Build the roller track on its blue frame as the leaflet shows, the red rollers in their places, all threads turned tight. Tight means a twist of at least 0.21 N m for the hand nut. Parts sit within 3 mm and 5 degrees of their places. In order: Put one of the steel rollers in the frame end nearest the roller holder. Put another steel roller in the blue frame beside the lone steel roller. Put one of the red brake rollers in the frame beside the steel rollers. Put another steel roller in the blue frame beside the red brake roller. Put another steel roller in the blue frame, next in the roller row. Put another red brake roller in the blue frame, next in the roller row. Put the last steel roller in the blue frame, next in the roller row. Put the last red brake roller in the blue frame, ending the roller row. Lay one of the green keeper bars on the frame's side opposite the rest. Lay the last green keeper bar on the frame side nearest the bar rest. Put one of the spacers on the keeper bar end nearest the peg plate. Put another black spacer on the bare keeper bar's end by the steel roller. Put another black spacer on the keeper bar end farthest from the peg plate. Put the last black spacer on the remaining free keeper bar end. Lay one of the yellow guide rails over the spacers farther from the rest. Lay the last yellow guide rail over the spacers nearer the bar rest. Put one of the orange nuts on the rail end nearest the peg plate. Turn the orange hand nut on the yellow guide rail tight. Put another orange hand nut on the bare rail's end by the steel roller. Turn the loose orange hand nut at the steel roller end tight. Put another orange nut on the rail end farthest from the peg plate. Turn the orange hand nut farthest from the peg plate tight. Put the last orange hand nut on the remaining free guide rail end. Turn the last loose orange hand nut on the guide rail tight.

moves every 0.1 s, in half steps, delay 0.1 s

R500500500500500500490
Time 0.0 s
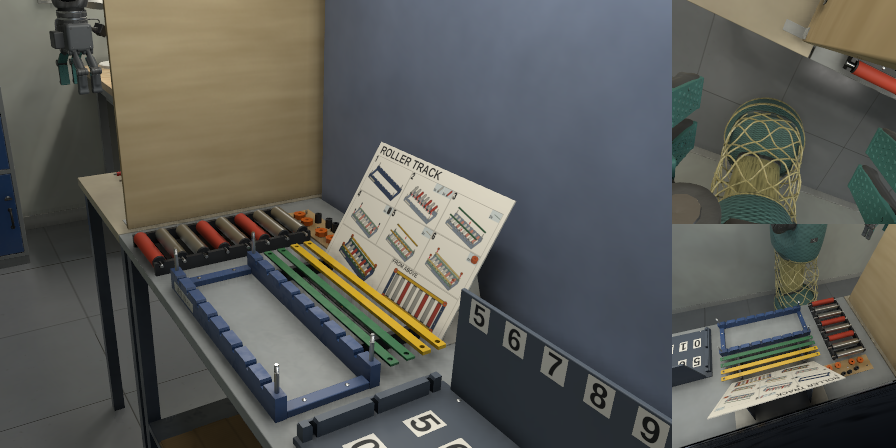C522 R353575635499600500564501423112e354493518

R495504493500496500500
R484510482500490500473
R472516467500482500500
R463522454500474500470
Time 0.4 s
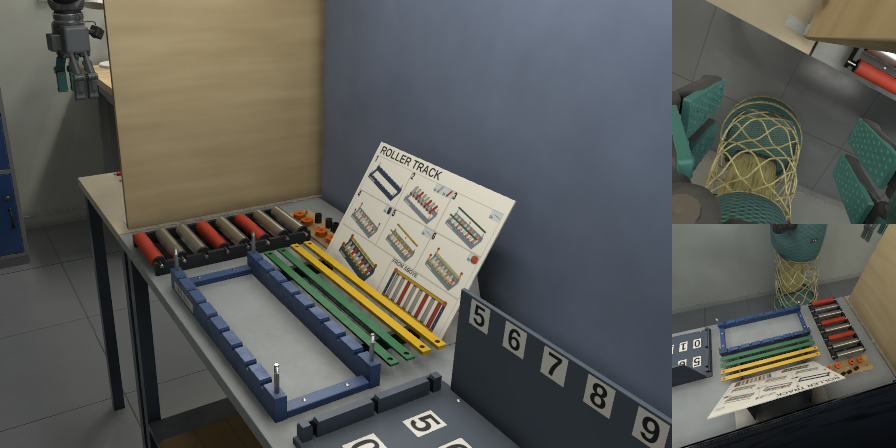C522 R350578631500600501569501428084e354493514

R456528445500470500500e517504458
R454532440500466500473e521506456
R456530445498468500500e519506460
R459524451498472500489e514506467
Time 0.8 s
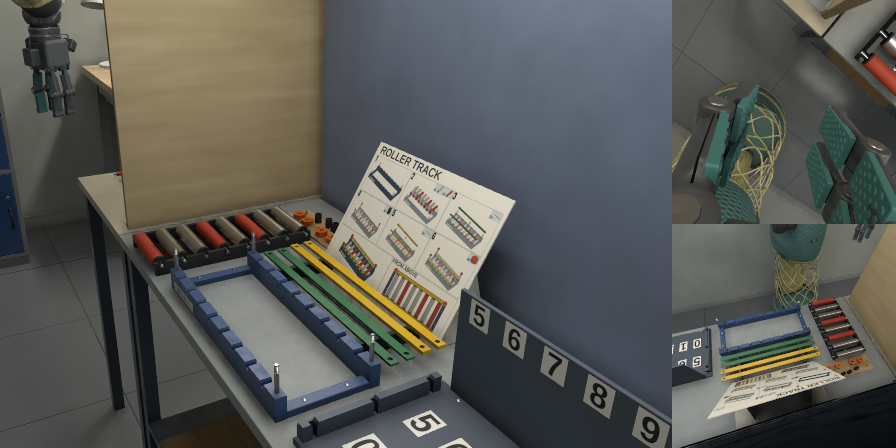C522 R341583620500600501583500444045e357493507

R466520462500478500500e511506473
R477514471500484500500
R488508483498490502500
hold
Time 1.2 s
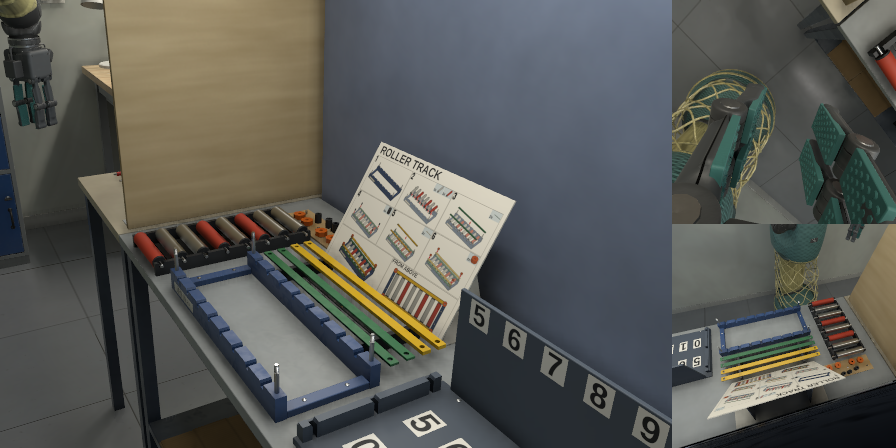C522 R335587612500600501591500458039e360494501

hold
hold
hold
B504500495
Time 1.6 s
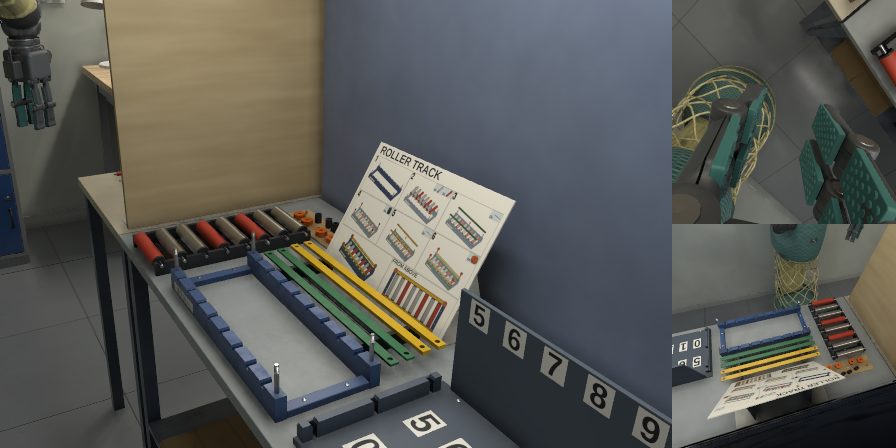C522 R335588612500600500591500458039e360495501

B515500483
B530499467
B543498452
B552497442
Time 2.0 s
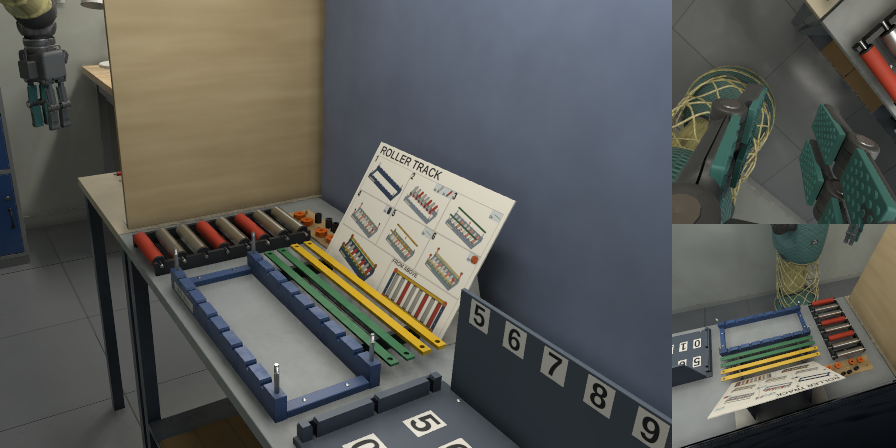C522 R348587610500600500588500452039e364495499

R502500498 B557497438
B558497438
B554497441
B546498449
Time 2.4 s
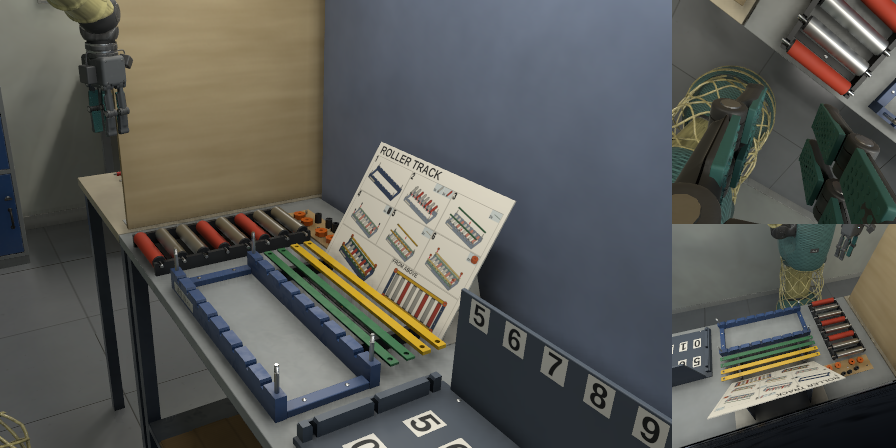C522 R383588602500600500577500436039e377495489

B534499463
B520499478
R494498501500500498500
R494498503
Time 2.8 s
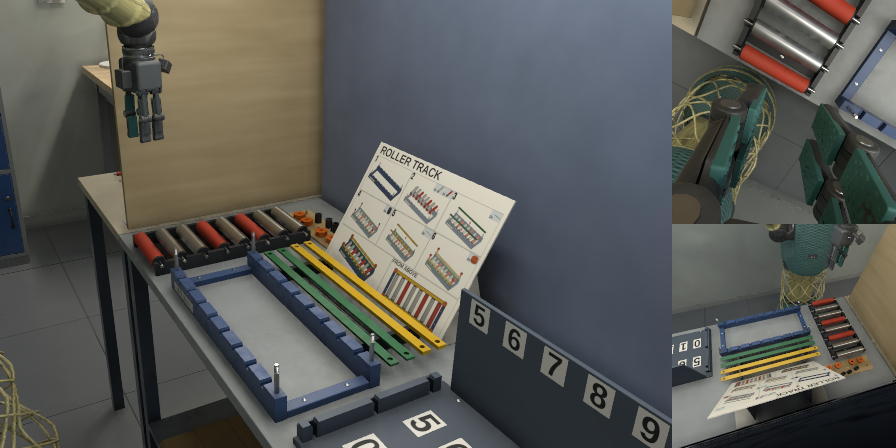C522 R400588595499600500571501429039e384495482

hold
hold
hold
hold
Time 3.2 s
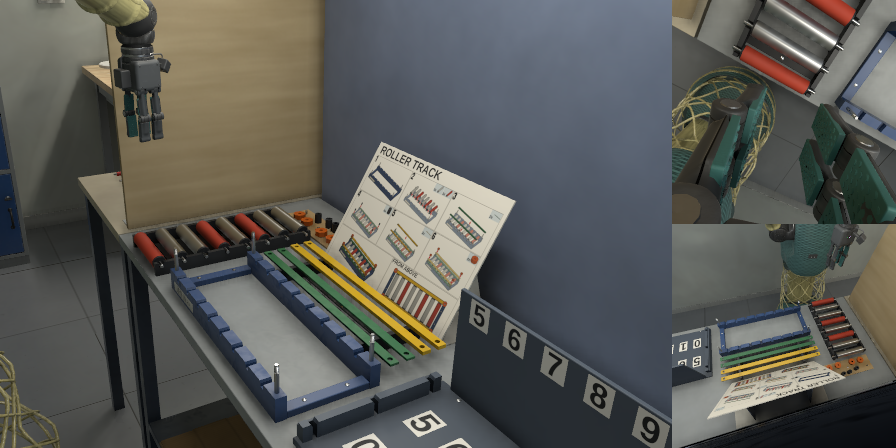C522 R399588595500600500571500429039e384495482

hold
hold
R500500500
hold
hold
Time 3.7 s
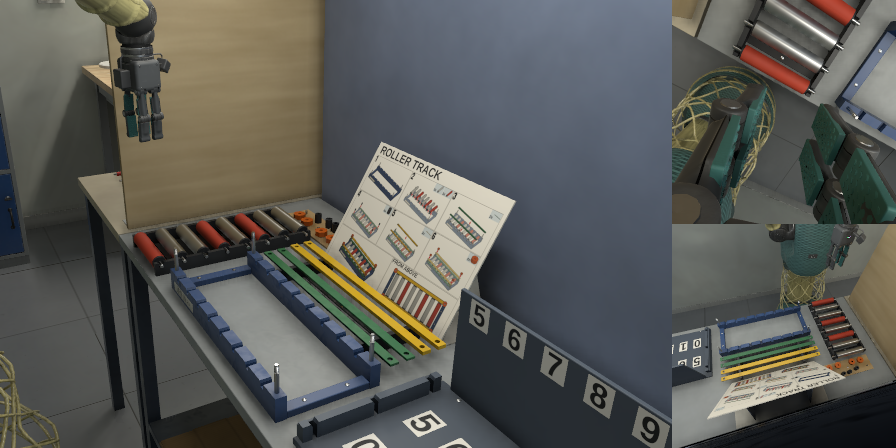C522 R399588595500600500571500429039e384495482

R500504502500498500500
R497510506500494502500e499498510
R497516508500490502500e496494516
R495520511500484502500e496494522
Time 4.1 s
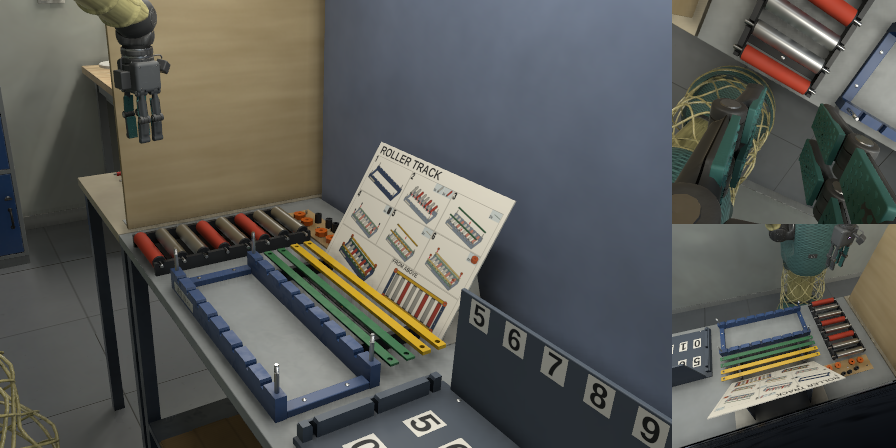C522 R399589596499600500573501431039e383494484

R495528511500480504500e495494528
R494536513499478506500e494492534
R494540515500474504500e491490539
R492544517500470504500e491490543
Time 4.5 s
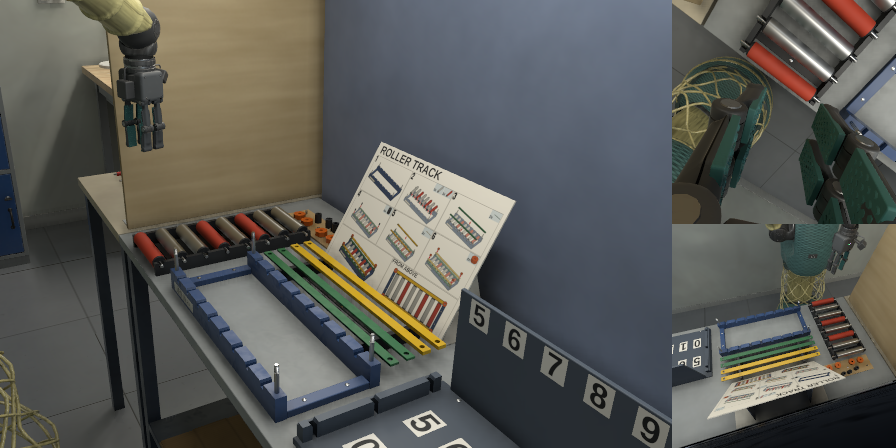C522 R398595598497600500581502442039e383493489

R492548517501468506500e489490547
R496554516503466506500e486490551
R498556514504464504500e486492553
R498556514504462502500e486492555
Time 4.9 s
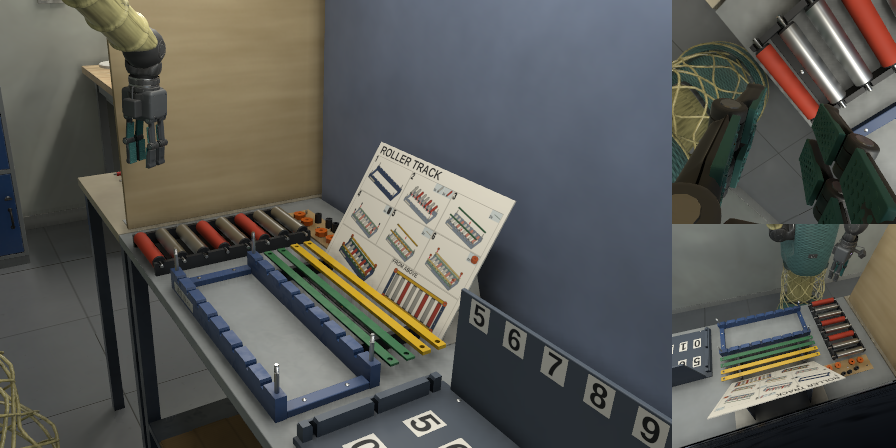C522 R397605602493600499593506463039e380491500

R501556512504462502500e483494558
R503556508504464502500e481494560
R505556507504464500500e481496560
R509556505504462498500e479496560
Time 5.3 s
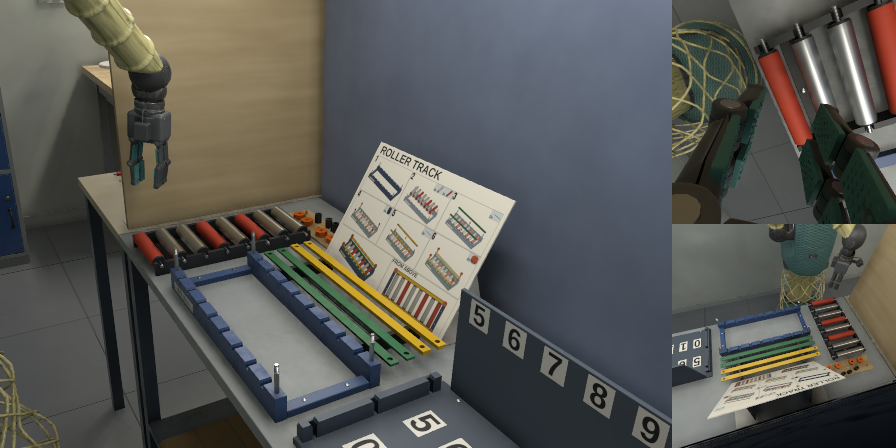C522 R397618604491600499599509491039e377490512

R510554503504464498500e479498558
R512548501504466496500e480500556
R514544498502468496500e478500554
R517542496503470494500e478502552
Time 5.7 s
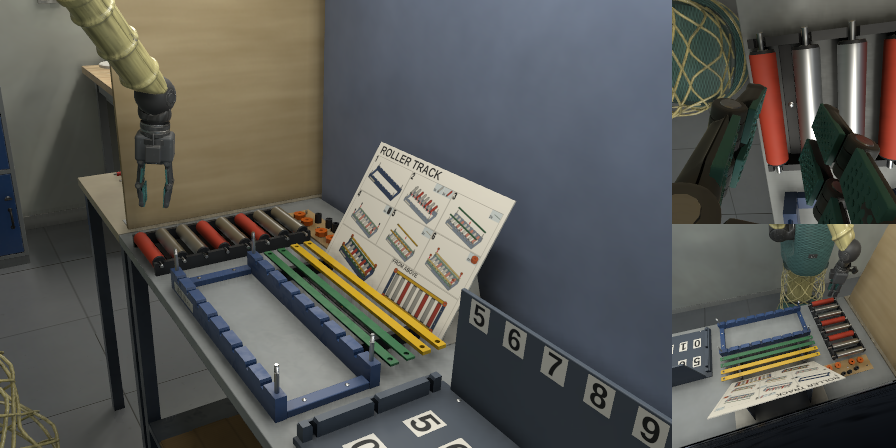C522 R400631605492600500597507521039e372489528

R517538496503470494500e479502546
R517532496503474494500e481502542
R517528494501478494500e484502538
R515524494501480494500e484504532
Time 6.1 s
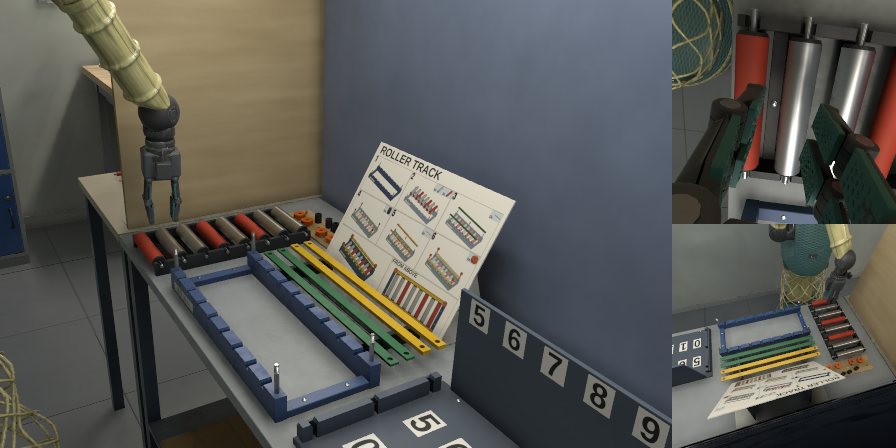C522 R403638604496600500592504539039e369490535

R513518495500484496500e485504526
R508514497500488496500e488502521
R506508497500490496500e492500515
R504506498e495500509
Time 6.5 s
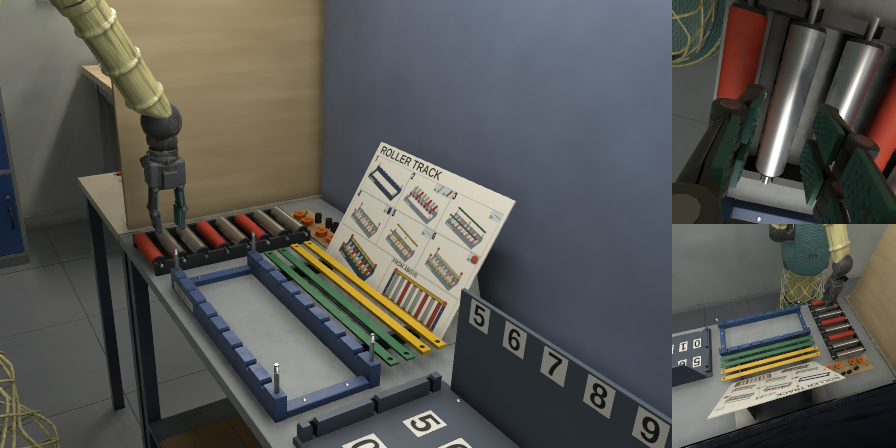C522 R406643603499600500586501551039e366491541

Re497500506
hold
hold
hold
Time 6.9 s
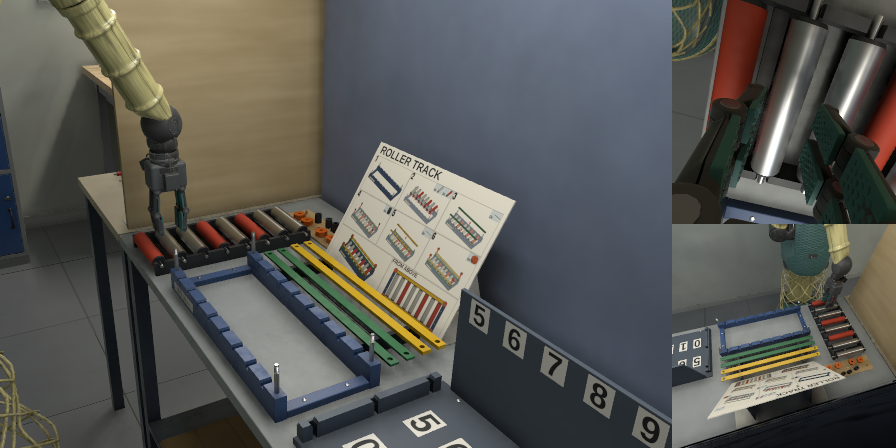C522 R406644603500600500585500553039e366491543

hold
R500502500
R498514500
R498530502
R498544504
R498548502
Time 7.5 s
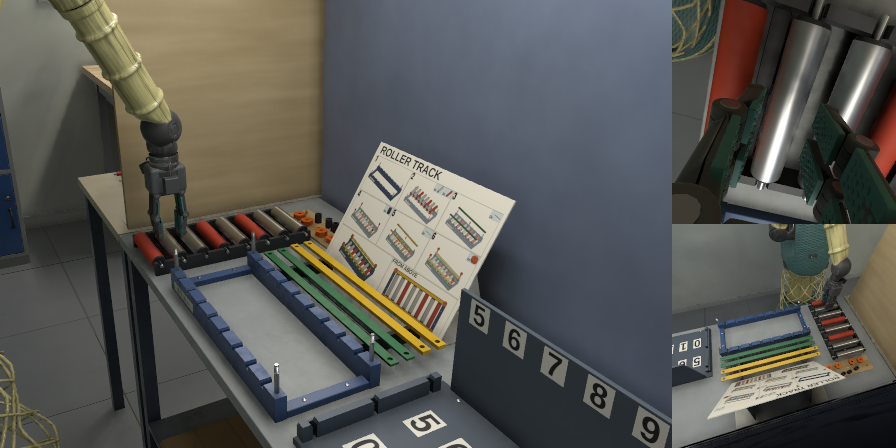C522 R406647603500600500585500553039e367492545

R498540500
R500528498
R500514500
hold
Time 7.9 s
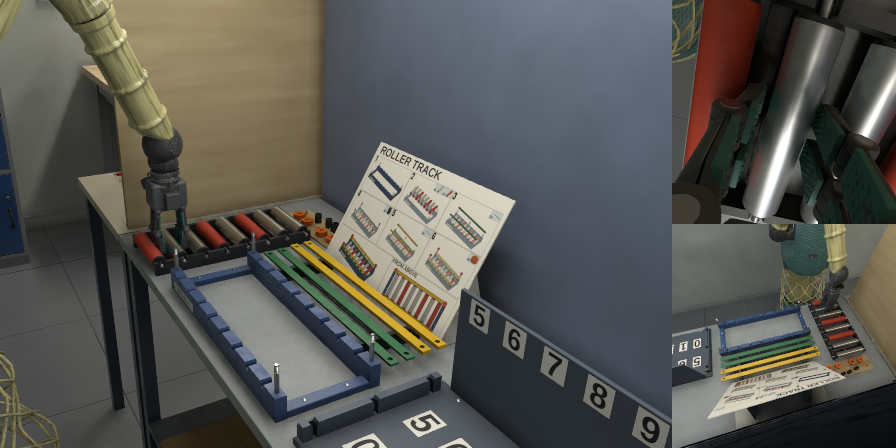C522 R406656603500600500585500553039e371497551

hold
R500500500500500500479
hold
R500500500
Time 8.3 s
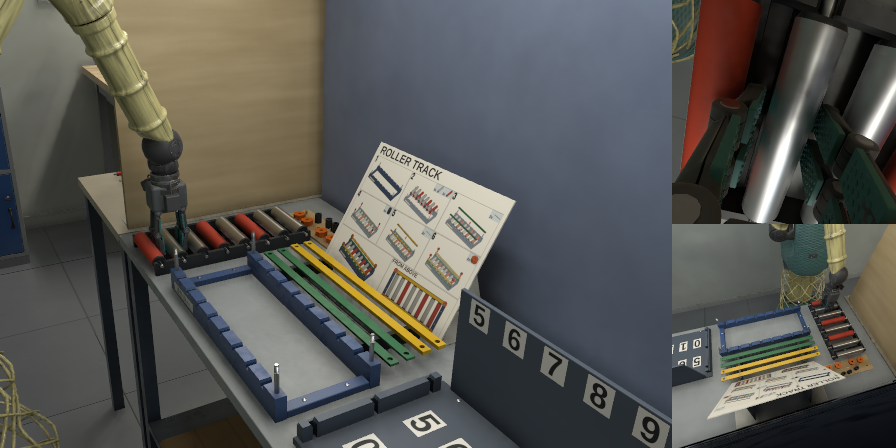C522 R406656603500600500585500553038e371497551

hold
hold
hold
R500480500
R500456500
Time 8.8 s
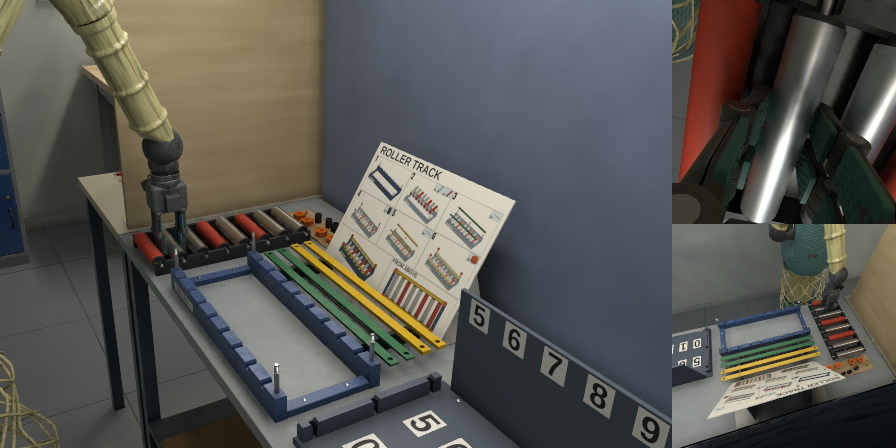C522 R406656603500600500585500553030e371497551

R498436500500508500500
R500426498500518500500
R505428494500526500500
R511438491500532502500
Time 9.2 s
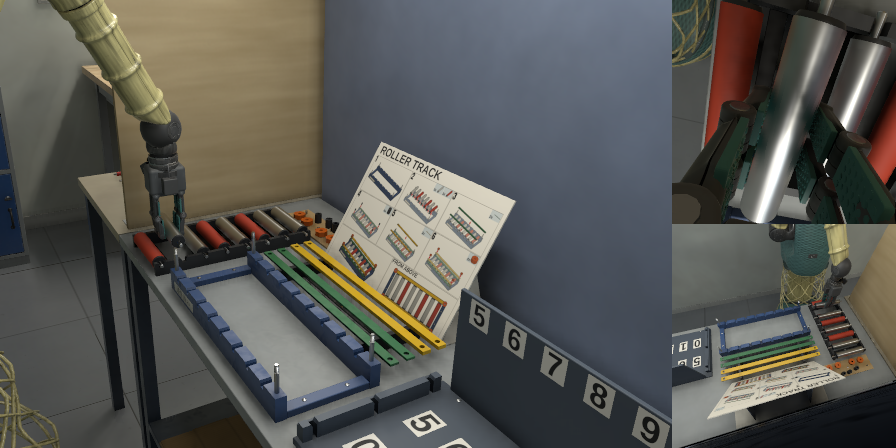C522 R406642603500600500589500545030e363489542

R518452484500536502500e463480488
R525464479500536500500e466486494
R527476473500536498500
R532484467498536500500
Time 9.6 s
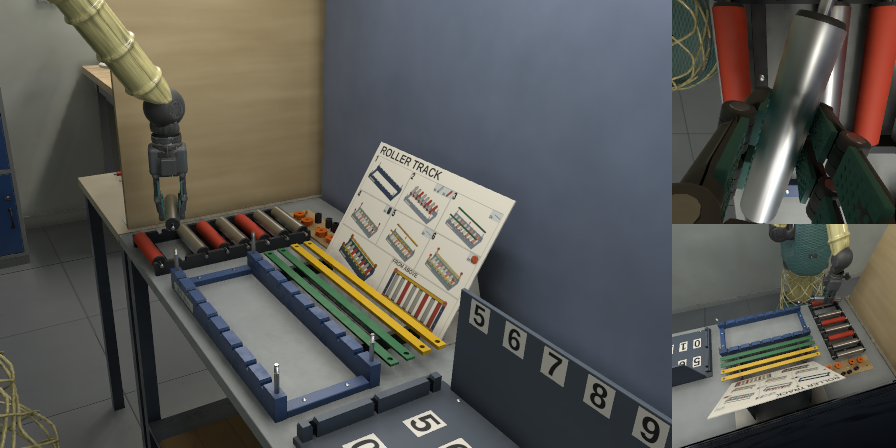C522 R410633600499600501597500523030e357486540

R537492462498536500500
R541496462500536500500
R539498460500536500500
R539498458500536498500
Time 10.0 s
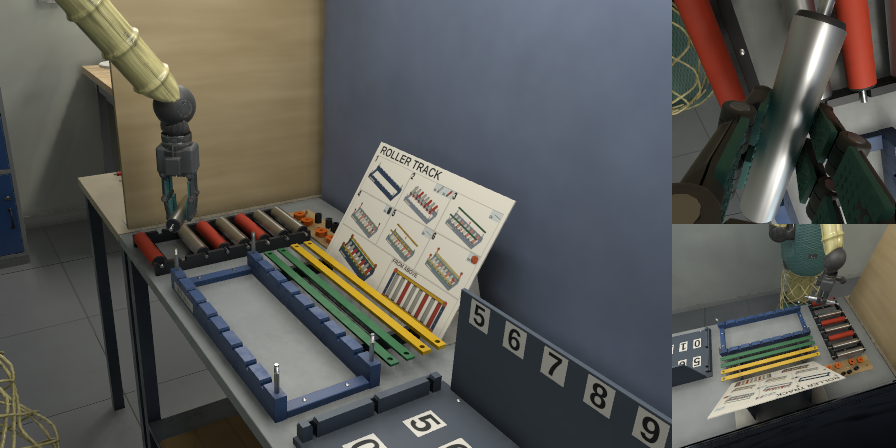C522 R417631592499600501600501495030e356485539

R539500458498536498500
R539498460498536500500
R539498462500536500500
R539500460500536500500
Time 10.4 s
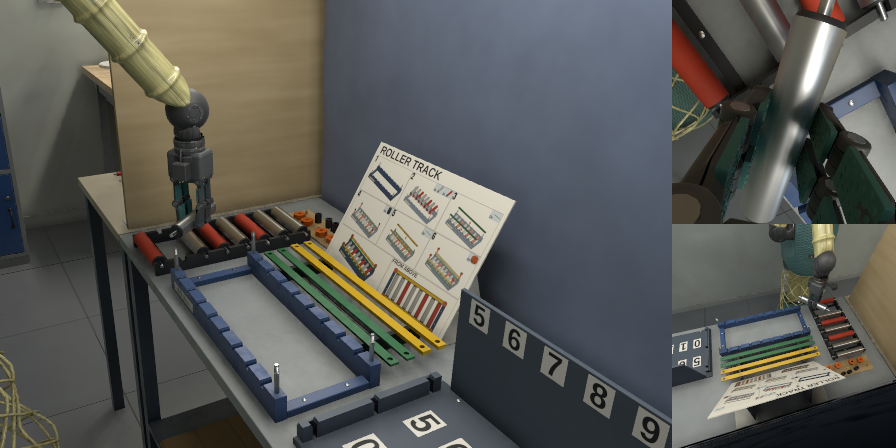C522 R426631583499600500595501468030e357486539

R541500460498536500500
R541498462498536498500
R539500462500536498500
R535506462500536498500e510510515
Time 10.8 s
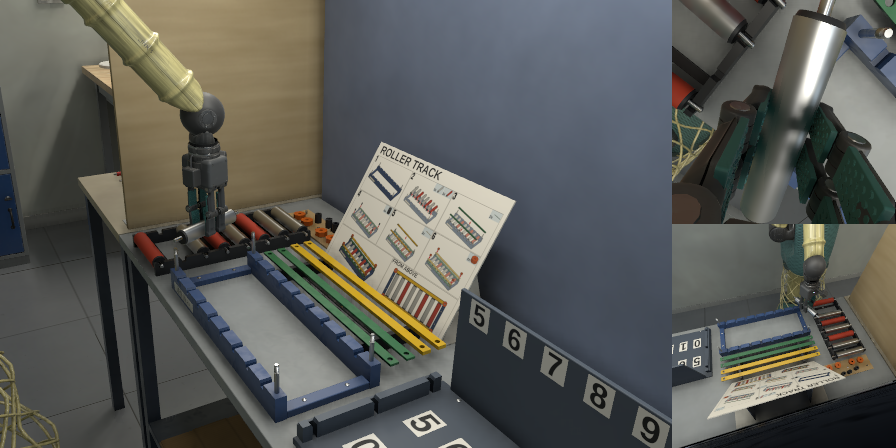C522 R435631574499600500582501443030e359487540

R530516467500536500500e513514526
R525526477498534500500e519518528
R514540487498532500500e523522529
R505552494500526498500e525526531
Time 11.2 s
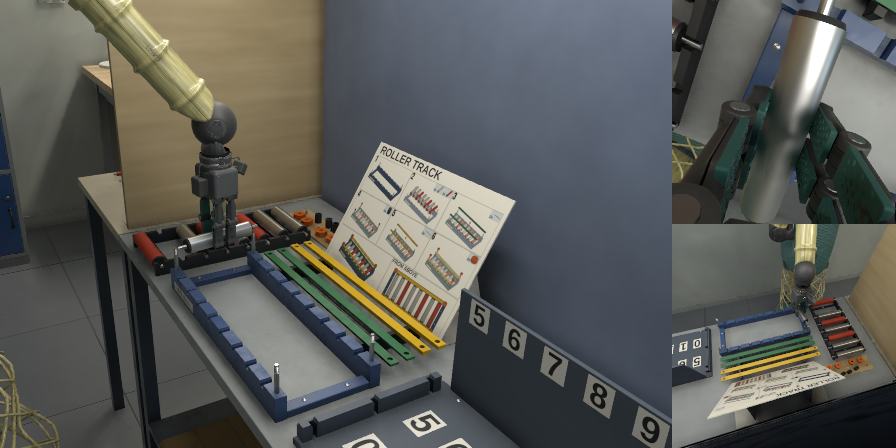C522 R442635567499600501564501423030e363490544

R500548500500516498500e524522523
R500534500e521516512
R498518500
hold
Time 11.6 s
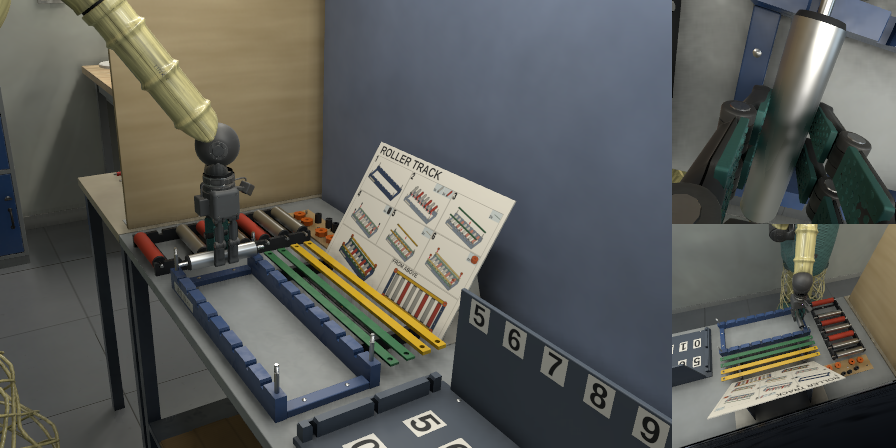C522 R443645567500600500553500415030e368495548

hold
hold
R500514500
R498528500
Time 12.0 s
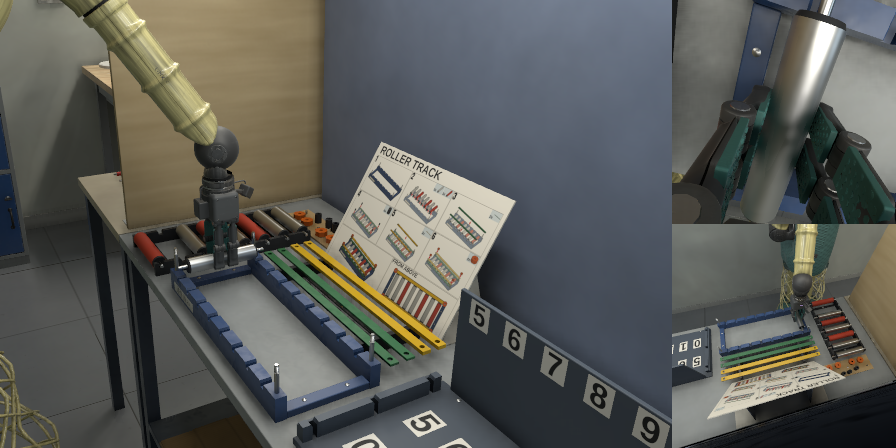C522 R442646566500600500553500415030e369495549

R498532502
R500526502500500502510
R500514500500500500508
hold
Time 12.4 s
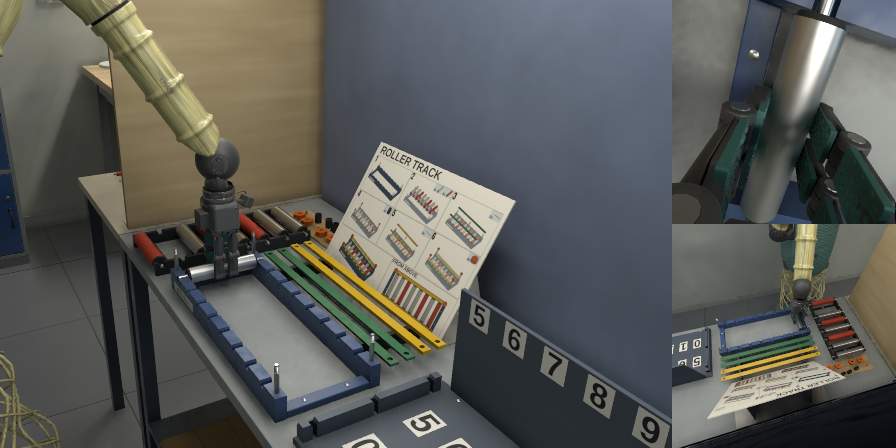C522 R442652567499600500553501415031e373498550

R498498500500500500500
hold
hold
R500480500
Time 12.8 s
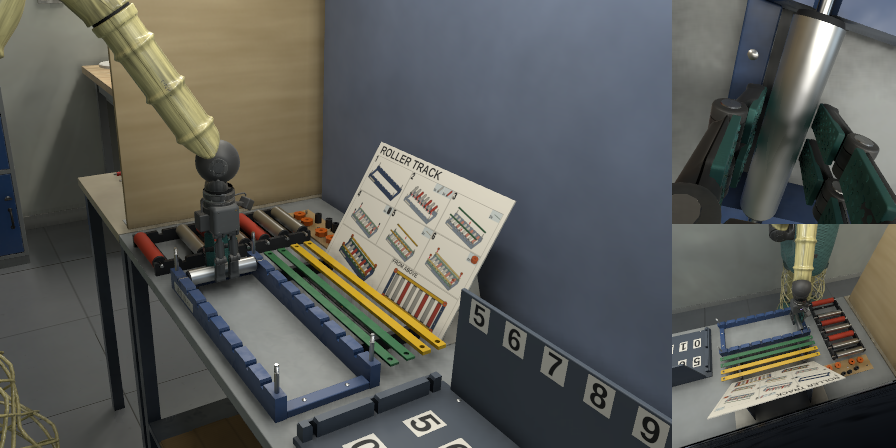C522 R442653567499600500553501415039e374498550

R498458498500498500500
R498442500500490500500
R498440504500480500500
R495446509500470500500
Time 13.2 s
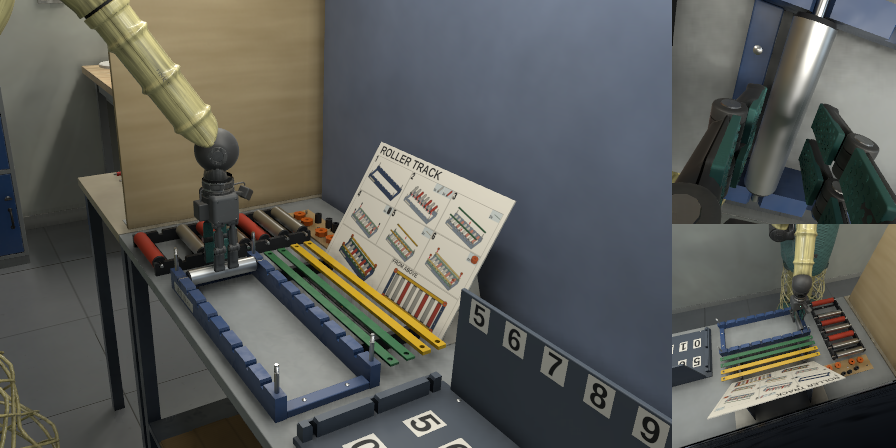C522 R442645566500600500556501417039e369494547

R490456517500466500500
R487466523500464500500
R484474530500464500500
R480484534500464502500
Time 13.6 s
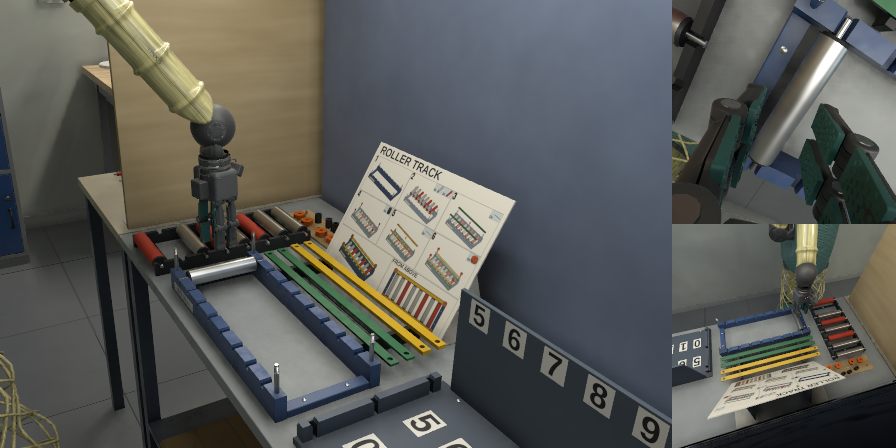C522 R440634570500600500577500436039e363489540

R478490538500464502500
R477494542500464500500e494498499
R475498543500464500500e496498502
R473500545500462500500e500500498
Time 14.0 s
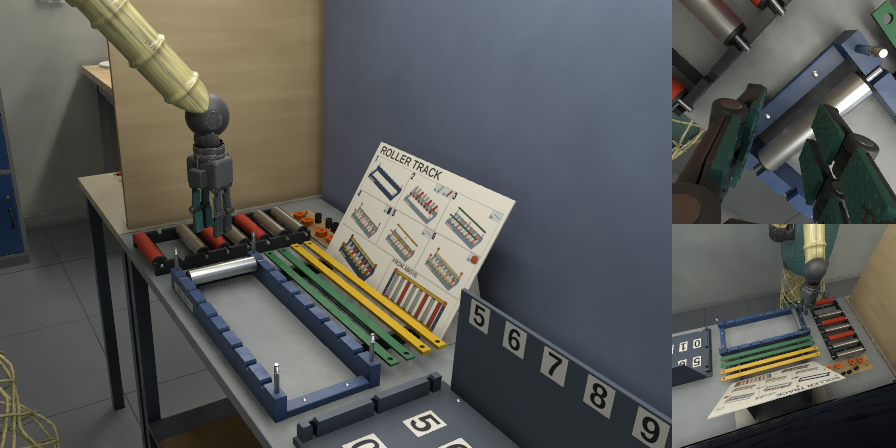C522 R435632579500600500591500459039e362488540

R475500543502462500500e504500496
R475500541502464500500e504500496
R473500543500466502500
R473500545500464502500
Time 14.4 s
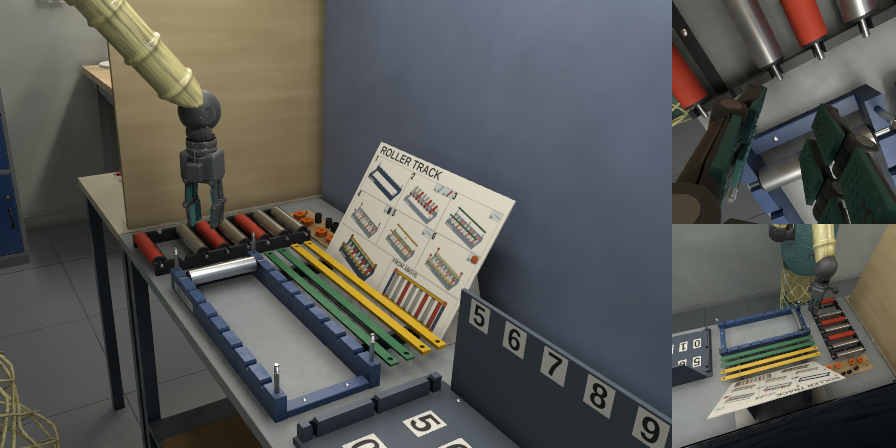C522 R430632587500600500599500483039e362488540

R475500545502464500500
R475500543502464500500
R475500541500464500500
R475500543500464500500
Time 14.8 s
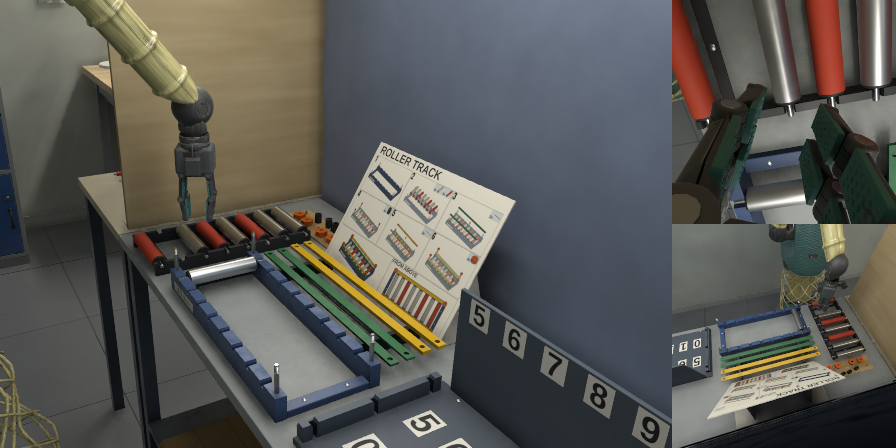C522 R424632598500600500599500514039e364489540

R473502545500464500500
R475506541500464502500
R478512536502464502500
R487530523502470500500
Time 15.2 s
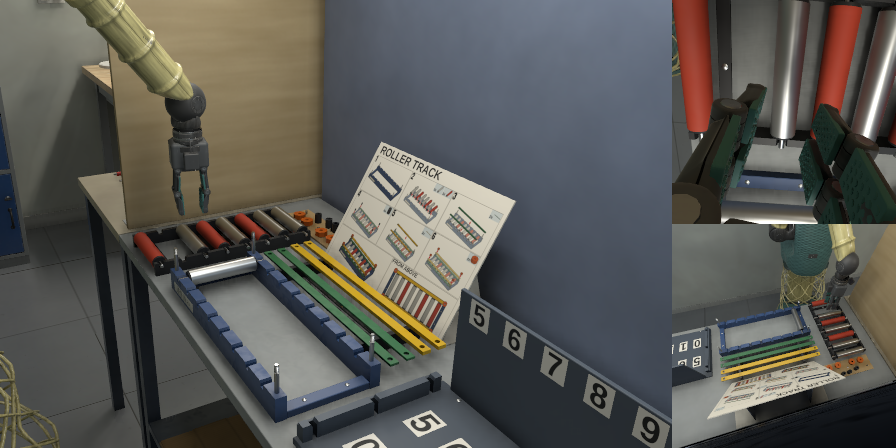C522 R419633607500600499593501537039e366490541

R495546509500478500500
R498546502500488500500
R500536500
R498520498
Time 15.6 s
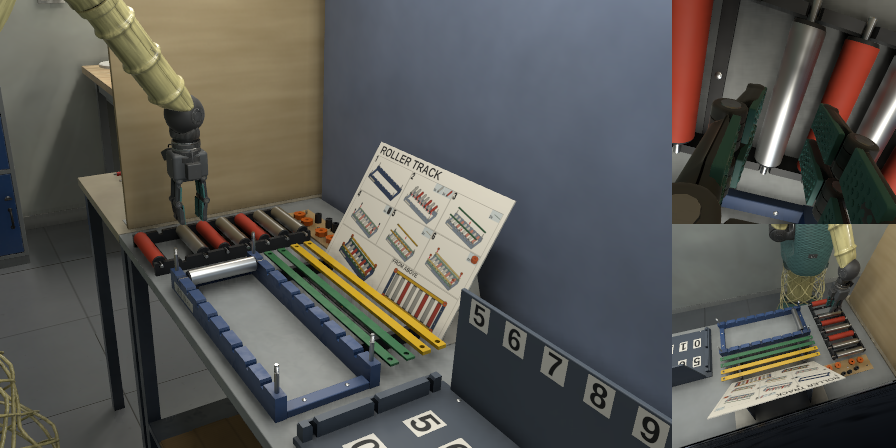C522 R417642610499600500585501553039e372495545

hold
R500500500
hold
R500502500
R500514502
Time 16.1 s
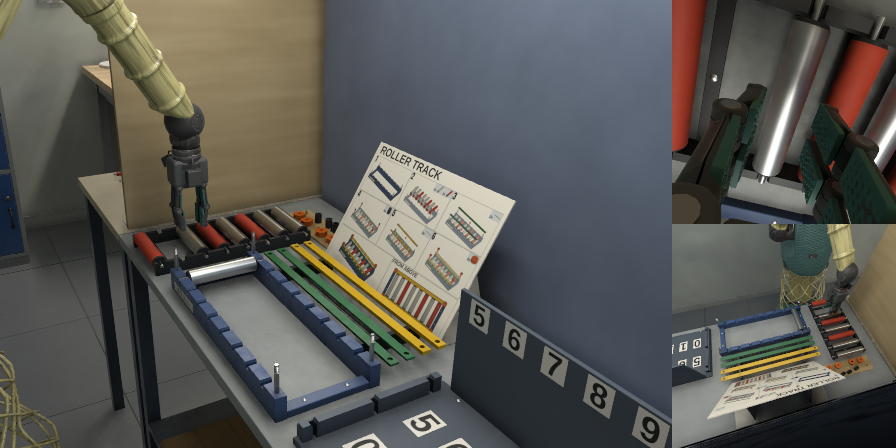C522 R417644610500600500585500553039e373495545

R500530504
R500544504e513520528
R500548502e515522530
R500542502e513520524
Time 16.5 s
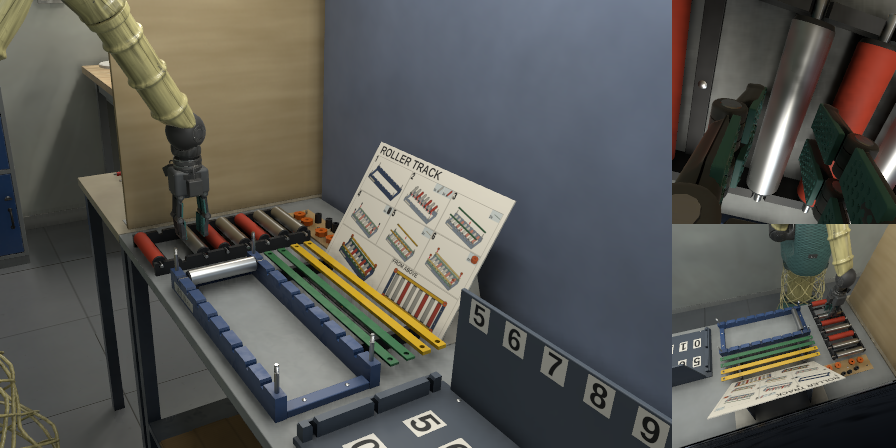C522 R417651610499600500585501553039e375498549

R500530500e510516515
R500514500e505508507
Re502500502
hold
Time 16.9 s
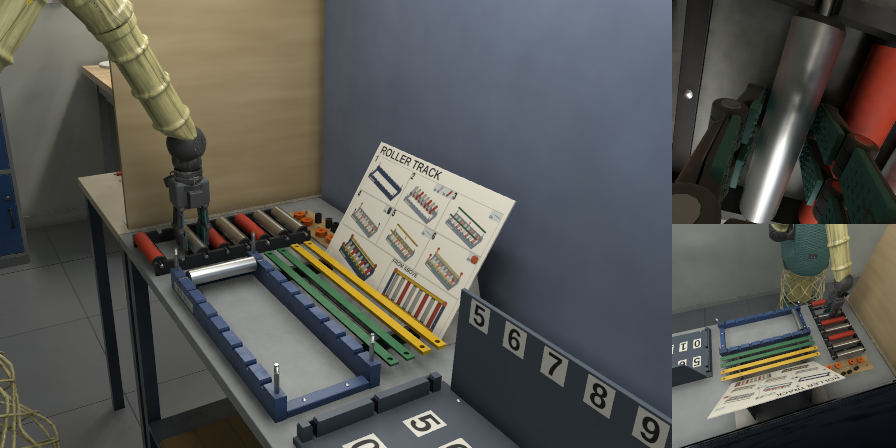C522 R417656610500600500585500553039e377502552

R500500500500500500480
hold
hold
hold
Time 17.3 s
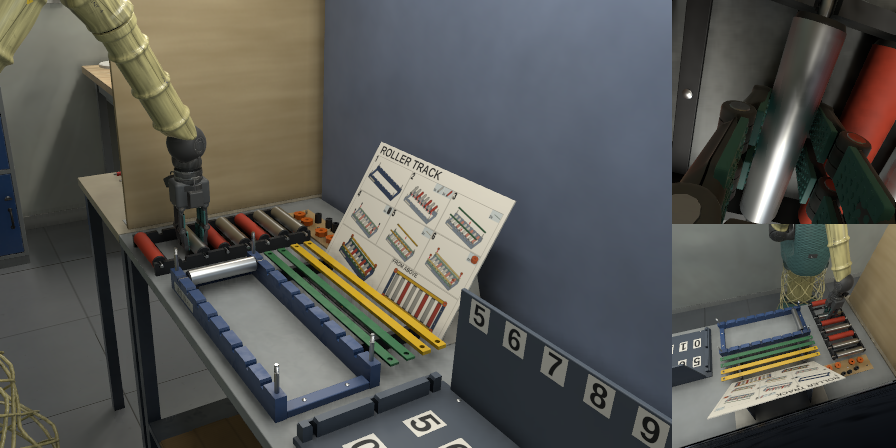C522 R417656610500600500585500553030e378502553

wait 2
R498480500
R498456500
R500432500500508500500
R500420498500518500500
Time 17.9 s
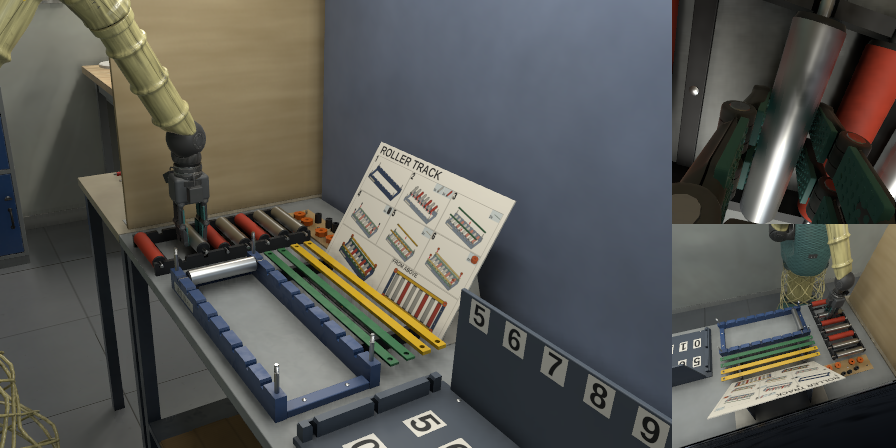C522 R417650610500600500585500552030e374497548

R505424493500526500500
R510434483500532500500e456470479
R517450472500536500500e464476484
R522466462500538500500e474482485
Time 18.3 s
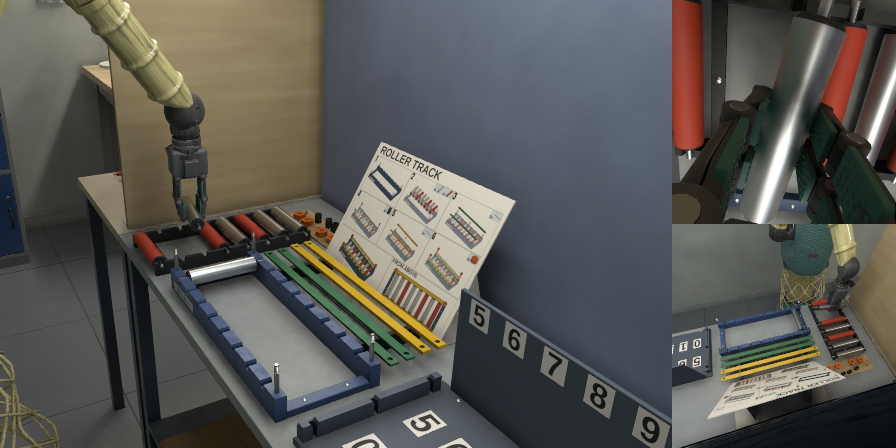C522 R419635608500600500594500533030e365490543

R528482453500536500500e485488486
R532490447500536500500e491492487
R535496444500536500500
R533498443498536500500
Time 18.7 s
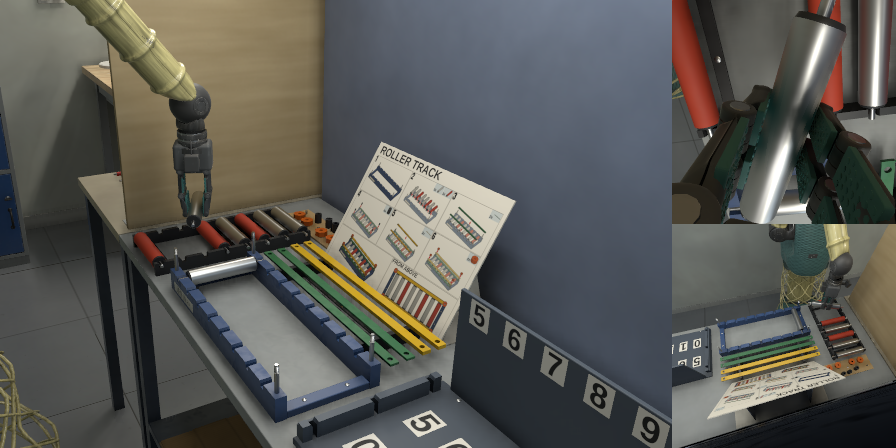C522 R424631598499600501600500509030e363489540

R533498443498536500500
R533498443498536500500
R535498442500536500500
R535498442500536498500
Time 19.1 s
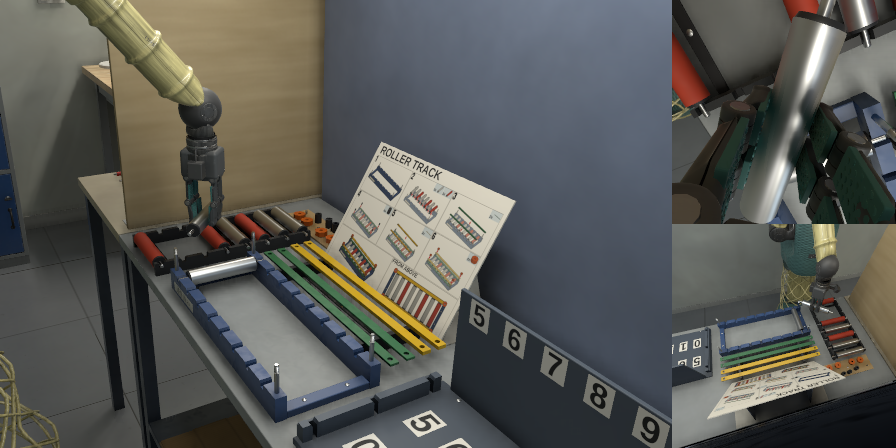C522 R431631586499600501598501481030e363488538

R533498441498536498500
R533498443498536500500
R535498444498536500500e504504502
R535500444500536500500e504504504
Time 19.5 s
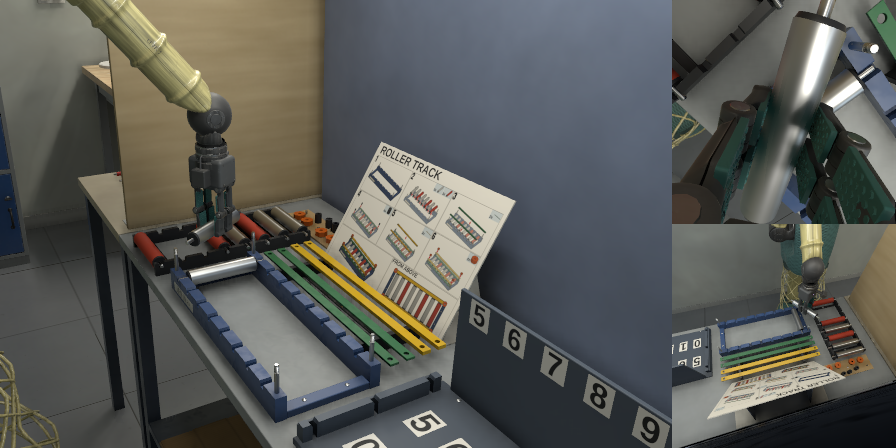C522 R439631573499600501589501455030e364488535

R533500443500536500500e506504501
R530502445498536500500e510504501
R528512451498536500500e515508508
R525524459498536498500
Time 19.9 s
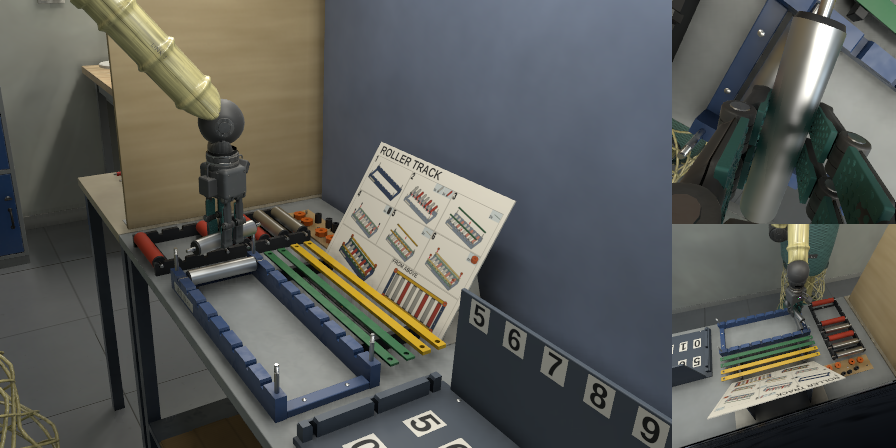C522 R446632560499600501573501432030e366489535

R515542476500532498500
R505556491500526500500
R500552498498516500500
R500538502
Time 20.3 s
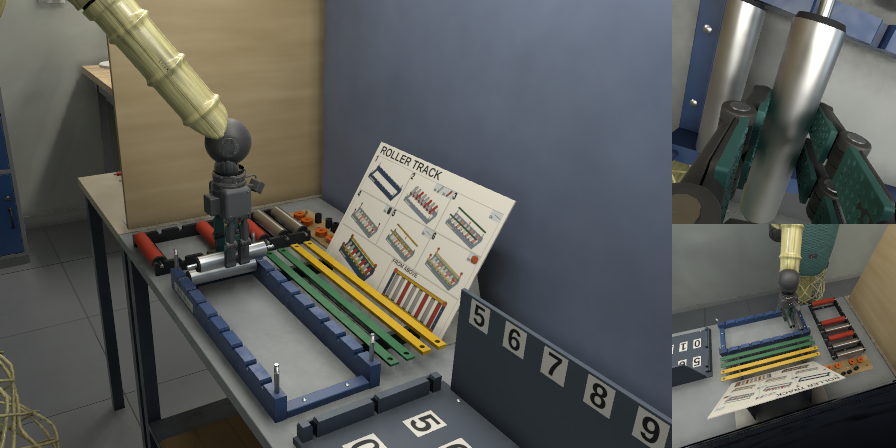C522 R450641554499600501555501416030e372493539

R498518502
hold
hold
hold
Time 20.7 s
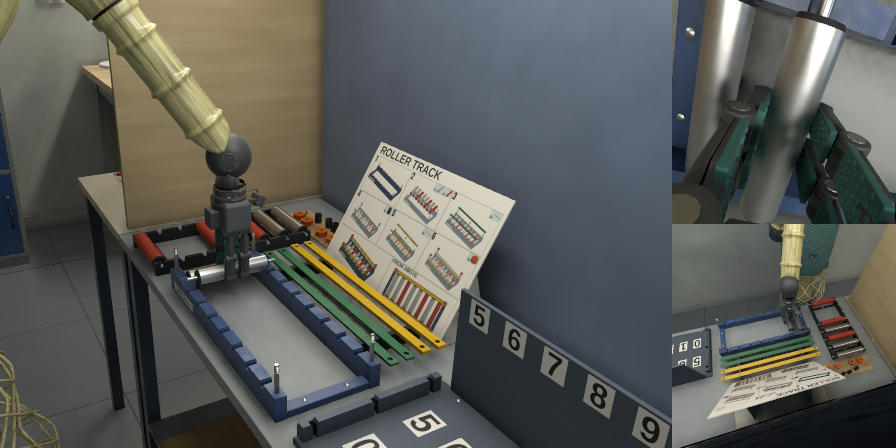C522 R450646554500600500553500415030e375495541

hold
hold
R500512500
R500528500
R500532500
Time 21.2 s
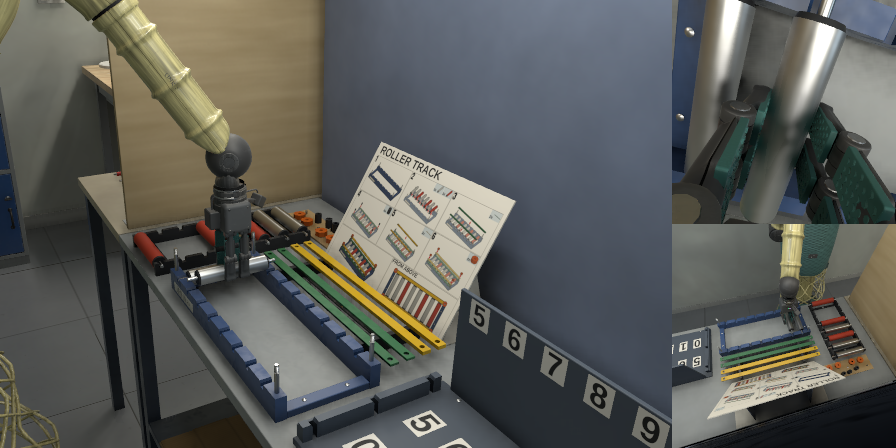C522 R450647554500600500553500415030e376496541

R500526500502500500510
R498514500502500500508
hold
hold
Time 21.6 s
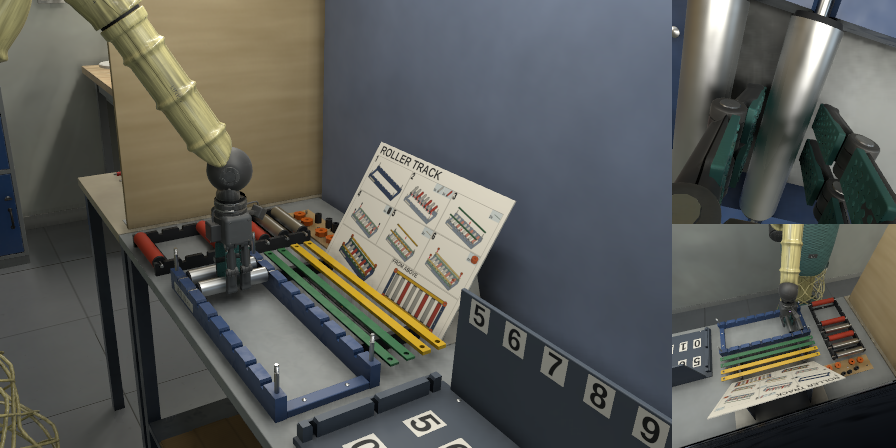C522 R450653554499600501553501415041e380498541

hold
hold
R500480500
R500456500498498500500
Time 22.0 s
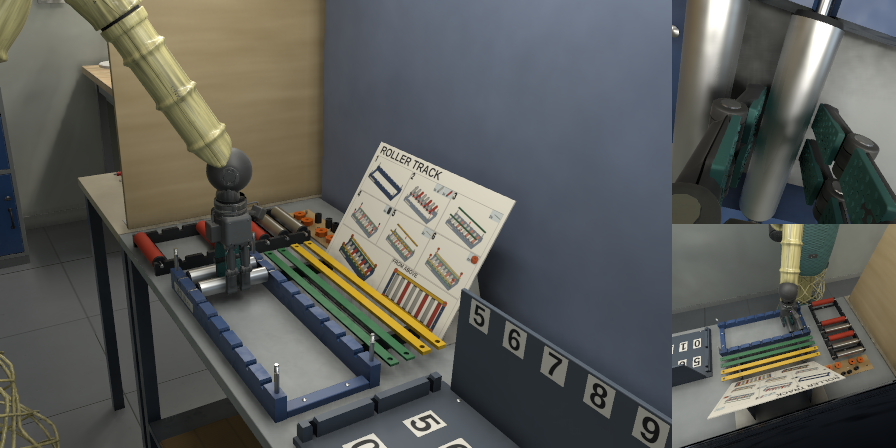C522 R450653554499600501553501415039e380498541

R498438502498490500500
R493432505500480500500
R485440510502470500500e459470475
R476452517500466500500e460474479
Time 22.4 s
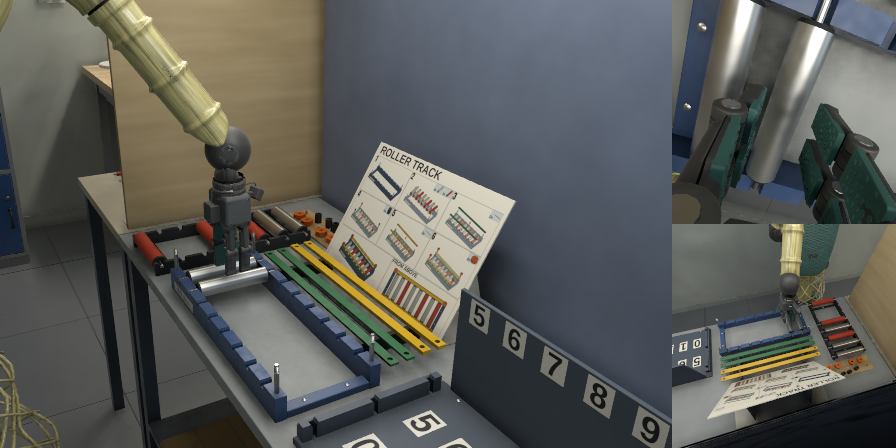C522 R449641555500600500559501419039e373492538

R465466528500464500500e468478480
R460478534500464500500
R454490535500464502500
R449496539500464502500
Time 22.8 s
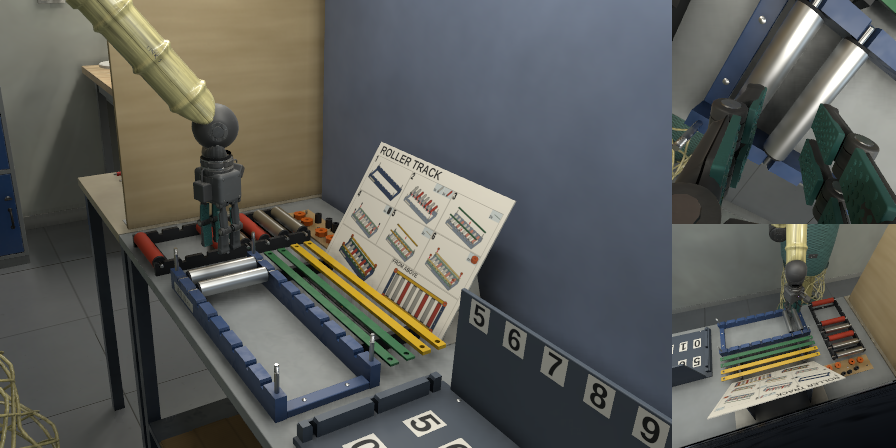C522 R442633560500600501579500438039e365487534

R449500540500464500500
R447500542500464500500
R447500542502464500500
R447500540502462502500
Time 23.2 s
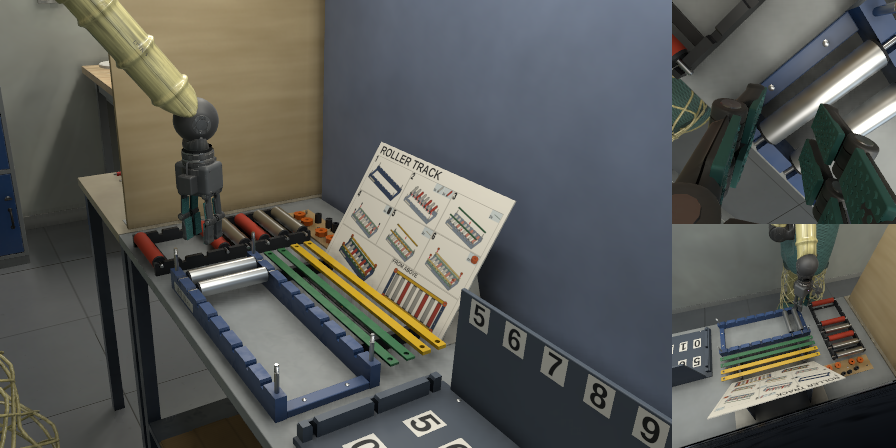C522 R431632569500600500593500462039e360485533

R449500539500464502500
R449498540500464500500
R447500542500464500500
R447500540502464502500
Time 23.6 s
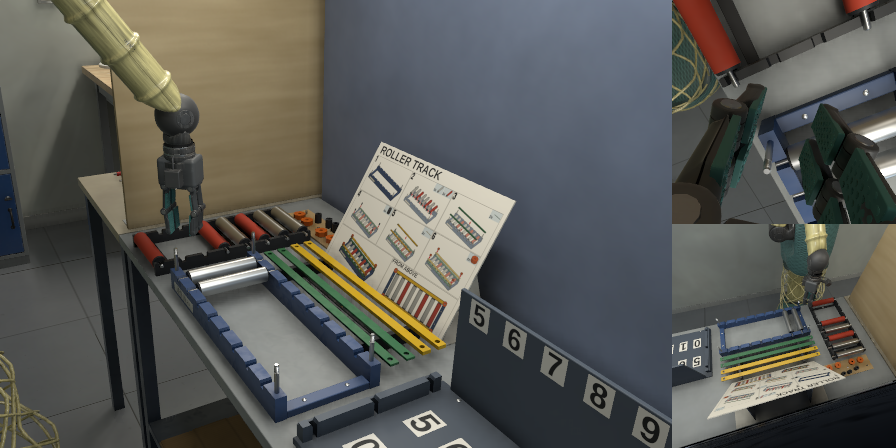C522 R420632578500600500599500490039e357484532

R449500539502464502500
R449500539500464500500e488498503
R447500540500464500500e487498507
R447500542500464502500
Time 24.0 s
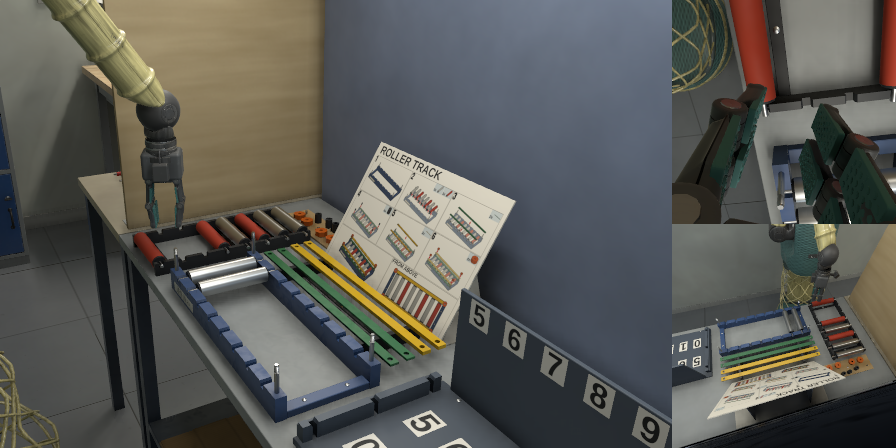C522 R408632587500600500598500517039e355483532

R451502541502464502500
R456510535502464500500
R469530523500470500500
R483548512500478502500
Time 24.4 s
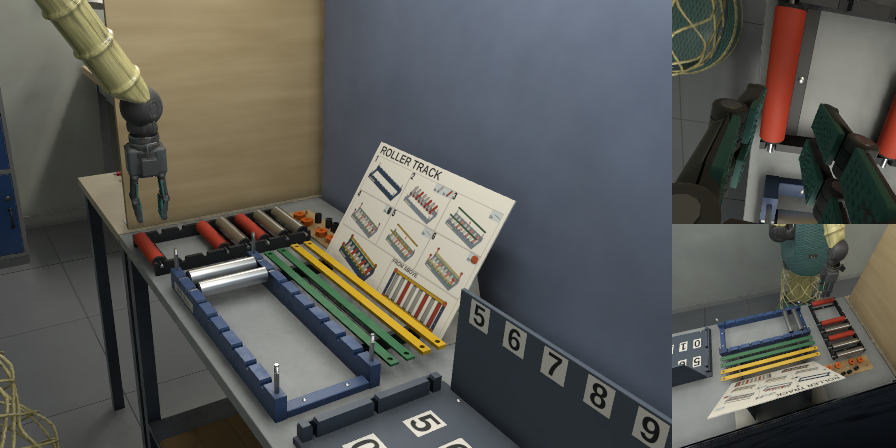C522 R398633595500600500590500544039e354483533

R495550506
R500538500
R498518498
R498504500
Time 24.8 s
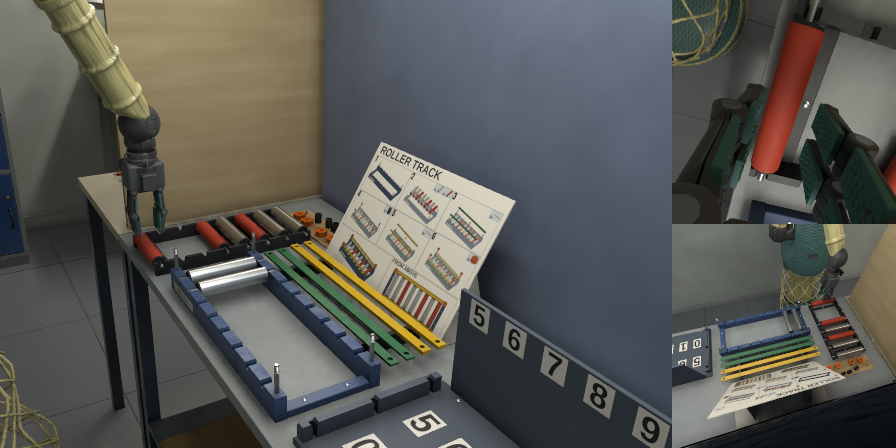C522 R395643597499600500585501552039e360487539

hold
hold
R500516500
R500532502500498498500
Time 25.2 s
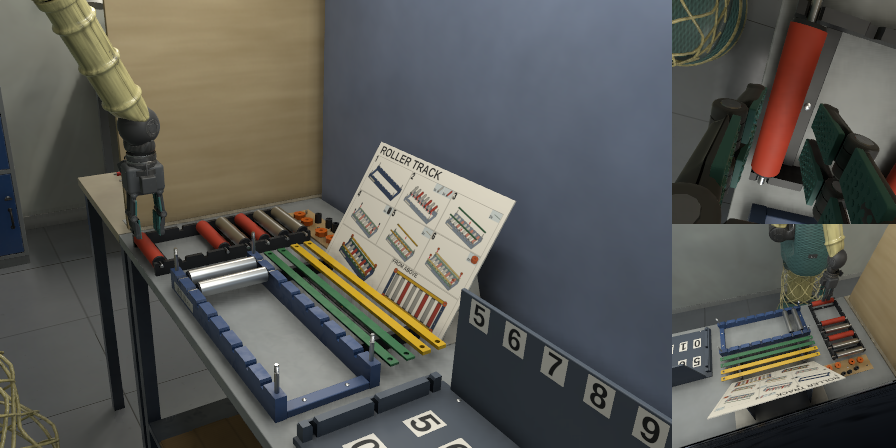C522 R395643597499600500585501552039e360487539

R500546502
R500548500500500500500
R498540498
R500528500
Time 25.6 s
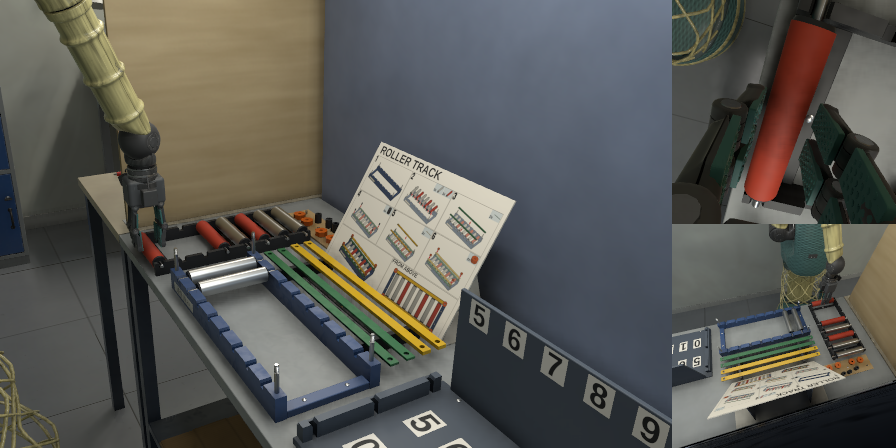C522 R395652597500600500585500553039e364491546

R500514502
R500504500
hold
R498500500500500500480
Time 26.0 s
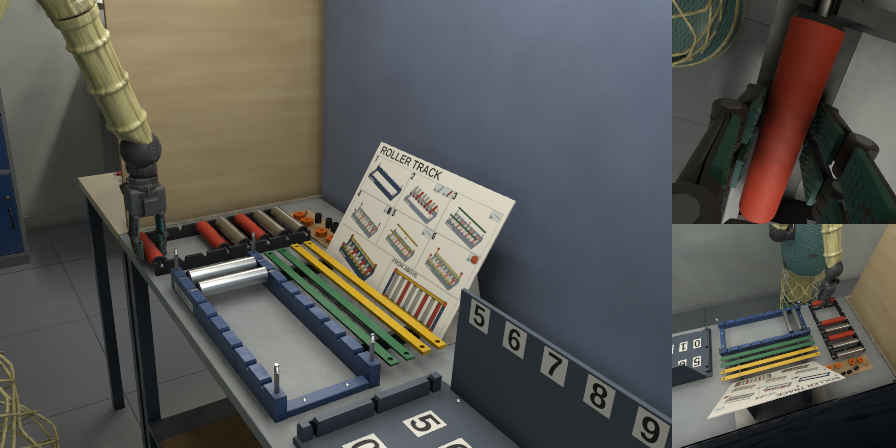C522 R395656597500600500585500553039e366493548

hold
hold
hold
hold
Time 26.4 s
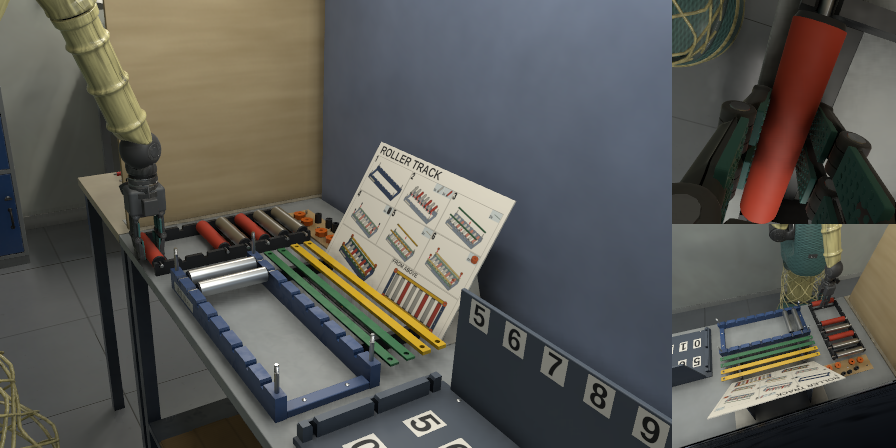C522 R395656597500600500585500553030e366493548

hold
R500478500
R500456500500502500500
R500430500500508500500e460466459
R502416498500516500500
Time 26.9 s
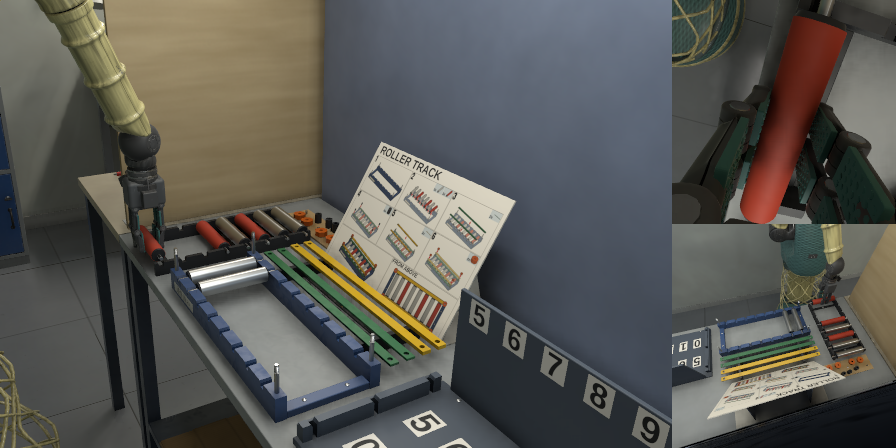C522 R395650597499600500586500552030e364491545

R511416491500526500500
R522430480500534500500
R538452468500536500500
R547472459500536500500
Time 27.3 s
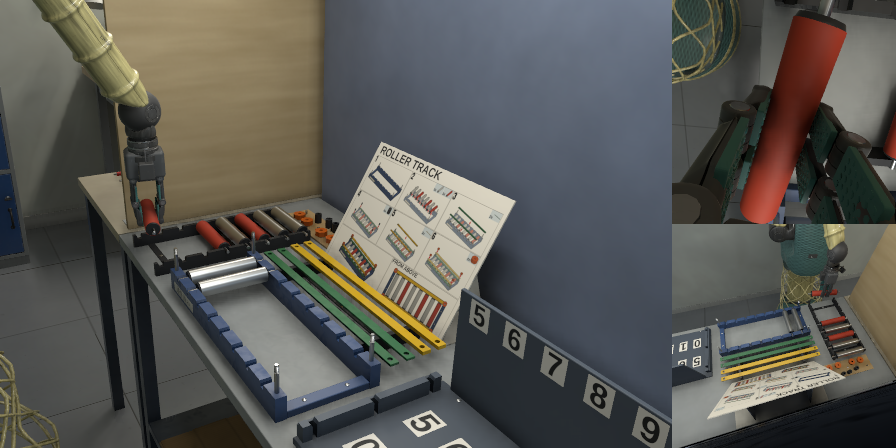C522 R399634594500600501595500532030e354483535

R556486452500536500500
R560494447498536500500
R563498445498536500500
R562500447500536498500e510504501
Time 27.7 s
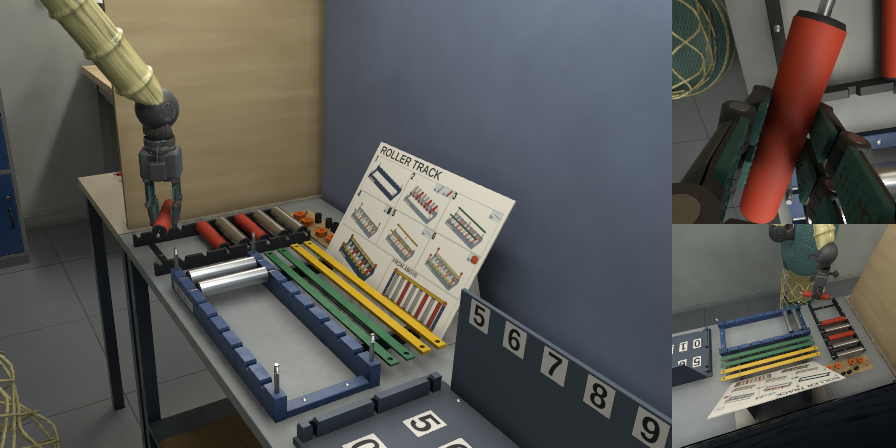C522 R411631583499600501600501505030e354482530

R560500447500536498500
R560498447498536500500
R562498447498538500500
R562500447498538498500
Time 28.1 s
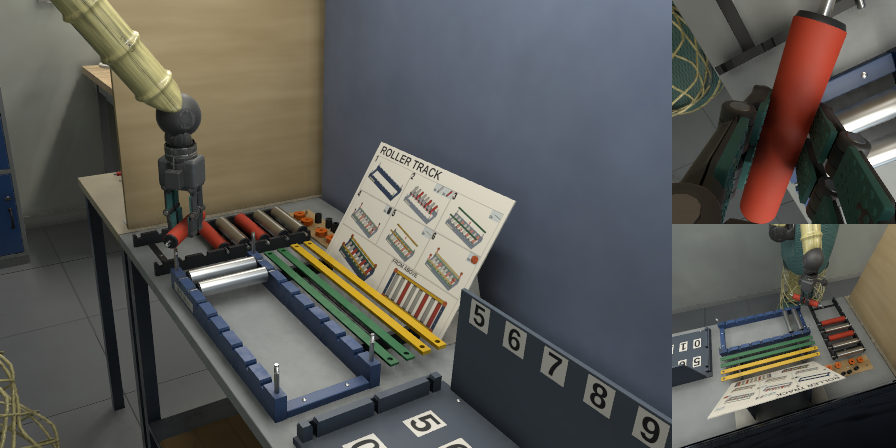C522 R427631570499600501596501474030e359484529

R560500447498536498500
R560496447498536498500
R560498447500536500500
R560500447500536500500
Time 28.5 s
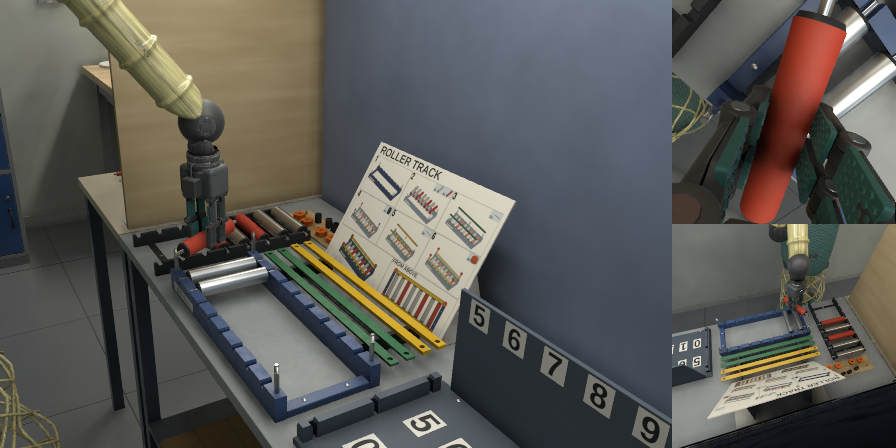C522 R440631558499600501585501448030e364486528

R562500447498536500500
R560500448498536498500
R554508452500536498500
R547520459500534500500e534522516
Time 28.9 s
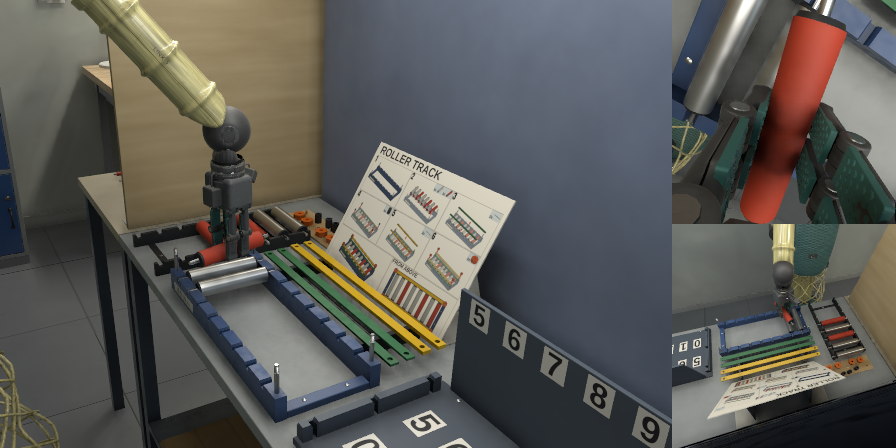C522 R453632546499600501568501427030e371489527

R531544473498530500500e537528528
R513560489498526498500e537530528
R502554498498516498500
R498536500
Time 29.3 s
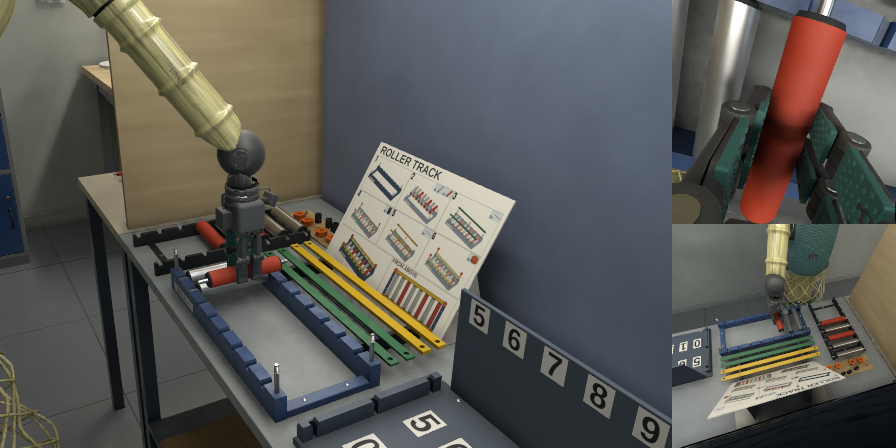C522 R457642542499600501553501415030e378494531

R498518502
R498504502
hold
hold
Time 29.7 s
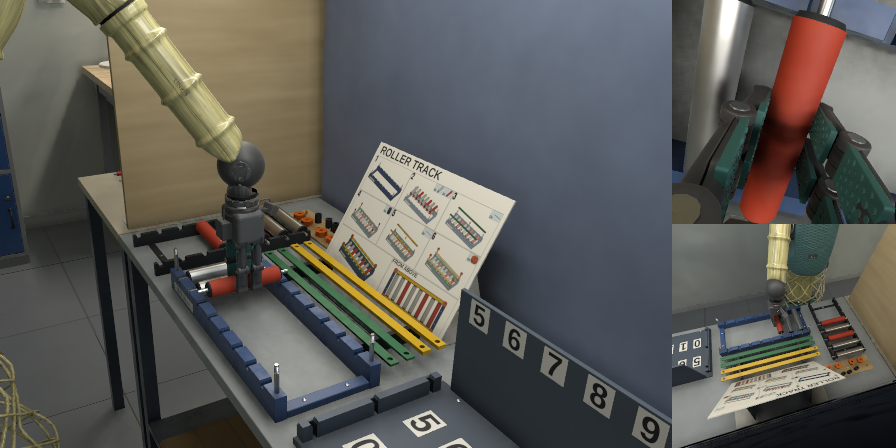C522 R457646542500600500553500415030e381496533

hold
hold
R500514500
R500528500
R500534502
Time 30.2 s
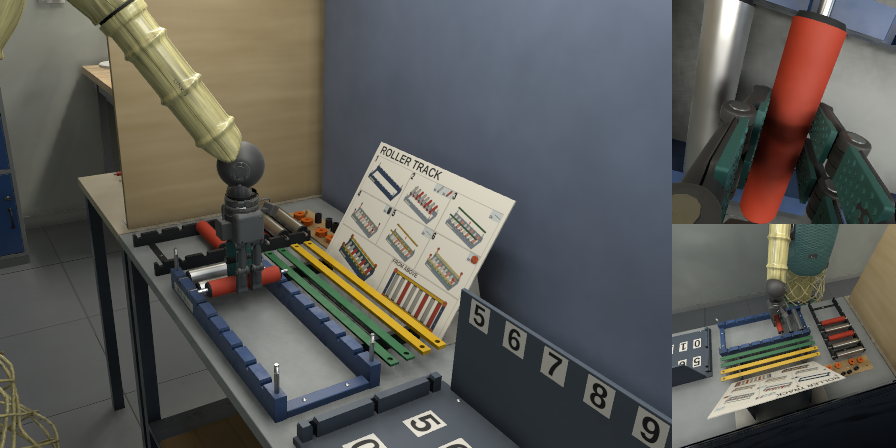C522 R457647542500600500553500415030e382497533

R500528502502500500510
R498514500500500500508
R498502498500500500500
hold
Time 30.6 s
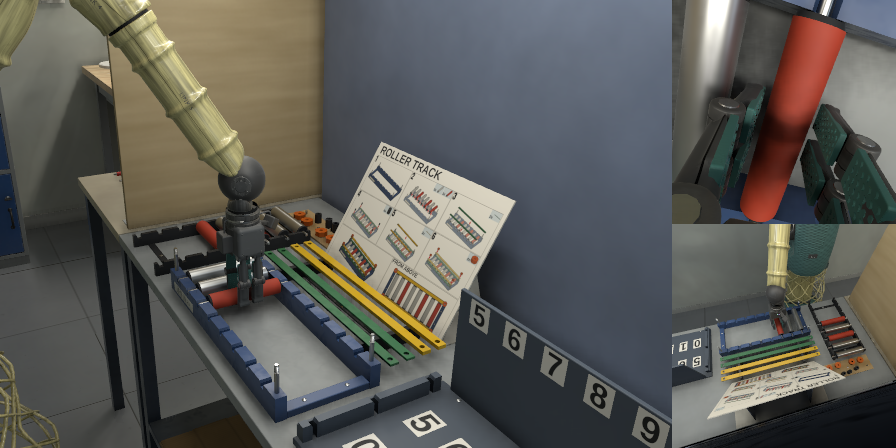C522 R457653542499600501553501415039e386499533

hold
hold
R500480500
R500456500500498500500
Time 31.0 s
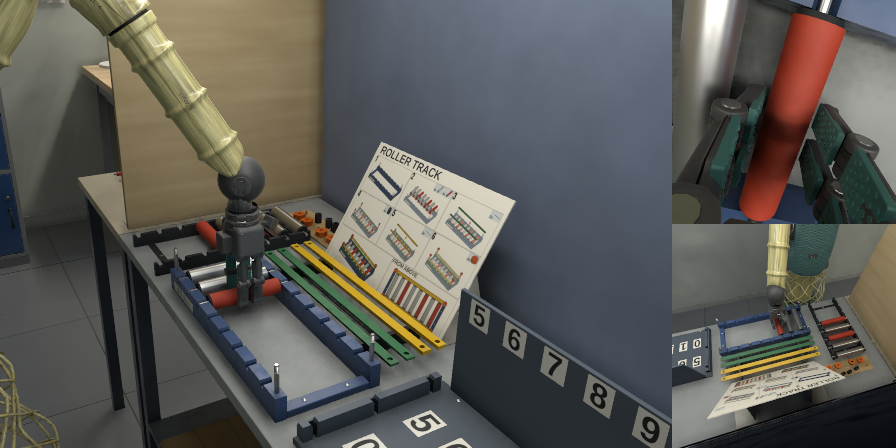C522 R457653542499600501553501415039e386499533

R498434504500490500500
R497426510500480500500
R495434524500470500500
R491450539500466500500
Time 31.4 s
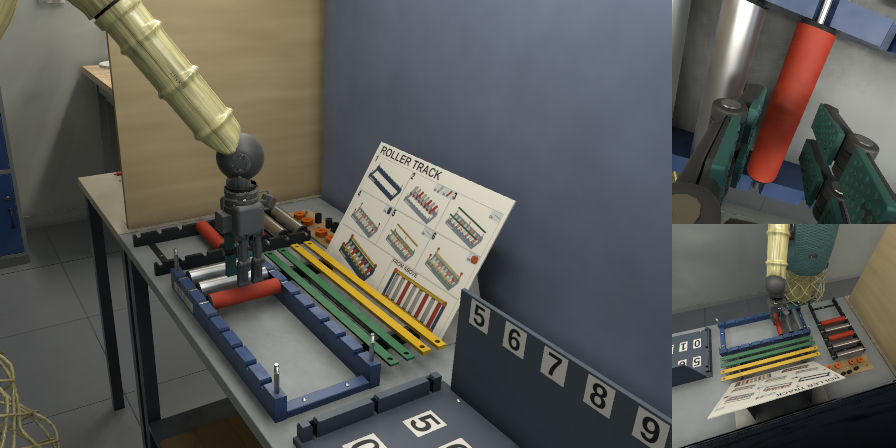C522 R457640543500600501559501419039e378493530

R488470555500464500500
R484484567500464500500e488496515
R484494573500464500500e494502521
R483500577500464500500
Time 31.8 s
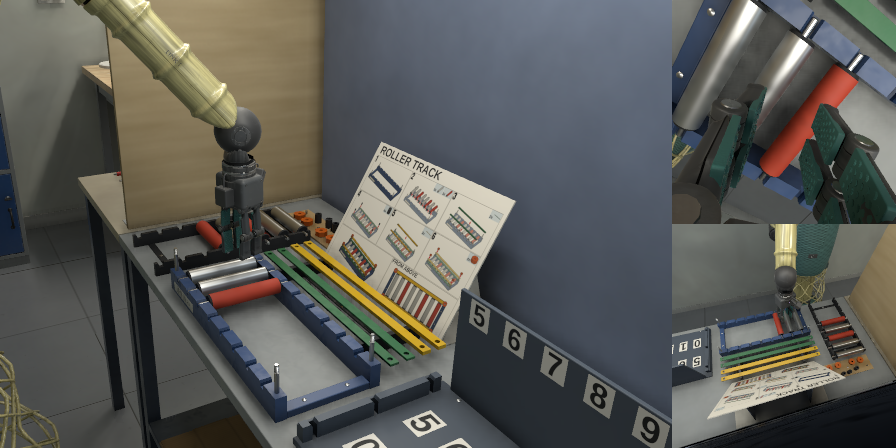C522 R454632556500600501581501441039e372490531

R481502576500464502500
R481500576502464500500
R483500577502464500500
R481498576500464500500
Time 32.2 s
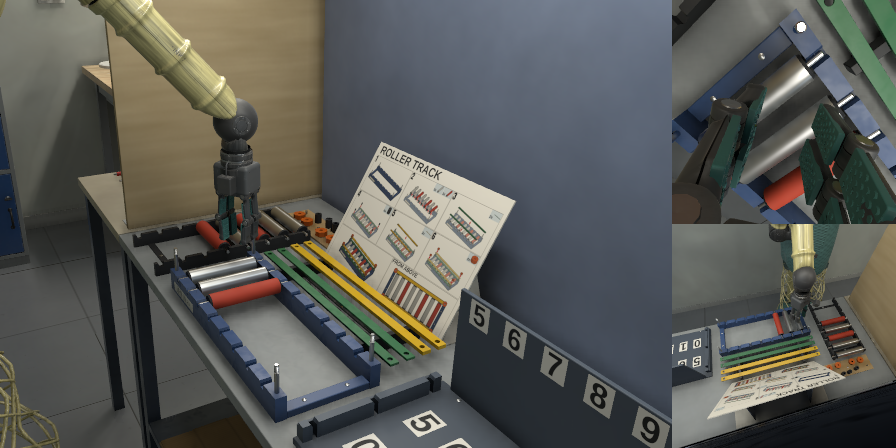C522 R451633571500600500593500462039e373492534

R481500576500462500500
R481500576502462500500
R483500577502464500500
R483500577502464500500
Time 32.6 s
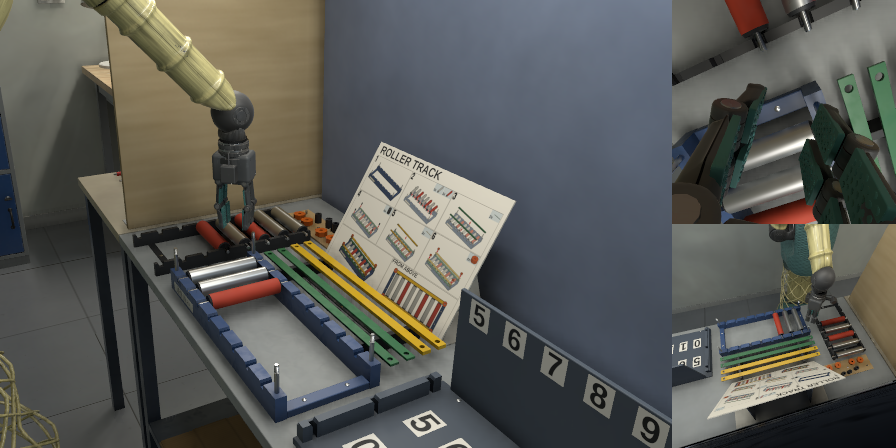C522 R447632588500600500599500490039e374494538

R481500576500464500500e507514525
R481500576500464500500e507516527
R481500576502464500500e511516523
R483500575502464500500
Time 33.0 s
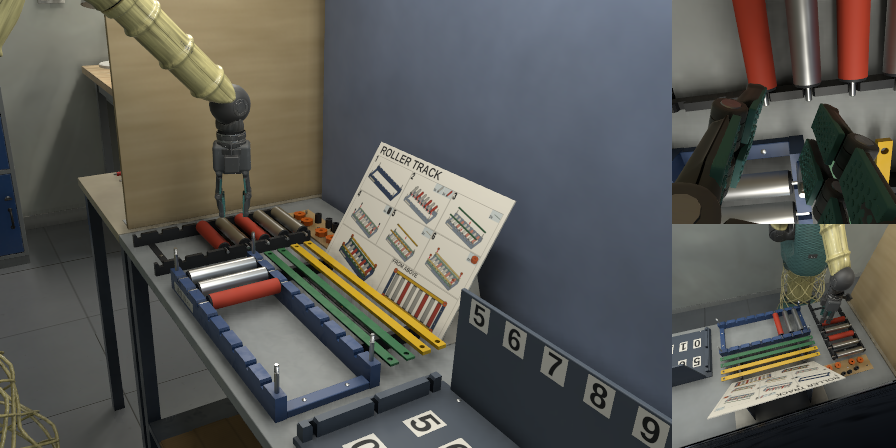C522 R443632605500600500598500517039e376497543

R483502575502464500500
R484508571500464500500
R489530547500470500500
R493550523502480500500
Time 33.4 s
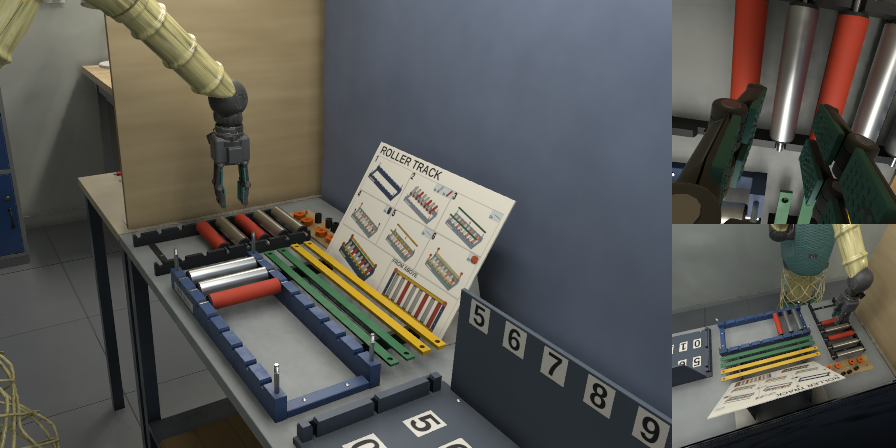C522 R440633621500600500590500544039e379501549

R499550508502490500500
R500538500
R498520500
hold
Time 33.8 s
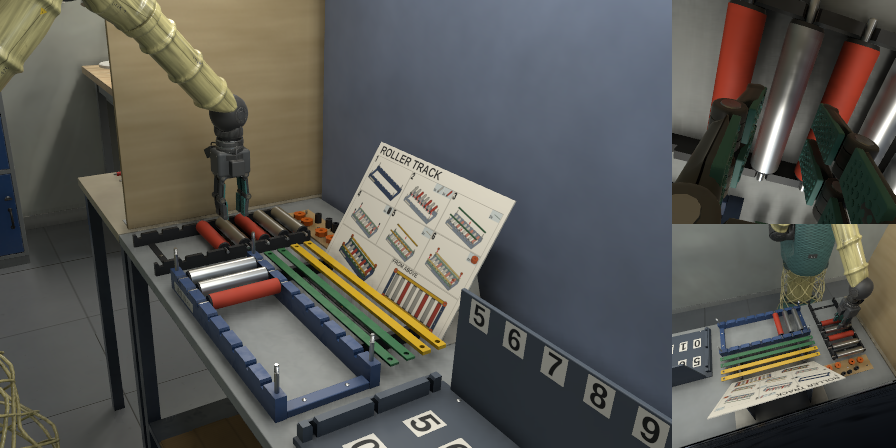C522 R439643624500600500585500552039e384506552

hold
hold
R500514500
R500532498
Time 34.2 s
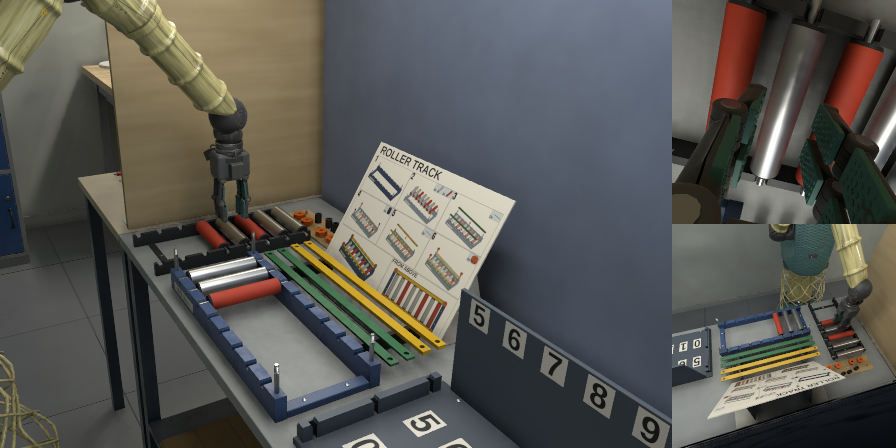C522 R439644624500600501585500552039e385507553

R500546498500498500500
R500548500
R498540500
R500528500
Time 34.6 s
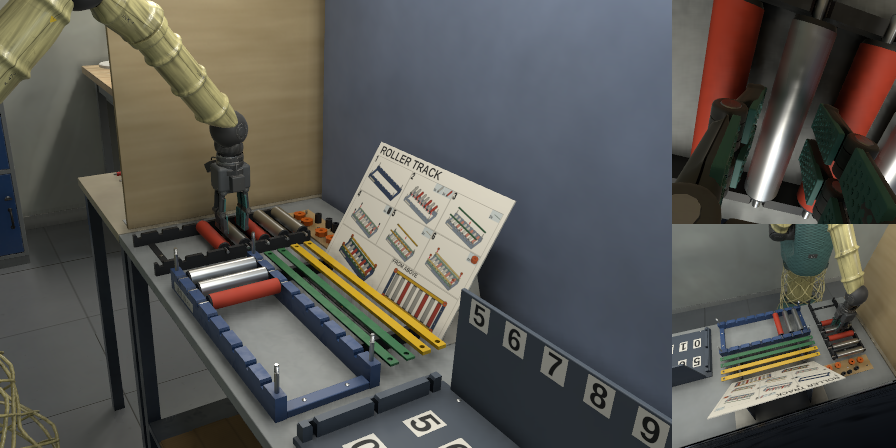C522 R439652623500600500585500553039e388511555

R500514500
hold
R500500500
R498500500500500500480
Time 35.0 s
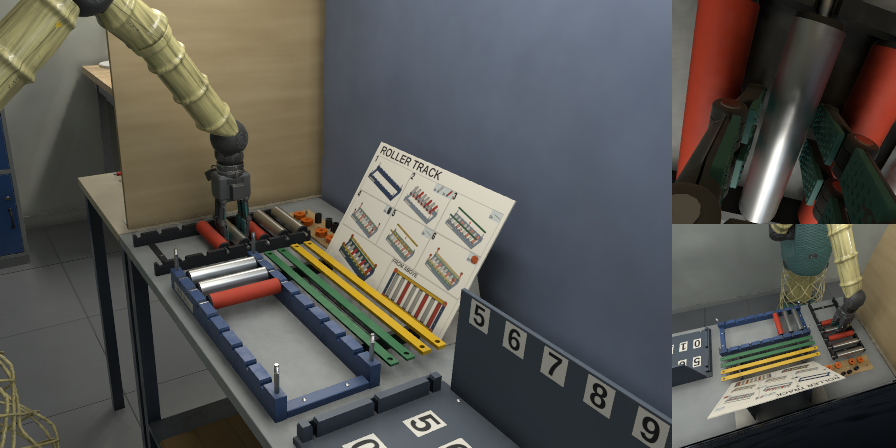C522 R439656624500600500585500553039e389513557

hold
hold
hold
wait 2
R500478500
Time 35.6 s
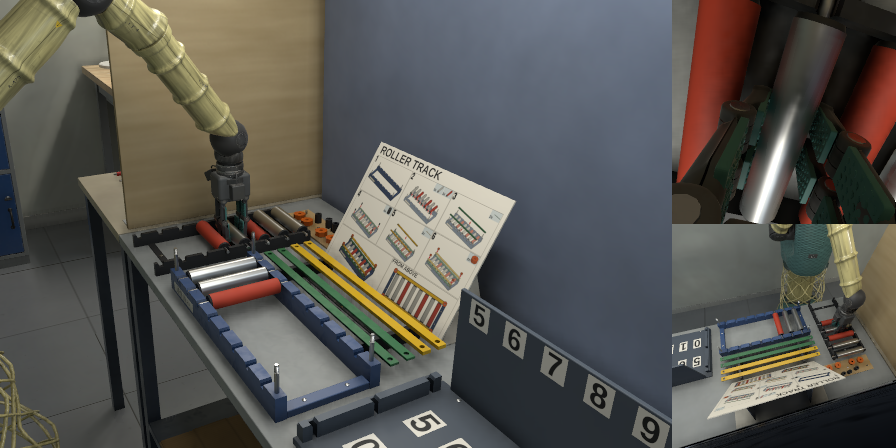C522 R439656624500600500585500553030e389513557

R500454500500502500500
R500430500500508500500e470466482
R500414496500516500500e460458479
R504414482500524500500e459456473
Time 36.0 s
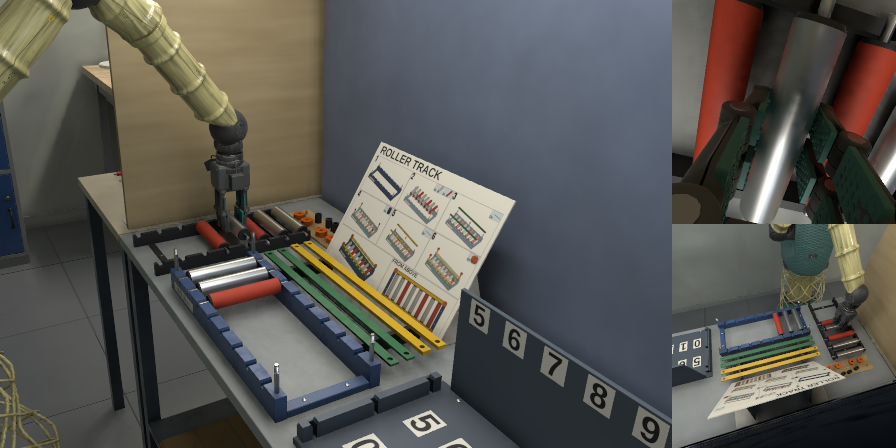C522 R439648623500600501586500551030e385508554

R510426463500532500500
R517450442500536500500
R521474426500538502500
R524490416500538502500
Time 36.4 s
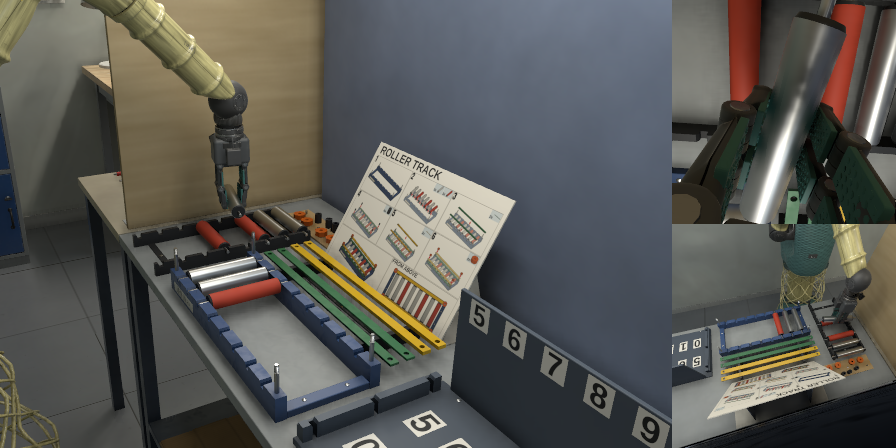C522 R441632614500600501596500527030e377498545

R526498410498536500500
R527498408498536500500
R525498408500536500500
R525498408500536500500e491486475
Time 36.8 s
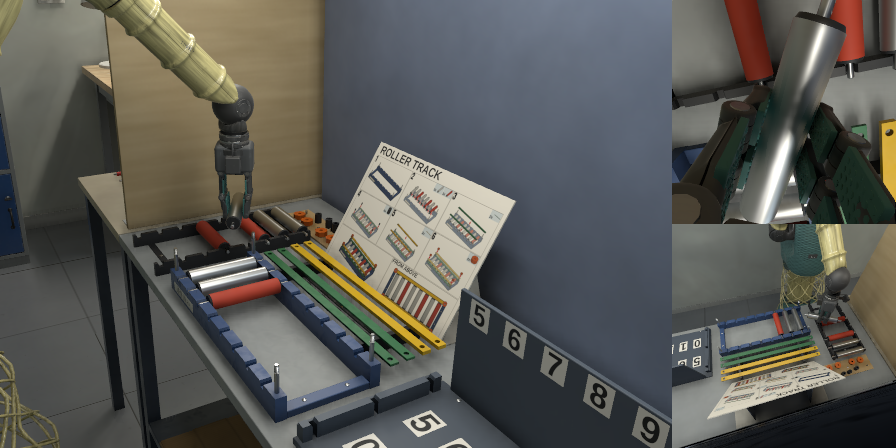C522 R446631597499600501600501502030e376495540

R527498408498538500500e490488483
R526498410498538500500
R524498410498536500500
R525498408498536500500
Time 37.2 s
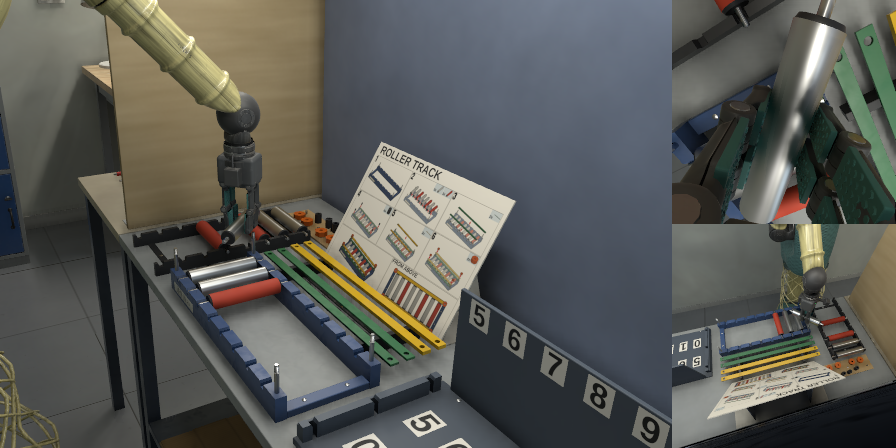C522 R452631577499600501596501474030e375492533

R524498410498536500500
R524498410498536500500
R524498410500536500500
R524498410500536500500e504498482
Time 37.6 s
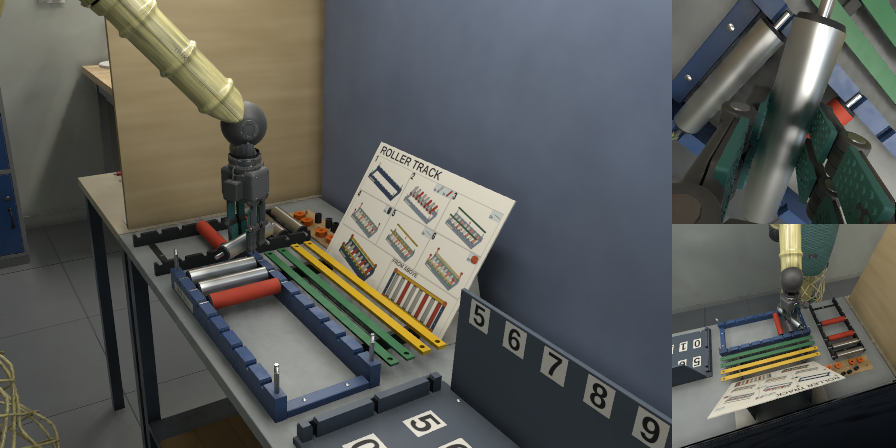C522 R457632556499600501586501448030e376491527

R526500410498536500500
R524506416498538500500
R521520426498536500500
R513542453498530500500
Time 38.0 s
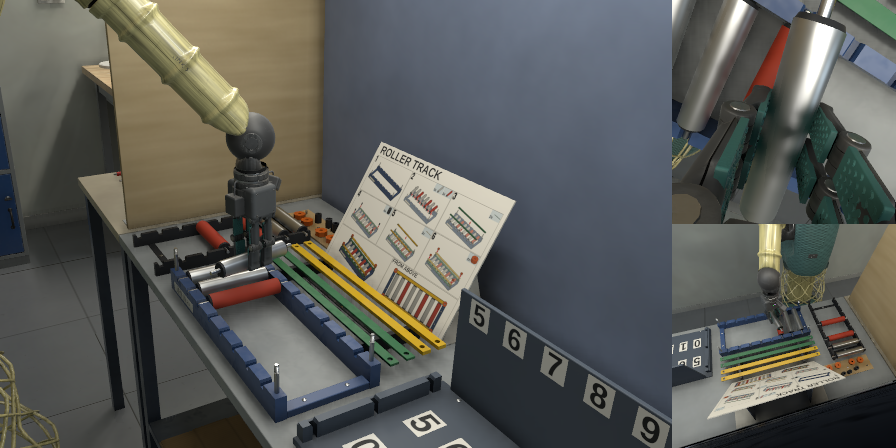C522 R463632537499600501568502426030e378491522

R506560481498524498500
R500556496498514498500
R498540500
R498518500500500500500
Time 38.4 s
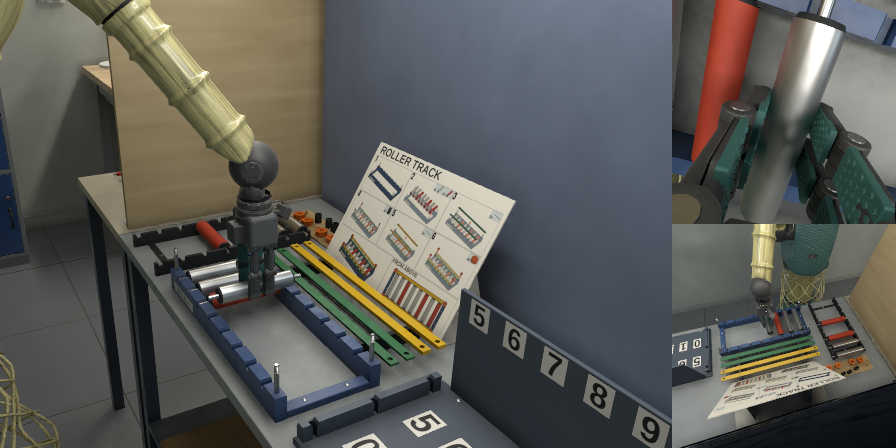C522 R465644530500600501553501415030e385496524

hold
R500498502
hold
hold
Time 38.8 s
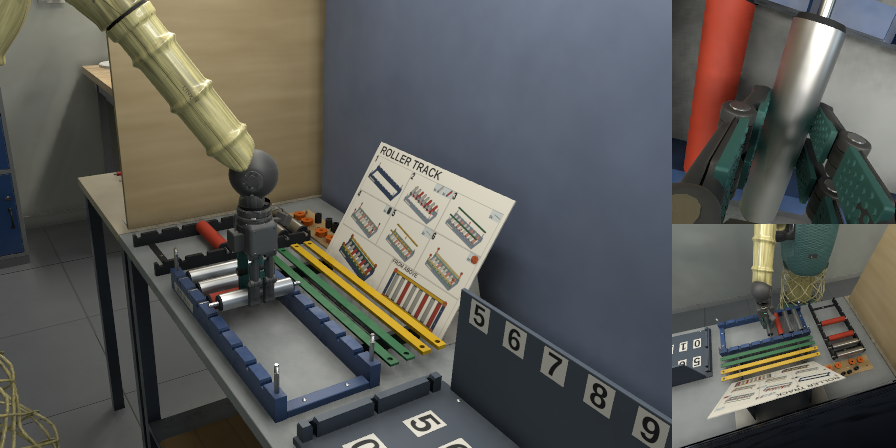C522 R465646530500600501553501415030e386497524

hold
R500514502
R500528502
R502532500
R500526500500500500510
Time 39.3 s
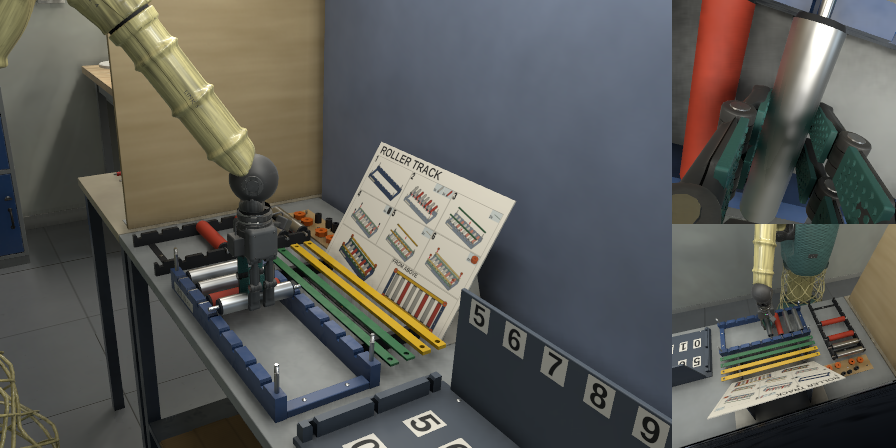C522 R465649530500600501553501415030e389499524

R498514500500500500508
hold
R500500500
hold
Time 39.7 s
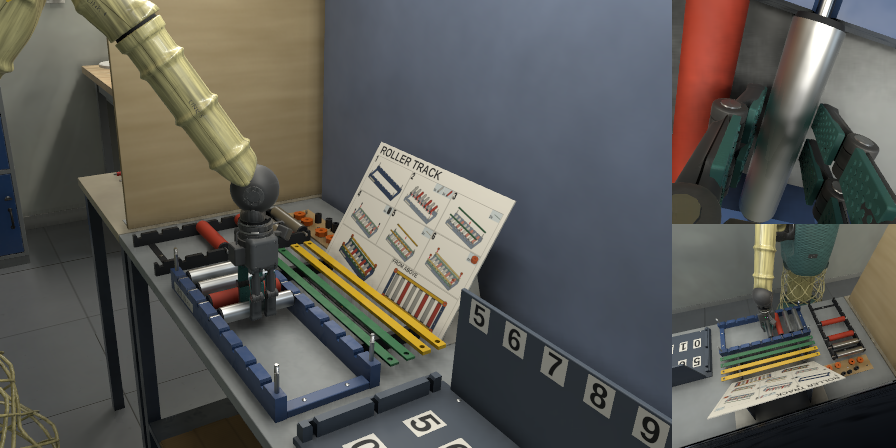C522 R465653530499600501553501415039e391501524

hold
R500478500
R500456500500498500500
R500432504500490500500
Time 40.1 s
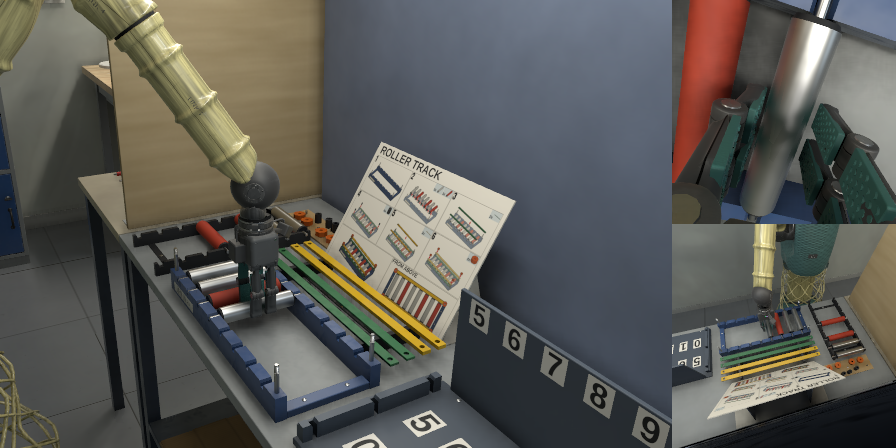C522 R465650530499600501553501415039e390500524

R496422514500480500500
R498430536500472500500e458472495
R497448558500466500500e471484507
R499472580500464500500e486496517
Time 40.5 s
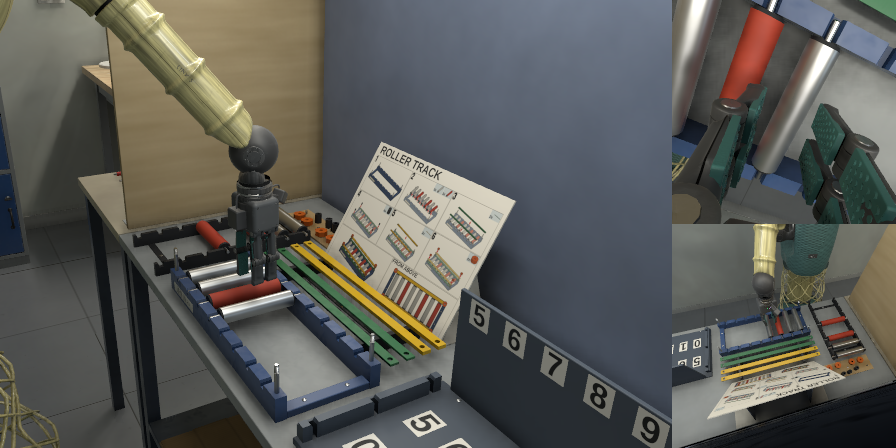C522 R465635535500600501567501425039e381493522

R496490592500462500500e499504524
R495500596500462500500e505510527
R495500598500464500500e509512527
R495500598502464500500e509514527
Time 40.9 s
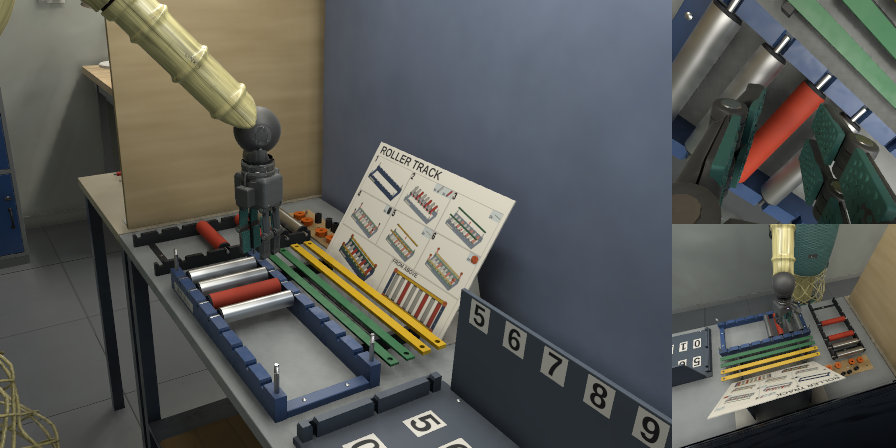C522 R464633555500600500585500447039e379493527

R497500598502464500500
R495500598502464500500
R495500598502464500500
R495500598500462500500
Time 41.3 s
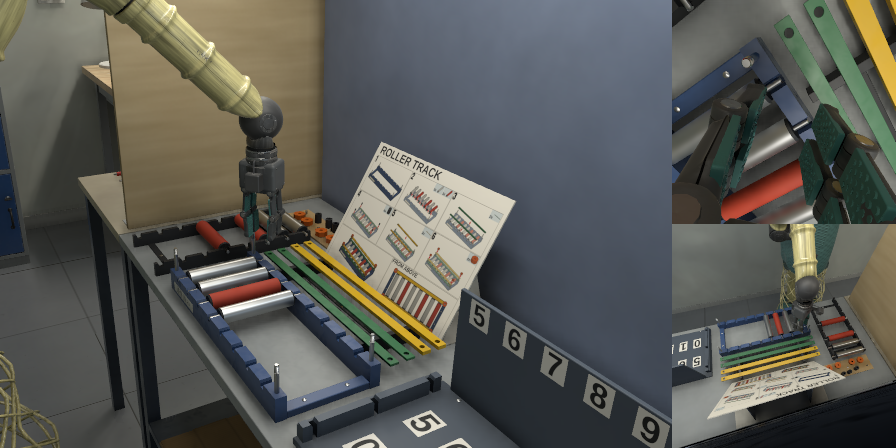C522 R463632579500600501597500476039e382498536

R495500598500462500500
R497500598502464500500
R495500596502464500500
R495500596502464500500
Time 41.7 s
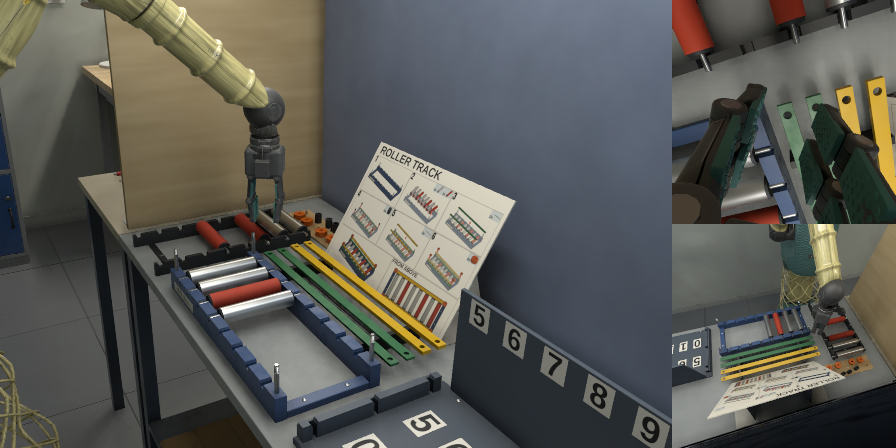C522 R462632601500600500600500504039e386503543

R495500598502464500500
R495500598500464500500e513530542
R495502598500464500500e513534546
R495502598502464498500e515536542
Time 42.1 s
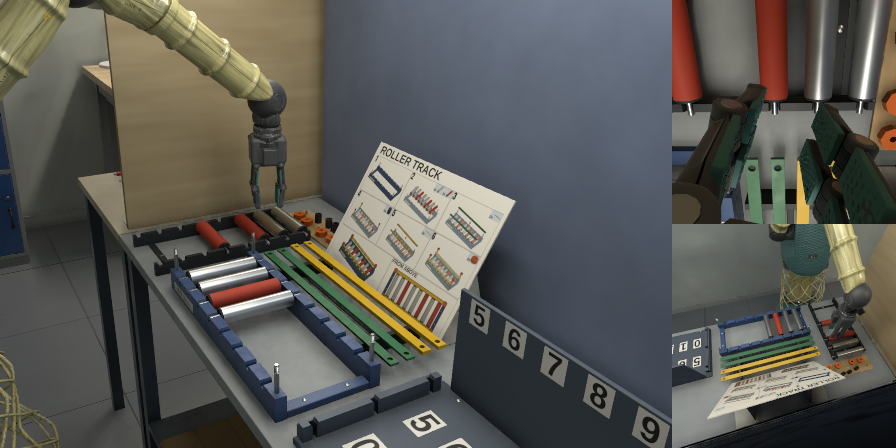C522 R461632620499600500596501528039e388508550

R496506590502464500500e518538538
R497528562502470500500
R498550532502480500500
R499552512502490500500
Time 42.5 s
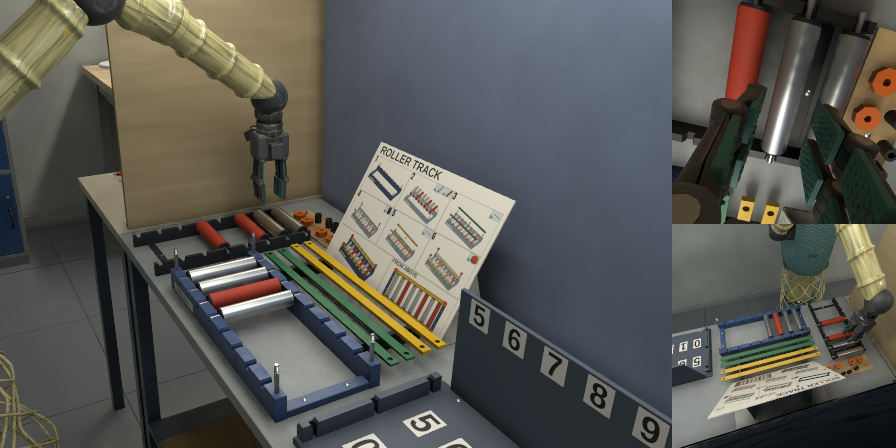C522 R461638637499600500586501551039e394519559

R500538502
R500520498500500498500
R498506498
hold
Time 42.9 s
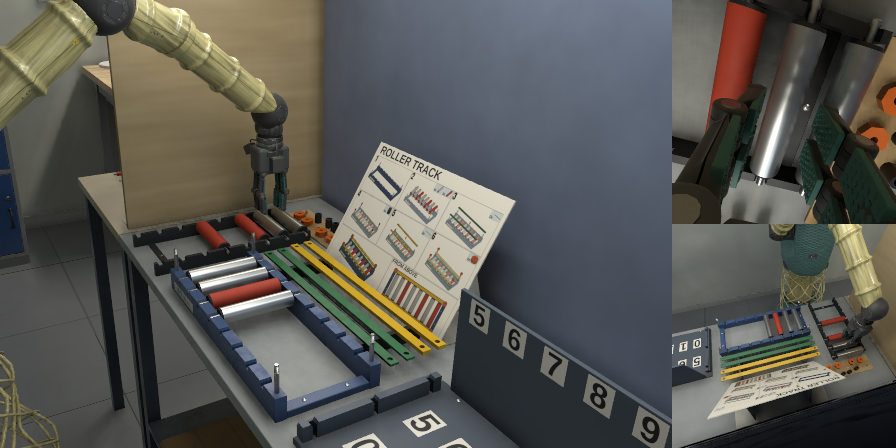C522 R461644637500600500585500553039e395521561

hold
R500516500
R500532500
R500546500
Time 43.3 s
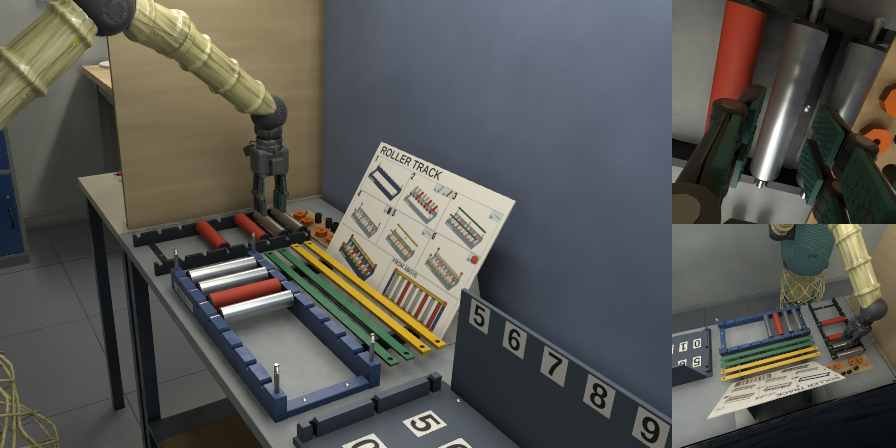C522 R461647637500600500585500553039e396523561

R500548500
R500540500
R500528500
R500514498
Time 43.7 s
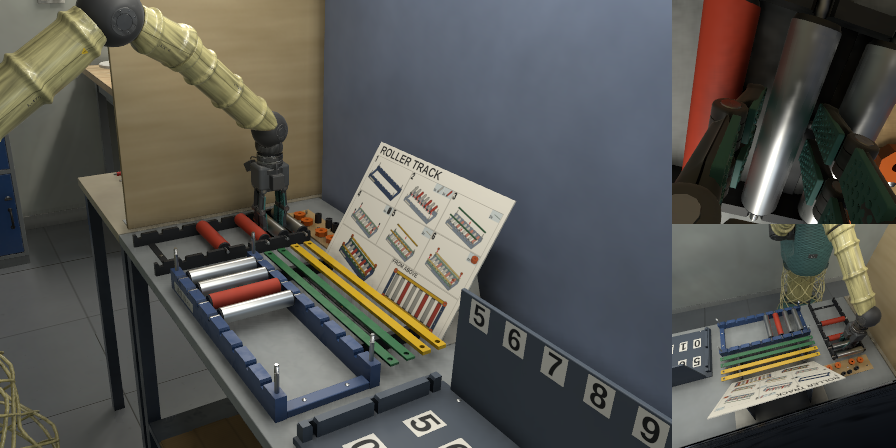C522 R461655637500600500585500552039e398526563

hold
R498500500
R498500502500500500480
hold
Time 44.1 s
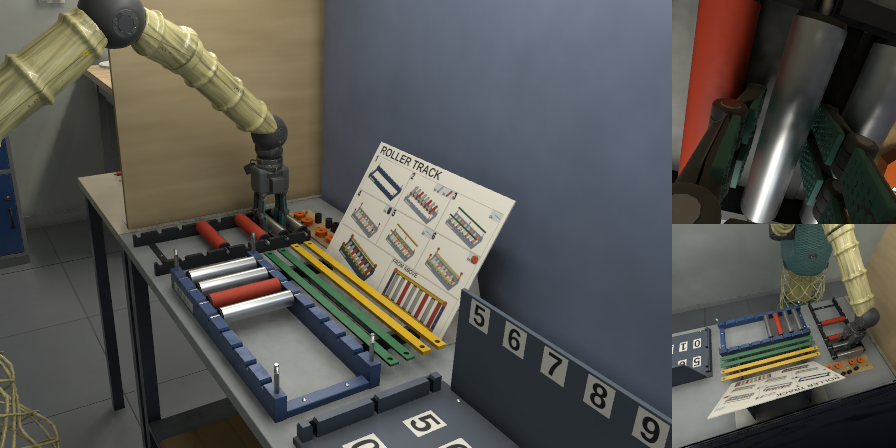C522 R461656637500600500585500552038e399527563

hold
hold
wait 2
R500476500
R500452500
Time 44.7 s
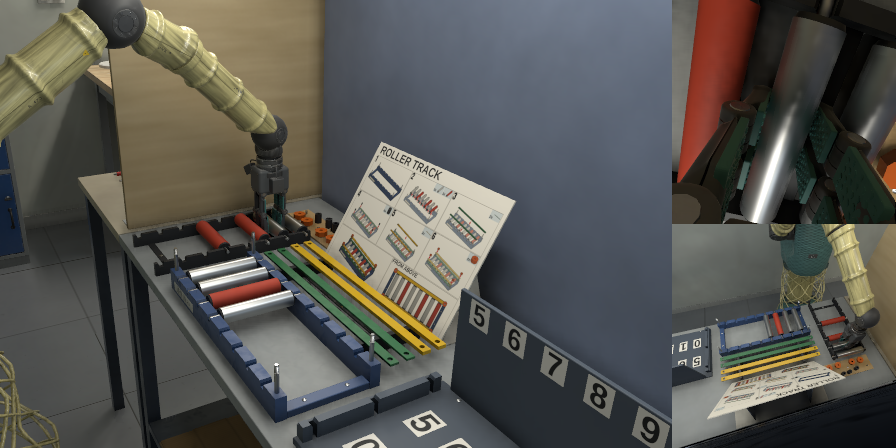C522 R461656637500600500585500552030e399527564

R500422498500506500500
R501408492500516500500
R503410470500526500500
R505426442500534500500
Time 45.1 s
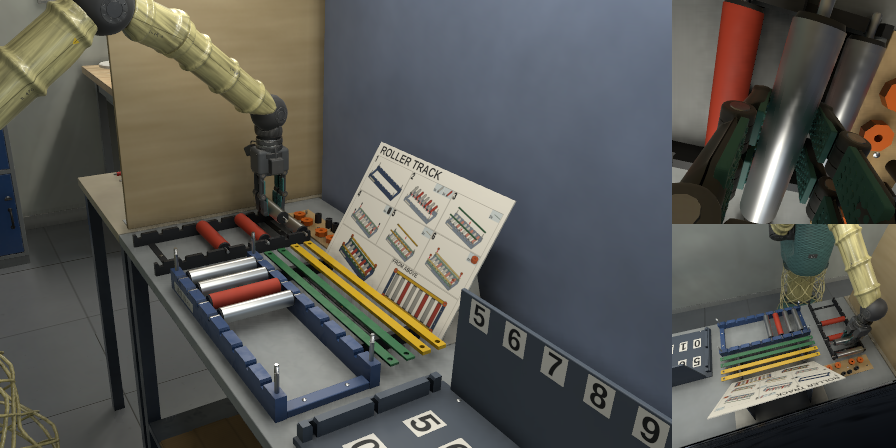C522 R461642636500600501588500548030e394520560

R508454416500536502500
R512482399500536502500
R513498389500538500500e483464456
R511498388498538500500e480466460
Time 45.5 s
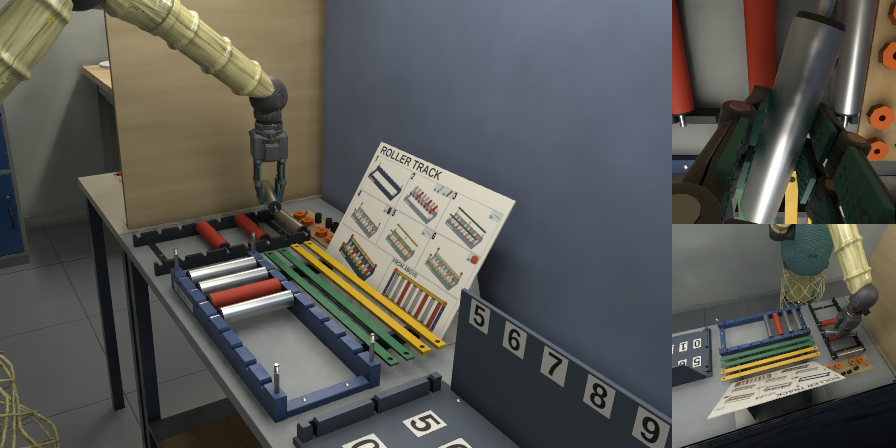C522 R463631619500600501597500523030e389509550

R508496390498536500500e484470460
R510498390498536500500e489472458
R513498389498536500500e489476458
R511498388500536502500e488478460
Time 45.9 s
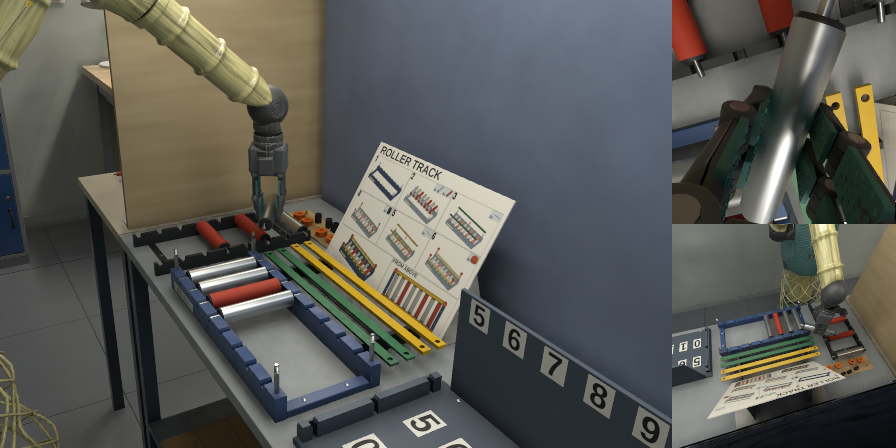C522 R465631595500600501600500494030e386502540

R510498390500536500500e490480461
R510498390498536500500e492482463
R510498390498536500500e492484463
R510498390498536500500e494486463
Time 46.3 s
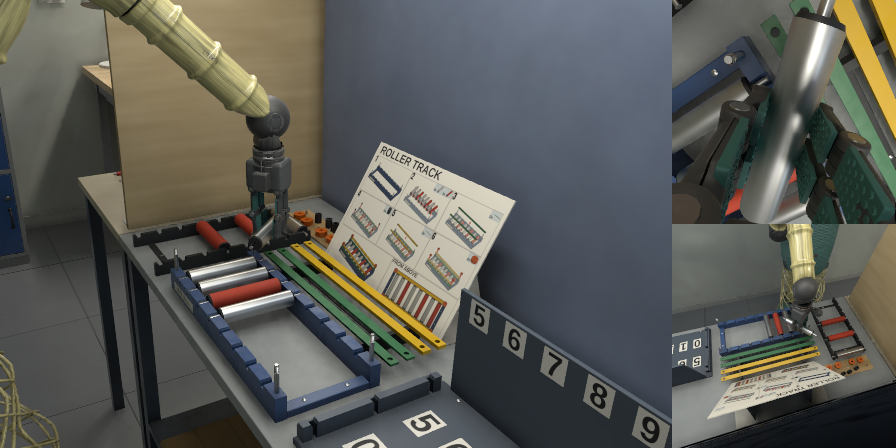C522 R467632570500600501594501467030e384497531

R511498388498536500500e496488465
R511496388500536500500e496490467
R510498390500536500500e498494468
R510500390498536500500
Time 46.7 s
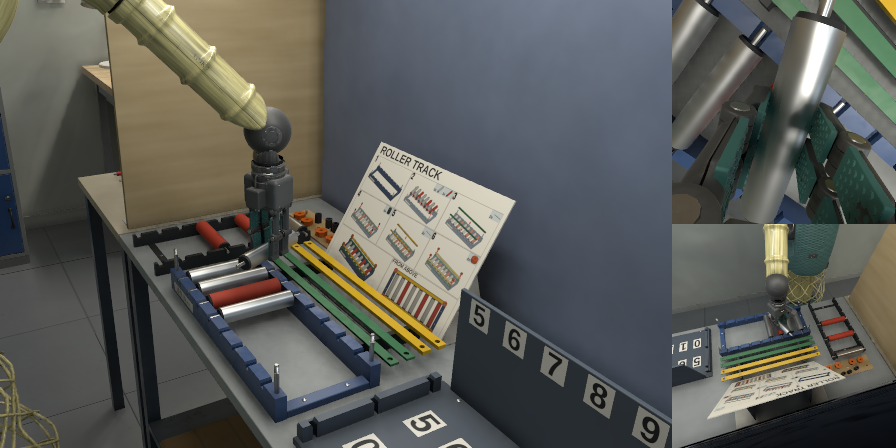C522 R469632546500600502582501442030e383494522

R510504392498536500500
R509514400498536500500
R508540432498532500500
R504562468498524500500
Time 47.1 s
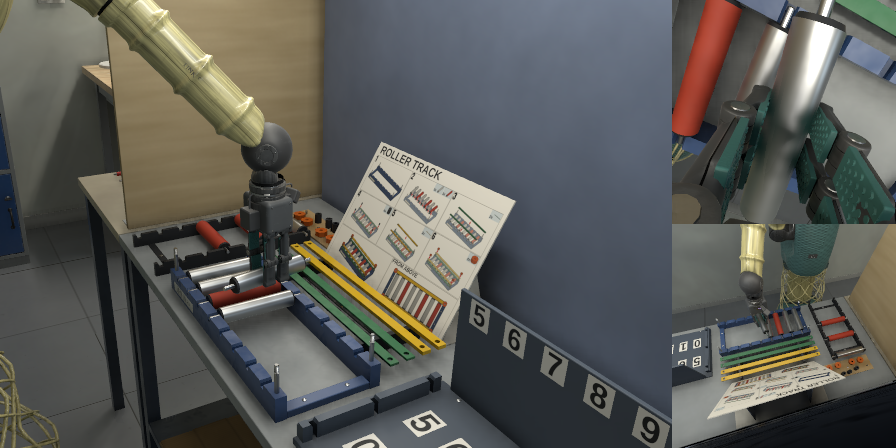C522 R472634522500600502563501422030e384494514

R501560492498514500500
R500542500
R498520500
R498504500500500500500
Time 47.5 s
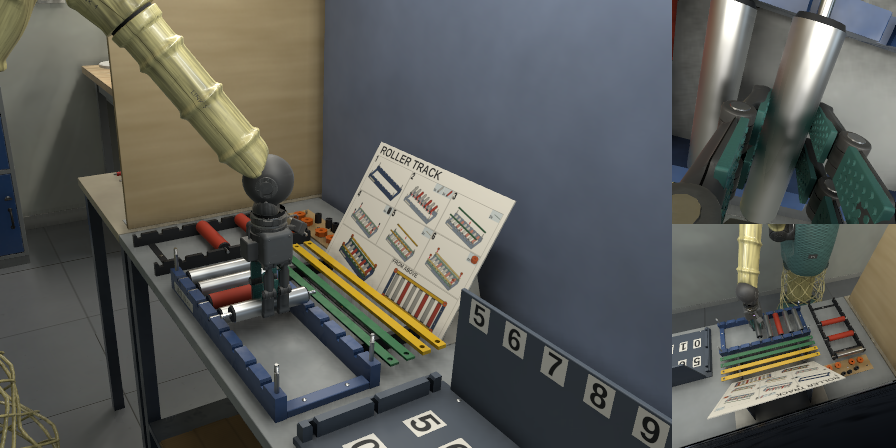C522 R472646518500600501553501415030e391499515

hold
R500498502
hold
hold
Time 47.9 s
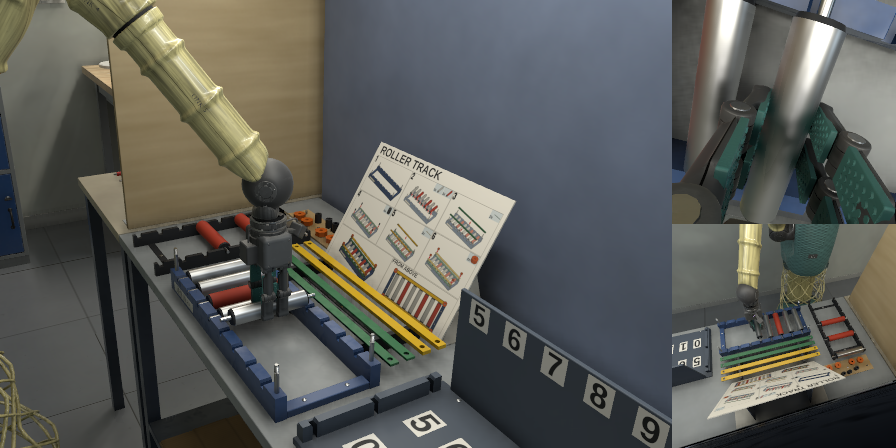C522 R472646518500600501553501415030e391499515

R500514502
R500528502
R500532500
R500526500500500500510
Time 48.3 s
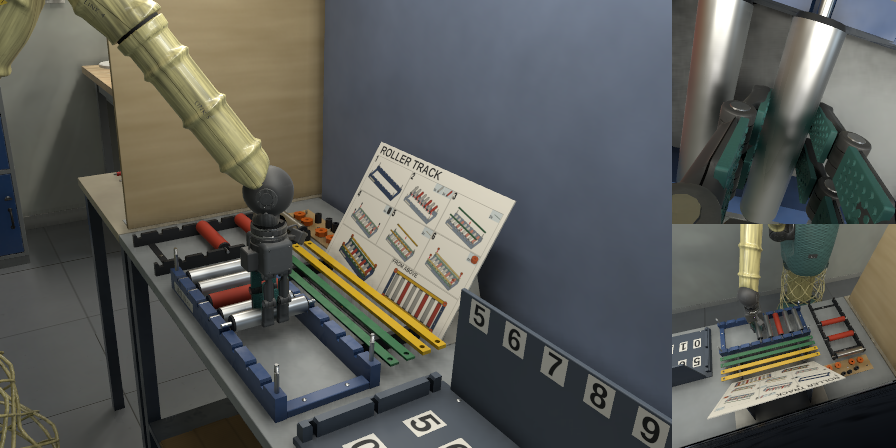C522 R472651518500600501553501415030e393501516

R498514502500500500508
hold
R500500500
hold
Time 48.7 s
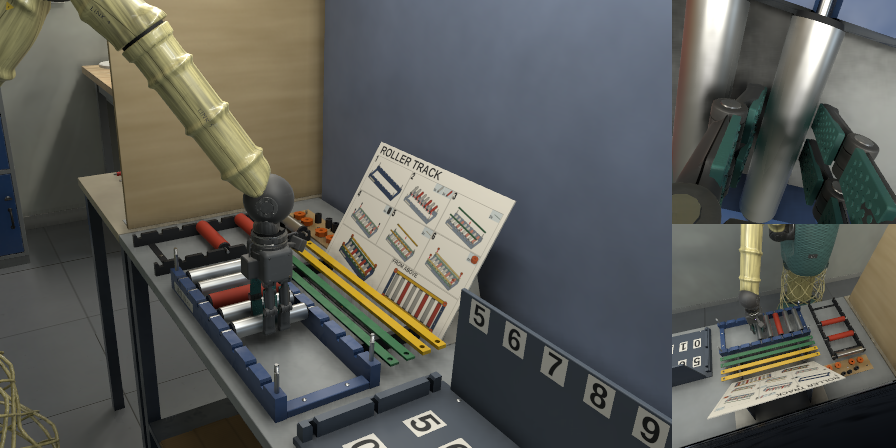C522 R472653518499600501553501415039e396503516

hold
hold
R500478500
R500454500500498500500
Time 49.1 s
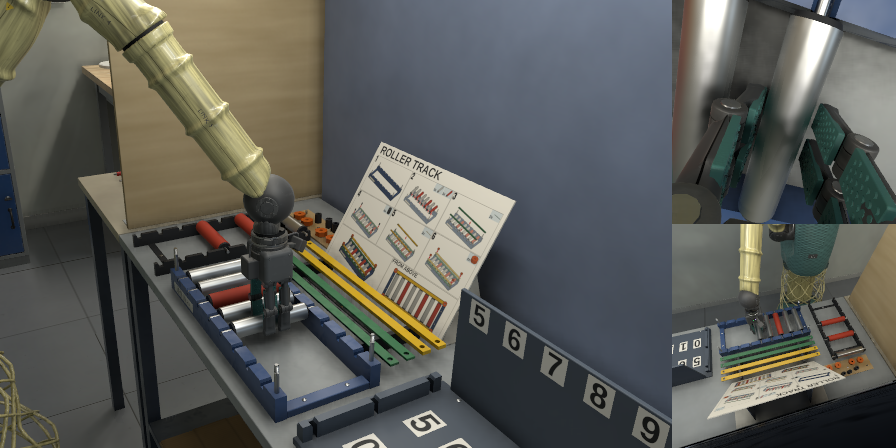C522 R472653518499600501553501415039e396503516

R496432504500490500500
R492420513500480500500
R484430532500472500500e452466497
R476450554500466500500e459472507
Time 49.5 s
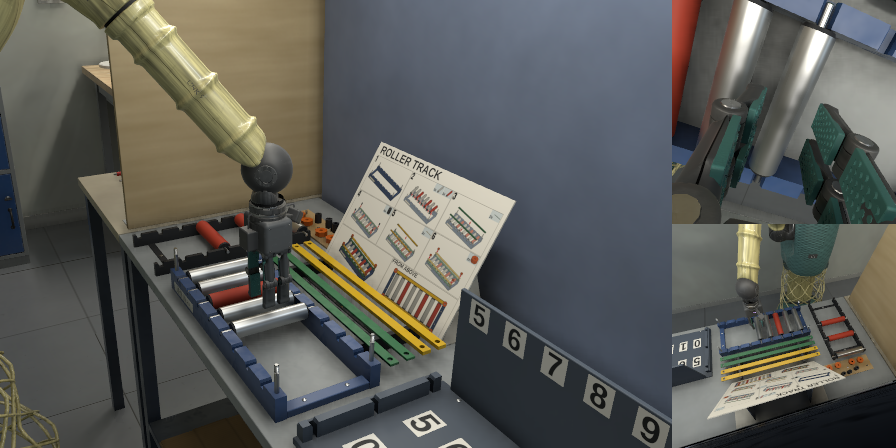C522 R471638520500600501561501421039e388497514

R468472573500464500500e468482514
R464488586500464500500
R460498590500464500500
R460500590500462500500
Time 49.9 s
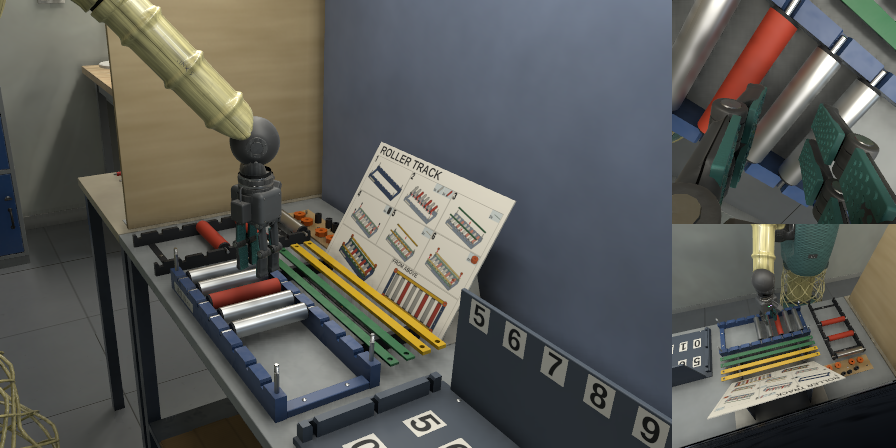C522 R464633536500600500580500441039e380492517

R460500590502462502500
R460500590502464502500
R460500590502464500500
R459500592502464500500
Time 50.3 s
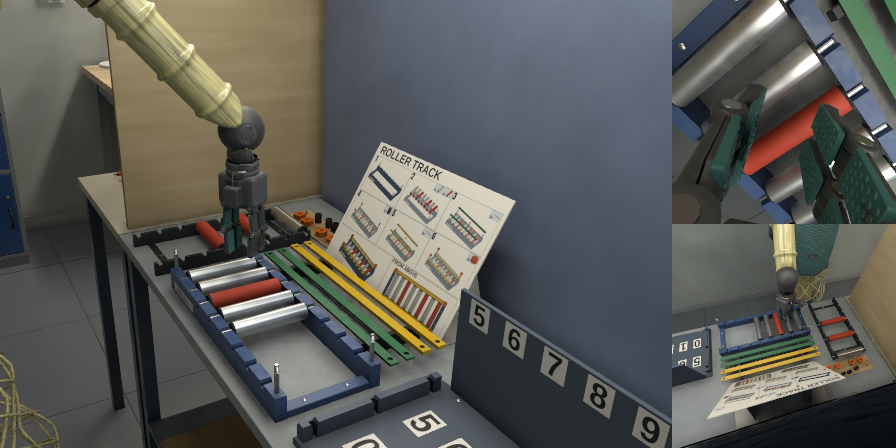C522 R455633556500600500594501466039e377491522

R457498592500464500500
R458500590500464500500e490502531
R460500590502462500500e495504530
R460500590502462502500
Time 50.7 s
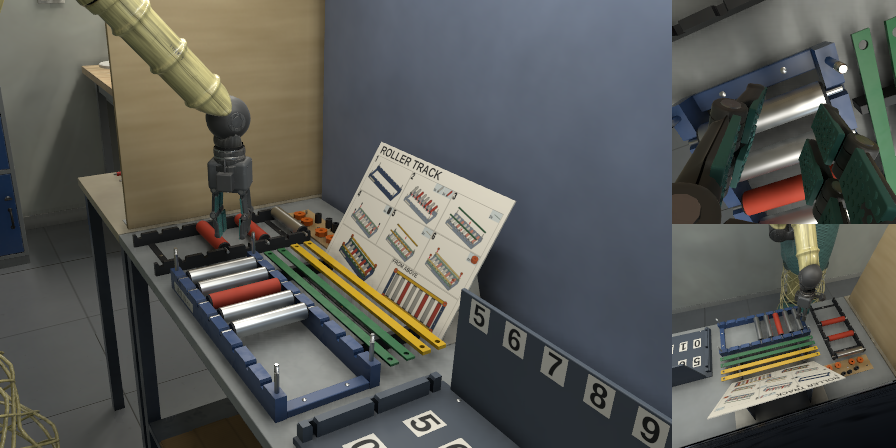C522 R446633576500600500600500493039e374491528

R460500590502464500500
R460500590502464500500
R459500592502464500500
R460500590500464500500
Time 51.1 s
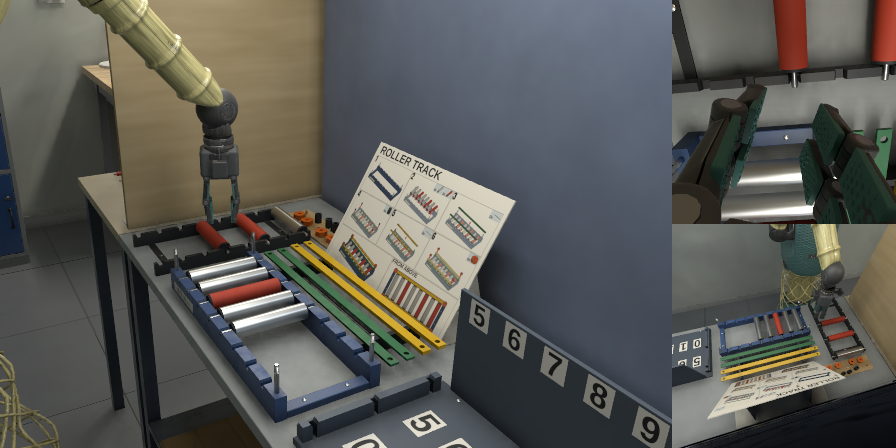C522 R437632596500600500598500521039e374492535

R460500590500464500500
R460506584502464502500
R473528557502470502500
R487552529502480500500
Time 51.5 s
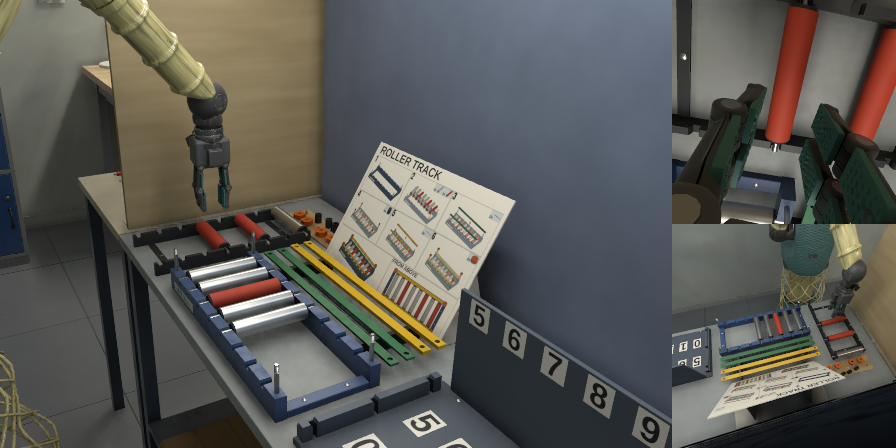C522 R429633615500600500588500547039e374495543

R497552512502490500500e519522526
R498538502e512516519
R498518500e507508507
R500506498
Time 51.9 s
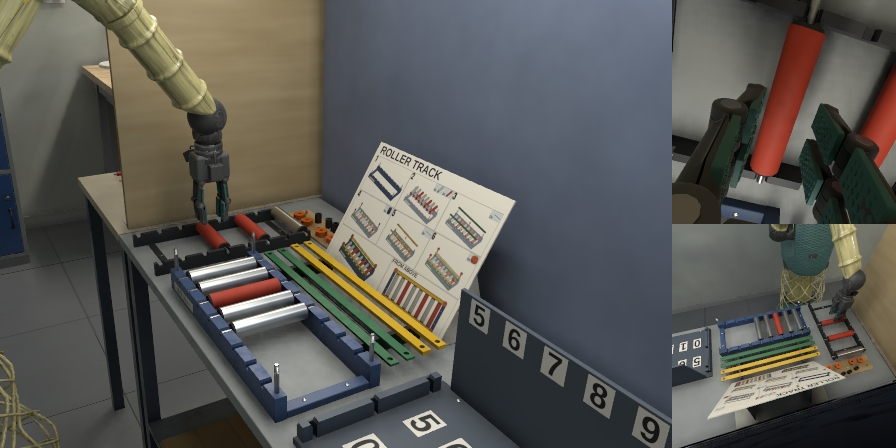C522 R428643617499600501585500553039e378500548

hold
hold
R498516500
R498534500
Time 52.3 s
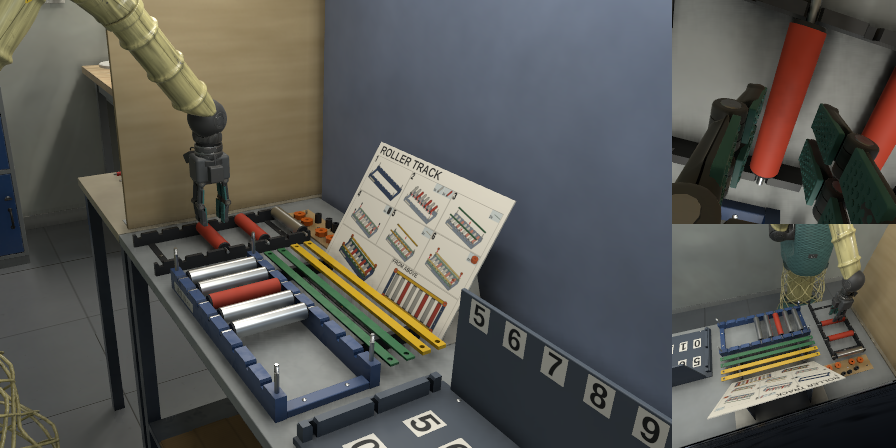C522 R428644617499600501585500552039e379501548

R500546500
R502548500
R500540500
R500528500
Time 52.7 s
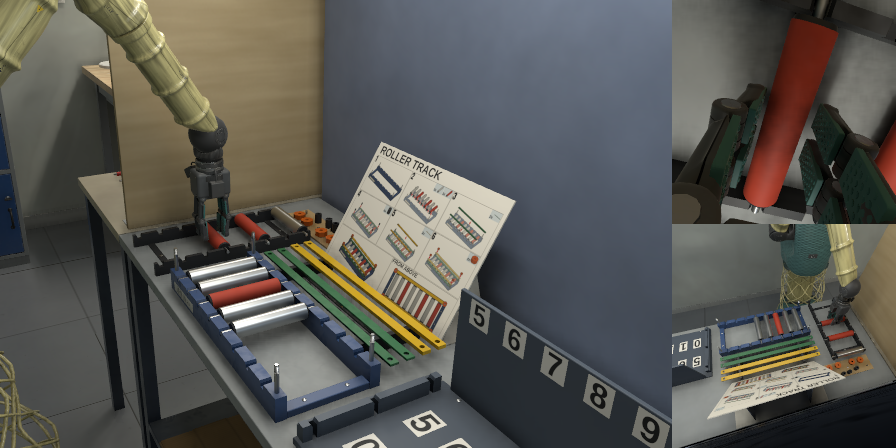C522 R428654617499600501585500552039e383505552

R498514500
hold
R500500500
R500500500500500500480
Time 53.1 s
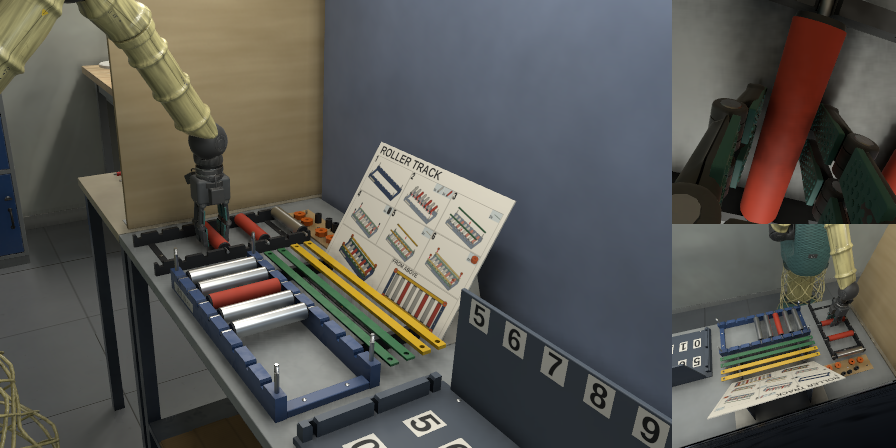C522 R428656617499600501585500552039e384507554

hold
hold
hold
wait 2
R500478500
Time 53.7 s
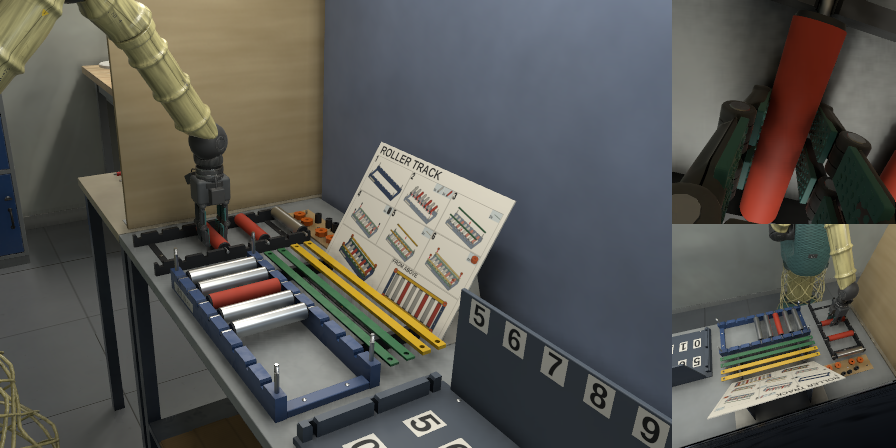C522 R428657617499600501585500552030e384507554

R500454500
R500430500500506500500
R502414496500512500500
R510412479500522500500
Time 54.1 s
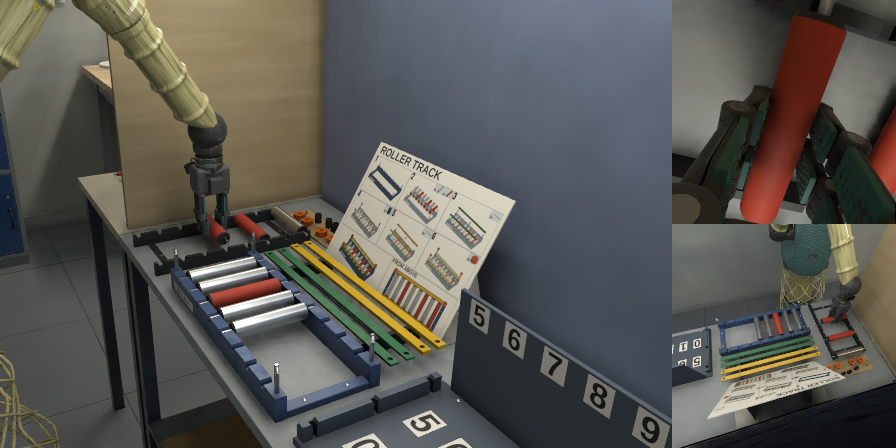C522 R428648617499600501586500551030e381503550

R521422458500532500500
R532450431500534500500e472470463
R540476414498534500500
R545492408498534500500
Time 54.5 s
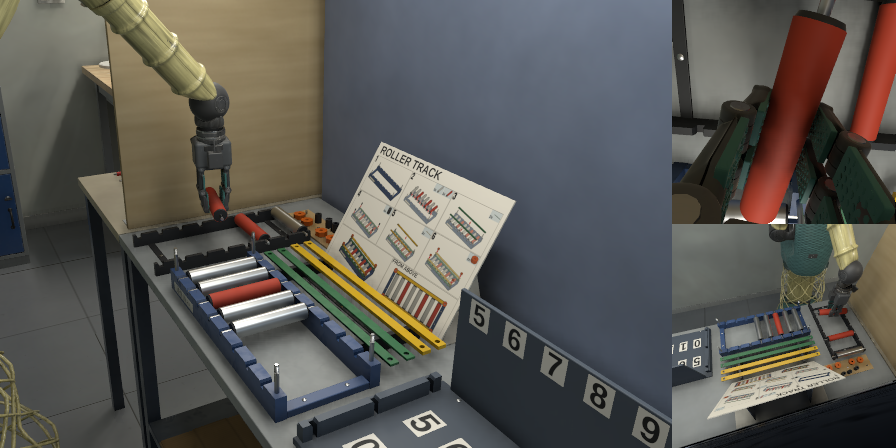C522 R432632608500600501595500532030e373494541

R545498404500534500500
R545500403500534500500
R545498404498534500500
R543498406498534500500
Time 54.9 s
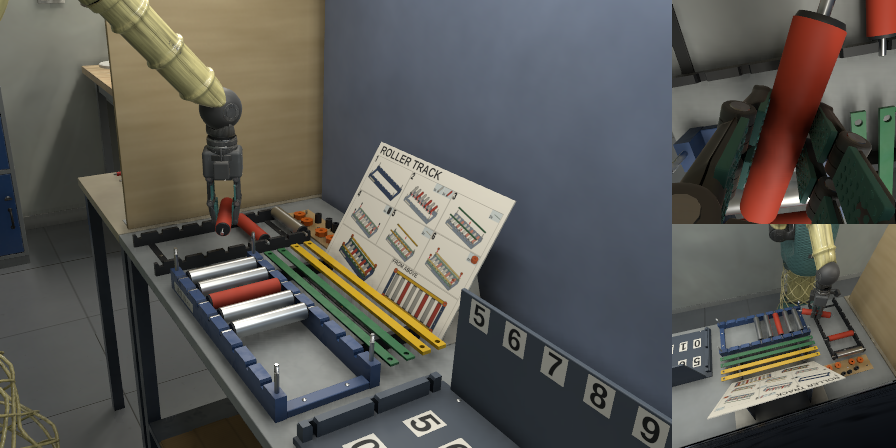C522 R442631587499600502600500506030e374492532

R543498406498534500500
R545498404498532500500
R545498403498532500500e509498475
R545498404498534500500e509500477
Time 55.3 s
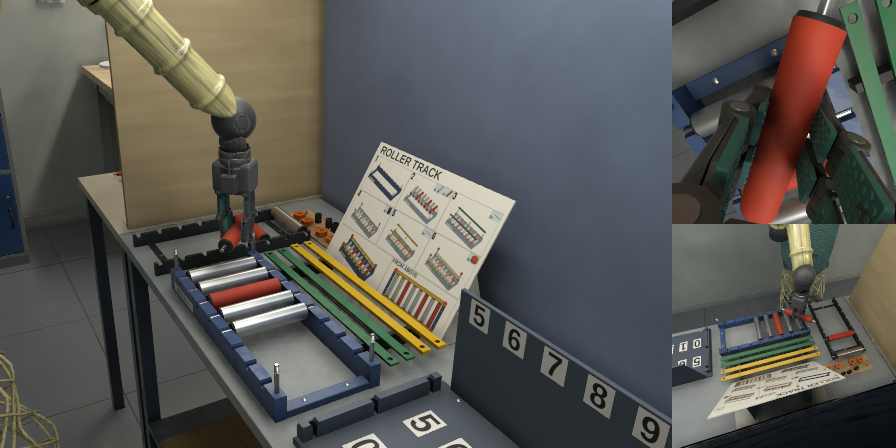C522 R452632566499600501598501481030e376491524

R545498406498534498500e511502475
R545498406500534498500e513504473
R545498404500534500500
R543498404498534500500
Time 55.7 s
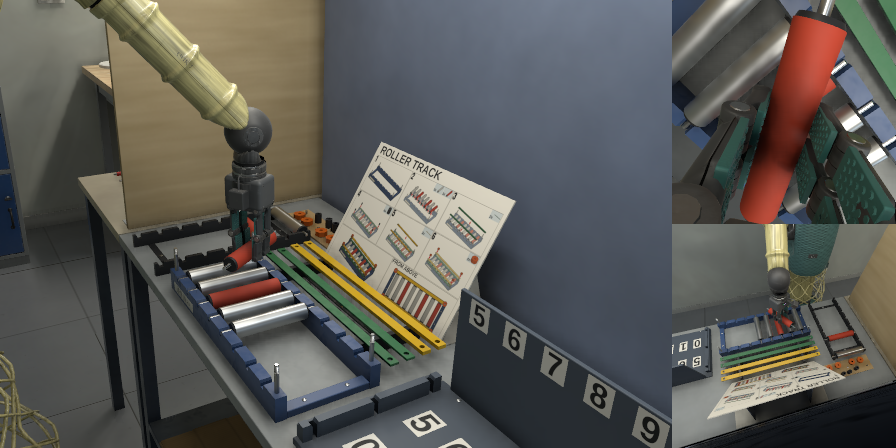C522 R462632545500600501590501456030e379491517

R543498406498532500500
R543498406498532500500
R543500404498534500500
R545508408498534498500
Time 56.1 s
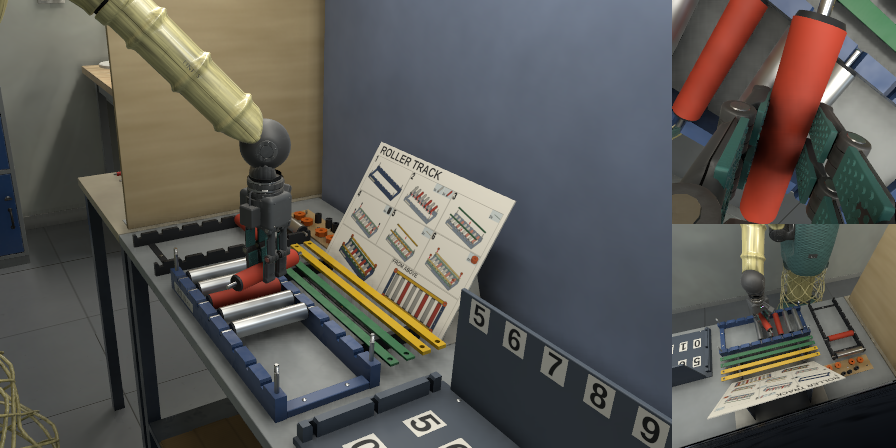C522 R472632521499600501574502432030e385494509

R540518418500534500500
R526542447500530500500
R511562477498522500500
R502556496498512498500
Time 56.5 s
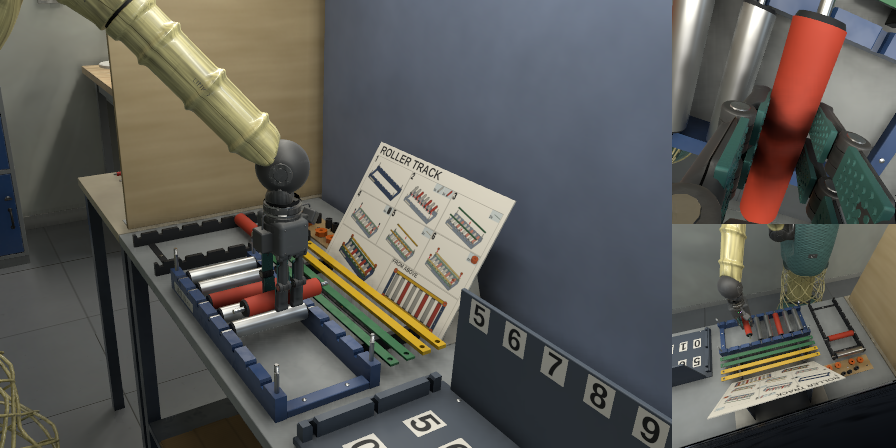C522 R479637506499600502557502418030e391498505

R500538502
R498518502
hold
R498498502
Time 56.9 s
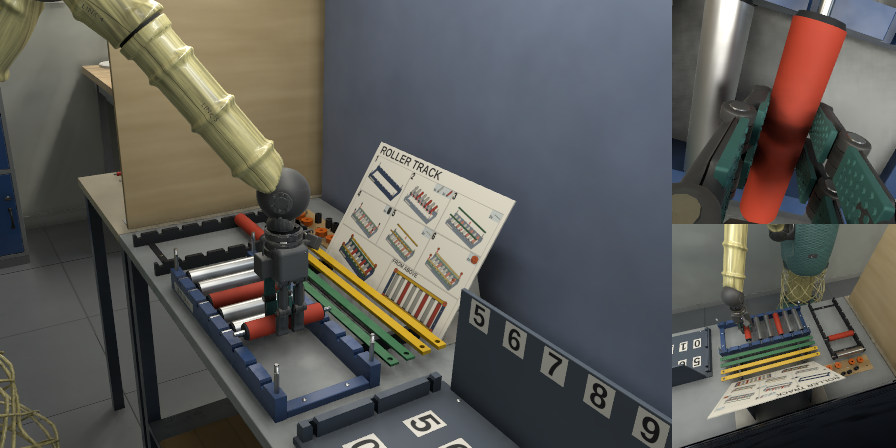C522 R480647506500600501553501415030e396502506

hold
hold
hold
R500514500
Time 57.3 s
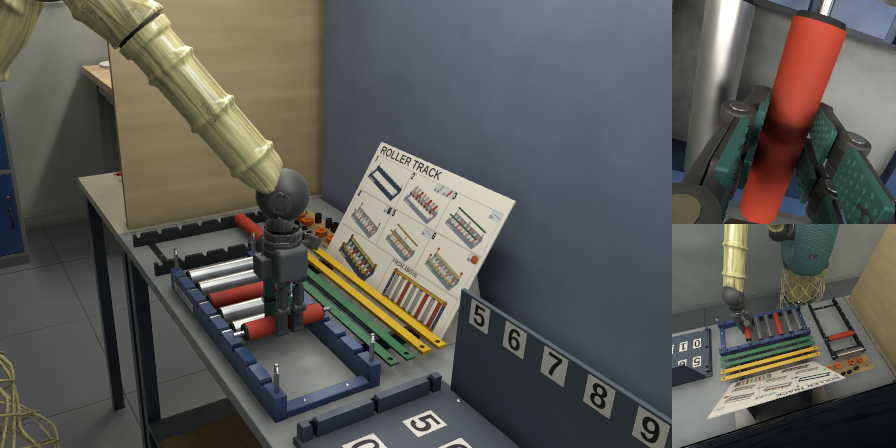C522 R480647506500600501553501415030e396502506

R500528502
R500532502
R500528500500500500510
R500514500500500500508
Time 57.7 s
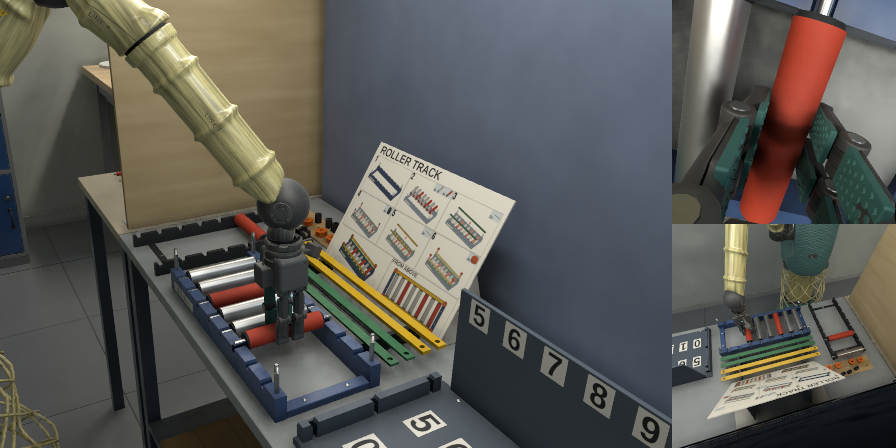C522 R480652506500600501553501415030e399505507

hold
hold
hold
hold
R498478500e487490511
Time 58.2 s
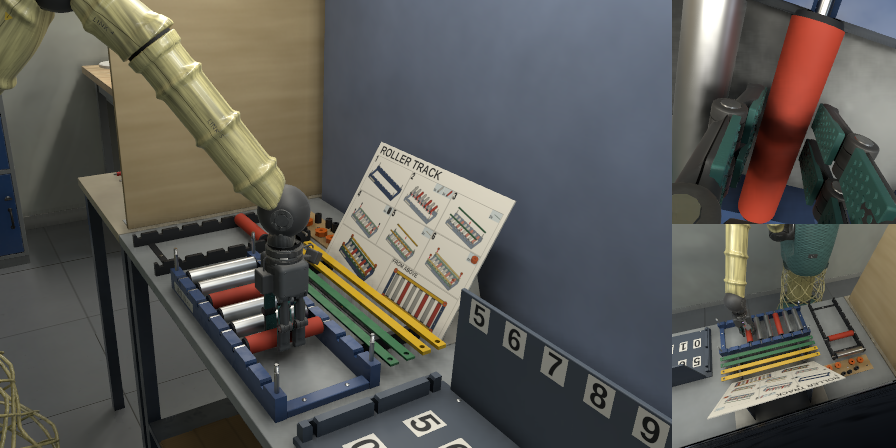C522 R480654506500600501553501415039e400506506

R498452500e473478509
R499426508500492500500
R498414520500480500500
R496428552500470500500
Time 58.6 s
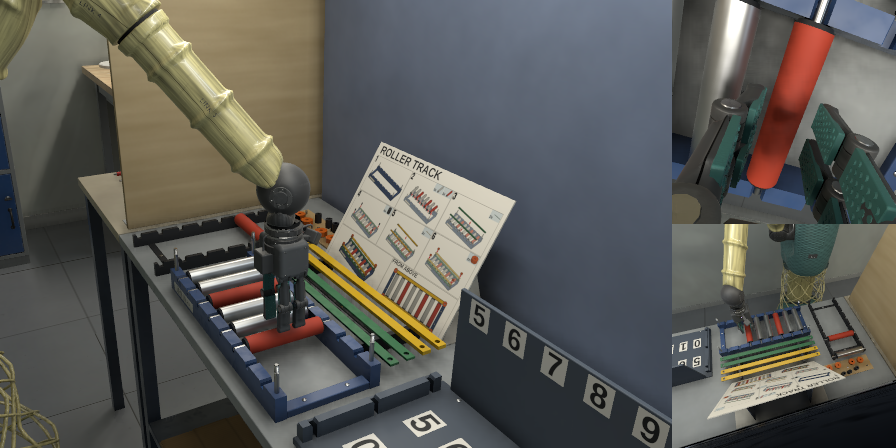C522 R480642507500600501557501418039e395501507

R495452582498466500500
R494478604498466500500
R494492610500466500500
R494500610502466502500
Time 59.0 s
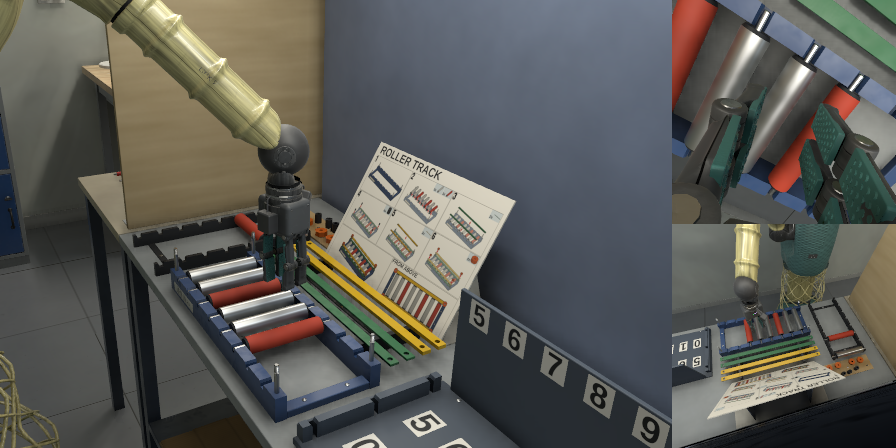C522 R479633525500600500575500434039e388497511

R494500610502466500500
R493502612502468500500
R491500612500468500500
R492500610500466500500e505512547
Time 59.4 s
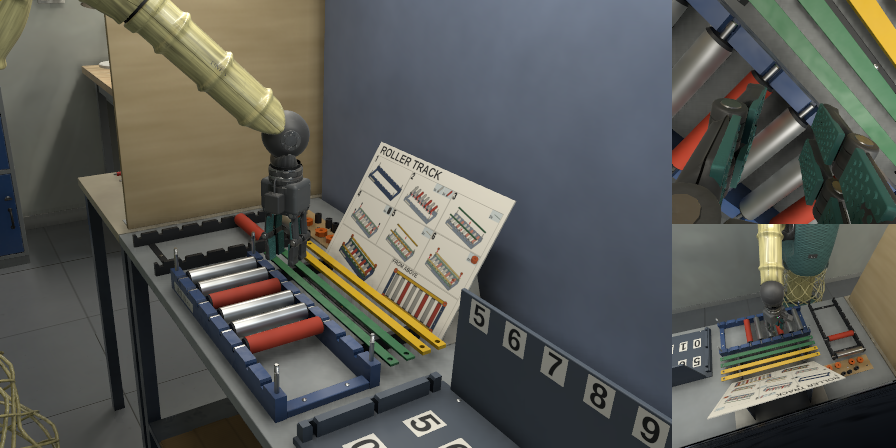C522 R477633549499600500589501455039e389498519

R494500610502466500500e507514545
R494502610502468500500e509518541
R494500610502468500500
R492500610502468500500
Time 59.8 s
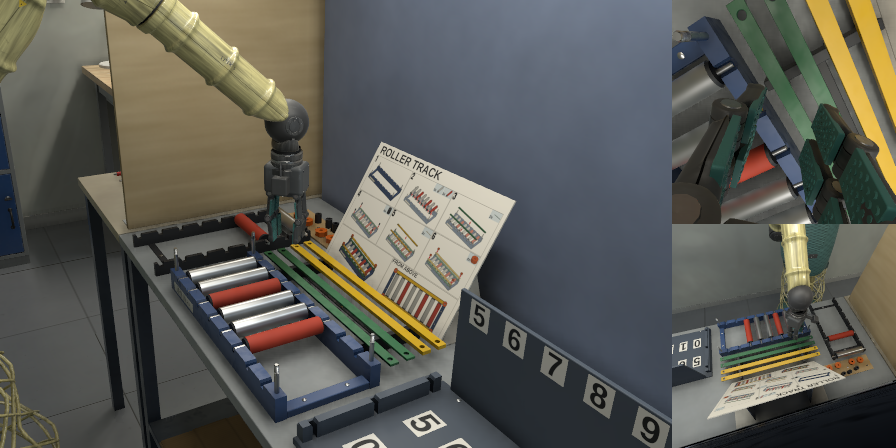C522 R476633577499600500598501482039e391503532

R492500610500466500500
R492500610500466500500
R494500610502468500500
R494498610502468498500
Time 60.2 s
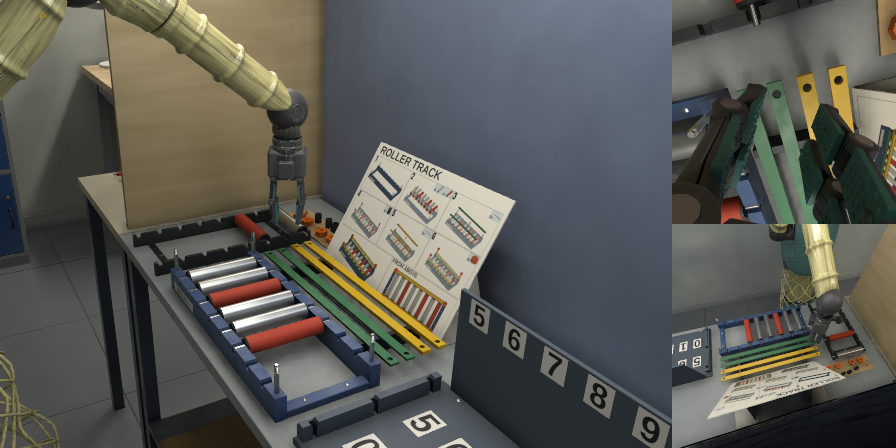C522 R474633598499600500600501505039e393507540

R494500610502466498500
R492500610502466500500
R492500610502468500500
R492500610500468500500
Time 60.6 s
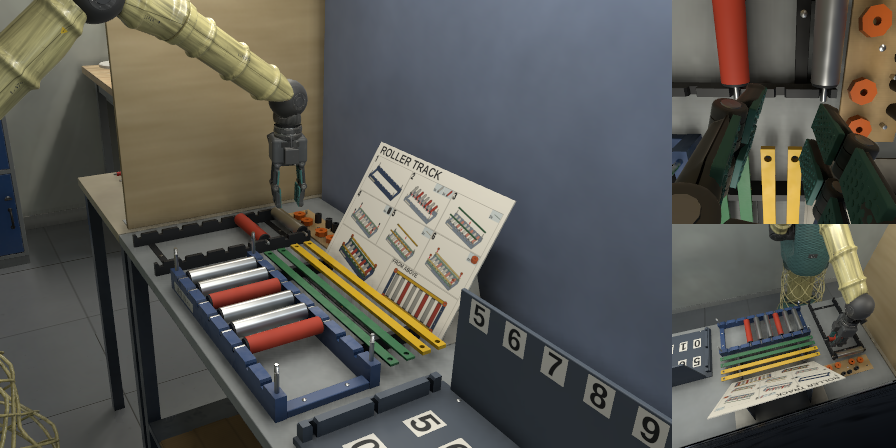C522 R473632622499600500595501530039e396515550

R492504606500468500500e508548557
R495528578502472500500e511546546
R497552546502480500500e517542530
R500554518502490498500
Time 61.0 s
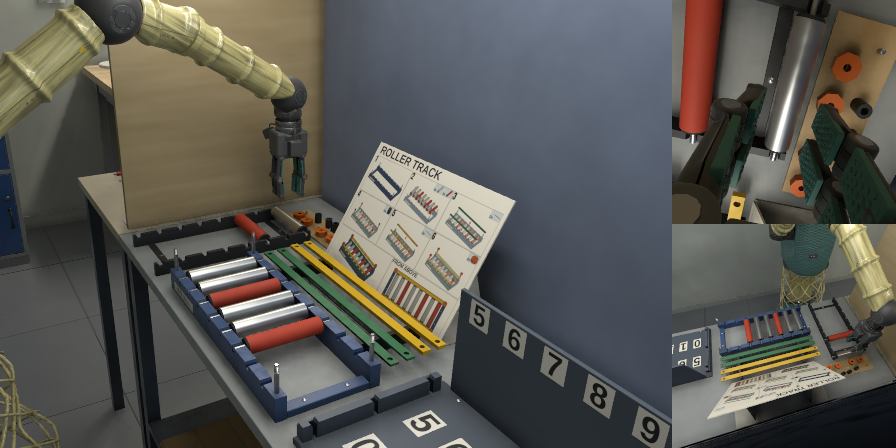C522 R472636642499600500587501550039e398525562

R500540504502496498500
R498520498
hold
hold
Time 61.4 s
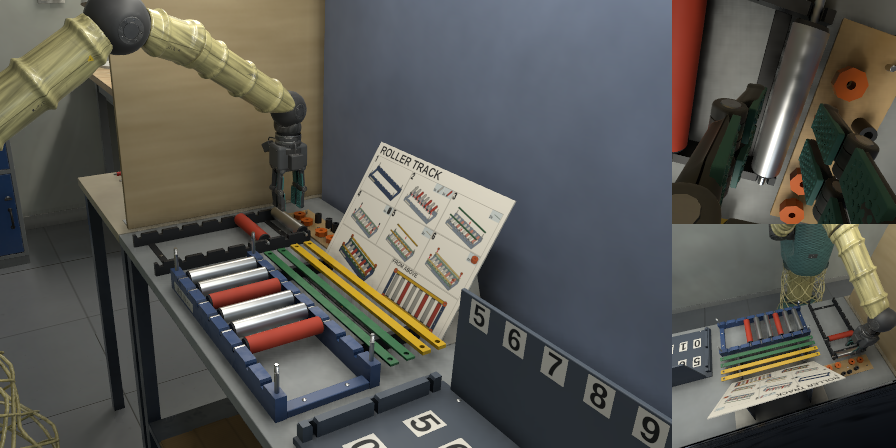C522 R472644643500600500585500553039e400530564

R500500500
R500502502
R500516502
R500530502
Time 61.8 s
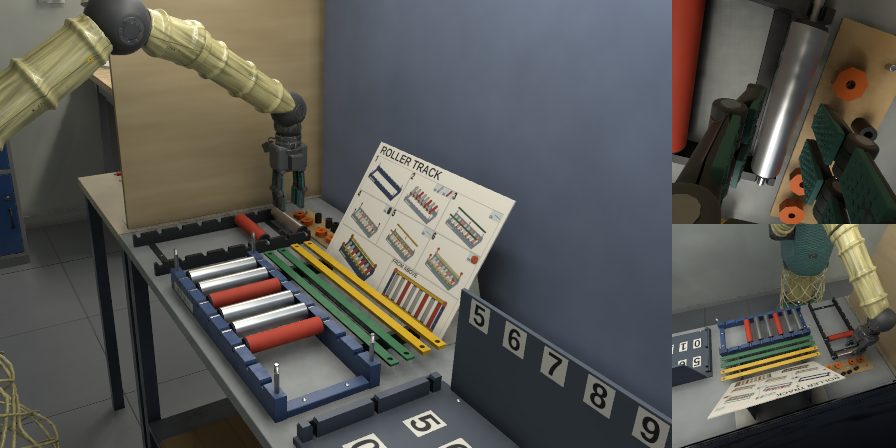C522 R472645643500600501585500553039e401531565

R500544502
R500548502
R500540500
R500528500
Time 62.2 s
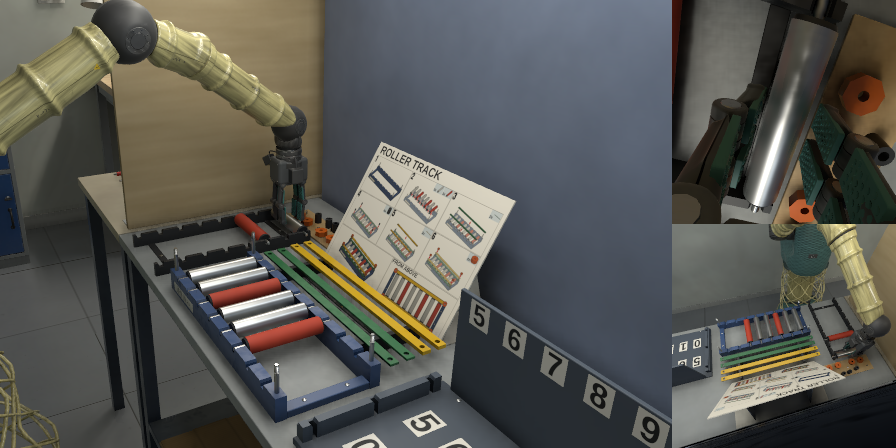C522 R472654643500600501585500553039e403534566

R498514500
hold
R500498500
R500498500500500500480
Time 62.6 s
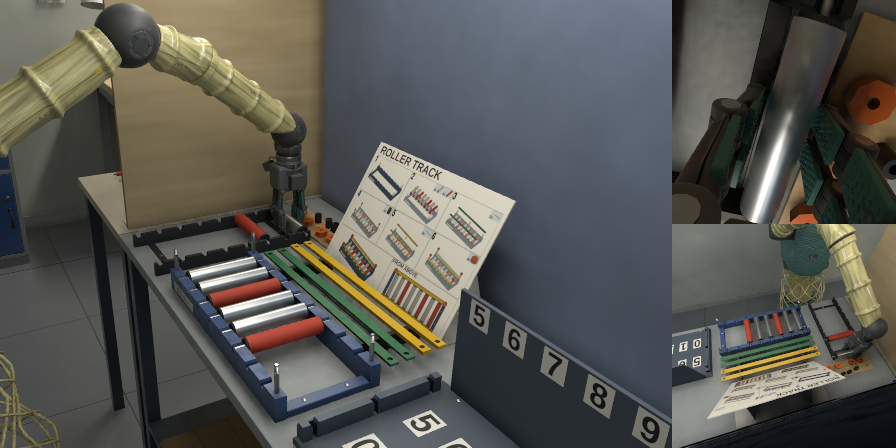C522 R472656643500600501585500553039e403536567

hold
hold
hold
hold
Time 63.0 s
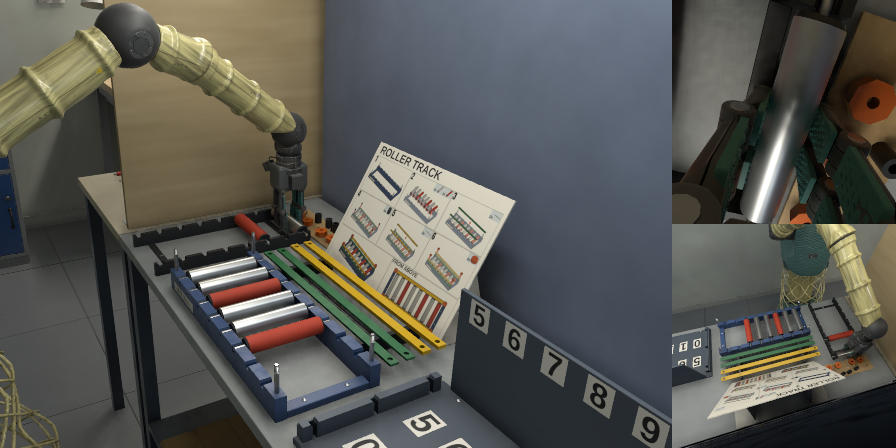C522 R472656643500600501585500553030e403536567

hold
R500478500
R500454500
R500426500500506500500
R499412494500512500500
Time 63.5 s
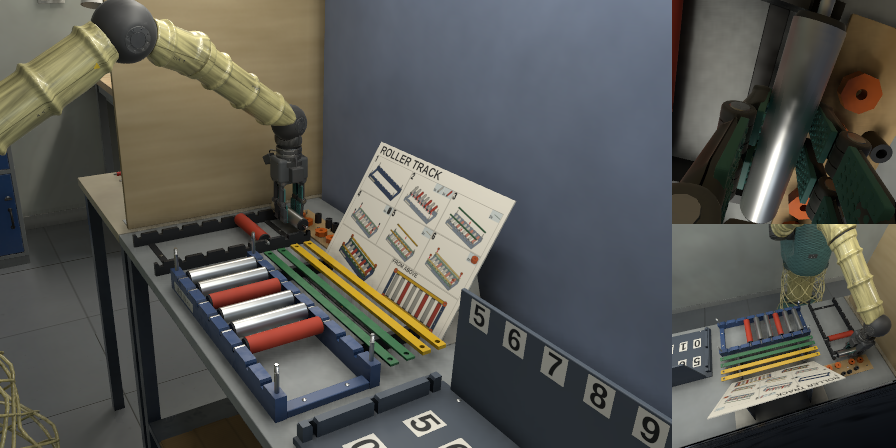C522 R472650643500600501585500552030e402534566

R503410472500520500500
R506424444500528500500
R510452417500530502500
R511480401498530502500
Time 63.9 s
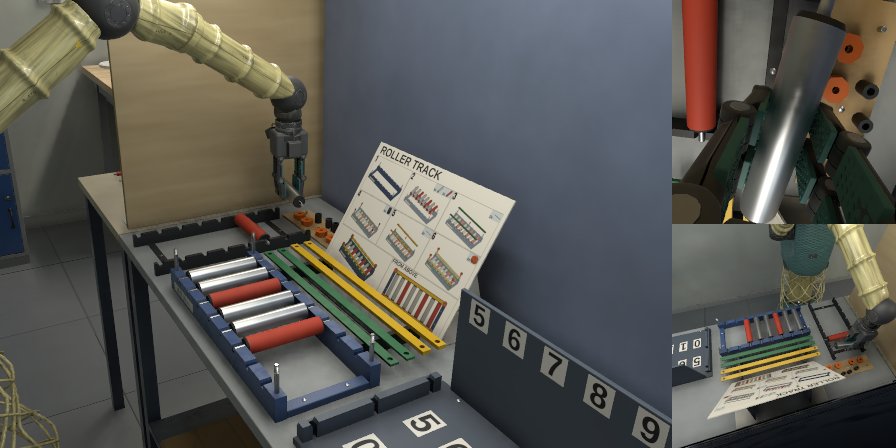C522 R473632635500600501593499537030e397523560

R512496393498530500500
R510498392500528500500
R510496392500528500500
R512498393498528500500e489470456
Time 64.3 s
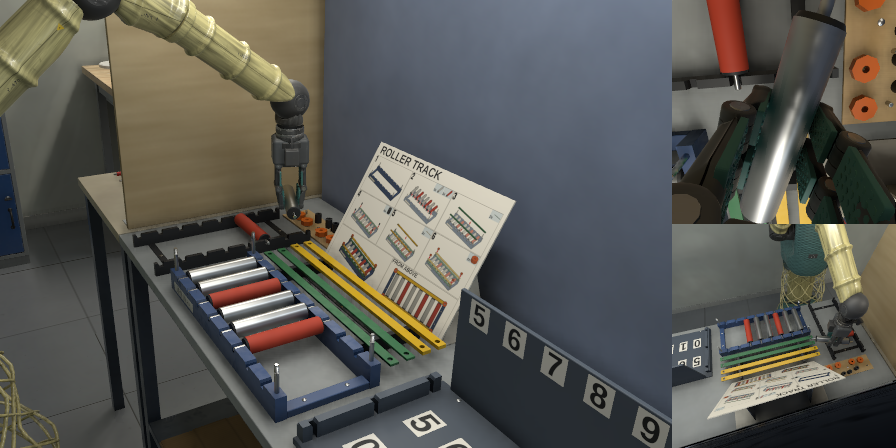C522 R475631612500600501599500515030e395513548

R512498395498528502500e489472458
R510498394498528502500
R512498393500528500500
R510500392500530500500
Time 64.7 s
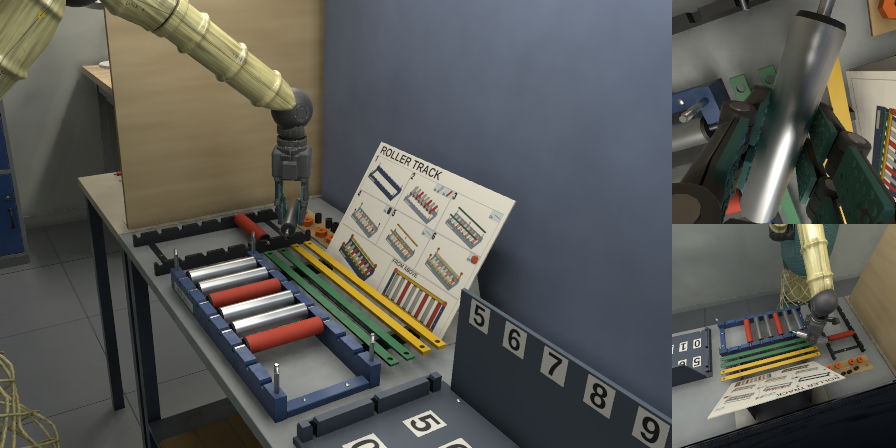C522 R478632588500600501600501494030e393507537

R510498392498530500500
R510498394498528500500
R512496395498528500500
R512498393498528500500
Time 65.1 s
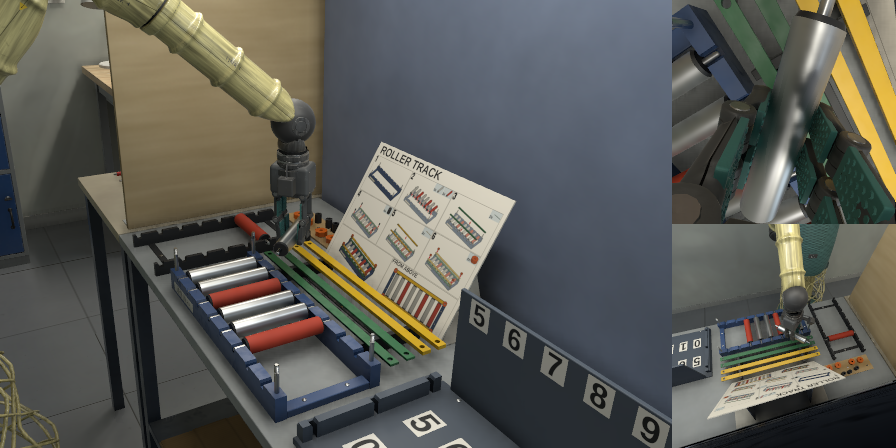C522 R480632565500600501596501472030e392502526

R510500394500528500500
R510498394500528500500e496490463
R510496394498528500500
R512496395498528500500
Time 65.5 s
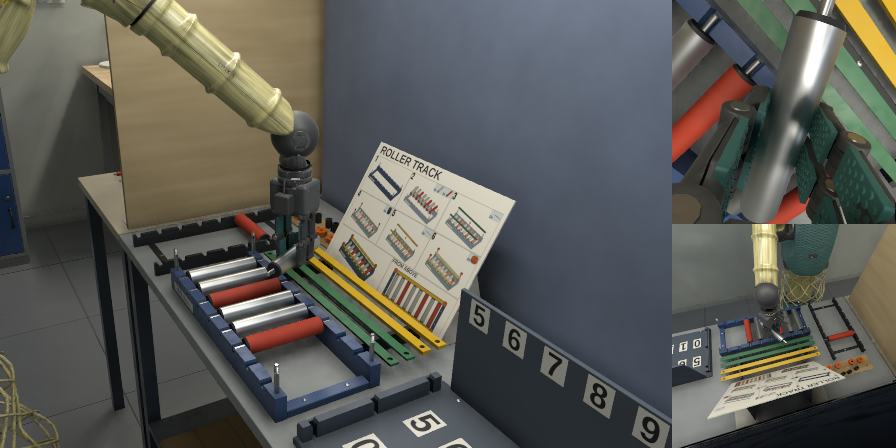C522 R482632541500600502588501452030e392500517

R512498395498528500500
R510500392500530500500
R510498394500528500500
R510498396498528500500
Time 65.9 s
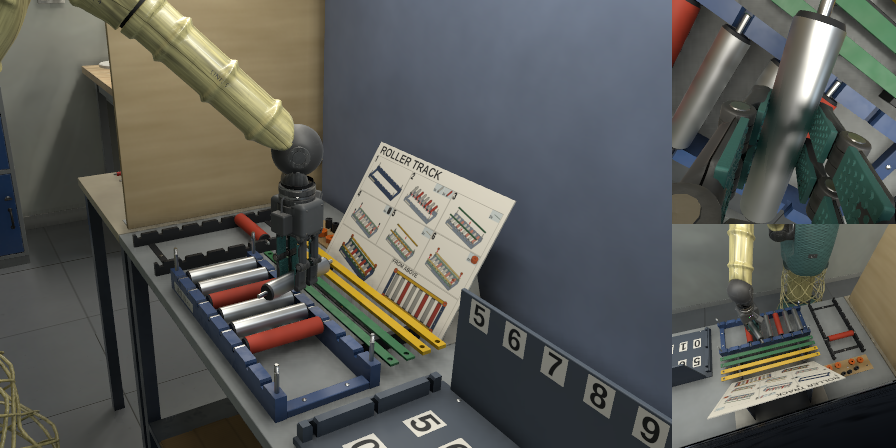C522 R485632517500600502575501434030e392499507

R510504396498530500500
R511516405500530500500
R507542434500526500500
R504564468498520500500
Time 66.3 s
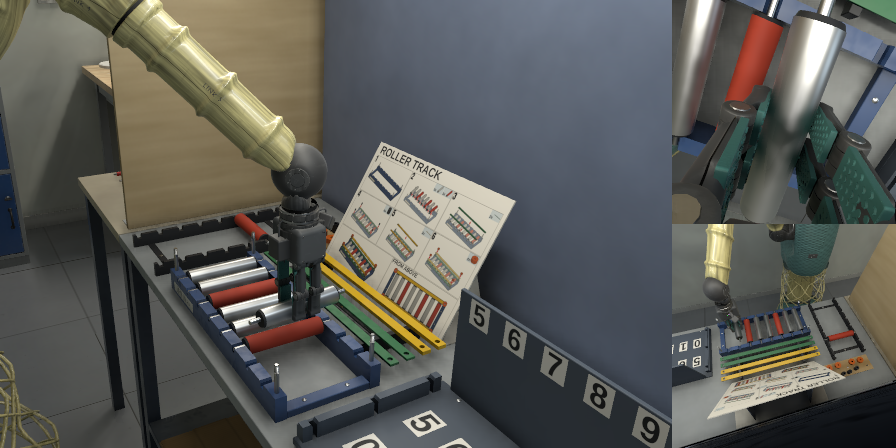C522 R487635496500600502558502419030e393500498

R501558494
R498540504498502500500
R496518502
R498504500
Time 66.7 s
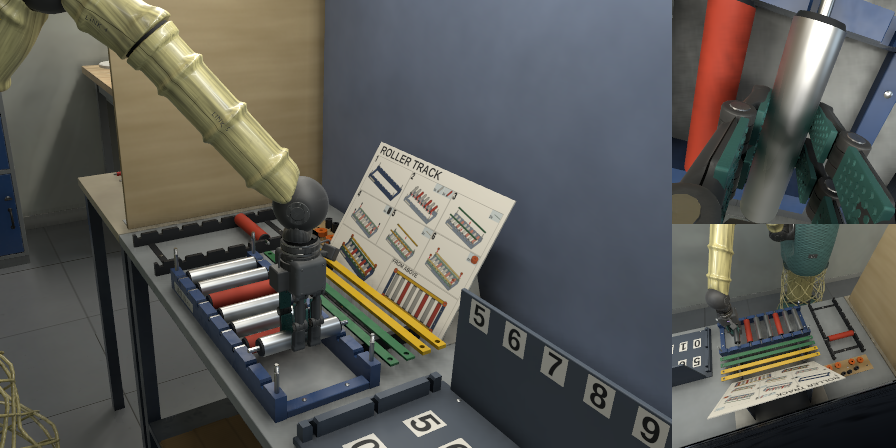C522 R487647494500600501553501415030e400506498

hold
hold
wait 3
R500496502
hold
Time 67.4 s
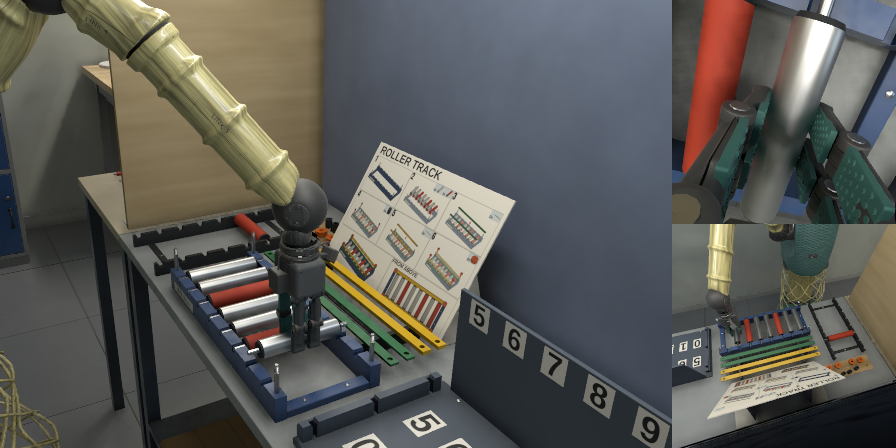C522 R487647493500600501553501415030e400506498

hold
R498498502
hold
R500506502
R500520502
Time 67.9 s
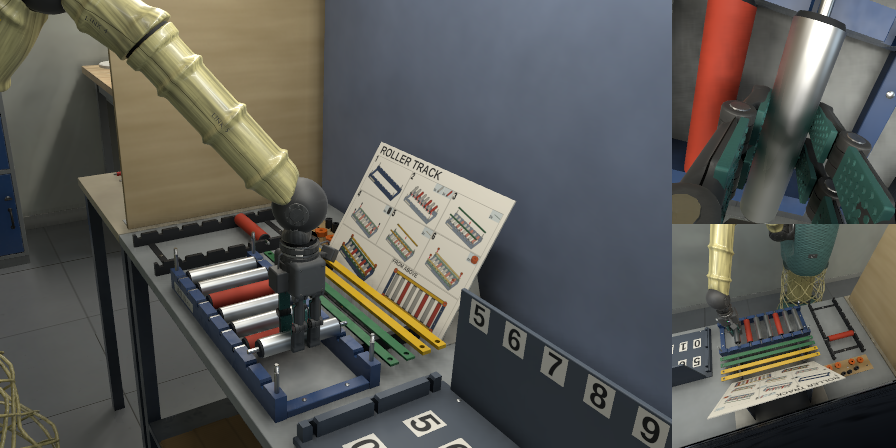C522 R487646494500600501553501415030e400505498

R500530500
R500530500
R498520500500500500510
R498508500500500500508
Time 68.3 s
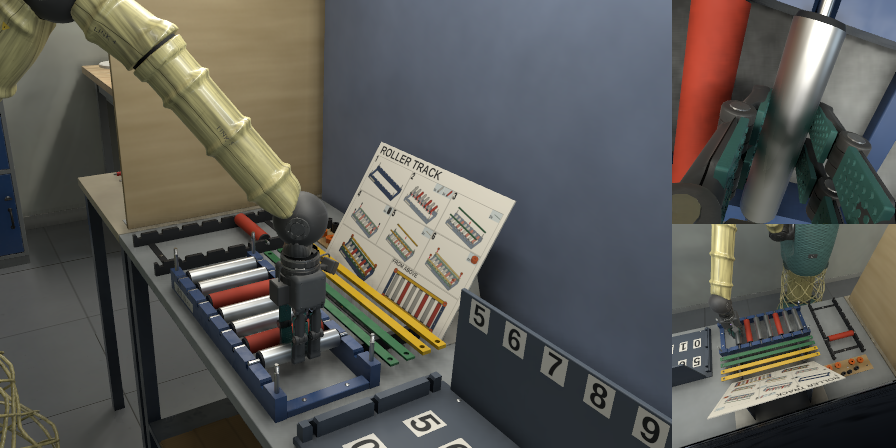C522 R487653494500600501553501415030e403508498

hold
hold
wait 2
R500478502e489490507
R500454502e477480507
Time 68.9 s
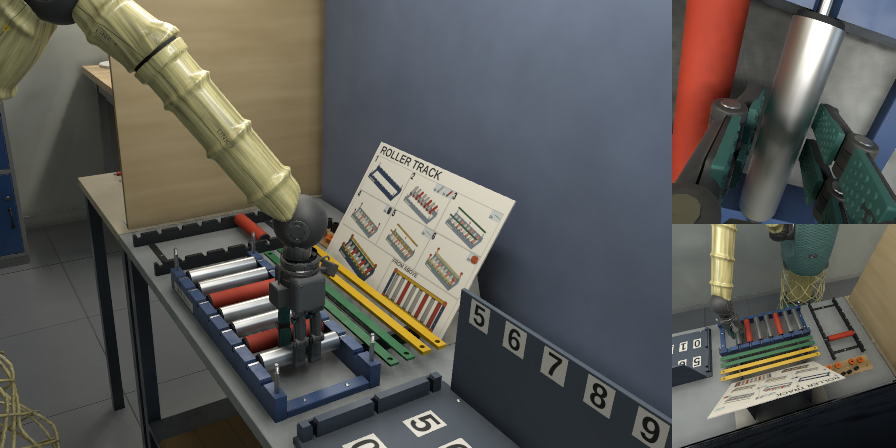C522 R487653494500600501553501415039e403508499

R499430506500492500500e466468500
R494420515500484500500e458464497
R487428545500474500500e457464507
R479448574500468502500
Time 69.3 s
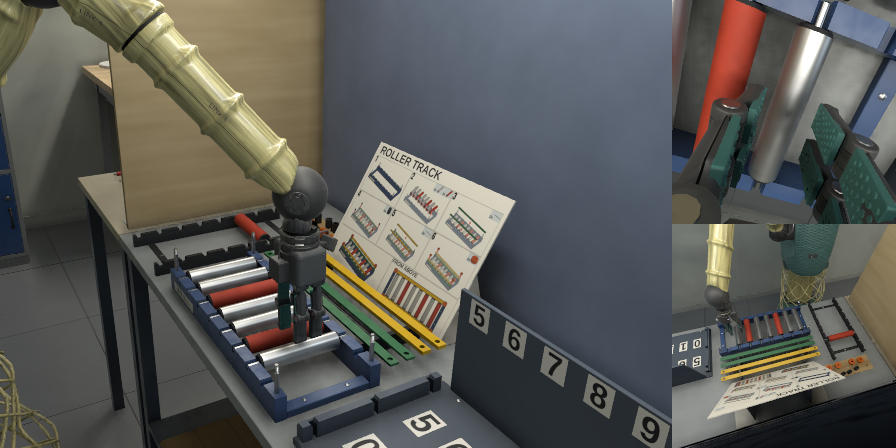C522 R487640495500600501558501418039e396503499

R475472594500468502500
R473492600500468500500
R470500601500468500500
R470500601500470500500
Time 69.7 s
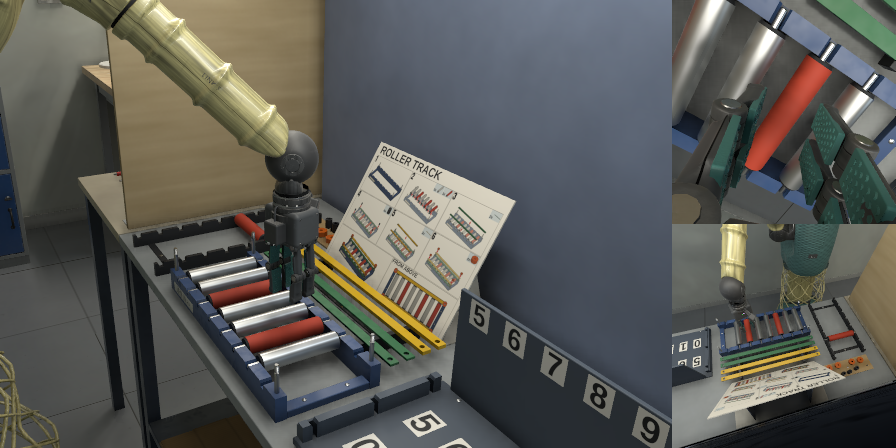C522 R482633514500600501576501435039e390498504

R472500604502470500500
R472500604502470500500
R472500602502470500500
R472500602500468500500
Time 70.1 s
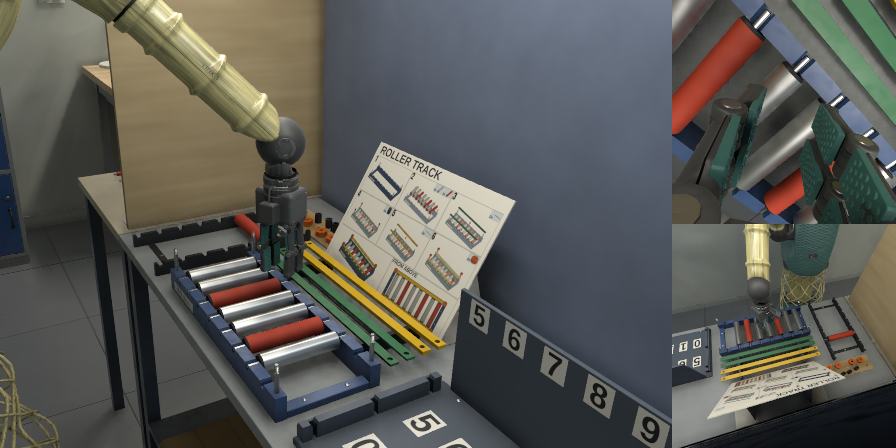C522 R475633539500600500590500457039e387496514

R470498601500468500500e493502542
R470498601502470500500e493502542
R472500602502470500500
R472500602502470500500
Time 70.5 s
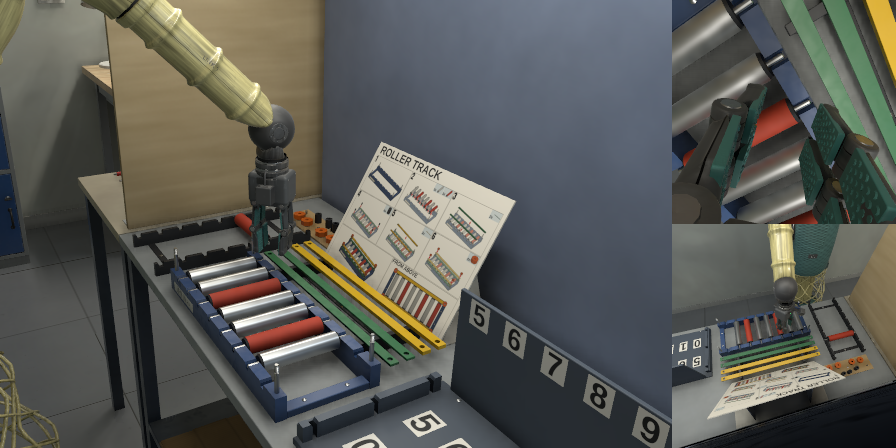C522 R469632561500600500598500479039e386497524

R472502602500470500500
R470500601500470500500
R470498601502468500500
R472500602502468500500
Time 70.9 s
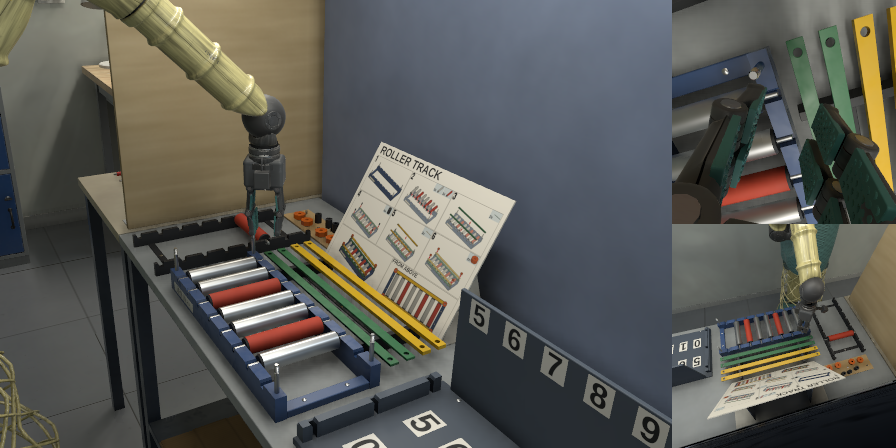C522 R463632581500600500600500500039e385499531

R472500602502470500500
R470500601500470502500
R470498601500470500500
R472500602502470500500
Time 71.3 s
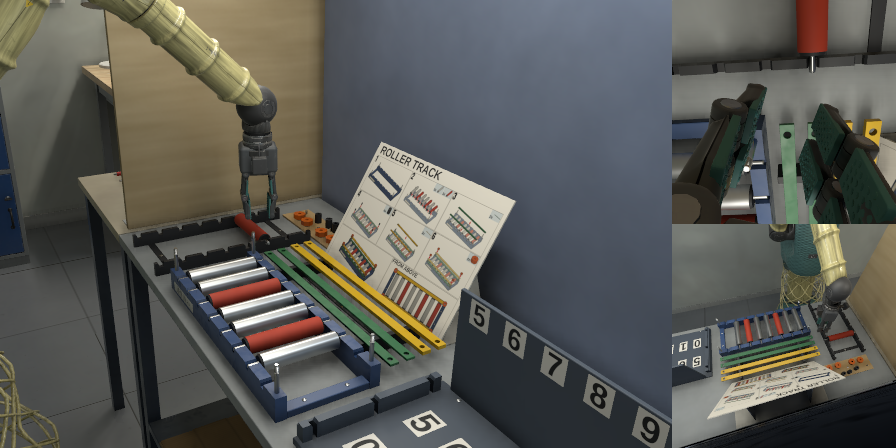C522 R457632603500600500597500523039e386502540

R472502602502470500500e503524549
R473506596502470500500e503526549
R480530568502474500500
R490550537502482500500
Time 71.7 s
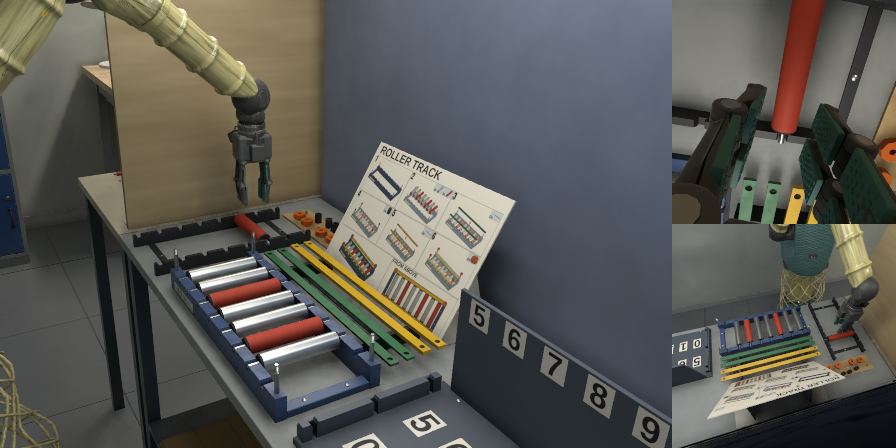C522 R451633625500600500589500545039e387507551

R497552512
R500538504500498500500
R498520500
hold
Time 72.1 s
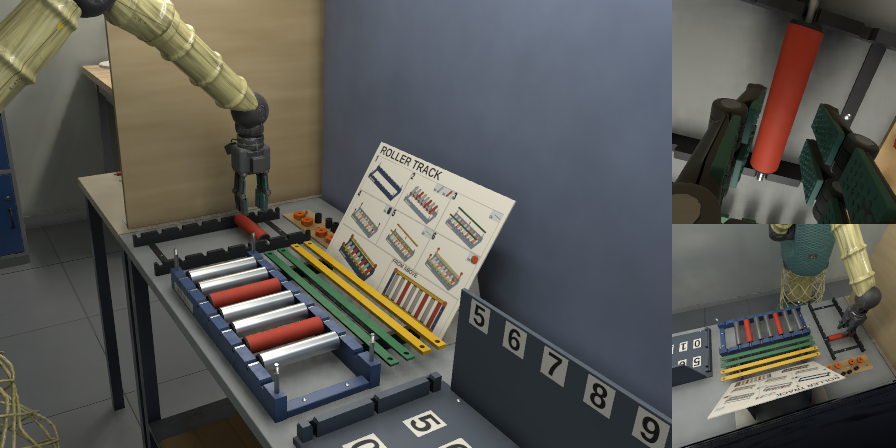C522 R450643630499600500585501552039e390513556

hold
hold
hold
hold
hold
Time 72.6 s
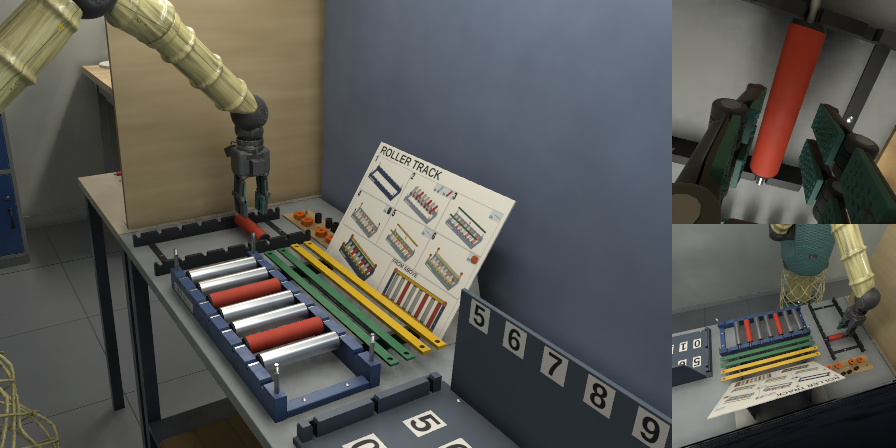C522 R450643630499600500585500552039e391514556

R500500498
hold
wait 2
R498516500
R498534502
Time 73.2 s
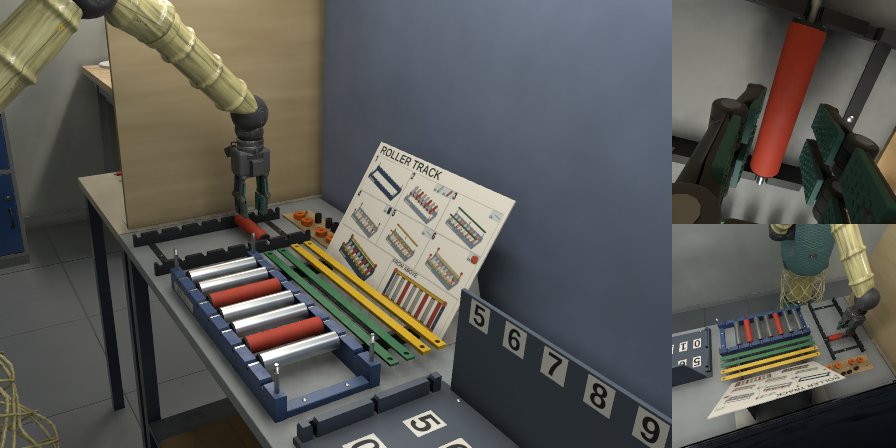C522 R450643630499600500585500552039e391513556

R500546502
R500548500
R498540500
R498530500
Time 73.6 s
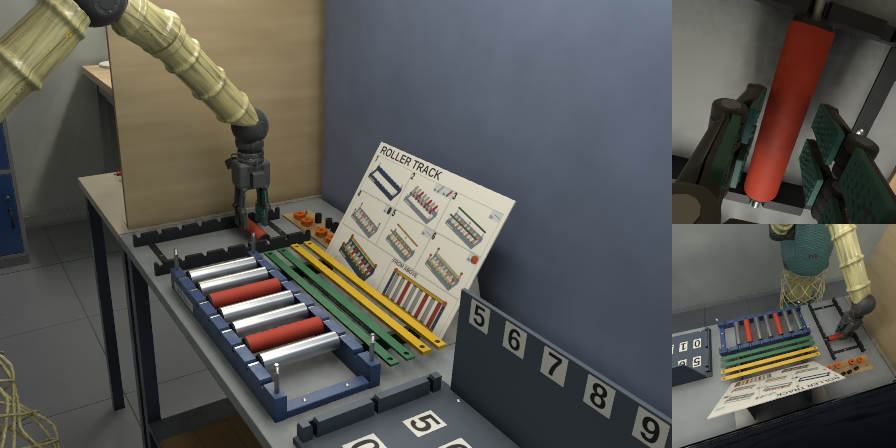C522 R450653630499600500585501552039e394519559

R500516500
R500504500
hold
R498498500502500500480
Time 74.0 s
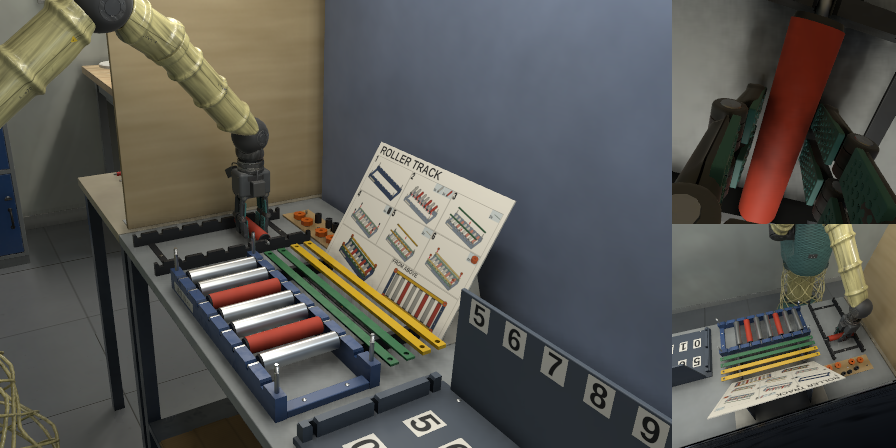C522 R450657630499600500585500552039e395520560

hold
hold
hold
hold
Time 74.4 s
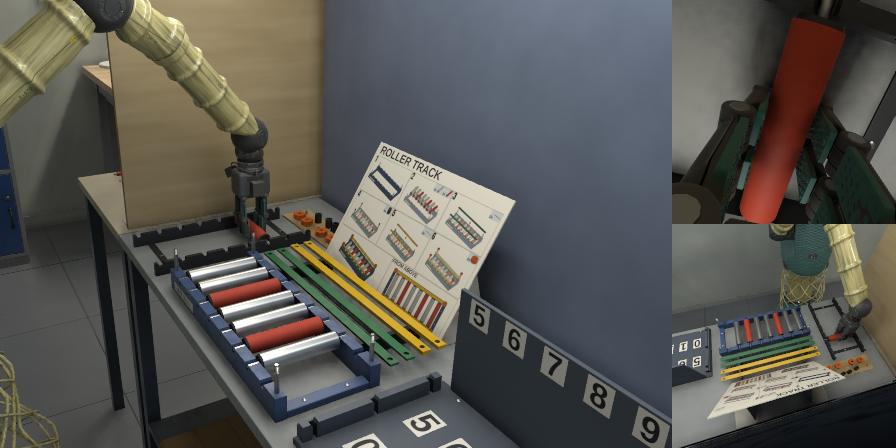C522 R450656630499600501585500552030e395520559

hold
R500478500
R500452502
R500424500500506498500
R503410492498512500500
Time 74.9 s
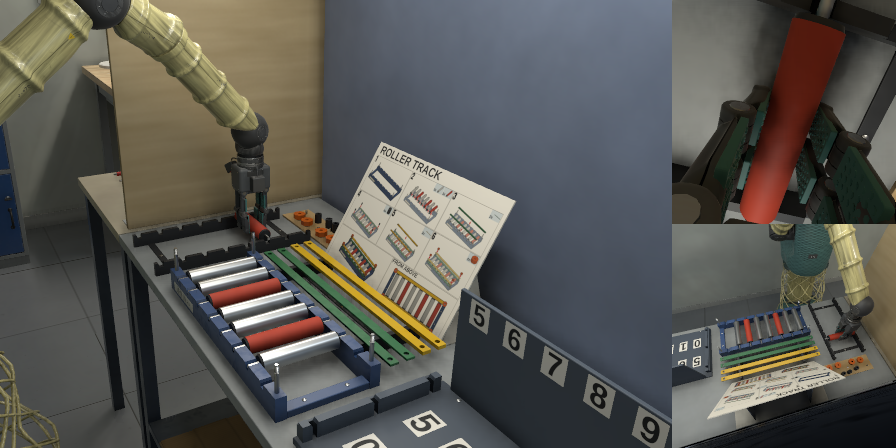C522 R450652630499600501585500552030e393517557

R510408469498520500500
R519422442500528500500
R526454416500530500500e481460454
R529482401500530502500e491472453
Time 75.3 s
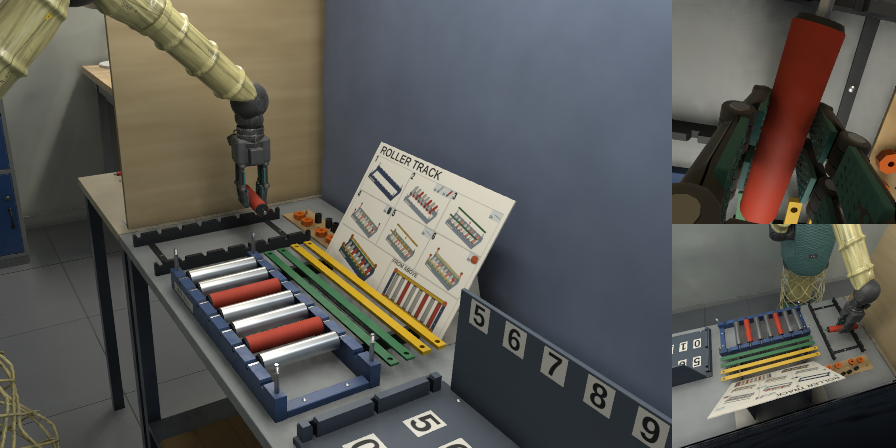C522 R452633624500600501592499539030e386507550

R532498395500530502500
R532498395500528500500
R532496395498528500500
R532498395498528500500
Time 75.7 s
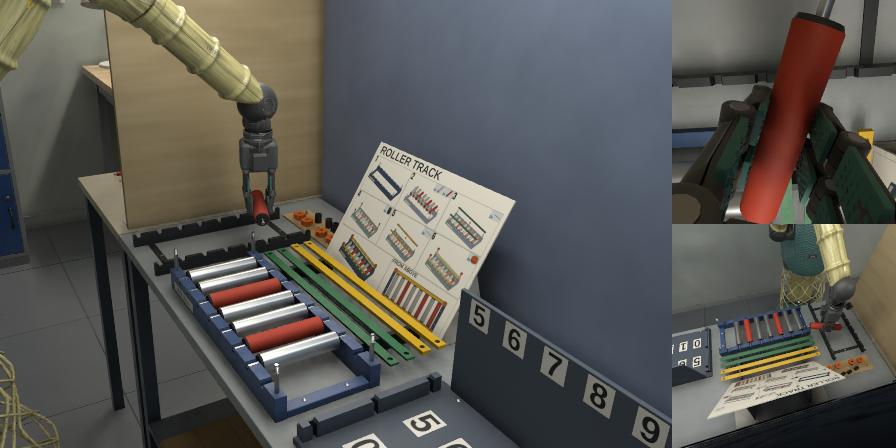C522 R459631601499600501598500518030e386502539

R532500395498528500500
R532498395498528500500
R530498395500528500500
R530498397500528500500
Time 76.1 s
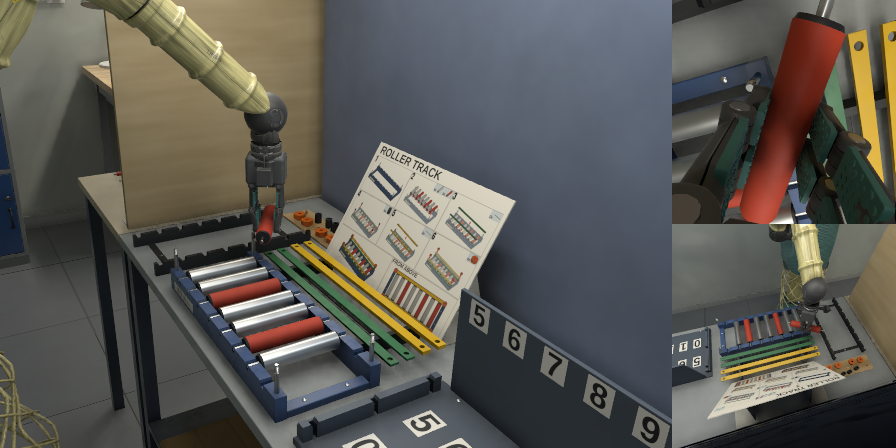C522 R466632578499600501600501496030e387499528

R532498395498528500500e502492466
R532496395498530500500e501494470
R532496397498528500500
R530498397498528500500
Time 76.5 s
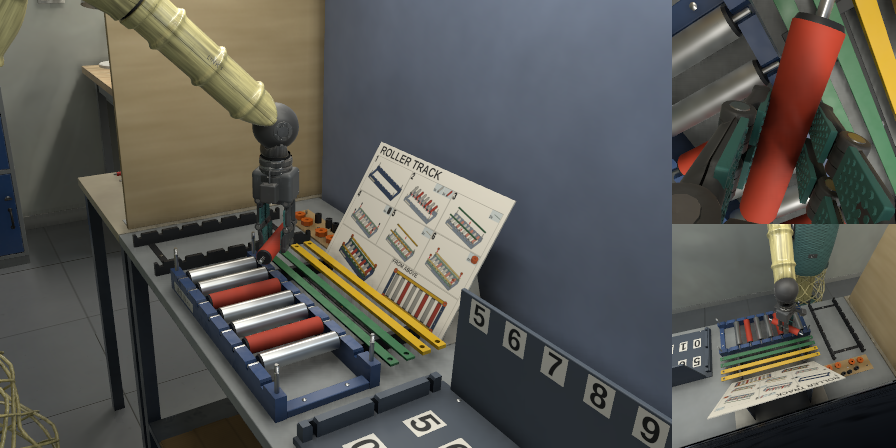C522 R473632555499600501597501474030e388497518

R532500395498528500500
R532498395498528500500
R532498395500528500500
R530498397500528498500
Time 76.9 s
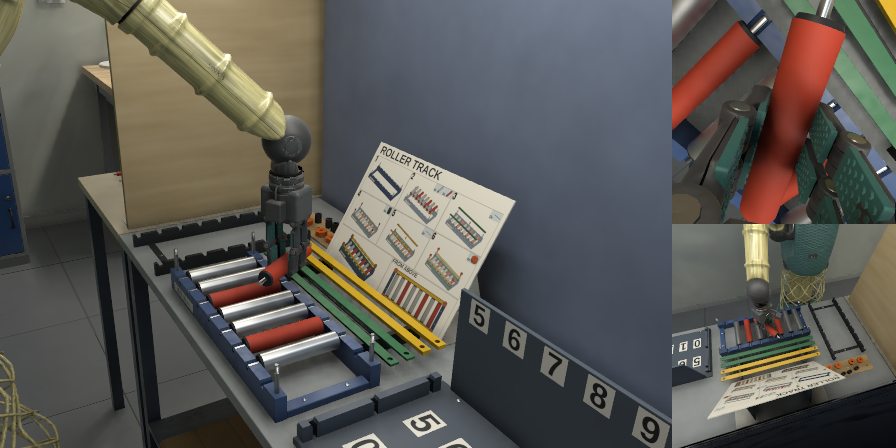C522 R480632532499600501589501454030e390498509

R530498395498528500500
R532496397498528500500
R532498397498528500500
R530500395498530500500e517514472
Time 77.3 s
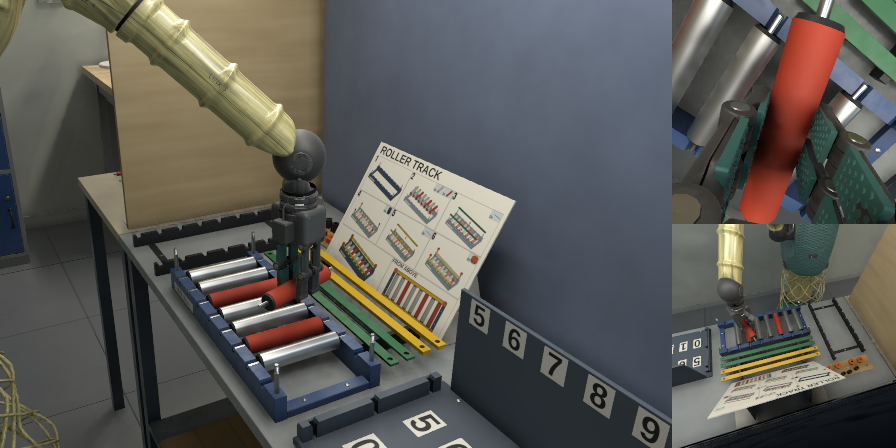C522 R486632509499600501577501436030e393499499

R532504397500530500500e519518472
R531514405500528498500
R520540434498526498500
R510562467498520500500
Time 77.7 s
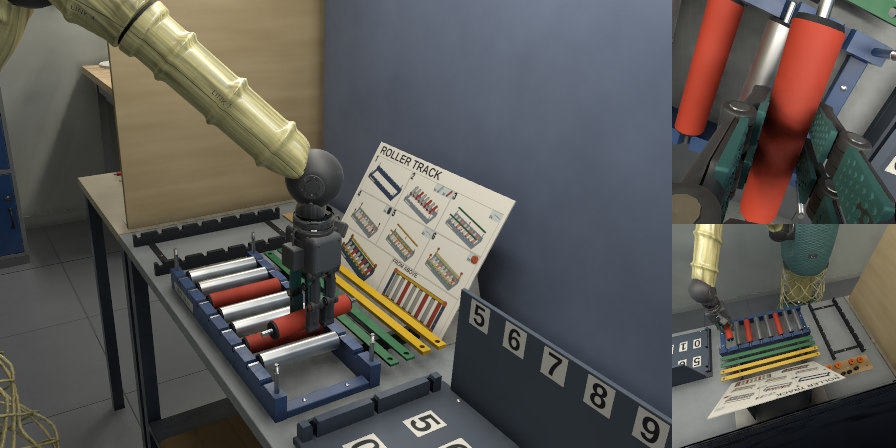C522 R493634486499600502561502421030e397504491

R503560492498512500500
R500542502
R496518502
hold
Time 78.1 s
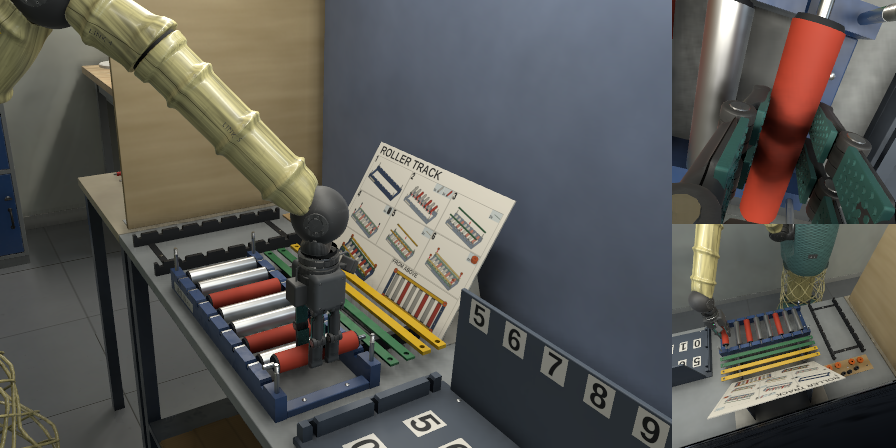C522 R495646481499600501552501415030e404510491

hold
hold
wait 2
R500496502
R500496504
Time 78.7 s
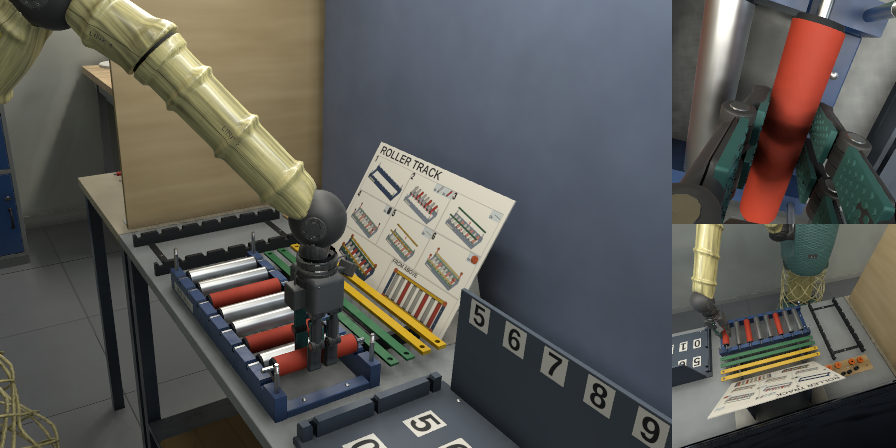C522 R494647481500600501552501415030e404510491

hold
hold
hold
R500514502
R502528502
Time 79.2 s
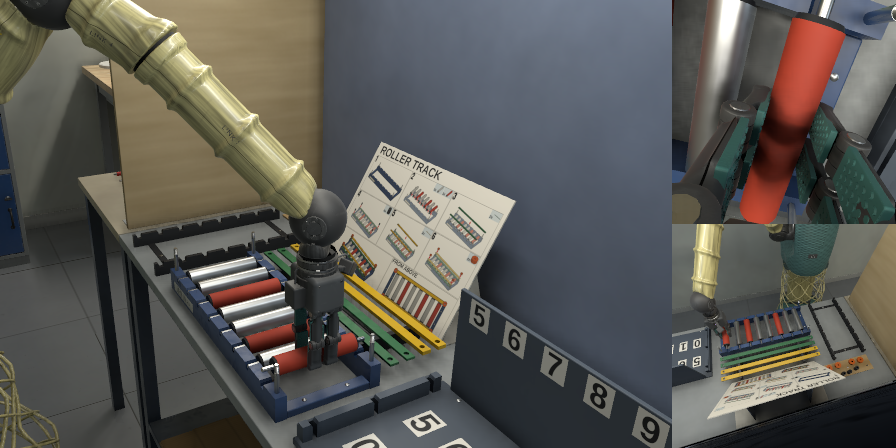C522 R494647482500600501553501415030e404510491

R502532502
R500526500500500500510
R498514500500500500508
hold
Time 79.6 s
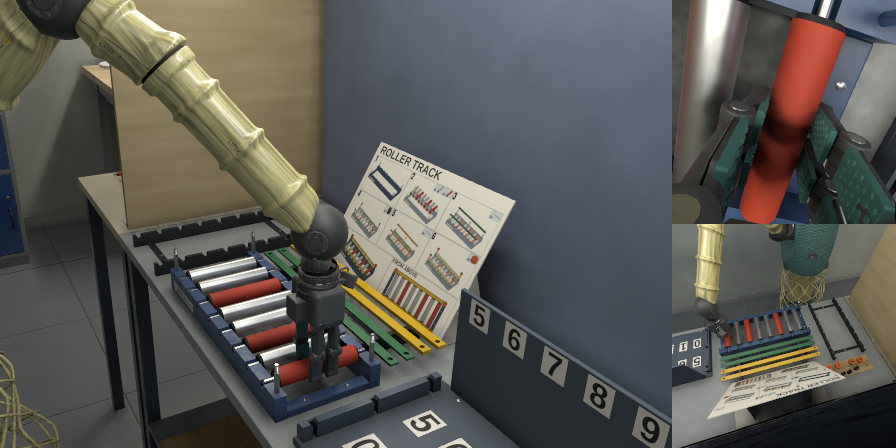C522 R495653482499600501553501415034e407513491

hold
hold
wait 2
R500476500
R500454502500498500500
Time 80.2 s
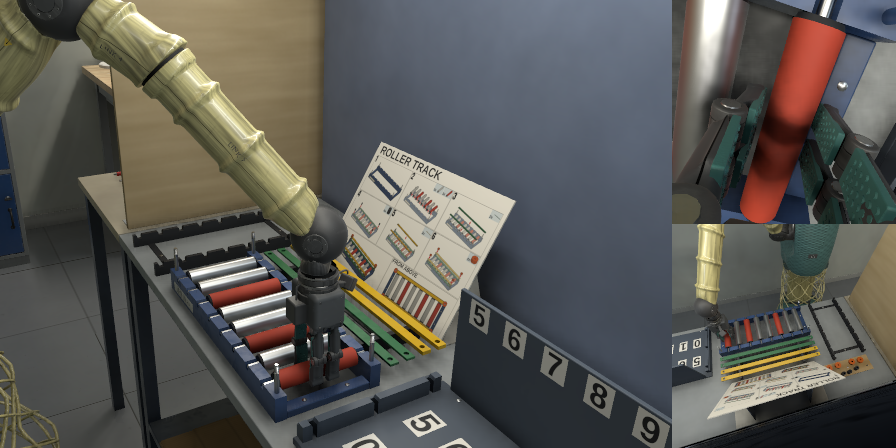C522 R495653482499600501553501415039e407513491

R499446510500488500500
R498456520500476500497
R500474534500468500500
R501492548500462500497
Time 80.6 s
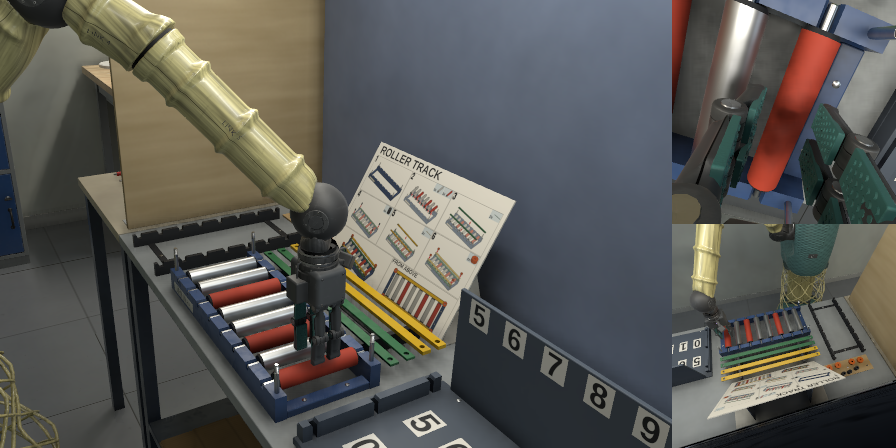C522 R495644484500600501560501420038e403509490

R500500554500460500500
R500500554500462500500
R498498554500462500500
R500498554500462500496
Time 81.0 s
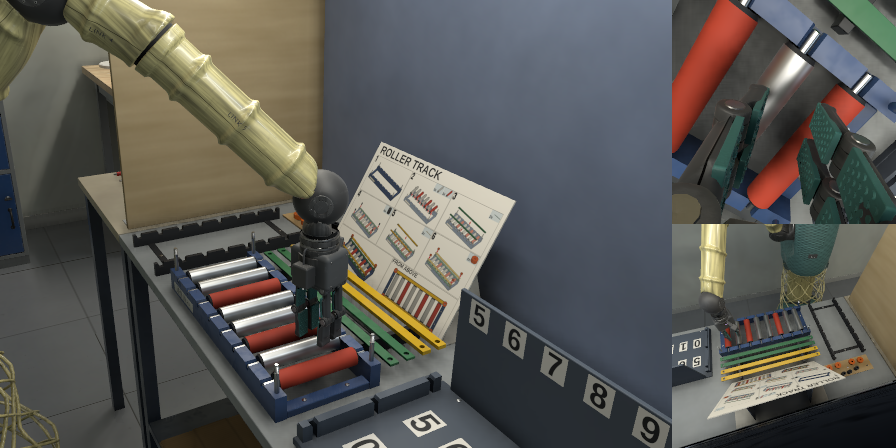C522 R495643496500600501583501444035e402508491

R500500554500462500500
R500500552500462500500
R500500552500462500500
R500500552502460500497
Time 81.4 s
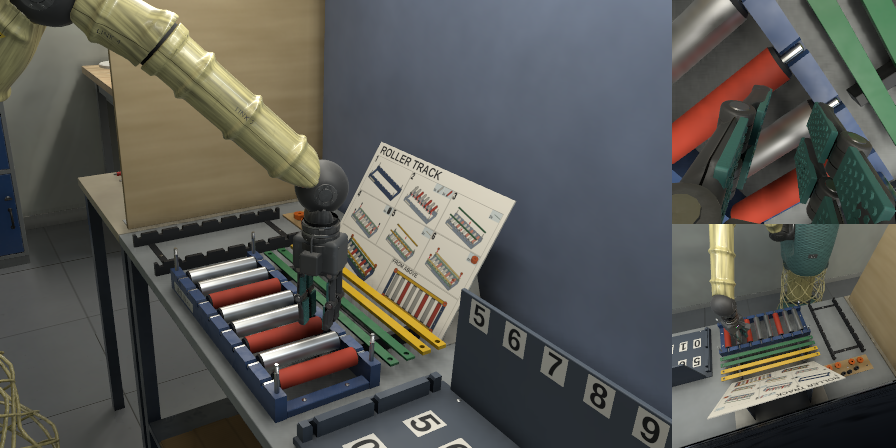C522 R495643506499600500594501467031e403509492

R498500554502460500500
R498500552500462500500
R500498554500462500500
R500498554500462500497
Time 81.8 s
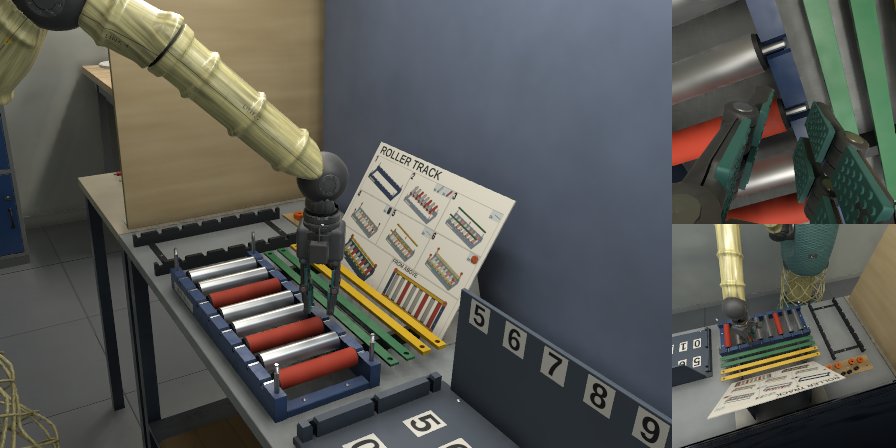C522 R495643518499600500600501496028e405510492

R500500552502462500500
R500500552502462500500
R500500552500462500500
R498500552500462498497
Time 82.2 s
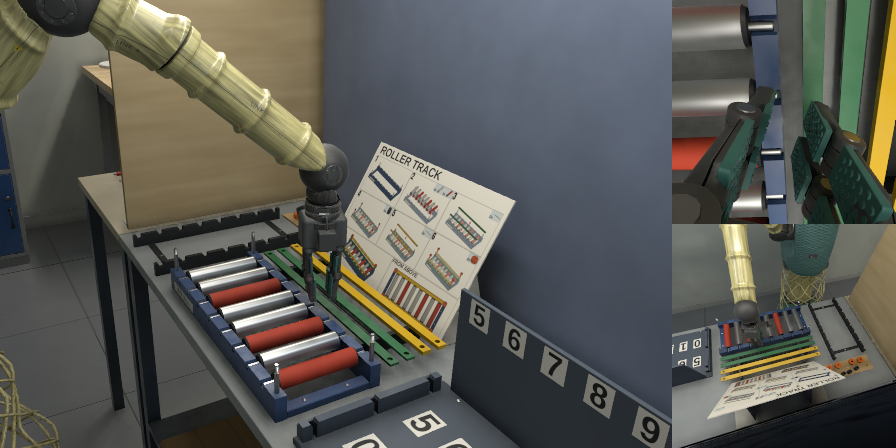C522 R495643530499600501597501525025e407513493

R499502548500466498500
R498506538502470500500
R499520522502480500500
R501530506
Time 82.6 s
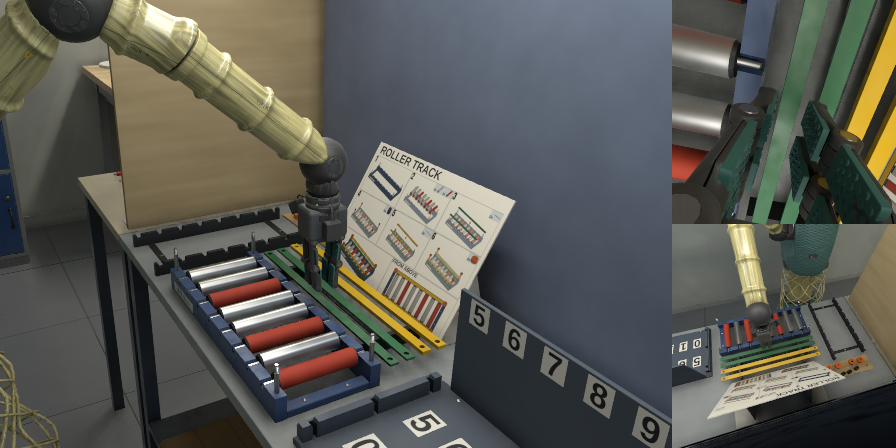C522 R495644540500600501586500551022e410516495

R500522500
R498506500500500500500
hold
hold
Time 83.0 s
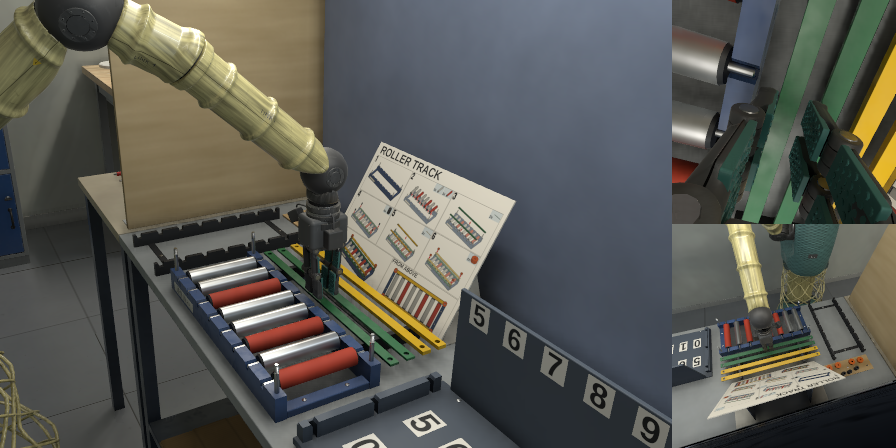C522 R495648540500600501585500553022e411517495

R500512502
R500524502
R498526502
R498520500
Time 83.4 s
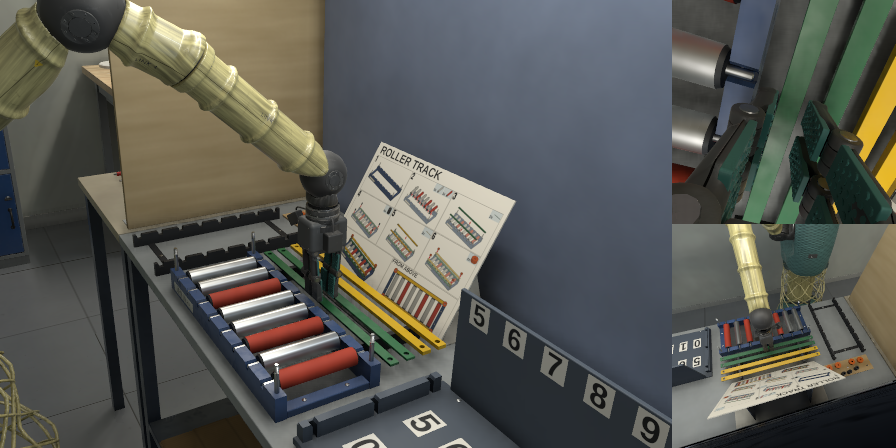C522 R495651541500600501585500553022e413519496

R498510500
hold
hold
R500500500500500500485
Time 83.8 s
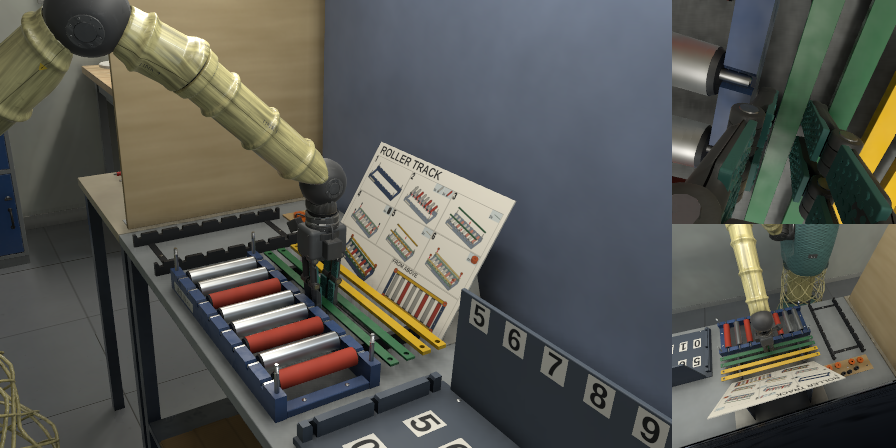C522 R495653541500600501585500553022e413519496

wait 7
R500500500
hold
hold
R500480500e491488505
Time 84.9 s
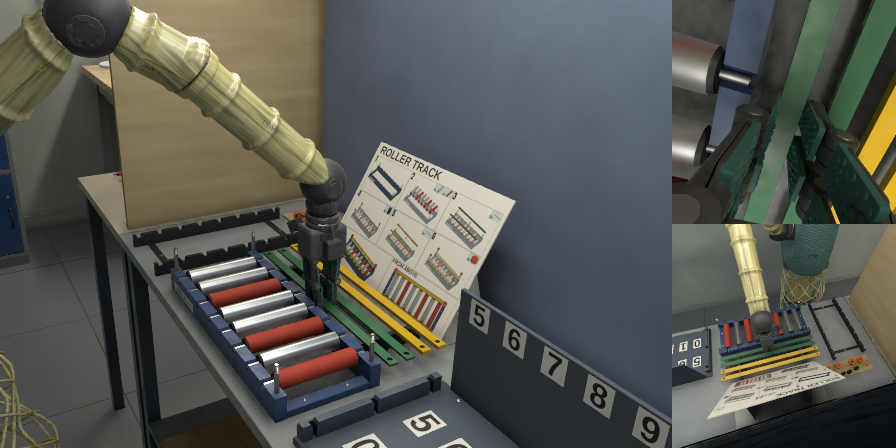C522 R495653541500600501585500553018e413520496

R500458502
R496430502
R487412494
R466416480500500498500
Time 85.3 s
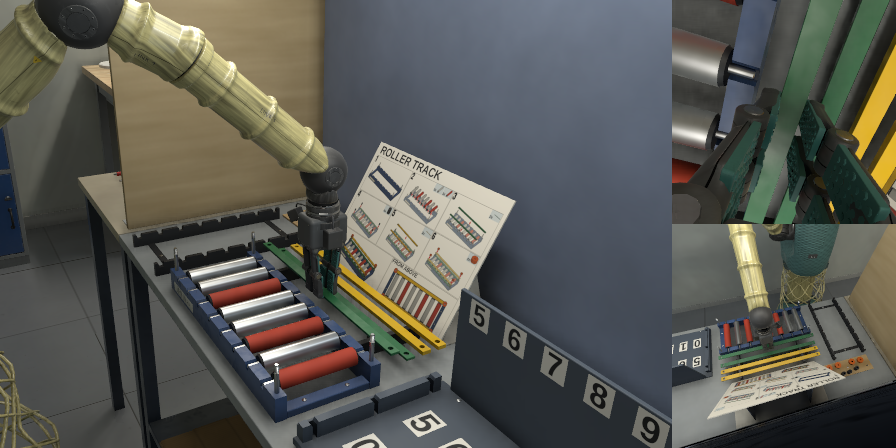C522 R495645541500600501585500553018e410515495

R442436463502500496500
R423462453502500496500
R413484448502500496500
R412496446502500496500
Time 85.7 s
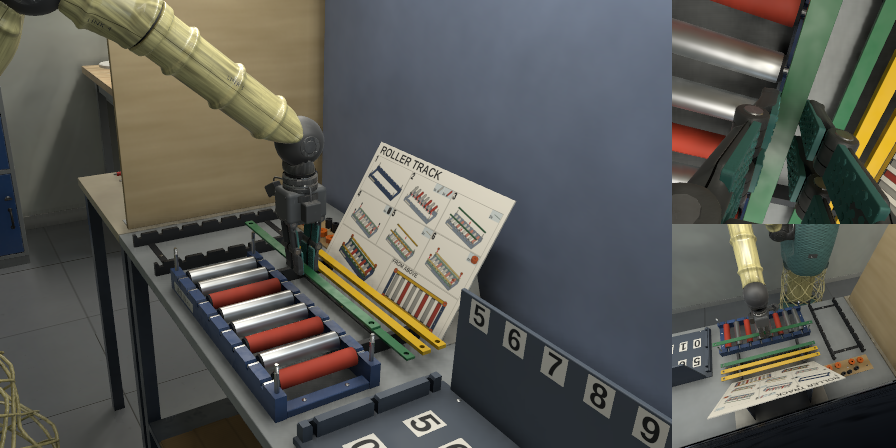C522 R483632534503600502585497553018e396503486

R412498446502500496500
R412496446502500496500
R412496446502500496500
R419498453502502496500
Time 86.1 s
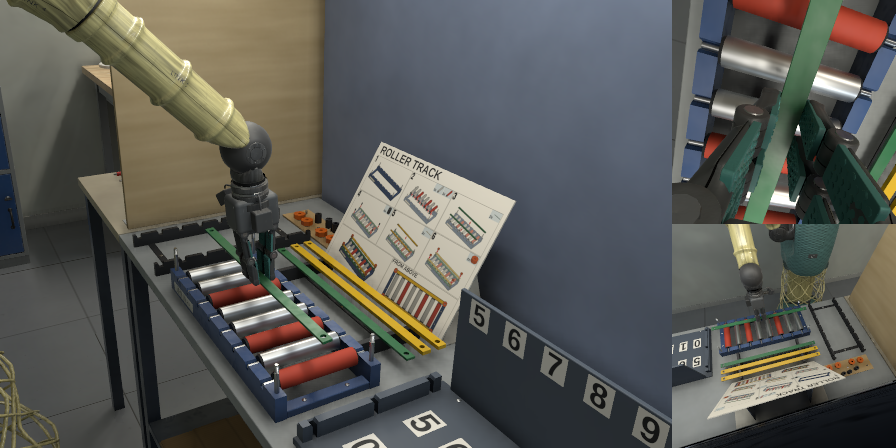C522 R464632522507600505584492553018e382495475

R434504460502502498500
R459514475502500500500
R481522488
R494516497
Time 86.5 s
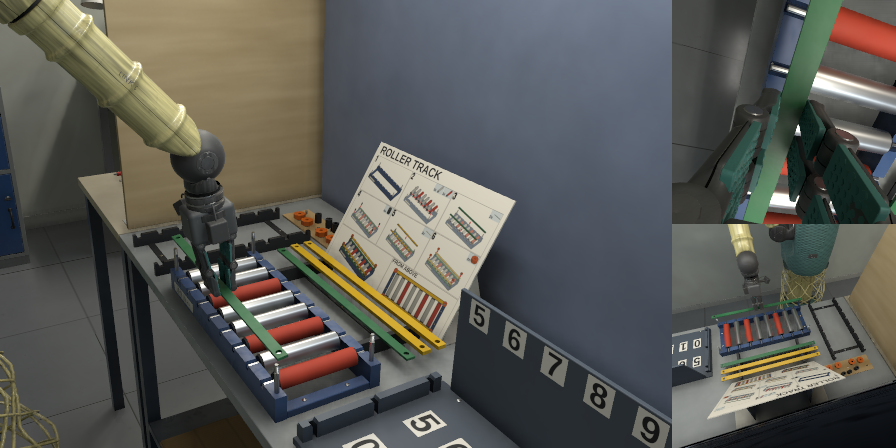C522 R450633513509599507585488552018e371491467

hold
hold
hold
R500504500
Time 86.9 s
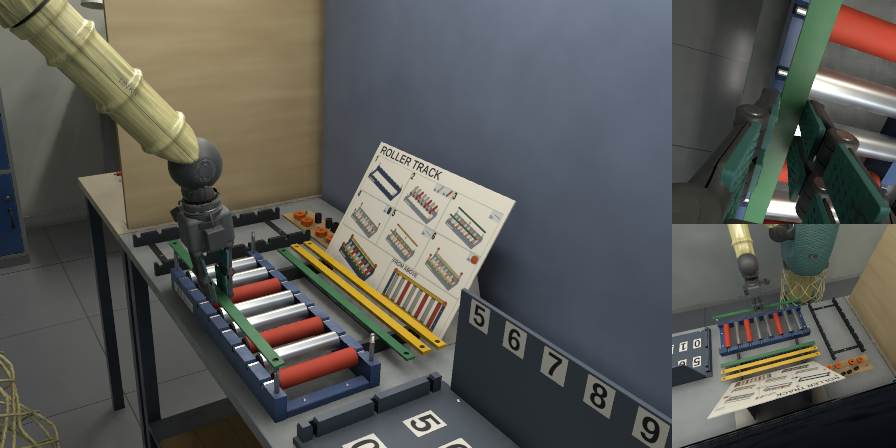C522 R449635513509599507585489552018e372491468

R500510502
R500512502
R500510502
hold
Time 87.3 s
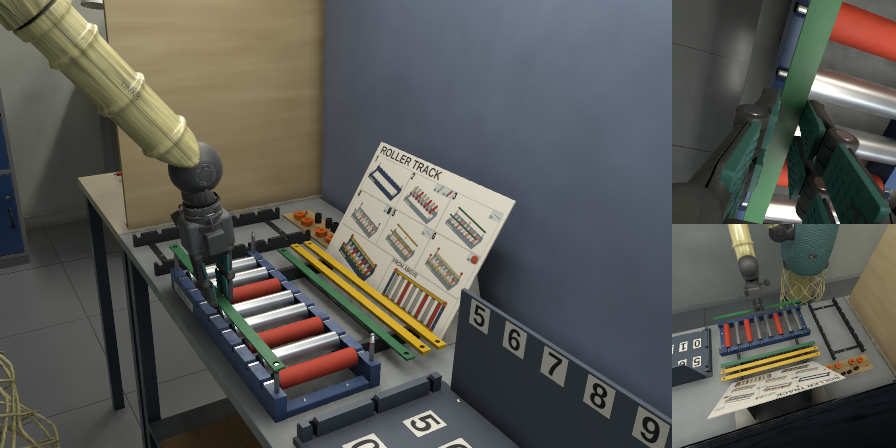C522 R449638513509599507585489552018e374491469

hold
hold
hold
hold
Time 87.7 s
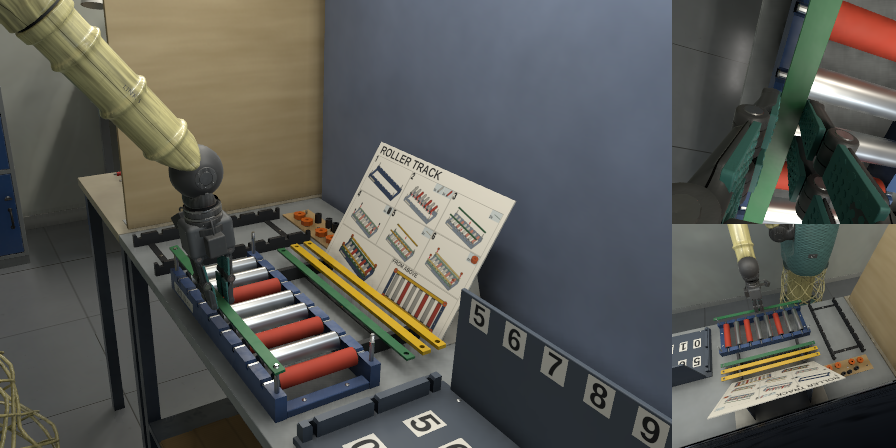C522 R449638513509599507585489552018e374492469

R498504500
R496512500
R496514500
R498512500
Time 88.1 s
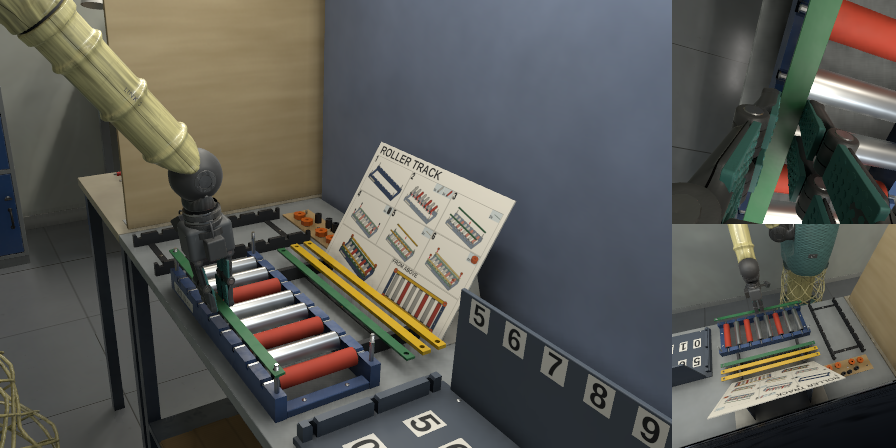C522 R449640513509599507584489552018e375492469

hold
hold
hold
R498510500
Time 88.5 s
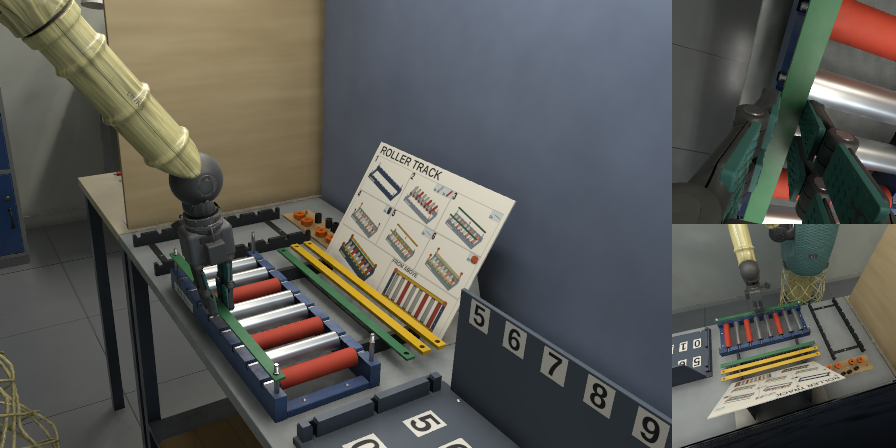C522 R449642513509599507584489552018e376493470

R498520500
R498524500
R498522500500500500510
R498512502500500500507
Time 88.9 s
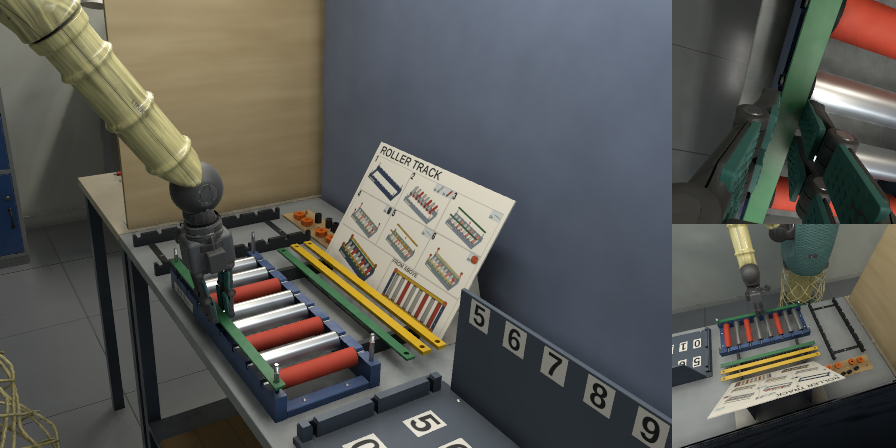C522 R449646513509599507584489552018e379494471

hold
hold
R500500500
hold
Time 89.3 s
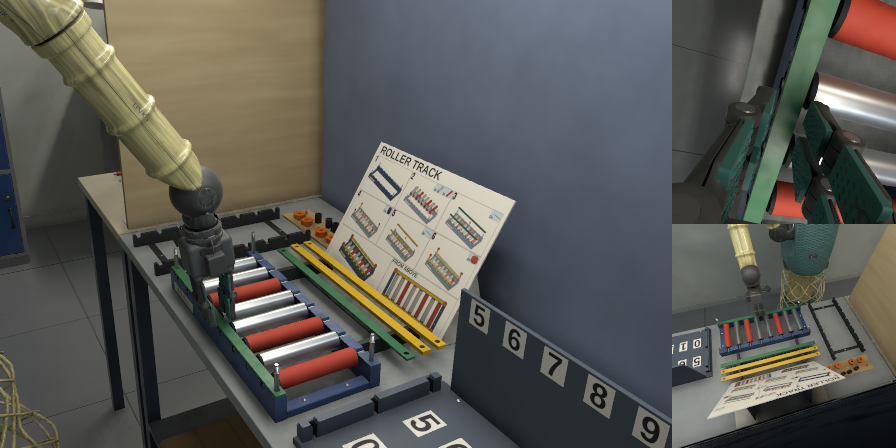C522 R449647513509599507584489552025e380495472

hold
hold
R500490502495500506500
R504480504493500511500
R526478517490500513500
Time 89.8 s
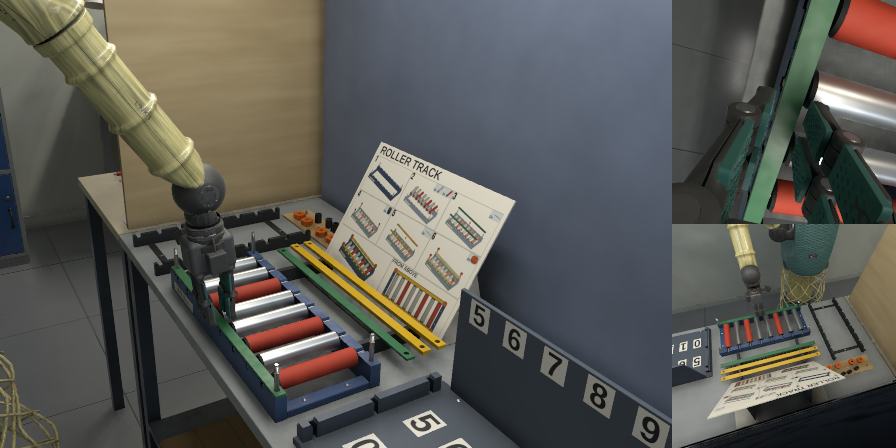C522 R449646513506600505585492553025e380495472

R551482532493500511500
R573492547
R585498552
R588500554500500500500
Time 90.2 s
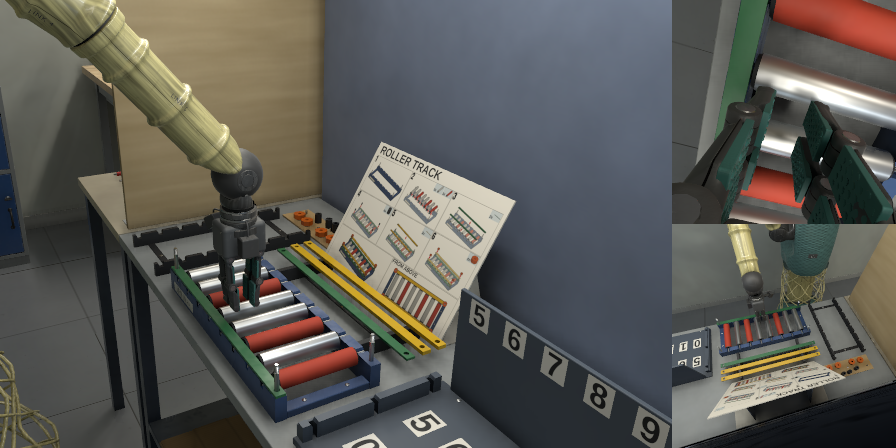C522 R462643521499600501585500553025e387498477

R590500557e555536549
R590500557
R590500557500500498497
R590500555
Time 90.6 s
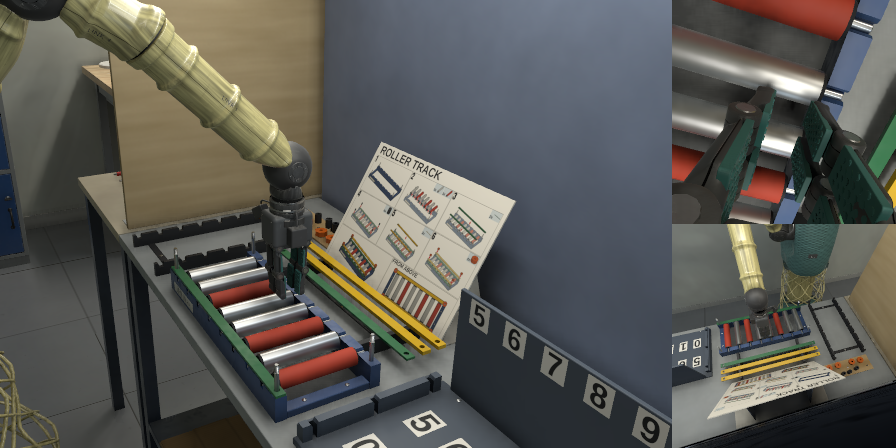C522 R481643532499600500585501553025e400506487

R589500552
R577504549
R562510539
R536520522
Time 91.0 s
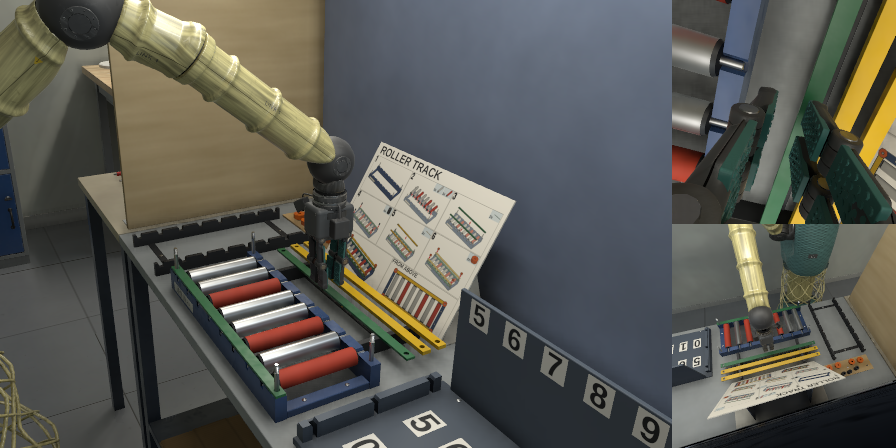C522 R499643543499600500585501553022e411517496

R511528505
R500520500
hold
hold
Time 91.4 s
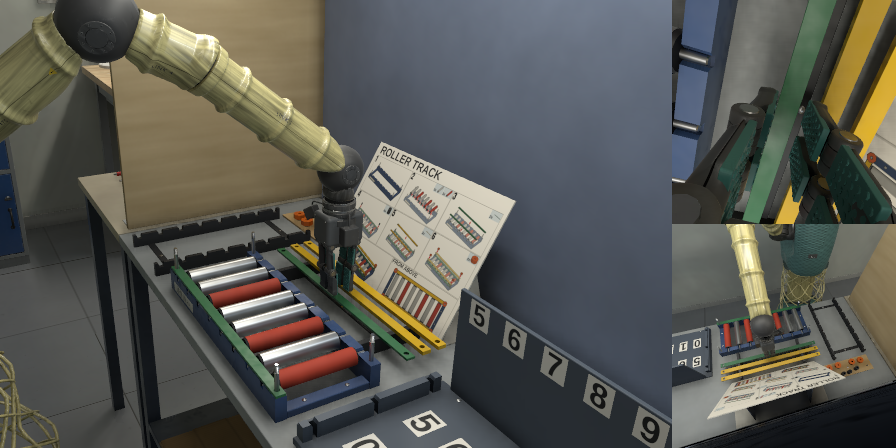C522 R503648545499600501585500553022e415522499

hold
R498512498
R498524498
R500526500
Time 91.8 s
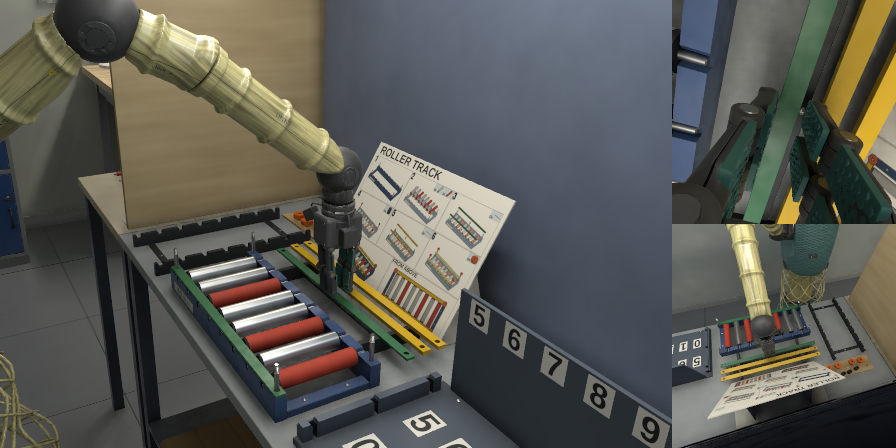C522 R502650545500600501585500553022e416523499

R500520502
R498510502
R498502500
hold
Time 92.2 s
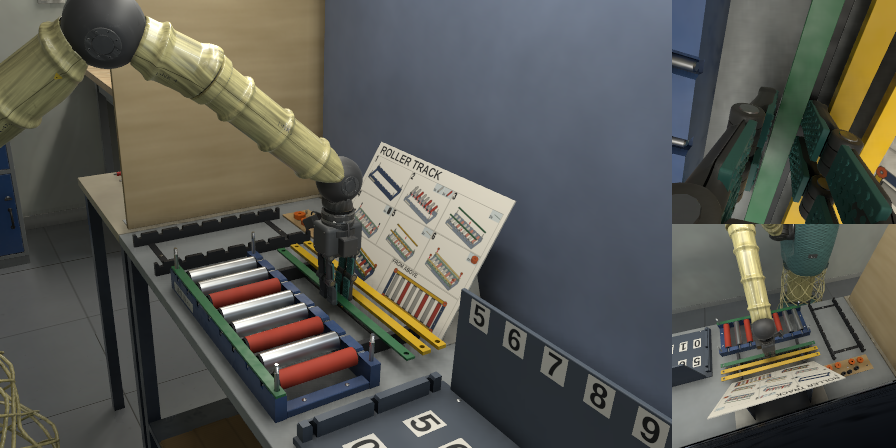C522 R502653545500600501585500553022e417524500

R500498500500500500485
hold
hold
hold
hold
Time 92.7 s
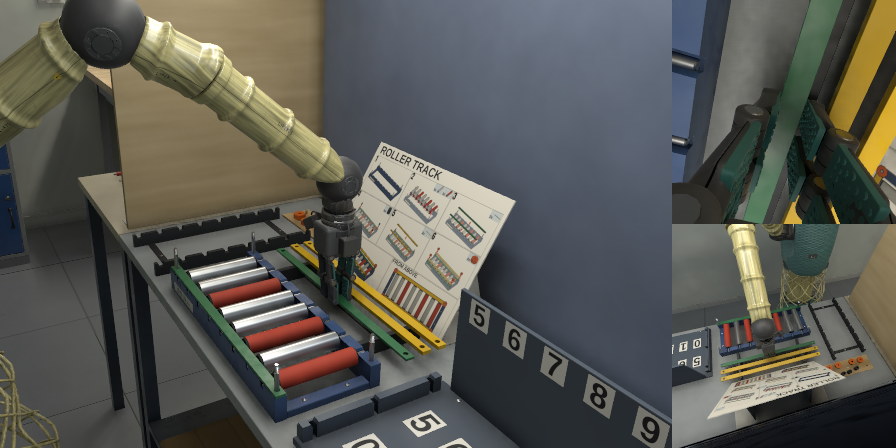C522 R502653545500600501585500553018e417524500

hold
R500480502
R500456502
R498430500
R492414497
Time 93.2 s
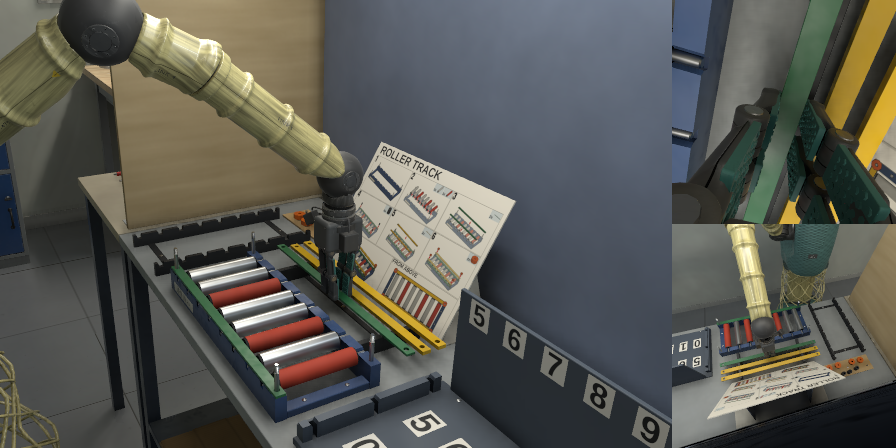C522 R502647545500600501585500553018e414520498

R472418485495500506500
R449436470493500511500
R438466463493500511500
R438490463493500511500
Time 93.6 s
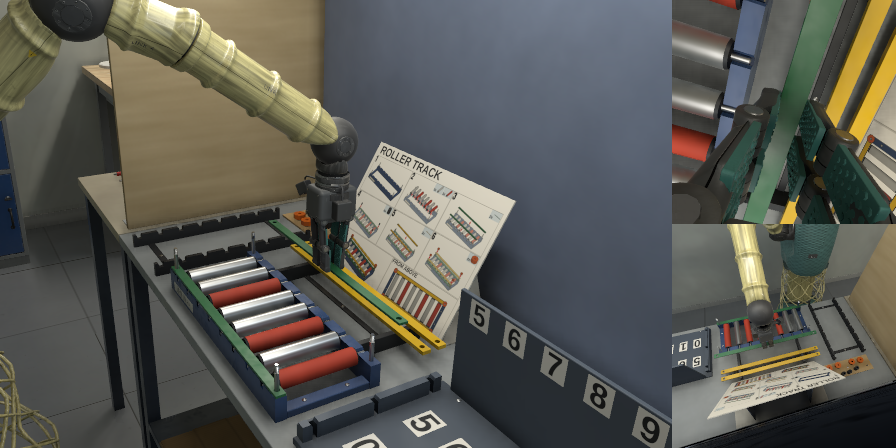C522 R497633541496600498585504553018e408513495

R457514475495500509500
R481524488
R494518495
R498504500
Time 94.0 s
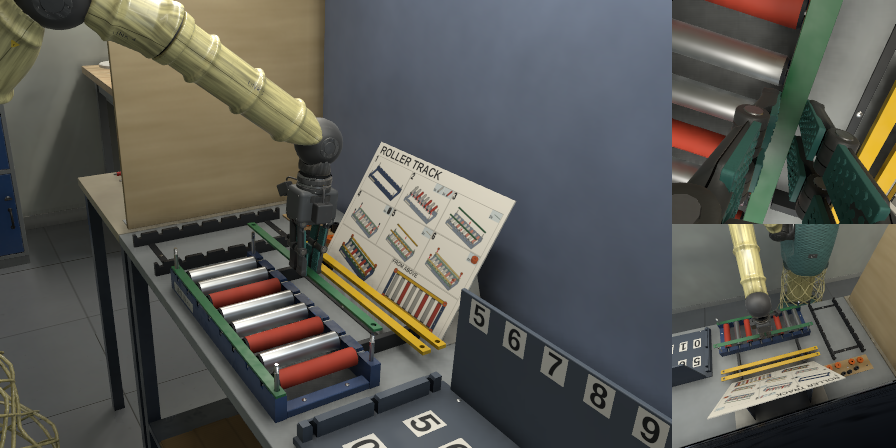C522 R487635536491599495584511552018e405510493

hold
hold
R500504500
R500510500
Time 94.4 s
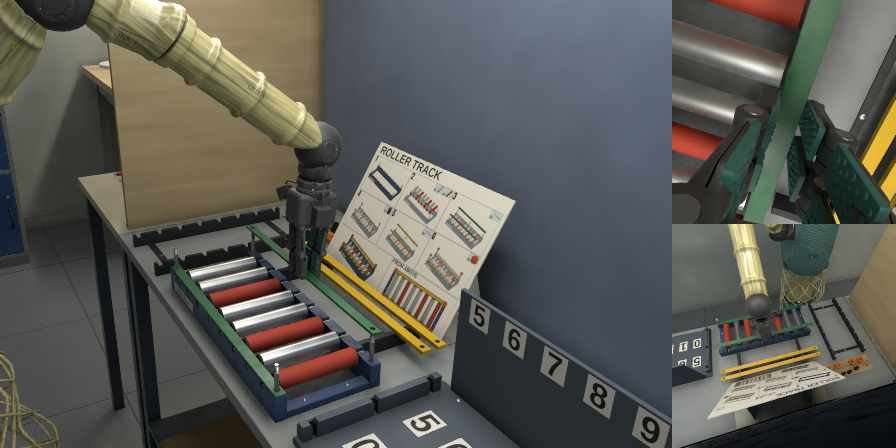C522 R487636536490599495584511552018e405511493

R500512500
R500510502
hold
hold
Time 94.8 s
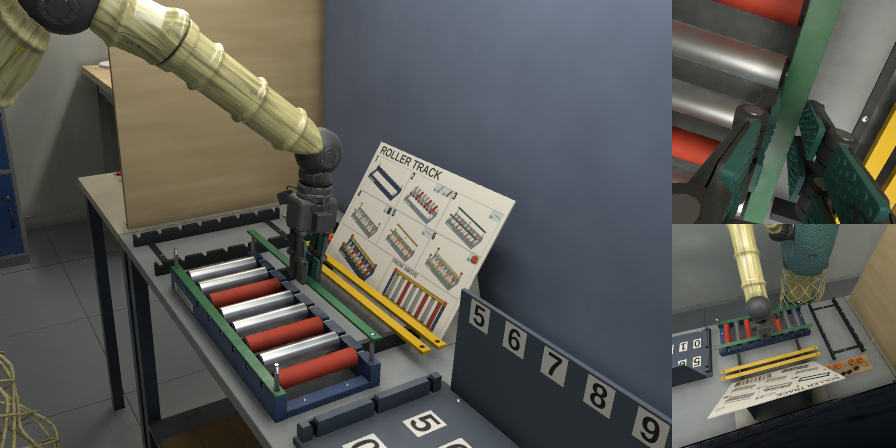C522 R487638536490599495584511552018e406512493

R498496500
hold
hold
R500504502
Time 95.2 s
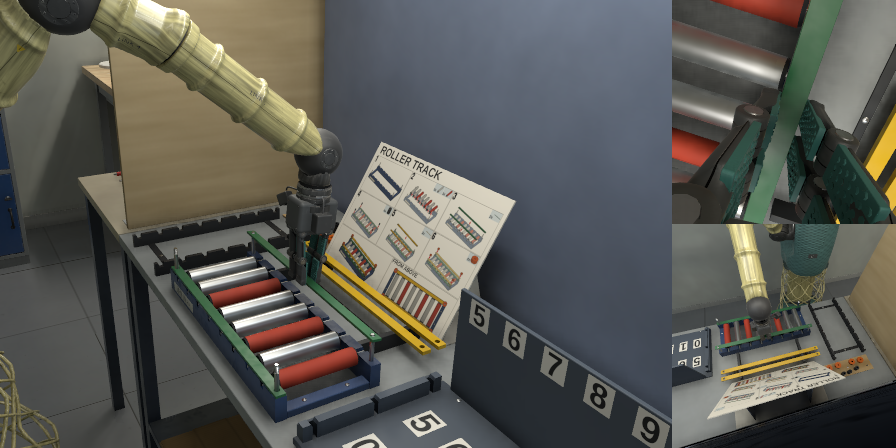C522 R487638536490599495584511552018e406512493

R502510502
R502514502
R500510502
R500504502
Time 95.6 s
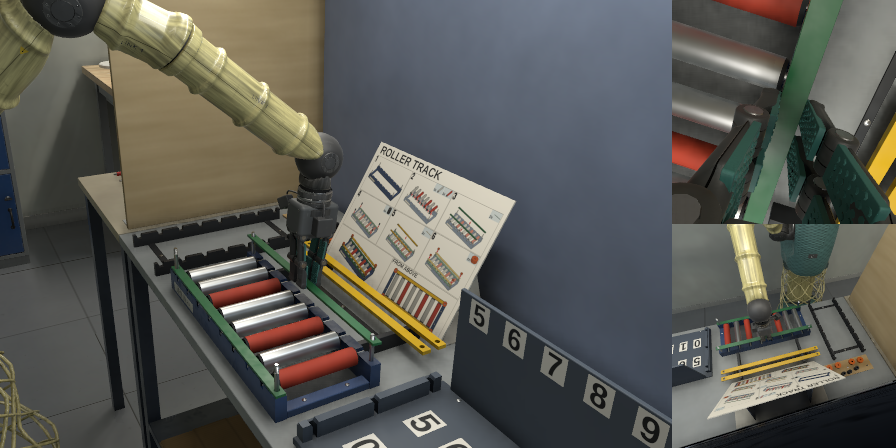C522 R487641536490599495584511552018e407513494

hold
hold
R500510500
R500520500
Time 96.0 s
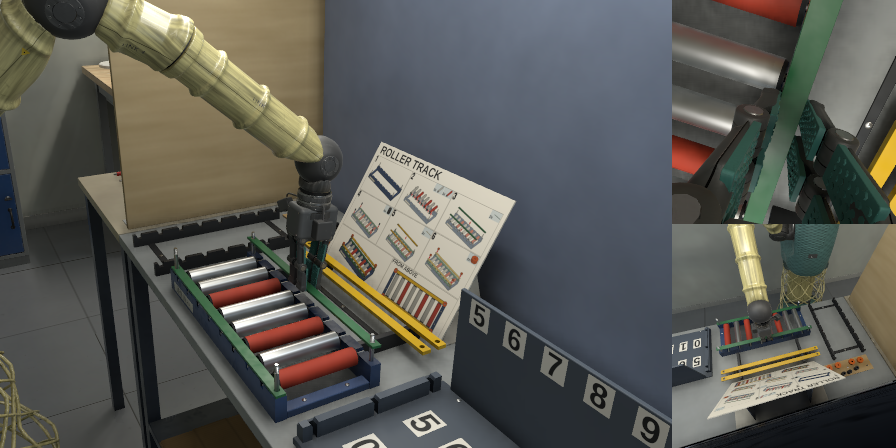C522 R487642536490599495584511552018e408513494

R500524500
R498520502500500500510
R498512502500500500507
hold
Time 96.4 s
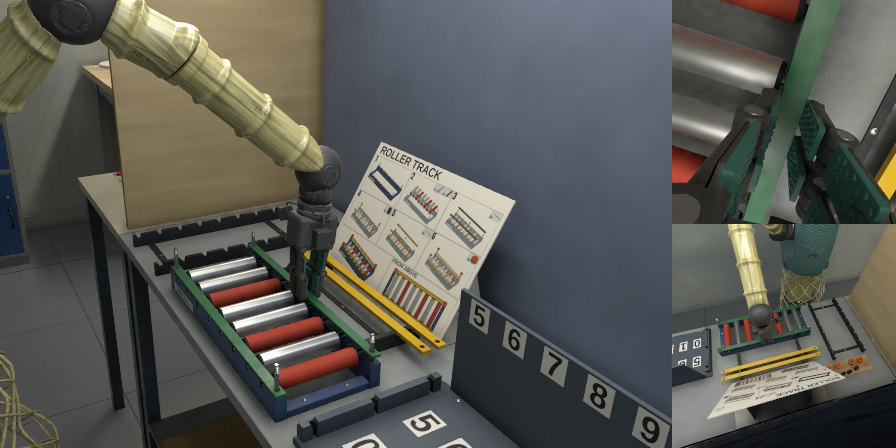C522 R487647536490599495584511552025e410515495

hold
hold
hold
R500482502503500494500
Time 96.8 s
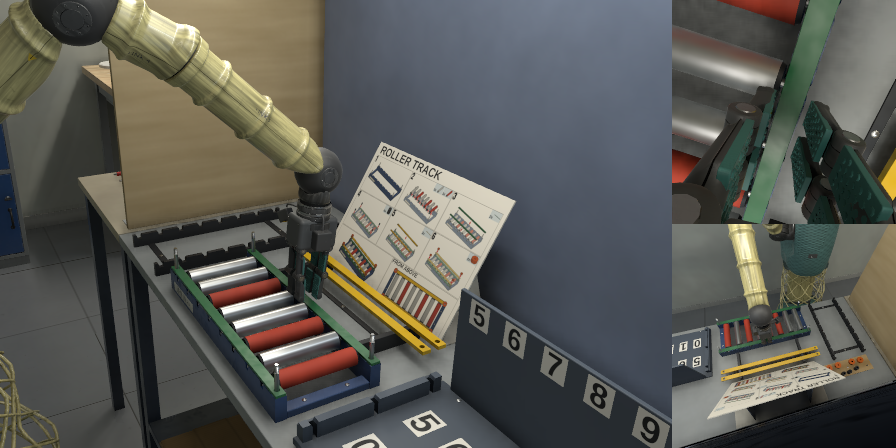C522 R487647536490599495584511552025e410515495

R502462502507502489500
R499440510508508487500
R499432522505518489500
R498450556503528494500
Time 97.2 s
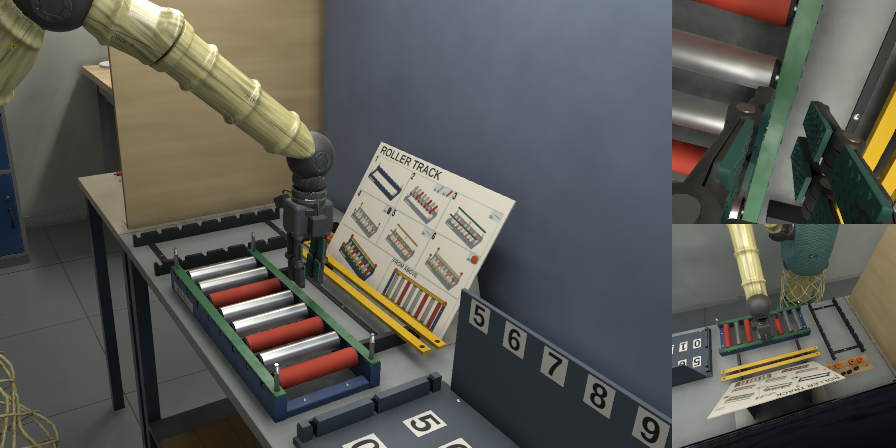C522 R488638537498600500587502549025e405510492

R498478586500534498500
R498494602500536500500
R498498606500538500500
R496500604500538500500
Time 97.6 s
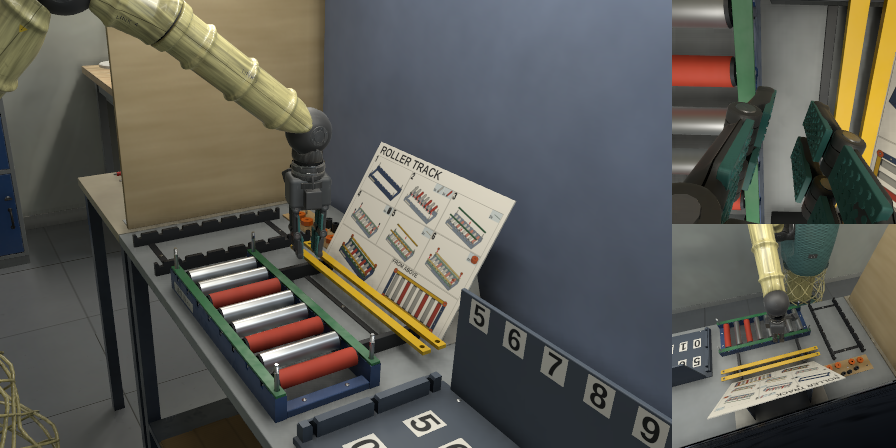C522 R487633556499600500597501525025e401507506

R498500606500536500500
R498500606500536500500
R498500606500538498500
R496500606502538498500e485520595
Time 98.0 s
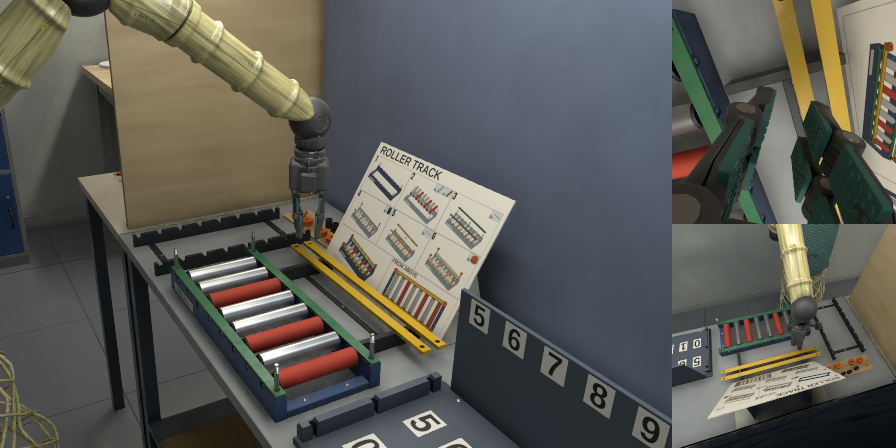C522 R487633579499600500600501496025e400509527

R496500606502538500500
R500500605500538500500
R507500601500536498500
R515500596500536498500
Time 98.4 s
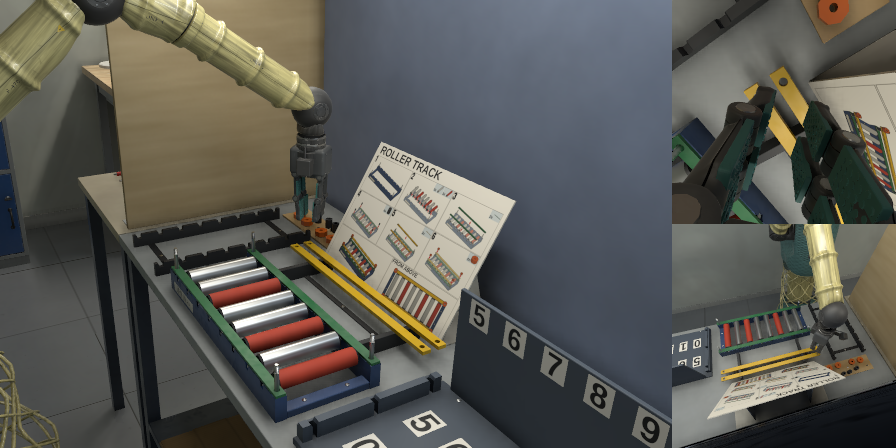C522 R487633602499600500595501467025e397515547

R530500590502538500500
R549502582502538500500
R562504575500536500497
R567510570500536498500e546594539
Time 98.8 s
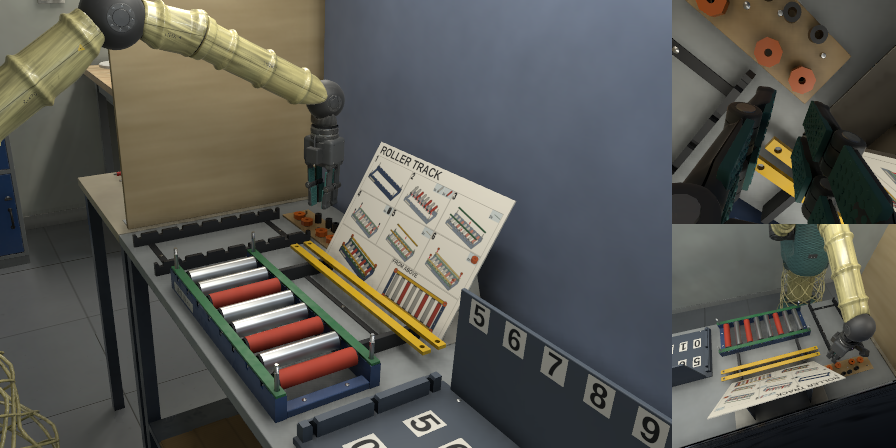C522 R497632623499600500579501439022e401533566

R564522560500536498500e550598522
R543546533502530498500
R519568512502520498500
R504560502500510498500
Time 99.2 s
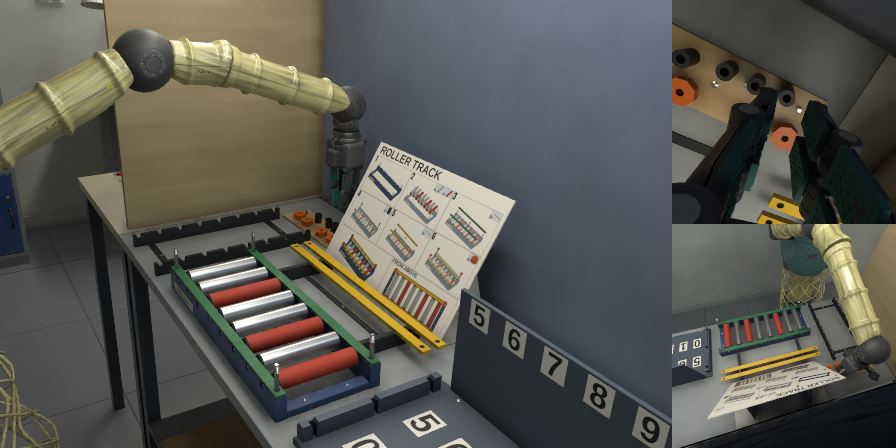C522 R507642632499600500564501423022e410550570

R500542498
R500522498
hold
hold
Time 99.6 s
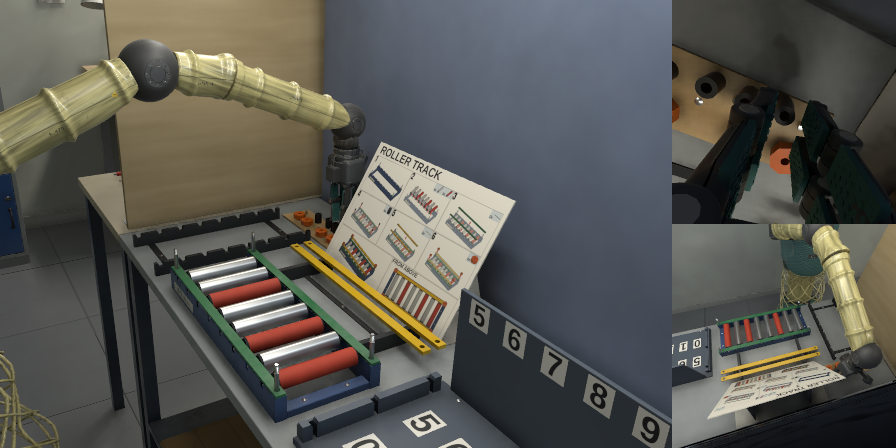C522 R507648632500600500563500422022e410552571

hold
R500516498
R502534498
R502540500
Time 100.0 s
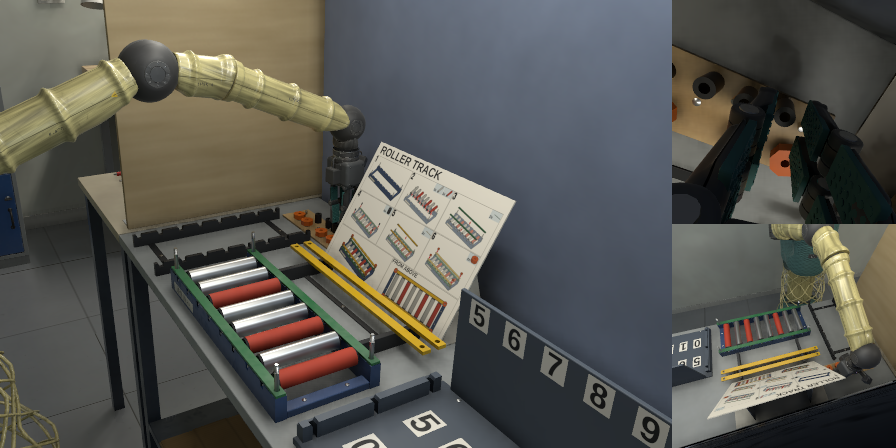C522 R507651631500600500563500422022e411554571

R500530500
R498514500
hold
R500500500
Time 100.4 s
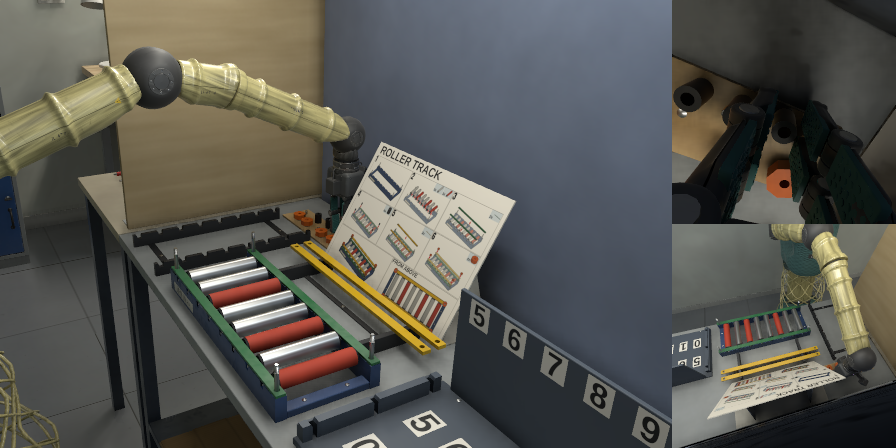C522 R507656632500600500563500422022e412556571

R500500500500500500486
hold
hold
hold
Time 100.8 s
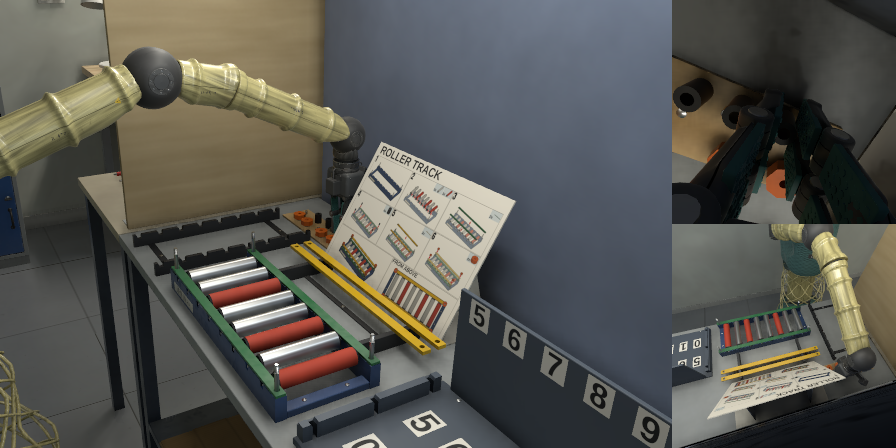C522 R507656632500600500563500422014e412556571

R500500500
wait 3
R498478500
R498452500
R498422498
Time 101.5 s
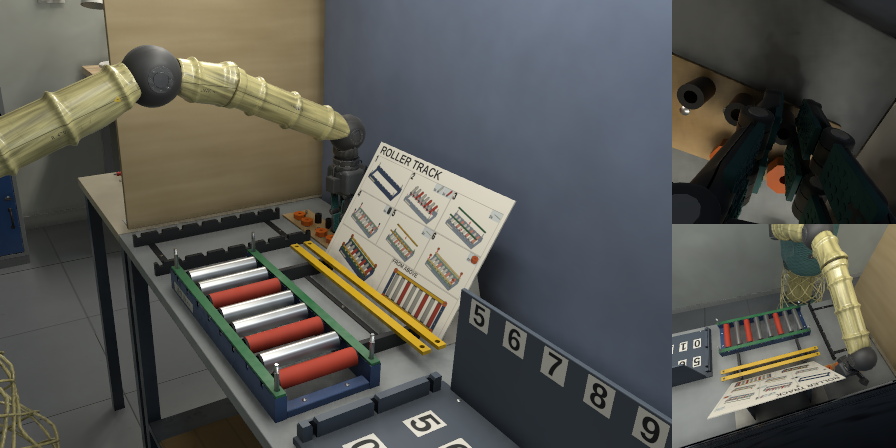C522 R507653632500600500563500422013e412555571

R494408495
R480408480
R460420461
R438448443502500502500
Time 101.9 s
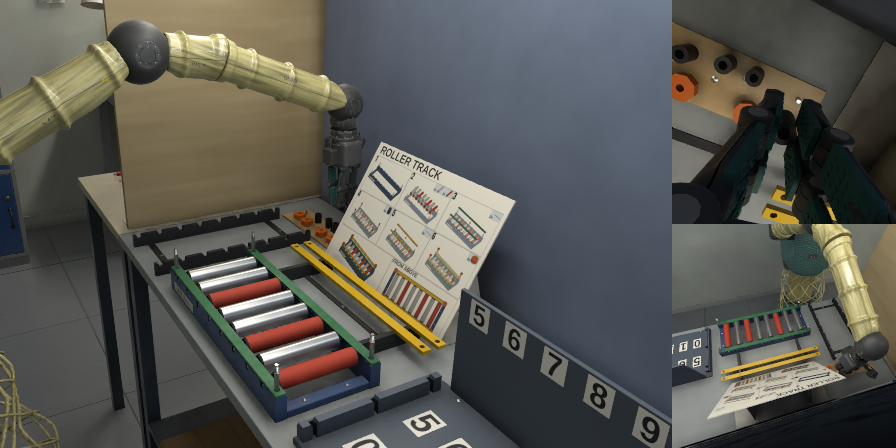C522 R502632627500600500563500422013e405538567

R424478429
R420496422502500502500
R418498422502500502500
R418498422502500504500
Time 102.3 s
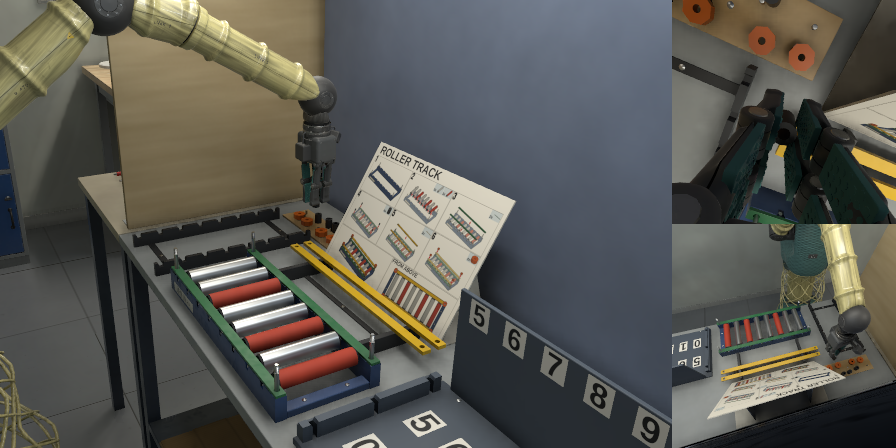C522 R485629611500600503563502423013e393516556

R418500422
R418502422500500504500
R420500424500500504500
R426498429
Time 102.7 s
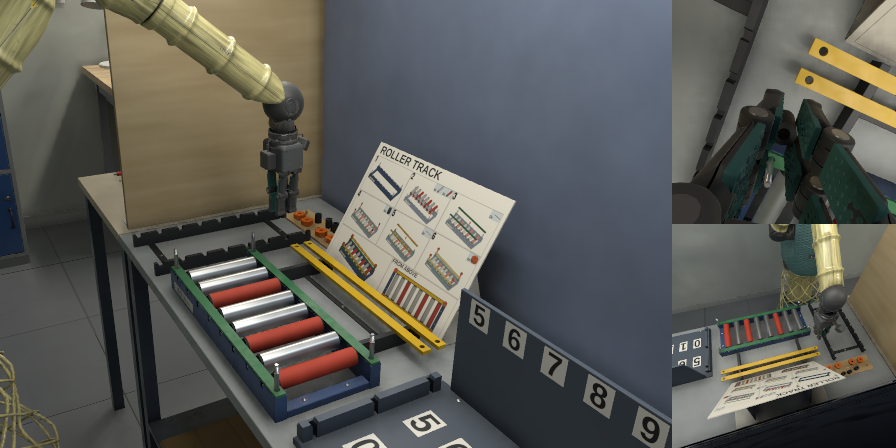C522 R469629597498600504563504423013e385505548

R437502436502500502500e464460464
R457512457e480478478
R476520477
R491516491
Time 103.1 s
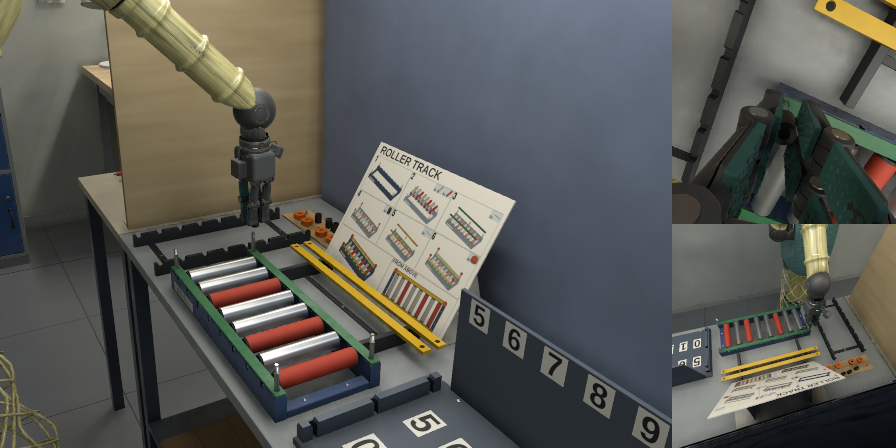C522 R457631585497600505563506423013e378496540

hold
hold
hold
R500510500
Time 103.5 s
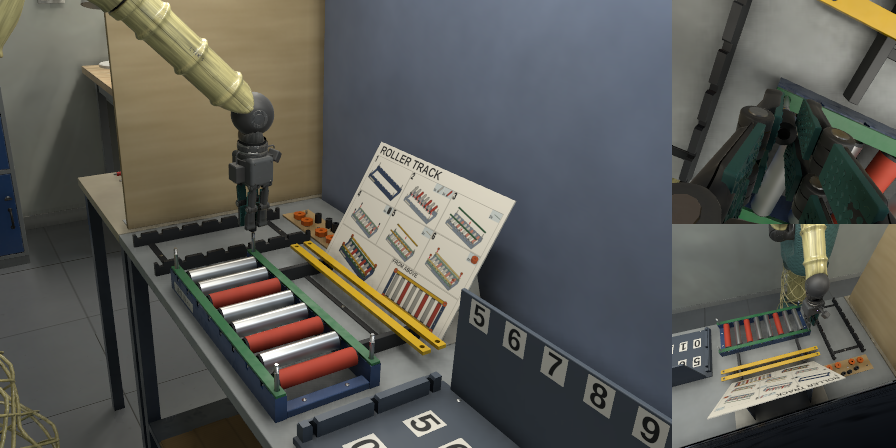C522 R457632585497600505563506423013e378496540

R500520500
R502524500
R502532500
R502546502496500500500
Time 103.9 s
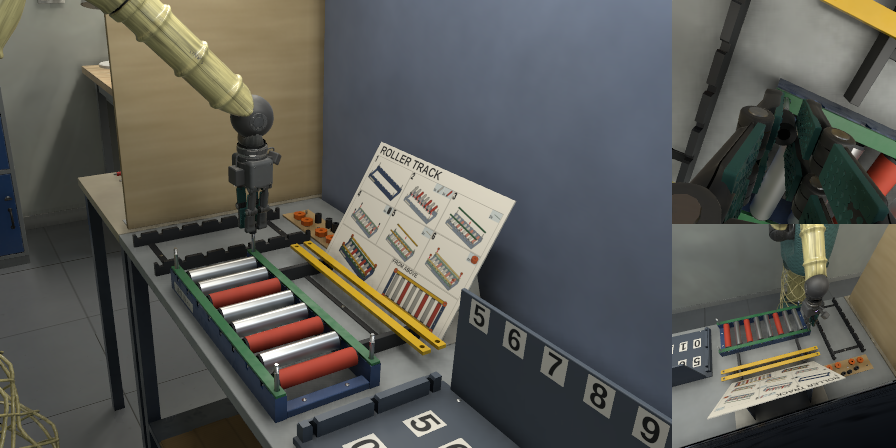C522 R456633585497600505563506423013e379497540

R500560502492500497500
R500562502492500497500
R498532500494500497500
R498512500
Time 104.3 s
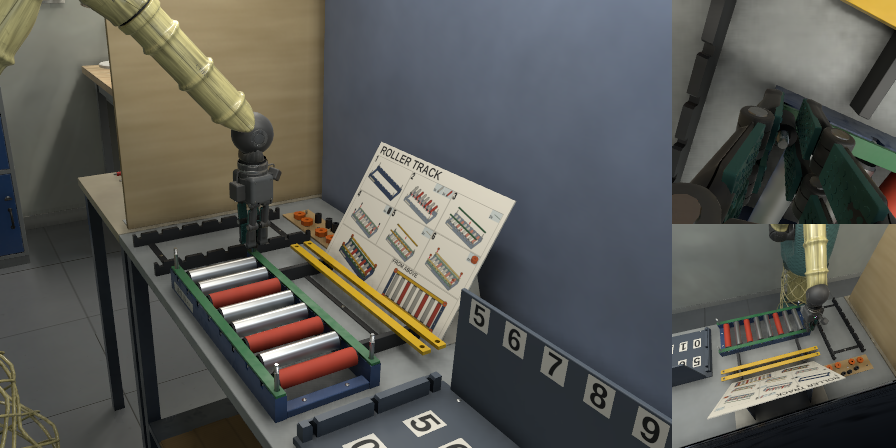C522 R457643585499600501563502423014e381501545

hold
R498504500500500500500
R498500500
R498498500500500500510
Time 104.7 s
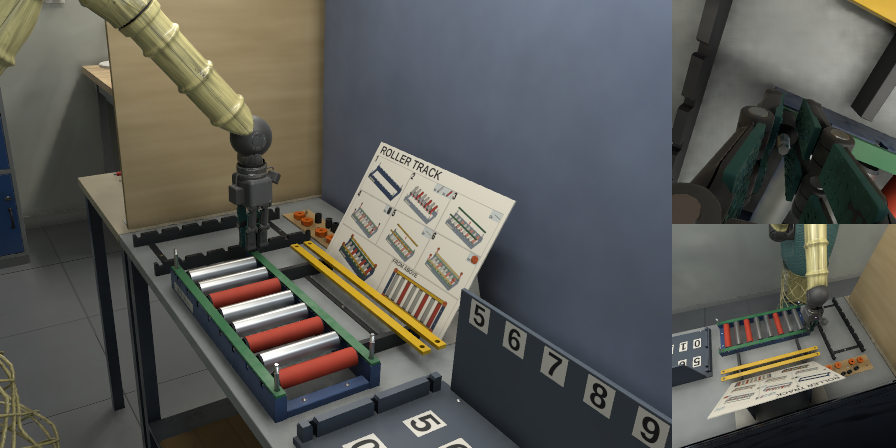C522 R456645585500600501563501422013e381501547

R500500500500500500509
R500500500
hold
R498496500
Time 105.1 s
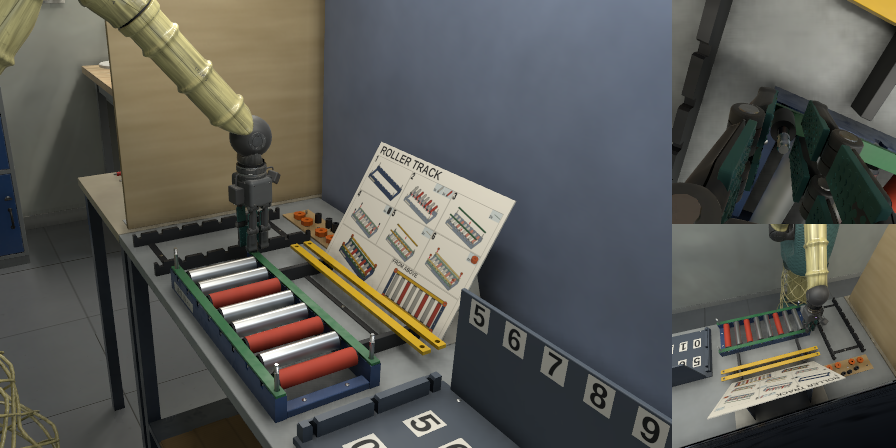C522 R456644585500600501563501422022e381501547

R498478500
R502458502
R508446519
R518446540
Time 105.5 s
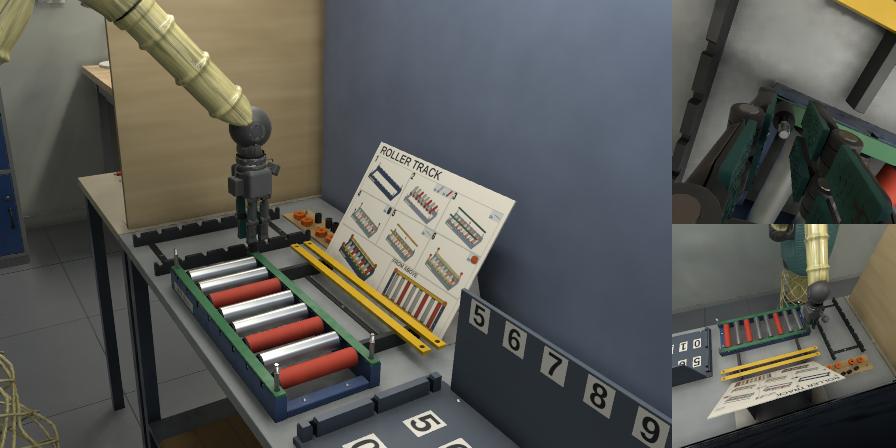C522 R457638585500600501563501422022e379499546

R532466568
R544490588
R549502598
R547504600e537552544
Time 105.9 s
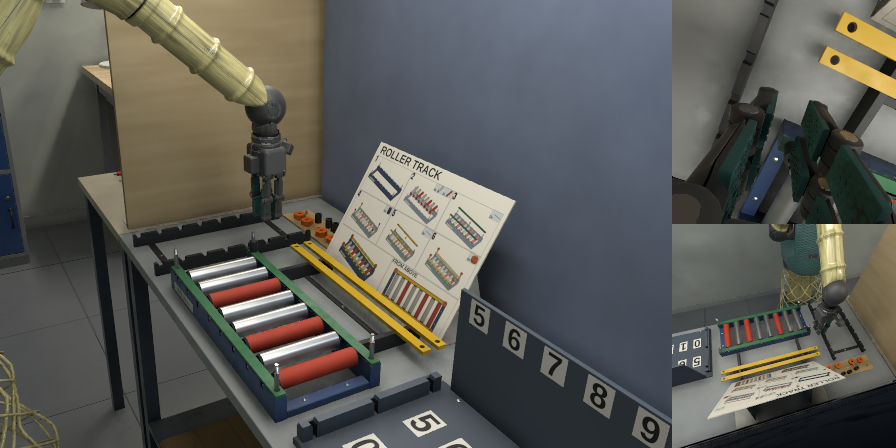C522 R466632604499600500563501423022e381505555

R545502598e545554531
R545500596e552558522
R547502598e554564524
R547502598e548570534
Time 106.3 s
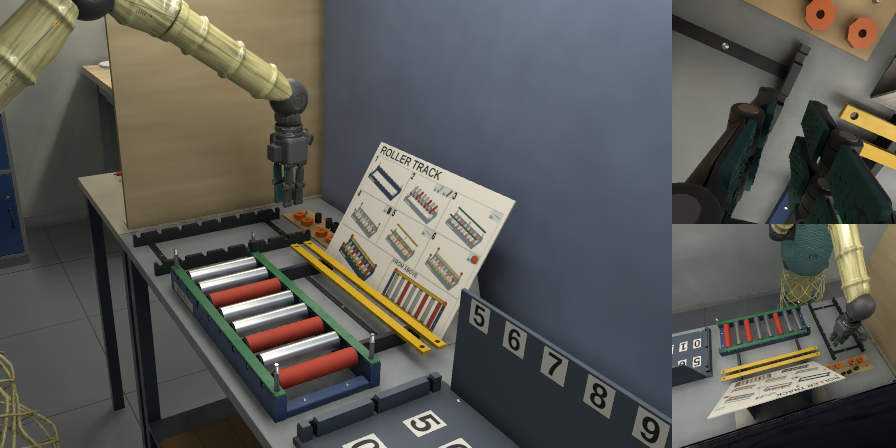C522 R475632622499600500563501422022e389515560

R547500600e551576532
R547502598e548586536
R546510594e546598539
R542524587e544606539
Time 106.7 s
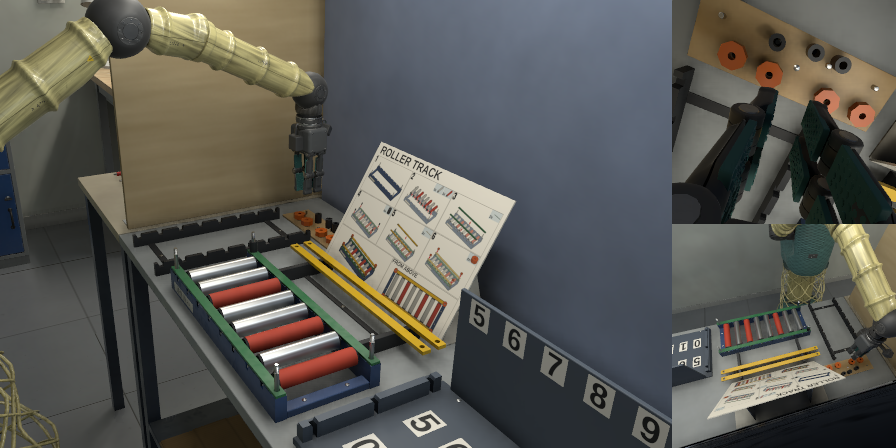C522 R485632644499600500563500422022e400532568

R528548558e533584528
R512568521
R502562504
R500544500
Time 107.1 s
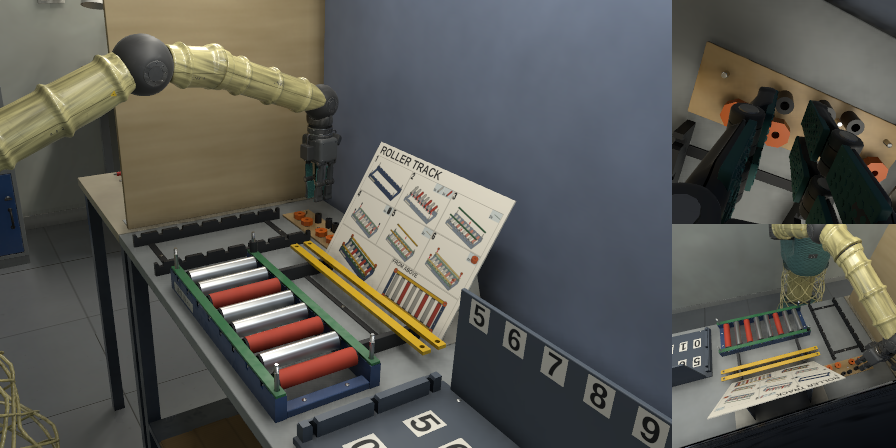C522 R490643654499600500563500422022e407550574

R500522500
hold
hold
hold
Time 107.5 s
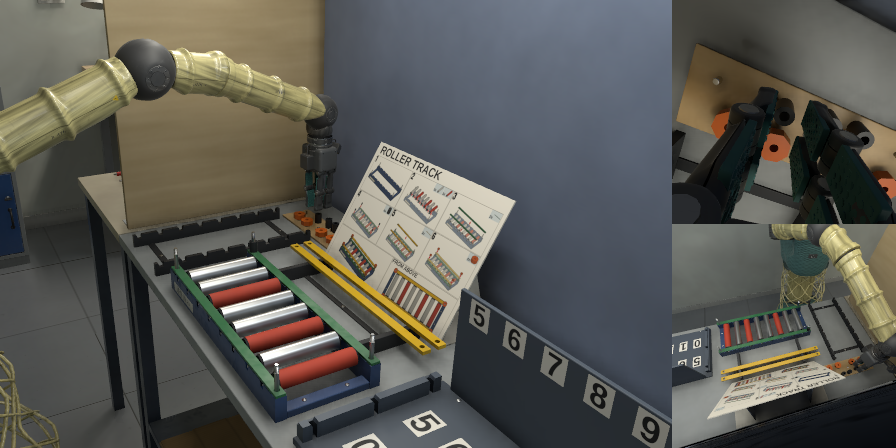C522 R490648654500600500563500422022e408553575

R500514500
R500528498
R500532498
R500524500
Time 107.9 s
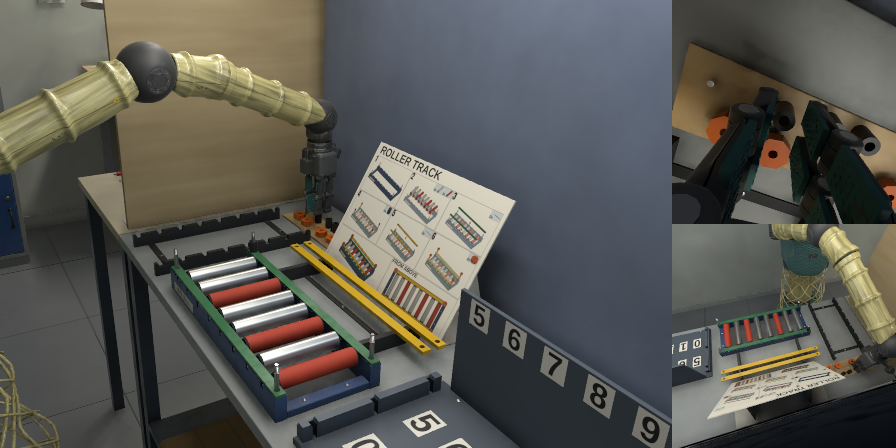C522 R491652653500600500563501422022e409555575

R498512500
hold
hold
R500500500500500500486
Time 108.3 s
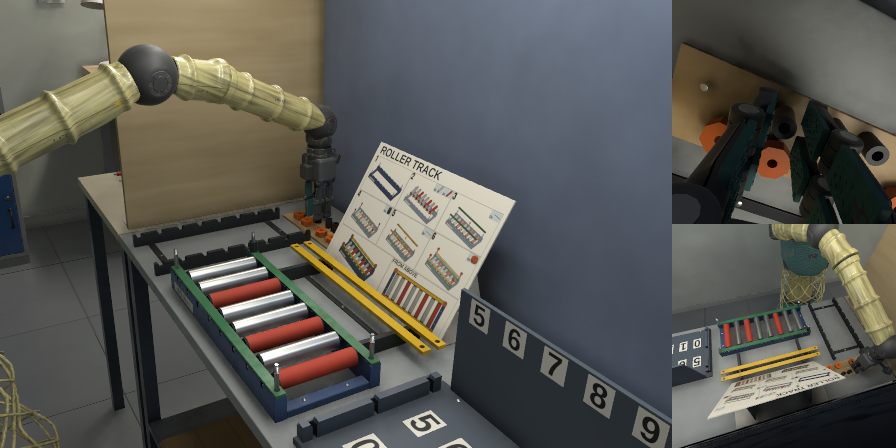C522 R490654653500600500563500422022e409555575

R500500500
hold
hold
hold
R500498500500500500495
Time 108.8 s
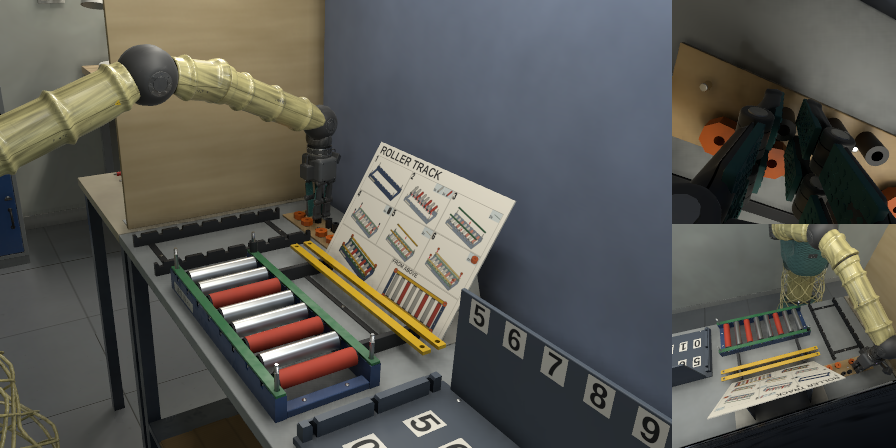C522 R490654653500600500563500422014e409556575

hold
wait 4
R500478500
R500454500
R500426498
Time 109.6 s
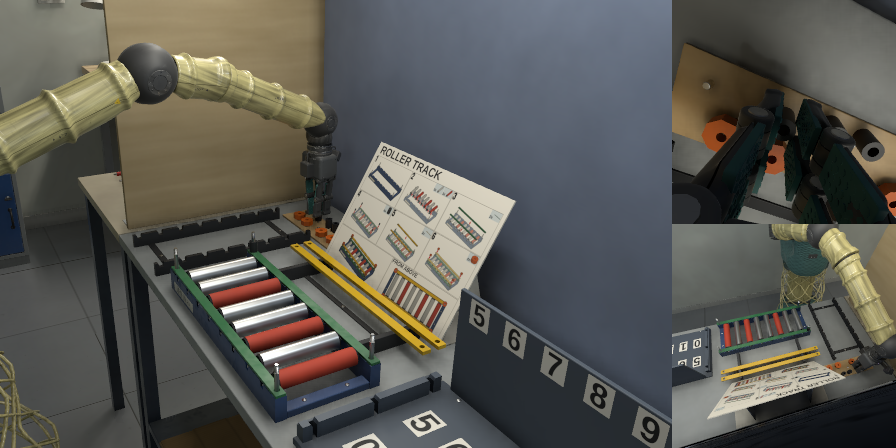C522 R491649653500600500563500422014e408553575

R496410496
R482408478
R467418458
R449446434
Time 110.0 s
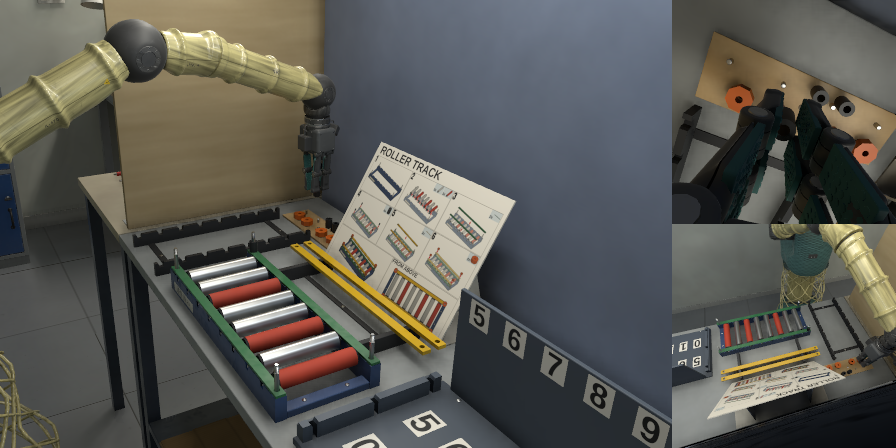C522 R487631649500600501563500422014e403538570

R439478419500500502500
R436496412
R434500412500500502500
R432500412502500502500
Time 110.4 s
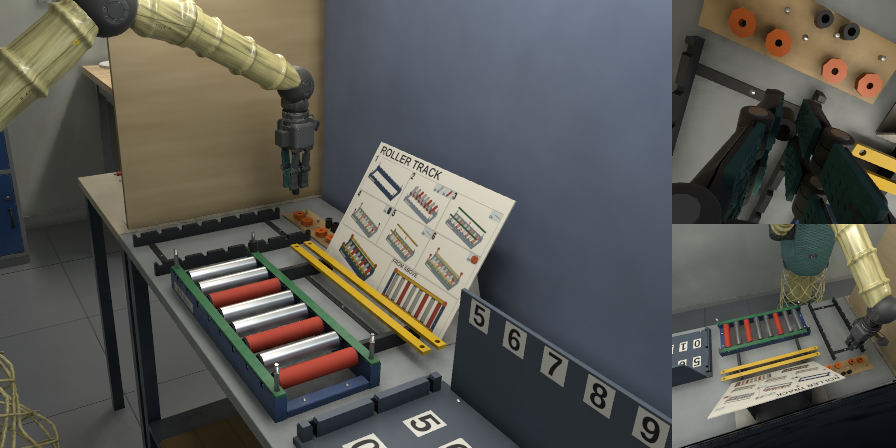C522 R475628633500600501563501422014e396522560

R432498412e470434430
R434500410500500504500
R434500410
R432500412
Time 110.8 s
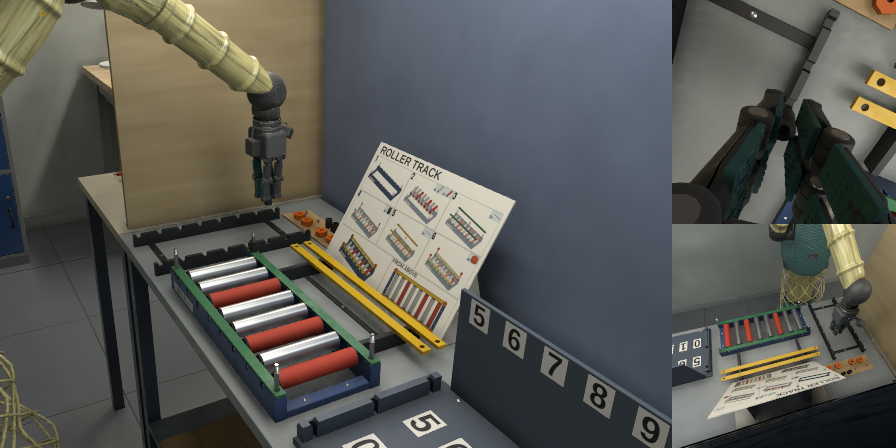C522 R458628611499600503563503423014e386503541

R431500414500500502500
R432500412
R434500412
R434500412500500504500
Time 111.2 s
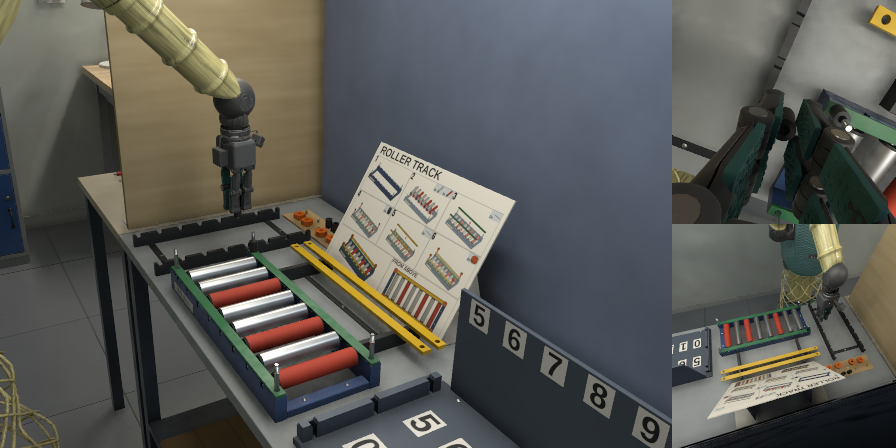C522 R443628592499600503563504423014e377492528

R434500412
R434500412500500502500
R433498414
R439498421500500502500
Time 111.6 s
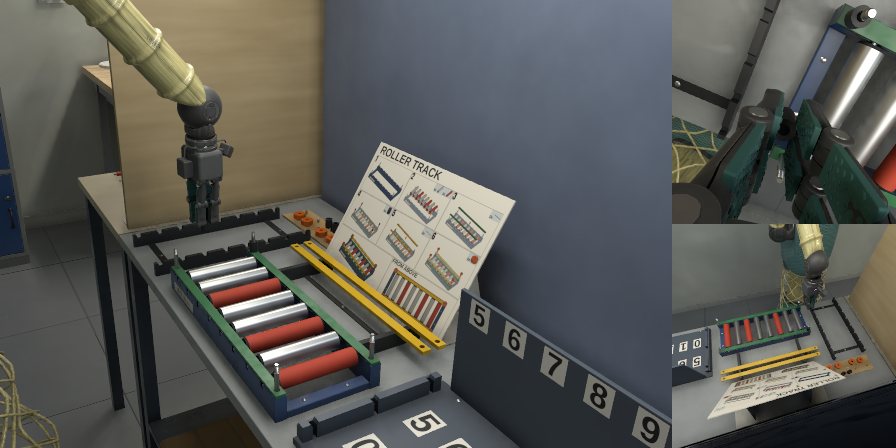C522 R428628573498600504563505423014e367485514

R447502432
R465512452500500502500
R481518474
R493514491
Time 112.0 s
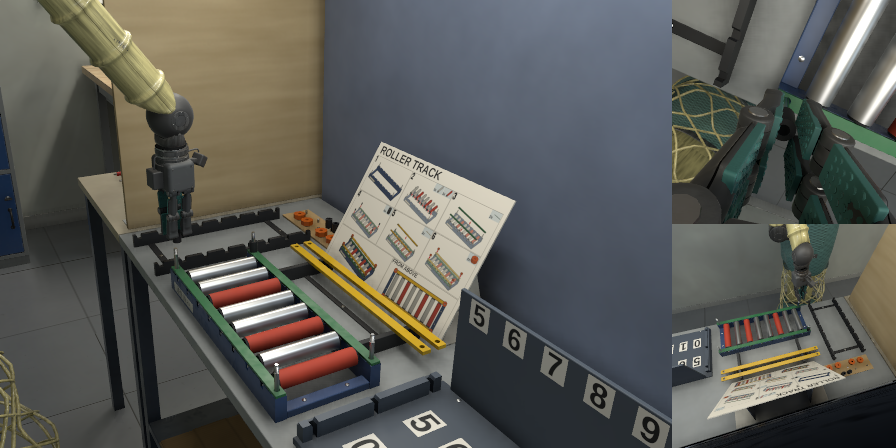C522 R420629563497600505563506423013e363482506

hold
hold
hold
R500510500
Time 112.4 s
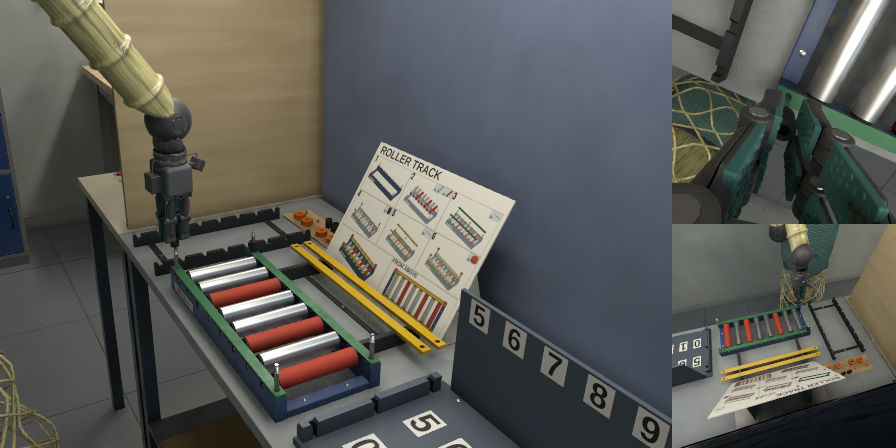C522 R419630562496600504563506423013e363482507

R500520500
R500524500
R500526498
R498530500496500498500
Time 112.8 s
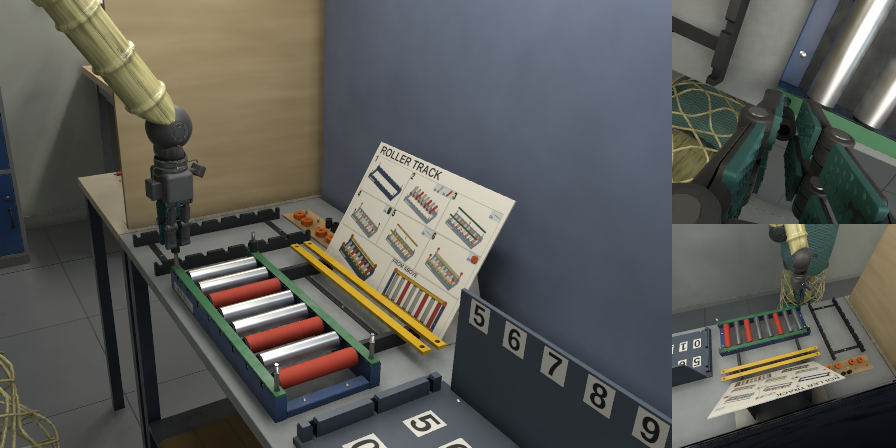C522 R419635562496600505563506423014e367484508

R498534502493500495500
R498536502493500495500
R498530500
R500516500
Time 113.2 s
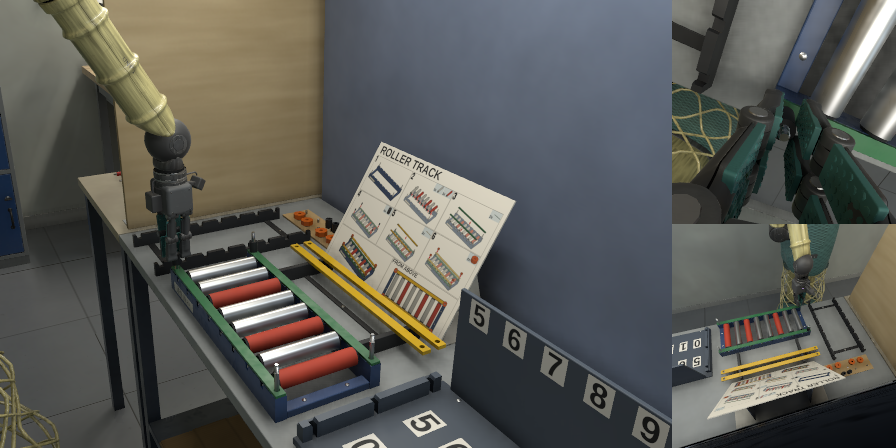C522 R419642563499600501563501423013e368485517

R498504500500500498500
R498500500
hold
R500500500500500502510
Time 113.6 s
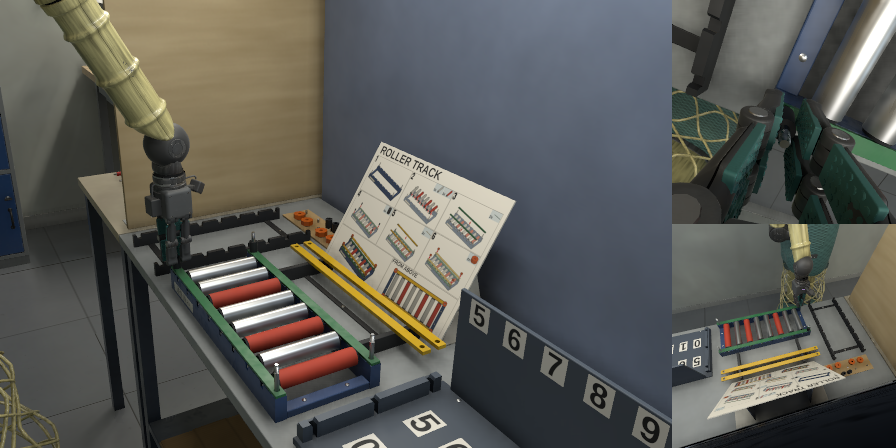C522 R419643563500600501563501423013e368486519

R500500500500500502508
R500500500500500500500
hold
R498494500
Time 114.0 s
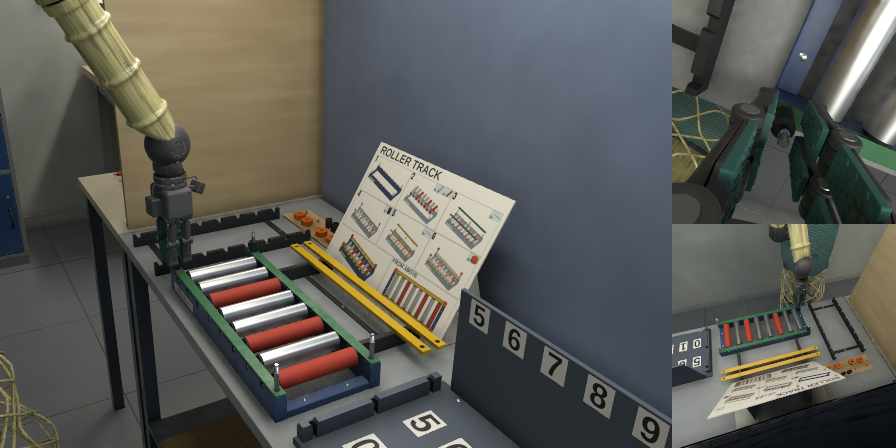C522 R419643563500600501563501423022e368486519

R500478500
R504460502500498500500
R516450516500490500500
R535456532500478500500
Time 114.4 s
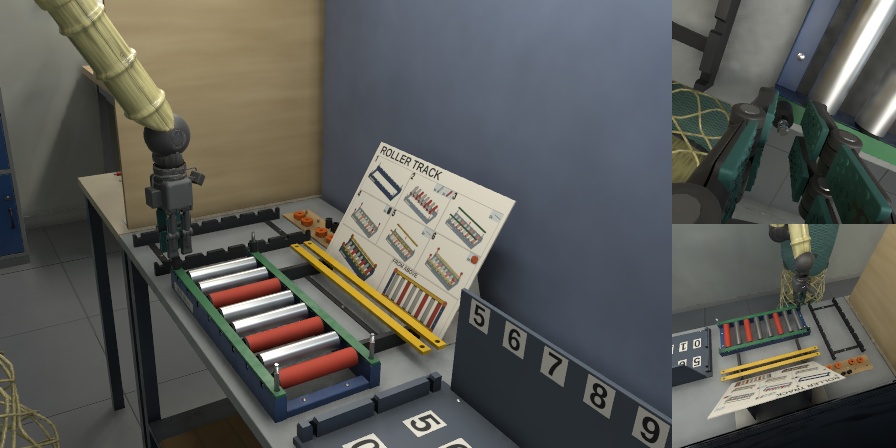C522 R420637563500600501565501424022e366484516

R558476553500470500500
R573494569500466500500
R578502575500462500500
R578500575500462500500
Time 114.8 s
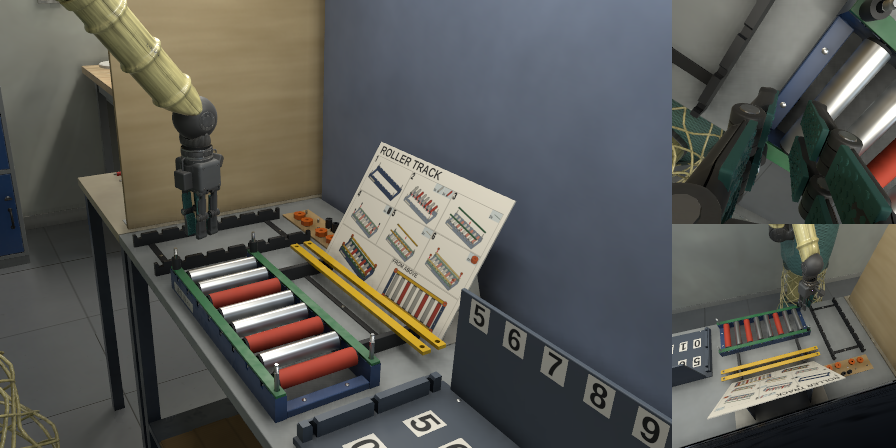C522 R433632575499600501580501441022e372487515

R578500573500464500500
R578500573500464498500
R578502575502462498500e570554518
R578500575502462498500e570558520
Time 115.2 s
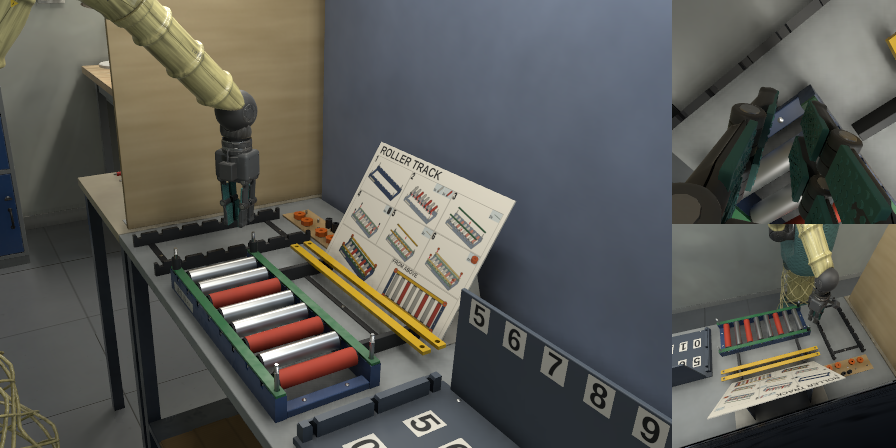C522 R451632591499600500594501466022e388498521

R580502574502464498500
R578502575500464498500
R576500575500462498500
R578500575502462498500
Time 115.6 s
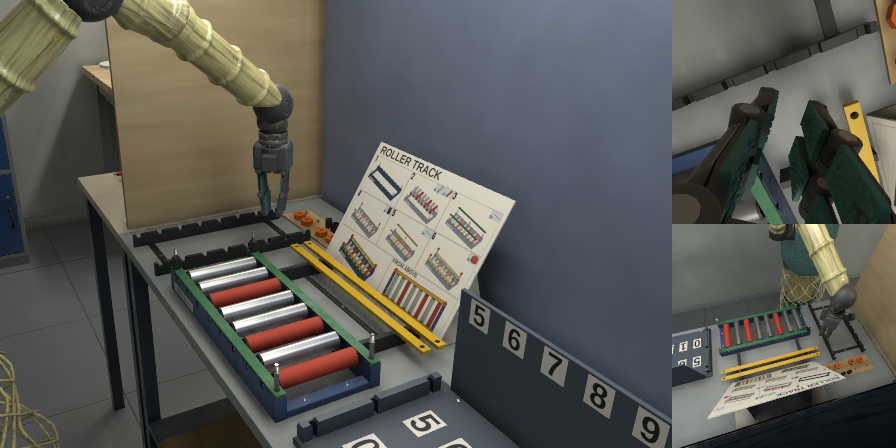C522 R468632607499600500600501493022e402511527

R578500575502464500500
R578502575500464500500
R578502575500462498500
R576502575502462498500
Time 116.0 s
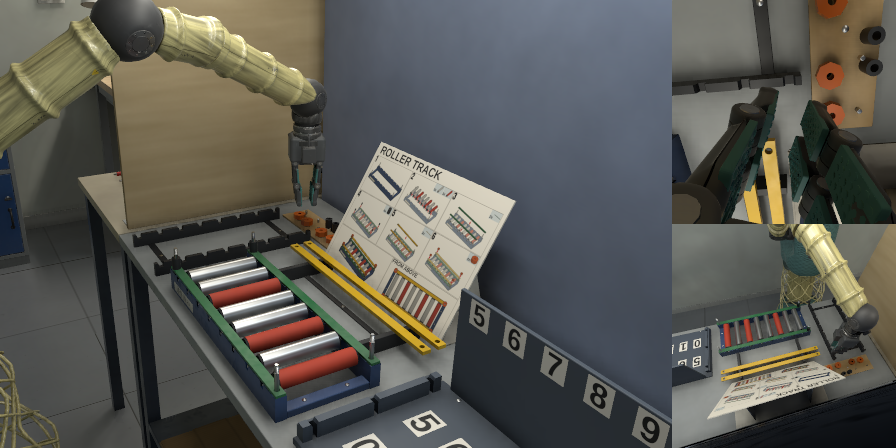C522 R486632623499600500598501521022e413528537

R574508573502462498500
R567522564502464498500
R541550543500472498500
R516568518500480496500
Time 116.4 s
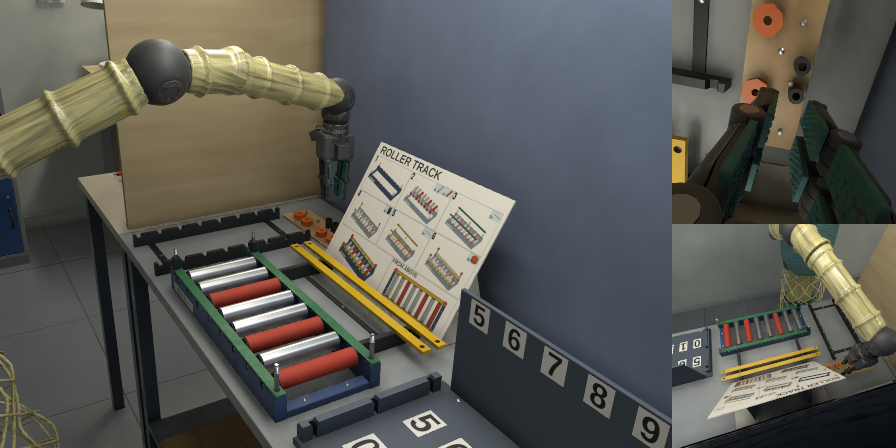C522 R502638638498600500588502548022e421554554

R502560504
R498540500502496498500
R498522500
hold
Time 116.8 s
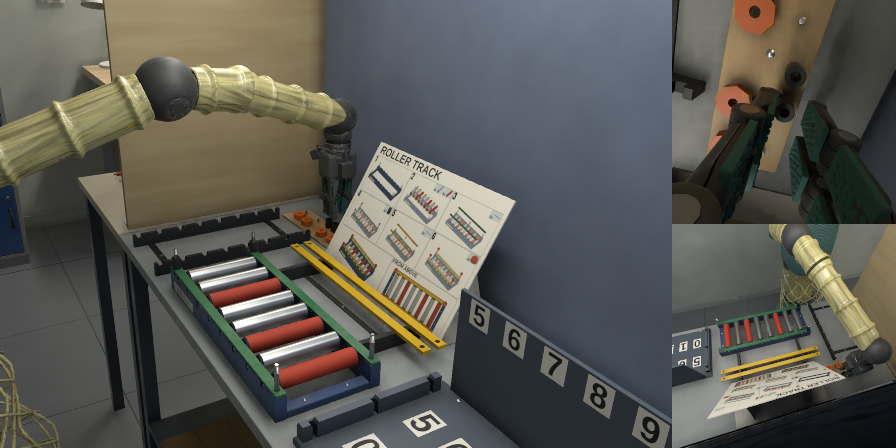C522 R502648638500600500585500553022e423558554

hold
hold
R500518502e506514499
R500536504
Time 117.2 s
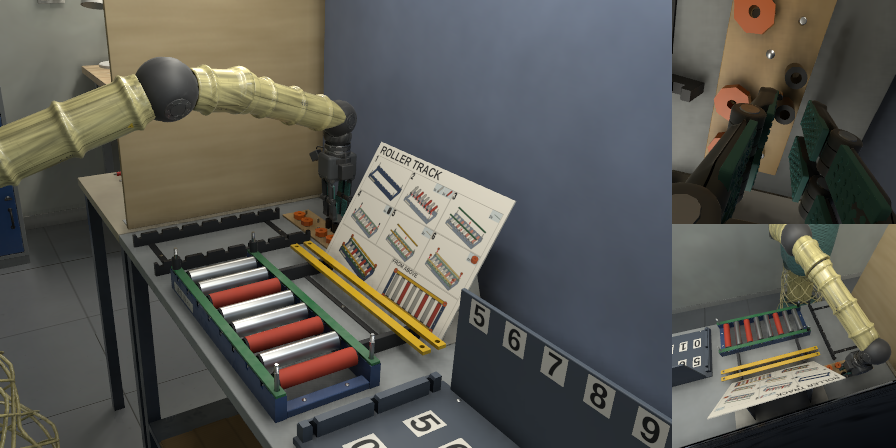C522 R502648638500600501585500553022e423558554

R500540502
R498528500
R496516500
hold
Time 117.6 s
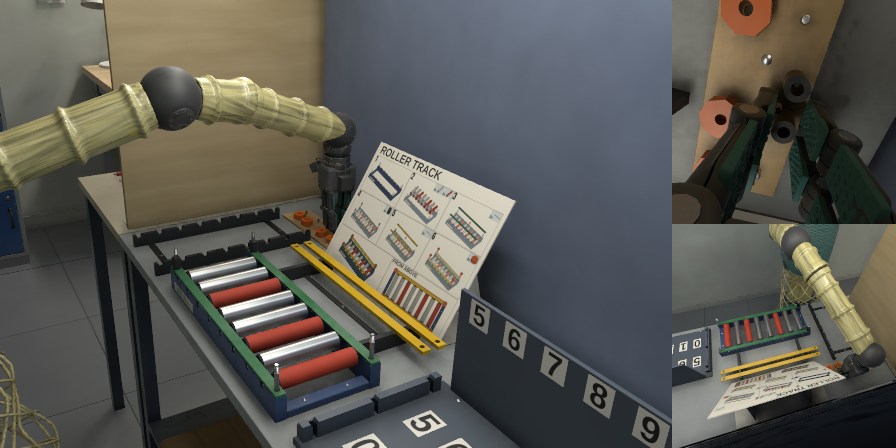C522 R502655639500600501585500553022e424562554

hold
R500498500500500500487
R500498500
hold
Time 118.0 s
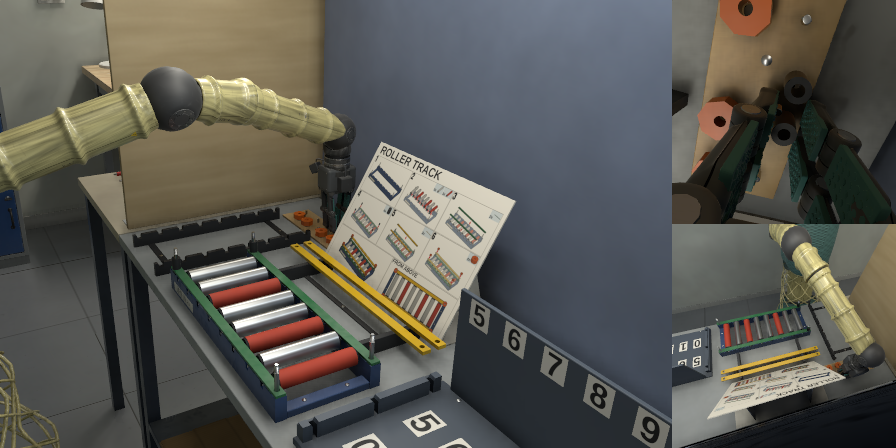C522 R502656639500600501585500553014e424562554

hold
hold
R500500500500500500495
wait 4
R500478502
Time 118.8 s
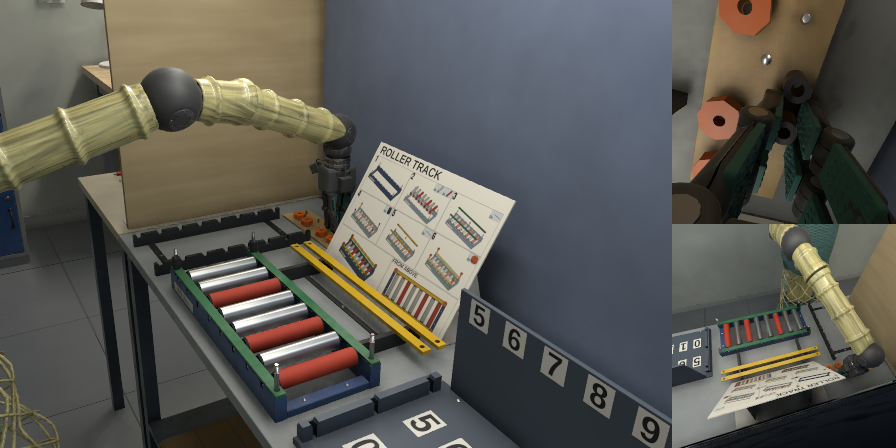C522 R502656639500600501585500553013e424562554

R500454502
R498428500
R494414495
R486408482
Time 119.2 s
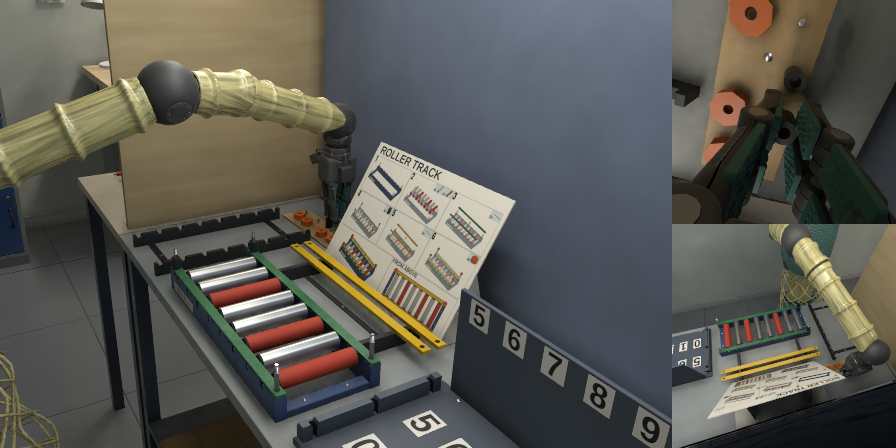C522 R502644639500600501585500553013e422555553

R470416464
R450444442e484412428
R436474424e484412414
R435494416e482422411
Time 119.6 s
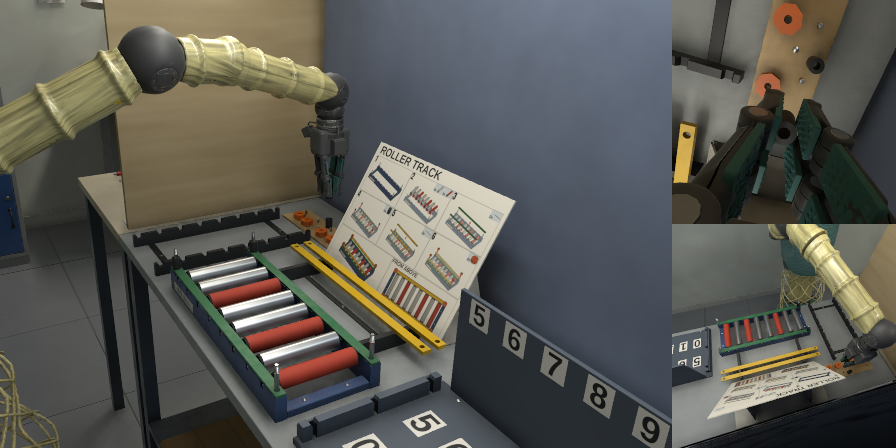C522 R493630629501600501585499553013e418536539

R440498413e482432413
R448500406498500502500e484444414
R463500399
R480500395
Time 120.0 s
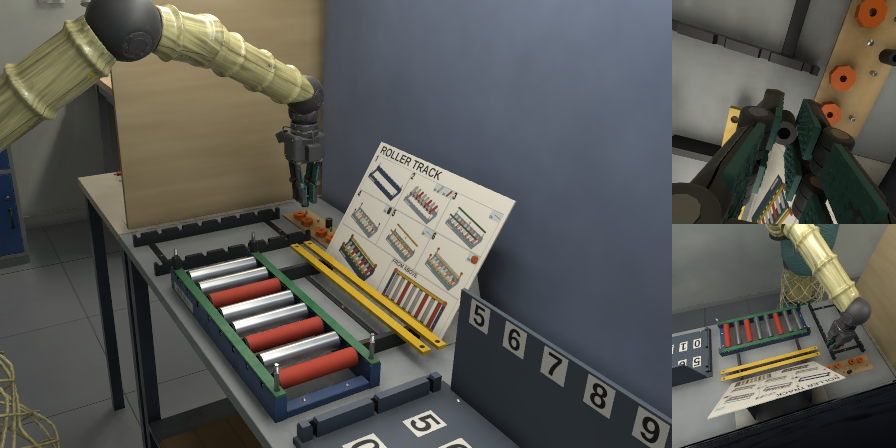C522 R482629613501600501585499553013e415525525

R492500392
R498502391498500504500
R500500391
R504500392
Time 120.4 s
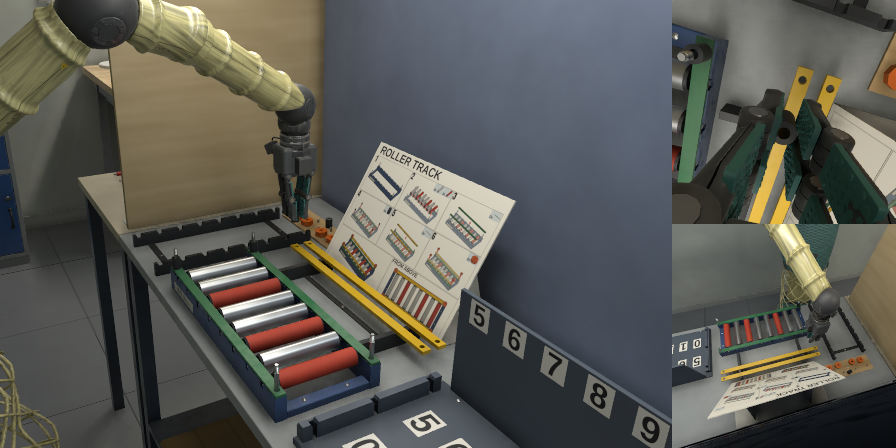C522 R479630589499600501585500553013e412518506

R502500392e490492414
R502500392e488496414
R502500392498500502500e485496418
R502498394e483498422
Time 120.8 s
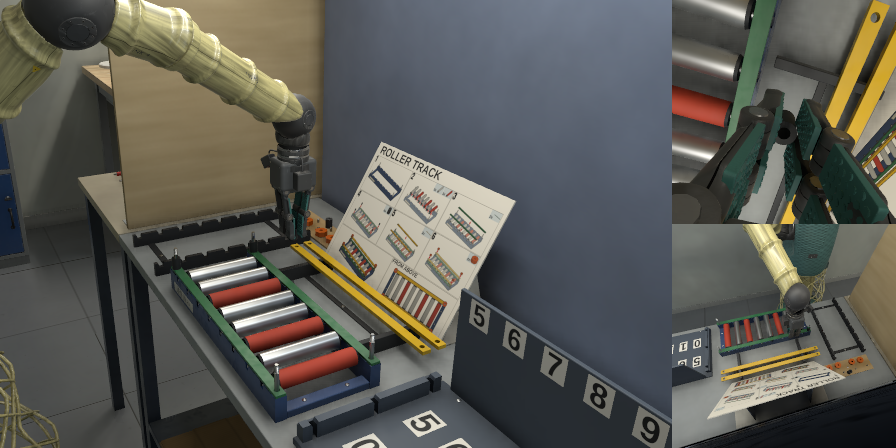C522 R479630566499600501585501553013e409516487

R502498396e479500423
R502500394498500502500e477502423
R502500392e477504423
R502500394e474504425
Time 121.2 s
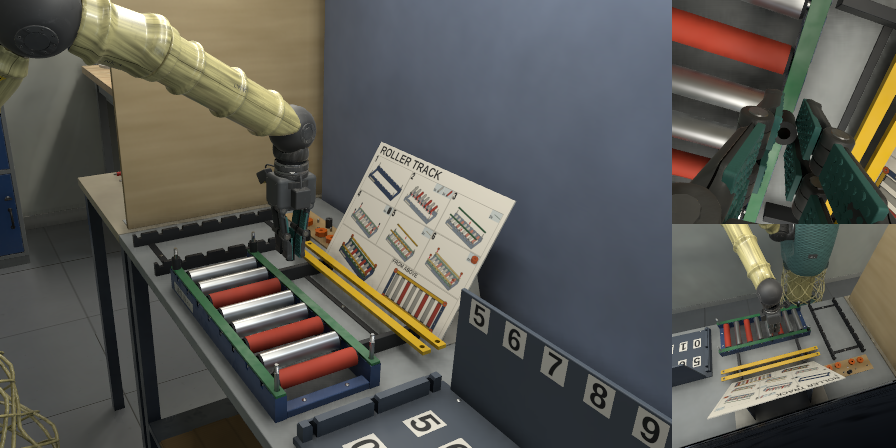C522 R480630539498600500585502553013e403516464

R502498394e472508426
R500498393498500502500e472510428
R500498393e472512430
R502500394e470514430
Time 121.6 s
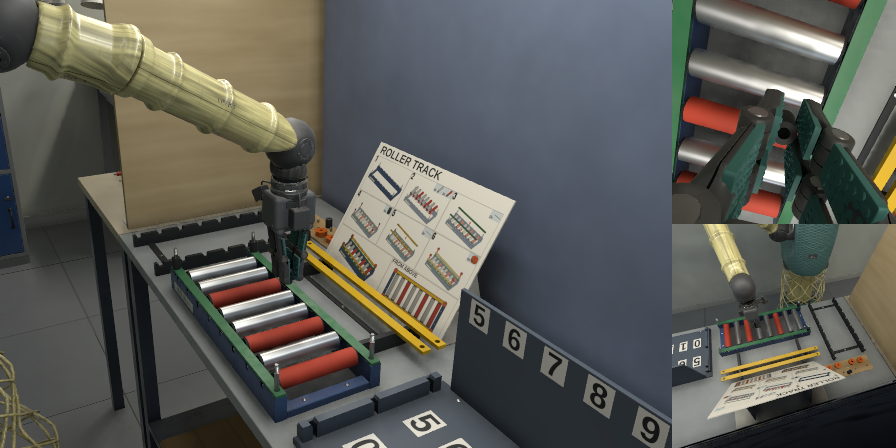C522 R480630518497600500585503553013e399518451

R502500394e469516432
R502498394498500502500e467516436
R502498394e467518440
R500498393e467520440
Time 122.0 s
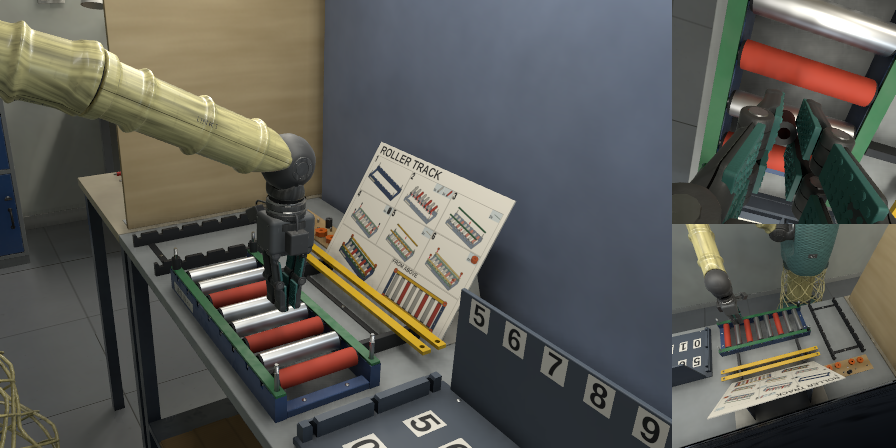C522 R480630492496600500584503553013e390523432

R500498395e466520442
R501498403e471520450
R501500418496500502500e476520461
R502508446e489514477
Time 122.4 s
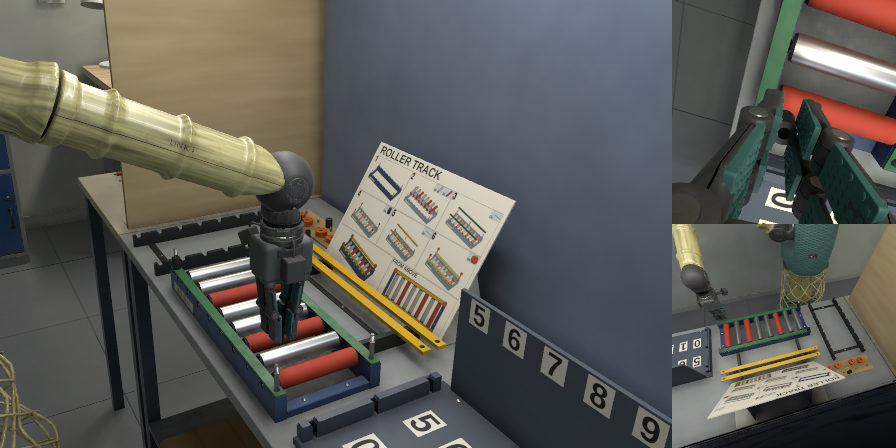C522 R480631472496600500584504553013e384527422

R501516472
R501510490
hold
hold
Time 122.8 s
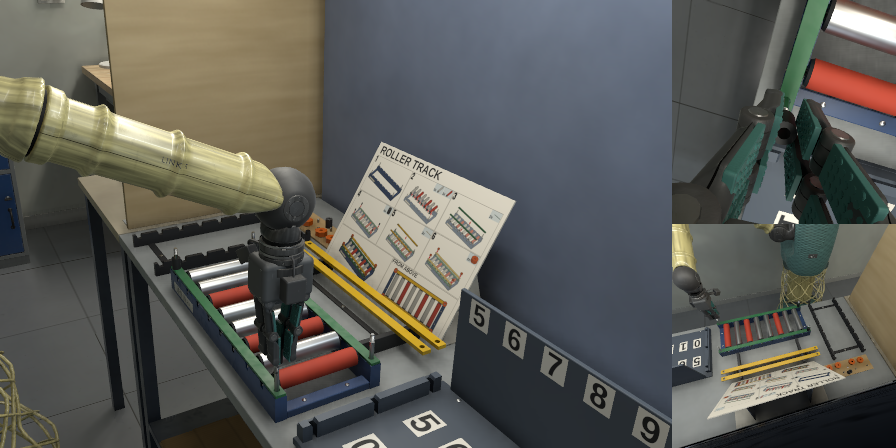C522 R481633464495600498584505553013e383529418

hold
hold
R500510502
R500520504
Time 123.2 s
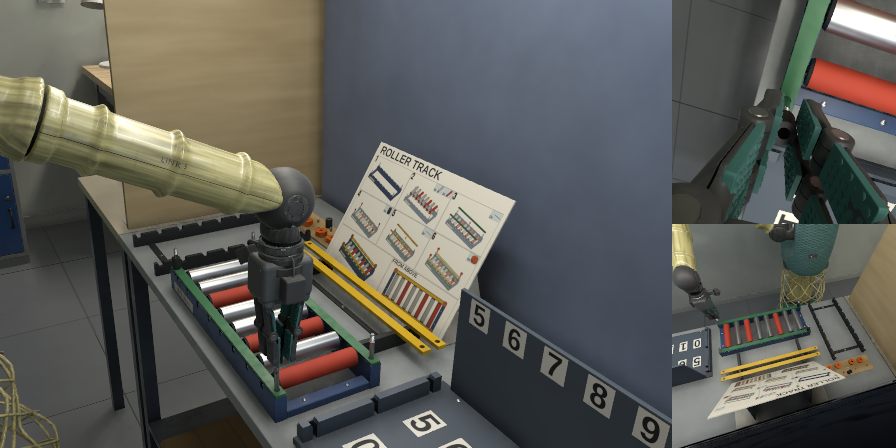C522 R481633464495600498584505553013e383529418

R500524504
R500524502
R500530502504502496500
R498534500507502493500
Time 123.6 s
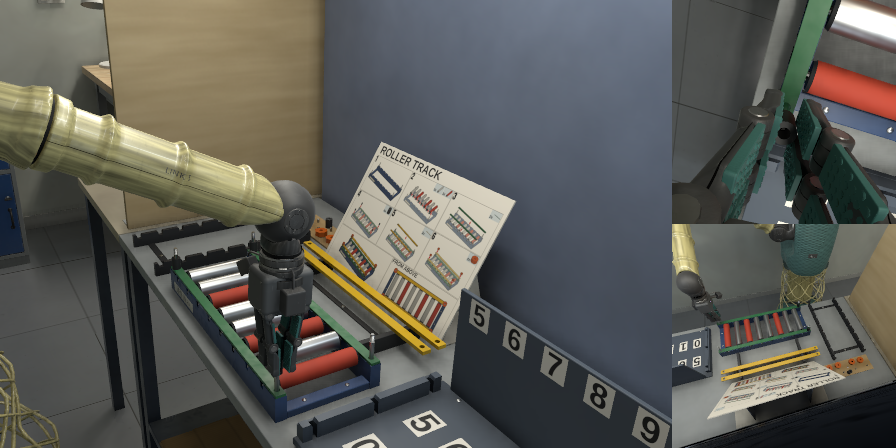C522 R481640464496600499585504553013e385531418

R498534500505500493500
R498528500
R498514502
hold
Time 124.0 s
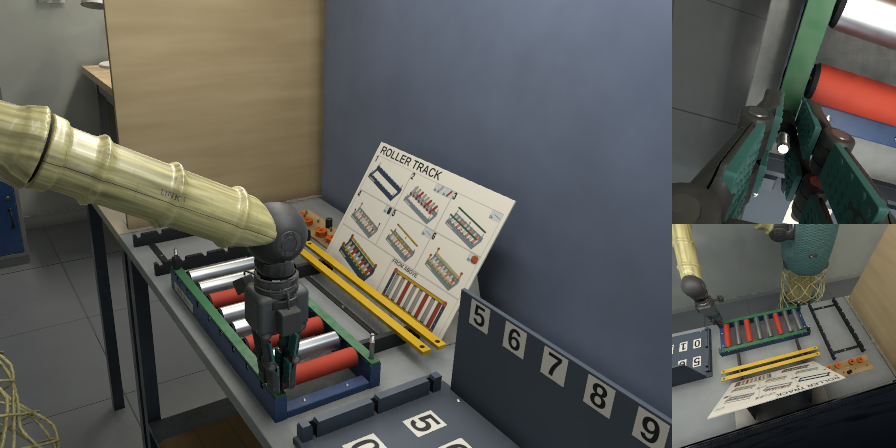C522 R480646464499600501585500553013e384533416

hold
hold
R500500502500500500510
R500500502500500500509
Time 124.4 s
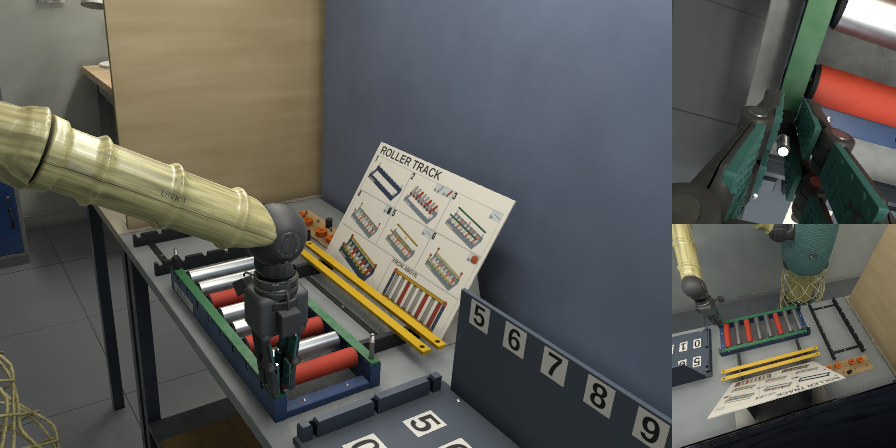C522 R480646464499600501585500553013e385534416

hold
hold
R498494502
R498476502e489498495
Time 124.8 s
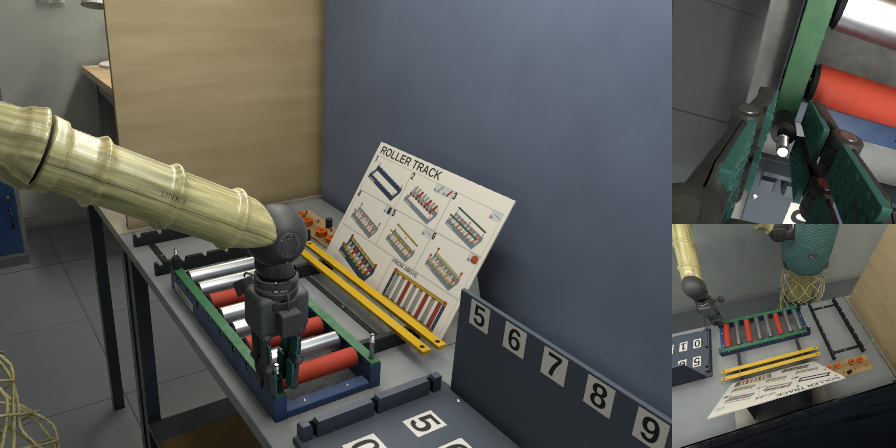C522 R480646464499600501585500553023e385534416

R500456504e484492496
R499444522
R501444546
R503464577
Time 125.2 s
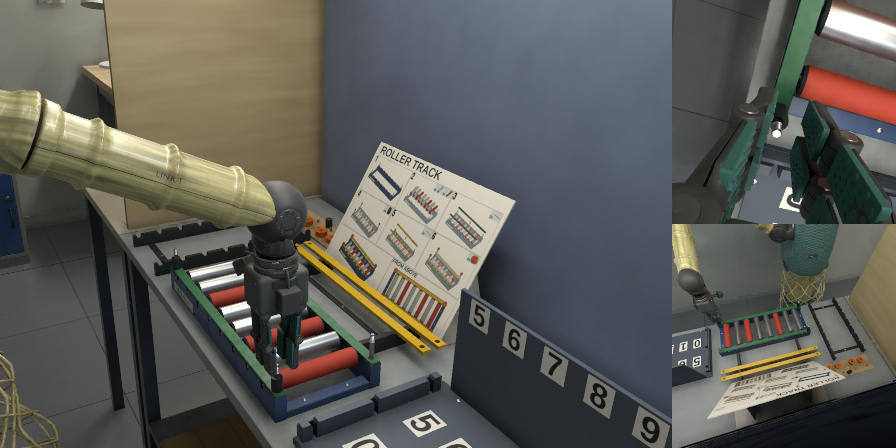C522 R480637467500600501585500553023e382531417

R503488601
R504500609e541478561
R506500609e541482561
R504498609e539482565
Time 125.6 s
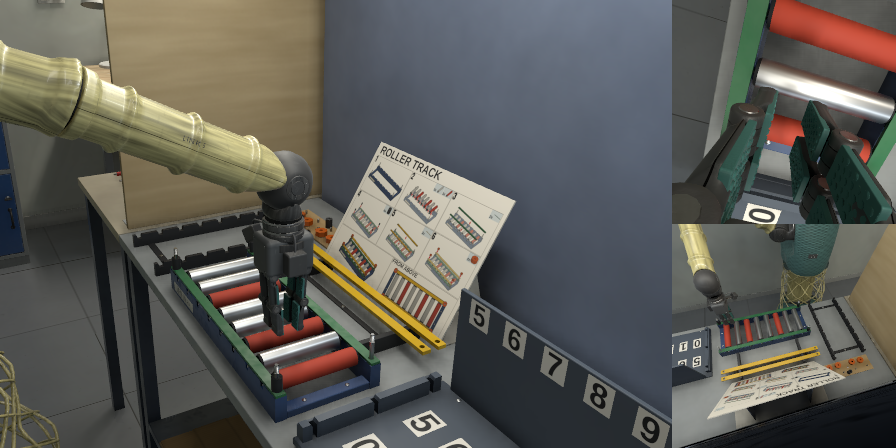C522 R481634488499600500585501553023e389525429

R503500611e538484569
R503500611
R504500609
R504500609
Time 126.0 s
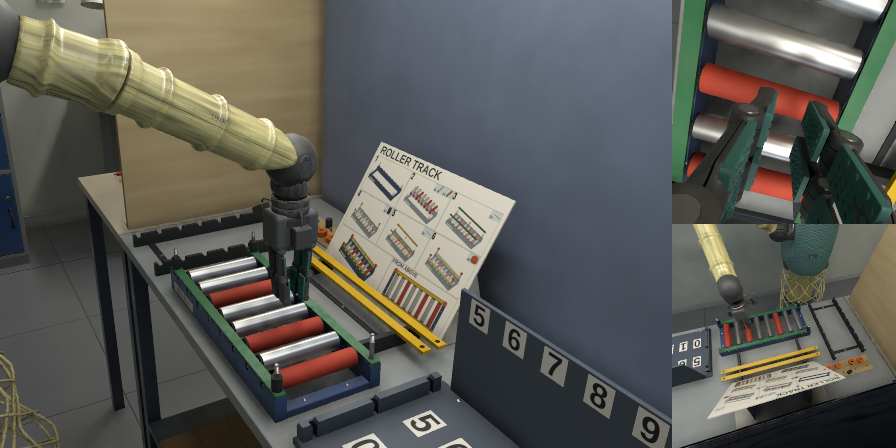C522 R482633512499600500585501553022e397521445

R504498609502500498500
R504498609e532496574
R504500609e532500574
R504500609e529502578
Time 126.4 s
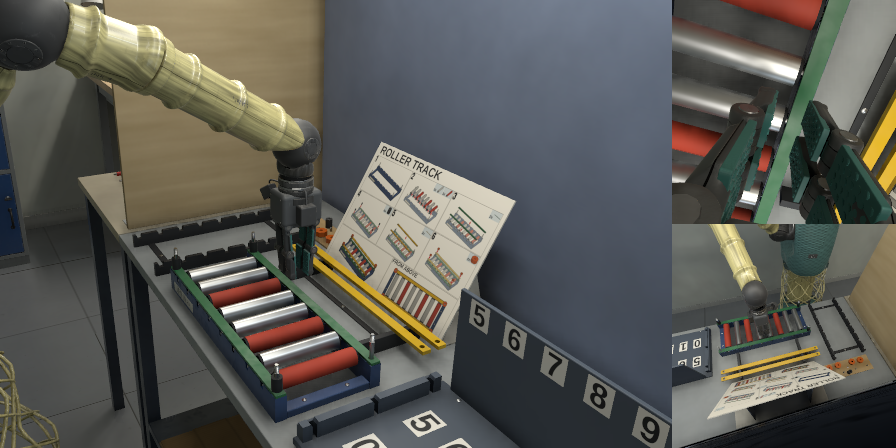C522 R483633538500600500585500553023e406518467

R504500609
R504500609
R504498607
R504500607
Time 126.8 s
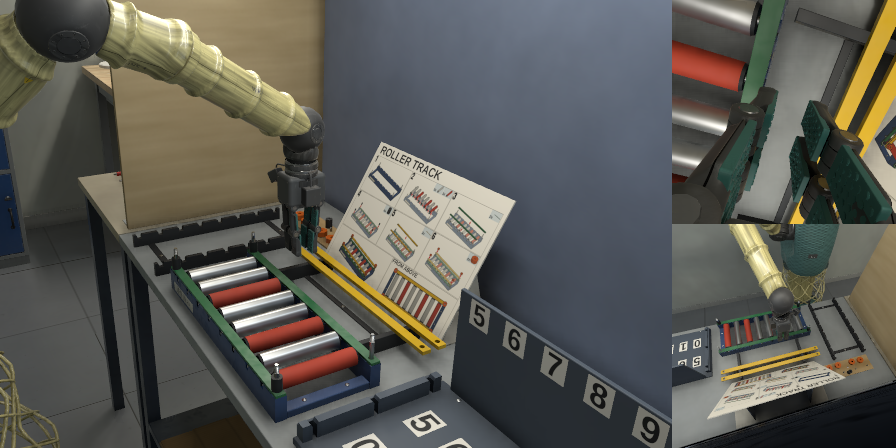C522 R484633559499600500585500553023e411519481

R504500609
R504498609e519518581
R502500609
R502500607
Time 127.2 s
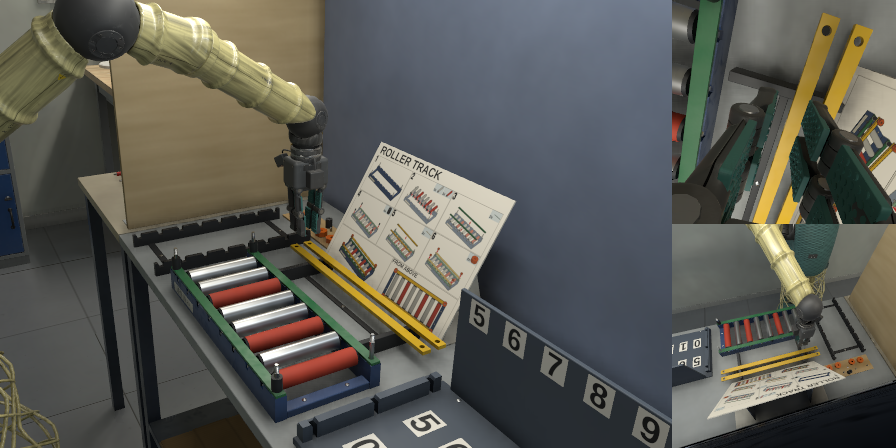C522 R485633583500600500585500553023e415521500

R504500607
R506500607
R510500608
R514500606
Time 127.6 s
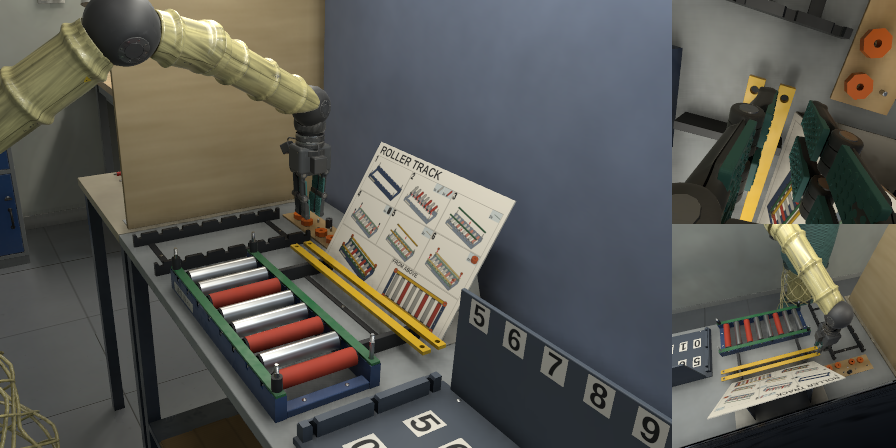C522 R487633606499600500585500553023e417527519

R520500607
R526500606e510560588
R531502602e510568588
R533508598
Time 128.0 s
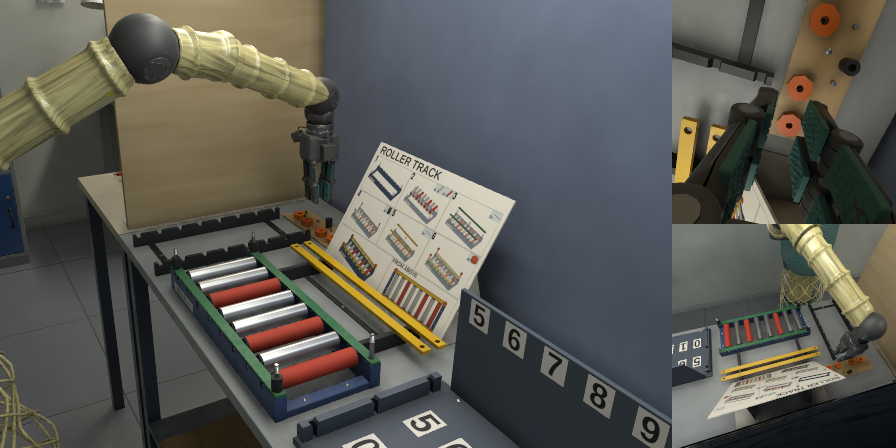C522 R492632630499600500585501553023e419538539

R530520592
R519548559
R509568523
R504562500
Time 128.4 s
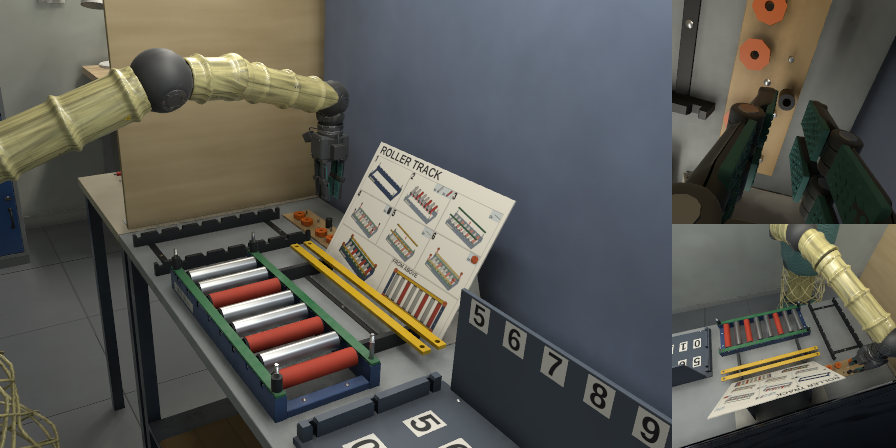C522 R497640646499600500585501553023e420554557

R502542496
R500520500
R498506500
hold
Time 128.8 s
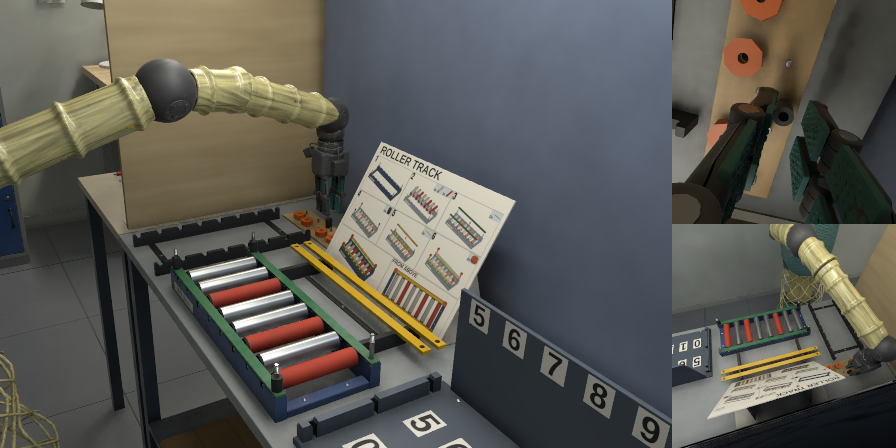C522 R497648646500600500585500553023e421559559

hold
hold
hold
R500516500
R502534500
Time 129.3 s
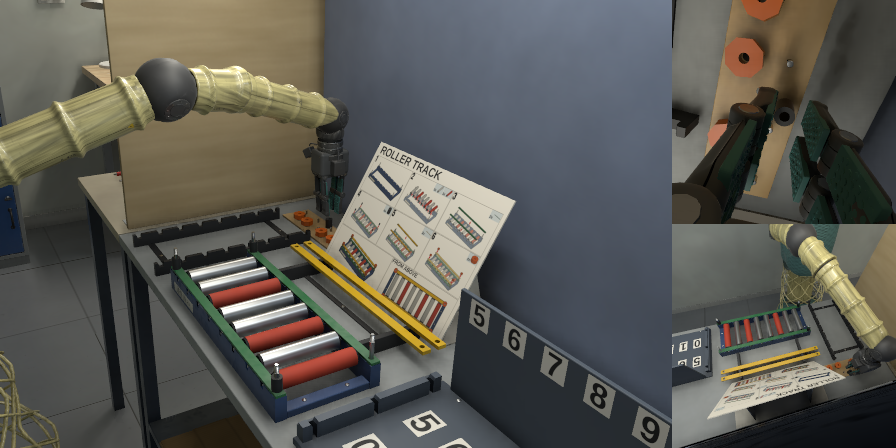C522 R497648646500600500585500553023e421559558

R502540502
R500532502
R498516500
hold
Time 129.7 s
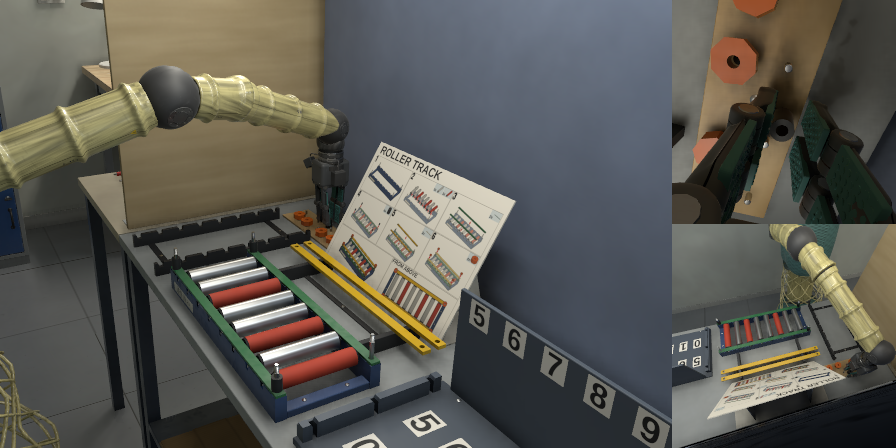C522 R498655646500600500585500553023e422563559

hold
R500500500500500500486
hold
hold
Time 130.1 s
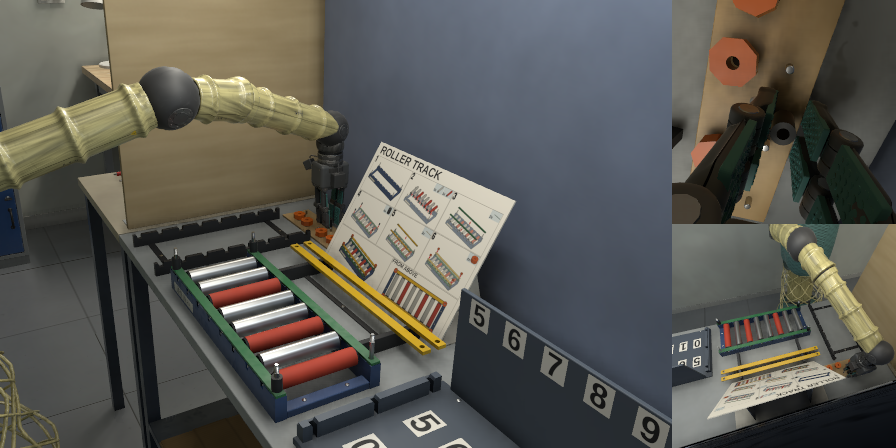C522 R498656646500600500585500553019e422563559

hold
hold
R500500500500500500494
hold
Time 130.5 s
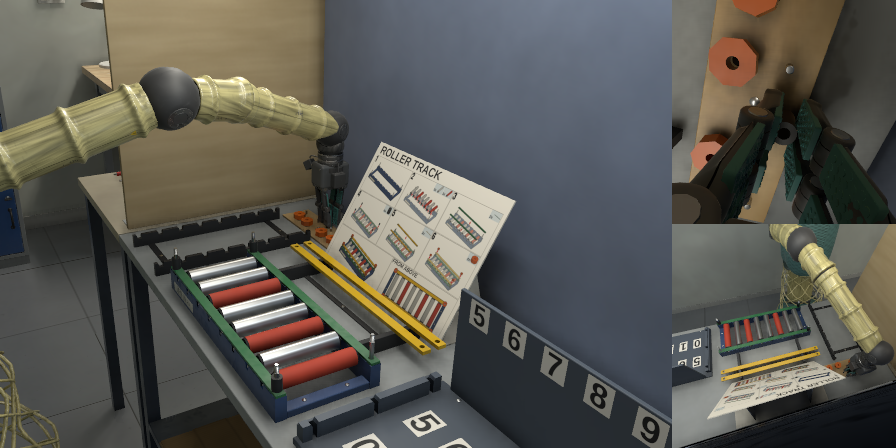C522 R498656646500600500585500553014e422563559

hold
R498478500
R498452502
R498424500
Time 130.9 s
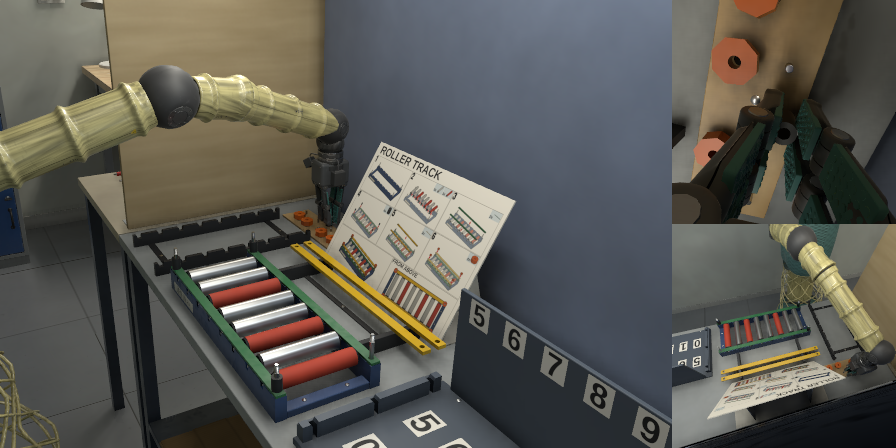C522 R498653646500600500585500553014e422562559

R496410496e491462487
R493408475
R484420448
R473446420
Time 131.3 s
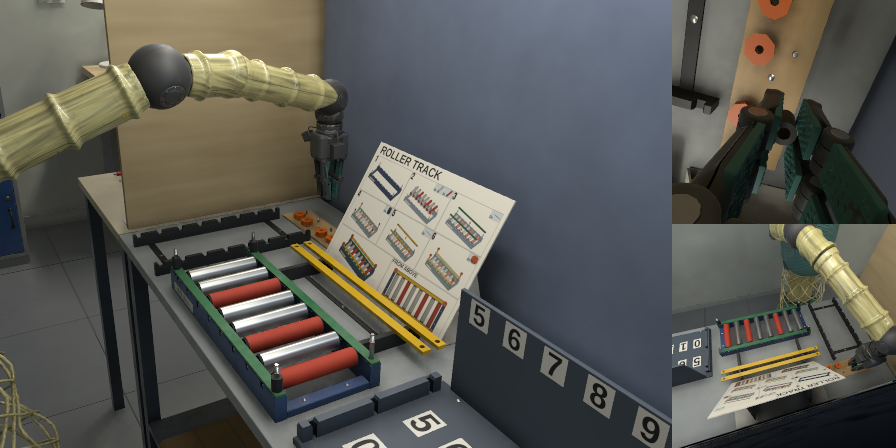C522 R496632640500600501585499553014e419547552

R469476402
R472496394
R478500391
R488500390e501460405
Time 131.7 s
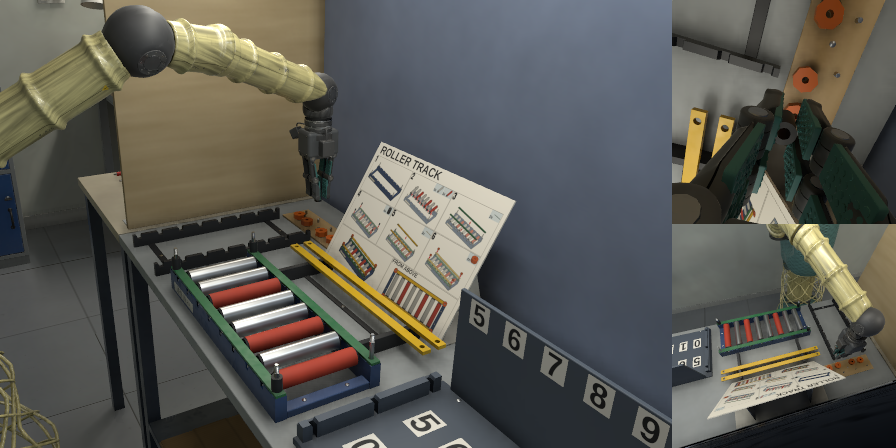C522 R490629621500600501585499553014e418534536

R501500389498500502500e502472410
R515502389e504482416
R520502392
R524500392498500502500
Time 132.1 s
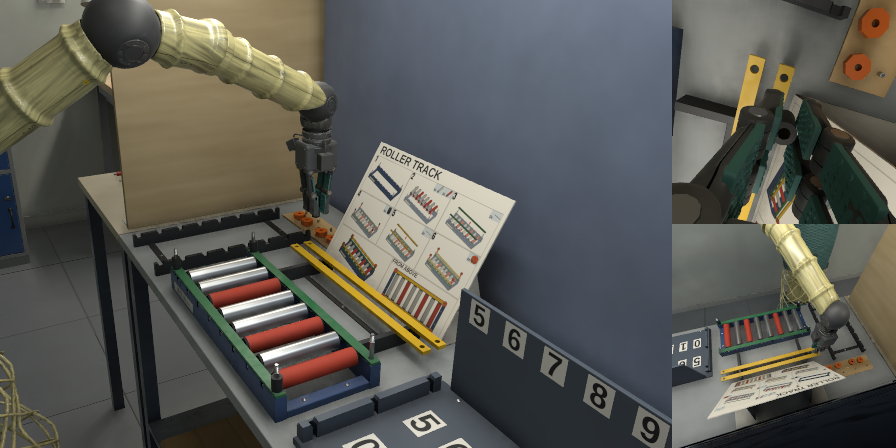C522 R491630597500600501585500553014e418527516

R526500392
R528500395498500502500
R526500392
R526498394498500502500e498506425
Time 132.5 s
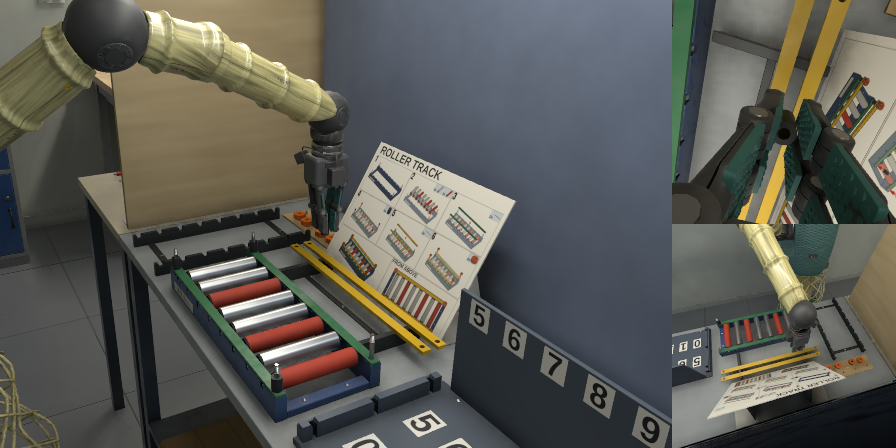C522 R496630574499600500585501553014e418525499

R526498392
R526500394
R526500394
R526498394498500502500
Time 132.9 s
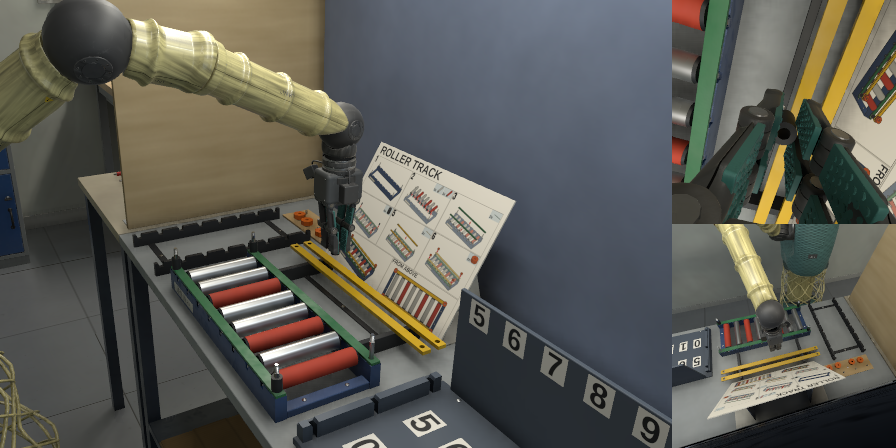C522 R502630550498600500585502553014e417526483

R526500394
R526500394e495516435
R526498394
R526498392498500502500
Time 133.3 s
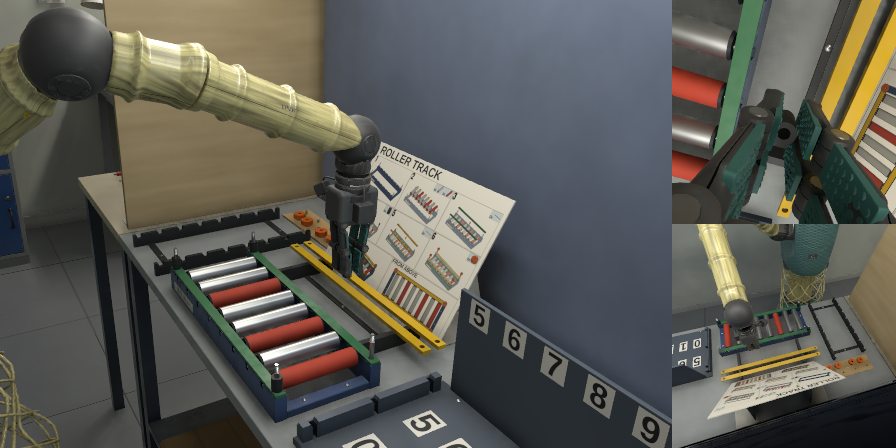C522 R508630526497600499585503553014e415529469

R526498394
R526500396
R524500396e492522449
R523498404e495524455
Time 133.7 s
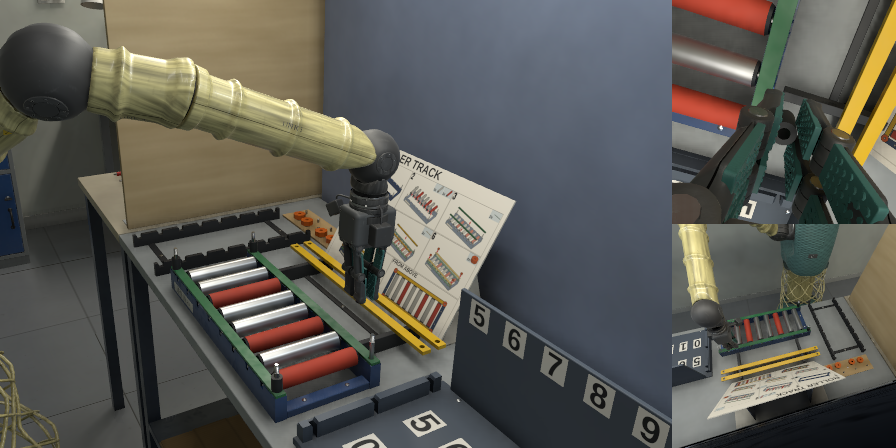C522 R514630503496600499585504553014e414533457

R522502416498500502500e496520467
R515510443
R507518471
R501512490
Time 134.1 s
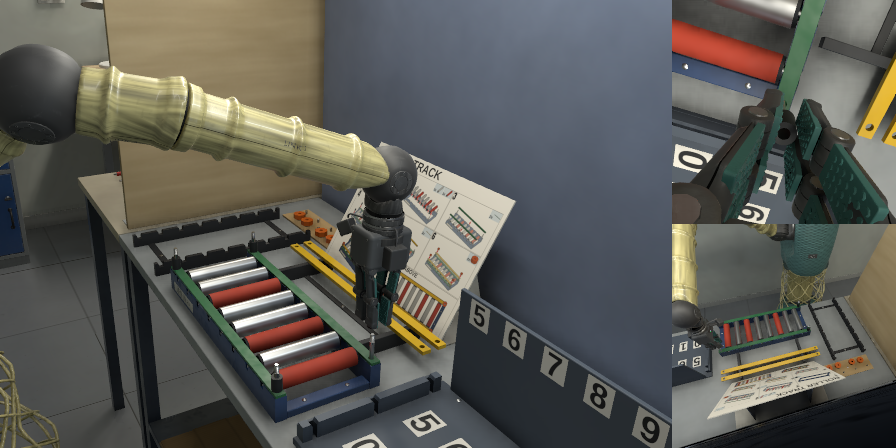C522 R518633486495600498585505553014e413538449

hold
hold
R500498502
hold
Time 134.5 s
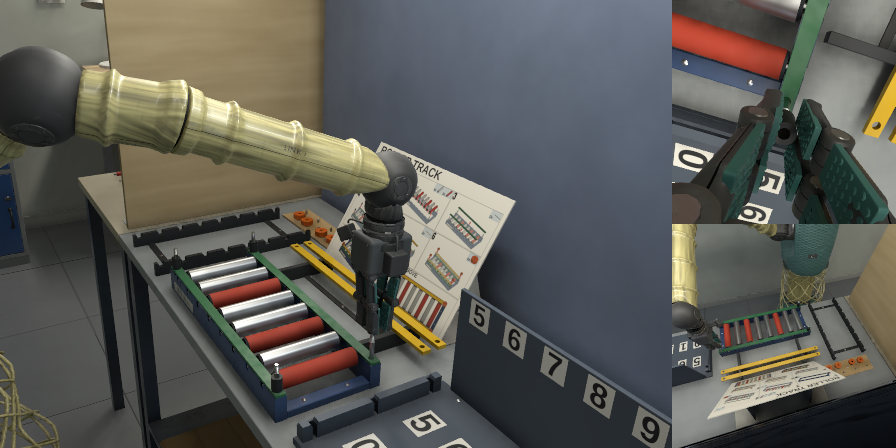C522 R518633486495600498585505553014e413538449

R500508502
R500518504
R500524502
R500526502
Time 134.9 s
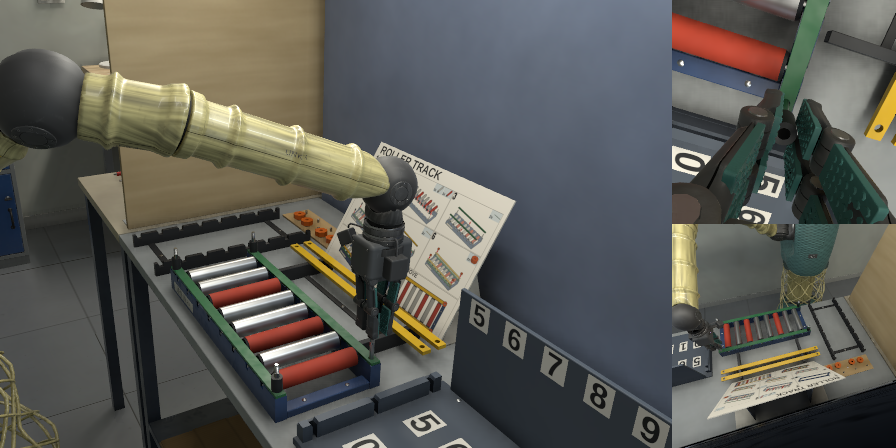C522 R518636486495600498585505553014e414539449

R500530502502500496500
R498534500505500493500
R498532500505500493500
R498528500502500496500
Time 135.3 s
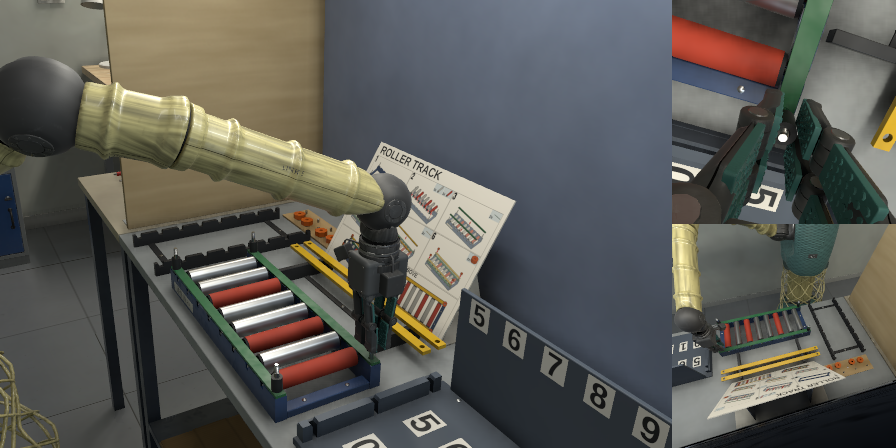C522 R517643486499600500585501553013e414541447

R498516502
hold
hold
R500498502500500500510
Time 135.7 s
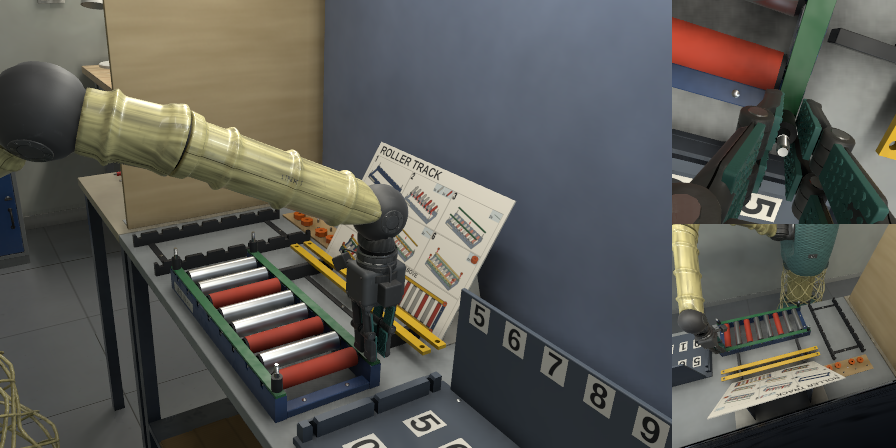C522 R517646486500600500585500553013e414542446

R500498502500500500508
hold
hold
R498496500
R500478502
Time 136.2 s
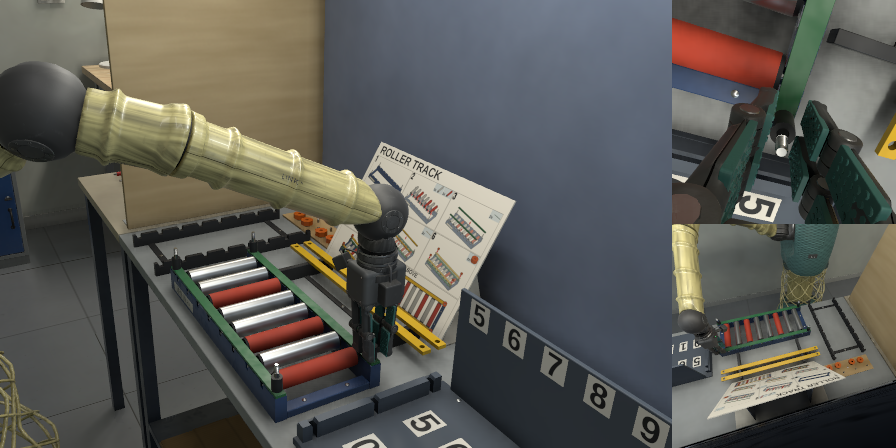C522 R517646486500600501585500553022e414542446

R499458506
R496444522e490482503
R493442542
R492462570
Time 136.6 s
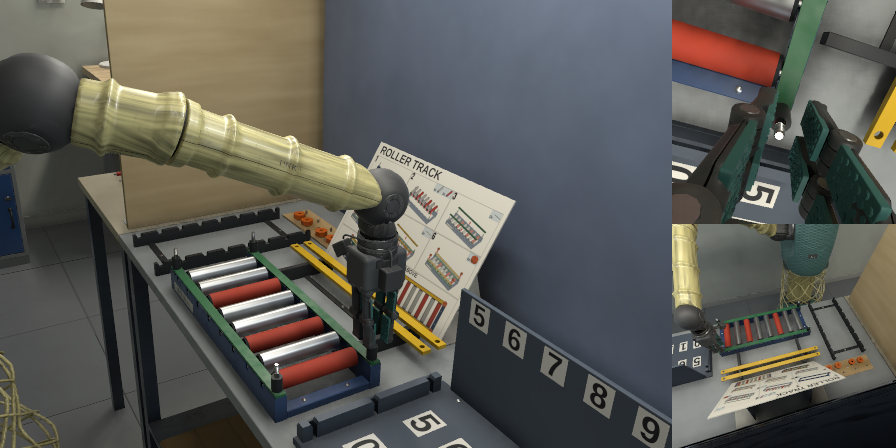C522 R517638488500600501585500553022e413539446

R487486595
R486500607
R486500607
R486500605e518490556
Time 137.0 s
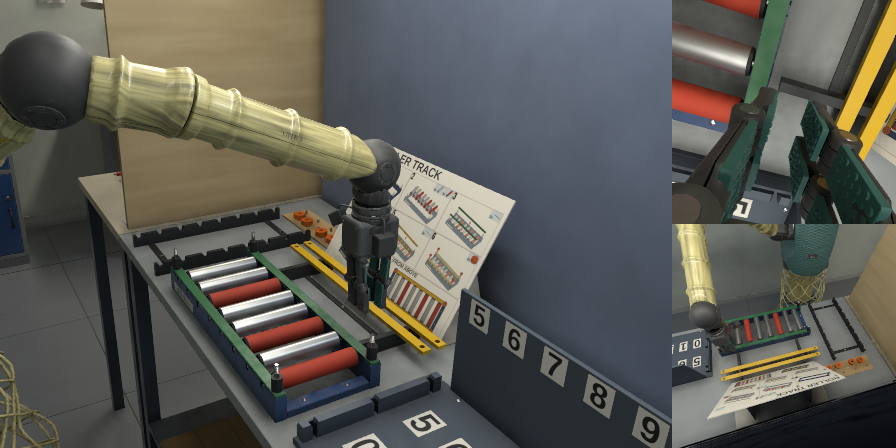C522 R515633506500600500585500553022e414534456

R486498607e516494556
R486500605e515494560
R484500605e515494564
R484508603e515498564
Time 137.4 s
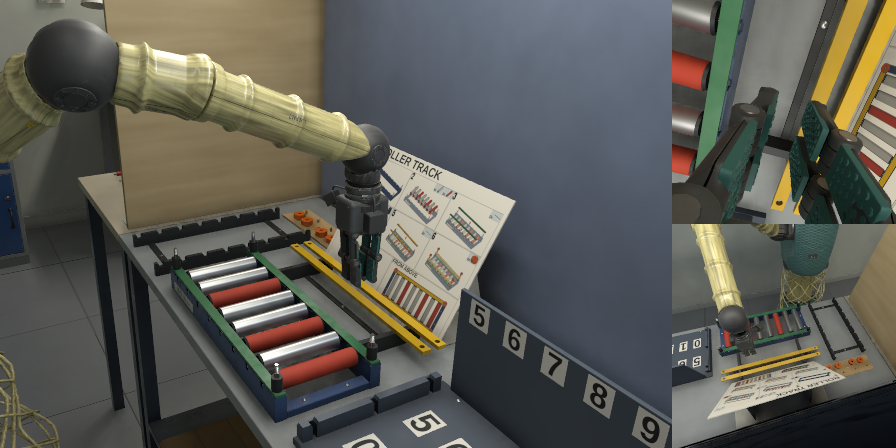C522 R512633532500600500585500553022e419532473

R485520595
R493546562
R497562528
R499560506
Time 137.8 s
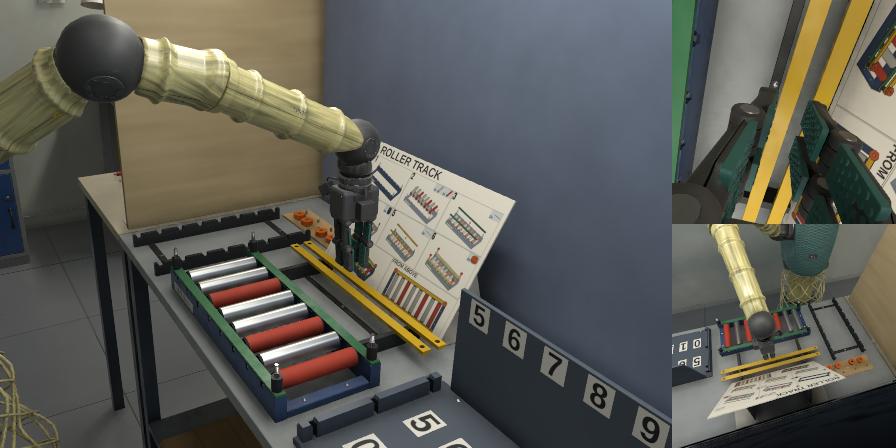C522 R510638549500600500585500553022e421533483

R500540500
R498520500
hold
hold
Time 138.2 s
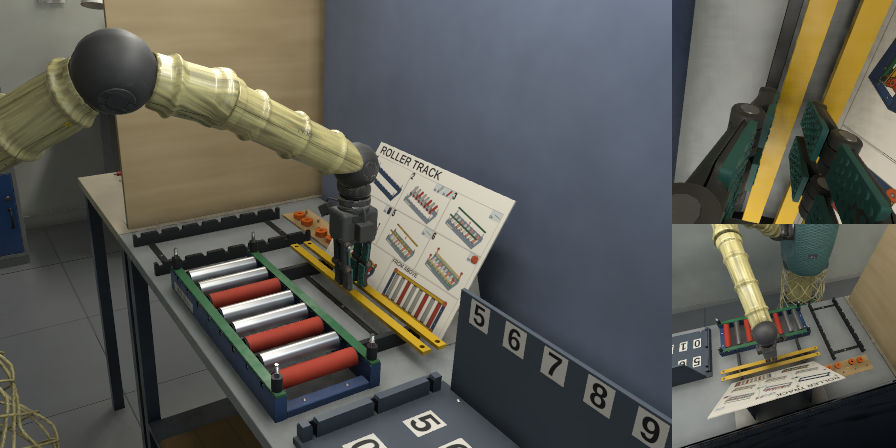C522 R510648549500600500585500553022e424537485

hold
R500510500
R500522500
R500526500
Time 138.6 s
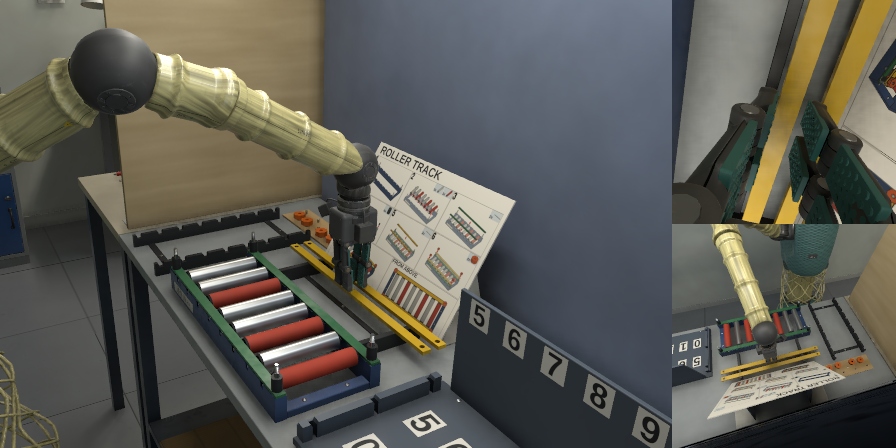C522 R510649549500600500585500553022e424537485

R500522500
R498512502
hold
hold
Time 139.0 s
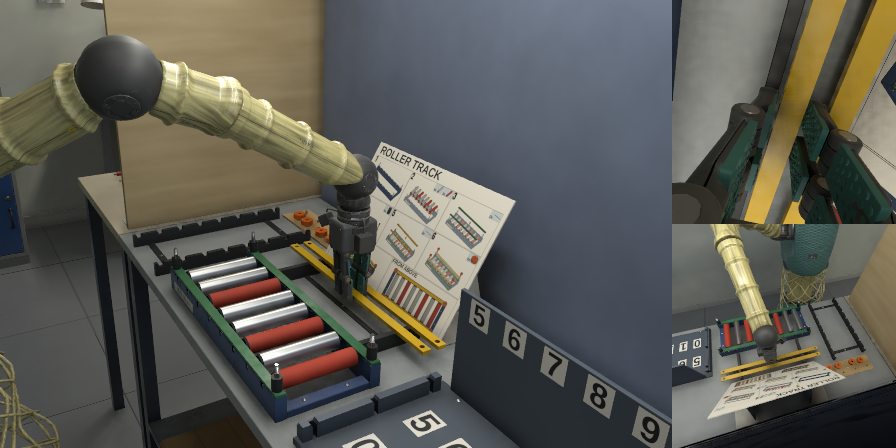C522 R510653549500600500585500553022e425539485

R500498500500502500486
hold
R500500500500500500500
hold
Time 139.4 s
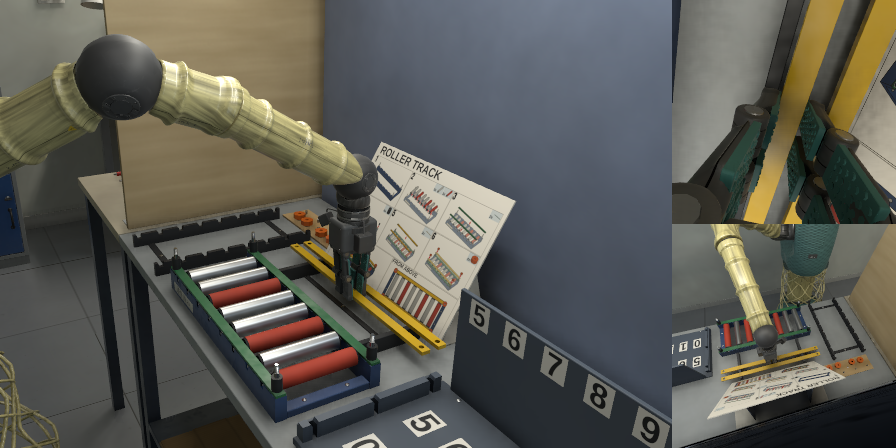C522 R510653549500600500585500552018e425539485

hold
hold
R500478502
R500452500
R494424499e480470482
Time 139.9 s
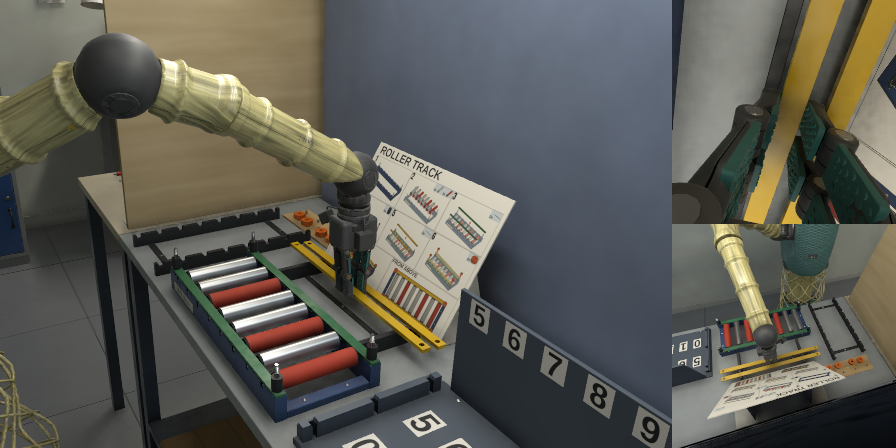C522 R510649549500600500585500552018e424537485

R483410492
R459420475500500498500
R434442460
R415470448502500498500
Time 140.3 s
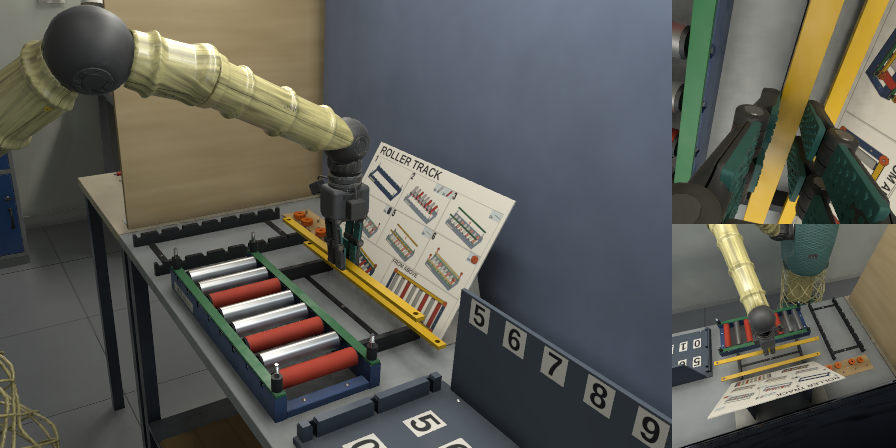C522 R503634546501600501585499552018e418529479

R408490443
R406498441502500500500e443466421
R406498443502500500500e443472421
R406498443500500498500e438474425
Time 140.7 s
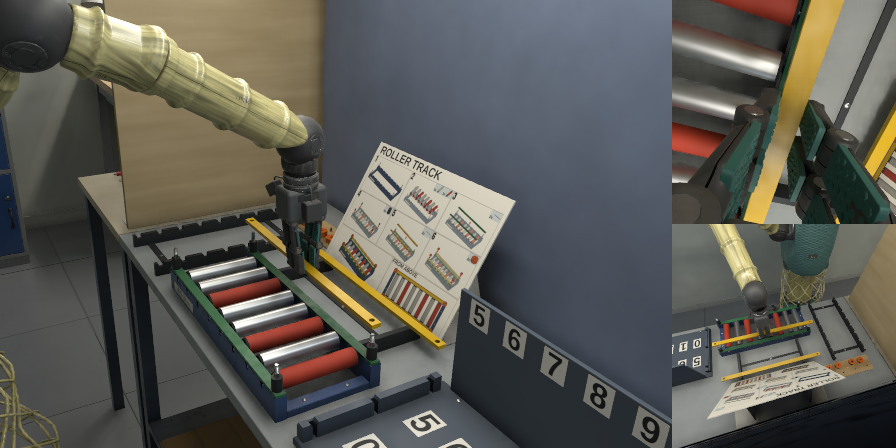C522 R484632533503600503585496553018e405519463

R406498443500500498500
R404498443
R406500443502500500500
R415500448
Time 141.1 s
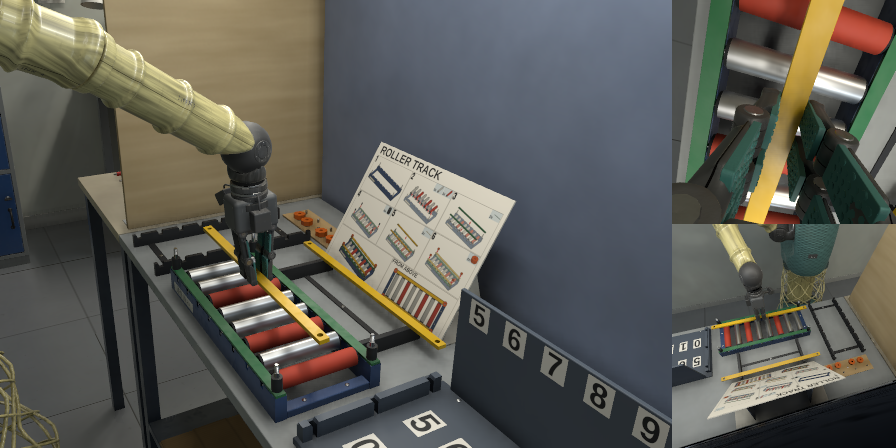C522 R463632521505600504585494553018e391513447

R427502455500500500500e446494446
R453514472
R477524487
R493520495
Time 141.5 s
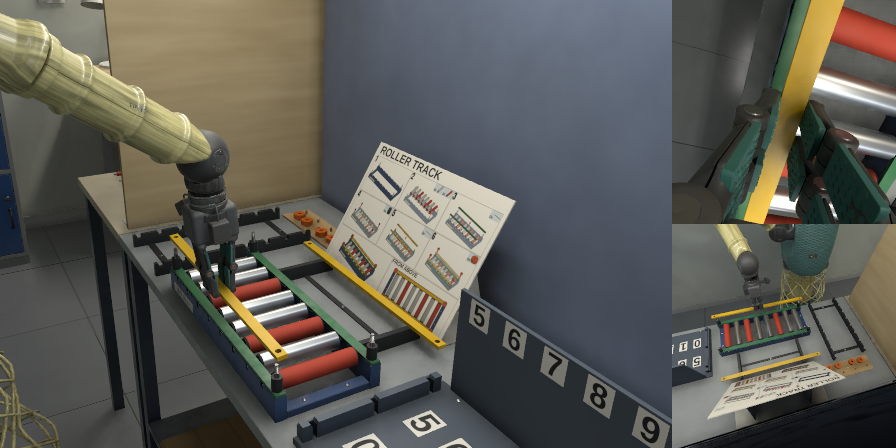C522 R450635513505600505585493553018e380512435

R498506500500500500500
hold
hold
R500506502
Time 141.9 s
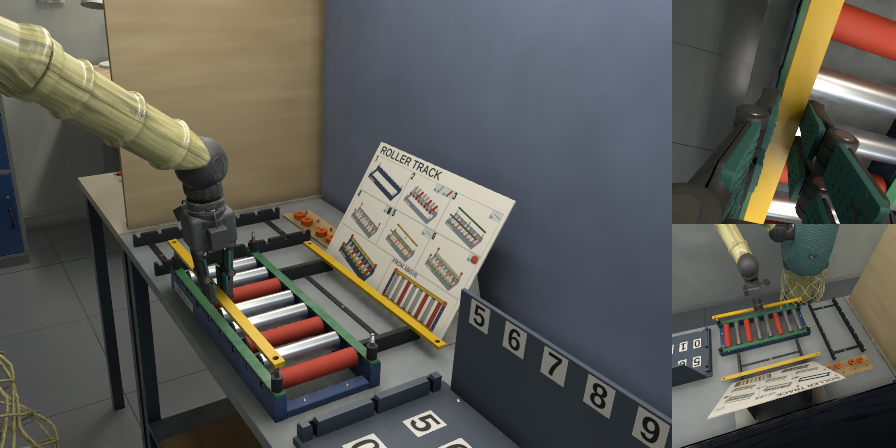C522 R449636513505600505585493553018e380512435

R500512502
R500512502
R500508500
R500504500
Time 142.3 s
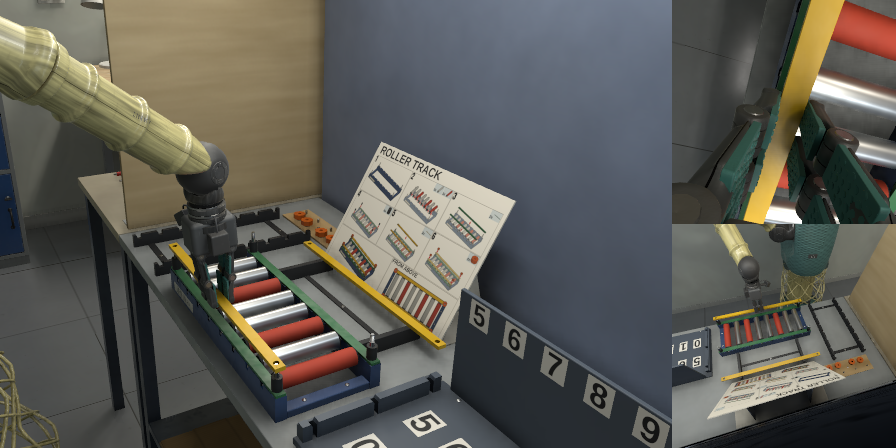C522 R449638513505600505585493553018e381512436

hold
hold
hold
R498506500
R496512500
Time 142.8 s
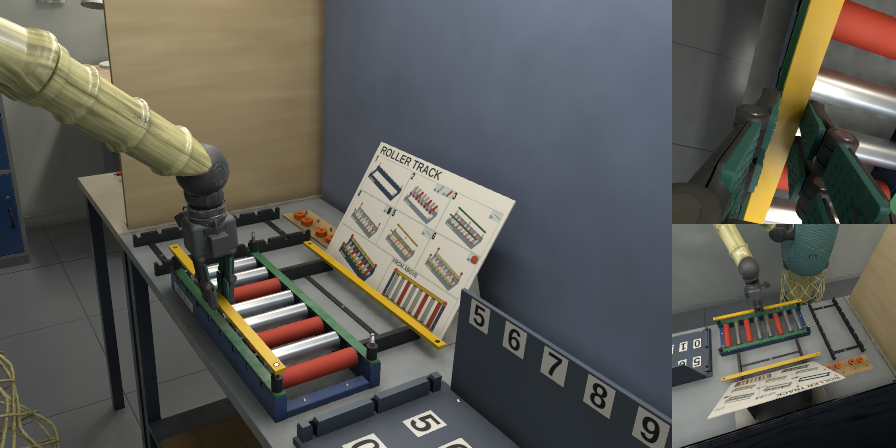C522 R449639513505600505585493553018e382513436

R496514500
R498512500
R498508500
hold
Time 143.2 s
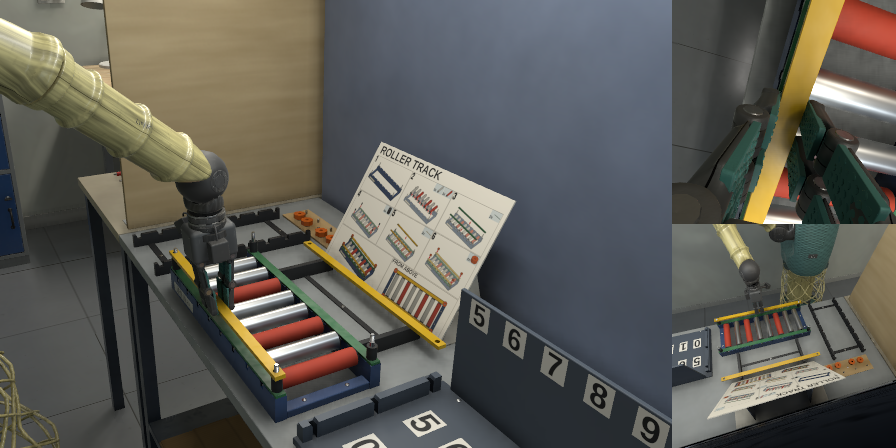C522 R449642513505600505585493553018e383513437

hold
hold
R498498500500500500510
R498498500500500500508
hold
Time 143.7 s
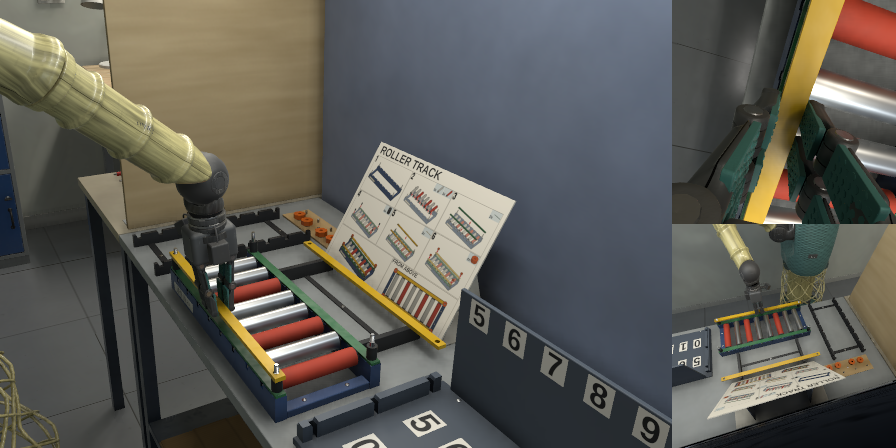C522 R449642513505600505585493553021e383513437

hold
hold
hold
R500482502495500506500
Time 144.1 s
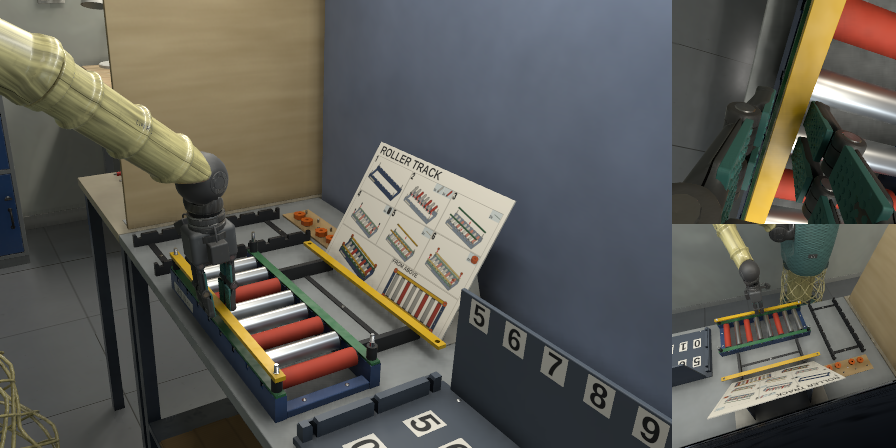C522 R449642513505600505585493553026e383513437

R507468507493500509500
R534474522495500507500
R560486539497500506500e548512540
R579498549e561518551
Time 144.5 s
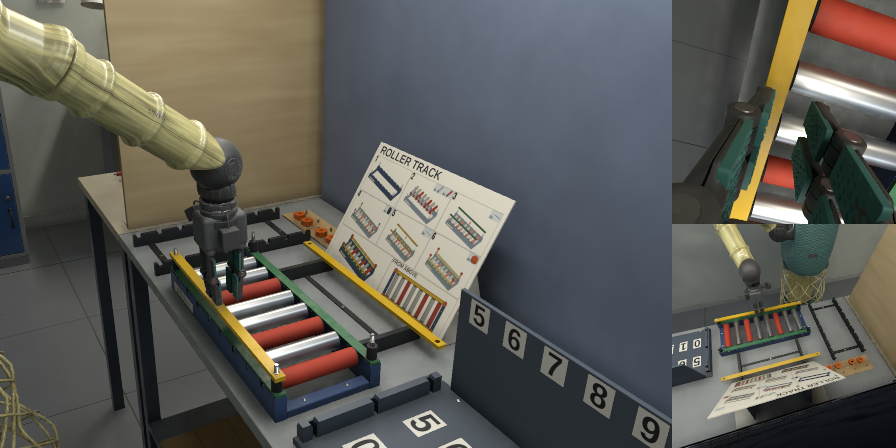C522 R454637516500600501585499553026e385512440

R585502552e562520557
R584500554e557520561
R584498554500500498497e555522561
R586500554e553526560
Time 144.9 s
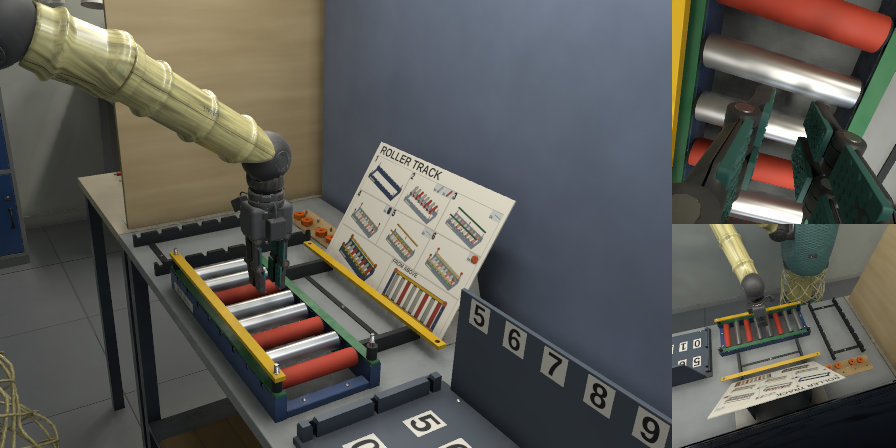C522 R473637527499600501585501553026e398517453

R586500554e552528560
R586500554e551530562
R586498554e549534564
R586500554e547538566
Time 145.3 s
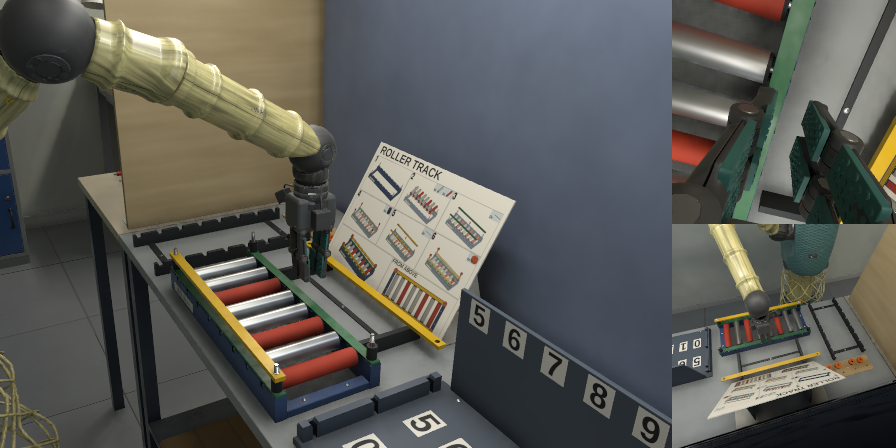C522 R492637538499600500585501553023e410523467

R586500554e547540568
R586502554e544544569
R581508551e543548567
R558530537
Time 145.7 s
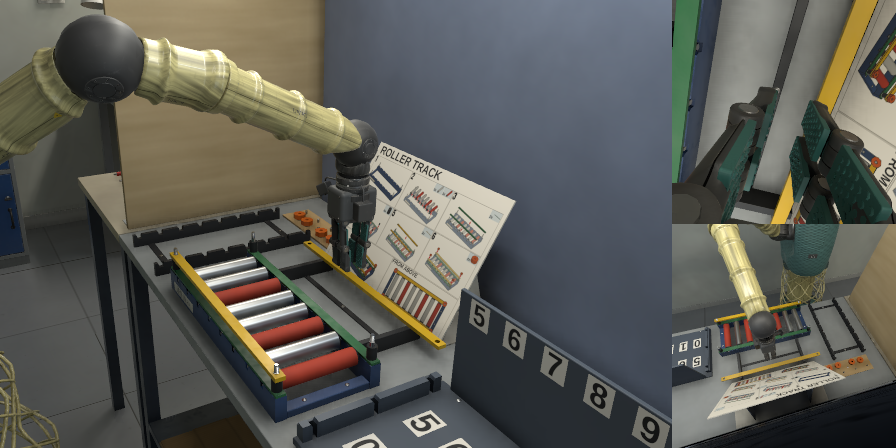C522 R513637551499600500585501553023e423535486

R532548520
R511548505
R504534500
R500518500
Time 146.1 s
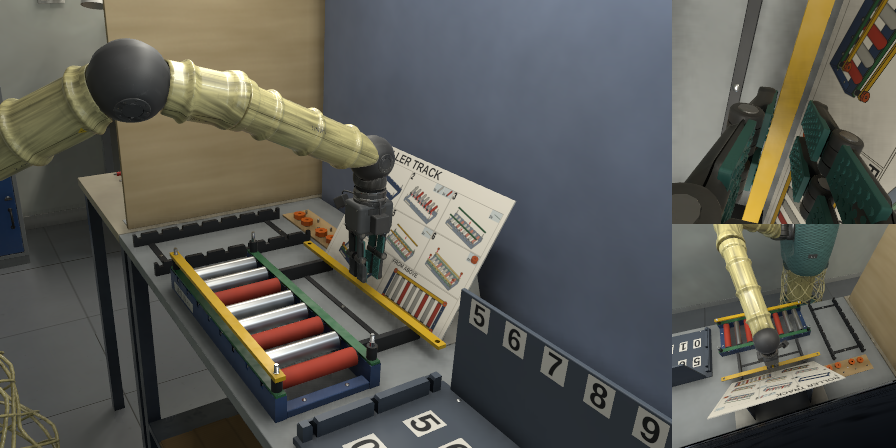C522 R517647553499600500585500553023e427542490

hold
hold
R498498500
hold
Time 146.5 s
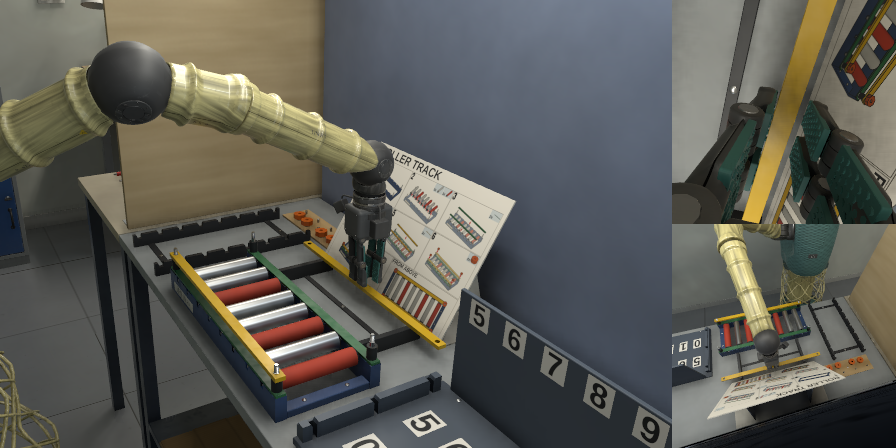C522 R517648554500600500585500553023e428542490

R500506500
R500518500
R500526502
R500524502
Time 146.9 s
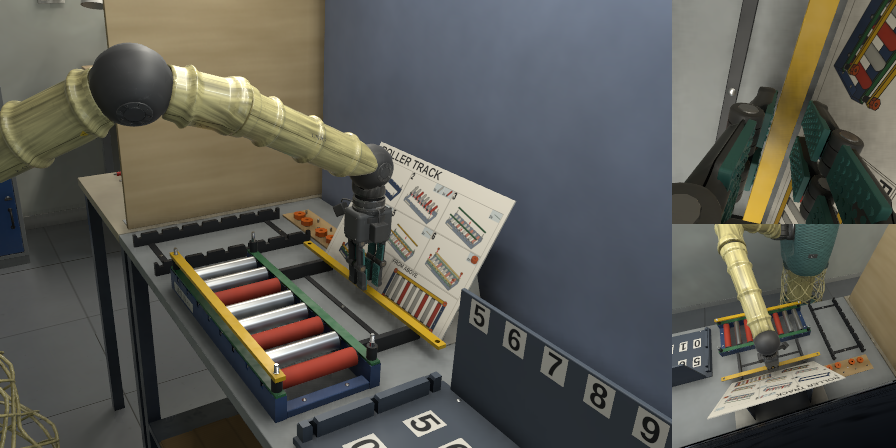C522 R517650554500600501585500553023e428543490

R500516500
hold
hold
R498498502500500500485
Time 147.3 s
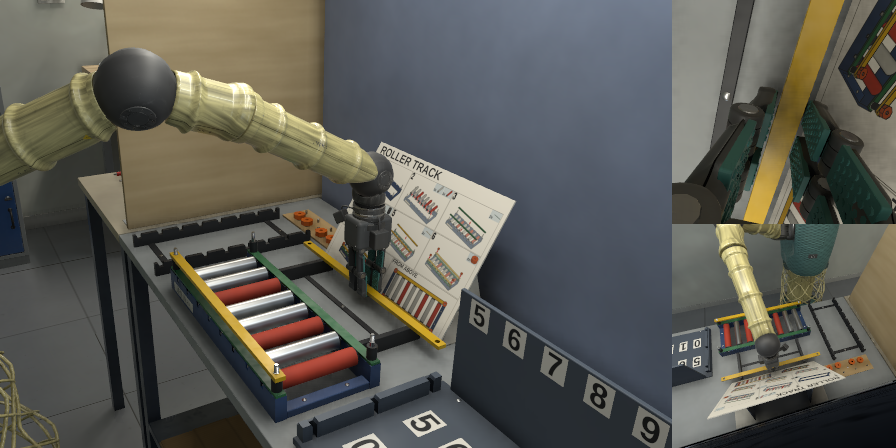C522 R517653553500600500585500553023e429544491

hold
hold
R500500500
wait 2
R500478500
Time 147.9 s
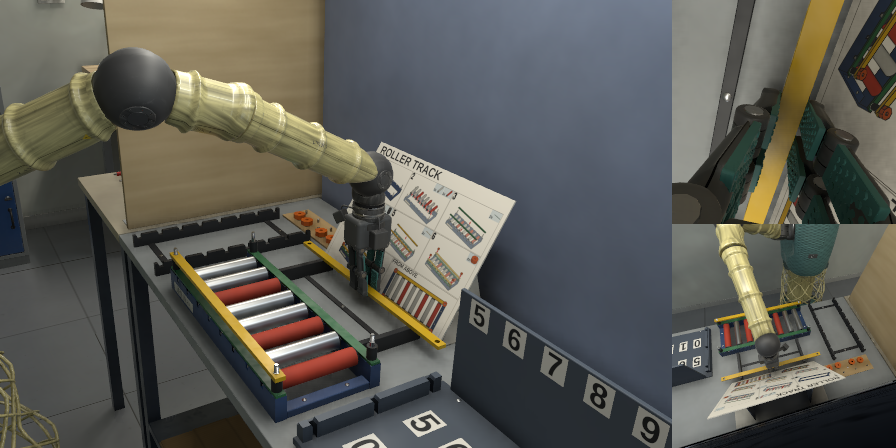C522 R517653554500600500585500553018e429544491

R498452500
R494424499
R483410494e474458479
R459420475498500502500e466450460
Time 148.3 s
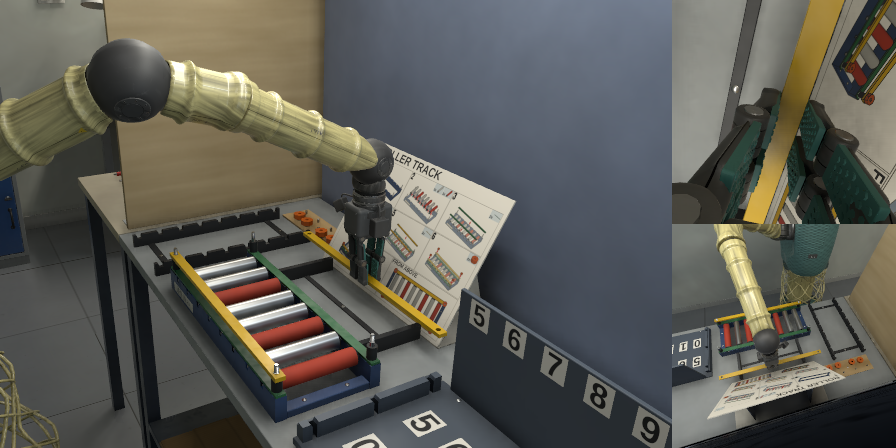C522 R517644553500600501585500553018e426540490

R430444458497500506500
R414470446497500506500
R408488443497500506500
R413498448495500507500
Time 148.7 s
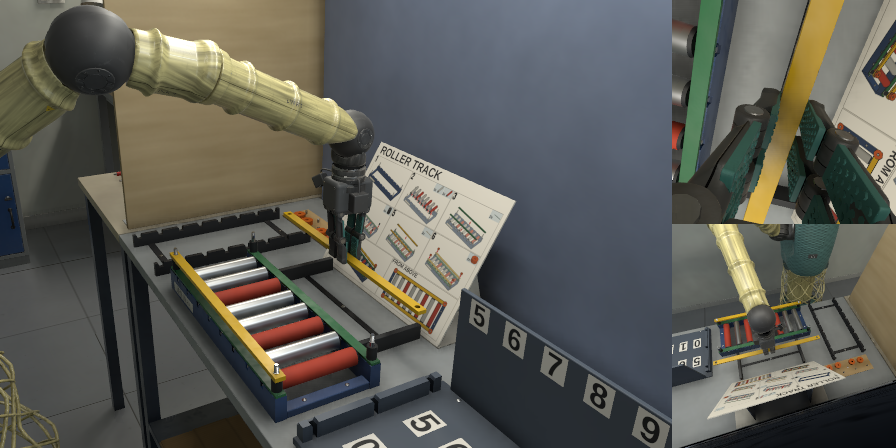C522 R504632545498600499585502553018e417528478

R425504455e468478448
R451516472497500506500e484494466
R476524485
R492520497
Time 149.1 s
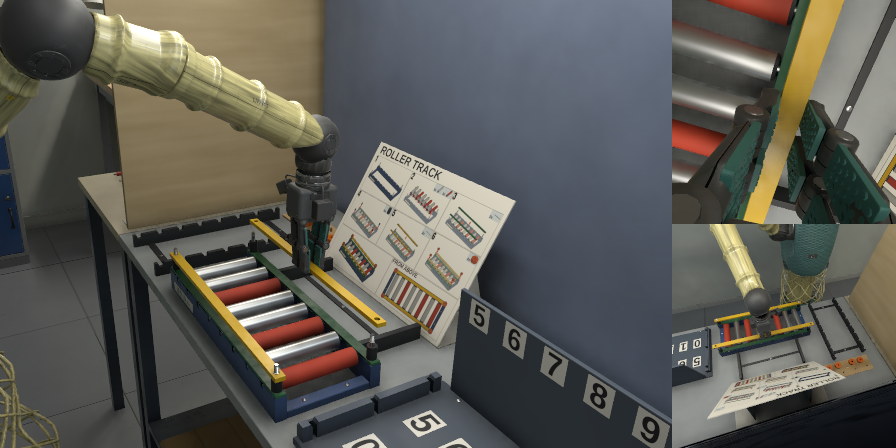C522 R488633536495600497585506553018e410522468

hold
R498496500
R498496500
hold
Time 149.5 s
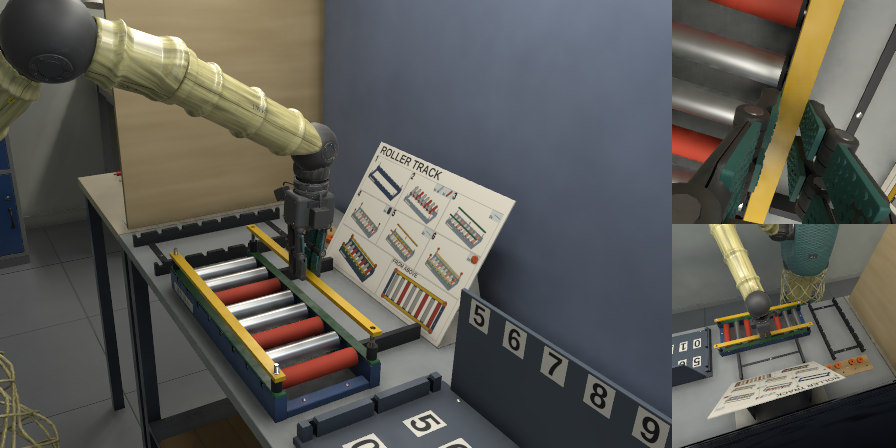C522 R487635536494600497585507553018e410523467

R500506502
R500510502
R500510502
R500508500
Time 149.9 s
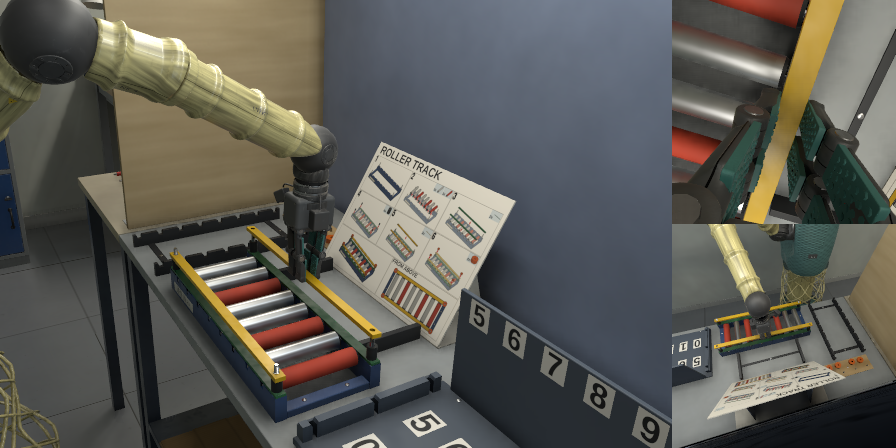C522 R487637536494600497585507553018e411524468

R498506500
hold
hold
hold
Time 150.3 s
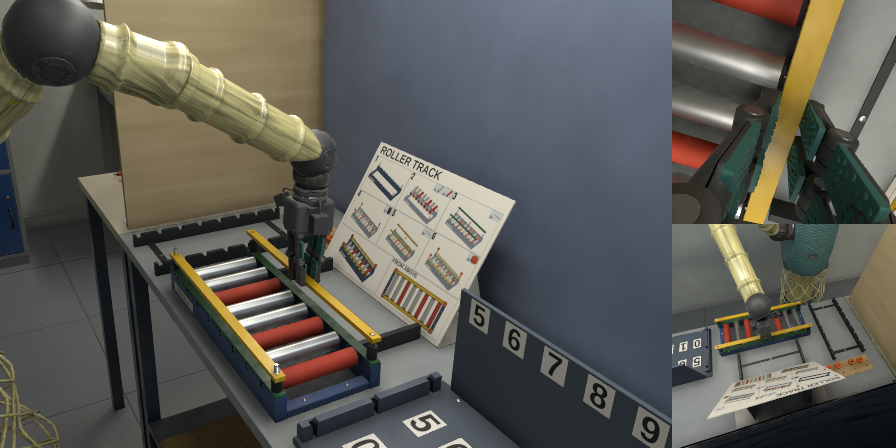C522 R487639536494600497585507553018e411524468

R502504502
R502510502
R502514502
R500512502
hold
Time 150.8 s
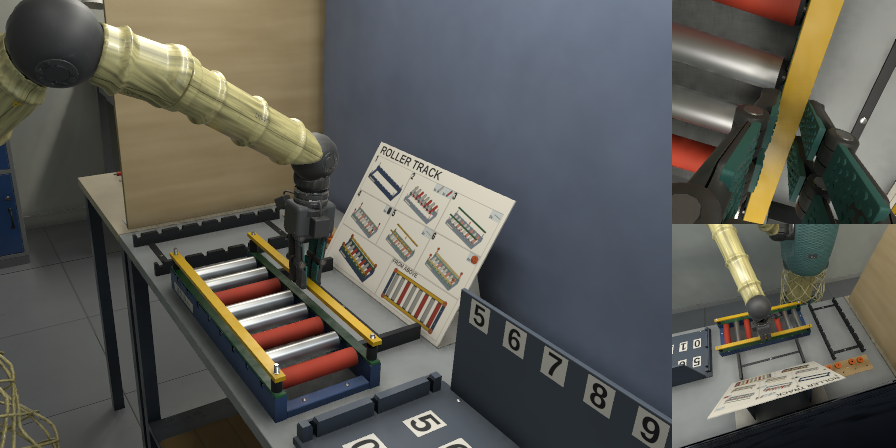C522 R487641536493600497585507553018e412525469

R500502500
hold
hold
R500498502500500500510
R500498502500500500508
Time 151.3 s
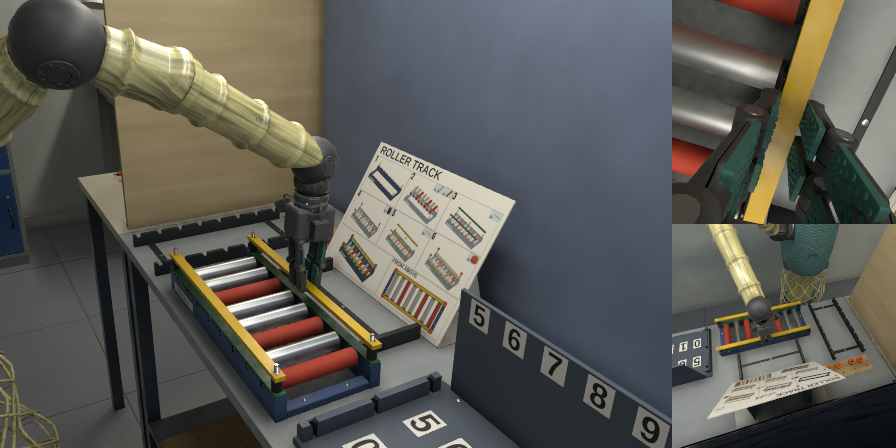C522 R487642536494600497585507553018e413525469

hold
hold
hold
hold
R500480502503500494500
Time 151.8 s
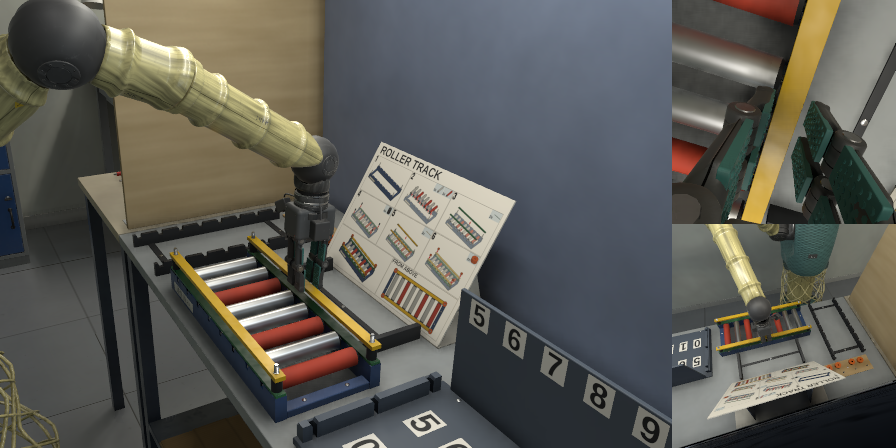C522 R487642536494600497585507553026e413525469

R500460504505502491500
R498456520505510491500
R499466540503520494500
R501482564500530498500
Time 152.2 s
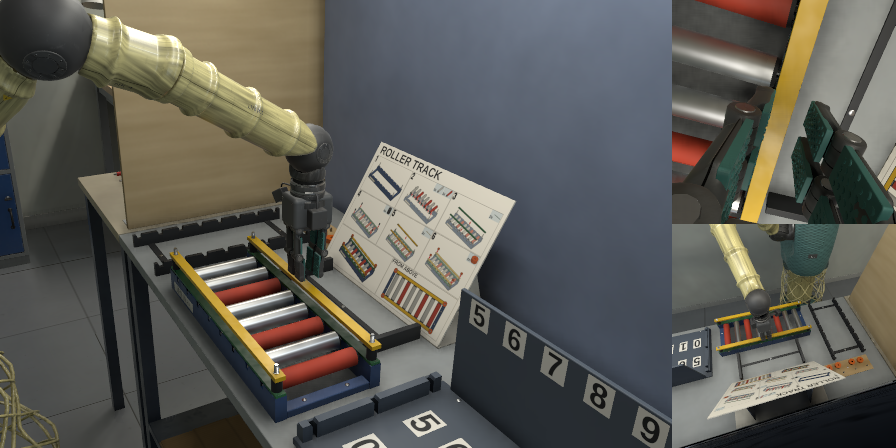C522 R487635537499600500587501550026e409521468

R499494576500534500500e508486567
R497498580500536500500e510492572
R499500580500536500500
R499500582500536500500
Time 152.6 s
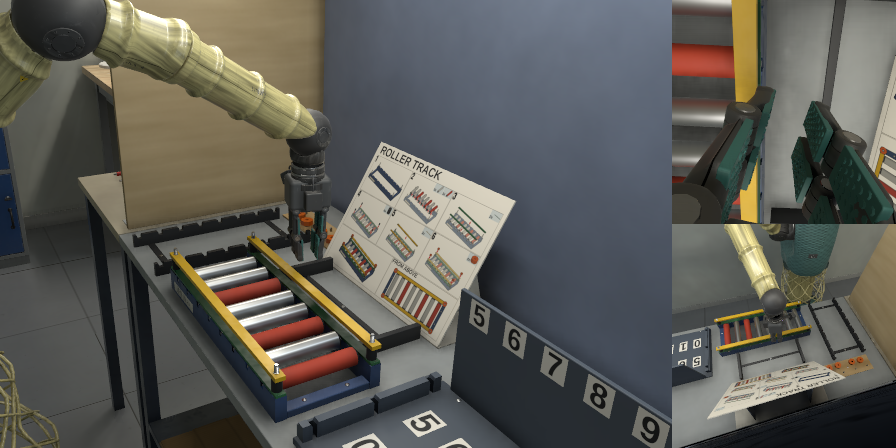C522 R487633553499600500596500527026e410518482

R498498584500536498500
R497498582502536498500
R497500580502536500500
R499500580500536500500
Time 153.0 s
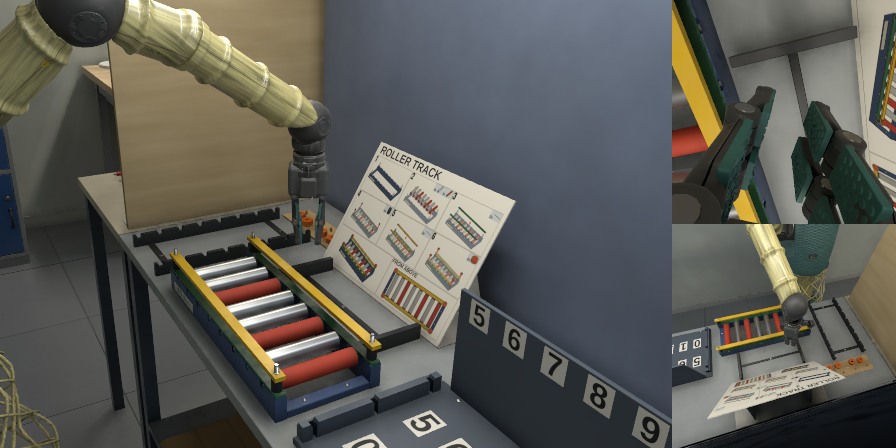C522 R487633571500600500600500500026e411516500

R499500582500536500500
R497498582500536498500
R497500580500536498500e498510570
R499500578502536500500e498514568
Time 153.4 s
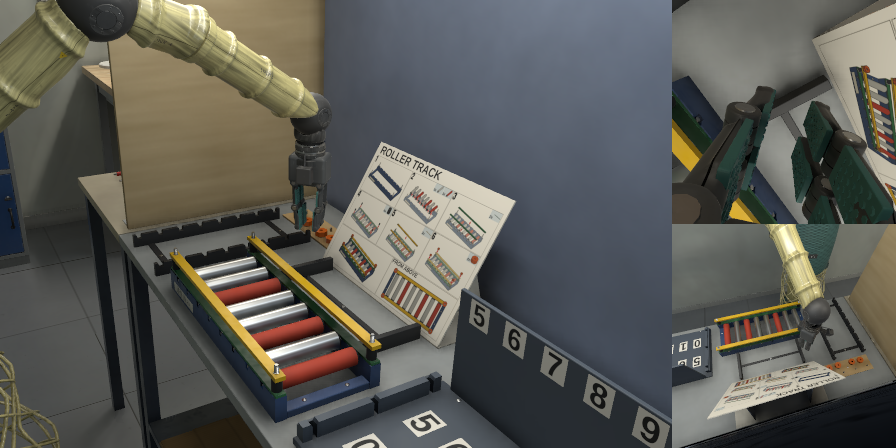C522 R487633589500600500596500472026e410517518

R503500579502536500500e496516572
R505500577500536500500
R512500574500536500506
R527500565500536498500
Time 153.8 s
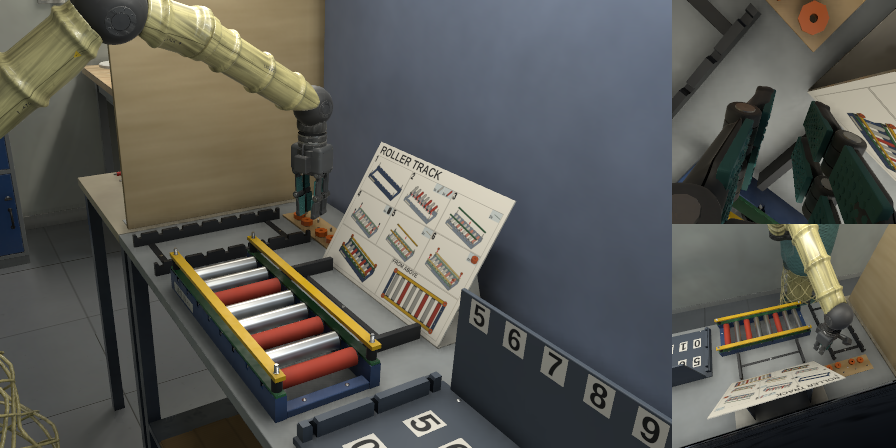C522 R488633606499600500585501447026e409521534

R538502557500536498508
R547510548502536500500
R547526533502534500500
R532550518500528498500
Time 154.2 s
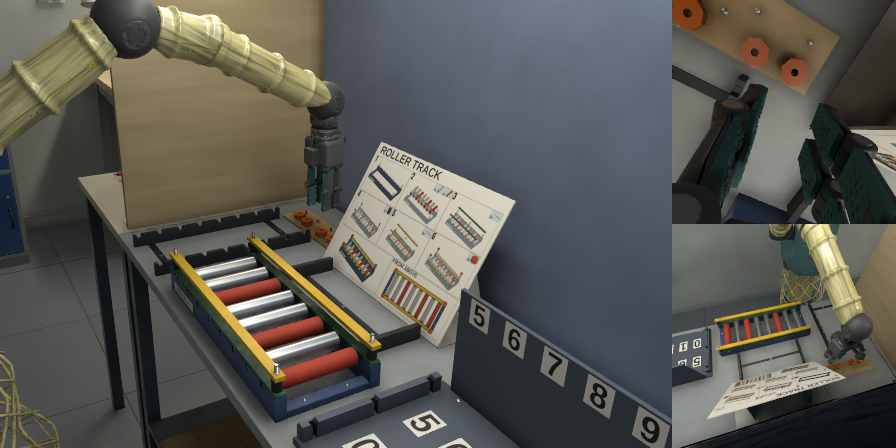C522 R495633619499600500567501426037e411530547

R511564505500520498500
R500556502
R498540500
R500520498
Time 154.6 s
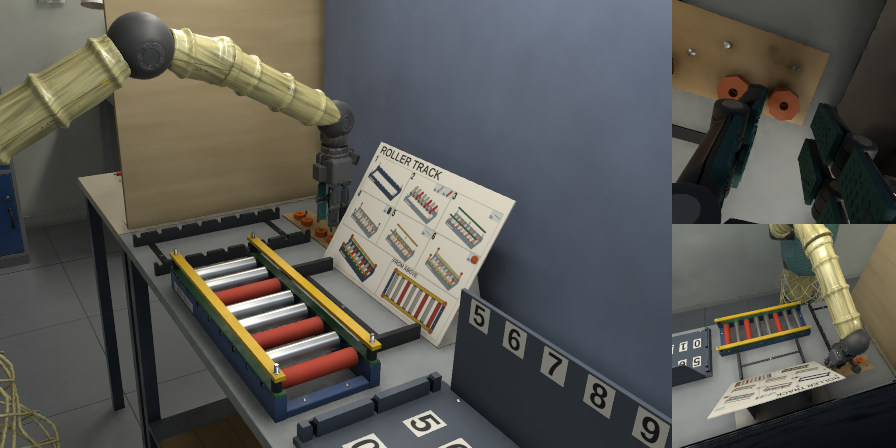C522 R500645621500600500554501416037e414539553

hold
hold
hold
hold
R498518500500502500500
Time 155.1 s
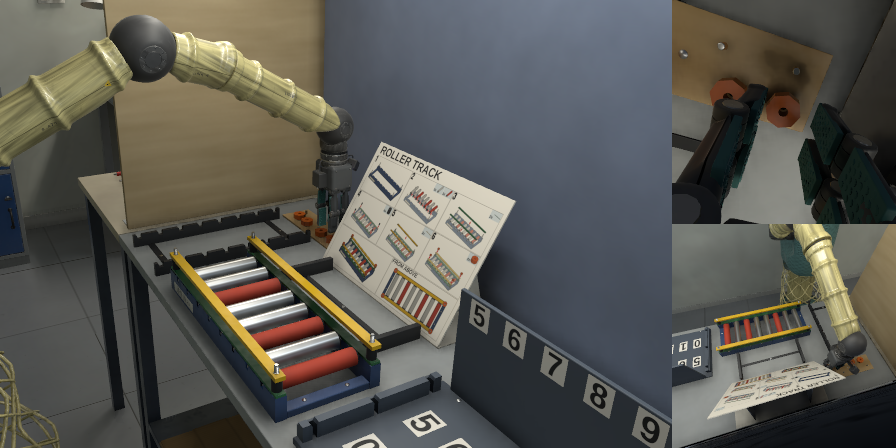C522 R500648621500600501555501416037e414540553

R498536500500504500500
R500540500
R502532500
R498516500
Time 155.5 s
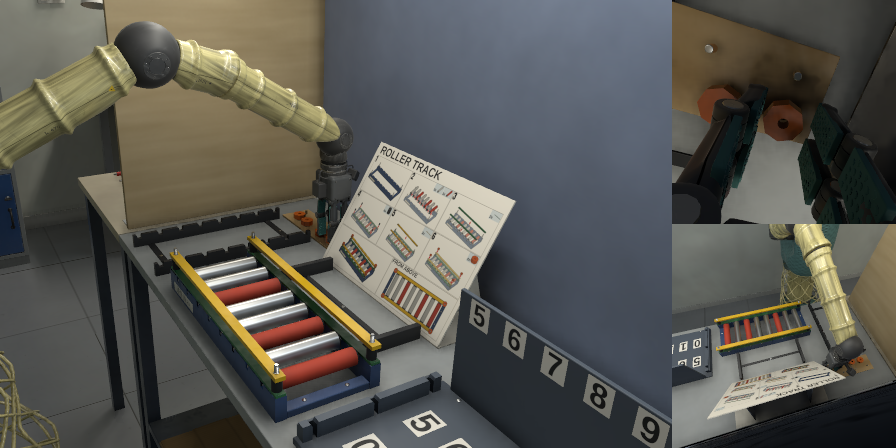C522 R500655621500600501553501415037e415542554

R498504500
hold
R500500500500500500483
hold
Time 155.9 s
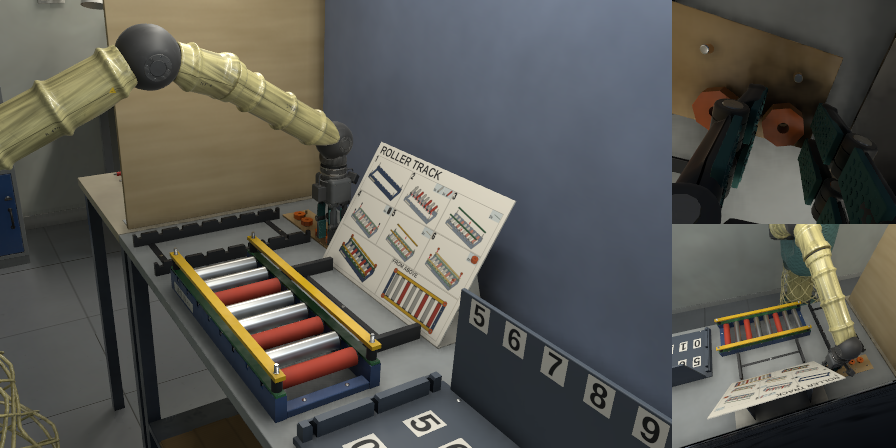C522 R500656621500600501553501415034e416544554

hold
hold
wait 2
R500476500
R500452498500496500500
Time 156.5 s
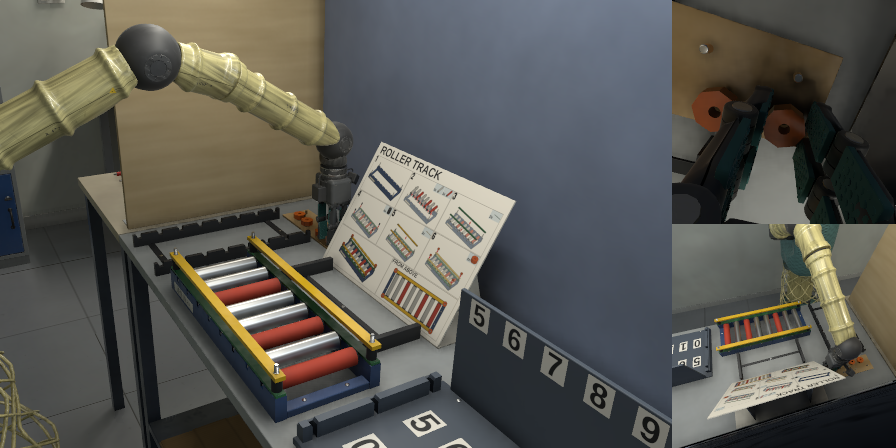C522 R500656621500600501553501415028e415543554

R498424498500484500500
R496412498500472500500
R487416490500466500500e488456464
R476428481500462500500e489452456
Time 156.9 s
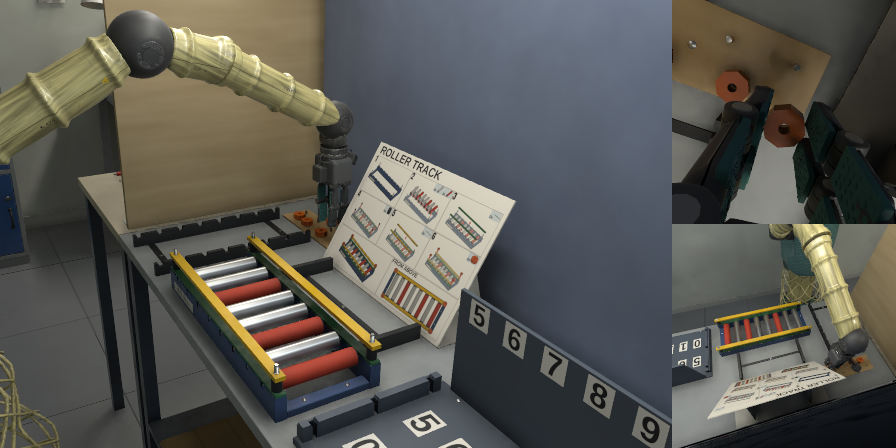C522 R499639620500600501565500424028e413534549

R465450468500462500500
R454470461500462502500
R445486455498462502500
R439494449498462502500
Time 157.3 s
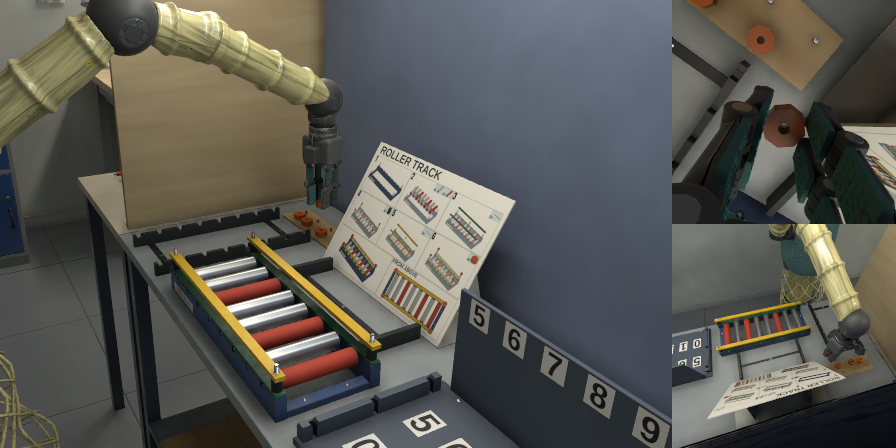C522 R492630614500600501582500443028e410525540

R435498448500462502500
R437498449500462500500
R440500447500462500500
R438500447500462502500
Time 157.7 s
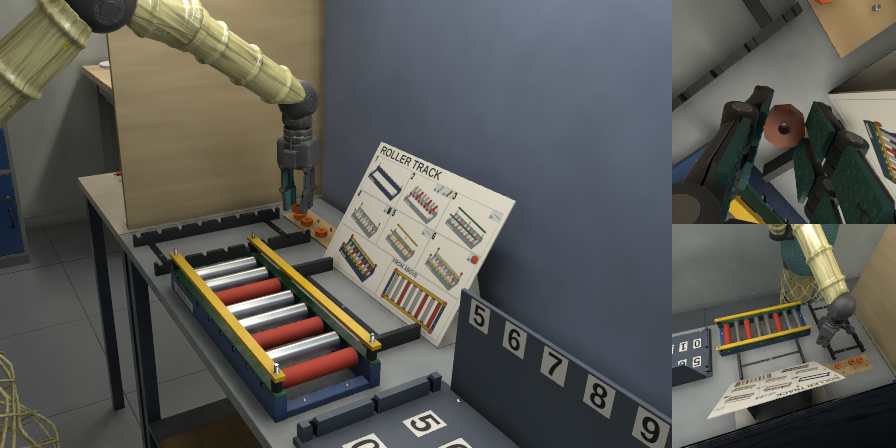C522 R478630603501600501595500469028e405514527

R437500449500462502500e488474430
R437498449498462502500e488476432
R443500451498466502500
R450502460500470502500
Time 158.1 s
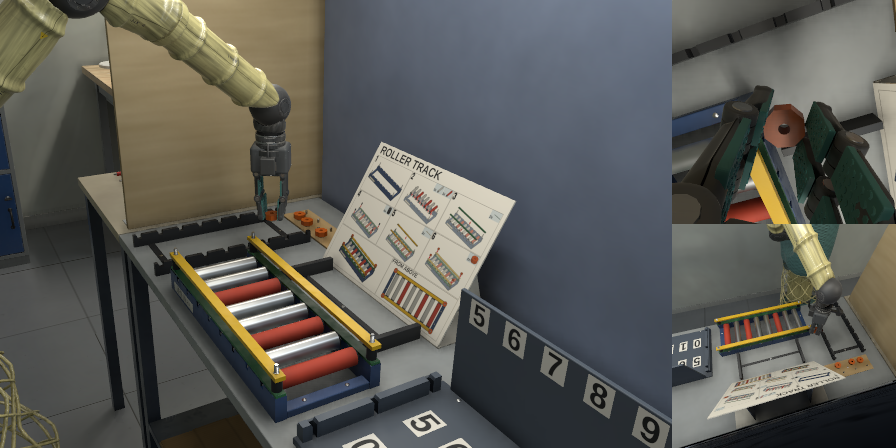C522 R465630592500600501600500498028e402508512

R467510474500478502500
R482516484500486500500
R493514493
hold
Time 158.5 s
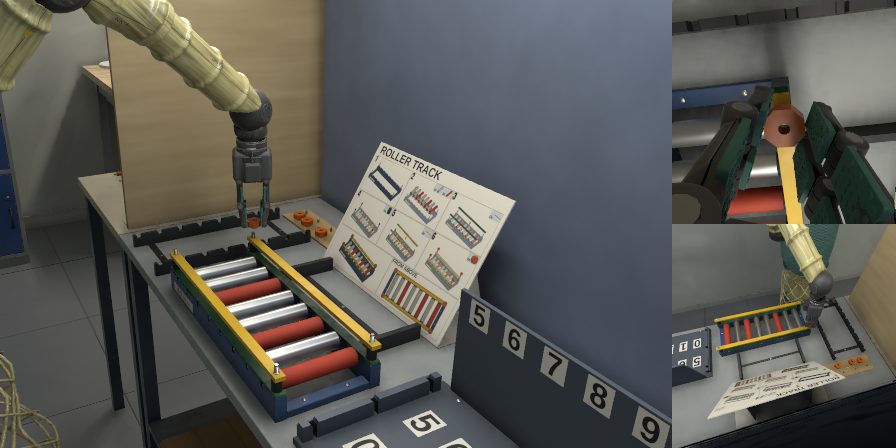C522 R457632585500600501599500516028e400506504

hold
R500508500
R500516500
R500518500
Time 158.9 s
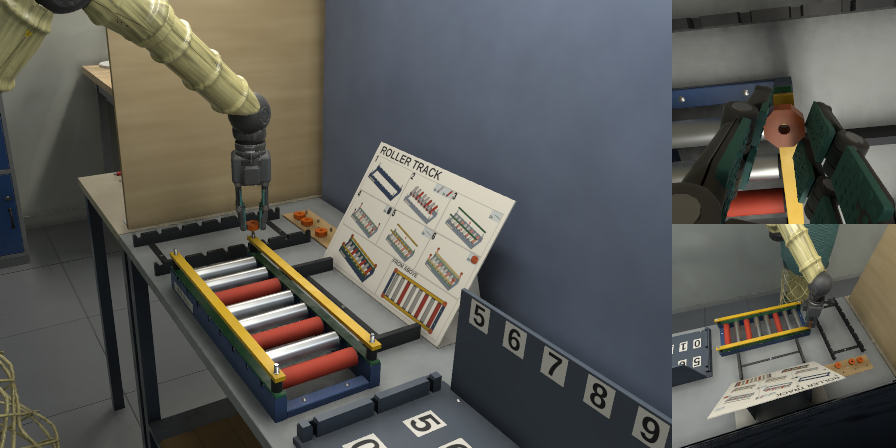C522 R456633585500600501599500516028e401506504

R500514500
R498508500
hold
hold
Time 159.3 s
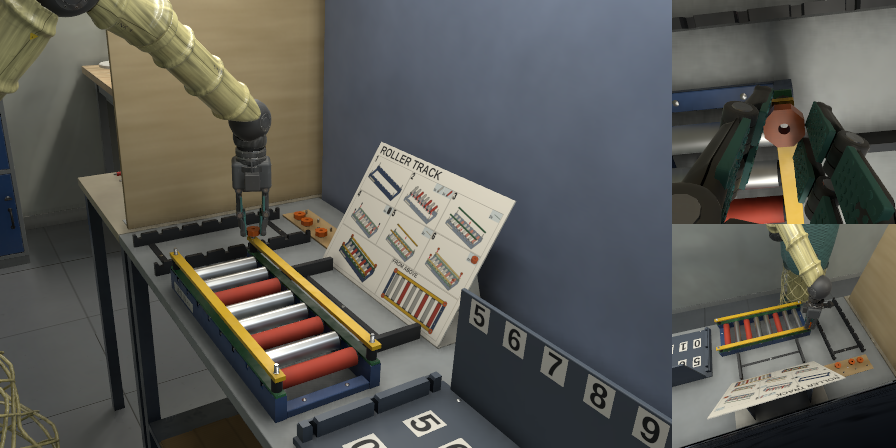C522 R457636585500600501599500516028e402507505

R498502500500544500500
R498502500500588502500
R498502500498604502500
R498502500498606502500
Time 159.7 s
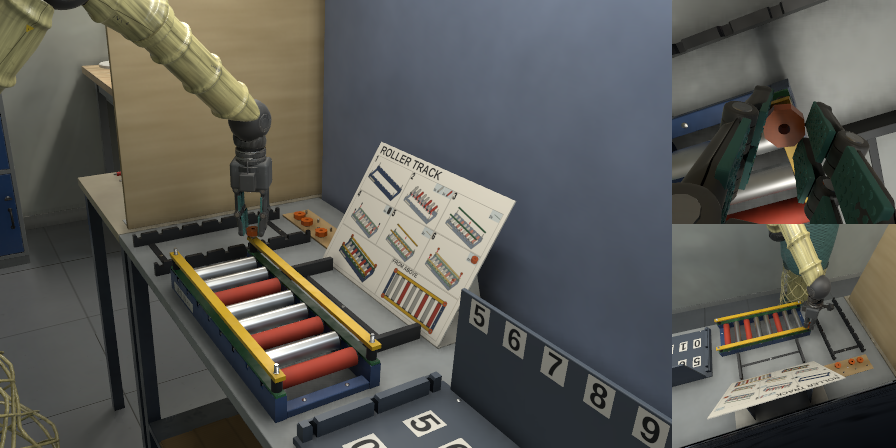C522 R456636585500600502597501475028e395502515

R500502500498608500500
R500502498498608500500
R500502498498606500500e455488575
R500502498498606502500
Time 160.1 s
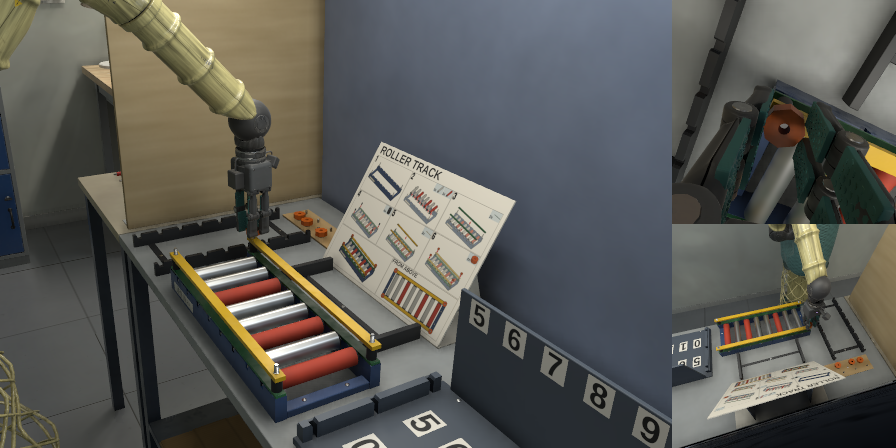C522 R456636585500600502549501413028e385498531

R500502498498606502500
R500502498498606500500
R500502498498606500500
R500502498498604500500e457510580
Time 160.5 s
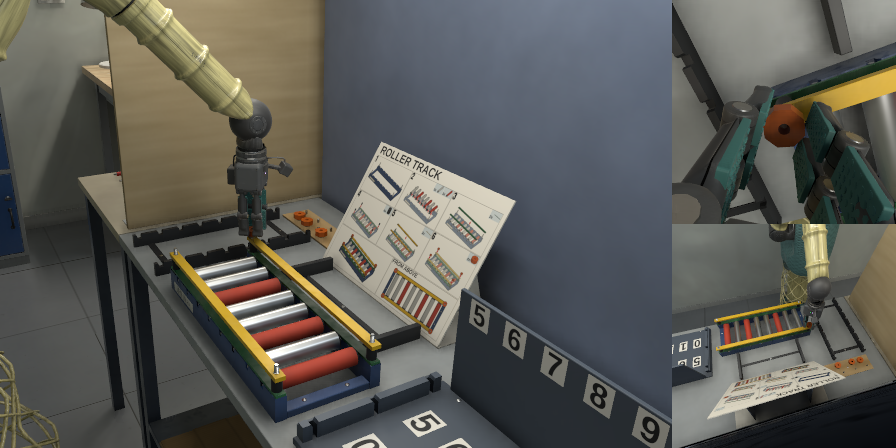C522 R456636585499600502481502402028e378498543

R500502498496600500500e470508553
R500502498496596500500e490504519
R500502498498592500500e500502504
R500502498500592500500e500502504
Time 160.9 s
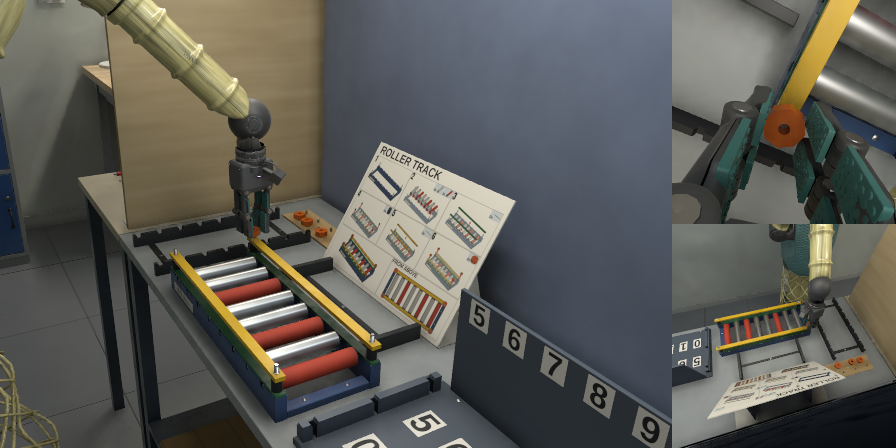C522 R456636585500600501414501449028e372499553

R500502498500592500500e502500502
R498502498500592500500e502500498
R498502498500582500500e505500494
R498502498500550500500
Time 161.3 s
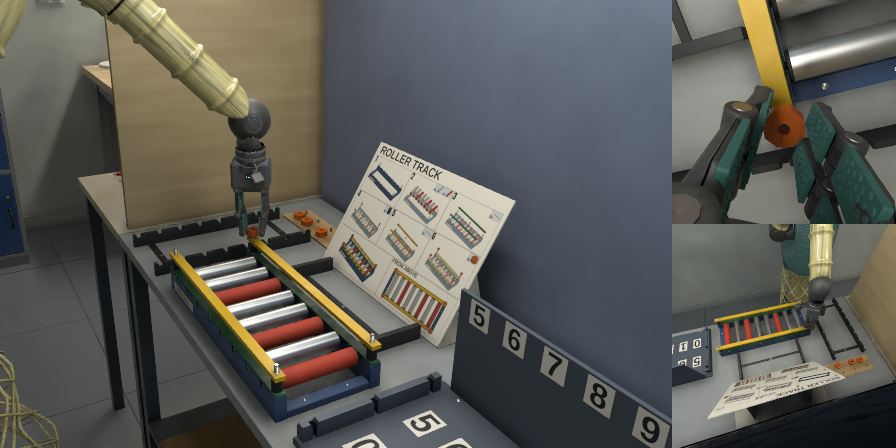C522 R457636585500600501401500515028e372499553

hold
hold
R500500500500500500500
hold
hold
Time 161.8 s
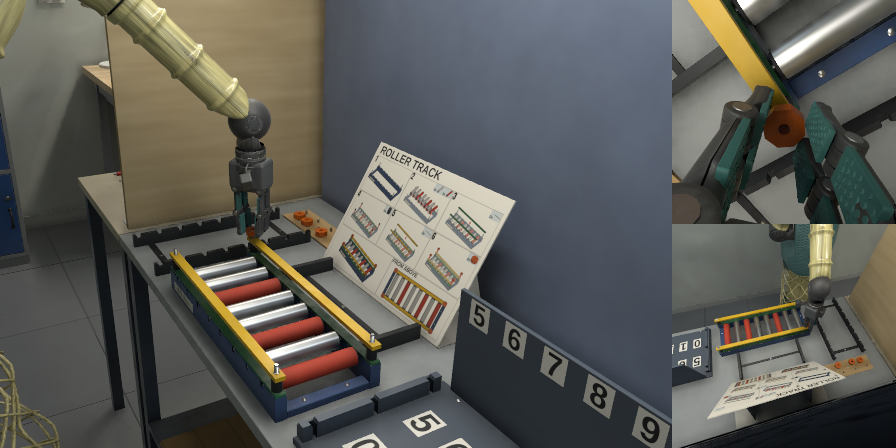C522 R457636585500600501405500530028e372499554

hold
hold
R500500498500490500512
R498502498500474500500
R498502498500440500500
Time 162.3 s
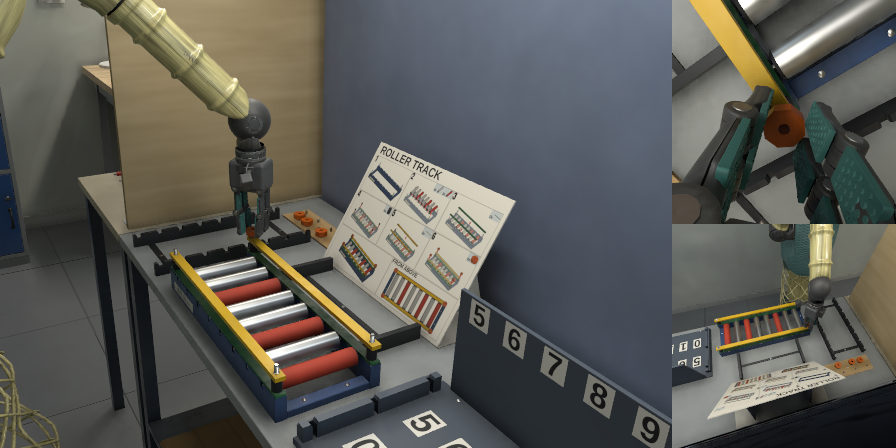C522 R457636585500600501404500527031e372499553

R500500500498408500500
R500500500500394500500e549498419
R500500500500390502500
R500500498500390500500
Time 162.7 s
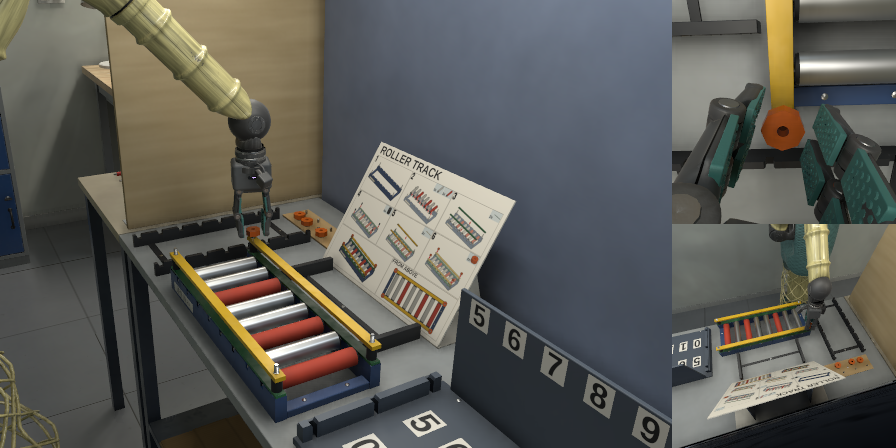C522 R456636585500600501406500467040e380498540

R500500500500390500500e550512417
R500498502500390500500
R500500500500392500500
R500500500500392500500e551528421
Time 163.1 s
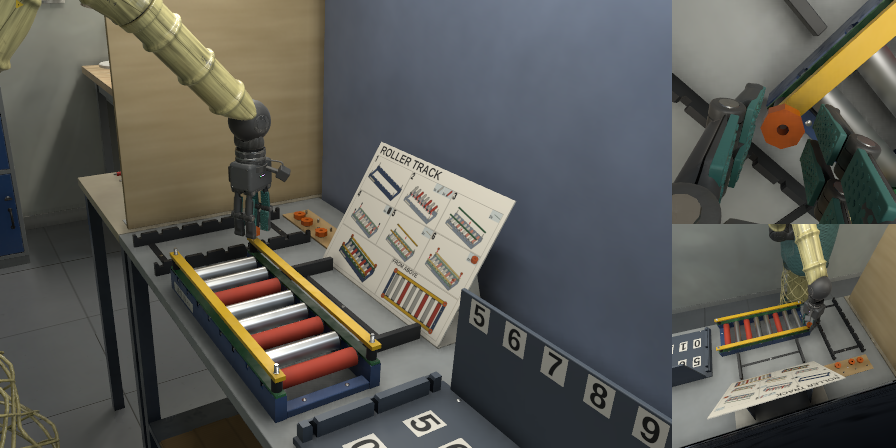C522 R456636585500600501462501408040e390500523

R500498502500390500500
R500500500500390502500
R500500500500392502500
R498500502500392500500e548544433
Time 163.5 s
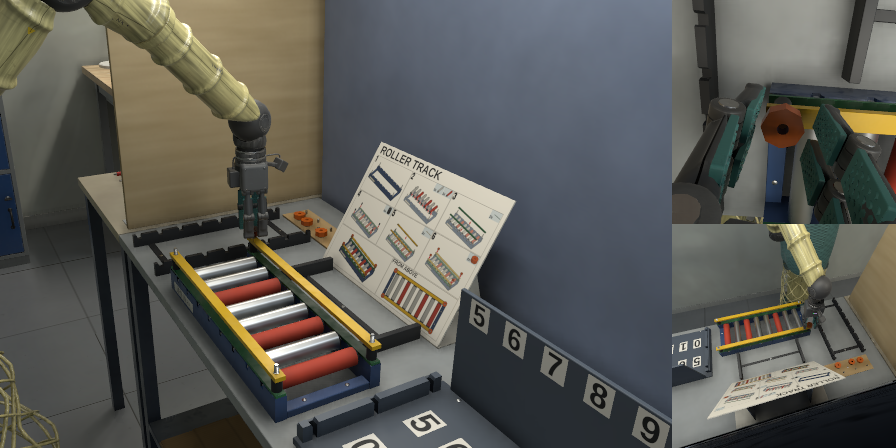C522 R457636585500600500543500410040e401507507

R498500502500390500500
R500500500500390500500
R500502500500390500500e538550448
R500500502500390500500
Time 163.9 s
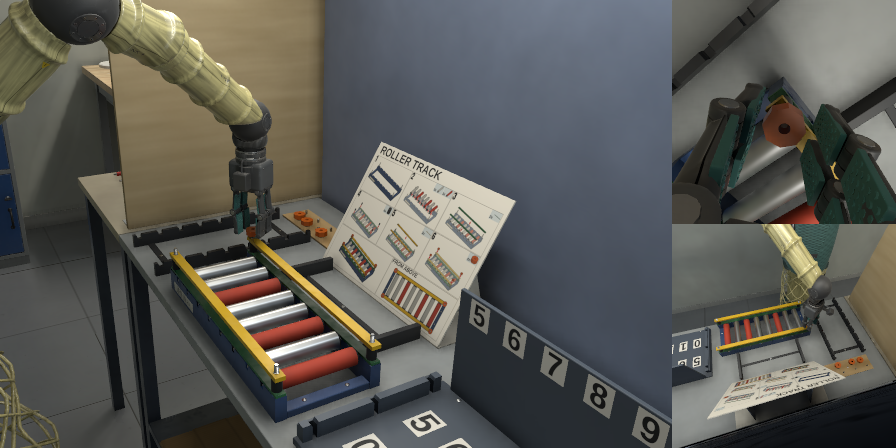C522 R457636585500600500596500471040e410516494

R500500500500392502500
R500500500500392502500e531550459
R498500502502396500500
R500500500502428500500
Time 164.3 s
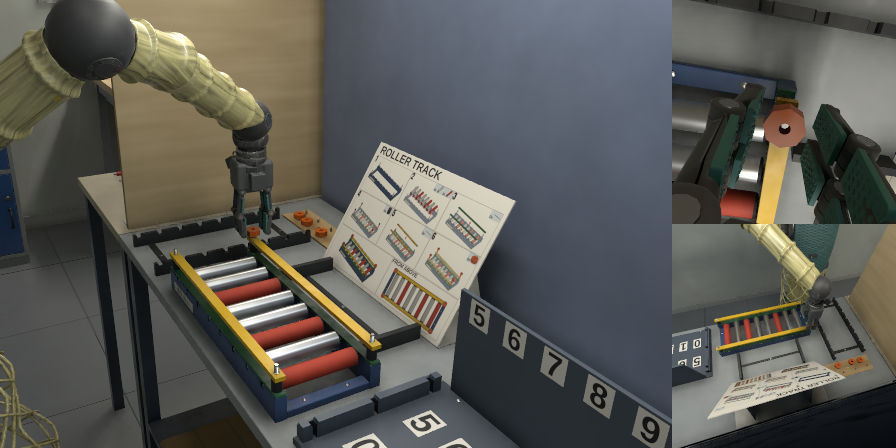C522 R457636585500600500580500559040e419530482

R500500500500468500479
R498500502500504500500
R498500504500532500500e495488507
R498500500500568500500
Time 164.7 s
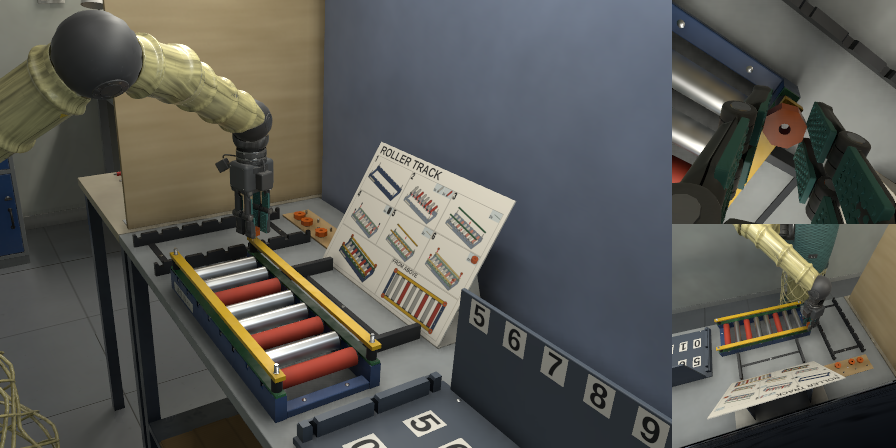C522 R457636585500600501567500574029e420531482

R498500500500598500500e477460530
R498500500498610500500
R498500500500610500500e467452543
R498500500500610500500
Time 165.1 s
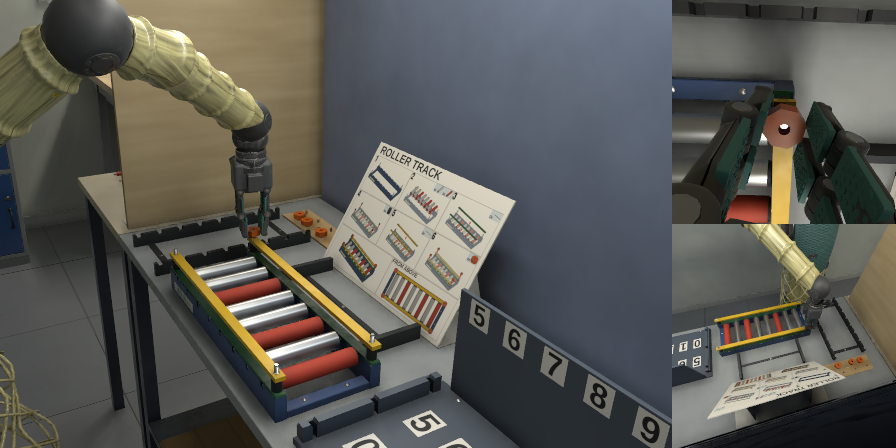C522 R457636585500600501598500519029e415523487

R500500500498612502500e464454552
R500500500498612502500
R500500500498610500500e459456560
R500500500498610500500
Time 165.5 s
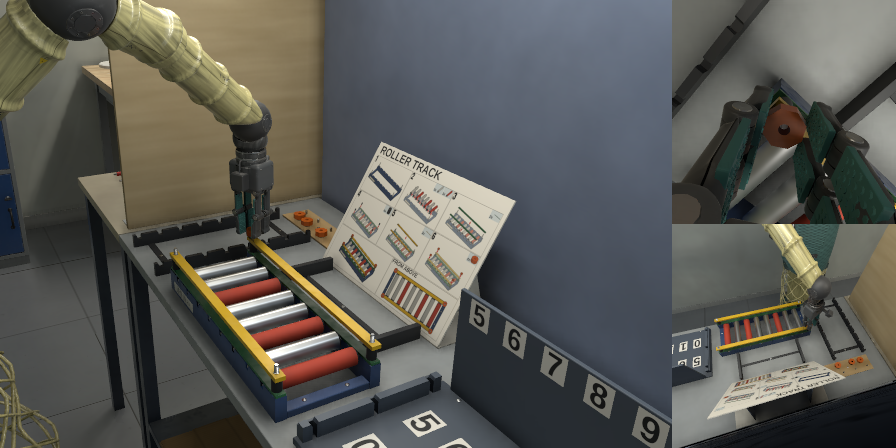C522 R456636585500600501580501440028e407513498

R500500500500610500500
R500500500498610500500
R500500498498610500500e453468573
R500500498498610500500
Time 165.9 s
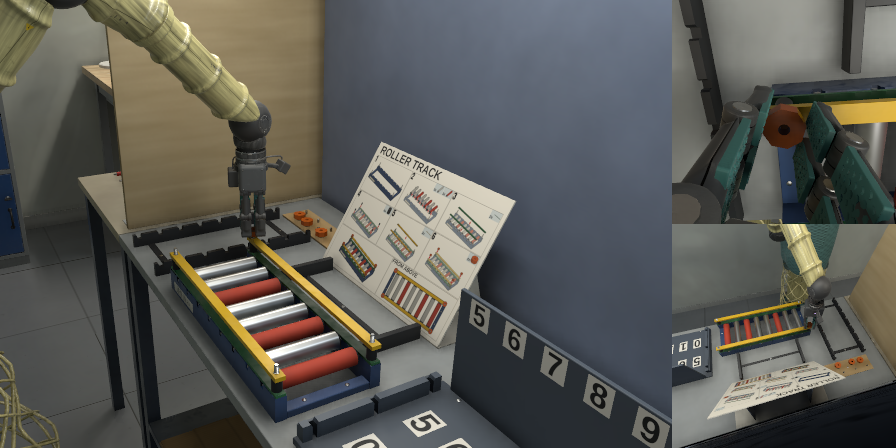C522 R456636585500600501509501400028e397504513

R500500498498610500500
R500500498498610500500
R500500498498610500500e451486581
R500500498498610500500
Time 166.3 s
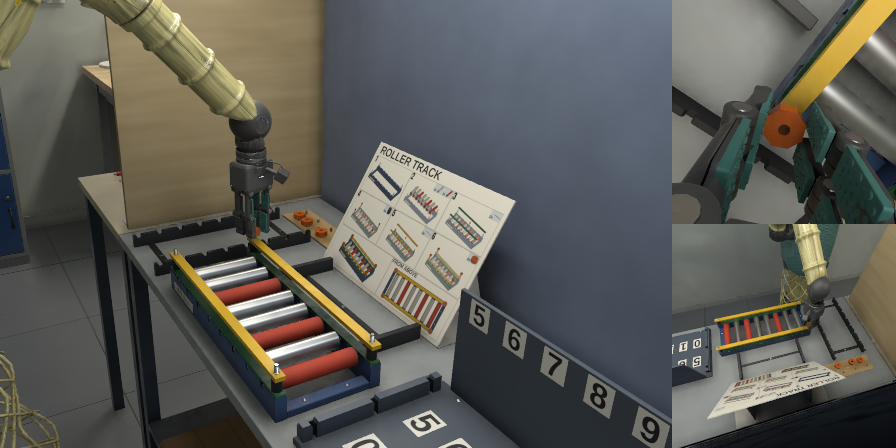C522 R456636585499600502432501427028e387499529

R500500498498610500500
R498502498496608500500e450504587
R498500498496602500500
R498500498498564500500
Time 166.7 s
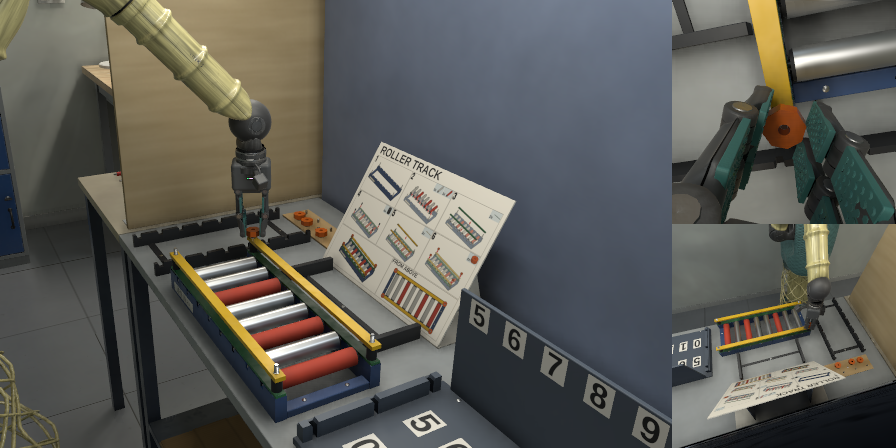C522 R457636585500600502400500501028e377498546

hold
hold
R500500498500500500500
hold
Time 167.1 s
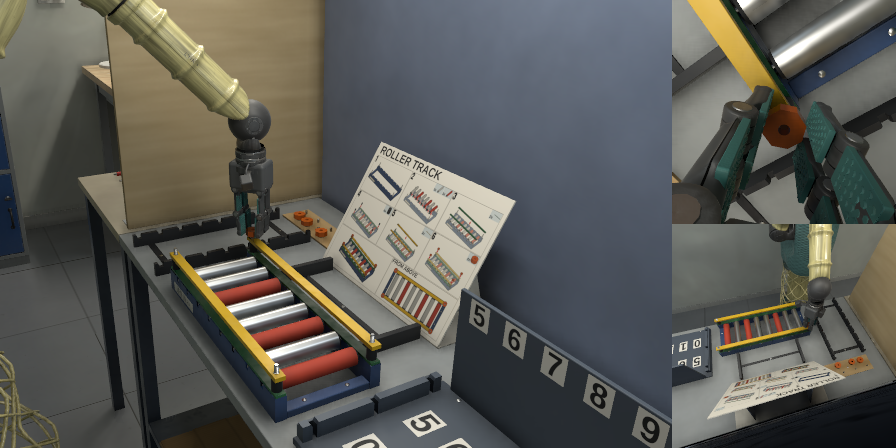C522 R457636585500600502404500530028e373499552

hold
hold
R500500498498488500512
R498500498498474500500
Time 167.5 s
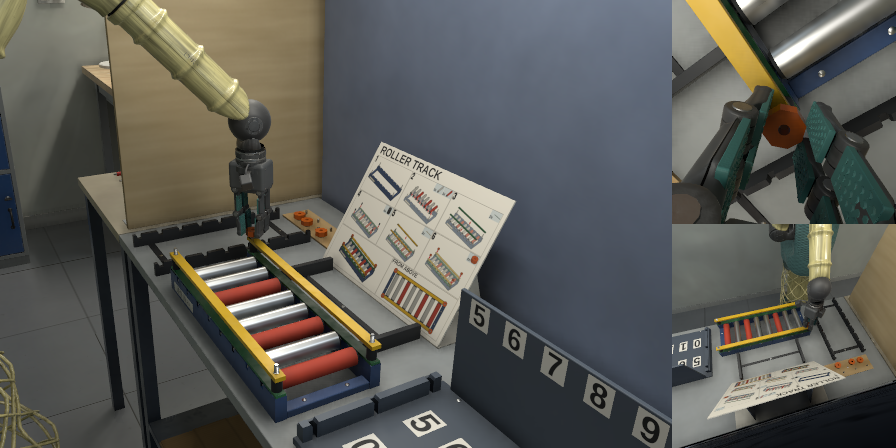C522 R457636585500600501404500529029e373499552

R498500500500440502500
R498500500500406500500
R500500500500392500500e547498419
R500500500500390500500
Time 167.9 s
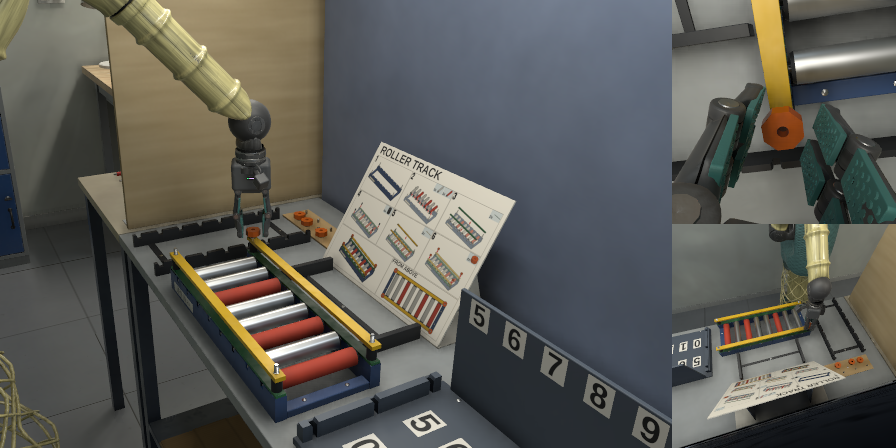C522 R456637585500600501406500467041e380498540

R500500502500390500500
R500500502500390500500e551512419
R500500500500390500500
R500500498500392500500
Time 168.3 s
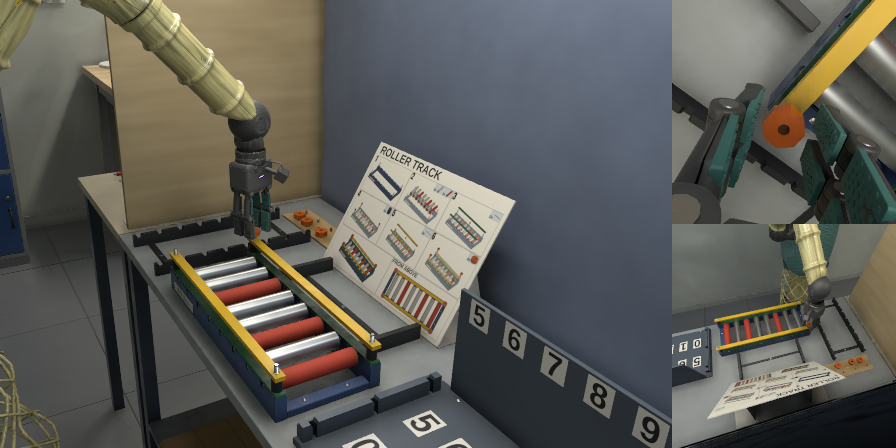C522 R456636585500600501452501412041e388499527

R498500500500392500500e551530421
R498498502500390500500
R500500500500390502500
R500500500500392502500e548542433
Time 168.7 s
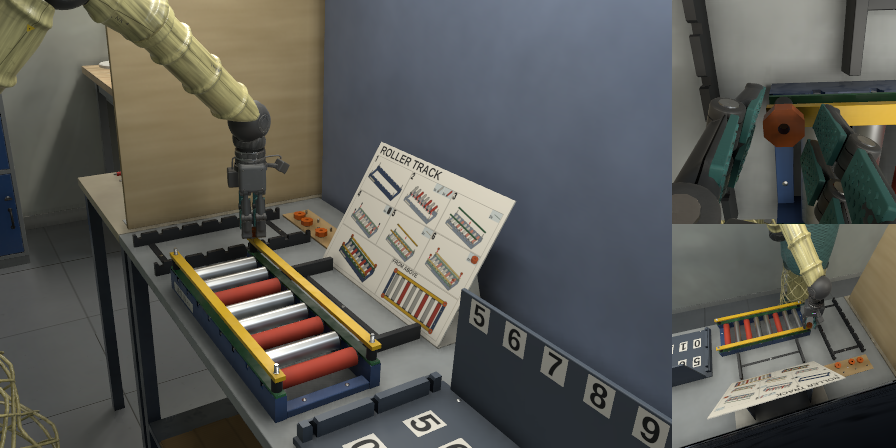C522 R456636585500600501533501406041e399505510

R500500502500392500500
R500500502500390500500e543548440
R500500502500390500500
R500500500500390500500
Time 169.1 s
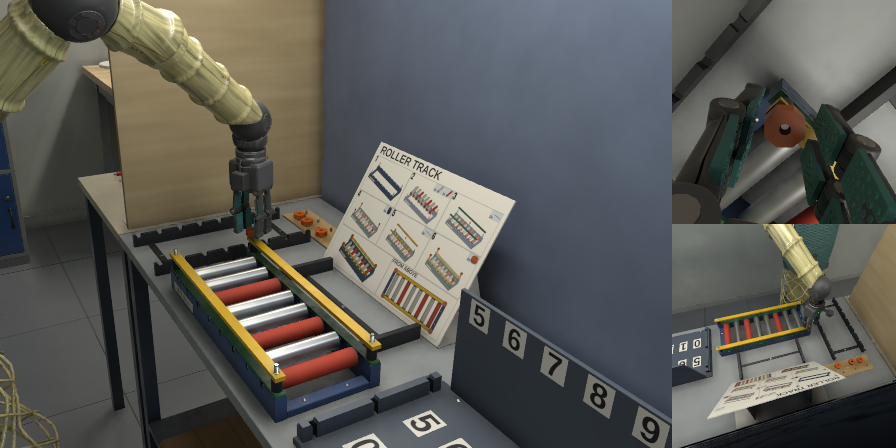C522 R456636585500600500592500461041e409515496

R498500500500390500500e536550452
R498500500500390500500
R500502500500392500500
R500500502500392500500e530550465
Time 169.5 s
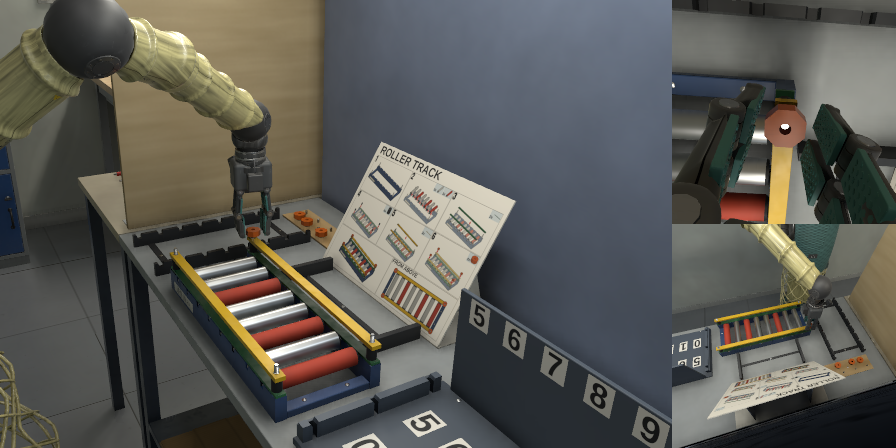C522 R456637585500600500591500542041e416525486

R498498502500390500500
R500500500500396502500
R500502500500428502500
R500500502500468500479
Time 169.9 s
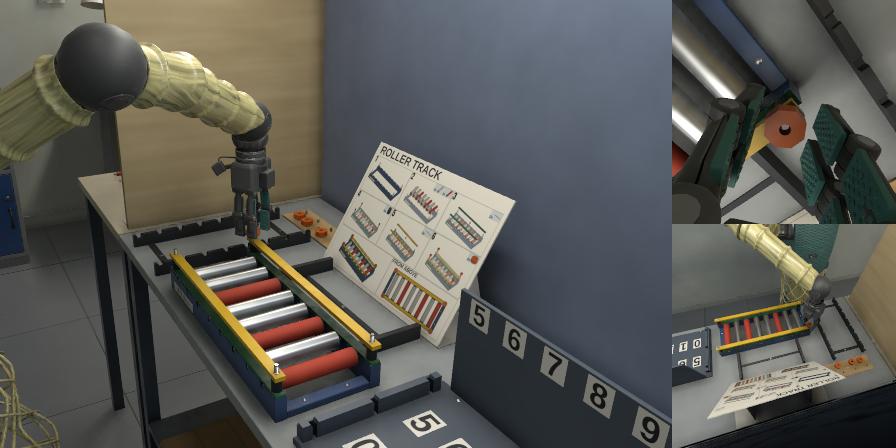C522 R457637585500600500535500594041e422535479

R498498502502504500500e500502496
R498498502500532500500e496492504
R500500500500568500500
R500500502500596500500e479462524
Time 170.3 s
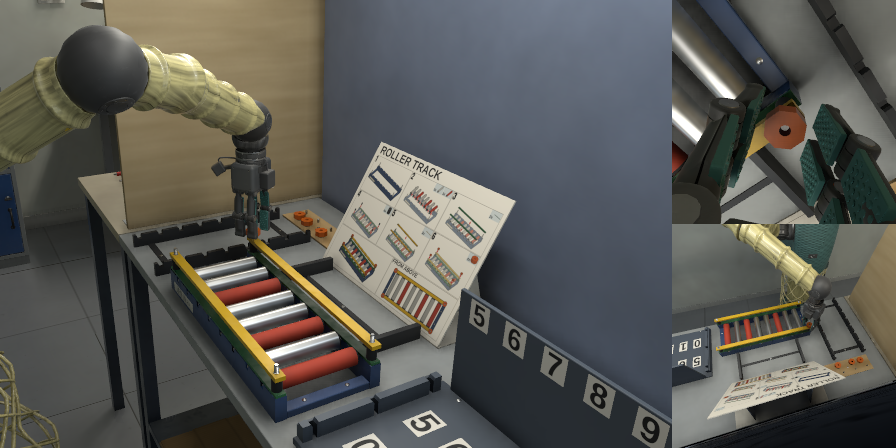C522 R457637585500600501552500585040e421534480

R498500502500608500500
R500500500500610500500e474454531
R500500500498610500500
R500500500498610500500e469452541
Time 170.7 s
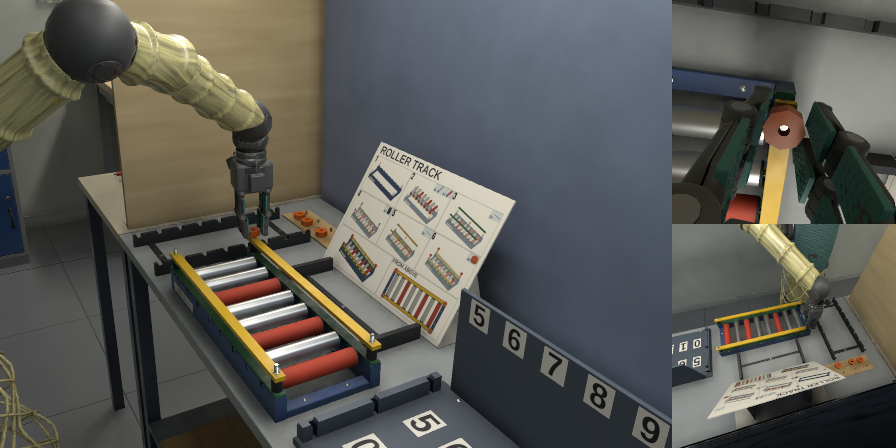C522 R457637585499600501596500529029e417526485

R498500500500610500500
R498500500500610500500e465454546
R498500500498610500500
R498500500498610502500
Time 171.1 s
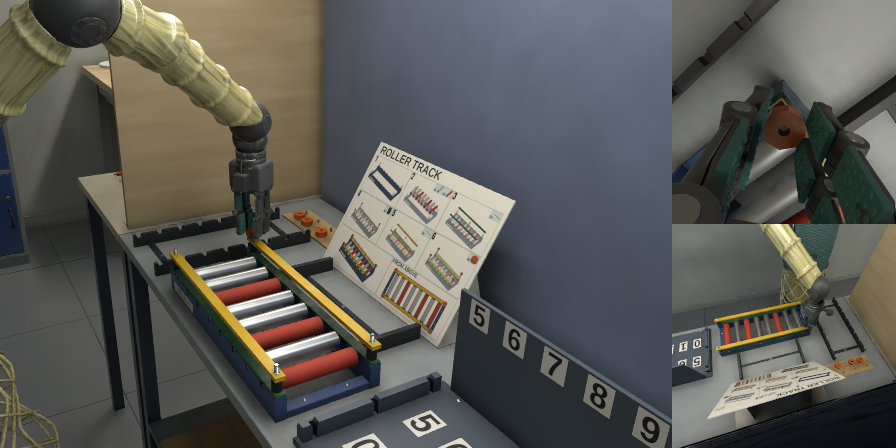C522 R457637585500600501586501449029e410516494

R498500500498610502500e457458561
R498500498498610500500
R498500498498610500500
R498500500498610502500e456466571
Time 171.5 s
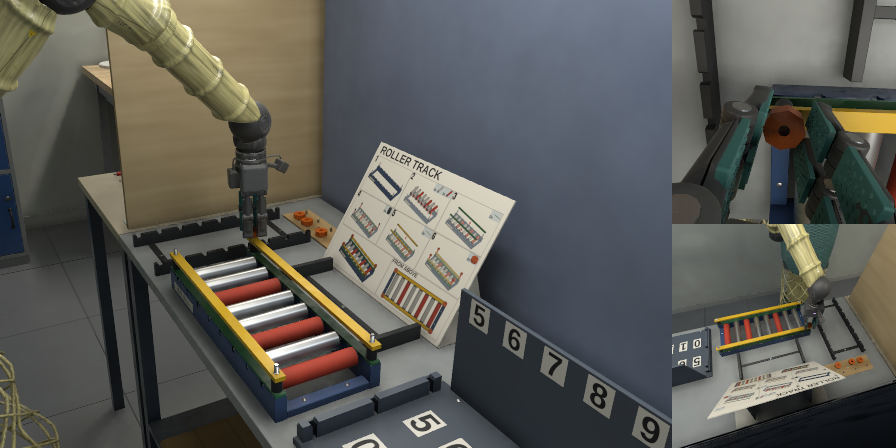C522 R457637585500600501509501400029e398504512

R498500500500610500500
R498500498500610500500
R498500500498610500500e451482579
R498500500498610500500
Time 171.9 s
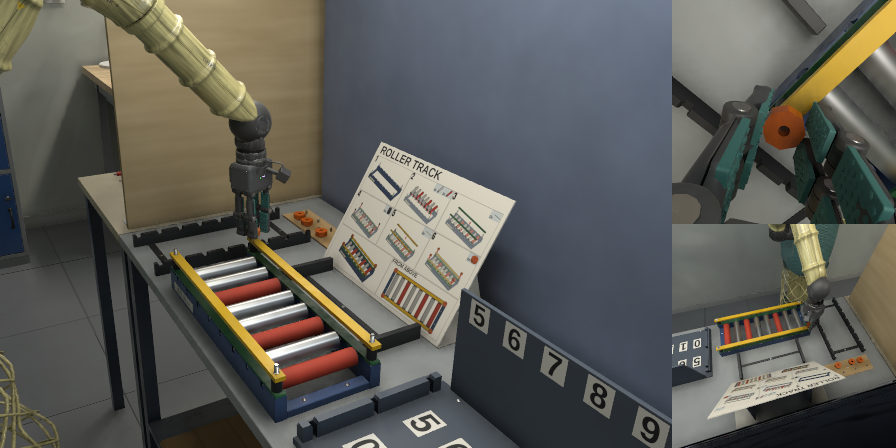C522 R457637585500600501432501427029e388499528

R498500500500610500500
R498500500498610500500
R498500500498610500500e452502585
R498500500498602500500
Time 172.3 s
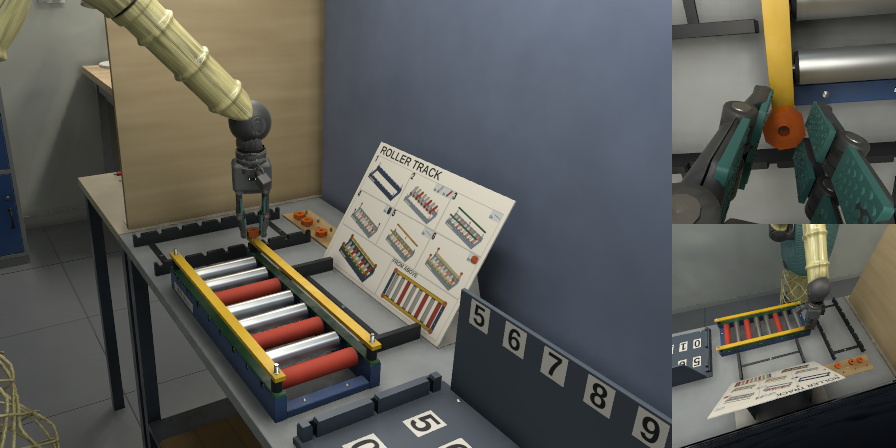C522 R457637585500600501400500491029e379498541

R498500500498562500500
R498500500498520500500
hold
hold
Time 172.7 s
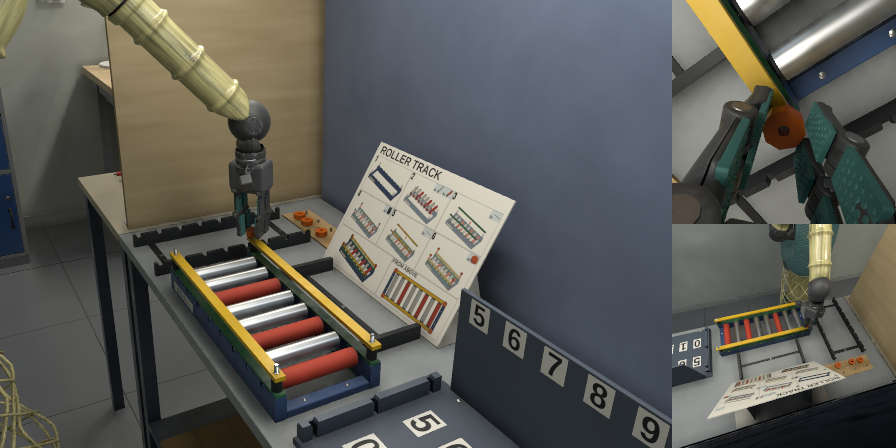C522 R456637585500600501404500529029e373499552

R500500500500490502511
R500500500500476502500
R498500500500442500500
R500500500500408500500e540496430
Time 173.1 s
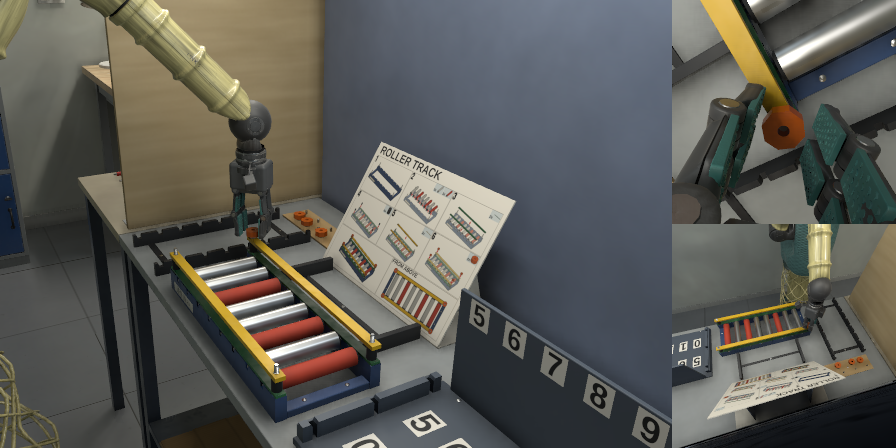C522 R456637585500600501401500516040e374499550

R500500500500392500500
R500500498500390500500
R500498500500390500500e552508415
R500498502500390500500
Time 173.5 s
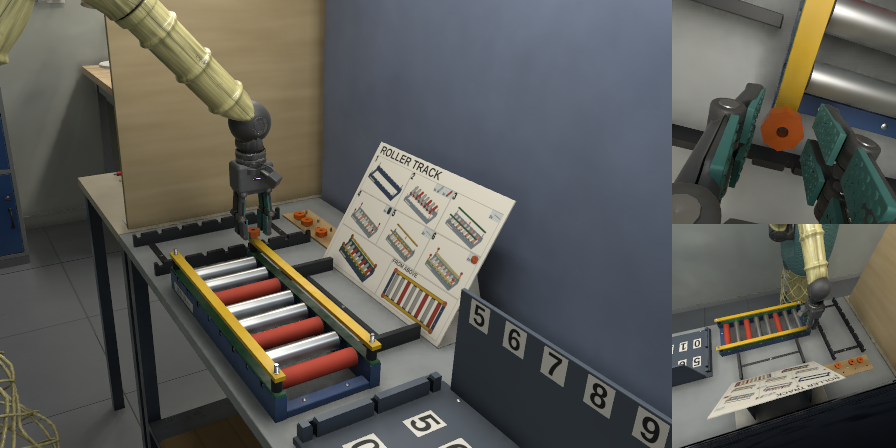C522 R456637585500600501420500439040e383498535

R500500500500390500500
R500502500500390502500e551526421
R500498502500392502500
R500500500500392500500e549534423
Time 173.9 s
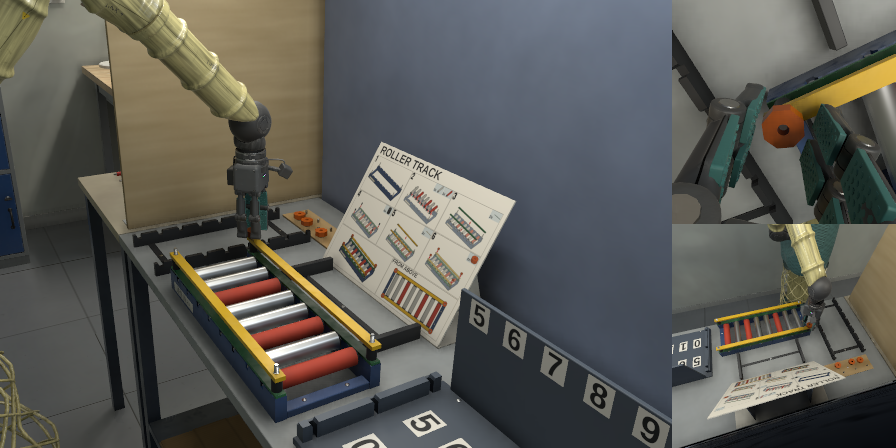C522 R456637585500600500492500400040e395502517

R500500500500390500500
R498500500500390500500
R500500502500392500500e544544435
R498500502500392500500
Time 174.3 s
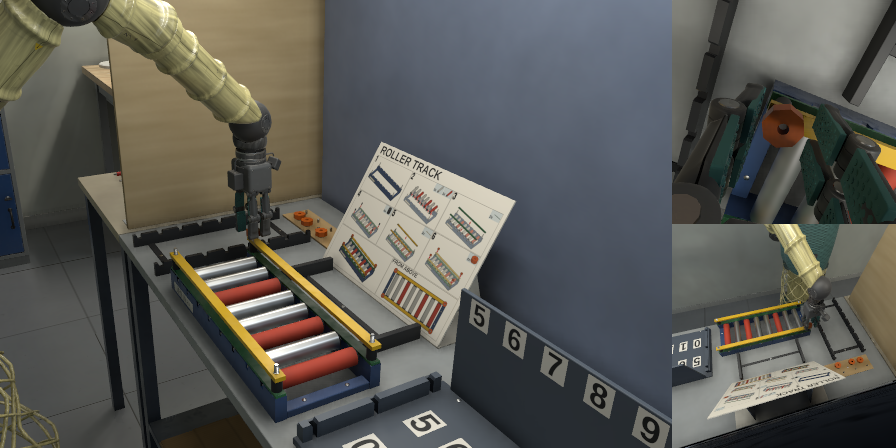C522 R456637585500600500576500434040e407513498

R500500500500390502500
R500500500500390502500e538550448
R500500502502390500500
R500500502502390500500e531550457
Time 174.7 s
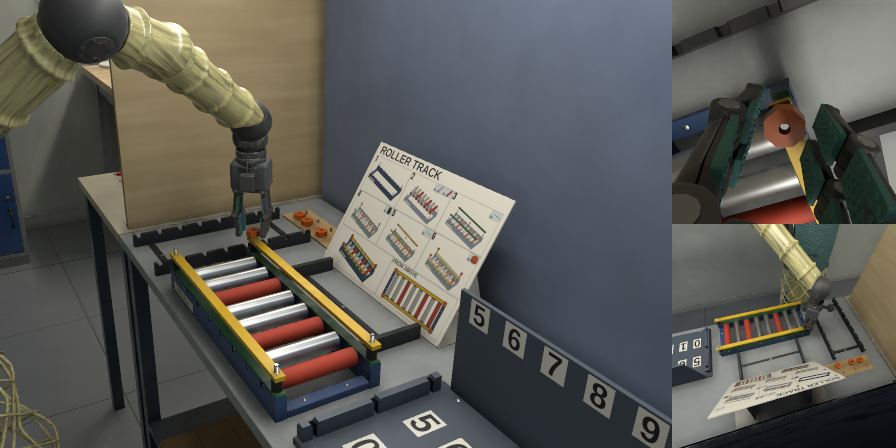C522 R457637585500600501599500512040e415523487

R498500502500390500500
R498500500500398500500e526544469
R498500500500430500500
R500500500500468500479
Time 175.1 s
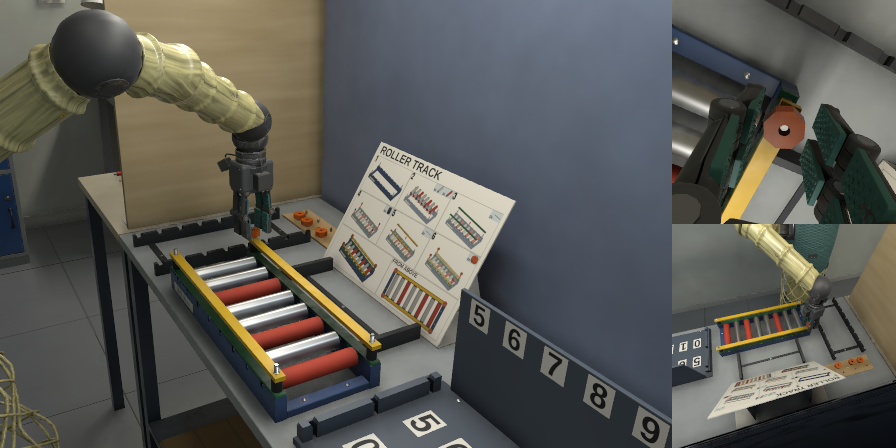C522 R456637585500600501570500571040e420531482

R500500502500504500500
R500500502500532500500
R498500500500568500500e486474517
R498500500500596500500
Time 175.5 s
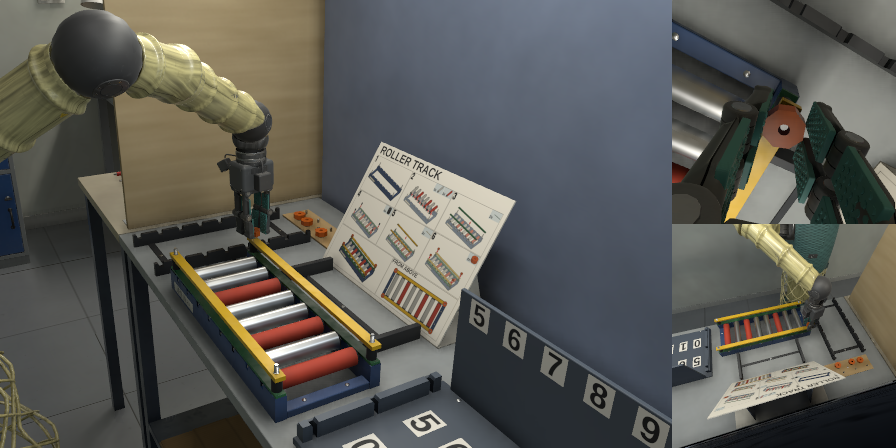C522 R457637585500600501577500564029e420531482

R498500500500608500500e472456533
R498500500500612500500
R498500500498612500500e467452545
R498500500498610500500
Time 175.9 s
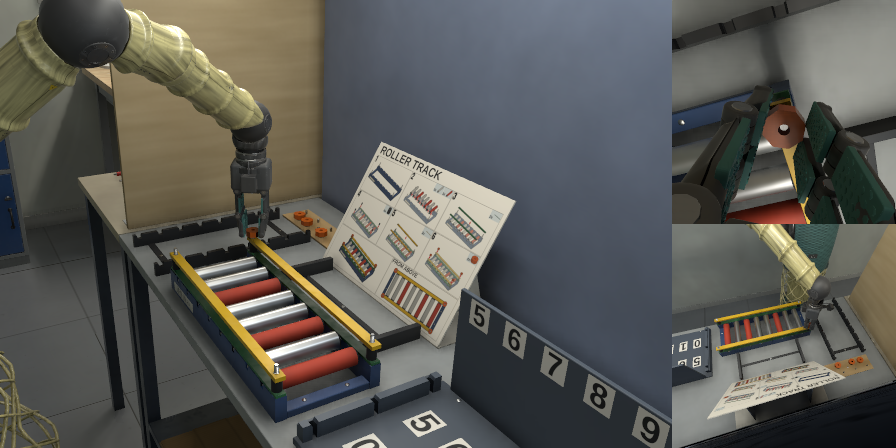C522 R457637585500600501599500488029e414522488

R498500500498610500500
R498500500498610502500e459452560
R498500500500610502500
R498500500500610500500e456458565
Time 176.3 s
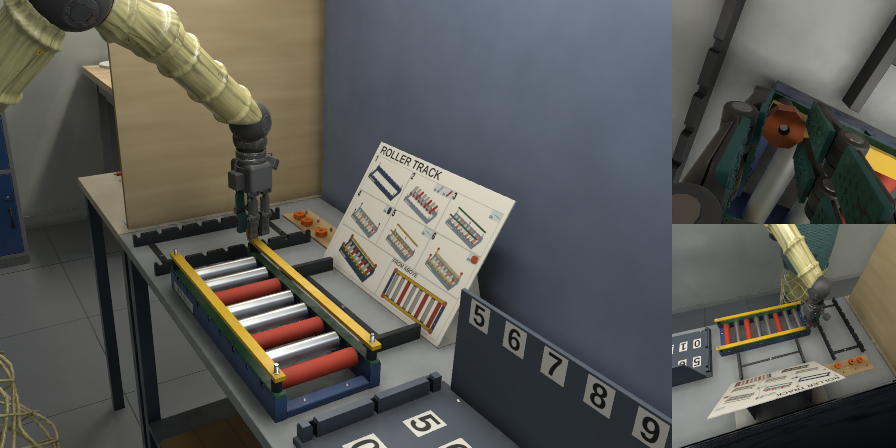C522 R457637585500600501558501418029e406512500

R498500500498610500500
R498500500498610500500
R498500500498610500500e451472577
R498500500498610500500
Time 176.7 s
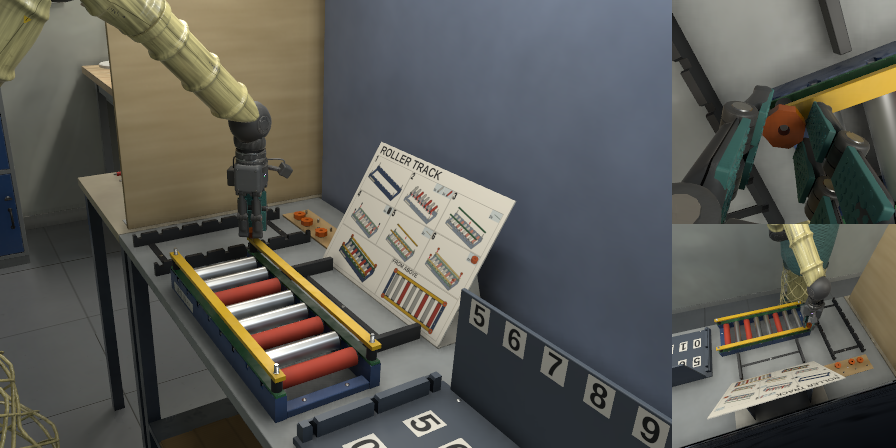C522 R456637585500600502478501402029e396503514

R498502498498610502500
R498502498498610502500
R498502500498610500500e450490585
R498502500498610500500
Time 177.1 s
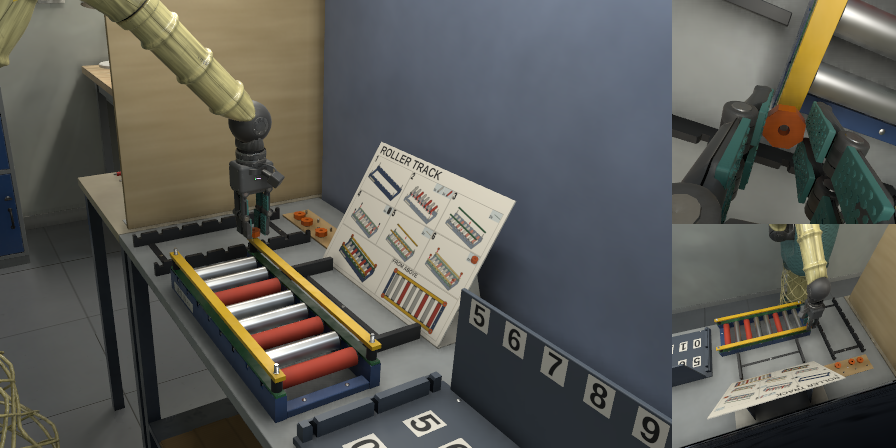C522 R456637585500600502413501451029e386499531

R498502498498610502500
R498502498498602502500e456506584
R498502500496564502500
hold
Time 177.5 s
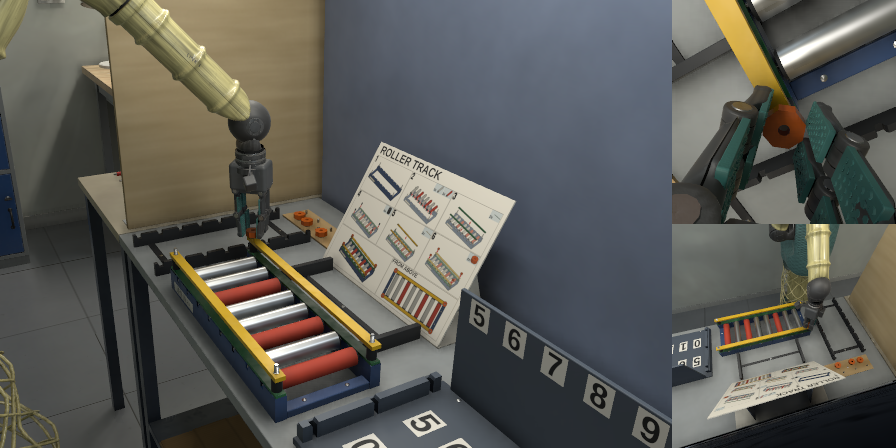C522 R457637585500600501404500528029e374498550

R500502498498504500500
R500502498500500500500
R500500500
hold
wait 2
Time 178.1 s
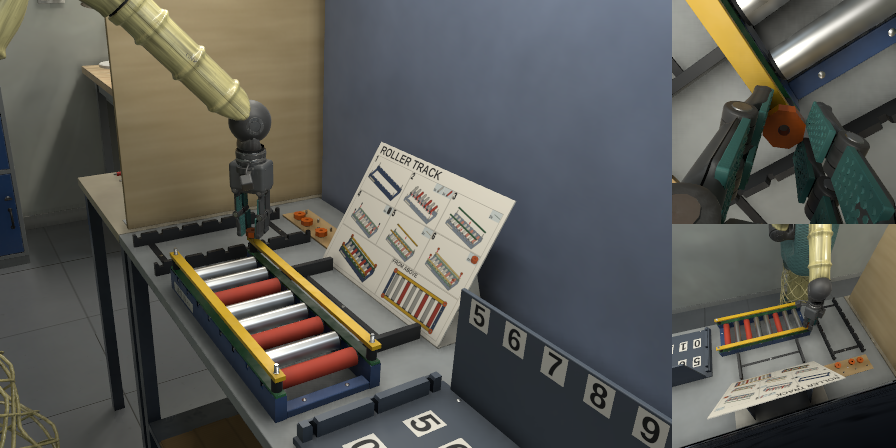C522 R457637585500600501404500529029e374499551

R500500500500490500511
R498500498500476500500
R498502498500442500500
R500500500500408500500
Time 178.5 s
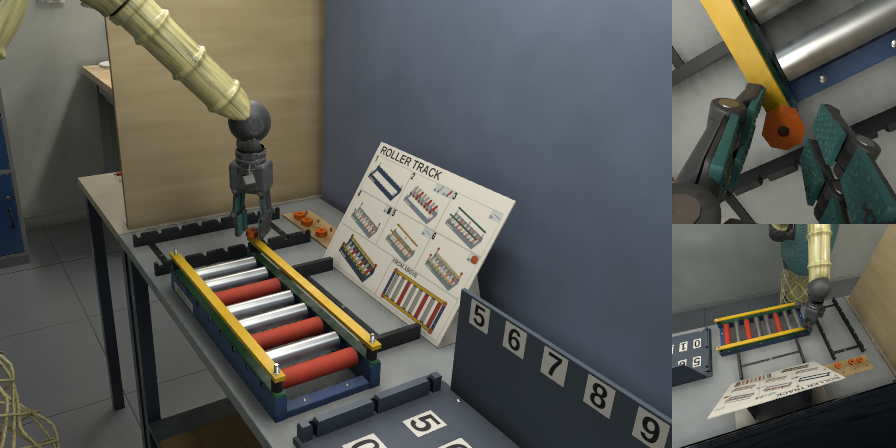C522 R456637585500600501401500516040e375498550

R500500500500392500500e550500417
R500500500500390500500
R500500500500390500500
R500498502500390500500e551514419
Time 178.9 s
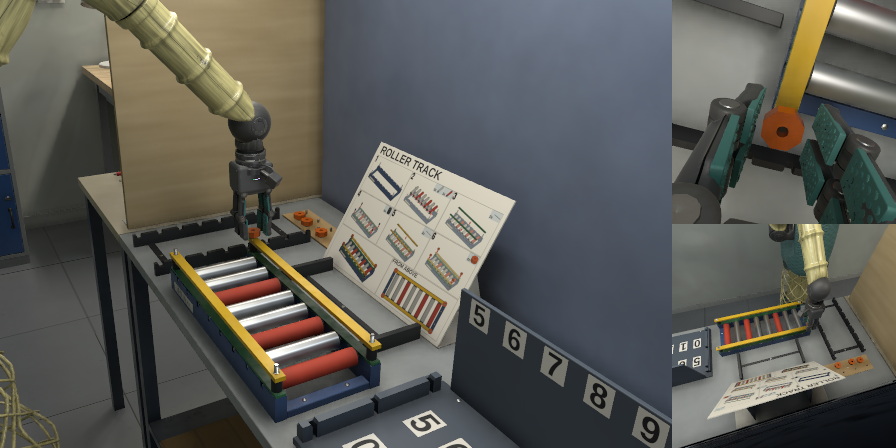C522 R456637585500600501420501439040e384498534

R500498502500390500500
R500500498500392500500
R498500500500392502500e551532421
R498500502500390502500
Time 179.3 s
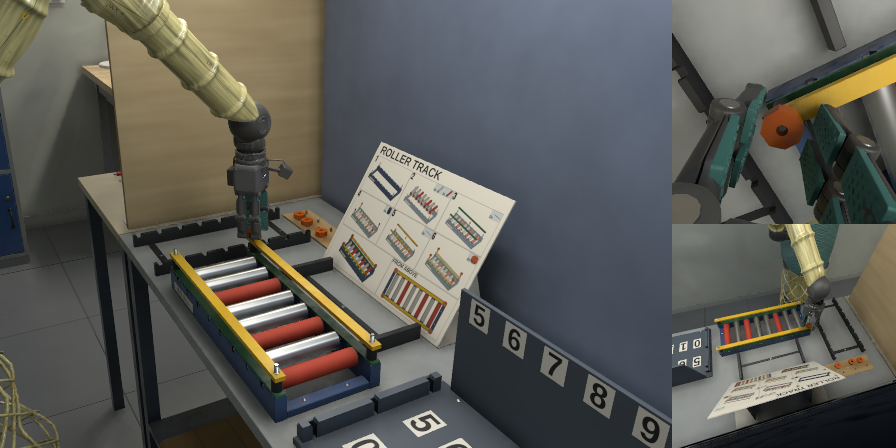C522 R456637585500600501492501400040e395502517

R502500500500390500500
R500500500500392500500e546542433
R498500502500392500500
R500500500500390500500
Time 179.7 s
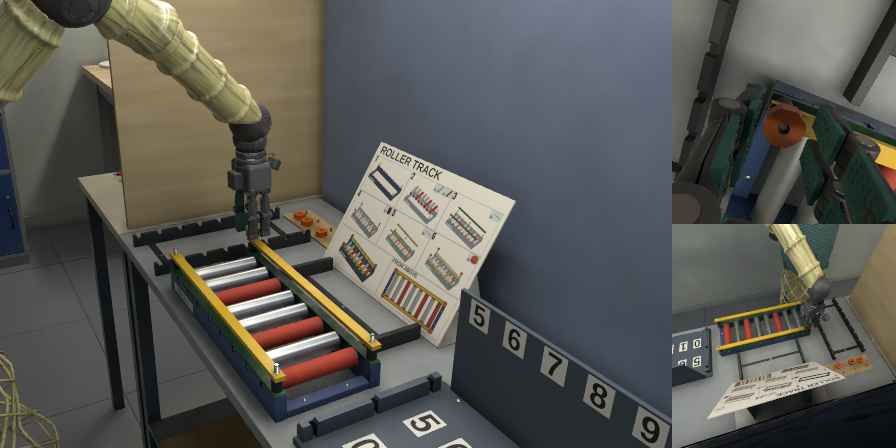C522 R456637585500600500568500427040e405510501

R500500500500390500500e541550444
R498500502500390500500
R500502502500390500500
R500500502500390502500e533550459
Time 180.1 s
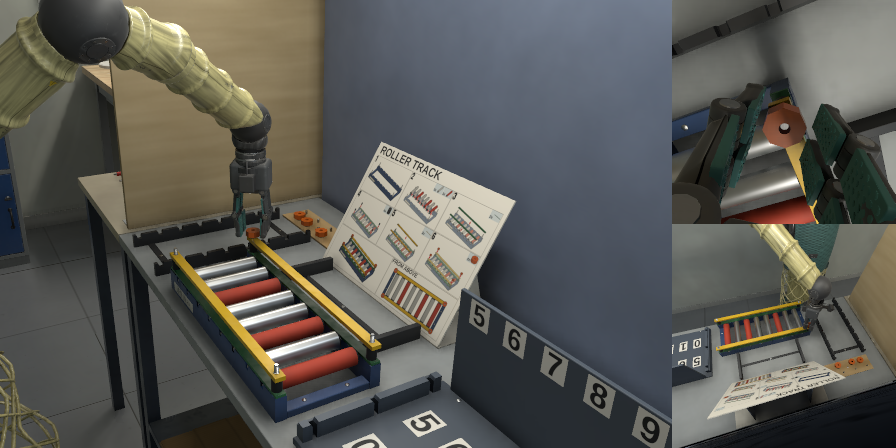C522 R457637585500600500599500512040e415523488

R498500502500392502500
R500500500502392500500e526548465
R500500500502390500500
R498500500500396500500e521542474
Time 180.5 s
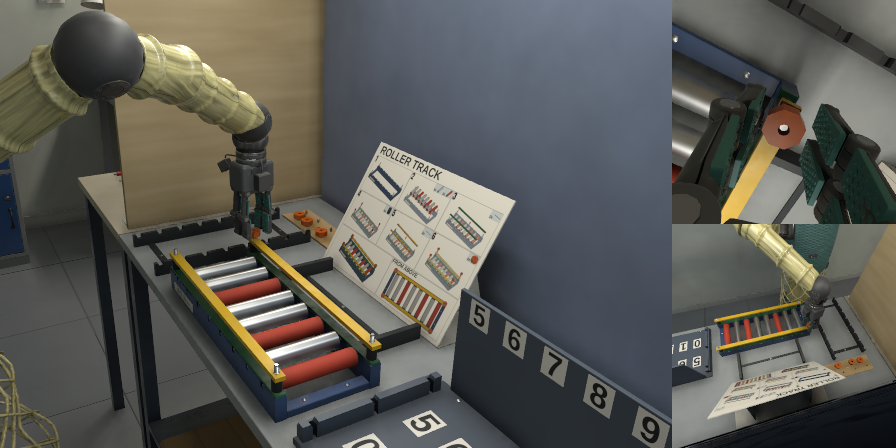C522 R457637585500600501566500575040e420531482

R498500502500428500500
R500502502500468500480
R500500500500504500500
R498500500500532500500
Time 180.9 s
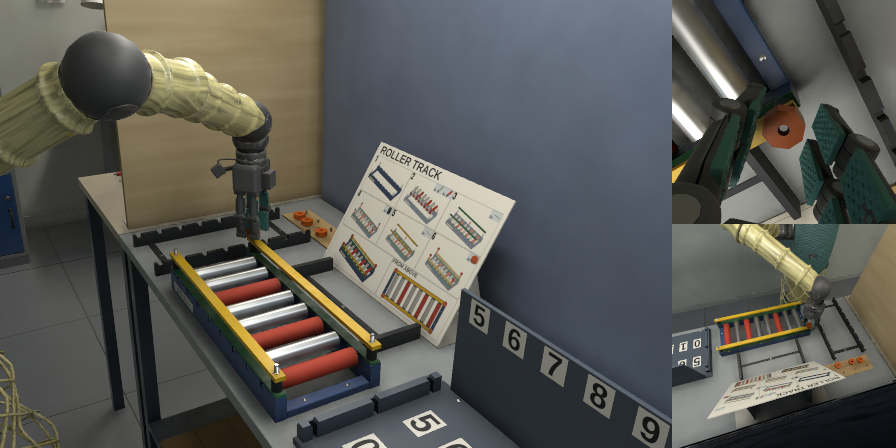C522 R457637585500600501531500595029e423537478

R498498500500568500500e488476513
R498500500500598500500
R498500500500610500500e477458528
R498500500500612500500
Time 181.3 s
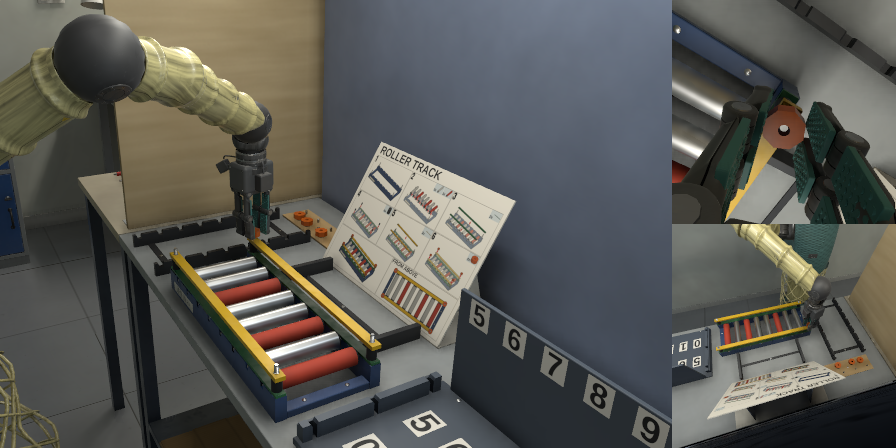C522 R457637585500600501582500558029e420530482

R498500500498610500500e472452535
R498500500498610500500
R500500500498612500500
R498500500500612500500e464452548
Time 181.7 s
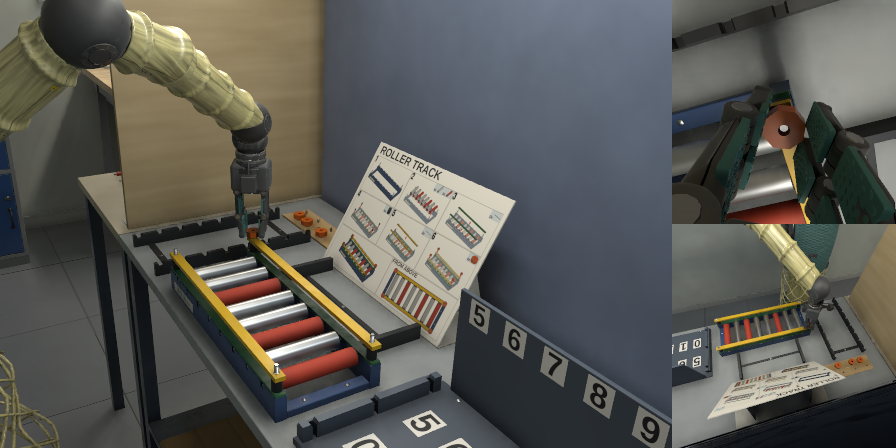C522 R457637585500600501599500488029e415522488

R498500500500610500500
R498500500498610502500
R498500500498610502500e459458562
R498500500498610500500
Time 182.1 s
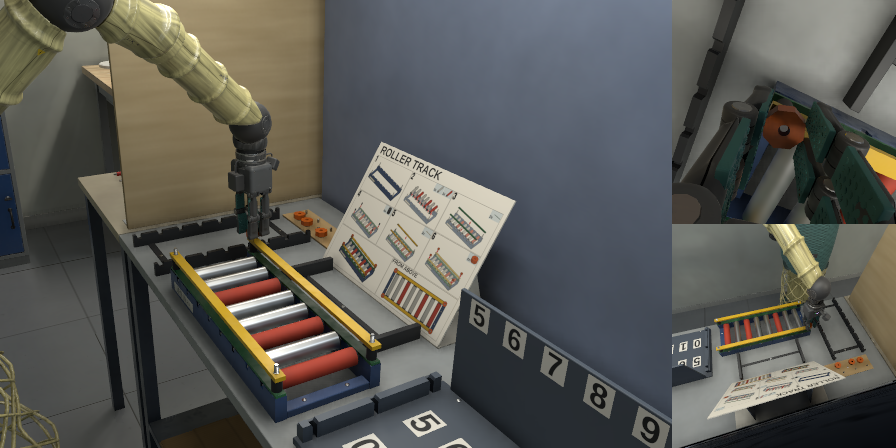C522 R457637585500600501557501418029e406512500

R498500498500610500500
R498500500498610500500e454464571
R498500500498610500500
R498500500498610500500
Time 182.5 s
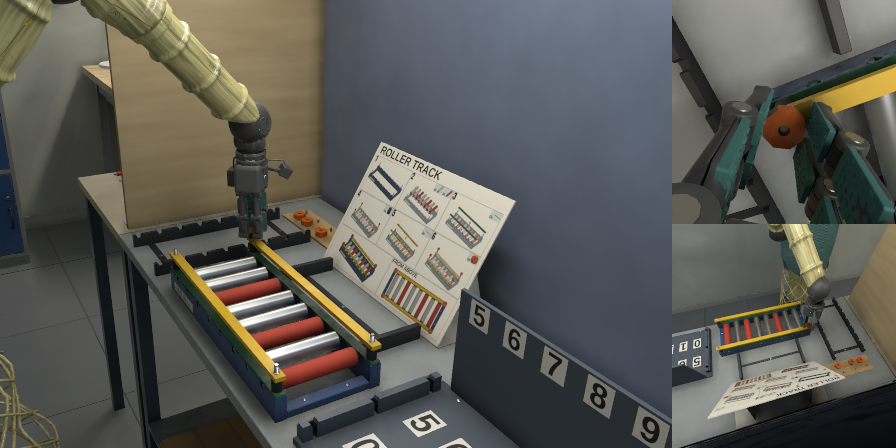C522 R457637585500600502478501403029e397504514

R498500500498610500500
R498500498498610500500e451484581
R498500498498610502500
R498500498498610502500
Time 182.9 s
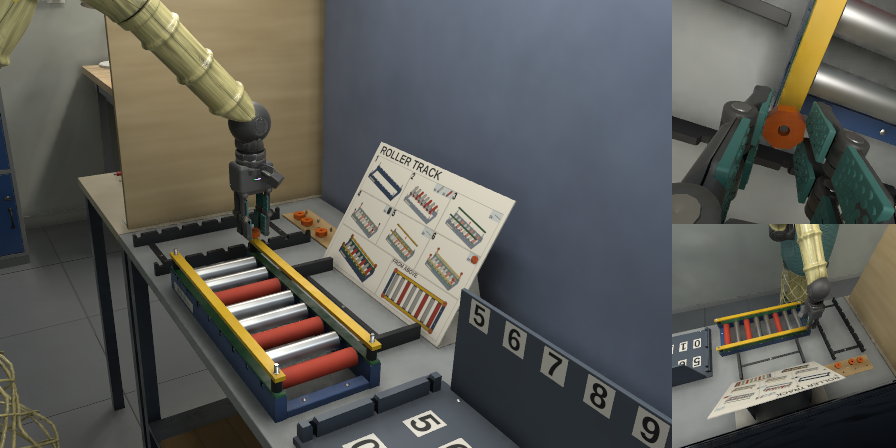C522 R457637585500600502413501451029e386499530

R498500500498608500500e450500587
R498500500496602502500
R500500498498564502500
R500500498498522500500
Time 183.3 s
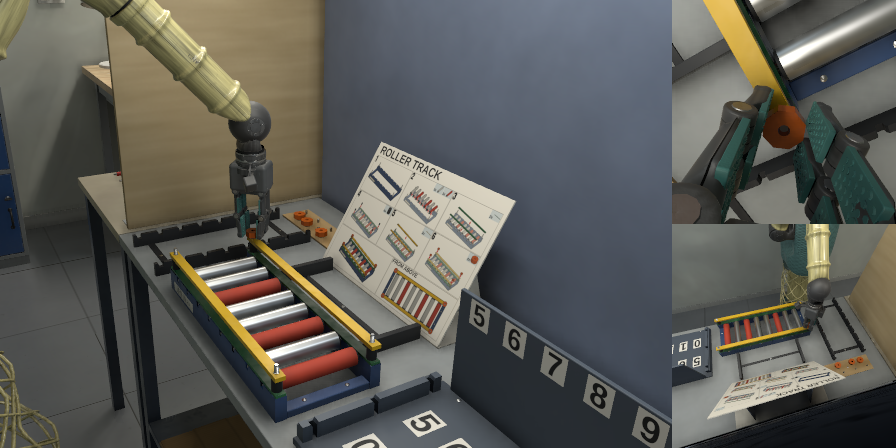C522 R457637585500600501403500526029e376498548

hold
hold
R500500500500500500500
hold
hold
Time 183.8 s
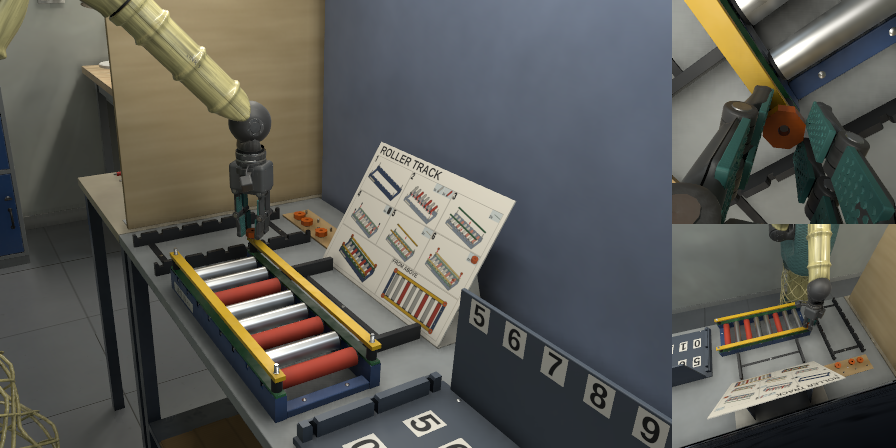C522 R457637585500600501405500530029e375499550

hold
R500500498498490500511
R500500498498474500500
R498500498500444500500
R498500500500414500500
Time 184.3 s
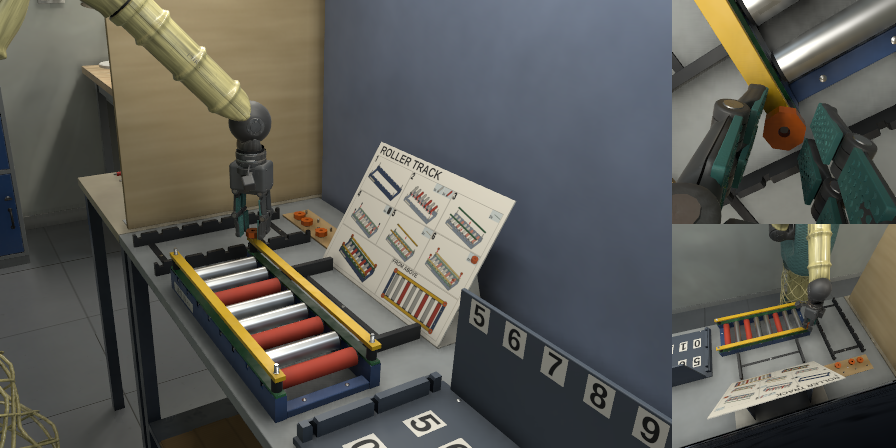C522 R457637585500600500401500516040e377498546

R500500500500400500500e547500423
R500500502500398500500
R500498500500398500500
R500498500500398500500
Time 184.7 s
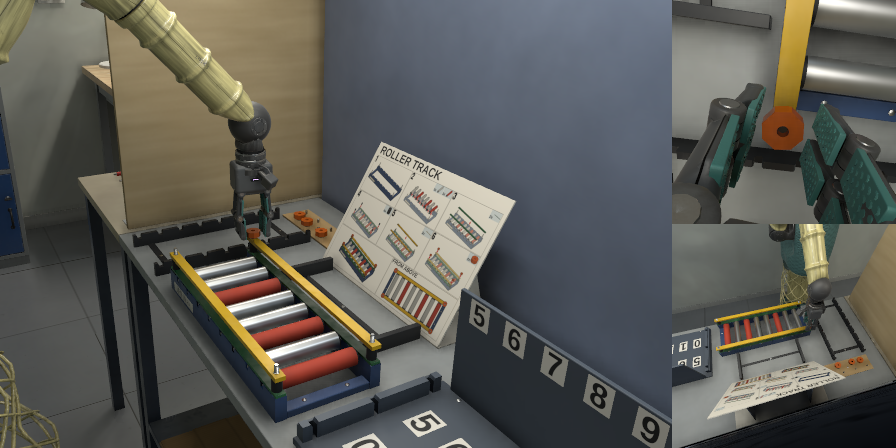C522 R456637585500600501412500453040e384498534

R500500500500398502500e551520421
R500502500500398502500
R500500500500398500500
R498498502500398500500e546530429
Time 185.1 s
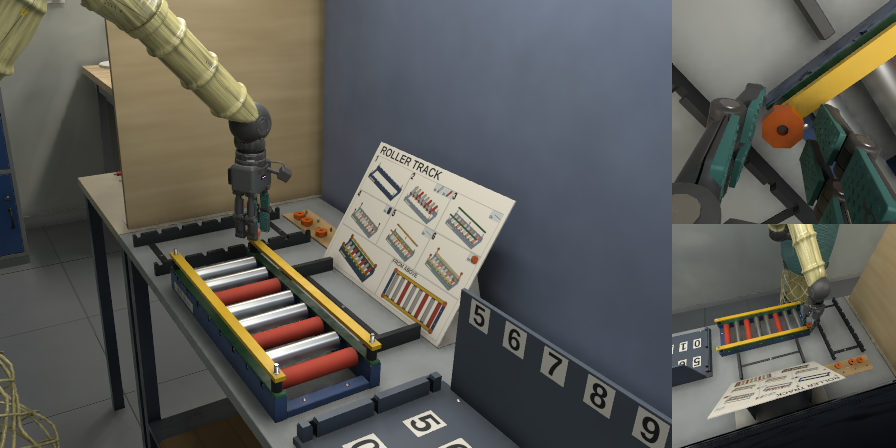C522 R457637585500600500481500402040e396503515

R498498502500398500500
R502500500502398500500
R500502500500398500500e543542437
R498500500500398500500
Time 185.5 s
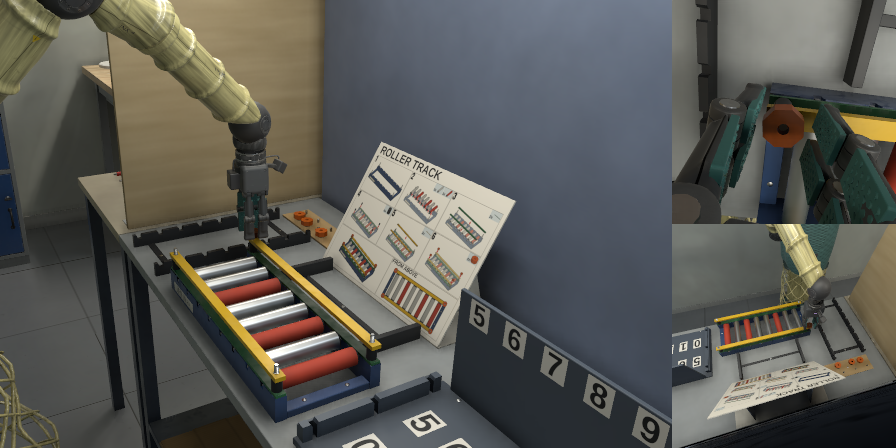C522 R457637585500600501547501412040e404509504

R500500500500398502500
R500500500500398500500
R500500502500398500500e533546455
R498498502500398500500
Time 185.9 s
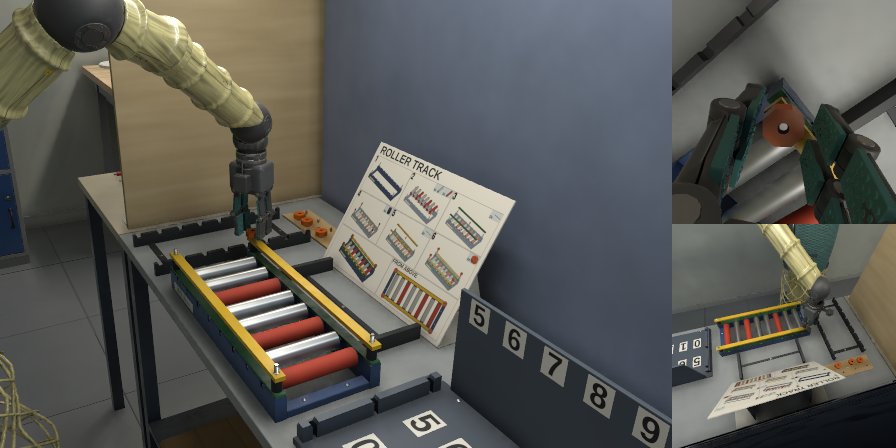C522 R457637585500600501595500470040e412518492

R500500500500398500500e531548461
R500500502500398500500
R500502502500398500500
R498500502500402500500e523542472
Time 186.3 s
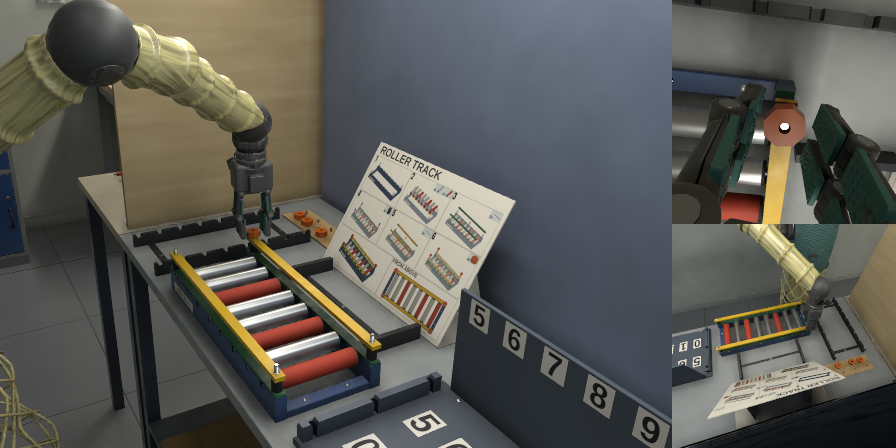C522 R457637585500600500589500546040e419528484

R498500500500432500500
R500500498500470500480
R500500502500504500500
R498500502500532500500
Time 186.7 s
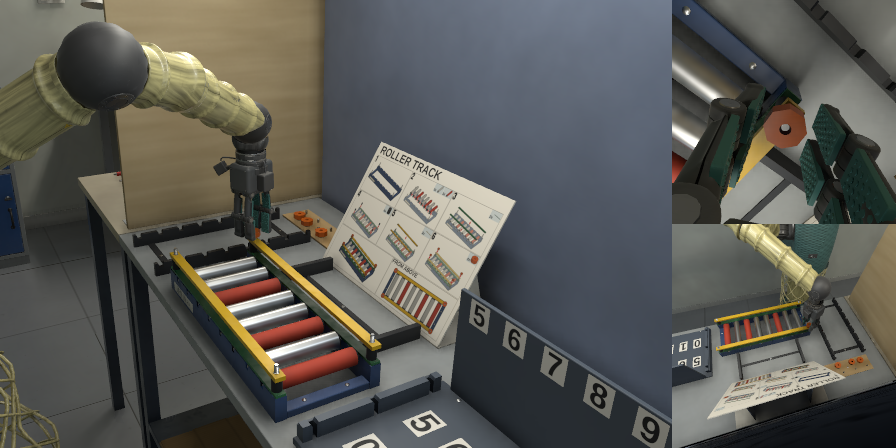C522 R457637585500600500555500583040e422534480

R498500502500564500500e488476515
R500498500500588500500
R500498500500598500500
R498500500500602500500e474460531
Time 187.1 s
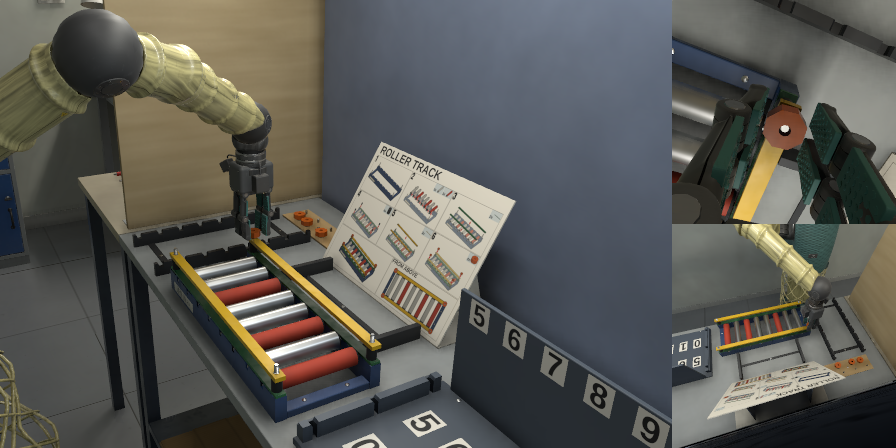C522 R457637585500600501590500544029e418527485

R498500500500602500500
R498500500500600500500
R500500500498600500500e469456543
R500500500498600500500
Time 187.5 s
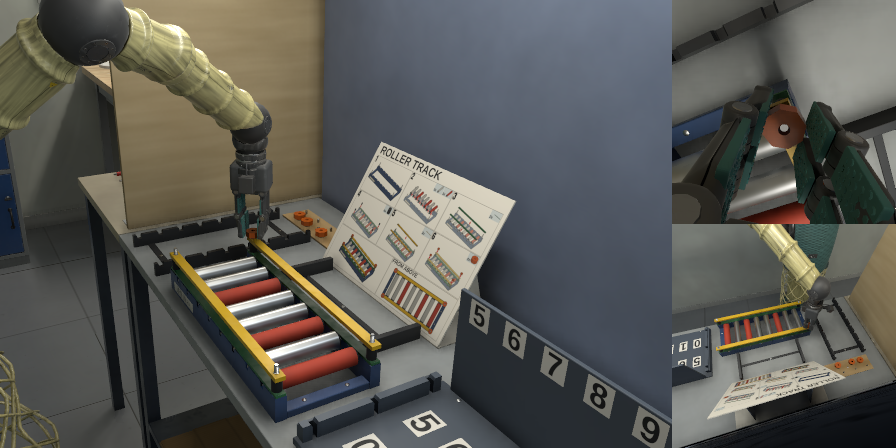C522 R456637585500600501598500478028e413520490

R500500500500600500500
R500500500500602500500e462458554
R500500500498602500500
R500500500498600502500
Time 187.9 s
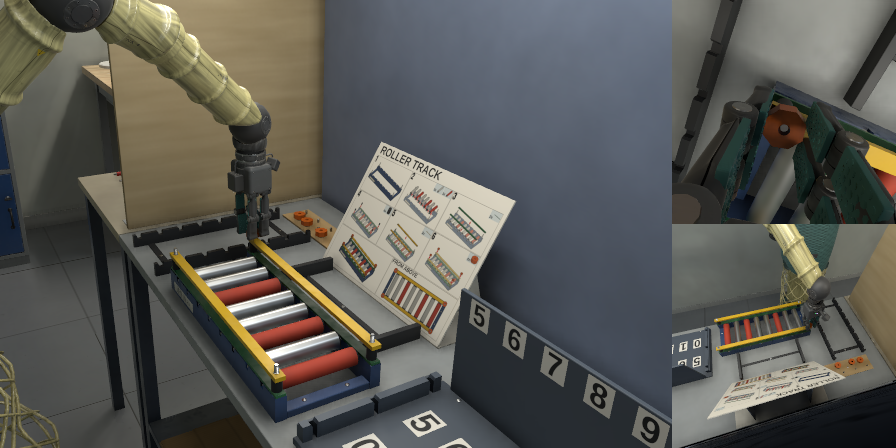C522 R456637585500600501547501412028e403509504

R500500500498600500500e459466564
R500500500498600500500
R500500498498600500500
R500500498498600500500
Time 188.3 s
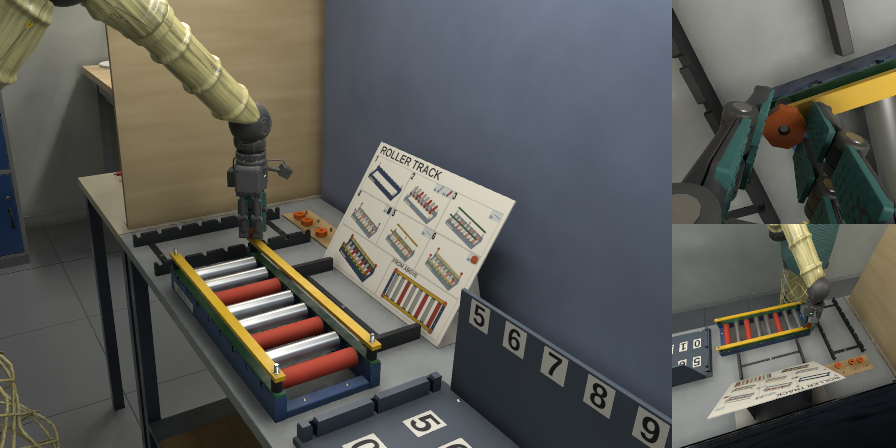C522 R456637585499600501482501402028e397503514

R500500498498602500500e453480573
R500500498498602500500
R500500498498600500500
R500500498496596500500e455494577
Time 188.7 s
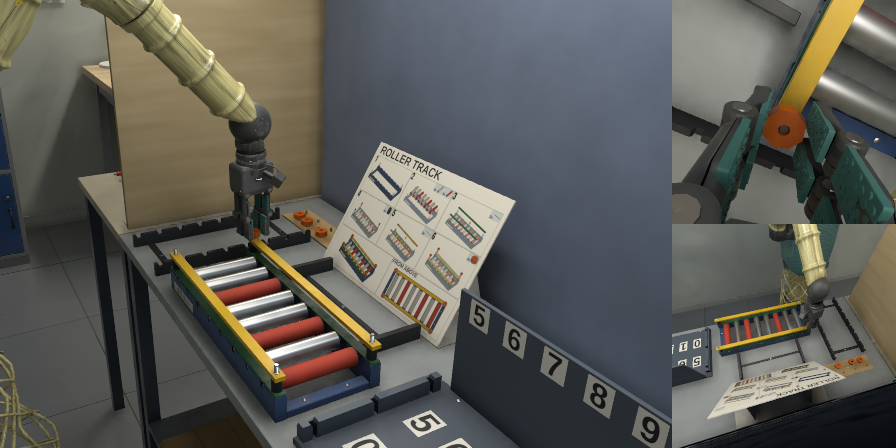C522 R456637585500600502419501442028e387499529

R500500498496586500500
R500500498498572500500
R500500498498554500500
R498500498498542500500
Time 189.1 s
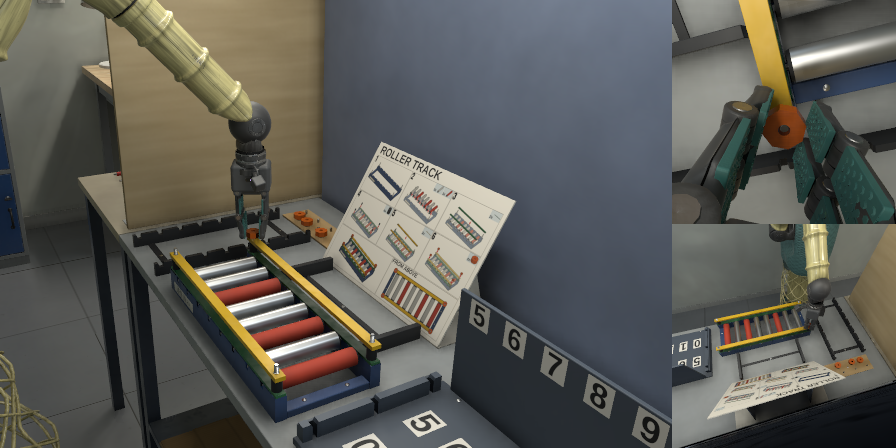C522 R457637585500600502400500503028e379498543

R498500498498530500500
R498500498498520500500
R498500498498510500500
hold
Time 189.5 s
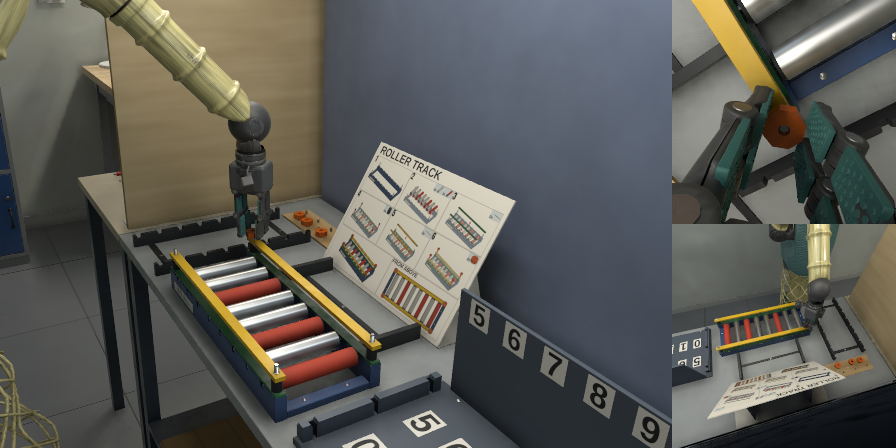C522 R457637585500600501404500528028e375499549

hold
R498500498500514502500
R498500498500530502500e492502519
R498500498498536500500
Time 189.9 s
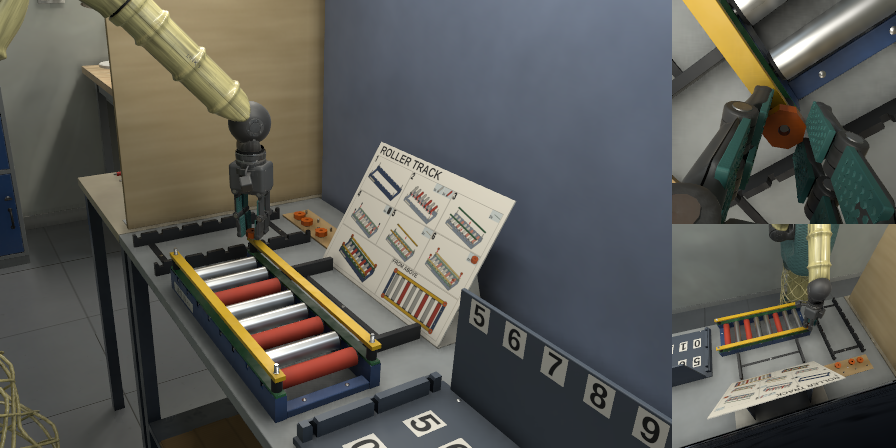C522 R457637585500600501406500533028e374499551

R498500498498536500500e494502513
R498500498498536500500e500502498
R500500498500534500500
R500500498500522500500
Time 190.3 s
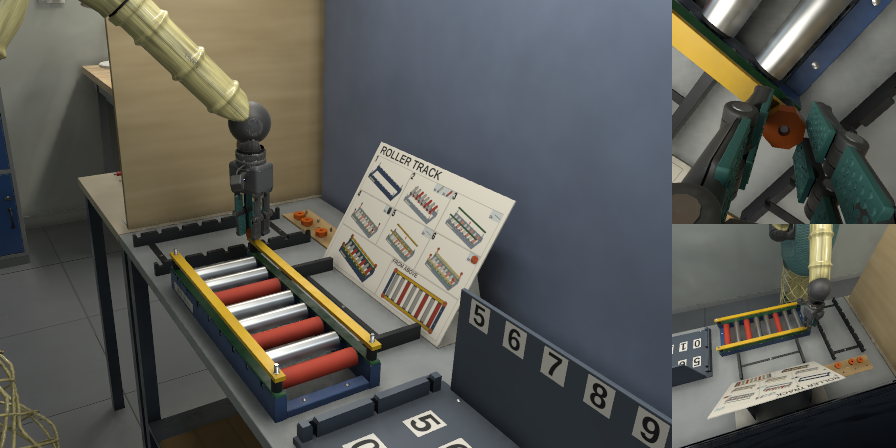C522 R457637585500600501418500557028e373499553

hold
hold
R500500498500510500500e505498494
R500500498500518500500e510498487
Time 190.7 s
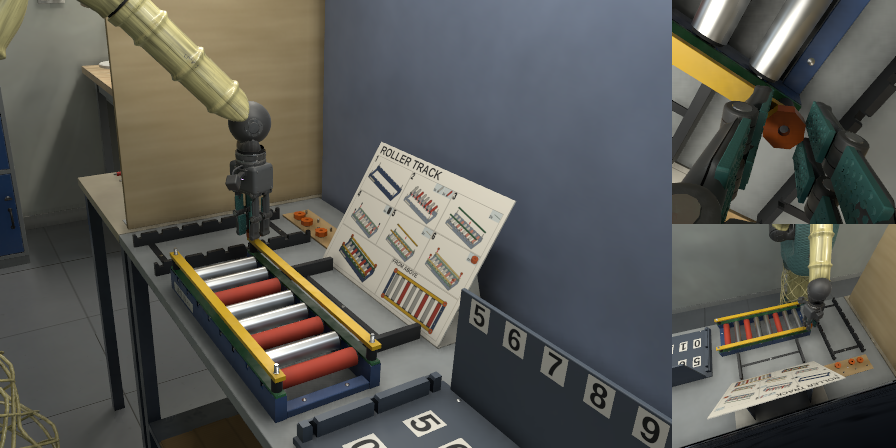C522 R456637585500600501424499565028e373499554

R500500498500522500500
R500500498500520500500e497502508
R500500500498514500500
hold
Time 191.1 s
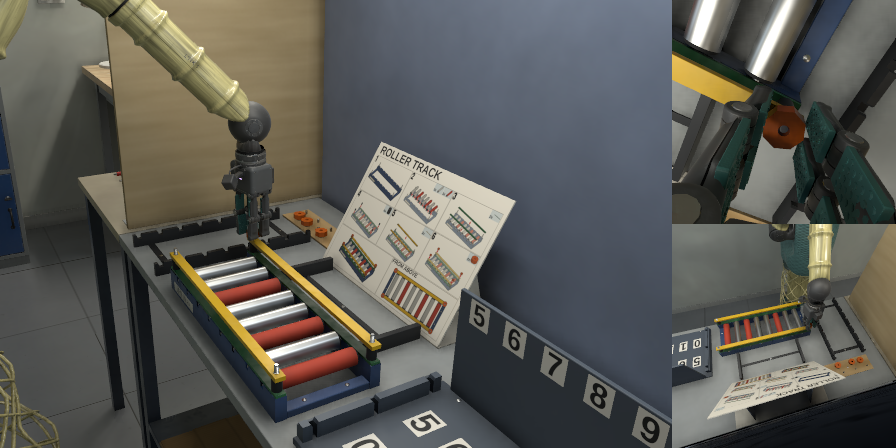C522 R456637585500600501433499574029e373499553

hold
R500500498500502500510
R500500498500502500509
hold
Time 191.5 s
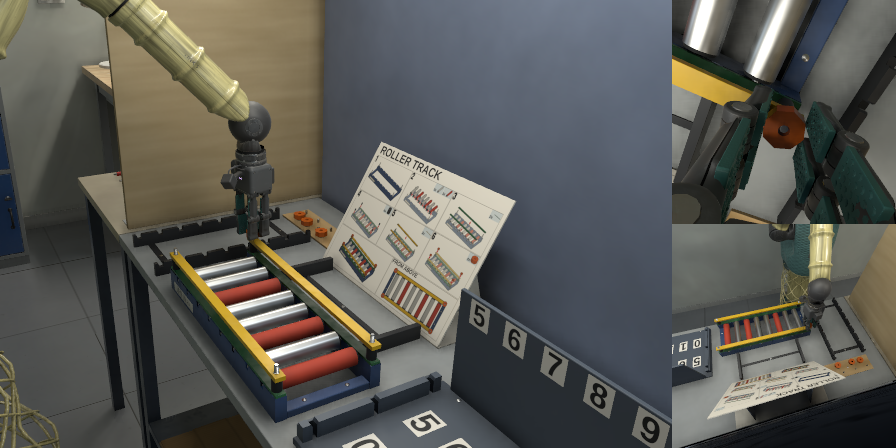C522 R457637585500600501435499576032e373499554

hold
R498498502
R500484504500496500500
R501470506500490500500
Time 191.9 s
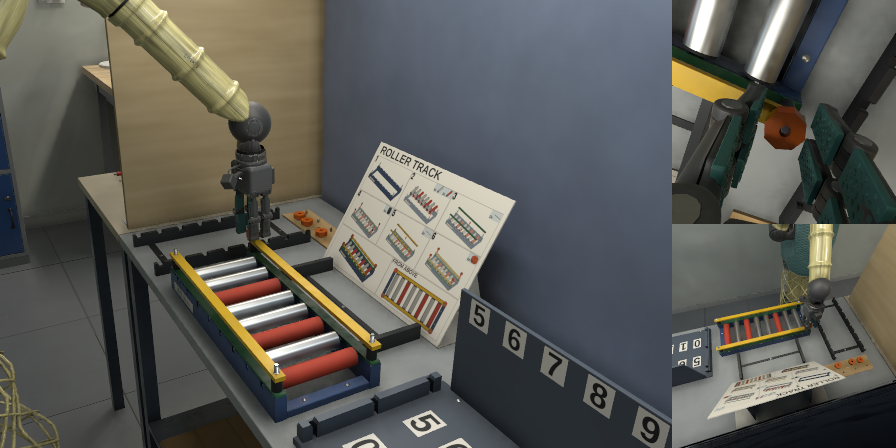C522 R456637585500600501435499576038e372499554

R507474513500480500500
R512486517500470500500
R516498522500466502500e526506481
R518500522500464500500e530508481
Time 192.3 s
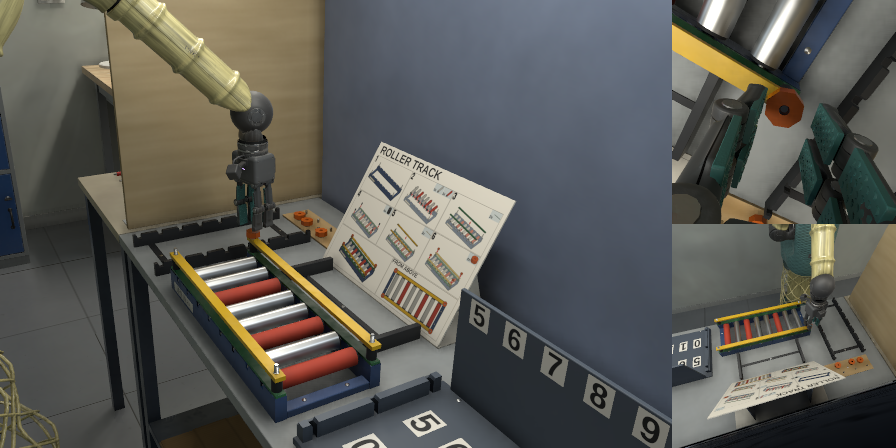C522 R458632587500600501425500566038e372498552

R518500522500462500500e528510483
R516500522500462500500e528512485
R518500522500462500500e526512485
R517498524500464500500e528512485
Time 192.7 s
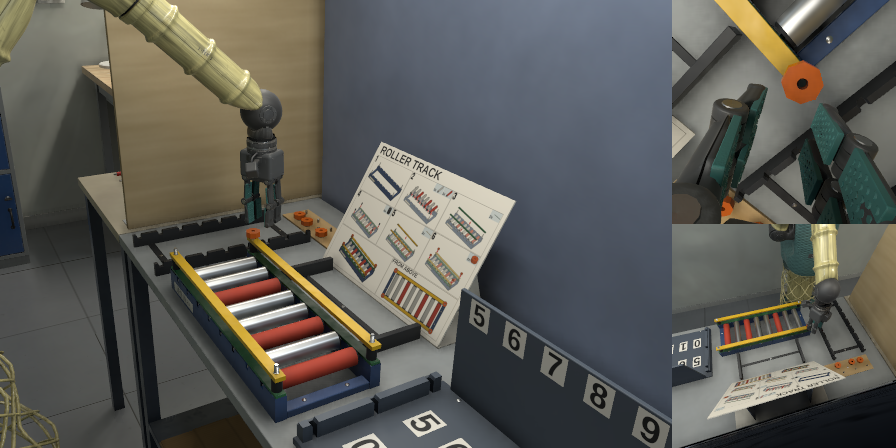C522 R462633592500600500409499542038e379500548

R518500522500464500500
R517500524500462500500
R518500522500462500500
R518500522502464500500
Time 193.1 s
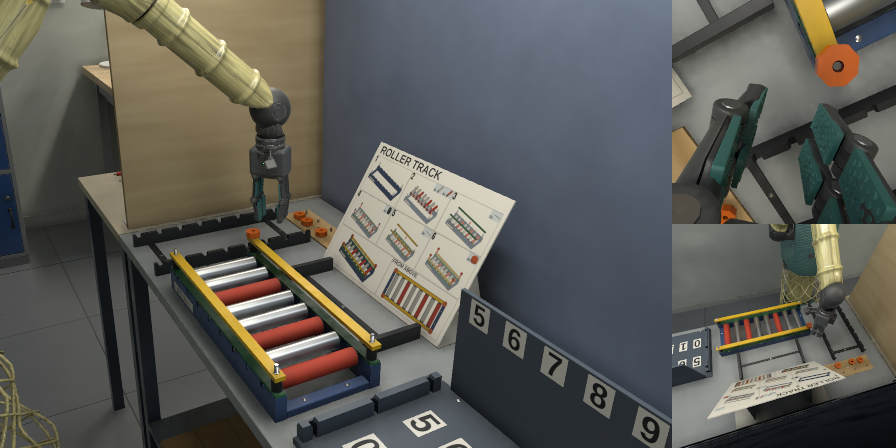C522 R466632597500600500401500515038e385503546

R516500522502464500500
R518500522500462500500
R517500524500462498500
R517500524500464498500e528516487
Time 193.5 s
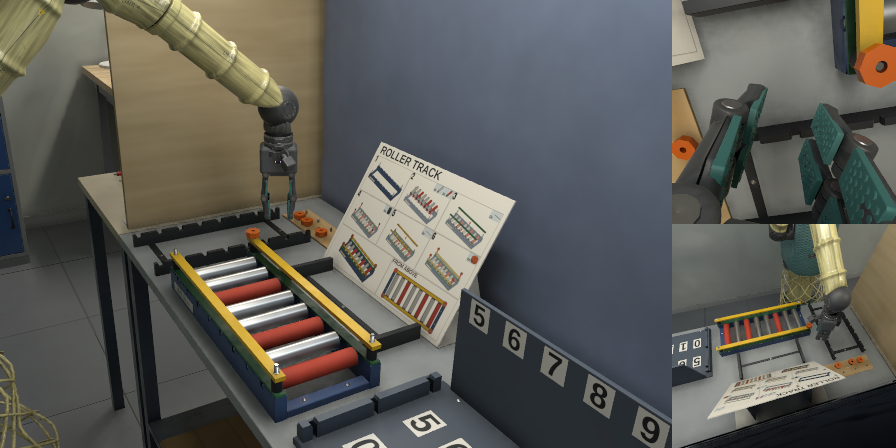C522 R470633602499600500401499487038e391507544

R516500522500464500500e530520485
R518500522500462500500
R517500524502462500500
R515500524500464500500
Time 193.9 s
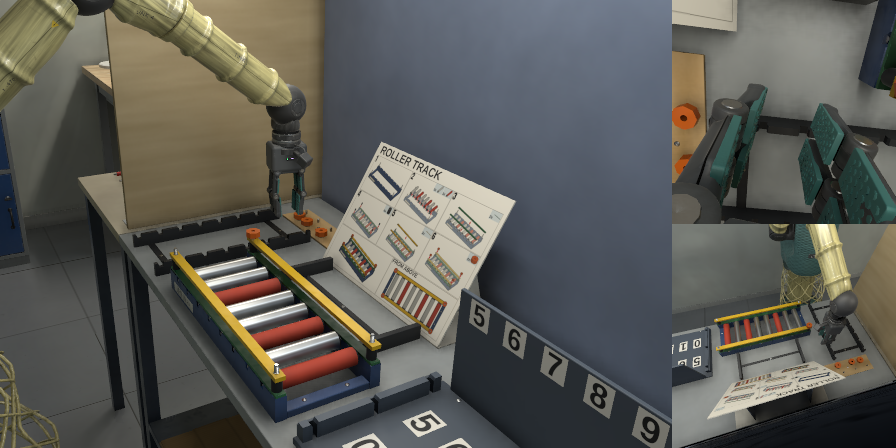C522 R474633607500600500409500459038e397511541

R518498522500464500500
R518500522500462500500
R518500522502462500500
R518500522502464500500
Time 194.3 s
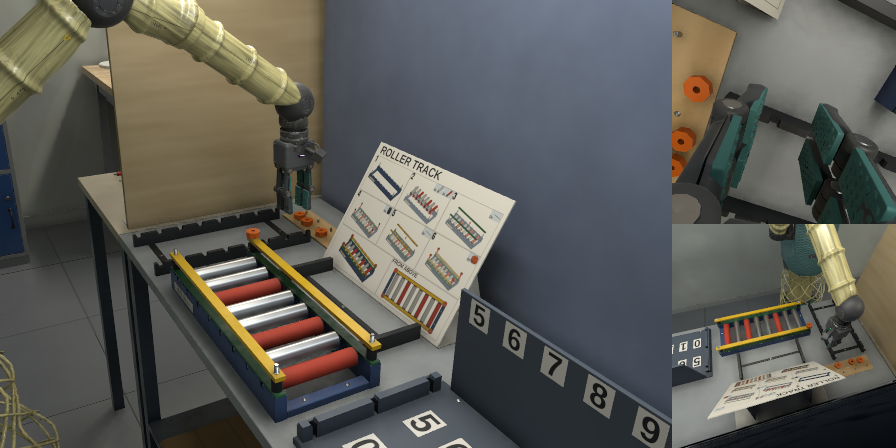C522 R478632613500600500426500432038e403517540

R516500522500464500500
R515500524500462500500e525526497
R517500524500462500500e525528495
R518500522500464498500e522526499
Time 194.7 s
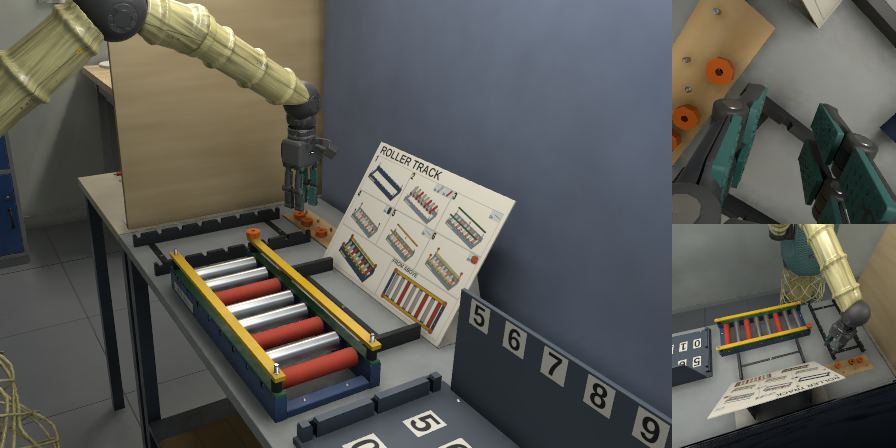C522 R482632618499600500449500414038e409523540

R516500522500464500500
R517498524500462500500
R518502522500462500500
R515502524502464500500
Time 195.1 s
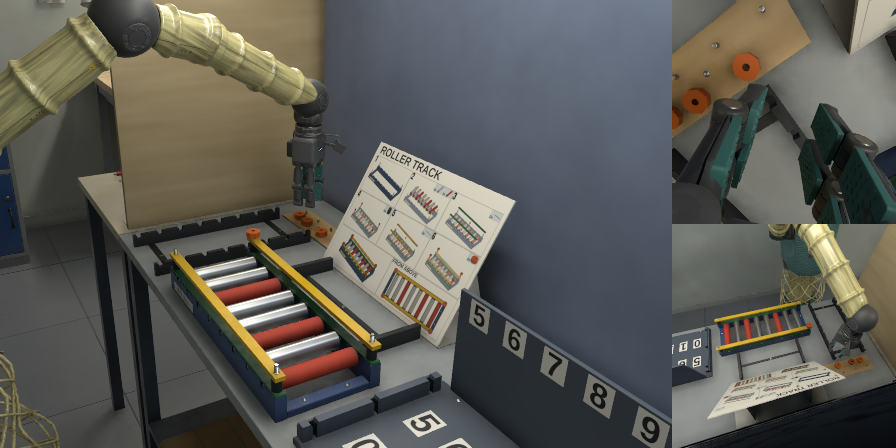C522 R486632622499600500475500403038e413529541

R516500522502464500500
R516500522500464498500
R516504520500462498500
R514506520500462500500
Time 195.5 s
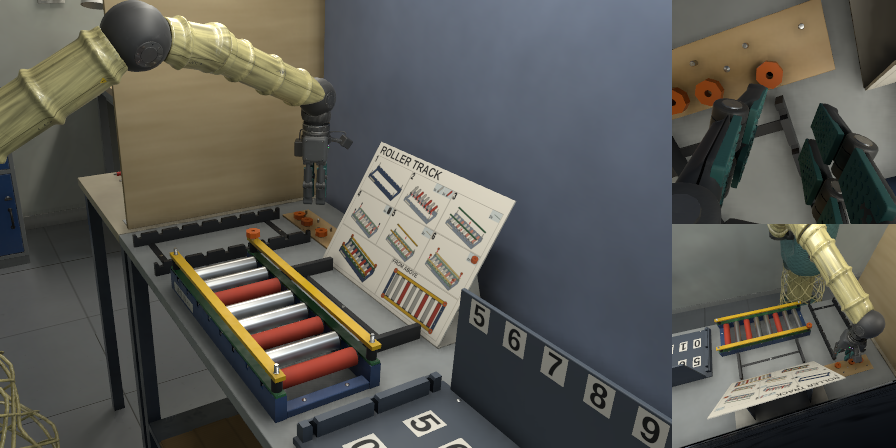C522 R490633627500600500503500400038e416535542

R514510518500464500500
R510516515500464500500e518532502
R507522511500462500500
R506530505500464500500
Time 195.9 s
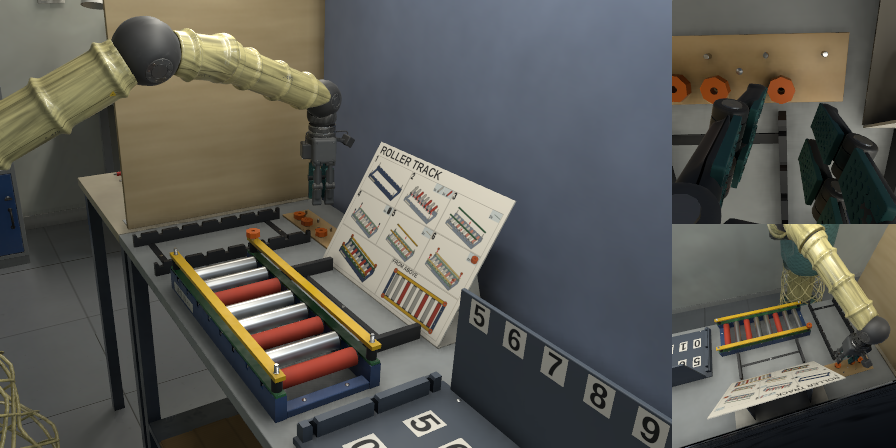C522 R492635630499600500527500404038e419540544

R502538502502470500500
R498542502502476500500
R498540500500486498500
R500536500
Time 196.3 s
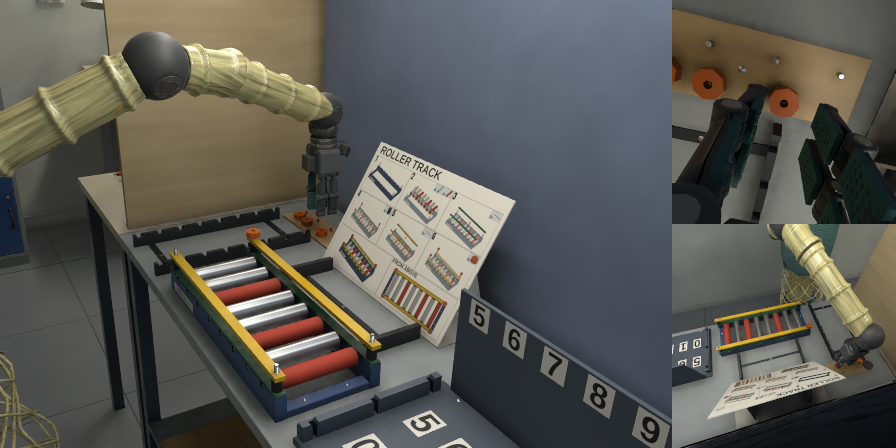C522 R493643631499600501549501413038e422546543

R500520500
hold
hold
hold
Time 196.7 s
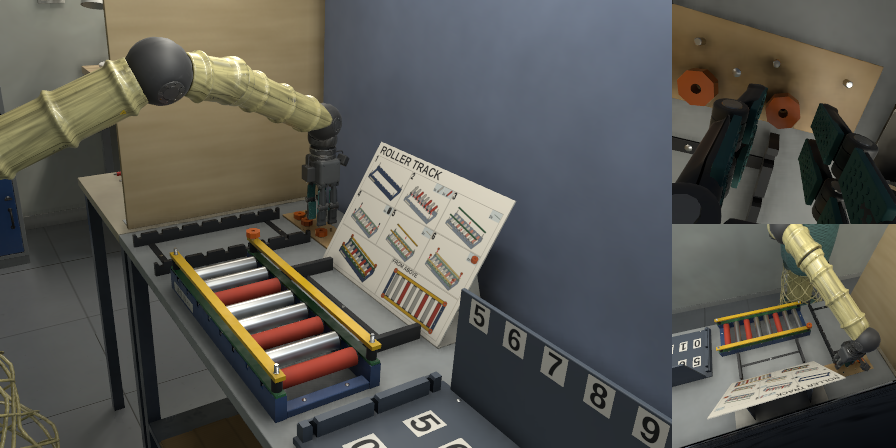C522 R493648631500600500551500414038e423548544

R500518500
R500536500
R498540500e512522501
R498532500
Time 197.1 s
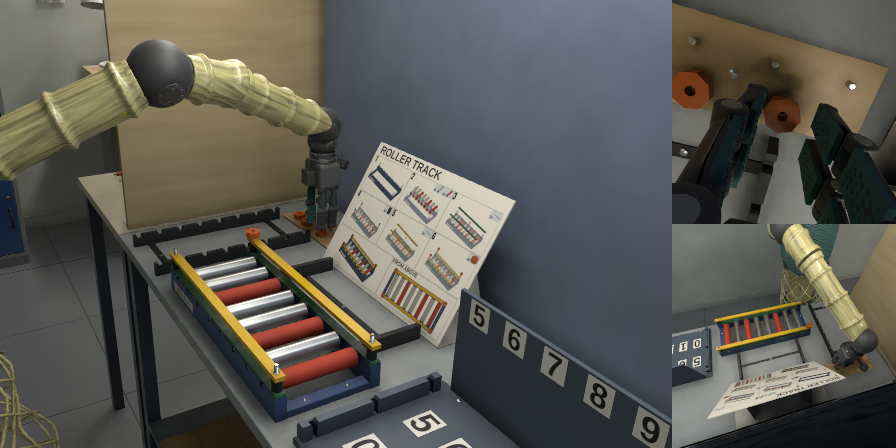C522 R493652631500600500551500414038e423549544

R498518500
R500504500
hold
R500500500500500500483
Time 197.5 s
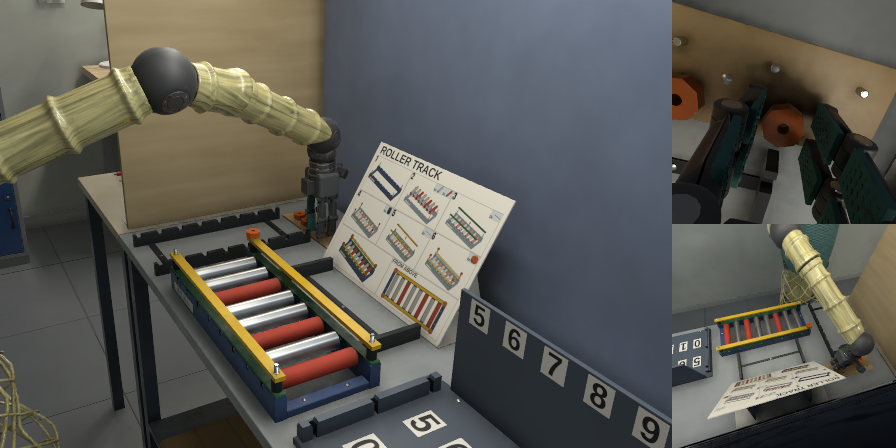C522 R493656631500600500551500414038e425552544

hold
hold
hold
hold
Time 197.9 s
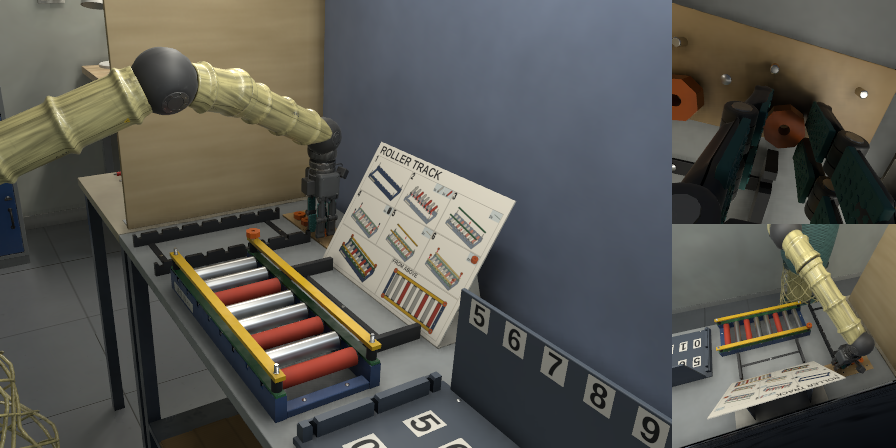C522 R493656631500600500551500414028e425552544

hold
R500478498
R500452498500496500500
R500426498500486500500
R496412496500476500500
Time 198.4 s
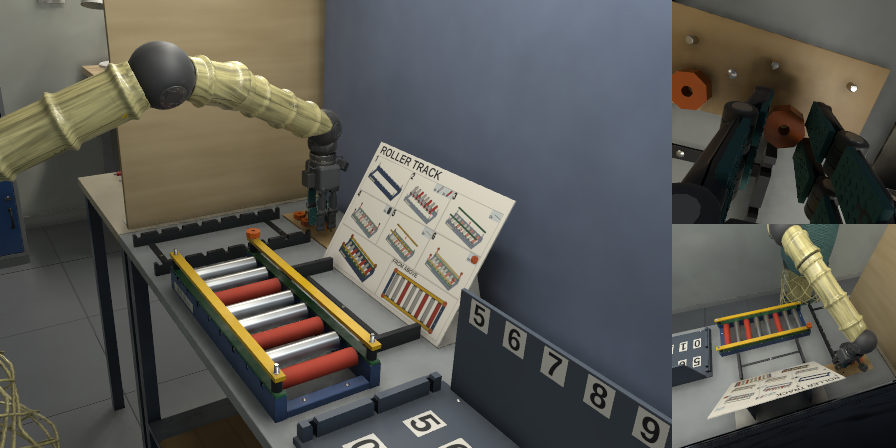C522 R493649631500600500553500415028e424549543

R487414488500468502500e491462469
R476424477500464502500e493458457
R462448463500464500500e492454443
R449470452500464500500
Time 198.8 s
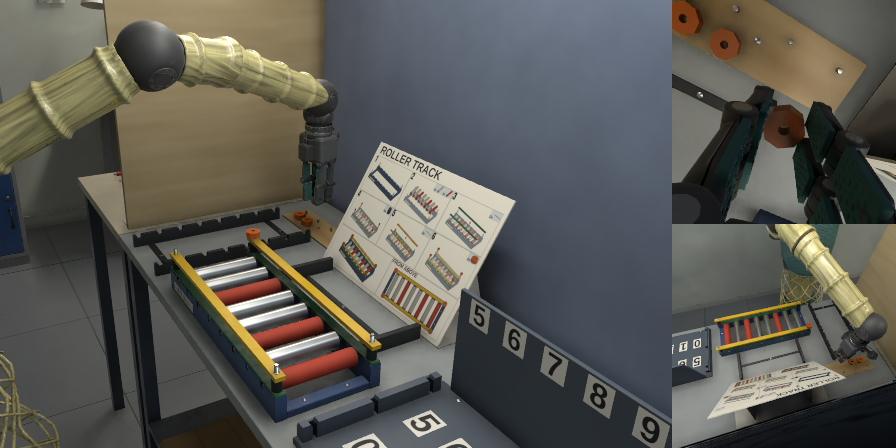C522 R488631626500600501574500433028e421537533

R442488445500462502500
R438496441500462502500
R434500440498462502500
R433500438498462502500e490472424
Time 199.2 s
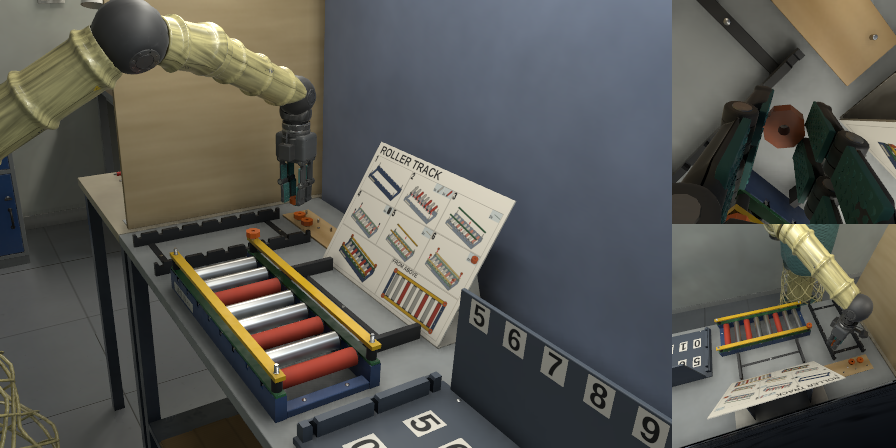C522 R476630615500600501589500454028e419530521

R435500438500462502500e493478421
R437500438500462502500e491480422
R435500438500464502500e490482424
R434500440500464500500e488486426
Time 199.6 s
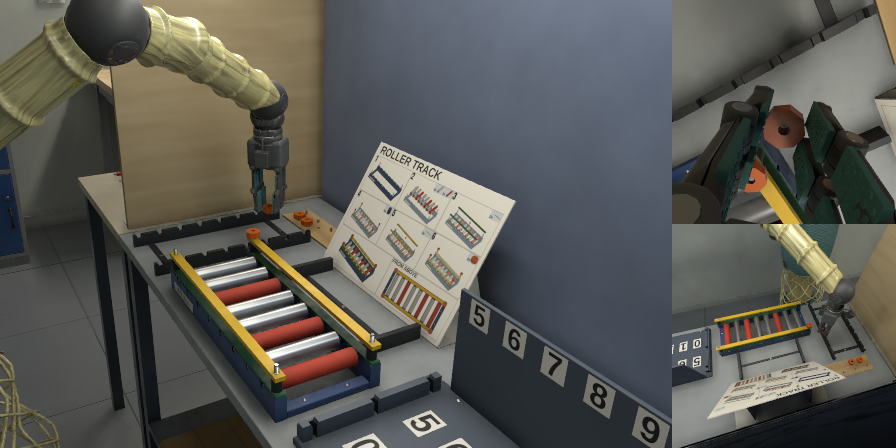C522 R462630602500600501598500481028e417524504

R435500438498462502500e486488428
R435500438498462502500e486492428
R437500438500462502500e486494426
R434500440500464502500e484496428
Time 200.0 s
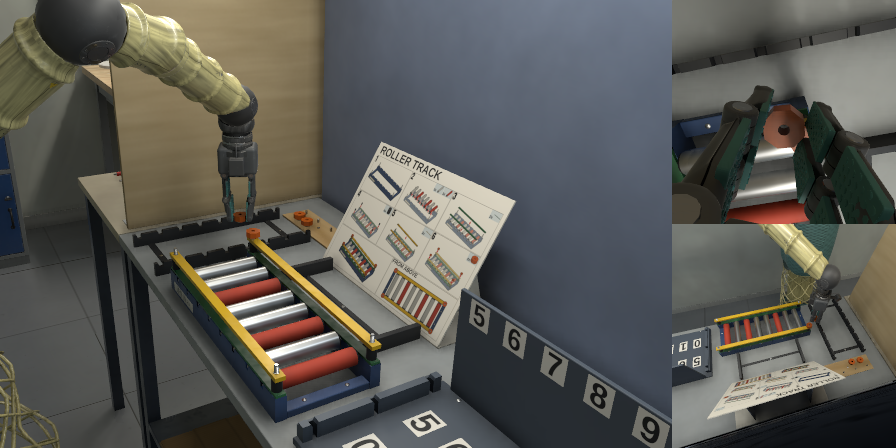C522 R447630588500600501599500510028e414521488

R434500440498464502500e484500428
R436500440498462500500e484502428
R437500438500462502500e482504428
R436498440500464502500e480508427
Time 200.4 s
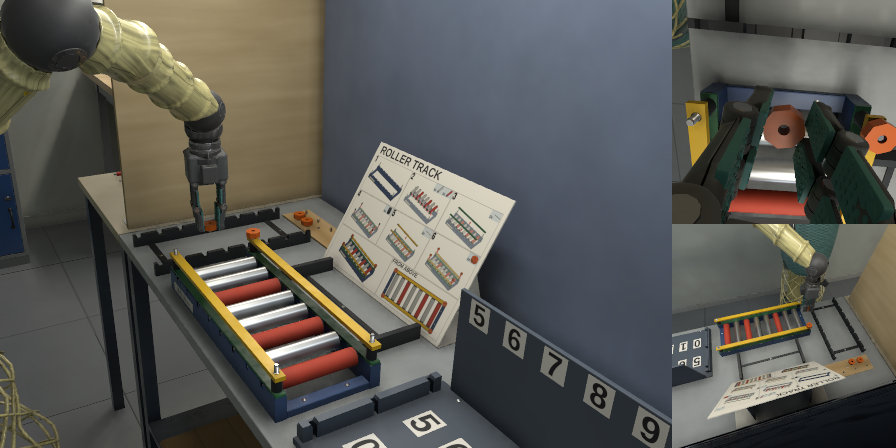C522 R433630575500600501592499538028e410520472

R440500445500466502500e481510435
R449502452498470502500e486510446
R465510468498480500500
R482518484498488500500
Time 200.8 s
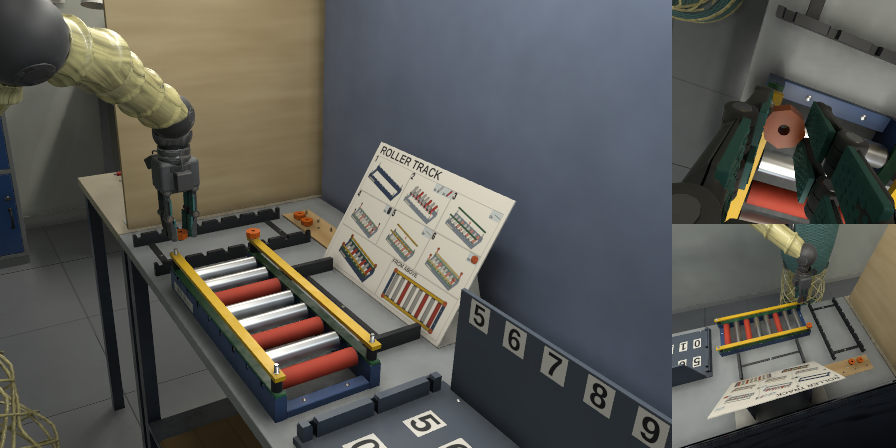C522 R421630564500600501581500559028e406522457

R493514495500494502500
hold
hold
R498500500
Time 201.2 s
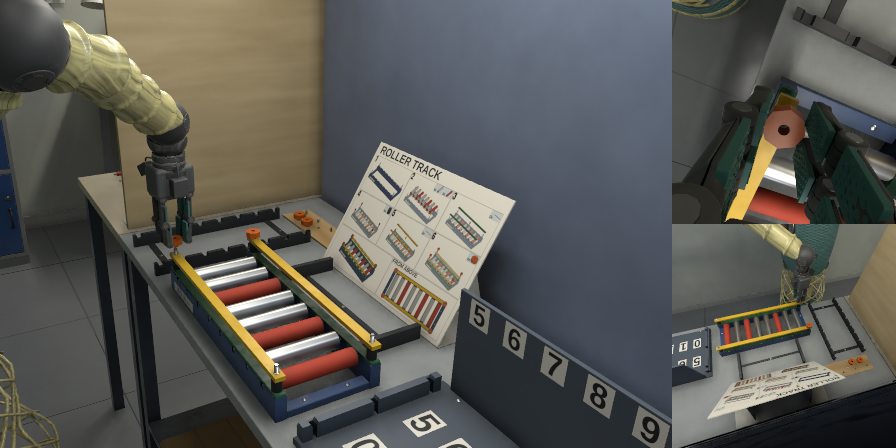C522 R419633562499600501578500562028e406523455

hold
R500508500
R502514500
R502518502
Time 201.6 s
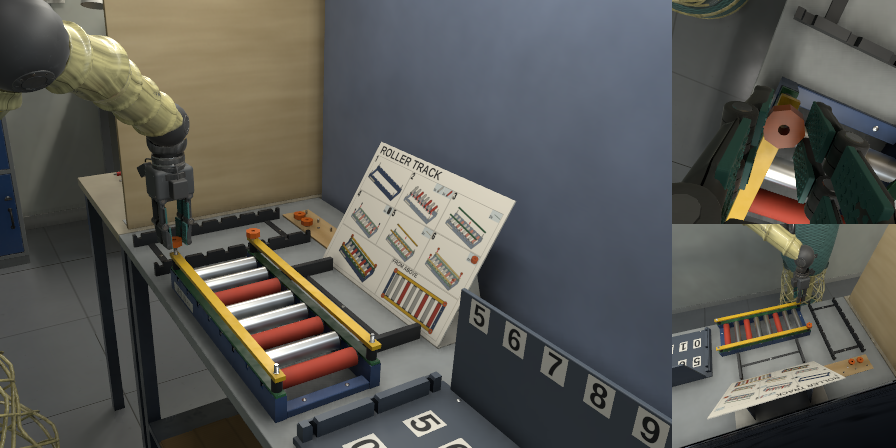C522 R419634562499600501578500562028e406523455

R500516502
hold
R500502500
hold
hold
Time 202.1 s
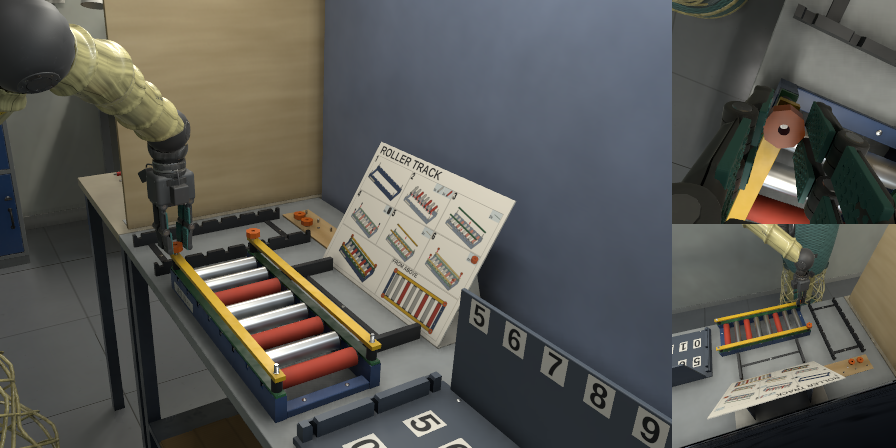C522 R419636562499600501578500562028e407524457

R500502500500546500490e491482511
R500502500500592500500e477462526
R500502500498608498500e470450535
R500502500498610500500
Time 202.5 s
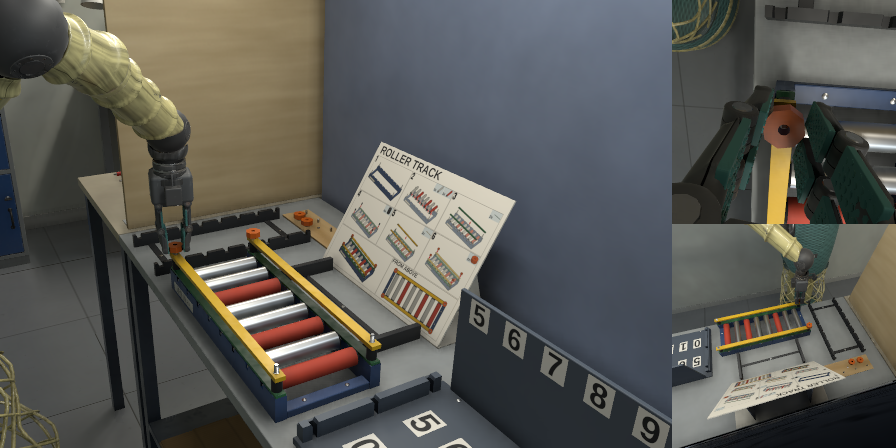C522 R419636562499600501599501513028e403517461

R500502500498610500500e465444546
R500502500498608500500
R500502500498608500500e457442558
R500502500498608500500
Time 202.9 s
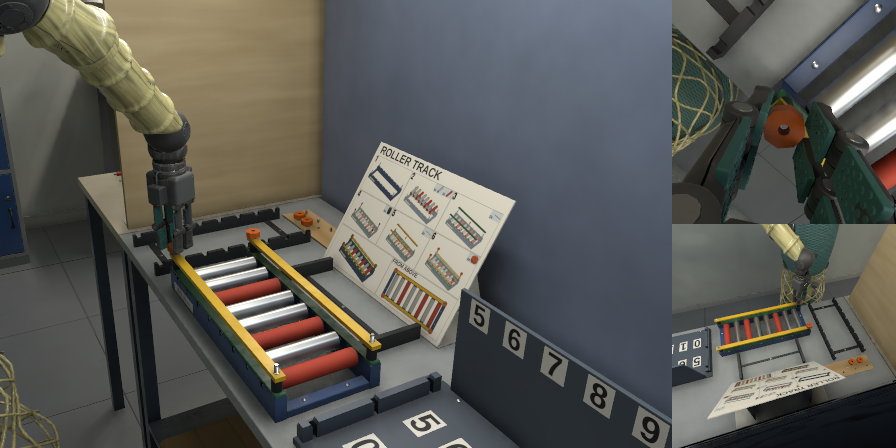C522 R419636562499600501583501444028e397508468

R500502500498608500500e450444569
R500502500498608500500
R500502500498610500500e447448580
R500502500498610500500
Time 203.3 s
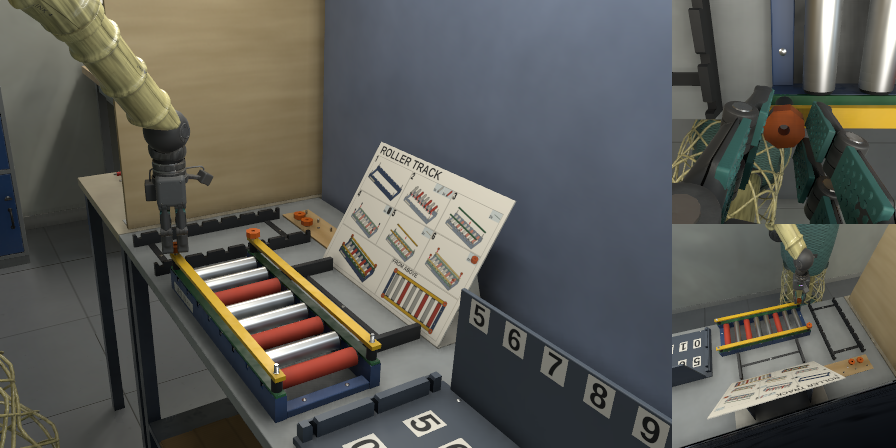C522 R419636563499600501505501400028e383494486

R500502500498608500500
R500502498498608500500e444464588
R500502498498608500500
R500502498498608500500e445476592
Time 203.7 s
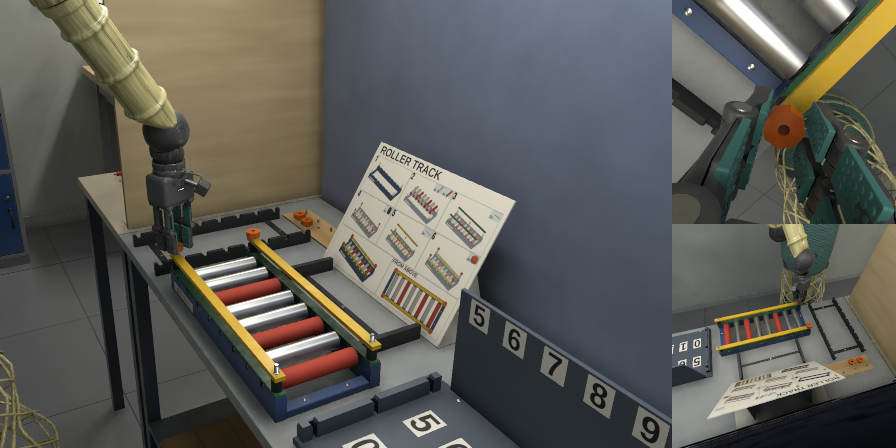C522 R419636563499600502430501428028e372486503

R500502498496608500500
R500502500496608500500e447488593
R500502498498608500500
R500502498498600500500
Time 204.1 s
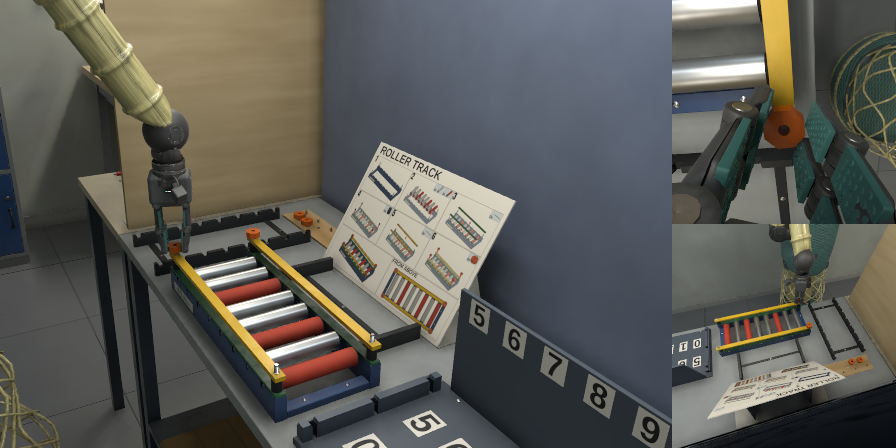C522 R419636563500600502400500502028e360482521

R500502498498562500500
R500502498498522500500
hold
hold
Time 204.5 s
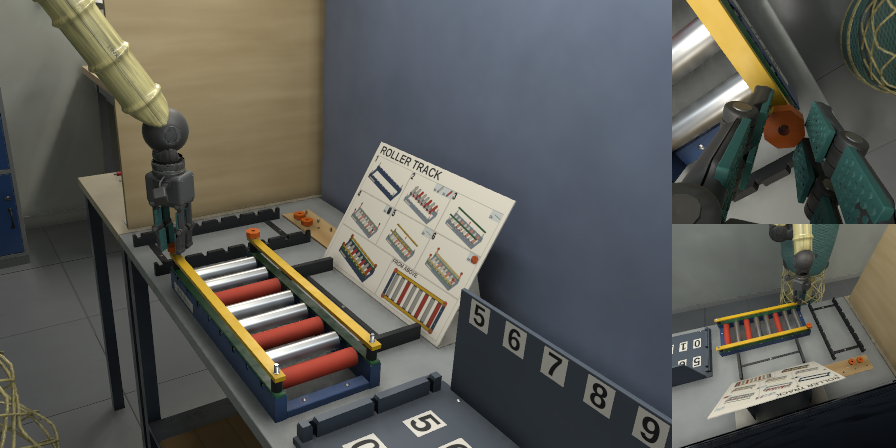C522 R419636563500600502405500530028e356482528

R500502500498490500512
R500502502498474502500
R498502502498440502500e529502457
R498502500500406500500
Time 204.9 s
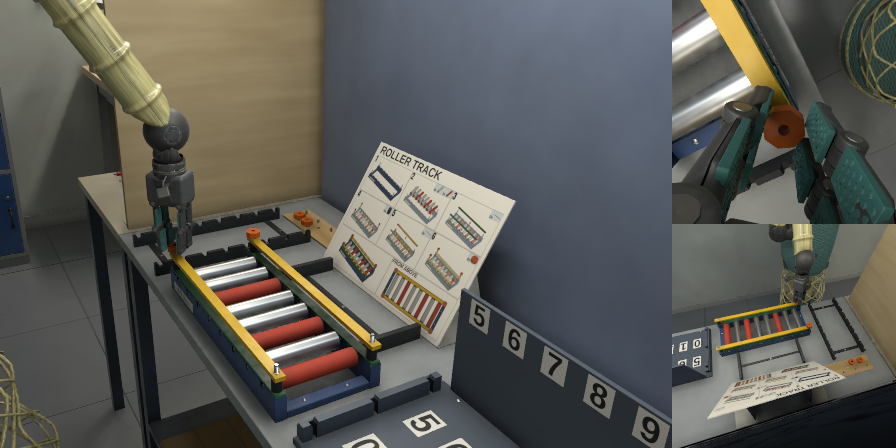C522 R419636563500600501401500517028e357482527

R498502500500390500500
R500502502500388500500e556514414
R500500504500390500500
R500500500500390502500
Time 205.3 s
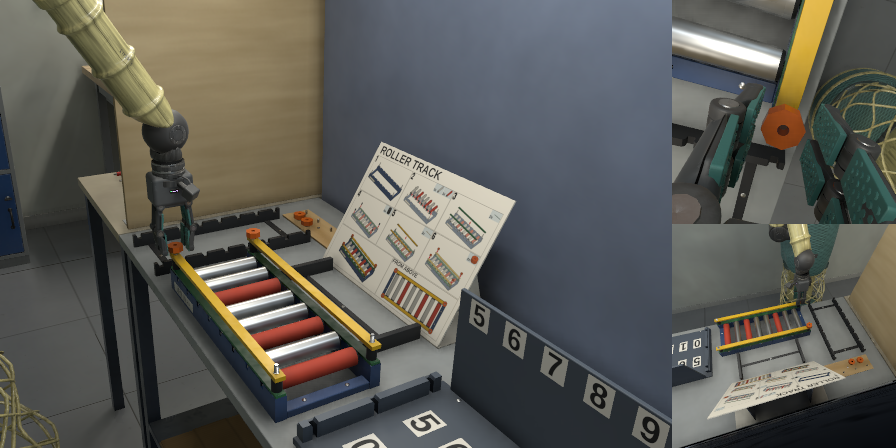C522 R419637563500600501427500432040e370485506

R500500500500390502500e561532410
R500498502500390500500
R500500500500392500500e558544414
R498500500500392500500
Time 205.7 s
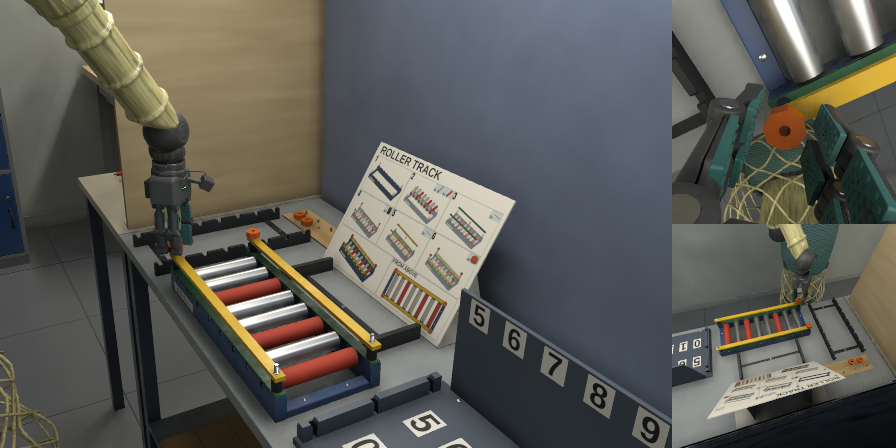C522 R419637563500600500491500400040e380490492

R500500500500390502500
R500500502500390502500e557558428
R500500502500390500500
R500500500502392500500e547558439
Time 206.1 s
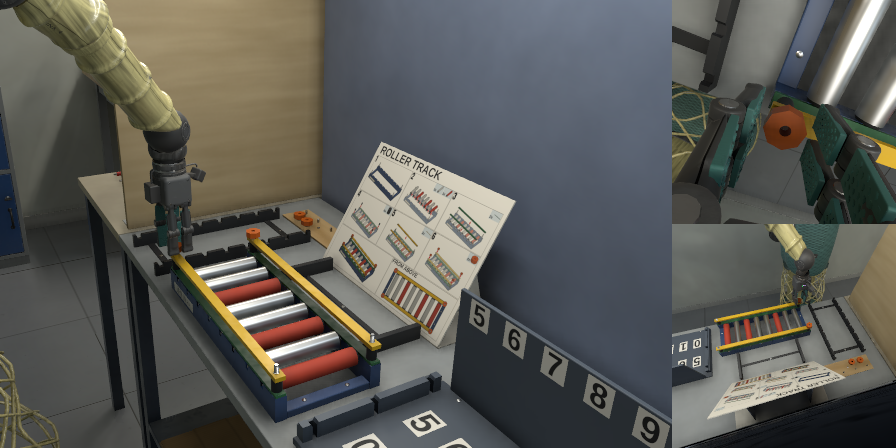C522 R419637563499600500568501427040e392502475

R498500502500392500500e547560443
R500502502500390500500
R500502502500390500500
R498500502500390500500e535554462
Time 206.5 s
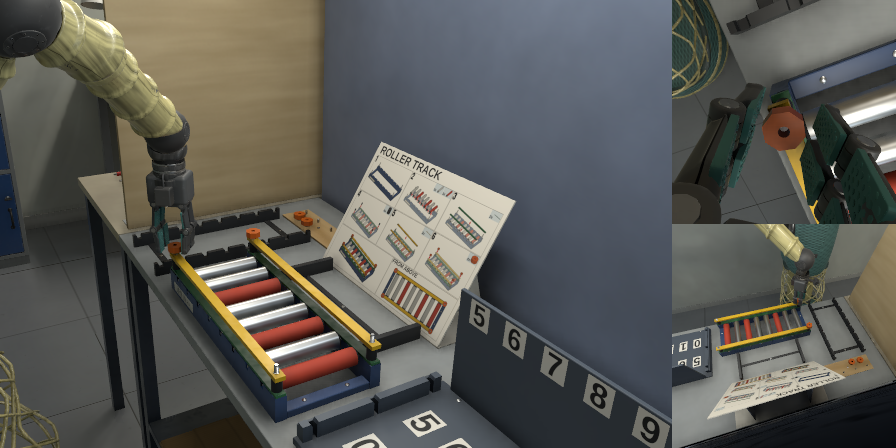C522 R419637563500600500599500511040e403517461

R498498500500390500500
R500500500500396502500e527548471
R500500502500430500500
R500500502500468500479
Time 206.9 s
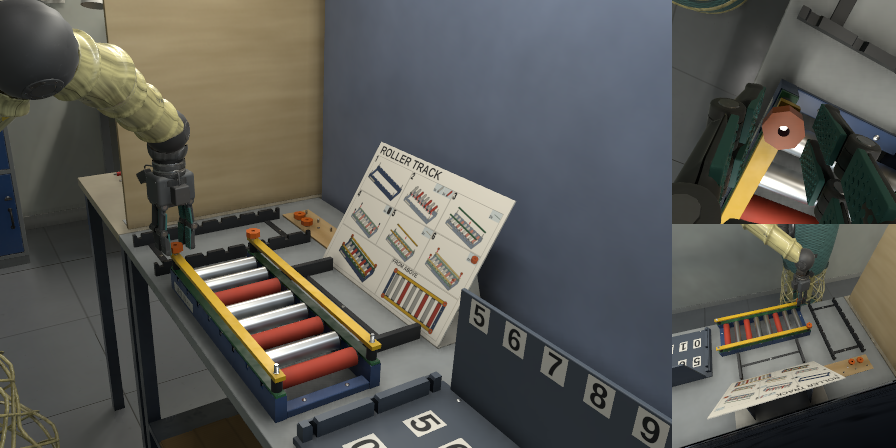C522 R419637563499600500570500571040e408526456

R498500500500504500500
R498500500500532500500e495490506
R500500502500568500500
R500500502500596500500e477458526
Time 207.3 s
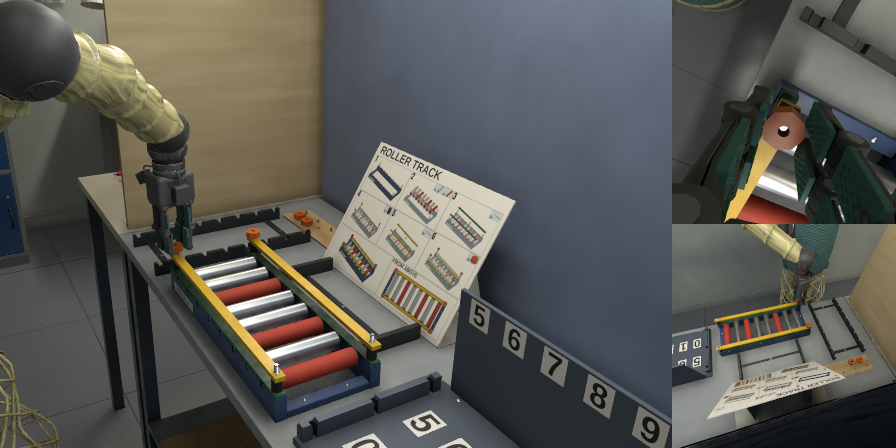C522 R419637563499600500577500563029e409526456

R500500502500608500500
R500500502500612500500e468448537
R498500500500612500500
R498500500500610500500e461444546
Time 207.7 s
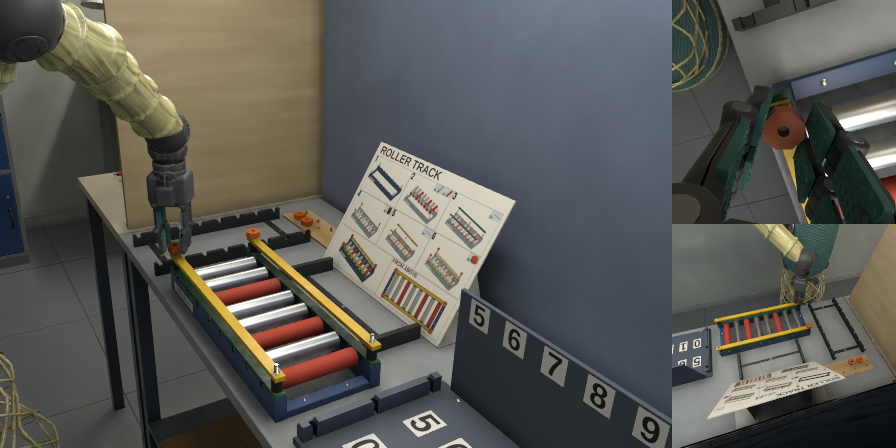C522 R419637563500600501597501477029e400513464

R498500500498610500500
R498500502498610500500e457444560
R498500502498610500500
R498500502500610500500
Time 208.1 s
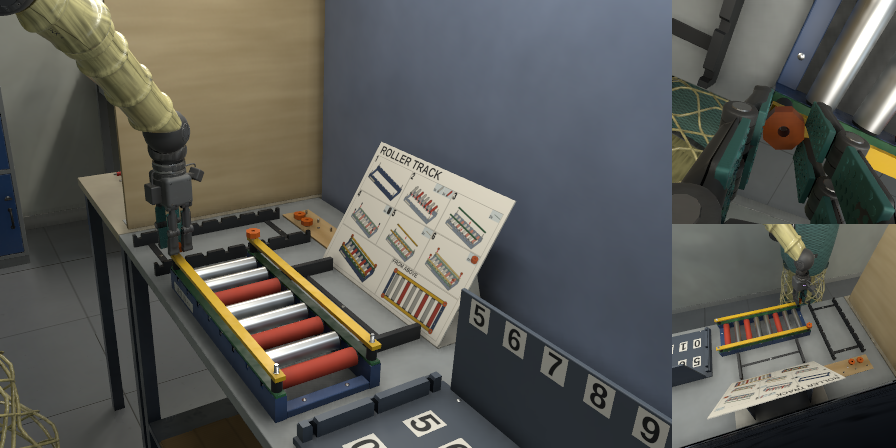C522 R419637563500600501557501418029e394504473

R498500502500610500500e445448574
R498500502500610500500
R498500502500610500500e444456582
R498500502498610500500
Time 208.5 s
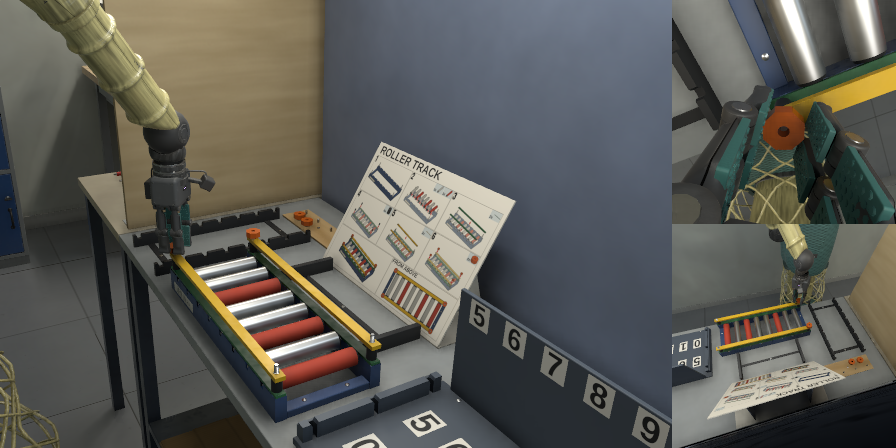C522 R419637562500600501477501403029e382492489

R498500502498610500500
R498500502498610500500e444474588
R498500502498610500500
R498502502498610500500
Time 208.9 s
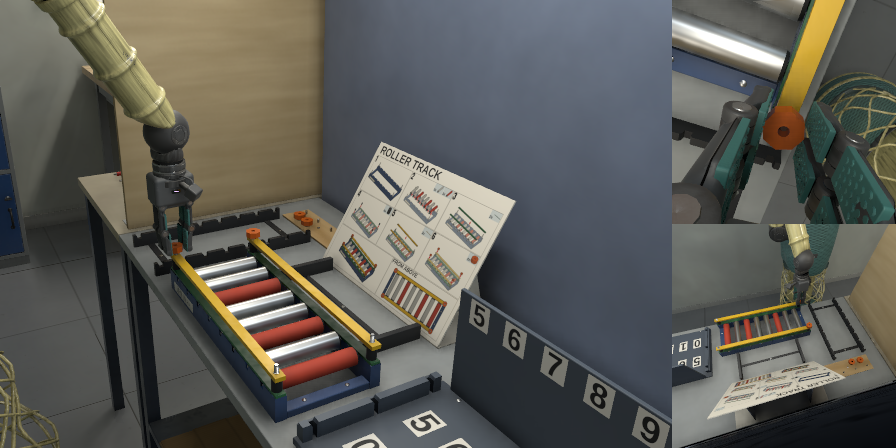C522 R419637562500600501412500452029e370485507

R498502502498610500500e450490587
R498502502498602500500
R500500502500562500500
R500500502498520500500
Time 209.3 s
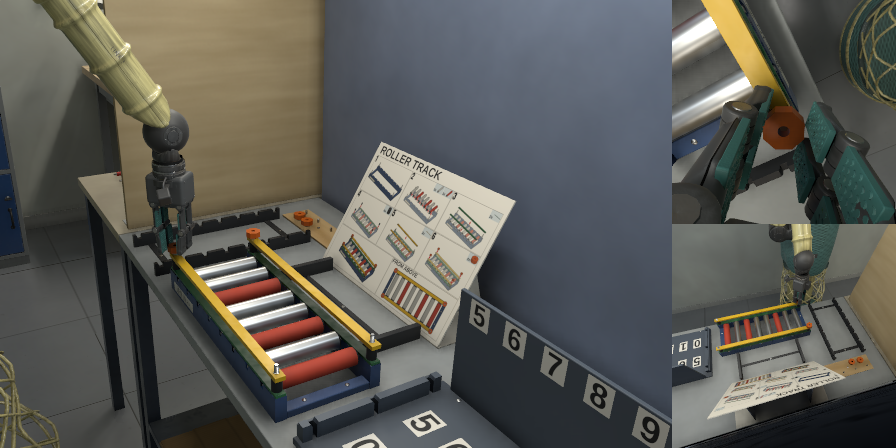C522 R419637562500600501404500527029e359482525

hold
hold
R500500502500490500511
R500500502500476500500
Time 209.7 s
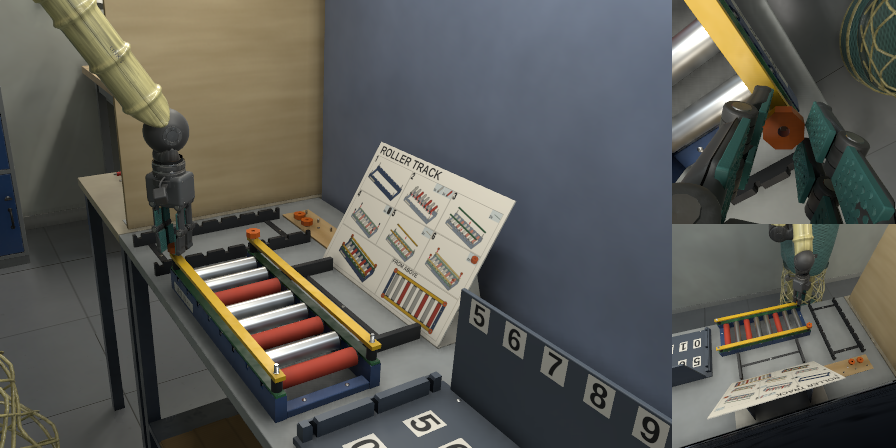C522 R419637563500600500404500530029e357483528

R500502500500440500500
R498502500500406500500e547506427
R500500500500392500500
R500498500500390500500
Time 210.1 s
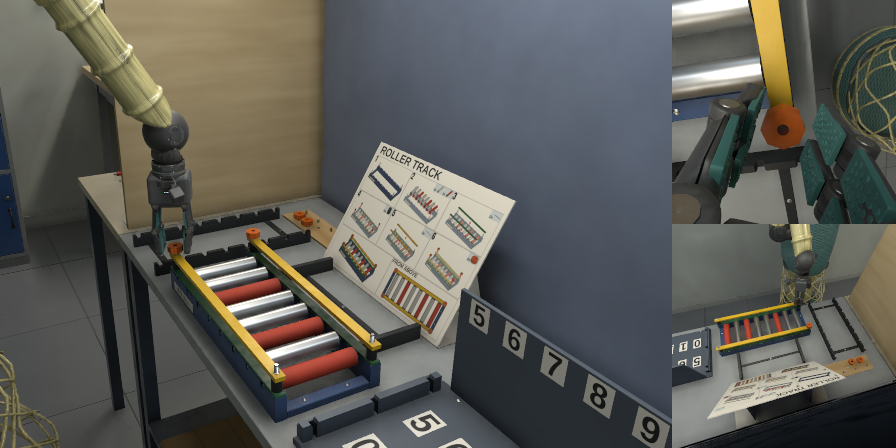C522 R419637563500600501402500478040e363483519

R500498502500390500500e557522410
R500500502500390502500
R502502498500392502500
R500500500500392500500e558538414
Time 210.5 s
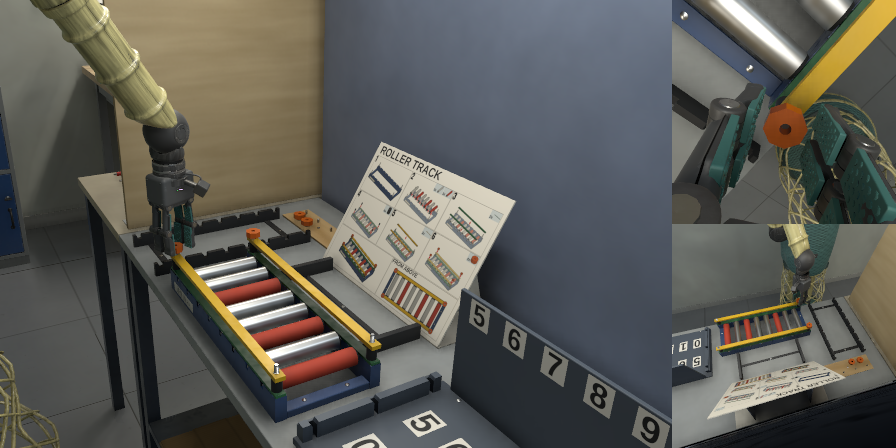C522 R419637563500600501452500413040e375487500

R498498502500390500500
R498500500500390500500
R500502500500392500500e555556424
R500500502500392502500
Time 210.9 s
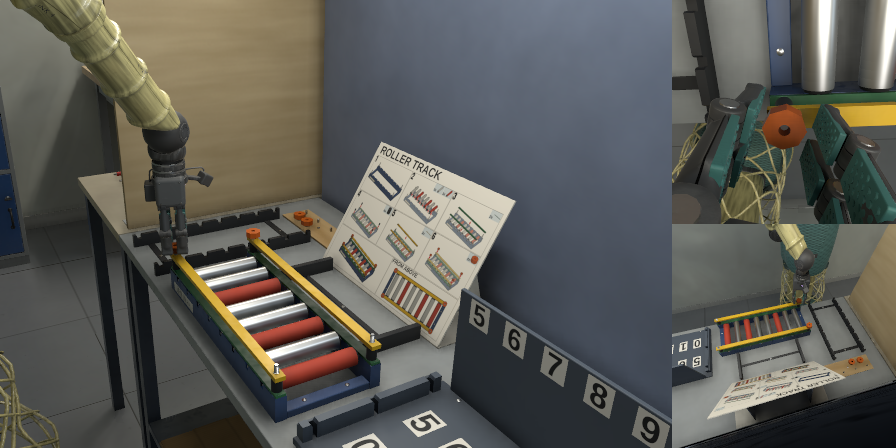C522 R419637563500600500532500405040e387496482

R500500500500390502500
R500500500500390500500e547558443
R498500502500390500500
R498500502500390500500e539558454
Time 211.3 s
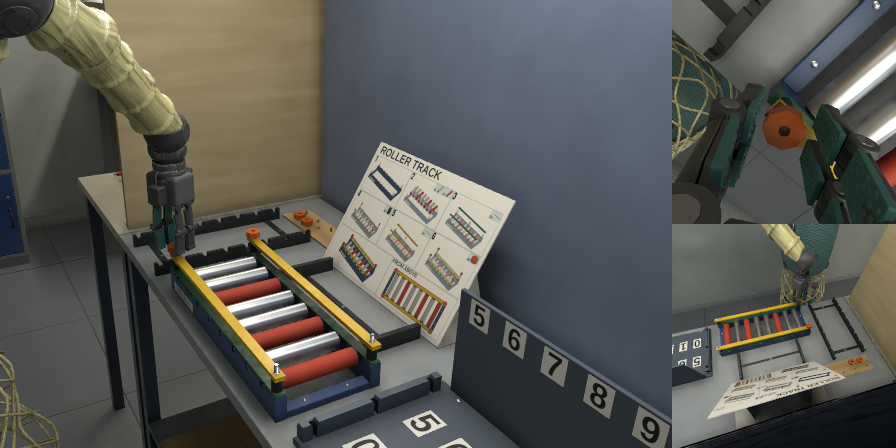C522 R419637563500600500592500460040e398509468

R500502502500390500500
R500502500500392502500
R498500500500392502500e530552467
R498498502500396500500
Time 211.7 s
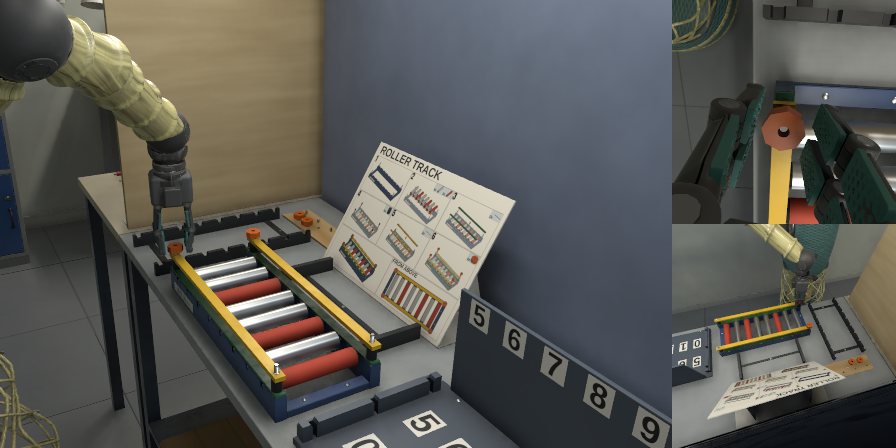C522 R419637563500600500591500541040e406521459

R500500500500428500500
R500500502500468500480
R498500502500504500500e502504496
R498500502500532500500
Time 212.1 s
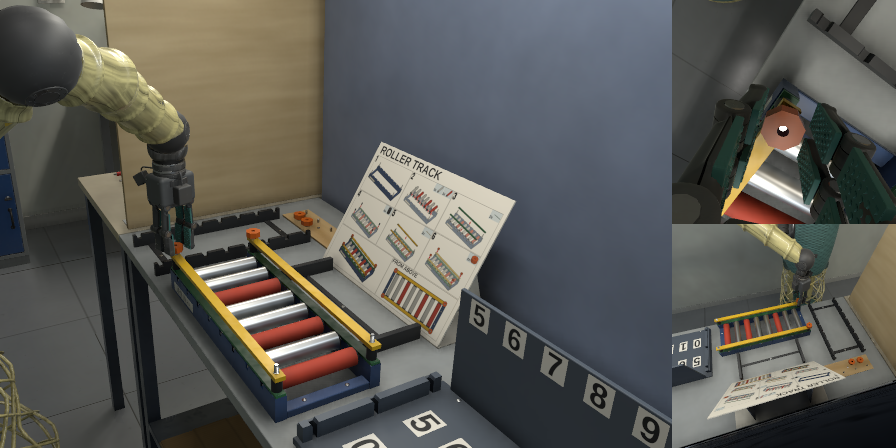C522 R419637563500600500566500575029e409528455

R500500502500568500500
R500500502500596500500e477458522
R500500500500608500500
R500500500500612500500e470450533
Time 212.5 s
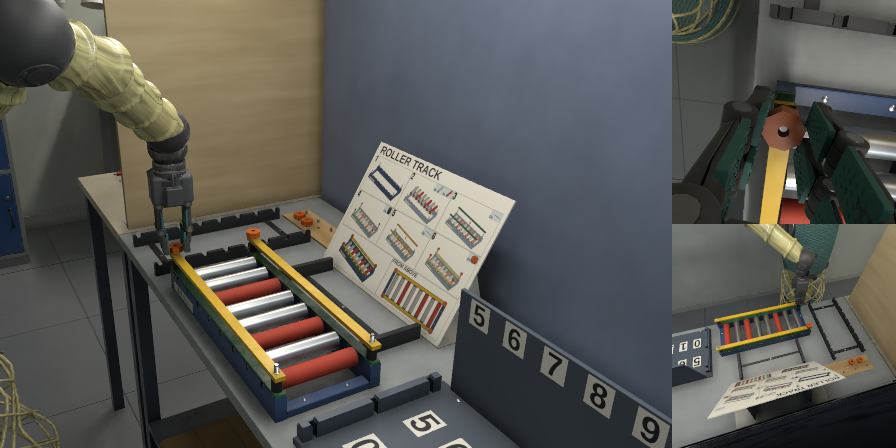C522 R419637563499600500596500529029e407522458

R498500500500612500500
R498500500500610500500e463444544
R498500500498610500500
R498500500498610500500e457444558
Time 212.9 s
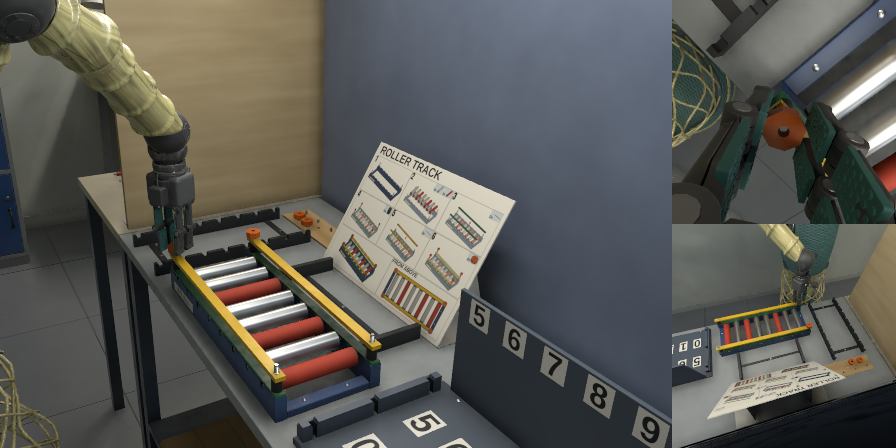C522 R419637563500600501585501448029e399511466

R498500500498610500500
R498500500500610500500e450446569
R498500502498610500500
R498500502498610500500e445450580
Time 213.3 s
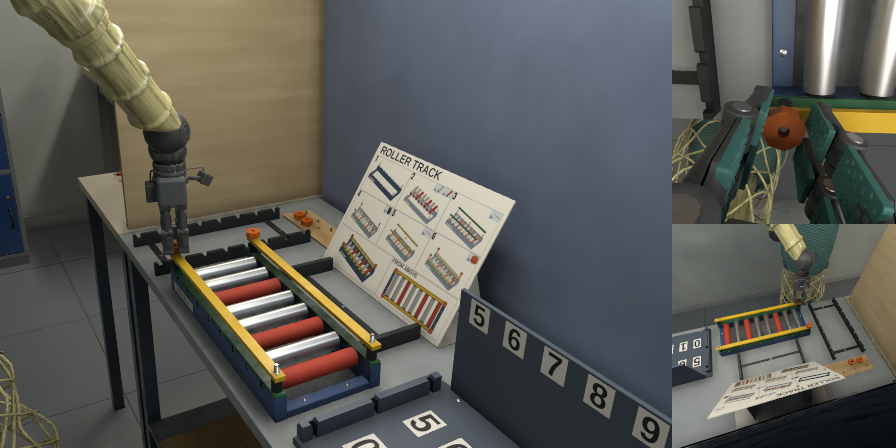C522 R419637563500600501508501400029e386496484

R498502502500610500500
R498502502500610500500
R498502502498610500500e441464590
R498502502498610500500
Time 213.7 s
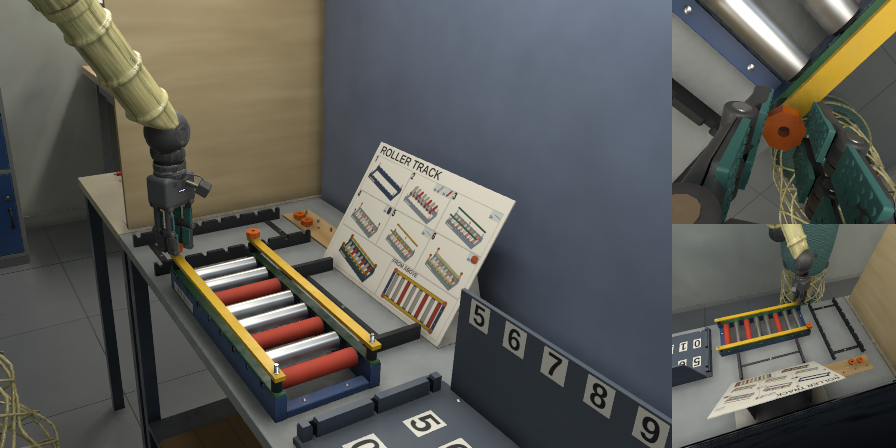C522 R419637562499600501440501420029e377489496

R498502502498610500500e443476590
R498502502498610500500
R498502502498610500500e447486591
R498502502498602500500
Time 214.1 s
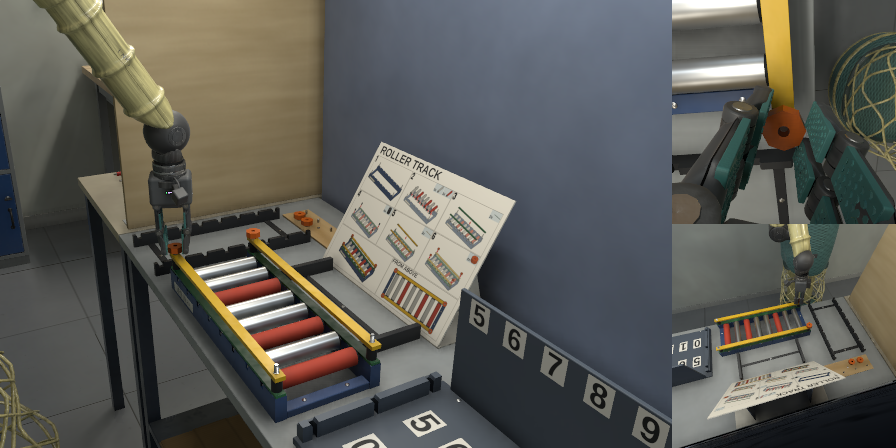C522 R419637562499600501400499492028e365484515

R500502502498562500500
R500502502498522500500
hold
hold
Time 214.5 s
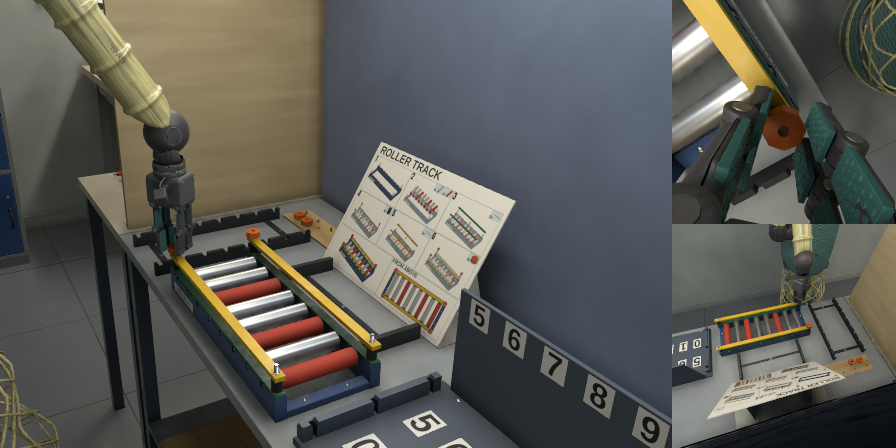C522 R419637562500600501405499531028e358483526

R500502502500488500511
R500502502500474500500
R500502502500440500500e528502453
R498500502500406500500
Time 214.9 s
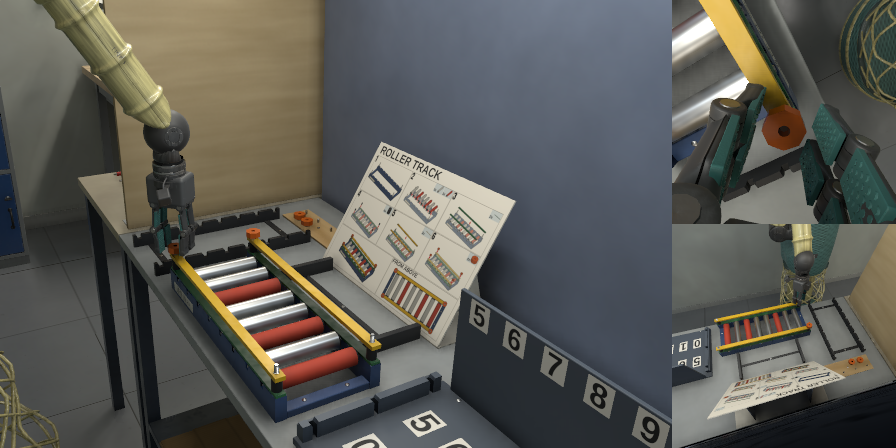C522 R419637563500600501401500517040e359483525

R500498498500392500500e552510413
R500498500500390500500
R500500502500390500500e556524412
R500502502500390500500
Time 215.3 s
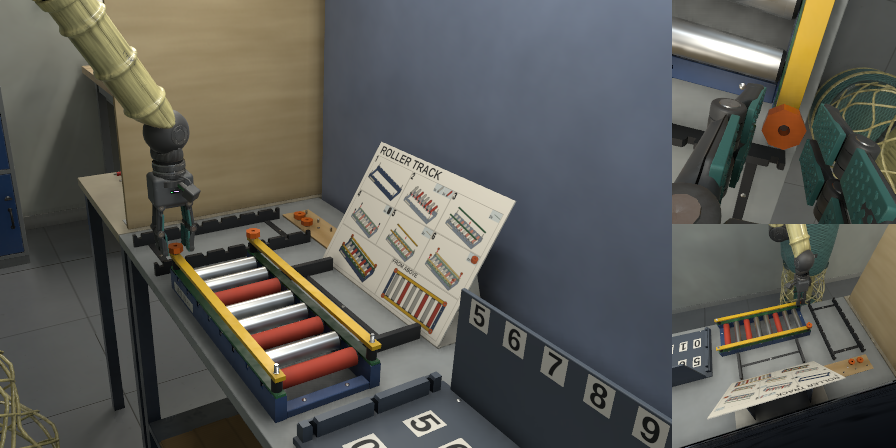C522 R419637563500600500427500432040e373486503

R500500500500390500500
R500500500500392502500e560540414
R500500500500392502500
R500500500500390500500e558552418
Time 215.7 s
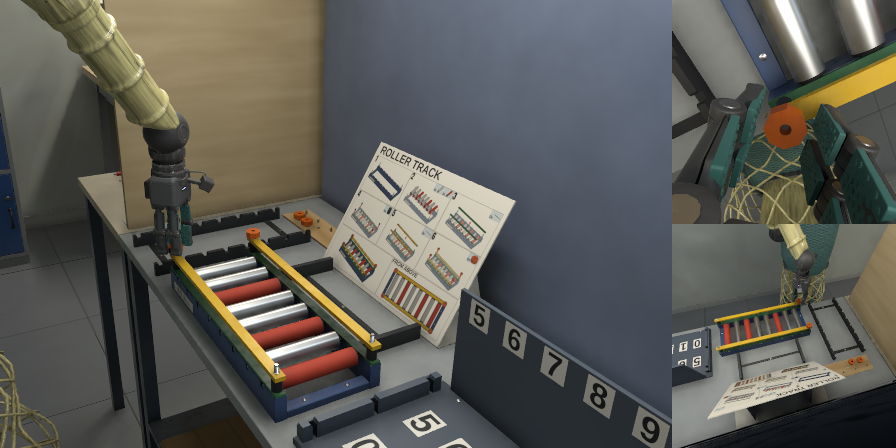C522 R419637563499600500491500400040e382492489

R498500502502390500500
R498500502500392500500e552558431
R500500500500392500500
R500500500500390502500
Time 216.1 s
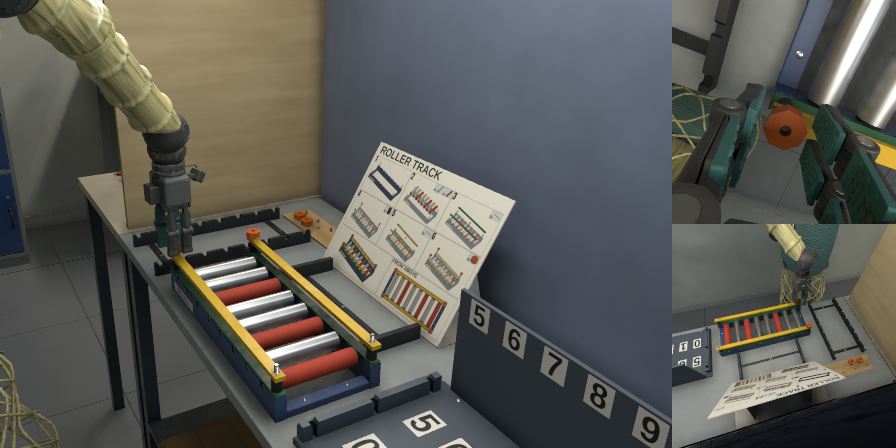C522 R419637563500600500568500426040e394504473

R500500500500390500500e544558451
R500500502500390500500
R500502502500390500500e535556462
R498500502500390500500
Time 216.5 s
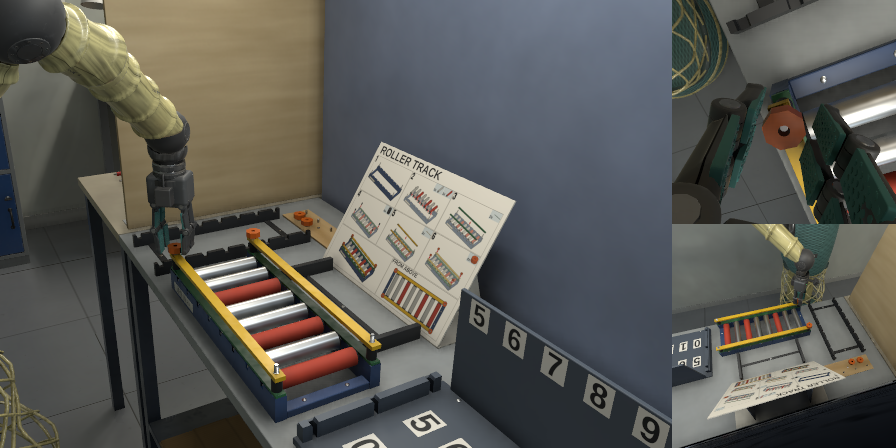C522 R419637563500600500600500501040e403516462

R498500500500390500500e528552469
R498500502500392500500
R500502502500394502500e525546477
R500500502500398502500
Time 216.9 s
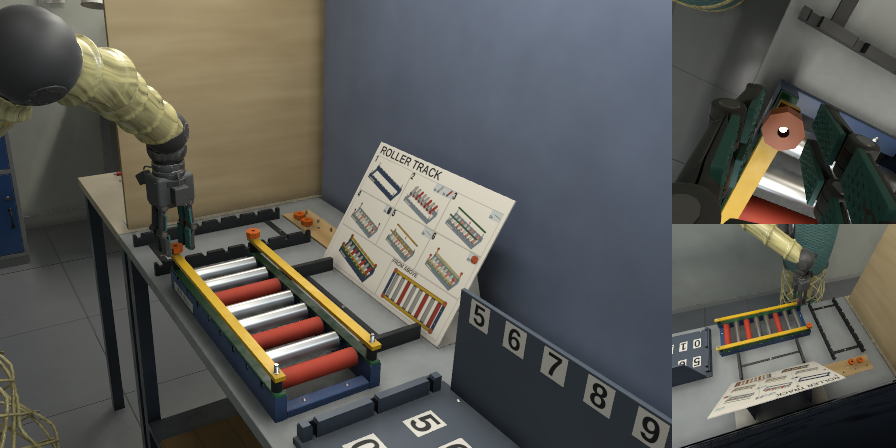C522 R419637563500600500567500574040e409527455

R500500500500428500500
R498500500500464500480
R498500502500500500500e502504496
R500500502500530500500e498494502
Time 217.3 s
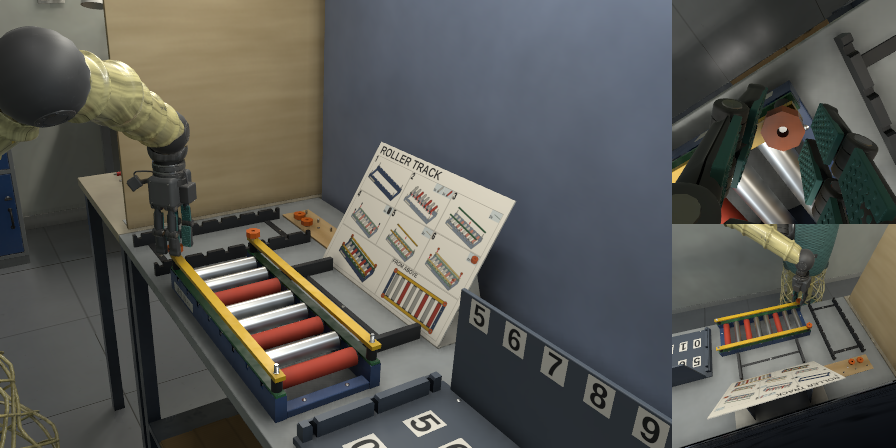C522 R419637563499600500529500596031e412533453

R500500502500564500500
R500500502500592500500e482464516
R500500502500604498500
R500500500500608500500e477456524
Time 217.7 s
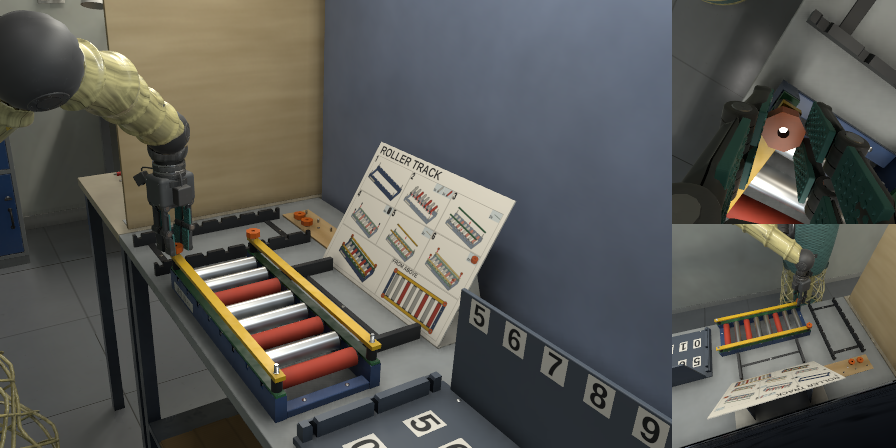C522 R419637563499600500573500568029e410529455

R500500500500610500500
R500500500500612500500e470450531
R500500500498610500500e468450537
R498500500498610500500
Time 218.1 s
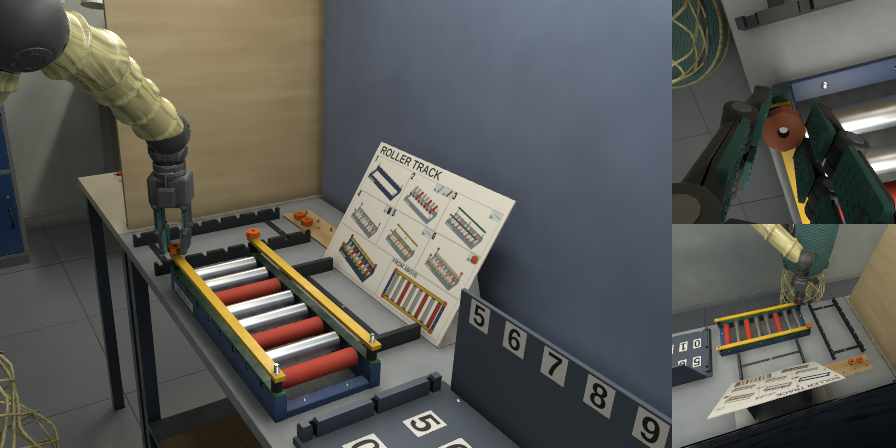C522 R419637563499600501598501481029e403516462

R498500500498610500500e462442548
R498500500498610500500
R498500500498610500500e455442559
R496500500498610500500
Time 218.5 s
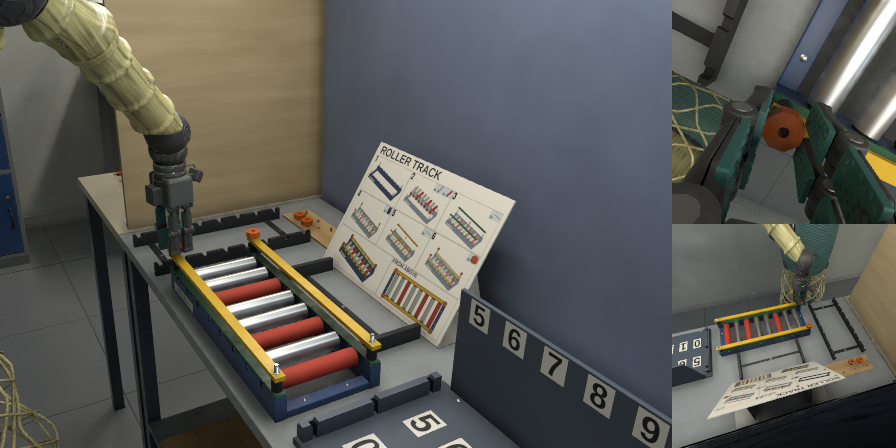C522 R420637563499600501552501415029e394504474

R496500500498610500500e448444571
R496500502498610500500
R496500502498610500500e444450582
R496500502498610500500
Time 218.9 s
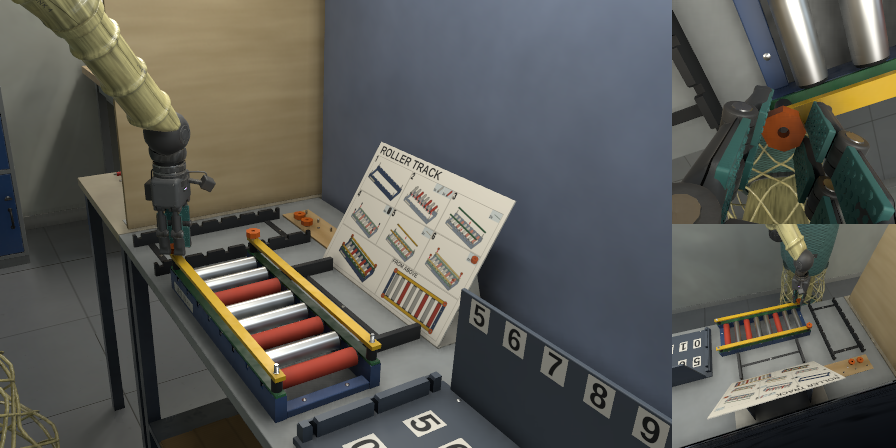C522 R419637562500600501471501404029e382492489

R498500502500610500500
R498500502498610500500e444468588
R498500502498610500500
R498500502498610500500
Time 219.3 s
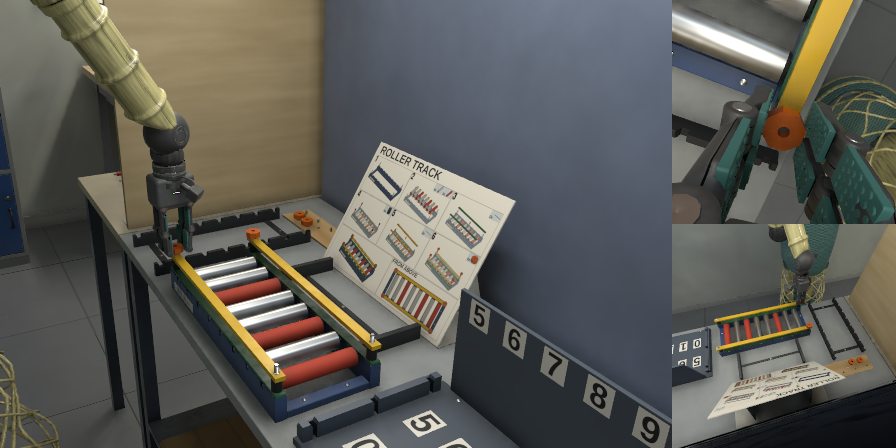C522 R419637562500600501415500448028e373486503

R498500502498610500500e448484589
R498500502498606500500
R500500502500572500500
R500500502500528500500
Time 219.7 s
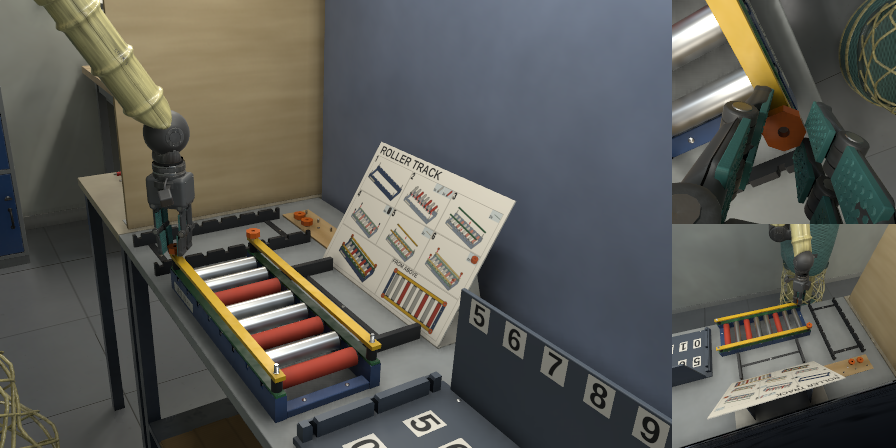C522 R419637562500600501403499524028e362483521

hold
hold
R500500502500490500512
R500500502500474500500
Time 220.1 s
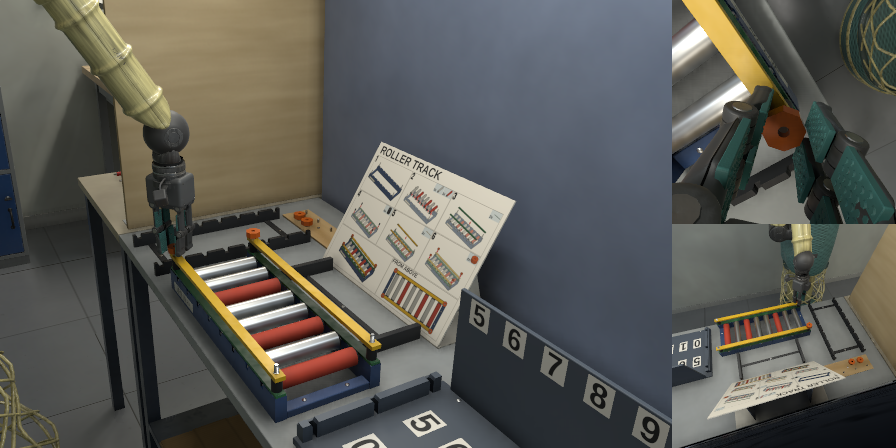C522 R419637562500600501405499530028e360483524

R500500502500440500500e527504455
R498500500500408500500
R500500498500392500500e550514415
R500500500500390500500
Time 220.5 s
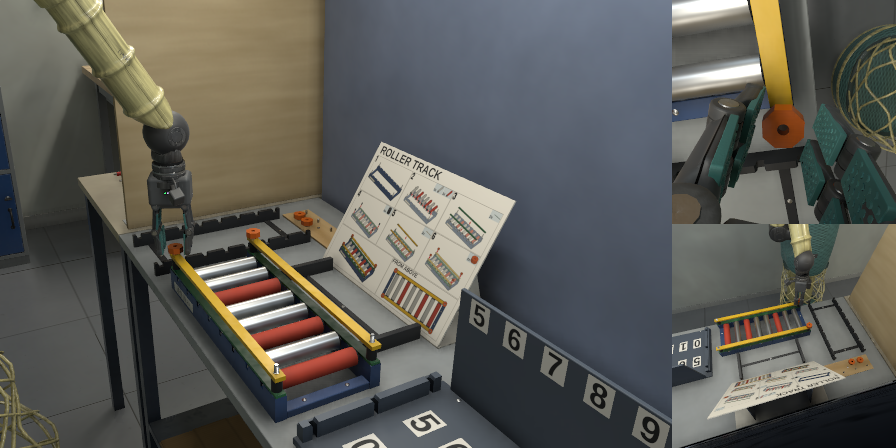C522 R419637563500600501402500478041e365483516

R500500502500390500500e556524412
R500498502500390500500
R500500500500390500500e558536414
R500500500500392500500
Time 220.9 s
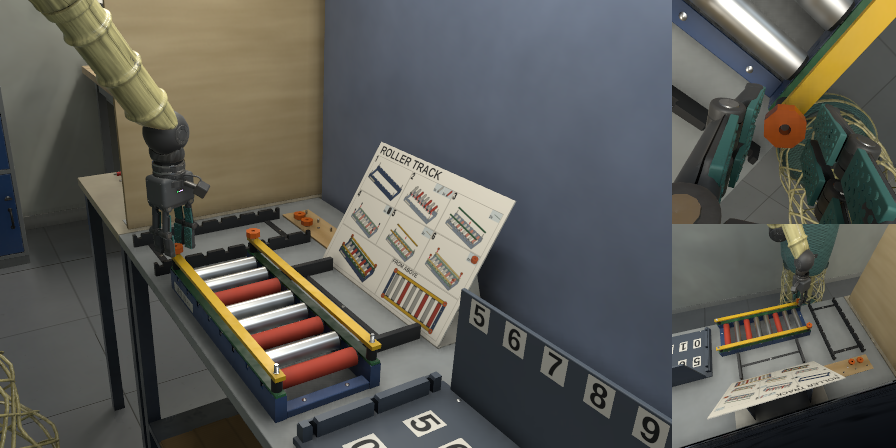C522 R419637563500600501452501413041e377489497

R500500500500392500500e560550418
R500500502500390500500
R500500500500390502500e557558428
R500500500500390502500
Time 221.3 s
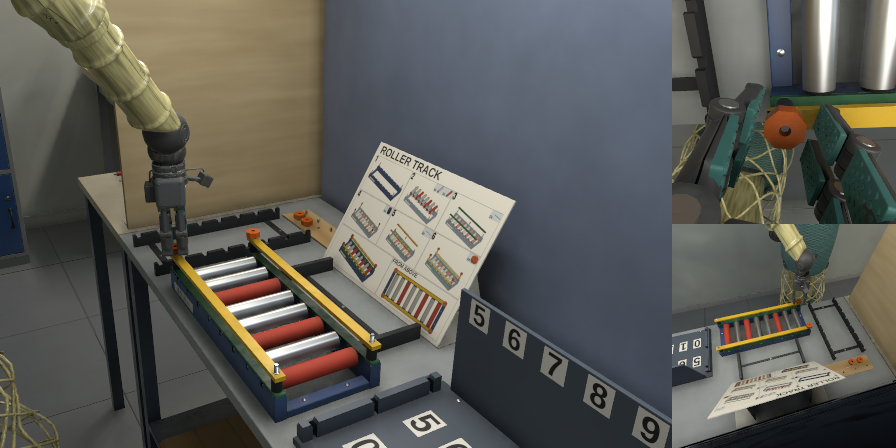C522 R419637563500600501532501405041e389499479

R498500502500392500500e547560439
R498500502500392500500
R500500502500390500500e540558452
R500500502500390500500
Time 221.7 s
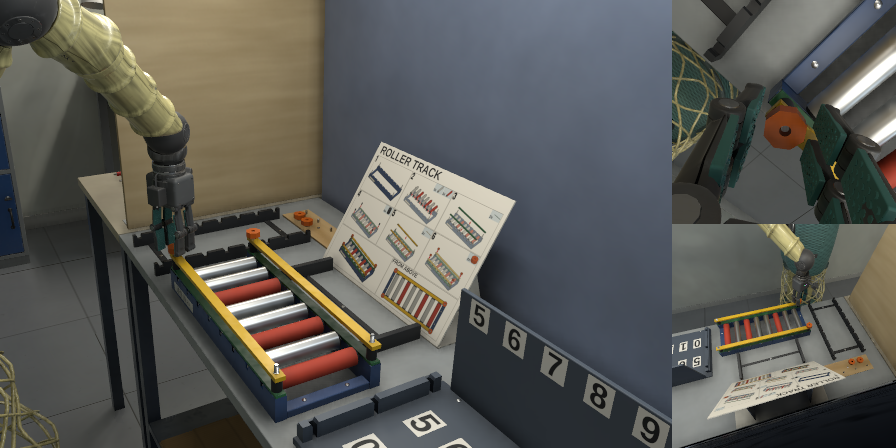C522 R419637563500600500592500460041e400512466

R498502500500390500500e535554462
R498500500500390500500
R500500502500392500500e527550471
R500500502500398502500
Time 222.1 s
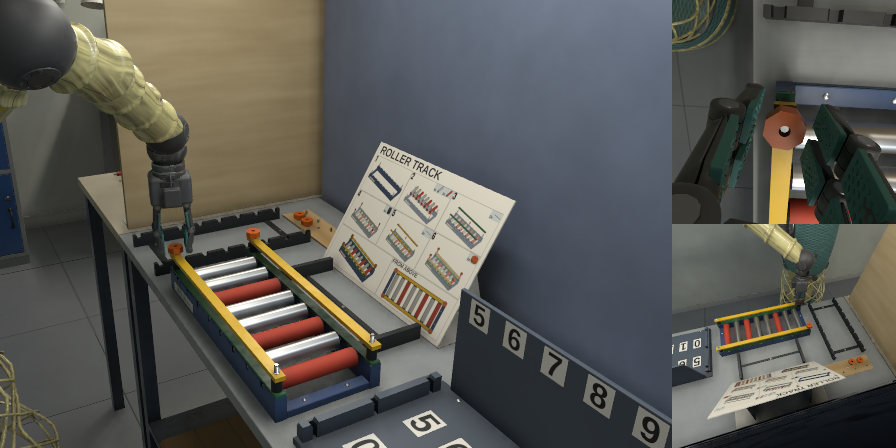C522 R419637563500600500591500541041e407523458

R500500502500430502500
R500500502500466500479
R498500500500500500500
R498500500500530500500e496492502
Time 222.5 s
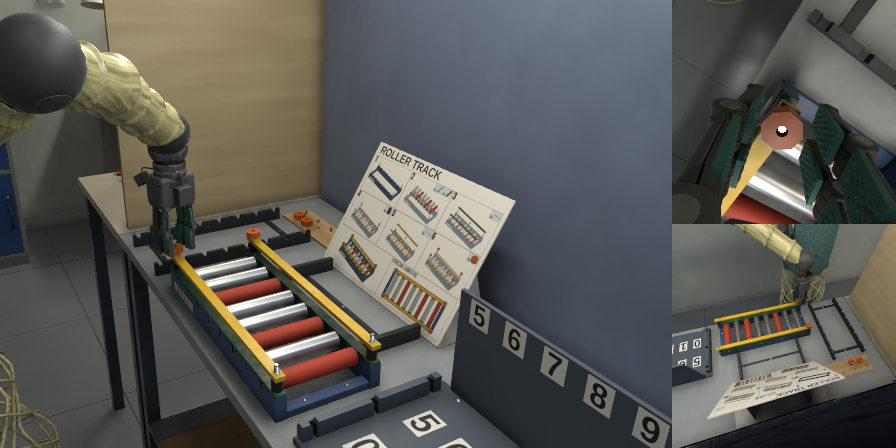C522 R419637563499600500567500574029e410529455

R500500502500564500500
R500500502500594500500e480462520
R500500500500608500500
R500500500500610500500e470450531
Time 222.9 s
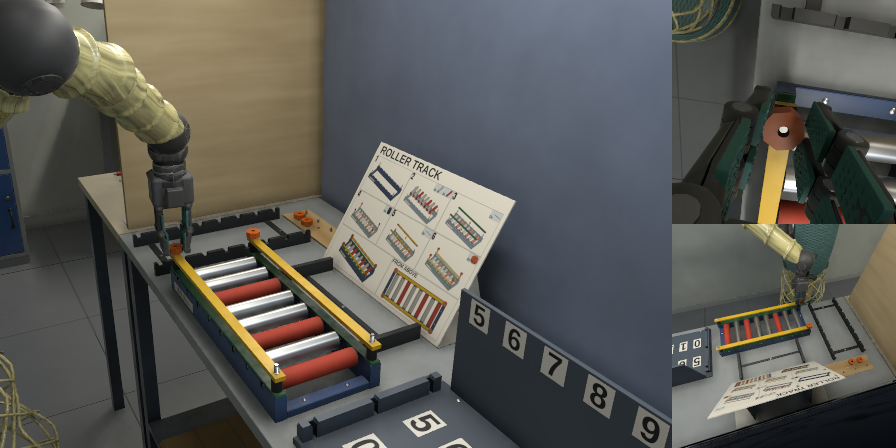C522 R419637563499600501595501531029e408525457

R498500500498610500500e470448537
R498500500498610500500
R498500500498610500500e463444546
R498500500498610500500
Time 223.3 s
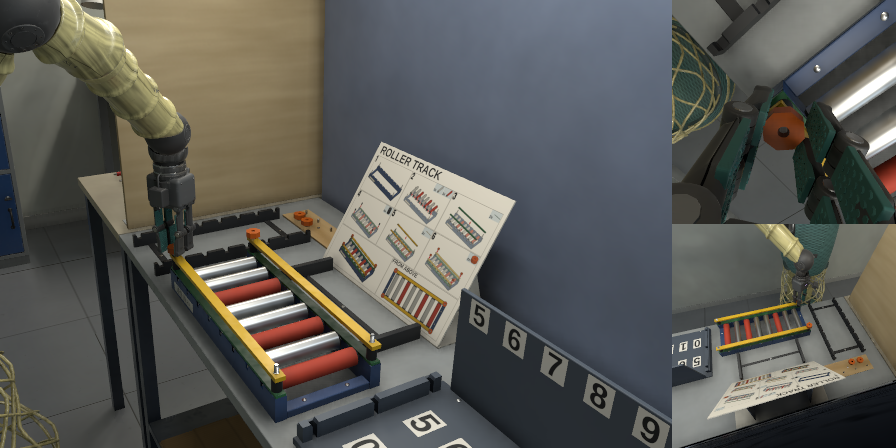C522 R419637563499600501587501450028e401513464

R498500500498610500500e455442559
R498500502498610500500
R498500502498610500500e447442573
R496500502498610500500
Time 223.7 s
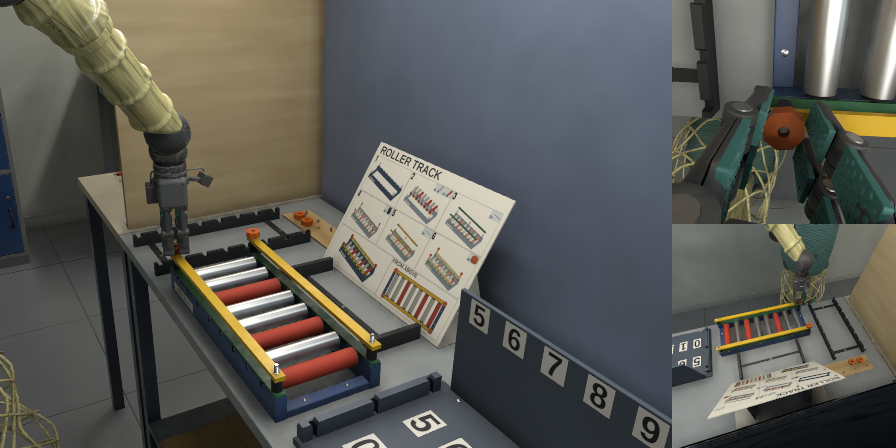C522 R420637563499600501521502402028e392501476

R496500502498610500500e444448582
R498500502498610500500
R498500502498610500500e444460588
R498500502498610500500
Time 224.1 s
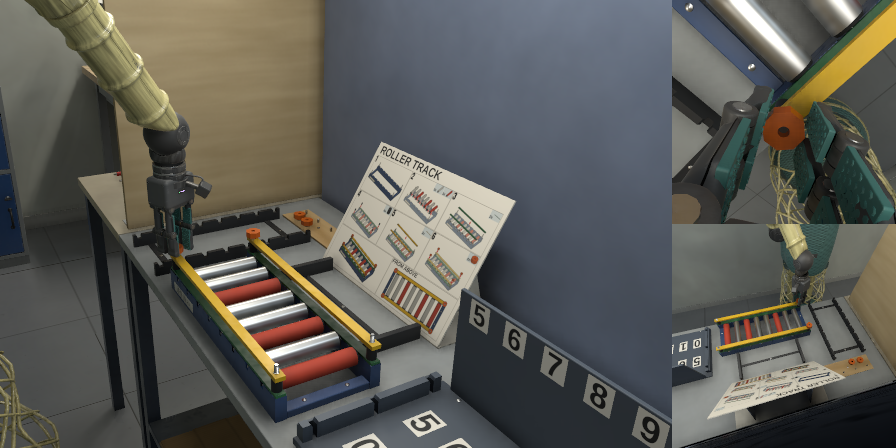C522 R419637562500600502442501419028e380490493

R498500502498610500500e443472592
R498500502498610500500
R498500502498610500500e447484591
R498500502498606500500
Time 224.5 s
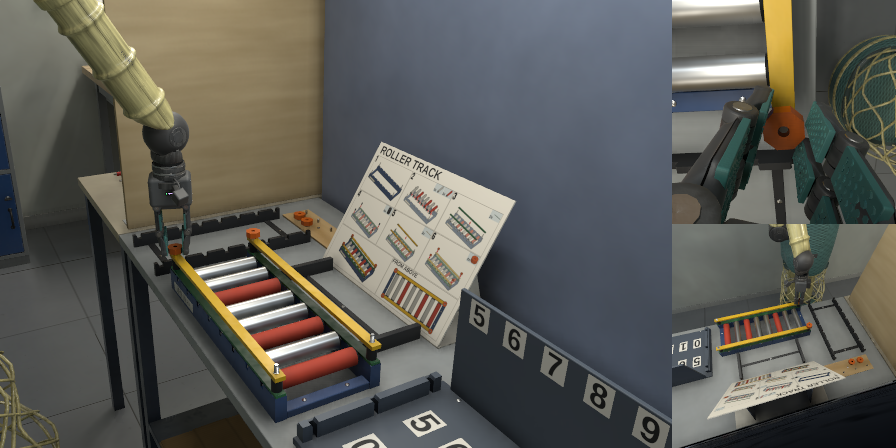C522 R419637562500600501401500489028e368484511

R500500502498568500500
R500500502498524500500
hold
hold
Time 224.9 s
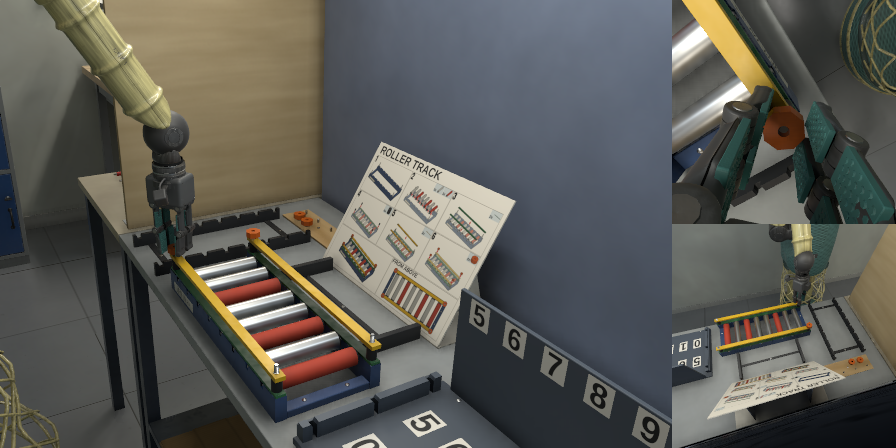C522 R419637563500600501405500531028e360483524

R500500502500490500512
R500500502500476500500
R500500502500444500500e528506453
R498500500500414500500
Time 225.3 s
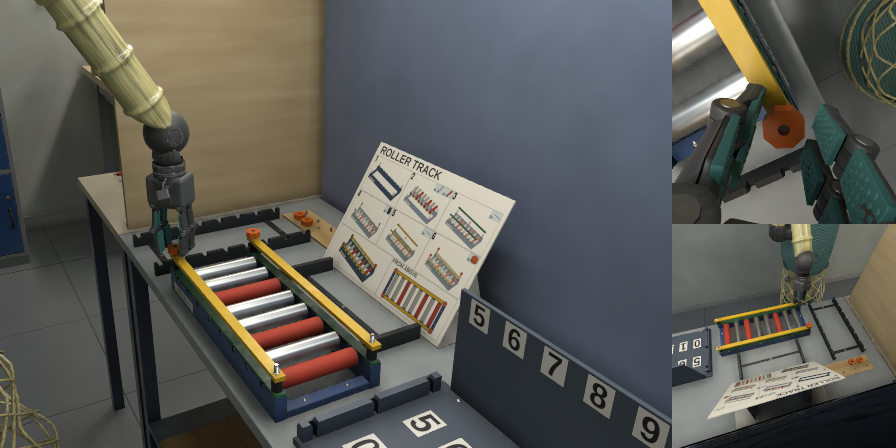C522 R419638563500600500402500517041e361483522

R500500498500400500500
R500500500500398500500e551518419
R500500502500400502500
R500500500500400502500
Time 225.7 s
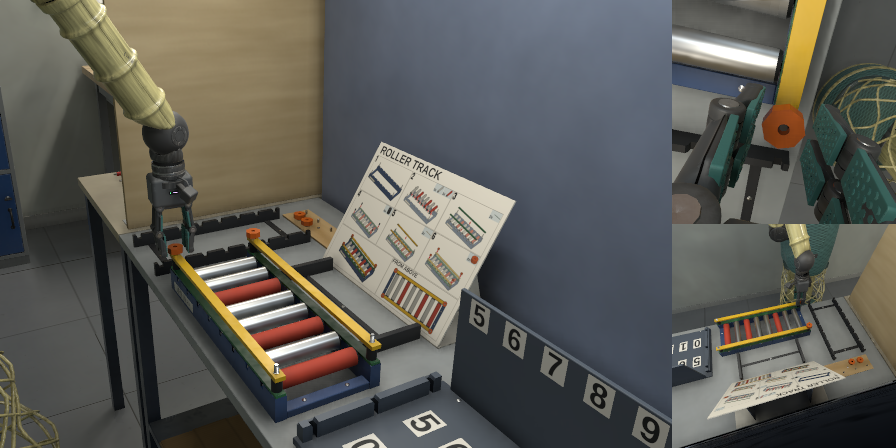C522 R419638563500600500416500446040e371486506

R500500500500400500500e553534420
R498500502500400500500
R500500500500400500500
R500500500500400500500e553548425
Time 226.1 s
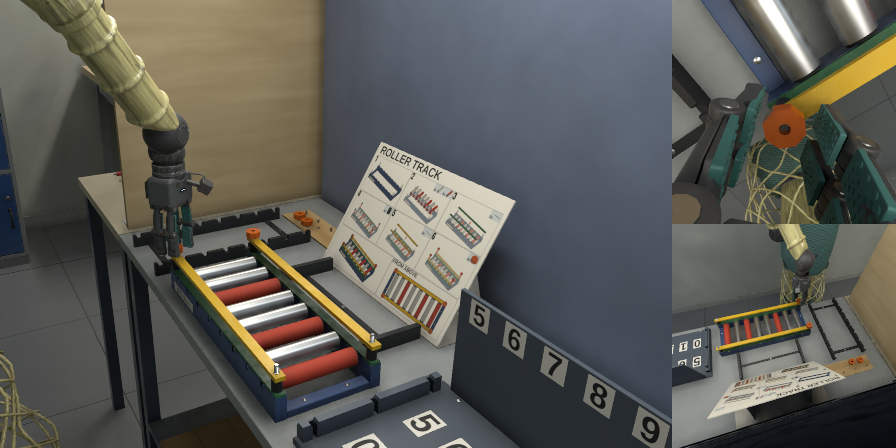C522 R419638563500600500477500403040e382493489

R500500502500400502500
R500500500500400502500
R500500502500400500500e545554441
R498500502502400500500
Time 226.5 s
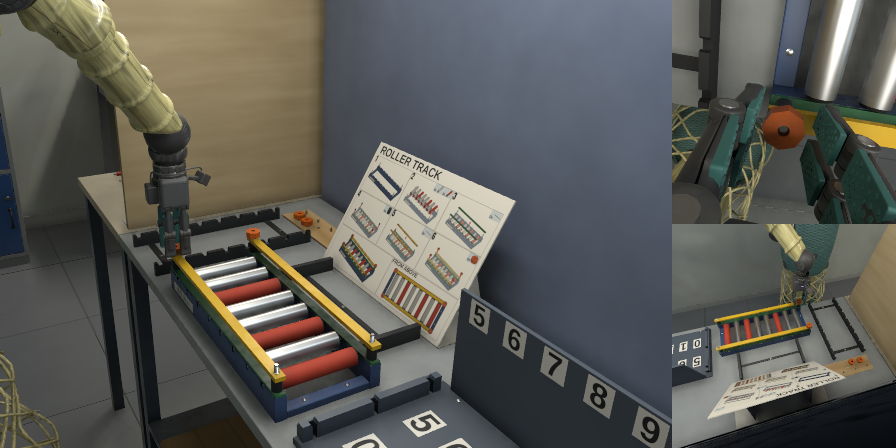C522 R419638563500600500551500414040e393503474

R500500500500400500500
R500500500500398500500e537550460
R498500504500398500500
R498502502500400500500e532552465
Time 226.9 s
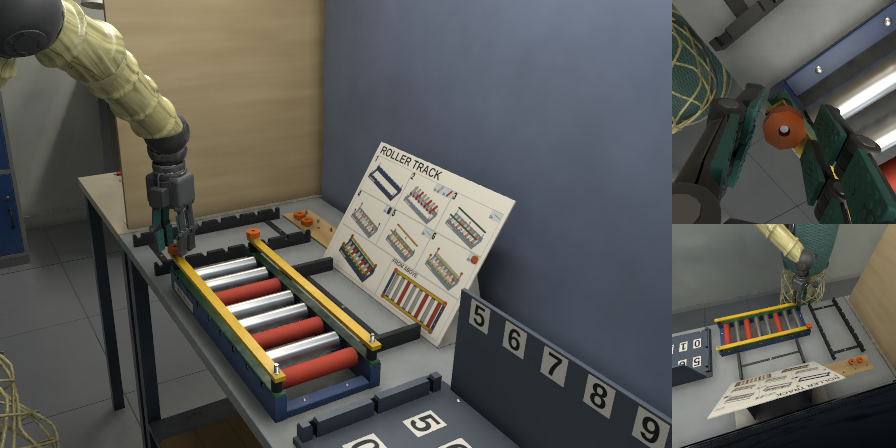C522 R419637563500600500599500483040e404517462

R500500500500400500500
R500500500500400502500e527548471
R500500502500400502500
R500502502500404500500e521540478
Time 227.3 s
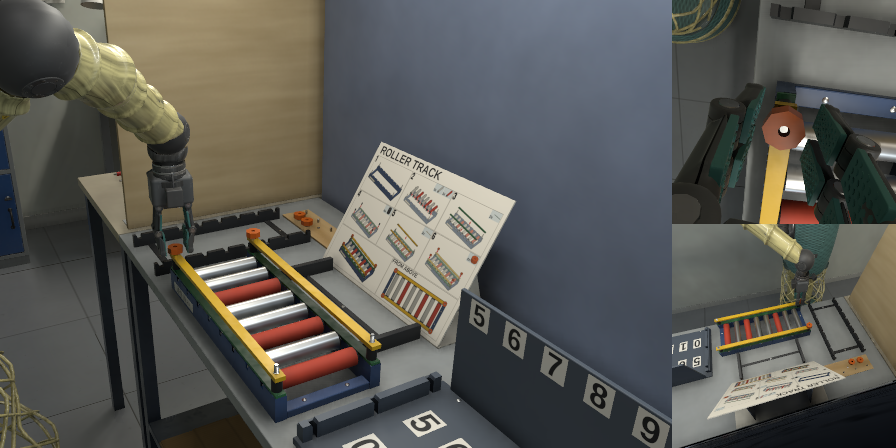C522 R419637563499600500588501548040e408525457

R498500502500434500500
R498500500500470500479
R500498500500504500500
R500500502500534500500
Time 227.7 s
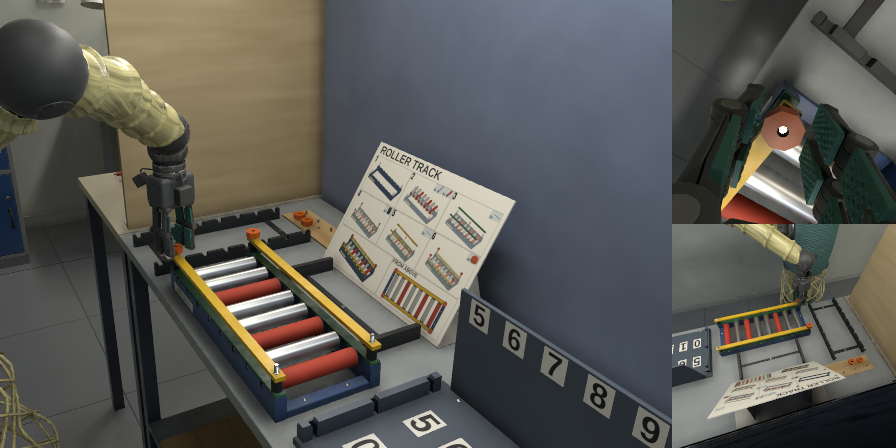C522 R419638563499600500562500578031e411531454

R500500502500568500500e488476513
R500500502500596500500
R500500502500608500500e477454526
R500500500500610500500e473452527
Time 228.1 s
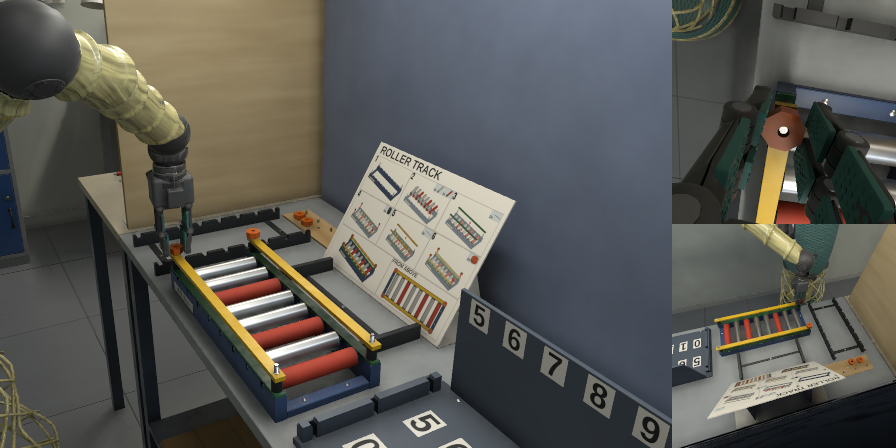C522 R419638563499600501595501532029e409526457

R498500500498610500500e470450533
R498500500498610500500
R498500500498610500500e465444544
R498500500498610500500
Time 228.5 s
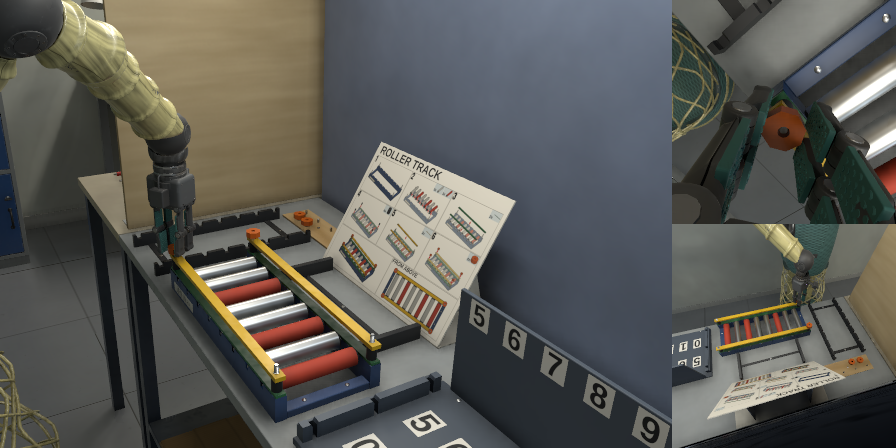C522 R419638563499600501588501452029e402515464

R498500500498610500500e457442556
R498500502498610500500
R498500502498610500500e450444567
R496500502498610500500
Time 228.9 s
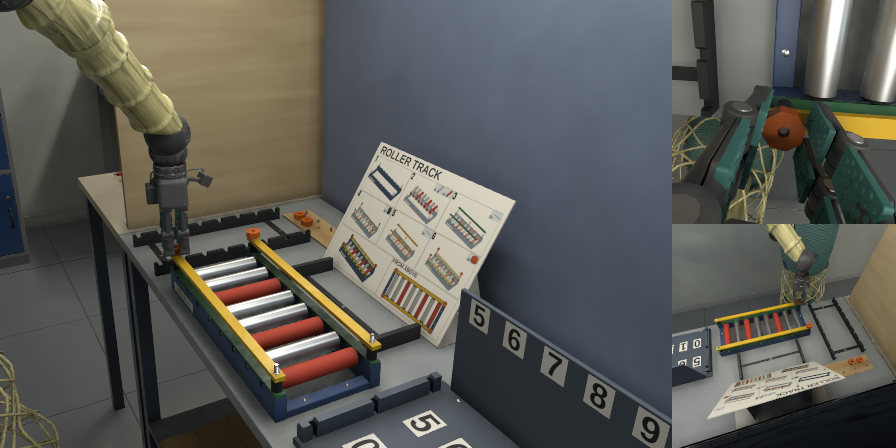C522 R420638563499600501523501403029e393503475

R496500502498608500500
R496500502498608500500e444452584
R498500502498610500500
R498500502498610500500e444464588
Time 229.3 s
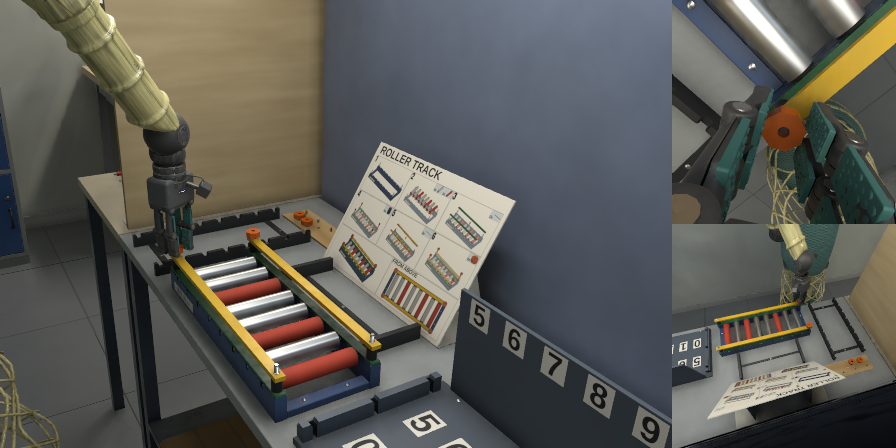C522 R419638562500600501444501417029e381492491

R498500502498610500500
R498500502498606500500
R498500502498590500500e457484576
R498500502498572500500
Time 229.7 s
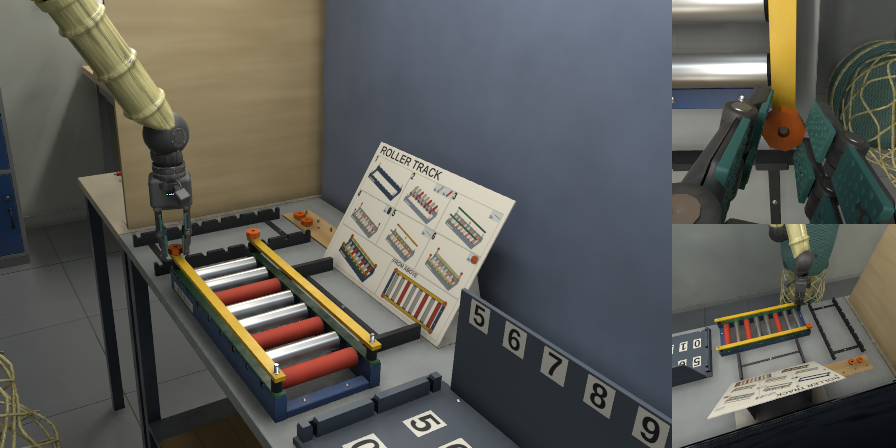C522 R419638562500600501401500483029e369485509

R500500502500556500500
R500500502500544500500
R500500502500528500500
R500500500500514500500
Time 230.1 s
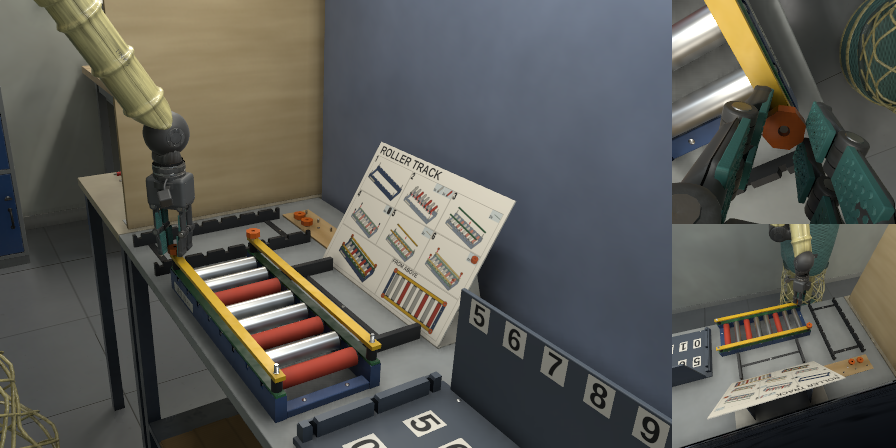C522 R419638563500600501402500521029e363483519

R498500500500508500500
R498500500500508500500
R498500500500510500500
R498500500500508500500
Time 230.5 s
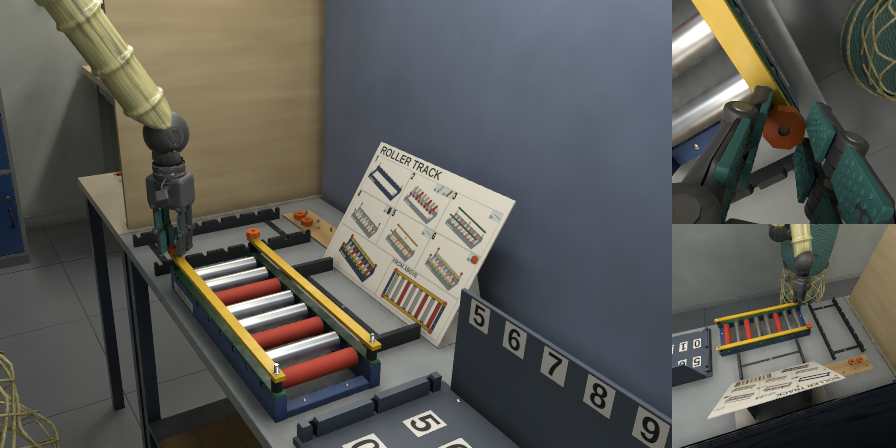C522 R419638563500600501404500527028e362483521

R500500500500506500500
hold
hold
R500500500500502500510
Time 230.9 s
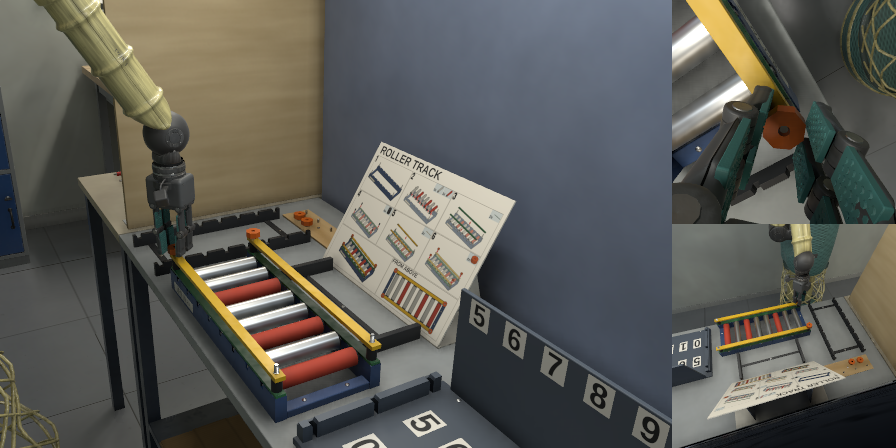C522 R419638563500600501404500529028e362483522

R500500500500502500509
hold
hold
R500490504
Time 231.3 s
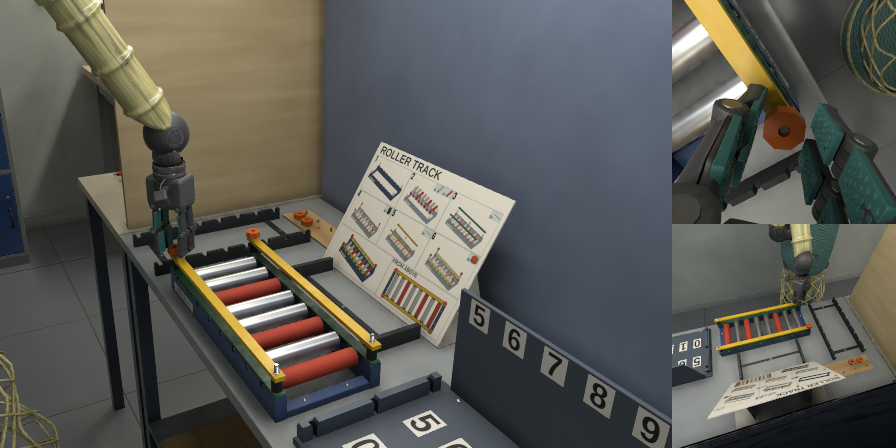C522 R419638563500600501404500530038e361483522

R503472506500498500500e488492485
R515468524500494500500e497498490
R537482550500488500500e523512513
R556496575500484502500e543524533
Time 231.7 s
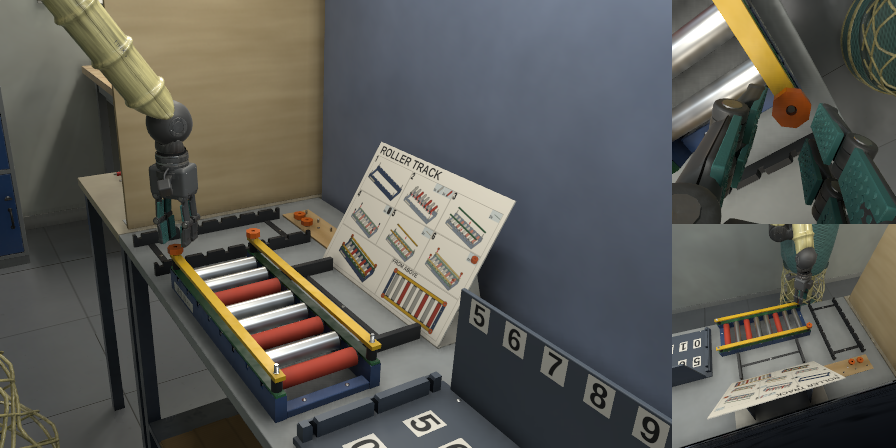C522 R422633566500600501404500527037e360482520

R563502586500484502500e552532542
R562500588500484500500e552534542
R563500586500482498500e552536540
R565500586500482498500e552540540
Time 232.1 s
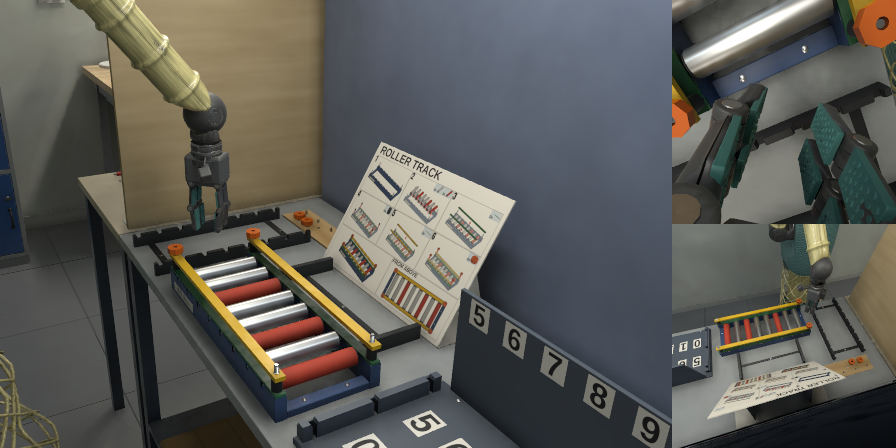C522 R437632587499600500401499512037e373491531

R564502588502484498500
R564500588502482498500
R563500586500482500500
R565500586500484500500e550552542
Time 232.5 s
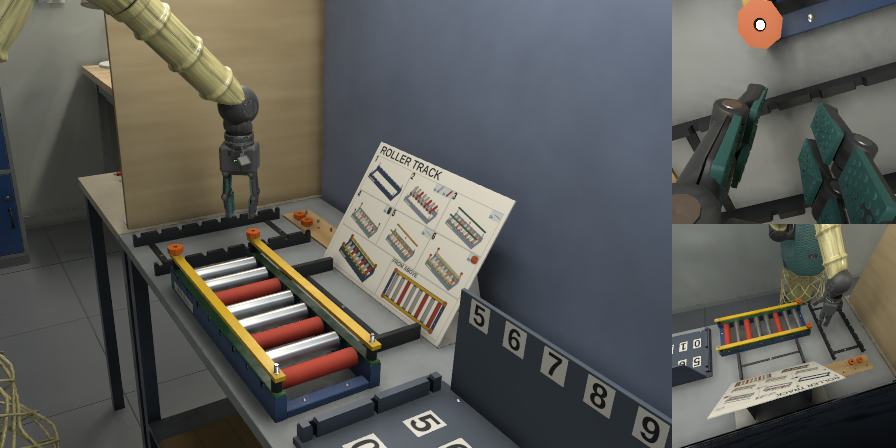C522 R450632603499600500400499501037e381498538

R564502588502484498500e550554540
R563502586502482498500e546558541
R563500586502482498500e543562545
R562500588500482498500e543568547
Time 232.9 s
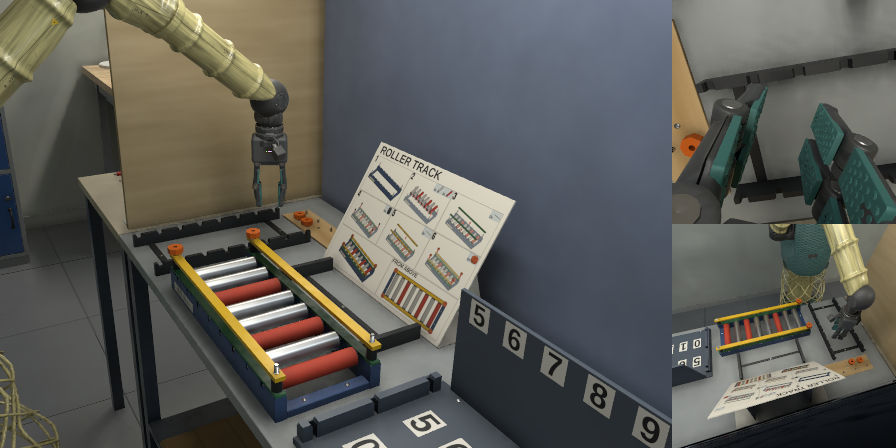C522 R464632622499600500401499488038e392510548

R564500588500482498500
R563506586502484498500
R561514583502482498500
R547534564502484498500
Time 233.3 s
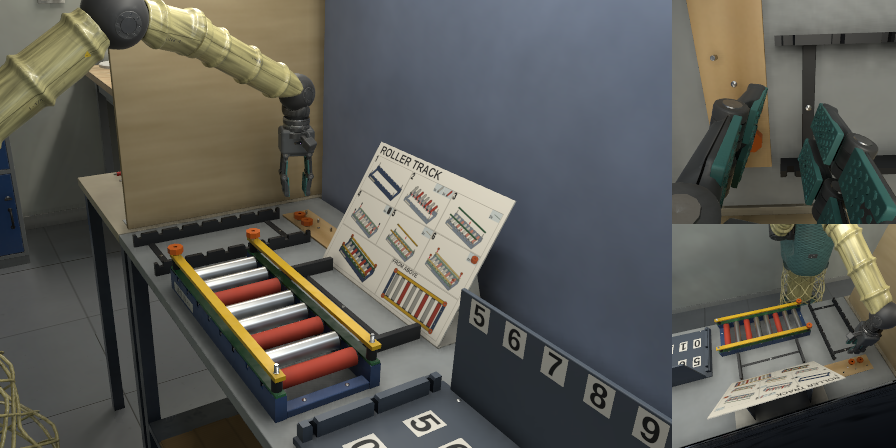C522 R478633641499600500403499475037e401527559

R524560535500488498500
R509566509500492498500
R500552500
R498532500e510512497
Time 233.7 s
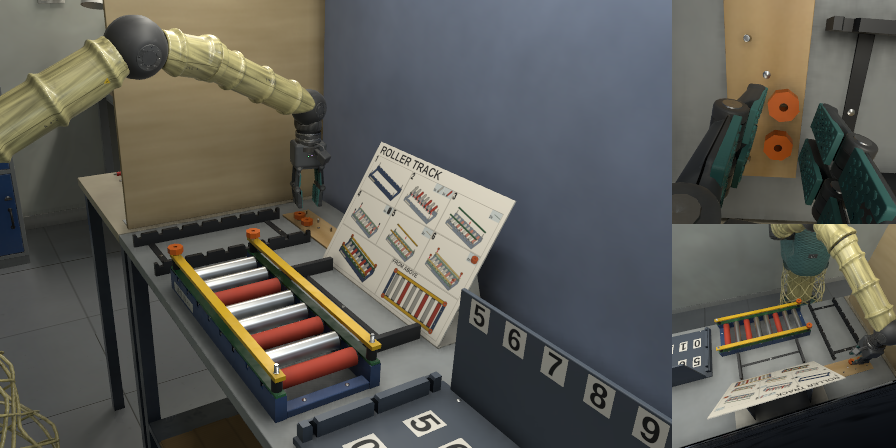C522 R484645647500600500405500467038e407541567

R498514500e507504495
hold
hold
hold
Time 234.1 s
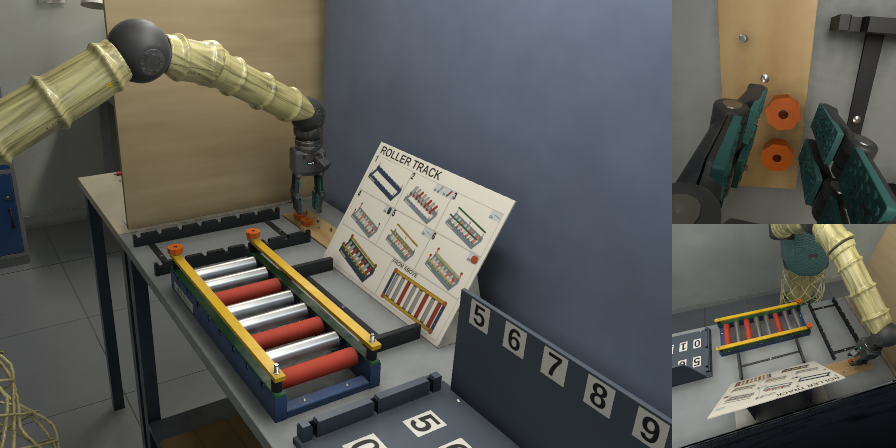C522 R483648647500600500405500467038e408543567

hold
R500518500
R498536500
R498540502
R500532502
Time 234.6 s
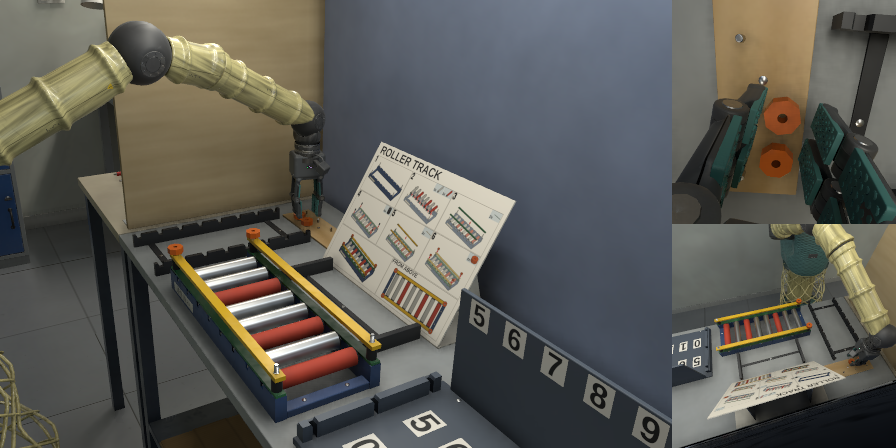C522 R483652647500600500405500467037e409544567

R500516500
R500504500
hold
R498500500500498500483
hold
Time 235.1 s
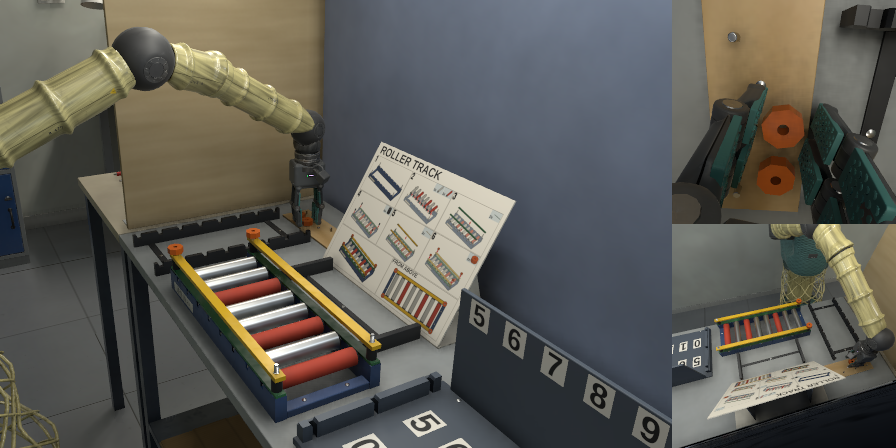C522 R483656648500600500405500467038e409547568

hold
hold
hold
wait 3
R498478498
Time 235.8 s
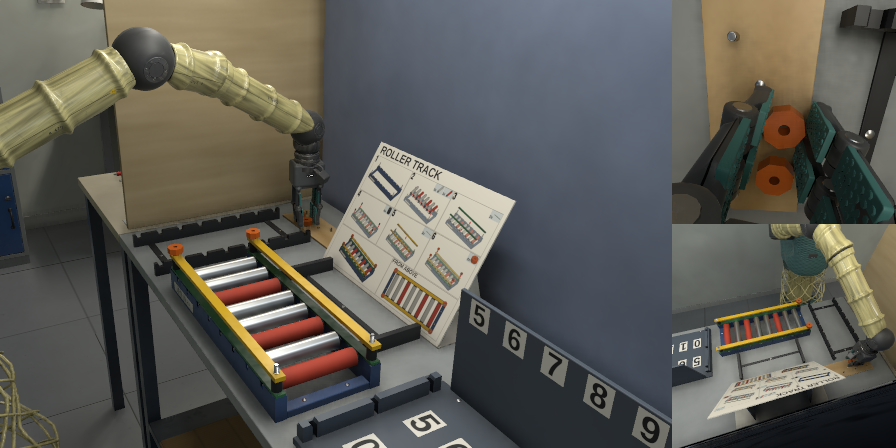C522 R483656647500600500406500467028e409547568

R498452498500498500500
R498426498500488500500
R496414496500478500500e495464473
R500412482500470500500e499456460
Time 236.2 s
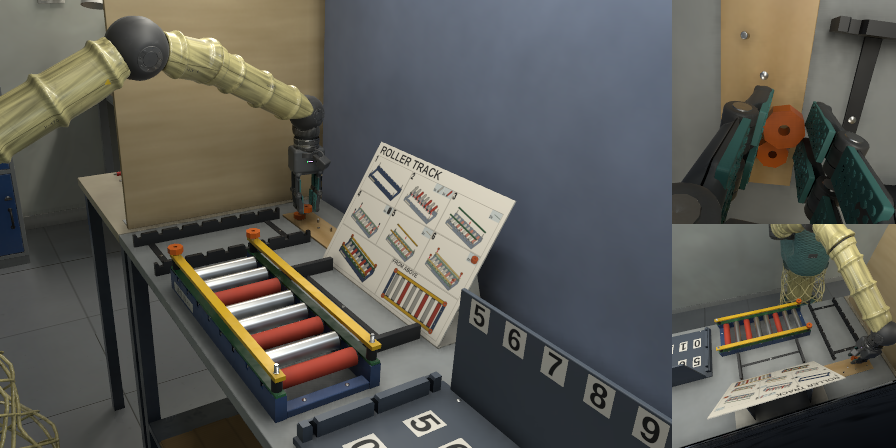C522 R483644647500600500408500461028e408542567

R500424462500464502500
R499448439500462502500
R501474422500462502500
R500490411500464502500
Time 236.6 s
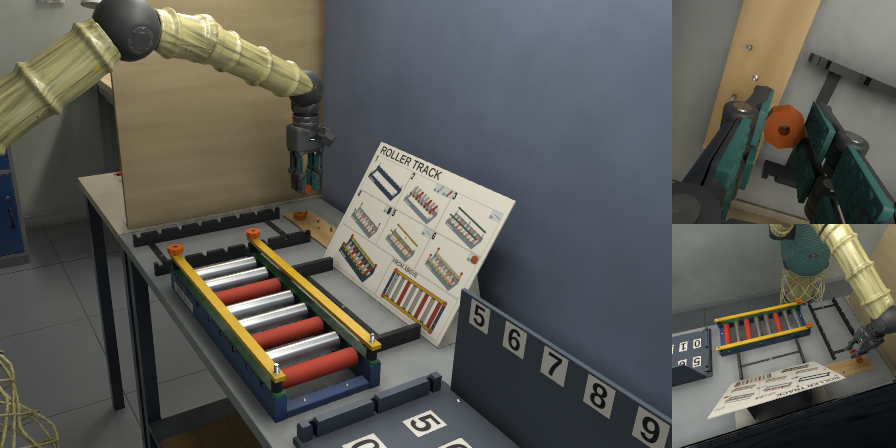C522 R483630637500600500422500438028e407531556

R501496405500464500500e512464413
R499498403500462500500e514470409
R499500401500462502500e512474411
R499500403500462502500e510478413
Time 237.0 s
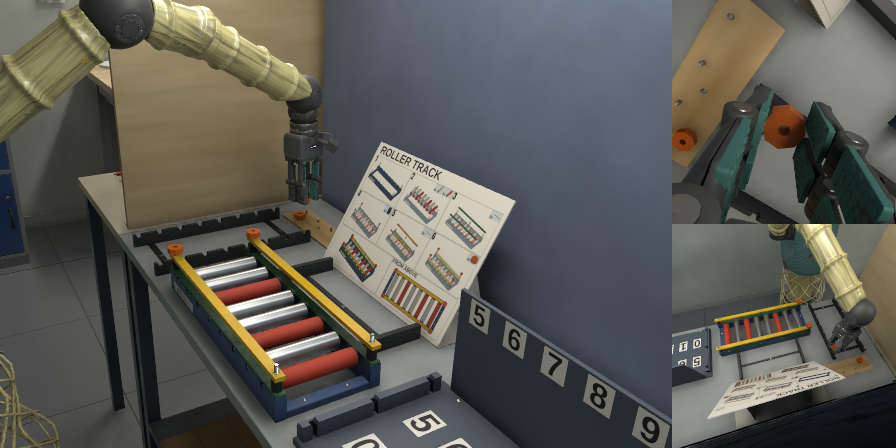C522 R482630616500600501443501418028e410523537

R499500405498462500500e508484410
R499498405498464500500e506486410
R499498403498464500500e504488410
R499500403500462502500
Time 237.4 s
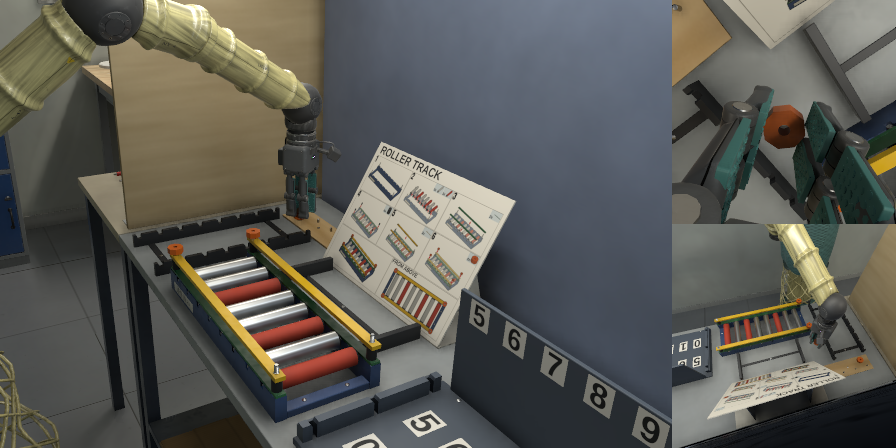C522 R482630595500600501468501405028e411519517

R501500403500462502500
R501498403498462500500
R499498405498462500500e497502407
R499498405500464500500e497508403
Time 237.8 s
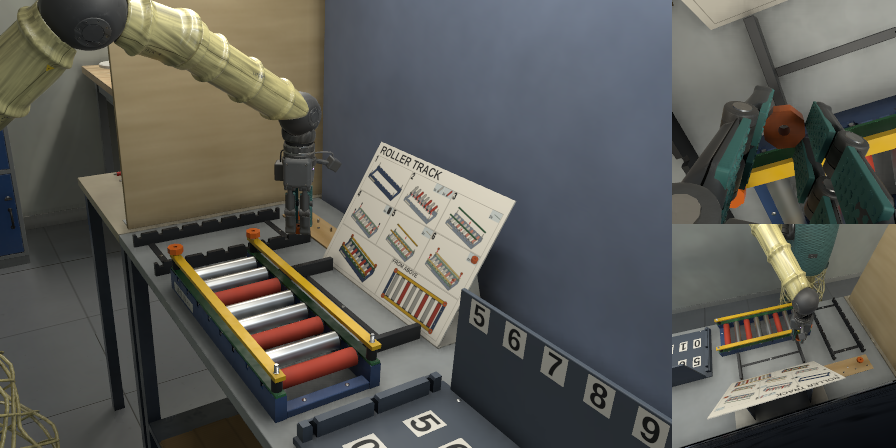C522 R482630574500600501497501400028e412517497

R499500403500464502500e493510405
R499500403498462502500e490512408
R499498405498462500500e486514408
R499498405500462500500e484516408
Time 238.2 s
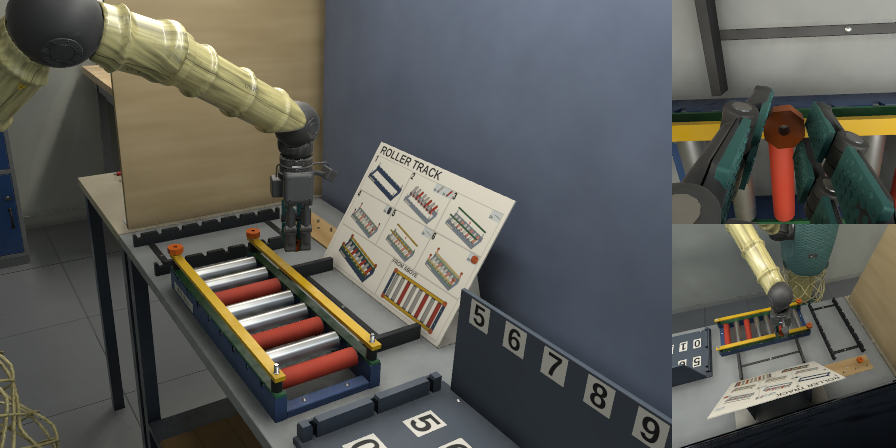C522 R482630550500600501529501404028e409520470

R499500403500464500500e482520409
R499500403498464500500e480522411
R499500405498462500500e477526415
R499498405498462500500e475528417
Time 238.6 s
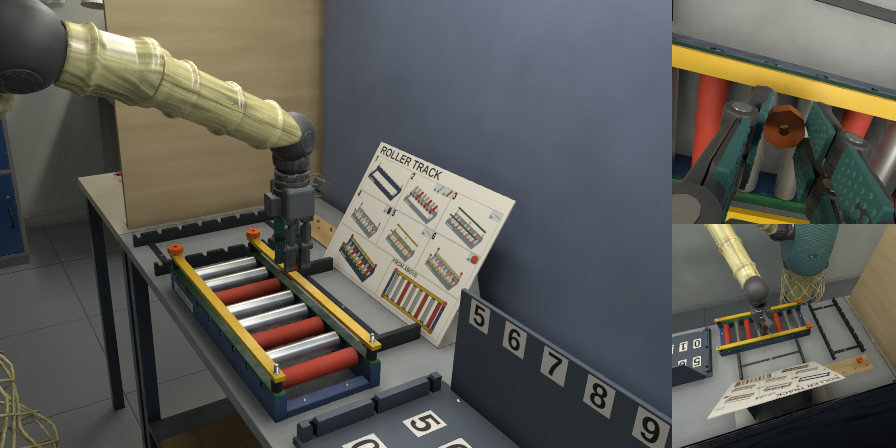C522 R481630531500600501552501415028e406524454

R499498405498464502500e473530416
R499500405500464502500
R499500403500462500500
R499498403498462500500e464536423
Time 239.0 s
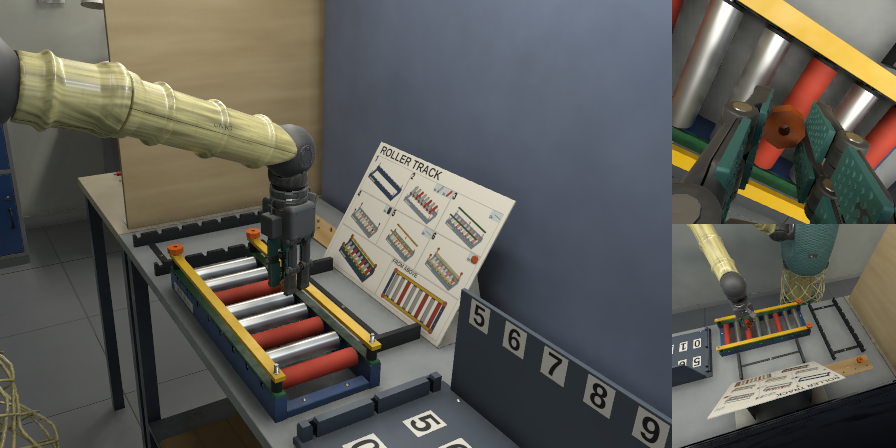C522 R481631510499600501574501433028e400531435

R497498405498462500500e466542426
R499500405498462500500e464542429
R499498405498464500500e463542433
R499498405498464500500
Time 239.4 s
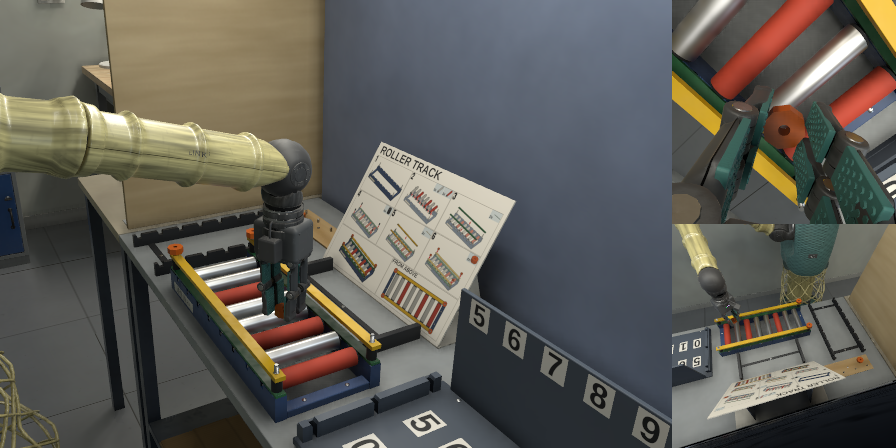C522 R481631489500600501590501457028e392540418

R499498405500464500500
R500498413500466500500
R498500425498470500500e471540456
R498508449498478502500e485532472
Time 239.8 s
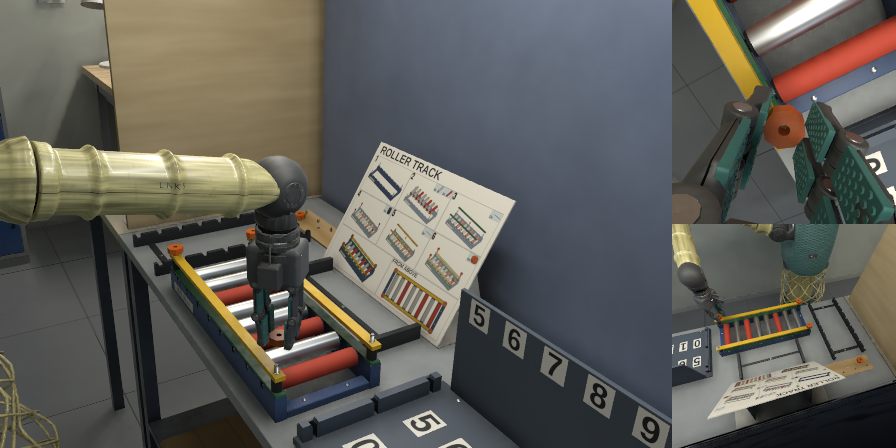C522 R481631469500600502598501483028e383550405

R499516472498488502500e494520485
R501512490498494500500
hold
hold
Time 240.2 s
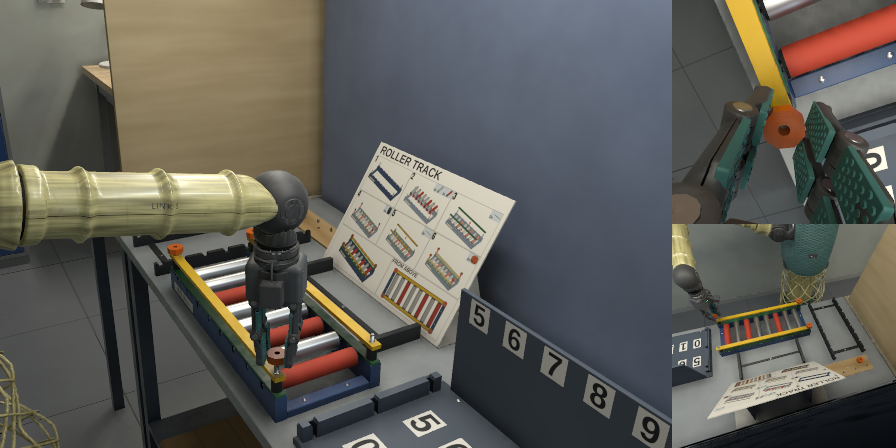C522 R481634464499600501600501492028e381555400

hold
R500508502
R500516502
R500516502
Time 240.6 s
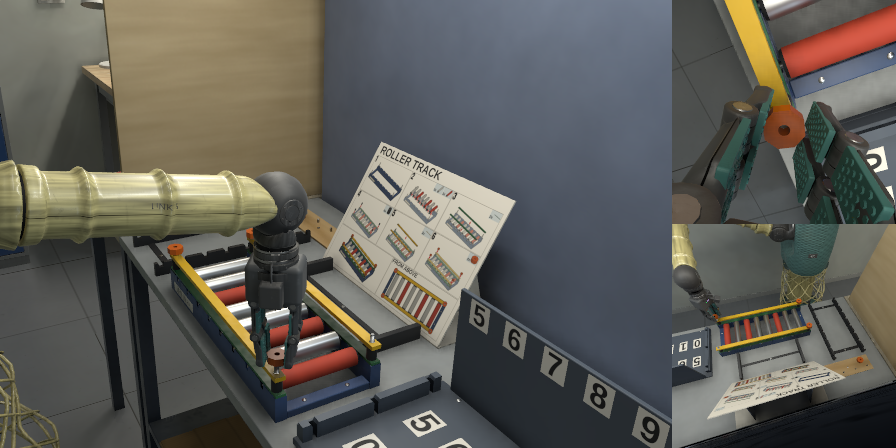C522 R481635464499600501600501492028e381555400

R500514502
hold
hold
hold
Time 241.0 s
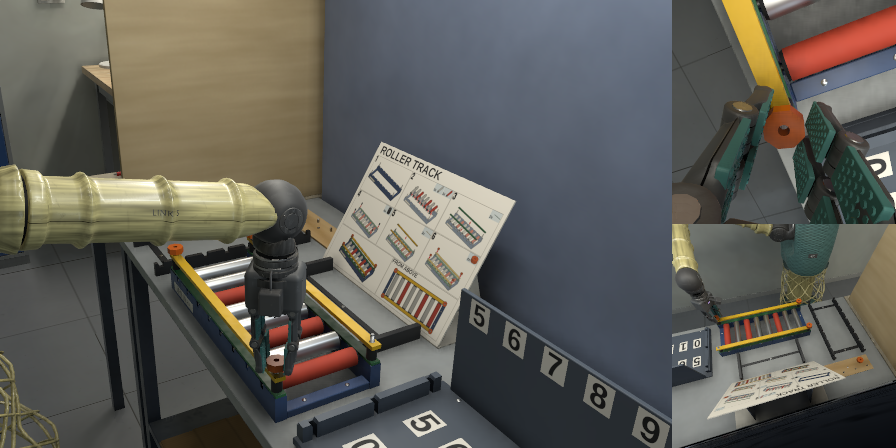C522 R480637464499600501600501492028e382555400

R502502500500544500500
R502502500500586500500e499482508
R502502500500602500490
R502502500500604500500e498472514
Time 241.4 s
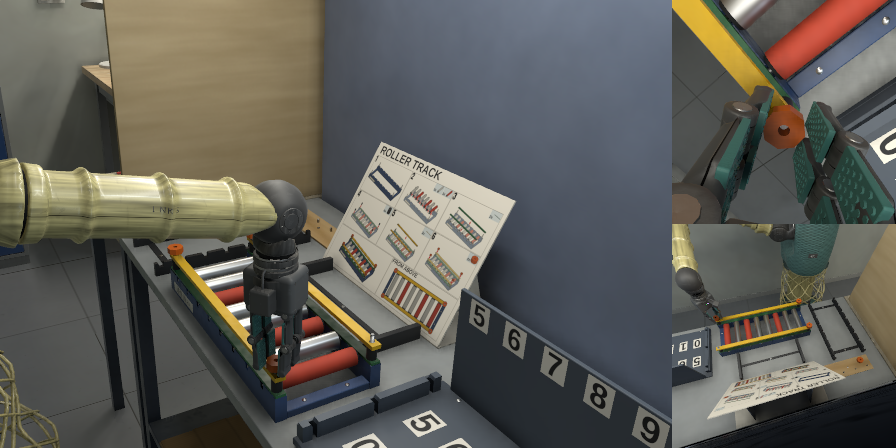C522 R480637464499600501588501453028e382553401

R502502502498604500500e500472516
R502502502498606500500
R502502500500608500500e500462520
R502500500498610500500e499462522
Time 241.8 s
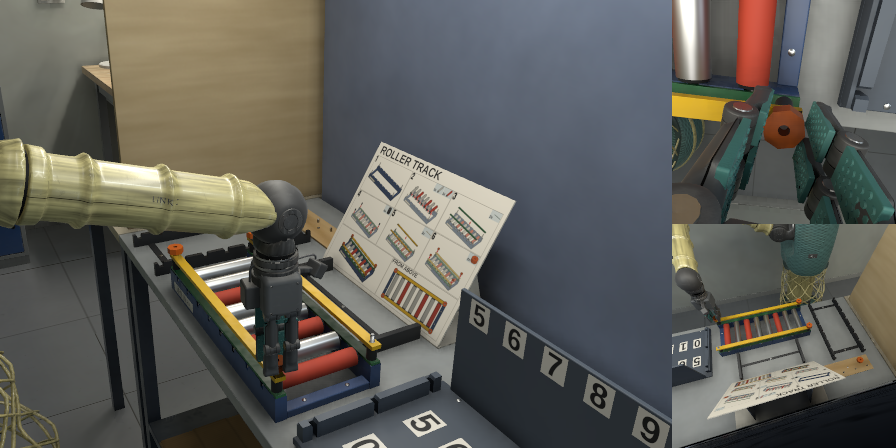C522 R480637464499600501529501404028e381547405

R502502500498610500500
R502502502500608500500e500454532
R502502502498608500500e502454534
R502502502498608500500
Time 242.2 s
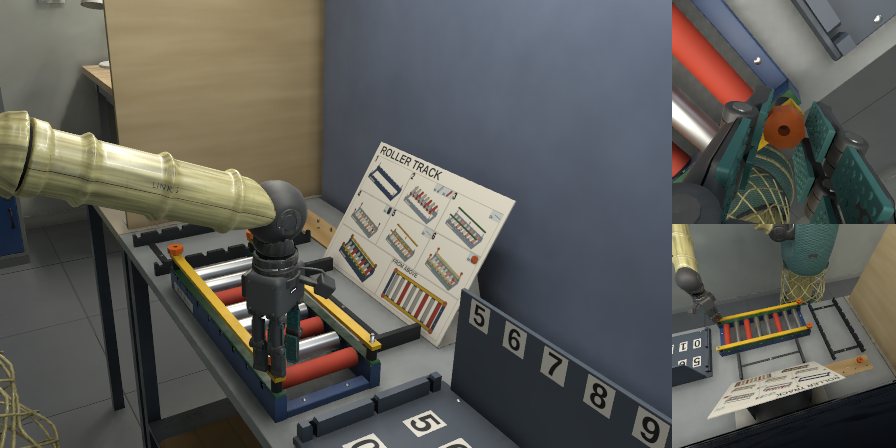C522 R480637464499600501450501413028e381538410

R502502502500608500500e503448545
R502502502498608500500e503448547
R502502502498608500500
R502502502500608500500e507446559
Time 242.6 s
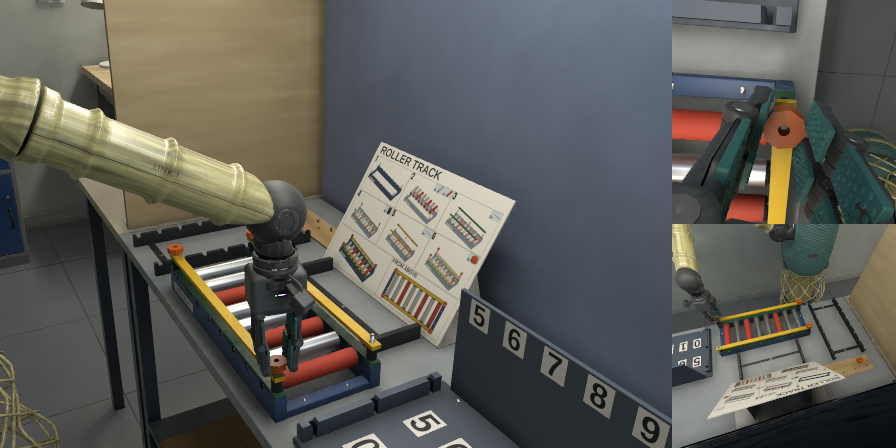C522 R480637464500600501403500477028e382527419

R502502502498608500500e507448563
R502502502498606500500
R502500502498572500500e506466551
R502500502498530500500
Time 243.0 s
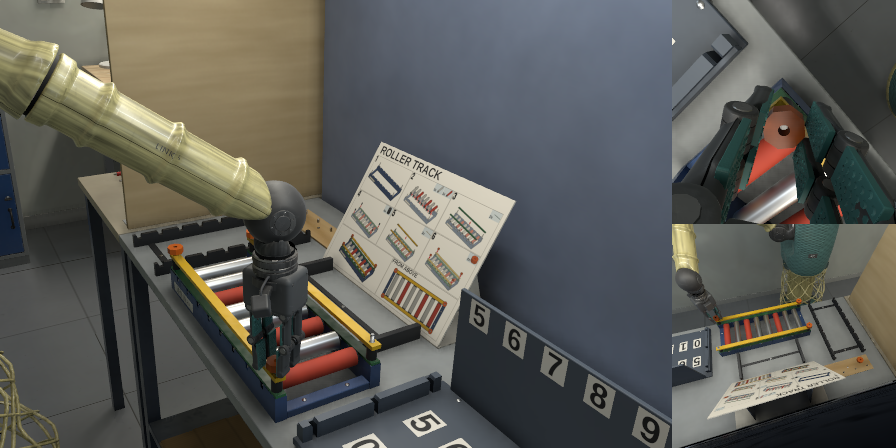C522 R480637464500600501414499551028e383516433

hold
hold
R500500502
hold
hold
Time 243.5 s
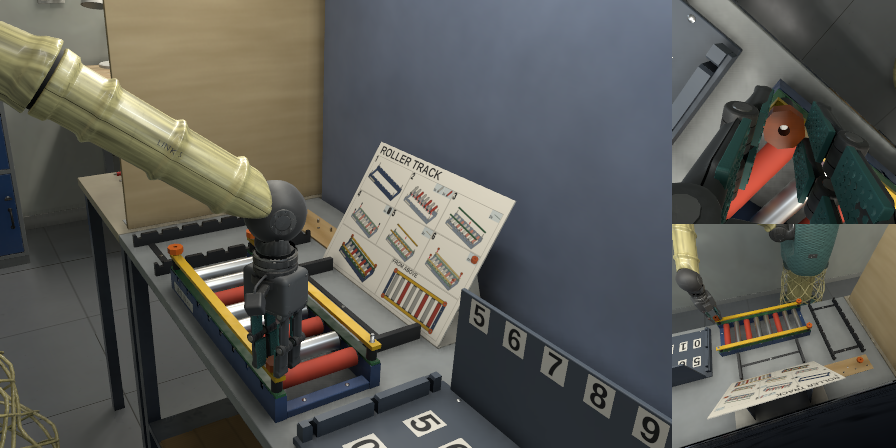C522 R480637464500600500417499556028e383514435

hold
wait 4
R500500502500492500512
R502500502500476500500
R502500500500442500500e495530457
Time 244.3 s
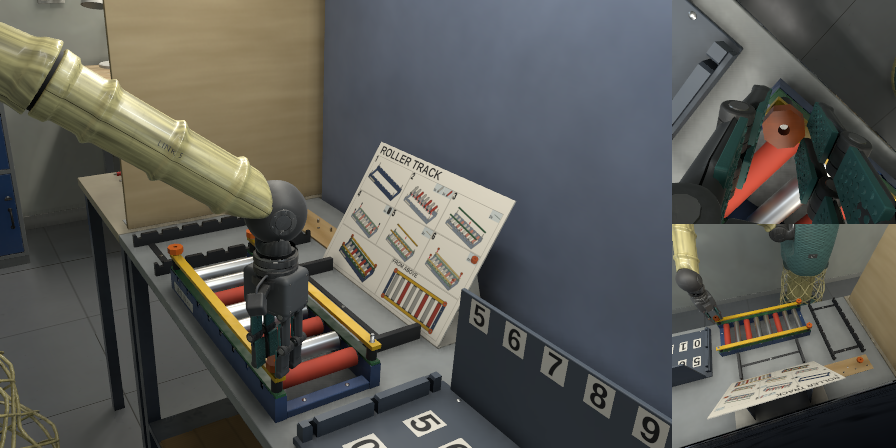C522 R480637464499600501415499552039e383515435

R500500500500408500500
R498500498502392500500e492554433
R500500500500390500500e491558435
R500500502500390500500
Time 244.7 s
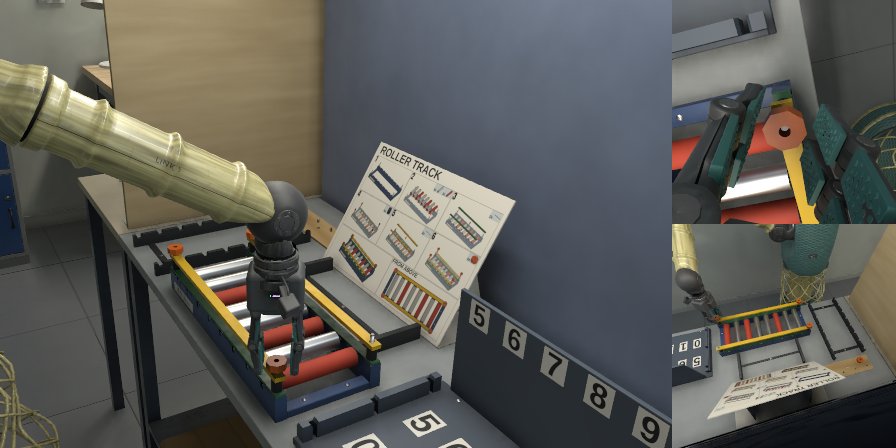C522 R481638464499600501401499486040e382523424

R500500502500390500500e495552451
R500498502500390500500e497554451
R498500500500392500500
R498500502500392500500e498548466
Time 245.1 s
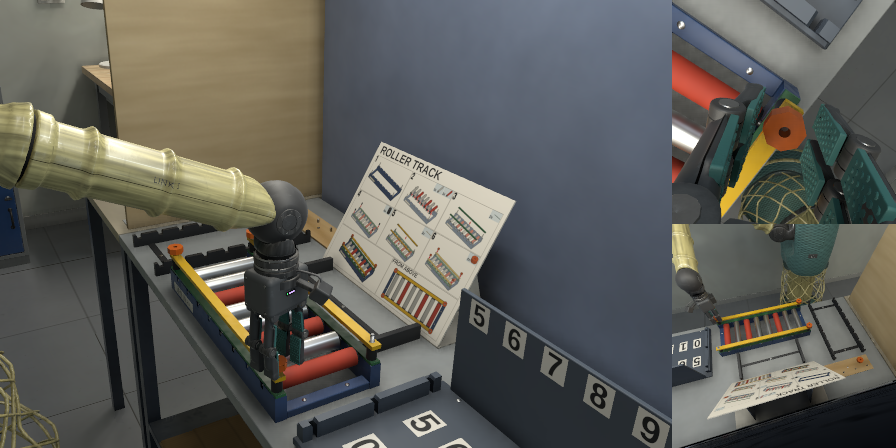C522 R481637464500600501444500417040e381535413

R500498504500394500500
R500498502500396500500e501542474
R500500500500396500500
R498502500500396500500e502538480
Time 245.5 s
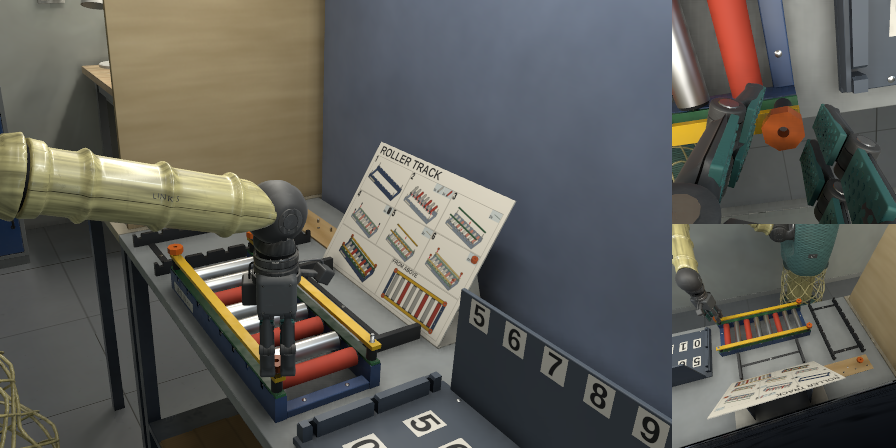C522 R481637464500600501521501402040e381545406

R500500502500394500500e502546478
R500498504500396500500e504580464
R500500504500398500500e507604458
R498502500500400500500e505578472
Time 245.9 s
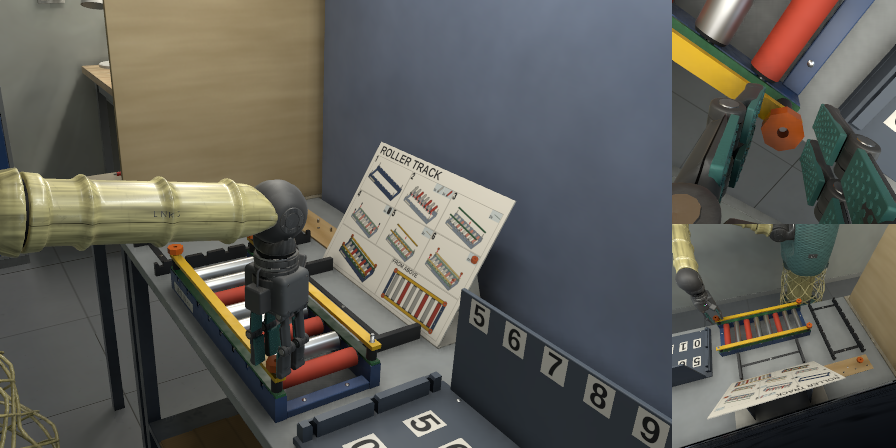C522 R481637464500600501584501446040e382557400

R498500500500402500500
R498496504500414500500
R497496506500444500500e502510498
R497498508500480500479
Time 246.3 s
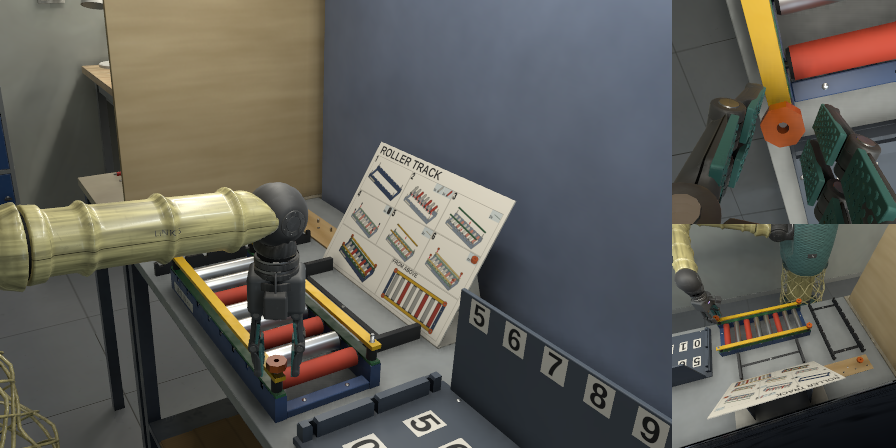C522 R481638463499600501599501510040e382567397

R497498506500512500500
R500498502498542500500
R502498500500572500500
R500498500500592500500e498496500
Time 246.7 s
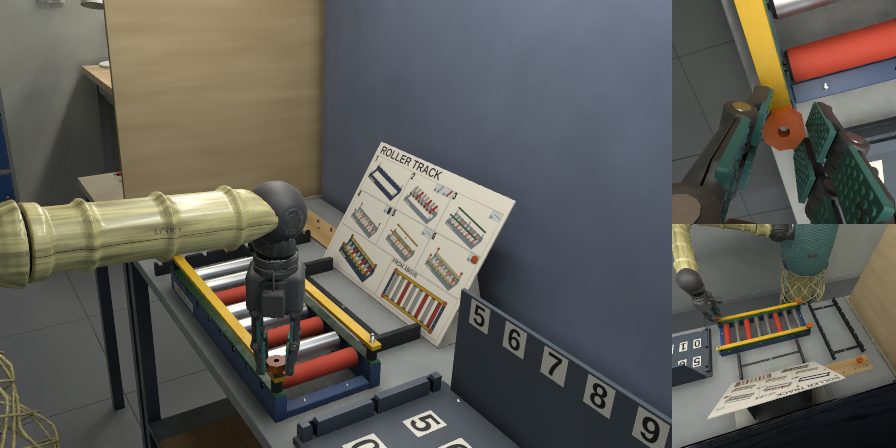C522 R480638464499600500600501493029e383567397

R500498500500600500500
R500498500500602500500
R500498500500602500500e500490504
R500498502500602500500
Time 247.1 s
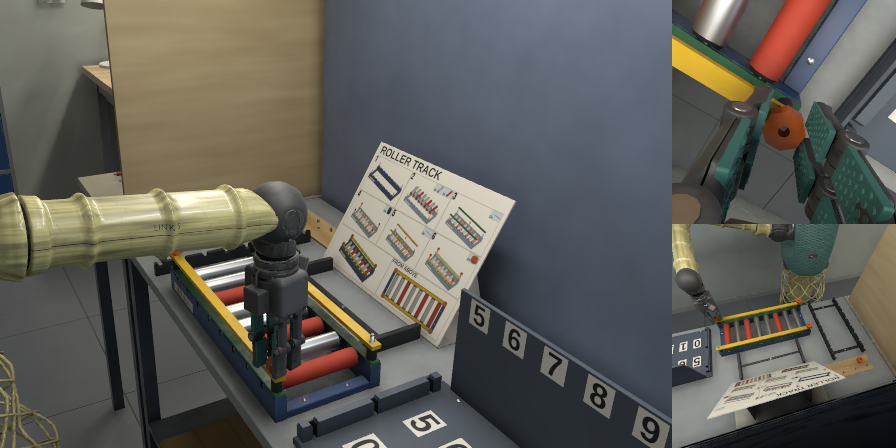C522 R480638464499600501568501427029e382564397

R500498502500600500500e500488504
R500498502498600500500
R500498502498602500500e501486506
R500498502500604500500
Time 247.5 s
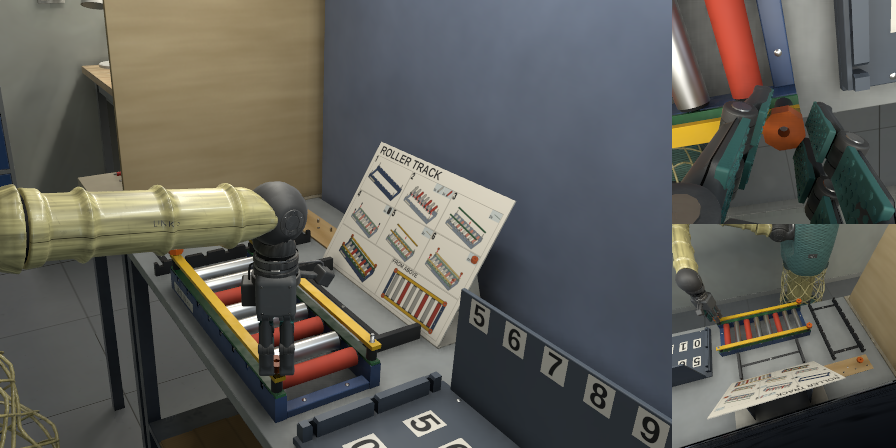C522 R480638464499600501499501400029e382562398

R500498502500604500500
R500498502498604500500e499478508
R500498502498604500500
R500498502500606500500e499476510
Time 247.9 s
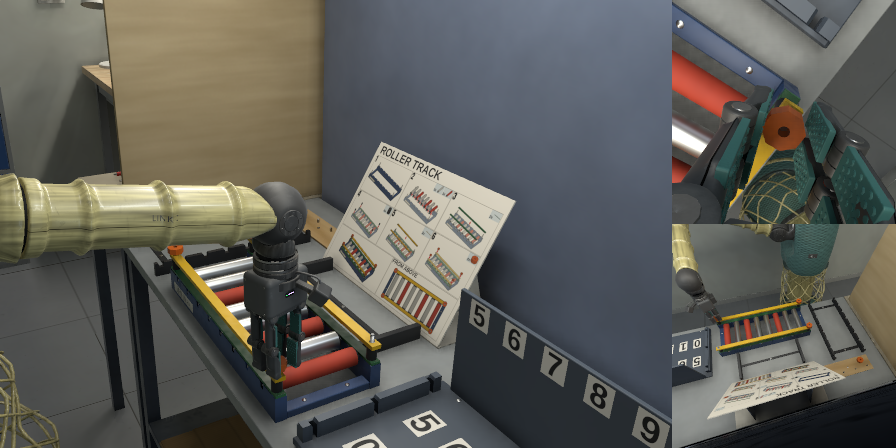C522 R480638464500600501428501430029e382558399

R500498502500606500500e501476512
R500498502498604500500e500474514
R500498502498604500500
R502498502500606500500e502466518
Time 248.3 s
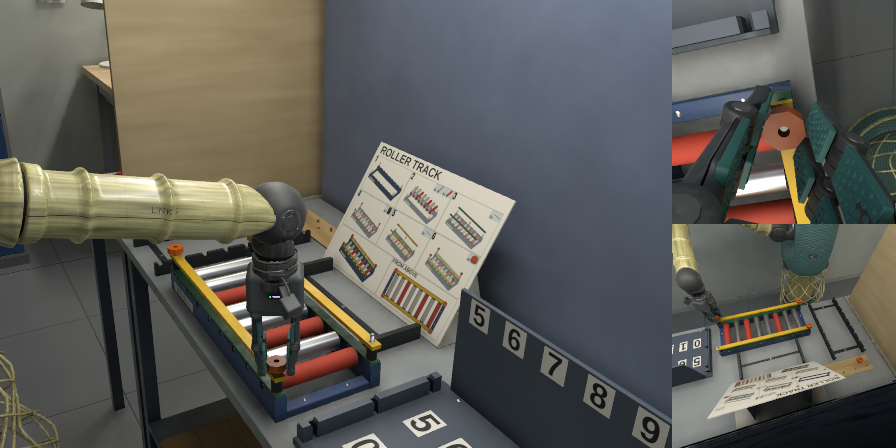C522 R480638464500600501400500502029e381553402

R502498502500598500500
R502498502500560500500e501480512
R502498500500522500500
hold
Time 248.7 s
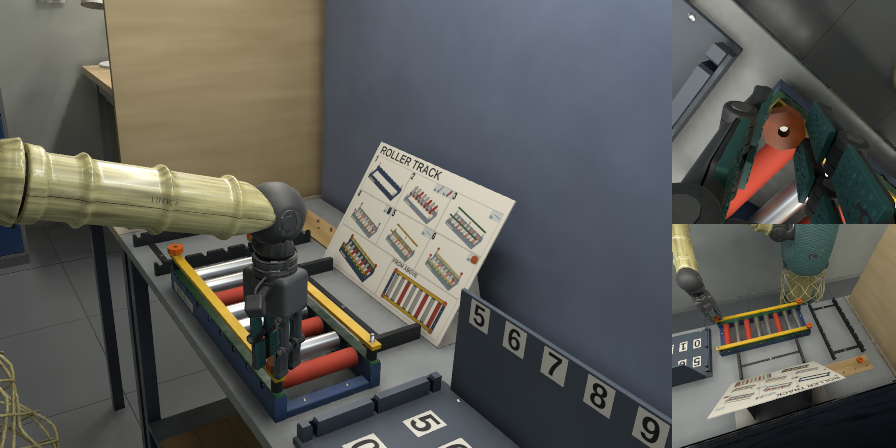C522 R480638464500600501417499556029e381546405

hold
R500498502500490500511
R500498502500476500500
R500498502500442500500e501522488
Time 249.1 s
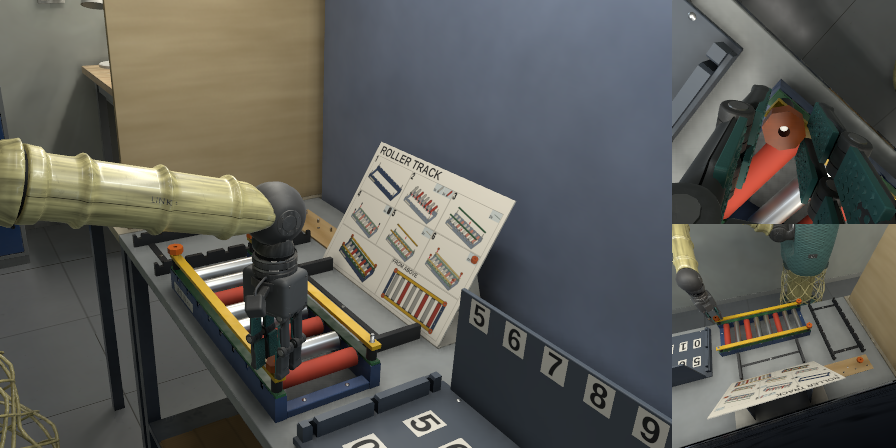C522 R480638464500600501413499550040e381547405

R498500502500410500500e502534482
R498502502500398500500e503564470
R500500504500396500500e507598460
R500502500500396500500e505582470
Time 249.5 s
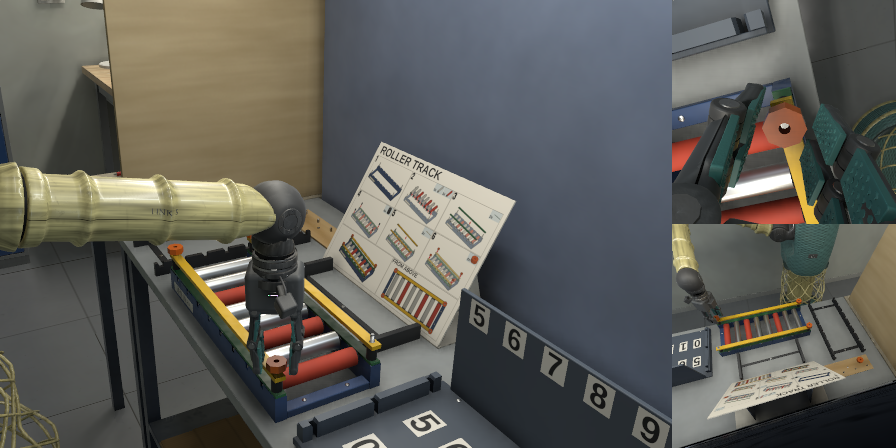C522 R480638464500600501401500489040e381555401

R500500498500398500500e502540486
R498496504500400500500
R497496506500400500500e504512498
R497498506498400500500
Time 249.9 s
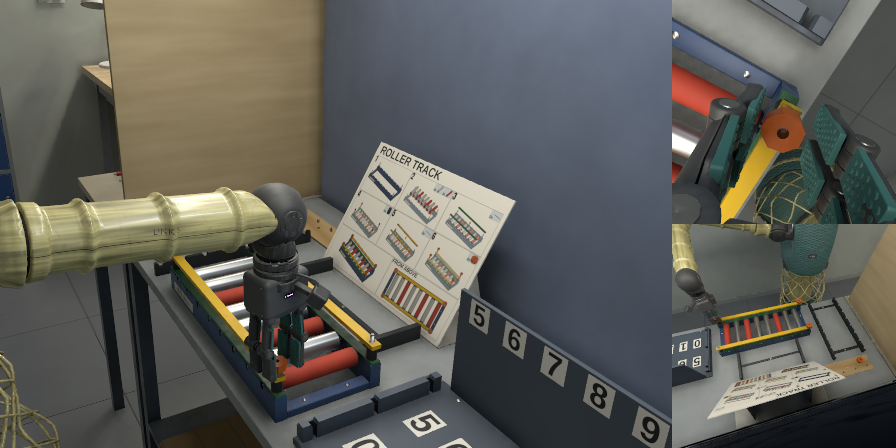C522 R480638463500600501436501423040e382566397

R498500504498400500500
R498498504500400500500e499516494
R500500500502400500500
R500502498500400500500
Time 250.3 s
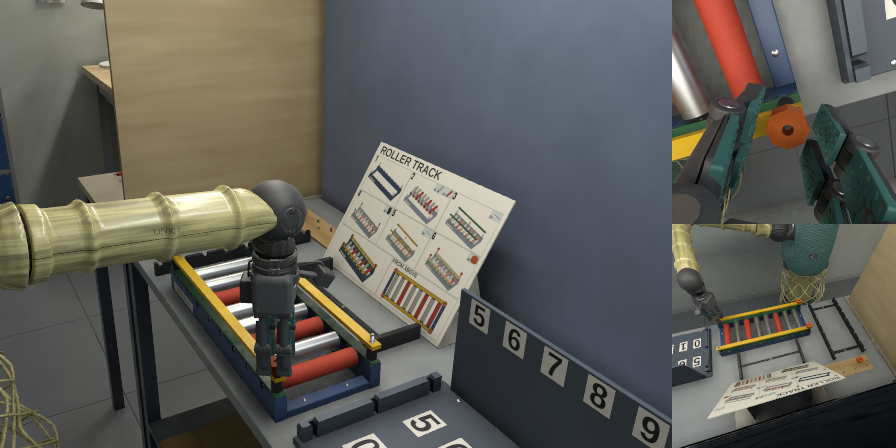C522 R480637464500600501507501400040e382568396

R500502498500400500500e502510498
R500500502500400500500
R500498502500400500500
R498496502500400500500e500508498
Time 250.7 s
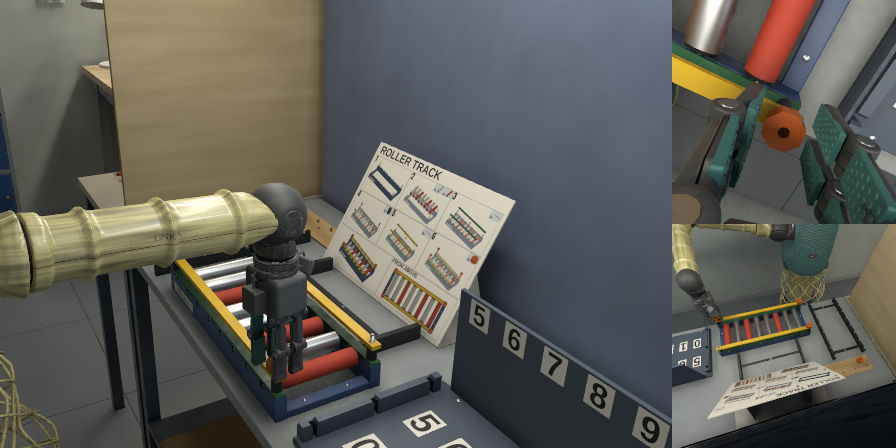C522 R480638464499600501574501432040e383570395

R498498502500400500500
R500500502500400500500
R500500500500416500500e500508498
R500498502500448500500
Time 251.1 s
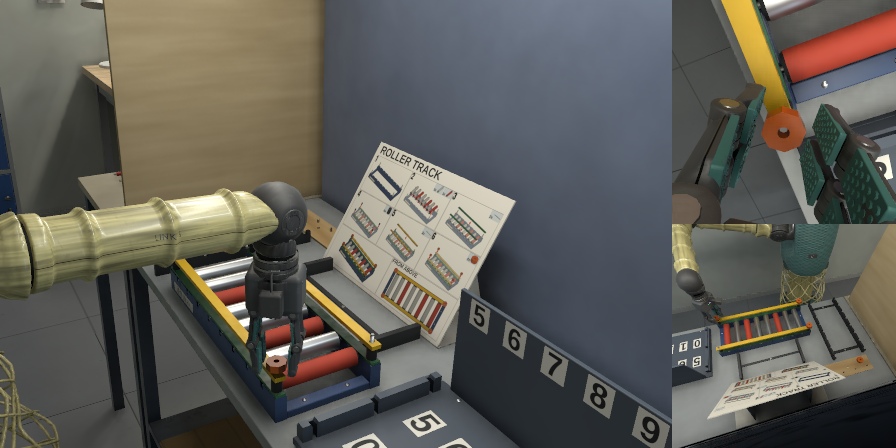C522 R480638464499600501600501500040e383571395

R498498502500484500480
R498498502500516500500
R498498502500546500500
R500498500500574500500
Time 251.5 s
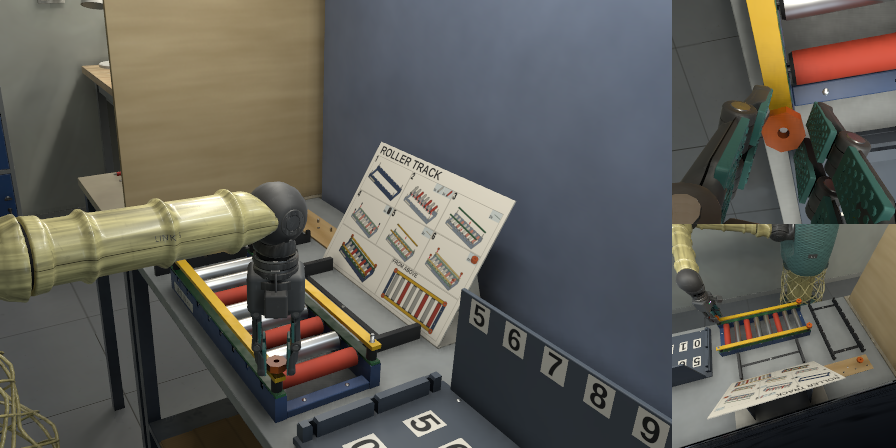C522 R480638464499600501600501505029e383572395

R500498502498594500500e500498500
R500498502498600500500
R498498502500600500500
R498498502500600500500
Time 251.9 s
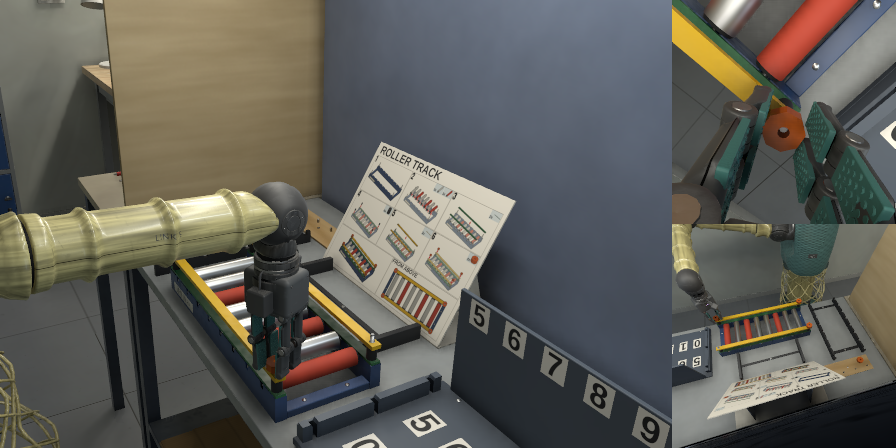C522 R480638464499600501580501440029e383571395

R498498502500600500500e500494502
R498498502500600500500
R498498502500600500500
R498498502498600500500e500492502
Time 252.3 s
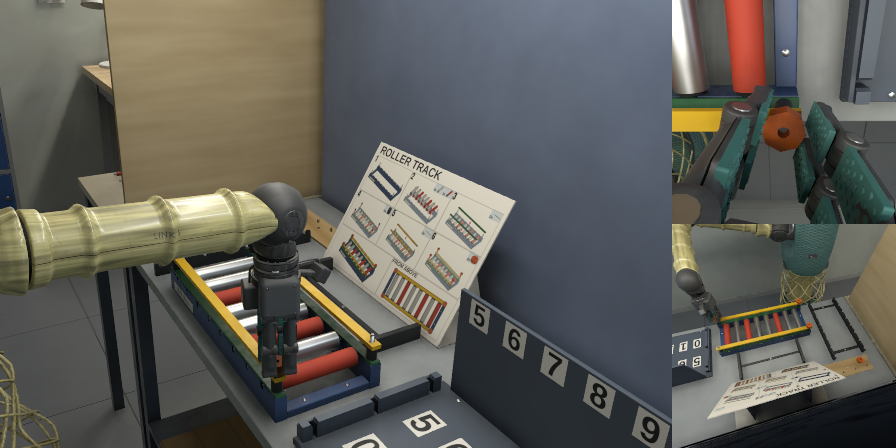C522 R481638464500600501517501401029e382569396

R498498504500600500500
R498498504500600500500
R498498504500600500500e500490504
R498498504500602500500
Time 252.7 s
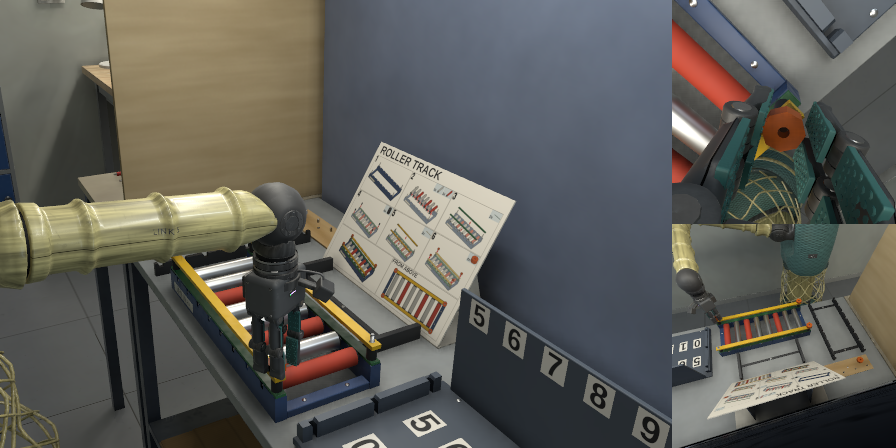C522 R481638463500600501444501417029e382567396

R498498504500600500500e502490504
R498498504500600500500
R498498504500600500500e500488504
R500498504500600500500
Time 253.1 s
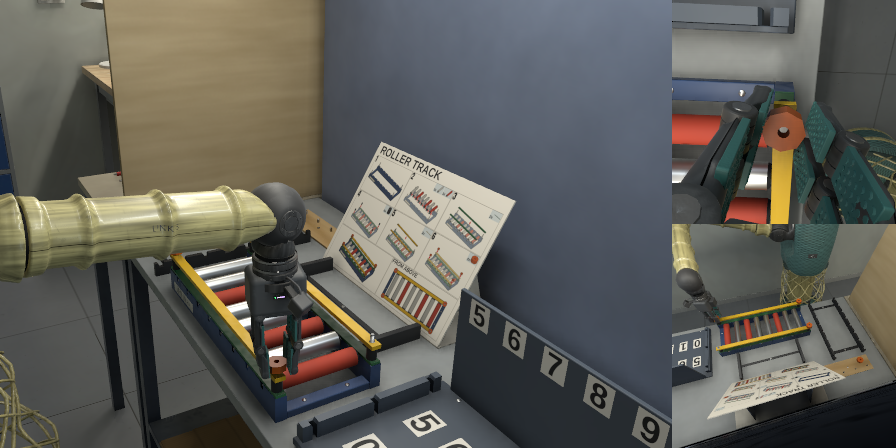C522 R480638463500600501402500479029e382564397

R500498504500600500500e500488504
R500498504500600500500e499478508
R500498502500574500500
R500498502500534500500
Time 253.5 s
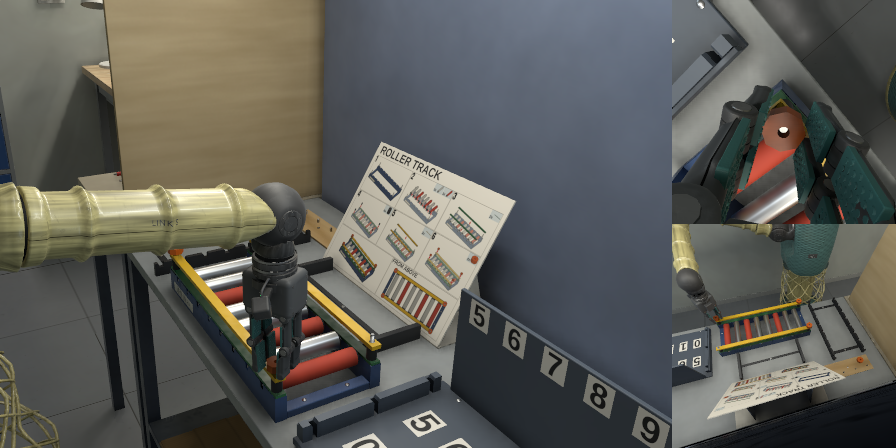C522 R480638463500600501413500550029e382561398

hold
hold
R500498504500490500511
R500498504500476500500
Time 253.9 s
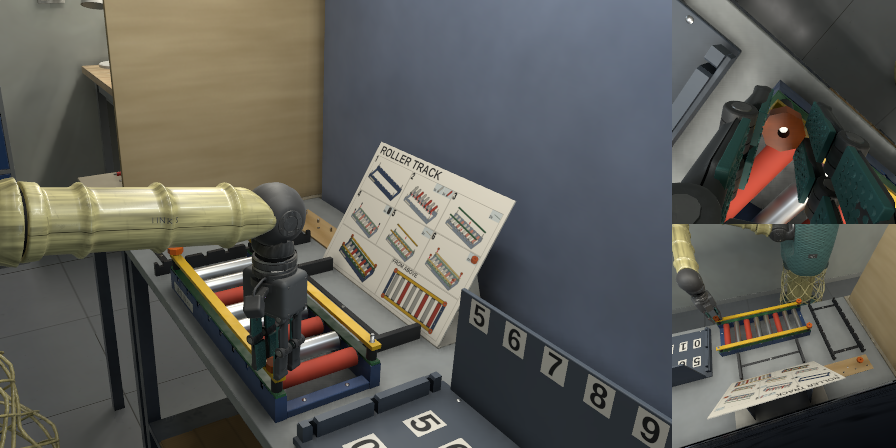C522 R480638464500600501417500556029e382559399

R500498502500444500500e503534488
R500498502500414500500e502544484
R500502498500402500500
R500500502500400500500
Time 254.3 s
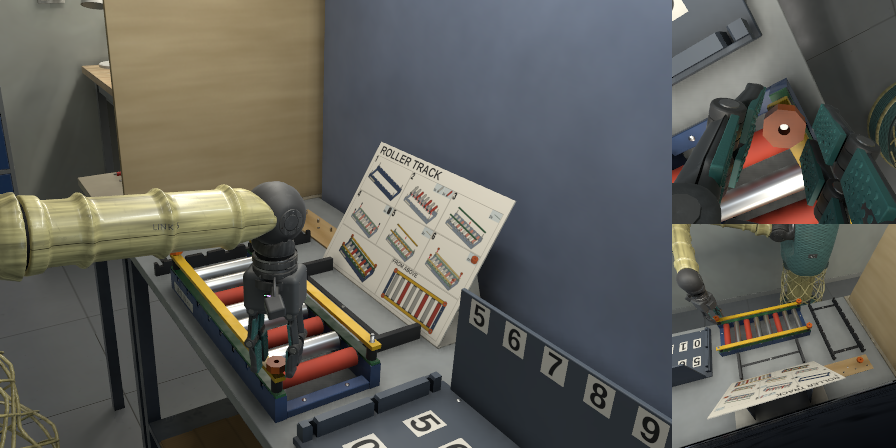C522 R480638463500600501400500501040e382565397

R498496504500400500500e502514496
R497496506500400500500
R498500504500400500500
R500500502500400500500e500514496
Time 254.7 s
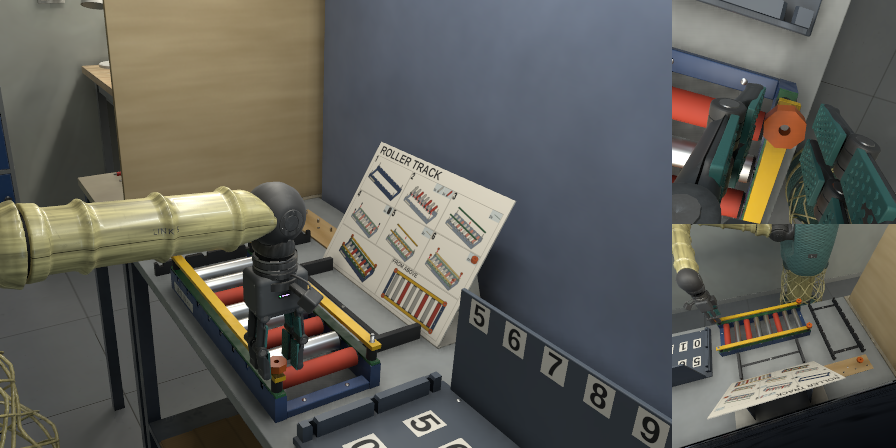C522 R480638464500600501420500439040e382567396

R500500500500400500500
R500502498500400500500
R500498500500400500500e502510498
R498498504500400500500
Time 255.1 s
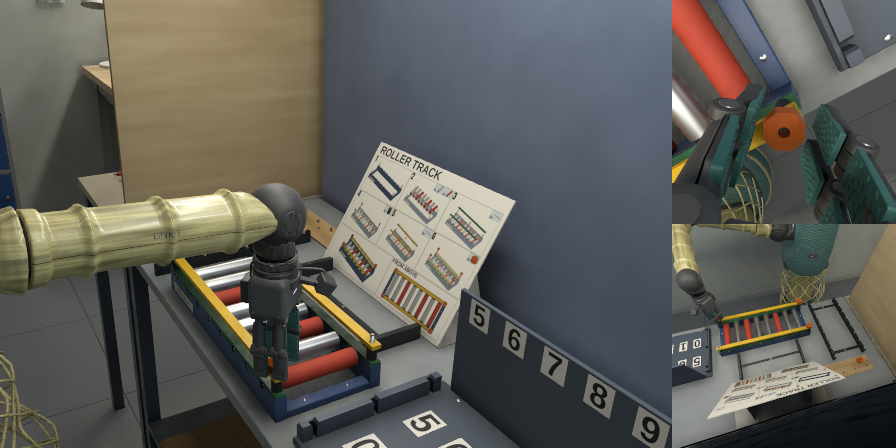C522 R480638463500600501484501401040e382569396

R498498504500400500500
R500496502500400500500e500508498
R500498500500400500500
R500502500500400500500
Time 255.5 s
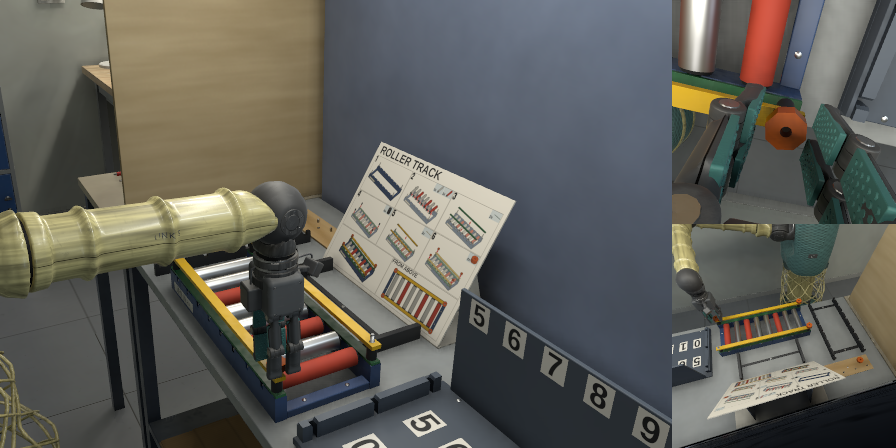C522 R480638464499600501556501417040e383571395

R500500502500400500500e498510496
R498498502500416498500
R498498502500448500500
R500498502500484500480e500486504
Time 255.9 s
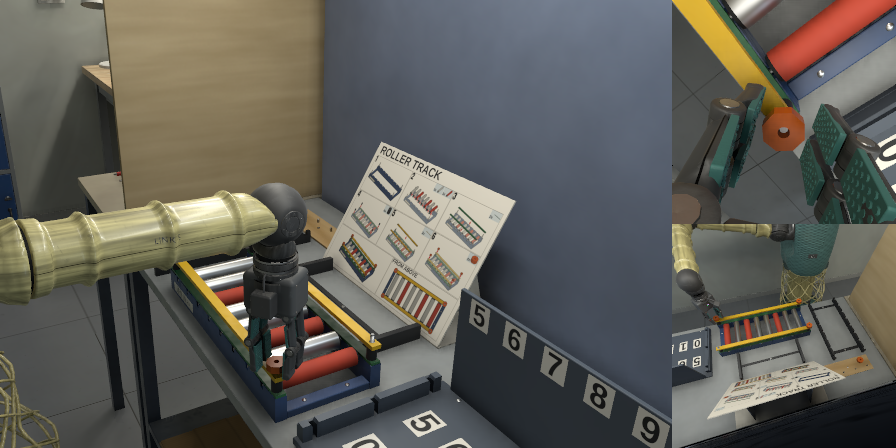C522 R480638464500600501595501470040e383573395

R500500502498516500500
R498498502498546500500
R498498502500574500500
R498498502500594500500e498496500
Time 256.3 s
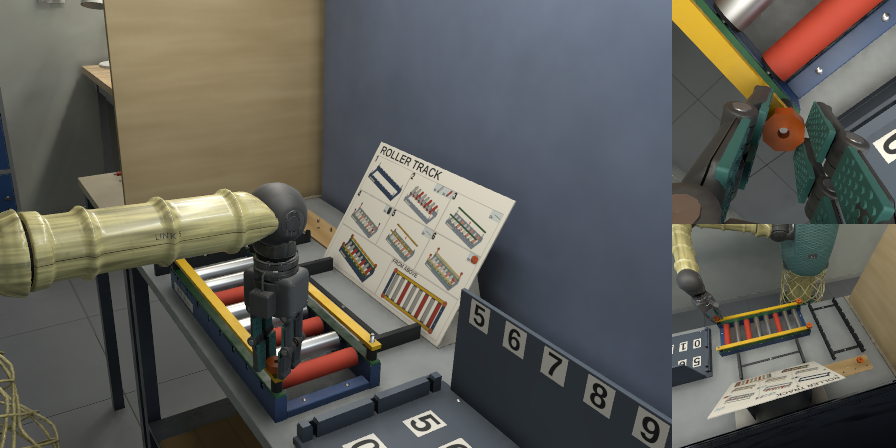C522 R480638464499600501588501452029e383570396

R498498502500600500500
R498498502500602500500
R498498502500602500500e500494502
R498498502500600500500
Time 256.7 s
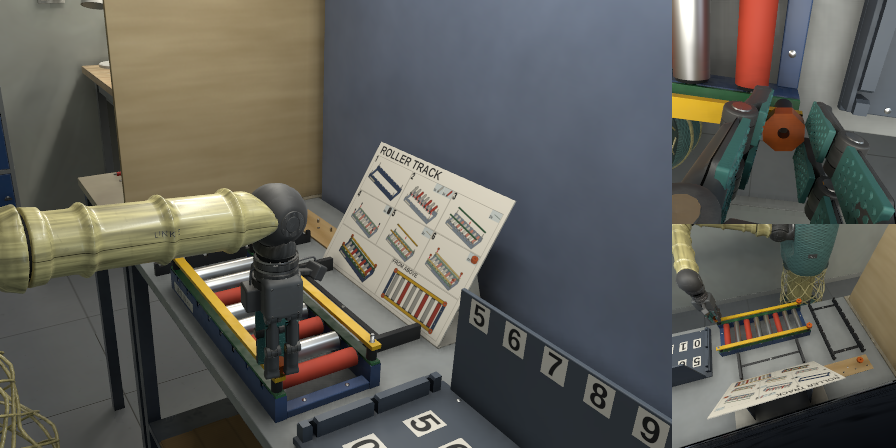C522 R481638464499600501531501405029e382568396

R498498502500600500500
R498498502500600500500e500492502
R498498504500600500500
R498498504500600500500e502490504
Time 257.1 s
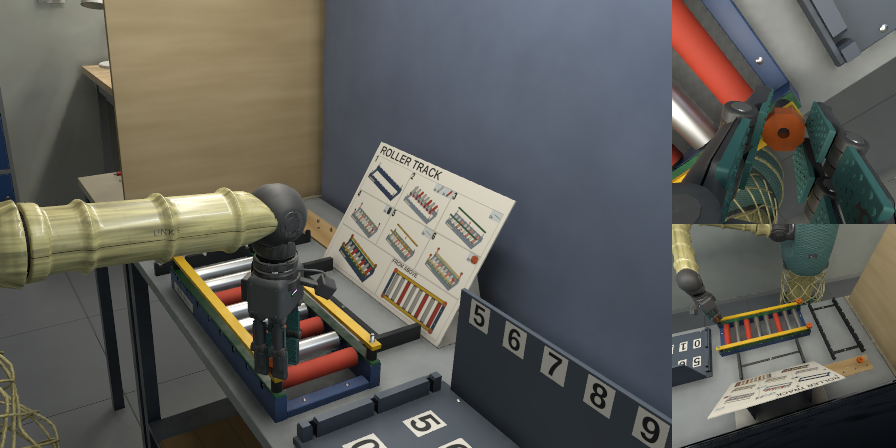C522 R481638463500600501457501410029e382567396

R498496504500600500500
R498496504500600500500e500488504
R498496504500600500500
R498496504500600500500e501486506
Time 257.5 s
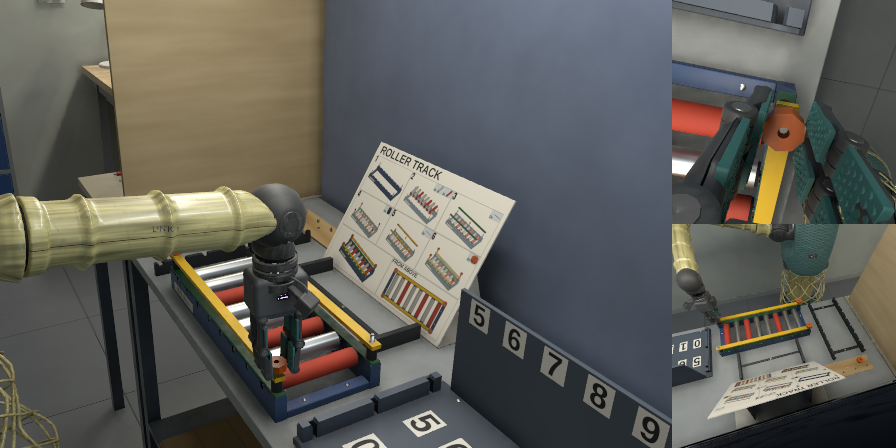C522 R480638463500600501407500464029e382564397

R500496504500600500500
R500496504500602500500e499486506
R500496504500600500500
R500496502500566500500e499474510
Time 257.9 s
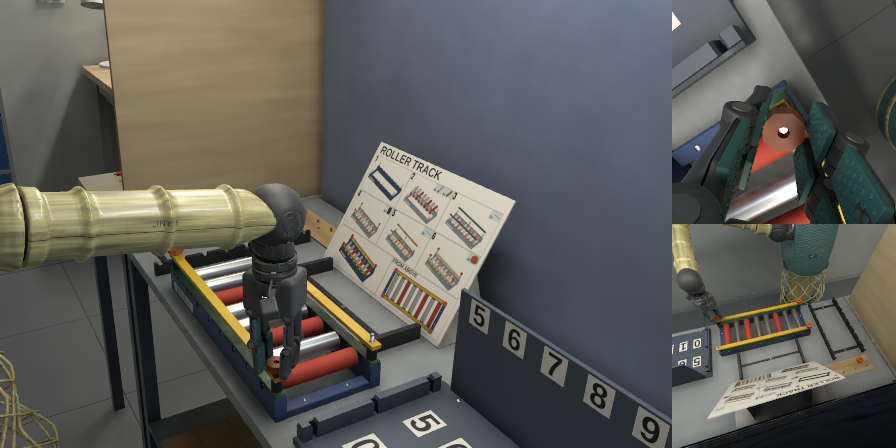C522 R480638463500600501408500539029e382561398

R500496502500524500500
R500496502500504500500
hold
R500496502500498500511
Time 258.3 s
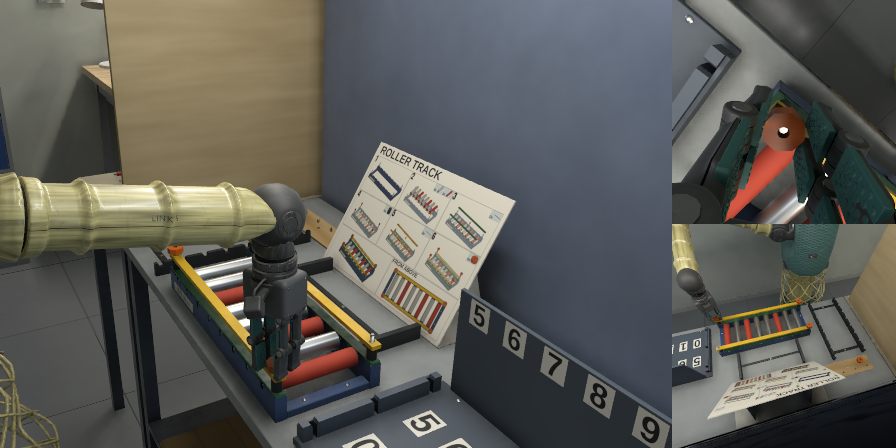C522 R480639464500600501417499556029e381557400

R500496504500492500500
R500498504500480500500
R500500502500448500500e504546484
R500500500500418500500e504562478
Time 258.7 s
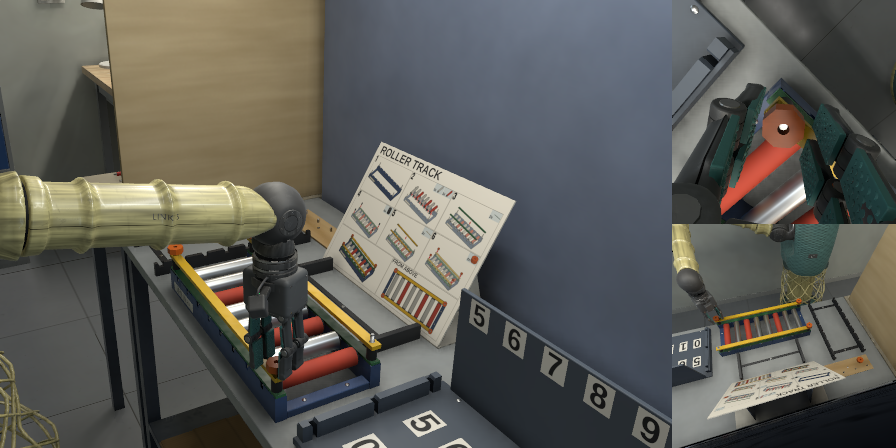C522 R480638464500600500408500539040e382561398

R500502498500404500500
R500500502500400500500e501518494
R497496506500400500500
R495496506500400500500
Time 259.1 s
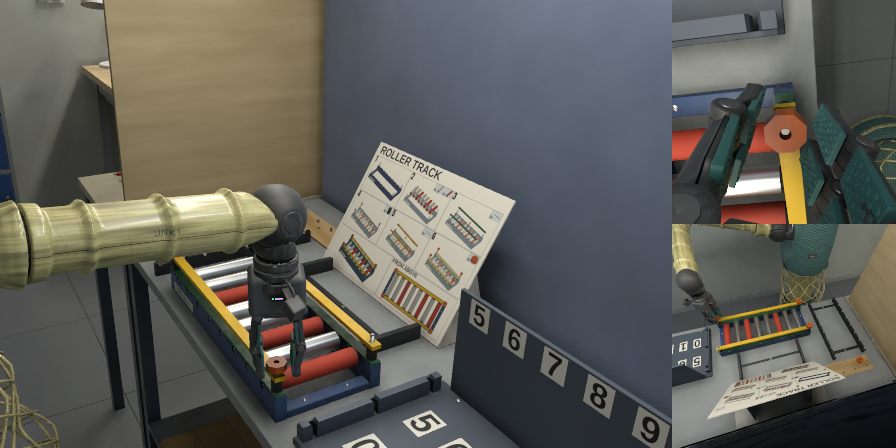C522 R481639463500600501403500475040e382566397

R497496506500400500500e500514496
R498498504500400500500
R500502500500400500500
R500500498500400500500e502514496
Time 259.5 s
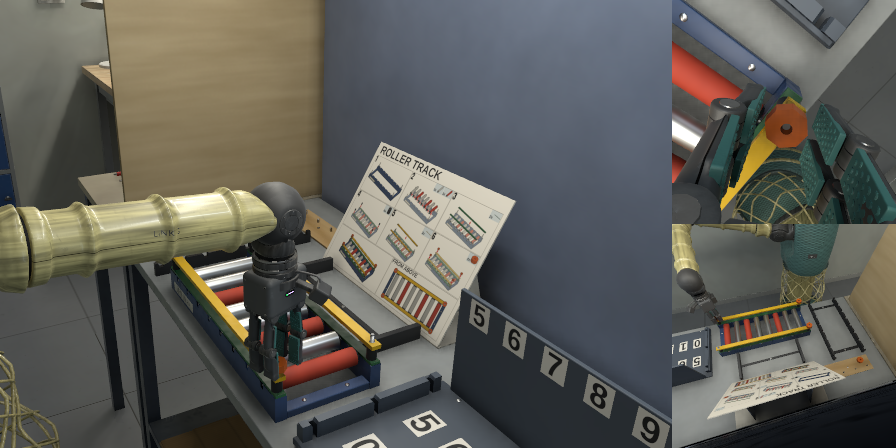C522 R480638464500600501447501415040e382568396

R500502498500400500500
R500504498500400500500
R500498502500400500500e500508498
R498496504500400500500
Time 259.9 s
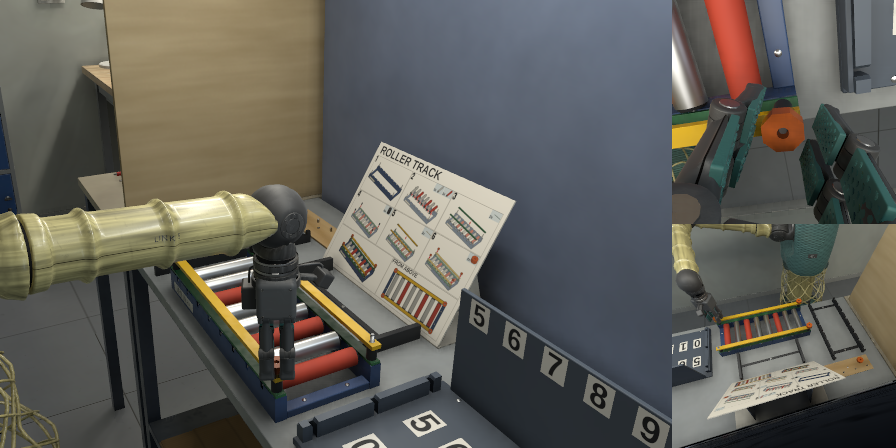C522 R481639463500600501520501402040e382570395

R498498504500400500500
R500498504500400500500e500508498
R500498502500400500500
R500500500500400500500
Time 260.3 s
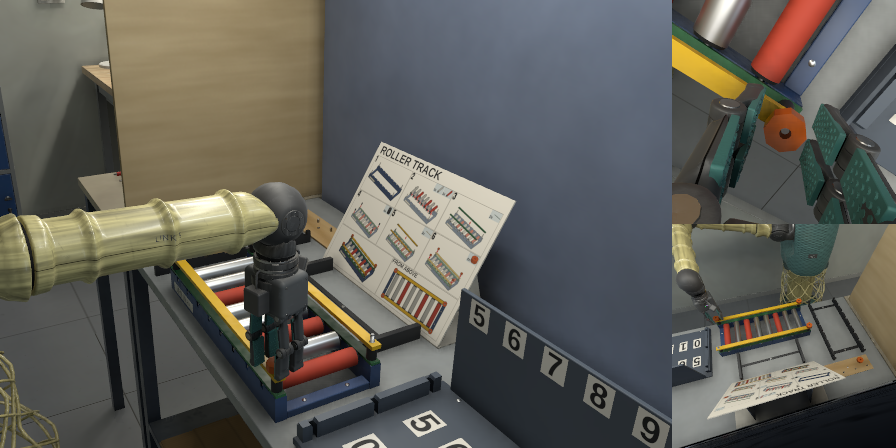C522 R480638464499600501582501442040e383572395

R500500498500400498500e498510496
R498500500500408498500
R498498502500438500500
R498498504500472500480
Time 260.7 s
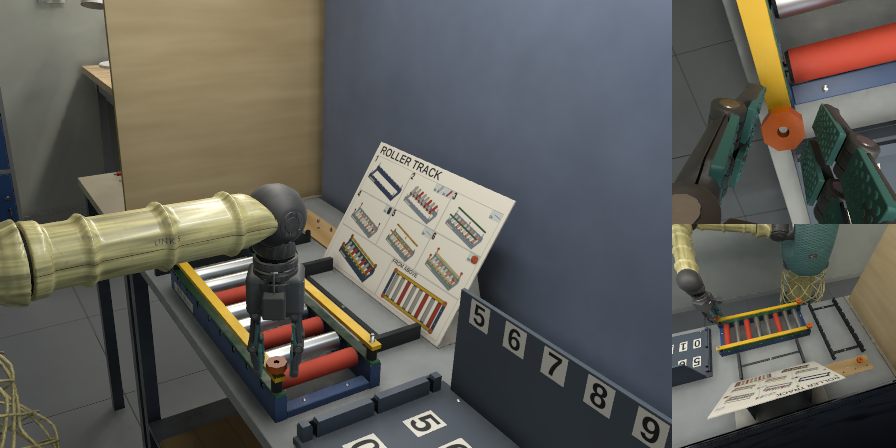C522 R480638464500600501600500509040e383573395

R500498502500506500500
R500498500500536500500
R500498502500568500500e502498502
R500498502498590500500
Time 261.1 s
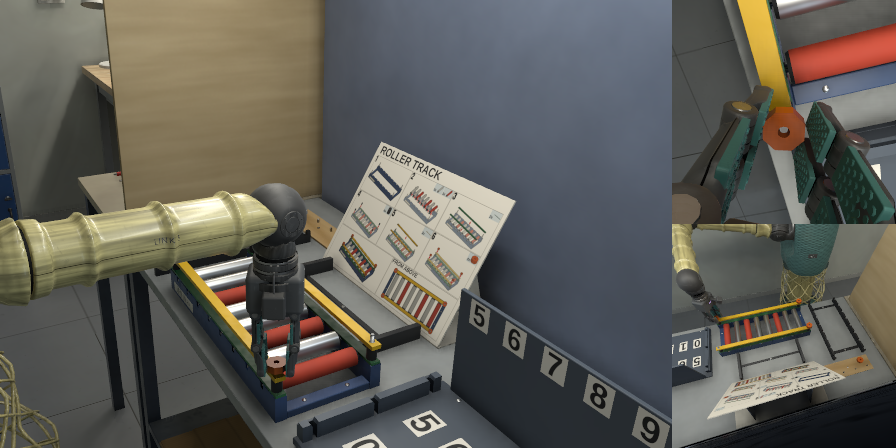C522 R480638464500600501600501496029e383573395

R500498502500600500500
R500498502500600500500e500498500
R500498502500600500500
R498498502500600500500
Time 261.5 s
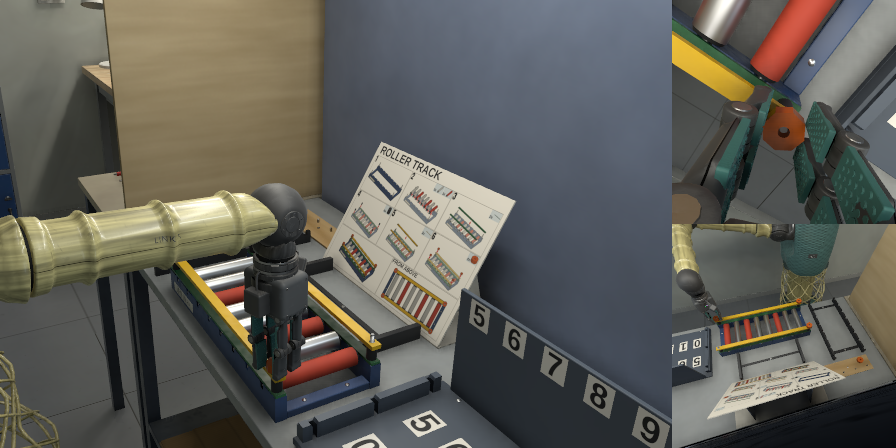C522 R480638464500600501564501423029e383572395

R498498502500600500500
R498498502500600500500e500496502
R498498502500600500500
R498498504500600500500
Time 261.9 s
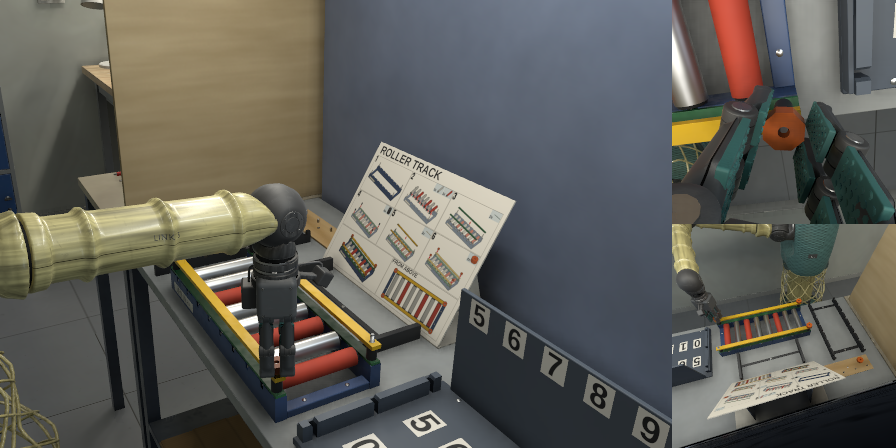C522 R480638464500600501503501400029e382570395

R498498504500600500500e502494502
R498498504500600500500
R498498504500600500500
R498498504500600500500e502492504
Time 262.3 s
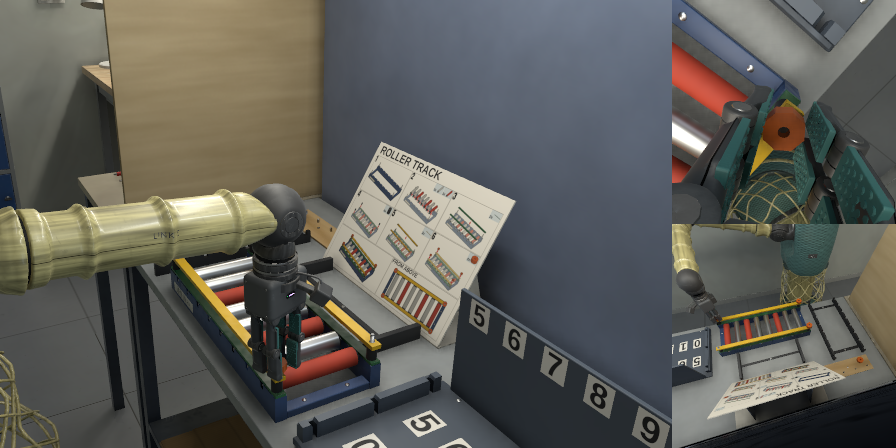C522 R480638463500600501434501425029e382569396

R500498504500600500500
R500498504500602500500e500492502
R500498504500602500500
R500498502500600500500
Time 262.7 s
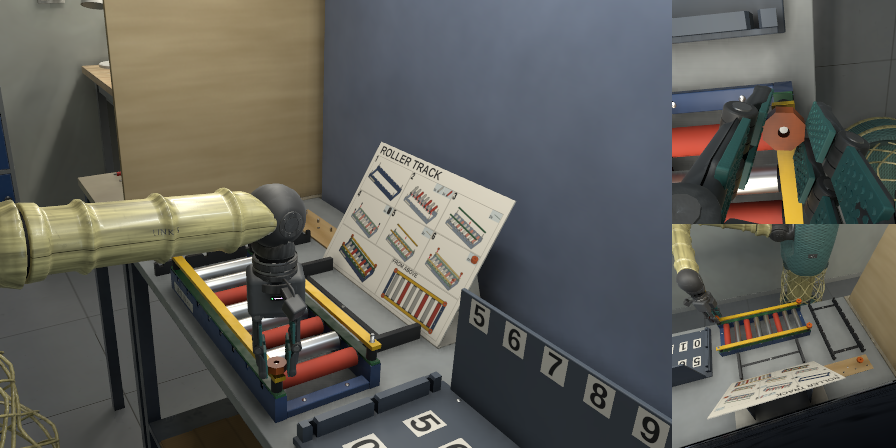C522 R480639463500600501400500492029e382566396

R500498502500600500500
R500498502500584500500
R500498502500546500500
hold
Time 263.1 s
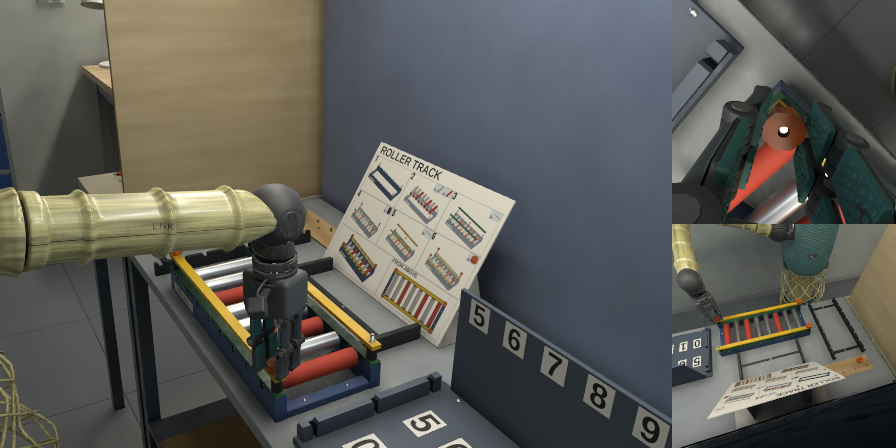C522 R480639464500600501417499556029e382562398

hold
R500498502500490500511
R500498504500476500500e502510498
R500498504500446500500e503522494
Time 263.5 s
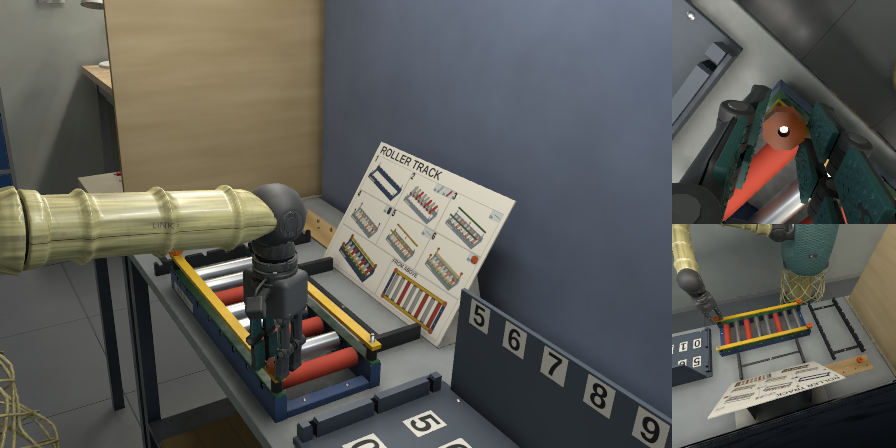C522 R480638464500600501415500552039e382562398

R500500500500416500500
R500500500500402500500e501518494
R498498502500400500500
R498498502500400500500
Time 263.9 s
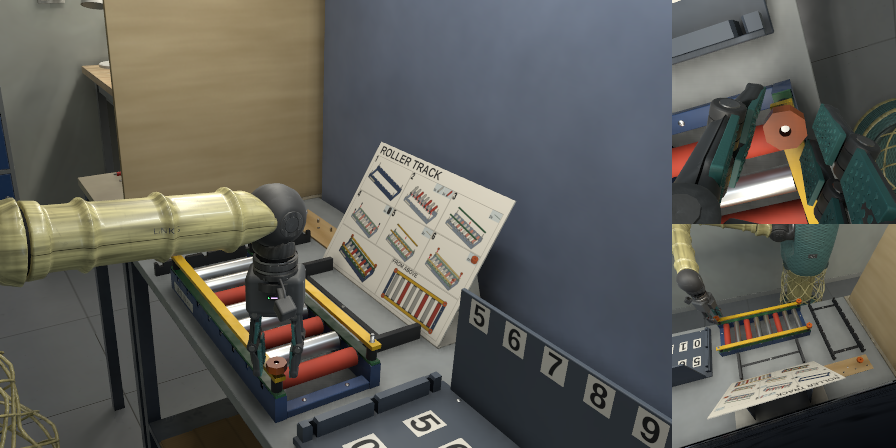C522 R481638464500600501400500492040e382566397

R500500502500400500500e500512496
R500500502500400500500
R500500500500400500500
R498498502500400500500e502510498
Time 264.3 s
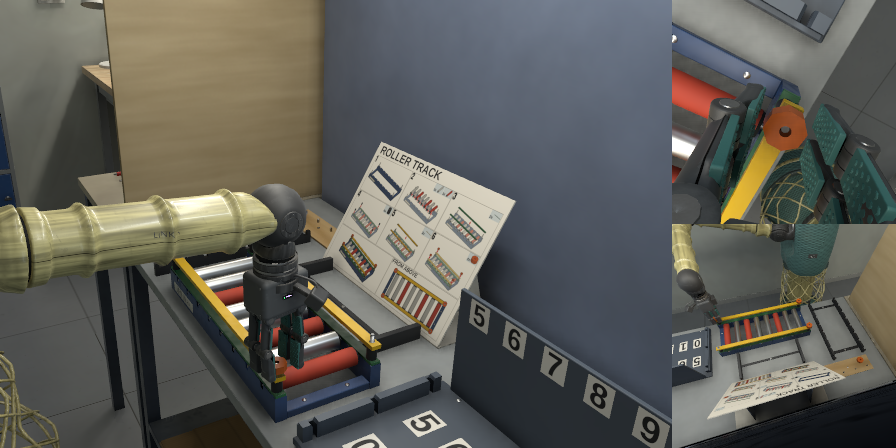C522 R480639464500600501433501426040e382568396

R498498502500400500500
R500498502500400500500
R500498502500400500500e500508498
R498498502500400500500
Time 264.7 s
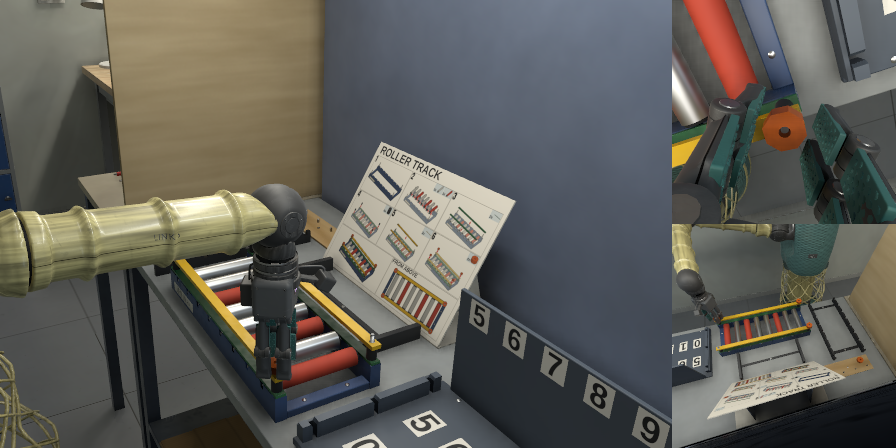C522 R480638464500600501503501400040e382570396

R498500502500400500500
R500500502500400500500e502510498
R500498502500400500500
R500498500500400500500
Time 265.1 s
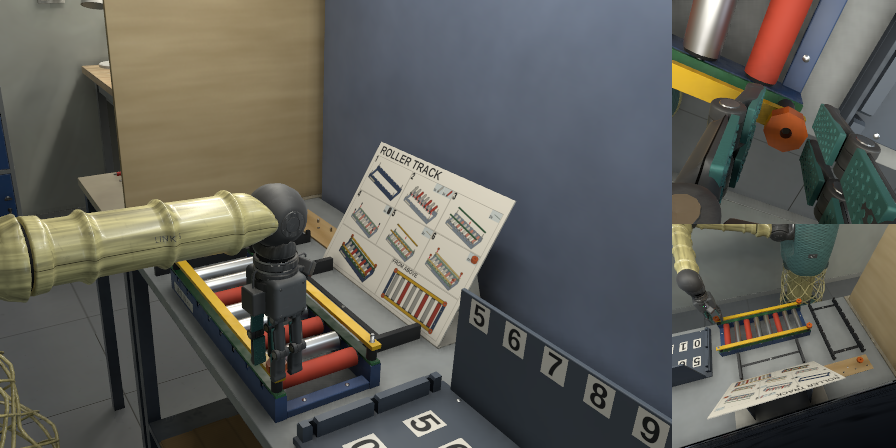C522 R480638464499600501571501429040e383572395

R500498500500416498500
R500498502500448498500
R498500502500484500480
R498500502500514500500
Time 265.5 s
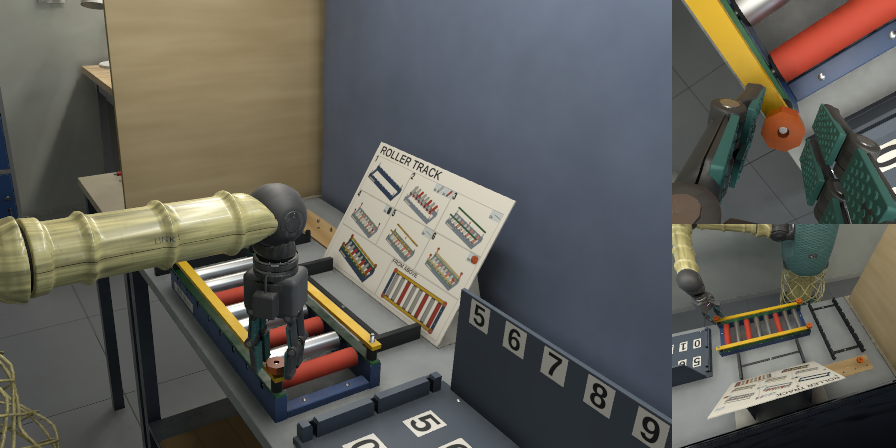C522 R480638464499600501596501473035e383572395

R500498502500544500500e500502500
R500498502500576500500
R498498502500594500500
R498498502500600500500e498494500
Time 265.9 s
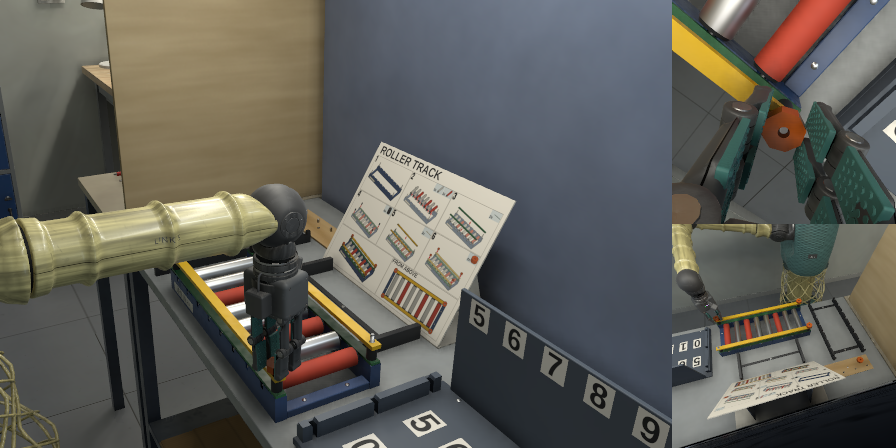C522 R480639464500600501577501437029e383572395

R498498502500600500500
R498498502500600500500e502496502
R498498502500600500500
R498498504500600500500
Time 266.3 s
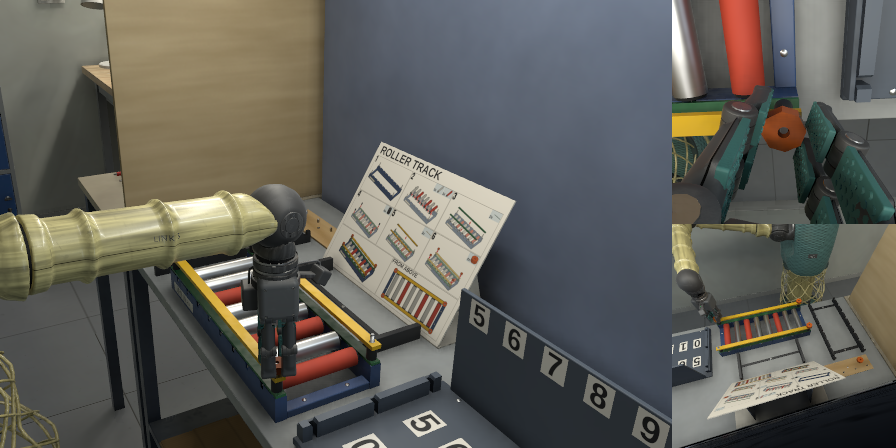C522 R480639464500600501513501401029e382571395

R498498504500600500500e502490504
R498498504500600500500
R498498504500600500500e504494504
R498498504500600500500
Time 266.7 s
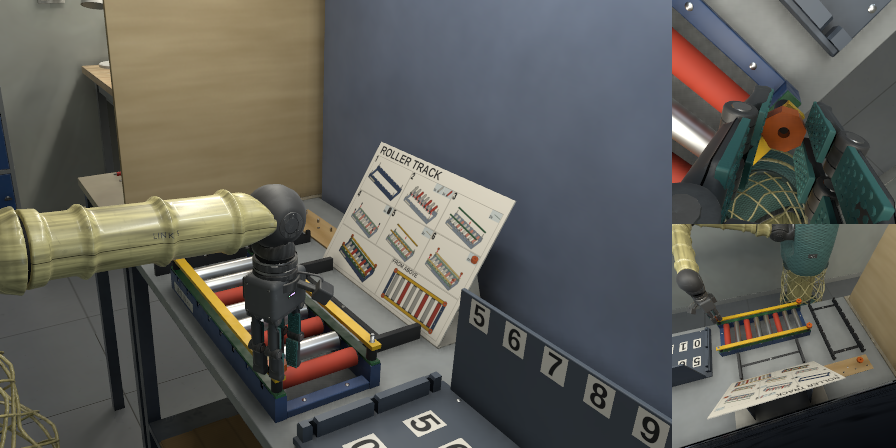C522 R480639463500600501441501419029e382569396

R498498504500600500500e500494502
R498498504500600500500
R500498504500600500500
R500498504500600500500e502490504
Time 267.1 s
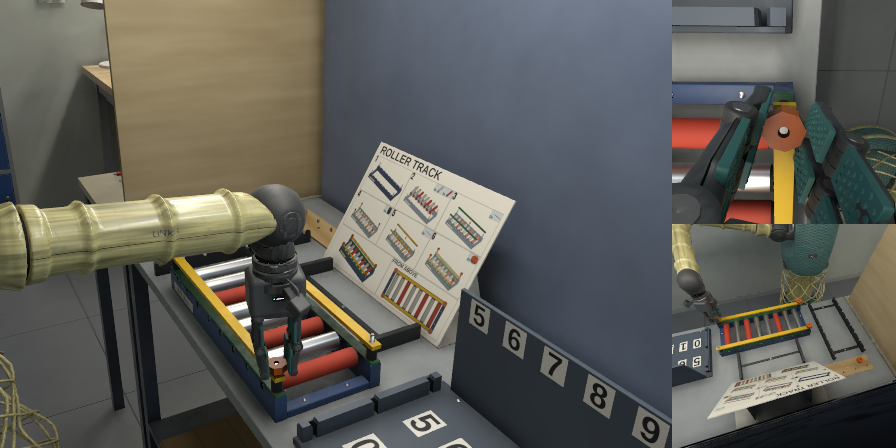C522 R480639463500600501402500482029e382567396

R500498504500600500500
R500498504500598500500
R500498502500568500500
Re501486506
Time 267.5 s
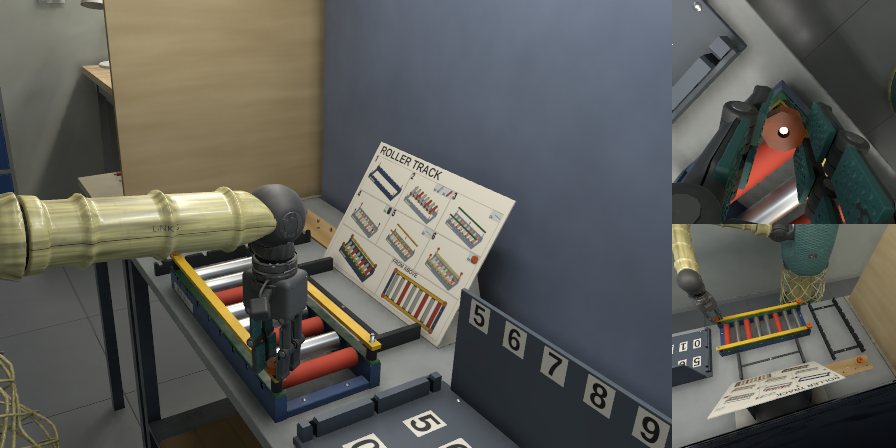C522 R480639463500600500414500552029e382564397

hold
R500498502500500500500
hold
R500498504500498500511
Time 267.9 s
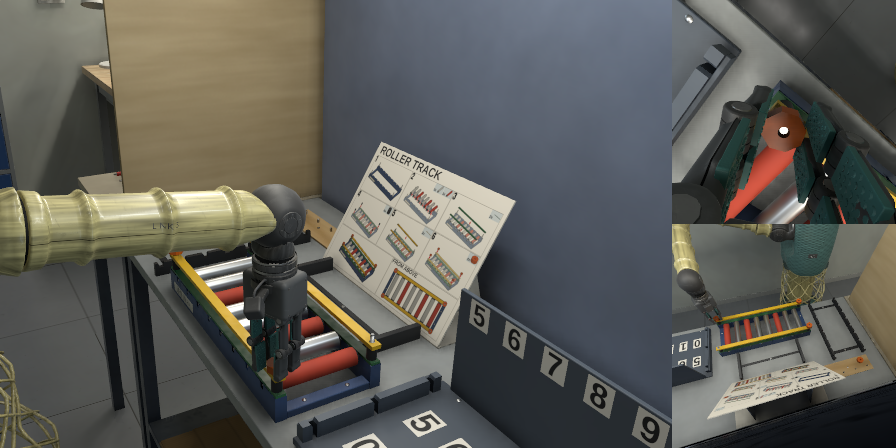C522 R480639464500600500417500556029e382562398

R500498504500492500500
R500498502500482500500
R500498500500452500500
R500498500500420500500e500512496
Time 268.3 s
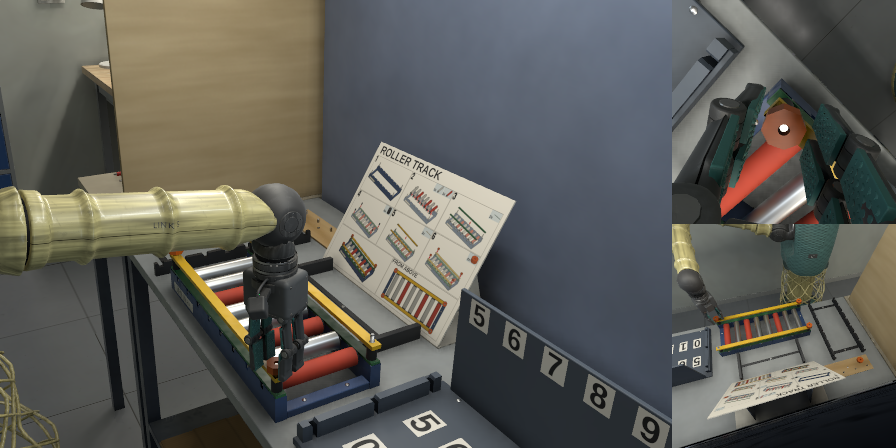C522 R480639464500600501412500547040e382562398

R500498502500402500500
R498500502500398500500e501518494
R498500502500400500500
R498500502500400500500e502514496
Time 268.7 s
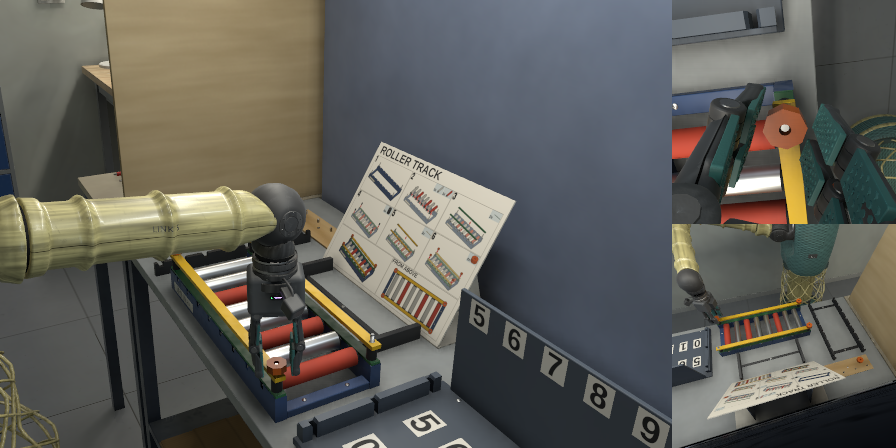C522 R480639464500600501403500476040e382565397

R500498502500398500500
R500500502500398500500e502512498
R500498502500398500500
R500498500500398500500
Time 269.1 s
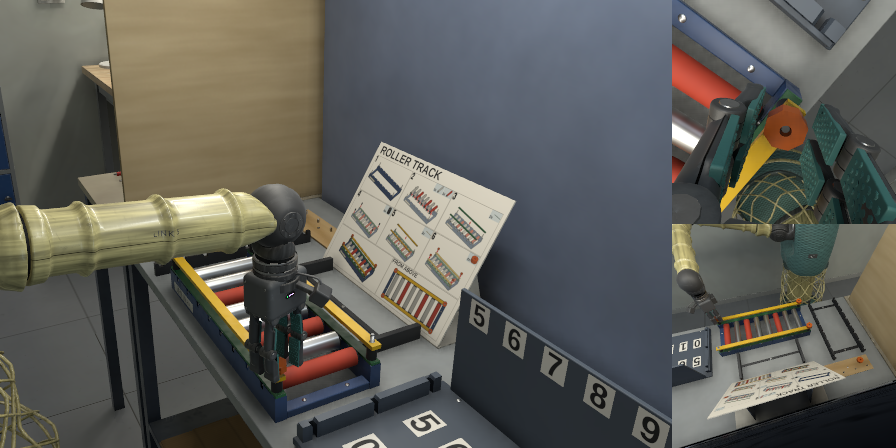C522 R480639464500600501447501415040e382568396

R498498500500400500500e502510498
R498500502500400500500
R500500502500398500500e502510498
R500498502498398500500
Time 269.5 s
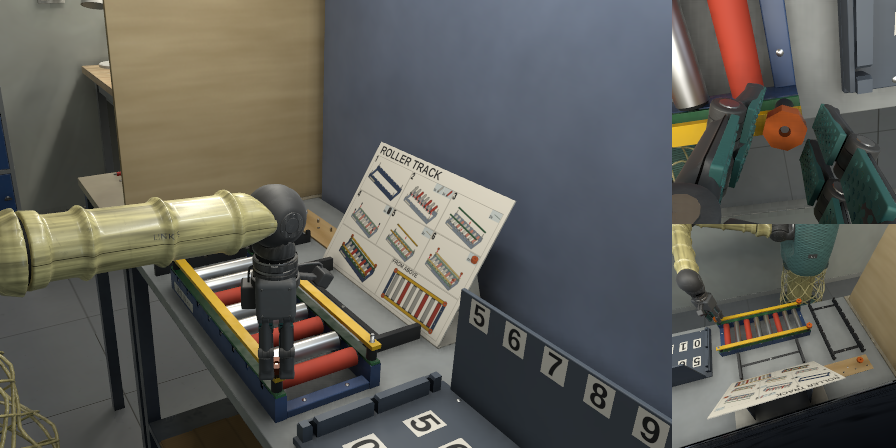C522 R480639464499600501530501405040e382570396

R500498502500398500500
R498498502500398500500e502510498
R498500502500406500500
R500500502500434500500
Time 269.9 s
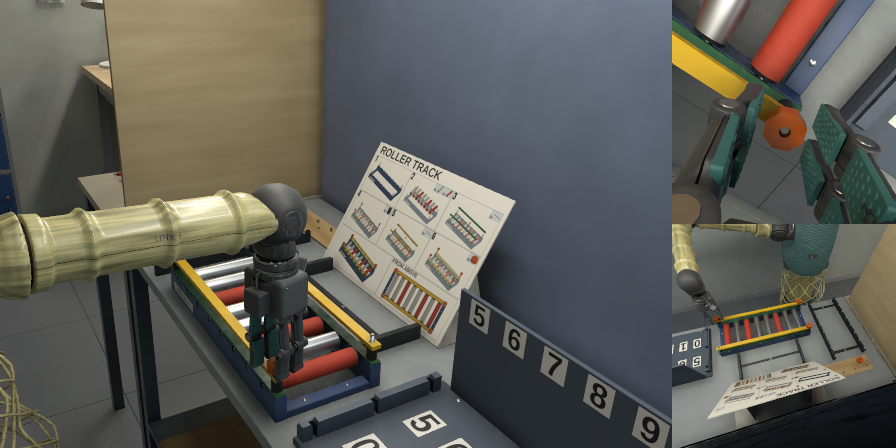C522 R480639464499600501583501444040e383571395

R500498502500470500480
R500498502500504498500
R498498500500532498500
R498498500500566500500e500500500
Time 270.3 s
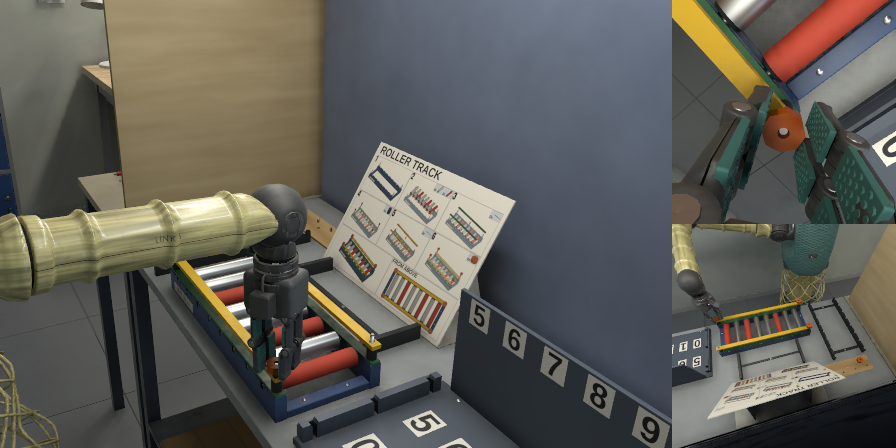C522 R480639464500600501590501457029e383571395

R498498502500592500500
R498498502500602500500
R498498502500604500500e500492502
R498498502500604502500
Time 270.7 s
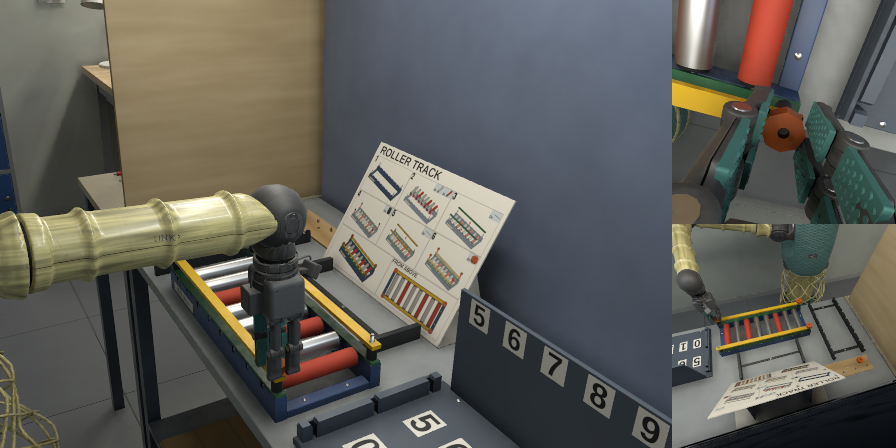C522 R481639464500600501543501410029e382570395

R498498502500604502500e500494502
R498498502500604500500
R498498504500604500500
R498498504500604500500e500492502
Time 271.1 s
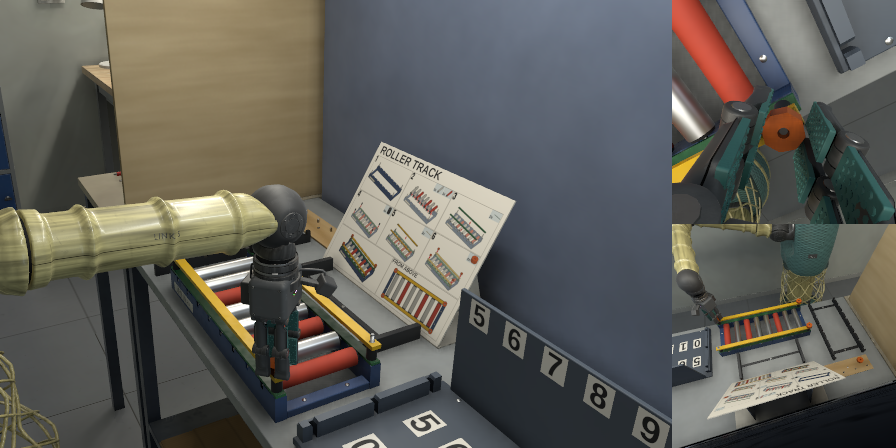C522 R481639463500600501467501406029e382569396

R498498504500604500500
R498498504500604500500
R498498504500604500500e500488504
R498498504500604500500
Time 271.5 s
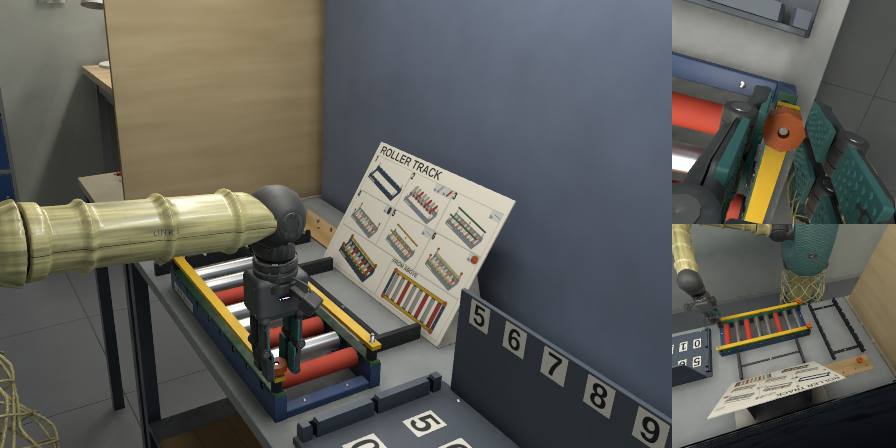C522 R480639463500600501410500457029e382566397

R498498504500602500500e500490504
R500498504500588500500
R500498504500572500500
R500498504500558500500e500494502
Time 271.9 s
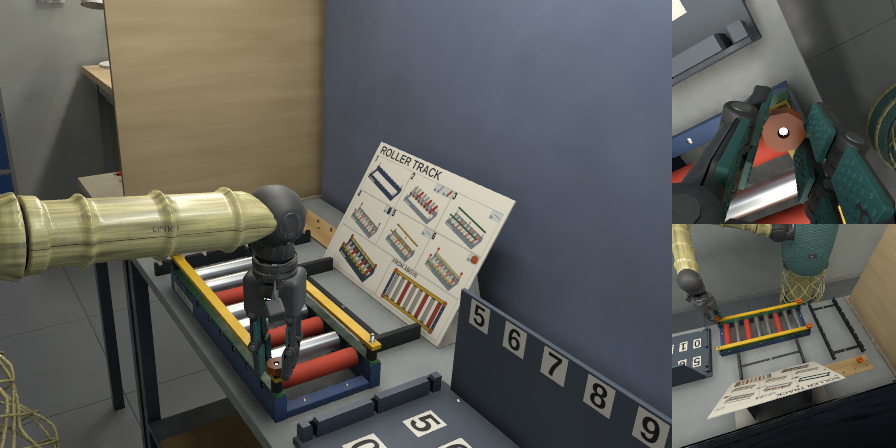C522 R480639463500600501403500526029e382564397

R500498504500544500500
R500498504500532500500
R500498502500524500500
hold
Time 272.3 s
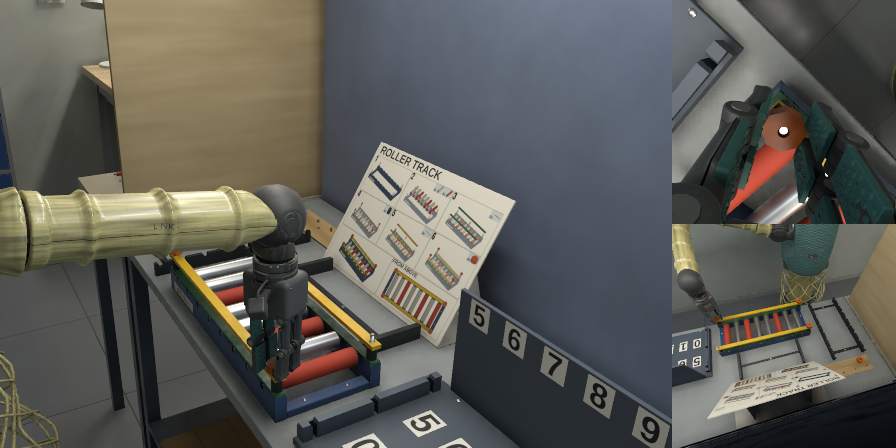C522 R480639464499600500416499554029e382562398

hold
hold
R500498504500504498510
R500498504500502498509
hold
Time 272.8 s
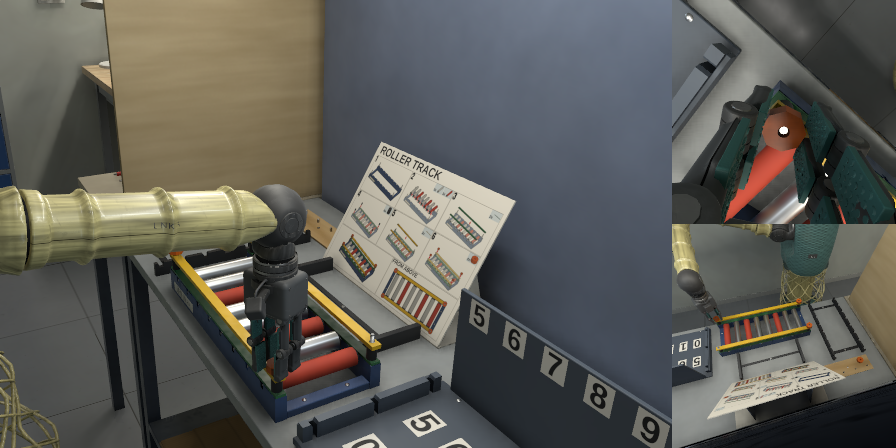C522 R480639464500600500417500556032e382562398

R500498502
R500488504
R497470508500496500500
R495466528500486500500
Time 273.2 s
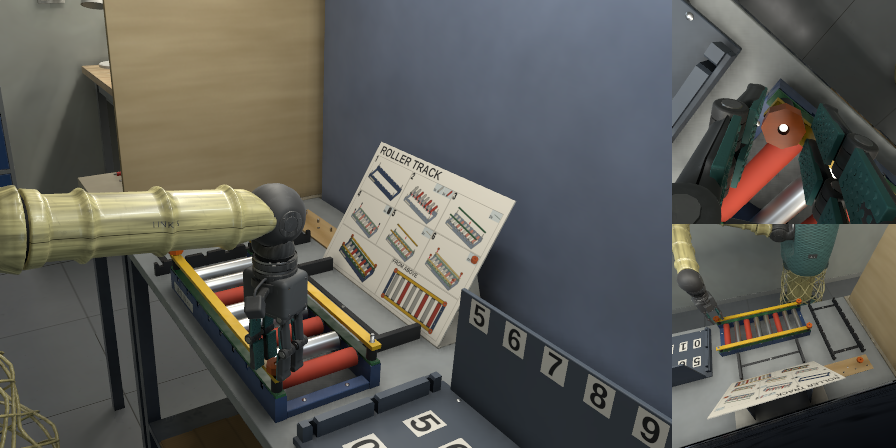C522 R480637464500600501417500556038e382561398

R496480556500476500500e522480523
R499494578500468500500e534476534
R500502589500462502500e539470543
R498500590500462500500e539470547
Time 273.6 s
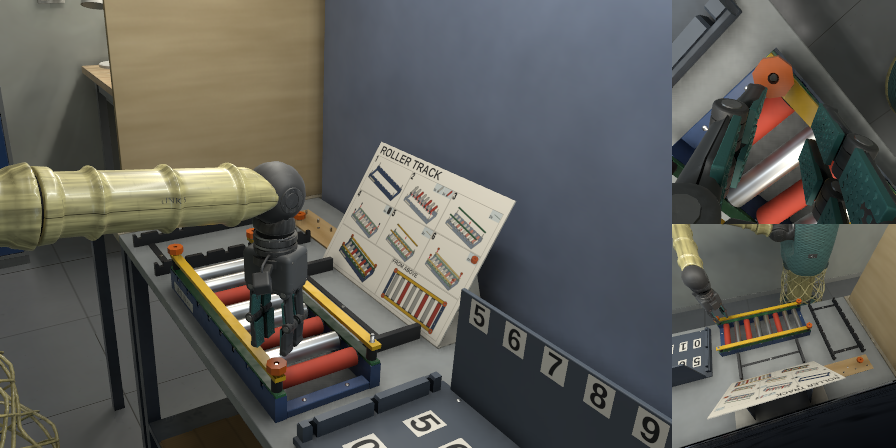C522 R480634474500600501409500541038e386557403

R496498590502462500500e537472546
R498498590502462500500e539474549
R498500590500462500500e539476551
R498500590500462500500e538480553
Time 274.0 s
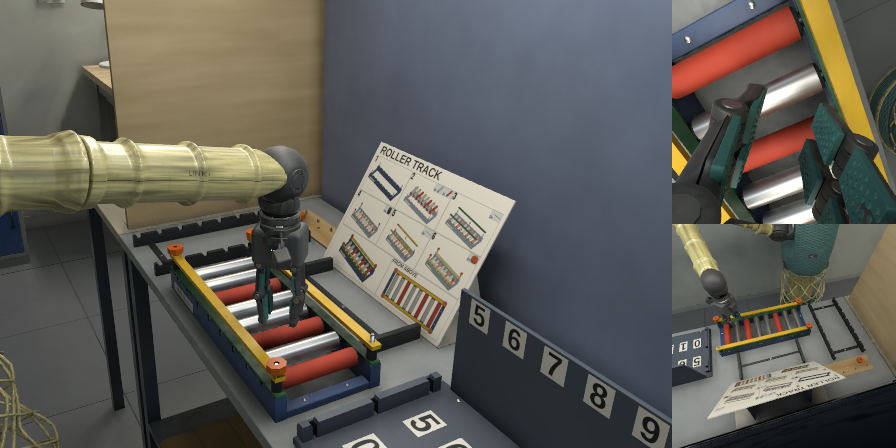C522 R480633496499600500400499510038e397549417

R498498590502462498500e538482553
R498498588502462500500e538484555
R498500588502462500500e538486557
R500500591502462500500e538490559
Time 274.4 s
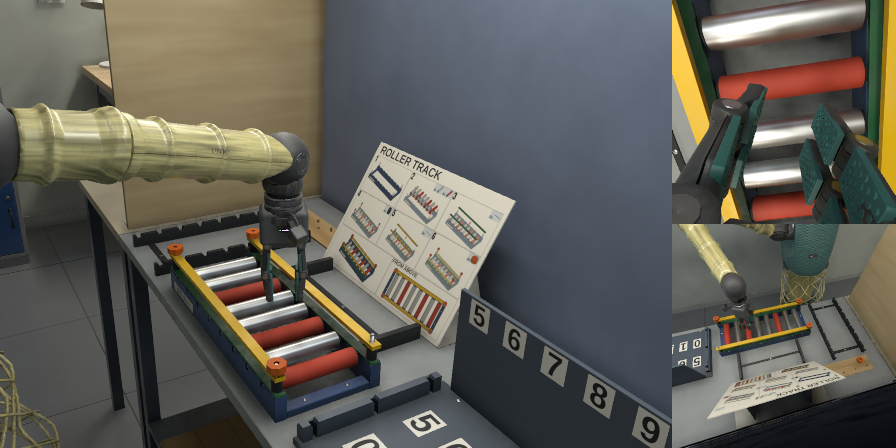C522 R479633513500600500401500484038e403545426

R498498590500462500500e536490558
R498498588500462498500e535492560
R498498588502462498500e533494560
R498500590502462500500e533498562
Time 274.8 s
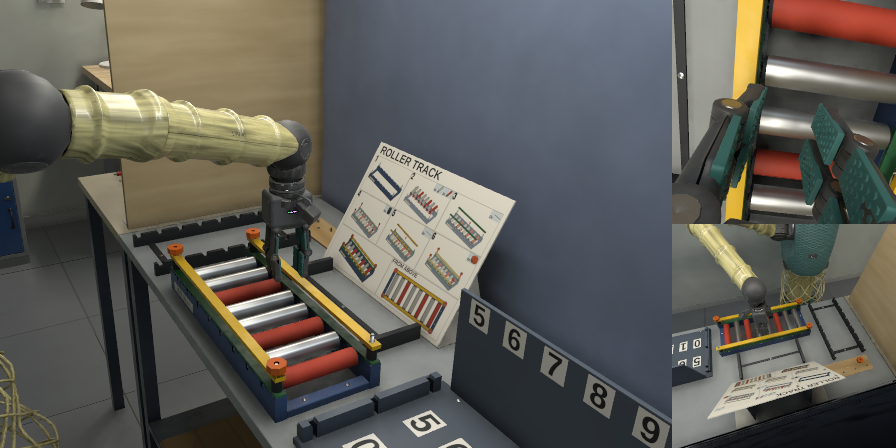C522 R479633535500600500412500453038e413543443

R498500590500462500500e533500564
R498500588500462500500e531500564
R498498588502462500500e529500566
R498498590502462500500e529504566
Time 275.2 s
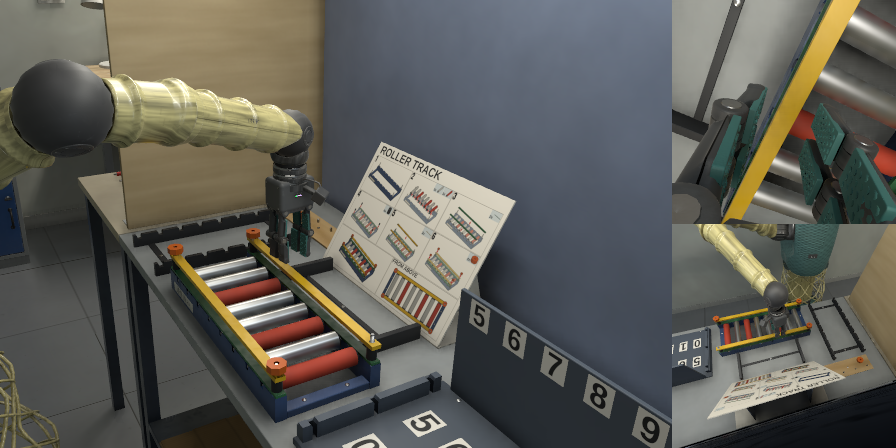C522 R479633552500600500426500432038e419542455

R498500588500462498500e527506567
R498500588500462498500e525508567
R496500590502462500500e524510569
R498500588502462500500e522510571
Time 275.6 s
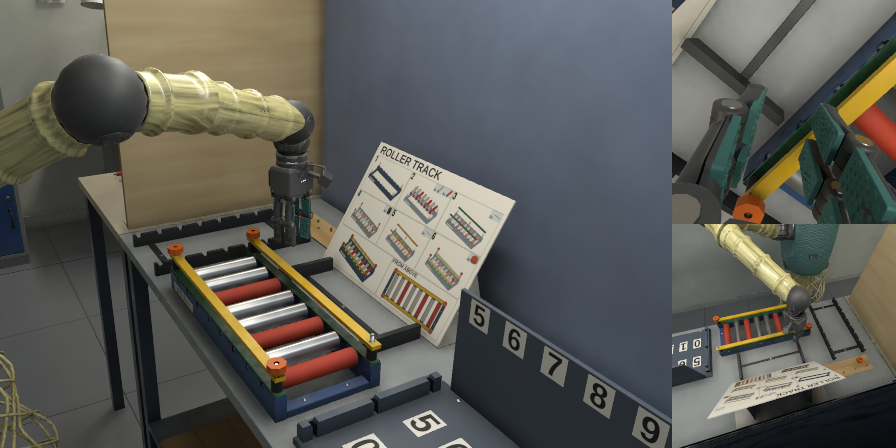C522 R479633574500600500452500412038e426544474

R498500588500462500500e520512573
R496500588500462500500e518516572
R498498590502462498500e516516572
R498500590502462498500e514516574
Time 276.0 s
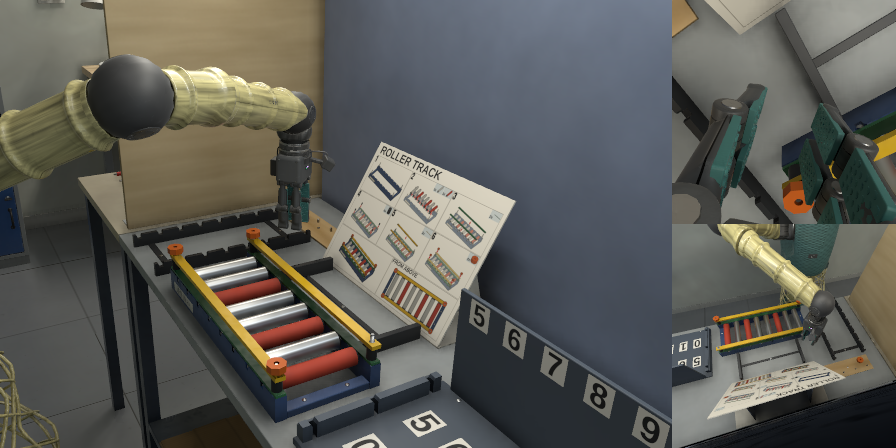C522 R479633591499600500476500403038e429546487

R498500588500462500500e511518576
R498500588500462500500e511522578
R498500588500462498500e508522575
R498500588502462498500e504520575
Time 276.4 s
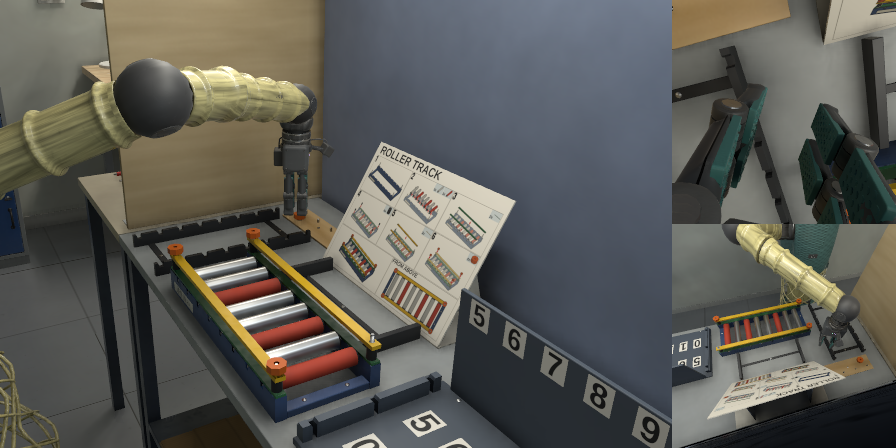C522 R478633613499600500509500400038e433552508

R498500588502464500500e501522579
R498498588500464500500e499524582
R498500588500462498500e495526582
R496500588500462498500e492528584
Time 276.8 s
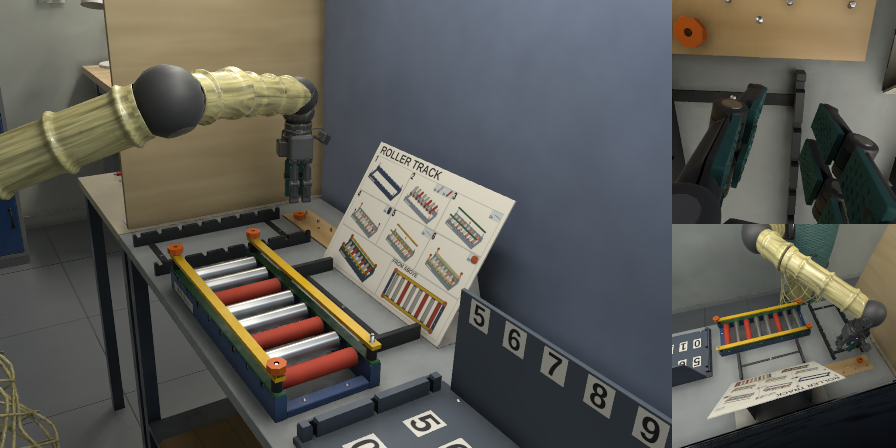C522 R478633630499600500533500406038e433556522

R496500588500462498500e488530585
R498504584502462498500e486528585
R499514580502462500500e485538579
R499532560500466500500
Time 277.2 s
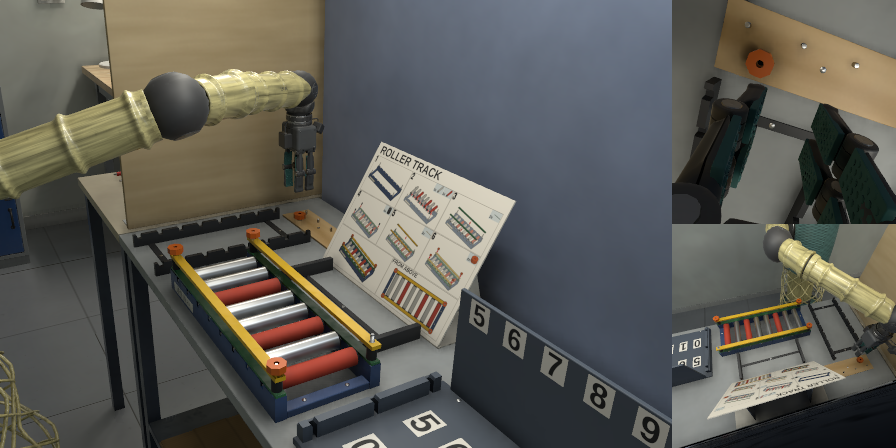C522 R478633649499600500559500419038e430562541

R499560530500472498500
R499566508502482498500
R500552498
R500530500e506518497
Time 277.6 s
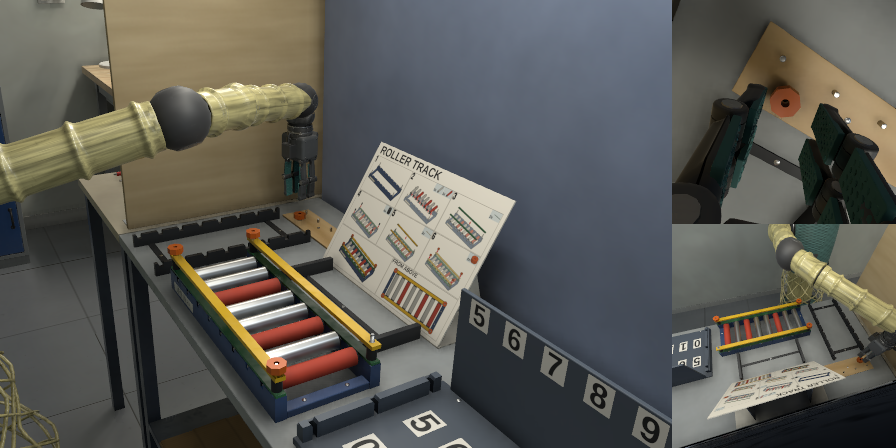C522 R478644658499600500575501434038e429571550

R498512500
hold
hold
R500500500
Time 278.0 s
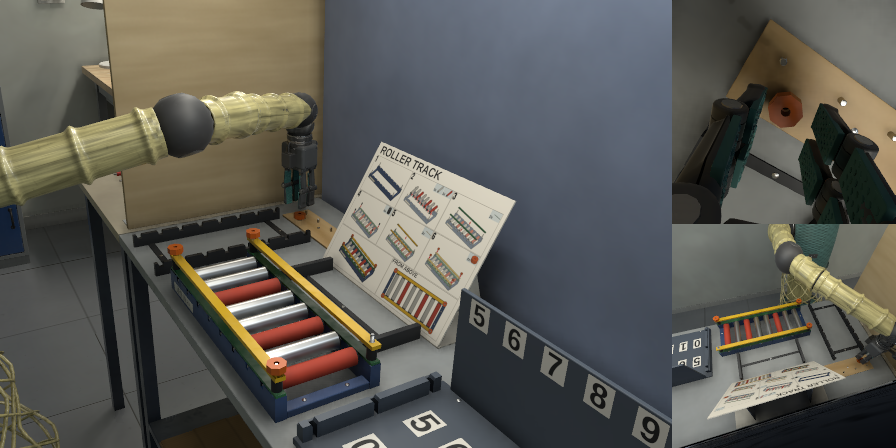C522 R478648658500600500575501434038e430573549

R502510502
R502528500
R502538498
R502536498
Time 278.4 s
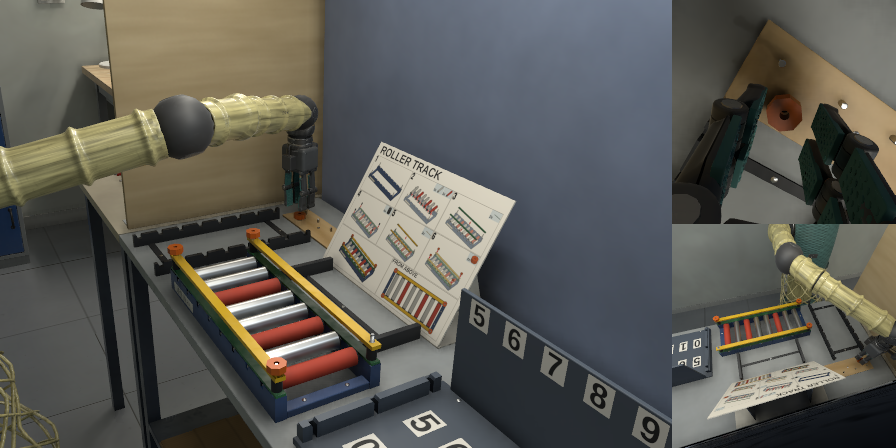C522 R478651658500600500575501434038e430574550

R500524500
hold
hold
R498500500500500500482
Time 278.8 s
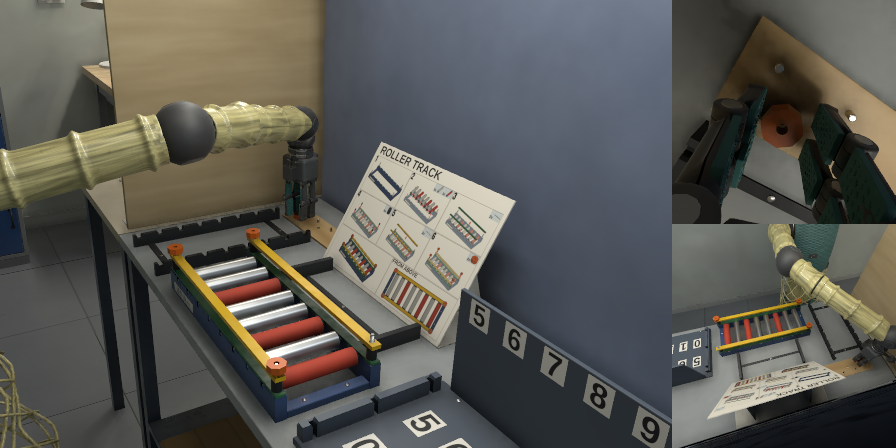C522 R478656657500600500575501434038e430577550

R500500500
hold
hold
hold
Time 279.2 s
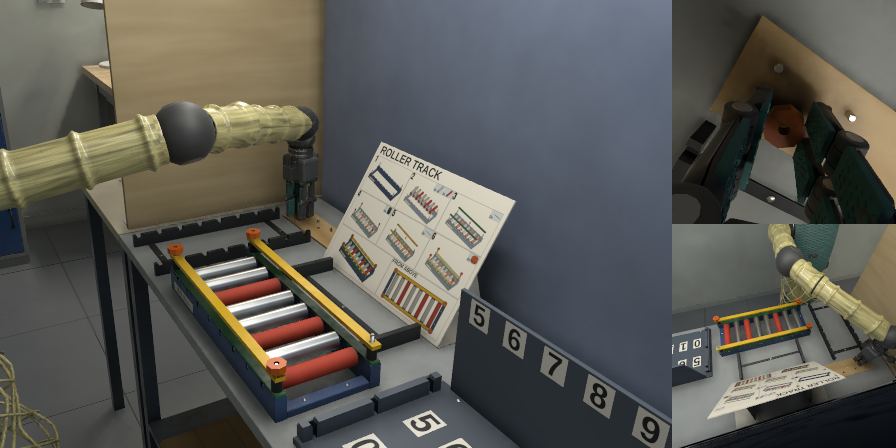C522 R478656657500600500575501434028e430577550

hold
R498476500e500494496
R500452498500498500500e499482494
R500426496500490500500e494466495
R501410494500480500500e493458493
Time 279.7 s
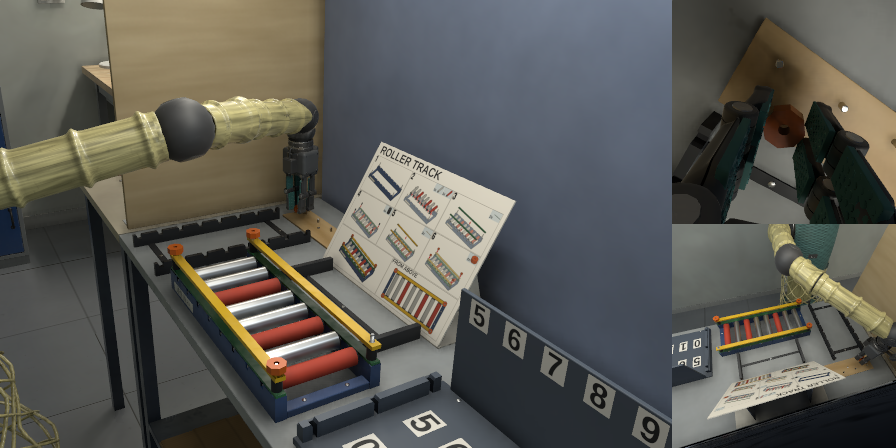C522 R478649657499600500576501435028e430575549

R504408478500470500500e499458476
R511420455498464500500e505462456
R519450426500462500500e516470427
R523478406500462500500e523482406
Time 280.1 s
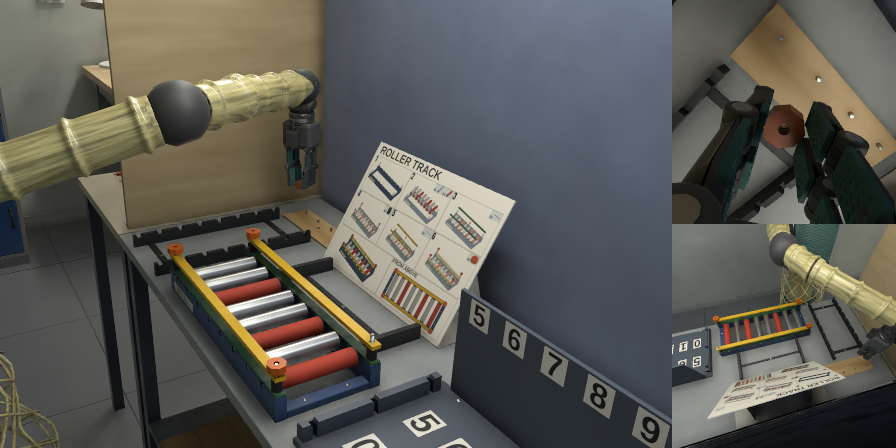C522 R480631650500600500589500455028e430566544

R524494394500462502500e524490398
R524498392498462502500e521500400
R524500394498462500500
R526500392500462500500
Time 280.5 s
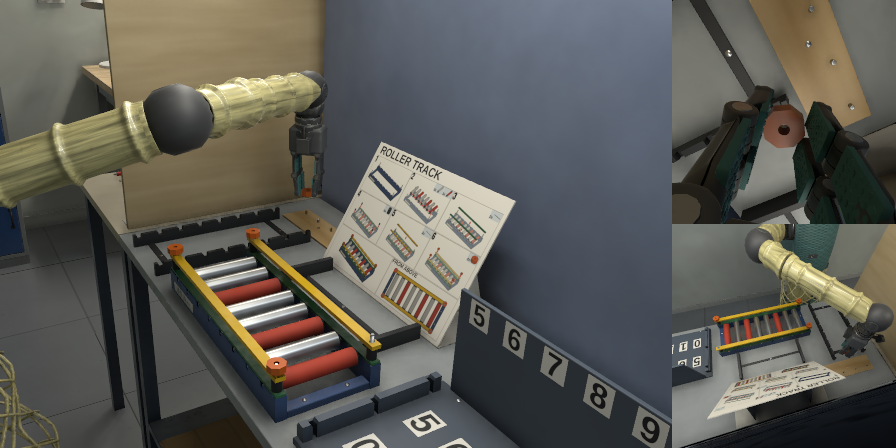C522 R485630627500600500598500483028e435563522

R526498392500462502500e509506402
R524500392500462502500e507510404
R524502392498462500500e501508405
R526498392498464500500e496508409
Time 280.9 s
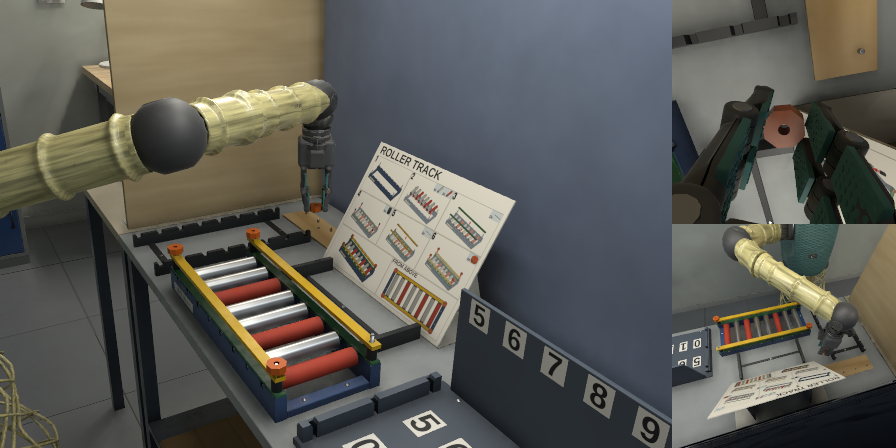C522 R491630603500600501599500512028e437563500

R524498392498464502500e494512411
R526500392500462502500e492512413
R524502394500462500500e488510414
R524500394498462500500e485510420
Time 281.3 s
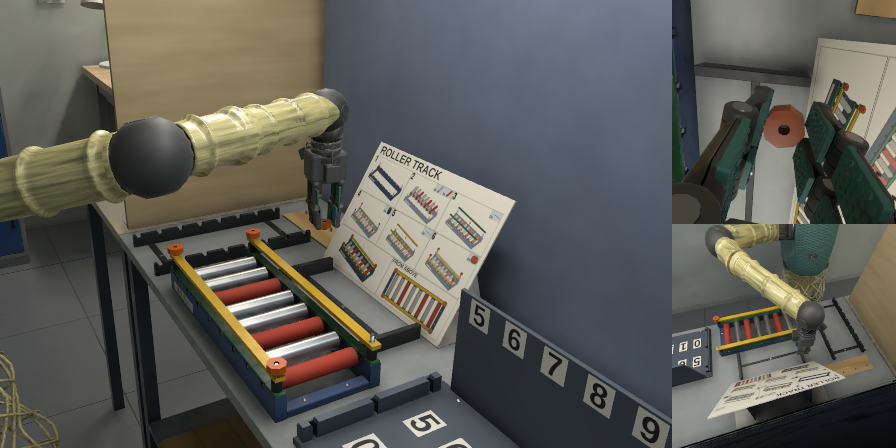C522 R496630580500600501592500539028e436566479

R524498394498462500500e483512422
R526500392500462500500e481514421
R524500392500462500500e480516425
R524498392498462500500e478516429
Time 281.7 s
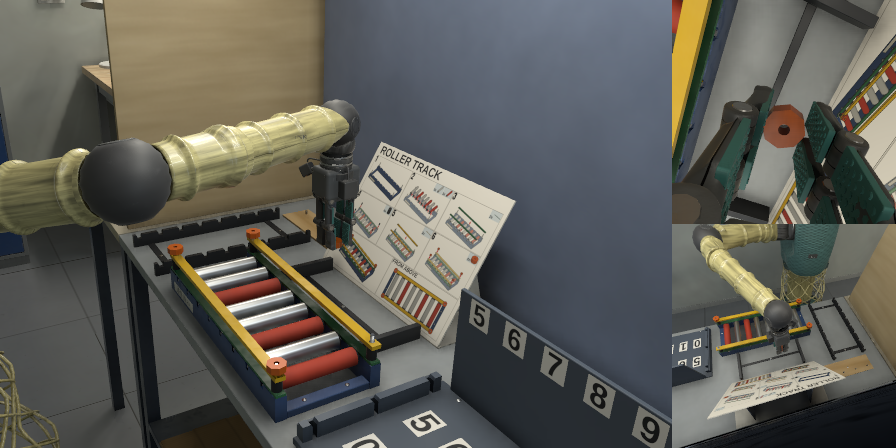C522 R502630553500600501574499567028e431569457

R524498394498462500500e477514435
R524500394500462500500e475516435
R524500394500462500500e475516439
R524500394498462500500e474512445
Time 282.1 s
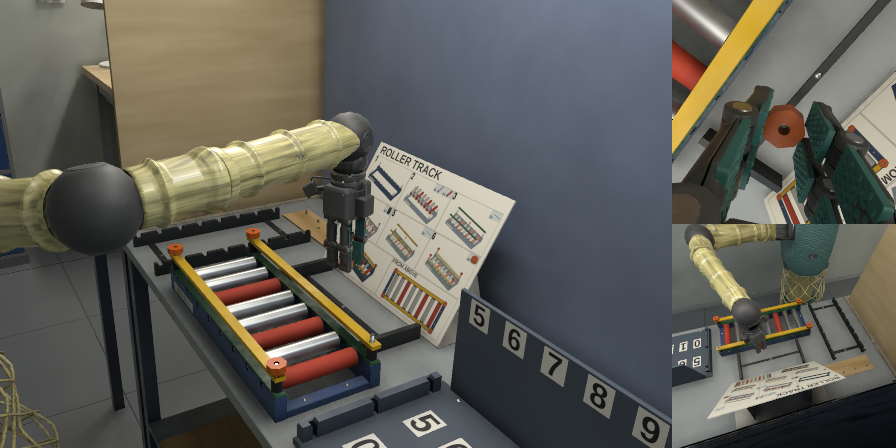C522 R507630532500600501555499584028e427572446

R524498394498462500500e476514449
R524498394498462500500e475516451
R524498392500462500500e473510453
R524500394500462500500e475512457
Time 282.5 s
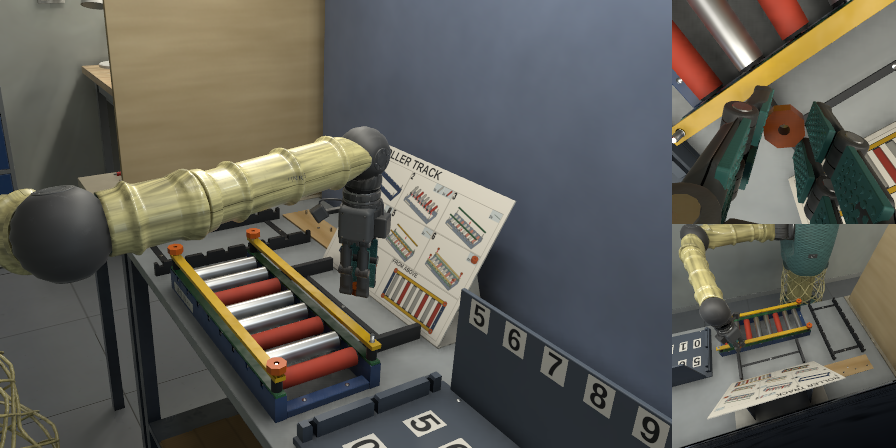C522 R512630508500600500528500596028e421575434

R523498404498466500500e476512463
R519500418498470500500e481510472
R512508445498478500500e488512481
R505516470500486500500e491510487
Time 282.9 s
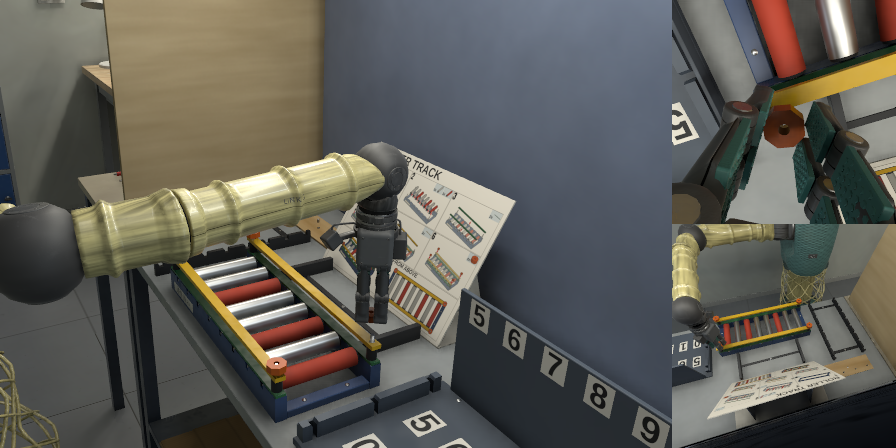C522 R517631488500600501504500600028e416578426

R503514488
hold
hold
hold
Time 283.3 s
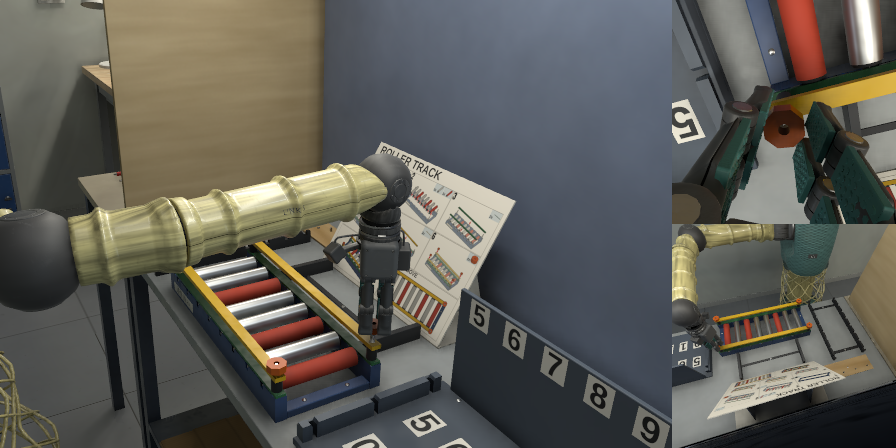C522 R518633486500600501500499600028e415579424

hold
R498498502
R498498504
hold
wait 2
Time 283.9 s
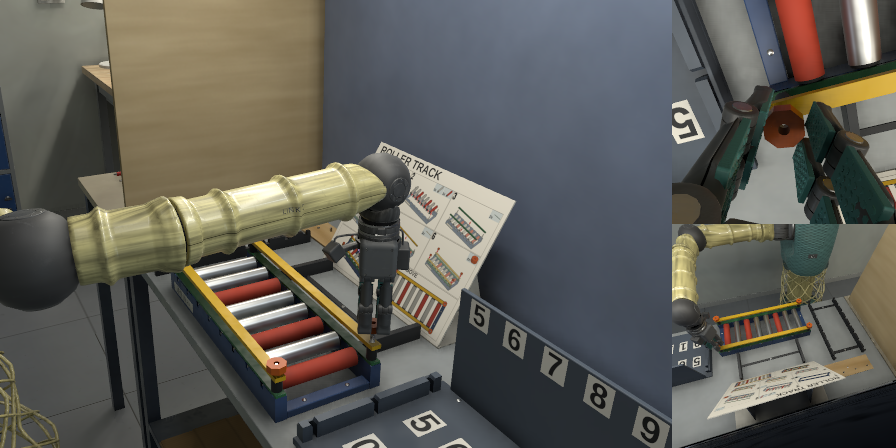C522 R518633486500600501500499600028e415579424

R498506502
R498512502
R500516502
R500516500
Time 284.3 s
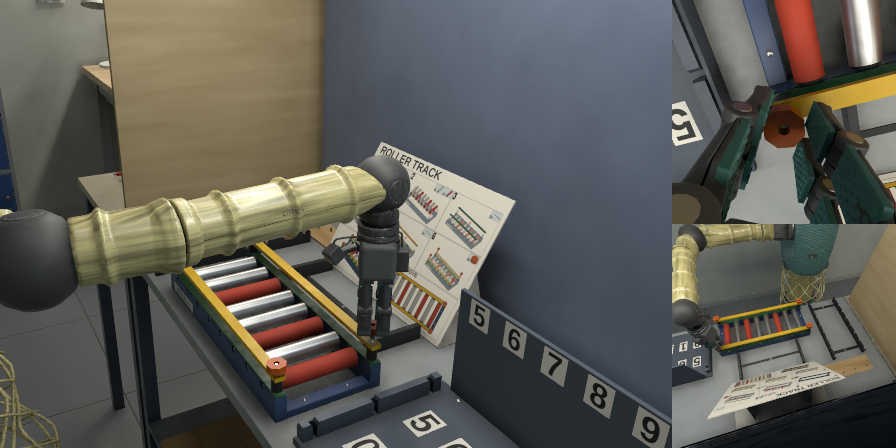C522 R517634486500600500500500600028e415579424

R500518500
hold
hold
R500504498500500500500
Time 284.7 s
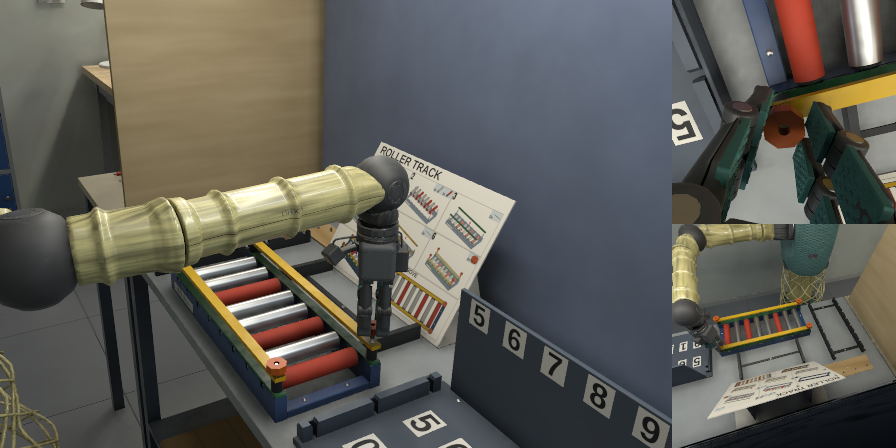C522 R517634486500600500500500600028e415579424

R500494498
R500492498
hold
hold
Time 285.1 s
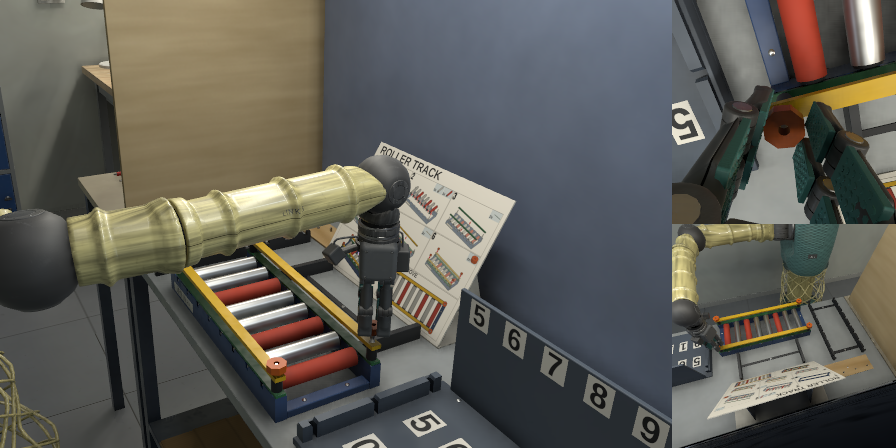C522 R518634485500600500500500600028e415579424

hold
R500506500
R500512500498500500500
R500514502
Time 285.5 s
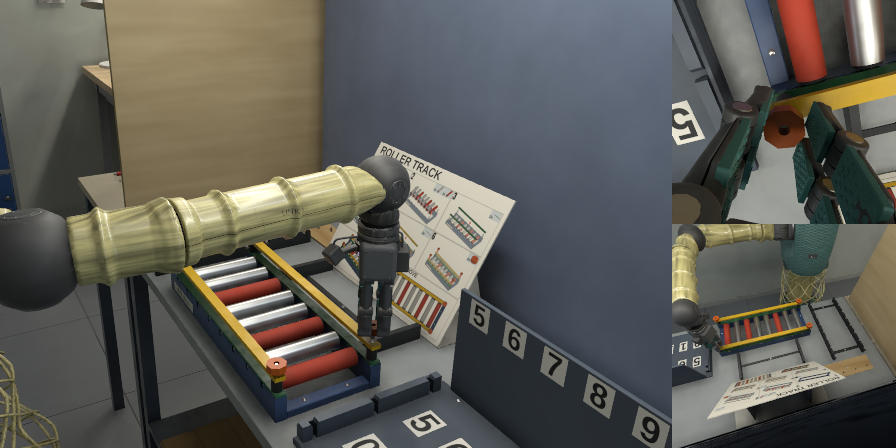C522 R518634485500600500500500600028e415579424

R500512502
R500506502
hold
R500500502
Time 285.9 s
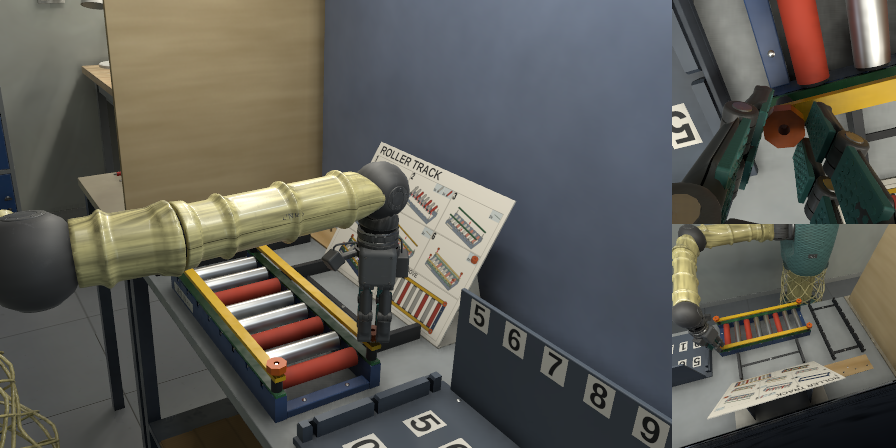C522 R518637486500600500500500600028e415580424

hold
R500500500500506500500
R500500500500542500500e502506500
R500500502500580500500
R500500502500596500500
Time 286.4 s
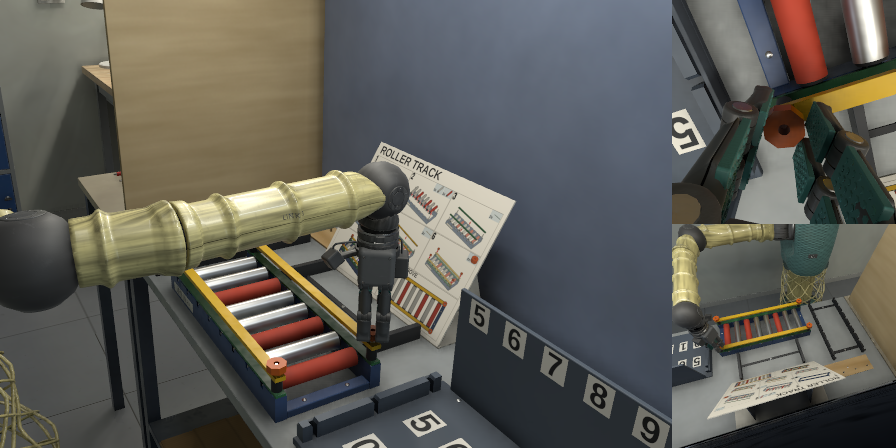C522 R518637485500600500513500599028e416580424

R500500502500600500500e498496500
R500500502500600500500
R500500502500600498500e500498500
R500500502498600498500
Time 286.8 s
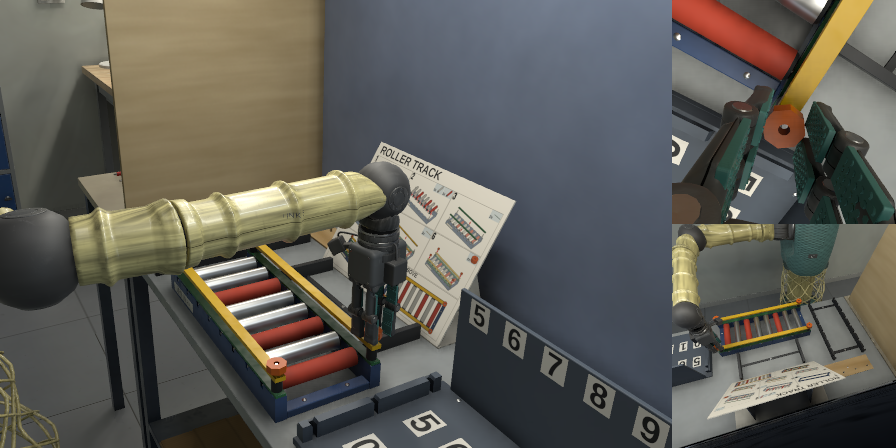C522 R518637485499600500577501564028e415579424

R500500502500600500500e502496502
R500500502500600500500
R500500502500600498500e500496500
R500500502500600498500
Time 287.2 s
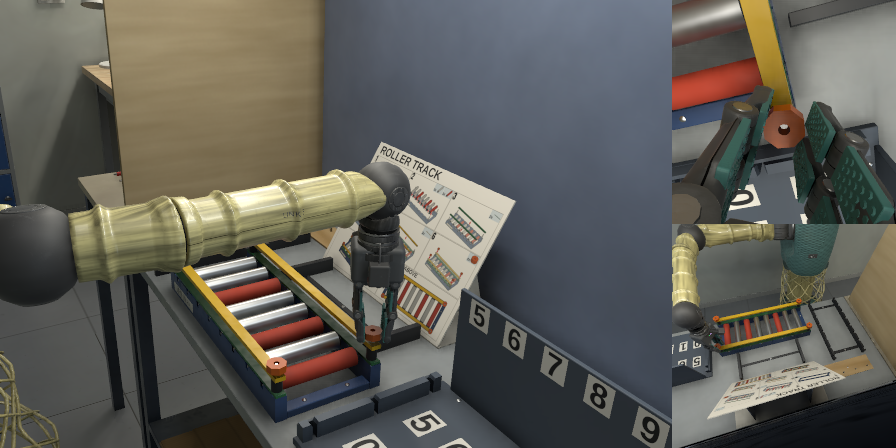C522 R517637485499600500600501494028e415577425

R500500502500600500500e502498502
R500500502498600500500
R500500502498600498500
R500500502498600498500e498494500
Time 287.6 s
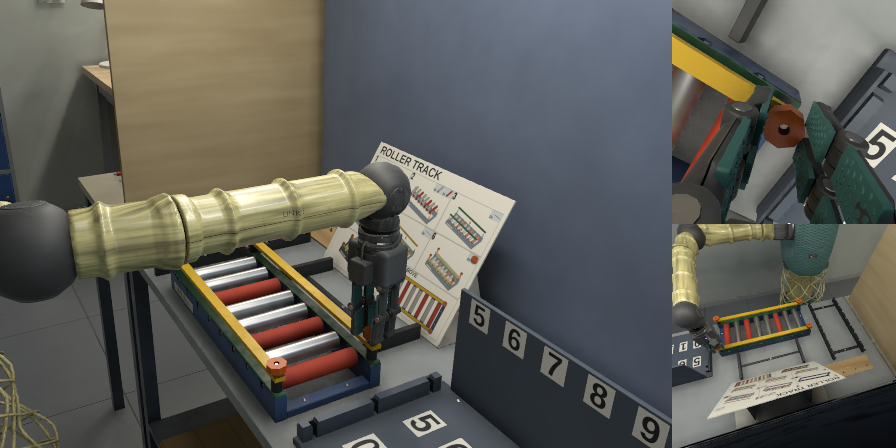C522 R517637485499600500568501427028e415576425

R502500502498600498500
R500500500500600500500
R500500500500600498500e502492502
R502500502498600498500e497472508
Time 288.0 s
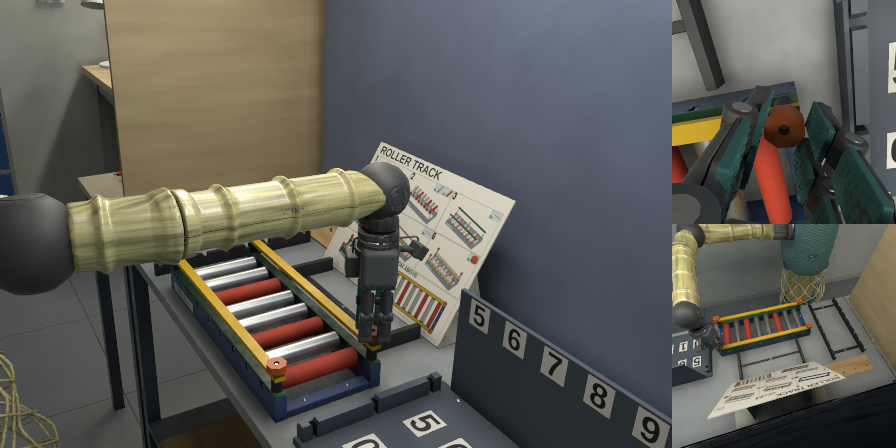C522 R517637486499600500499500400028e415574425

R502500502498602500500e496438522
R502500502498606500500e492408535
R500500502498608500500e490392549
R500498500498608498500e492404551
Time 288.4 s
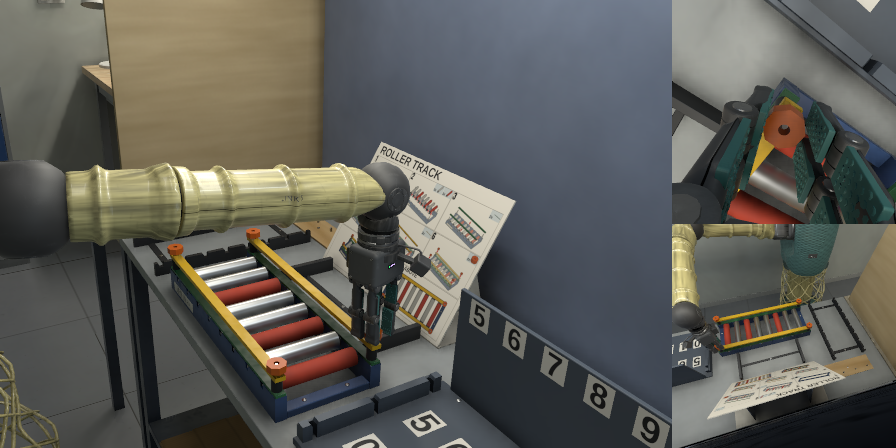C522 R517637486499600501429500429028e414563429

R500498498498606498500
R500498498498604500500
R502498498498598500500e499474522
R502498500498560498500
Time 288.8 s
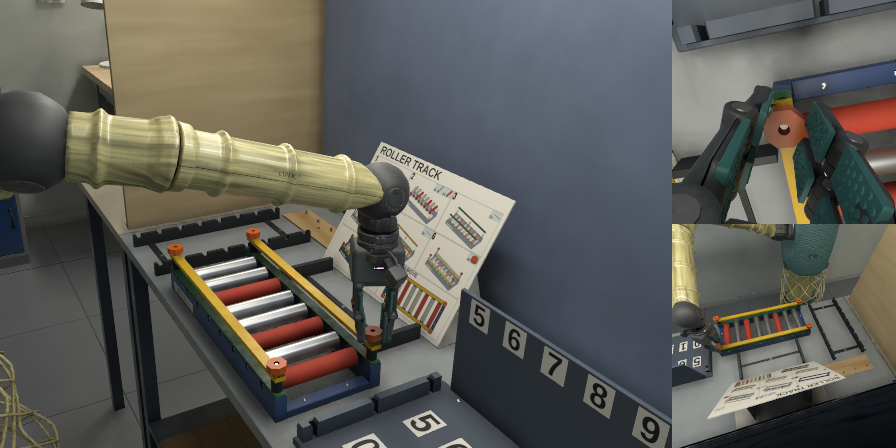C522 R517637486500600500401499511028e413547438

R500498500498522498500
hold
hold
R500498498500490500512
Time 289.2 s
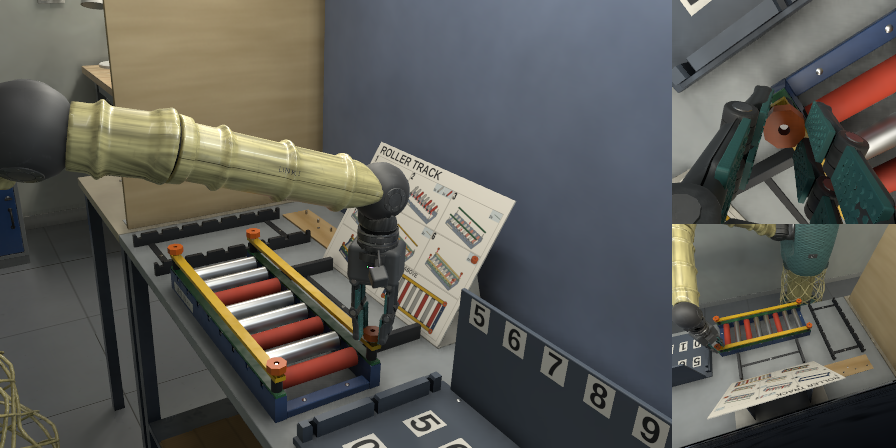C522 R517637486500600500405500530028e412546439

R500498498500474500500
R500498500498442500500e501516488
R500498502498412500500
R500500502500398500500
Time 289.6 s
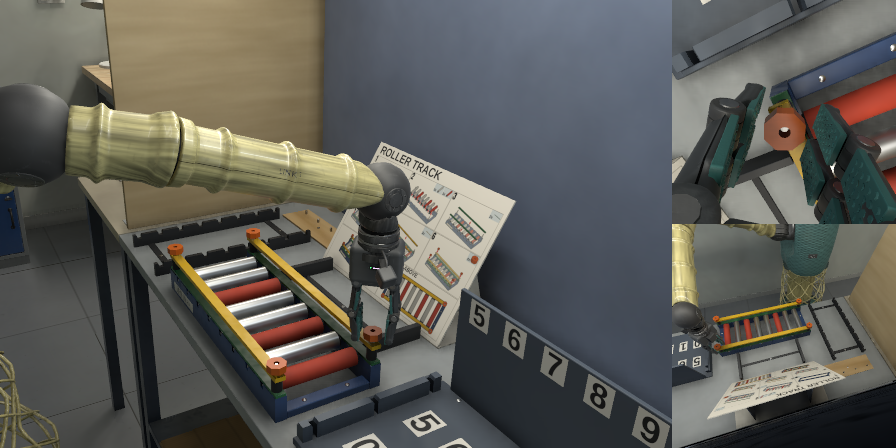C522 R518637485500600500400500508040e413548438

R500498502500394500500e500524482
R498498502500394500500
R498500502500396502500e502526484
R500500502500396502500
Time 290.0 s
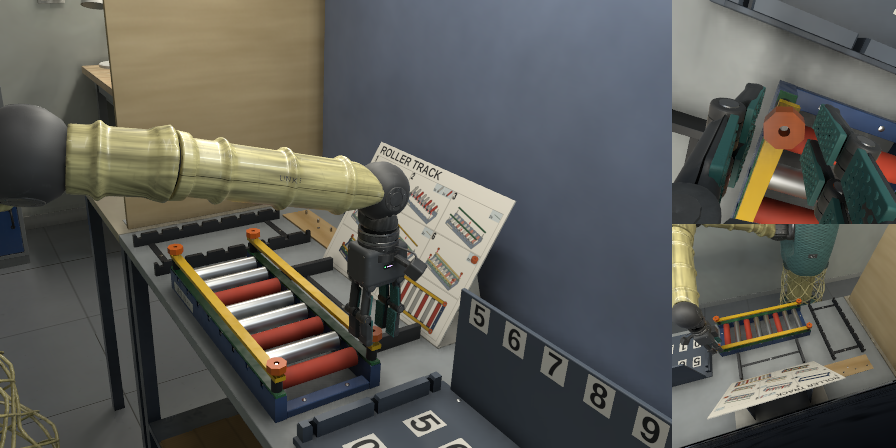C522 R518637486500600500424500435040e413552434

R500500502500396500500e501522488
R498498502500394500500
R498498500500394500500e501520488
R500498502500396502500
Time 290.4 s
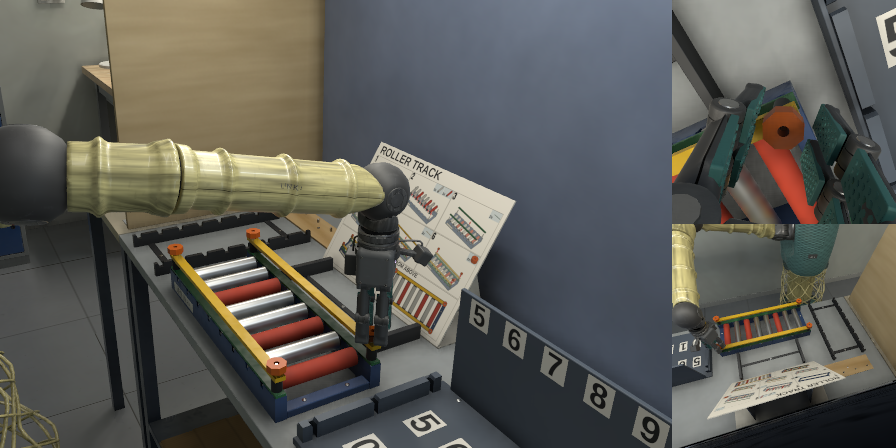C522 R518637486500600500504500400040e413558431

R500500502500396502500e503520492
R500498502500396500500
R498500500500396500500
R498498500500396500500e503518492
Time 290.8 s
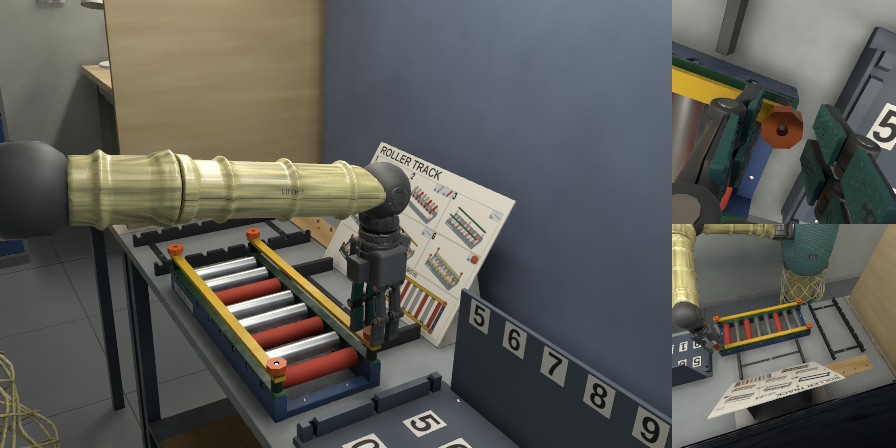C522 R518637486500600500574500432040e414561430

R500498502500396500500e503530488
R500500502500398502500
R498500502500400502500e503518494
R498498504500400500500
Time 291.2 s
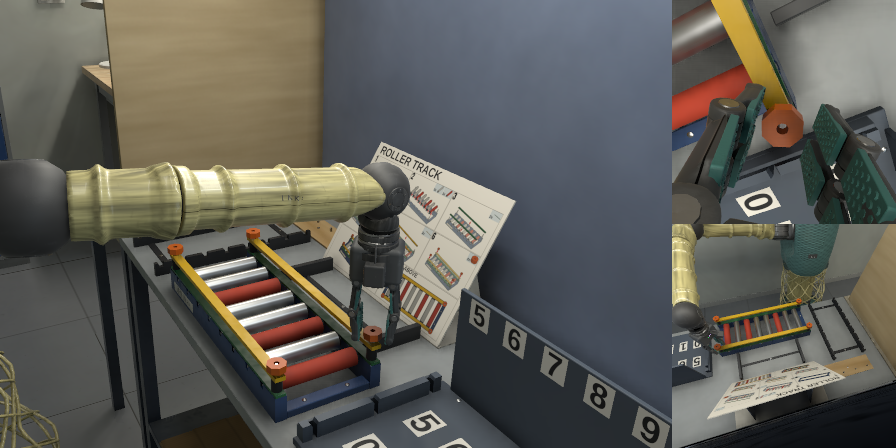C522 R518637485499600500600501494040e414565428

R498500500500400500500e501514494
R500498500500402500500
R500500502500426500500
R500498504500458500479
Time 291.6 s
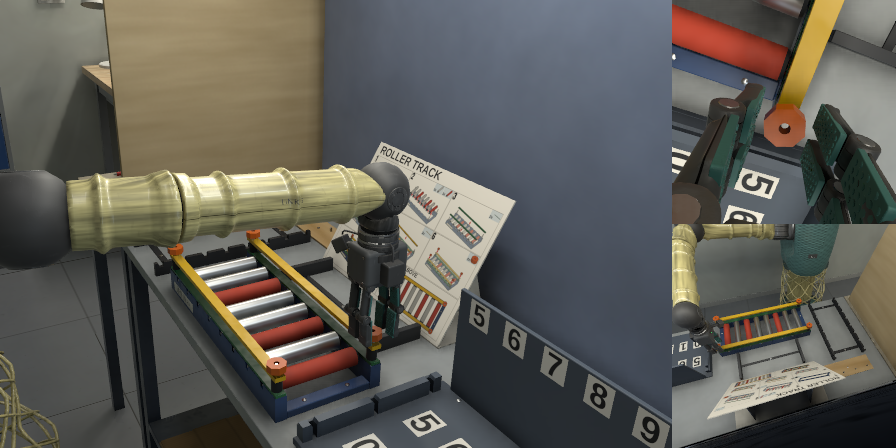C522 R518637485500600500572500569040e414568427

R498498502500494500500
R498498502500524500500e500504498
R500500502500558500500e499476510
R500500502500590500500e492424531
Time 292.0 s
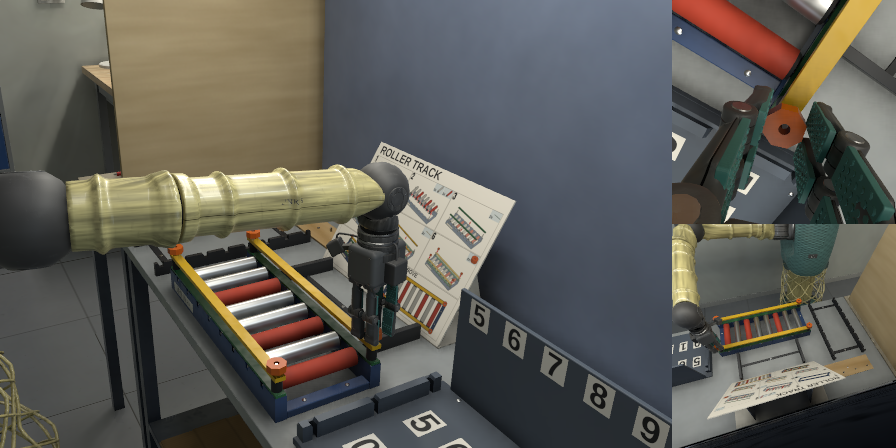C522 R518637486500600500570500571029e414568427

R500500502500606500500e492400549
R500498500498608500500
R500498500498606500500
R500498500498606500500
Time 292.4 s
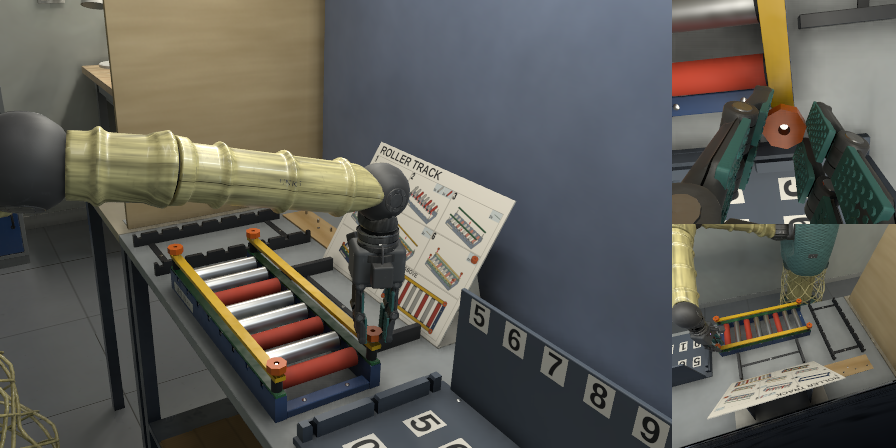C522 R517637486500600500600500506028e413553434

R500498500498606500500
R502498500498604500500e500476520
R502498500498604500500
R502498500498606498500
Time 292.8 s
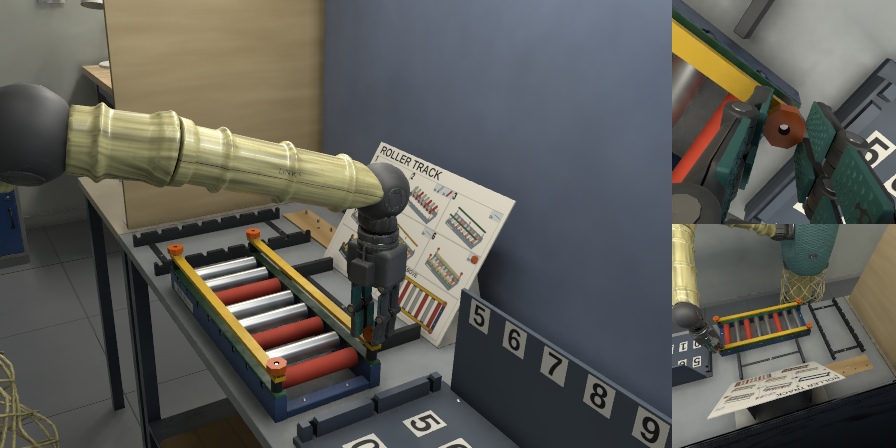C522 R517637486499600500567501426028e413545440

R502498500498606498500e497472524
R502498500498608498500
R500498498498610498500
R502498498498610498500e498468534
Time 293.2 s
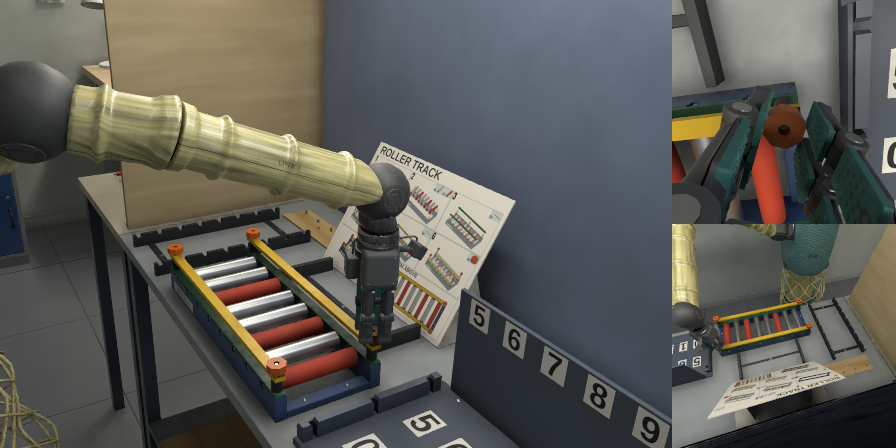C522 R517637486499600501503501400028e412540444

R502498498498610500500
R502498498498610498500
R502498498498610498500e499466546
R502498498498610500500
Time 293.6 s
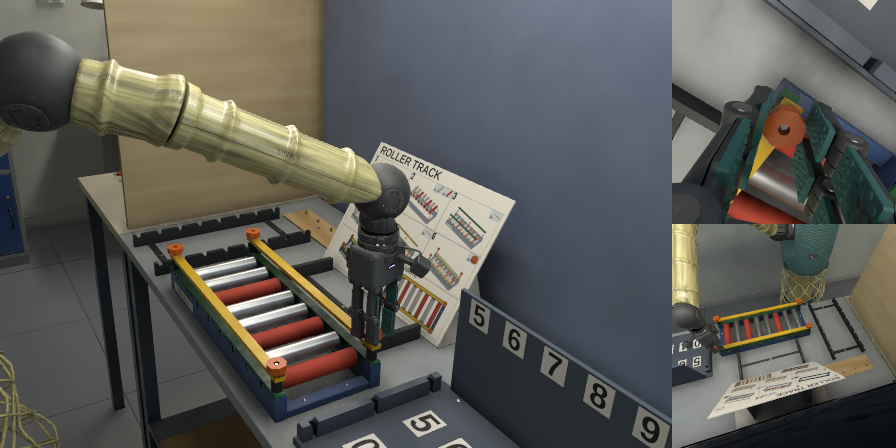C522 R517637486500600501421500438028e412532455

R500498498498610500500e500468552
R500498498496610498500
R500498498496594500500e500474552
R500498498498550500500
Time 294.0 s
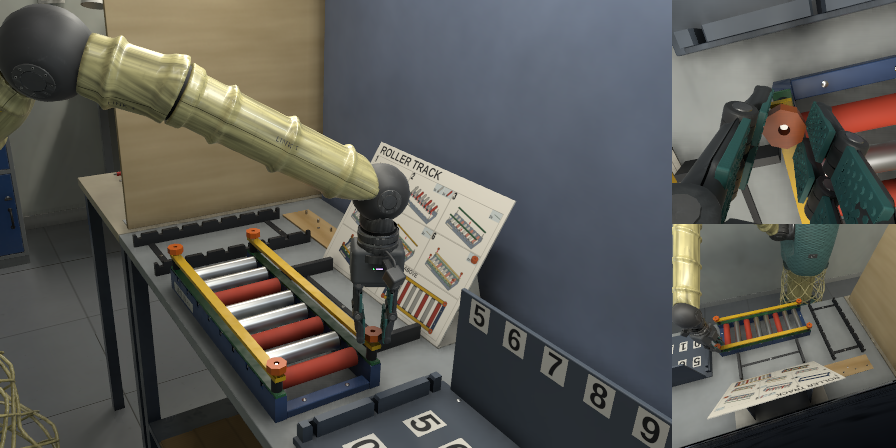C522 R517637486500600501400500507028e412527463

R500498498498514500500
hold
hold
R500498500498490500512
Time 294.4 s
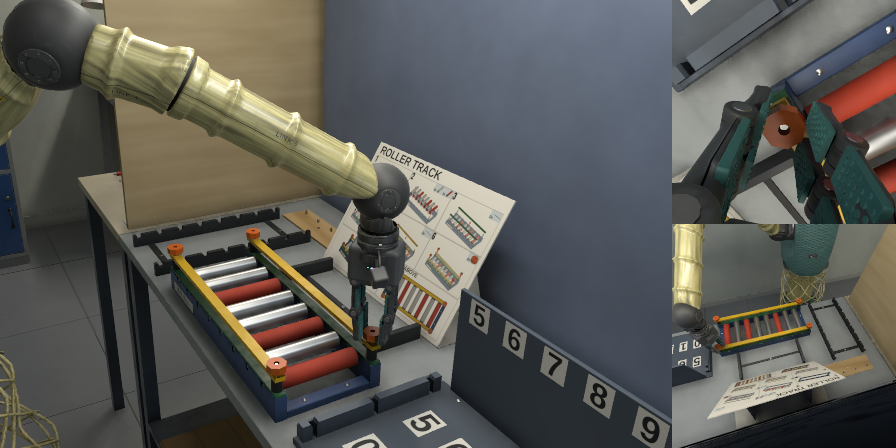C522 R517637486500600500404500529028e412525467

R500498500500476500500
R500498502500440500500
R498498502500406500500e499524452
R498500500500392500500
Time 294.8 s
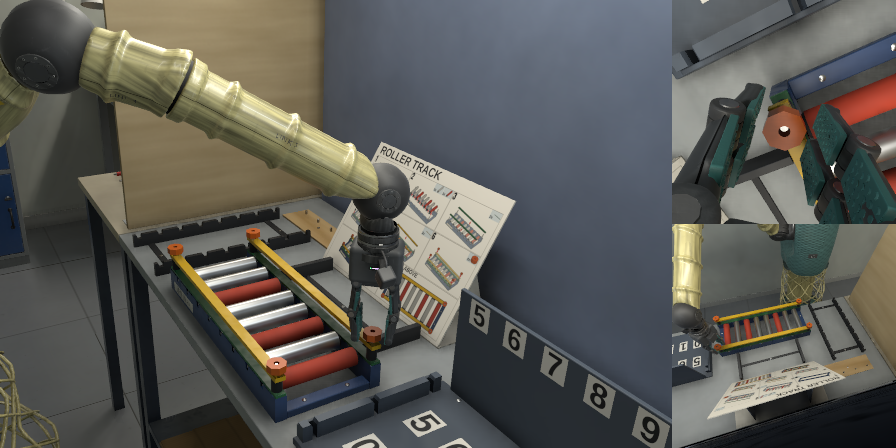C522 R518637486500600500400500507041e412526464

R500500500500390500500e500532448
R500500502500390502500
R498500502500390502500e501534454
R498498502500392500500
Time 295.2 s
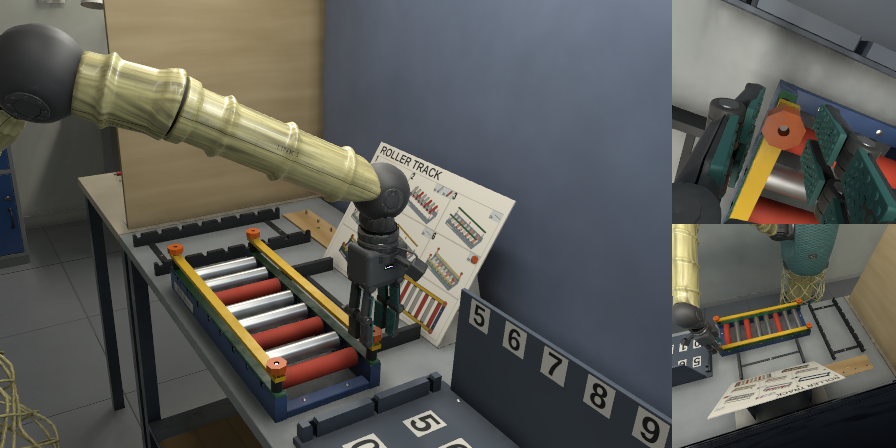C522 R518637486499600500428500431041e412533453

R500498500500392500500e501534460
R500500502500390500500
R500500502500390500500
R498498502500392500500e501532470
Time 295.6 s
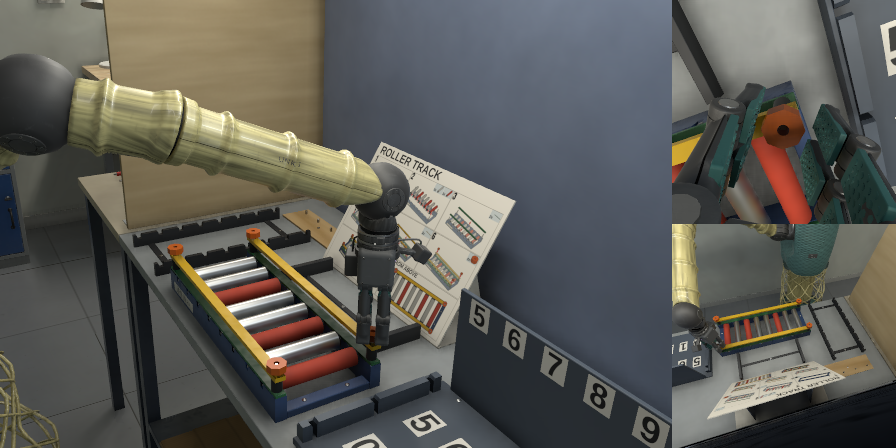C522 R518637486500600500502500400041e412540444

R498498502500394502500
R500500500500396502500
R500500502500396500500e502528478
R498500502500394500500
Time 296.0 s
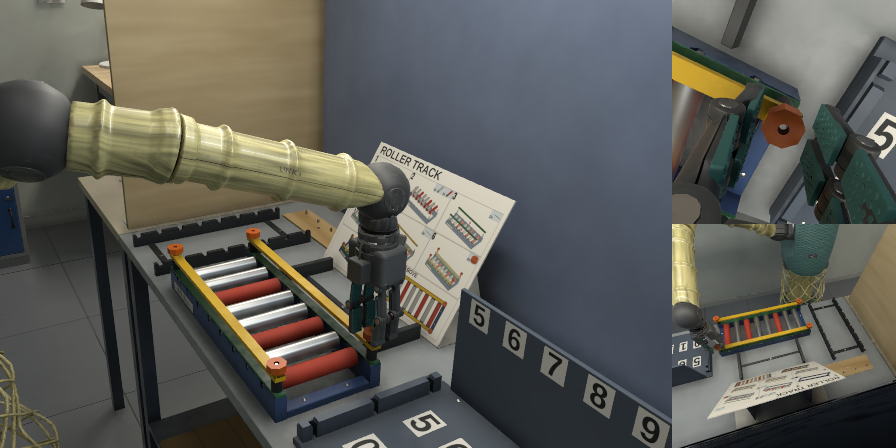C522 R518637486499600500574500432041e413546439

R498498500500394500500
R500498502500396500500e502524484
R500500504500396502500
R498500500500396502500e504524486
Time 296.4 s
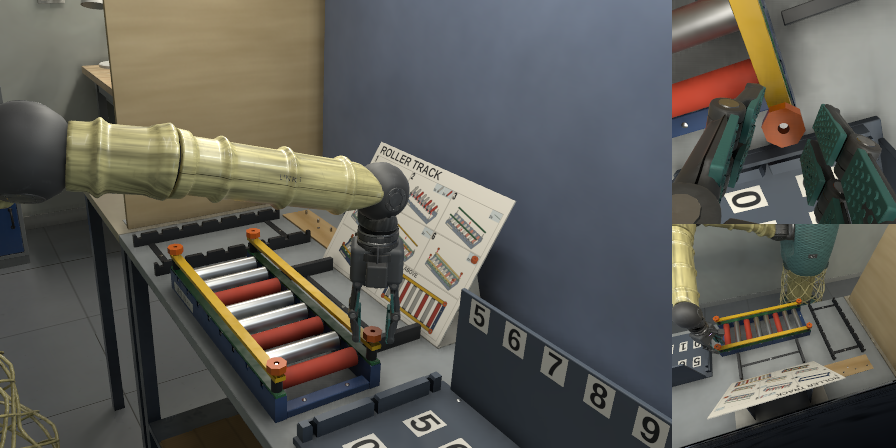C522 R518637486500600500600500506041e413552435

R500498500500396500500
R498500500500414500500
R498498502500450500500
R500498502500488500479
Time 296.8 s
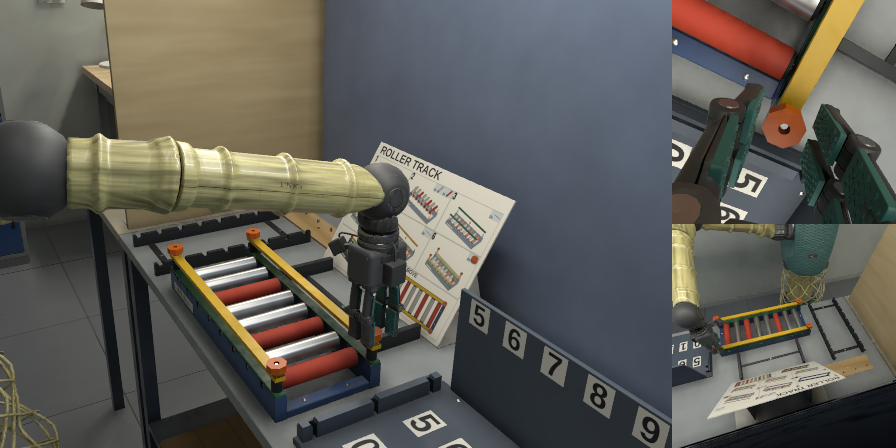C522 R517637486500600500567500574041e413556432

R500498502500518500500e502504500
R498498502500548500500e499480512
R500500502500580500500
R500498502500600500500
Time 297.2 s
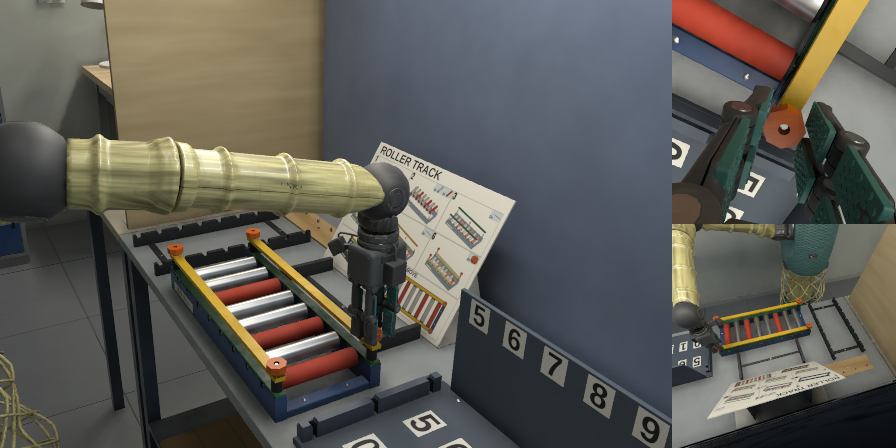C522 R517637486500600500577500564029e413555433

R500498502500606498500
R500498500498606500500
R500498500498604500500
R500498502498606498500e498472522
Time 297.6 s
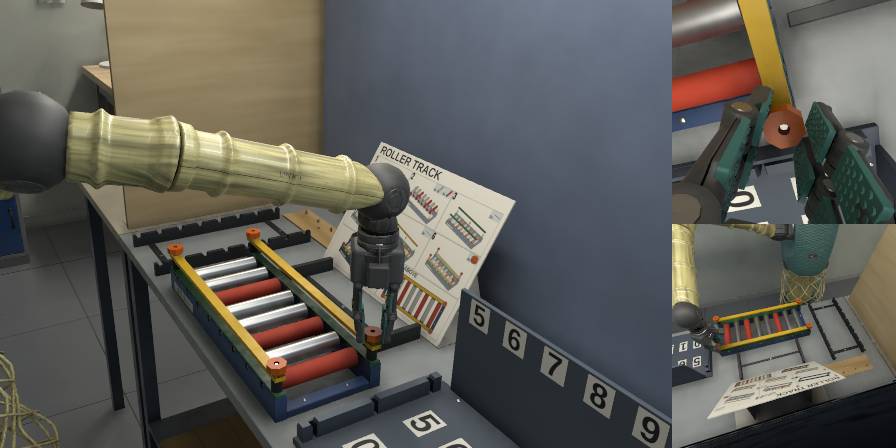C522 R517637486499600500600501492029e413548438

R500498502498608498500
R500498500500610498500
R500498500498610498500e499470530
R500498500498610500500
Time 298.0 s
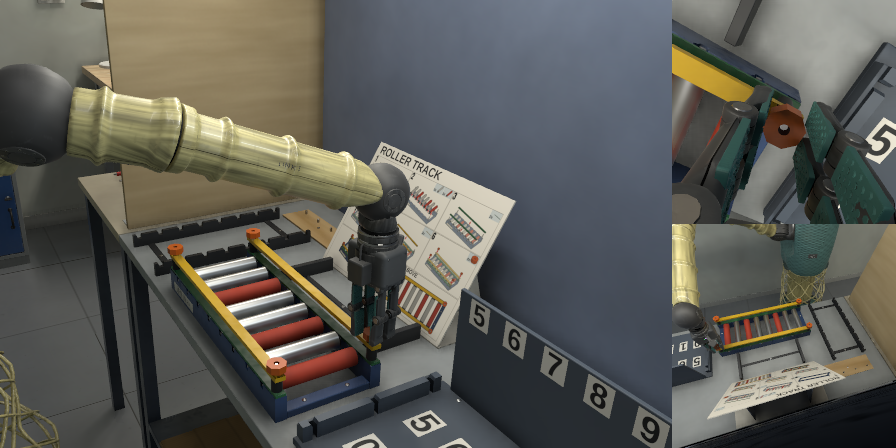C522 R517637486500600501563501422029e412541443

R500498500500610500500
R500498500498610498500e500466538
R500498502498610498500
R500498500498610500500
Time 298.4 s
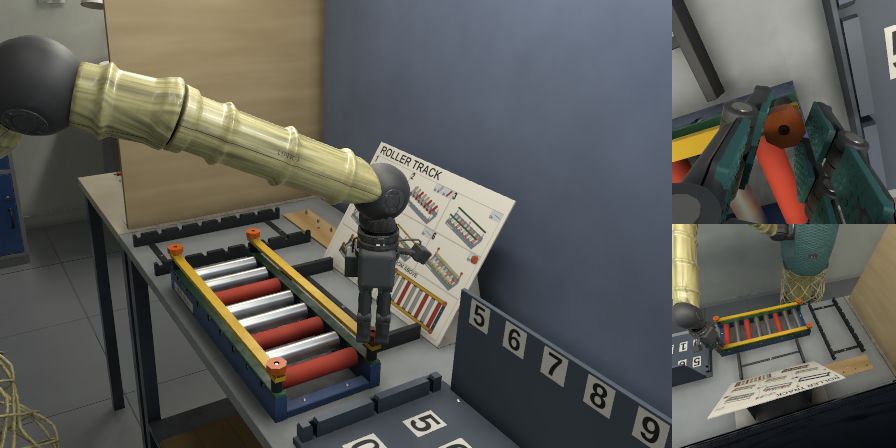C522 R517637486500600500484500401029e412534451

R500498500498610500500e500468552
R500498500498610498500
R500498500498610500500e500472556
R500498500498610500500
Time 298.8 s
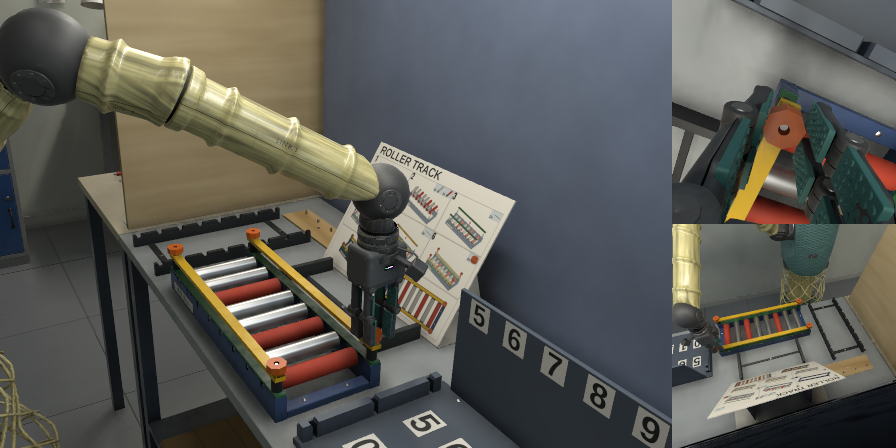C522 R517637486500600501416500445029e412528461

R500498502498610498500
R500498502498596500500e501480559
R500498500498554500500
R500498500498518500500
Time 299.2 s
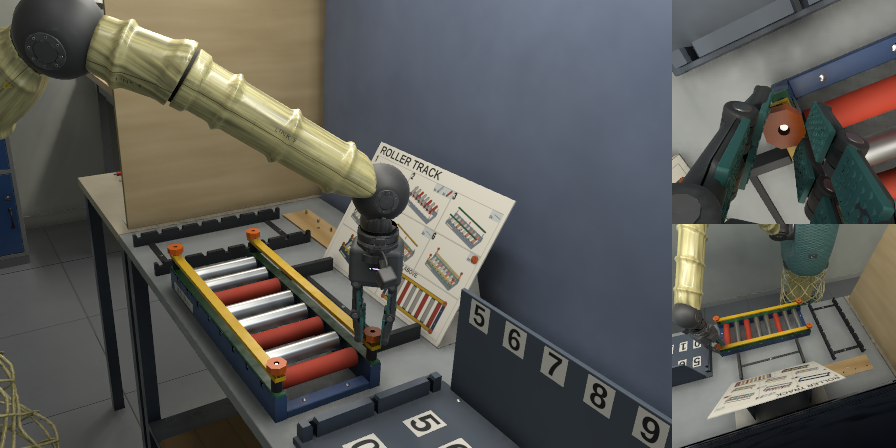C522 R517637486500600500402500522029e412523474

hold
hold
R500498500500490500511
R500498500500474500500
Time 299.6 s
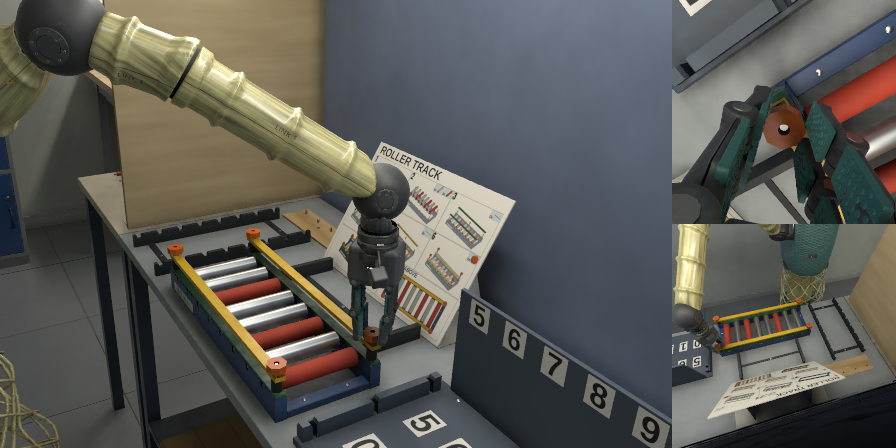C522 R517637486500600500405500530028e412522476

R500498500500440500500
R498500502500406500500e498518443
R498500502500392500500
R498500500500390500500e499528439
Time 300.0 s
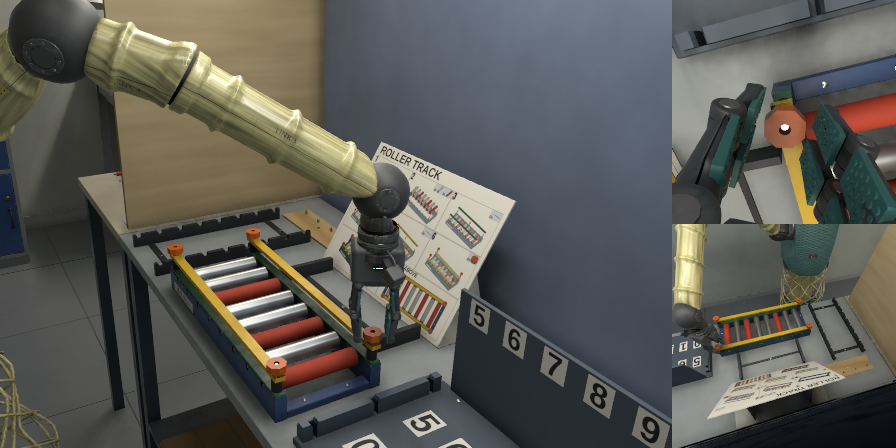C522 R518637486500600500401500487040e412524469

R500500500500390502500
R500498500500390502500e500534446
R500498502500390500500
R498500500500390500500e499532452
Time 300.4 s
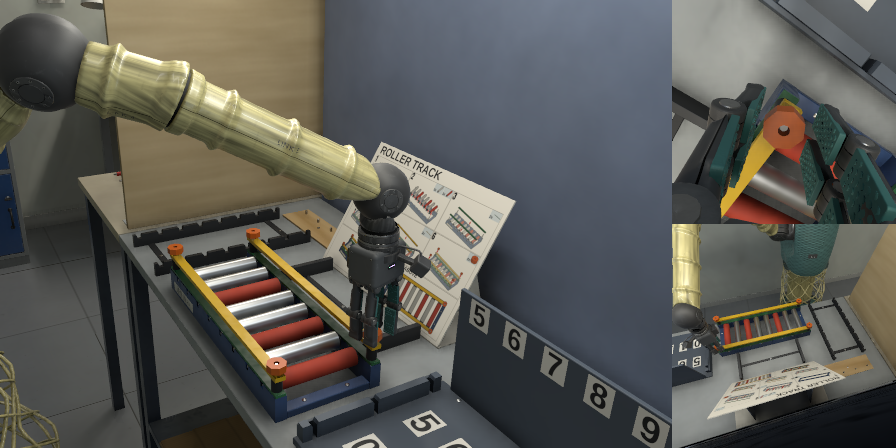C522 R518637486500600500443500418040e412531456

R498500502500390502500
R500500502500392502500e503534460
R500498502500392500500
R498500500502390500500
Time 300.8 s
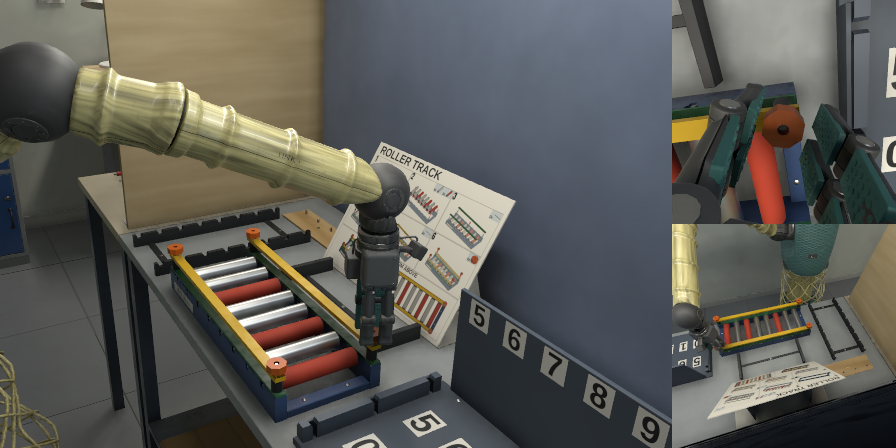C522 R518637486499600500523500403040e412538447

R498498502500392502500e502534468
R500498502500394502500
R500500502500396500500
R500500502500396500500
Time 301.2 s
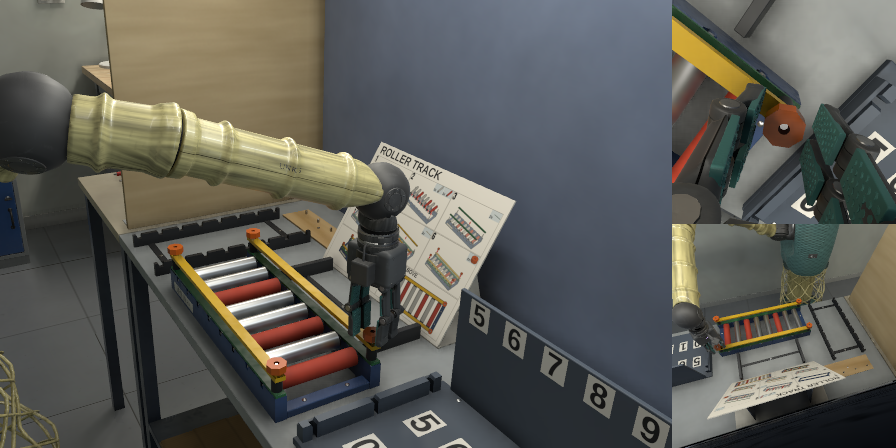C522 R518637486499600500591500459040e413546439

R498498502500396500500e502530478
R498500502500394502500
R498500500500394502500
R500498502500396500500e502524484
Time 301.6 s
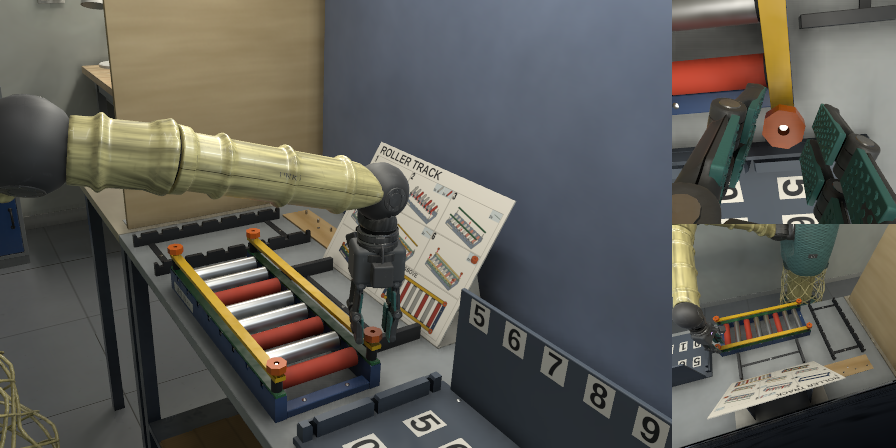C522 R517637486500600499596501527040e413550436

R500498502500418500500
R498500500500454500480
R500500502500492500500
R500498504500520500500
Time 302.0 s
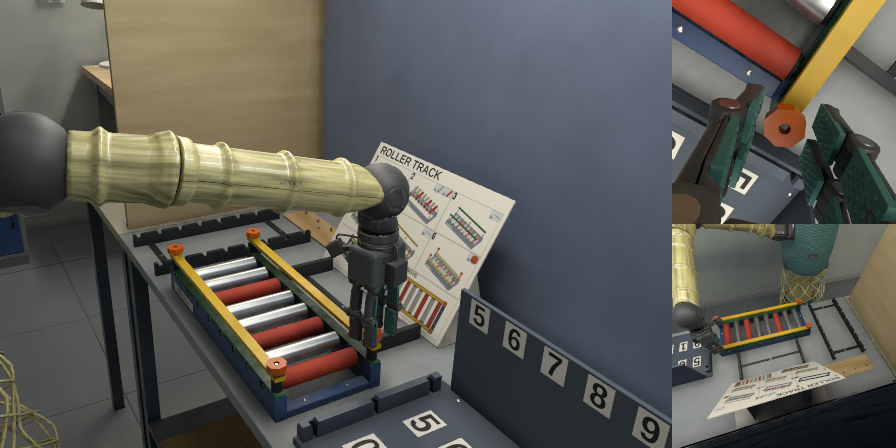C522 R517638486500600499565501576036e413554433

R498498502500552500500
R498498502500584500500e499486508
R498498502500602500500
R498498502500606498500
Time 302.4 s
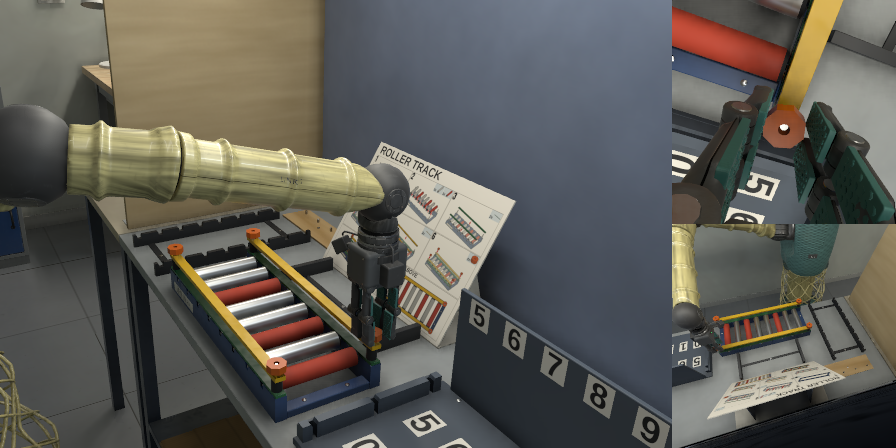C522 R517638486499600500592501539029e413551436

R500498502500604498500e498476518
R500498502500604498500
R500498502500606498500e498474520
R500498502498606498500
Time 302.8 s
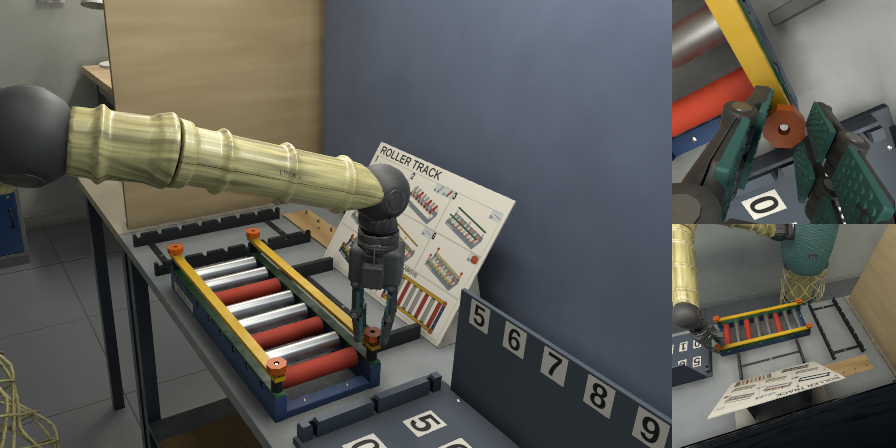C522 R517638486499600500596501471029e413546439

R500498502498606498500e499472524
R500498502498606498500
R500496500498608498500
R500496500498610498500e498466536
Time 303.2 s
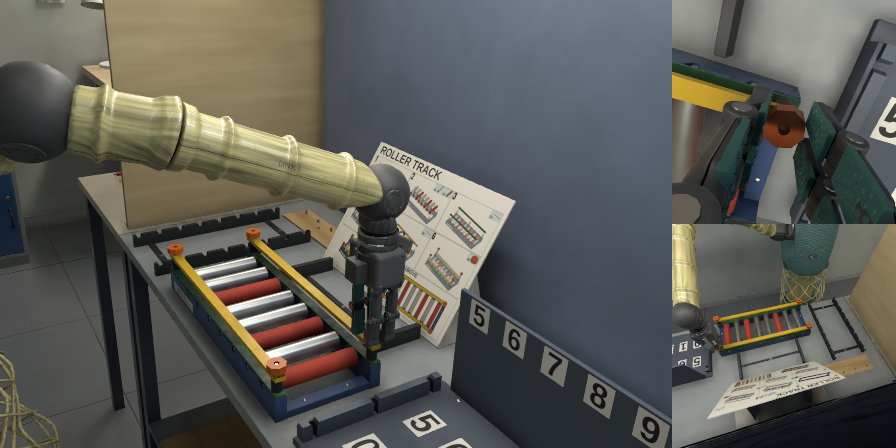C522 R517638486499600500545501411029e412540444

R500496502498612498500
R500496500498610498500e499466544
R502496500498610500500
R500496500498610500500e500468550
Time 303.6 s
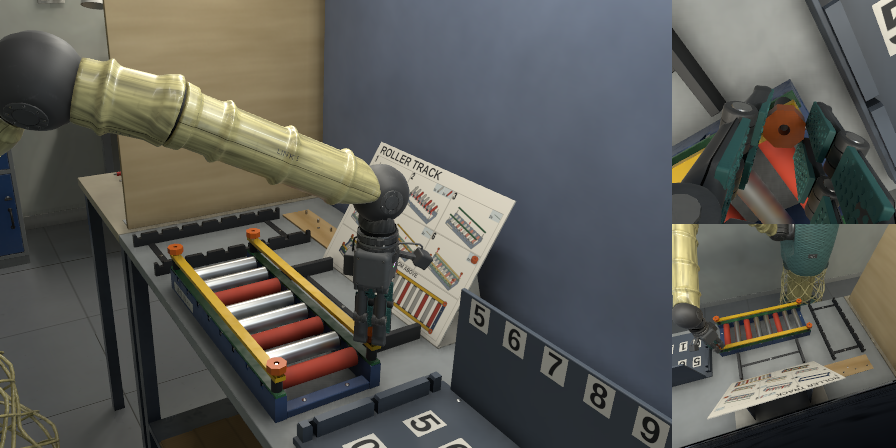C522 R517638486500600501464501407029e412533452

R500498500498610498500
R500498500498610500500e502470557
R500498500498610500500
R500498500498610500500e501474564
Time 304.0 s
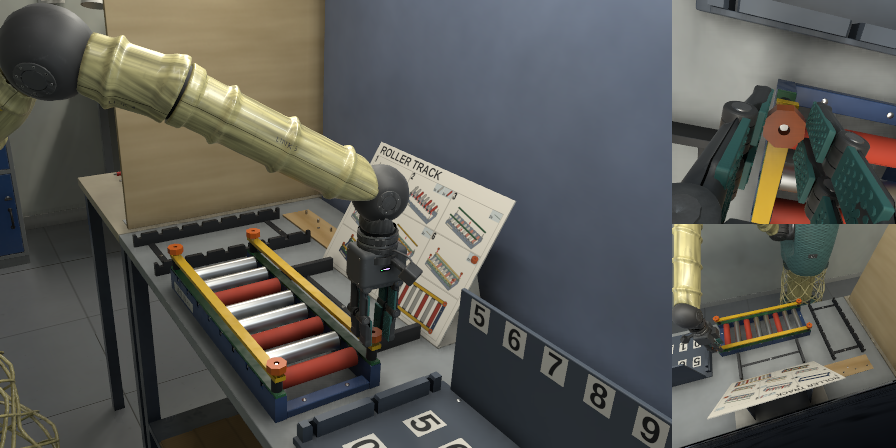C522 R517638486500600501403500474029e412525467

R500498500498596500500
R500496500498554500500
hold
R500496500498502500500
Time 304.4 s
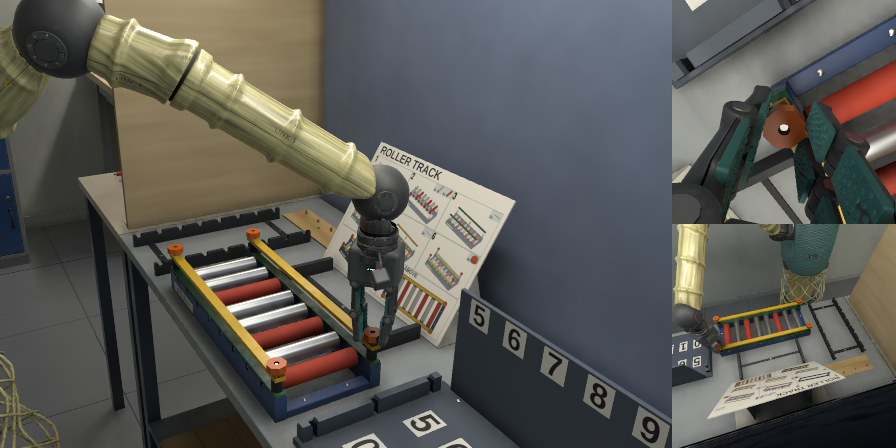C522 R517638486500600501404500528029e412523474

hold
hold
R500496500498490500511
R500496500498476500500e500504482
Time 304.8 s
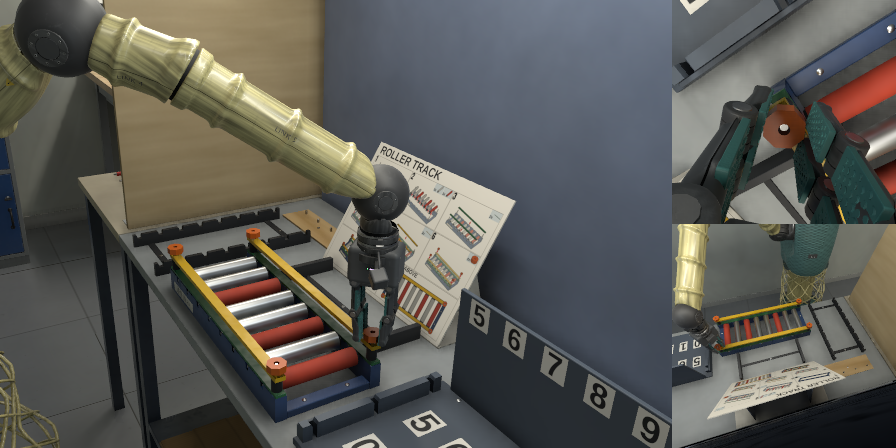C522 R517638486500600500404500529029e412522475

R500498500500440500500
R498500500500406500500
R498500500500392502500e499526439
R500498502500390502500
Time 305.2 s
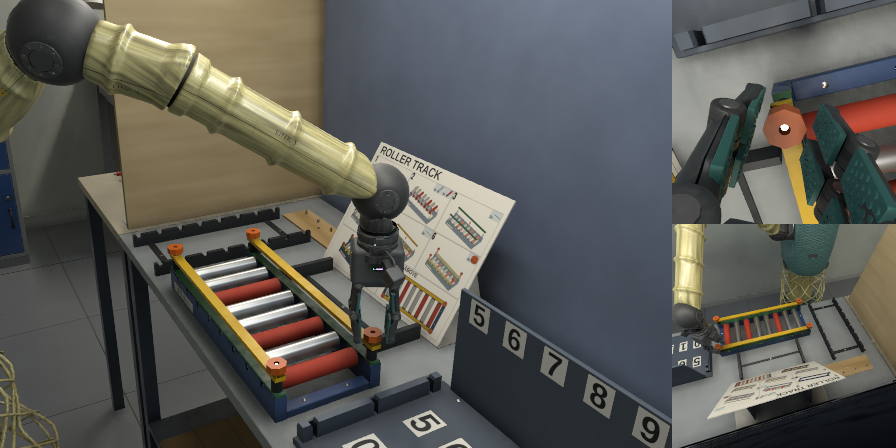C522 R517638486500600500403500477040e412526464

R500500500500390500500
R498500502500390500500e498532445
R498500502500390502500
R500500500500390502500
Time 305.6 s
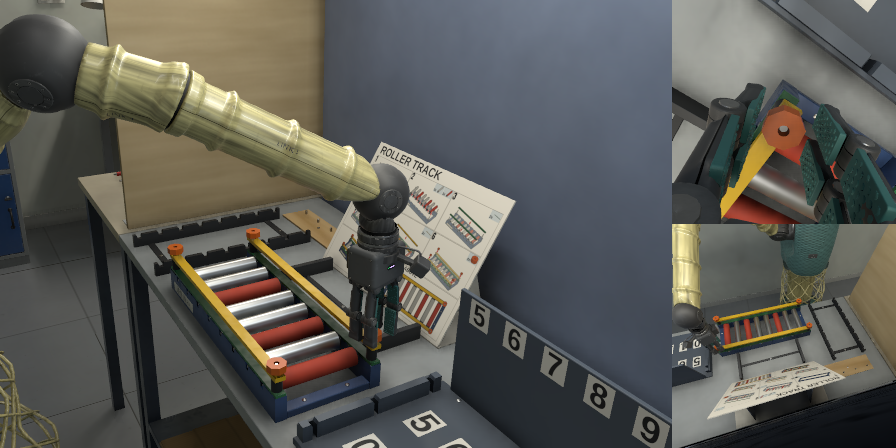C522 R517638486500600500443500418040e412531455

R500498500500390500500e501534456
R498498502500392500500
R498500502500392502500
R500500502500390502500e502534466
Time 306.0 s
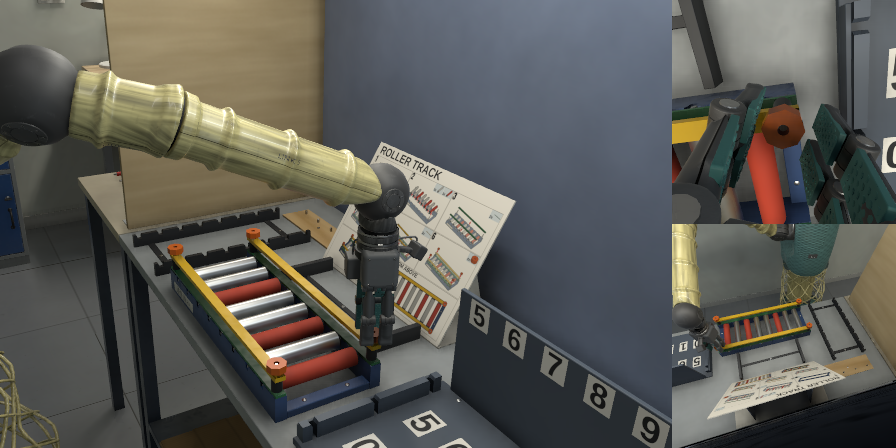C522 R517638486500600500523500403040e412538446

R500498502502392502500
R498498500502394500500
R500500502500396500500e501528476
R500498504500396500500
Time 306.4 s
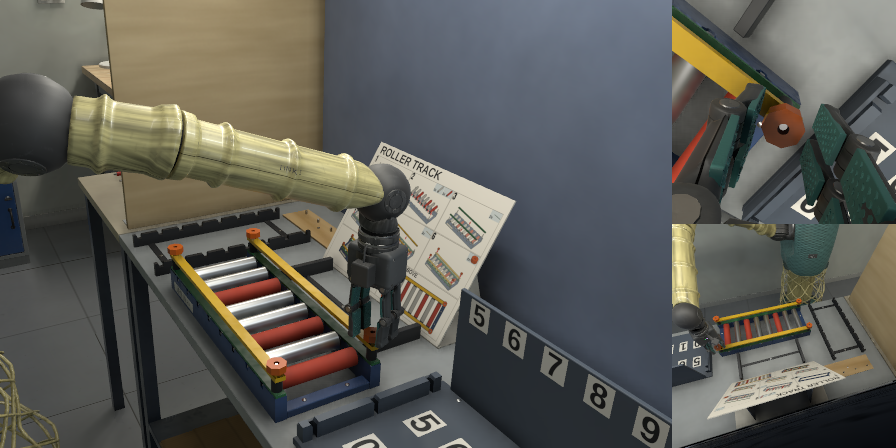C522 R517638486499600500587500450040e413545440

R500500502500394500500
R498500500500396500500e502526482
R498498500500422502500
R498498502500458500480
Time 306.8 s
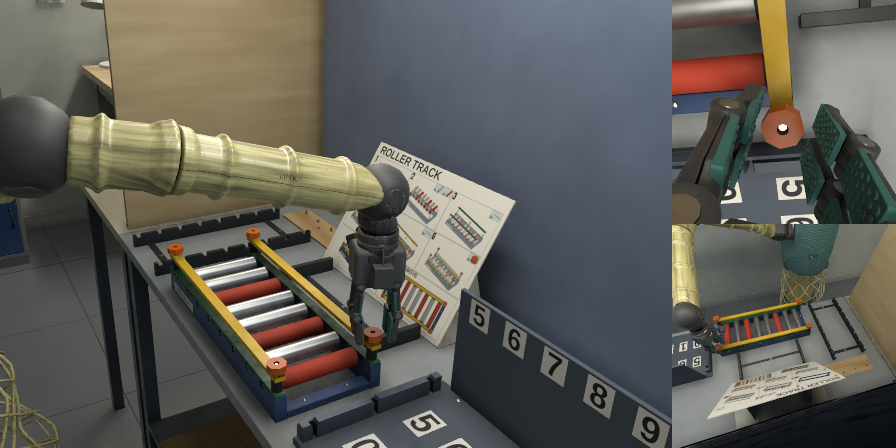C522 R518638486500600500596500527040e413551436

R500498502500494500500
R498498502500524500500
R500498502500556500500e499490506
R500498502500586500500
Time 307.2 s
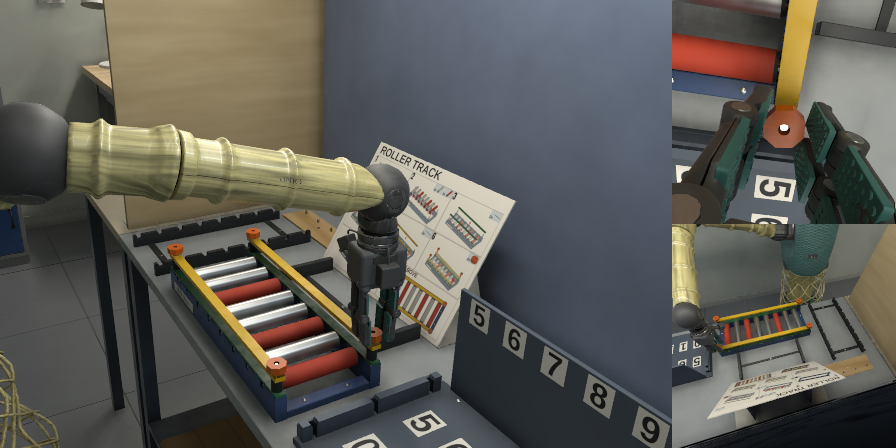C522 R517638486500600500593500537029e413551435

R500498502500602498500
R500498502498604498500e498476518
R500498500498604500500
R500498500500606500500
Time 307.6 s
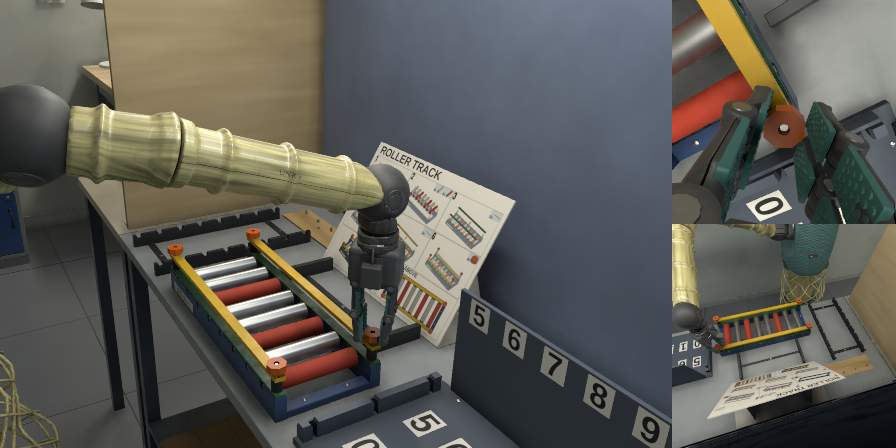C522 R517638486499600500594501467029e413547438

R500498500498606498500e497470526
R500498500498608498500
R500498500498610498500
R500498500498610500500e500468536
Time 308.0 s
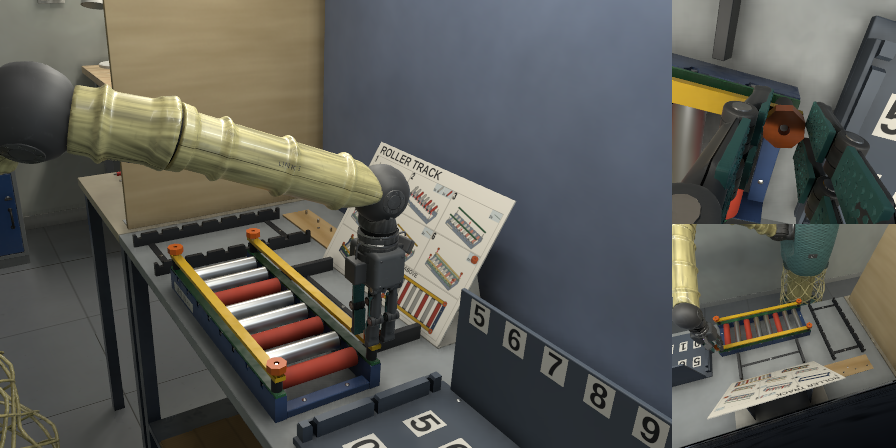C522 R517638486500600501532501405029e412538446

R500498500498610500500
R500498500498610500500
R500498500498610500500e499468546
R500498502498610500500
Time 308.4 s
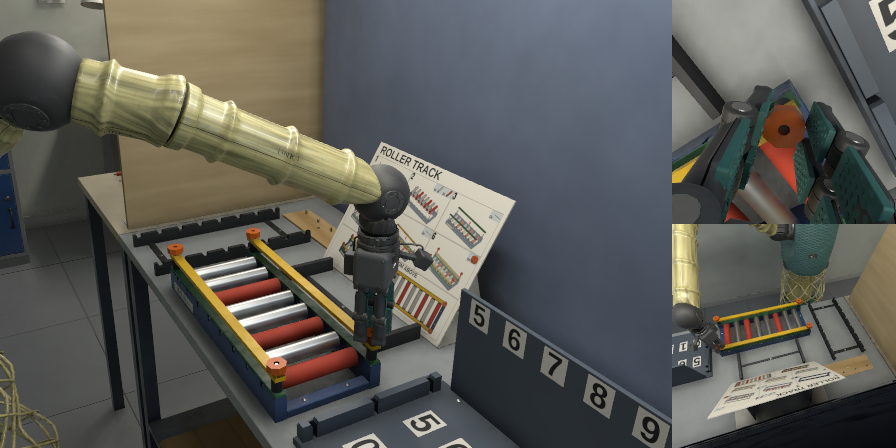C522 R517638486499600501460501408029e412533453

R500498500498610500500e500468552
R500498500498610500500
R500498500498610500500e501472561
R500498500498610500500
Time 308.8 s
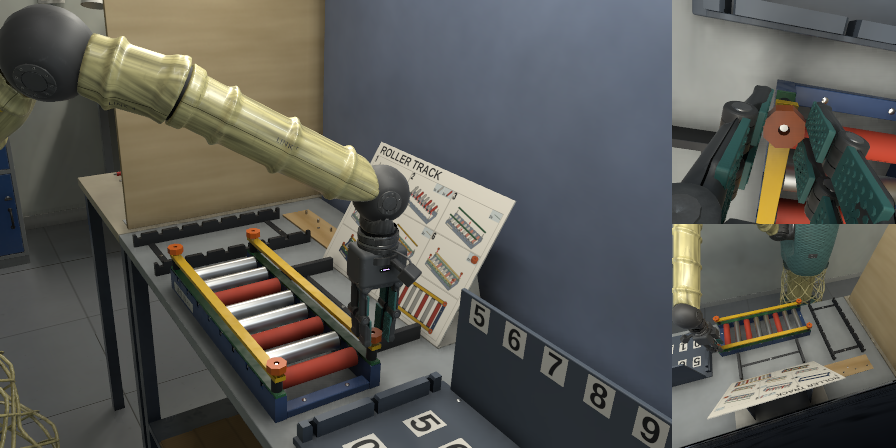C522 R517638486500600501405500468029e412527463

R500498500498588500500e500480554
R500498500498546500500
hold
hold
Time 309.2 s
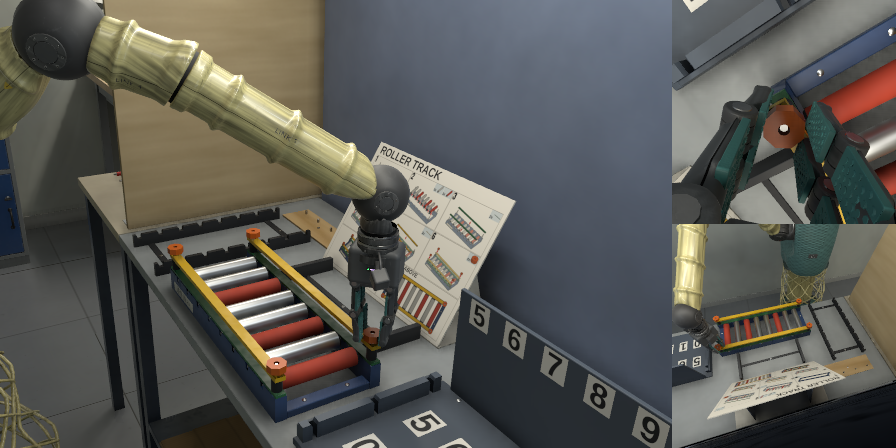C522 R517638486500600501404499529029e412523473

R500498500498490500511
R500498500498474500500
R500498502498440500500e498512464
R498500502500408500500
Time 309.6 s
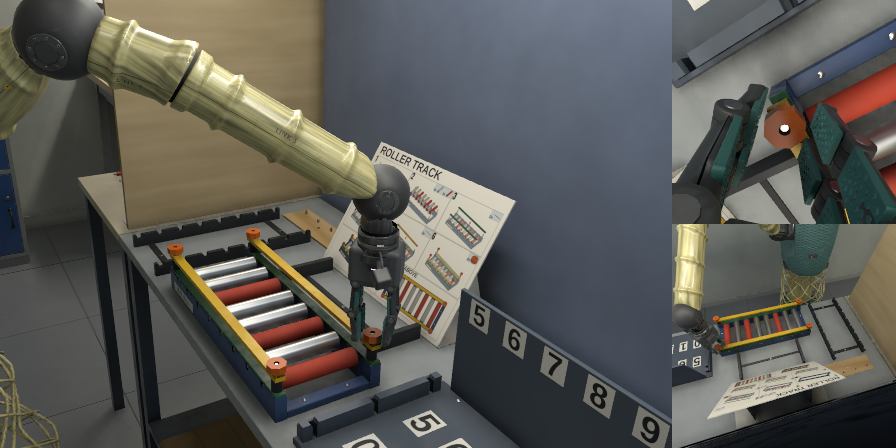C522 R518638486500600500402500521040e412523473

R498500500500394500500
R500500500500392500500e499528441
R500498502500392502500
R498500500500390502500
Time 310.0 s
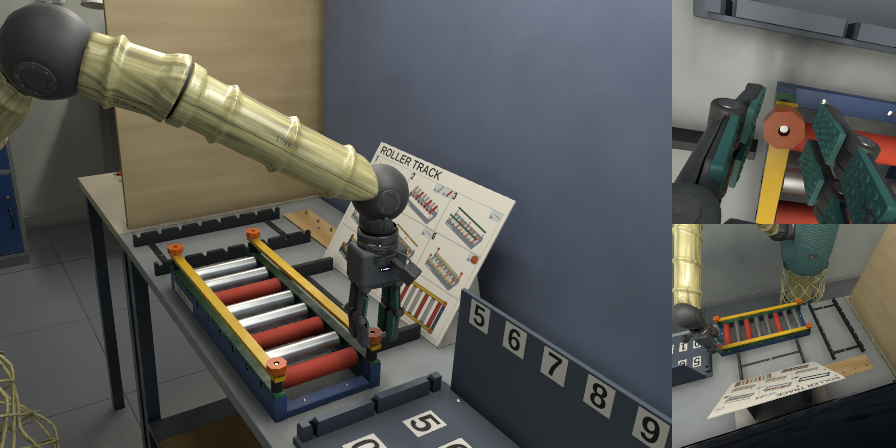C522 R518638486500600500420500440040e412530458

R498500502500390500500e500532450
R500498502500392500500
R500498500500392502500e501536458
R500500502500390502500
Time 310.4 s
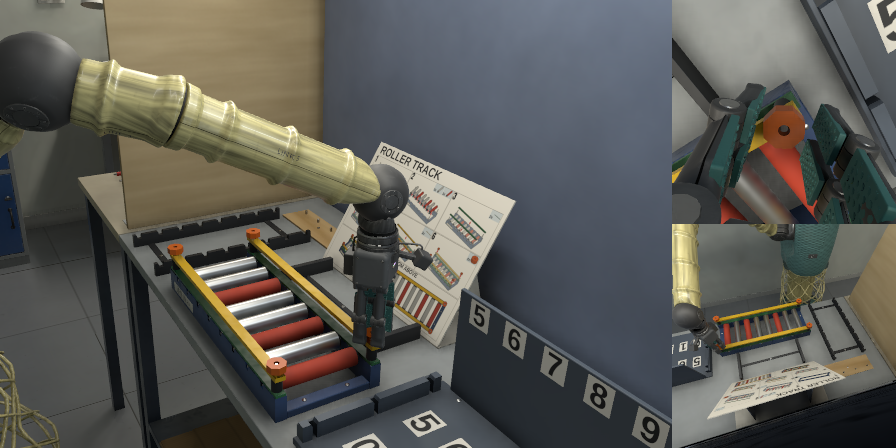C522 R518638486500600500490500400040e412537448

R498500502500390502500
R498498502500392500500e502532466
R498498502502392500500
R500500500502392502500
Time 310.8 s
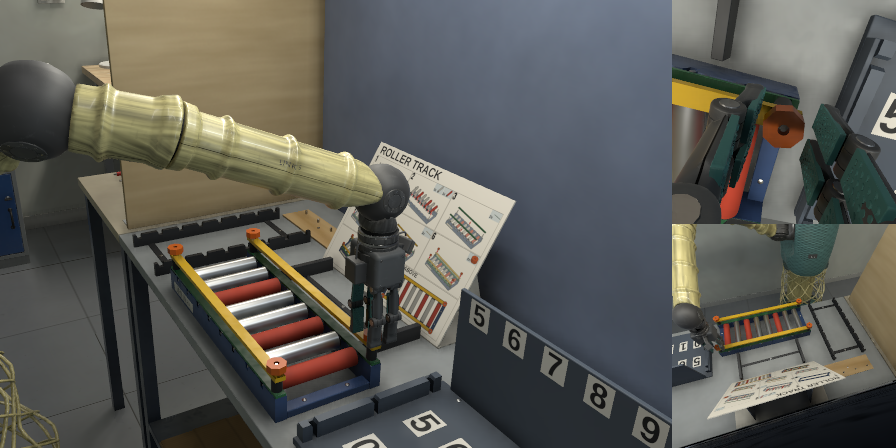C522 R517638486500600500567500426040e413544441

R500500500500392502500e502528478
R500498502500394500500
R498498502500396500500
R498498502500400500500e502526482
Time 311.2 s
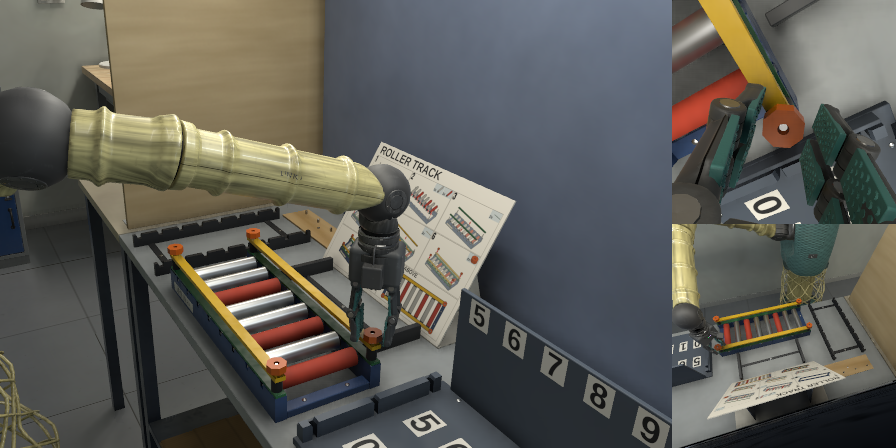C522 R518638486499600500599501488040e413548437

R500500502500426500500
R500502500500462500480
R500498502500498500500
R498496504500526500500
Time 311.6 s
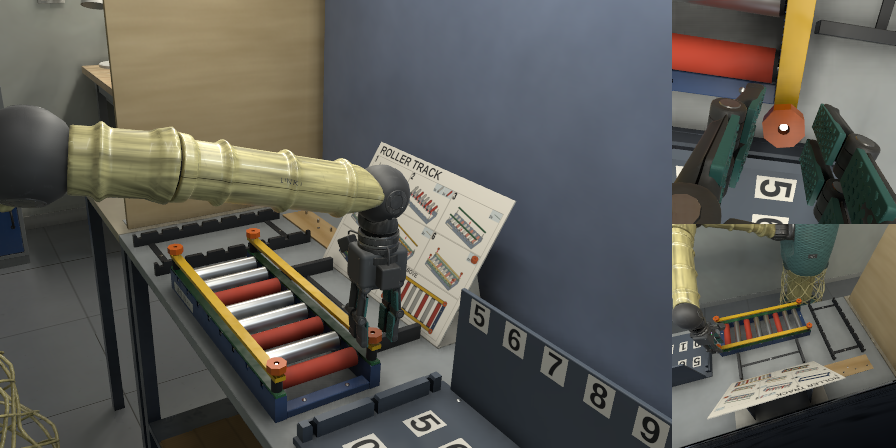C522 R518638486500600500591500541035e413552435

R500496502500560498500
R500496502500590498500e499482512
R500496502500604498500
R500496502500608498500
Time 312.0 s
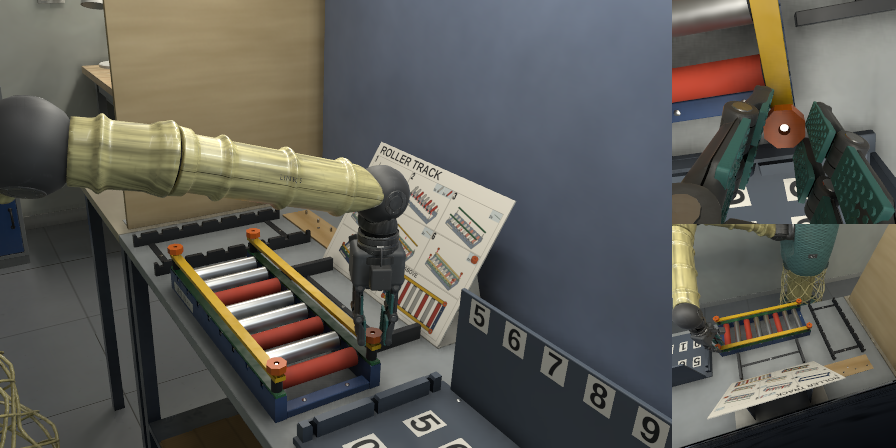C522 R517638486499600500600501491029e413548438

R500496502498610498500e498472522
R500496502498608498500
R500496502500608498500
R500496502500608498500e499468528
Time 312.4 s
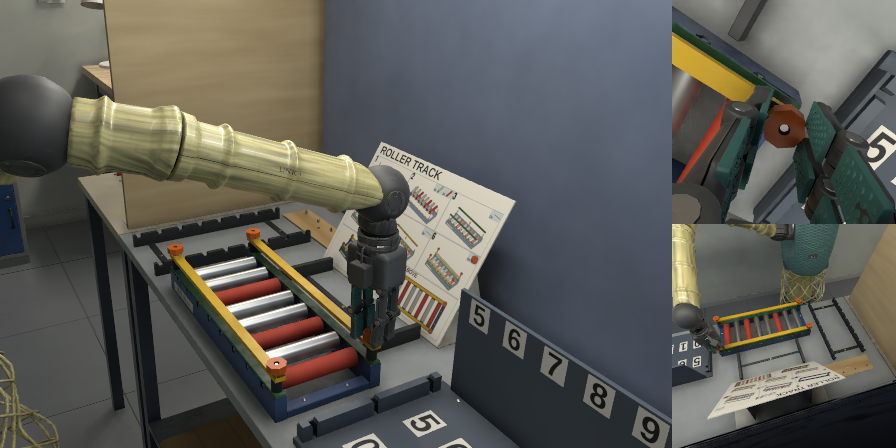C522 R517638486499600500569501428028e413544441

R502496502498608500500
R502496500498608500500e498468536
R502496500498608498500
R500496500498608498500e497466540
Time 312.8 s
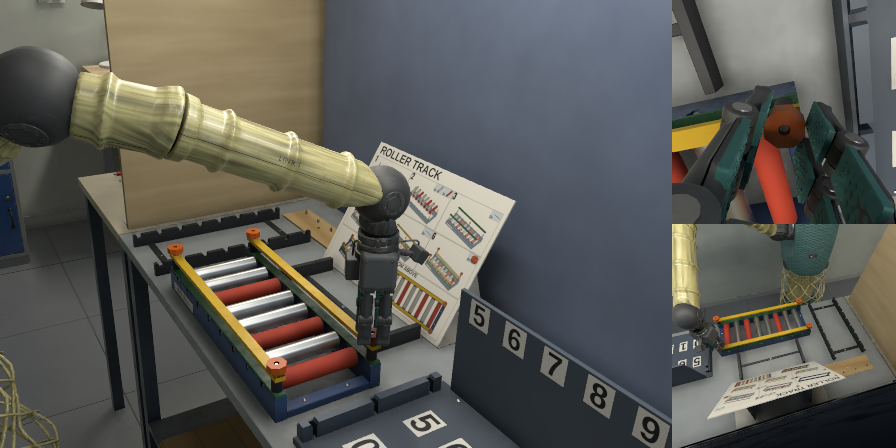C522 R517638486499600501484501401028e412535450

R500496500498608498500
R500496500498606498500e499466548
R500496500498606500500
R500496500498606500500e502472555
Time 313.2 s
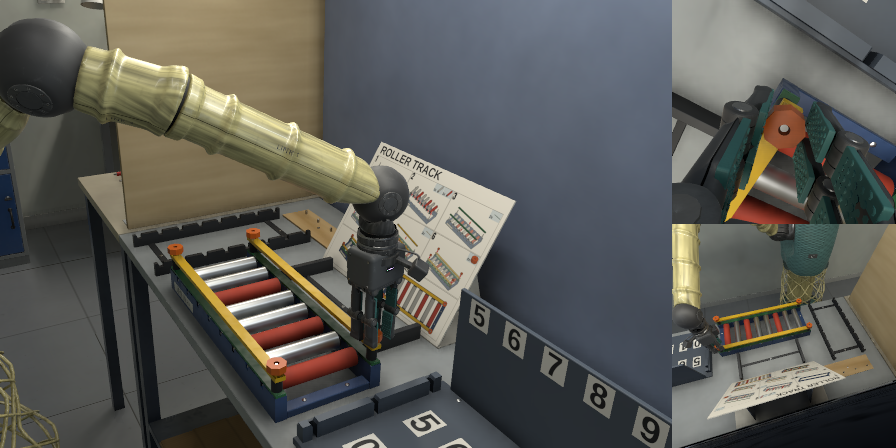C522 R517638486500600501424500435028e412530457

R500496500498594500500
R500496500498576500500
R500496500498560500500
R500496500498546500500e501490528
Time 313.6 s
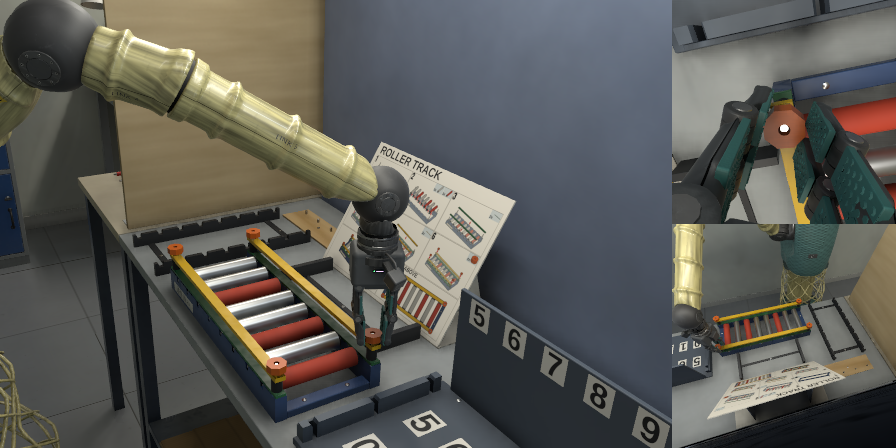C522 R517638486500600501400500505028e412524469

R500496500498534500500
R500496500498524500500
R500496500498514500500
hold
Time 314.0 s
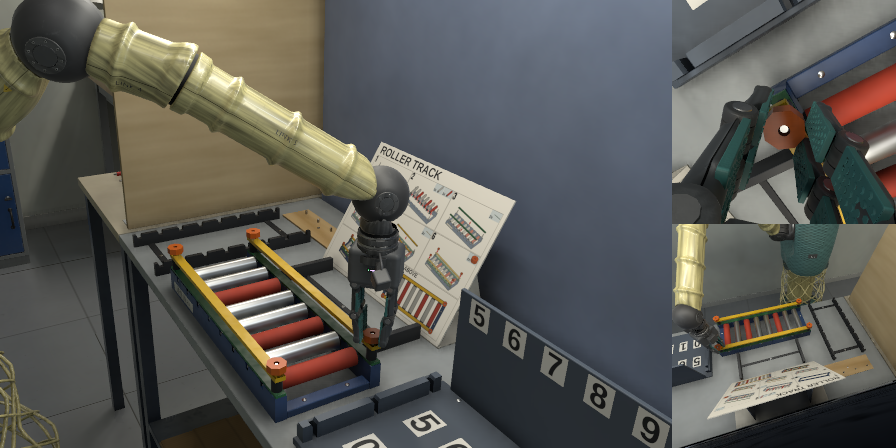C522 R517638486500600500404500527028e413523473

hold
R500496500500502498510
R500496500500502498509
hold
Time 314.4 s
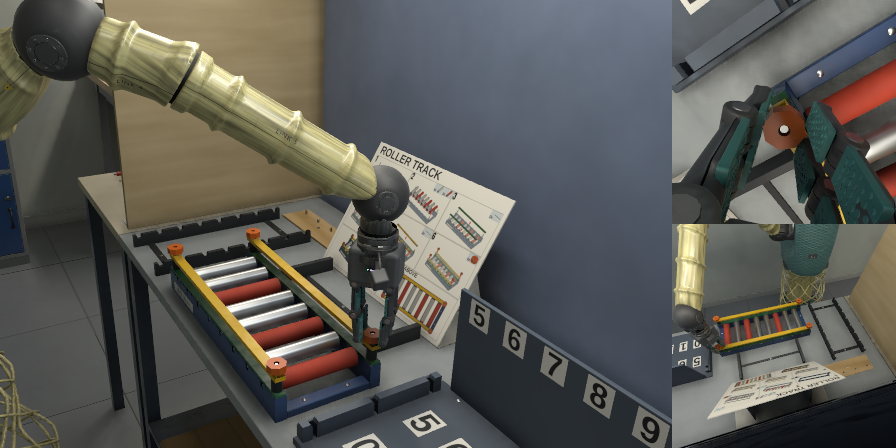C522 R518638486500600500404500529035e412523473

hold
R498494502
R498476502
R496456502500498500500
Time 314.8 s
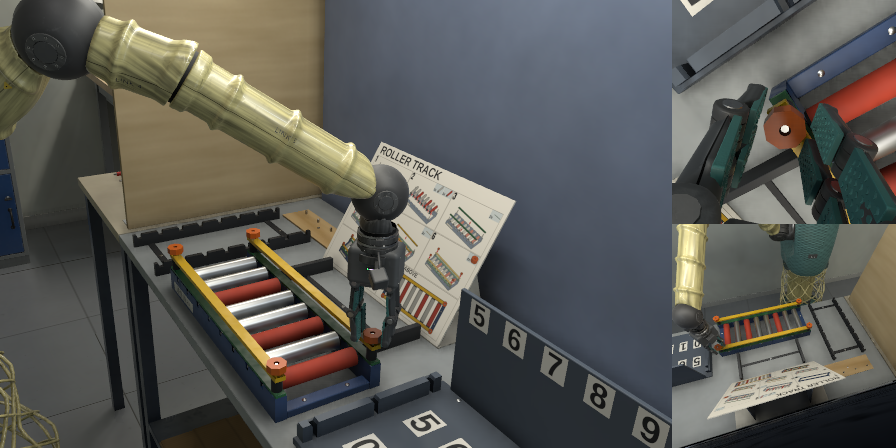C522 R518638486500600500404500529037e412523473

R492436501500498502503e479478490
R481426504500498502514
R461426510
R442430516500500500515
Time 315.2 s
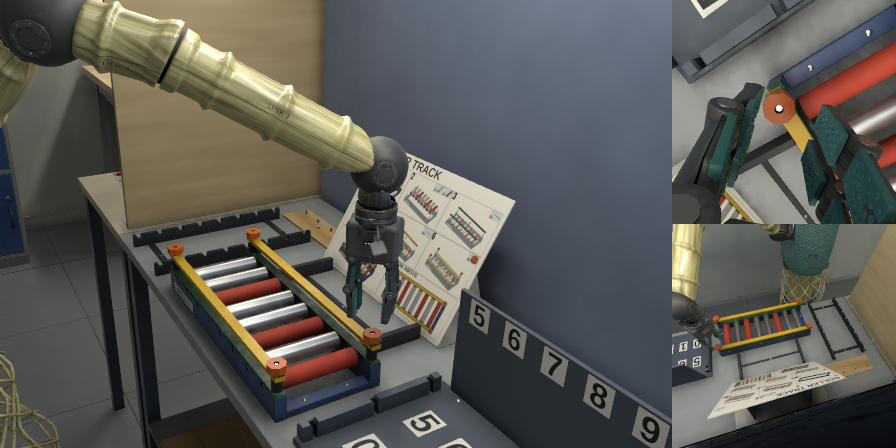C522 R516625486500600500404500528050e407517472

R431434520
R429444518500500500513e437446491
R438454515
R450464512500500502505
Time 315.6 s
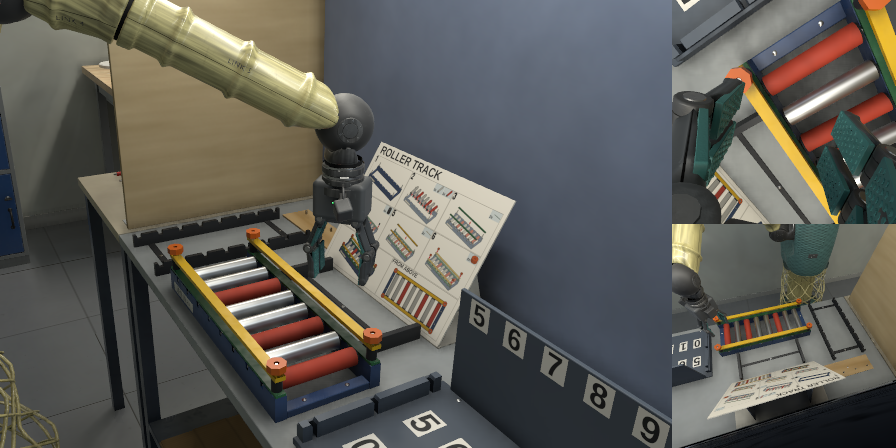C522 R502611490501600500404501528075e394505471

R464472512
R477482509
R490492503
hold
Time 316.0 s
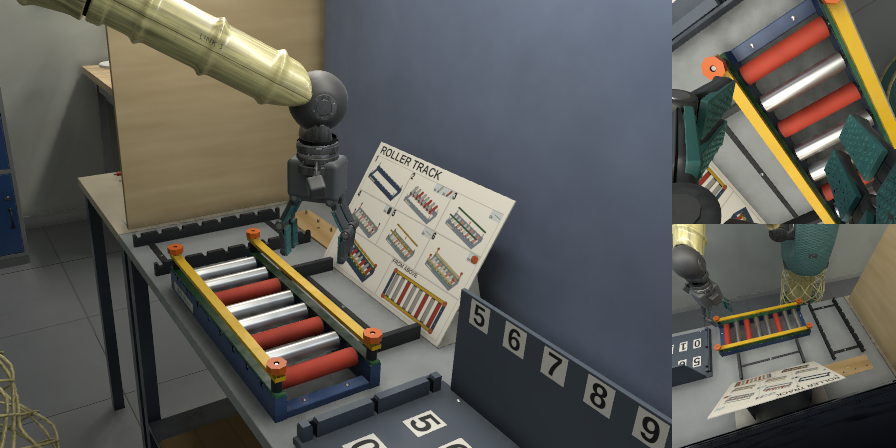C522 R494605492500600500404500528080e386498471

hold
hold
hold
hold
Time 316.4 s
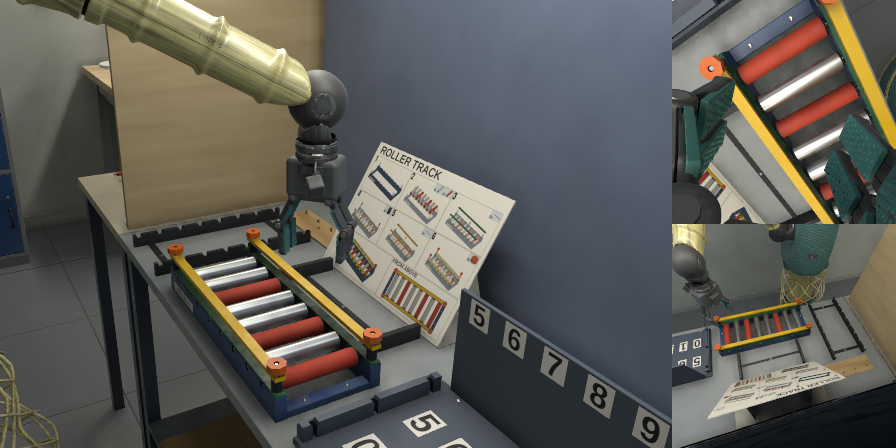C522 R493605492500600500404500528080e386498471

hold
hold
hold
hold
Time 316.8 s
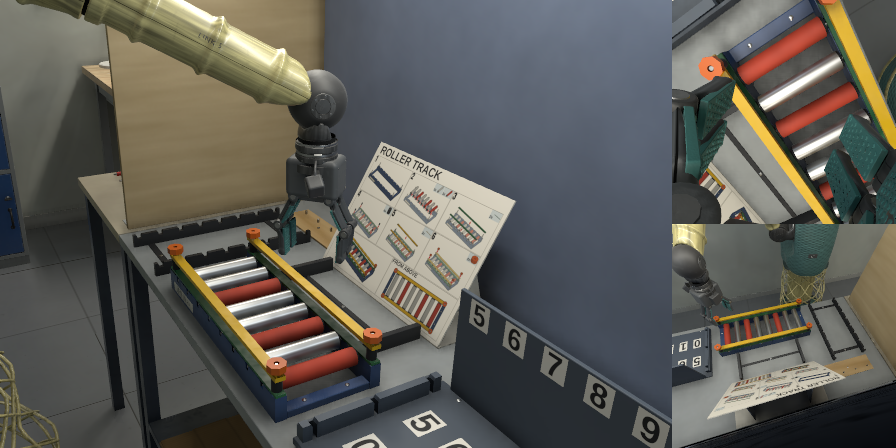C522 R493605492500600500404500528080e386498471

hold
hold
hold
hold
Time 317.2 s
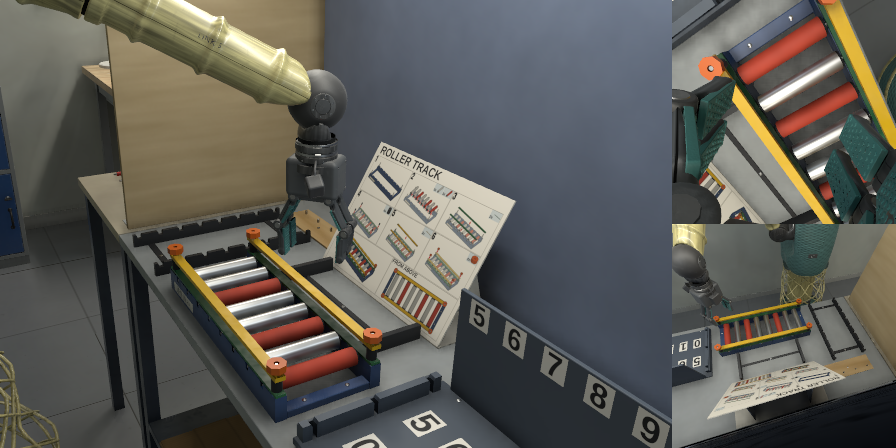C522 R493605492500600500404500528080e386498471

done
